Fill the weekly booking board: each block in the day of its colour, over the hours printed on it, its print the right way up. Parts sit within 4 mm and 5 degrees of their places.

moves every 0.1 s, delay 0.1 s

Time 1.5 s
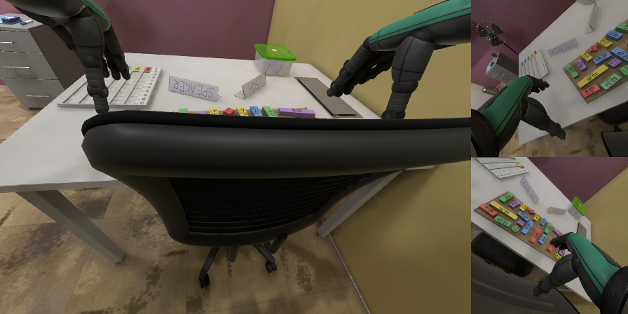C545 R548530310499600500479499598096t515488623i521606624m504606625r487607622l472604602e621526257 L453534318500600500521500402096t515512623i521394624m504394625r487393622l472396602e393520248 E487520

hold
R500497499 L500496499
R500490498501500500500e499494500 L500489498501500500500e504501502
R500481498e499487499 L501481498e506497502
R501474497e498481499 L501474497e509492501
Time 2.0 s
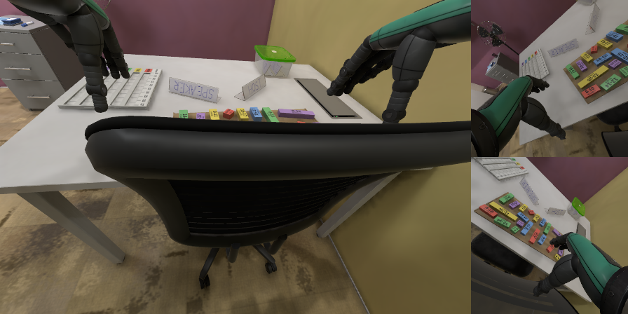C544 R548529312499600501479499598096t515488623i521606624m504606625r487607622l472604602e620528258 L453534319500600501521501402096t515512623i521394624m504394625r487393622l472396602e394523250 E487520

R501471497e496480501 L500471497e510488500
R500472499501500500500e497477498 L500471499501500500500e509483497
R500476500e499476495 L500476500e508482495
R500479500e500476493 L500480500e507481494
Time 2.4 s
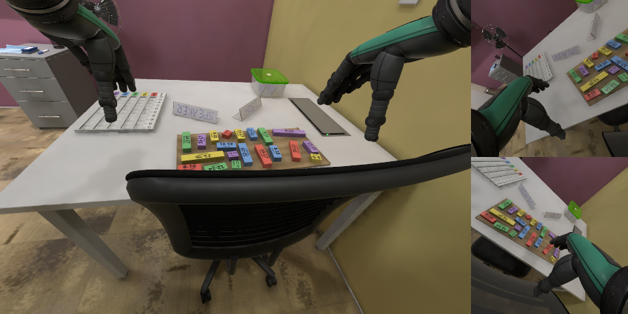C540 R546532318499600502478498598096t515488623i521606624m504606625r487607622l472604602e617533266 L451537325500600502521502402096t515512623i521394624m504394625r487393622l472396602e396531256 E487520

R500476500e499474494 L500477500e507479494
R500477500e499475495 L500477500e507480495
R500480500e499478496 L500479500e507483496
R500482500e499481496 L500483500e507484496
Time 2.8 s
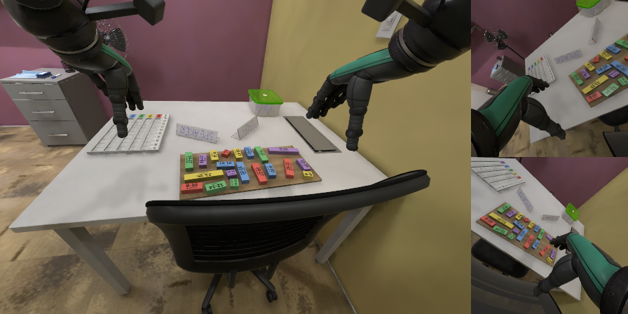C536 R545537325499600502478498598096t515488623i521606624m504606625r487607622l472604602e615536271 L449541332500600502522502402096t515512623i521394624m504394625r487393622l472396602e398536259 E487520

R499482500e499480496 L500482501e507484495
R500480500500500500500e498478496 L500480500500500500500e508483495
R500479500499500500500e498477496 L500480500e508482495
R500480501e498477496 L500481500e509484496
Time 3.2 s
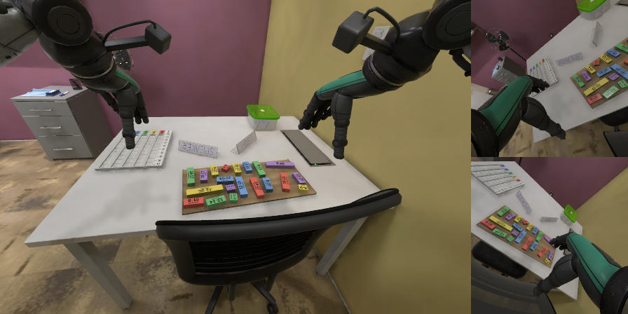C533 R543541331499600501478498597096t515488623i521606624m504606625r487607622l472604602e613540275 L447545337500600502522501403096t515512623i521394624m504394625r487393622l472396602e399542263 E487520

R499483501e498479496 L500484501499500500500e510487496
R500488502e500481494 L500488502e509490496
R500494502500500500500 L500495502e508498498
Le505505500
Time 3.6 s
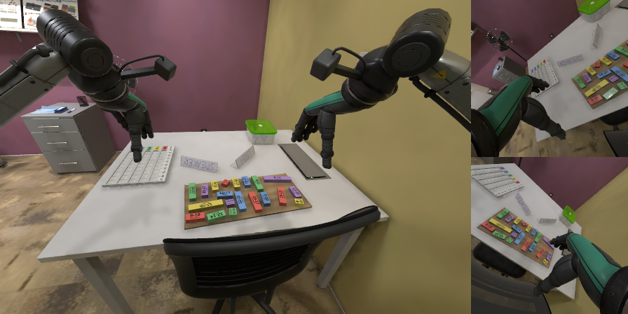C530 R541547337499600501477499597096t515488623i521606624m504606625r487607622l472604602e612543279 L446551343500600501522501403096t515512623i521394624m504394625r487393622l472396602e401549266 E487520

hold
R500499501500500500500
R500498500
hold
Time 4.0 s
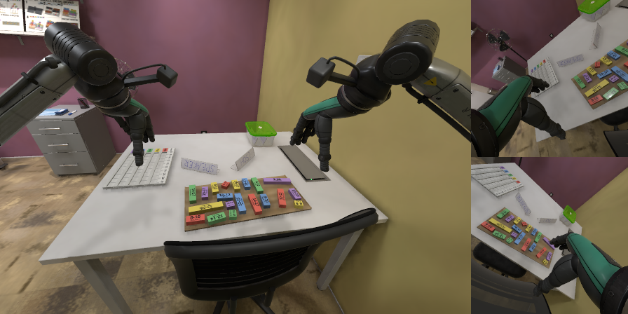C531 R542547337499600500477499597096t515488623i521606624m504606625r487607622l472604602e612543278 L446552343500600501522500403096t515512623i521394624m504394625r487393622l472396602e402550266 E487520

hold
B500502496
B501506489
B502510481
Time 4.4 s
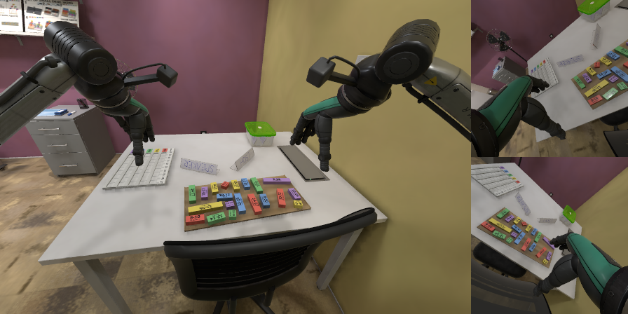C530 R541547337499600501477499597096t515488623i521606624m504606625r487607622l472604602e611543278 L446552343500600501522501403096t515512623i521394624m504394625r487393622l472396602e402550266 E487520

B502514474
B503519467
B504523459
B505526452
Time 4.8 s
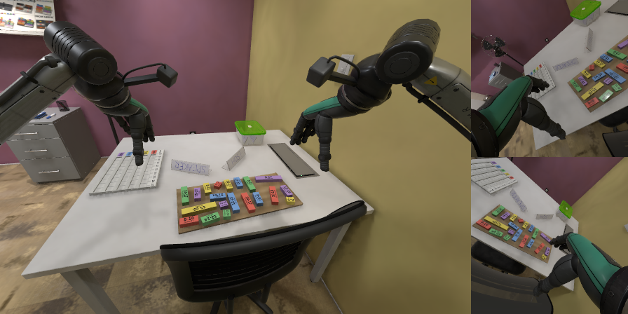C530 R541547337499600501477499597096t515488623i521606624m504606625r487607622l472604602e611543279 L446551343500600501522501403096t515512623i521394624m504394625r487393622l472396602e402550267 E487520

B505529445
B506533439
B507536433
B508539428
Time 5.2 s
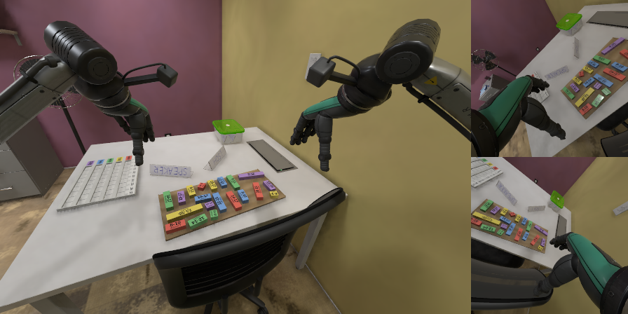C530 R541547337499600501477499597096t515488623i521606624m504606625r487607622l472604602e612543278 L446551343500600501522501403096t515512623i521394624m504394625r487393622l472396602e402550267 E487520

B509542424
B509544420
B510545416
B510547413
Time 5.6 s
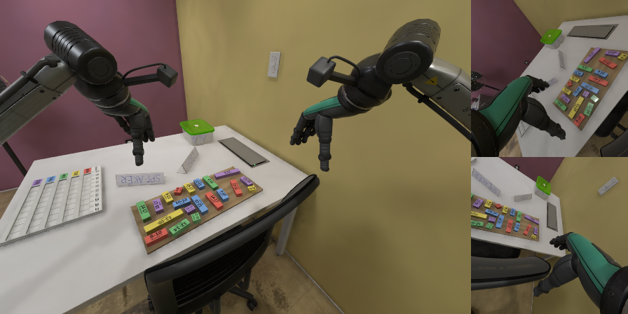C530 R541547337499600501477499597096t515488623i521606624m504606625r487607622l472604602e612543279 L446552343500600501522501403096t515512623i521394624m504394625r487393622l472396602e402550267 E487520

B511548411
B511549409
L499500500 B511549408
B511550408
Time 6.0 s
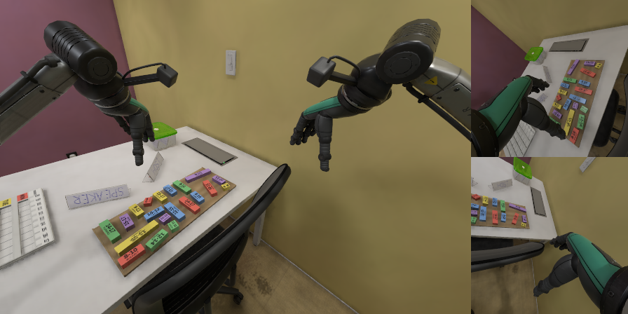C530 R541547337499600501477499597096t515488623i521606624m504606625r487607622l472604602e612543278 L446551343500600501522501403096t515512623i521394624m504394625r487393622l472396602e402550267 E487520

B511549408
B511549409
B510548412
B510547414
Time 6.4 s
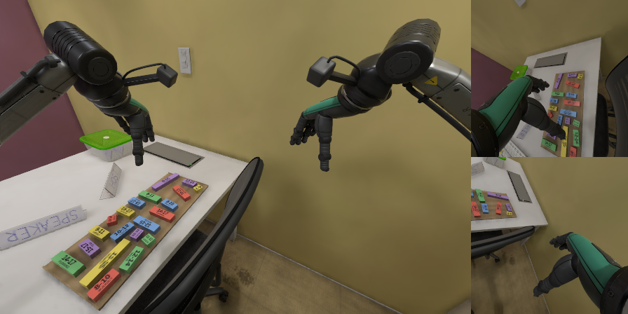C530 R541547337499600501477499597096t515488623i521606624m504606625r487607622l472604602e612543278 L446552343500600501522501403096t515512623i521394624m504394625r487393622l472396602e402550267 E487520

B510545417
B509543421
B508540426
B508537430
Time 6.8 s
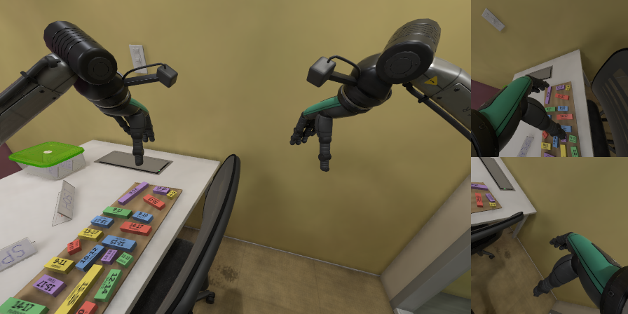C530 R541547337499600501477499597096t515488623i521606624m504606625r487607622l472604602e612543278 L446552343500600501522501403096t515512623i521394624m504394625r487393622l472396602e402550267 E487520

B507535435
B506532441
B505529448
R500499499 B505525454
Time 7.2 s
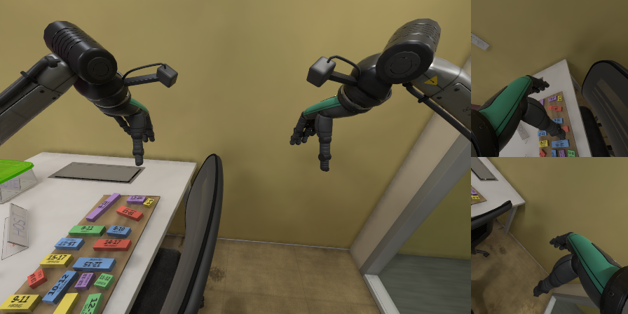C530 R541547337499600501477499597096t515488623i521606624m504606625r487607622l472604602e612543279 L446552343500600501522501403096t515512623i521394624m504394625r487393622l472396602e402550267 E487520

B504521461
B503517469
B502513477
B501508484
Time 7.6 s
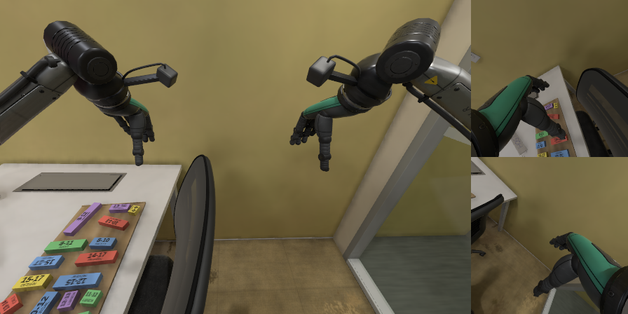C531 R541547337499600501477499597096t515488623i521606624m504606625r487607622l472604602e612543278 L446552343500600501522501403096t515512623i521394624m504394625r487393622l472396602e402550266 E487520

B501504492
hold
hold
hold
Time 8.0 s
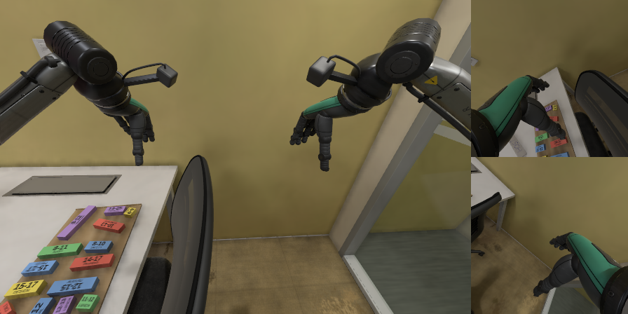C531 R541547337499600501477499597096t515488623i521606624m504606625r487607622l472604602e612543278 L446552343500600501522501403096t515512623i521394624m504394625r487393622l472396602e402550266 E487520

hold
E503501
E519506
E547516
E582527
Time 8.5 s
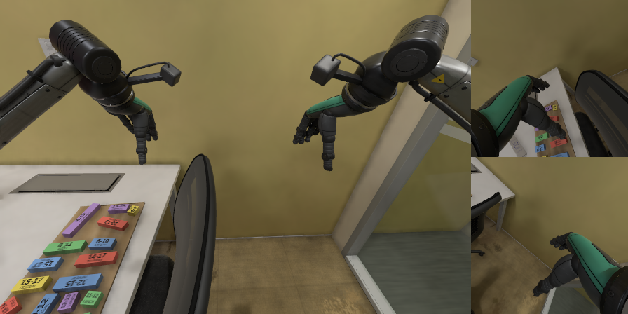C532 R547546334499600501483499599096t515488623i521606624m504606625r487607622l472604602e614543272 L452551346500600501517501401096t515512623i521394624m504394625r487393622l472396602e404549272 E490521

E615538
E640547
E656552
E660554
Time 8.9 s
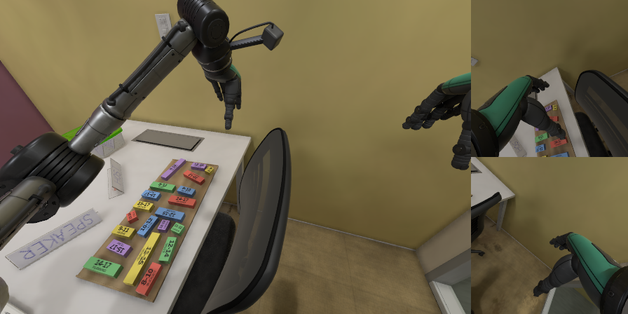C541 R594543299500600501532499595096t515488623i521606624m504606625r487607622l472604602e623539212 L516547355501600500468501405096t515512623i521394624m504394625r487393622l472396602e438546313 E519531

E653551
E634545
E605535
E569523
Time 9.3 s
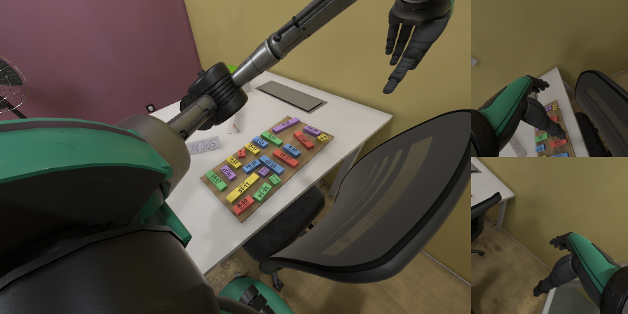C548 R618540237500600501579499562096t515488623i521606624m504606625r487607622l472604602e595536149 L584545326501600500421501439096t515512623i521394624m504394625r487393622l472396602e496543334 E553542

hold
hold
hold
hold
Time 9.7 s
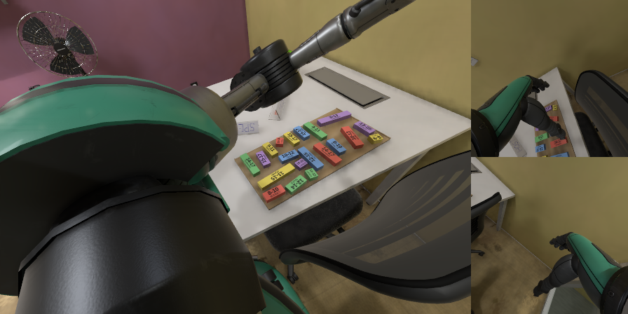C549 R619539222500600501586499551096t515488623i521606624m504606625r487607622l472604602e584536138 L596544315501600500414501449096t515512623i521394624m504394625r487393622l472396602e510542334 E560544

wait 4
Li501500500r500513502l500503502
Li502500500m501500500r500540494l502524507
Li502500500m502500500r502561468l506556494
Lr503550450l507560465
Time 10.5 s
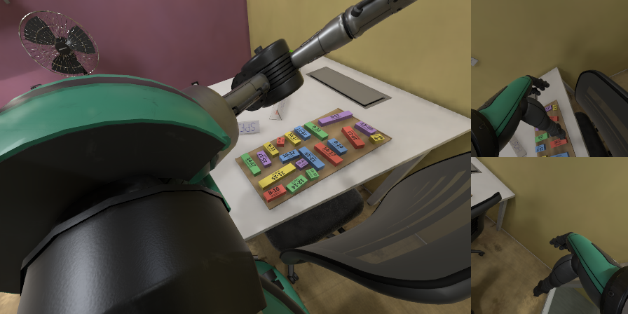C549 R619539222500600501586499551096t515488623i521606624m504606625r487607622l472604602e584536137 L596544315501600500414501449096t515512623i522395624m505394625r487423620l473412608e510542334 E560544

Lr502524457l504537454
Lr501505479l501509465
hold
Lt500499500i501503501m500501500r500499495l501499495
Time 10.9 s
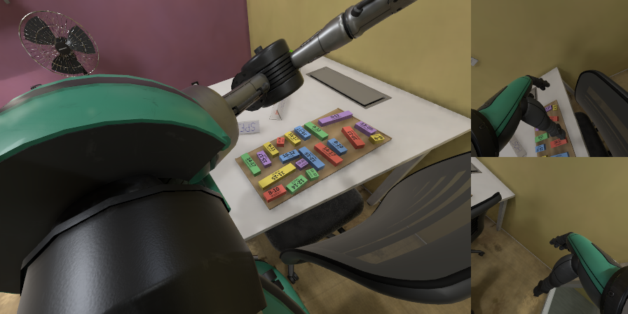C549 R619539222500600501586499551096t515488623i521606624m504606625r487607622l472604602e584536137 L596544315501600500414501449096t515512623i523394624m506394625r490461571l478462562e510542334 E560544

L501500506t500494501i501510501m500507500
L502500516500501500500t500488501i500515501m500512500
L503502529t500485501i500512500m500512500
L504505539500502500500t500487500i500511500m500512500r500500499
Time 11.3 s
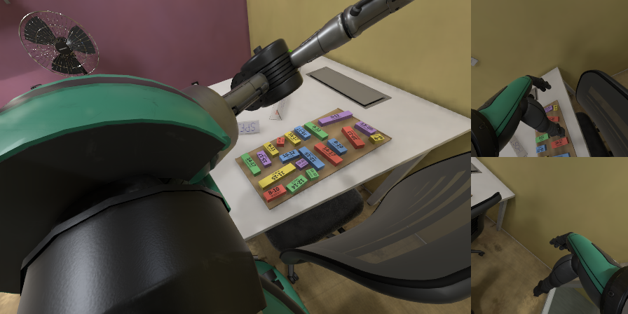C549 R619539222500600501586499551096t515488623i521606624m504606625r487607622l472604602e584536138 L596544319501600500413501450083t515503624i524408626m506403625r490460567l479461560e508542335 E560544

L505513545500502500500t500488500i500511500m500512500
L505522548500502500500t500486500i500511500m500512500
L505531546500502500500t500487500i500511500m500512500
L504538543500502500500t500491500i500505500m500511500
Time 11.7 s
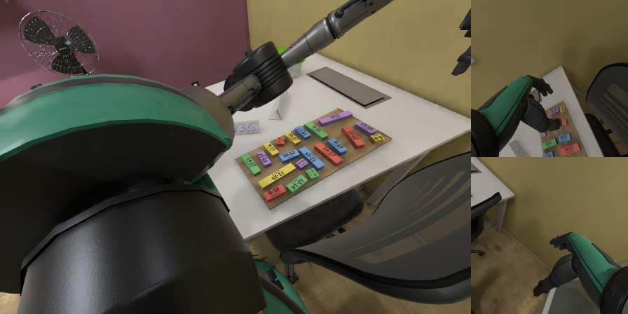C549 R619539222500600501586499551096t515488623i521606624m504606625r487607622l472604602e584536137 L598551337500600500412500452052t515486624i524421626m506418625r490460566l479461559e503545337 E560544

L504542538501502499500t500498500i500504500m500505500
L504545535501502499500t500498500i500502500m500503500
L504547532t500496499i500505499m500502499
L503549530500501500500t500501500i500501500m500501500e492513500
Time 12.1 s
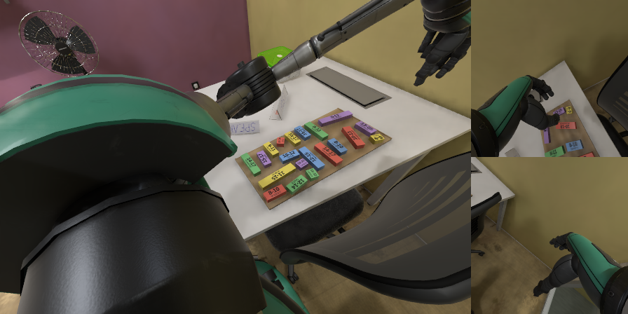C549 R619539222500600501586499551096t515488623i521606624m504606625r487607622l472604602e584536137 L600568352500600500411500455039t515481624i524427626m506426625r490460566l479461559e499552338 E560544

L503551528500501500500t500500501
L503551527t500501500
L503552525500501499500t500499500
L503552524
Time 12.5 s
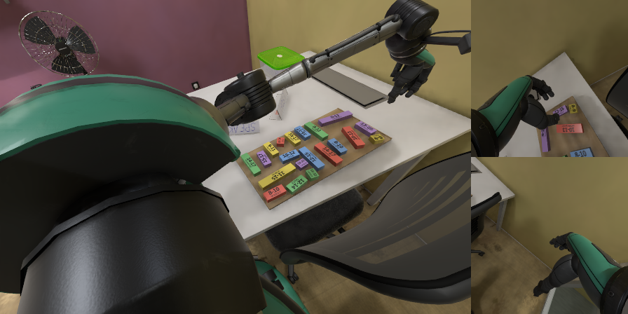C549 R619539222500600501586499551096t515488623i521606624m504606625r487607622l472604602e584536137 L602588364499600499410499456038t515480624i524427626m506427625r490460566l479461559e498557337 E560544

L502550521501501500500
L502546519501501500500
L502538514
L502529511
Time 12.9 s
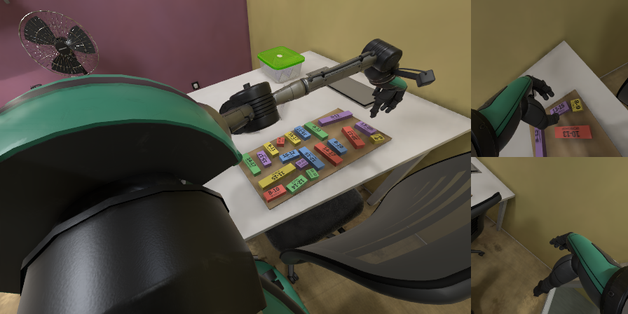C549 R619539222500600501586499551096t515488623i521606624m504606625r487607622l472604602e584536137 L602607372499600500409499458037t515479624i524427626m506427625r490460566l479461559e501561333 E560544

L502518506
L501511504
hold
L500502500
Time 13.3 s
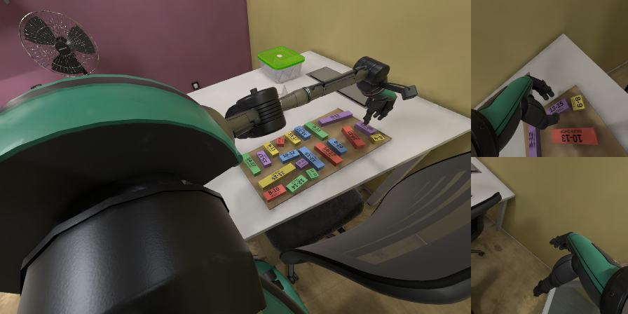C549 R619539222500600501586499551096t515488623i521606624m504606625r487607622l472604602e584536137 L603614375500600500409500458037t515480624i524427626m506427625r490460566l479461559e504562332 E560544

L500500500500501500500
hold
hold
hold
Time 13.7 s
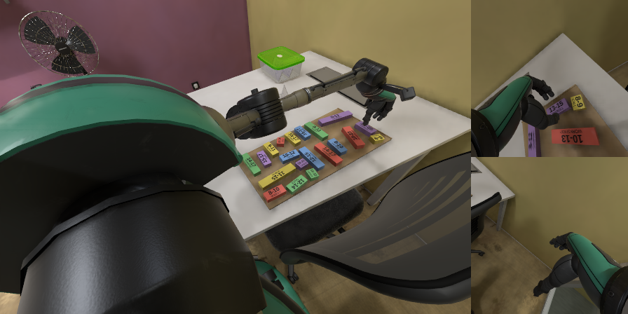C549 R619539222500600501586499551096t515488623i521606624m504606625r487607622l472604602e584536137 L603615375500600500409500458037t515480624i524427626m506427625r490460566l479461559e504562331 E560544

hold
hold
hold
L500499499
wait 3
L499508505500499500500
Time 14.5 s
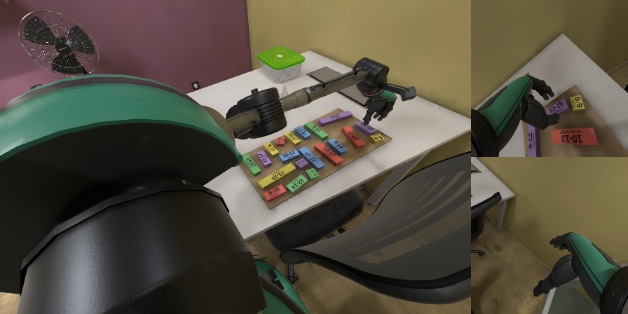C549 R619539222500600501586499551096t515488623i521606624m504606625r487607622l472604602e584536137 L603614375500600500409500458037t515480624i524427626m506427625r490460566l479461559e504562331 E560544

L499516509
L499518507
L500514502
L500512500
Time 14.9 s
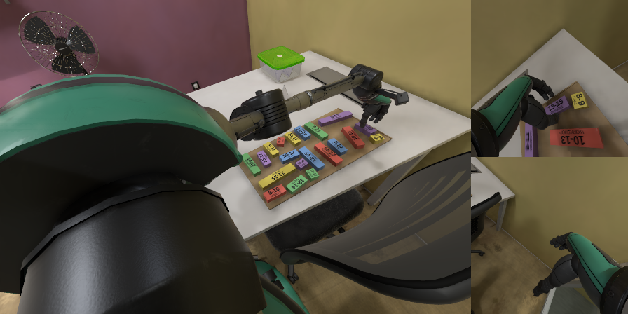C549 R619539222500600501586499551096t515488623i521606624m504606625r487607622l472604602e584536137 L603621377500600500409499458037t515480624i524427626m506427625r490460566l479461559e506563329 E560544

L500512500t500497500i500504500m501503500
L500509500t500492500i500506500m501508500
L500506500t500490500i500506500m500511500
Lt500496500i500506500m500505500
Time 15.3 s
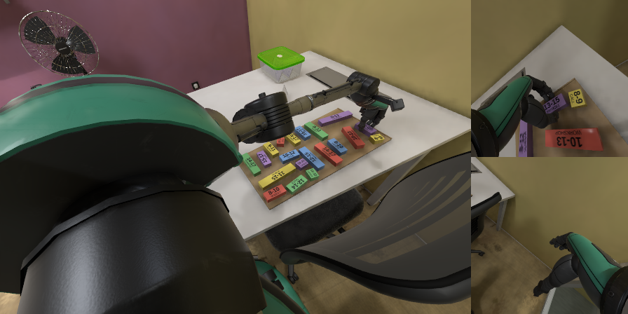C549 R619539222500600501586499551096t515488623i521606624m504606625r487607622l472604602e584536137 L603624377500600500409500458026t515474625i524432626m507433626r490460566l479461559e507563328 E560544

L499501500i500502500m500501500
Lt501491498i499504499m500504498r500500498l500500499
Lt502482495i499507498m499507497r500500497l500500497
Lt502478493i499510497m499510496r500500497l501500497
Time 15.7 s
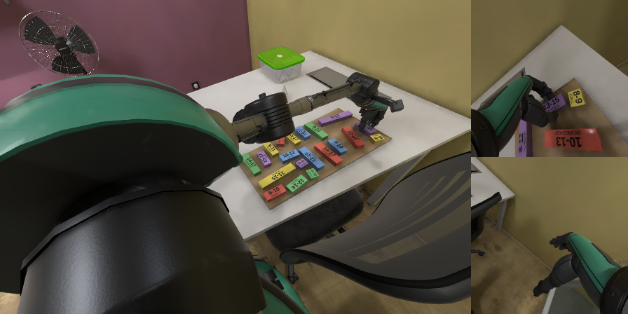C549 R619539222500600501586499551096t515488623i521606624m504606625r487607622l472604602e584536137 L603625377500600500409500458023t515473624i524434626m506434625r490460565l479461558e507564328 E560544

Lr500500497
Lt502478493i498511497m500511496r500500497l501499497
L500497500t502479493r500500497
L500492500r500500497l500500498
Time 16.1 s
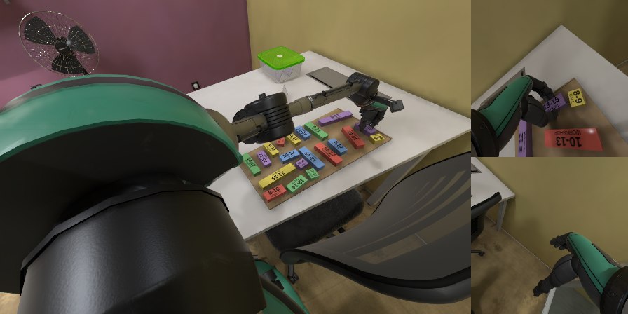C549 R619539222500600501586499551096t515488623i521606624m504606625r487607622l472604602e584536137 L603625377500600500409500458022t515472624i523434626m507434625r490460561l479460554e507564328 E560544

L500486500r500499497l500500498
L500481500
L495479500
L487480499r500499498l500499499e477499515
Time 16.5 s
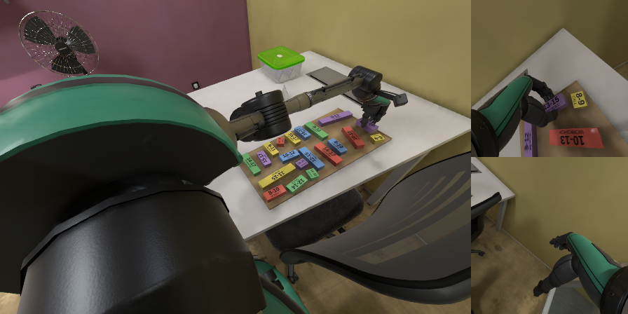C549 R619539222500600501586499551096t515488623i521606624m504606625r487607622l472604602e584536137 L602618377500600500409500458022t515472624i523434626m507434625r490459558l479460553e505563331 E560544

L470485498e458503521
L451489496
L437493495r499499499l500499499
L432496495499501500500
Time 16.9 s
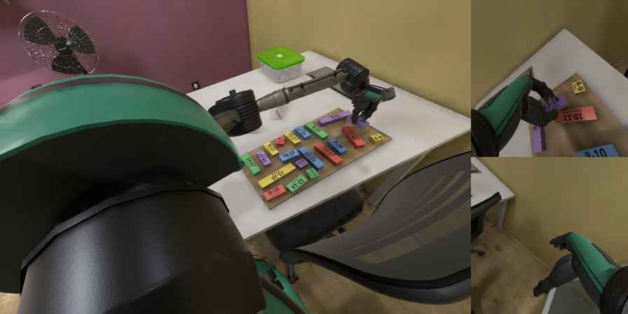C549 R619539222500600501586499551096t515488623i521606624m504606625r487607622l472604602e584536137 L585613376500600501410500457022t515472624i523434626m507434625r490458557l478459552e483564339 E560544

L432499494
L432500495
L432500495
L433499495
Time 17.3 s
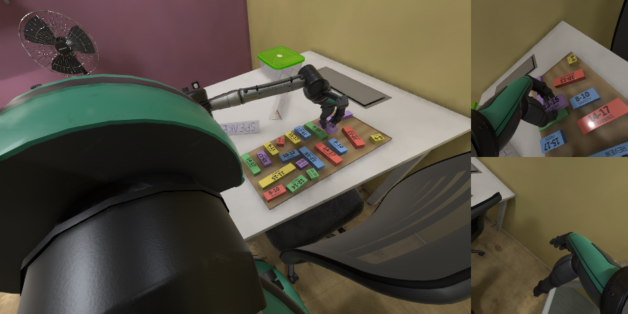C549 R619539222500600501586499551096t515488623i521606624m504606625r487607622l472604602e584536137 L559613374500600501409501458022t515472624i523434626m507434625r490458556l478459551e454557342 E560544

L433499495499501500500
L432499495
L432499495
L432500495499501501500e473428483
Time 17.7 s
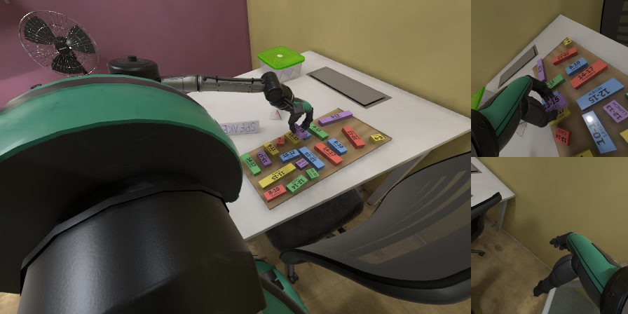C549 R619539222500600501586499551096t515488623i521606624m504606625r487607622l472604602e584536137 L532613371501600501409501459022t515472624i523434626m507434625r490458556l478459551e435531340 E560544

L432500495
L432499496
L432499496
L434499497t501479494r500499499
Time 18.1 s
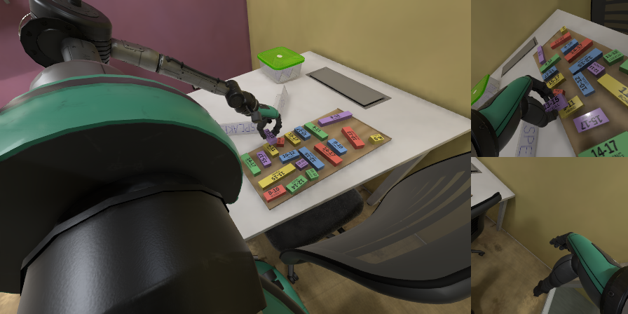C549 R619540222500600501586499551096t515488623i521606624m504606625r487607622l472604602e584536137 L505613369500600500408500460022t515472624i523434626m507434625r490458556l478459551e427509331 E560544

L435499496e456504462
L434500495499501500500e454512457
L433500496
L434500495
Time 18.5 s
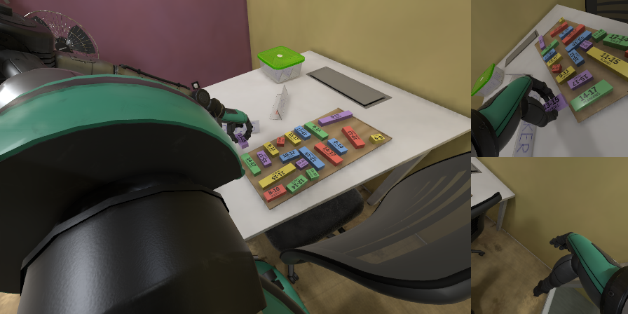C549 R619539222500600501586499551096t515488623i521606624m504606625r487607622l472604602e584536137 L479613367500600500408500460022t515472624i523434626m507434625r490457556l478459551e410512314 E560544

L433500495
L433500495
L433500495500501500500e482513460
L433500495e487510466
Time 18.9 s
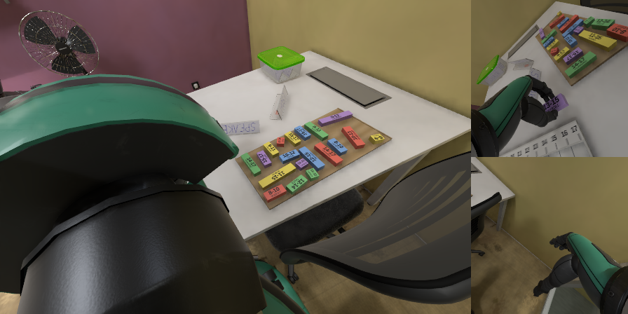C549 R619539222500600501586499551096t515488623i521606624m504606625r487607622l472604602e584536137 L453613365500600500408500461022t515472624i523434626m507434625r490457556l478459551e399519295 E560544

L433499495
L433499495
L433500495499501501500e498502487
L433500495e501496497
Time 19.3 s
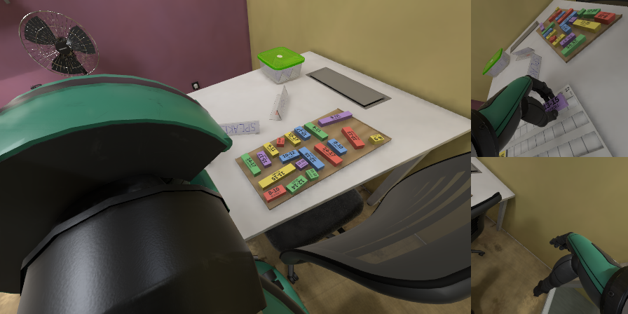C549 R619539222500600501586499551096t515488623i521606624m504606625r487607622l472604602e584536138 L426613363501600500408501462022t515472624i523434626m507434625r490457556l478459551e396523285 E560544

L433500496e501498501
L433500496e498509501
L437502496e498515503
L445506496e499520504
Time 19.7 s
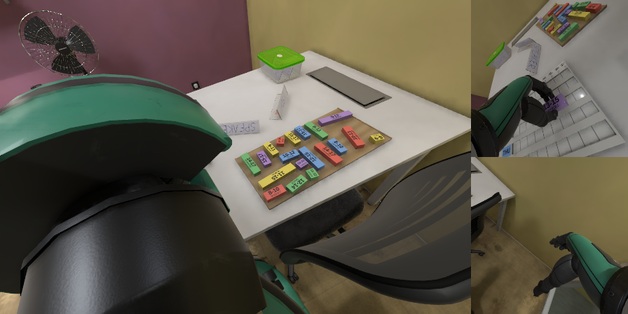C549 R619539222500600501586499551096t515488623i521606624m504606625r487607622l472604602e584536137 L400613361500600500408500462022t515472624i523434626m507434625r490457556l478459551e396526285 E560544

L458510497
L473512498500501501500
L485512499
L494509500
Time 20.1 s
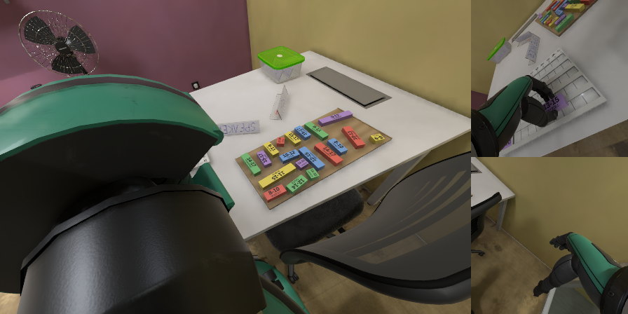C549 R619539222500600501586499551096t515488623i521606624m504606625r487607622l472604602e584536137 L387617360500600500407500463022t515472624i523434626m507434625r490457556l478459551e396533288 E560544

L498505500
L500502500
L500501500
hold
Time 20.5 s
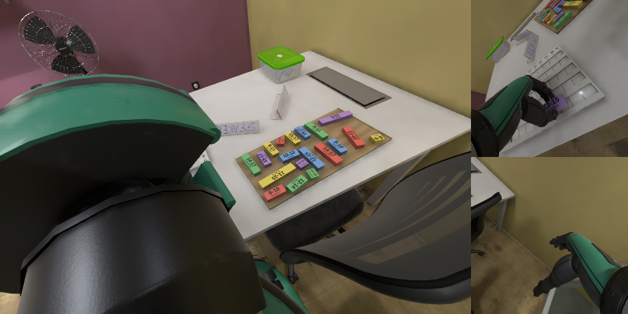C549 R619539222500600501586499551096t515488623i521606624m504606625r487607622l472604602e584536137 L387619360500600500407500463022t515472624i523434626m507434625r490457556l478459551e396534288 E560544

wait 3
L500503499
L499506498500499500500
L499508498
L499509498
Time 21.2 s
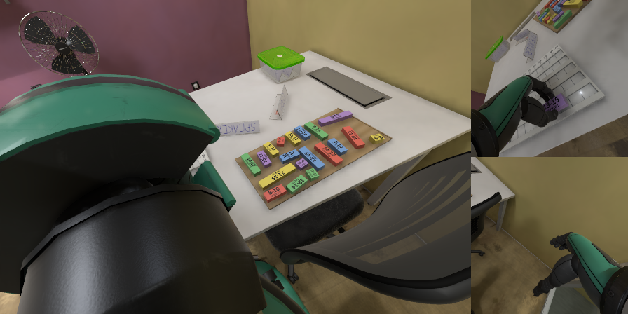C549 R619539222500600501586499551096t515488623i521606624m504606625r487607622l472604602e584536137 L386621360500600500408500462022t515472624i523434626m507434625r490457556l478459551e396535288 E560544

L500509499
L501508500
L501506500
L500504500t501484495i500508498m499508497
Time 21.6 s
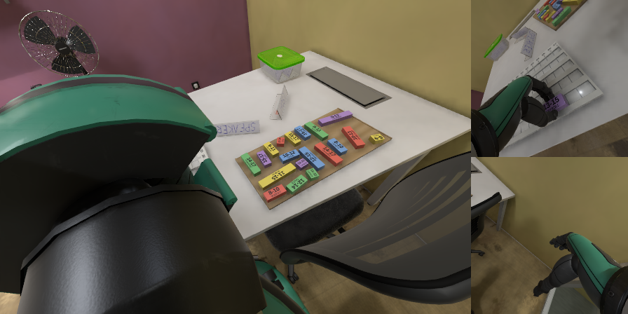C549 R619539222500600501586499551096t515488623i521606624m504606625r487607622l472604602e584536137 L387624359500600500408500462022t515472624i523434626m507434625r490457556l478459551e396537289 E560544

L500502500t500494499i500503499m500503499
L500501500t500501500i500499500m500499500
Lt500501500
Lt500501500i499498500m500498500
Lt500502500i500497500m500498500
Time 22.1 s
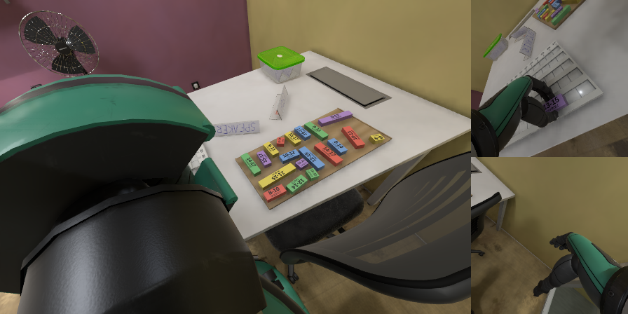C549 R619539222500600501586499551096t515488623i521606624m504606625r487607622l472604602e584536138 L386625359500600500408500462027t515474625i523433626m507432625r490457556l478459551e396538289 E560544

Lt500503500i500496500m500496500
Lm500498500
Li500499500r500502504l500501504
Lr500501504l500501503
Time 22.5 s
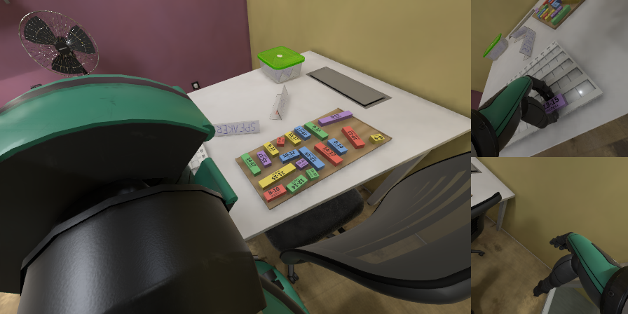C549 R619539222500600501586499551096t515488623i521606624m504606625r487607622l472604602e584536137 L386625359500600500408500462033t514477625i523429626m507430625r490458557l478459552e396538289 E560544

Lr500502507l501502506
Ll501500503
Lr500500504l500500503
Lt501500500r500500502l500500502
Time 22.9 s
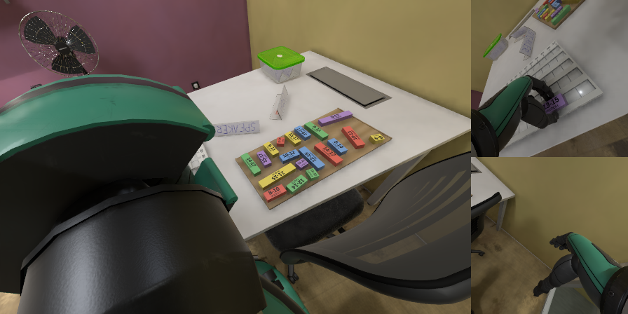C549 R619539222500600501586499551096t515488623i521606624m504606625r487607622l472604602e584536137 L386625359500600500408500462033t515477625i523429626m507430625r490459564l478460557e396538289 E560544

Lr500500502
hold
Lr500500501l501500501
Lr500500501
L500500501
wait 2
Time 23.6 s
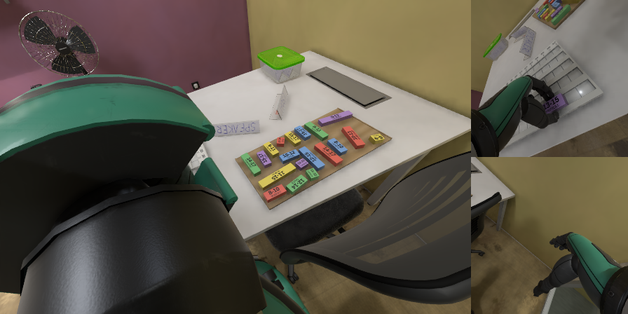C549 R619539222500600501586499551096t515488623i521606624m504606625r487607622l472604602e584536137 L386625360500600500408500462033t515477625i523429626m507430625r490460566l479460559e396538289 E560544

hold
L500493500
L501486500
L509479499
L520476497t500502500i500498500m500498500e498475488
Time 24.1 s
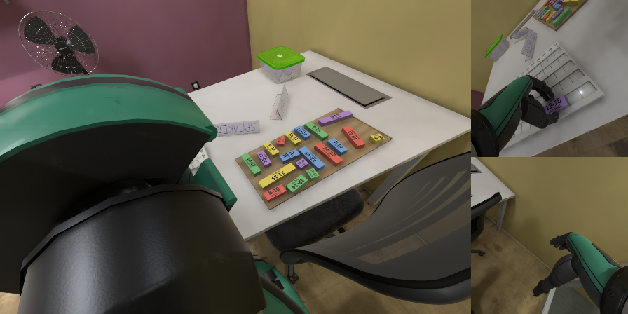C549 R619539222500600501586499551096t515488623i521606624m504606625r487607622l472604602e584536137 L388621359500600500408500462033t515477625i523429626m507430625r490460566l479460559e396535287 E560544

L535477496500499499500m500497500e500462491
L546482495e505453498
L553490494e508454504
L555497493500499500500e509463505
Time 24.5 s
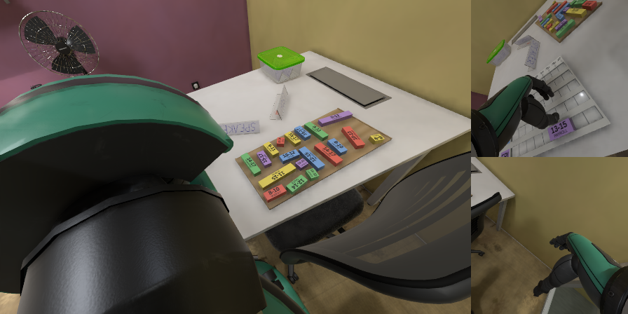C549 R619539222500600501586499551096t515488623i521606624m504606625r487607622l472604602e584536138 L404613358500600500408500461037t515479625i523427626m507427626r490460566l479460559e397518286 E560544

L556499494500498500500e508472505
L555500494e507480504
L555500494500499499500e506486504
L555500494500499499500e503494502
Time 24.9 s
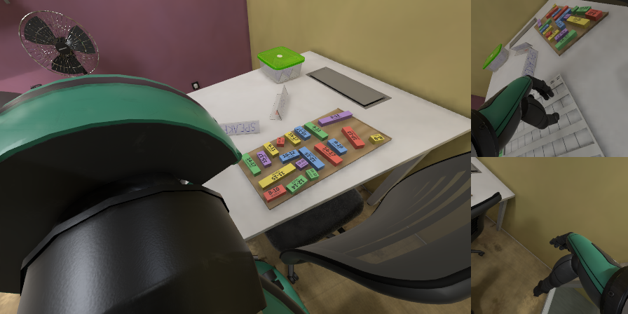C549 R619539222500600501586499551096t515488623i521606624m504606625r487607622l472604602e584536138 L426613355499600500409499459037t515479625i523427626m507427626r490460566l479460559e400508288 E560544

L556500494e500500501
L555499494500499499500e500502503
L555499494e502500510
L555500494500499500500e506495518
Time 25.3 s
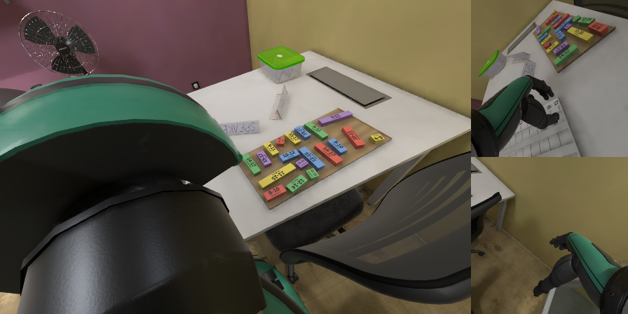C549 R619539222500600501586499551096t515488623i521606624m504606625r487607622l472604602e584536138 L448613353500600499409500458037t515479625i523427626m507427626r490460566l479460559e401508290 E560544

L556499495501499500500e511491526
L555500495501499500500e517488533
L555500495e524485540
L554501494500499500500
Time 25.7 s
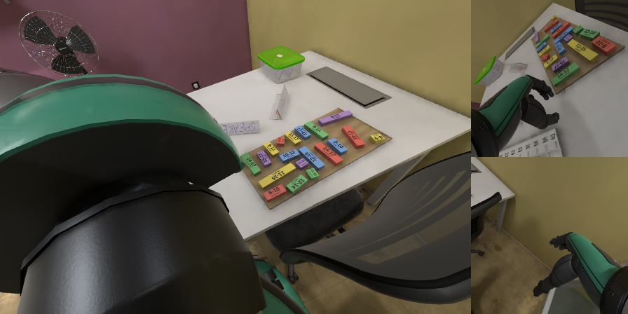C549 R619539222500600501586499551096t515488623i521606624m504606625r487607622l472604602e584536138 L470613351499600500410499457037t515479625i523427626m507427626r490460566l479460559e408503303 E560544

L551504494
L545508494500499499500
L535511496e538495537
L524511497500499499500e530500528
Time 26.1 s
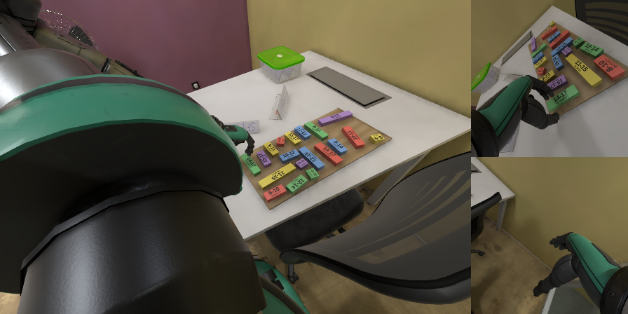C549 R619539222500600501586499551096t515488623i521606624m504606625r487607622l472604602e584536137 L489616349500600500410500456037t515479625i523427626m507427626r490460566l479460559e424498321 E560544

L512510498e517503517
L505507499e506505508
Le501503503
hold
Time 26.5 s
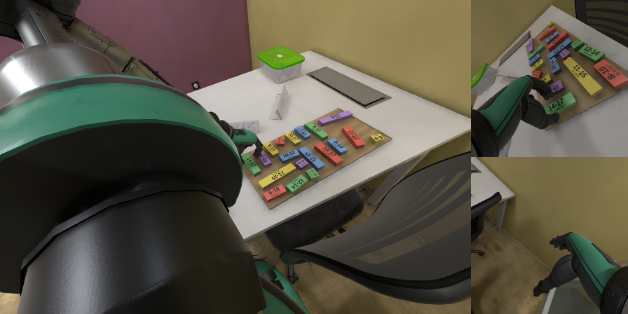C549 R619539222500600501586499551096t515488623i521606624m504606625r487607622l472604602e584536137 L492619348500600499411500455037t515479625i523427626m507427626r490460566l479460559e429499326 E560544

hold
hold
L500500500
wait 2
L500505500
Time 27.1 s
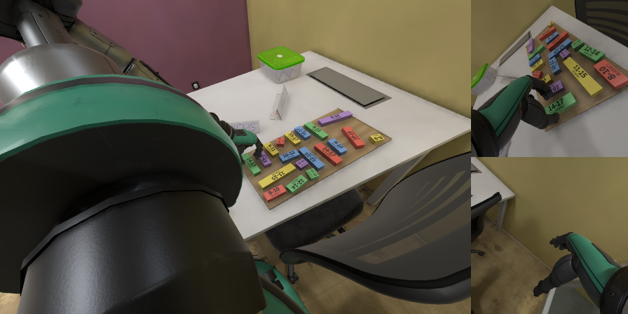C549 R619539222500600501586499551096t515488623i521606624m504606625r487607622l472604602e584536137 L492619348500600500411500455037t515479625i523427626m507427626r490460566l479460559e429499326 E560544

L501510500
L500513500
L500512500t500496500i500504500m500503500
L500509500t500494500i500506500m500509500
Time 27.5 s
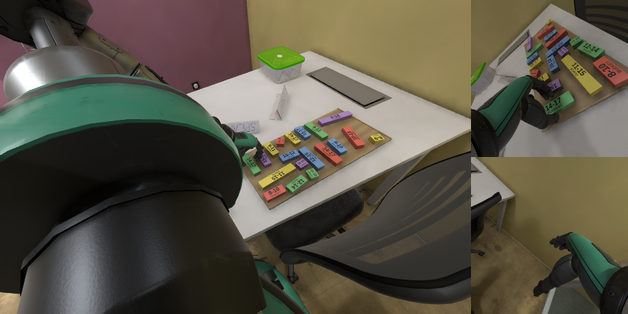C549 R619539222500600501586499551096t515488623i521606624m504606625r487607622l472604602e584536137 L492624348500600500411500455036t515478625i523428626m507427626r490460566l479460559e429503329 E560544

L500506500t500494500i500506500m500511500
Lt500495500i500506500m500506500
Lt500498499i500502499m500501499
Lt500490498i500504499m499504498r500500499l500500499
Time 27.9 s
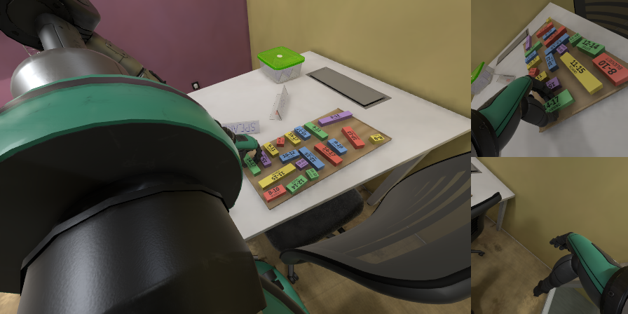C549 R619539222500600501586499551096t515488623i521606624m504606625r487607622l472604602e584536137 L492625349500600500411500455025t515475625i523434626m507434626r490460566l479460559e430504330 E560544

Lt501482495i499507498m499508497r500500497l500500497
Lt502478493i499510497m499510496
Lr500500497
Lt502479494i499511497m500512496r500500497l501499498
L500497500l501499498
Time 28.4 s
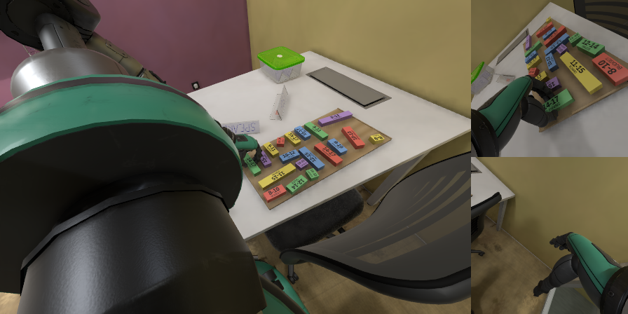C549 R619539222500600501586499551096t515488623i521606624m504606625r487607622l472604602e584536137 L492625348500600500411500455022t515472624i524434625m506435625r490460562l479460556e430504330 E560544

L500491500r500500497l500499498
L496483500
L489475501t502478493r500499497l500500498
L478474503500501500500
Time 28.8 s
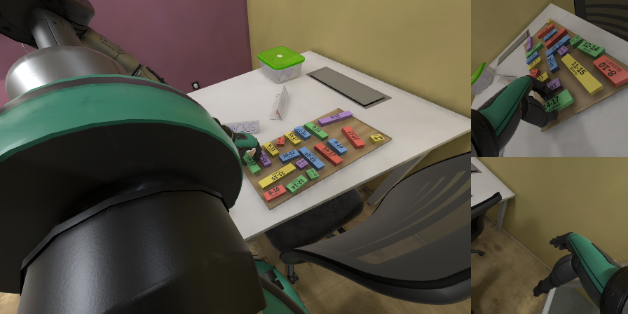C549 R619539222500600501586499551096t515488623i521606624m504606625r487607622l472604602e584536137 L491621348500600500411500455022t515473624i524435625m507435626r490460559l478459554e427499325 E560544

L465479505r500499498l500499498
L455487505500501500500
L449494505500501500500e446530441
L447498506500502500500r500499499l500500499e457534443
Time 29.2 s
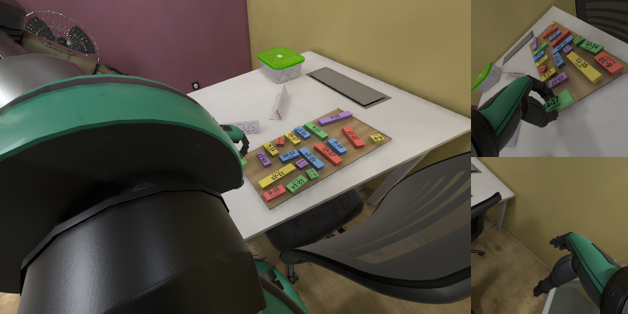C549 R619539222500600501586499551096t515488623i521606624m504606625r487607622l472604602e584536137 L477614350500600500410500456022t515473624i524435625m507435626r490459557l478458552e408505305 E560544

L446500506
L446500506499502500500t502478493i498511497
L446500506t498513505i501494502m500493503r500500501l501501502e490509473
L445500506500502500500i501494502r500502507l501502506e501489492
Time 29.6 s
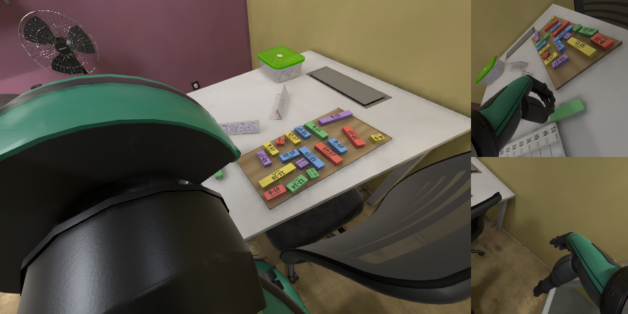C549 R619539222500600501586499551096t515488623i521606624m504606625r487607622l472604602e584536138 L455613352501600500409500459000t517454619i523444623m506445622r490458556l478458551e398515287 E560544

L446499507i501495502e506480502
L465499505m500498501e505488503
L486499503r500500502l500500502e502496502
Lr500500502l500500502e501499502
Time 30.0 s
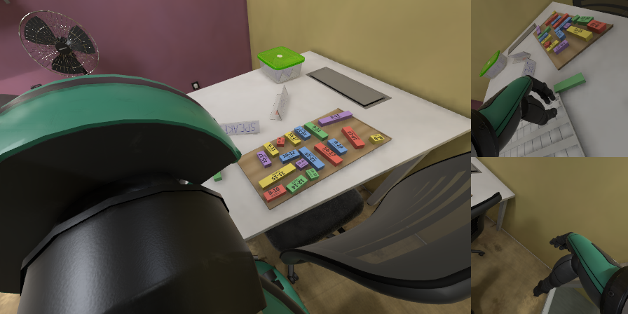C549 R619539222500600501586499551096t515488623i521606624m504606625r487607622l472604602e584536137 L438613354501600500408501460016t515468624i524438625m506438625r490460563l479460557e400510287 E560544

Lr500500502
Lr500500502
L501499500499500500500t500503500i500497500m500497500l500500501
L503499501497501499500t500509500i500491500m500491500
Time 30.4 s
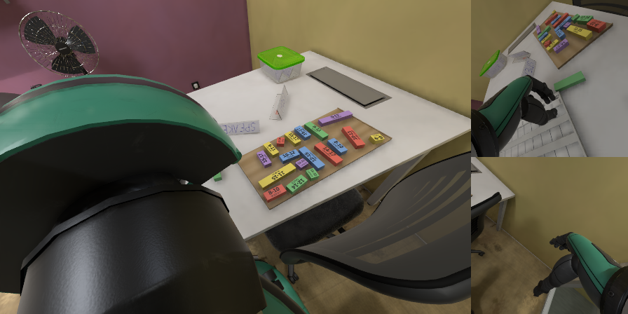C549 R619539222500600501586499551096t515488623i521606624m504606625r487607622l472604602e584536137 L438613354500600500408500460017t515469625i524437625m506437626r490460566l478460559e400510287 E560544

L506499502494502498500t500512500i500488500m500489500
L511499503490503497500e501508516
L514500504487504496500m500496500e501513520
L518502505484505494500i500499500e501521525
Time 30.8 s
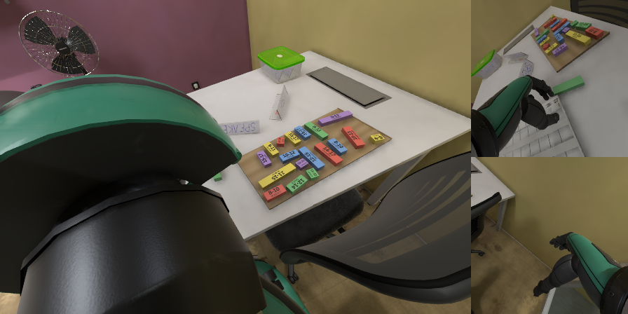C549 R619539222500600501586499551096t515488623i521606624m504606625r487607622l472604602e584536137 L442613355504599488407499463040t515481625i524426626m506426626r490460566l478460559e400513293 E560544

L520505505482506494500e502528528
L521509505481506494500e504535531
L520513505481506494500e508537532
L519515504482505495500e511535531
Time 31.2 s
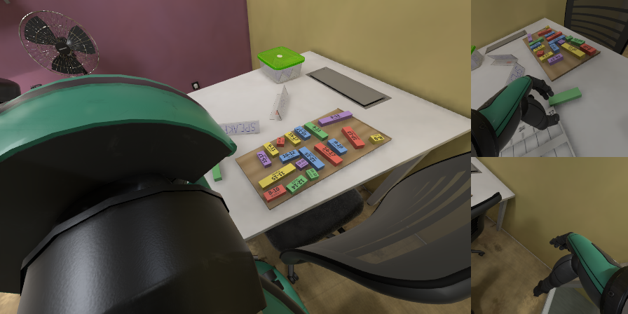C549 R619539222500600501586499551096t515488623i521606624m504606625r487607622l472604602e584536137 L450616356511592462404499471040t515481625i524425626m506426626r490460566l478460559e402525305 E560544

L517516504484505496500e514532530
L514513503487504496500e513525523
L510511502491503497500e512517519
L506507501495502498500e508512512
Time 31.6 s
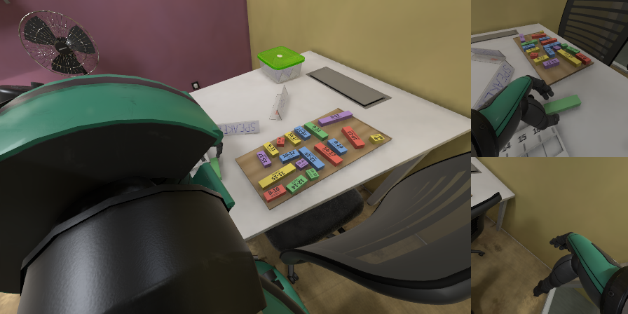C549 R619539222500600501586499551096t515488623i521606624m504606625r487607622l472604602e584536137 L456621356513583445403500477040t515481625i524425626m506426626r490460566l478460559e407536315 E560544

L504504501497501499500e504508505
hold
hold
hold
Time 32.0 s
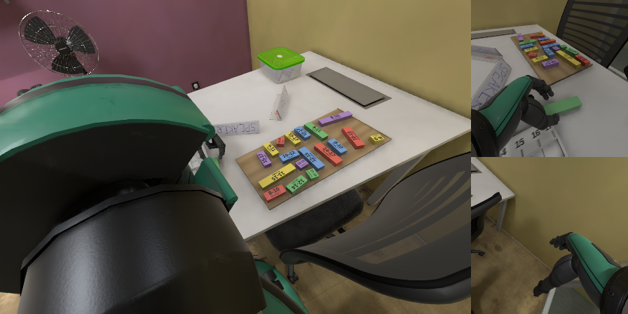C549 R619540222500600501586499551096t515488623i521606624m504606625r487607622l472604602e584536137 L457623357513581443402500478040t515481625i524425626m506426626r490460566l478460559e408538317 E560544

L501505496
L502511492
L502513490
L502511491t500496500i500503500m500503500
L502508494i500502500m500502500
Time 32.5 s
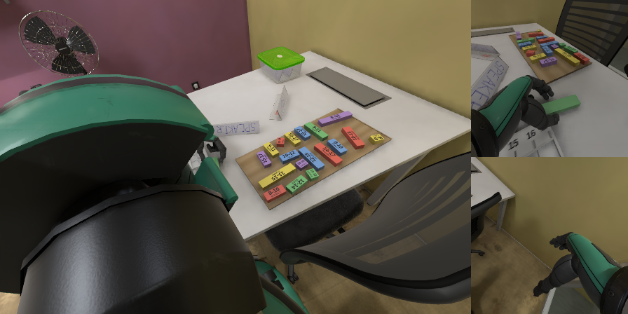C549 R619540222500600501586499551096t515488623i521606624m504606625r487607622l472604602e584536137 L458627354513581443402500478040t515481625i524426626m506426626r490460566l478460559e408539316 E560544

L501506496t501489498i500505499m500505498r500500498l501500499
Lt500499500i500501500m500501500r499500500l501500500
Lt501493498i500504499m500504499r500500499l500500499
L500501499t501487497i499507499m499507499r500500497l500500498
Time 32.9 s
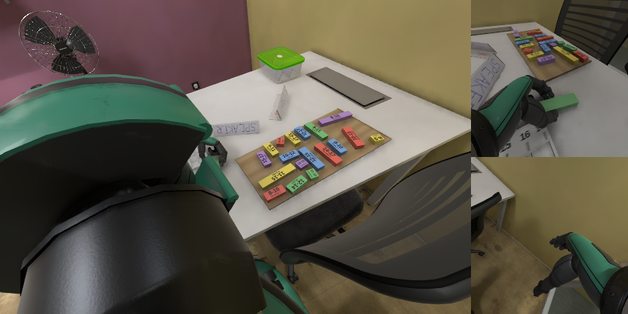C549 R619540222500600501586499551096t515488623i521606624m504606625r487607622l472604602e584536137 L458629353513581443402500478030t515474624i524429625m507430624r490460565l479460559e408540316 E560544

Lt501487497
Lt501484495i499509498m499509497r500500497l501500497
Lm500508498r500500497
Lt501484495i499510497m500510497l501499498
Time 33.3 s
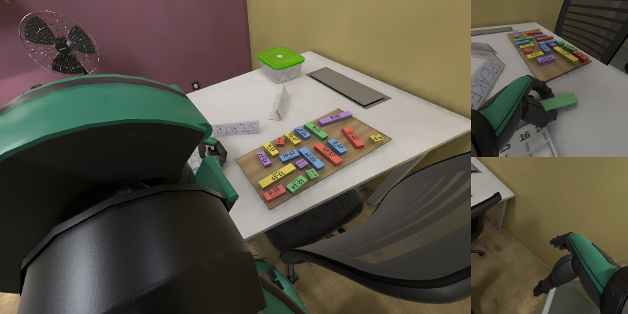C549 R619540222500600501586499551096t515488623i521606624m504606625r487607622l472604602e584536137 L459629352513581443402501478023t515470623i523432625m506432624r490460562l479460556e408540316 E560544

Li499510498r500500497l500500498
Lt501484495l500500498
Lt501483495i499509498m499509498r500499497l500500498
L499500500
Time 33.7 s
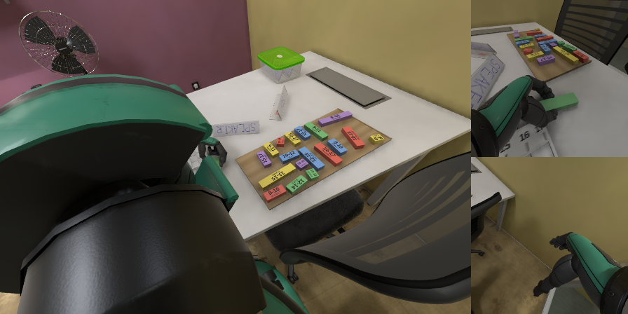C549 R619540222500600501586499551096t515488623i521606624m504606625r487607622l472604602e584536137 L459629352513581443402501478023t515471623i523433625m507432624r490460559l479460553e408540316 E560544

L500495500501499501500
L501489501502498503500r499499499l500499499
L503480503505495506500t501486496i499507498m500507497
L504473505508493509500t501489497i500506498m500506498r500499499l500499499
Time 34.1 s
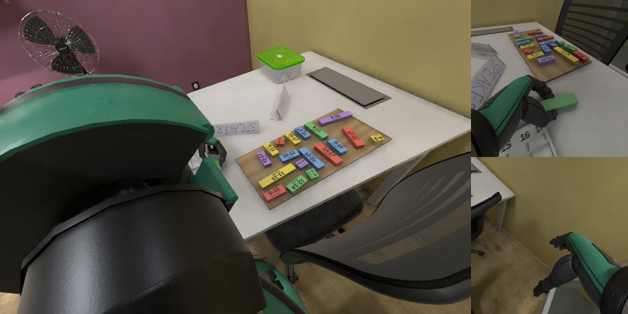C549 R619539222500600501586499551096t515488623i521606624m504606625r487607622l472604602e584536137 L459626353512582445403498476023t515471623i523433625m506433625r490459557l478459552e406536313 E560544

L505472507512490513500r500498499l500499499
L507475509515487516500t501487496
L508480510517486518500t501484495i499507498m500508497
L509484510517486519500t501482495i499508498
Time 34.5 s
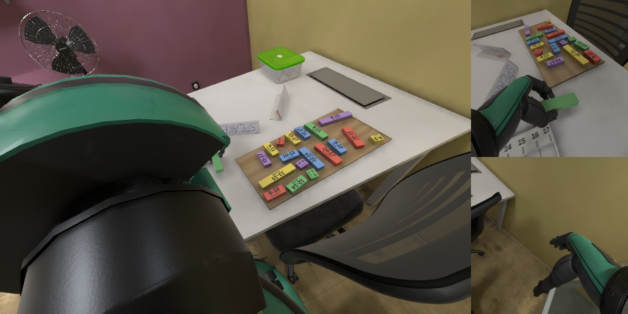C549 R619539222500600501586499551096t515488623i521606624m504606625r487607622l472604602e584536137 L461616357503592461409486460023t515471623i524433625m506433625r490457556l478458551e403523306 E560544

L508487510517485519500m500509497
L508488510517485518500i499510498m499510497e525447509
L508490509516487516500t501482494e532450514
L509493507513490514500
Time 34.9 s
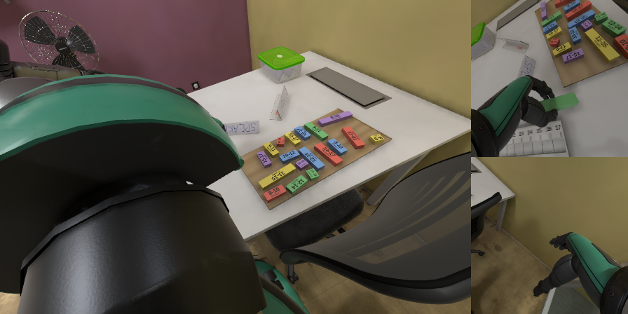C549 R619539222500600501586499551096t515488623i521606624m504606625r487607622l472604602e584536138 L463611361484597482425476439023t515471624i524433625m506433625r490457556l478458551e411502309 E560544

L508495505512490513500
L508496507514488514500
L508494511517486516500t501484495i499508498m500509497
L509494513518485518500t502482494i499509497
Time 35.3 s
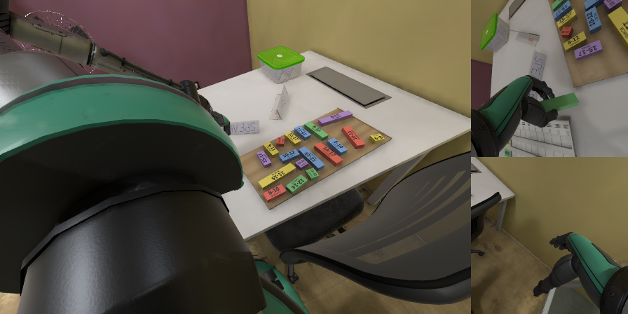C549 R619539222500600501586499551096t515488623i521606624m504606625r487607622l472604602e584536138 L466609364466594496439475424023t515471624i524433625m506433625r490457556l478458551e417499314 E560544

L509496513518485519500
L509499513518485519500
L509501513518485520500
L509504513518485520500
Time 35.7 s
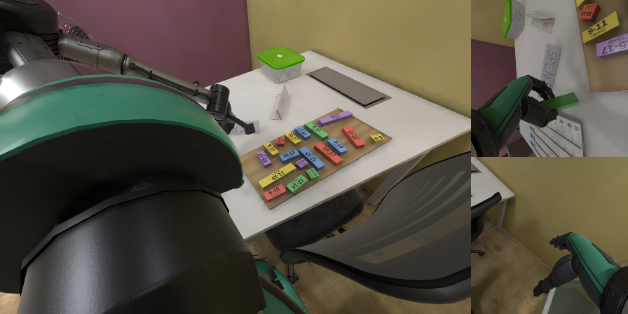C549 R619539222500600501586499551096t515488623i521606624m504606625r487607622l472604602e584536137 L469607370444583508462483409023t516471624i524433625m506433625r490457556l478458551e422512328 E560544

L508508512517486519500
L506511510515488516500
L504513507512490513500
L503512504508493509500
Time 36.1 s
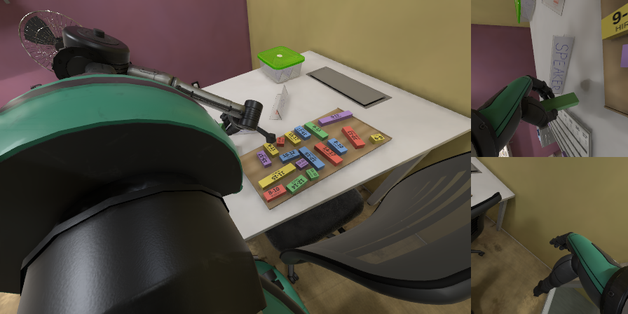C549 R619539222500600501586499551096t515488623i521606624m504606625r487607622l472604602e584536137 L471610374425565512481497402023t516471624i524433625m506433625r490457556l478458551e433531339 E560544

L502510502504496506500
Lt500488497i499506499m500507498
hold
L499499500501500501500
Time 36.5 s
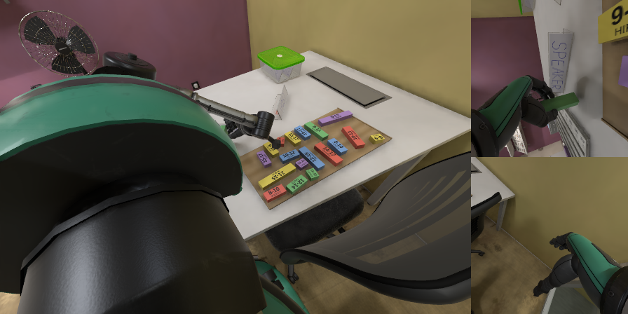C549 R619539222500600501586499551096t515488623i521606624m504606625r487607622l472604602e584536137 L472613375420559512487501401023t516471624i524433625m507433625r490457556l478458551e436537340 E560544

hold
hold
L500501500
L500504500500500501500
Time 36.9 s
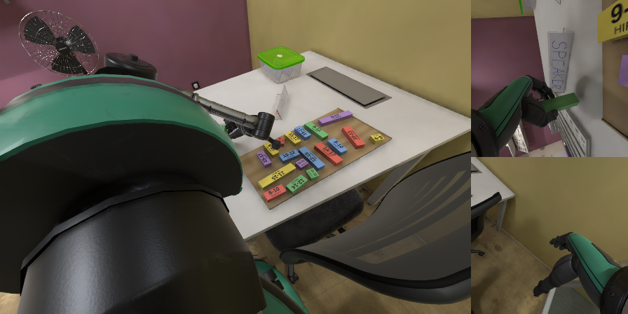C549 R619539222500600501586499551096t515488623i521606624m504606625r487607622l472604602e584536137 L472613375420559512487502401023t515471624i524433625m507433625r490457556l478458551e436537340 E560544

L500507500500499502500
L500507500
L500505500
L500503500
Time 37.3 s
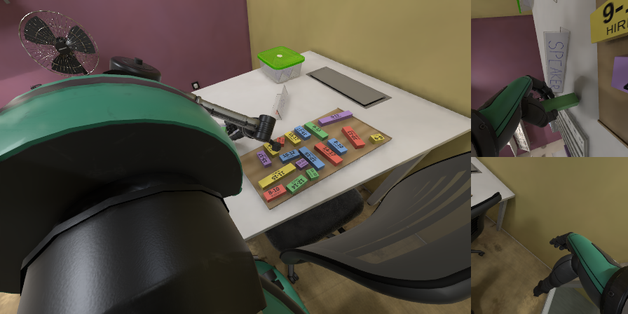C549 R619539222500600501586499551096t515488623i521606624m504606625r487607622l472604602e584536137 L472615375419557511488502401023t515471624i524433625m507433625r490457556l478458551e437540341 E560544

Lt501490497i499504499m500505498
Lt500497499i500502499m500502499
L500500500t500501500i500499500m500499500
Lt500501500i500499500
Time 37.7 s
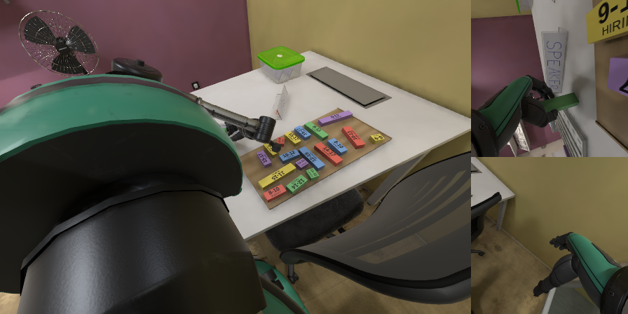C549 R619539222500600501586499551096t515488623i521606624m504606625r487607622l472604602e584536137 L472616375419557511488502401025t515472624i524433625m507433625r490457556l478458551e437540341 E560544

Lt500501500i500498500m500498500
Lt500502500i500497500m500497500
Lt500506500i500494500m500494500r500501501l500501501
Lt500508500i500494500m500494500r500501502l500500503
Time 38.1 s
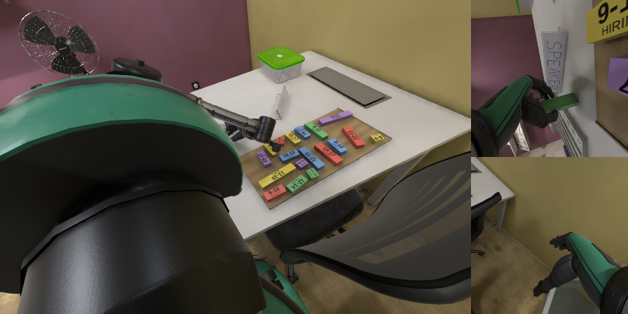C549 R619539222500600501586499551096t515488623i521606624m504606625r487607622l472604602e584536137 L472616375419557511488502401032t515476624i524429625m507428625r490457556l478458551e437540341 E560544

Lr500502506l500501504
Lr500501504l501503504
Lr500501507l501502505
Lr500501505
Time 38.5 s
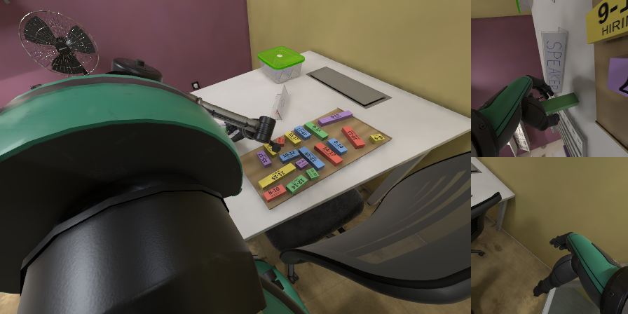C549 R619539222500600501586499551096t515488623i521606624m504606625r487607622l472604602e584536137 L472616375419557511488502401042t515482624i524425625m507424625r490459562l478461556e437540341 E560544

Lr500501503
Lr500500502l500500502
Lr500500501
hold
L502498500
L506496499
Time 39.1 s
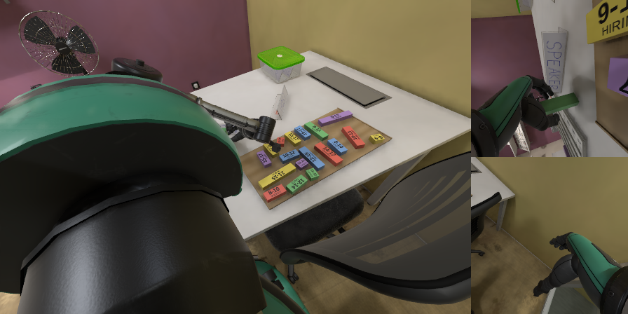C549 R619539222500600501586499551096t515488623i521606624m504606625r487607622l472604602e584536137 L472616375419557511488502401042t515482624i524425625m507424625r490460566l478461560e437540341 E560544

L511492498500501500500
L516488497500501499500
L516482498499500493500
L512477499497500482500
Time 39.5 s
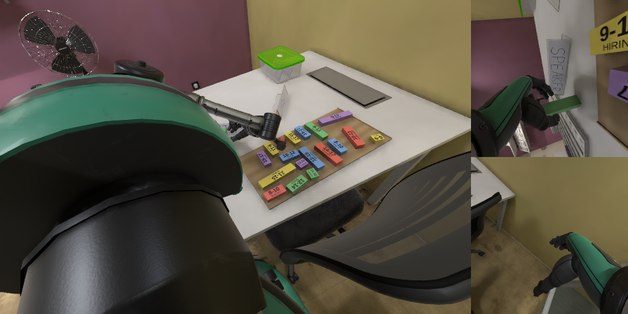C549 R619539222500600501586499551096t515488623i521606624m504606625r487607622l472604602e584536137 L478611374421560512487502401042t515482624i524425625m507424625r490460566l478461560e438540341 E560544

L503474500496500473500
L494476500496500470500
L487480501496500469500
L483485501495500469500e463445457
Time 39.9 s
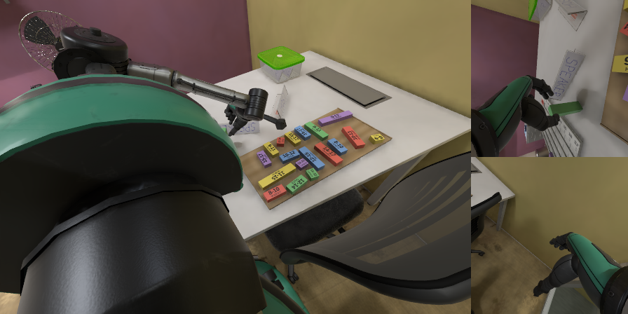C549 R619539222500600501586499551096t515488623i521606624m504606625r487607622l472604602e584536138 L478603375449586509487502401042t515482624i524425625m507424625r490460566l478461560e426518333 E560544

L481489502495500469500
L479492502495500469500
L478494503496500469500
L478496503496500469500
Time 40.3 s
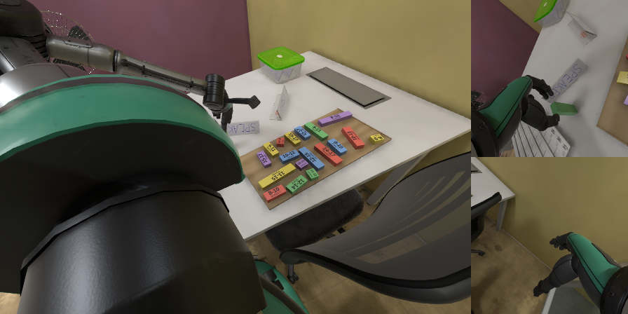C549 R619540222500600501586499551096t515488623i521606624m504606625r487607622l472604602e584536137 L472601375488599503487501401042t515482624i524425625m507424625r490460566l478461560e414503314 E560544

L478499504495500469500
L478501503495500470500
L478502504496500470500
L479504504496500469500
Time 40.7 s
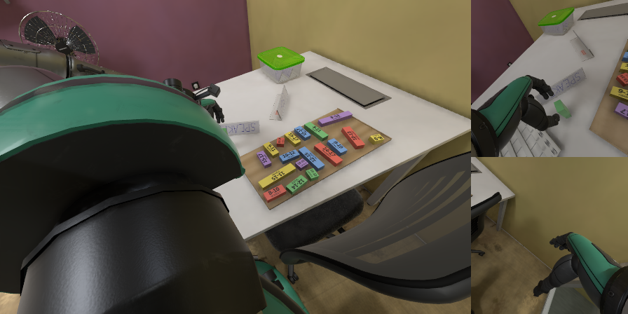C549 R619539222500600501586499551096t515488623i521606624m504606625r487607622l472604602e584536137 L465601376530595497487501401042t515482624i524425625m507424625r490460566l478461560e409500302 E560544

L480506504496500469500
L481508503496500470500
L483510502496500470500
L484511502496500469500
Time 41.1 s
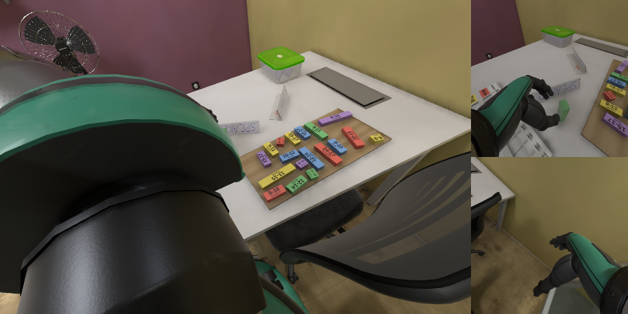C549 R619540222500600501586499551096t515488623i521606624m504606625r487607622l472604602e584536137 L459603377566575492487500401042t515482624i524425625m507424625r490460566l478461560e410503308 E560544

L489514501496501469500
L495517501496501470500
L503518500496500472500
L507516499497500477500
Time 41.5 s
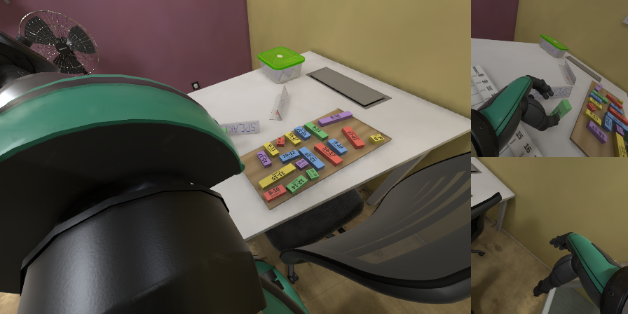C549 R619539222500600501586499551096t515488623i521606624m504606625r487607622l472604602e584536137 L457608378590541488487500401042t515482624i524425625m507424625r490460566l478461560e410519318 E560544

L508511499498500483500
L506506499498500489500
L503502500499500494500
hold
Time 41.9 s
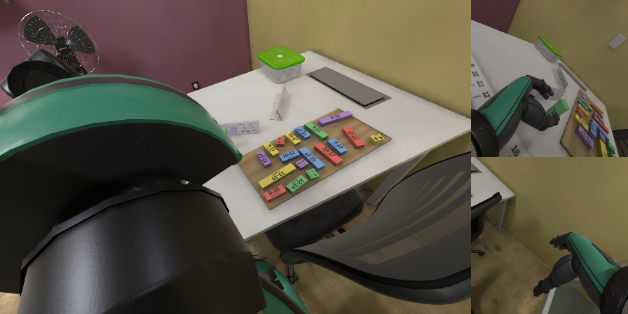C549 R619539222500600501586499551096t515488623i521606624m504606625r487607622l472604602e584536137 L459611377596524487486500401042t515482624i524425625m507424625r490460566l478461560e413528323 E560544

hold
L501500500500500500500
hold
L501500499
L506501497500499500500e496500495
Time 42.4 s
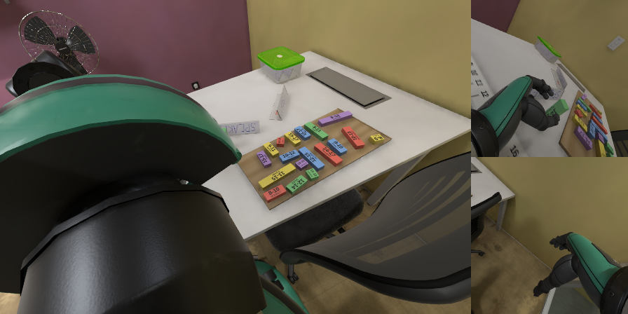C549 R619539222500600501586499551096t515488623i521606624m504606625r487607622l472604602e584536137 L460611378596524487486500401042t515482624i524425625m507424625r490460566l478461560e413528323 E560544

L512502496500498500500t500499500i500501500m499502500
L516503496t500495500i500502500r500500499l501500499
L515502497t500499500i500501500r499500500l501500500
L512502498r499500500
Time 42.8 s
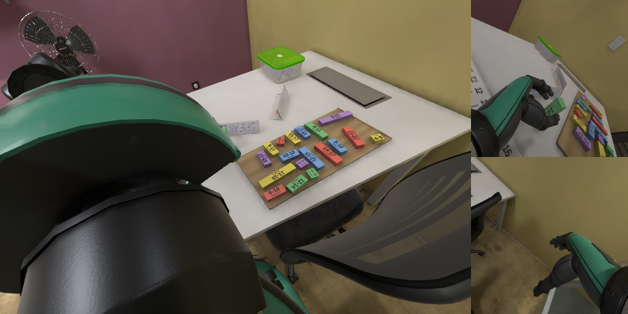C549 R619539222500600501586499551096t515488623i521606624m504606625r487607622l472604602e584536138 L464611376596524489488500401038t515479624i524426625m506426625r490460566l479461559e412528322 E560544

L507502499t500494499i500503500m500504499r500500499l500500499e504499504
L503501500t500499500i500501500m500502500r501500500l500501500
Lt500497500i500502500m500502500l501500500
Lt501490498i499505499m500505499r500499498l500499498
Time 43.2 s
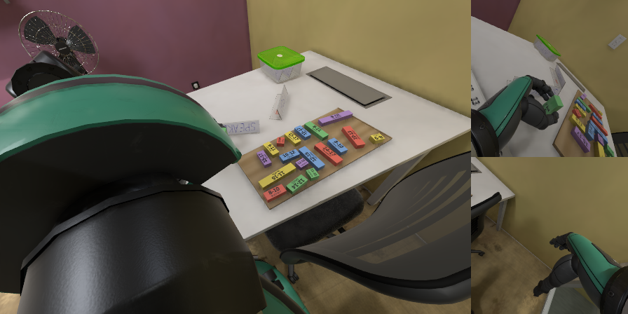C549 R619539222500600501586499551096t515488623i521606624m504606625r487607622l472604602e584536137 L467612376596524489488500401034t515477624i524428625m506429625r490460566l479461559e413528323 E560544

Lt500497500i500504500m500503500r500500501l500499500
Lt499498501i500508501m500504501r500500501l500500501
Li500499500m500501500r500500501
Lt501490498i500502499m500504498r500500498l500500498
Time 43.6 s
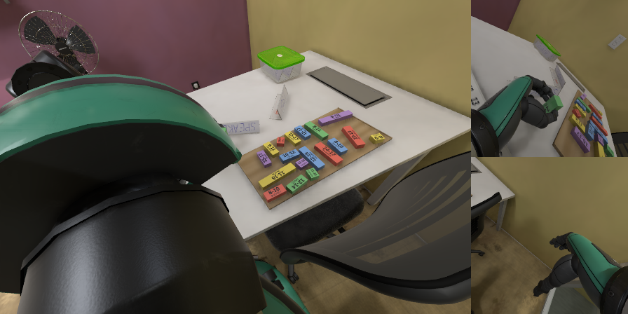C549 R619539222500600501586499551096t515488623i521606624m504606625r487607622l472604602e584536138 L467612376596524489488500401026t515474624i524433626m506432625r490460566l479461559e413528323 E560544

Lt502482494i499504498m500507497r500500497
Lt502482494i499507498r500500497l501500497
Lt501482495i499510498m500510497r500500497l501499498
Lt501483495m500511497r500500497l501499498
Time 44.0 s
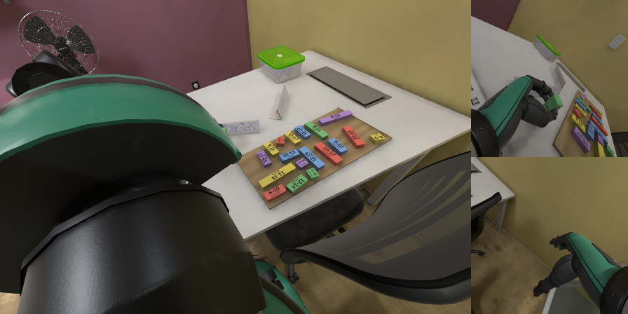C549 R619539222500600501586499551096t515488623i521606624m504606625r487607622l472604602e584536137 L467612376596524489488500401023t516470623i523432625m506432625r490460563l479461557e413528323 E560544

Lr500500497l500500498
Lr500500497l500500498
hold
Lr500499497l500499498
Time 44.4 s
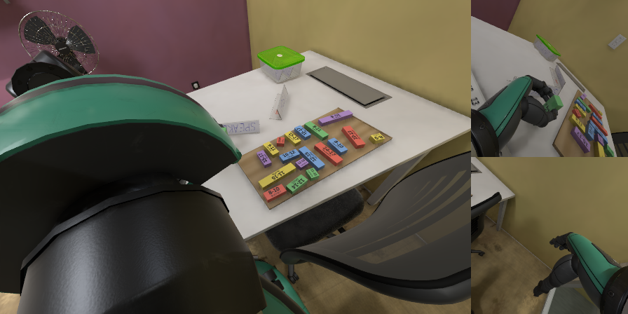C549 R619539222500600501586499551096t515488623i521606624m504606625r487607622l472604602e584536137 L467612376596524489488500401023t516471624i524433625m506433625r491460559l479460554e413528323 E560544

L500497499499499500500
L498492499498498501500
L494487498496496503500t502482494r499499499l500499498
L489483497493492506500
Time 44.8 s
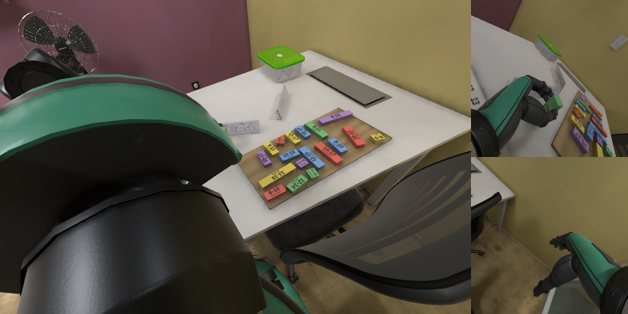C549 R619539222500600501586499551096t515488623i521606624m504606625r487607622l472604602e584536137 L466609376596525490491497400023t516471624i524433625m506433625r490459557l479459552e411525320 E560544

L484485495489488509500
L480490495486484511500r500498499
L477496494484482513500
L477500494483482514500
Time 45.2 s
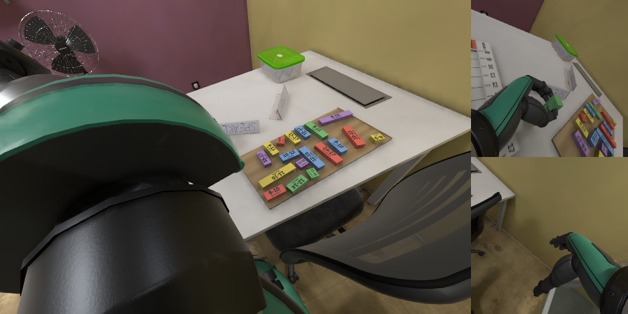C549 R619539222500600501586499551096t515488623i521606624m504606625r487607622l472604602e584536138 L459606374592538504513480403023t516471624i524433625m506433625r490457556l478458551e408512310 E560544

L477501494482482514500
L477502494482481513500
L477501494483481514500
L477501494483482514500e512473495
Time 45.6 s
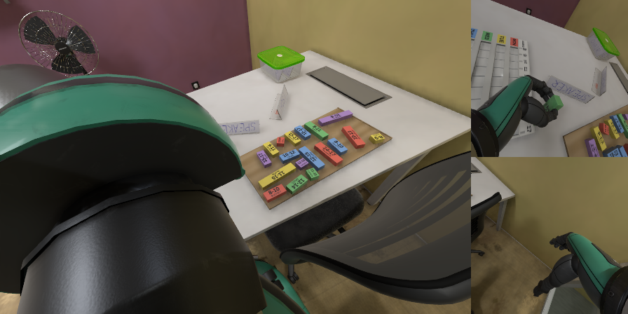C549 R619539222500600501586499551096t515488623i521606624m504606625r487607622l472604602e584536138 L449607372581557515542463417023t516471624i524433625m507433625r490457556l478458551e408501301 E560544

L478501495482482514500e532463517
L478503495482481514500
L479504496482481514500
L478503496482481514500
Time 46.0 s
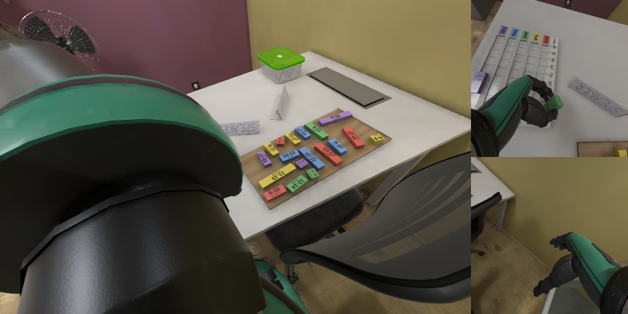C549 R619539222500600501586499551096t515488623i521606624m504606625r487607622l472604602e584536137 L439609370564575517568456442023t516471624i524433625m507433625r490457556l478458551e425487312 E560544

L477502497483481514500
L477502497483481513500
L478503496483481513500
L479502497483481514500e538504520
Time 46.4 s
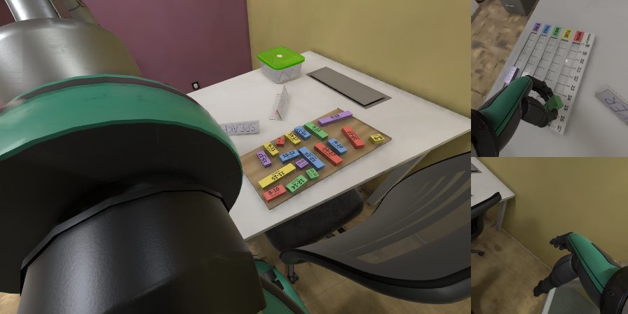C549 R619539222500600501586499551096t515488623i521606624m504606625r487607622l472604602e584536137 L430611369545589512587459473023t516471624i524433625m507433625r490457556l478458551e446483323 E560544

L478502497482481514500e524509517
L477503498482482514500e508513514
L476504498482482514500e501517516
L476505498483482515500e501522518
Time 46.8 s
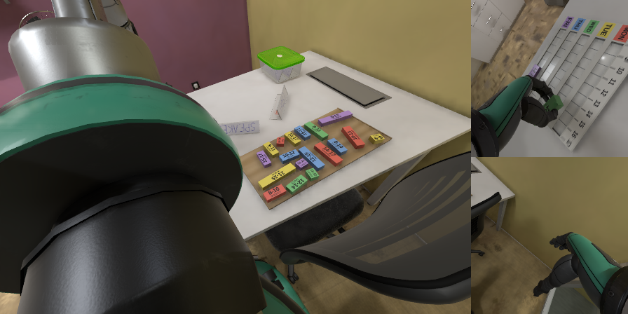C549 R619539222500600501586499551096t515488623i521606624m504606625r487607622l472604602e584536137 L420613367526597497597474505023t516471624i524433625m507433625r490457556l478458551e452488329 E560544

L478506498484482514500e501526520
L481509498485484512500e500530520
L485510499487487509500
L488513498490490507500
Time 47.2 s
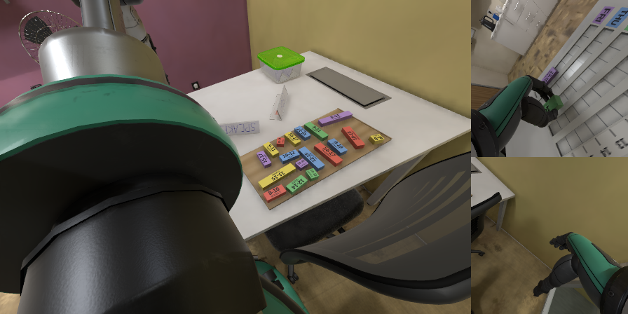C549 R619539222500600501586499551096t515488623i521606624m504606625r487607622l472604602e584536137 L412616366512598481595494530023t516471624i524433625m507433625r490457556l478458551e452498337 E560544

L492512498494493505500
L495509499497497503500
L498505500499499501500
hold
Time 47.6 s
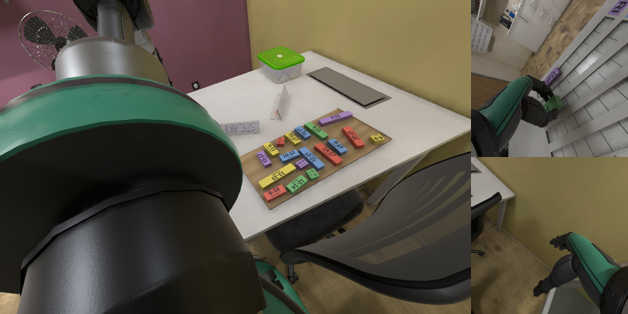C549 R619539222500600501586499551096t515488623i521606624m504606625r487607622l472604602e584536137 L410620365508597476593501537023t516471624i524433625m507433625r490457556l478458551e451505340 E560544

Lt501481494m499509497
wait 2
L500503499501502500500
L501506497503503499500
L501508497
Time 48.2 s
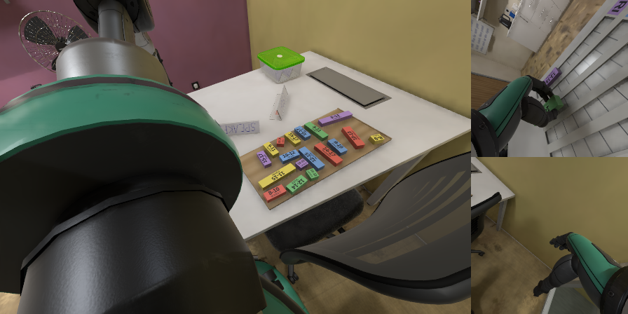C549 R619539222500600501586499551096t515488623i521606624m504606625r487607622l472604602e584536137 L410621365508597477594501535023t516470624i524433625m506433625r490457556l478458551e451505340 E560544

L500508499
L499509500
L500509500
L501506499
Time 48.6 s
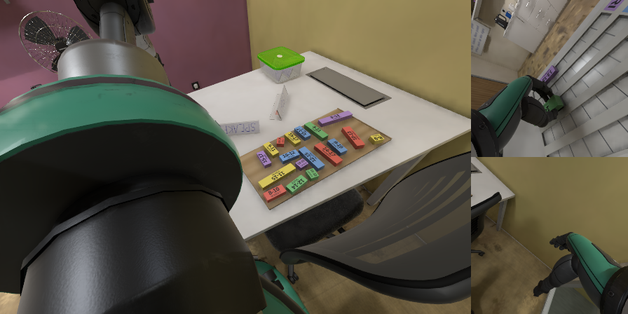C549 R619539222500600501586499551096t515488623i521606624m504606625r487607622l472604602e584536137 L410625364509597478594499534023t516470624i524433625m506433625r490457556l478458551e450507340 E560544

L501504498t501486496i499507498m500507498
Lt500495499i500502500m500502500
L500502498t500501500i500499500m500499500
Lt500501500i500498500m500499500
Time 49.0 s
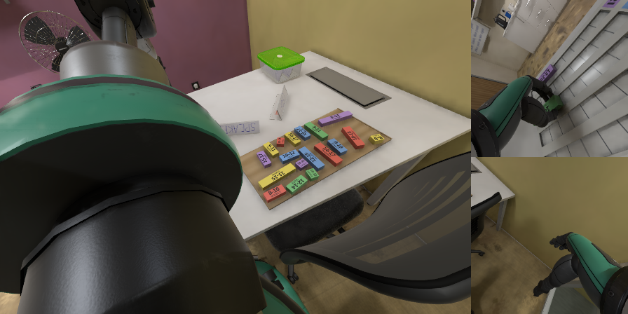C549 R619540222500600501586499551096t515488623i521606624m504606625r487607622l472604602e584536138 L410626364508597479594499534024t516472624i524432625m506433626r490457556l478458551e450507341 E560544

Lt500501500i500497500m500498500
Lt500501500m500498500
Li500497501
Li500496501
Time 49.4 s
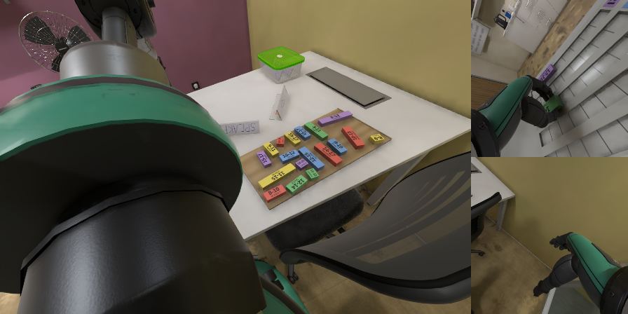C549 R619540222500600501586499551096t515488623i521606624m504606625r487607622l472604602e584536137 L410626364508597479594499534027t516474624i523432625m506430626r490457556l478458551e450507341 E560544

L500502499
Li500496501
Li500495501
hold
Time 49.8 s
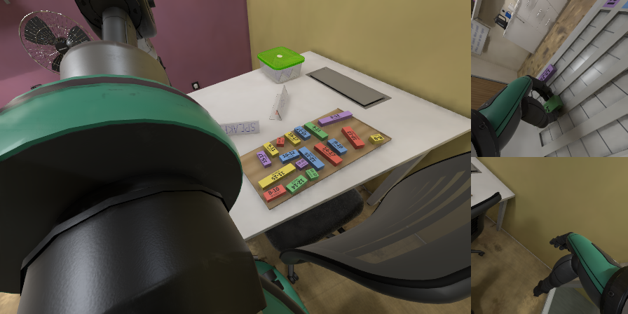C549 R619540222500600501586499551096t515488623i521606624m504606625r487607622l472604602e584536138 L410626364508597479594500534028t516474624i523431625m506430626r490457556l478458551e450508341 E560544

L500499499i501495501
L500493498i501494501
L504484500500502500500
L513475503500506500500t500502500i500502500r500502504l500501503
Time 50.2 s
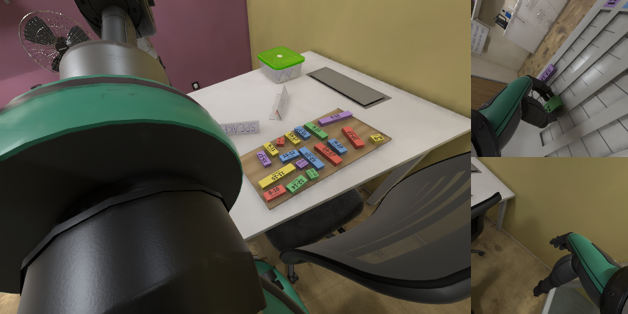C549 R619539222500600501586499551096t515488623i521606624m504606625r487607622l472604602e584536137 L410624364508597478594499534031t516474624i524426626m506430626r490457556l478458551e451505340 E560544

L528473507501513500500t499502500i500504499r500501503
L545477510502521500500t499502500r500502507l501502506e534472491
L558485511503527500500i500502500r500501504l500501503e533476490
L564493510502528500500r500500504e518482490
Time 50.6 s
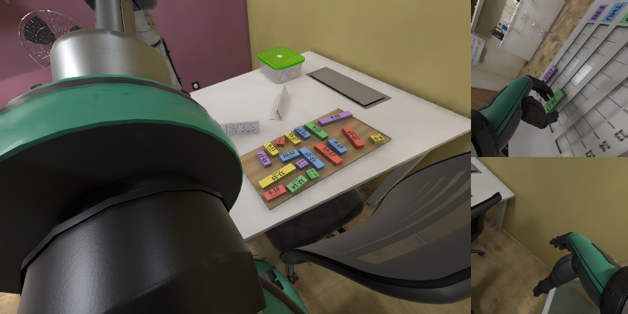C549 R619539222500600501586499551096t515488623i521606624m504606625r487607622l472604602e584536138 L423615367504598479599499513031t515476624i524430625m506430626r490459561l479460555e462494336 E560544

L565498507503527500500t500501500r500500502l500500502e499488492
L564500505503527499500r500500502e488494495
L564500502503526499500r500500502e486500499
L565501500503524499500r500500502l500500502e490507503
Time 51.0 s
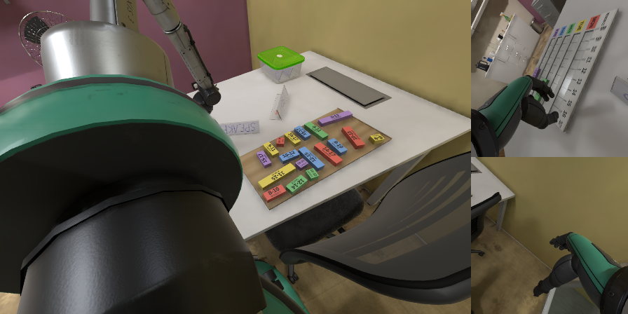C549 R619539222500600501586499551096t515488623i521606624m504606625r487607622l472604602e584536138 L449614370496598483597499475031t515477624i524430626m506430626r490459564l478460558e460491334 E560544

L565500497504523498500r500501501e501505504
L565501494503522498500l501500501e502509506
L563500490503521498500e506510507
L562500487503519497500l501501500e513512508
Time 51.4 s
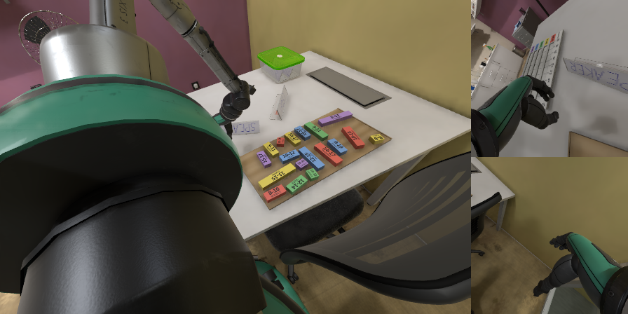C549 R619539222500600501586499551096t515488623i521606624m504606625r487607622l472604602e584536138 L474613368493599489584500446032t515477624i524430626m506430626r490460566l479460559e460495336 E560544

L562499485503518497500e522507506
L562500482502517497500e519514509
L560501479502515497500e522515508
L559501476502513497500e521518509
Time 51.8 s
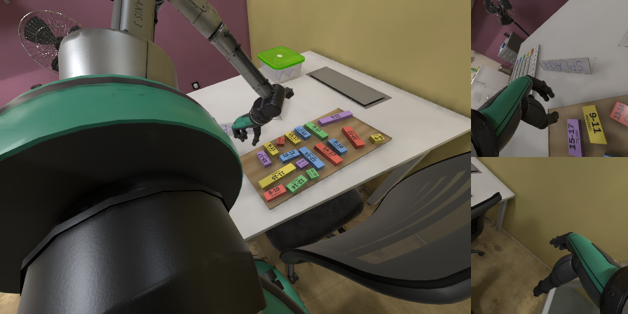C549 R619539222500600501586499551096t515488623i521606624m504606625r487607622l472604602e584536138 L499613362494600495568500427032t515477624i524430626m506430626r490460566l479461559e469500339 E560544

L558501474502512497500e528517506
L557501472501511497500e526522507
L553503472501509497500e528523505
L545506474501507497500e527522503
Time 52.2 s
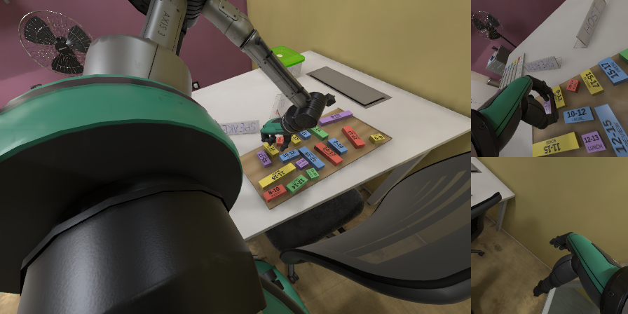C549 R619539222500600501586499551096t515488623i521606624m504606625r487607622l472604602e584536137 L523613352497600499556501417032t515477624i524430626m506430626r490460566l479461559e480508342 E560544

L534510478501505497500e527520500
L524512483
L515511489
L507509495499501499500
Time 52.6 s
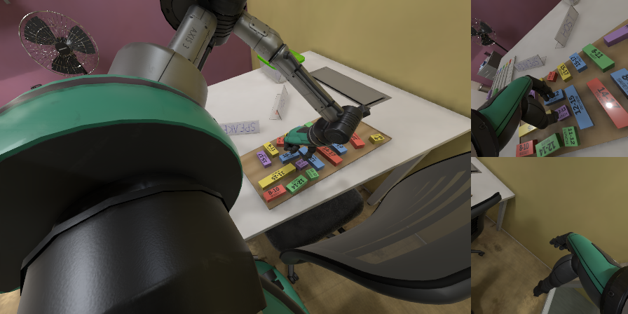C549 R619539222500600501586499551096t515488623i521606624m504606625r487607622l472604602e584536137 L536617344499600500551501414032t515477624i524430626m506430626r490460566l479461559e491514341 E560544

L502505499
L500503500
hold
hold
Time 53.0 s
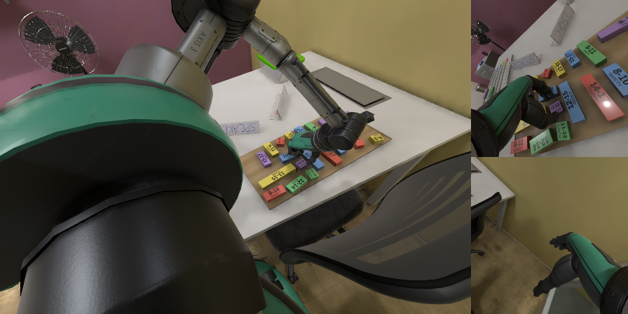C549 R619540222500600501586499551096t515488623i521606624m504606625r487607622l472604602e584536137 L537620343500600500550500414032t515477624i524430626m506430626r490460566l479461559e492514341 E560544

hold
hold
L500504500501501500500
L500509499501501499500
L500512499500501499500
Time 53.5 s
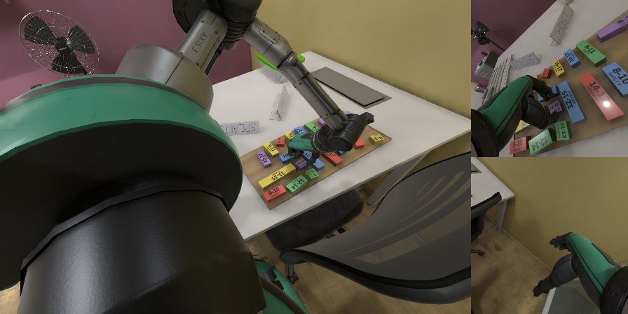C549 R619540222500600501586499551096t515488623i521606624m504606625r487607622l472604602e584536137 L537621343500600500550500413032t515477624i524430626m506430626r490460566l479461559e493515341 E560544

L500511500t500498501i500504500m500503500
L500509500t500496501i500506500m500506500
L500506500t500496500i500506500
L500503500t500494500i500505500m500505500
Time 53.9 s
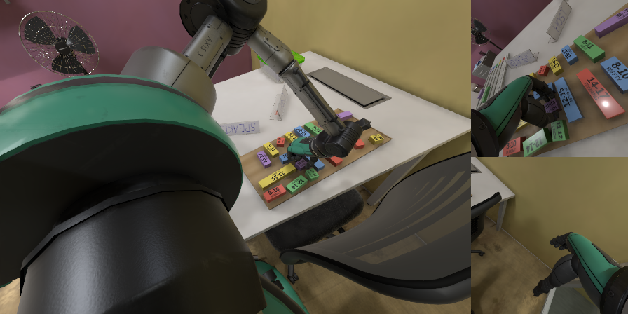C549 R619540222500600501586499551096t515488623i521606624m504606625r487607622l472604602e584536137 L537625343501600500549500413025t515475625i524434626m506434626r490460566l479461559e494517341 E560544

Lt501491498i499504499m500503499
Lt501483495i499507497m500506497r500500497l500500498
Lt502476492i498510496m500509495
Lt502478493r500500497l501500497
Lt502478493i498512497m499511496r500500497
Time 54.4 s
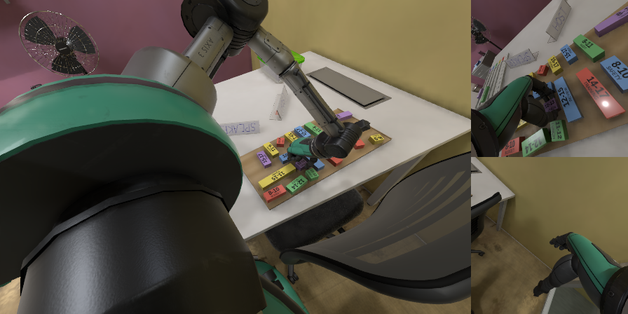C549 R619540222500600501586499551096t515488623i521606624m504606625r487607622l472604602e584536137 L537625343501600500549500413022t515472624i523435625m506435625r490460563l479461557e494517341 E560544

Lr500500497l501499497
L500496500r500500497
L500490500
L496482502m500511496r500499497l500500498
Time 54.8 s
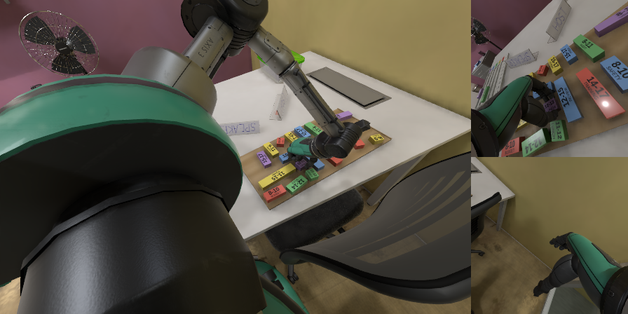C549 R619540222500600501586499551096t515488623i521606624m504606625r487607622l472604602e584536137 L537625343501600500549500413022t515472624i523435626m505435625r491460560l479460554e493517341 E560544

L488476506500501500500
L474475515500503500500
L458480524500505500500r499499499l500499499
L448488528500507500500
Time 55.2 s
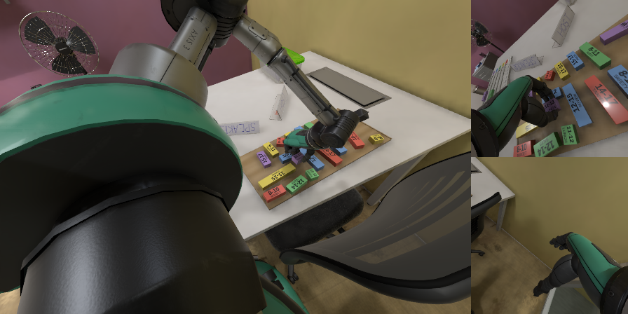C549 R619540222500600501586499551096t515488623i521606624m504606625r487607622l472604602e584536138 L531616347501600500547500412022t515472624i523435626m506435625r491459558l479460553e478511344 E560544

L446495527500508501500
L449499524501508501500r500499499l500499499e422520497
L458501518501507501500e431523492
L467502512500507500500
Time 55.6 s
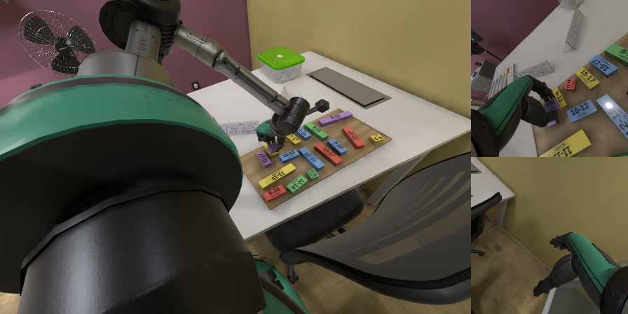C549 R619539222500600501586499551096t515488623i521606624m504606625r487607622l472604602e584536137 L510613357501600500537499407022t515472624i523435626m506435625r490458557l478459552e447517343 E560544

L471500512500507501500r500499499
L466498515501507501500
L454499518501509501500
L443499520501512500500
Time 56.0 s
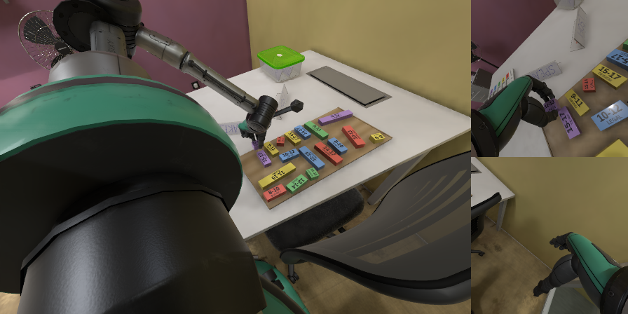C549 R618539222500600501586499551096t515488623i521606624m504606625r487607622l472604602e584536138 L497613362501600500527499404022t515472624i523435626m506435625r490457556l478458551e442503336 E560544

L436498520500515500500
L434498518500517500500
L434499516500518500500e481480475
L434499514500519500500
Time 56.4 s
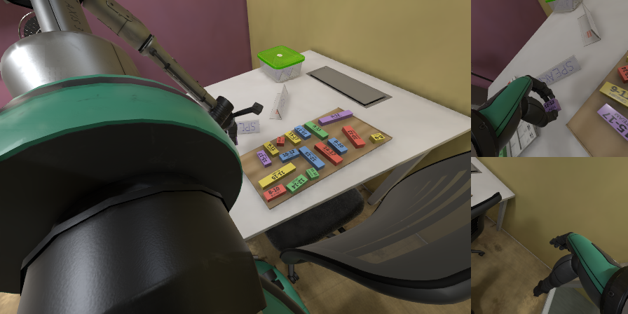C549 R618539222500600501586499551096t515488623i521606624m504606625r487607622l472604602e584536138 L472613370501600500506500400022t515472624i523435626m506435625r490457556l478458551e437490325 E560544

L434499511500520501500
L434500509500521501500
L437500506500521501500
L441500504500521501500
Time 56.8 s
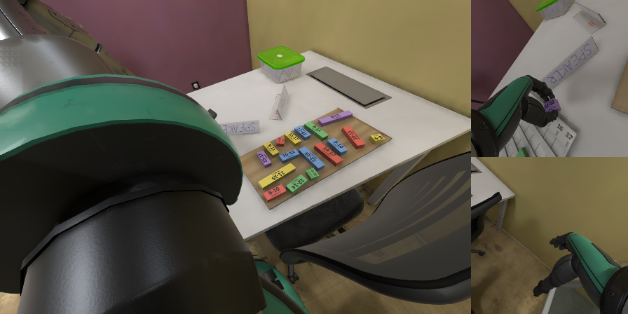C549 R619539222500600501586499551096t515488623i521606624m504606625r487607622l472604602e584536137 L447613375501600500478500402022t515472624i523435626m506435625r490457556l478458551e418494311 E560544

L442500502500522500500
L441501501500523500500e454553450
L439501500500525500500e467555460
L438500499500527500500e479553474
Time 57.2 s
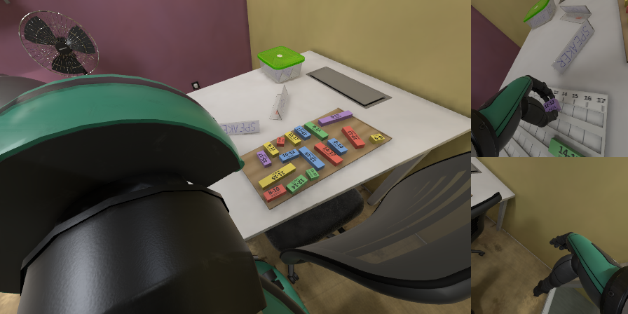C549 R619539222500600501586499551096t515488623i521606624m504606625r487607622l472604602e584536138 L423614376500600500449500414022t515472624i523435626m506435625r490457556l478458551e399513292 E560544

L436500496500528500500
L435501494499529500500
L439503494499528500500
L448506495500526500500
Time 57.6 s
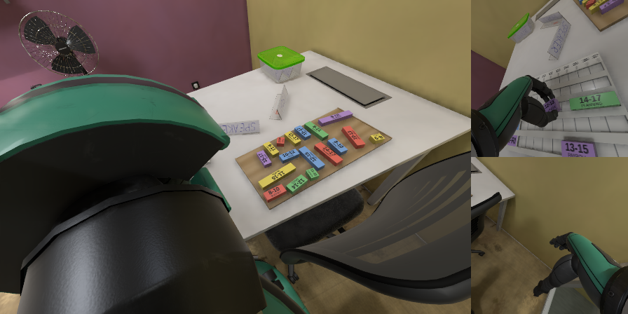C549 R619539222500600501586499551096t515488623i521606624m504606625r487607622l472604602e584536138 L397614374500600500420500439022t515472624i523435626m506435625r490457556l478458551e397531292 E560544

L461508496500520500500
L475510497500514500500e510525525
L487509499500508501500e507520516
L495507500e504512508
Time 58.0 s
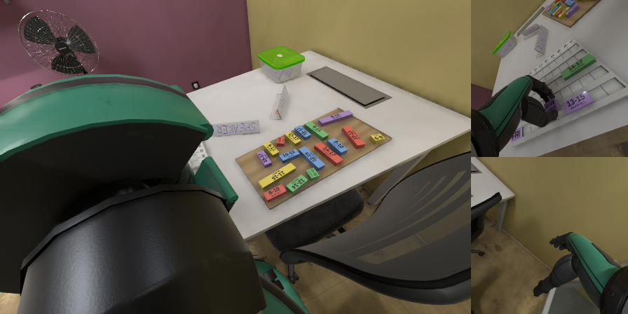C549 R619539222500600501586499551096t515488623i521606624m504606625r487607622l472604602e584536137 L382618371501600501408501461022t515472624i523435626m506435625r490457556l478458551e400542301 E560544

Re500499500 L499504501e501504504
L500502501
hold
L499501500499500500500
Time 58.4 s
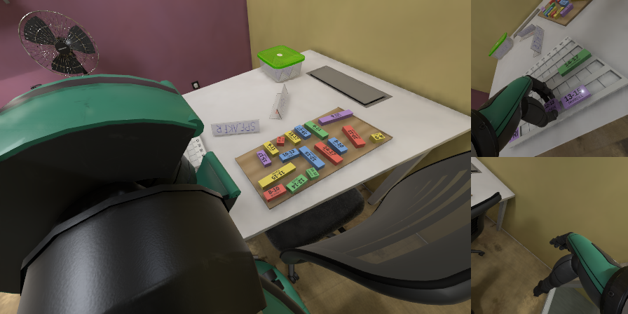C549 R619539222500600501586499551096t515488623i521606624m504606625r487607622l472604602e584536137 L382620372500600500407500463022t515472624i523435626m506435625r490457556l478458551e400543302 E560544

hold
hold
hold
hold
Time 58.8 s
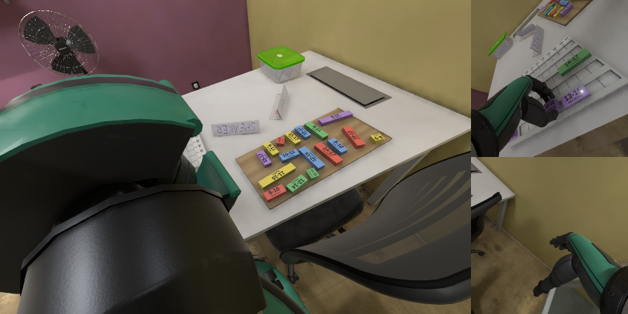C549 R619539222500600501586499551096t515488623i521606624m504606625r487607622l472604602e584536137 L381620372500600500407500463022t515472624i523435626m506435625r490457556l478458551e401543303 E560544

L501501498501499500500
L501504497502499500500
L501506496
L502508497
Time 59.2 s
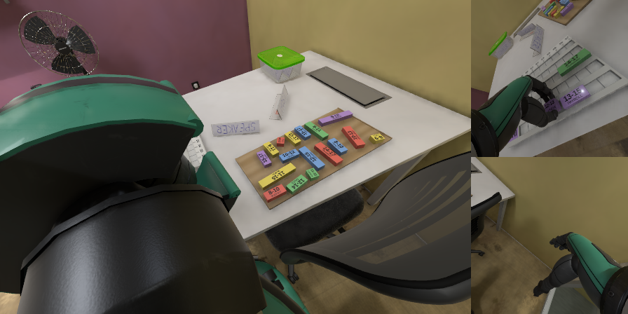C549 R619539222500600501586499551096t515488623i521606624m504606625r487607622l472604602e584536137 L382621371500600501408500462022t515472624i523435626m506435625r490457556l478458551e400543300 E560544

L501508498
L500508499
L500506500
L500505500t501484495i500509497m500508497
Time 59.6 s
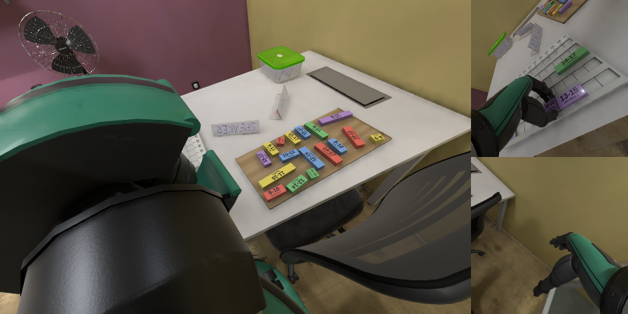C549 R619539222500600501586499551096t515488623i521606624m504606625r487607622l472604602e584536137 L382624370500600501408501462022t515472624i523435626m506435625r490457556l478458551e400545301 E560544

Lt500494499i500503499m500503499
L500501500t500501500i500499500m500499500
Lt500501500i499498500
Lt500501500i499498500m500498500
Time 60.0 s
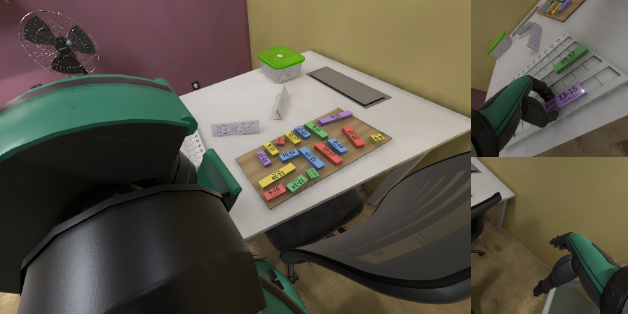C549 R619539222500600501586499551096t515488623i521606624m504606625r487607622l472604602e584536137 L382625371500600501408501462026t515475625i523434626m506434626r490457556l478458551e400545301 E560544

Lt500501500i500497500m500497500
Lt500503500i500496500m500496500
hold
Lt500501500r500502503l501502502
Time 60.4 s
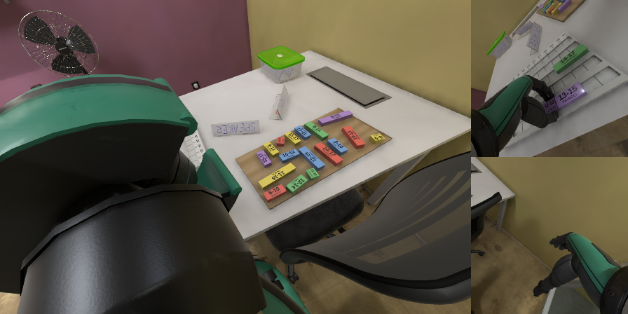C549 R619539222500600501586499551096t515488623i521606624m504606625r487607622l472604602e584536137 L382625371500600501408501462032t515477625i523430626m506430626r490457556l478458551e401545301 E560544

Lr500502506l500502505
Li501500500r500501505l501502505
Lr500500503l500501502
Lr500500502l500500502
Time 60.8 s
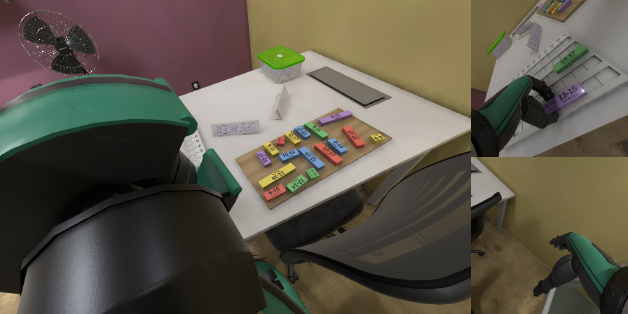C549 R619539222500600501586499551096t515488623i521606624m504606625r487607622l472604602e584536137 L382625371500600501408501462033t515477625i524429626m506429626r490459562l478461557e401545301 E560544

Lr500500502l500500502
Lr500500502
Lr500500502l500500502
L500496500r500500502
L500490500r500500502
L505483498l501500501
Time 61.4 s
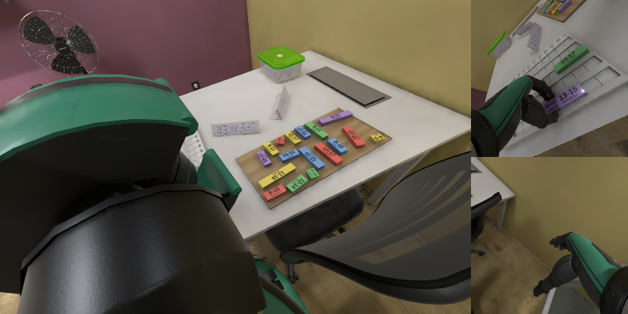C549 R619539222500600501586499551096t515488623i521606624m504606625r487607622l472604602e584536137 L382624371500600501408501462033t515477625i524429626m506429626r490459565l478461559e400544300 E560544

L515477495499500500500
L531476492
L549479489498500499500
L561486487498499498500e496458482
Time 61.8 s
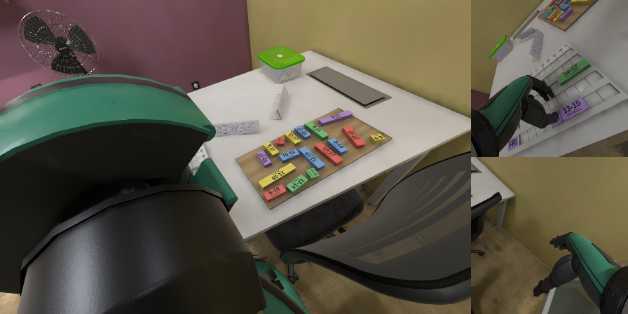C549 R619539222500600501586499551096t515488623i521606624m504606625r487607622l472604602e584536138 L393615368500600500408500462033t515477625i524429626m506429626r490459566l479461560e397533291 E560544

L566493487497499498500e503451497
L566499488497499498500e509452509
L566501490497499498500
L567501492497499498500
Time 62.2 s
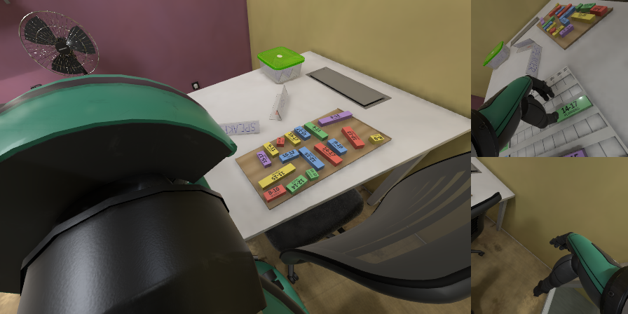C549 R619539222500600501586499551096t515488623i521606624m504606625r487607622l472604602e584536137 L420614363501600496408500461033t515477625i524429626m506429626r490459566l479461560e399516292 E560544

L567500495497500498500
L567500497498500498500
L567500499498500498500
L567500501497499498500e513494526
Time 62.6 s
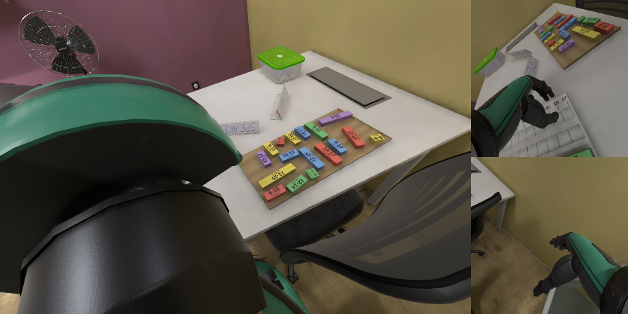C549 R619539222500600501586499551096t515488623i521606624m504606625r487607622l472604602e584536137 L447614362503600492408500460033t515477625i524429626m506429626r490459566l479461560e403510300 E560544

L567500503e516496531
L567500505498499499500e519498534
L567499506498500498500
L566499508497500498500
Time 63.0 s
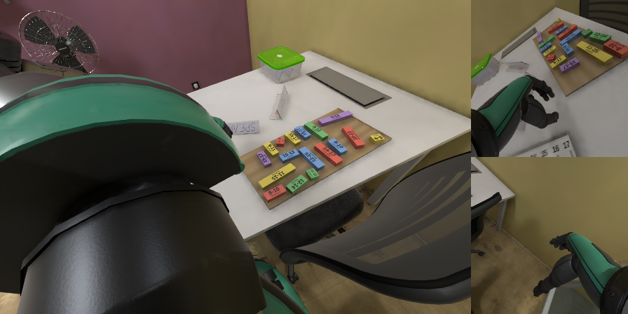C549 R619539222500600501586499551096t515488623i521606624m504606625r487607622l472604602e584536137 L474614363505599488408500460033t515477625i524429626m506429626r490459566l479461560e411509313 E560544

L566500510497500498500
L566500513498499499500
L565500515498499499500
L564499516498499498500
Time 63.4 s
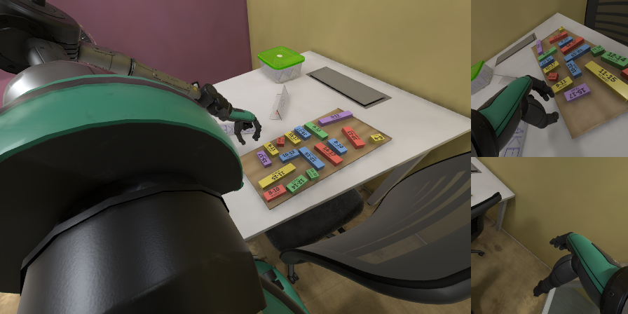C549 R619539222500600501586499551096t515488623i521606624m504606625r487607622l472604602e584536137 L500614368506599484409499459033t515477625i524429626m506429626r490459566l479461560e425510329 E560544

L563499518498499498500e534520529
L555499517e527523523
L539500514499500499500e518520515
L526499510e511516509
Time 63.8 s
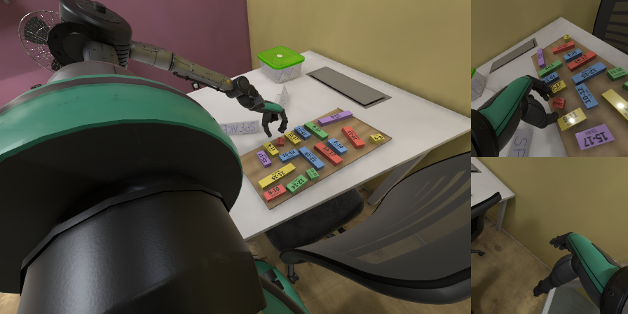C549 R619539222500600501586499551096t515488623i521606624m504606625r487607622l472604602e584536137 L522614374508598481409499459033t515477625i524429626m506429626r490459566l479461560e436518339 E560544

L520499508500500499500
L520499507
L520500507
L519500508500499499500e506520506
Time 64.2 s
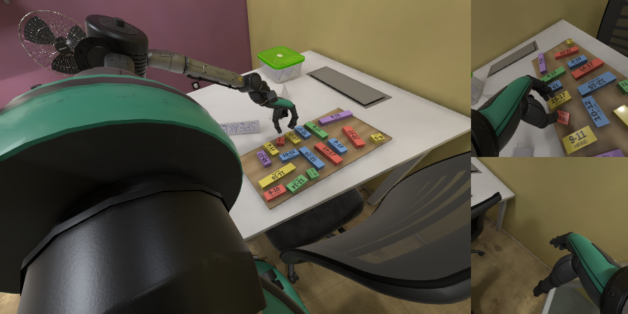C549 R619539222500600501586499551096t515488623i521606624m504606625r487607622l472604602e584536137 L530613376509598480409500459033t515477625i524429626m506429626r490459566l479461560e439525341 E560544

Re500502501 L517501509e512511506
L516502508e519498508
Re499497499 L517502508500500500500e525491508
L517505506499500500500e527492508
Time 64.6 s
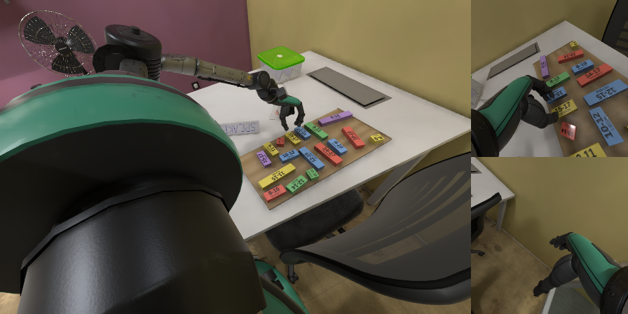C549 R619539222500600501586499551096t515488623i521606624m504606625r487607622l472604602e584536138 L536614380509598480409500458033t515477625i524429626m506429626r490459566l479461560e446527344 E560544

L517503507
L517506507499500499500
L517509508
L513511506e523502504
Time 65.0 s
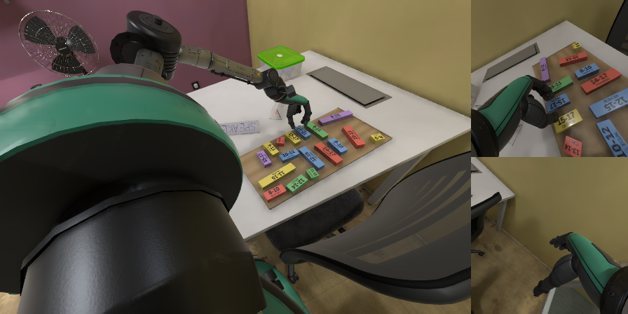C549 R619539222500600501586499551096t515488623i521606624m504606625r487607622l472604602e584536137 L543617382510597478409500458033t515477625i524429626m506429626r490459566l479461560e456526346 E560544

L507508503
L502504501
L500502500
hold
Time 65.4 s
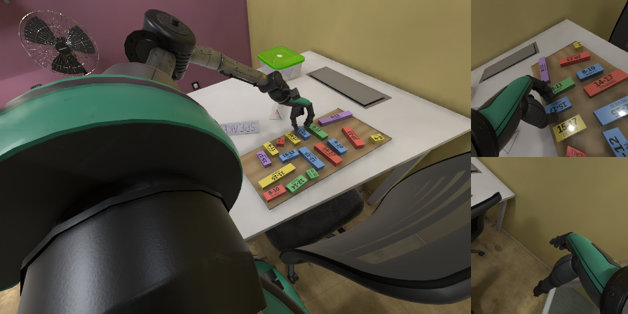C549 R619539222500600501586499551096t515488623i521606624m504606625r487607622l472604602e584536137 L545619383510597478409500458033t515477625i524429626m506429626r490459566l479461560e460527347 E560544

hold
hold
L500504500500500499500e503499500
L500509500
L500512500
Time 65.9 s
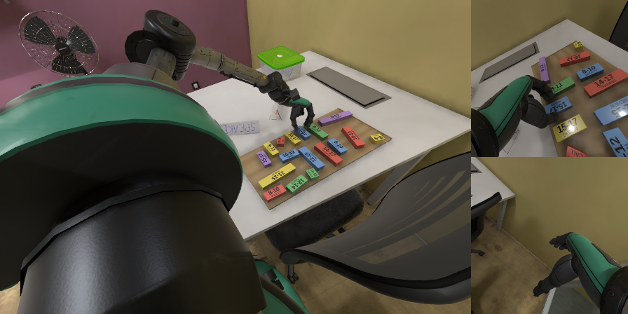C549 R619539222500600501586499551096t515488623i521606624m504606625r487607622l472604602e584536137 L545621383511597478409501458033t515477625i524429626m506429626r490459566l479461560e461527347 E560544

L500512500t500496500i500504500m500503500
L500509500t500494500i500506500m500506500
L500506500t500494500i500506500e504501500
L499505499t500497500i500505500m500505500e503500500
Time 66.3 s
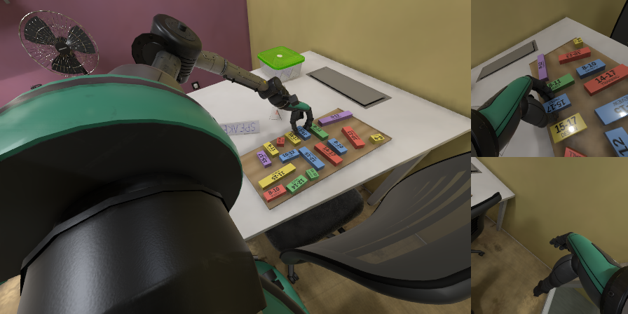C549 R619539222500600501586499551096t515488623i521606624m504606625r487607622l472604602e584536137 L546624384511597479409501458025t515474625i524433626m506433626r490459566l479461560e462529347 E560544

Lt501494498i499503499m500502499e502500500
Lt501485496i499506498m500505498r500500498l500500498
Lt502477493i498510497m499508497r500500497l500500497
Lt502477493i498511497m499509497l501500497
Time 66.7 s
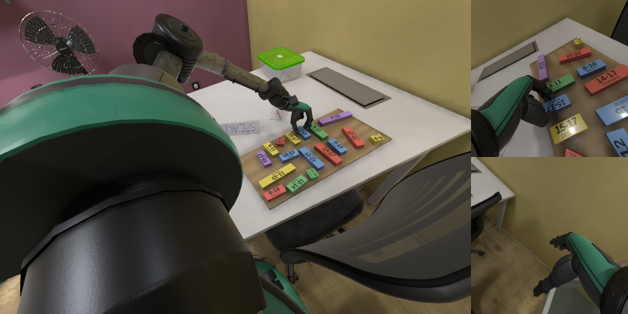C549 R619539222500600501586499551096t515488623i521606624m504606625r487607622l472604602e584536138 L546624384512597479409502458023t515473624i524435626m507434625r490459565l479461559e462529348 E560544

Lm499510497r500500497l501499497
Lm500510496r500500497
L498502499l500500498
L498495499r500500497l500500498
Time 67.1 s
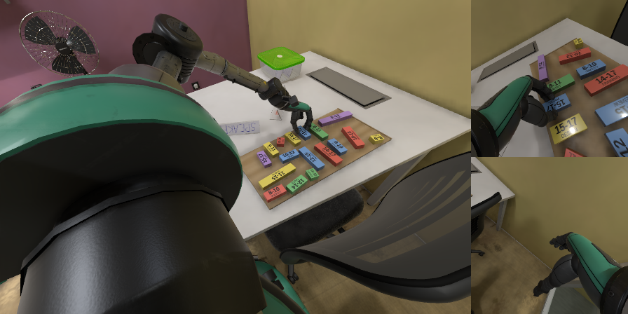C549 R619539222500600501586499551096t515488623i521606624m504606625r487607622l472604602e584536138 L546624384512597479409502458022t514472624i523435626m506434625r490459561l479460555e462529348 E560544

L495486498499498501500
L489476497499493501500t502481494i499510497m499509497r499499497l500499498
L479475494500487500500t502485496i500505498m499508497l500499498
L470481491500481500500t501484495i500504498m499511496
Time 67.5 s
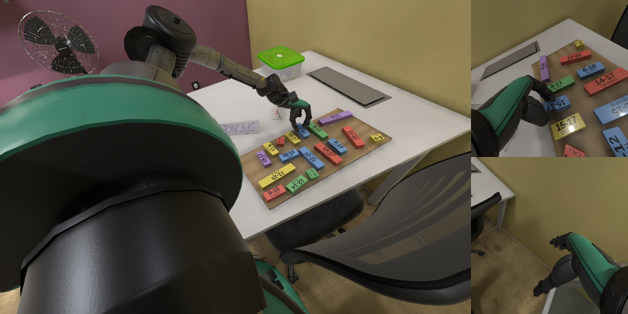C549 R619539222500600501586499551096t515488623i521606624m504606625r487607622l472604602e584536137 L543618383512597479412501453020t515470624i523438625m506433626r490459558l479460553e457520345 E560544

L463488489499477500500t501481494i499506498m500512495r500499499l500499499
L456493488499473501500t501480493i499507498m500513495r500499499
L450496487500469501500e493460482
L445499486500467501500r500499499e486469482
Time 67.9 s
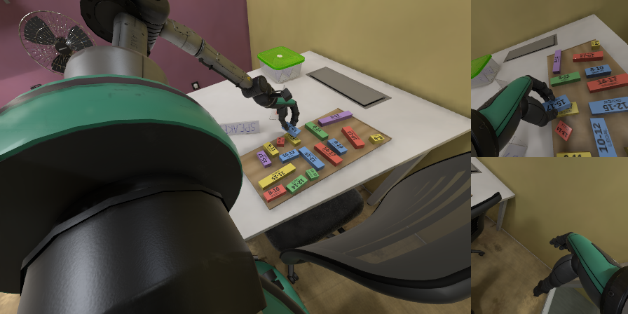C549 R619539222500600501586499551096t515488623i521606624m504606625r487607622l472604602e584536137 L528614378519597484432501427019t516470624i523438625m506433626r490458557l478459551e453504339 E560544

L443500486500466501500t500481494e479480484
L444500486500466501500e475486485
L444500485499466501500e470492484
L445501484499466501500e472496485
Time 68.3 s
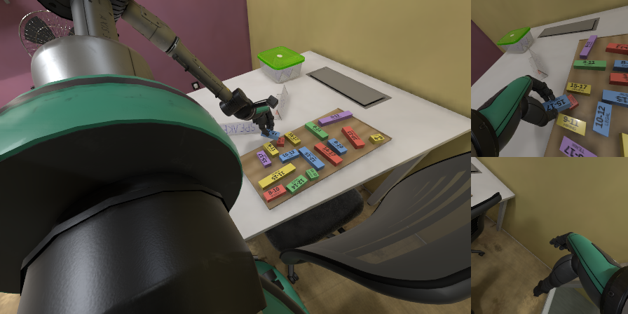C549 R619539222500600501586499551096t515488623i521606624m504606625r487607622l472604602e584536137 L507614373525597494472502404019t516470624i524438625m506433626r490457556l478458551e442498333 E560544

L446501484499467502500e475497485
L446500484500467502500e477498486
L446501484499466501500e478500486
L446500485500466501500e476502485
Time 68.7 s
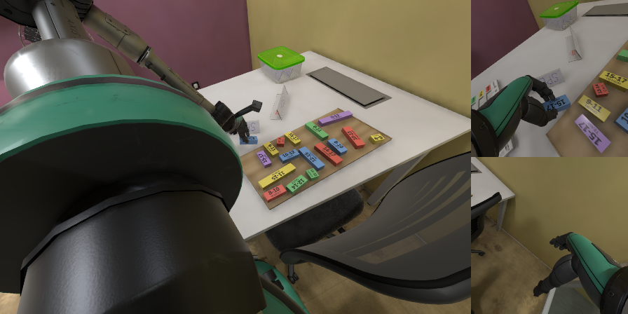C549 R619539222500600501586499551096t515488623i521606624m504606625r487607622l472604602e584536137 L485614368524597505518501402019t515470624i523438625m506433626r490457556l478458551e432497327 E560544

L446500485499466501500e476504484
L447500485500466501500e476505483
L447500485500466501500e475507481
L447501485499466501500e473510479
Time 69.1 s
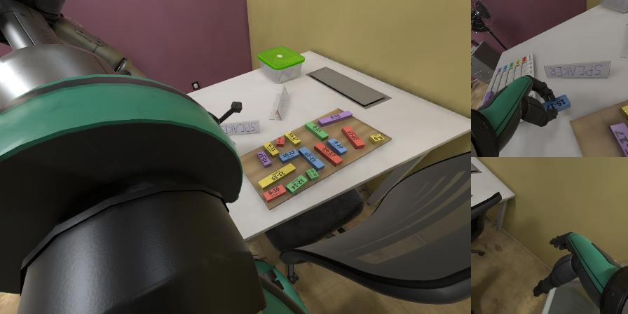C549 R619539222500600501586499551096t515488623i521606624m504606625r487607622l472604602e584536137 L464614362520597515560500420019t515470624i524438625m506433626r490457556l478458551e422499320 E560544

L447499485499466501500e474508478
L447500485499466501500t499481494m500514494e478507478
L446500485500466501500e484502481
L447500486500466501500e490499484
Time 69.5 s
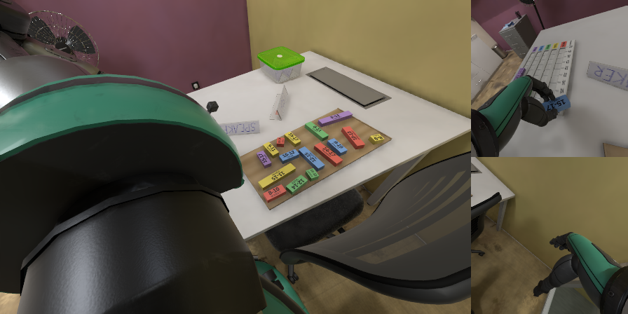C549 R619539222500600501586499551096t515488623i521606624m504606625r487607622l472604602e584536137 L443614357511597522589500455019t515470624i524438625m506433626r490457556l478458551e413501311 E560544

L447499487500466501500e488500482
L447500487499466500500e483508476
L447501487499466500500i499506499m499514494e478515473
L452503487500469500500e480519475
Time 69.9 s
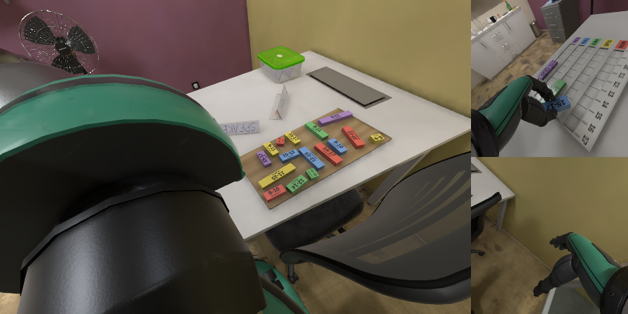C549 R619539222500600501586499551096t515488623i521606624m504606625r487607622l472604602e584536137 L421614351500597524600499501019t514470624i524438625m507433626r490457556l478458551e407504302 E560544

L459506489500473501500e482522480
L470510492499480501500t500482494i499505498e486524485
L481512495499487500500t499487496i500502499m499512495e489523491
L490512497500493500500e493518495
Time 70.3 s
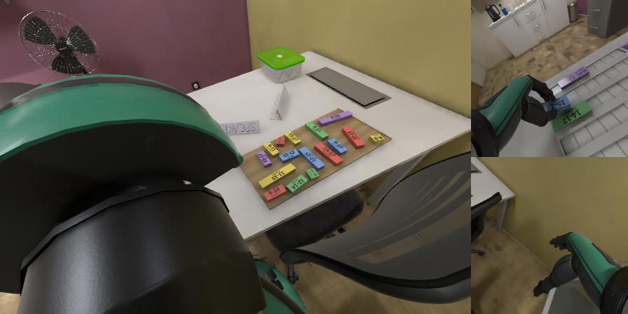C549 R619539222500600501586499551096t515488623i521606624m504606625r487607622l472604602e584536137 L406617347492597522594500534019t514470624i523438625m506433626r490457556l478458551e401513295 E560544

L496507499e496511498
L499504500m500511495e498506500
L500501500e499502500
hold
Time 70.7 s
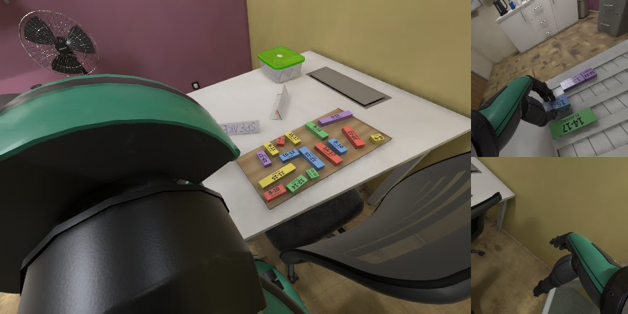C549 R619539222500600501586499551096t515488623i521606624m504606625r487607622l472604602e584536137 L404620347491597522593500538020t514470624i524438625m506433625r490457556l478458551e400516295 E560544

hold
hold
hold
L500496500
L499491501
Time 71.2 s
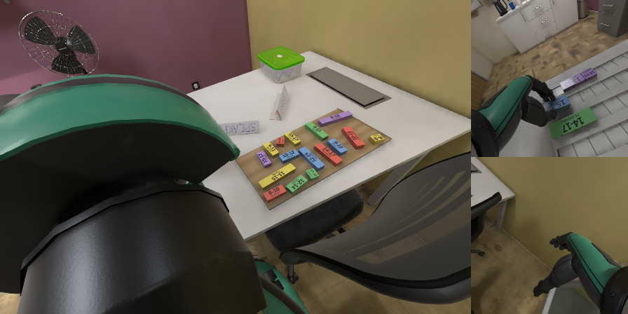C549 R619539222500600501586499551096t515488623i521606624m504606625r487607622l472604602e584536137 L404620347491597522593500538020t514470624i524438625m506433625r490457556l478458551e400516295 E560544

L496481509
L492471517
L489465522
L489464523
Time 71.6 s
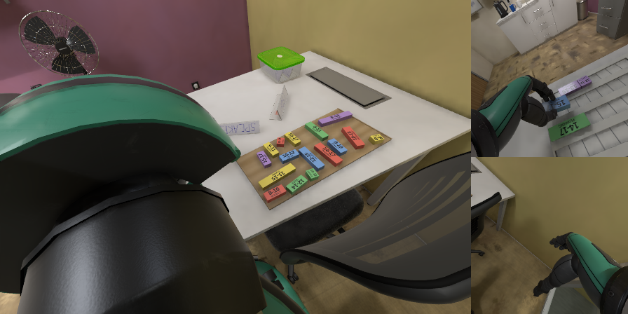C549 R619539222500600501586499551096t515488623i521606624m504606625r487607622l472604602e584536137 L402610352491597522593500538020t514470624i524438625m506433625r490457556l478458551e400512292 E560544

L489465523e501494494
L489465523e501496495
L489465522e501496497
L490466521
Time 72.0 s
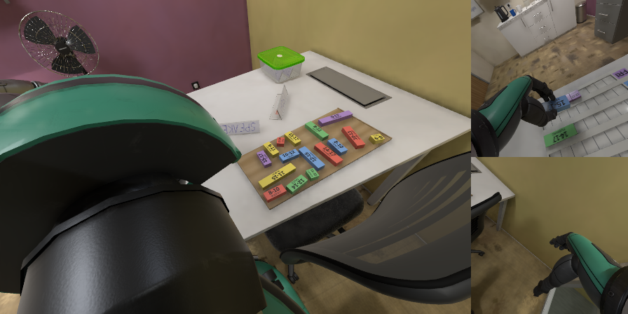C549 R619539222500600501586499551096t515488623i521606624m504606625r487607622l472604602e584536137 L397595361491597522593500538020t514470624i524438625m506433625r490457556l478458551e400509290 E560544

L493477514
hold
Lt500486496m500512495
Lt500487496
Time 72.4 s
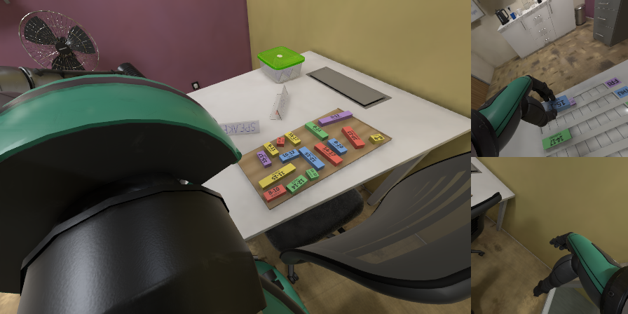C549 R619539222500600501586499551096t515488623i521606624m504606625r487607622l472604602e584536137 L396590365491597522593500538020t514470624i524438625m506433625r490457556l478458551e401508290 E560544

hold
L501502498500500501500
L503505496
L505511492501500503500
L507516487501501504500
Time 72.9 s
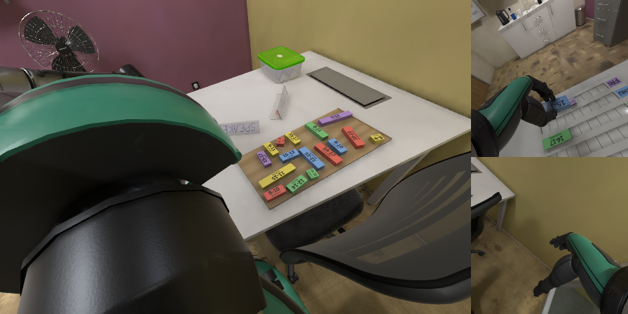C549 R619539222500600501586499551096t515488623i521606624m504606625r487607622l472604602e584536137 L396591364490597522593501538020t514470624i524438625m506433625r490457556l478458551e401508290 E560544

L510523483501501505500
L511528480501500506500
L512533479502500507500
L511535480501500507500e498518513
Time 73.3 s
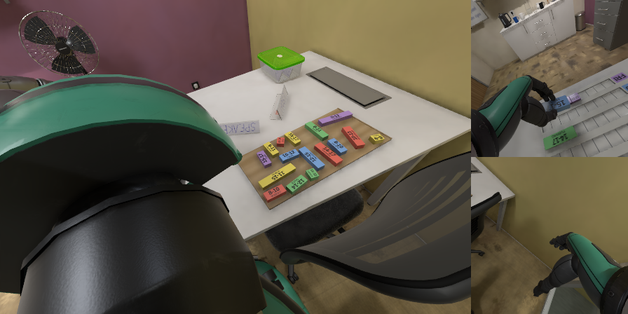C549 R619539222500600501586499551096t515488623i521606624m504606625r487607622l472604602e584536137 L400601357483596524593507537020t514470624i524438625m506433625r490457556l478458551e401510294 E560544

L510534482501501506500e489538501
L509530484501501504500e486552490
L508525487501500503500e488548487
L506520490500500503500t501485496m499513495e494538492
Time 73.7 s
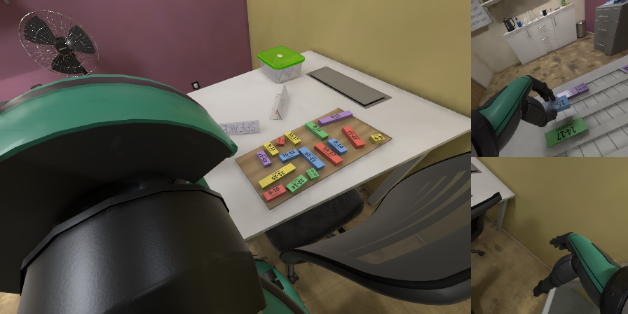C549 R619539222500600501586499551096t515488623i521606624m504606625r487607622l472604602e584536137 L403614350476594526592513536020t514470624i524438625m506433625r490457556l478458551e397526292 E560544

L505514494t501487496m499512495e498526496
L503509496500500501500e499515497
L501504498501500501500e500508498
L500501498
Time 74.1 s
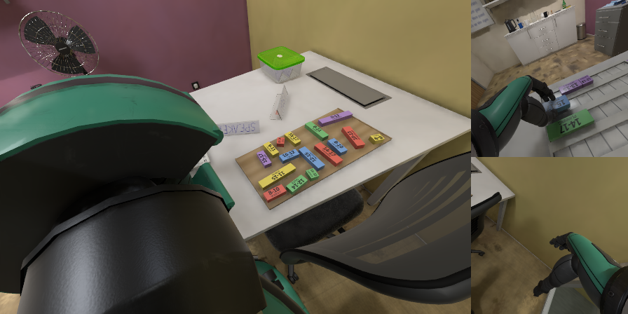C549 R619539222500600501586499551096t515488623i521606624m504606625r487607622l472604602e584536137 L405619348474593526592516536020t515471624i524438625m505433625r490457556l478458551e396534291 E560544

L500500499500500500500
hold
hold
L499501500502503501500
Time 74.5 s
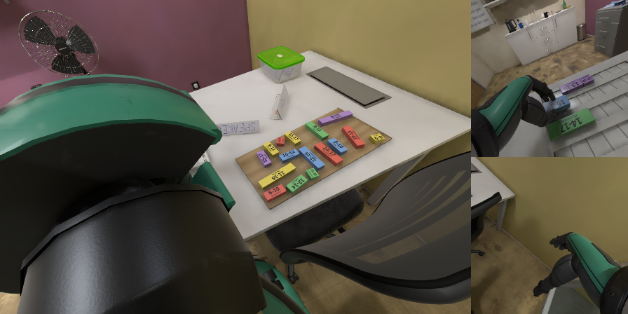C549 R619539222500600501586499551096t515488623i521606624m504606625r487607622l472604602e584536137 L405619347473593526592516536020t515471624i524438625m505433625r490457556l478458551e396534291 E560544

L498502499503505501500e498500493
L498504498502504501500
L500506498e499507496
L501507499t499487496e500508499
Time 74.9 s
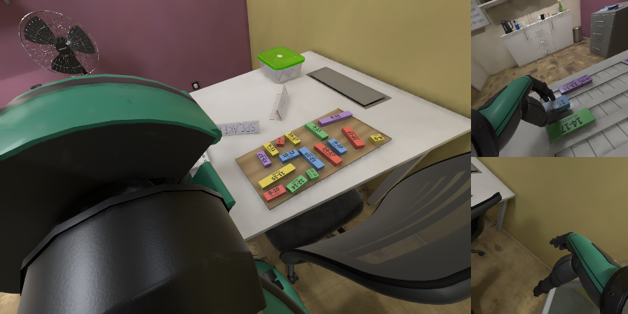C549 R619540222500600501586499551096t515488623i521606624m504606625r487607622l472604602e584536137 L405621347474592530593516533020t515471624i524438625m505433625r490457556l478458551e396535289 E560544

L501507500e500508499
L500505500e500504500
L500504500e500503500
L500503498e500504498
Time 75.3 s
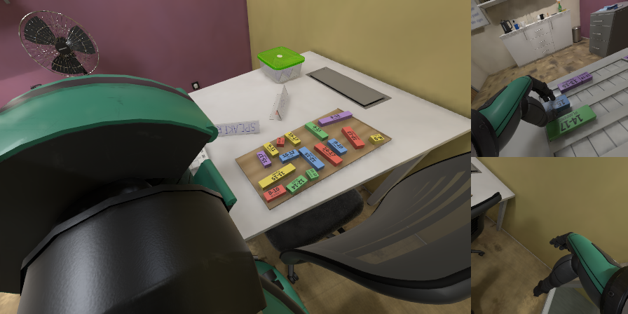C549 R619539222500600501586499551096t515488623i521606624m504606625r487607622l472604602e584536137 L405623347473592530593516533020t515471624i524438625m505433625r490457556l478458551e396537289 E560544

L501503497e500504498
L501503497e500504498
L501503498t499490498i500501500m501509497e499503497
Lt500497499m500503499
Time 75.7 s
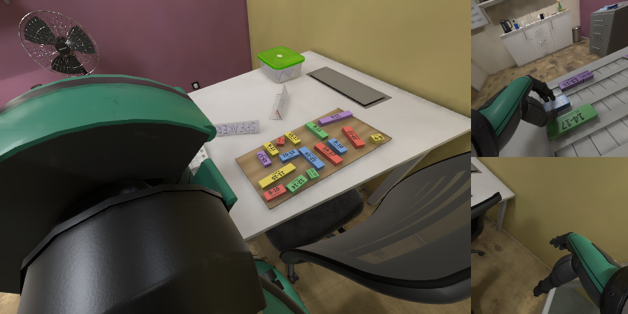C549 R619539222500600501586499551096t515488623i521606624m504606625r487607622l472604602e584536137 L405624346473592530593516533019t515470624i524438625m505434625r490457556l478458551e396538288 E560544

Lt500501500i500499500m500499500
Lt500501500i500499500m499499500
Lt499502500i500498500m499498500
Lt499502500i500497500m500498500
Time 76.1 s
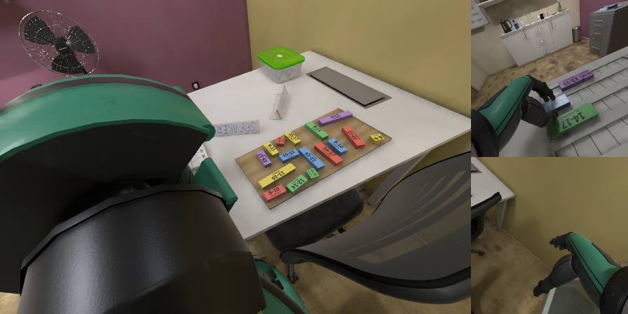C549 R619539222500600501586499551096t515488623i521606624m504606625r487607622l472604602e584536137 L405624346473592530593516532023t515472624i524437625m505431625r490457556l478458551e396539288 E560544

Lt500503500i500496500m500497500
Lt500504500i500496500
Li500497500
Lt499504500m500501500
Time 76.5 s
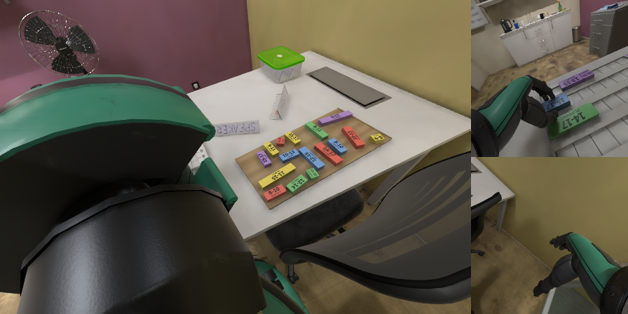C549 R619539222500600501586499551096t515488623i521606624m504606625r487607622l472604602e584536137 L405625346474592530593516533028t515473624i524433625m505428625r490457556l478458551e396539288 E560544

Lt499504500m500502500
Lt499505500i500501500
hold
Lt499505501
Lt499506501
hold
L501497501t498506501
L501491501e499492500
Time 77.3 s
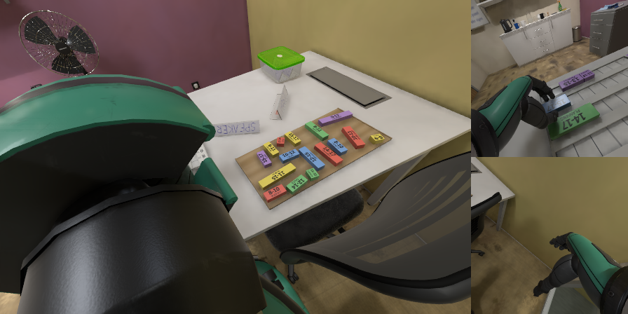C549 R619539222500600501586499551096t515488623i521606624m504606625r487607622l472604602e584536137 L405625346474592530593516533027t515474623i524433625m505430625r490457556l478458551e396538288 E560544

L506483503500503500500e500484503
L516477506500507500500t499504501e501479508
L531477511500513499500t501503500i500495500m500497500r500502503l500501503e503482513
L546481516499519499500t501500500i500494500m501497500r500502506
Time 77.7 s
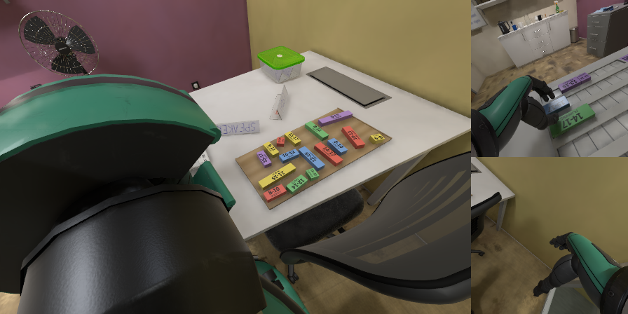C549 R619539222500600501586499551096t515488623i521606624m504606625r487607622l472604602e584536137 L409618348476592532595516527034t514480625i524433625m505430625r490457556l478458551e396532290 E560544

L556488519499523499500r500502506l501503504
L560494520499524499500r500500502l501501504
L561499519499524498500r500500502l500501504
L562500519498524498500r500500502
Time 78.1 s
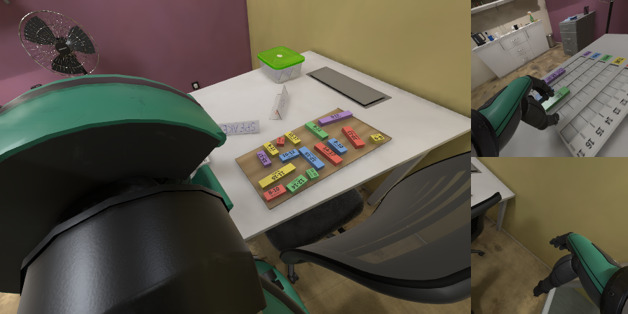C549 R619539222500600501586499551096t515488623i521606624m504606625r487607622l472604602e584536137 L431613355488593536599515496037t514480624i524427625m506427625r490460562l479461556e400531303 E560544

L563500518498523498500l500500502e519510537
L563500516498522498500r500500502e521510536
L563500515499522498500r500500502l501500501e526510536
L563499514499521499500r500500502
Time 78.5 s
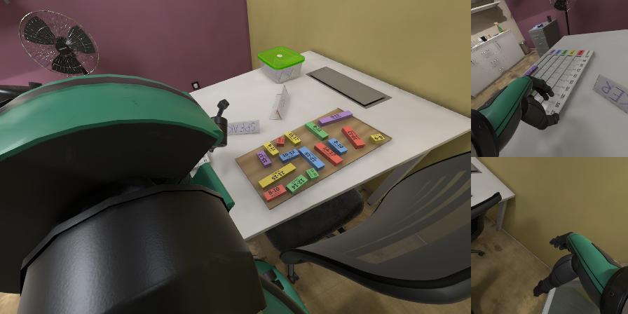C549 R619539222500600501586499551096t515488623i521606624m504606625r487607622l472604602e584536137 L457613362501594535593512465037t514480624i524427625m506427625r490460565l478461559e409535319 E560544

L563499513498521499500
L563500511498520499500
L564500510498519499500
L565500509498518499500
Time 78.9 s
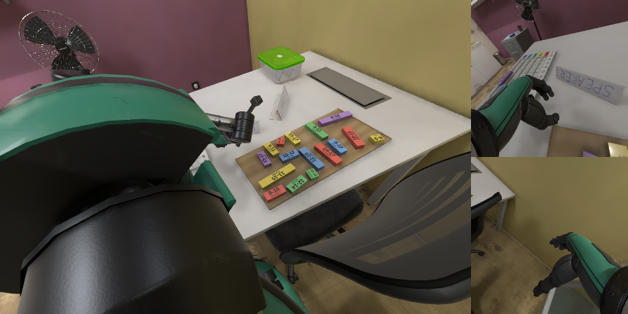C549 R619540222500600501586499551096t515488623i521606624m504606625r487607622l472604602e584536137 L483614367511594531580510440037t514480624i524427625m506427625r490460566l479461559e424537333 E560544

L565499508498517499500
L564499506498517499500
L565499505498516500500
L565499504498516500500
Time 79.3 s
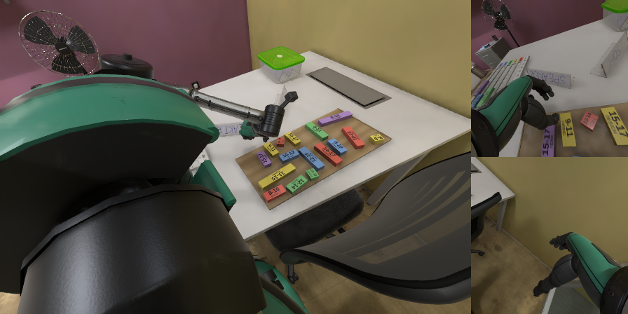C549 R619539222500600501586499551096t515488623i521606624m504606625r487607622l472604602e584536137 L509614370518595525563508423037t514480624i524427625m506427625r490460566l479461559e442537343 E560544

L565500502498515500500e549497514
L565500501498514499500e550497510
L566499501498513500500e552496507
L565499499498512500500e551499503
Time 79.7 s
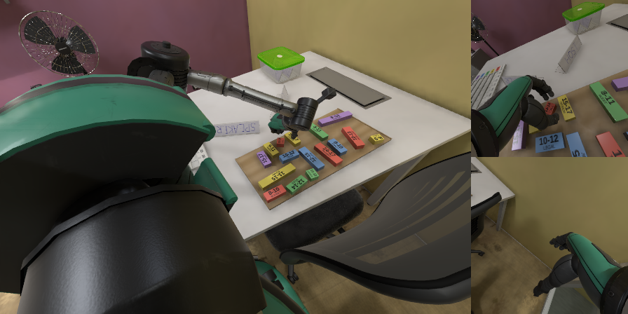C549 R619540222500600501586499551096t515488623i521606624m504606625r487607622l472604602e584536137 L536614370522596518547506412037t514480624i524427625m506427625r490460566l479461559e462537347 E560544

L565499498498512500500e550500500
L565499496498511500500e551501496
L565499495499510500500e552502492
L565498494499509500500e552503487
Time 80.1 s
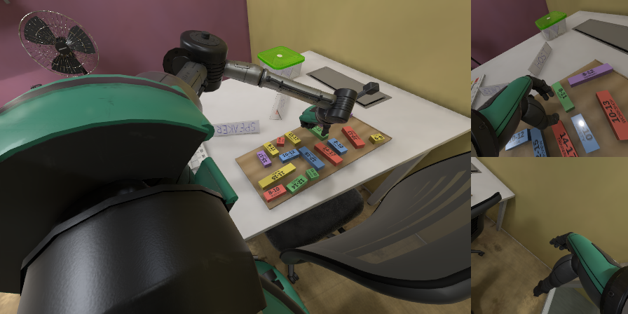C549 R619539222500600501586499551096t515488623i521606624m504606625r487607622l472604602e584536137 L562613369524597511532503405037t514480624i524427625m506427625r490460566l479461559e483536346 E560544

L565500492498508500500e552506483
L565500491498508500500e553507478
L560503491499507500500
L554505492499506500500
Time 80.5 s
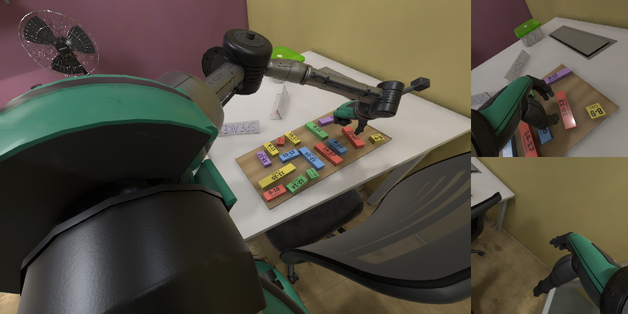C549 R619539222500600501586499551096t515488623i521606624m504606625r487607622l472604602e584536137 L589614366524597506521501402037t514480624i524427625m506427625r490460566l479461559e504539338 E560544

L541509493499504500500
L529511495500502500500
L516511497
L508509499
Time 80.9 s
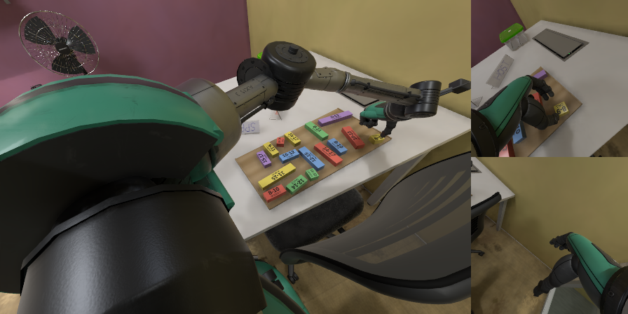C549 R619539222500600501586499551096t515488623i521606624m504606625r487607622l472604602e584536137 L604617363523597504516500401037t515480624i524427625m506427625r490460566l479461559e516544328 E560544

L502506500500501500500
L500503501
hold
hold
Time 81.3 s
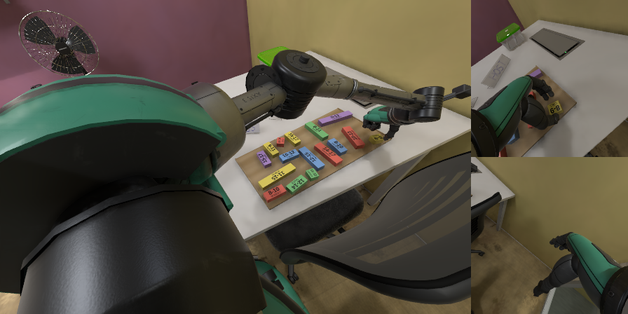C549 R619539222500600501586499551096t515488623i521606624m504606625r487607622l472604602e584536137 L606619363523597503515500401037t514480624i524427625m506427625r490460566l479461559e517545327 E560544

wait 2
L500504500500498500500
L500509500
L500513500
L500512501500499500500t501497500i500501500m500503500
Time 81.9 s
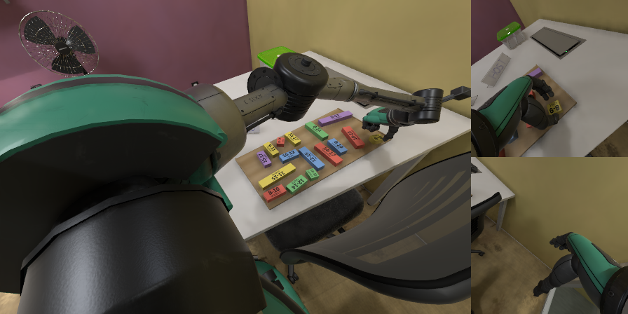C549 R619539222500600501586499551096t515488623i521606624m504606625r487607622l472604602e584536137 L606622363523597504517500401037t514480624i524427625m506427625r490460566l479461559e518547325 E560544

L500509500t501491500i500507500m500508500
L500506499t500494500i500505501m500505500
Lt500494499i499502500m500502499r500500499
L500501500t501487497i499505499m500505498r500500497l500500498
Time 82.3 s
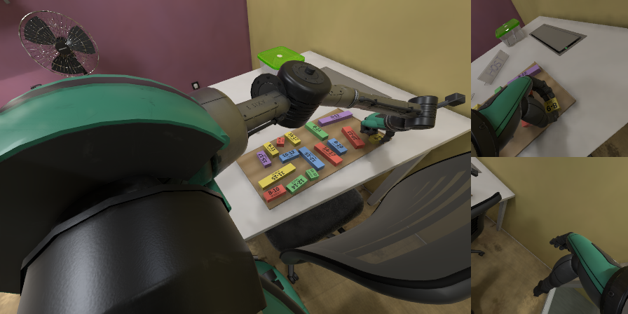C549 R619539222500600501586499551096t515488623i521606624m504606625r487607622l472604602e584536137 L606625363523597504518500402026t515474625i524432626m506433625r490460566l479461559e519549324 E560544

Lt502480494i499509498m500509497
Li499509497m500510496r500500497l501500497
Lt501481494i499510497m500511496r500500497
Lr500500497l501499497
Lr500500497
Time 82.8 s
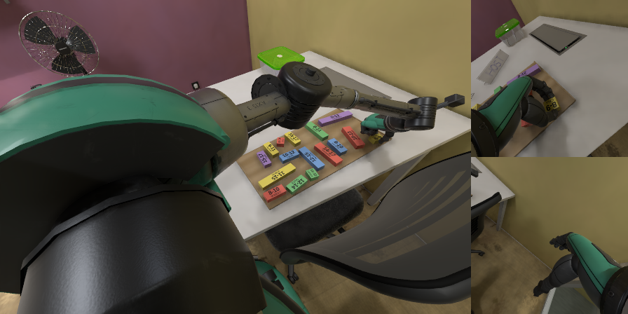C549 R619539222500600501586499551096t515488623i521606624m504606625r487607622l472604602e584536137 L606625363523597504518500402023t516471624i524433625m507434624r490460562l479461556e519549324 E560544

L499496500m499510497r500500497l500500498
L499490500l500500498
L494482502500499500500r500499498l500500498e493486511
L485475504500497500500
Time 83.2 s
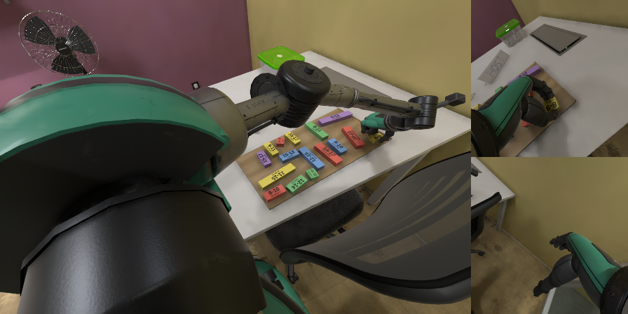C549 R619539222500600501586499551096t515488623i521606624m504606625r487607622l472604602e584536137 L605623363523597504518500402023t515471624i524433625m506434625r490460558l479460553e518547326 E560544

L471469507500493500500
L458465511500489500500t502481494r499499499l500499499
L449464513500487500500
L444465514499486500500e455477527
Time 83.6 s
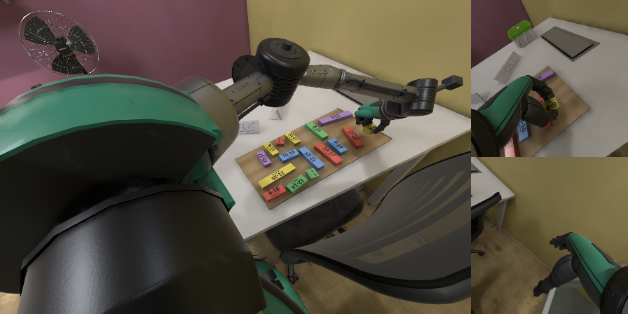C549 R619539222500600501586499551096t515488623i521606624m504606625r487607622l472604602e584536137 L593611366523597507529500404023t515471624i524433625m506434625r490459557l479460552e505538337 E560544

L441470515499485501500r500499499l500499499e455480522
L438475516499485501500e453485519
L436483516500484501500e453491515
L435490516500484501500
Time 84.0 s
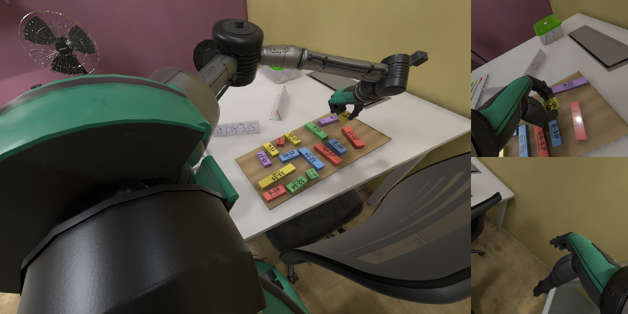C549 R619539222500600501586499551096t515488623i521606624m504606625r487607622l472604602e584536137 L569599372522597511547500412023t516471624i524433625m506434625r490458556l478459551e486532345 E560544

L435494517500483501500
L434498517499483501500
L434499517499483500500
L434500516500483500500
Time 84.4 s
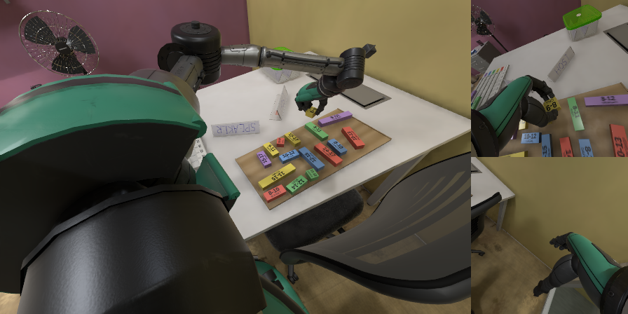C549 R619540222500600501586499551096t515488623i521606624m504606625r487607622l472604602e584536137 L544598379518597515566500424023t516471624i524433625m506434625r490458556l478459551e466532348 E560544

L434500517500483501500
L434500517500483501500
L434499517500483501500
L435500516500484500500
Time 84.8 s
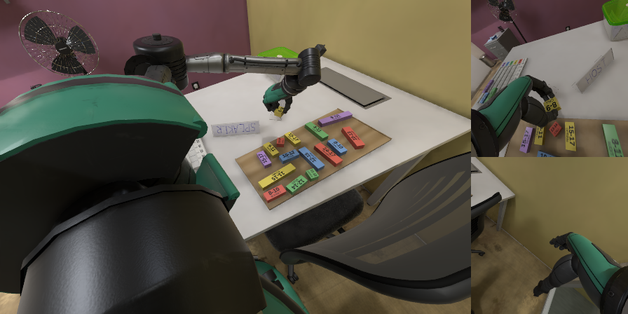C549 R619540222500600501586499551096t515488623i521606624m504606625r487607622l472604602e584536137 L517598385514597519581500442023t516471624i524433625m506434625r490458556l478459551e447534345 E560544

L435500516500484500500
L435500517500483501500
L435499517500483501500e466505482
L435499517500483501500e468506480
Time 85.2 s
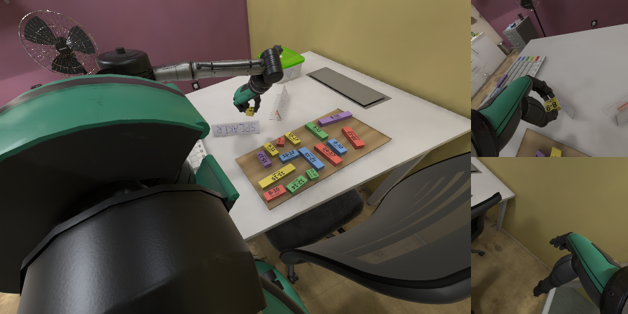C549 R619540222500600501586499551096t515488623i521606624m504606625r487607622l472604602e584536137 L491598392510597522592500461023t516471624i524433625m506434625r490458556l478459551e432536338 E560544

L435500516500484500500e472507481
L436499517500484500500e475504483
L435500517500484501500e479504484
L435500517500483501500e482504486
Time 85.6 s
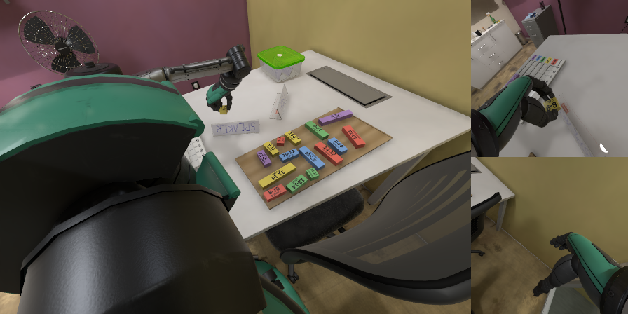C549 R618539222500600501586499551096t515488623i521606624m504606625r487607622l472604602e584536137 L465597399505597523599499483023t516471624i524433625m506434625r490458556l478459551e421537331 E560544

L435502516500483501500e486504488
L436504516501483500500
L437509516501484500500
L438515516500484501500
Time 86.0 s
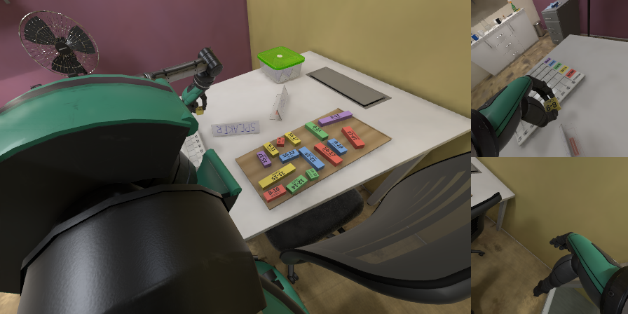C549 R619539222500600501586499551096t515488623i521606624m504606625r487607622l472604602e584536137 L439599406499597523600499506023t516471624i524433625m506434625r490458556l478459551e417539327 E560544

L440523516500485501500
L443529516501486501500
L448531514501487500500
L457530512501489500500
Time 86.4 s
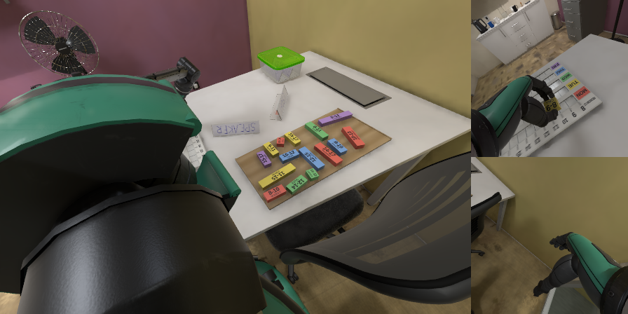C549 R619539222500600501586499551096t515488623i521606624m504606625r487607622l472604602e584536137 L415609412494597522596500527023t516471624i524433625m506434625r490458556l478459551e420539330 E560544

L467525509500492500500
L477519506500494501500
L486512504
L494507502501499501500
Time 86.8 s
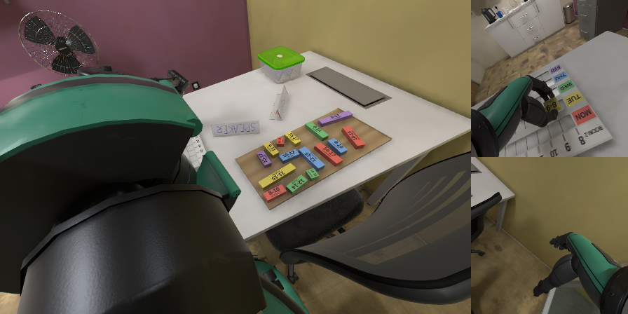C549 R619539222500600501586499551096t515488623i521606624m504606625r487607622l472604602e584536137 L402619415491597521593500537023t516471624i524433625m506434625r490458556l478459551e428539336 E560544

L499504501
hold
hold
L500500500
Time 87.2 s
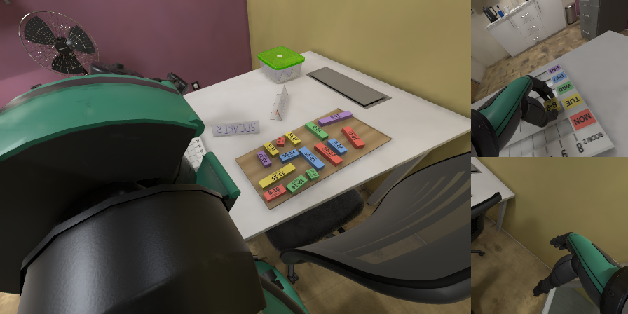C549 R619539222500600501586499551096t515488623i521606624m504606625r487607622l472604602e584536137 L401620415491597522593500537023t516471624i524433625m506434625r490458556l478459551e429539336 E560544

hold
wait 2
L500502500500500499500
L500505500500501499500e502497502
L500507500500501499500e504497503
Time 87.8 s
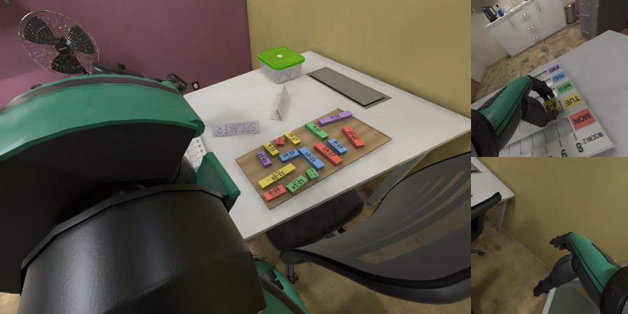C549 R619539222500600501586499551096t515488623i521606624m504606625r487607622l472604602e584536137 L401621415492597522593499537023t516471624i524433625m506434625r490458556l478459551e429539337 E560544

L500508500e507498504
L500508500
L500508501
L500507501
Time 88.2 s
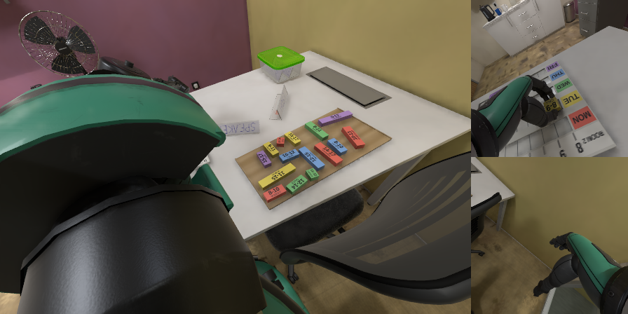C549 R619539222500600501586499551096t515488623i521606624m504606625r487607622l472604602e584536137 L401625415492597522593499537023t516471624i524433625m506434625r490458556l478459551e432538338 E560544

L500504502t501485496i499507499m500508497r500499500
L499502501t500495499i500502500m500503499r500499500
Lt500501500i500499500m500499500r500501500
Lt500501500r500501500
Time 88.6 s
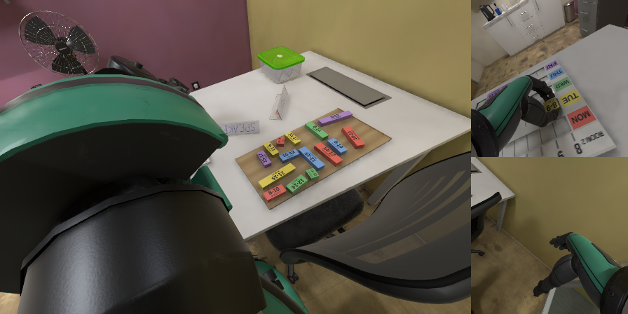C549 R619539222500600501586499551096t515488623i521606624m504606625r487607622l472604602e584536138 L401626416492597522593499537025t515473624i524433625m506434624r490457556l478459551e434539339 E560544

Lt500501500i500498500m500497501
Li500498500m500497501
hold
Li500501500m500497501
Lt500500499i500501500m500496501
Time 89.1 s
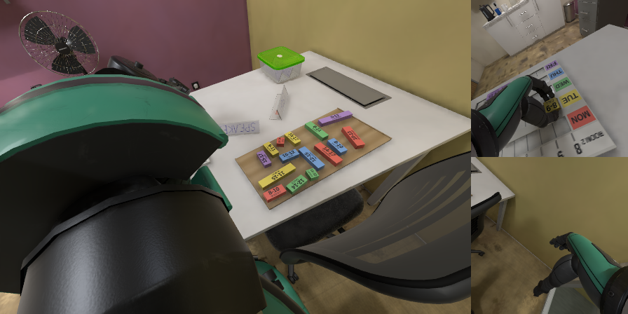C549 R619539222500600501586499551096t515488623i521606624m504606625r487607622l472604602e584536137 L401626416492597522593499536027t515474624i524431625m506433624r490458556l478459551e434539339 E560544

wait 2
Lm500496502
hold
Lm500495502
L500497500
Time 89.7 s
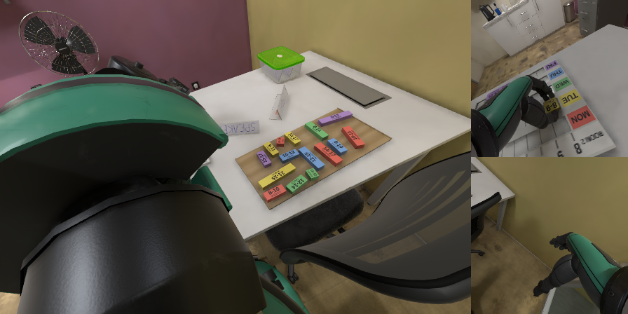C549 R619539222500600501586499551096t515488623i521606624m504606625r487607622l472604602e584536137 L401626416492597522593499536028t515474623i524432625m506432624r490458556l478459551e434539339 E560544

L500491500m500495502
L503484495500503500500m500498501
Re500499500 L510477487499508500500t500501501m500502500r500500501l500501501e464486478
L520475479499516499500t500504501i500496500m500500499r500502503l501503503
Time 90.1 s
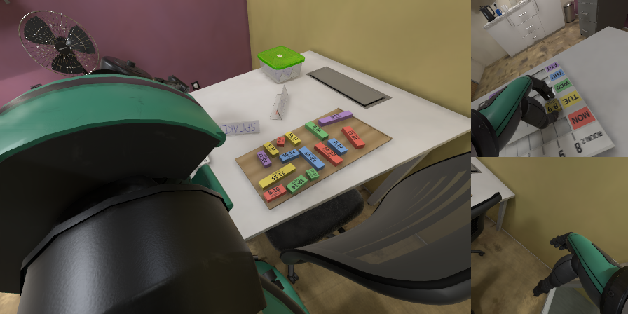C549 R619539222500600501586499551096t515488623i521606624m504606625r487607622l472604602e584536137 L402621414493597522594499534030t515474623i524432625m506427626r490458556l478459551e426536334 E560544

L530478471499523499500t500504501r500501506l501502505
L539485464498528499500
L545492460498532500500t500502500r500500503l500500502
L549497459497535500500r500500502l500499503e475486467
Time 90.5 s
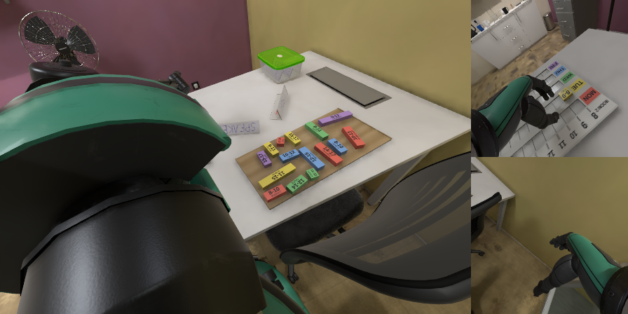C549 R619539222500600501586499551096t515488623i521606624m504606625r487607622l472604602e584536137 L415614403500598521600499503036t515478625i524428625m506427625r490459562l479461556e411529320 E560544

L551500459497536500500r500500502e481488472
L553500460497536500500r500500502l500500503e486489477
L554500462497536501500r500500502e491488483
L554500464497536501500r500500502
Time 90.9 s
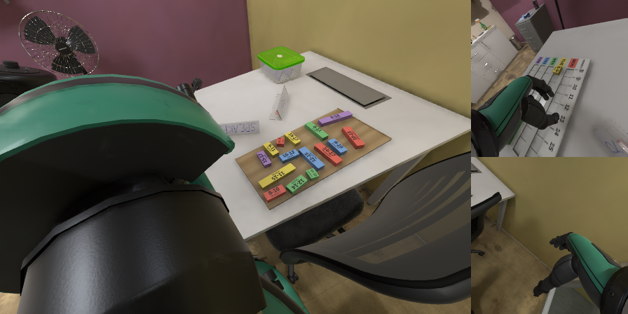C549 R619539222500600501586499551096t515488623i521606624m504606625r487607622l472604602e584536137 L435613387508598516590500455037t515479624i524428625m506427625r490459564l478461559e405524311 E560544

L555501466497536501500
L556500468497536501500
L557500470498536502500
L557500472498536502500e505499508
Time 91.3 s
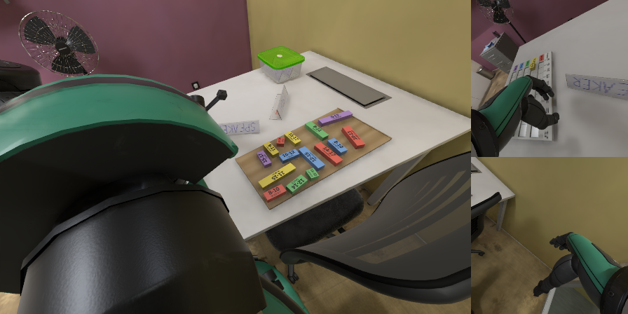C549 R619539222500600501586499551096t515488623i521606624m504606625r487607622l472604602e584536137 L457613373511599507557500418037t515479624i524428625m506427625r490459566l478461559e405520311 E560544

L558500473498536502500e507503512
L559500475499536502500
L560500477500535502500
L561500479500535502500
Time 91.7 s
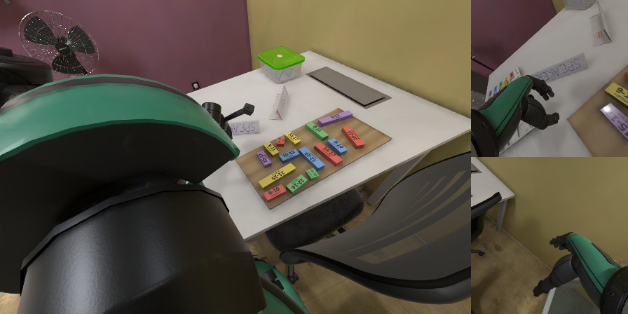C549 R619539222500600501586499551096t515488623i521606624m504606625r487607622l472604602e584536137 L481613363509600501511500401037t515479624i524428625m506427625r490459566l478461559e410522317 E560544

L562500481500535502500
L563500482500536502500
L564500484500536502500
L564500485501536502500
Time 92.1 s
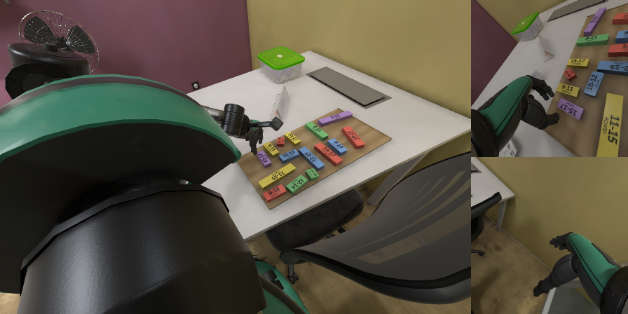C549 R619539222500600501586499551096t515488623i521606624m504606625r487607622l472604602e584536137 L506614355505600498462500407037t515479624i524428625m506427625r490459566l478461559e419527329 E560544

L565500487502535501500
L564500489502534501500
L558503492501531501500
L550507494501526500500
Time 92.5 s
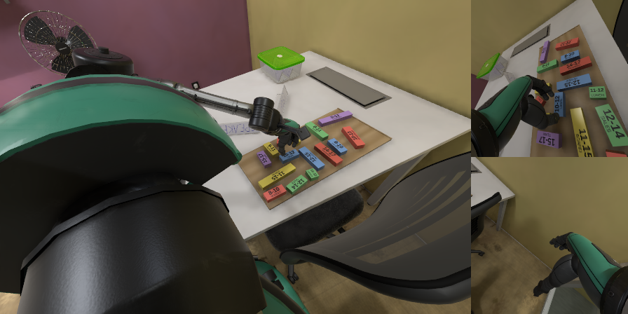C549 R619539222500600501586499551096t515488623i521606624m504606625r487607622l472604602e584536137 L531614350501600498424499435037t515479624i524428625m506427625r490459566l478461559e434535339 E560544

L537510496501519499500
L524511498501513499500
L512510500501507500500
L505508501
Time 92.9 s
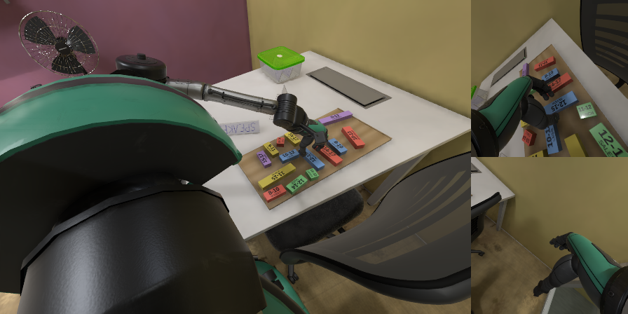C549 R619539222500600501586499551096t515488623i521606624m504606625r487607622l472604602e584536137 L545618348500600500410500457037t515479624i524428625m506427625r490459566l478461559e443540343 E560544

hold
hold
hold
hold
L500500500
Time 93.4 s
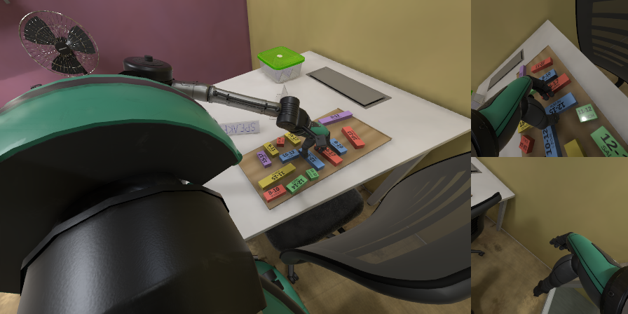C549 R619539222500600501586499551096t515488623i521606624m504606625r487607622l472604602e584536137 L546619348500600500410500457037t515479624i524428625m506427625r490459566l478461559e444541343 E560544

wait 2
L500500500
L500504499
L499509499
L499512499
L500511500t500497500i500502500m500503500
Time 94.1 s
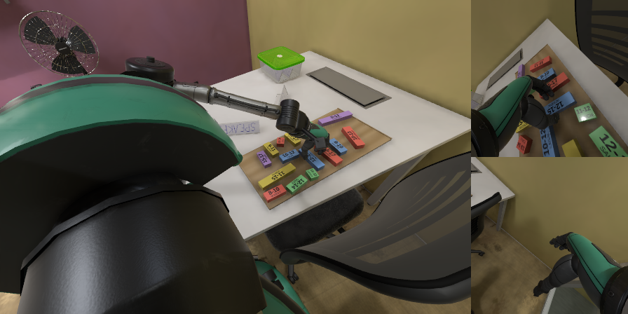C549 R619539222500600501586499551096t515488623i521606624m504606625r487607622l472604602e584536137 L546622348500600500410500457037t515479624i524428625m506427625r490459566l478461559e445542343 E560544

L500509500t500491500i500508500m500508500
L500506500t500498500i499500500m500501500
Lt500491498i499504499m500504498r500500499l501500499
L500501500t500501500i500504500m500501500r500501500l501500500
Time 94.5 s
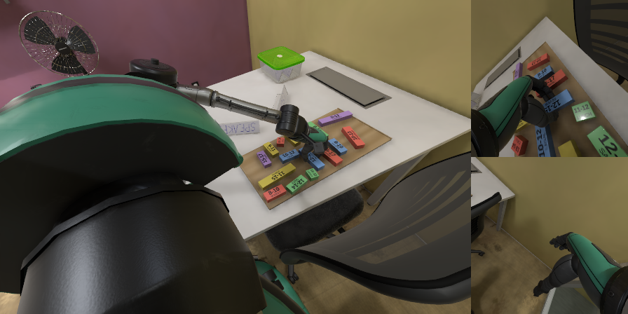C549 R619539222500600501586499551096t515488623i521606624m504606625r487607622l472604602e584536137 L546625348500600500410500457027t515474624i523431625m506431625r490459566l479461559e445543344 E560544

Li500503500m500499500
Lt500496499i500499500m500501500
Lt501486496i499502499m500505498r500499498l500500498
Lt502478494i499506498m500509497r500500497
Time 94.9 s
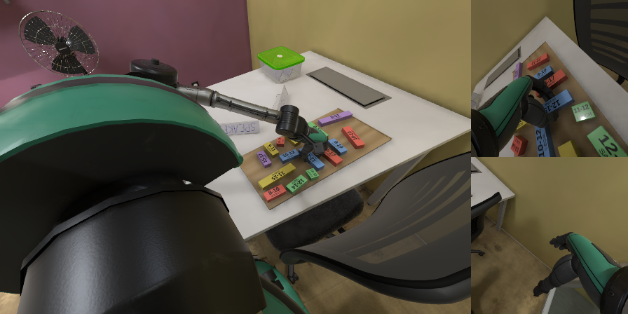C549 R619539222500600501586499551096t515488623i521606624m504606625r487607622l472604602e584536137 L546625348500600500410500457025t515472624i524432625m506432625r490460565l479461559e446543344 E560544

Lt502482495i499509498r500500497l500500497
L500496500t502482495i499510498m499510497r500500497
L500491500r500500497l501499498
L500485500i499510497r500500497l501499498
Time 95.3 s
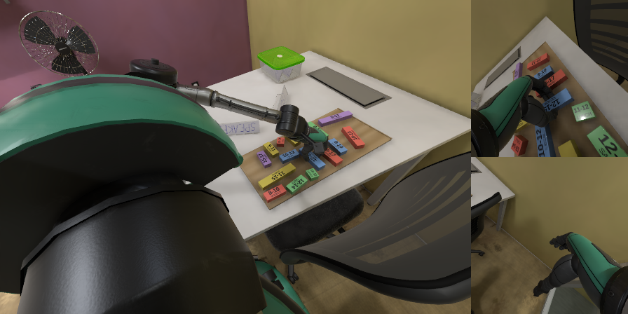C549 R619539222500600501586499551096t515488623i521606624m504606625r487607622l472604602e584536137 L546624348500600500410500457023t516470624i523432625m506433625r491460561l479461556e445542343 E560544

L500482500t501482494r500500497l500499498
L495481501500498500500
L488482501500493500500r499499497l500500498
L474484504500485500500
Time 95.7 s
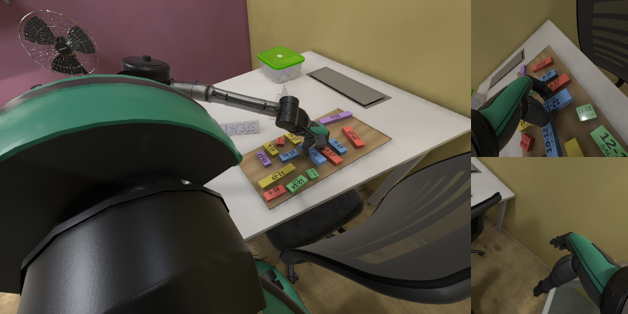C549 R619539222500600501586499551096t515488623i521606624m504606625r487607622l472604602e584536137 L544617348500600500411500454023t515471624i523433625m506433625r490460558l479460553e441539343 E560544

L459488506500476500500l500499498
L447493507500469500500
L443497507500467500500r500498499e466484482
L443499507500466500500
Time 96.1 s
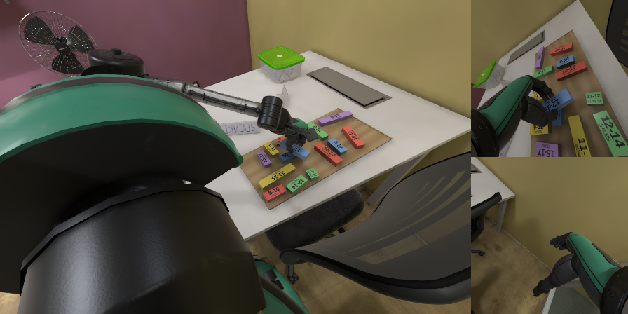C549 R619539222500600501586499551096t515488623i521606624m504606625r487607622l472604602e584536137 L525613351501600500435501424023t515471624i523433625m506433625r490459557l478459551e429532337 E560544

L443500508500466501500
L442501508499466501500
L443500508499466501500
L443500508500466501500
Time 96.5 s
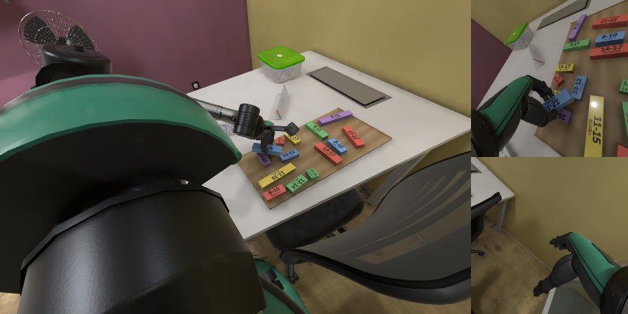C549 R619539222500600501586499551096t515488623i521606624m504606625r487607622l472604602e584535137 L502613354501600500476500403023t515471624i523433625m506433625r490458556l478459551e419526328 E560544

L443500508500467501500
L442501508500467501500e482491479
L442501508499466501500e483493479
L443500507499466501500e485494480
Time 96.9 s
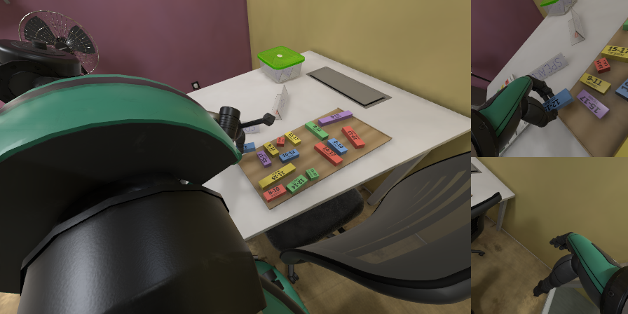C549 R619539222500600501586499551096t515488623i521606624m504606625r487607622l472604602e584536137 L480613357501600500522500402023t515471624i523433625m506433625r490458556l478459551e411522320 E560544

L443500508500466501500e487494481
L443500508500466501500e488494481
L443500508500466501500e489496482
L443500508500467501500
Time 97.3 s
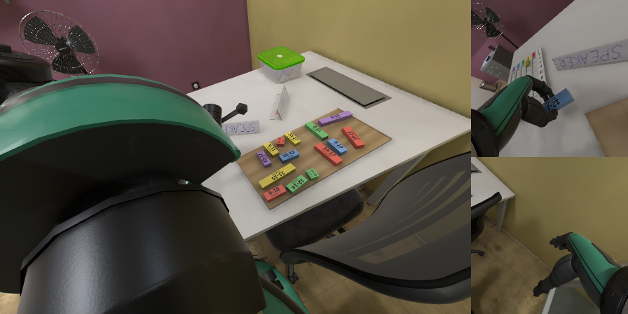C549 R619539222500600501586499551096t515488623i521606624m504606625r487607622l472604602e584536137 L457614360501600500564500423023t515471624i523433625m506433625r490458556l478459551e406520312 E560544

L443499508500467501500
L443500508499467501500
L444499508499466501500
L444500508500466500500e494504490
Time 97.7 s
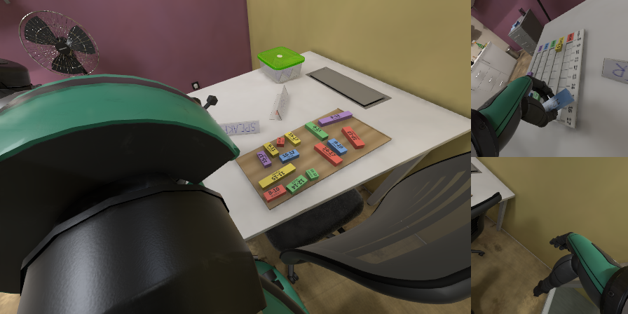C549 R619539222500600501586499551096t515488623i521606624m504606625r487607622l472604602e584536137 L434614364500600500591500459023t515471624i523433625m506433625r490458556l478459551e404519307 E560544

L443500508500467501500e495506492
L443500508500467501500e496507495
L443500508500467501500e499507500
L448502508500469500500e500509503
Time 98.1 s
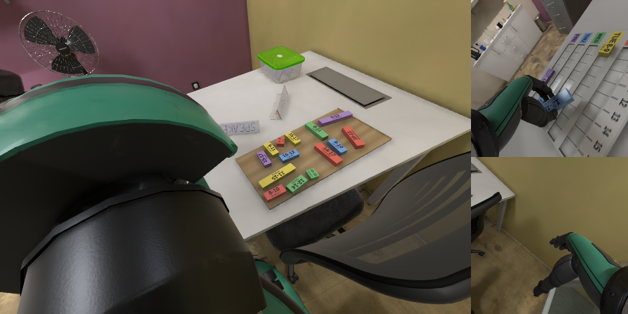C549 R619539222500600501586499551096t515488623i521606624m504606625r487607622l472604602e584536137 L412614367500600500600500505023t515471624i523433625m506433625r490458556l478459551e402521304 E560544

L454506506500473500500
L465509505500479501500
L476511503500486501500
L487511502500492501500
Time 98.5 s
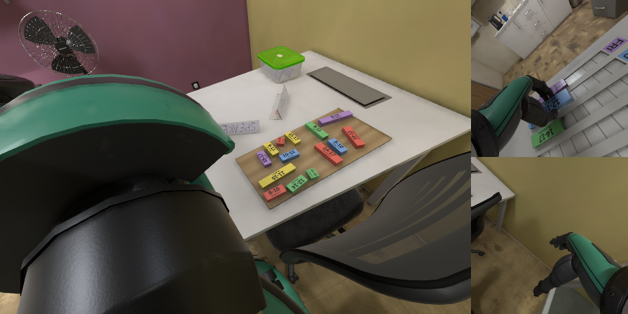C549 R619539222500600501586499551096t515488623i521606624m504606625r487607622l472604602e584536137 L396617369500600500594500535023t515471624i523433625m506433625r490458556l478459551e403525307 E560544

L494508501
L499505500
hold
hold
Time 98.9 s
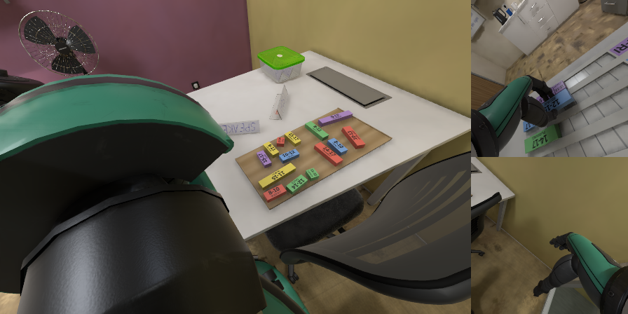C549 R619539222500600501586499551096t515488623i521606624m504606625r487607622l472604602e584536137 L395620369500600500593500538023t515471624i523433625m506433625r490458556l478459551e403526309 E560544

hold
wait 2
L500502500501501500500
L501506499
L502508498
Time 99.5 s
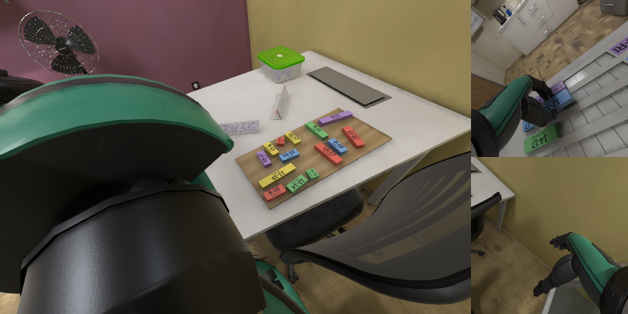C549 R619539222500600501586499551096t515488623i521606624m504606625r487607622l472604602e584536137 L395621369500600500593500537023t515471624i523433625m506433625r490458556l478459551e403526308 E560544

L502509498500501500500
L501508499
L500507500
L500506500
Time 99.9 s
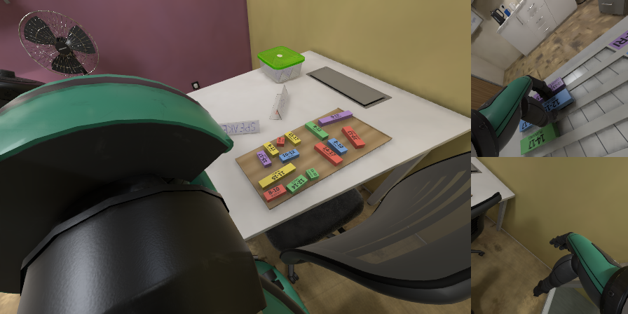C549 R619539222500600501586499551096t515488623i521606624m504606625r487607622l472604602e584536137 L396624368500600500593500536023t515471624i523433625m506433625r490458556l478459551e404527310 E560544

L500505500t501486496i499507498m500507497
L500503500t500495499i500502499m500502499
Lt500501500i500499500m500499500
Li500498500m500498501
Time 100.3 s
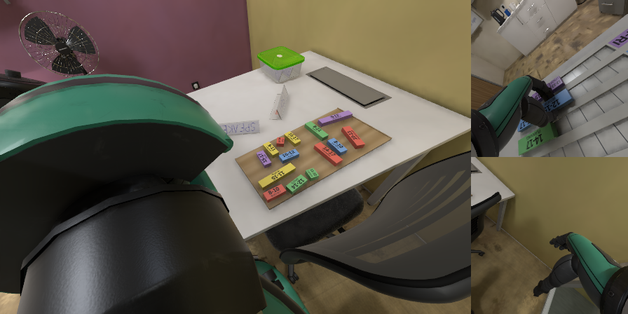C549 R619539222500600501586499551096t515488623i521606624m504606625r487607622l472604602e584536138 L395625368499600500593501536025t515472624i524432625m506433624r490458556l478459551e404527311 E560544

Lt500501500m500497501
Li500498501
Li500499500
Li500501500m500496501
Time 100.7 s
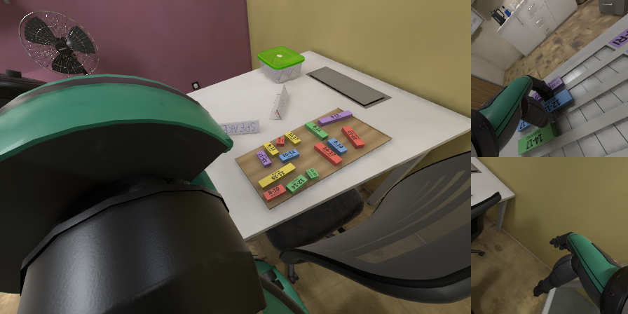C549 R619539222500600501586499551096t515488623i521606624m504606625r487607622l472604602e584536137 L396625368499600500593501536027t515474624i523430625m506433624r490458556l478459551e404527311 E560544

hold
Lt500500499m500495501
hold
hold
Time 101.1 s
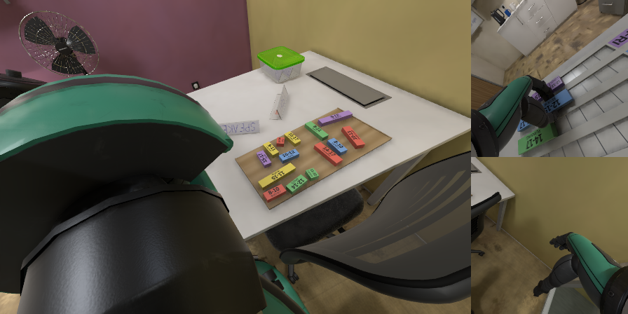C549 R619539222500600501586499551096t515488623i521606624m504606625r487607622l472604602e584536137 L396625368499600500593501536027t515474624i523431625m506432624r490458556l478459551e404527311 E560544

L499495499m500494502
L499488499500501499500
L503480498500507499500e493492485
L509477497500515499500t500504501i500497500m500499500r500501502l500501501
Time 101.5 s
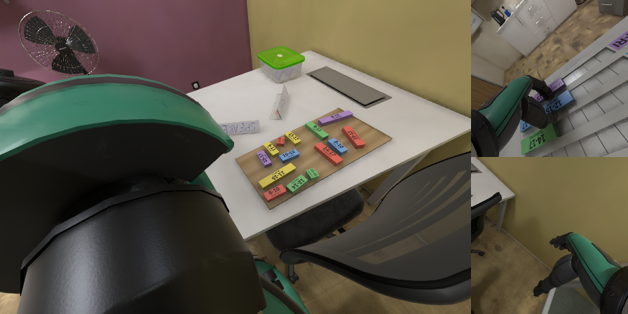C549 R619539222500600501586499551096t515488623i521606624m504606625r487607622l472604602e584536137 L396621368500600500594500533030t515474623i523431625m506427626r490458556l478459551e403526308 E560544

L516478494500525500500t500505501m500500499r500501504l501503503
L520483493500532500500i500497500l500502505
L522490492500535500500i500498500r500501506
L522494492500535499500l500500502e495484477
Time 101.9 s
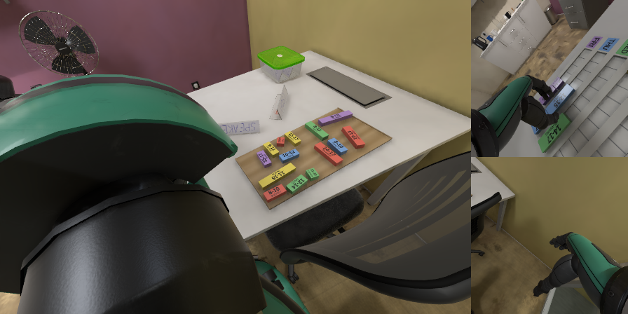C549 R619539222500600501586499551096t515488623i521606624m504606625r487607622l472604602e584536137 L403614366500600500600500494036t515478624i523428625m506427625r490459561l478461556e400518299 E560544

L523497492500535499500t500501500r500501505l501500502e499479482
L523499492500536499500r500500502e507468492
L524500492500536500500r500500502l501500502e515459501
L524500492500535500500l500500502e520459506
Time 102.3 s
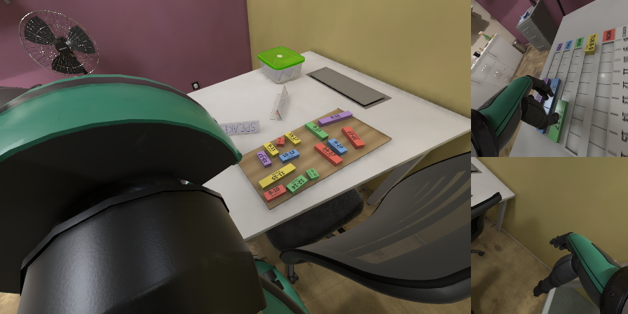C549 R619539222500600501586499551096t515488623i521606624m504606625r487607622l472604602e584536137 L413614363500600500585500447037t515479624i523427625m506427625r490460565l479461558e403507296 E560544

L525500491500535499500e518467504
L525500491500535499500e515474501
L525499491500535499500e507484495
L525500491500536499500e501492489
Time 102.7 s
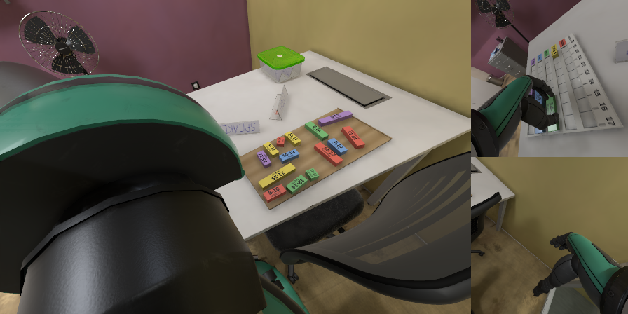C549 R619539222500600501586499551096t515488623i521606624m504606625r487607622l472604602e584536137 L423614359500600500550500413037t515479624i523427625m506427625r490460566l479461559e409496296 E560544

L526499491501536499500e496497486
L526500491501535499500e500497491
L527499492500535499500e503494498
L528500491500535499500e504496501
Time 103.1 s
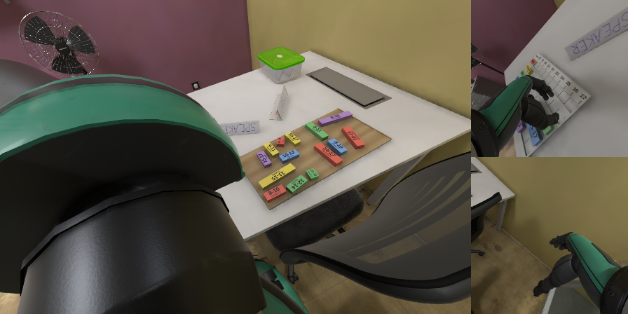C549 R619539222500600501586499551096t515488623i521606624m504606625r487607622l472604602e584536137 L434613355500600500502500400037t515479624i523427625m506427625r490460566l479461559e409494293 E560544

L529500491500535499500e501499500
L528501490500534499500e497504498
L525500492500530500500e494507496
L521499494501525499500e492509495
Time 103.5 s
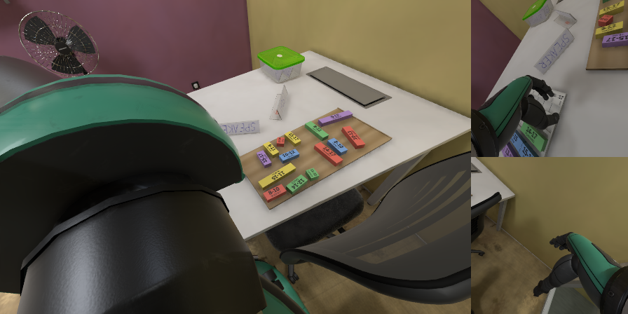C549 R619539222500600501586499551096t515488623i521606624m504606625r487607622l472604602e584536137 L445614351500600499457499410037t515479624i523427625m506427625r490460566l479461559e409494293 E560544

L520499495500522499500e491512494
L516500496500518500500e490513494
L513501498500513500500
L509501498500510500500
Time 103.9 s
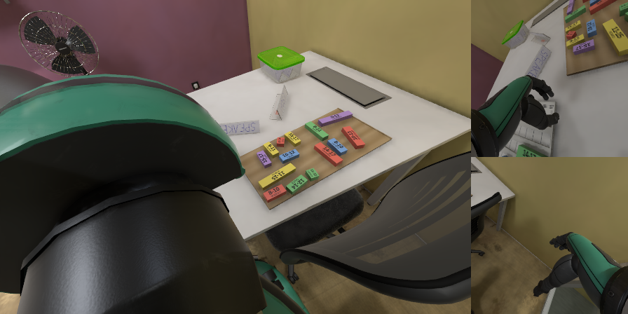C549 R619539222500600501586499551096t515488623i521606624m504606625r487607622l472604602e584536137 L451614349500600500436500424037t515479624i523427625m506427625r490460566l479461559e406498292 E560544

L508500497500509500500e495508496
L508498497500509499500e497504498
L508498497500509499500
L508499497500509499500
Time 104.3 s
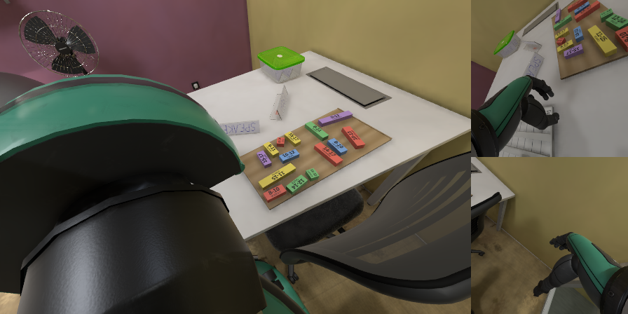C549 R619539222500600501586499551096t515488623i521606624m504606625r487607622l472604602e584536137 L455614348500600499427500432037t515479624i523427625m506427625r490460566l479461559e404500291 E560544

L508500497500509500500
L516500495500516500500
L527500491500526500500
L535500488500534500500
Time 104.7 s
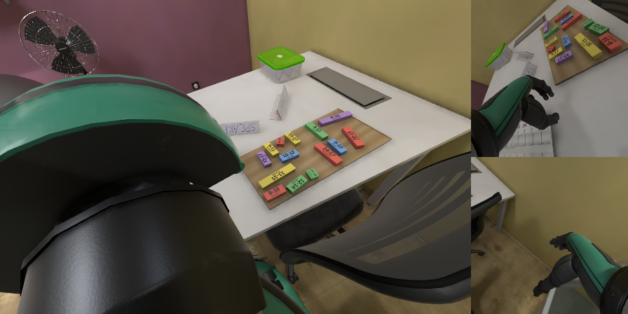C549 R619539222500600501586499551096t515488623i521606624m504606625r487607622l472604602e584536137 L461614346500600500413500450037t515479624i523427625m506427625r490460566l479461559e404503294 E560544

L538500487500536500500
L540500487500536499500e505514528
L542500486500535499500e509515532
L544499485500535500500e514516537
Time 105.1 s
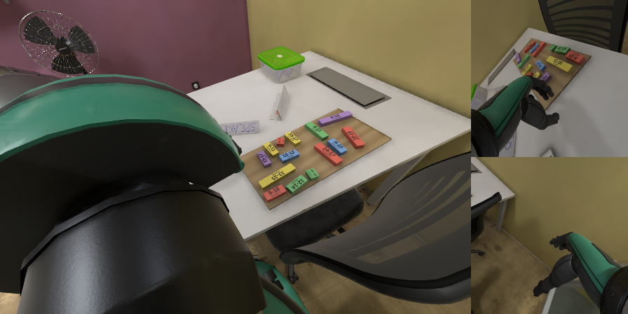C549 R619539222500600501586499551096t515488623i521606624m504606625r487607622l472604602e584536137 L477613341500600500400500498037t515479624i523427625m506427625r490460566l479461559e407507305 E560544

L547499484500535500500
L551500483499536500500
L555500481499536499500
L559500479500534499500
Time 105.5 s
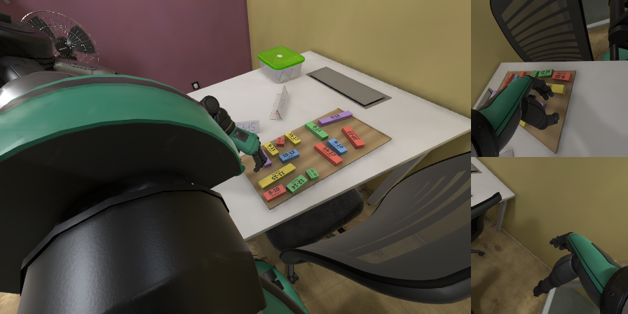C549 R619539222500600501586499551096t515488623i521606624m504606625r487607622l472604602e584536137 L497614334500600500411500546037t515479624i523427625m506427625r490460566l479461559e416515323 E560544

L562500478500533499500
L560501479500528500500
L553504482500522500500
L539508486500515500500
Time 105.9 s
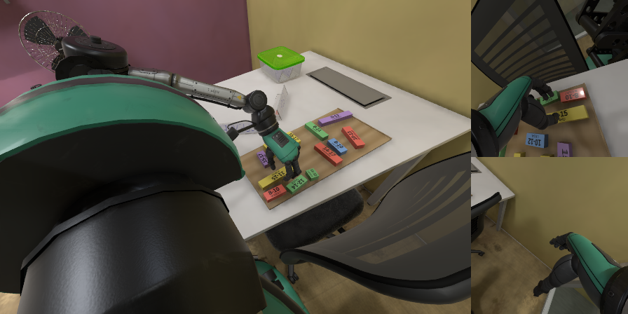C549 R619539222500600501586499551096t515488623i521606624m504606625r487607622l472604602e584536137 L520614326500600500436500577037t515479624i523427625m506427625r490460566l479461559e432532338 E560544

L527512491500509499500
L515512495500504499500
L506509498
L501505499
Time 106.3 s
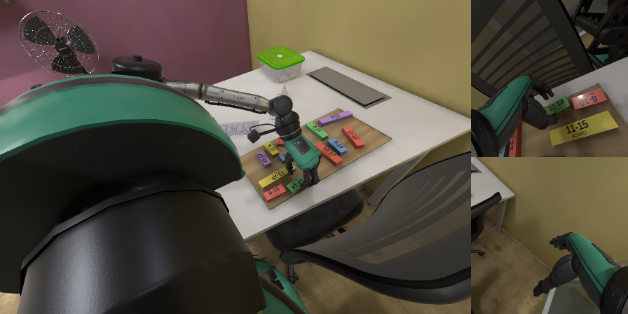C549 R619539222500600501586499551096t515488623i521606624m504606625r487607622l472604602e584536137 L528619323500600500443500582037t515479624i523427625m506427625r490460566l479461559e440540342 E560544

hold
L500501500500501500500
hold
hold
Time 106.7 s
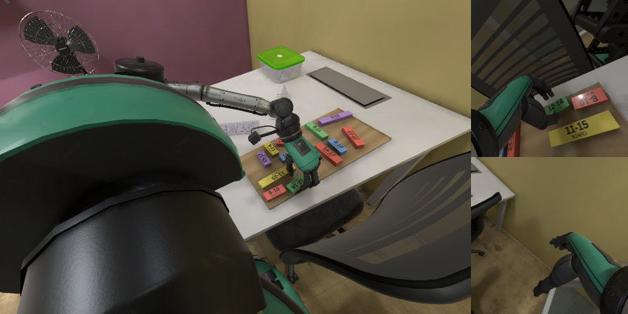C549 R619539222500600501586499551096t515488623i521606624m504606625r487607622l472604602e584536137 L528620323500600500444500583037t515479624i523427625m506427625r490460566l479461559e440540342 E560544

hold
L500504500501500500500
L500508500
L500512499
L500511500t500498500i500502500m500502500
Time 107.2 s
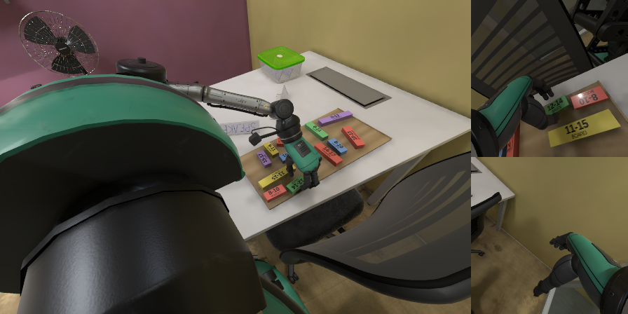C549 R619539222500600501586499551096t515488623i521606624m504606625r487607622l472604602e584536137 L528622323500600500444500583037t515479624i523427625m506427625r490460566l479461559e441541342 E560544

L500509500t500492500i500507500m500508500
L500506500t500495500i500505500m500505500
Lt500494499i500502500m500502499r500500499
L499501500t501487497i499505499m500505498r500500497l501499498
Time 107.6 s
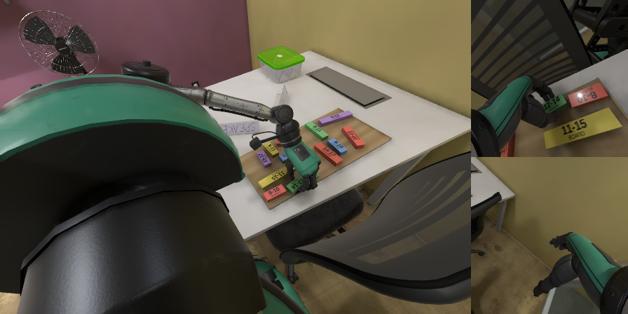C549 R619539222500600501586499551096t515488623i521606624m504606625r487607622l472604602e584536137 L528625323500600500444500583027t515474624i524432625m506432625r490460566l479461559e442543342 E560544

Lt502480494i499509498m500509497
Li499510497r500500497l501500497
Lt502482494i499511497m500510497r500500497l500500498
Lr500500497l500500498
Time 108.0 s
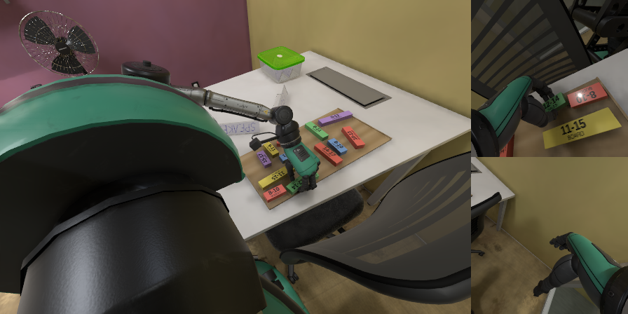C549 R619539222500600501586499551096t515488623i521606624m504606625r487607622l472604602e584536137 L528625323500600500444500583023t515471624i523433625m506433624r490460563l479461557e442542342 E560544

Lr500500497l500500498
L500497500r500500497l500499498
L500492500
L500485500r500499497l500499498
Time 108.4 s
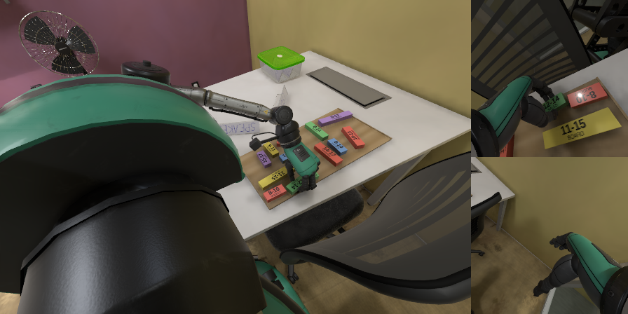C549 R619539222500600501586499551096t515488623i521606624m504606625r487607622l472604602e584536137 L528625323500600500444500583023t515471624i523433625m506433625r490460559l479460554e441542342 E560544

L500481500
L496480502
L488481505r499499499l500499498
L473485512500497500500
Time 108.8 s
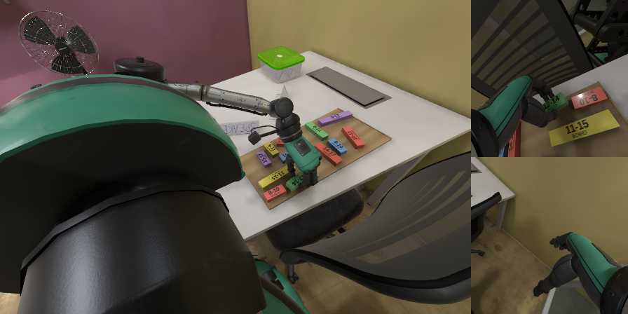C549 R619539222500600501586499551096t515488623i521606624m504606625r487607622l472604602e584536137 L527617324500600500444500583023t515471624i523433625m506433625r490459557l478459552e438538341 E560544

L456489519500494500500
L444494525499492501500t501482495r500498499e463463477
L439497526499491501500e463467472
L440499527499489500500
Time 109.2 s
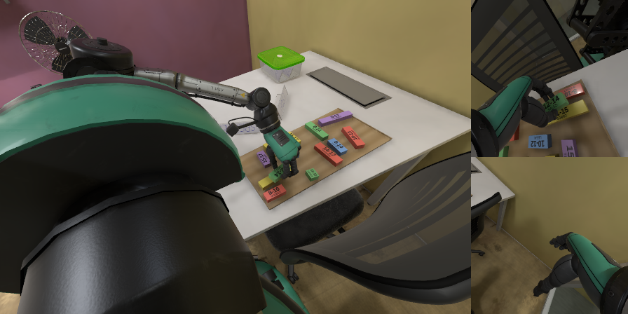C549 R619539222500600501586499551096t515488623i521606624m504606625r487607622l472604602e584536137 L509614332500600500437500578023t515471624i523433625m506433625r490457556l478458551e425524333 E560544

L439500526500488500500
L440500527500487500500
L439500526500486501500
L439500526500484501500e481488473
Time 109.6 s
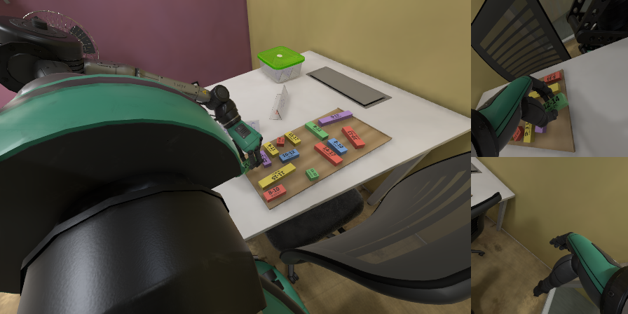C549 R619539222500600501586499551096t515488623i521606624m504606625r487607622l472604602e584536137 L485613342501600500425500566023t515471624i523434625m506434625r490457556l478458551e415514321 E560544

L439500526500483501500e482493474
L440500527500481500500
L439500527500480500500
L440500527500479501500
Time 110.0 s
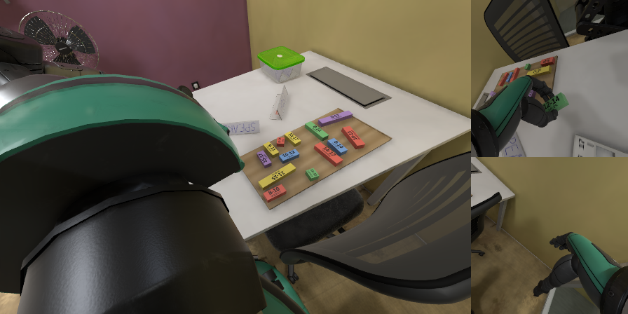C549 R619539222500600501586499551096t515488623i521606624m504606625r487607622l472604602e584536137 L461613353501600500411501545023t515471624i523434625m506434625r490457556l478458551e408512311 E560544

L439500526500478501500e490504485
L440500526500476501500e490507487
L439500526500475500500e492509490
L439500527500474501500e494509494
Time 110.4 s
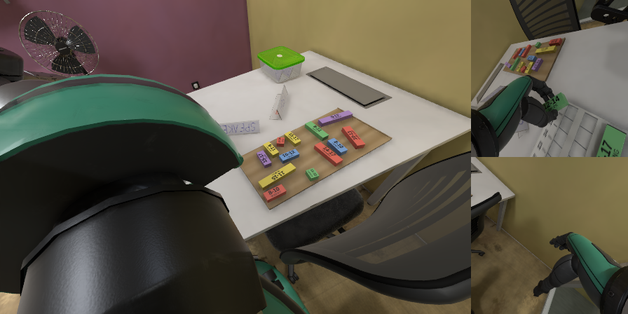C549 R619539222500600501586499551096t515488623i521606624m504606625r487607622l472604602e584536137 L437614363500600499401501515023t515471624i523434625m506434625r490457556l478458551e405515306 E560544

L439501527501472501500
L445503525501473501500
L452506521500476501500
L464509516500482501500
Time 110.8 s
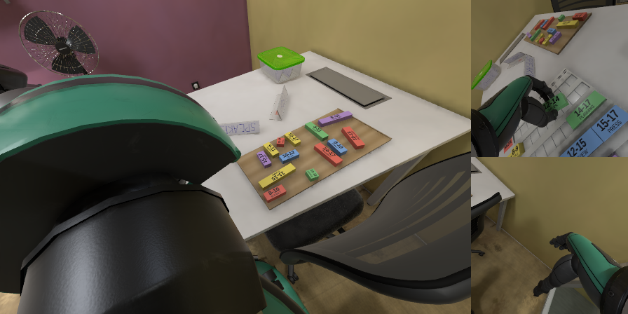C549 R619540222500600501586499551096t515488623i521606624m504606625r487607622l472604602e584536137 L413615373501600500402501478023t515471624i523434625m506434625r490457556l478458551e403520306 E560544

L476512511500487501500
L488512506501493501500
L495509502
L499505500
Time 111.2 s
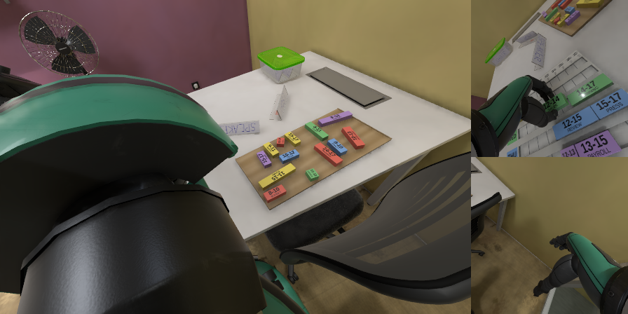C549 R619540222500600501586499551096t515488623i521606624m504606625r487607622l472604602e584536137 L404619377500600500407500463023t515471624i523434625m506434625r490457556l478458551e403524307 E560544

L501502500500500500500
hold
L500500500
hold
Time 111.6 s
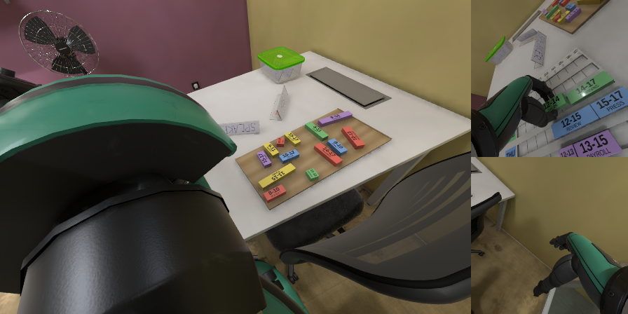C549 R619539222500600501586499551096t515488623i521606624m504606625r487607622l472604602e584536137 L404620377500600500407500463023t515471624i523434625m506434625r490457556l478458551e403525308 E560544

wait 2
L500502500
L500505499500501500500
L500508498t502481494i499509498
L501508497
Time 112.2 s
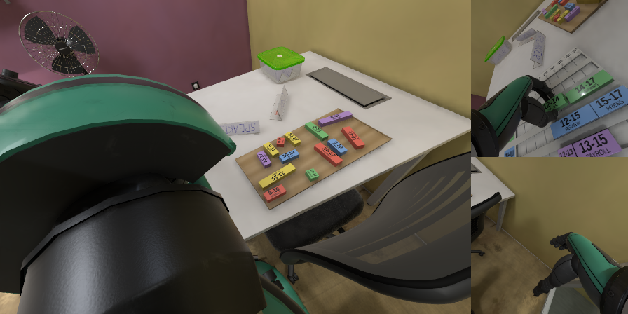C549 R619540222500600501586499551096t515488623i521606624m504606625r487607622l472604602e584536137 L404622377500600500407500463023t515471624i523434625m506434625r490457556l478458551e403526308 E560544

L500508498
L500507499
L500506500
L500505500t501486496i499507498m499507498
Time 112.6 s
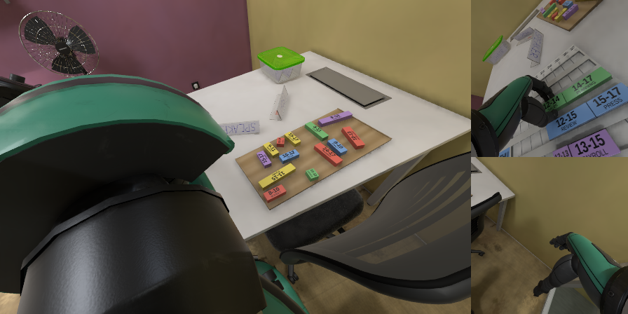C549 R619540222500600501586499551096t515488623i521606624m504606625r487607622l472604602e584536137 L404625377500600500407500463023t515471624i524434625m506434625r490457556l478458551e403528309 E560544

L500503500t500495499i500502499m500502499
Lt500501500i500499500m500499500
Lt500501500i500499500
Lt500502500i500498500m500498500
Li500498500m500498500
Lt500501500
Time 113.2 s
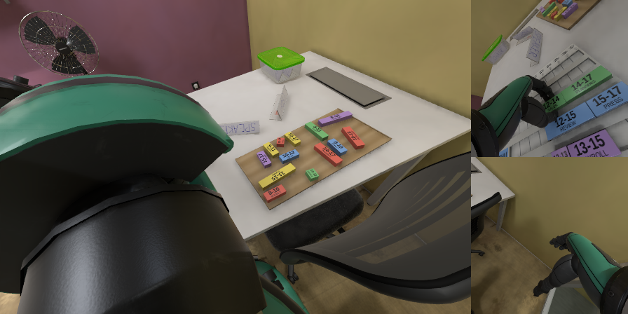C549 R619540222500600501586499551096t515488623i521606624m504606625r487607622l472604602e584536137 L404626377500600500407500463028t515474624i524431625m506431625r490457556l478458551e403528309 E560544

Lt500501500m501500500
Lm500501500
hold
Li500501500
hold
L500496500
L500490500
L505482499t500501500i500499500m500499500r500502502l500501502
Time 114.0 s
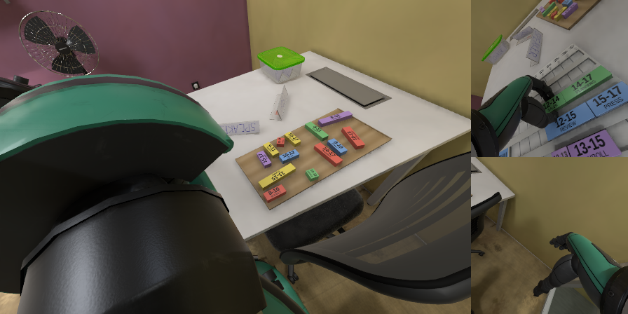C549 R619539222500600501586499551096t515488623i521606624m504606625r487607622l472604602e584536137 L405625377500600500407500463028t515475624i524431625m506431625r490457556l478458551e403527309 E560544

L515475496t500502500r500502504l500502504e497479487
L529475492r500503505l501503504
L544480489r500501506l501501505
L554487487
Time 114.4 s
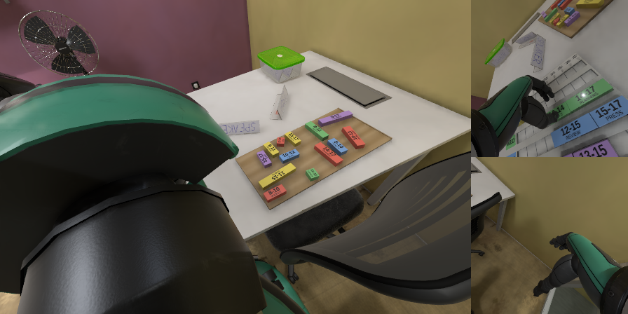C549 R619539222500600501586499551096t515488623i521606624m504606625r487607622l472604602e584536137 L412616375500600500407500463031t515476624i524430625m506430625r490460560l478461555e403517303 E560544

L558494486r500500504l500500503
L558498486
L558500486r500500502l500500502
L559500486500501499500
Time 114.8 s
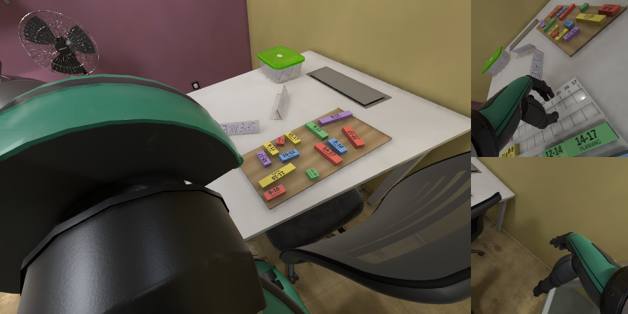C549 R619539222500600501586499551096t515488623i521606624m504606625r487607622l472604602e584536137 L435613369500600500407500463031t515477624i524430625m506430625r490460565l478461558e405508303 E560544

L559500486e507491508
L559499486e509492512
L558499486e512491516
L558500486e517491521
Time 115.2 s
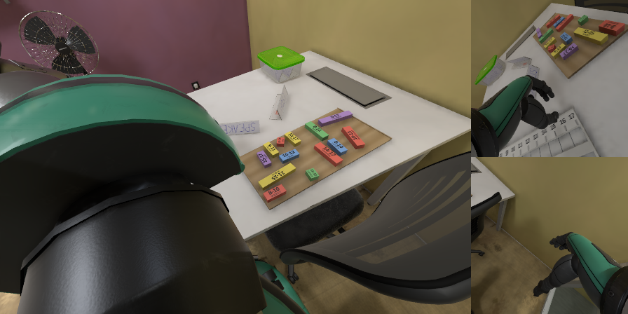C549 R619539222500600501586499551096t515488623i521606624m504606625r487607622l472604602e584536137 L459614364500600500407500464031t515477624i524430625m506430625r490460566l478461559e409505308 E560544

L559500486e520492524
L559500486500501500500e525492527
L558499487
L555502487
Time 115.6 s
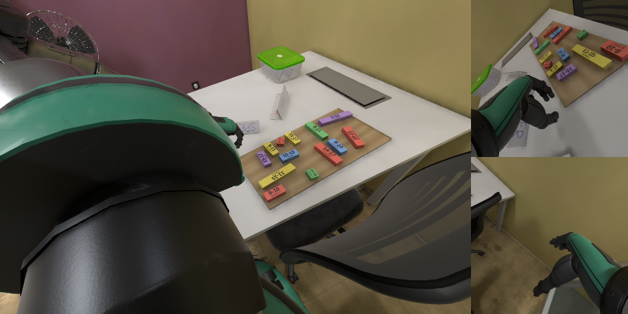C549 R619539222500600501586499551096t515488623i521606624m504606625r487607622l472604602e584536137 L482613358500600500406500465031t515477624i524430625m506430625r490460566l478461559e419501319 E560544

L551505487
L543509489
L532511492
L519511496
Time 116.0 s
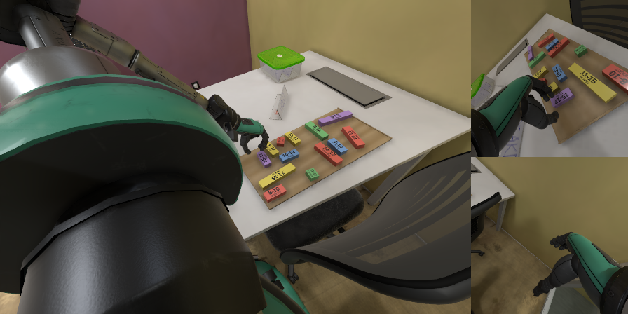C549 R619539222500600501586499551096t515488623i521606624m504606625r487607622l472604602e584536137 L501616353500600499406499465031t515476624i524430625m506430625r490460566l478461559e432501330 E560544

L509508498
L503505500
L501502500
hold
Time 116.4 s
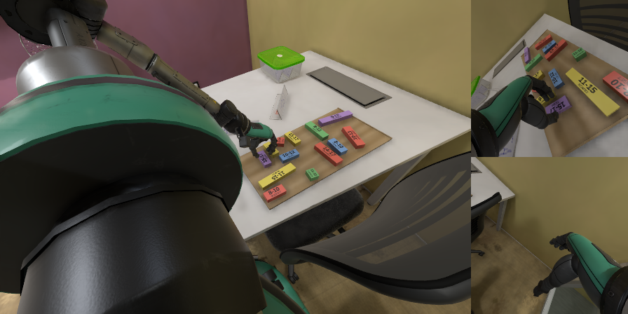C549 R619539222500600501586499551096t515488623i521606624m504606625r487607622l472604602e584536137 L505619353500600500406500465031t515477624i524430625m506430625r490460566l478461559e434504332 E560544

L500500500
hold
hold
L499504500501500500500
L499509499502499500500
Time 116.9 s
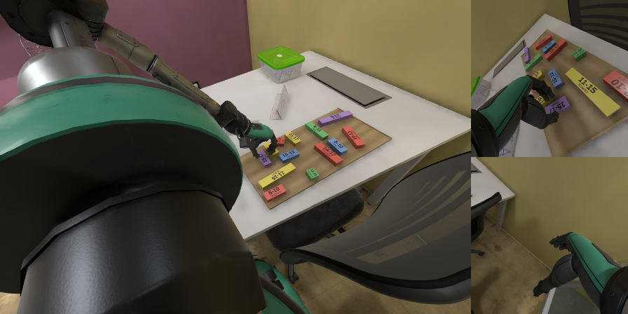C549 R619539222500600501586499551096t515488623i521606624m504606625r487607622l472604602e584536137 L505620353500600500406500465031t515477624i524430625m506430625r490460566l478461559e433504332 E560544

L500512499
L500512499t500498500i500502500m500502500
L500509500t500496500i500504500m500504500
L500506500
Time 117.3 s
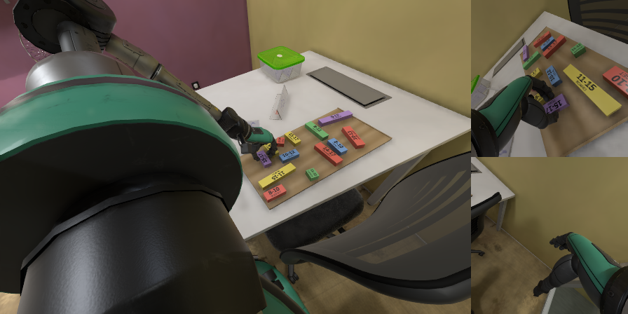C549 R619539222500600501586499551096t515488623i521606624m504606625r487607622l472604602e584536137 L505624352500600501407501464028t515475624i524432625m506432625r490460566l478461559e433509334 E560544

Lt500496500i500504500m500504500
L499501500t500501500i500504500m500499500
Lt500496499i500501500m500501500
Lt501488497i499504498m500505498r500500498l501500498
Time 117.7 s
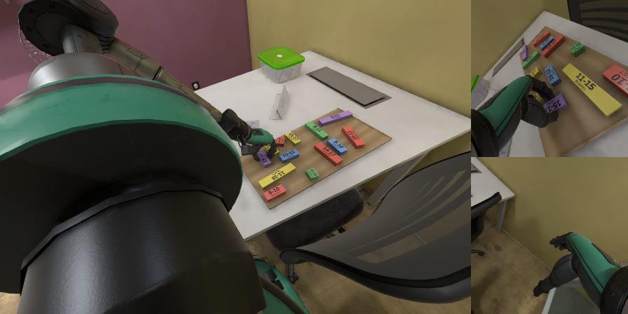C549 R619539222500600501586499551096t515488623i521606624m504606625r487607622l472604602e584536137 L505625353500600502407501464026t515475624i524434626m506433625r490460566l478461559e433509334 E560544

Lt502479494i499507497m499509497r500500497
Lt502479494i499509497m499509497l501500497
Li499510498m499510497r500500497
Lr500500497l501500498
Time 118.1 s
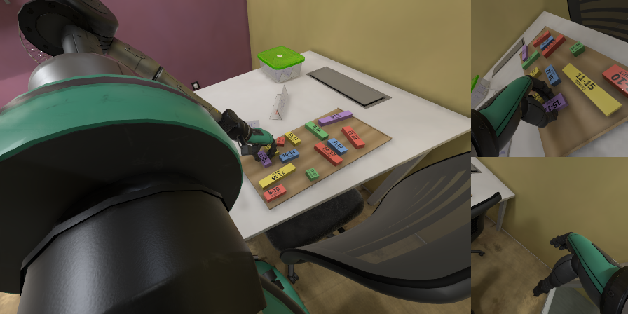C549 R619539222500600501586499551096t515488623i521606624m504606625r487607622l472604602e584536137 L505625353500600502407501464023t515472624i524434625m506434625r490460563l479461556e433509334 E560544

Lr500500497l500500498
L499496500r500500497l500500498
L498489501
L494479503500495500500r500499497l500499498
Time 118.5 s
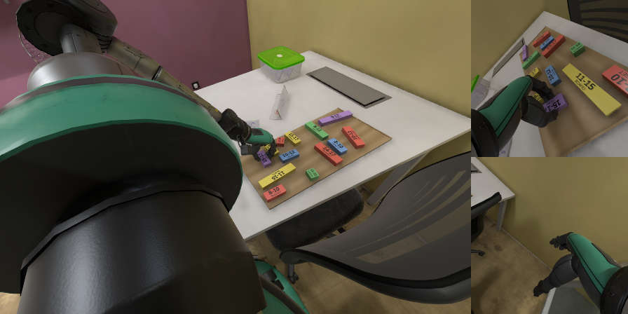C549 R619539222500600501586499551096t515488623i521606624m504606625r487607622l472604602e584536137 L505623353500600502407501464023t515472624i524434625m506434625r490460559l479461554e433508333 E560544

L487473505500489500500
L474475509500480500500
L463483513499472500500r499499499l500499499
L457492514499467500500e490483481
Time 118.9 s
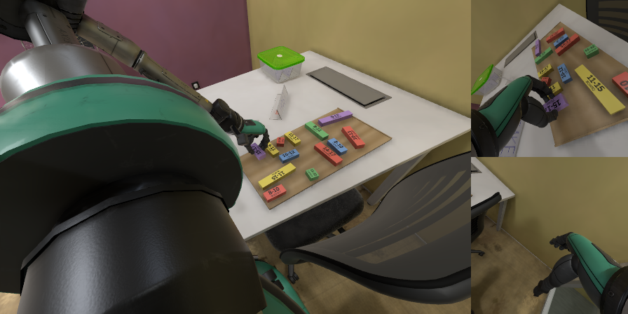C549 R619539222500600501586499551096t515488623i521606624m504606625r487607622l472604602e584536137 L496614356500600501418501442023t515472624i524434625m506434625r490459557l478459552e429498325 E560544

L456497513500466500500e493487485
L457500511500466500500r500499499l500499499
L457500510500466501500
L457500508500466501500
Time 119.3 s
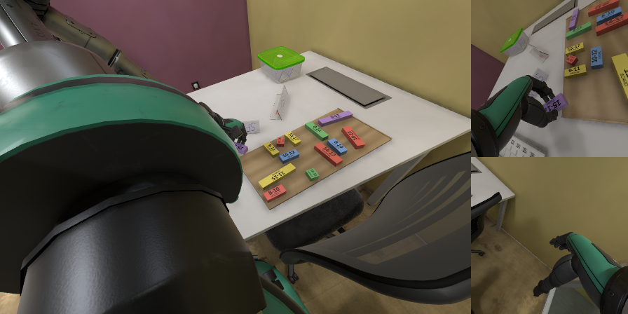C549 R619539222500600501586499551096t515488623i521606624m504606625r487607622l472604602e584536137 L479613361500600501454501411023t515472624i524434625m506434625r490458556l478458551e426494320 E560544

L457500506500466501500
L457500505500466501500
L457500503500466501500
L457500501500466501500e503494497
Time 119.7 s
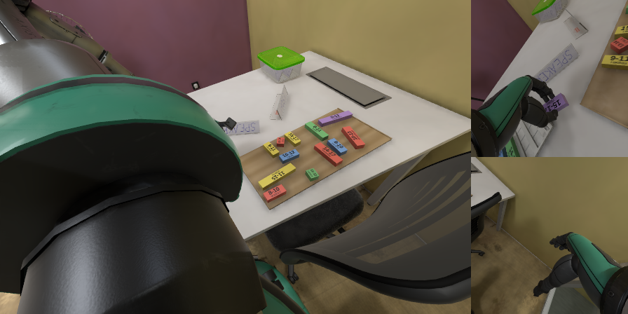C549 R619539222500600501586499551096t515488623i521606624m504606625r487607622l472604602e584536137 L461613363500600501499501400023t515472624i524434625m506434625r490458556l478458551e424492317 E560544

L458500500500465500500e504495498
L458500498500465501500e503496499
L458499497500466501500e501497499
L458499495499466501500e501497499
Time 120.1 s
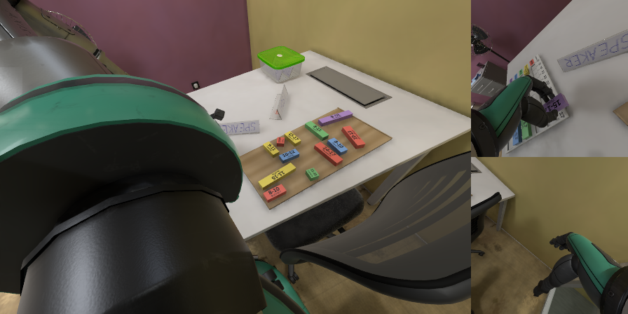C549 R619539222500600501586499551096t515488623i521606624m504606625r487607622l472604602e584536137 L444613362500600501545501411023t515472624i524434625m506434625r490458556l478458551e425490315 E560544

L458500493499466500500e501498499
L459500491500466500500e501499499
L459500490500466501500
L459500488500466501500
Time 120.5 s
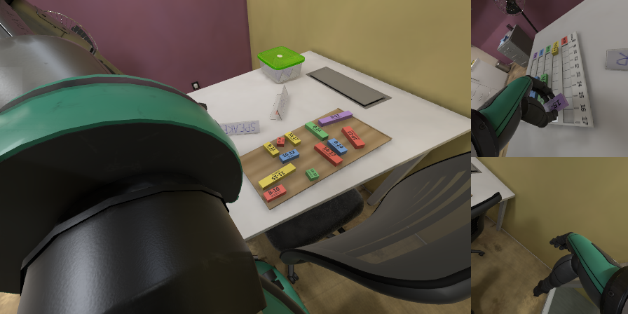C549 R619539222500600501586499551096t515488623i521606624m504606625r487607622l472604602e584536137 L428613359500600500581500441023t515472624i524434625m506434625r490458556l478458551e425490315 E560544

L459500486499466500500
L459500484500466500500t501481494i498510497r500499500
L459499484500466500500
L460500482500466501500
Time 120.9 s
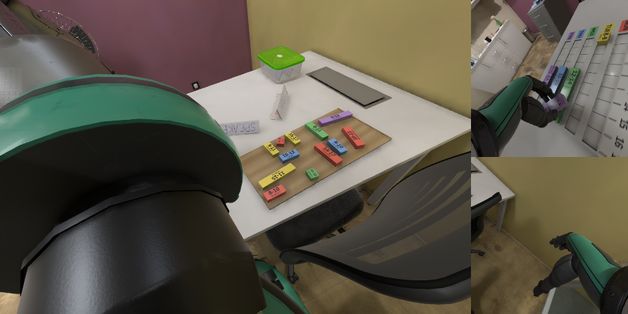C549 R619539222500600501586499551096t515488623i521606624m504606625r487607622l472604602e584536137 L411614353500600500599500485023t515472624i523434625m506434625r490457556l478458551e424490314 E560544

L460501481499466500500
L464504481499470500500
L470507483500475500500
L479510486500482501500
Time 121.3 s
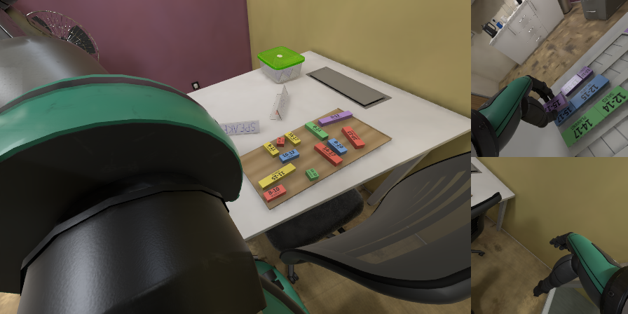C549 R619539222500600501586499551096t515488623i521606624m504606625r487607622l472604602e584536137 L397615345501600500596499526023t515472624i523434625m506434625r490457556l478458551e423492314 E560544

L486512491500488501500
L492510495499494500500
L497507498
L499504500500499500500
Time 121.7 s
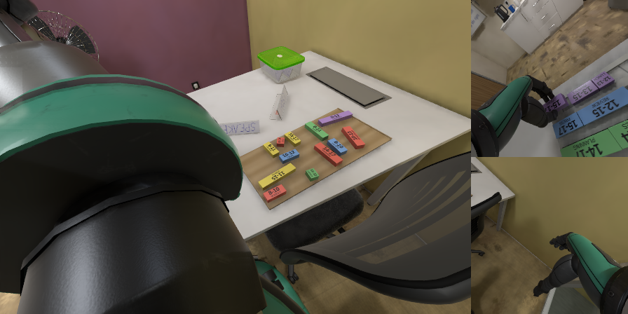C549 R619539222500600501586499551096t515488623i521606624m504606625r487607622l472604602e584536137 L393619343501600500593500537023t515472624i523434625m506434625r490457556l478458551e421495316 E560544

hold
hold
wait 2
L500501501500501501500
L500503502500502502500
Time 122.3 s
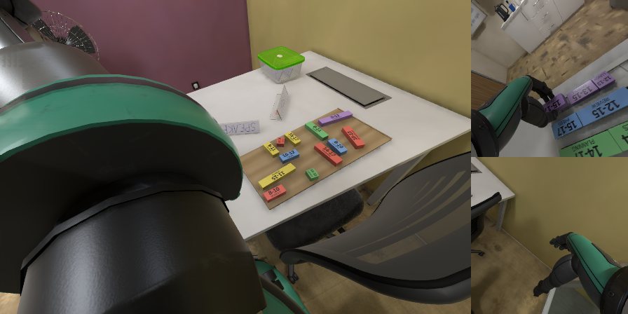C549 R619539222500600501586499551096t515488623i521606624m504606625r487607622l472604602e584536137 L393620343500600500593500538023t515472624i523434625m506434625r490457556l478458551e421496317 E560544

L500506503
L499508504t500482495m500510496
L499509503
L499507501
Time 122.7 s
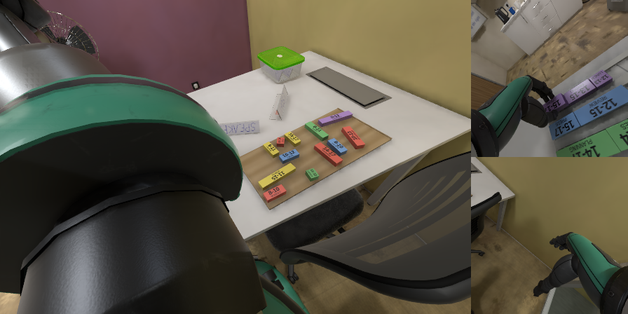C549 R619539222500600501586499551096t515488623i521606624m504606625r487607622l472604602e584536137 L393623344499600500593501536023t514472624i523435625m506434625r490457556l478458551e422498319 E560544

L500506499
L500505499t501486496i500507498m500507497
Lt500495499i500502499m500502499
Lt500501500i500499500m500499500
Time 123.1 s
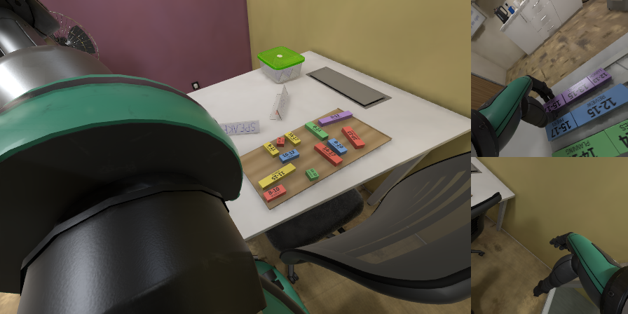C549 R619539222500600501586499551096t515488623i521606624m504606625r487607622l472604602e584536137 L393625344499600500593501536023t514473624i523435625m506435625r490457556l478458551e422500321 E560544

Li499499500m500499500
Lt500502500i500498500m500498500
Lt499502500i500498500m500498500
Li500498500m500498500
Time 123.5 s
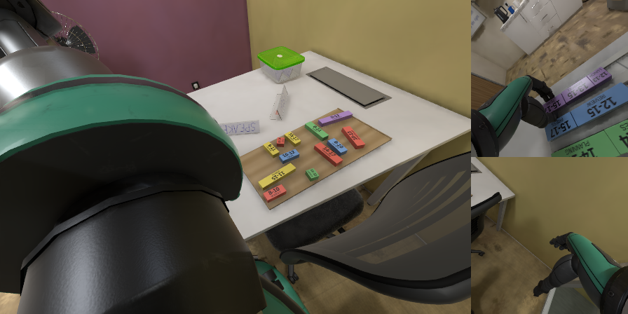C549 R619539222500600501586499551096t515488623i521606624m504606625r487607622l472604602e584536137 L393625344499600500593501536028t514475624i523432625m506432625r490457556l478458551e422500320 E560544

Lt500501500r500501502l500501501
Li500499500m500499500r500503503l501502503
Lt501501500r500503504l501502506
Li501499500m500499500r500501506l500501504
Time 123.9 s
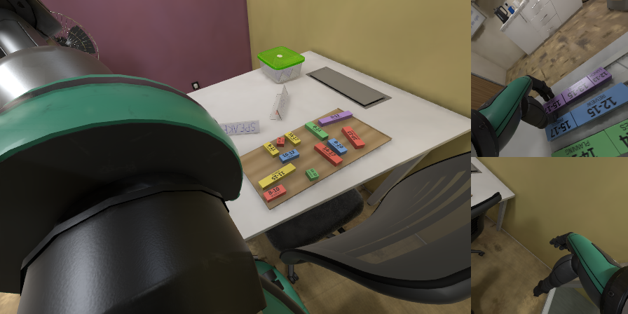C549 R619539222500600501586499551096t515488623i521606624m504606625r487607622l472604602e584536137 L393625344499600500593501536031t514476624i523430625m506430625r490460559l478460554e422500320 E560544

Ll500500502
Lr500499503l500500502
Lr500500502
L500496500
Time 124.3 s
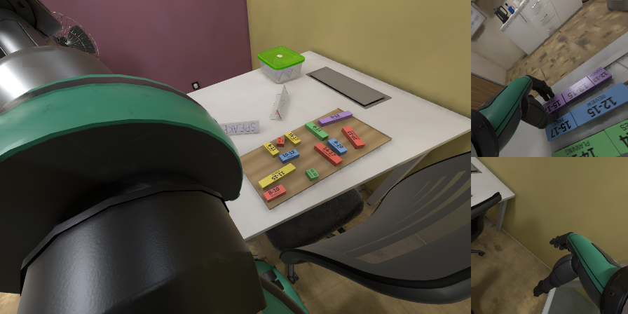C549 R619539222500600501586499551096t515488623i521606624m504606625r487607622l472604602e584536137 L393625344499600500593501536032t515477624i524430625m506430625r490459564l478460558e422500320 E560544

L500490500l501500501
L505483504500503500500r500500501
L515477510500508500500
L529477519500516500500t500503500i500497500m500497500r500500501l500501501e503484489
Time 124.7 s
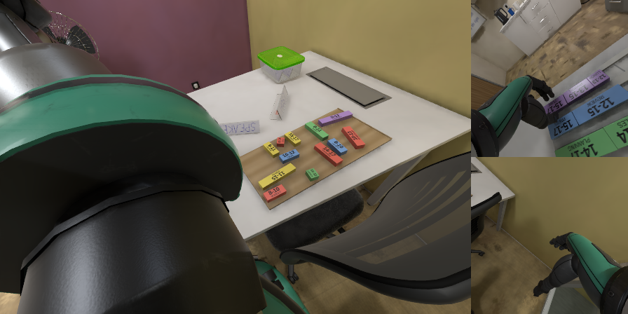C549 R619539222500600501586499551096t515488623i521606624m504606625r487607622l472604602e584536137 L395619346499600500595501532032t515477624i524430625m506430625r490460565l479460558e423495318 E560544

L543481527500525500500
L553488532500531499500
L557494532500534499500
L559499530500535499500
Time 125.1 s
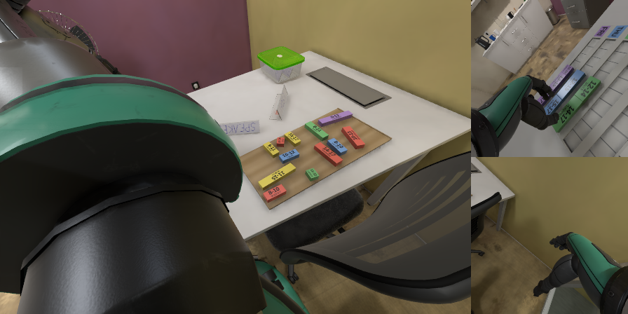C549 R619539222500600501586499551096t515488623i521606624m504606625r487607622l472604602e584536137 L414613357499600500600501494037t514479624i524427625m506427625r490460566l478461559e425492317 E560544

L559501526500535500500
L558500522500535500500
L558500518500535499500
L558500515500535499500
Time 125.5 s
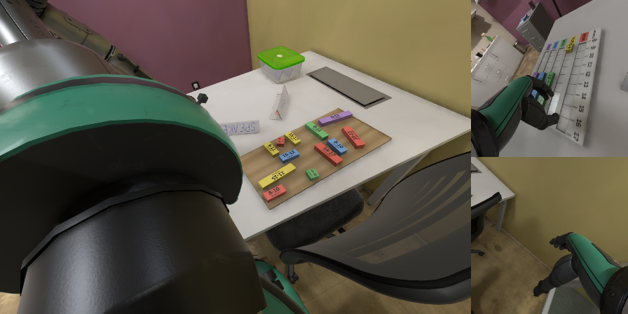C549 R619539222500600501586499551096t515488623i521606624m504606625r487607622l472604602e584536137 L438613367499600500585501448038t514480624i524427625m506427625r490460566l478461559e427494321 E560544

L558501511500535499500
L557501507500535499500
L556500504500535499500
L556500500500535499500
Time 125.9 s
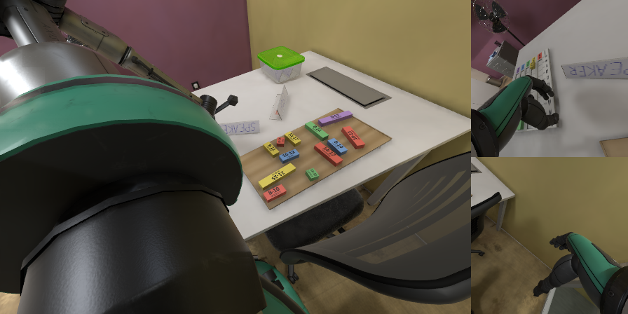C549 R619539222500600501586499551096t515488623i521606624m504606625r487607622l472604602e584536137 L461613370499600500551501414038t514480624i524427625m506427625r490460566l478461559e428497325 E560544

L556500497500535499500
L556500493500535499500
L555500489500535499500
L555500485500535499500
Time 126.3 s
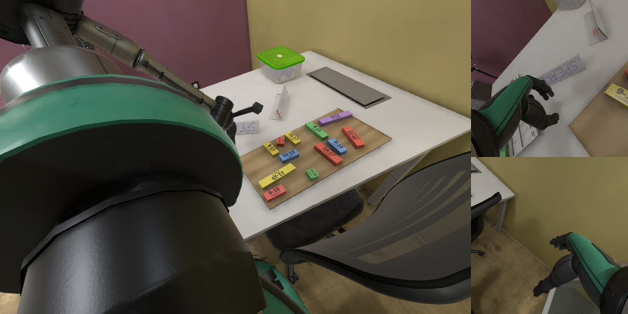C549 R619539222500600501586499551096t515488623i521606624m504606625r487607622l472604602e584536137 L483613368500600501505501400038t514480624i524427625m506427625r490460566l478461559e430501328 E560544

L555500482500535499500
L555501478499535499500
L554501475499535500500
L553500471500535500500
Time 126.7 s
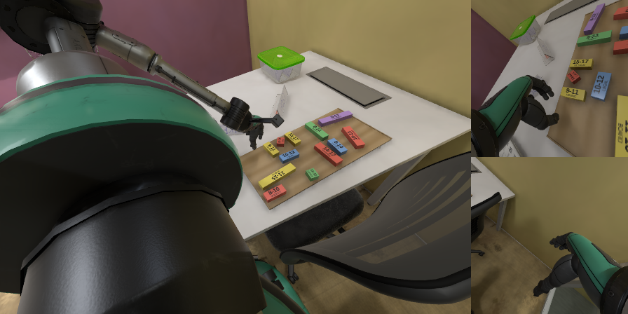C549 R619539222500600501586499551096t515488623i521606624m504606625r487607622l472604602e584536137 L505613360500600500458500409038t514480624i524427625m506427625r490460566l478461559e432507333 E560544

L553500468500535499500
L553501463499535499500
L553501460499535499500
L549503460499533500500
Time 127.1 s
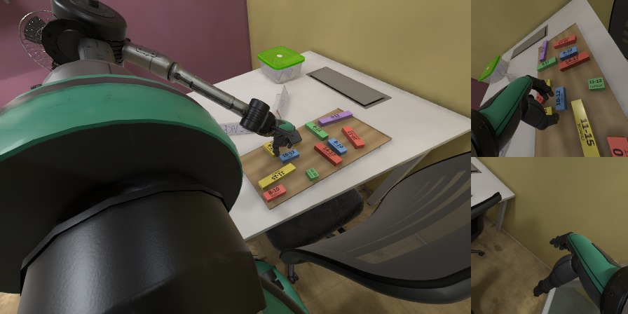C549 R619539222500600501586499551096t515488623i521606624m504606625r487607622l472604602e584536137 L526613346500600501420500440038t514480624i524427625m506427625r490460566l478461559e435519338 E560544

L542506463499528499500
L533510469499522499500
L523512477499516499500
L514511486500510500500
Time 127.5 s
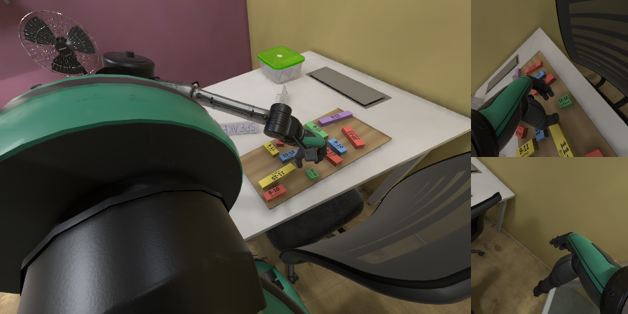C549 R619539222500600501586499551096t515488623i521606624m504606625r487607622l472604602e584536137 L540617333500600500405500468038t515480624i524427625m506427625r490460566l478461559e437542340 E560544

L507508493500505500500
L503506496
hold
hold
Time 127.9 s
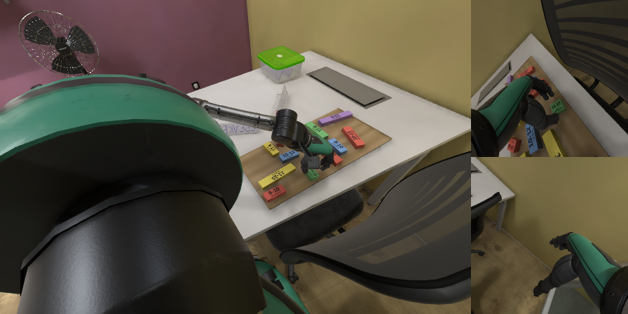C549 R619539222500600501586499551096t515488623i521606624m504606625r487607622l472604602e584536137 L542619331500600500404500473038t515480624i524427625m506427625r490460566l478461559e438548340 E560544

hold
L500500500
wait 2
L500504500
L500509500501499500500
L500512499
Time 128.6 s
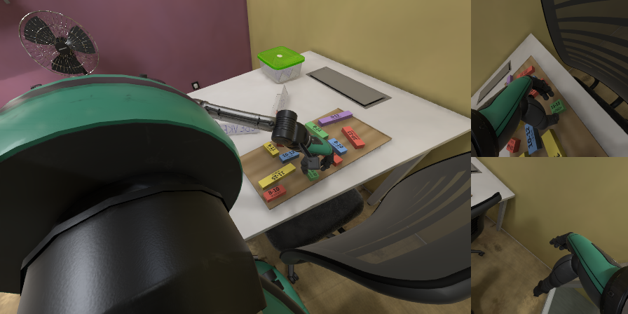C549 R619539222500600501586499551096t515488623i521606624m504606625r487607622l472604602e584536137 L542620331500600500404500472038t515480624i524427625m506427625r490460566l478461559e438549339 E560544

L500511500t500497500i500503500m500502500
L500509500t500491500i500508500m500508500
L500506500t501497500i500503500m500503500
L500503500t501493499i499502499m500502499r500500499
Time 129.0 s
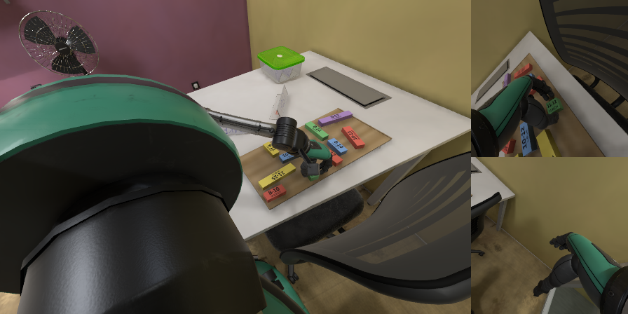C549 R619539222500600501586499551096t515488623i521606624m504606625r487607622l472604602e584536137 L542625331500600501404500472028t515475624i524432625m506431625r490460566l478461559e438552339 E560544

Lt501486496i499506498m500505498r500500497l501499498
Lt502479494i499510498m500510497
Li499510498r500500497l501499497
Li499510498r500500497
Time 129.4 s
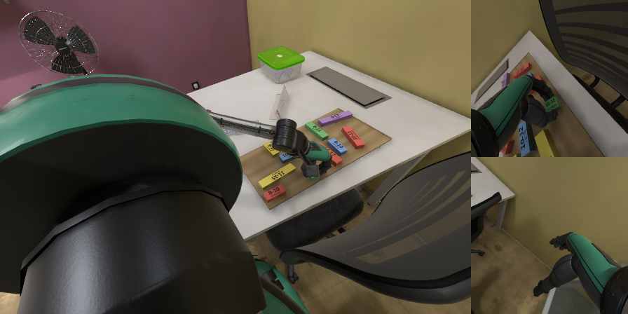C549 R619539222500600501586499551096t515488623i521606624m504606625r487607622l472604602e584536137 L542625331500600501404500472023t515471623i524433625m507433624r490460563l479460557e438553339 E560544

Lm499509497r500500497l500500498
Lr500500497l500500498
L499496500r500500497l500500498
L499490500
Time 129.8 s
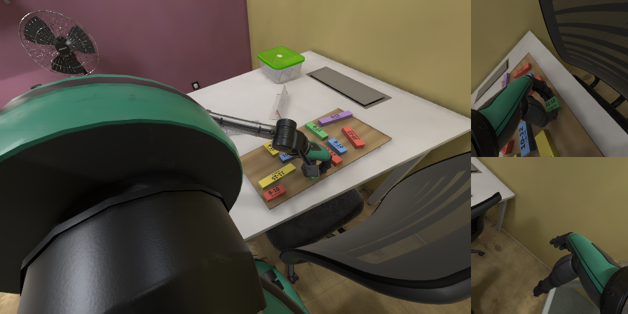C549 R619539222500600501586499551096t515488623i521606624m504606625r487607622l472604602e584536137 L542625331500600501404500472023t515471624i524433625m506433625r490460560l479460554e438552339 E560544

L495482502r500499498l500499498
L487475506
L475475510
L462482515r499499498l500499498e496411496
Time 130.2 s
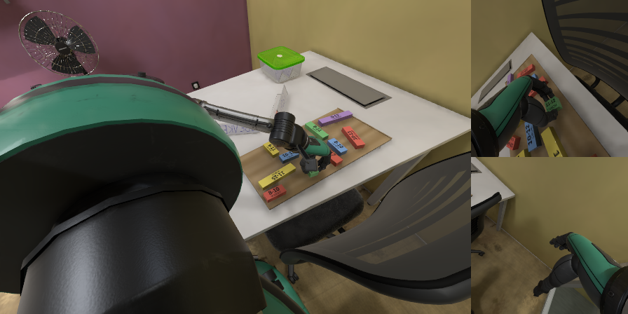C549 R619539222500600501586499551096t515488623i521606624m504606625r487607622l472604602e584536137 L539617333500600501404500472022t515470624i524433625m506433624r490459558l478459552e436535341 E560544

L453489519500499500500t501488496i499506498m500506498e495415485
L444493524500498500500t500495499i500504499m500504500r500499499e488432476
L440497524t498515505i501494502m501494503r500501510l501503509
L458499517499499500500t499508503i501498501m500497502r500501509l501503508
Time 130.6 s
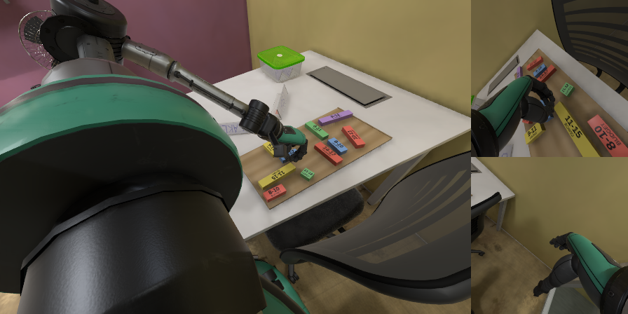C549 R619539222500600501586499551096t515488623i521606624m504606625r487607622l472604602e584535137 L519613341500600502404501470000t517453619i523442623m506443622r490458556l478458551e432506333 E560544

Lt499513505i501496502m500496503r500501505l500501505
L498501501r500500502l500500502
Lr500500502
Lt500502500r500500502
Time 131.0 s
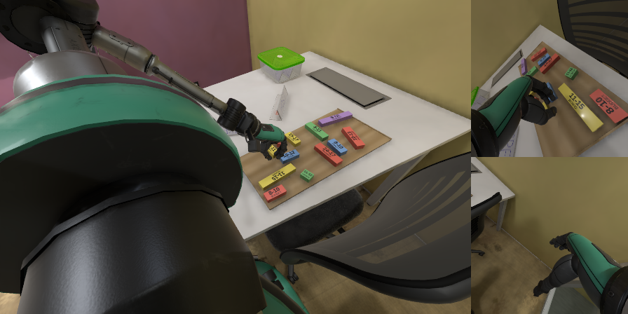C549 R619540222500600501586499551096t515488623i521606624m504606625r487607622l472604602e584536137 L512614344501600501405501470014t515467624i524438625m506438625r490460565l479461559e430505330 E560544

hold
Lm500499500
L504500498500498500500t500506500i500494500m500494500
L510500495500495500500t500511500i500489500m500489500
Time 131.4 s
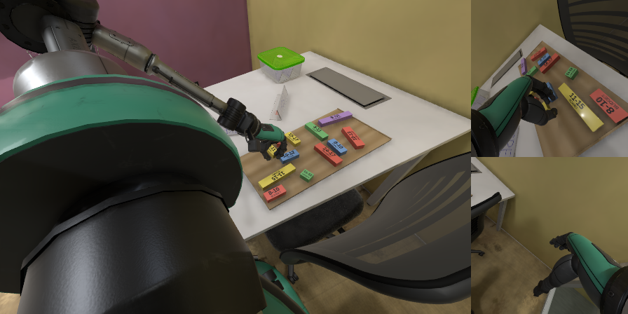C549 R619540222500600501586499551096t515488623i521606624m504606625r487607622l472604602e584536137 L512614344500600501405500470016t515469624i524438625m506437626r490460566l479461559e431505331 E560544

L519499490500492500500
L526499487500489500500
L532500484500486500500
L536501482500484500500
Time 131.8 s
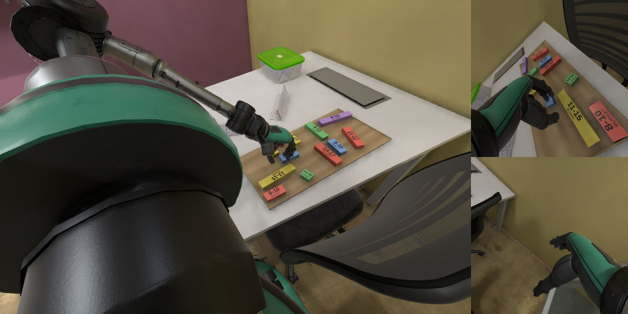C549 R619540222500600501586499551096t515488623i521606624m504606625r487607622l472604602e584536137 L520614340500600500409500458037t515479624i524427625m506427626r490460566l479461559e431515335 E560544

L536503482500484500500
L533506483500485500500
L526510487500488500500
L518512490500491500500
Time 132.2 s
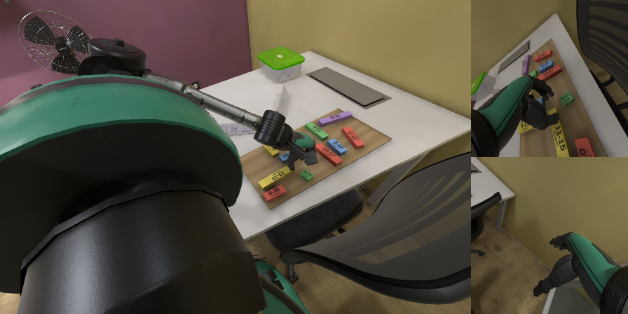C549 R619540222500600501586499551096t515488623i521606624m504606625r487607622l472604602e584536137 L534615333500600500420500440037t515479624i524427625m506427626r490460566l479461559e437540341 E560544

L511510494501495500500
L505508497501497500500
hold
L500502500
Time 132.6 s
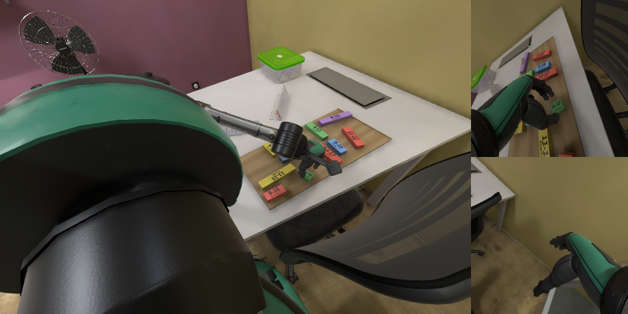C549 R619540222500600501586499551096t515488623i521606624m504606625r487607622l472604602e584536137 L538619331500600500425500434037t515479624i524427625m506427626r490460566l479461559e440548341 E560544

hold
hold
hold
L499505501
L500510501500501500500
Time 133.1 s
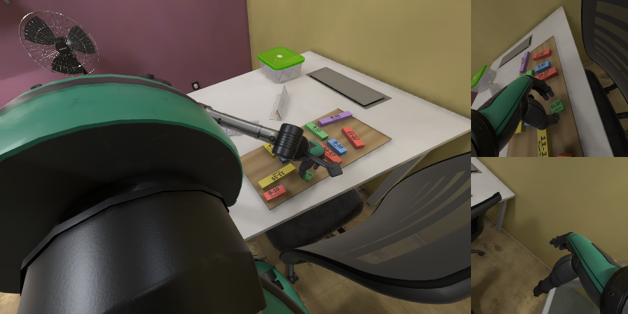C549 R619540222500600501586499551096t515488623i521606624m504606625r487607622l472604602e584536137 L538620331500600500425500434037t515479624i524427625m506427626r490460566l479461559e440549341 E560544

L500513500
L500512500t500497500i500502500m500503500
L500509500t500492500i500508500m500509500
L500506500t500497500i500503500m500502500
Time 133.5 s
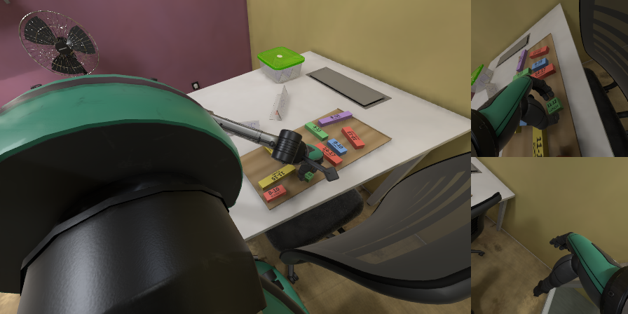C549 R619540222500600501586499551096t515488623i521606624m504606625r487607622l472604602e584536137 L538625331500600500424500435031t515476624i524429625m506430626r490460566l479461559e441551340 E560544

Lt500493499i499503500m500503499r500500499l500500499
Lt501486497i499506499m500506498r500500497l500500498
Lt502479494i499510497m500511496l501500497
Li499510497r500500497
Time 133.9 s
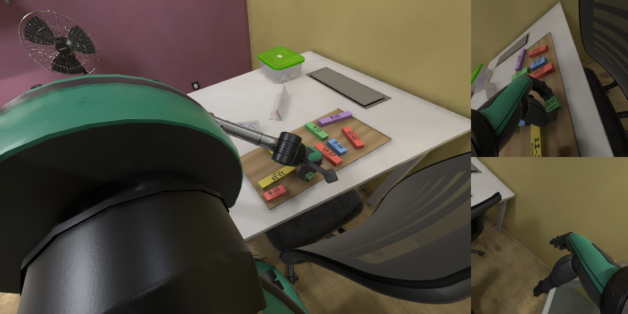C549 R619540222500600501586499551096t515488623i521606624m504606625r487607622l472604602e584536137 L538626331500600500424500435023t515471624i524433625m506433625r490460564l479461558e441552340 E560544

Lt501481494i499511497m500511496r500500497l501499497
Lr500500497
Li499510498r500500497l500500498
L500496500r500500497l500500498
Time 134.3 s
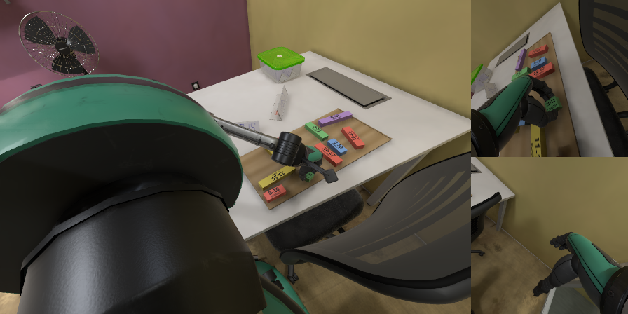C549 R619540222500600501586499551096t515488623i521606624m504606625r487607622l472604602e584536137 L538626331500600500424500435023t515471624i524433625m507434625r490460560l479460555e441552340 E560544

L500490500
L496482504
L490475510t502480494r500499498l500499498
L478474521500502500500
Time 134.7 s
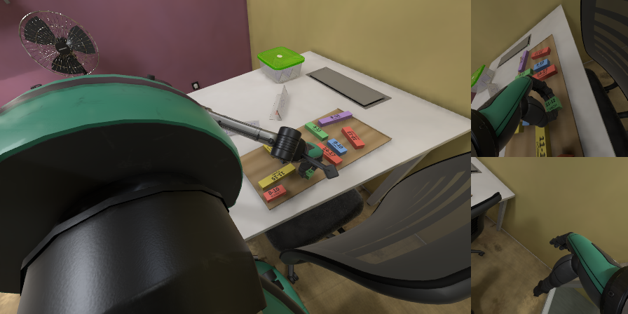C549 R619540222500600501586499551096t515488623i521606624m504606625r487607622l472604602e584536137 L536620333500600500424500435023t515471624i524434625m507434625r490460558l479460553e439545341 E560544

L464480533500503499500
L452488541499504500500r499499499l500499499
L447495543499504500500
L445497543500504500500
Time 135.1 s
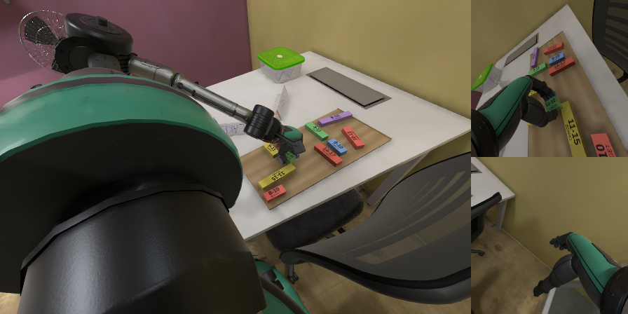C549 R619540222500600501586499551096t515488623i521606624m504606625r487607622l472604602e584536137 L520614347501600500421500439023t515471624i524433625m507434625r490458556l478459551e432514335 E560544

L444499541500504500500r500498499
L442500539500504500500
L441500536499504500500
L440500533499504501500
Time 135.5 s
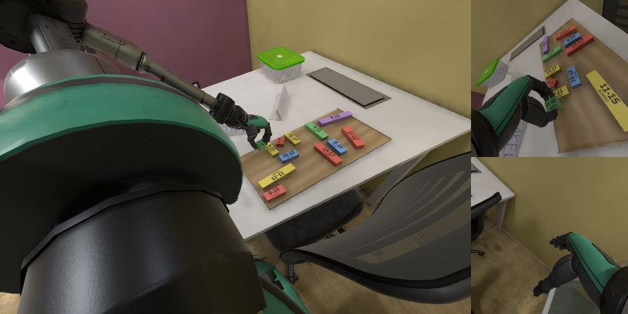C549 R619540222500600501586499551096t515488623i521606624m504606625r487607622l472604602e584536137 L497614363501600500418501443023t515471624i524433625m507434625r490457556l478459551e426502326 E560544

L439500532500504501500
L439500529500504500500
L437500527500504500500
L436500525500504500500
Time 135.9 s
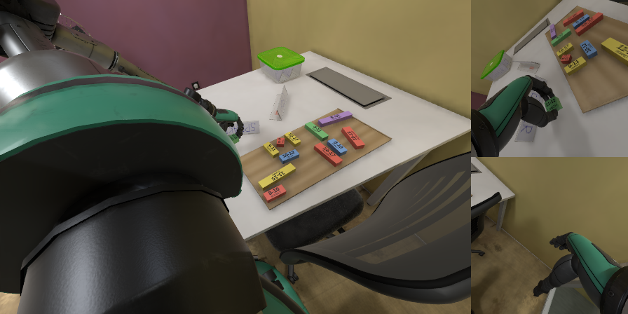C549 R619540222500600501586499551096t515488623i521606624m504606625r487607622l472604602e584536137 L472614375501600500415501448023t515471624i524434625m507434625r490457555l478459551e421501320 E560544

L435500523500505501500
L435500521500505501500
L434500518500504501500
L434500516500504500500
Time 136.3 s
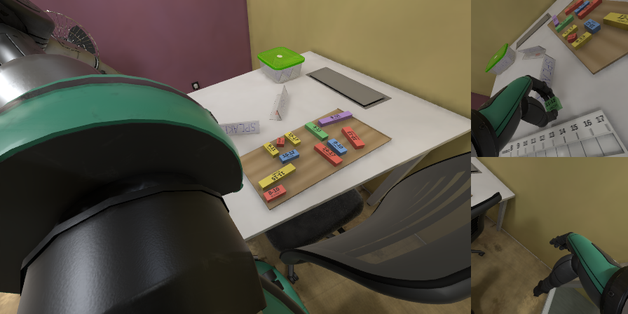C549 R619540222500600501586499551096t515488623i521606624m504606625r487607622l472604602e584536137 L446614383500600500411500454023t515471624i524434625m507434625r490457555l478459551e418504319 E560544

L433500513500504500500
L433500511500504500500
L432501509500504501500t503480494m499510497
L437503507500504501500
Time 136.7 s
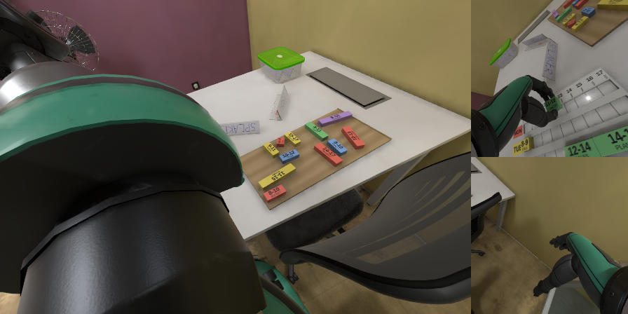C549 R619540222500600501586499551096t515488623i521606624m504606625r487607622l472604602e584536137 L419614388501600500409501459023t515471624i524433625m507434625r490457555l478459551e416513322 E560544

L445506504500503501500
L458509503500502500500
L472512502
L485511502500501501500
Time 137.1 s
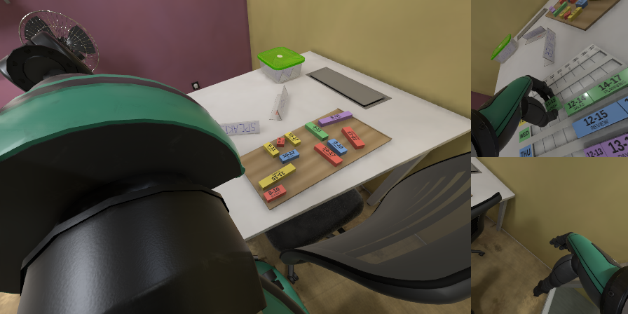C549 R619540222500600501586499551096t515488623i521606624m504606625r487607622l472604602e584536137 L401617389501600500408501462023t516471624i524433625m506434625r490457555l478459551e417526326 E560544

L494509501
L498505500
hold
hold
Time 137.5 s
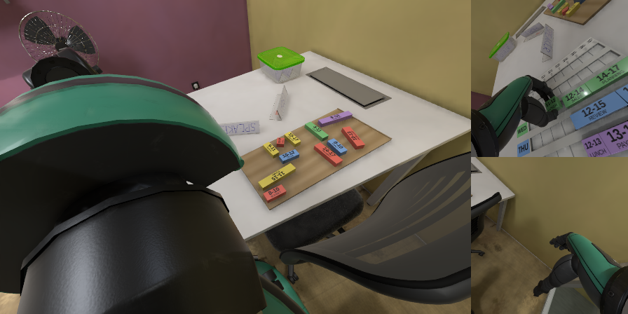C549 R619540222500600501586499551096t515488623i521606624m504606625r487607622l472604602e584536137 L400620389500600500407500462023t516471624i524433625m506434625r490457555l478459551e417529327 E560544

hold
hold
L500500500
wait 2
L499504499500502500500
L500507499500504500500
L501509498500504500500e499510499
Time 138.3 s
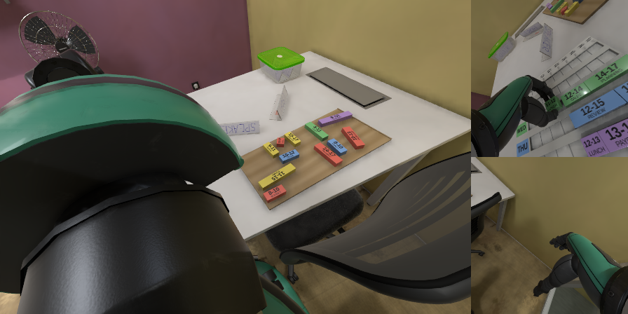C549 R619540222500600501586499551096t515488623i521606624m504606625r487607622l472604602e584536137 L399622389500600500406500465023t516471624i524433625m506434625r490457555l478459551e418531328 E560544

L501508498e493507493
L501507498e487509488
L500507499e485514485
L499507500e489515488
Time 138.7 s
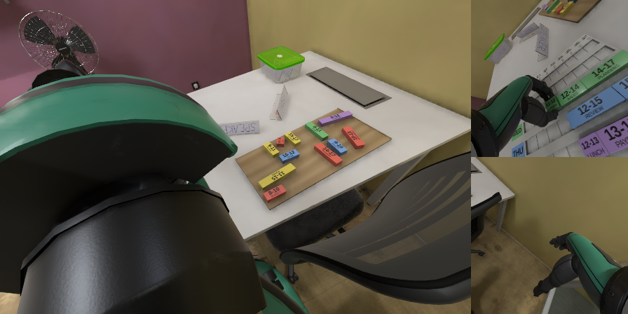C549 R619539222500600501586499551096t515488623i521606624m504606625r487607622l472604602e584536137 L400624388500600500406500466023t516471624i524433625m506434625r490457555l478459551e414534324 E560544

L499506500t501485496i499507498m500507498
L500504500500500500500t500495499i500503499m500503499
L500501500t500501500i500499500m500499500
Lt500501500i500499500
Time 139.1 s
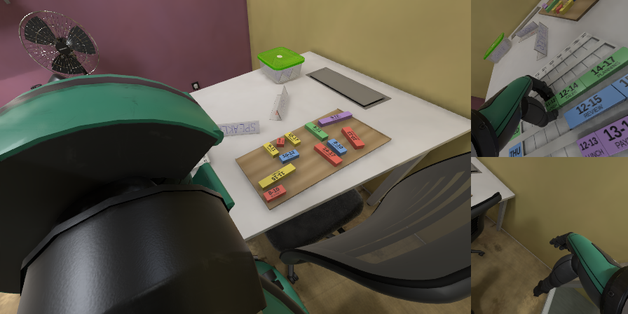C549 R619540222500600501586499551096t515488623i521606624m504606625r487607622l472604602e584536137 L400626389500600500406500466025t516473624i524432625m506433625r490457555l478459551e413538323 E560544

Lt500501500i500498500m500498500
Lt500502500i500497500m500497500
Lt500503500i500497500m500497500
Li500497500m500497500
Lt500503500i500497500m500497500
hold
Li500497501
Li500498501m500499501
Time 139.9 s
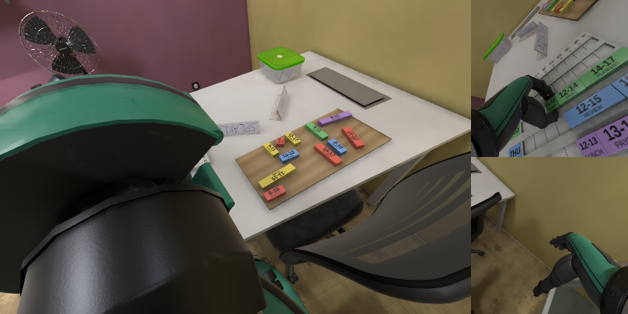C549 R619540222500600501586499551096t515488623i521606624m504606625r487607622l472604602e584536137 L400626388500600500406500466032t516476624i524429625m506428625r490457555l478459551e413538323 E560544

Lt499502500i500500501m500500501r500503510l501502508
Lt499501500m500501500l501502509
L500497500t499500500m500501500
L500491500m500501500l500500502
L503482500i500500499r500500501l500500501
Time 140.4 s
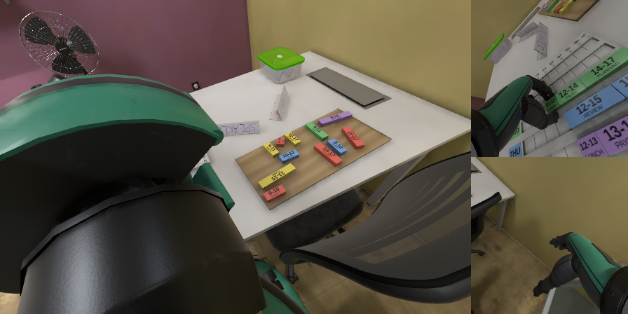C549 R619540222500600501586499551096t515488623i521606624m504606625r487607622l472604602e584536137 L400625388500600500406500466033t515477624i524429626m506429625r490460565l479461559e412536322 E560544

L510472499
L524467497501499500500t500502501i500498500m500497500
L543465497502499500500t500503500
L558470496502499500500t500502500i500498500m500498500e495456479
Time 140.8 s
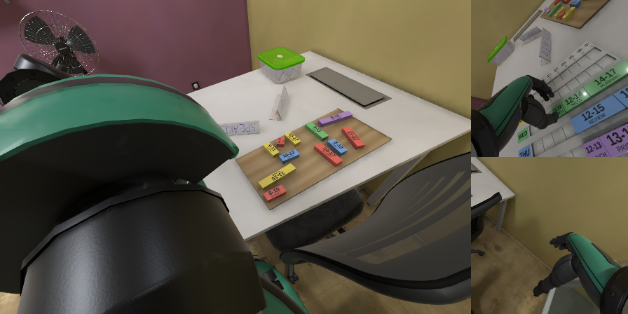C549 R619540222500600501586499551096t515488623i521606624m504606625r487607622l472604602e584536137 L406615388499600501406500465035t515478625i524428625m506428626r490460566l479461560e410520317 E560544

L565478496502500500500e499465483
L568487496503499500500e502473489
L569493495503499500500e506478496
L568497494503499500500e508484501
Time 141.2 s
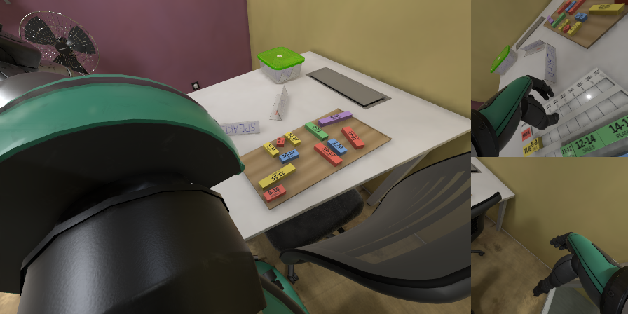C549 R619540222500600501586499551096t515488623i521606624m504606625r487607622l472604602e584536137 L431607387498600505407500464037t515479624i524427625m506427626r490460566l479461560e410508312 E560544

L568499494502499500500e511488507
L568499495503499500500
L569500495503499501500
L568500495503499501500
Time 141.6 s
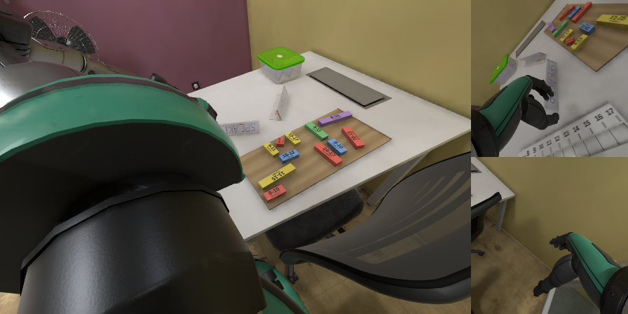C549 R619540222500600501586499551096t515488623i521606624m504606625r487607622l472604602e584536137 L459606385497600508407500463037t515479624i524427625m506427626r490460566l479461560e416503316 E560544

L568500495503499501500
L568500496503499500500
L568500495503499500500
L568499496503499501500
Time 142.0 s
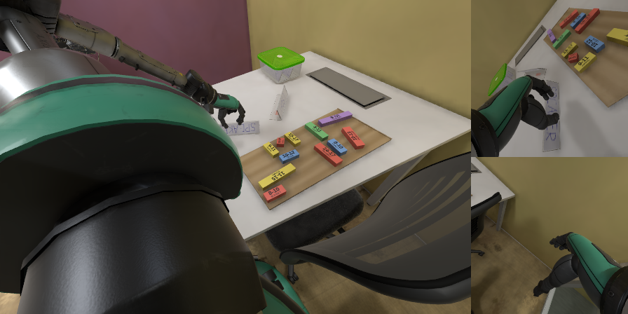C549 R619540222500600501586499551096t515488623i521606624m504606625r487607622l472604602e584536137 L486606383495599512408500462037t515479624i524427625m506427626r490460566l479461560e430498326 E560544

L568499495503499501500
L569499496503499501500
L568499496503499500500
L568498496503499500500
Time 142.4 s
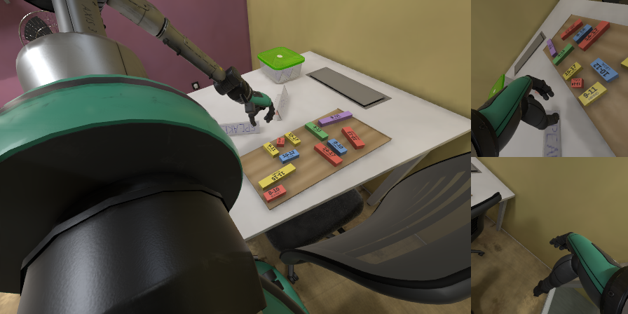C549 R619540222500600501586499551096t515488623i521606624m504606625r487607622l472604602e584536137 L513606381492599515408499460037t515479624i524427625m506427626r490460566l479461560e454493334 E560544

L568499496504499500500
L564501496
L556504497503500500500
L548506498503500500500
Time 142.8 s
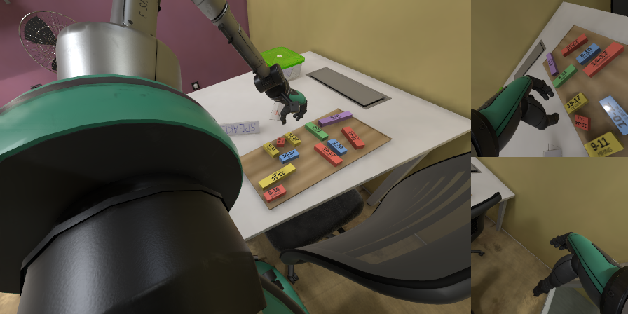C549 R619540222500600501586499551096t515488623i521606624m504606625r487607622l472604602e584536137 L539607379491598518409499459037t515479624i524427625m506427626r490460566l479461560e479493335 E560544

L544510498e540514498
L543516498502500500500e529523504
L536520499502499500500e520528508
L524521500e510527510
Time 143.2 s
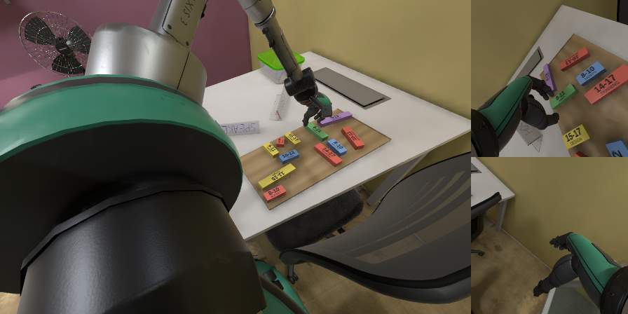C549 R619540222500600501586499551096t515488623i521606624m504606625r487607622l472604602e584536137 L557613378490597520409500459037t515479624i524427625m506427626r490460566l479461560e494501335 E560544

L513516501e503521509
L505511501e497515508
L501506501e496510506
Le494506505
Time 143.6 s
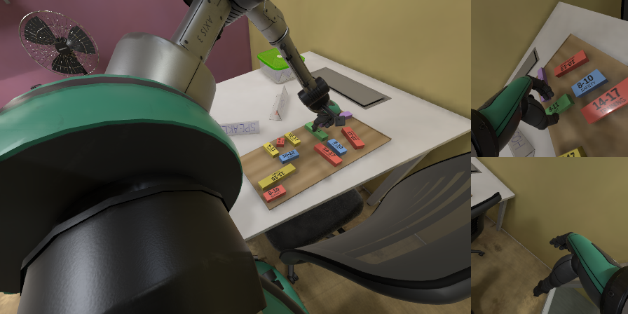C549 R619540222500600501586499551096t515488623i521606624m504606625r487607622l472604602e584536137 L562619378490597521409500458037t515479624i524427625m506427626r490460566l479461560e494508338 E560544

hold
hold
hold
hold
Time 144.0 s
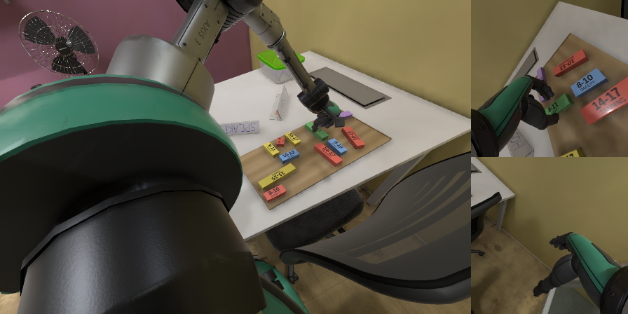C549 R619539222500600501586499551096t515488623i521606624m504606625r487607622l472604602e584536137 L562620378491597521409500458037t515479624i524427625m506427626r490460566l479461560e493508338 E560544

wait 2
L501504499e497505503
L501509499500501500500e495511506
L500512499e495514507
L499512500t500497500i500502500m500503500e497514506
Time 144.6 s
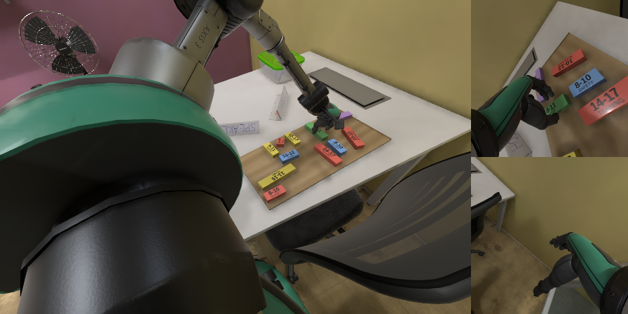C549 R619540222500600501586499551096t515488623i521606624m504606625r487607622l472604602e584536137 L562623378491597521409500459037t515479624i524427625m506427626r490460566l479461560e492512340 E560544

L500509499t500491500i500508500m500509500e496511505
L500507500t500497500i500503500m500502500e497509504
Lt501493499i500503500m500503499r500500499l500500499e496505503
L500501500t501486496i499506498m500506497r500500497l500500497
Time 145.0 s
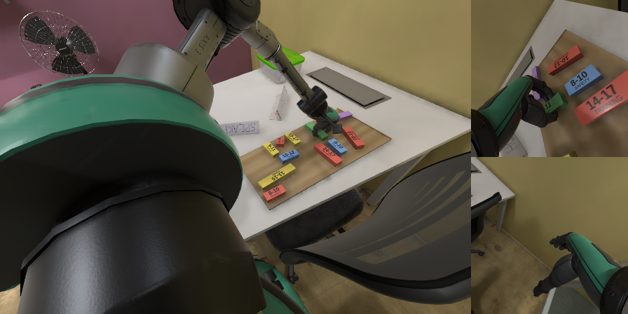C549 R619540222500600501586499551096t515488623i521606624m504606625r487607622l472604602e584536137 L562626378491597522409500459027t515474624i524432625m506432625r490460566l479461560e491515341 E560544

Lt502478493i499510497m499511496l501500497
Lt502481494i499510497r500500497
Lr500500497l501499498
Ll501500498
Lr500500497l500500498
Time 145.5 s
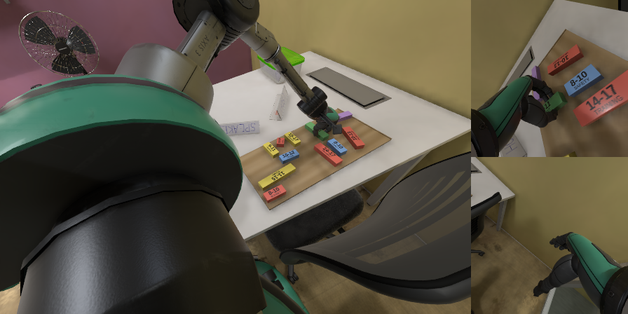C549 R619540222500600501586499551096t515488623i521606624m504606625r487607622l472604602e584536137 L562626378491597522409500459023t515471624i524433625m506433625r490460561l479460555e491515342 E560544

Ll500500498
Lr500499497l500500498
L499499499
Lr500499498l500499498
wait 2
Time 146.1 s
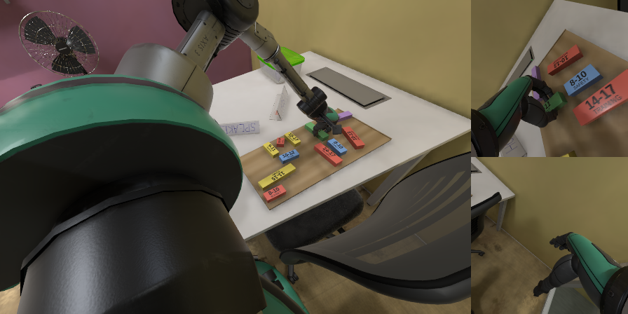C549 R619540222500600501586499551096t515488623i521606624m504606625r487607622l472604602e584536137 L562626377491597522409500459023t515471624i524433625m506433625r490459557l479460552e490515342 E560544

L500493500t501482495r500499499l500499499e496496500
L498486501e493492500
L490478502e483484500
L478474502t501482494m500509497r499499499e476478499
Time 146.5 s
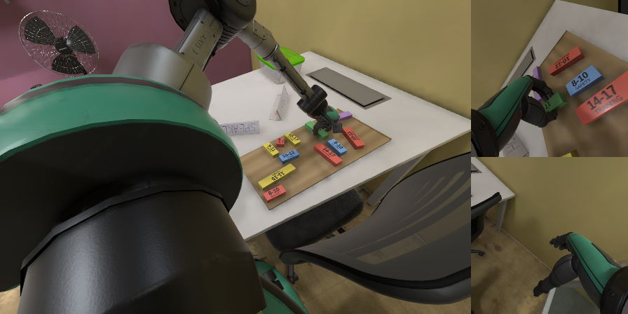C549 R619540222500600501586499551096t515488623i521606624m504606625r487607622l472604602e584536137 L561622378491597522409501459023t515471624i524433625m506433625r490458556l478459551e487512342 E560544

L464466505e463470497
L452463507e456466493
L444464507e453465488
L441468507e456466483
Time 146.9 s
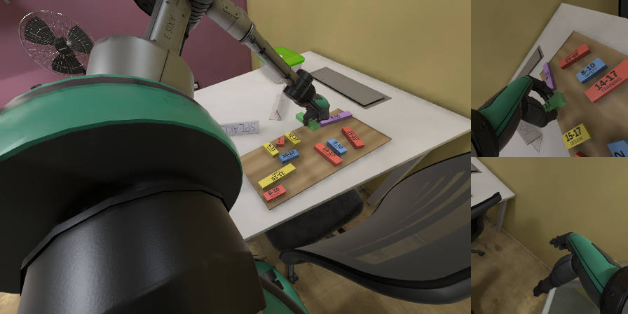C549 R619540222500600501586499551096t515488623i521606624m504606625r487607622l472604602e584536137 L546609380491597522409501459023t515471624i524433625m506433625r490457556l478458551e470500340 E560544

L439473508e459469480
L436478509499501502500e462474478
L434485510e463480479
L433491510500500501500e465486480
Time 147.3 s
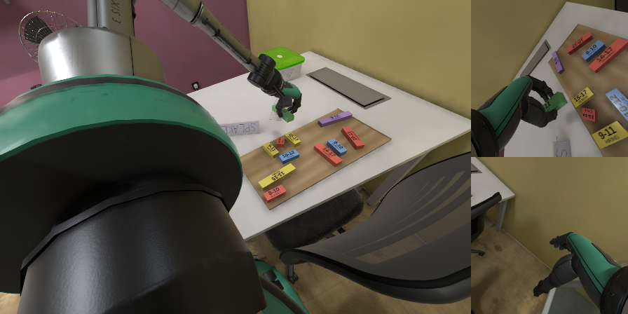C549 R619540222500600501586499551096t515488623i521606624m504606625r487607622l472604602e584536137 L522599383491597522408501460023t515471624i524433625m506433625r490457556l478458551e452491332 E560544

L432496510
L431499509500500501500
L432499510
L432499510500501501500
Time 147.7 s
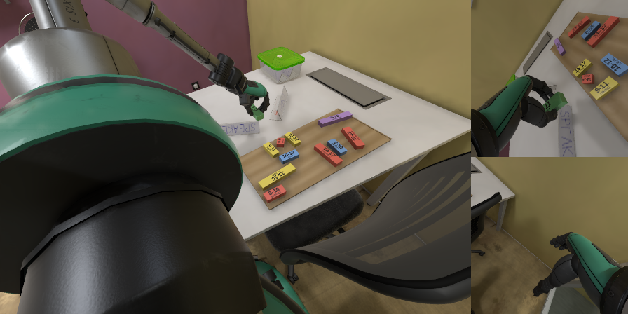C549 R619540222500600501586499551096t515488623i521606624m504606625r487607622l472604602e584536137 L496598387492597522408501460023t515471624i524433625m506433625r490457556l478458551e438489325 E560544

L432499510
L432500509
L432500509
L433500509
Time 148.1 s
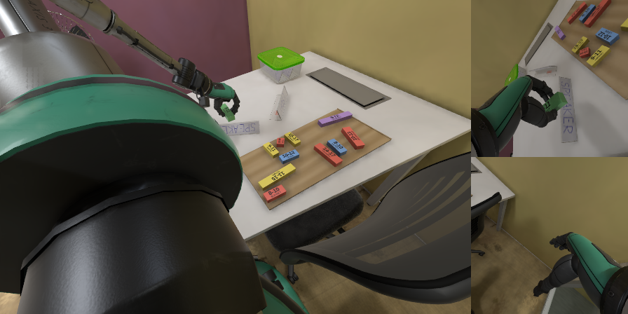C549 R619540222500600501586499551096t515488623i521606624m504606625r487607622l472604602e584536137 L469598390491597522408501461023t515471624i524433625m506433625r490457556l478458551e430490319 E560544

L433500510
L433500509
L434503509500501501500
L434506509
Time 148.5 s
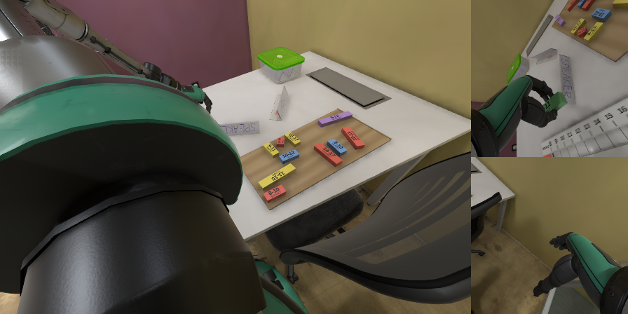C549 R619540222500600501586499551096t515488623i521606624m504606625r487607622l472604602e584536137 L442598394491597522408501461023t515471624i524433625m506433625r490457556l478458551e425493318 E560544

L436513509
L437519509
L440527508
L443531508500500500500
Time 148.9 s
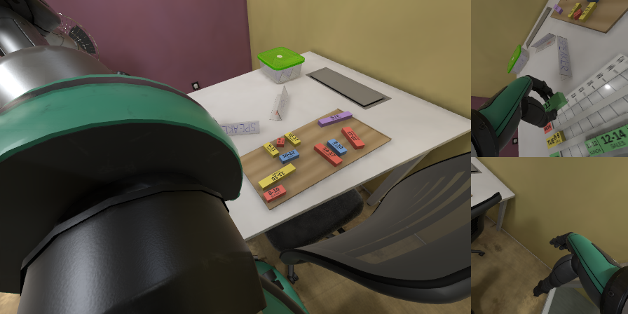C549 R619540222500600501586499551096t515488623i521606624m504606625r487607622l472604602e584536137 L417604398491597522408501462023t514471624i524433625m506433625r490457556l478458551e420506323 E560544

L451532507
L460529506500500501500
L472523504
L481516503
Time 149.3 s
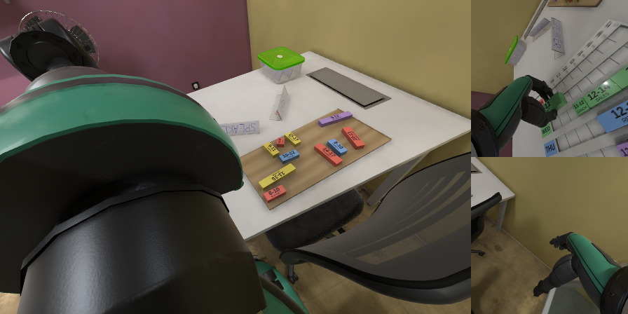C549 R619540222500600501586499551096t515488623i521606624m504606625r487607622l472604602e584536137 L398616400492597522407501462023t514471624i524433625m506433625r490457556l478458551e420525329 E560544

L490510502501500501500
L496507501
hold
hold
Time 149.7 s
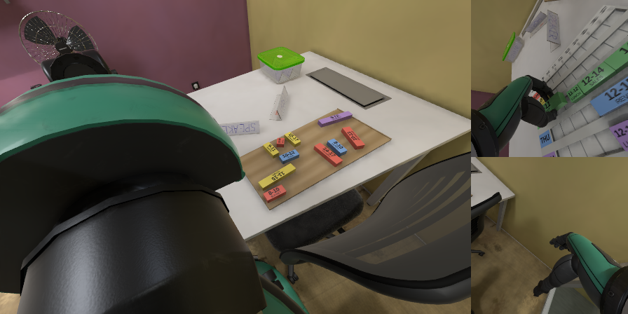C549 R619540222500600501586499551096t515488623i521606624m504606625r487607622l472604602e584536137 L395620401492597522407501463023t514471624i524433625m506433625r490457556l478458551e422530331 E560544

L500500500
hold
hold
L500503499
L500506498499501500500
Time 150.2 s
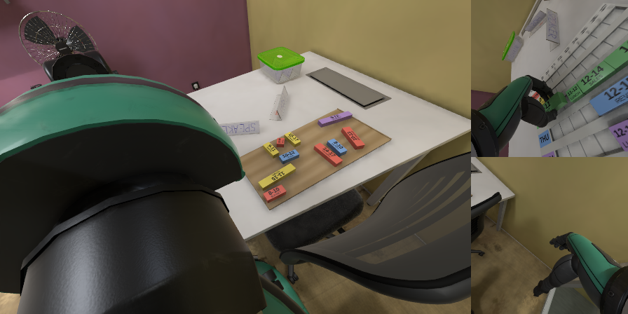C549 R619540222500600501586499551096t515488623i521606624m504606625r487607622l472604602e584536137 L395621400491597522407500462023t514471624i524433625m506433625r490457556l478458551e422531331 E560544

L501509497
L501509497e505506503
L501508498e505505505
L501507499t503482495i498509498e508507506
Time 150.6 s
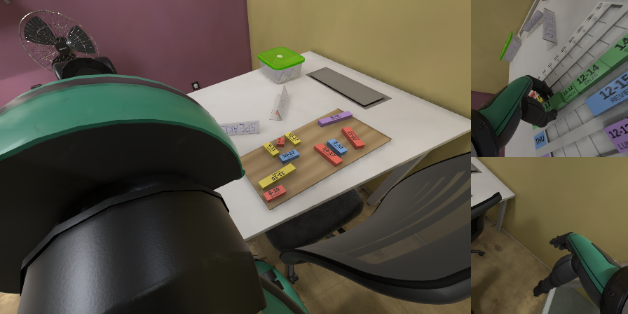C549 R619540222500600501586499551096t515488623i521606624m504606625r487607622l472604602e584536137 L395624399491597522407500463023t514471624i524433625m506433625r490457556l478458551e423533333 E560544

L500506500e509508506
L499506500t502486496i499507498m500508497e509510505
Lt500495499i500502499m500502499
Lt499500500i501499500m500499500
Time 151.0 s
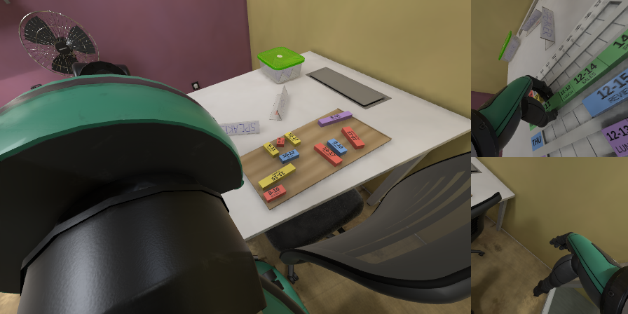C549 R619540222500600501586499551096t515488623i521606624m504606625r487607622l472604602e584536137 L395626399492597522407500463023t515471624i523433625m506433625r490457556l478458551e426536335 E560544

Lt500501500i501499500m500499500
Lt500501499i500498500m500498500
Li500498500
Lt500501500
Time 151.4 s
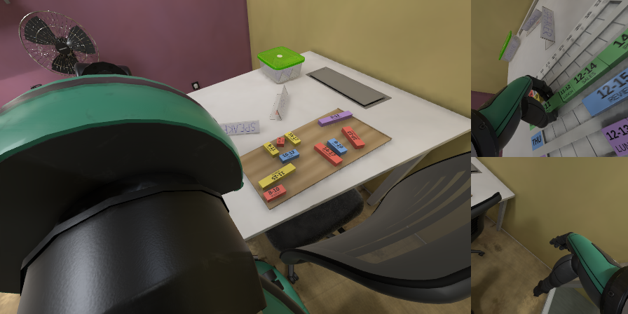C549 R619539222500600501586499551096t515488623i521606624m504606625r487607622l472604602e584536137 L395626399492597522407500463027t515474624i523432624m506431625r490457556l478458551e426536335 E560544

L500502500i501498501
Li501497501
hold
hold
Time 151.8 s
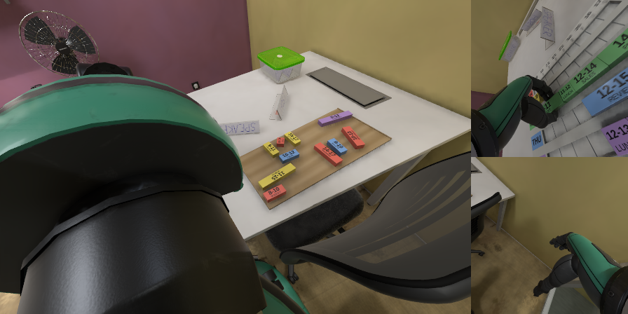C549 R619539222500600501586499551096t515488623i521606624m504606625r487607622l472604602e584536137 L395626400492597522407500463028t515474624i524432624m506430625r490457556l478458551e426537335 E560544

L500496500i501496501
L501488499500499501500
L506476497i500498500e488460491
L515467494500499500500t500503500m500498500r500500503l500501503
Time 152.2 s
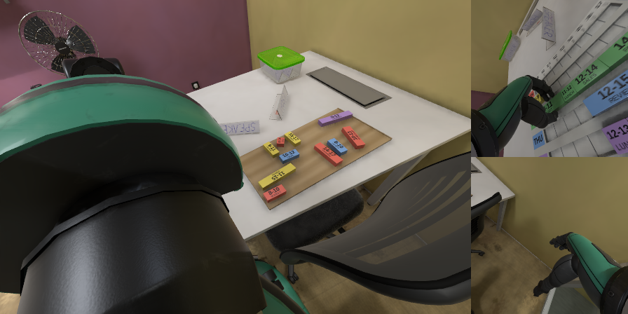C549 R619539222500600501586499551096t515488623i521606624m504606625r487607622l472604602e584536137 L396622399491597522407500462030t515474624i525428625m506430625r490457556l478458551e423529332 E560544

L533464489t500504500r500501504
L551466485500499499500m500498500r500502507l501502506
L563473482
L566482480500499499500r500500504l500500503
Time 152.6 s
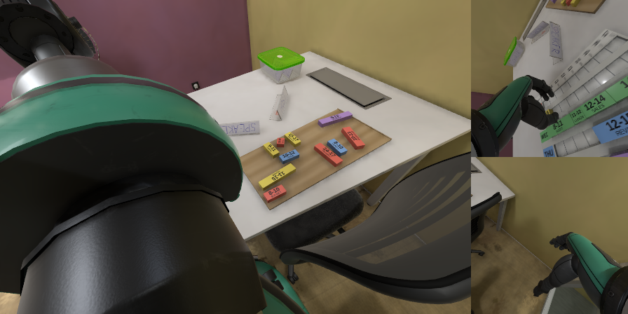C549 R619540222500600501586499551096t515488623i521606624m504606625r487607622l472604602e584536137 L413609394490597522408499461035t514478624i524428625m506428625r490459563l479461557e423504325 E560544

L567491479r500500502l500500502
L566496478499498499500r500500502
L566499478499498499500
L566500478500498499500r500500501l501500501
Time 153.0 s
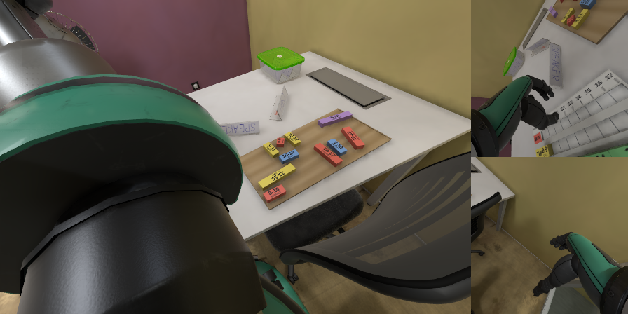C549 R619540222500600501586499551096t515488623i521606624m504606625r487607622l472604602e584536137 L439606385490597521409499459035t514478624i524428625m506428625r490459565l478461559e425493318 E560544

L567500478
L567500478500498499500
L567500479
L567500479
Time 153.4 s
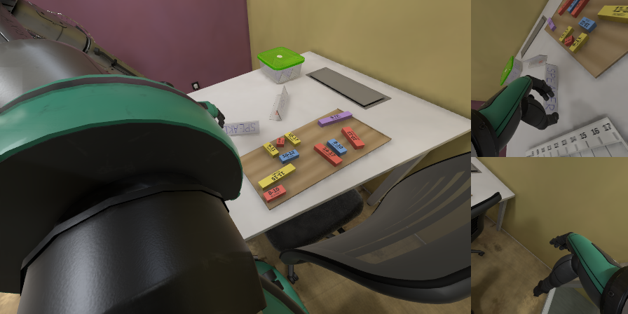C549 R619540222500600501586499551096t515488623i521606624m504606625r487607622l472604602e584536137 L466607377489597521410500457035t514478624i524428625m506428625r490459565l479461559e421493315 E560544

L566500479500499500500
L566501478500498500500
L566505479
L564511480500498500500
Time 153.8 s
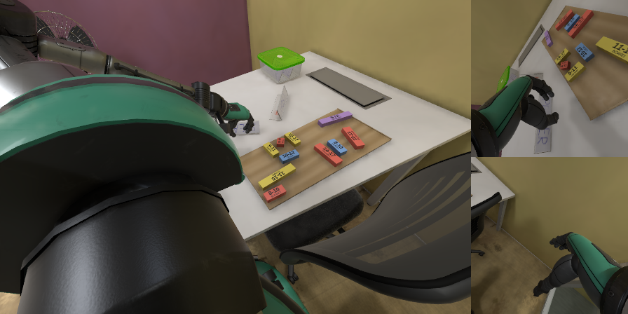C549 R619540222500600501586499551096t515488623i521606624m504606625r487607622l472604602e584536137 L493607368489597521411500455035t514478624i524428625m506428625r490459565l479461559e415509319 E560544

L556517483
L545522485
L530523490501499499500
L518520493
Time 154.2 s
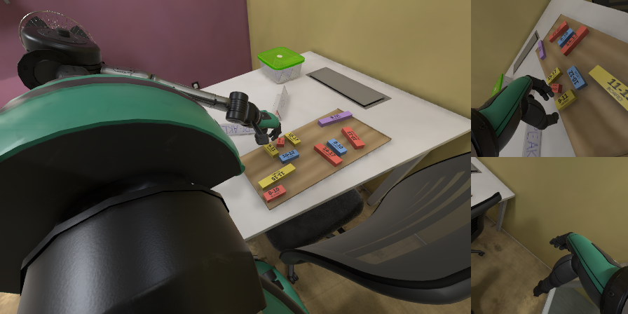C549 R619540222500600501586499551096t515488623i521606624m504606625r487607622l472604602e584536137 L512615362489597521411500454035t514478624i524428625m506428625r490459565l479461559e423524331 E560544

L507515497
L502510499
L500505500
hold
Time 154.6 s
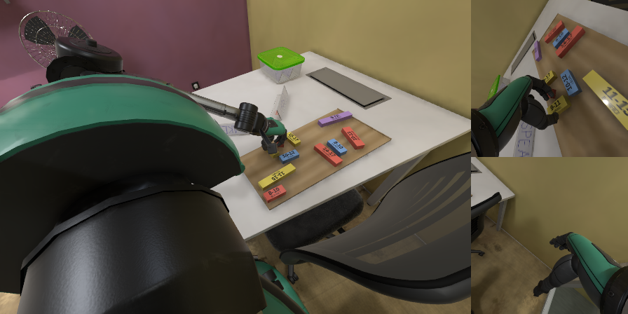C549 R619540222500600501586499551096t515488623i521606624m504606625r487607622l472604602e584536137 L514620361489597521412500453035t514478624i524428625m506428625r490459565l479461559e425527334 E560544

hold
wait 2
L500504500
L500509500
L500512500
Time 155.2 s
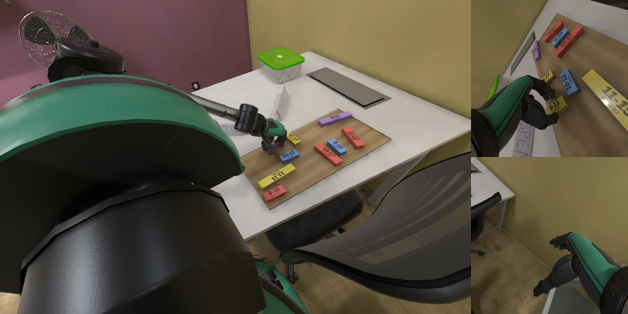C549 R619540222500600501586499551096t515488623i521606624m504606625r487607622l472604602e584536137 L514622362489597521412500453035t514478624i524428625m506428625r490459565l479461559e426528334 E560544

L500512500t501498500i500501500m500502500
L500509500t501492500i500507500m500508500
L500506500t501499500i499500500m500501500
Lt501492499i499503500m500503499r500500499l500500499
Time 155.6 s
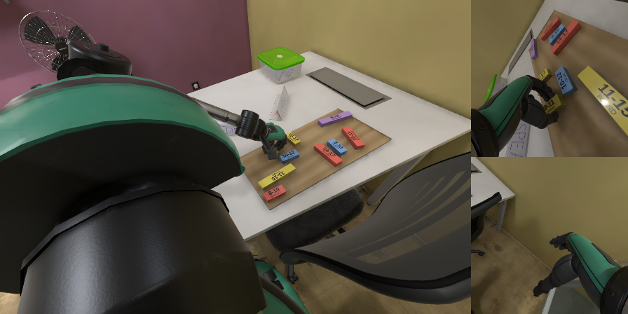C549 R619540222500600501586499551096t515488623i521606624m504606625r487607622l472604602e584536137 L514625362489597521412500453027t515474624i524432625m506433625r490459565l479461559e427530335 E560544

Lt501485497i499506499m500506498r500500497l500500497
L500500500t501479494i499510498m500510497
Lr500500497l501500497
Lt501481494i499511497m499511496r500500497l501499498
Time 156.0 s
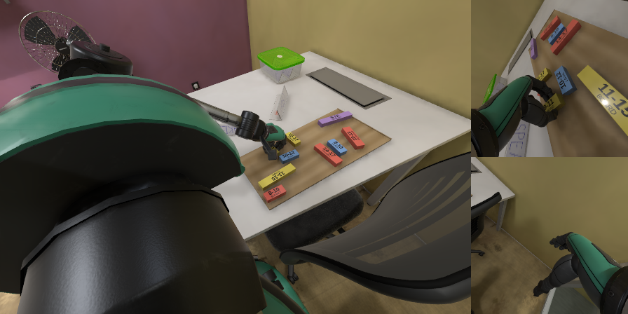C549 R619540222500600501586499551096t515488623i521606624m504606625r487607622l472604602e584536137 L514626362489597521412500453023t516470624i523432625m507433625r490459562l479461556e428530336 E560544

Ll501499498
Lr500499497l500500498
L500496500l500500498
L500490500
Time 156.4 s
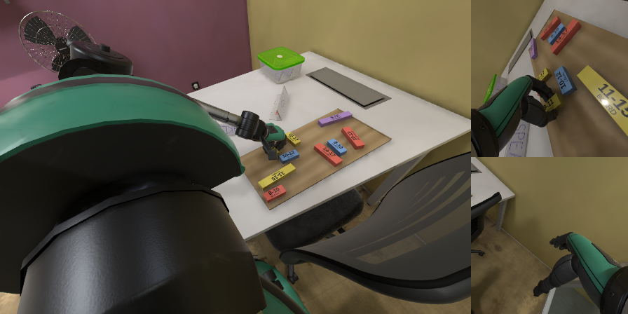C549 R619540222500600501586499551096t515488623i521606624m504606625r487607622l472604602e584536137 L514625362489597521412500453023t515471624i524433625m506433625r490459559l479460554e427530335 E560544

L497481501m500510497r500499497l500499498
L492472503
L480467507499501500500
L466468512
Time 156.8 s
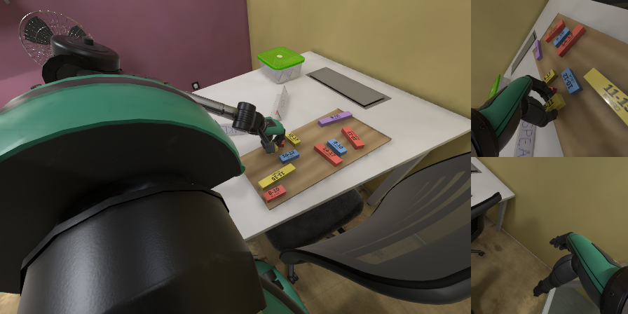C549 R619540222500600501586499551096t515488623i521606624m504606625r487607622l472604602e584536137 L510616363489597521411500454023t515471624i524433625m507433625r490458557l478459552e422523331 E560544

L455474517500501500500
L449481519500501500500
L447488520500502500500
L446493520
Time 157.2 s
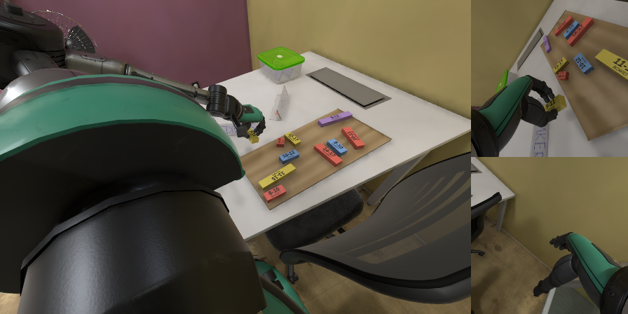C549 R619540222500600501586499551096t515488623i521606624m504606625r487607622l472604602e584536137 L491607370490597521410500455000t516457620i523441623m506441622r490458556l478459552e416508319 E560544

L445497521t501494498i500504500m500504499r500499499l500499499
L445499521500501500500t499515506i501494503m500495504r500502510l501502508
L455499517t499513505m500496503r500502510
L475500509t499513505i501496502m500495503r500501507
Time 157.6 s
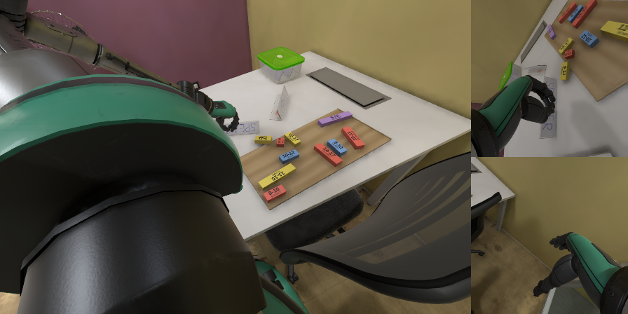C549 R619540222500600501586499551096t515488623i521606624m504606625r487607622l472604602e584536137 L471606378490597522410501457009t516463623i523438625m506440625r490460564l479461558e422495316 E560544

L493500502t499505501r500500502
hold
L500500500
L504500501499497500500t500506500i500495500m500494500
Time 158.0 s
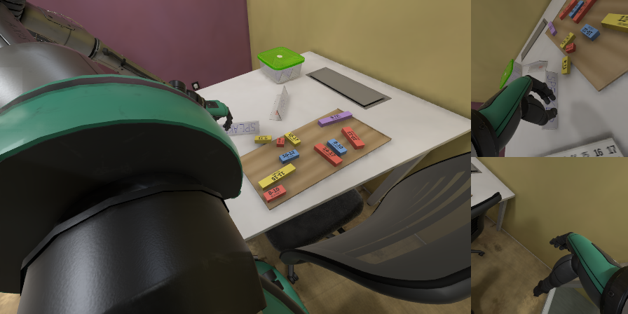C549 R619540222500600501586499551096t515488623i521606624m504606625r487607622l472604602e584536137 L469607378490597522410501457015t515468624i524438626m506438626r490460566l479461559e422494316 E560544

L511500501497492499500t500511501i500489500m500489500
L521500502494486498500
L529499503492481498500t500506500
L537500504491475497500
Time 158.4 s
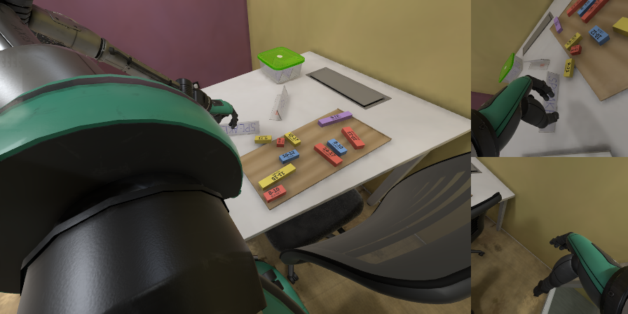C549 R619540222500600501586499551096t515488623i521606624m504606625r487607622l472604602e584536137 L476607379489599513418499442036t515478625i524427626m506428626r490460566l479461559e423496319 E560544

L543501505490471495500
L546505505490469493500
L545510505490468492500
L543516505492470492500
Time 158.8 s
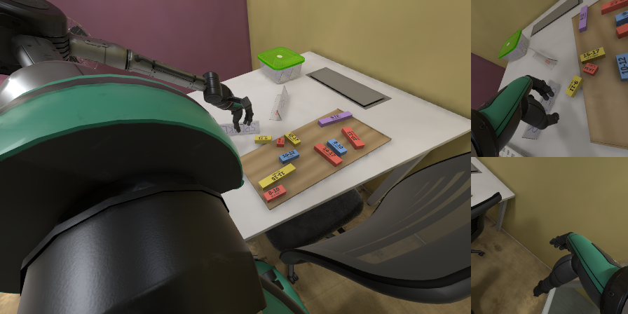C549 R619540222500600501586499551096t515488623i521606624m504606625r487607622l472604602e584536137 L493609380497600495449494414037t515479624i524427626m506427626r490460566l479461559e421512326 E560544

L537521504493474493500
L527523503496481494500
L516523501498487496500
L508518500499493498500
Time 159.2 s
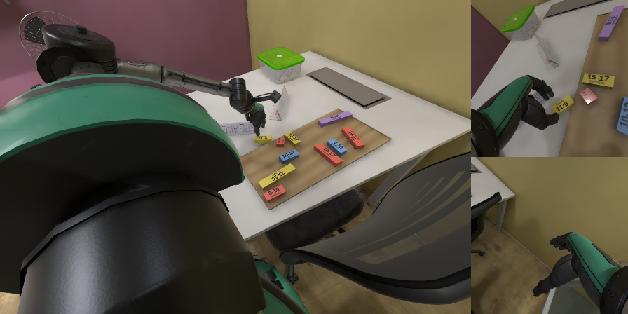C549 R619540222500600501586499551096t515488623i521606624m504606625r487607622l472604602e584536137 L505617381508599488474490404037t515479624i524427626m506427626r490460566l479461559e427524334 E560544

L503512500
L500506500
hold
hold
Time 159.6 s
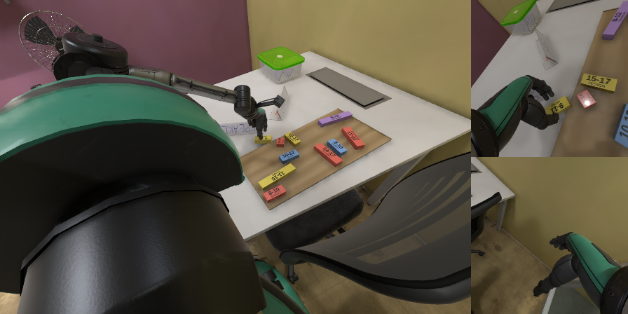C549 R619540222500600501586499551096t515488623i521606624m504606625r487607622l472604602e584536137 L506621381508599488476490403037t515479624i524427626m506427626r490460566l479461559e428526336 E560544

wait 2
L501504500500500499500
L501508499
L501512498500501499500
L501511498t500497500i500504500m500504500
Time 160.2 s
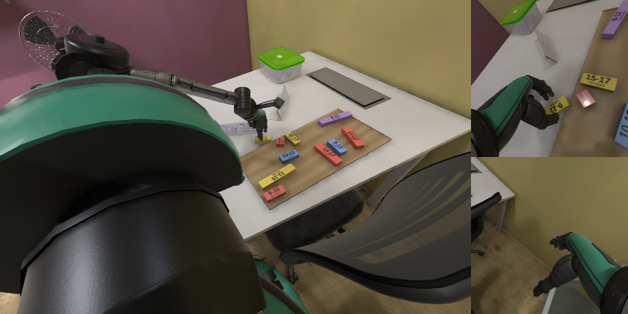C549 R619540222500600501586499551096t515488623i521606624m504606625r487607622l472604602e584536137 L507623381509599488476490403037t515479624i524427626m506427626r490460566l479461559e429528336 E560544

L501509499t500494500i500510500m500506500
L500506500i500506500m500506500
L500503500t500495500i500507500m500506500
Lt500497499i499503499m500502499
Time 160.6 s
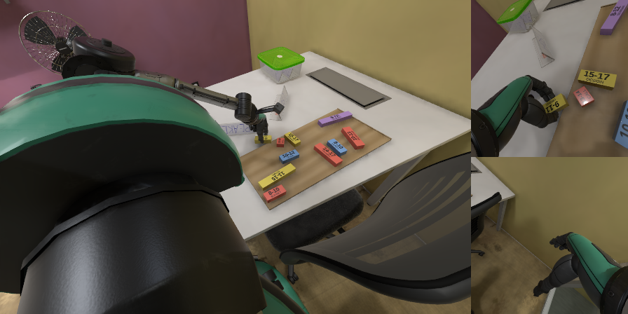C549 R619540222500600501586499551096t515488623i521606624m504606625r487607622l472604602e584536137 L507626381509599488475490404026t515475625i524434626m506433626r490460566l479461559e430529337 E560544

Lt501489497i499507498m500505498r500500498l500500498
Lt502481494i498510496m500508496r500500497
Lt502479494i499511497m500509497l501500497
Lt502479494i498512497m499509497r500500497
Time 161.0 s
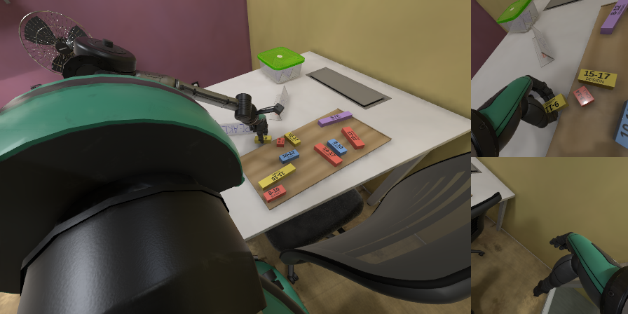C549 R619540222500600501586499551096t515488623i521606624m504606625r487607622l472604602e584536137 L507627380509599488475490404023t515473624i524435625m507435625r490460563l479461557e430529337 E560544

Lr500500497l501499497
L500496500r500500497
L500490500m500509496r500500497l500500498
L498479500500498500500r500500497l500500498
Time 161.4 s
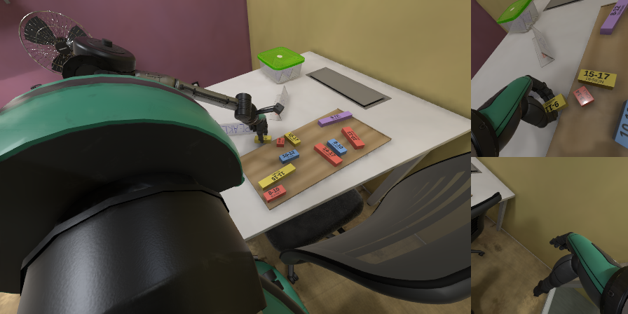C549 R619540222500600501586499551096t515488623i521606624m504606625r487607622l472604602e584536137 L507625380510599488475490404023t514473624i523435626m506435625r490460560l479460554e429528337 E560544

L495469501500496500500
L482463504501489500500
L464464508501478501500r499499499l500499499
L450470511501469502500
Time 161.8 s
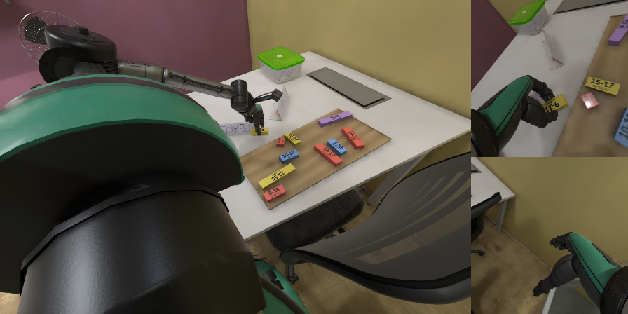C549 R619540222500600501586499551096t515488623i521606624m504606625r487607622l472604602e584536137 L500612382511599490491491401022t514473624i523436626m506435625r490460558l479460552e424520332 E560544

L444480512501465503500
L443489512501465503500r500499499l500499499
L443496512501464503500
L443499513500464503500
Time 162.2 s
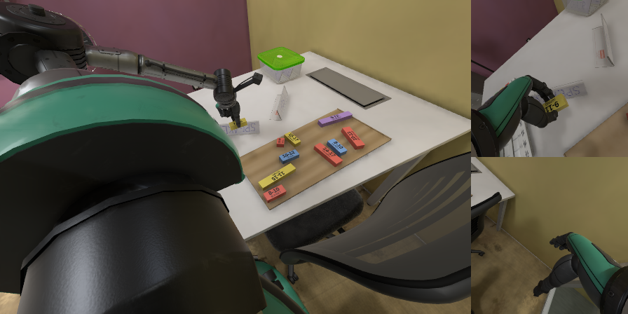C549 R619540222500600501586499551096t515488623i521606624m504606625r487607622l472604602e584536137 L478606387511599497538493408022t514473624i523436626m506435625r490459557l478459551e420513326 E560544

L442500513500464503500r500498499
L442500513500464503500e497501497
L443500512500464504500
L444500513499464504500
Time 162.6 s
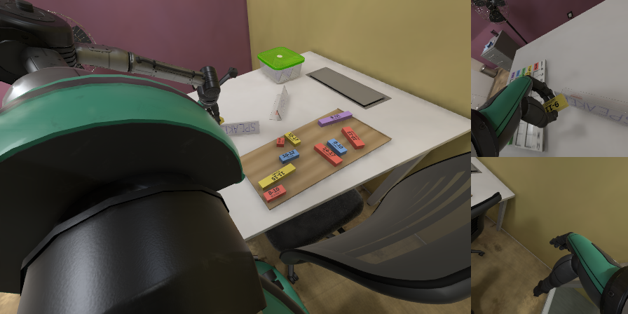C549 R619539222500600501586499551096t515488623i521606624m504606625r487607622l472604602e584536137 L455606392508600502578495437022t514473624i523436626m506435625r490457556l478458551e418512324 E560544

L443499513499464503500
L443500513499464503500
L443500513499465503500
L444504513498465503500
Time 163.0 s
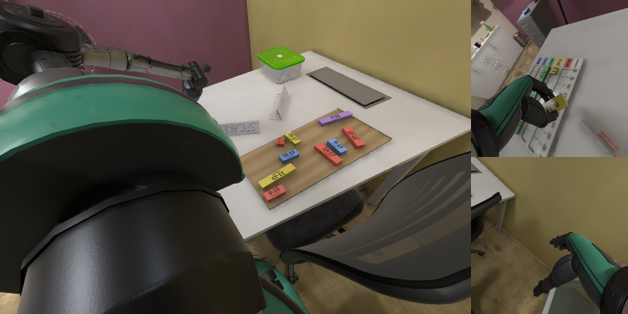C549 R619539222500600501586499551096t515488623i521606624m504606625r487607622l472604602e584536137 L432606397503600503598497482022t514473624i523436626m506435625r490457556l478458551e420515326 E560544

L444508513498465502500
L448515512498467502500
L455520510499472502500
L468523507499480501500
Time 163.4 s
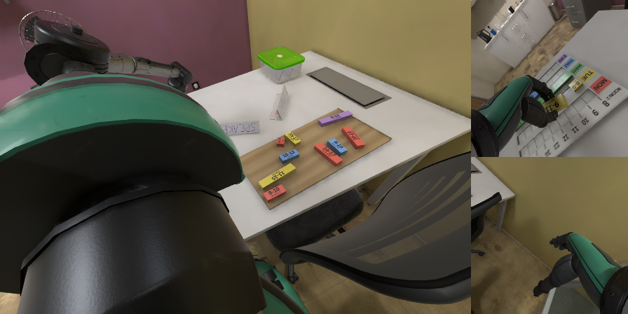C549 R619539222500600501586499551096t515488623i521606624m504606625r487607622l472604602e584536137 L411612402501600500596499527022t514473624i523436626m506435625r490457556l478458551e425524333 E560544

L481522505500488501500
L491517503500495501500
L497511501
L499505500
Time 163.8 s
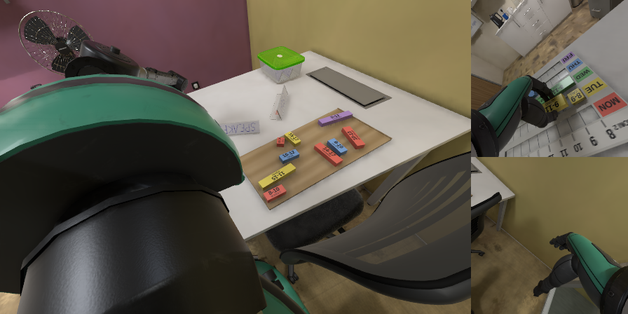C549 R619539222500600501586499551096t515488623i521606624m504606625r487607622l472604602e584536137 L406619403500600500593500537022t514473624i523436626m506435625r490457556l478458551e430531337 E560544

hold
hold
L500500500
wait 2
L499503500501498500500
L498506500502498499500
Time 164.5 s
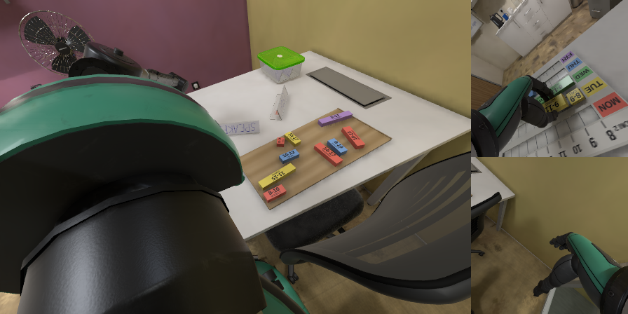C549 R619539222500600501586499551096t515488623i521606624m504606625r487607622l472604602e584536137 L406620403500600500593500537022t514473624i523436626m506435625r490457556l478458551e430532337 E560544

L498508502502498499500i499511496m499508497
L498508503501499500500
L499508502
L500508500
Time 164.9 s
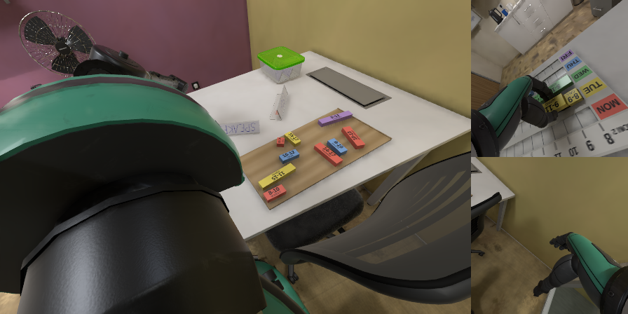C549 R619539222500600501586499551096t515488623i521606624m504606625r487607622l472604602e584536137 L405623404500600502592499539022t514473624i524436625m506435625r490457556l478458551e432534338 E560544

L500506499
L500505499t502484496i499508498m500506498
Lt501494499i500503500m500502500
Lt500501500i500499500m500499500
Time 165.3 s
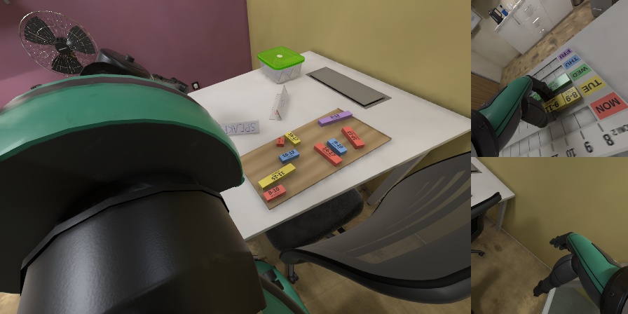C549 R619540222500600501586499551096t515488623i521606624m504606625r487607622l472604602e584536138 L405625404500600502592499539023t515474624i524436625m506436625r490457556l478458551e432535339 E560544

Li500499500m500498500
L500503500t500501499i500498499m500497500
Lt500501500i500497500m500495501
Lt500501500i500497500m500494501
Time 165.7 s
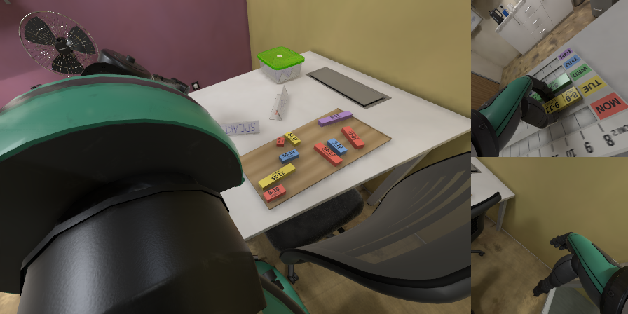C549 R619540222500600501586499551096t515488623i521606624m504606625r487607622l472604602e584536137 L405625404499600502592500539027t514477624i524434625m506436624r490457556l478458551e432536339 E560544

Lt500501500m500493501
Lm500493502
Lm499492503
Lt500499500m499492503
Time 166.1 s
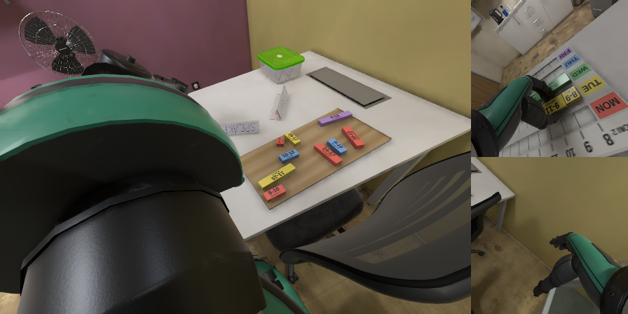C549 R619540222500600501586499551096t515488623i521606624m504606625r487607622l472604602e584536137 L405625404500600502592500539030t514478624i524432625m506435623r490457556l478458551e432536339 E560544

Lm499491503
Lm500491503
Lm500490503
Lm500489503
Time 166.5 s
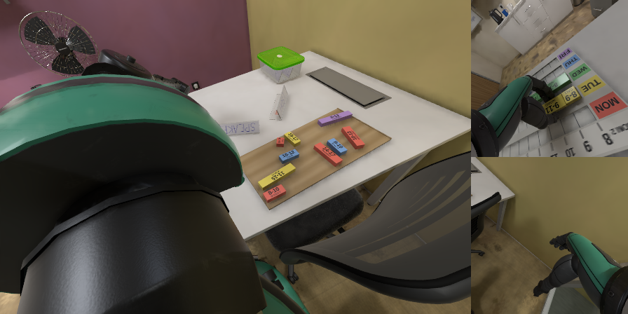C549 R619540222500600501586499551096t515488623i521606624m504606625r487607622l472604602e584536137 L405625404500600502592500539029t514477624i524432625m505434624r490457556l478458551e432536339 E560544

hold
Lm500489503
Lm500488503
hold
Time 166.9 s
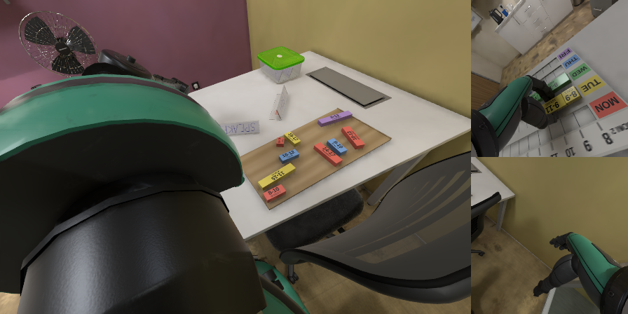C549 R619540222500600501586499551096t515488623i521606624m504606625r487607622l472604602e584536137 L405625404500600502592500539029t514477624i524432625m506433625r490457556l478458551e432536339 E560544

Lm500487502
L498500499
L498494499m500487502
L500485498500501499500m500488503
L507475497500505499500
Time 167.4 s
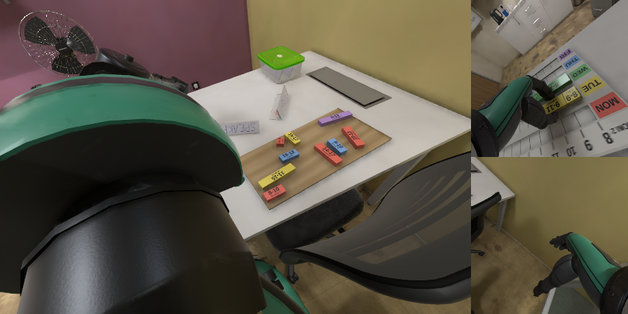C549 R619539222500600501586499551096t515488623i521606624m504606625r487607622l472604602e584536137 L406623404500600502592499539034t514477624i524432625m506424626r490457556l478458551e431533338 E560544

L519467496500511500500t500503500i500496500m500492501r500502502l500501501
L538465492500521500500m500503499r500501504l501503503
L554470489500529500500t501502500i500496500m500507498r500503505l501502505e480470481
L563478487500533500500r500501506l500501503
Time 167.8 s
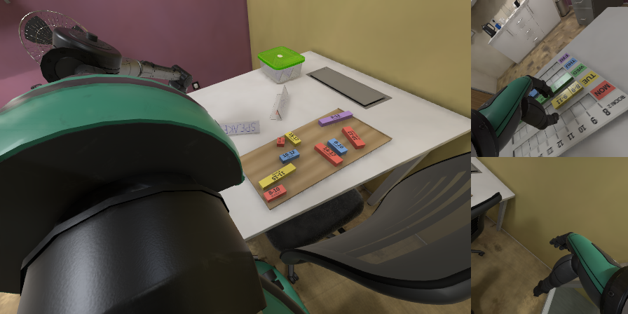C549 R619539222500600501586499551096t515488623i521606624m504606625r487607622l472604602e584536137 L419610401500600502599500514039t514479624i524428625m506423626r490459560l479461554e424521332 E560544

L565486488499535499500r500500504l500500502
L565493488499535499500r500499503l500500502
L565497488499535500500m501501500r500500502
L566500487499535500500r500500502l500500502
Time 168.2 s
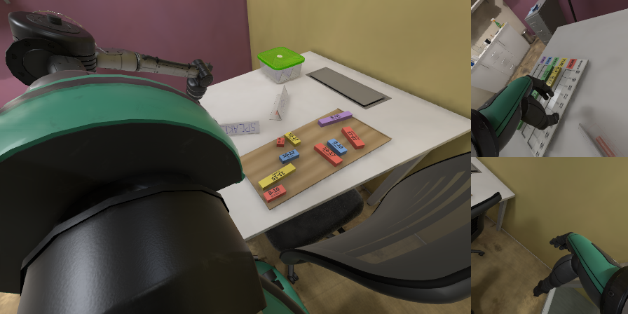C549 R619540222500600501586499551096t515488623i521606624m504606625r487607622l472604602e584536137 L445606396501600501594500467038t515479624i524427625m506426625r490459564l478461557e422517329 E560544

L566501487499536499500
L566501487500535499500r500500501l501500502
L565500487500535499500
L565500487500535500500
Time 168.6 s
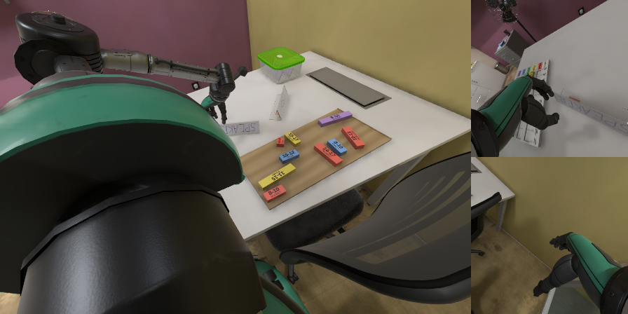C549 R619540222500600501586499551096t515488623i521606624m504606625r487607622l472604602e584536137 L471606391501600500567500426037t515479624i524427625m507427625r490459566l479461559e424519331 E560544

L565500487500535500500
L566501487500535499500
L565500487500535499500
L565500487500536500500
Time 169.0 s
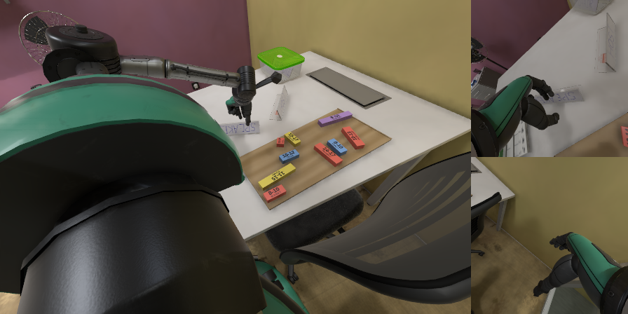C549 R619540222500600501586499551096t515488623i521606624m504606625r487607622l472604602e584536137 L498606386501600500525500403037t515479624i524427625m507427625r490459566l479461559e428525336 E560544

L565500487500536500500
L565501487500535499500
L565501488500535499500
L565500488500535500500
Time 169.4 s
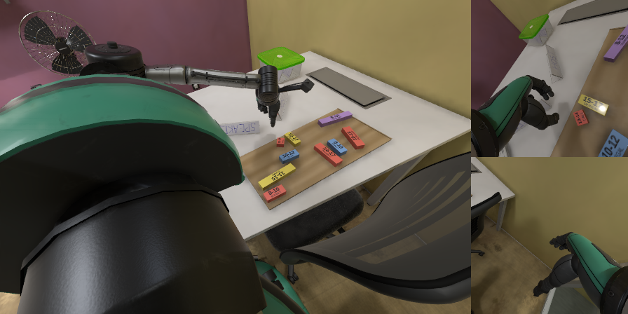C549 R619540222500600501586499551096t515488623i521606624m504606625r487607622l472604602e584536137 L524606381500600500476500403037t515479624i524427625m507427625r490459566l479461559e436535341 E560544

L565500488500535500500
L565500487500535499500e533526509
L565501487500535499500
L566500488500535499500
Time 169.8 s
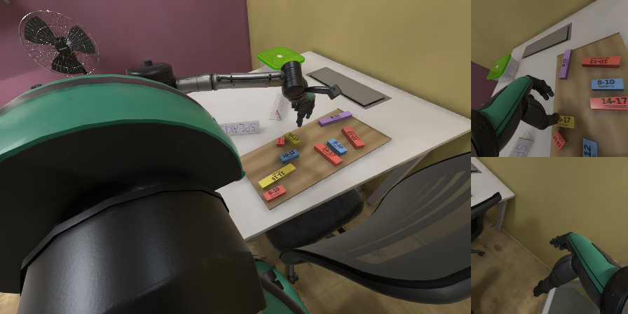C549 R619540222500600501586499551096t515488623i521606624m504606625r487607622l472604602e584536137 L550606375499600500433500426037t515479624i524427625m507427625r490459566l479461559e449546344 E560544

L565503488500535499500
L565507488500535499500
L562513488500533499500
L554520490500529499500
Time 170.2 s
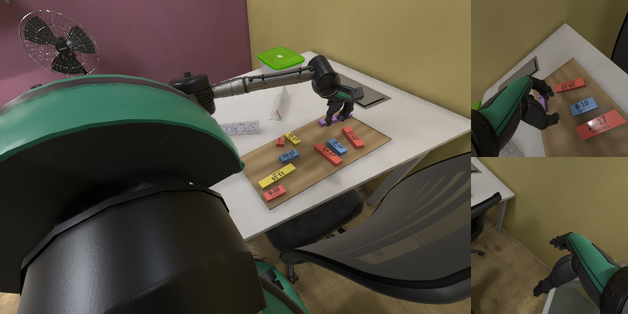C549 R619540222500600501586499551096t515488623i521606624m504606625r487607622l472604602e584536137 L575609370499600500406499465037t515479624i524427625m507427625r490459566l479461559e470555344 E560544

L541523492500522499500
L526523495500515499500
L514520498500508499500
L506514500
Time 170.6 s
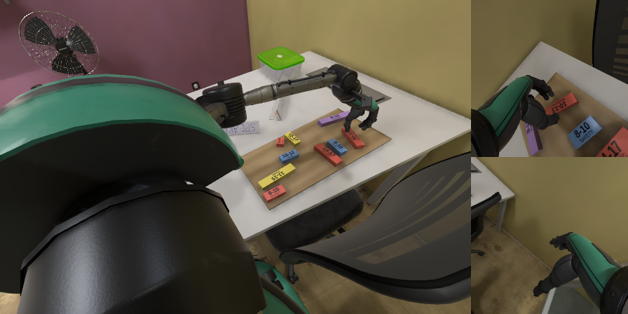C549 R619540222500600501586499551096t515488623i521606624m504606625r487607622l472604602e584536137 L588617368500600500401500488037t515479624i524427625m507427625r490459566l479461559e484560340 E560544

L502508500500501500500
L500504500
hold
hold
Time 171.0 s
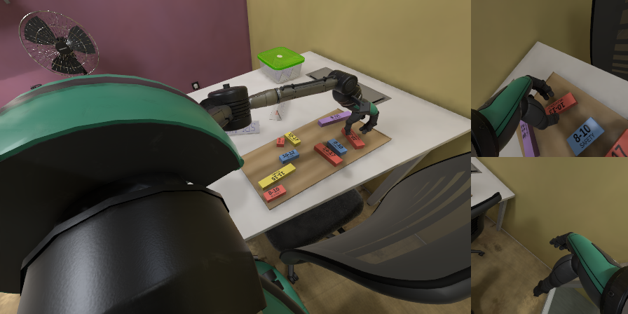C549 R619540222500600501586499551096t515488623i521606624m504606625r487607622l472604602e584536137 L588620368500600500401500489037t515479624i524427625m507427625r490459566l479461559e486561340 E560544

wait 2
L499503500
L498507500500499499500
L499511500
L499511500t500498500i500503500m500503500
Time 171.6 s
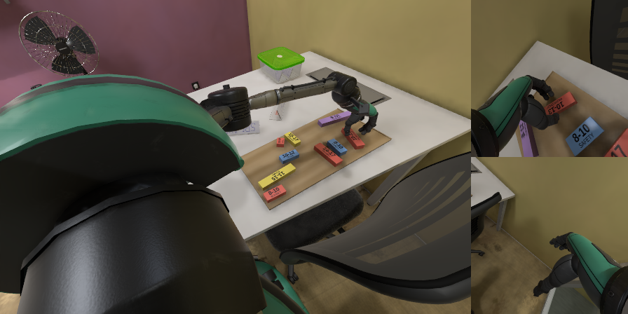C549 R619540222500600501586499551096t515488623i521606624m504606625r487607622l472604602e584536137 L588622368500600500401500488037t515479624i524427625m507427625r490459566l479461559e485562339 E560544

L500509500t500492500i500508500m500509500
L500506500t500497500i500503500m500502500
L500503500t500493499i499503499m499503499r500500499l500500499
Lt501486496i499506498m499506497r500500497l500500498
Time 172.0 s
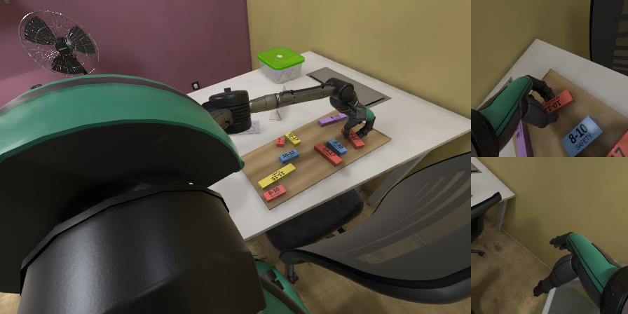C549 R619540222500600501586499551096t515488623i521606624m504606625r487607622l472604602e584536137 L588625368501600500401501488028t515475624i524432625m507432625r490459566l479461559e486564339 E560544

Lt502479494i499511497m499511496l500500497
Lr500500497
Lr500500497l501499497
L500499500
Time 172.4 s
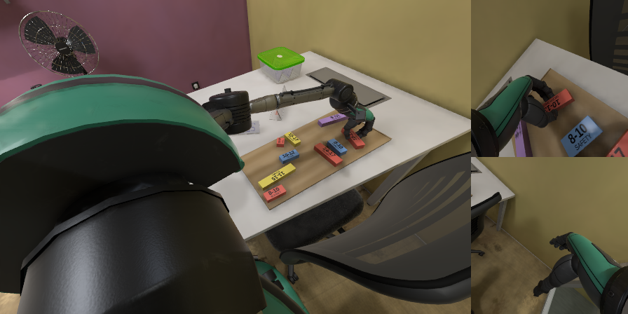C549 R619540222500600501586499551096t515488623i521606624m504606625r487607622l472604602e584536137 L588625368501600500401501488023t515472624i524434625m506434624r490459562l479461556e486564339 E560544

Lm500509497r500500497l501499498
L500496500l500500498
L500490500r499500497l500500498
L494482501500497500500e490490507
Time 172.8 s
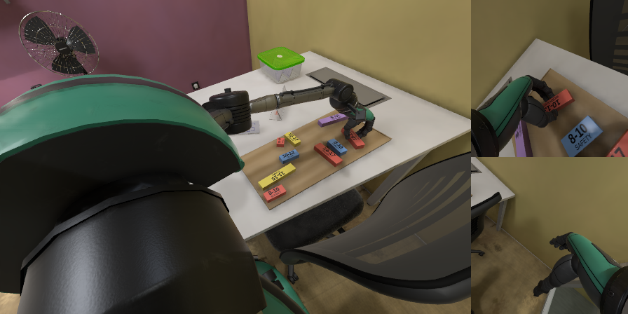C549 R619540222500600501586499551096t515488623i521606624m504606625r487607622l472604602e584536137 L588625368500600500401500488023t515472624i524434625m506434625r491459559l479460553e485563339 E560544

L484476502499491500500r500499498l500499498
L470470505500482500500
L457465508500475500500
L448463509500470500500r499499499l500499499
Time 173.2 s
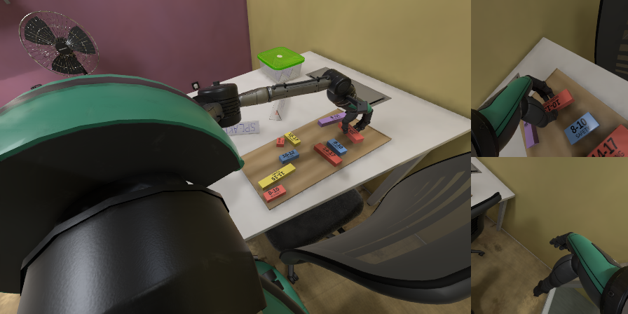C549 R619540222500600501586499551096t515488623i521606624m504606625r487607622l472604602e584536137 L580615370501600501404501472023t515472624i524434625m506434625r490459557l479459551e472557344 E560544

L443465509499467500500
L442470510499466500500
L441477510500465501500
L441483511500465501500
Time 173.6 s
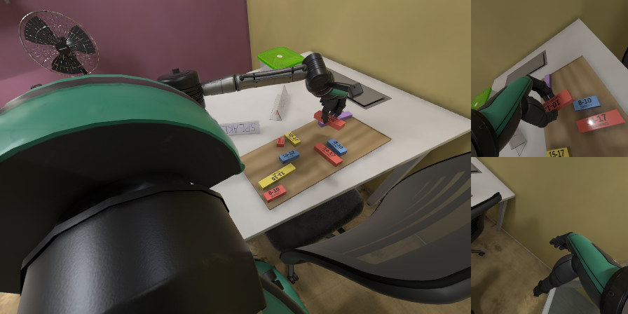C549 R619540222500600501586499551096t515488623i521606624m504606625r487607622l472604602e584536137 L558602373502600500426502433023t515472624i524434625m506434625r490458556l478458551e452547345 E560544

L440489511499465501500
L440494511499465501500
L441498510499465501500
L441500510500465502500
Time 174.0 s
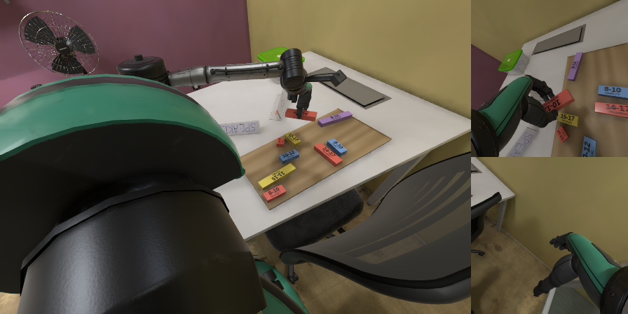C549 R619540222500600501586499551096t515488623i521606624m504606625r487607622l472604602e584536137 L534598377502600501465501406023t515472624i524434625m506434625r490458556l478458551e439537342 E560544

L440500511499465502500
L440500511499465501500
L440499511500465501500
L440500510500465501500
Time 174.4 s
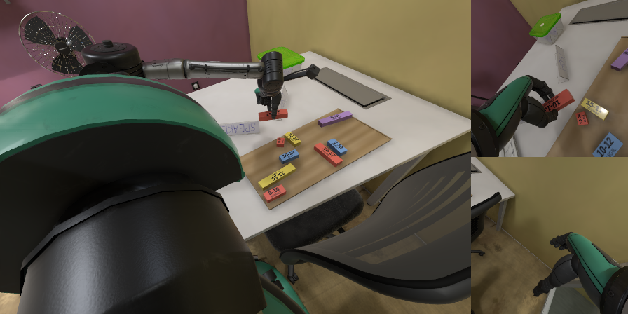C549 R619540222500600501586499551096t515488623i521606624m504606625r487607622l472604602e584536137 L511598381501600501512501401023t515472624i524434625m506434625r490458556l478458551e431528337 E560544

L440500510499465501500e485486489
L440500510499465501500e485490489
L440500511499465501500e488490490
L440500511500465501500
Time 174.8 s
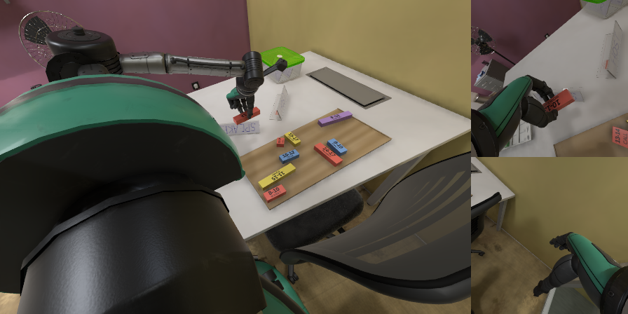C549 R619540222500600501586499551096t515488623i521606624m504606625r487607622l472604602e584536137 L488598385501600501556500417023t515472624i524434625m506434625r490458556l478458551e425522333 E560544

L440500510499465501500
L441501510499465501500
L441504511500465501500
L440510510500465501500
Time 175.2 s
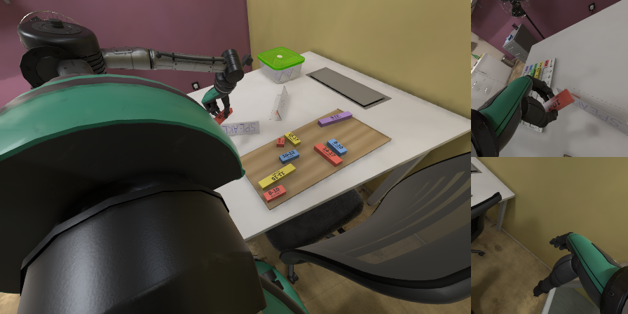C549 R619540222500600501586499551096t515488623i521606624m504606625r487607622l472604602e584536137 L464598389500600500588500453023t515472624i524434625m506434625r490458556l478458551e422519330 E560544

L441515510500466500500
L442522510500466500500
L443528510500466500500
L448531509500469501500
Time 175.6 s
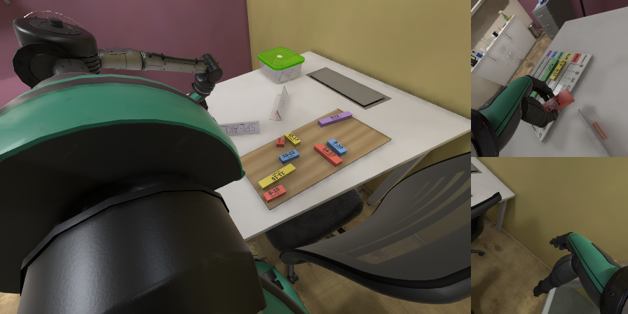C549 R619540222500600501586499551096t515488623i521606624m504606625r487607622l472604602e584536137 L440605393500600500600500499023t515472624i524434625m506434625r490458556l478458551e423520331 E560544

L455529508500474501500
L466524505500481501500
L476518504501486500500
L486513502501492500500
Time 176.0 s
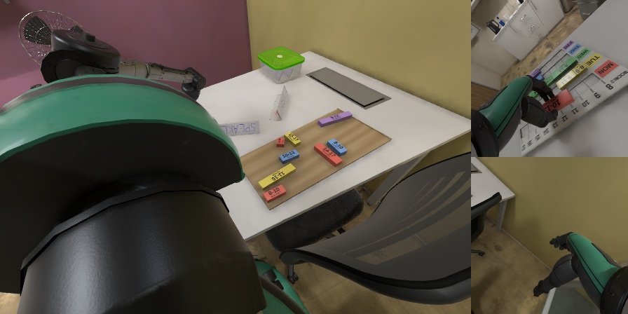C549 R619540222500600501586499551096t515488623i521606624m504606625r487607622l472604602e584536137 L424617396500600500595500533023t515472624i524434625m506434625r490458556l478458551e427526334 E560544

L493509501
L498505500
hold
hold
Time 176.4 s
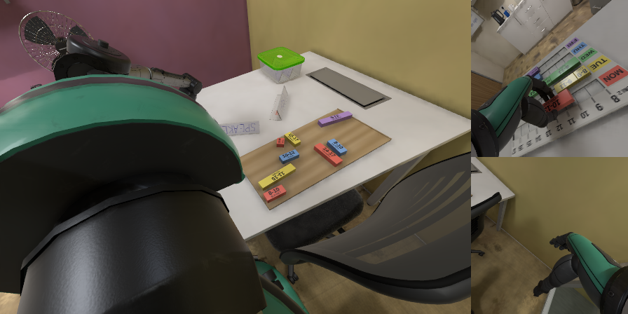C549 R619540222500600501586499551096t515488623i521606624m504606625r487607622l472604602e584536137 L421620397500600501593500537023t515472624i524434625m506434625r490458556l478458551e428528335 E560544

hold
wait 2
L500503500
L501506499
L501508499
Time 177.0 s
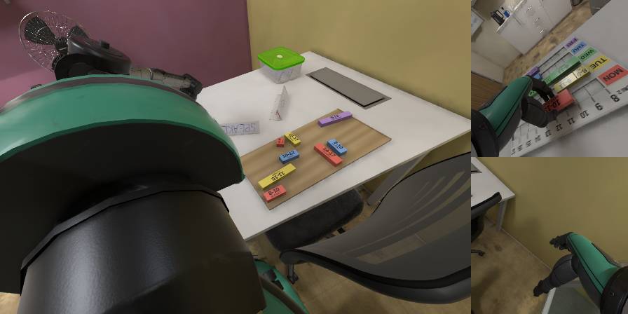C549 R619540222500600501586499551096t515488623i521606624m504606625r487607622l472604602e584536137 L421621397500600501593500537023t515472624i524434625m506434625r490458556l478458551e428528336 E560544

L500508500
L499508500
L500508500
L500506500
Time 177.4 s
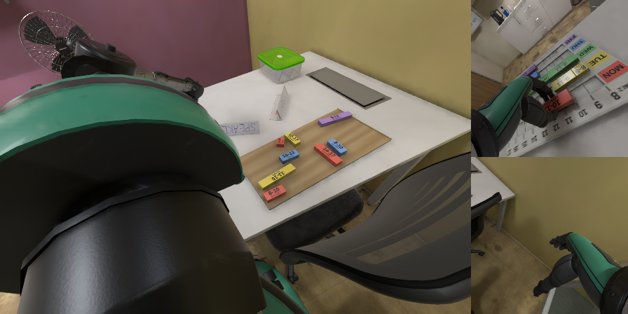C549 R619540222500600501586499551096t515488623i521606624m504606625r487607622l472604602e584536137 L421625396500600500593500537023t515472624i524434625m506434625r490458556l478458551e429530336 E560544

L500505500t501486496i499507498m500506498r500499500
Lt500495499i500502500m500502500
Lt500501500i500499500m500499500r500501500
Lt500501500i500499500m500499500r500501500
L500501500t500501500i500498500m500498500
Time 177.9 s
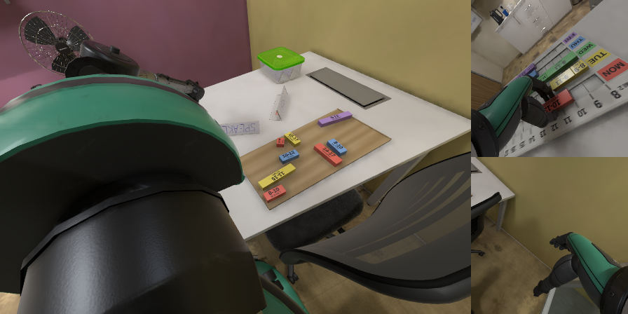C549 R619540222500600501586499551096t515488623i521606624m504606625r487607622l472604602e584536137 L421626397500600501593500537026t515474624i524432625m506433625r490458556l478458551e429531337 E560544

Lt500501500
hold
Li500501500
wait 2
L500493500
L501485499
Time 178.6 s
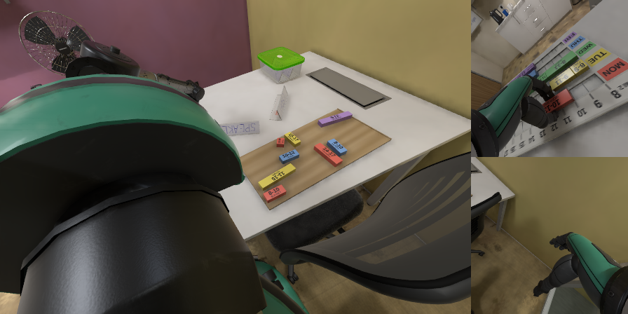C549 R619540222500600501586499551096t515488623i521606624m504606625r487607622l472604602e584536137 L421626396500600500593500537028t515475624i524432625m506431625r490458556l478458551e429530337 E560544

L505476497500506500500
L510473493499514500500t500503500i500497500m500498500r500501502l500501502
L516476488499524500500m500497500r500501504l501502505e481475482
L520483484500531500500i500497500l500501504e481476481
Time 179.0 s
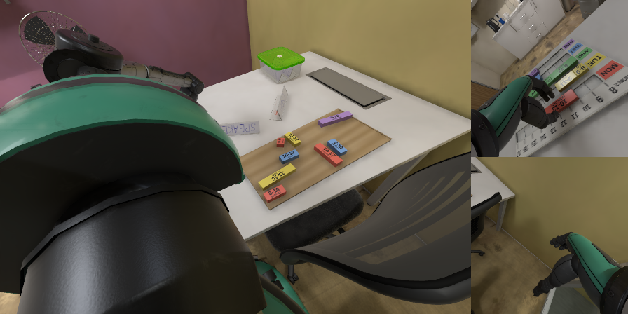C549 R619540222500600501586499551096t515488623i521606624m504606625r487607622l472604602e584536137 L425616394500600500598500520032t515477624i524430625m506430625r490459558l478460553e424523332 E560544

L523492482500534499500t500502500r500500506l500501502
L524497482499535499500i500499500l501502503
L524500482499535500500r500500504
L525500482500535500500r500500502l501501503
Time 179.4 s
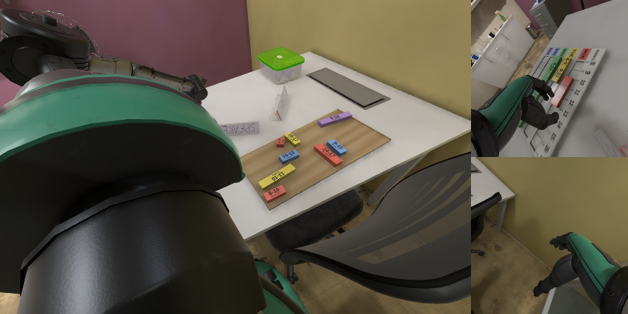C549 R619540222500600501586499551096t515488623i521606624m504606625r487607622l472604602e584536137 L434614387500600500596500472035t515478624i524429625m506428625r490460564l479462557e419514325 E560544

L524500482500535500500r500500502
L524500482500536499500
L524500482500536499500l500499501
L524500481499535500500
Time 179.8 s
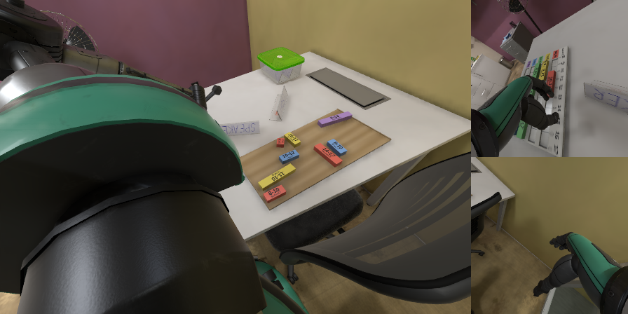C549 R619540222500600501586499551096t515488623i521606624m504606625r487607622l472604602e584536137 L444614380500600500571500430035t515478624i524428625m506428625r490460566l479462559e417507320 E560544

L524500482499535500500l500499501
L524500483500535499500
L523500482500535499500e495491486
L523500482500535499500
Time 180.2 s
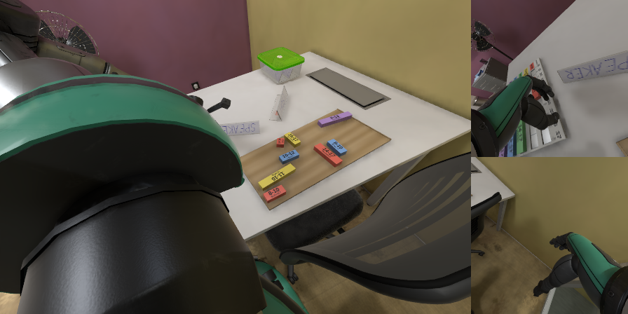C549 R619540222500600501586499551096t515488623i521606624m504606625r487607622l472604602e584536137 L454614373500600500530500405035t515478624i524428625m506428625r490460566l479461560e416502315 E560544

L523500482500535499500
L524499483500535500500
L524500482500535500500
L524500482500536499500
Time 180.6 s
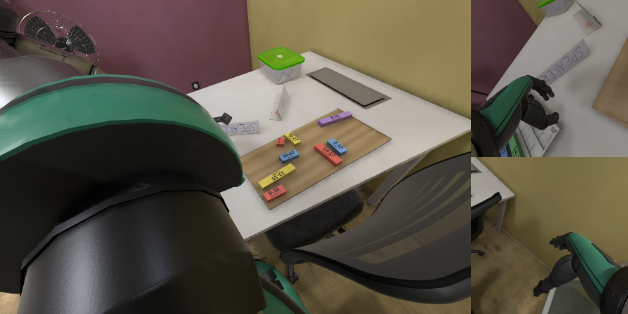C549 R619540222500600501586499551096t515488623i521606624m504606625r487607622l472604602e584536137 L463614366499600500481500402035t515478624i524428625m506428625r490460566l479461560e414500312 E560544

L523500482499536499500
L523499483499535499500
L523500484500535499500
L524500484500535499500
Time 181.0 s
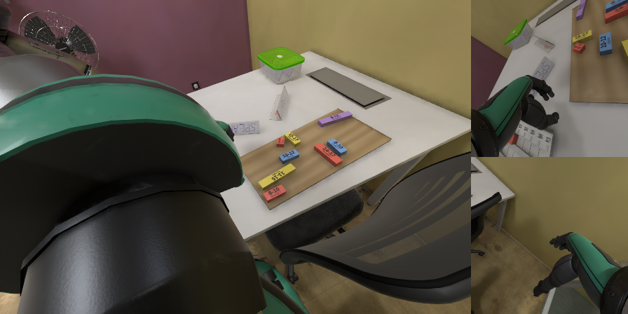C549 R619540222500600501586499551096t515488623i521606624m504606625r487607622l472604602e584536137 L473614358500600500437500423035t515478624i524428625m506428625r490460566l479461560e414499311 E560544

L524500483500535500500
L524499483500535500500
L524499483500535499500
L524500483499535499500
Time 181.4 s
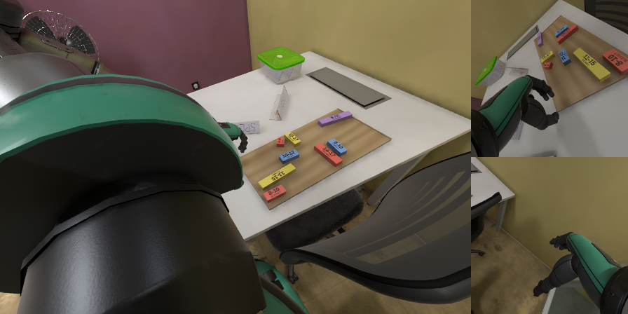C549 R619540222500600501586499551096t515488623i521606624m504606625r487607622l472604602e584536137 L483614351500600501408500462035t515478624i524428625m506428625r490460566l479461560e417499315 E560544

L524500482499535500500
L524500483499535500500
L524500483499535500500e514508519
L524500483500535499500e513511519
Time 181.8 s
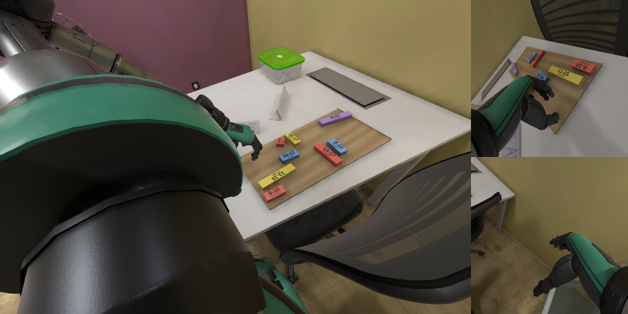C549 R619540222500600501586499551096t515488623i521606624m504606625r487607622l472604602e584536137 L492614344499600500400499510035t515478624i524428625m506428625r490460566l479461560e423501323 E560544

L524500483500535499500e515512520
L524499482500536500500e516514521
L524500482499535500500e516519521
L523501483499534500500
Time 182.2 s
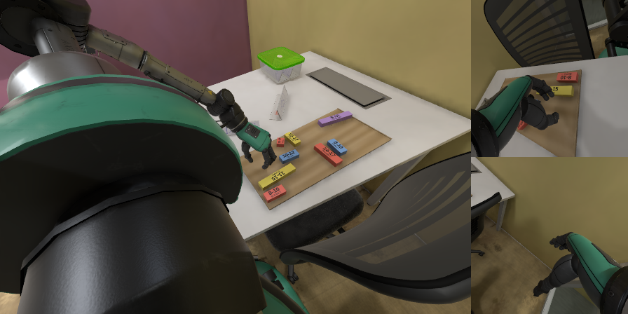C549 R619540222500600501586499551096t515488623i521606624m504606625r487607622l472604602e584536137 L502614337500600501417499556035t515478624i524428625m506428625r490460566l479461560e429507331 E560544

L521504484499531500500
L519506487500527500500
L514509490500521500500
L510511493500515500500
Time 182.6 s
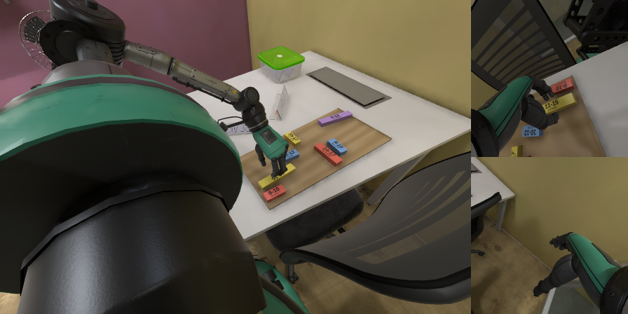C549 R619539222500600501586499551096t515488623i521606624m504606625r487607622l472604602e584536137 L509616332500600500444500583035t515478624i524428625m506428625r490460566l479461560e434518338 E560544

L506510495500508500500
L503508497500504500500
L501504499
hold
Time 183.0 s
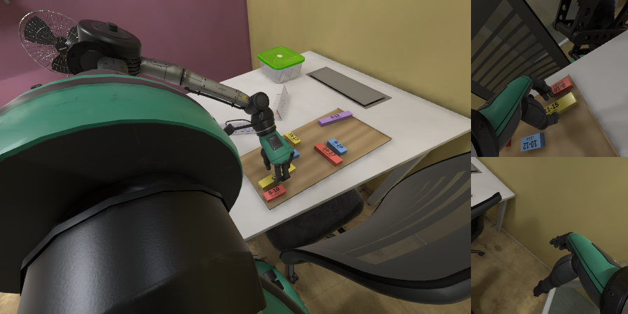C549 R619539222500600501586499551096t515488623i521606624m504606625r487607622l472604602e584536137 L511620330499600500451500587035t515478624i524428625m506428625r490460566l479461560e435525339 E560544

hold
L499500500
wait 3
L500504500499500499500
L499508501
L499512500499500499500
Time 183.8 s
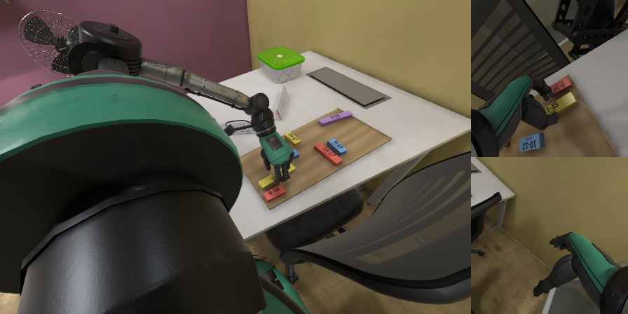C549 R619539222500600501586499551096t515488623i521606624m504606625r487607622l472604602e584536137 L511621331500600500451501587035t515478624i524428625m506428625r490460566l479461560e435526340 E560544

L499512500t500498500i500502500m500502500
L500509500t500493500i500507500m500505500
L500505500t500490500i500509500
L500502500t500497500i500504500m500505500
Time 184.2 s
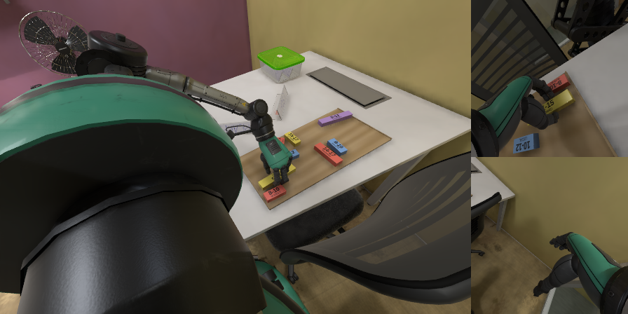C549 R619539222500600501586499551096t515488623i521606624m504606625r487607622l472604602e584536137 L510625331501600499451501587027t515474624i524433625m506431625r490460566l479461560e435529340 E560544

L500501500t500503500i499499500m500505500
Lt500497499i499502499m500501499
Lt501487497i499506499m500503498r500500498l500500498
Lt502478494i499510498m500506497r500500497
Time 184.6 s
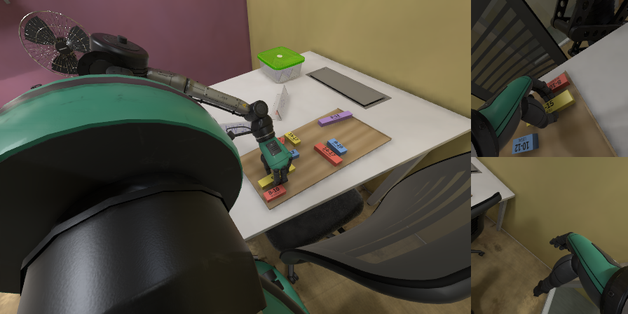C549 R619539222500600501586499551096t515488623i521606624m504606625r487607622l472604602e584536137 L511625331501600499451501587025t515475624i524434625m506434625r490460566l479461560e435529340 E560544

Lt502478493i499511497m499509497l501500497
Lt502479494r500500497
L500497500t502480494r500500497l501499498
L500491500m500509497r500500497l500500498
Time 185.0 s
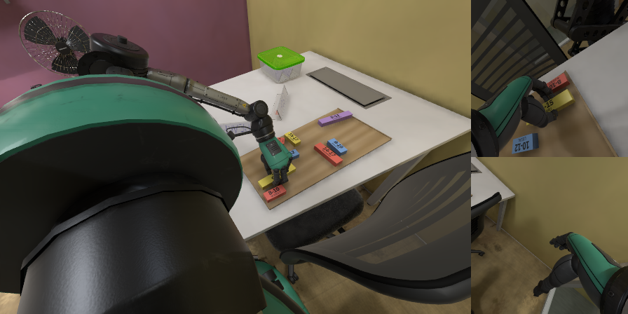C549 R619539222500600501586499551096t515488623i521606624m504606625r487607622l472604602e584536137 L511625331501600499451501587023t515472624i524435625m506434625r490460563l479461556e435529340 E560544

L496483502500498500500i498511497r500500497l500500498
L489475505500495500500
L476475511501489500500r500499497l500499498
L460480519500483500500
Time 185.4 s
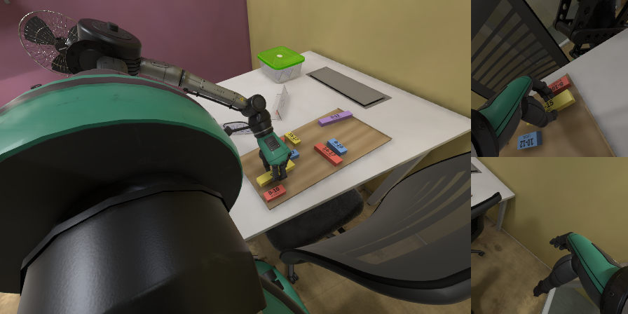C549 R619539222500600501586499551096t515488623i521606624m504606625r487607622l472604602e584536137 L508618332501600499447501585023t515472624i524435625m506434625r490460560l479460554e434516337 E560544

L448488525500477500500
L443494528500475500500r500499498l500499498e477471472
L443498528500474500500
L443500528500475501500
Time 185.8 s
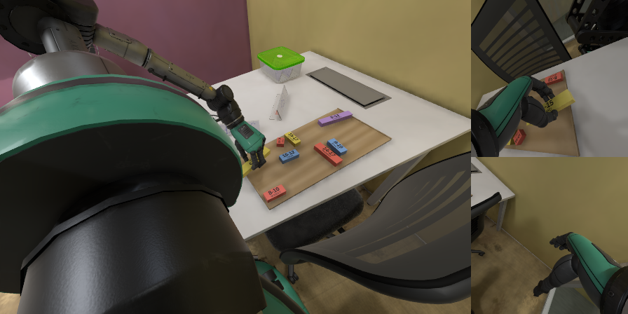C549 R619540222500600501586499551096t515488623i521606624m504606625r487607622l472604602e584536137 L488614342501600500424501565023t515472624i524435625m506434625r490458557l478459552e426503326 E560544

L442501527500475501500r499499499
L443500527500475501500
L443499527500475501500
L443499528500475501500
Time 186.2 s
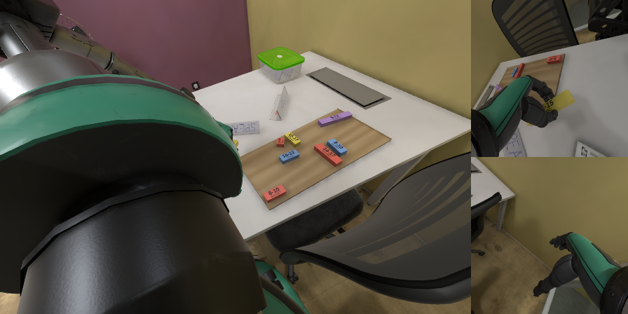C549 R619540222500600501586499551096t515488623i521606624m504606625r487607622l472604602e584536137 L465614353501600500406501534023t515472624i524435625m506434625r490458556l478459551e420500319 E560544

L442500528500475501500e486504487
L443500527500475501500
L443500527501475501500
L443501527501474501500
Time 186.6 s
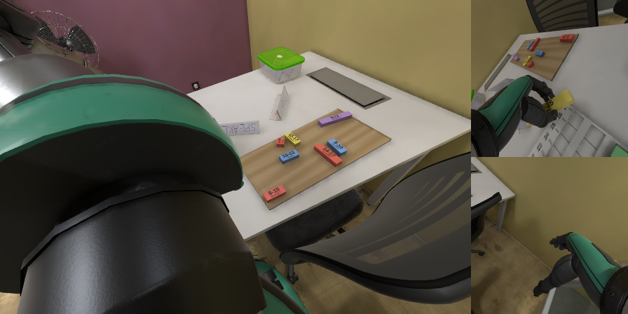C549 R619540222500600501586499551096t515488623i521606624m504606625r487607622l472604602e584536137 L442614364501600500400501500023t515472624i524435625m506434625r490458556l478459551e415503315 E560544

L447503526500476501500
L455506522500480501500
L467510517500485500500
L478512511501490501500
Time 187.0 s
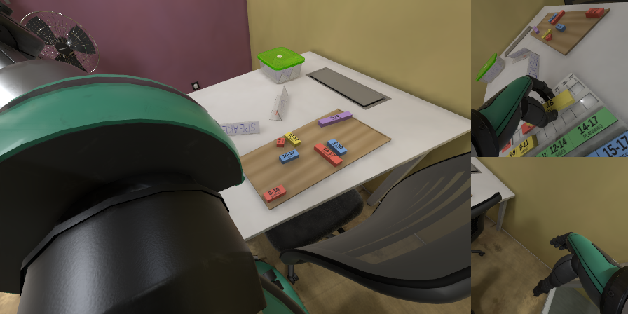C549 R619540222500600501586499551096t515488623i521606624m504606625r487607622l472604602e584536137 L422616374500600500405500469023t515472624i524435625m506434625r490458556l478459551e413508315 E560544

L489511506501495501500
L496508502
L499505501500499500500
L500502500
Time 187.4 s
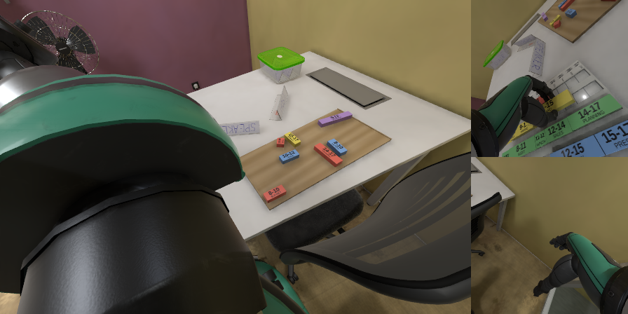C549 R619540222500600501586499551096t515488623i521606624m504606625r487607622l472604602e584536137 L418620376500600500407500463023t515472624i524435625m506434625r490458556l478459551e412511317 E560544

hold
hold
L500500500
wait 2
L500502500500499500500
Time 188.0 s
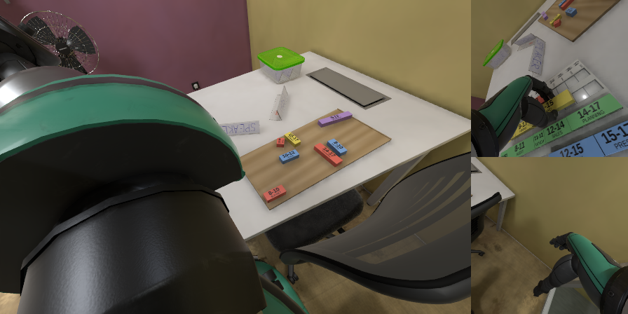C549 R619540222500600501586499551096t515488623i521606624m504606625r487607622l472604602e584536137 L417620376500600500407500462023t515472624i524435625m506434625r490458556l478459551e412512317 E560544

L500505500501498501500
L500507501
L500508503
L500508502
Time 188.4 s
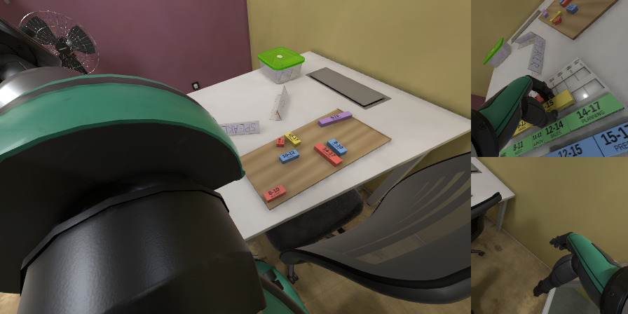C549 R619540222500600501586499551096t515488623i521606624m504606625r487607622l472604602e584536137 L417622376499600501408500461023t515472624i524435625m506434625r490458556l478459551e412513318 E560544

L500508501
L499506499
L500505500t502485496i499509497m499506498
Lt501495499i500503499m500502499
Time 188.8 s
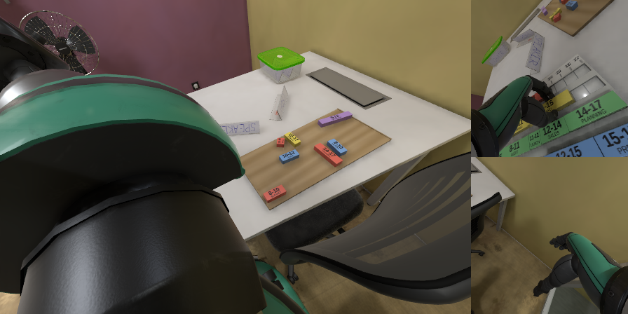C549 R619540222500600501586499551096t515488623i521606624m504606625r487607622l472604602e584536137 L417626377499600501408500461023t515472624i524435625m506434625r490458556l478459551e412515319 E560544

L500501500t500501500i500499500m500499500
Lt500501500i500498500m500498500
Lt500501500i500498500m500498500
Lt500502500i500497500m500497500
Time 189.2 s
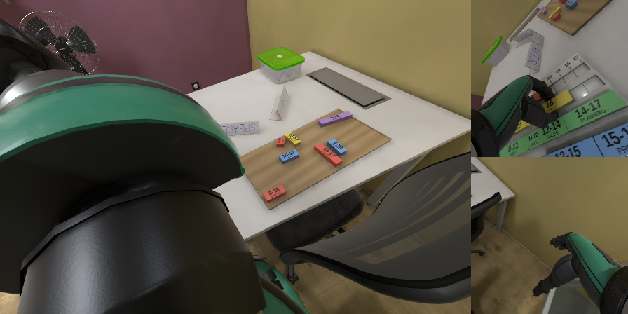C549 R619540222500600501586499551096t515488623i521606624m504606625r487607622l472604602e584536137 L417626377499600501408500461027t515475624i524433625m506432625r490458556l478459551e412516319 E560544

hold
Lm500499500
Li500499500r500502502l500501502
Lr500501504l500501503
Lr500500503
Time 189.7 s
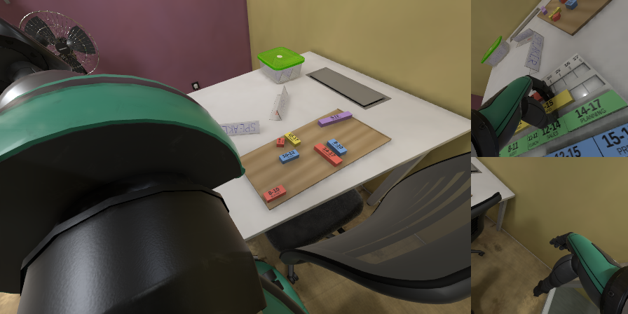C549 R619540222500600501586499551096t515488623i521606624m504606625r487607622l472604602e584536137 L417626377499600501408500461031t515476624i524430625m506430625r490459557l478459552e412516319 E560544

Lr500500501
hold
hold
L500493500
L501486500
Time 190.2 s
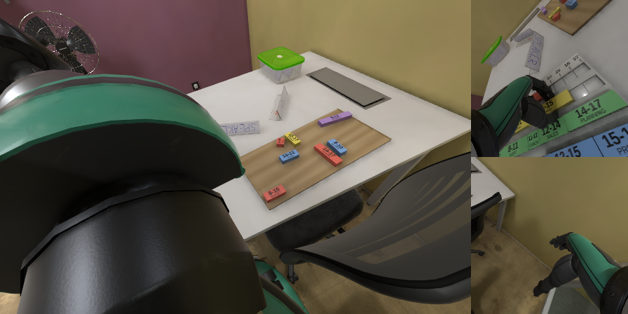C549 R619540222500600501586499551096t515488623i521606624m504606625r487607622l472604602e584536137 L417625377499600501408500461031t515476624i524430625m506430625r490459559l478460554e412515318 E560544

L510477498500497500500r500500502l501500501
L522474497500494499500t500503500i500497500m500497500r500501504l501502503
L541476495500488499500t500509500i500491500m500491500r500501504e501471483
L556483493500484500500t500514500i500486500m500486500r500500504l501501503e503473484
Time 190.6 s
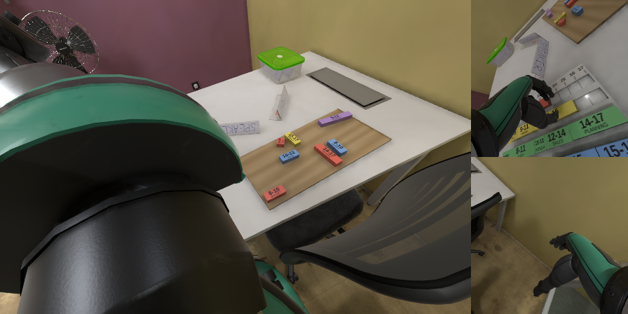C549 R619540222500600501586499551096t515488623i521606624m504606625r487607622l472604602e584536137 L425616376500600501412500453038t515479624i524426625m506427625r490460562l479461556e413505314 E560544

L566490492500482500500t500517500i500484500m500483500r500500502
L568496492500481500500t500515500i500486500m500485500r500500502l500500502
L568499492500481499500m500491500r500500502
L567500492500481499500
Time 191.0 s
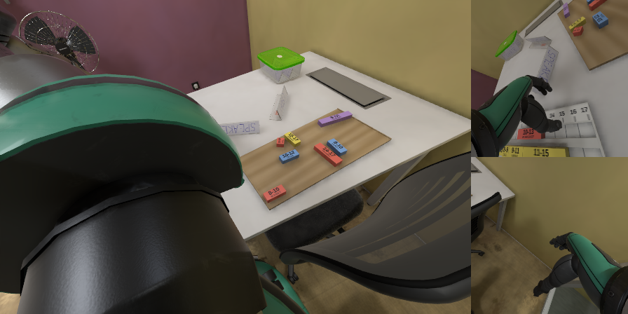C549 R619540222500600501586499551096t515488623i521606624m504606625r487607622l472604602e584536137 L452614373499600500427500432074t514498624i524408625m506408625r490460565l478461559e414499311 E560544

L567500492500481500500
L568500492500481500500
L568500492500481500500
L568500492501481500500
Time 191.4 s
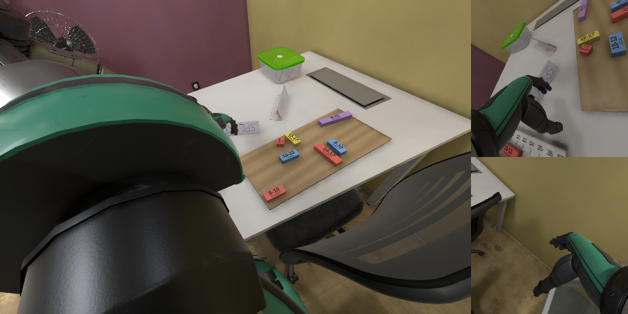C549 R619540222500600501586499551096t515488623i521606624m504606625r487607622l472604602e584536137 L479614369500600499447499415077t514499624i524408625m506407625r490460566l478461559e414507317 E560544

L567500492501481500500
L567500492501481500500
L567500493501481500500
L567500493501481501500
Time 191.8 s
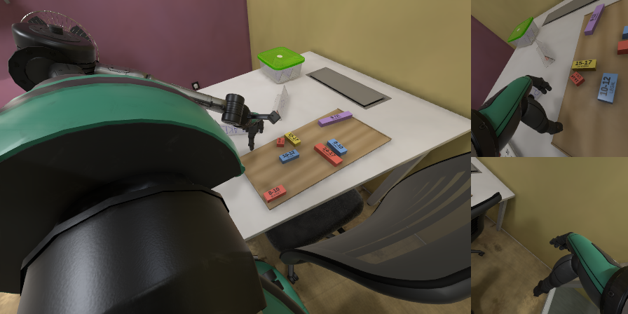C549 R619540222500600501586499551096t515488623i521606624m504606625r487607622l472604602e584536137 L506614366500600500471500404077t515499624i524408625m506407625r490460566l478461559e424525332 E560544

L568500492500481501500
L567500491500481500500
L568500492501481500500
L567500492501481500500
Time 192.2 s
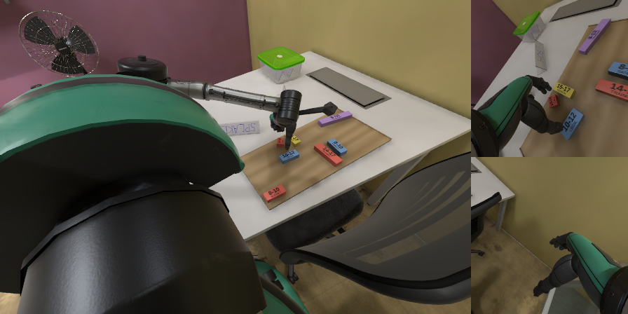C549 R619540222500600501586499551096t515488623i521606624m504606625r487607622l472604602e584536137 L533614363500600500498500400077t515499624i524408625m506407625r490460566l478461559e449545344 E560544

L568501491501481501500
L566501491501482501500e580527493
L560504491501484500500e573519487
L551507494501486499500e561513484
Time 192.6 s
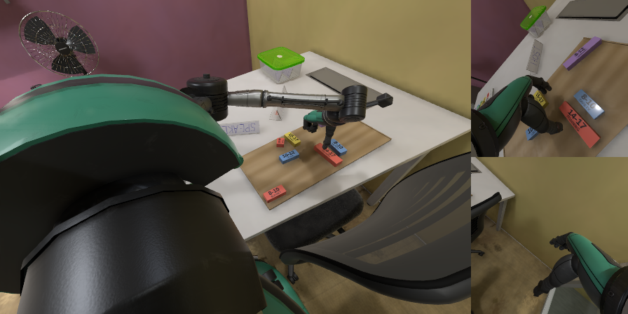C549 R619540222500600501586499551096t515488623i521606624m504606625r487607622l472604602e584536137 L559614360500600500523500403077t515499624i524408625m506407625r490460566l478461559e480557343 E560544

L537512495500490500500
L525511497500493500500
L513510499501496499500
L506507500
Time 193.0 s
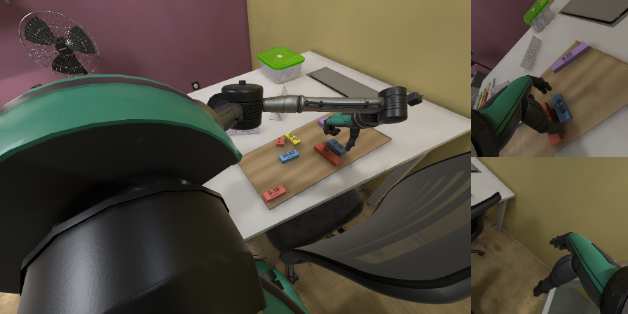C549 R619540222500600501586499551096t515488623i521606624m504606625r487607622l472604602e584536137 L571618358499600500534500406077t515499624i524408625m506407625r490460566l478461559e494560337 E560544

L501505500
L500502499500500500500
hold
hold
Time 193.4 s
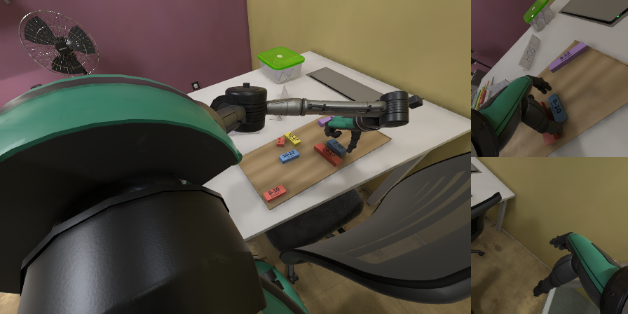C549 R619540222500600501586499551096t515488623i521606624m504606625r487607622l472604602e584536137 L571620358500600500534500406077t515499624i524408625m506407625r490460566l478461559e495561337 E560544

hold
L498504501500501499500
L497508500
L497512500
L500511500t500496500i500503500m500503500
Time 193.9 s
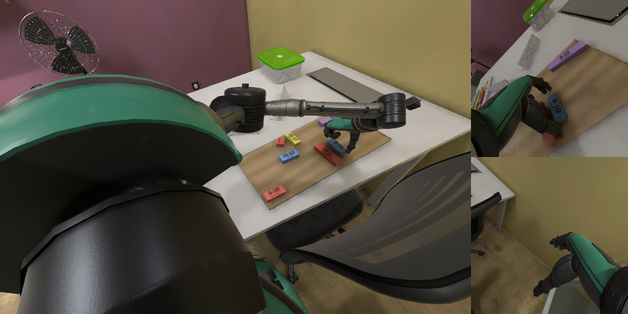C549 R619540222500600501586499551096t515488623i521606624m504606625r487607622l472604602e584536137 L571622358501600500534500406077t515499624i524408625m506407625r490460566l478461559e494562337 E560544

L500509500t500491500i500508500m500509500
L500506500t501497500i500501500m500502500
Lt501490500i500504500m500505500r500500498l501499499
Lt501483499i499508500m500507499r500500497l501499498
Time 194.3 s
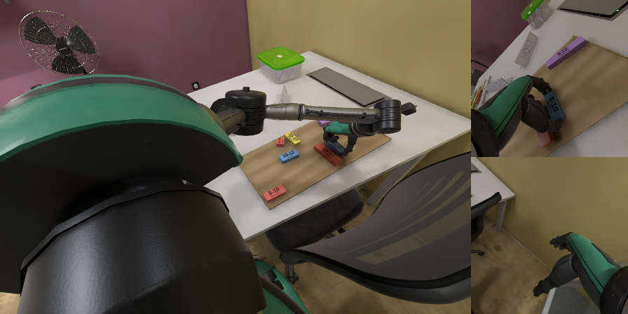C549 R619540222500600501586499551096t515488623i521606624m504606625r487607622l472604602e584536137 L571625358501600500534500406067t515494624i524412626m506412625r490460566l478461559e494563336 E560544

Lt501477498i499512500m500511499l501499497
Lr500500497
Lt501478497i499513499m500513498r500500497l500500498
Lr500500497l500500498
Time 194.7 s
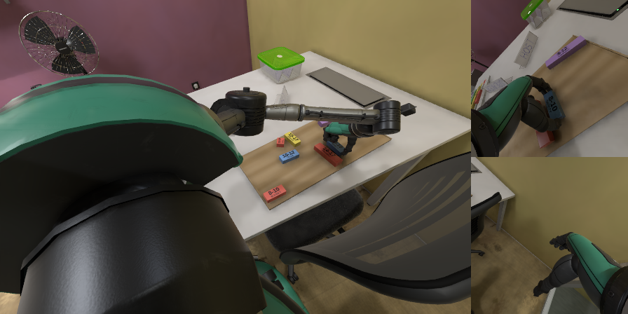C549 R619540222500600501586499551096t515488623i521606624m504606625r487607622l472604602e584536137 L571625358501600500534500406062t515491624i524413626m507414625r490460562l479460556e494563336 E560544

Lr500500497l500500498
L500496500t501477497m499511498l500499498
L500490500i499511500r500499497l500499498
L495482500
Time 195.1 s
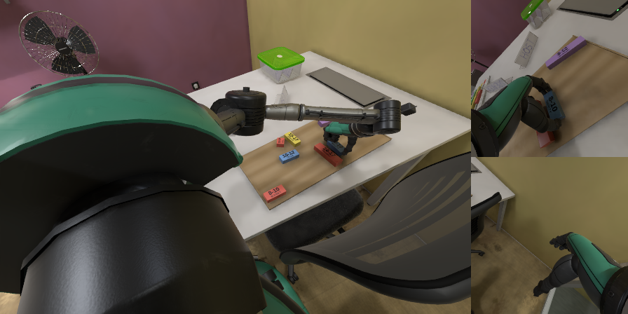C549 R619540222500600501586499551096t515488623i521606624m504606625r487607622l472604602e584536137 L571624358501600500533500406062t515491624i523414625m506414625r490460559l478459553e494562336 E560544

L485475499r500499498l500499498
L468475498
L449481498e452486518
L435489499r500499499
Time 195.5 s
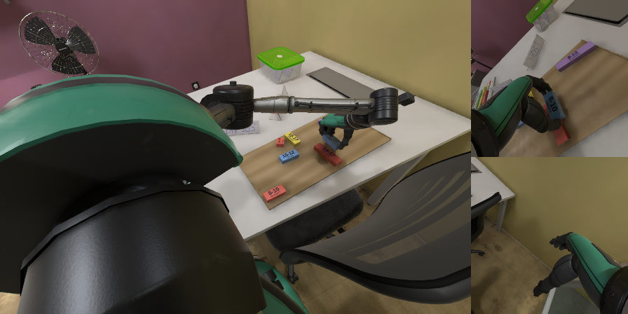C549 R619540222500600501586499551096t515488623i521606624m504606625r487607622l472604602e584536137 L559615358501600501533500406062t515491624i523414626m506414625r490459557l478459551e482559342 E560544

L430495500499499500500
L429499500
L430500502
L430500503
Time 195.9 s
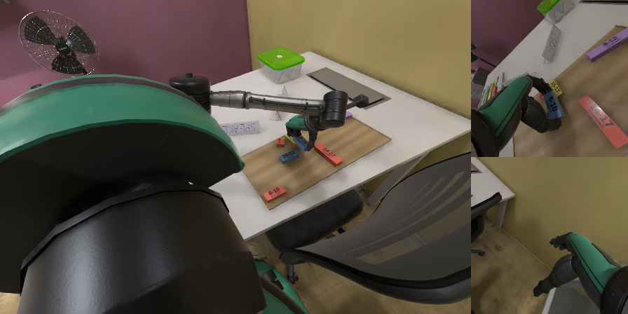C549 R619540222500600501586499551096t515488623i521606624m504606625r487607622l472604602e584536137 L532614358502600500534500406062t515491624i523414626m506414625r490458556l478459551e456551345 E560544

L430500505500499501500
L429499506
L430499508
L431499509499499501500e452452473
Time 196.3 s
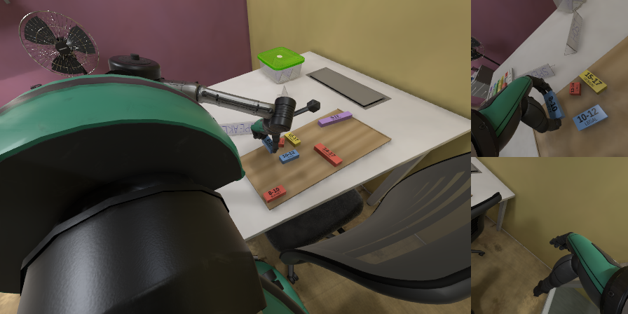C549 R619540222500600501586499551096t515488623i521606624m504606625r487607622l472604602e584536137 L504614361501600501535500406062t515491624i523414626m506414625r490458556l478459551e434533339 E560544

L431500511e458454468
L432499512e463454464
L431499514
L432499515
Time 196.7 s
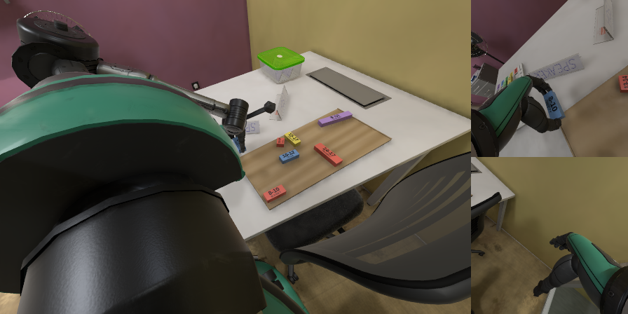C549 R619540222500600501586499551096t515488623i521606624m504606625r487607622l472604602e584536137 L477614365501600500535500406062t515491624i523414626m506414625r490458556l478459551e419515325 E560544

L432499517
L433499519500499500500
L434499520
L434499521
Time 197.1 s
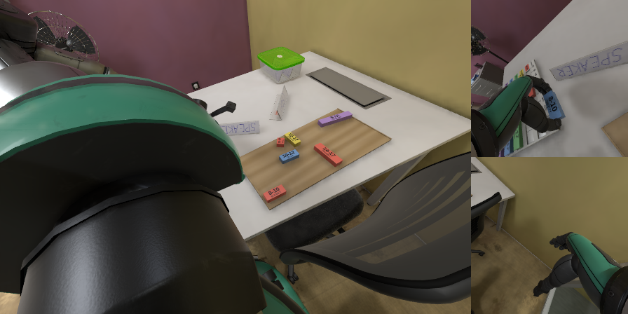C549 R619540222500600501586499551096t515488623i521606624m504606625r487607622l472604602e584536137 L450614373501600500536500407062t515491624i523414626m506414625r490458556l478458551e414503313 E560544

L435499522
L435499524500499501500
L435499526
L436499527
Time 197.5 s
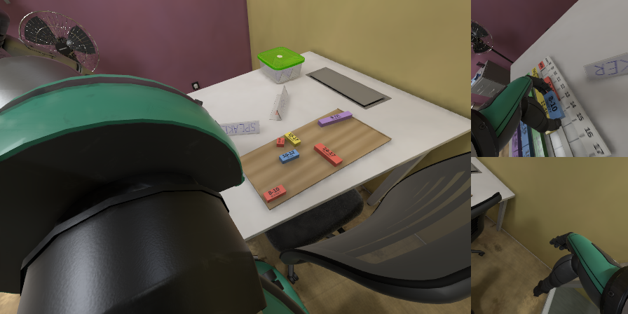C549 R619540222500600501586499551096t515488623i521606624m504606625r487607622l472604602e584536137 L424614382500600499537499407062t515491624i523414626m506414625r490458556l478459551e414499310 E560544

L437499528
L438499529
L438500531501499500500
L443502530
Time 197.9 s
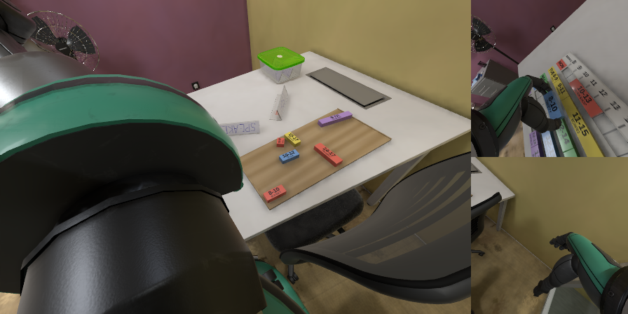C549 R619540222500600501586499551096t515488623i521606624m504606625r487607622l472604602e584536137 L399614393501600500537499407062t515491624i523414626m506414625r490458556l478459551e418501318 E560544

L451505527
L464509521
L476512514
L487512508
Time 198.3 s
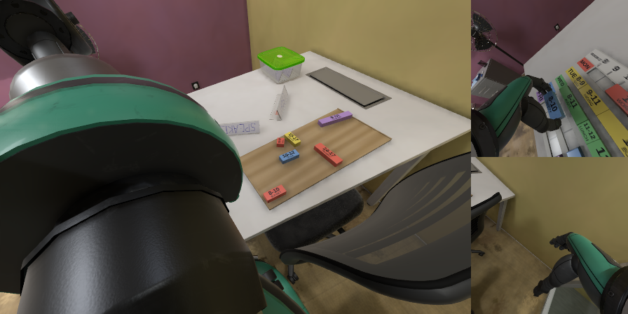C549 R619540222500600501586499551096t515488623i521606624m504606625r487607622l472604602e584536137 L383617402501600500537499407062t515491624i523414626m506414625r490458556l478459551e423511328 E560544

L495509503
L499505501
hold
hold
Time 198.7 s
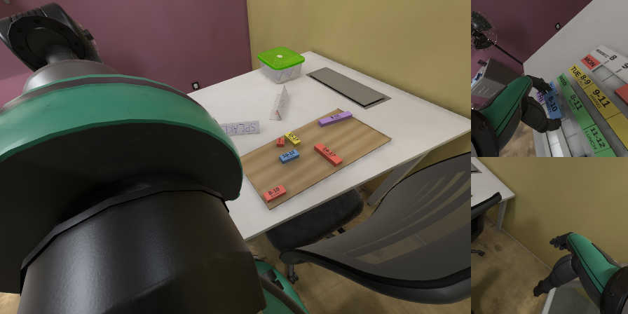C549 R619540222500600501586499551096t515488623i521606624m504606625r487607622l472604602e584536137 L381620403501600500537500407062t515491624i523414626m506414625r490458556l478459551e423515329 E560544

L501500500500500501500
hold
L500500500
hold
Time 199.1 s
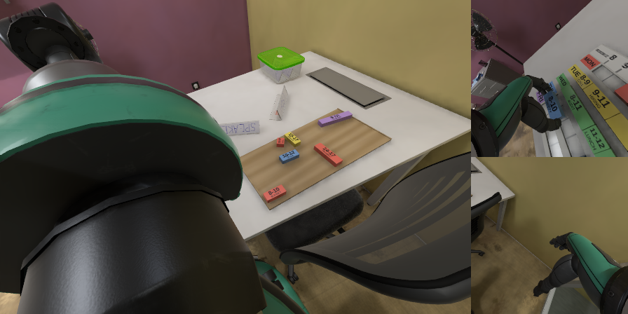C549 R619540222500600501586499551096t515488623i521606624m504606625r487607622l472604602e584536137 L382620403500600500537500407062t515491624i523414626m506414625r490458556l478459551e423514329 E560544

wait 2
L500503499
L500506499500500499500
L500508499
L500509499t500477497i500511499r499499499
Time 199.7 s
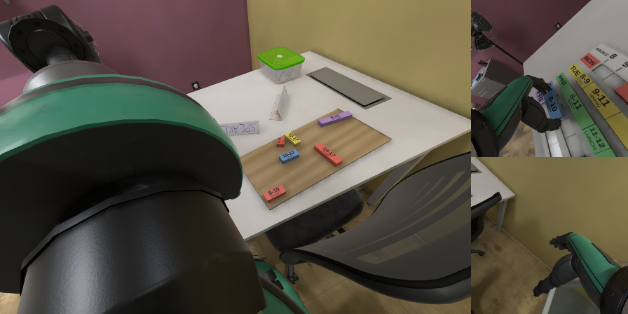C549 R619540222500600501586499551096t515488623i521606624m504606625r487607622l472604602e584536137 L382622403501600500537500407062t515491624i523414626m506414625r490458556l478459551e422516329 E560544

L500509500
L500508500
L500506501
L500505501t501483499i500508500m500509499
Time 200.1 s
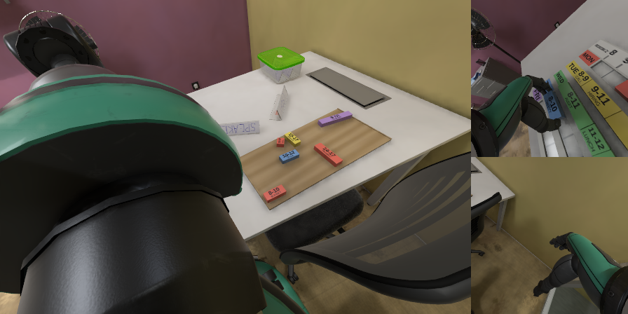C549 R619540222500600501586499551096t515488623i521606624m504606625r487607622l472604602e584536137 L382625403501600500537500407062t514491624i524414625m506414625r489457556l478458551e421519329 E560544

L499503501t500494500i500503500m500503500
Lt500501500i500499500m500499500
Lt500501500i500498500
Lt500501500i500498500m500498500
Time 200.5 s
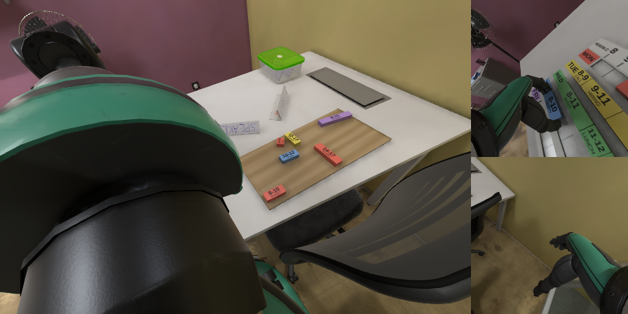C549 R619540222500600501586499551096t515488623i521606624m504606625r487607622l472604602e584536137 L381626403501600500537500407066t514494624i524412625m506412625r489457556l478458551e421520330 E560544

Lt500501500i500498500m500498500
Lt500503500i500496500m500496500
Li500498500
hold
Lt500502500m499500500r500501502l500500501
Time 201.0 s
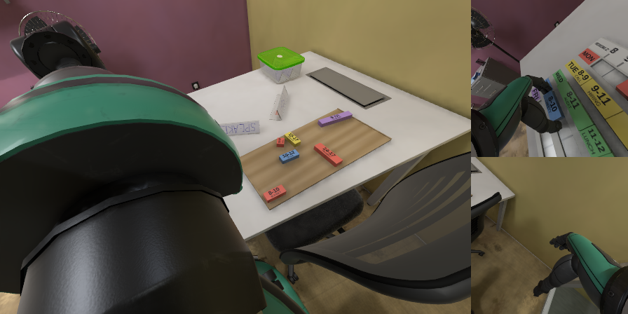C549 R619540222500600501586499551096t515488623i521606624m504606625r487607622l472604602e584536137 L381626403501600500537500407072t514496624i524409625m506409625r489457556l478458551e421520330 E560544

Lt501501500m500501500r500501504l500501504
Lt501500500l500501503
Lr500501506l501502505
Lr500500504l501500503
Lr500499503l500500503
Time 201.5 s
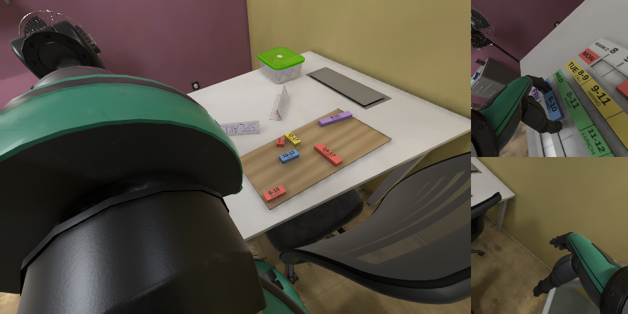C549 R619540222500600501586499551096t515488623i521606624m504606625r487607622l472604602e584536137 L381626403501600500537500407072t515497624i524409625m506409625r490459562l478460556e421520330 E560544

Lr500500502l500500502
L500496500
L500490500
L504480501r500501501l501500501
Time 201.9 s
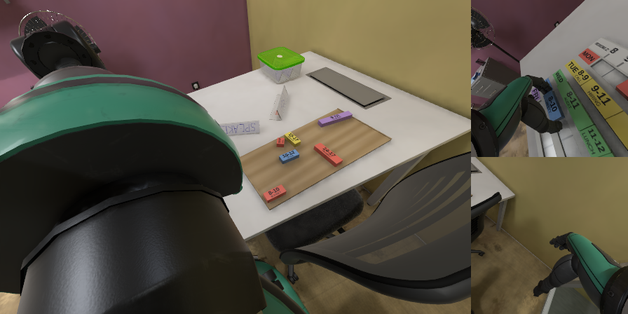C549 R619540222500600501586499551096t515488623i521606624m504606625r487607622l472604602e584536137 L381625403501600500537500407072t515497624i524409625m506409625r490459564l478460558e422519329 E560544

L510472501500498500500
L512473502r500501501
L509485501r500500501l500501501
L503496500e510496506
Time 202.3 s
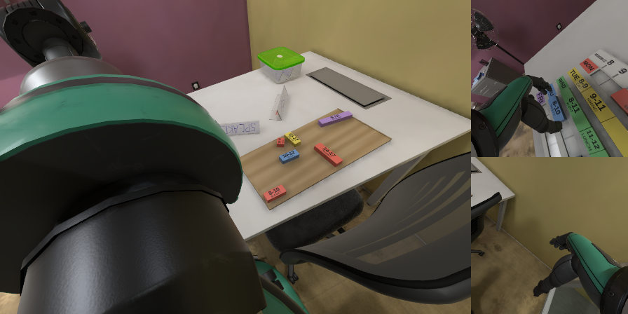C549 R619540222500600501586499551096t515488623i521606624m504606625r487607622l472604602e584536137 L385616404500600500539500408072t515497624i524409625m506409625r490460565l479460559e425510329 E560544

Le512500509
hold
Le510501507
L500499500e513502509
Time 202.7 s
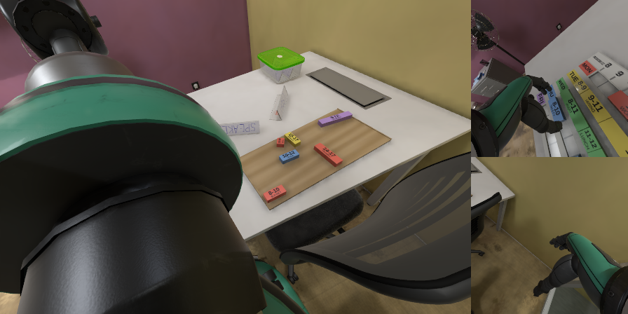C549 R619540222500600501586499551096t515488623i521606624m504606625r487607622l472604602e584536137 L385616404501600500539500408072t515497624i524409625m506409625r490460566l478461560e429510332 E560544

Le514502510
Le513503509
Le513503509
L512494502500497500500t500494500i500506500m500506500
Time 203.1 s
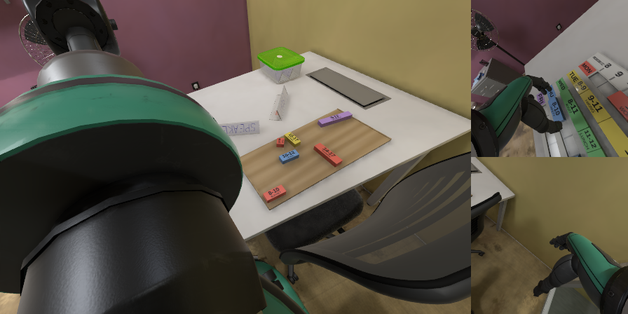C549 R619540222500600501586499551096t515488623i521606624m504606625r487607622l472604602e584536137 L385616404501600500539500408072t515497624i524409625m506409625r490460566l478461560e435511336 E560544

L534481505500493500500t500488500i500512500m500511500
L555475506500490500500t500488500i500513500m500512500
L565478505500489500500t500489500i500512500m500512500e533465496
L568487503500488500500t500498500i500501500m500501500l501500499e526473494
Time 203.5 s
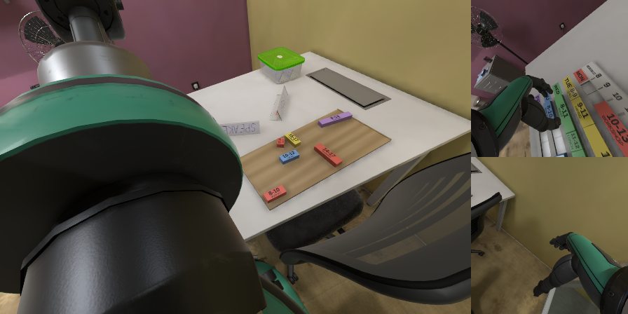C549 R619540222500600501586499551096t515488623i521606624m504606625r487607622l472604602e584536137 L400609406501600500548500412049t515485624i524422625m506421625r490460566l478461560e443499335 E560544

L569494501499488500500t501491499i499504499m500504499r500500498l501499498e518480494
L569498498500488500500t500499500i500502500m500503500r501500500l501500500
L568500495499488500500i500501500m500501500
L568501493500487500500t500493499i500505500m500504500r500500499l500500499
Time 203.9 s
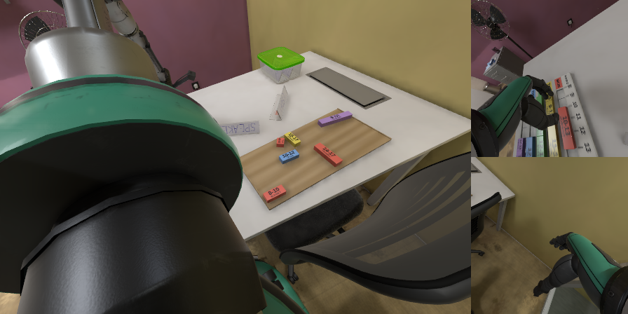C549 R619540222500600501586499551096t515488623i521606624m504606625r487607622l472604602e584536137 L427606406500600501562501421038t515480624i524426625m506426625r490460565l479461559e450493333 E560544

L569500492500487499500t500499500i500501500m500501500r499500500l500499500e520497503
L568500489500487499500t501493499i500503499m500504499l500500499e522499504
L567500486499488500500t500503501i500498501m500499501r500500501l500500501e522502505
L566501484499488500500i500498501e512508507
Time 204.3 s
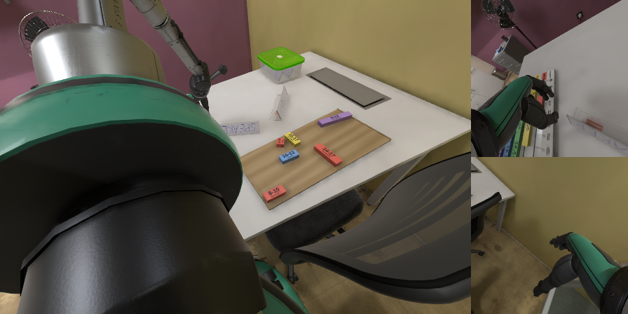C549 R619540222500600501586499551096t515488623i521606624m504606625r487607622l472604602e584536137 L454606403500600501575501434031t515475624i524429625m506429624r490460565l479461559e459492334 E560544

L566501481499488500500e510511508
L564500479500487499500e516512509
L564500477500487499500
L564500475500488499500e523516510
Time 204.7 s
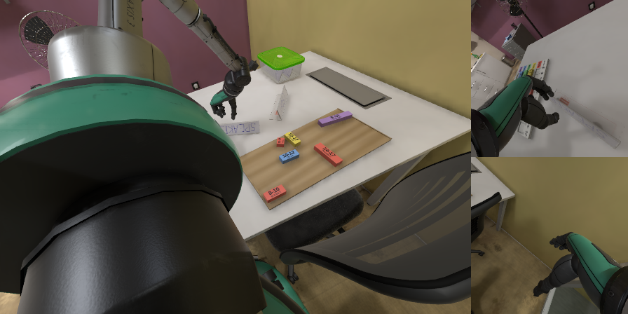C549 R619539222500600501586499551096t515488623i521606624m504606625r487607622l472604602e584536137 L480606394500600501586501448037t515479625i524427626m506427626r490460566l479461560e466496337 E560544

L563501473499488500500e526516508
L560504470499488500500e527521509
L559509469500488499500e531522507
L553515470500489499500e531525506
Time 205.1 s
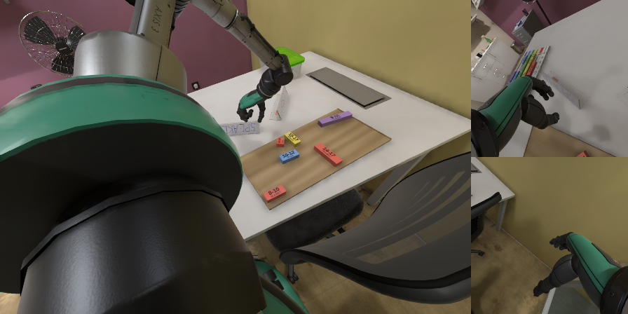C549 R619540222500600501586499551096t515488623i521606624m504606625r487607622l472604602e584536137 L505607383499600500593501463037t515479625i524427626m506427626r490460566l479461560e477504341 E560544

L545520473500491499500e534523502
L533523479500493499500e527524502
L521523486500496499500e517521502
L511518493499498499500e509517503
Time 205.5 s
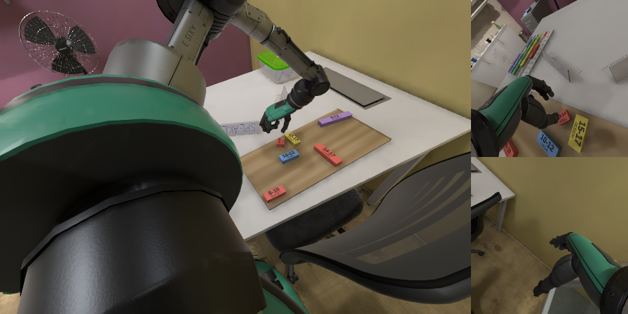C549 R619540222500600501586499551096t515488623i521606624m504606625r487607622l472604602e584536137 L521615373499600501597501475037t515479625i524427626m506427626r490460566l479461560e488513342 E560544

L504512498e505509501
L501506500500500499500
hold
hold
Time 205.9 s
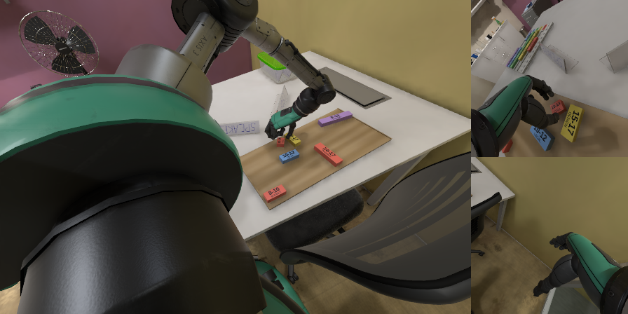C549 R619539222500600501586499551096t515488623i521606624m504606625r487607622l472604602e584536137 L523620372500600500597500476037t515479625i524427626m506427626r490460566l479461560e490516342 E560544

hold
hold
hold
L500505500500499499500
L500510499500498499500
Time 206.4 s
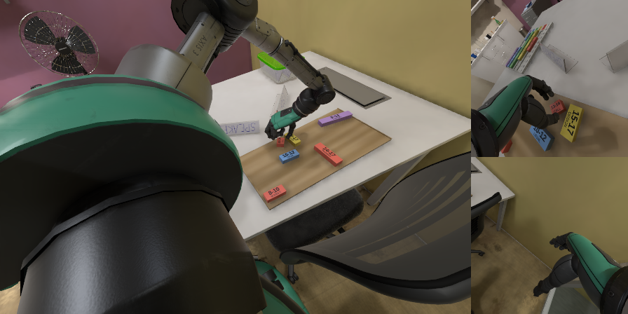C549 R619539222500600501586499551096t515488623i521606624m504606625r487607622l472604602e584536137 L523620372500600500597500476037t515479625i524427626m506427626r490460566l479461560e490516342 E560544

L499512499
L500511500t500496500i500504500m500504500
L500509500t500494500i500507500m500506500
L500506500t500494500m500506500
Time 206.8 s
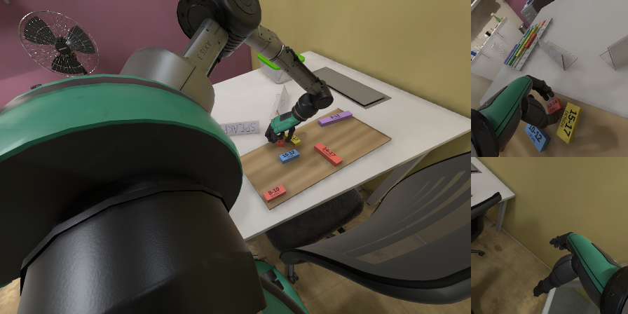C549 R619539222500600501586499551096t515488623i521606624m504606625r487607622l472604602e584536137 L523625372501600500597499478030t515476625i524430626m506430626r490460566l479461560e492519342 E560544

L499503500t500495500i500507500m500506500
Lt500499500i500503500m500503500
Lt501491498i499505499m500504498r500500499l500500499
Lt501483495i499508497m500507497r500500497l500500497
Lt502477492i499510496m500509495l501500497
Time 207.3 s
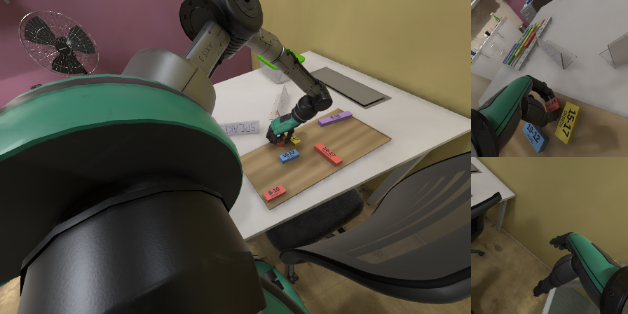C549 R619539222500600501586499551096t515488623i521606624m504606625r487607622l472604602e584536137 L523625372501600500597499478023t515473625i524435626m506434625r490460565l478461558e492519342 E560544

L500500500t502478493m500509496r500500497
Lt502478493i498512497m499511496r500500497l501499498
L500496500l501499498
L500490500r500500497l500500498
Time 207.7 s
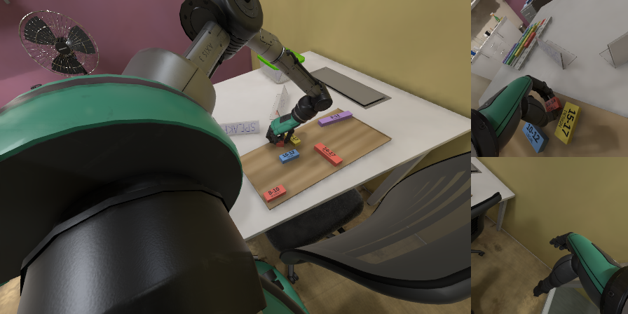C549 R619539222500600501586499551096t515488623i521606624m504606625r487607622l472604602e584536137 L523625372501600500597499478022t515472624i524435626m506434625r490460561l479460555e492519342 E560544

L496481500500503500500l500500498
L489474501499508500500r500499497l500500498
L477474502500517500500
L464480504500526500500r500499498l500499498
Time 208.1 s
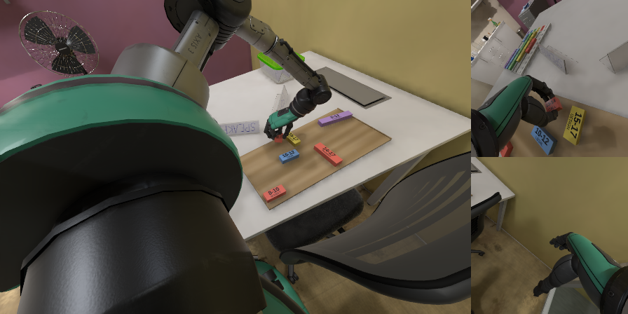C549 R619540222500600501586499551096t515488623i521606624m504606625r487607622l472604602e584536137 L519616372501600500594499467022t515472624i524435626m506434625r490459558l479460553e484512343 E560544

L456489504500533500500
L454495504500535501500
L454499503500535501500r499499499l500499499e447484492
L455500503500535501500e456478486
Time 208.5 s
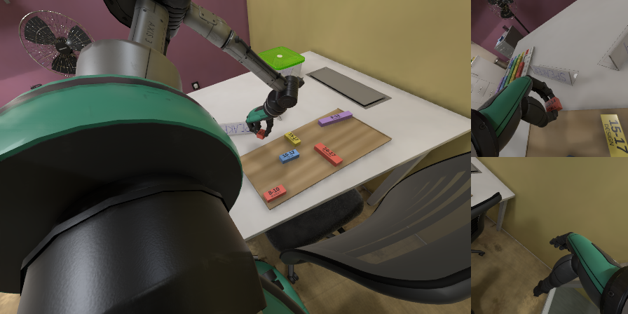C549 R619539222500600501586499551096t515488623i521606624m504606625r487607622l472604602e584536137 L501614374501600499569499428022t515472624i523435626m506434625r490459557l478459551e461505341 E560544

L455500503500535500500e467471480
L454500503501535500500e477468477
L453499504501535501500
L452499504500534501500
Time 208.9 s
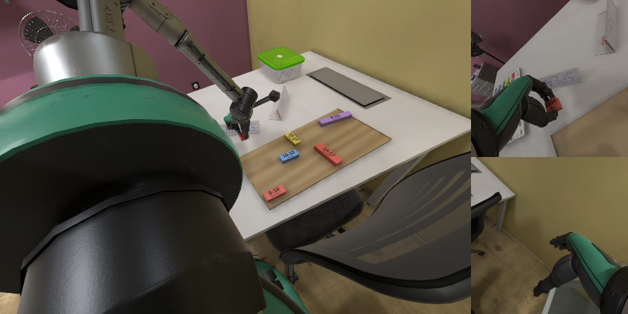C549 R619540222500600501586499551096t515488623i521606624m504606625r487607622l472604602e584536137 L484614376501600500527500404022t515472624i523435626m506434625r490458556l478458551e450493333 E560544

L452499505500534501500
L452499504500535500500
L455499504500534500500
L459500502500530500500
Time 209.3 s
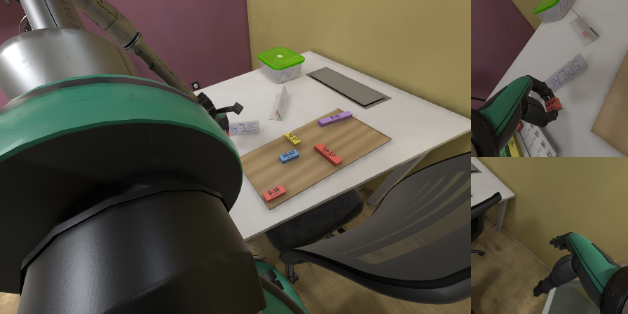C549 R619540222500600501586499551096t515488623i521606624m504606625r487607622l472604602e584536137 L465613377500600499479500402022t515472624i523435626m506434625r490458556l478458551e434491324 E560544

L462500502500528500500
L465500502500527500500
L465500503500526500500
L465501503500526500500
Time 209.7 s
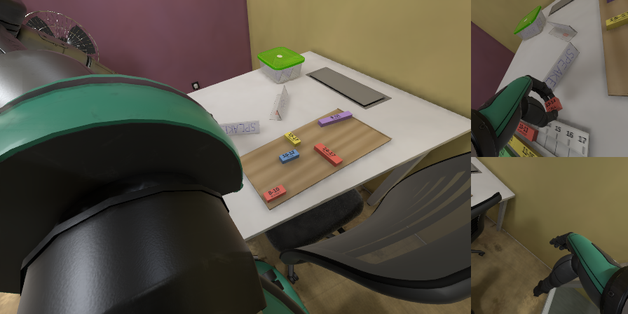C549 R619540222500600501586499551096t515488623i521606624m504606625r487607622l472604602e584536137 L451614378500600500445499417022t515472624i523435626m506434625r490458556l478458551e412502310 E560544

L461501504500529500500
L459502504500531500500
L462504503500530499500
L469507502500525499500
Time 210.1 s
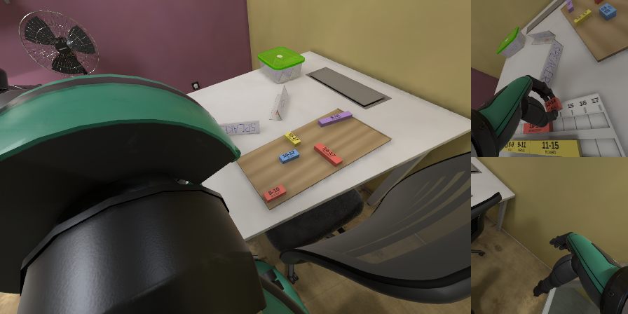C549 R619540222500600501586499551096t515488623i521606624m504606625r487607622l472604602e584536137 L435615380499600500416500445022t515472624i523435626m506434625r490458556l478458551e401520301 E560544

L478510502500518499500
L485511501500512500500
L493510501
L498507501500502501500
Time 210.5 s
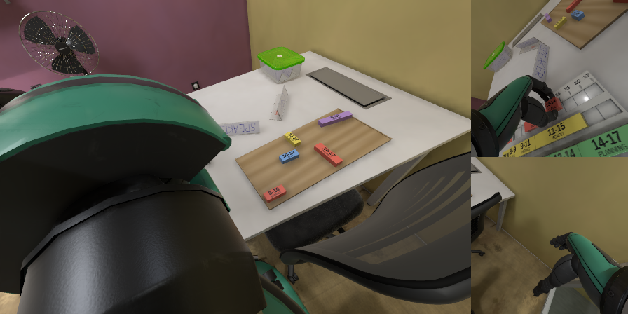C549 R619540222500600501586499551096t515488623i521606624m504606625r487607622l472604602e584536137 L428619380500600501407501462022t515472624i523435626m506434625r490458556l478458551e401528303 E560544

hold
hold
hold
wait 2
L500503500500498499500
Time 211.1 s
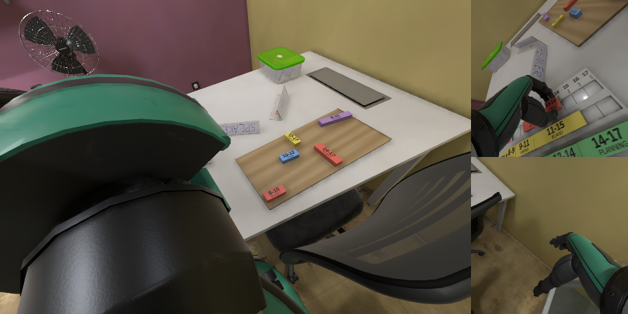C549 R619540222500600501586499551096t515488623i521606624m504606625r487607622l472604602e584536137 L428620380500600500407500462022t515472624i523435626m506434625r490458556l478458551e401528304 E560544

L499506500500497499500
L499508501500497499500
L499509503
L499509502
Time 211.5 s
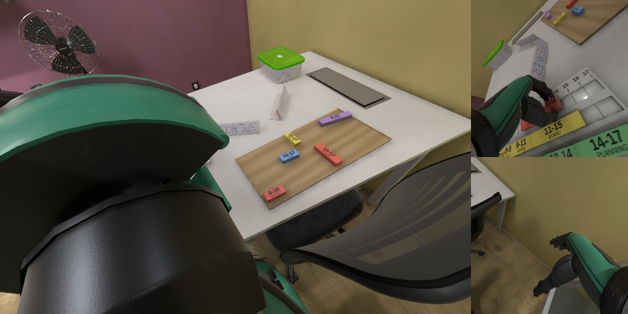C549 R619540222500600501586499551096t515488623i521606624m504606625r487607622l472604602e584536137 L428623381501600500409501459022t515472624i523435626m506434625r490458556l478458551e401530304 E560544

L500507501
L500506499
L500505499t501483495i499509497m500507497r500499500
Lt500494499i500503499m500503499
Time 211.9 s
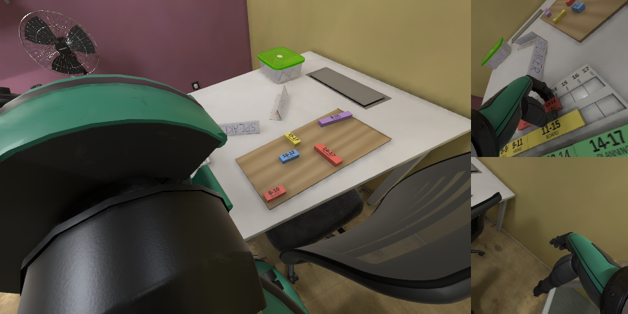C549 R619540222500600501586499551096t515488623i521606624m504606625r487607622l472604602e584536137 L428626381501600500409501459022t515472624i523435626m506434625r490458556l478458551e401531305 E560544

Lt500501500i500499500m500499500r500501500
L500501500t500501500i500498500m500499500r500501500
Lt500501500i500498500m500498500
Lt500502500i500498500m500498500
Lt500503500i500497500m500497500
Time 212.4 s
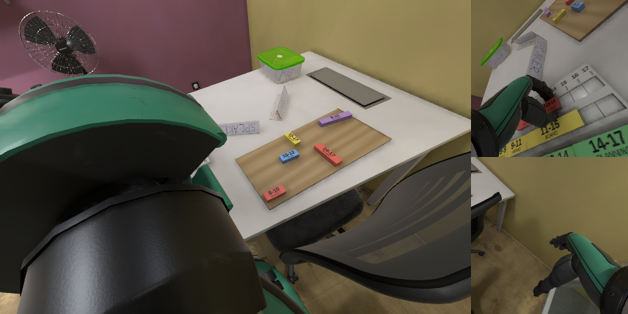C549 R619540222500600501586499551096t515488623i521606624m504606625r487607622l472604602e584536137 L428626381501600500409501459027t515474624i524432626m506432625r490458556l478458551e401531305 E560544

Lt501504500
Li500498500
Lt501503500i500498500
Lt501503500
hold
Lt500503500
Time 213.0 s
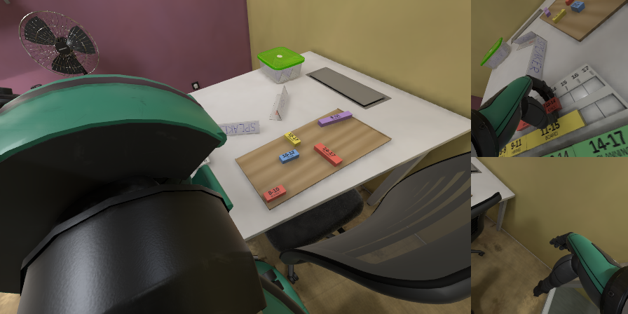C549 R619540222500600501586499551096t515488623i521606624m504606625r487607622l472604602e584536137 L428626381501600500409501459032t515476624i524430625m506430625r490458556l478458551e401531305 E560544

Lt500504500i499499500
hold
hold
L499494500i500499501
L501487500t501504501
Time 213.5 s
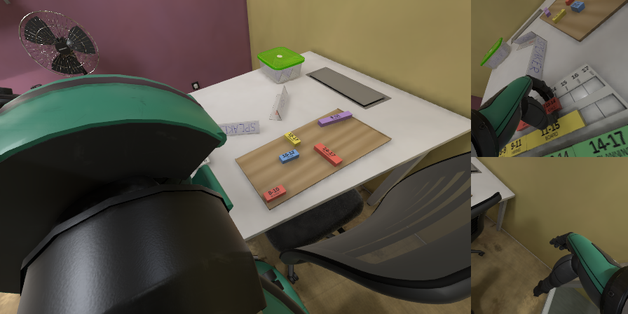C549 R619540222500600501586499551096t515488623i521606624m504606625r487607622l472604602e584536137 L428625381501600500409501459033t515478624i523429626m506430625r490458556l478458551e401531305 E560544

L508478499i501501500
L519474499t500503501i501498499m500497500r500501502l500501501
L534476498t499500500r500501506l501503503e501481498
L547482498500499500500t499499500i500498500l501502505e504483503
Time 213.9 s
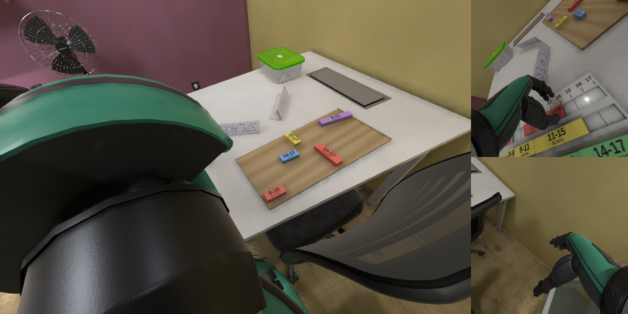C549 R619540222500600501586499551096t515488623i521606624m504606625r487607622l472604602e584536137 L435617380501600500409501459039t515481625i524427625m506428625r490459559l478460552e401524304 E560544

L555489497t500498500e507484510
L556495497r500500502l500500502e511486516
L557499497t500499500r500500502l500500502e513488520
L556501496500499500500r500500502e516490523
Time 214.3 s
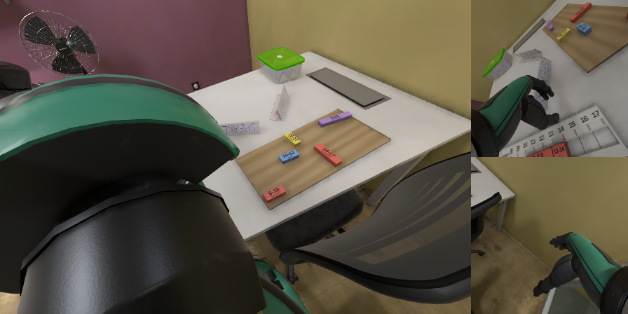C549 R619540222500600501586499551096t515488623i521606624m504606625r487607622l472604602e584536137 L457614379500600500409500459038t515480625i524427626m506427625r490459563l478461556e405518309 E560544

L557499496r500500502l500500502
L556499497r500500502
L556500497l500500502
L556500497500499500500
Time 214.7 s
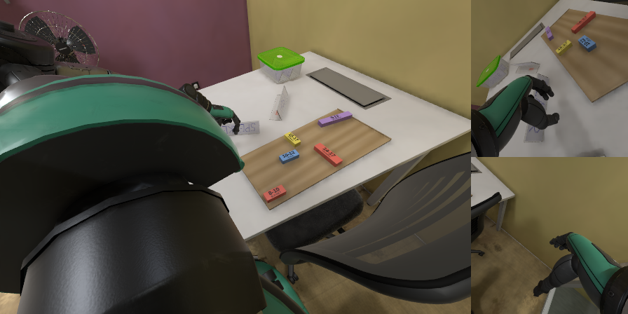C549 R619540222500600501586499551096t515488623i521606624m504606625r487607622l472604602e584536137 L479614378500600500409500458038t515480625i524427626m506427625r490459565l478461558e414513320 E560544

L556500497l501500501
L555499497500499500500e538489528
L550500497e538490524
L545499497e541487521
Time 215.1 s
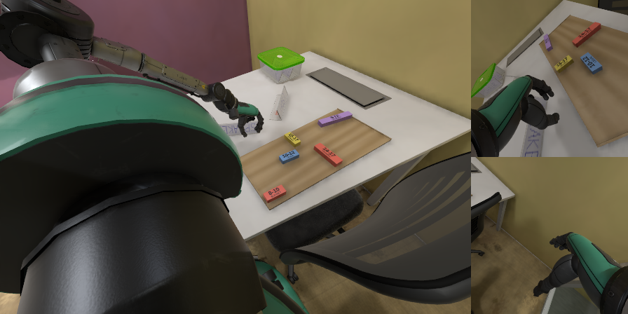C549 R619540222500600501586499551096t515488623i521606624m504606625r487607622l472604602e584536137 L501614377500600500410500457038t515480625i524427626m506427625r490459566l479461559e429509331 E560544

L542499497501499499500e546484518
L543499498
L544501497500499500500
L545503497
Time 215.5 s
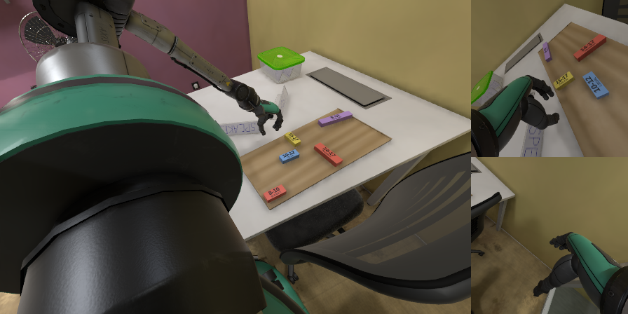C549 R619539222501600501586499551096t515488623i521606624m504606625r487607622l472604602e584536137 L518614376500600500410500456038t515480625i524427626m506427625r490459566l479461559e449502338 E560544

L545506497
L537510497
L527512498e531507505
L515510499e517508504
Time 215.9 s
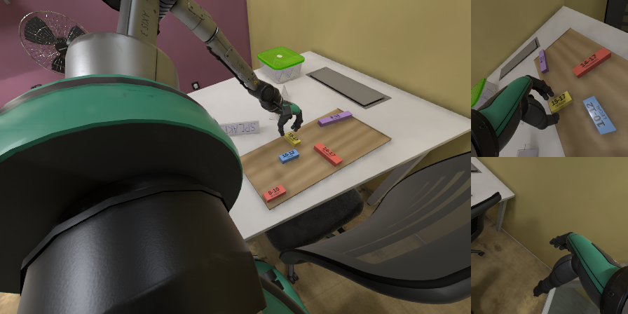C549 R619540222500600501586499551096t515488623i521606624m504606625r487607622l472604602e584536137 L533617374499600500410499456038t515480625i524427626m506427625r490459566l479461559e468502341 E560544

L506507500e507506503
L501504501e502504502
Le499502501
hold
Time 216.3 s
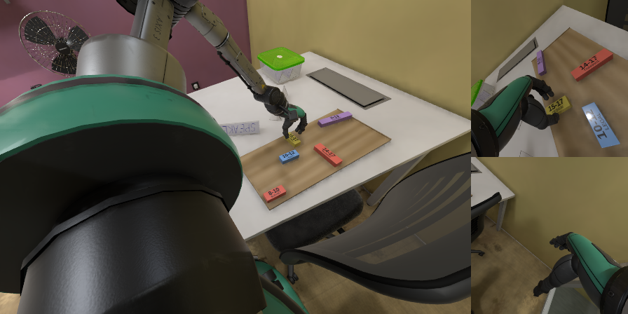C549 R619540222500600501586499551096t515488623i521606624m504606625r487607622l472604602e584536137 L536620375500600500410500455038t515480625i524427626m506427625r490459566l479461559e470504342 E560544

hold
L500500500
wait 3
L500504499
L500508499500500499500
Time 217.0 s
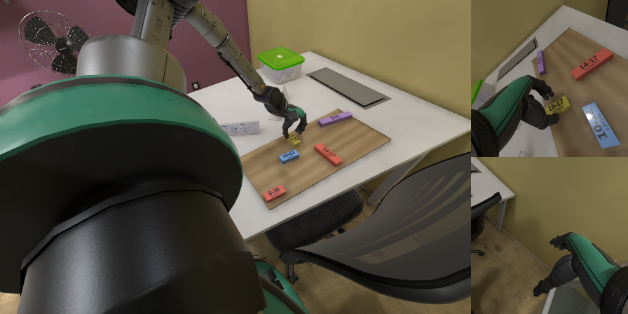C549 R619540222500600501586499551096t515488623i521606624m504606625r487607622l472604602e584536137 L535620375500600500410500455038t515480625i524427626m506427625r490459566l479461559e470504342 E560544

L499512499
L499512500t500497500i500504500m500503500e496513505
L500509500t500491500i500510500m500508500
L500506500t500490500i500506500m500510500
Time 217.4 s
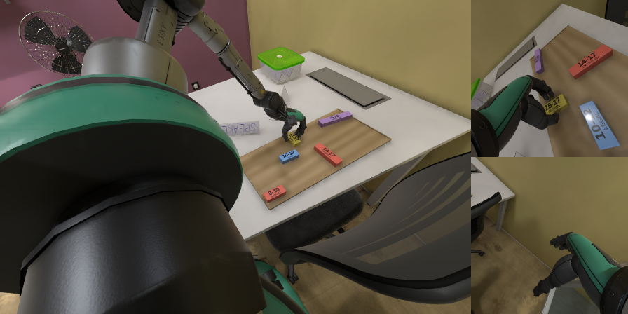C549 R619540222500600501586499551096t515488623i521606624m504606625r487607622l472604602e584536137 L535624374501600500411500455034t515478625i524429626m506428625r490459566l479461559e469509343 E560544

Lt500495500i500507500m500505500
Lt500498499i500503499m500500499
Lt501490497i499506498m500503498r500500499l500500499
Lt502482495i499509497m500508497r500500497l500500497
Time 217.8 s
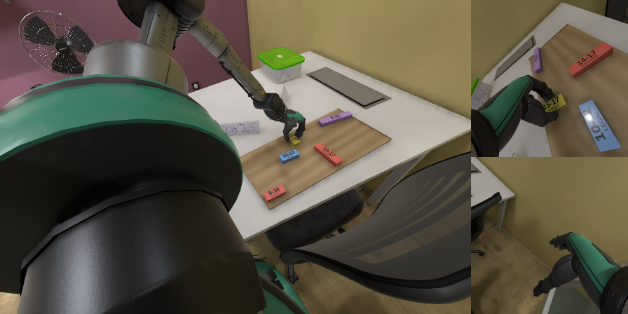C549 R619540222500600501586499551096t515488623i521606624m504606625r487607622l472604602e584536137 L535625374501600500410501455025t515474625i524435626m506433625r490459566l479461559e469509344 E560544

Lt502477493i498511497m500510497
Lr500500497l501500497
Lr500500497l501499498
L500497500i499512496m499510496l501499498
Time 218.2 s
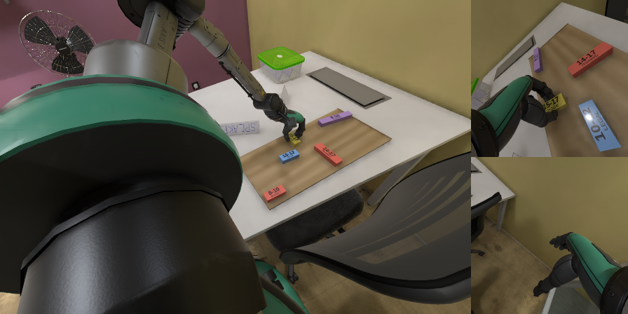C549 R619540222500600501586499551096t515488623i521606624m504606625r487607622l472604602e584536137 L535625374501600500410501455023t515472624i523435626m506434625r490460562l479461556e469509343 E560544

L500491500r500500497l500500498
L495482499
L487474498i498511497r500499497l500500498
L472474496
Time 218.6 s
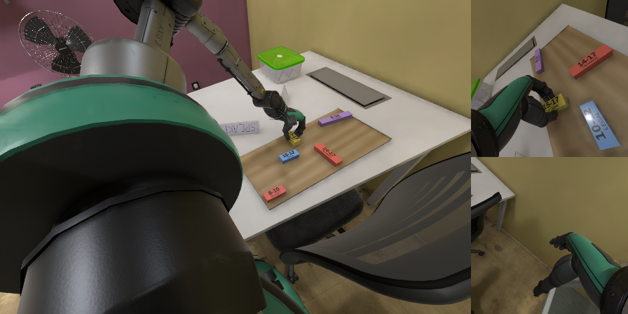C549 R619540222500600501586499551096t515488623i521606624m504606625r487607622l472604602e584536137 L534621374501600500411501455022t515472624i524435625m506434625r490460559l479460554e466504341 E560544

L456480493499501500500
L445489491r500499498l500499499
L442496490
L442499490500502501500
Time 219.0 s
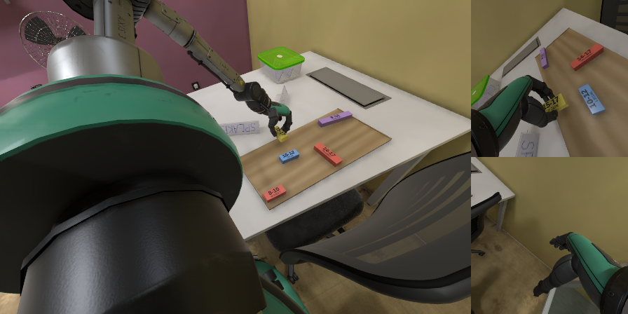C549 R619540222500600501586499551096t515488623i521606624m504606625r487607622l472604602e584536137 L517614372501600500410501456022t515472624i523435626m506434625r490458557l479459552e445501336 E560544

L443500489
L443500489e447508471
L442500490499501501500e450509466
L440500490499502501500e453510462
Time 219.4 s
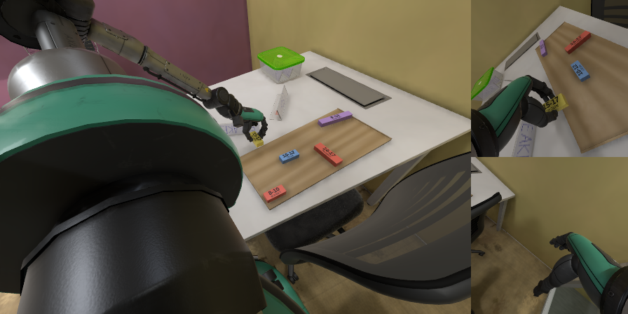C549 R619540222500600501586499551096t515488623i521606624m504606625r487607622l472604602e584536137 L494614368501600501410501457022t515472624i523435626m506434625r490458556l478459551e423504324 E560544

L440501490r499499499l500499499
L440500490
L440500490500501501500
L441500490
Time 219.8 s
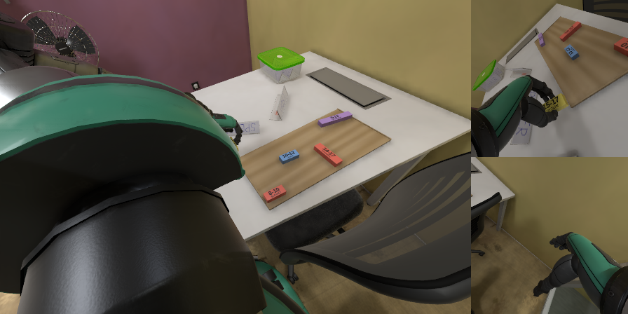C549 R619540222500600501586499551096t515488623i521606624m504606625r487607622l472604602e584536137 L471614364500600500409500459022t515472624i523435626m506434625r490457556l478458551e407508307 E560544

L441500490500502500500
L441500490e481513461
L441501491e486512465
L444503491499501501500e492506476
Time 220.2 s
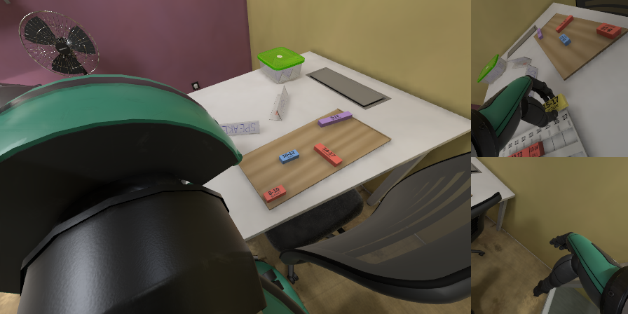C549 R619540222500600501586499551096t515488623i521606624m504606625r487607622l472604602e584536137 L447614360501600501408501461022t515472624i523435626m506434625r490457555l478458551e400513291 E560544

L449506492e497500488
L459508494e500498498
L471512496500501500500e501499505
L484512497e502500508
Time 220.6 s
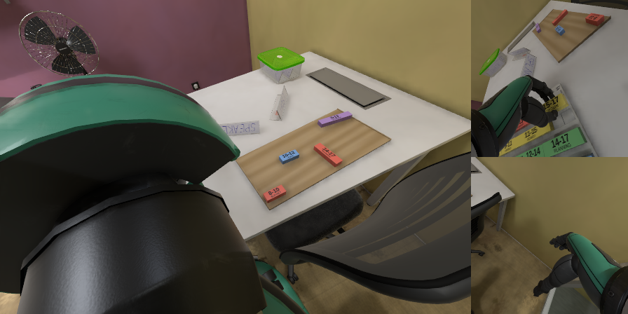C549 R619540222500600501586499551096t515488623i521606624m504606625r487607622l472604602e584536137 L428617357500600500408500462022t515472624i523435626m506434625r490457555l478458551e399514289 E560544

L493509499
L498505500
L501502500500500501500e503496506
Le503494506
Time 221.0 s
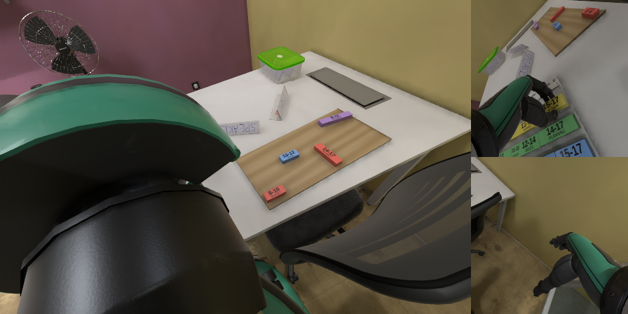C549 R619540222500600501586499551096t515488623i521606624m504606625r487607622l472604602e584536137 L425620356501600500407501463022t515472624i523435626m506434625r490457555l478458551e399514291 E560544

hold
hold
hold
hold
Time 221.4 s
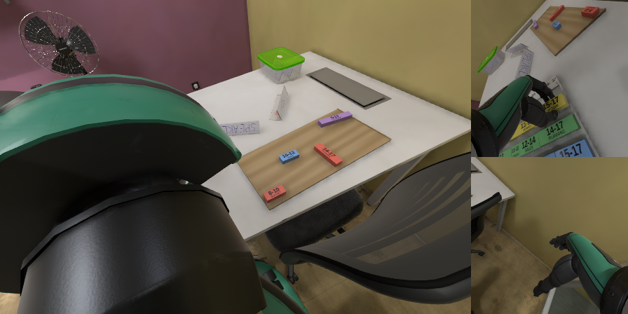C549 R619540222500600501586499551096t515488623i521606624m504606625r487607622l472604602e584536137 L426620356500600500407500463022t515472624i523435626m506434625r490457555l478458551e400513292 E560544

L500502500500498501500
L500505501501497501500e501499503
L499508502e502500506
L499508504e502503508
L499508503
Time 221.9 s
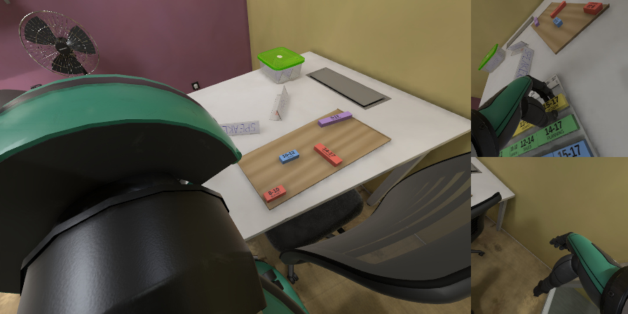C549 R619540222500600501586499551096t515488623i521606624m504606625r487607622l472604602e584536137 L425623357499600501408499460022t515472624i523435626m506434625r490457555l478458551e400513294 E560544

L500507501
L499506500
L499505500t502484496i499509498m500507498
L500503500t501494499i500503499m500502499
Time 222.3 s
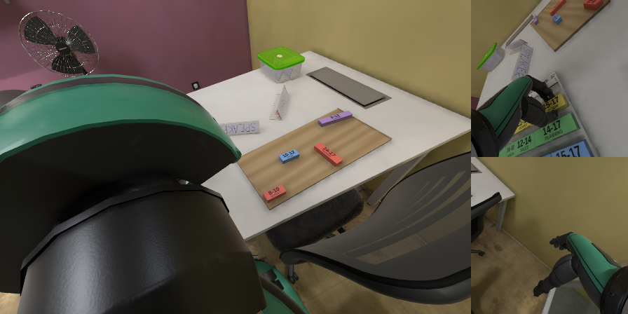C549 R619539222500600501586499551096t515488623i521606624m504606625r487607622l472604602e584536137 L425625357499600501408500460022t515472624i523435626m506434625r490457555l478458551e400515295 E560544

Lt500501500i500499500m500499500
Lt500501500i500498500
Lt500501500i500498500m500498500
Lt500502500i500498500m500497500
Lt500503500i500497500m500497500
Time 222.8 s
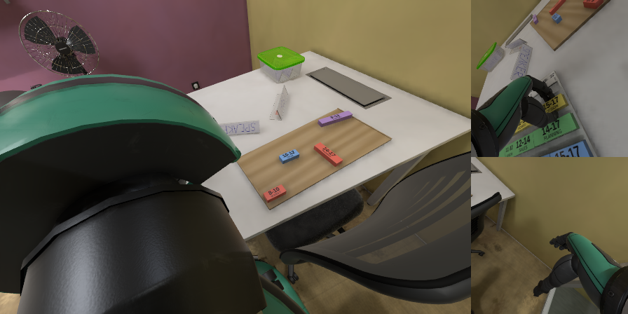C549 R619539222500600501586499551096t515488623i521606624m504606625r487607622l472604602e584536137 L425626357499600501408499460027t515475625i524433626m506432625r490457555l478458551e400515295 E560544

Lm500499500
L500500500t500501500i500498500r500501502l500501501
hold
Ll500500501
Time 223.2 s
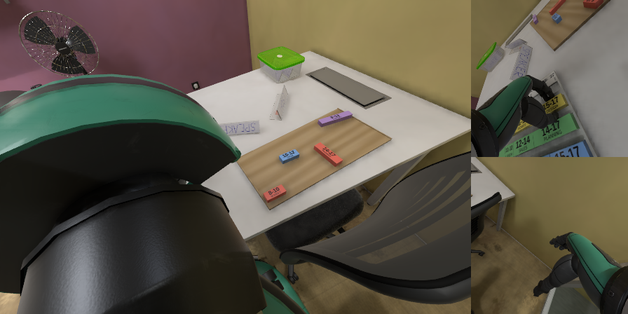C549 R619539222500600501586499551096t515488623i521606624m504606625r487607622l472604602e584536137 L425626357499600501408499460031t514477624i523430626m506431625r490458556l478459551e400515295 E560544

Lr500500501l501500501
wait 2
L500493500t501500500
L501486500
L509478499m500499500r500500502l500500502
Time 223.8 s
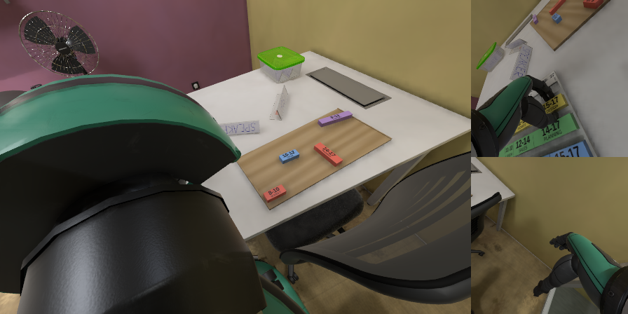C549 R619539222500600501586499551096t515488623i521606624m504606625r487607622l472604602e584536137 L425624357499600501408499460031t515477625i524430626m506431625r490458558l478459552e400513294 E560544

L521474499500499500500t500502500i500498500m500497500r500501505l501502503
L537476498t500503500i500497500l501502503
L549483498m500497500r500501505l501501503
L557491498r500501503l500501502
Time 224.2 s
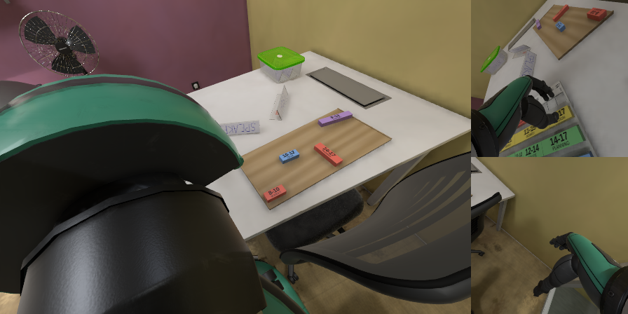C549 R619539222500600501586499551096t515488623i521606624m504606625r487607622l472604602e584536137 L435615357499600501409499459036t515479625i524427626m506428625r490459562l479461556e404504295 E560544

L559496498r500500502l500500502
L559499497500499499500r500500502l500500502
L559500497
L558500497l500500502
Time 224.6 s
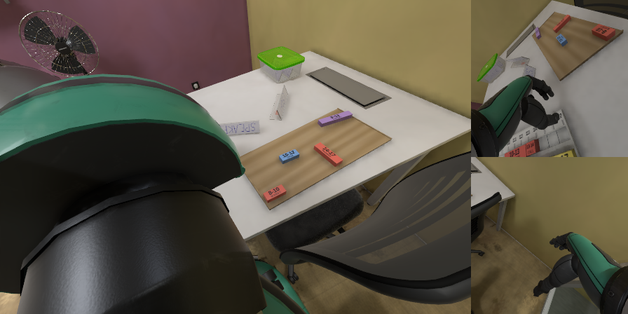C549 R619539222500600501586499551096t515488623i521606624m504606625r487607622l472604602e584536137 L459614356499600501409499459038t515480624i524427626m506427625r490460566l479461558e409500304 E560544

L558500498500499500500
L558500498
L559500498
L559499498
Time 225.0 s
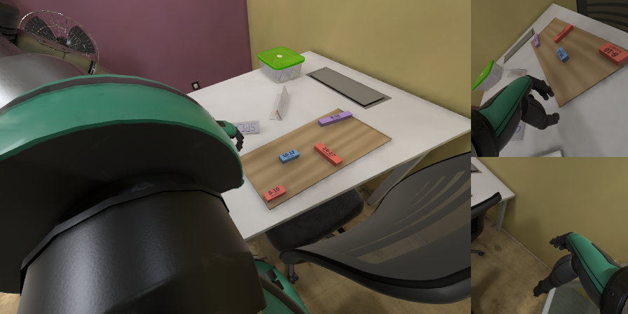C549 R619539222500600501586499551096t515488623i521606624m504606625r487607622l472604602e584536137 L482614355499600500409499458038t515480624i524427626m506427625r490460566l478461560e420499318 E560544

L558499497
L558499497501499499500
L559499498e544502529
L559499498500499499500
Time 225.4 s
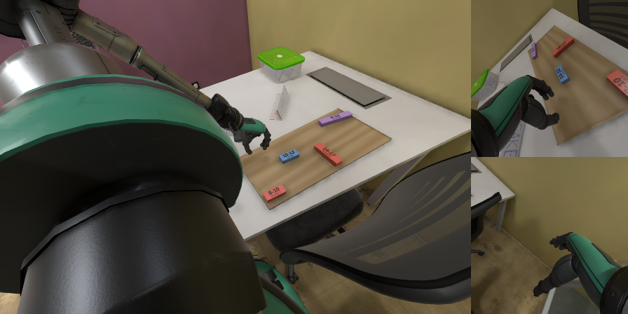C549 R619539222500600501586499551096t515488623i521606624m504606625r487607622l472604602e584536137 L505614354499600500410499457038t515480624i524427626m506427625r490460566l478461560e437499331 E560544

L559499498
L559499499
L559499499501499499500
L559499499
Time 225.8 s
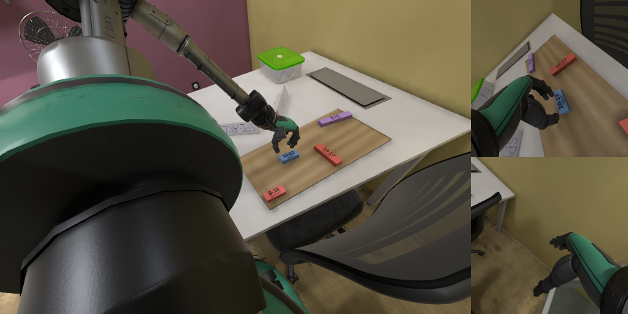C549 R619540222500600501586499551096t515488623i521606624m504606625r487607622l472604602e584536137 L529614353499600500410499456038t515480624i524427626m506427625r490460566l478461560e457500339 E560544

L559499499e554503505
L556502499e553504501
L550505498e547507499
L537509499
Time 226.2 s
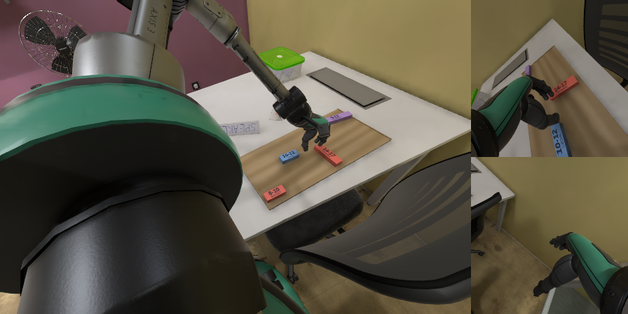C549 R619540222500600501586499551096t515488623i521606624m504606625r487607622l472604602e584536137 L551615352499600500411499455038t515480624i524427626m506427625r490460566l478461560e478502340 E560544

L526509500
L514509500e507515505
L506506501500500499500
L501503501
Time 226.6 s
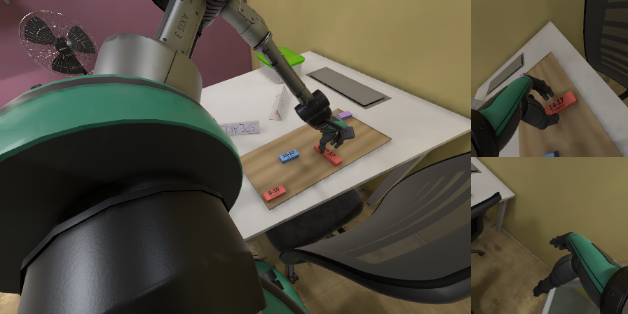C549 R619540222500600501586499551096t515488623i521606624m504606625r487607622l472604602e584536137 L561619351499600500410499456038t515480624i524427626m506427625r490460566l478461560e484507341 E560544

hold
hold
hold
L500500500
hold
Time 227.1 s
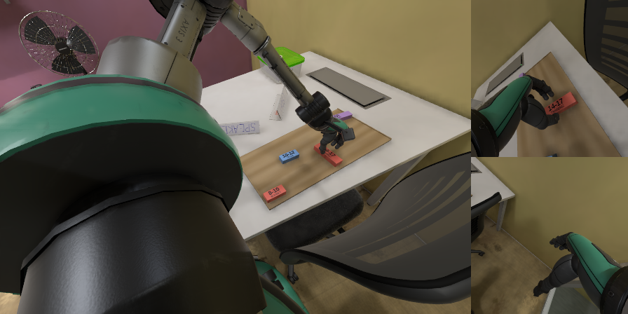C549 R619540222500600501586499551096t515488623i521606624m504606625r487607622l472604602e584536137 L561620351500600500411500455038t515480624i524427626m506427625r490460566l478461560e484507341 E560544

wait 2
L500503500
L500507500501499499500
L500511500
L500512500500500499500t500497500i500504500m500502500
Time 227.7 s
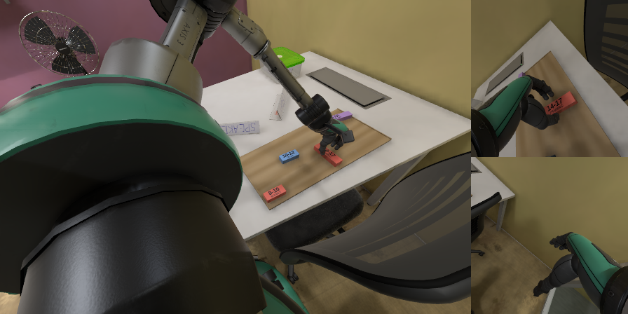C549 R619540222500600501586499551096t515488623i521606624m504606625r487607622l472604602e584536137 L561622351500600500411501454038t515480624i524427626m506427625r490460566l478461560e483511342 E560544

L500509500t500491500i500506500m500508500
L500506499t500489500i500506500m500511500
Lt500495500i500506500m500505500
L500501500t500499499i500502499m500500499
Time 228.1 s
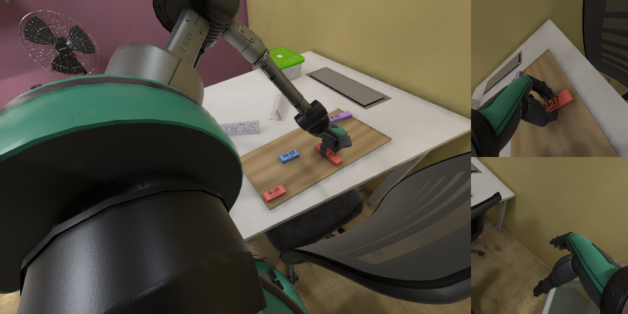C549 R619540222500600501586499551096t515488623i521606624m504606625r487607622l472604602e584536137 L561625351501600500411501455025t515473625i524433626m506433626r490460566l478461560e483513343 E560544

Lt501491497i500505498m500504498r500500498l501500499
Lt502482495i499508498m500508497r500500497l501500497
Lt502478493i499510497m500510496
Lm500509497r500500497l501500497
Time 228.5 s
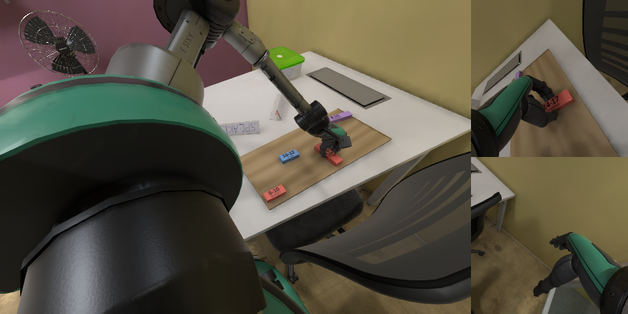C549 R619540222500600501586499551096t515488623i521606624m504606625r487607622l472604602e584536137 L561625351501600500411501455023t515472624i524434625m506434625r490460564l479461557e483514343 E560544

Li498510497m500510496r500500497l501499497
L500496500
L500490500r500500497l500500498
L495481500l500500498
L484475501m499510497r500499497l500500498
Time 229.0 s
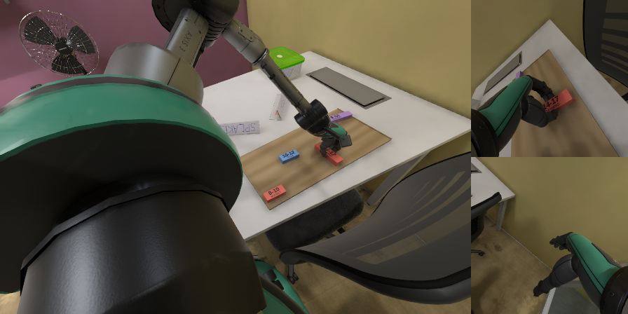C549 R619540222500600501586499551096t515488623i521606624m504606625r487607622l472604602e584536137 L561623351501600500411501455022t515471624i523434625m507434625r490460560l479460554e482511342 E560544

L469475504
L454481506500501501500r500499498l500499498
L443489506
L439496506e445492493
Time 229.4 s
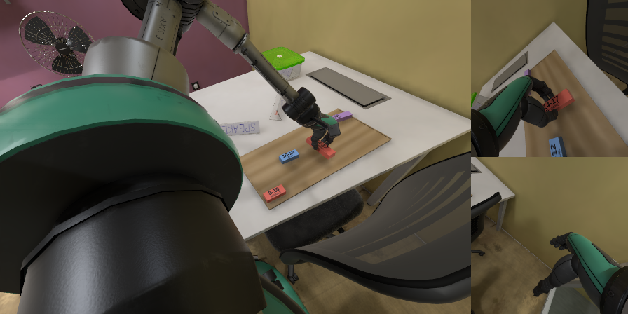C549 R619540222500600501586499551096t515488623i521606624m504606625r487607622l472604602e584536137 L547614353501600501410501455022t515471624i523434625m506434625r490459557l479460552e465504341 E560544

L438500505499502500500r500499499l500499499e447493489
L439500506e451493485
L439500506500501501500
L438500506500501502500r499499499
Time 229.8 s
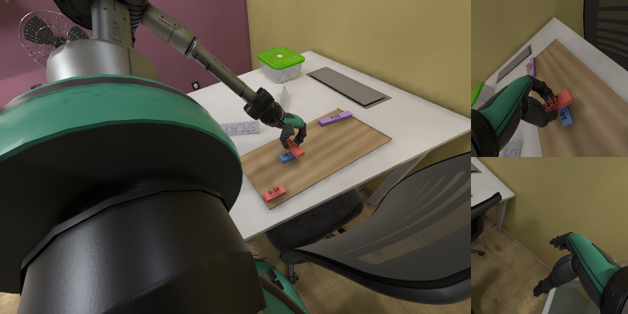C549 R619539222500600501586499551096t515488623i521606624m504606625r487607622l472604602e584536137 L524613355502600500410502457022t515471624i523434625m506434625r490458556l478459551e443502336 E560544

L437500506
L437500507500501501500
L437500507500501501500
L437500507500502501500
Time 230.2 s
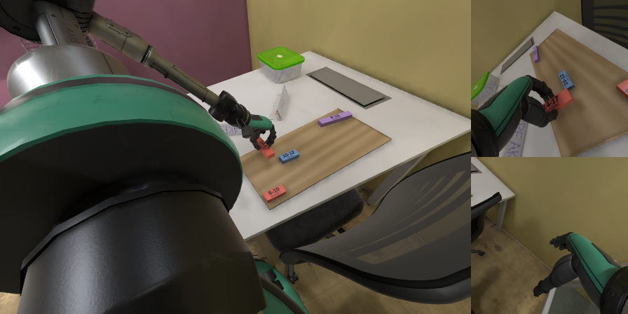C549 R619540222500600501586499551096t515488623i521606624m504606625r487607622l472604602e584536137 L499614358501600501409501458022t515471624i523434625m506434625r490457556l478458551e426501325 E560544

L437500506
L438500506499501501500
L438500506499501501500
L438500506
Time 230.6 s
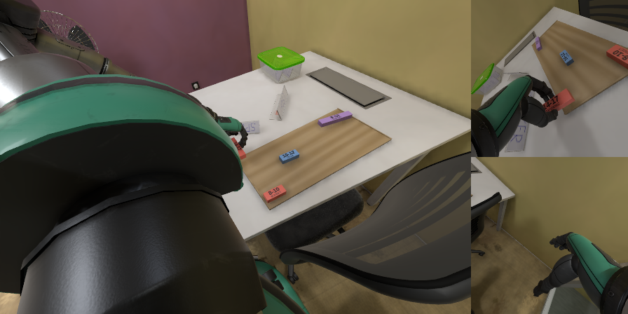C549 R619540222500600501586499551096t515488623i521606624m504606625r487607622l472604602e584536137 L475614360501600500408501460022t515471624i523434625m506434625r490457556l478458551e415501313 E560544

L438500506500501500500
L439500507e484506480
L442502506500501501500e487508485
L448506505
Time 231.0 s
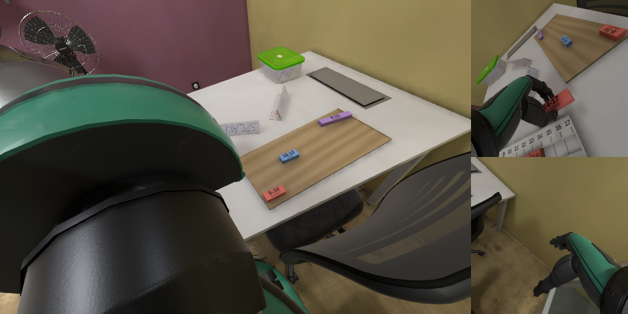C549 R619540222500600501586499551096t515488623i521606624m504606625r487607622l472604602e584536137 L451614363501600501408501461022t515471624i523434625m506434625r490457556l478458551e408503305 E560544

L459510504499501501500
L472512504
L484511502
L494509501
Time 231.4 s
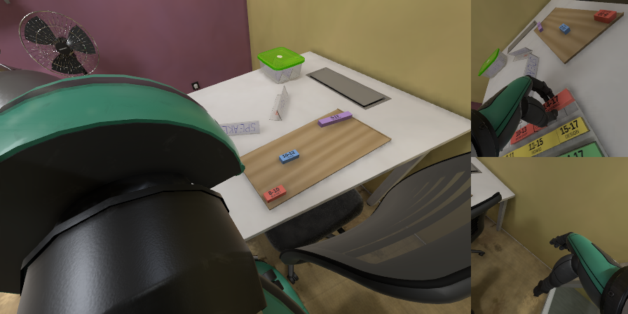C549 R619540222500600501586499551096t515488623i521606624m504606625r487607622l472604602e584536137 L436618364500600500407500462022t515471624i523434625m506434625r490457556l478458551e406508304 E560544

L499505500
hold
hold
L500500500
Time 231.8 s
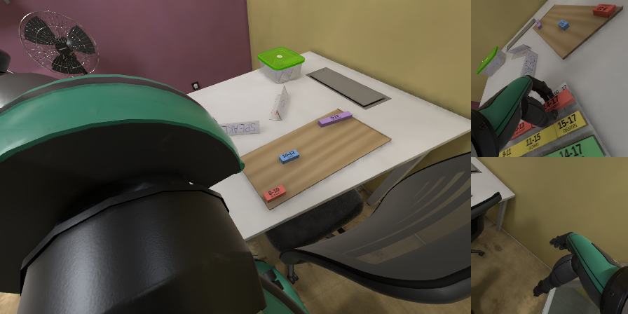C549 R619540222500600501586499551096t515488623i521606624m504606625r487607622l472604602e584536137 L435620364500600500407500462022t515471624i523434625m506434625r490457556l478458551e406508305 E560544

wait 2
L500502501500501500500
L499504502500502501500
L498507504
L498508504
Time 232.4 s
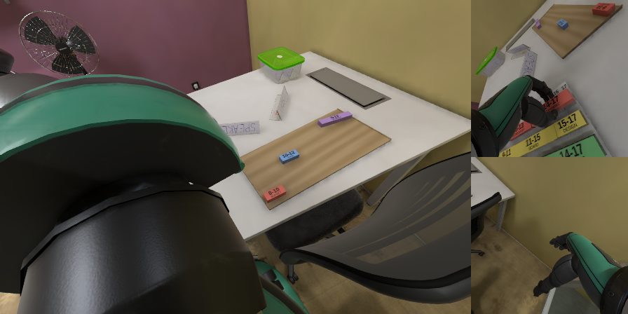C549 R619540222500600501586499551096t515488623i521606624m504606625r487607622l472604602e584536137 L434621365499600500407499464022t515471624i523434625m506434625r490457556l478458551e406510307 E560544

L499508503
L500507501t501480494i500510498m499511496
L500506499
L500505499t501485496i499508498m500508497
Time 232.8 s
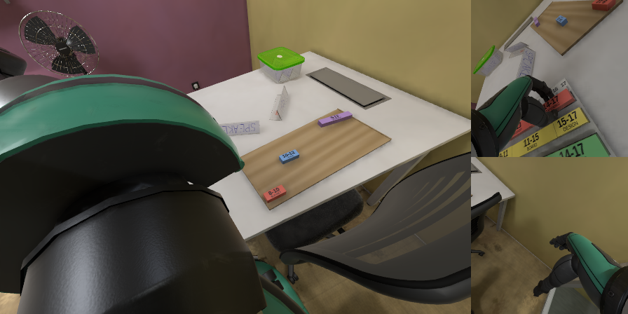C549 R619540222500600501586499551096t515488623i521606624m504606625r487607622l472604602e584536137 L434625366499600500407499464022t515471624i524434625m506434625r490457556l478458551e406512308 E560544

Lt500495499i499502499m500503499
L500501500t500501500i499499500m500499500
Li500498500m500498500
Lt500501500i500498500m500498500
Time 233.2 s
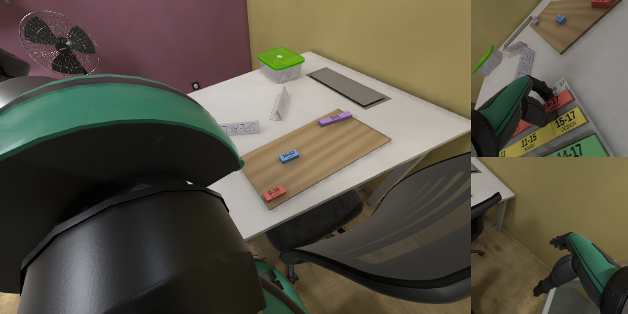C549 R619540222500600501586499551096t515488623i521606624m504606625r487607622l472604602e584536137 L434626366499600500407499464026t515474624i523433625m506433625r490457556l478458551e406513308 E560544

Lt500502500i500497500m500497500
Lm500498500
Li500499500
Lr500501502l500501501
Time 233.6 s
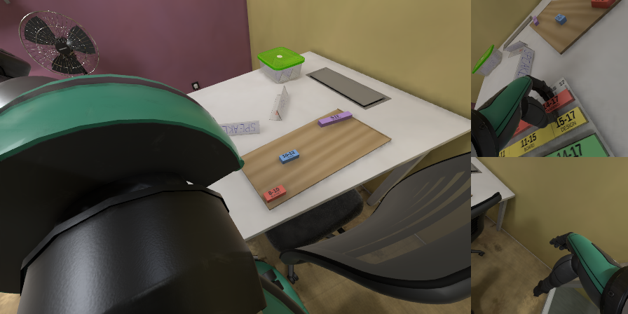C549 R619540222500600501586499551096t515488623i521606624m504606625r487607622l472604602e584536137 L434626366499600500407499464030t515475624i523430625m506430625r490457556l478458551e406513308 E560544

hold
Ll500500501
Lr500500501l501500501
Lr500500501l501500501
hold
L500496500l500500501
L500490500
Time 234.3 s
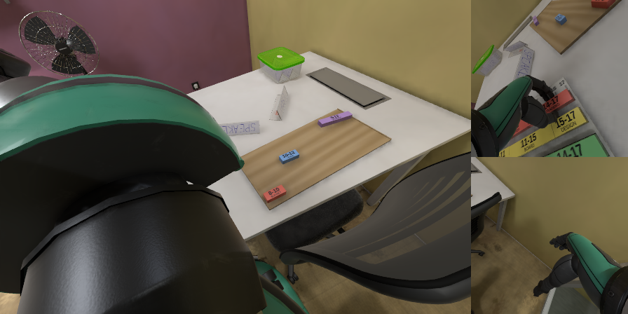C549 R619540222500600501586499551096t515488623i521606624m504606625r487607622l472604602e584536137 L434626366499600500407499464030t515475624i523430625m506430625r490458558l478459552e406512308 E560544

L505483503501499500500t500501500r500500502l500500502
L513478508501497500500r500501505
L526475517501494500500t500504500i500497500m500497500
L539476525501490500500r500501505l500500502
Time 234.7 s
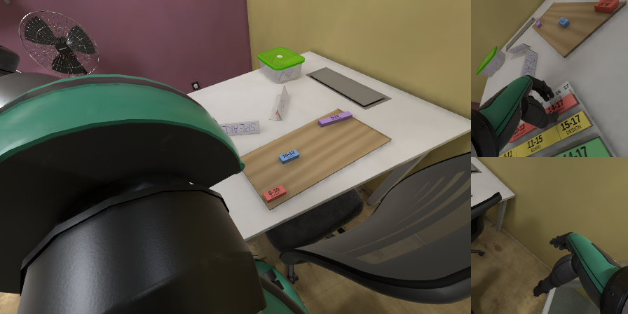C549 R619540222500600501586499551096t515488623i521606624m504606625r487607622l472604602e584536137 L437619368499600501408499461031t515476624i523430625m506430625r490459562l478459554e408507308 E560544

L550479530502487501500r500500502
L554483531502485501500r500500502l501502503
L556486530502484501500l501502503
L557487528503482501500l501501503
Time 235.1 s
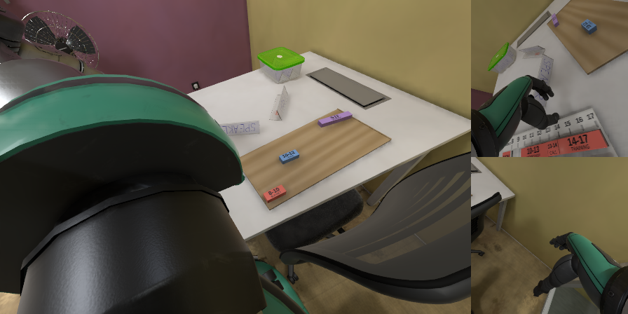C549 R619540222500600501586499551096t515488623i521606624m504606625r487607622l472604602e584536137 L457611380497600502416499445037t515479624i523427625m506427625r490460565l478461557e418500316 E560544

L559489523503481502500
L560491519503479502500
L562494512503477502500
L564496504504474503500e575480521
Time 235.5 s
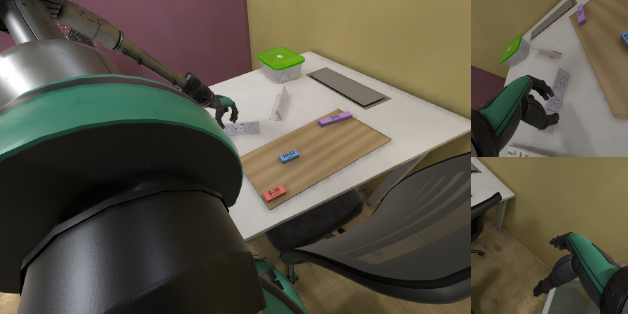C549 R619540222501600501586499551096t515488623i521606624m504606625r487607622l472604602e584536137 L480607389494600504434499425037t515479624i523427625m506427625r490460566l479461559e438493328 E560544

L563498491504471504500e578483514
L559500475503469504500e559494510
L549501460502469504500e526510512
L536501448501471504500e506521516
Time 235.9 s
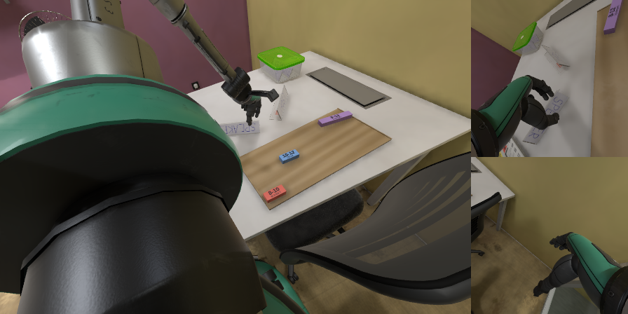C549 R619540222500600501586499551096t515488623i521606624m504606625r487607622l472604602e584536137 L504606383487599504469500405037t515479624i523427625m506427625r490460566l479461559e461490333 E560544

L524501442501474504500
L516502439501476504500e520516512
L511505438500479504500e523519512
L506507437499481503500
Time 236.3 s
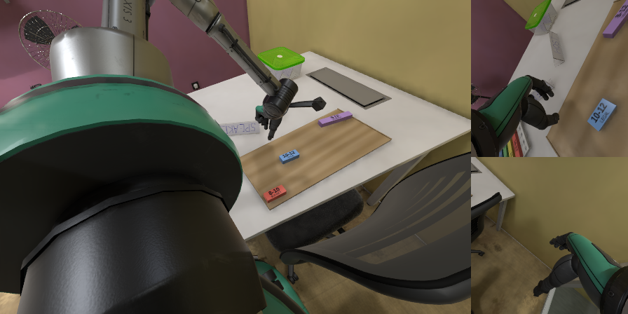C549 R619540222501600501586499551096t515488623i521606624m504606625r487607622l472604602e584536137 L513607359482598500505500400037t515479624i523427625m506427625r490460566l479461559e468497338 E560544

L501510438499482503500e529521509
L498512438500483502500e531525509
L496515441499485502500e529530509
L496516449499488501500e532524503
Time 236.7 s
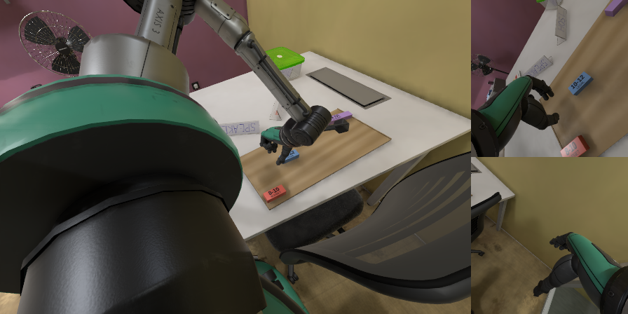C549 R619540222500600501586499551096t515488623i521606624m504606625r487607622l472604602e584536137 L514611334479598495529501404037t515479624i523427625m506427625r490460566l479461559e479507342 E560544

L496517460499491501500
L497516472499494501500e525515498
L498514483499496500500e513517501
L499511492e503515504
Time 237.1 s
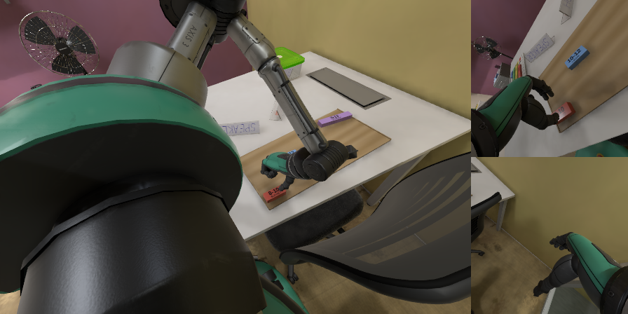C549 R619540222500600501586499551096t515488623i521606624m504606625r487607622l472604602e584536137 L512618319478597491540501408037t515479624i523427625m506427625r490460566l479461559e489514342 E560544

L499506497e498511503
L499503500e499506501
Le498501501
hold
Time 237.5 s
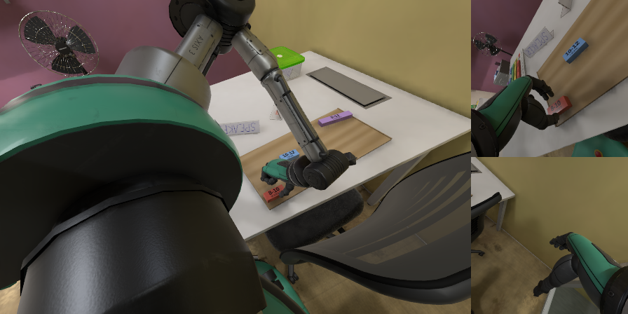C549 R619539222500600501586499551096t515488623i521606624m504606625r487607622l472604602e584536137 L512620318478597491541500409037t515479624i523427625m506427625r490460566l479461559e489516342 E560544

hold
L500500500
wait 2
L500505499
L500510499
L500513499
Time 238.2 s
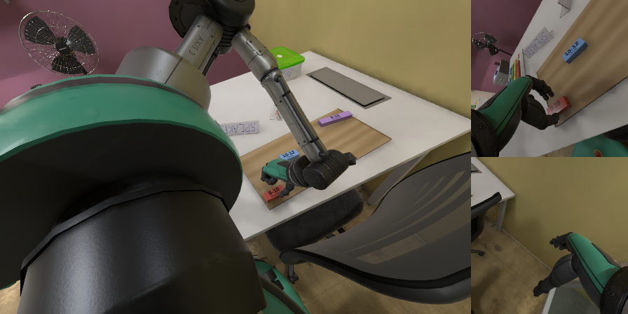C549 R619540222500600501586499551096t515488623i521606624m504606625r487607622l472604602e584536137 L512621317478597491541500409037t515479624i523427625m506427625r490460566l479461559e490518342 E560544

L500512500t500497500i500503500m500503500
L500509500t500492500i500509500m500508500
L500506500t500498500i500501500m500501500
Lt501491498i500504499m500504499r500500499l500500499
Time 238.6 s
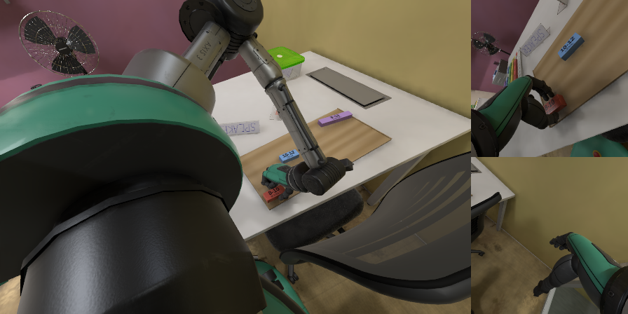C549 R619540222500600501586499551096t515488623i521606624m504606625r487607622l472604602e584536137 L512625317478597491541500409028t515475624i523432626m506432625r490460566l479461559e493520342 E560544

Lt500497500i500505500m501504500r500500501l500500501
Li500505500l500500501
Lt500497499i500501499m500501499r501500500l501500500
Lt501487496i499503498m499503498r500500497l500500498
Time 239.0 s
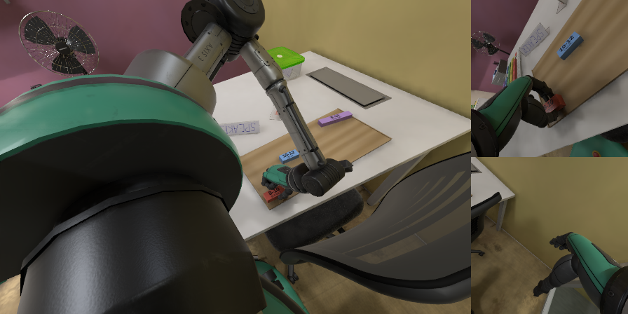C549 R619540222500600501586499551096t515488623i521606624m504606625r487607622l472604602e584536137 L512626317478597491541500409025t515474625i524434626m507434626r490460567l479461560e493520342 E560544

Lt502479494i499507498m499507497l501500497
Lt502481494i499509498m500508497r500500497
L500496500i499511497m500510496r500500497l501499497
L500490500t502482494m500511496r500500497
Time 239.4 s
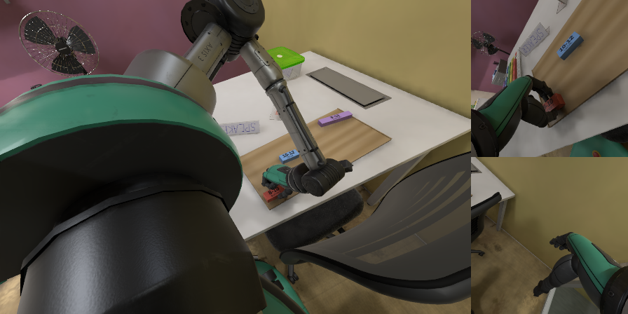C549 R619540222500600501586499551096t515488623i521606624m504606625r487607622l472604602e584536137 L512626317478597491541500409023t515471623i524433625m506433625r490460563l479461557e492520342 E560544

L501481504500501500500r500500497l500500498
L502473512500502500500r500500497l500500498
L505469527500505500500
L508471546500509500500r500499497l500499498
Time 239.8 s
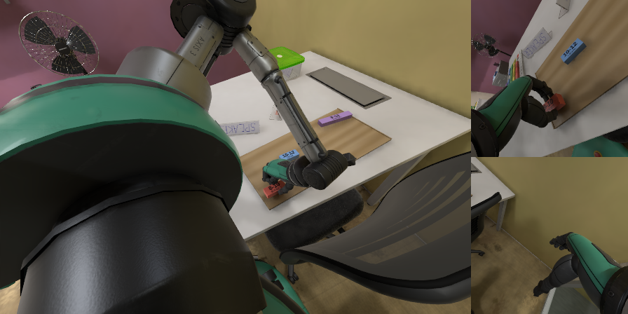C549 R619540222500600501586499551096t515488623i521606624m504606625r487607622l472604602e584536137 L512618320478597491539500408023t516471624i524433625m507433625r490460559l479460554e484513343 E560544

L509476560500512500500
L508482566501514500500
L505487568501515500500r499499499l500499499
L502490569501516500500
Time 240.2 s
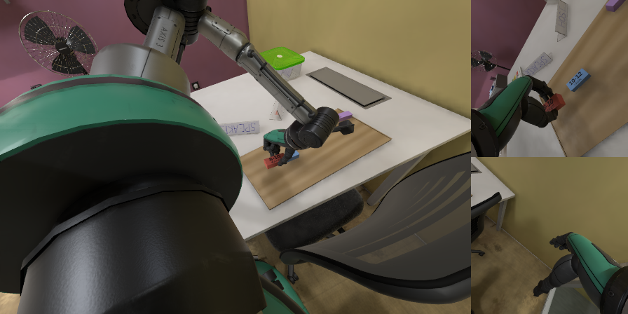C549 R619540222500600501586499551096t515488623i521606624m504606625r487607622l472604602e584536137 L516609344477597494523500403023t516471624i524433625m507434625r490459557l479459552e466510344 E560544

L499494569501517500500
L495497569501518500500r500499499l500499499
L489499569501519500500
L483499568501520500500e463515495
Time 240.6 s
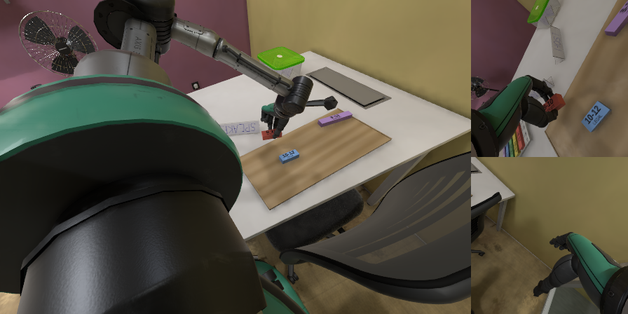C549 R619540222500600501586499551096t515488623i521606624m504606625r487607622l472604602e584536137 L515606371476597499500499400023t516471624i524433625m507434625r490458556l478458551e451515343 E560544

L476500565501521500500e468505492
L470500562501522500500e478491490
L461501557501523500500e487479489
L453499552501523500500e493472488
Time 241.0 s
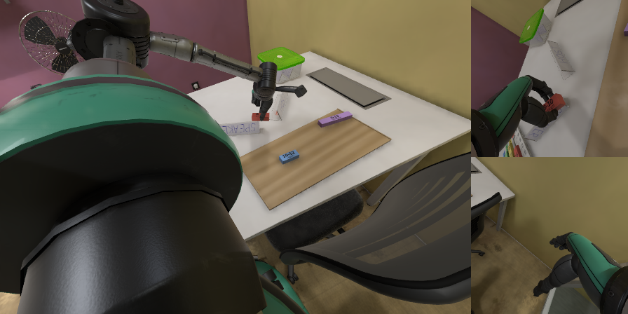C549 R619540222500600501586499551096t515488623i521606624m504606625r487607622l472604602e584536137 L505607397477597506471499404023t516471624i524433625m507434625r490458556l478458551e442513340 E560544

L446498544501522499500e496472488
L443499535501520499500e503475491
L444499526501518499500e523471495
L454497518501514500500e546471500
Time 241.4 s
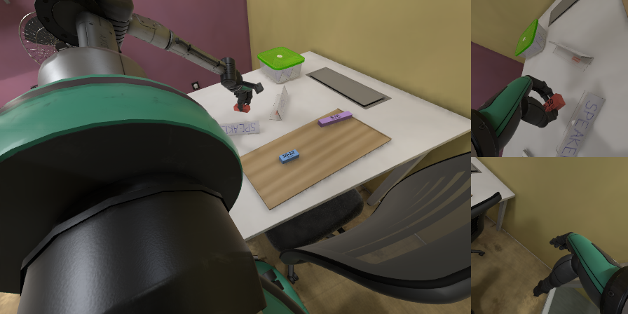C549 R619540222500600501586499551096t515488623i521606624m504606625r487607622l472604602e584536137 L485607413480597513444500417022t516471624i524433625m507434625r490458556l478458551e445502336 E560544

L466497512501511500500e548482503
L473497509501509500500e530495504
L472499506500508500500
L460499505500510500500
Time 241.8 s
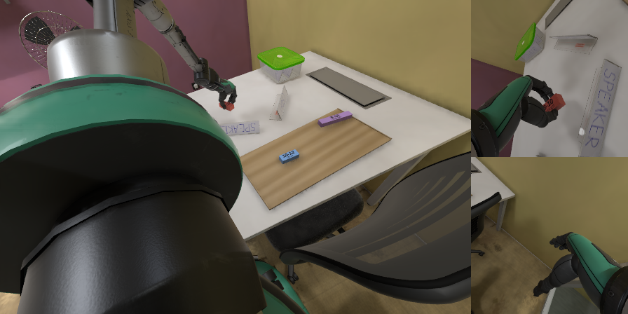C549 R619540222500600501586499551096t515488623i521606624m504606625r487607622l472604602e584536137 L470607418482597517432500427023t516471624i524433625m507434625r490458556l478458551e457498338 E560544

L444500504500513500500
L433502502500516500500
L430505499499516500500
L430509496499515500500e474534507
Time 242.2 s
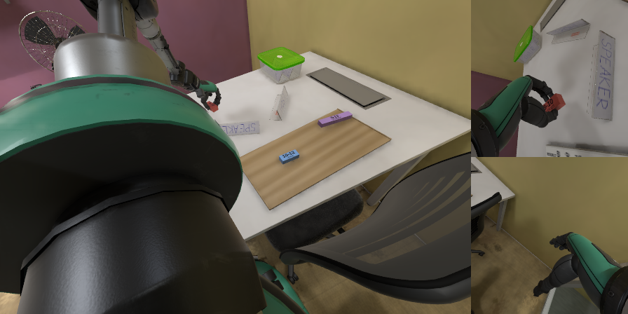C549 R619540222500600501586499551096t515488623i521606624m504606625r487607622l472604602e584536137 L448607420486597520419500441023t516471624i524433625m507434625r490458556l478458551e450505340 E560544

L431513493500514500500
L438516492500513500500
L449519492500511500500
L464520494500507500500
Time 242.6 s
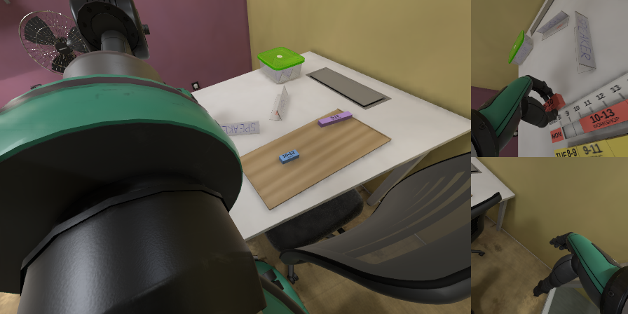C549 R619540222500600501586499551096t515488623i521606624m504606625r487607622l472604602e584536137 L422612417490597521410500457023t516471624i524433625m507434625r490458556l478458551e438522340 E560544

L477519496500504501500
L489515498
L496510499
L500505500
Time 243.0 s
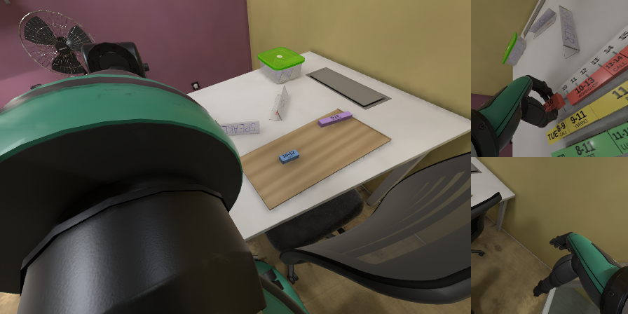C549 R619540222500600501586499551096t515488623i521606624m504606625r487607622l472604602e584536137 L414620415491597522407499462023t516471624i524433625m507434625r490458556l478458551e434532339 E560544

hold
hold
L500500500
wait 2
L500500500500501499500
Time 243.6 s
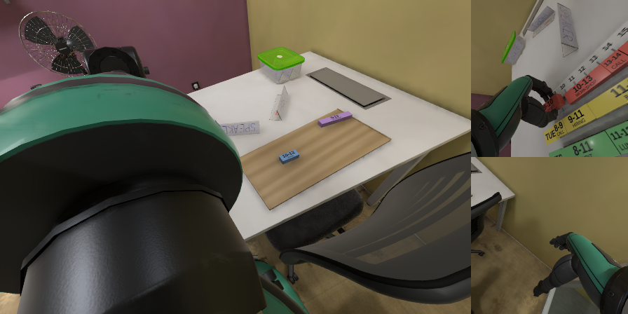C549 R619540222500600501586499551096t515488623i521606624m504606625r487607622l472604602e584536137 L414620416490597522407499462023t516471624i524433625m507434625r490458556l478458551e434532339 E560544

L500503499
L499507498501502499500
L500509497
L501509496
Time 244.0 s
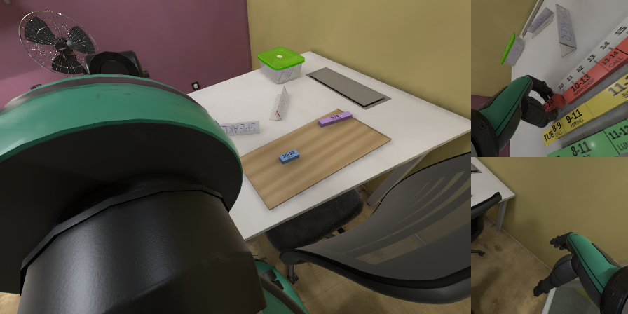C549 R619540222500600501586499551096t515488623i521606624m504606625r487607622l472604602e584536137 L414623415492597523407501464023t516471624i524433625m507434625r490458556l478458551e433535339 E560544

L501508497
L500508499
L500506500
L500505500t502485496i499507498m499507498
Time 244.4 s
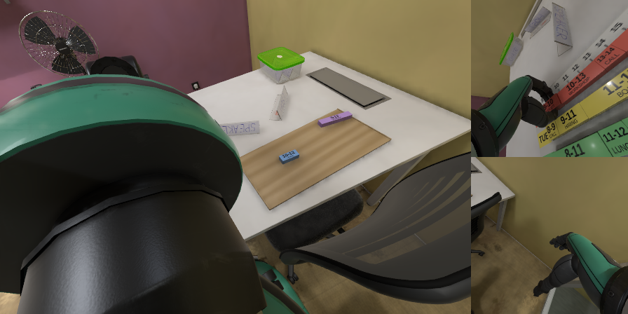C549 R619540222500600501586499551096t515488623i521606624m504606625r487607622l472604602e584536137 L414626415492597523407501464022t516471624i524434625m507434625r490458556l478458551e432537338 E560544

Lt500495499i500502500m500502500
L499503500t500501500i500499500m500499500
Li500498500m500499500
Lt500501499i500497500m500498499
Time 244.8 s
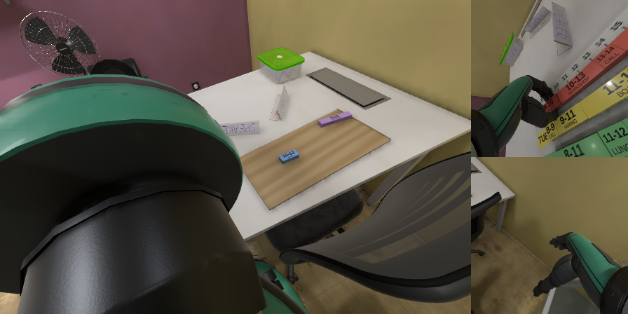C549 R619540222500600501586499551096t515488623i521606624m504606625r487607622l472604602e584536137 L414626415492597523407501464026t516474624i524433624m506433625r490458556l478458551e431537338 E560544

Lm500498500
Li500497501
Li500497501
Li500496501
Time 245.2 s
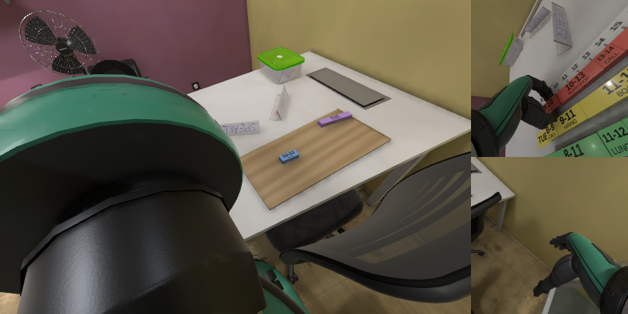C549 R619540222500600501586499551096t515488623i521606624m504606625r487607622l472604602e584536138 L414626415492597523407501464028t516475623i524433624m506431625r490458556l478458551e431537338 E560544

Lt500499501
Li501495502
hold
Li501494501
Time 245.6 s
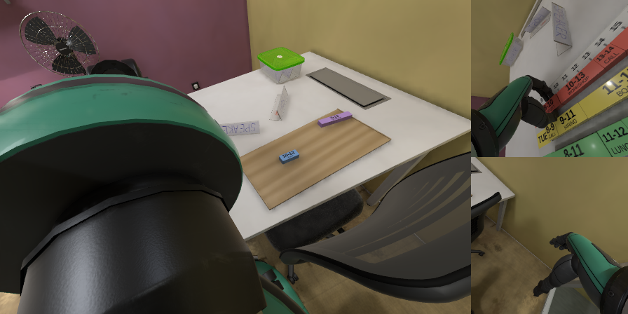C549 R619540222500600501586499551096t515488623i521606624m504606625r487607622l472604602e584536138 L414626415492597523407501464027t516474624i524433625m506431625r490458556l478458551e432537338 E560544

hold
L500498500i501493501
L501490500t500500499
L505478498499501500500
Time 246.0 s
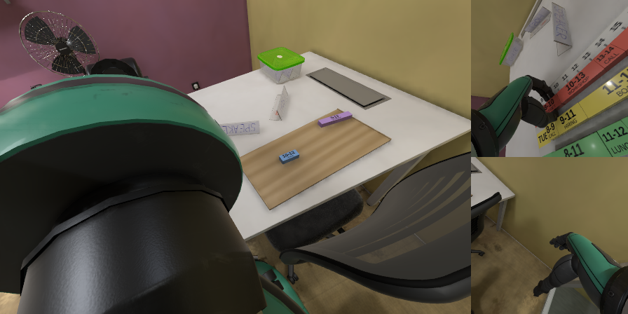C549 R619540222500600501586499551096t515488623i521606624m504606625r487607622l472604602e584536137 L414625414492597523407501464030t516474624i525426626m506431625r490458556l478458551e432535338 E560544

L512469494499502500500t500503500i499502500m500498500r500501502l500501501
L526465486498504500500t500505500i499501499m500497500r500501504l500502503
L540466478498506499500m500497500l501502506
L550472473497509499500t500503501r500501506l501501503
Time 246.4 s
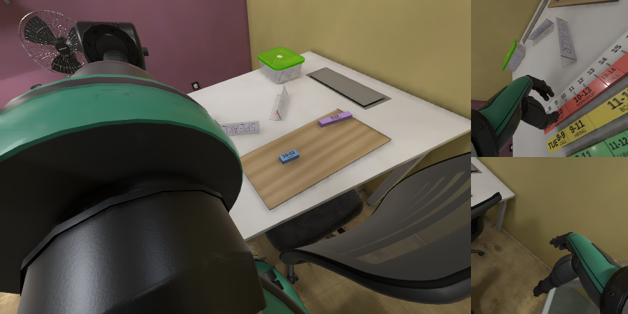C549 R619540222500600501586499551096t515488623i521606624m504606625r487607622l472604602e584536137 L423612410494597522405501469035t516478624i524427625m506428625r490459559l478460554e441517340 E560544

L555480470496511499500r500501505l500500502e531456496
L557489469495513499500r500501505l500500502
L558494469495514499500r500500502
L558497469495517499500r500500502
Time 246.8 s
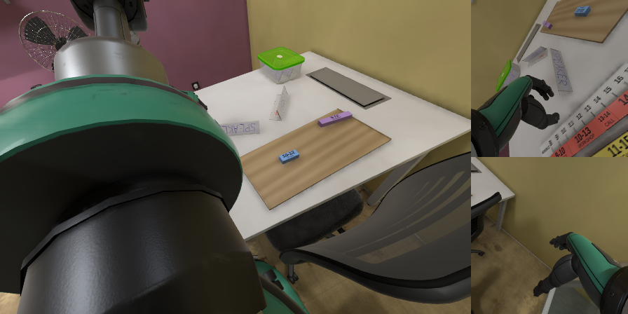C549 R619540222500600501586499551096t515488623i521606624m504606625r487607622l472604602e584536137 L445606397497598518401500485037t515479625i524427625m506427625r490460565l478460557e452501338 E560544

L558499469496518499500l500500502e523482495
L558500469496520500500
L559501469496522500500
L559500469495524500500l501501501
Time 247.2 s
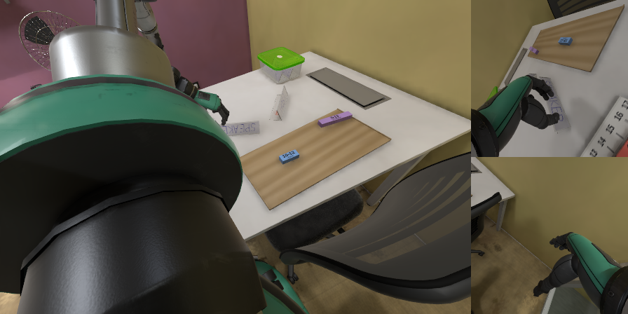C549 R619540222500600501586499551096t515488623i521606624m504606625r487607622l472604602e584536137 L469606385501599514401500511037t515479625i524427625m506427625r490460566l478460559e461494336 E560544

L559501468495525500500e510493496
L559500469495526501500e498496497
L558500470496528501500e493501500
L558500470497529501500e501505504
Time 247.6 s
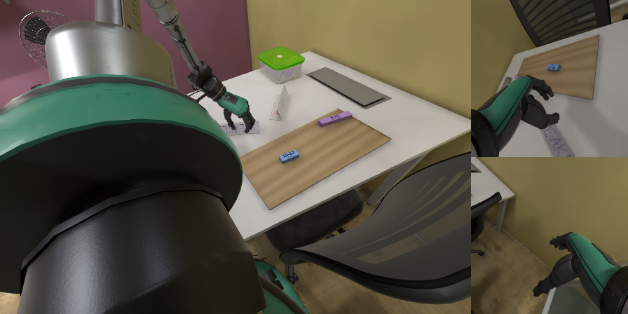C549 R619540222500600501586499551096t515488623i521606624m504606625r487607622l472604602e584536137 L492606372503600507411500546037t516479625i524427625m506427625r490460566l479461560e463492335 E560544

L558501470497531501500e510510507
L558505470497532502500e518516511
L556511471497532503500e525523513
L549517474498529502500e527526513
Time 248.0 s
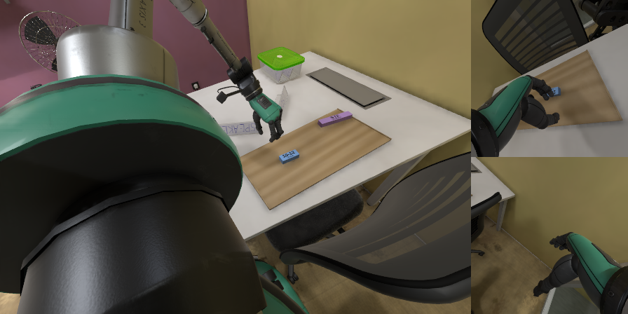C549 R619540222500600501586499551096t515488623i521606624m504606625r487607622l472604602e584536137 L515609360501600502439499579037t515479625i524427625m506427625r490460566l479461560e469498338 E560544

L539521479498525501500e529528511
L527521485499518500500e522527510
L517520491499511500500e514524508
L508515495500505500500e505517506
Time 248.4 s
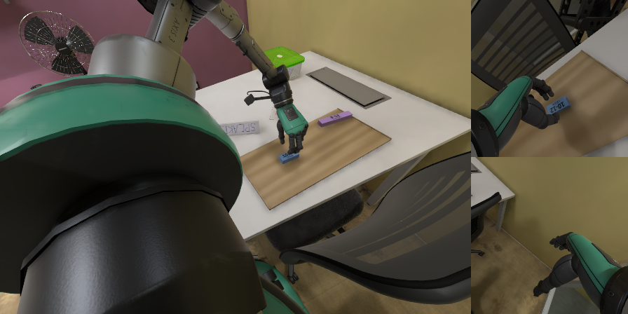C549 R619540222500600501586499551096t515488623i521606624m504606625r487607622l472604602e584536137 L527617353500600500463500593037t516479625i524427625m506427625r490460566l479461560e479508342 E560544

L502509498e503509503
L500504500
hold
L500500500
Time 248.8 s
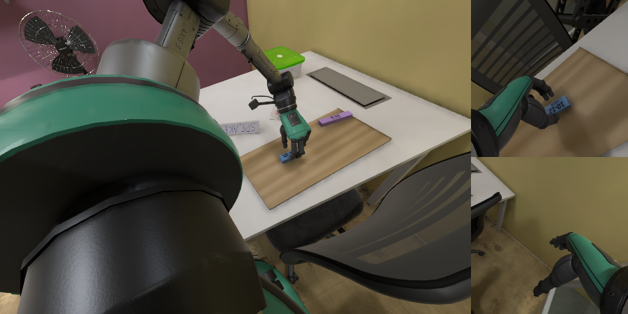C549 R619539222500600501586499551096t515488623i521606624m504606625r487607622l472604602e584536137 L528620353500600500464500593037t516479625i524427625m506427625r490460566l479461560e479510343 E560544

hold
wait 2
L500504499500500499500
L500508498
L500511499
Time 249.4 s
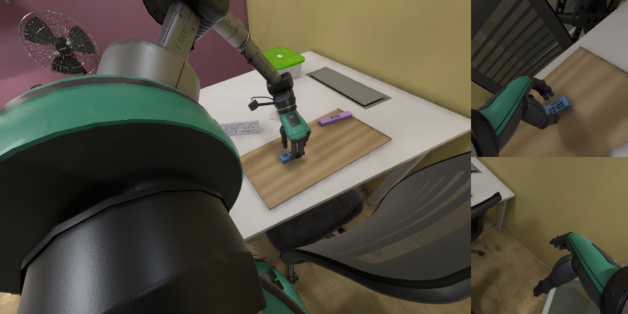C549 R619539222500600501586499551096t515488623i521606624m504606625r487607622l472604602e584536137 L528621353500600500464500593037t516479625i524427625m506427625r490460566l479461560e479511343 E560544

L500511500500501500500t499496499i500502500m500502500
L500509500t499494499i500507500m500508500
L500506500t500495500i500511500m500510500
L500503500t500497500i500506500m500505500
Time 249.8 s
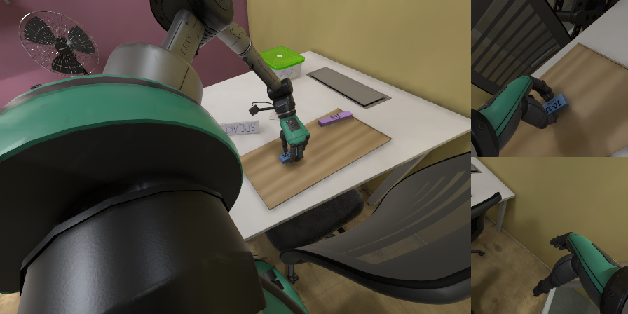C549 R619539222500600501586499551096t515488623i521606624m504606625r487607622l472604602e584536137 L528625353500600500465500594026t515475624i524433625m507434625r490460566l479461560e481514344 E560544

Lt500502500i500501500m500499500
Lt501492498i500501499m500502499r500500499l500500499
Lt502484496i499505498m499507497r500500497l500500497
Lt502478494i499508498m499510496
Lt502481494i499509497r500500497l501500497
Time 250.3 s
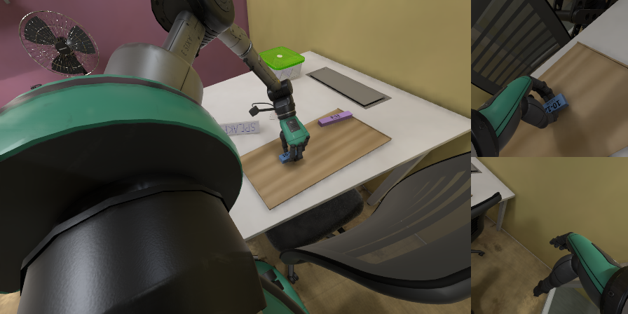C549 R619539222500600501586499551096t515488623i521606624m504606625r487607622l472604602e584536137 L528625353500600500465500594023t515473624i524434625m506435625r490460564l479461558e481514344 E560544

Lt501481494i499510497m500510496r500500497l501499497
L500496500m500511496r500500497
L500490500r500500497l500500498
L497481501500497500500r500500497l500500498
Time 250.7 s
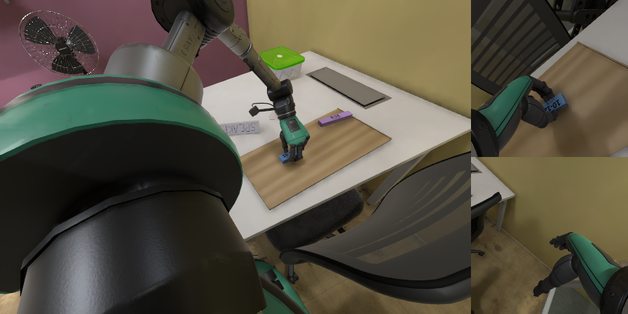C549 R619539222500600501586499551096t515488623i521606624m504606625r487607622l472604602e584536137 L528624353500600500465500594023t515473624i524435625m507435625r490460561l479460555e480513344 E560544

L491475502500491500500
L482474505500482500500
L472481507499473500500r500499498l500499498
L466489508499467500500
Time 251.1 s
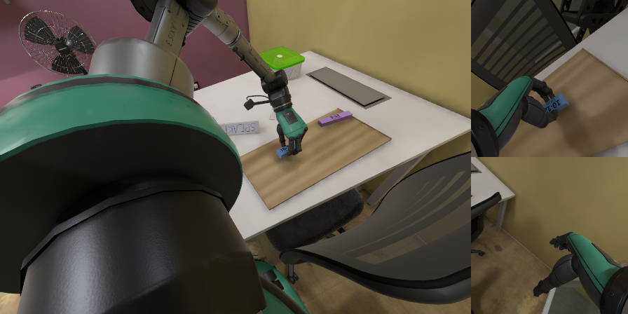C549 R619540222500600501586499551096t515488623i521606624m504606625r487607622l472604602e584536137 L523615354501600500449500586023t515473624i524435625m507435625r490460558l479460553e468505342 E560544

L463496508499465501500
L464499508500465501500r499499499l500499499
L464500509500465501500
L464500509500465501500
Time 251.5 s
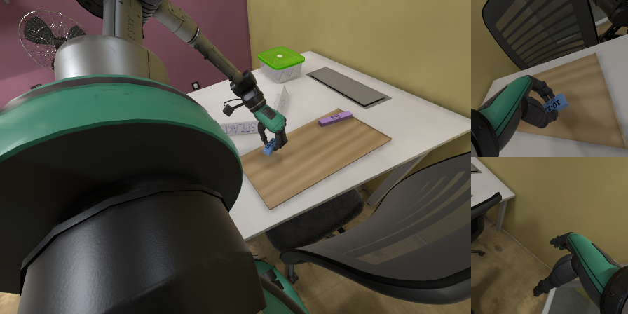C549 R619539222500600501586499551096t515488623i521606624m504606625r487607622l472604602e584536137 L509614357500600500415501553023t515473624i524435625m507435625r490459557l478459551e451500337 E560544

L463500509499465501500r500498499
L463500509499466501500
L463500509500466500500
L463500509500465501500
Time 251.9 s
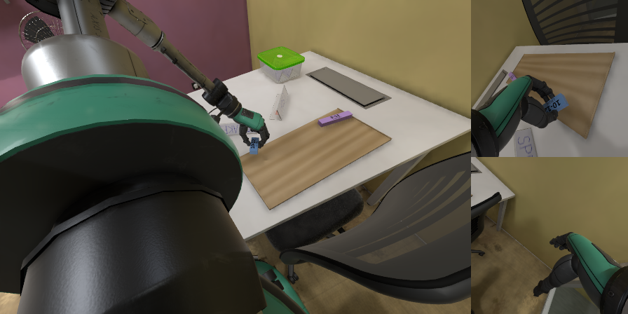C549 R619539222500600501586499551096t515488623i521606624m504606625r487607622l472604602e584536137 L494614361500600498400501507023t515473624i524435625m507435625r490457556l478458550e439496331 E560544

L463499509500465501500
L463499510500465501500
L463499510500465500500
L463500509500465500500
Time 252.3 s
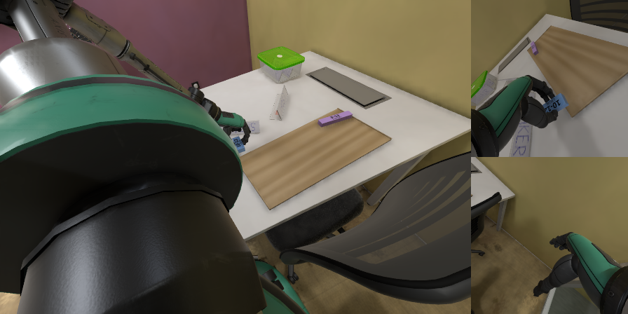C549 R619539222500600501586499551096t515488623i521606624m504606625r487607622l472604602e584536137 L480614365501600498409500459023t515473624i524435625m507435625r490457556l478458550e426496321 E560544

L464500509500465500500
L464499508500466500500
L464499508500466500500
L464500508500465500500
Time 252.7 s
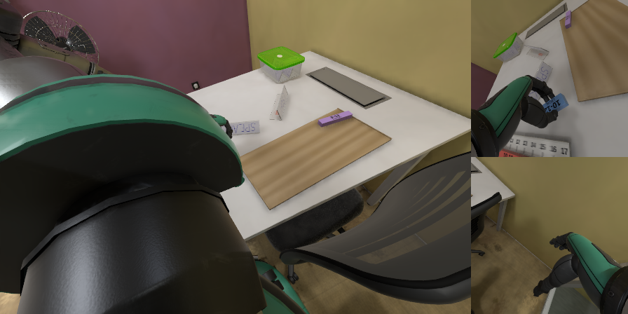C549 R619539222500600501586499551096t515488623i521606624m504606625r487607622l472604602e584536137 L465614368503600498438500421023t515473624i524435625m507435625r490457556l478458550e408505306 E560544

L465500509500465500500
L465499510500465500500
L464499510500465500500
L464499510500465500500e493514488
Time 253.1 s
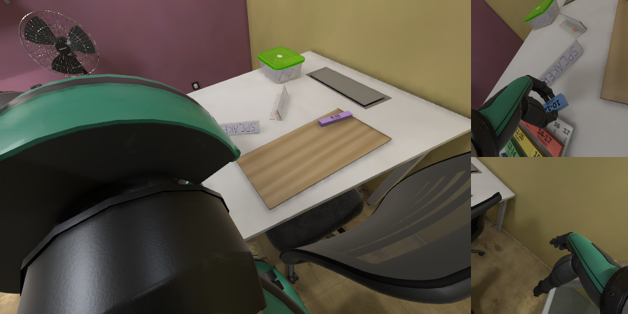C549 R619539222500600501586499551096t515488623i521606624m504606625r487607622l472604602e584536137 L451614372504600499482500402023t515473624i524435625m507435625r490457556l478458550e399518294 E560544

L464498510501465500500e499502499
L463498511501465501500e502497505
L463498511501465501500e501502506
L464499511501465500500e500508506
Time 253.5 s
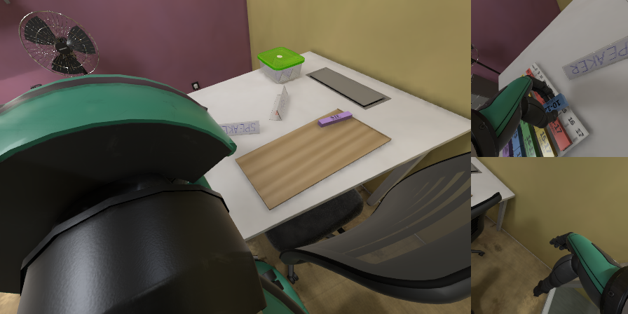C549 R619540222500600501586499551096t515488623i521606624m504606625r487607622l472604602e584536137 L436614375504600501531500405023t515473624i524435625m507435625r490457556l478458550e398520294 E560544

L464498511501465500500e500510507
L464499510500465500500e501511510
L464499510500465500500
L464499510501465500500
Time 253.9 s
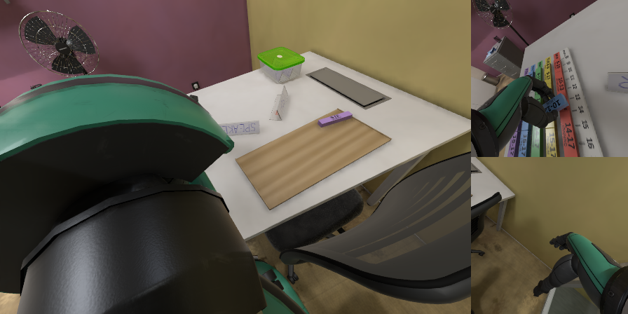C549 R619540222500600501586499551096t515488623i521606624m504606625r487607622l472604602e584536137 L422614379504600504572499430023t515473624i524435625m507435625r490457556l478458550e399524297 E560544

L464499510501465501500
L465499510500465501500
L464499510500465501500
L464499510501465500500e508513519
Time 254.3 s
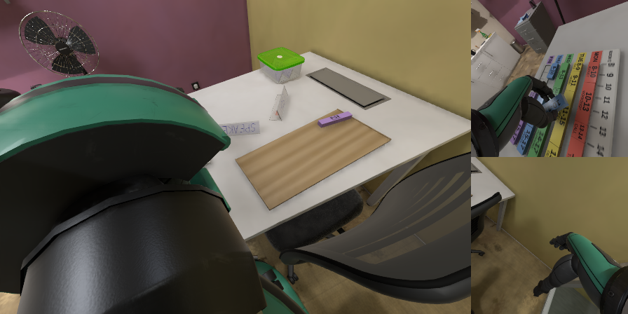C549 R619540222500600501586499551096t515488623i521606624m504606625r487607622l472604602e584536137 L407614383502600506596500472023t515473624i524435625m507435625r490457556l478458550e401528304 E560544

L464499510501465501500e509514519
L467501509501468501500
L471504508500472501500
L477508505500478500500
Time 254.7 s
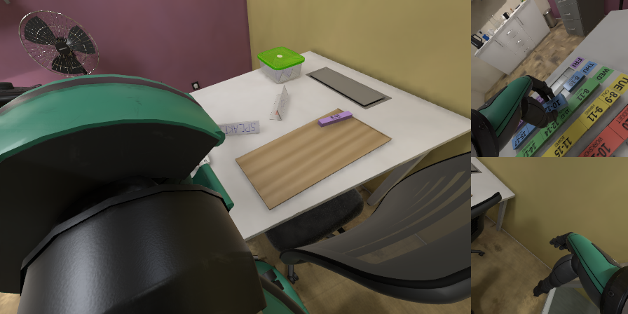C549 R619540222500600501586499551096t515488623i521606624m504606625r487607622l472604602e584536137 L393614387499600507598500518023t515473624i524435625m507435625r490457556l478458550e405533312 E560544

L484510504500484500500
L490510502501491501500
L496508501
L499505500500499500500
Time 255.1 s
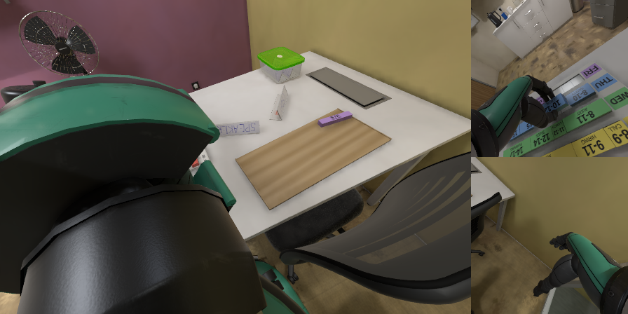C549 R619540222500600501586499551096t515488623i521606624m504606625r487607622l472604602e584536137 L387618388497600507593500537023t515473624i524435625m507435625r490457556l478458550e408536316 E560544

L500502500
L500501500500500500500
hold
hold
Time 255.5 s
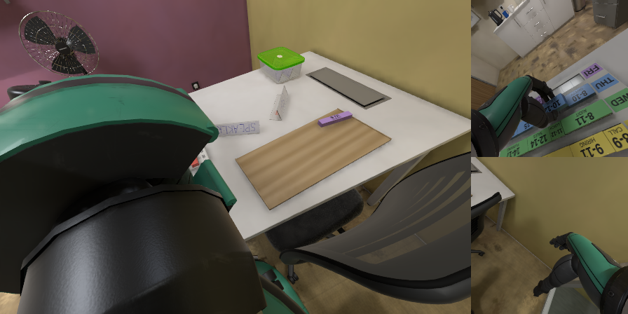C549 R619540222500600501586499551096t515488623i521606624m504606625r487607622l472604602e584536137 L387620388497600507593500538023t515473624i524435625m507435625r490457556l478458550e408536317 E560544

hold
L500501500500501500500
L499502499
L500502498500501500500
L501502496
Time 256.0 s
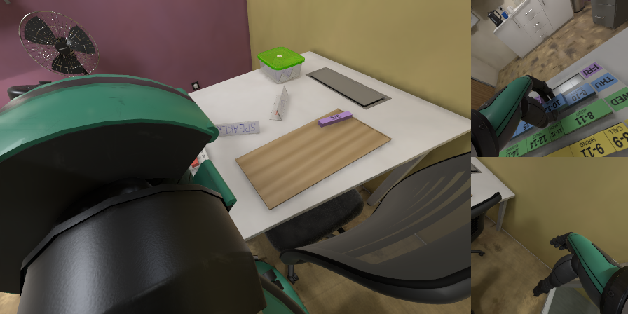C549 R619540222500600501586499551096t515488623i521606624m504606625r487607622l472604602e584536137 L387620388497600507593500537023t515473624i524435625m507435625r490457556l478458550e408536317 E560544

L501503498496500498500
L499504501493500497500
L499506504494500497500
L499507503
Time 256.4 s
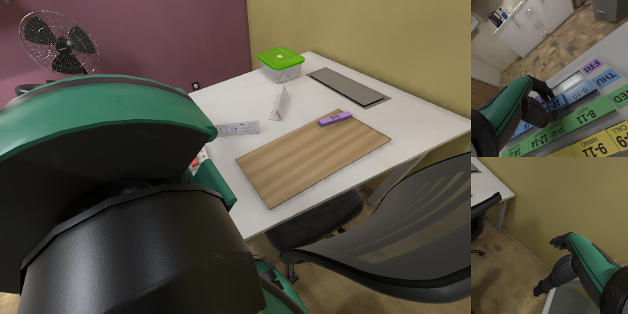C549 R619540222500600501586499551096t515488623i521606624m504606625r487607622l472604602e584536137 L387622388500600500593500536023t515473624i524435625m507435625r490457556l478458550e410537319 E560544

L499507501
L499505500
L500505500
L501504500t501486496i499507498m499508497
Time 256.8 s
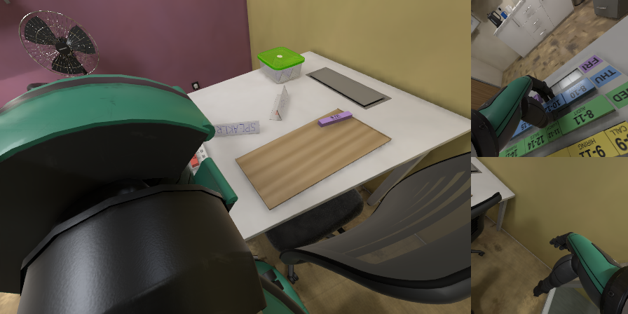C549 R619540222500600501586499551096t515488623i521606624m504606625r487607622l472604602e584536137 L387625388501600500593499537023t515473624i524435625m507435625r490457556l478458550e411538321 E560544

Lt500495499i500502499m500503499
Lt500501500i500499500m500499500
L500500500t500501500i500499500m500499500
Lt500501500i500498500m500498500
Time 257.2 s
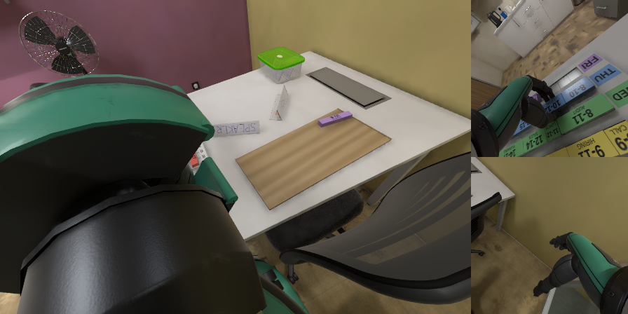C549 R619540222500600501586499551096t515488623i521606624m504606625r487607622l472604602e584536137 L387626388501600500593499537026t515475624i524433625m506434625r490457556l478458550e412538321 E560544

Lt500501500
hold
hold
Li500499500m500498500r500501504l500501503
hold
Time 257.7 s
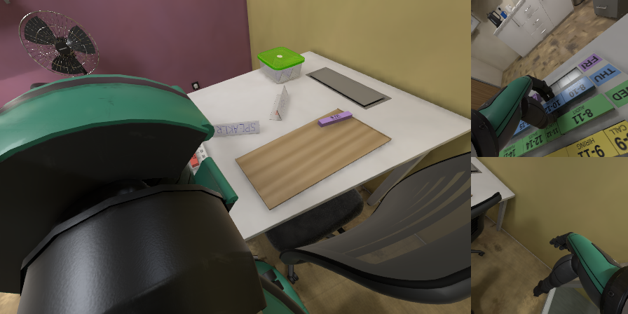C549 R619540222500600501586499551096t515488623i521606624m504606625r487607622l472604602e584536137 L387626388501600500593499537028t515475624i524432625m507432625r490457556l478459551e412538321 E560544

Lt500501500m500498500r500503504l501503504
Li499499500r500501505l501501504
L500496500r500501505l500500503
L500490500r500499503l500500503
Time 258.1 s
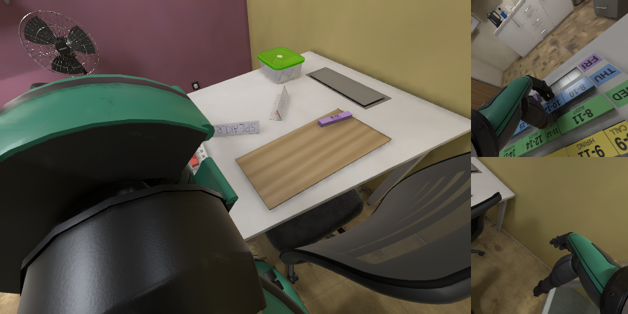C549 R619540222500600501586499551096t515488623i521606624m504606625r487607622l472604602e584536137 L387625388501600500593499537031t515476624i523431625m507430625r490460563l479460556e411538321 E560544

L504481500500501500500r500500502
L511473500500503500500r500500502l500500502
L525468500500507500500t500503501i500497501m500497500e490492487
L542468501500511500500l501500501
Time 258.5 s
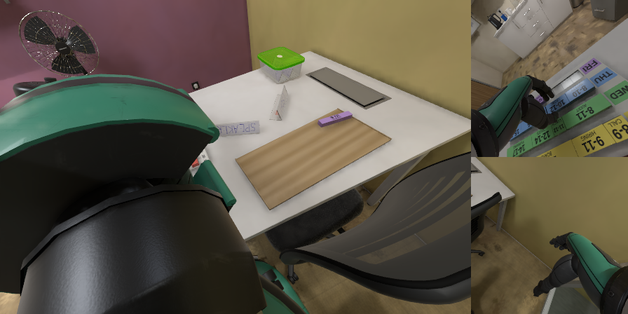C549 R619540222500600501586499551096t515488623i521606624m504606625r487607622l472604602e584536137 L392616388501600500595499532032t515477624i523430625m507429625r490460566l478461559e409535317 E560544

L556473502500514500500
L563480502500516500500
L566487503499517500500
L568493503499518500500e509501512
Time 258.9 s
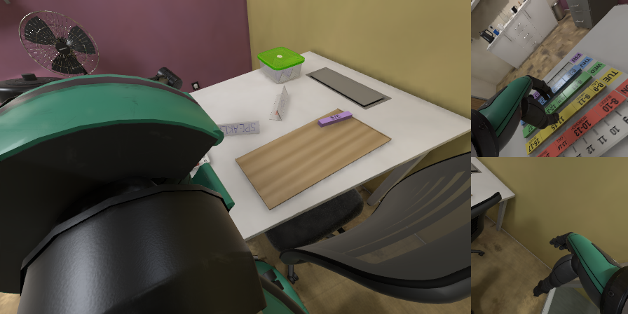C549 R619540222500600501586499551096t515488623i521606624m504606625r487607622l472604602e584536137 L415607389500600500599500512037t515479625i523428626m507427625r490460566l479461559e408532317 E560544

L568498502500518500500e513504517
L567500502500517499500e515504518
L567500502500517499500
L567500502499517500500
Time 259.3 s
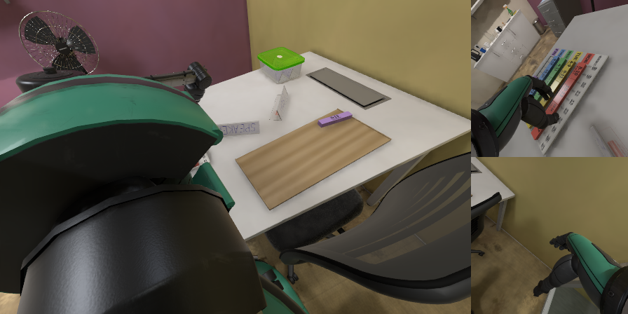C549 R619540222500600501586499551096t515488623i521606624m504606625r487607622l472604602e584536137 L442606390500600500599500488037t515479625i523428626m507427625r490460566l479461559e415533325 E560544

L567500502500518500500
L567500502500517500500
L566500502500517499500
L567500503500517499500
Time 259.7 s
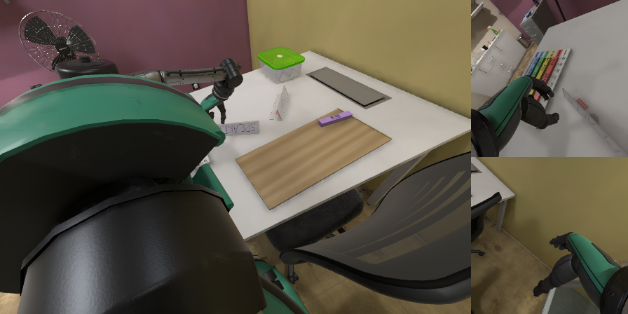C549 R619539222500600501586499551096t515488623i521606624m504606625r487607622l472604602e584536137 L469606391500600500594500465037t515479625i523428626m507427625r490460566l479461559e426534335 E560544

L567500503500518500500
L567500502500518500500
L566500502500517500500
L566500502500517499500e544501516
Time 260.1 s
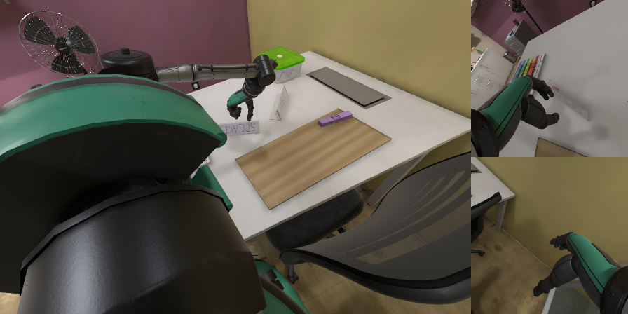C549 R619540222500600501586499551096t515488623i521606624m504606625r487607622l472604602e584536137 L496606392499600500582500443037t515479625i523428626m507427625r490460566l479461559e442536343 E560544

L567500502500517499500e546501513
L567498503500518499500
L566501502500518500500
L566500502501517500500
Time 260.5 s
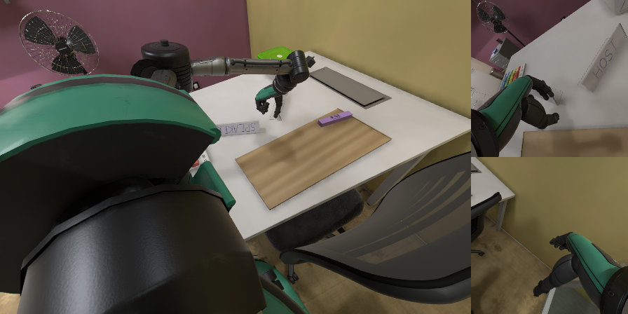C549 R619540222500600501586499551096t515488623i521606624m504606625r487607622l472604602e584536137 L523606393500600499566500425037t515479625i523428626m507427625r490460566l479461559e461537347 E560544

L566500502501517499500
L566500502500517499500e551502497
L566504502500518499500e552502493
L566509502501517500500
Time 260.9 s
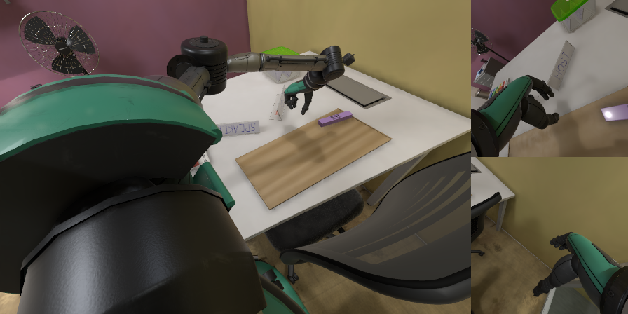C549 R619539222500600501586499551096t515488623i521606624m504606625r487607622l472604602e584536137 L549607393500600499547499412037t515479625i523428626m507427625r490460566l479461559e482538346 E560544

L559515502501516500500
L550521502501513499500
L536523502501510499500
L523523501500506499500
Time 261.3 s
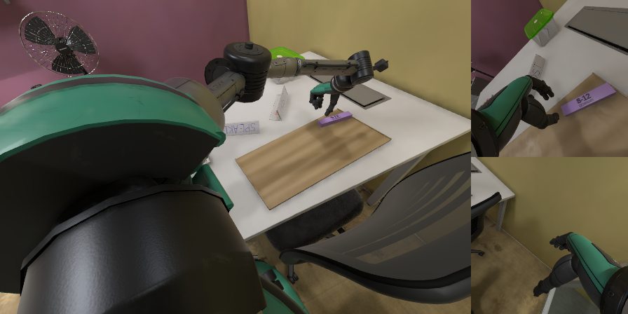C549 R619540222500600501586499551096t515488623i521606624m504606625r487607622l472604602e584536137 L570614394499600500529500404037t515479625i523428626m507427625r490460566l479461559e500544339 E560544

L512518501500503499500
L504513501
L500507501
L499503500
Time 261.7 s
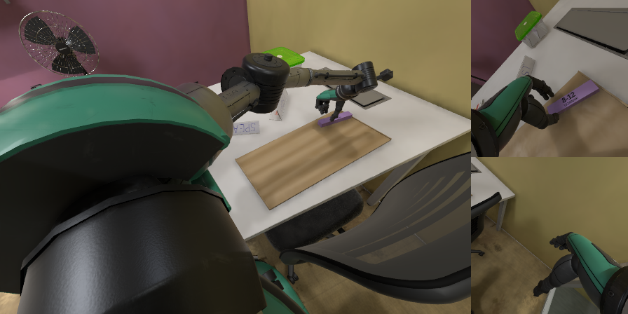C549 R619540222500600501586499551096t515488623i521606624m504606625r487607622l472604602e584536137 L573620394500600500527500404037t515479625i523428626m507427625r490460566l479461559e505547336 E560544

hold
hold
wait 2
L499504501
L499508501
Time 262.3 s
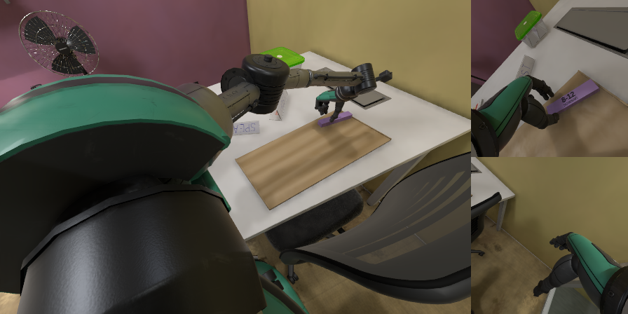C549 R619540222500600501586499551096t515488623i521606624m504606625r487607622l472604602e584536137 L573620394500600500527500404037t515479625i523428626m507427625r490460566l479461559e505548336 E560544

L499511500
L500511500501501500500t500495500i500503500m500503500
L500509500t500493500i500506500m500508500
L500506500500500500500t500493500m500510500
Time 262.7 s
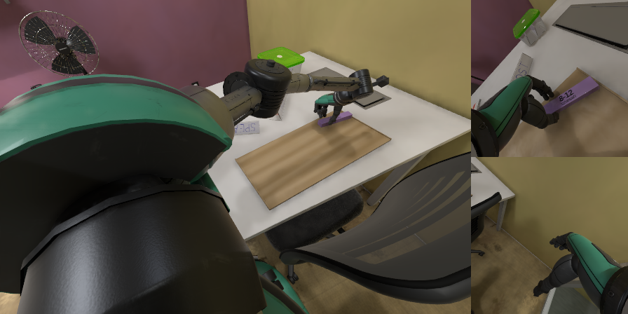C549 R619540222500600501586499551096t515488623i521606624m504606625r487607622l472604602e584536137 L573625395500600501526501403030t515475625i523430626m507430625r490460566l479461559e506550335 E560544

Lt500494500i500506500m500505500
Lt500498499i500501499m500500499
L500501499t501489497i500504499m499503498r500500499l500500499
Lt502482495i499508498m499508497r500500497l500500497
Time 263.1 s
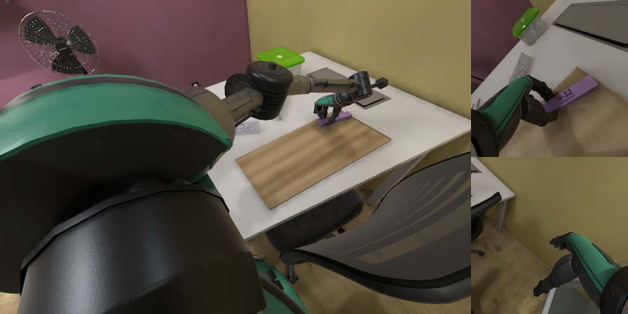C549 R619540222500600501586499551096t515488623i521606624m504606625r487607622l472604602e584536137 L573625395500600500526500404025t515473625i524433625m506433625r490460566l479461559e506550335 E560544

Lt502478493i499511497m499511496
Lr500500497l501500497
Li499511497r500500497l501499498
L498498499t502479493l501499498
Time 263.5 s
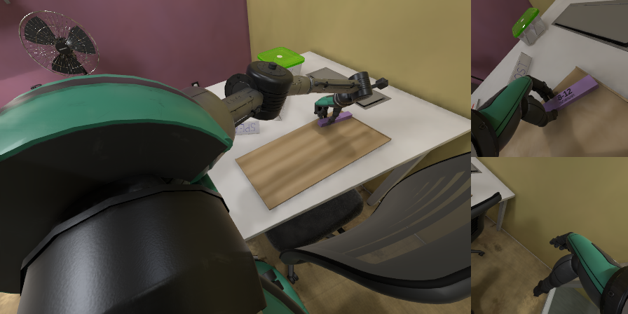C549 R619540222500600501586499551096t515488623i521606624m504606625r487607622l472604602e584536137 L573625394500600500526500404022t515472624i524434625m506434625r490460562l479460555e506550335 E560544

L496494498500501500500r500500497l500500498
L489491495500504500500e478488515
L479491489500507500500r500499497l500500498e464484522
L468493482500510500500
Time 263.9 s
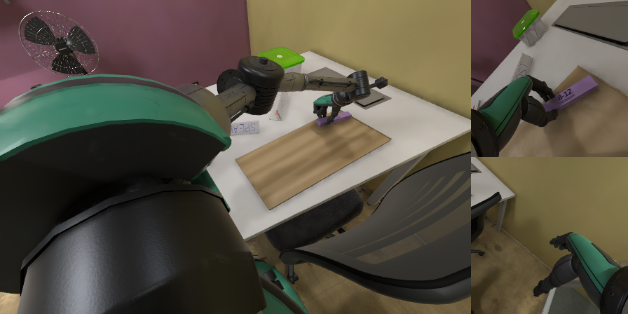C549 R619540222500600501586499551096t515488623i521606624m504606625r487607622l472604602e584536137 L569623392500600501521501402022t515471624i524434625m506434625r490460559l479460553e498546340 E560544

L459497476499513500500
L454499473499515500500r499499498l500499499
L452500472499516500500
L453499472499516500500
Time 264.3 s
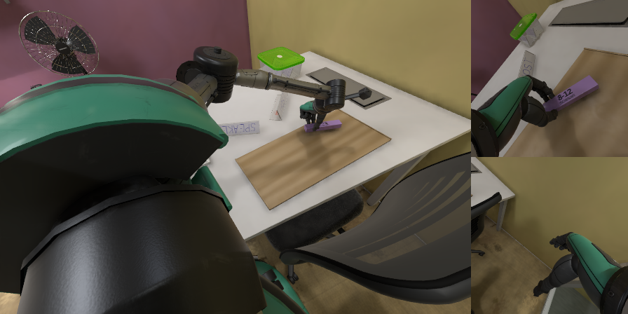C549 R619540222500600501586499551096t515488623i521606624m504606625r487607622l472604602e584536137 L552622382500600501502501400022t515471624i524434625m506434625r490458557l479459551e473542347 E560544

L452500472499516500500
L457501474499515500500
L464504479499512500500
L476506485499508500500
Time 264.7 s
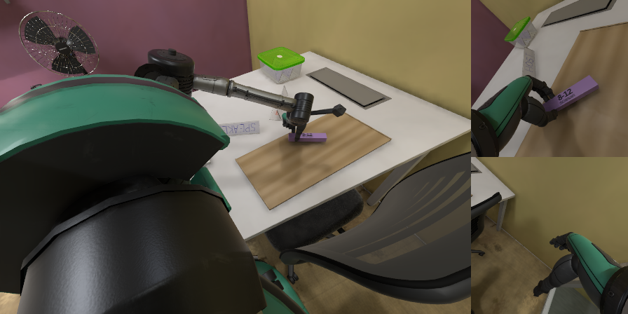C549 R619540222500600501586499551096t515488623i521606624m504606625r487607622l472604602e584536137 L535623372500600501482501402022t515471624i524434625m506434625r490458556l478459551e452540346 E560544

L485508491499505500500
L493507496
L497504498
L498502500500501500500t501489497i499506498m500506498
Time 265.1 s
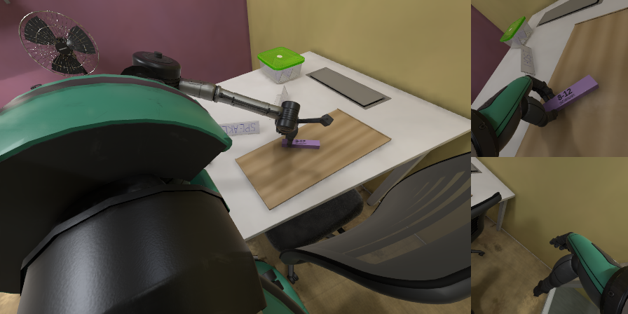C549 R619540222500600501586499551096t515488623i521606624m504606625r487607622l472604602e584536137 L531625370500600500478500402022t515471624i524434625m506434625r490458556l478459551e448540345 E560544

Lt499500500i500500501m500501500
L499501500t500501500i500499500m500499500
Lt500501500i500498500m500498500
Lt500501500i500498500m500498500
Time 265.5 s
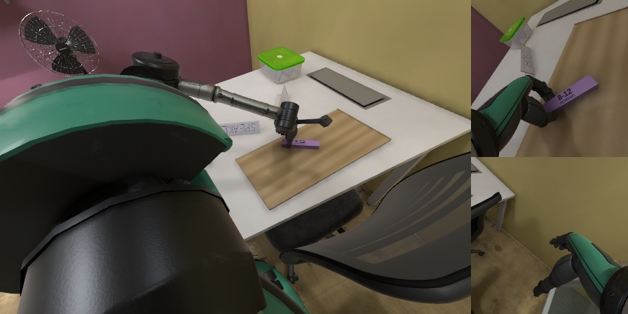C549 R619540222500600501586499551096t515488623i521606624m504606625r487607622l472604602e584536137 L531625370500600500477500403026t515474624i524432626m506432625r490458556l478459551e448540345 E560544

Lt500502500i500497500m500497500
L500500500t500506500i500495500m500495500r500501503l500500502
Lm500496500r500501504l500501503
Lr500502504l501503504
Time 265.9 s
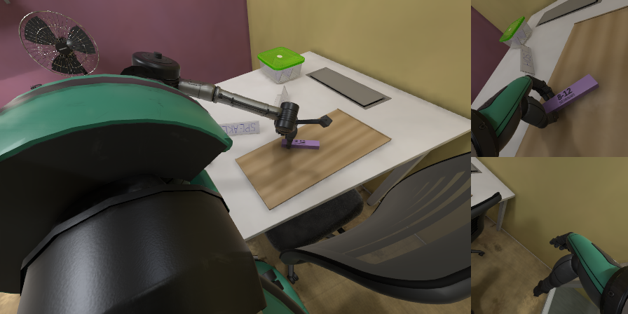C549 R619540222500600501586499551096t515488623i521606624m504606625r487607622l472604602e584536137 L531626370500600500477500403036t515478624i524427626m506427625r490459559l478459553e448540345 E560544

Lr500501506l501501505
L501497500500500501500
L503493499l500500503
L510489497501500503500r500500502l500500502
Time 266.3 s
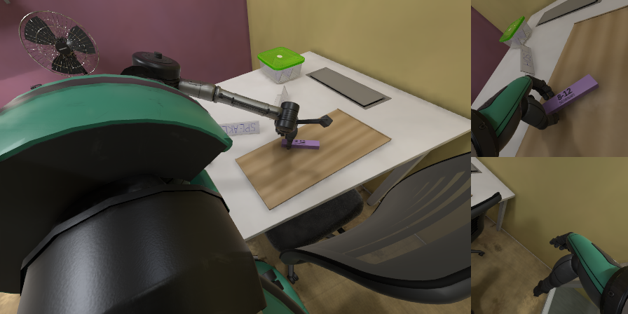C549 R619540222500600501586499551096t515488623i521606624m504606625r487607622l472604602e584536137 L531625369499600500477500403038t515480624i524427626m506427625r490460565l479461558e448540345 E560544

L521488495502500507500e529497507
L531491493503500510500e544500508
L536495493503500512500e552502506
L533500491502500511500
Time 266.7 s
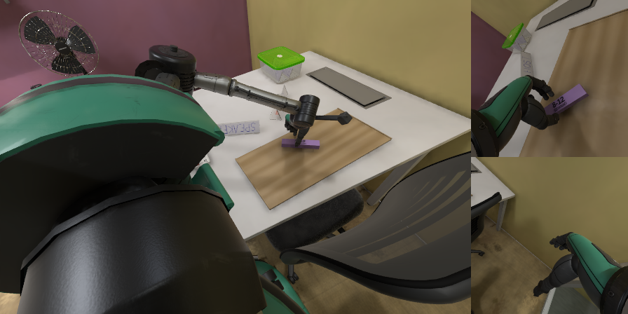C549 R619540222500600501586499551096t515488623i521606624m504606625r487607622l472604602e584536137 L541621367488599503477500403038t515480624i524427626m506427625r490460566l479461559e462540347 E560544

L528500493502500509500
L520500495502500507500
L513500497
L507500499501500502500
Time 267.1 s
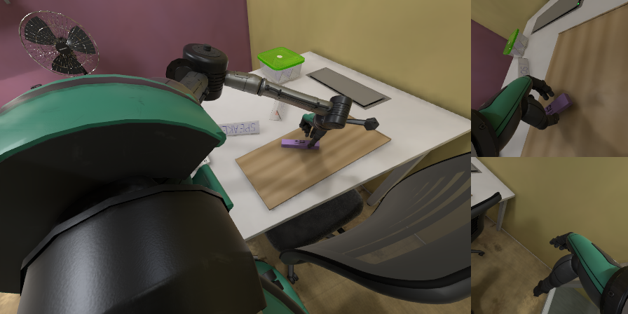C549 R619540222500600501586499551096t515488623i521606624m504606625r487607622l472604602e584536137 L550622365478597505477500403038t515480624i524427626m506427625r490460566l479461559e476541347 E560544

hold
hold
hold
L501501500
L502503500501501501500
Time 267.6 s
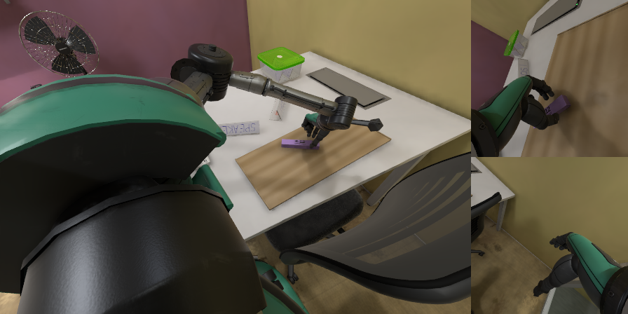C549 R619540222500600501586499551096t515488623i521606624m504606625r487607622l472604602e584536137 L551622365477597505478500403038t515480624i524427626m506427625r490460566l479461559e477542347 E560544

L501506499
L500509499t500497500i500504500m500502500
L499509500t500491500i500506500m500508500
L500507500t500489500i500506500m500511500
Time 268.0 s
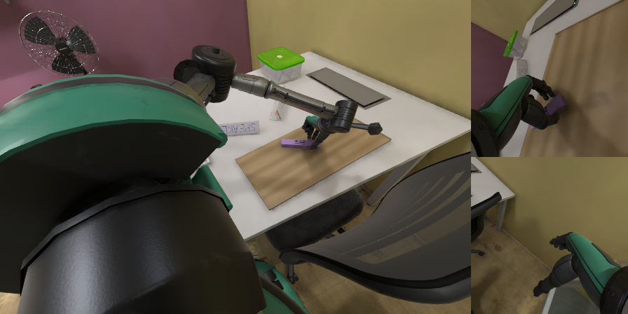C549 R619540222500600501586499551096t515488623i521606624m504606625r487607622l472604602e584536137 L551625365476597506477501403032t515477624i524430626m506430625r490460566l479461559e479543346 E560544

L500503500t500495500i500506500m500505500
Lt501499500i500502500m500500499
Lt502491497i499505498m500503498r500499499l500500499
Lt502482494i499508497m500508497r500500497l501500497
Lt502478493i498510497m500510497
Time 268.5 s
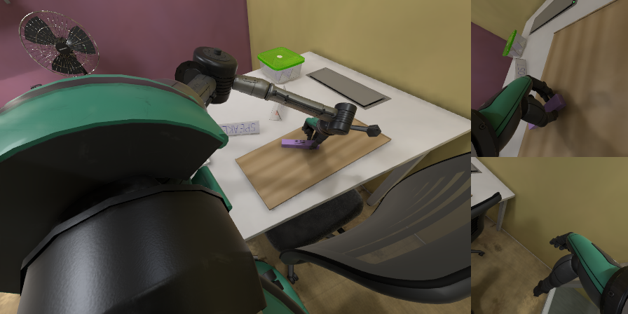C549 R619540222500600501586499551096t515488623i521606624m504606625r487607622l472604602e584536137 L551626365476597506477501403023t515472624i524434625m506433625r490460565l479461558e479543346 E560544

Lr500500497l501499497
Li498511497m499510496r500500497l501500498
L500496500l500500498
L500490500r500500497l500500498
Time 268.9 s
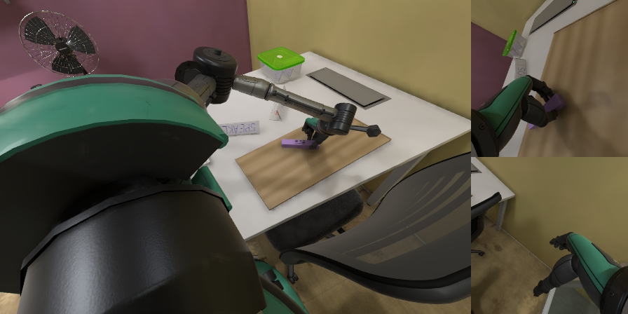C549 R619540222500600501586499551096t515488623i521606624m504606625r487607622l472604602e584536137 L551625365476597506477501403023t515472624i523434625m506434625r490460561l479460555e479543346 E560544

L497480501
L490471501500501500500r500499497l500499498
L476466503500504500500
L457466505500507500500
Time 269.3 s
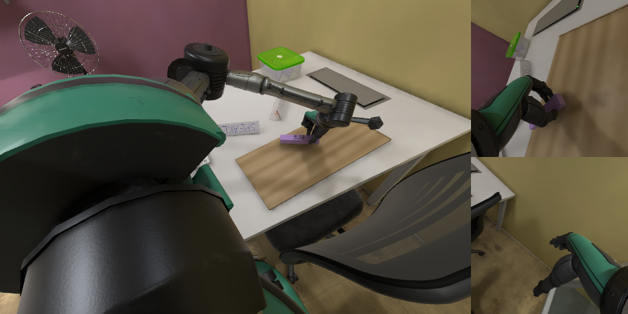C549 R619540222500600501586499551096t515488623i521606624m504606625r487607622l472604602e584536137 L547615365476597507475501403023t515472624i523434625m506434625r490460558l479460553e471540347 E560544

L442472506499509500500i499510497r500499499l500499499
L435481506499510500500
L433490506499510500500
L432496506500510501500r500499499l500499499
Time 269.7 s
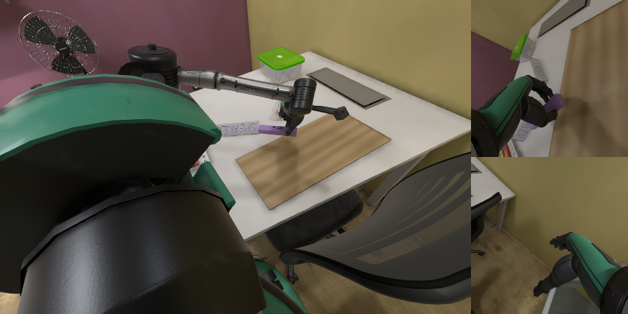C549 R619540222500600501586499551096t515488623i521606624m504606625r487607622l472604602e584536137 L523607368478597510462501408023t515472624i523434625m506434625r490459557l478459552e441536343 E560544

L431498506500510501500e424498458
L431499507500511500500e430498448
L432500507499511500500r499499499e436497441
L431500507499511500500
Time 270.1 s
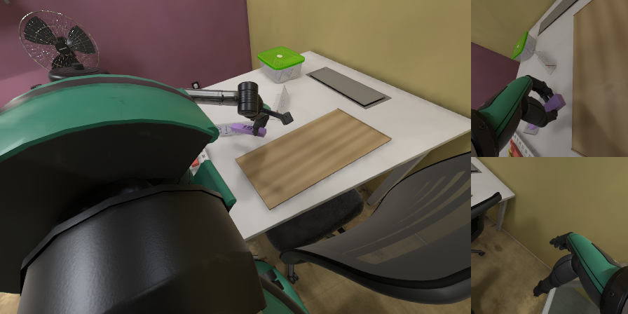C549 R619540222500600501586499551096t515488623i521606624m504606625r487607622l472604602e584536137 L496607371480597513448501414023t515472624i523434625m506434625r490458556l478458551e413535323 E560544

L431500506499510500500
L431499507500510500500
L431500507500510500500e479471449
L431500507500511500500e490463460
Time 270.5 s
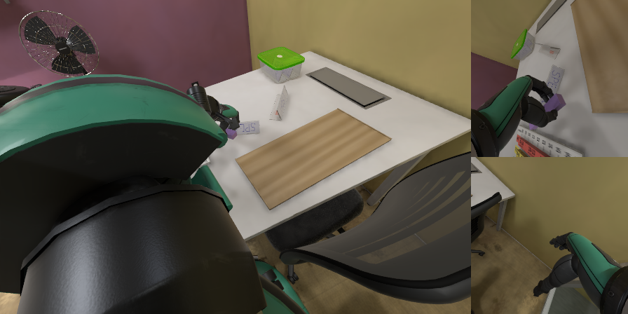C549 R619540222500600501586499551096t515488623i521606624m504606625r487607622l472604602e584536137 L468607373481597515436500423023t515472624i523434625m506434625r490457556l478458551e400526300 E560544

L439499507500510500500e500459476
L454499506500507500500
L467499504500505500500
L471499503500504500500e511471504
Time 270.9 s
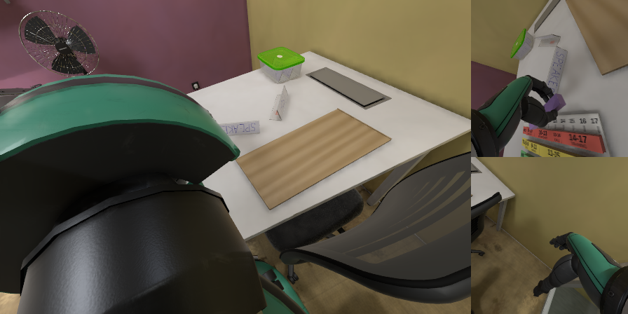C549 R619540222500600501586499551096t515488623i521606624m504606625r487607622l472604602e584536137 L449607375484597517428500430023t515472624i523434625m506434625r490457556l478458551e401510294 E560544

L470499504500504501500e500493494
L463499505500505501500e486523477
L456500504499507500500e484531474
L449501503499509499500e492517484
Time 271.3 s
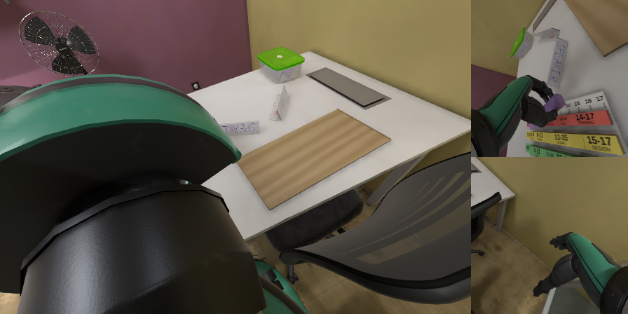C549 R619540222500600501586499551096t515488623i521606624m504606625r487607622l472604602e584536137 L434607377484597518424499435023t515472624i523434625m506434625r490457556l478458551e398514288 E560544

L443500505500510500500e497507495
L437499507501511500500e496514497
L433499508501511500500e494526499
L432501507500511500500e495534505
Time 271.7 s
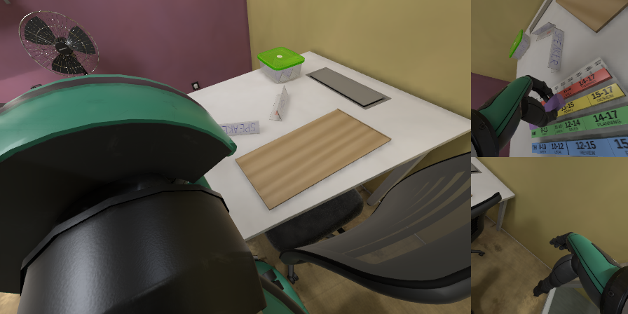C549 R619540222500600501586499551096t515488623i521606624m504606625r487607622l472604602e584536137 L410607380487597521415500447023t515472624i523434625m506434625r490457556l478458551e396521286 E560544

L432507507500511500500e499536515
L436513507500510501500
L445519507500508501500
L458522505499506501500
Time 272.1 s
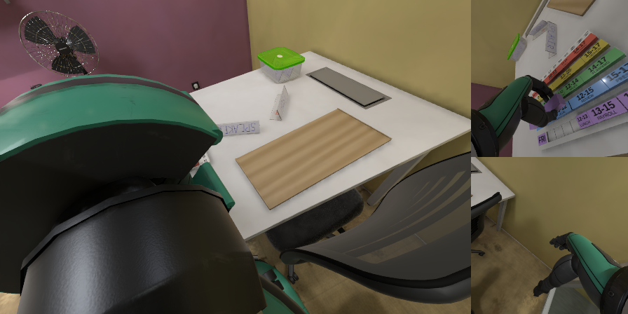C549 R619539222500600501586499551096t515488623i521606624m504606625r487607622l472604602e584536137 L385611382491597522409501459023t515472624i523434625m506434625r490457556l478458551e397535294 E560544

L474522503499504501500e511532524
L487520501500502502500e507526513
L495514500
L498508500500500501500
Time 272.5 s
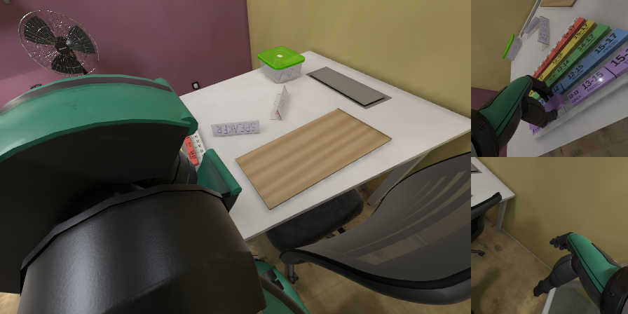C549 R619539222500600501586499551096t515488623i521606624m504606625r487607622l472604602e584536137 L378619383491597522407500462023t515472624i523434625m506434625r490457556l478458551e401546301 E560544

hold
hold
L500500500
Lt501480494
hold
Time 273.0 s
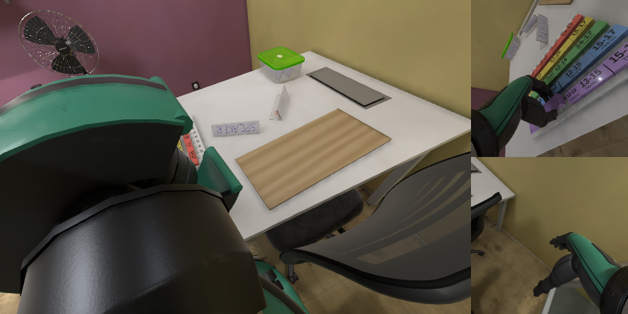C549 R619540222500600501586499551096t515488623i521606624m504606625r487607622l472604602e584536137 L377620383491597522407500462023t515472624i523434625m506434625r490457556l478458551e401546301 E560544

hold
L500500499503501501500
L499500498505502502500
L499502498504501502500
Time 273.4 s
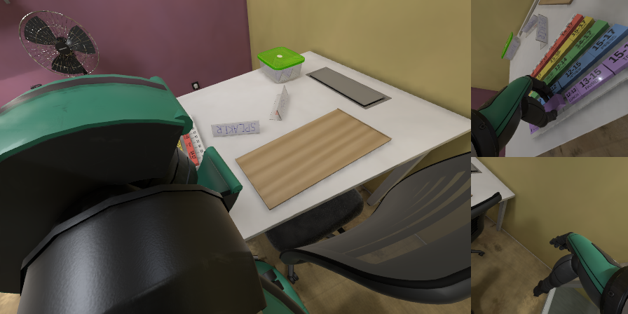C549 R619540222500600501586499551096t515488623i521606624m504606625r487607622l472604602e584536137 L377620383490597524407500463023t514472624i523434625m506434625r490457556l478458551e400547299 E560544

L500505498
L501508497
L502509496
L502508497
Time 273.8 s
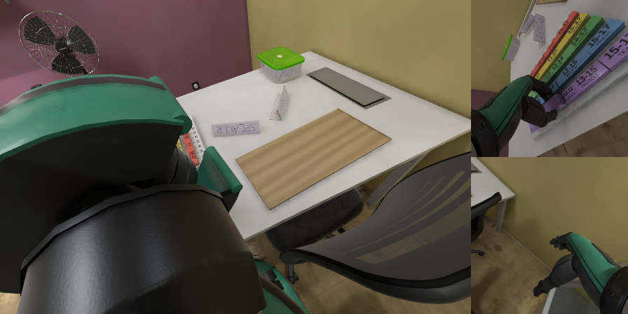C549 R619540222500600501586499551096t515488623i521606624m504606625r487607622l472604602e584536137 L377623382489596527407500464023t514472624i523434625m506434625r490457556l478458551e400548298 E560544

L500507499
L499506500
L500505501t501485495i500507498m500507497
Lt500495499i500502500m500503500
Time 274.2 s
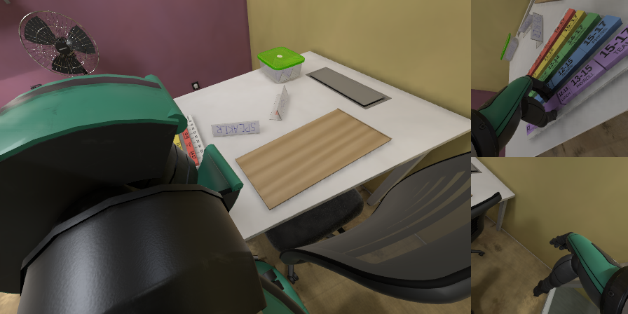C549 R619540222500600501586499551096t515488623i521606624m504606625r487607622l472604602e584536137 L378625382489596527407500464023t514472624i523434625m506434625r490457556l478458551e400550298 E560544

Lt500501500i500499500m500499500
Lt500501500i500498500m500498500
Lt500501500i500497500m500498500
Lt500501500i500496501m500497500
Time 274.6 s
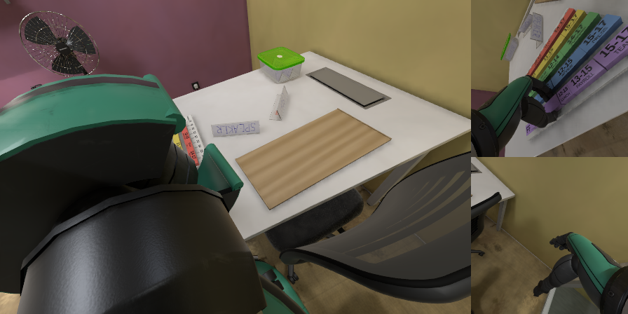C549 R619540222500600501586499551096t515488623i521606624m504606625r487607622l472604602e584536137 L378626382490596527407500464026t514474624i523434625m506433625r490457556l478458551e400550299 E560544

Lt500501500m500497500
L500502500i500496501m500497500
Lm500497501
Li500495501
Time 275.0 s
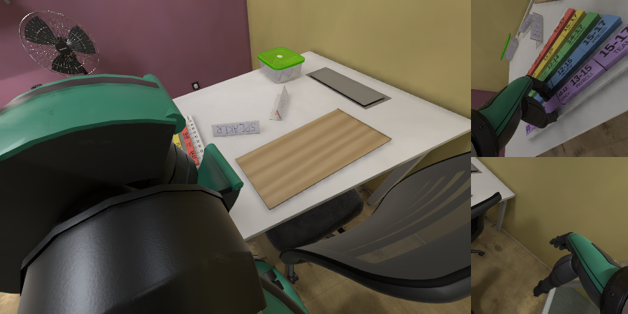C549 R619540222500600501586499551096t515488623i521606624m504606625r487607622l472604602e584536138 L377625382490596527407500464028t514475624i523433625m506431624r490457556l478458551e400550299 E560544

Lm500497501
Li501495501
Li501495501
Li501494501
L501499501m500497501
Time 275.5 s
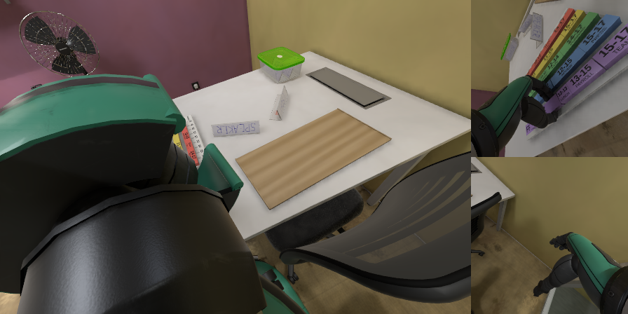C549 R619540222500600501586499551096t515488623i521606624m504606625r487607622l472604602e584536138 L377625382490596527407500463029t514475624i523432625m506431625r490457556l478458551e400550299 E560544

L501493501
L504484500499500500500i501495500m500497500
L510474498498499499500i501497500m500499500
L517466495496498499500t500506500i500496500m500496500r500501502l500502502e490472484
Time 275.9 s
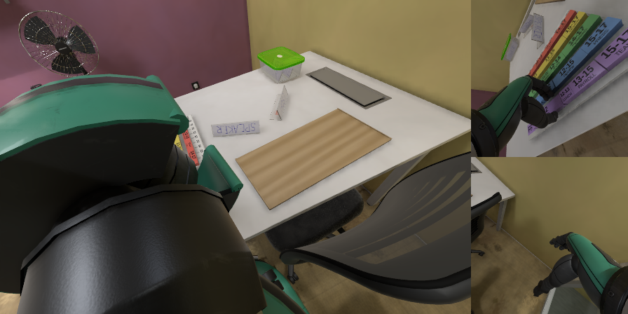C549 R619539222500600501586499551096t515488623i521606624m504606625r487607622l472604602e584536137 L378622381490596526407500464033t514475624i524426626m506428625r490457556l478458551e399546295 E560544

L524460494495497498500t501512500i500492500m500491500r500501504l500501502e491464482
L530459493494496497500t501517500i500488500m500486500r501503505l501502505e493463483
L534460492493495496500t501515500i500488500m500487500r500501506l501501503e496465483
L538466490492495495500r500500504l501502504e499467485
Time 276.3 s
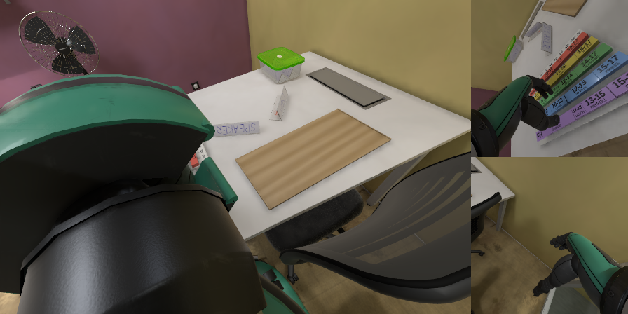C549 R619540222500600501586499551096t515488623i521606624m504606625r487607622l472604602e584536137 L389606379491598519409499459058t515489624i524416626m506416625r490460560l478460555e396532288 E560544

L543473489491495495500r500499503l501502503e501466491
L543483489491495495500r500500502l501501503e505464498
L539491490491495495500r500500502e506469503
L530498492493496496500e505479504
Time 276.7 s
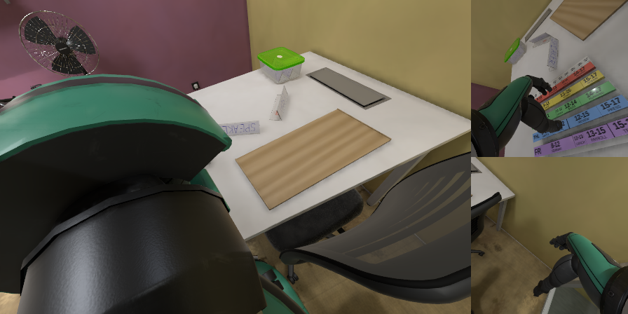C549 R619540222500600501586499551096t515488623i521606624m504606625r487607622l472604602e584536137 L405596374496600506412499453070t515496624i524411626m506411625r490460565l479462558e397518286 E560544

L522500494495497497500r500500501l500499501e503488502
L513500496497498498500e502494501
Le501498500
L501499500500500499500
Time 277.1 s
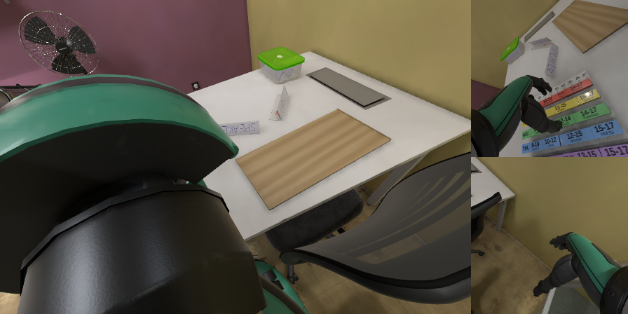C549 R619540222500600501586499551096t515488623i521606624m504606625r487607622l472604602e584536137 L414596372499600500414499449070t515496624i524411626m506411625r490459566l479461559e398514287 E560544

hold
hold
hold
L500500500
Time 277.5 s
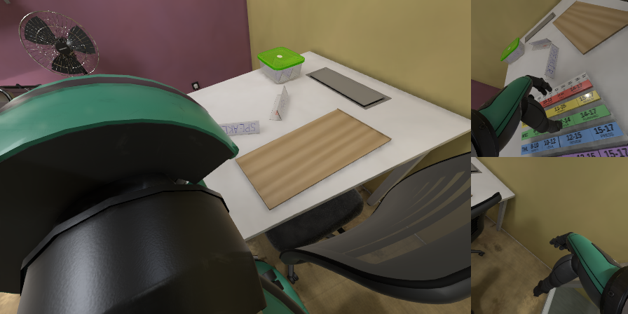C549 R619540222500600501586499551096t515488623i521606624m504606625r487607622l472604602e584536137 L414596372500600500414500450070t515496624i524411626m506411625r490460566l479461560e398514287 E560544

hold
hold
L500500500
hold
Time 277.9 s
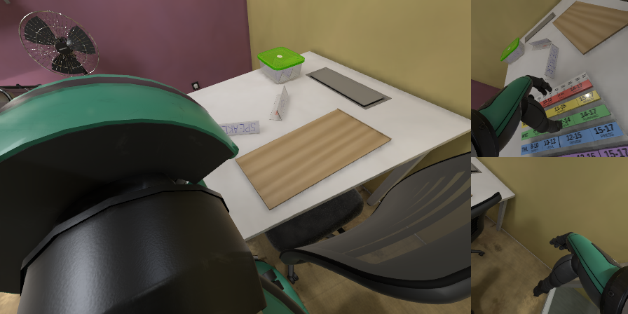C549 R619540222500600501586499551096t515488623i521606624m504606625r487607622l472604602e584536137 L414596372500600500414500450070t515496624i524411626m506411625r490460566l479461560e398514287 E560544

hold
hold
hold
hold
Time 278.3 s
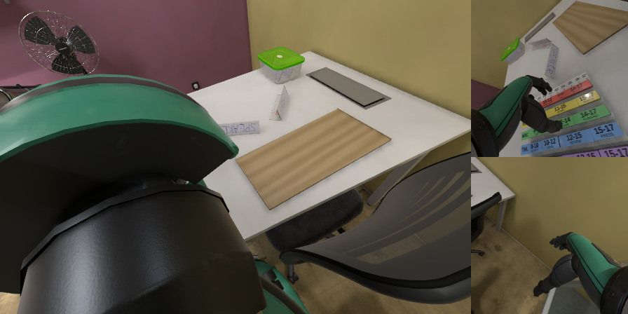C549 R619540222500600501586499551096t515488623i521606624m504606625r487607622l472604602e584536137 L414596372500600500414500450070t515496624i524411626m506411625r490460566l479461560e398514287 E560544

done
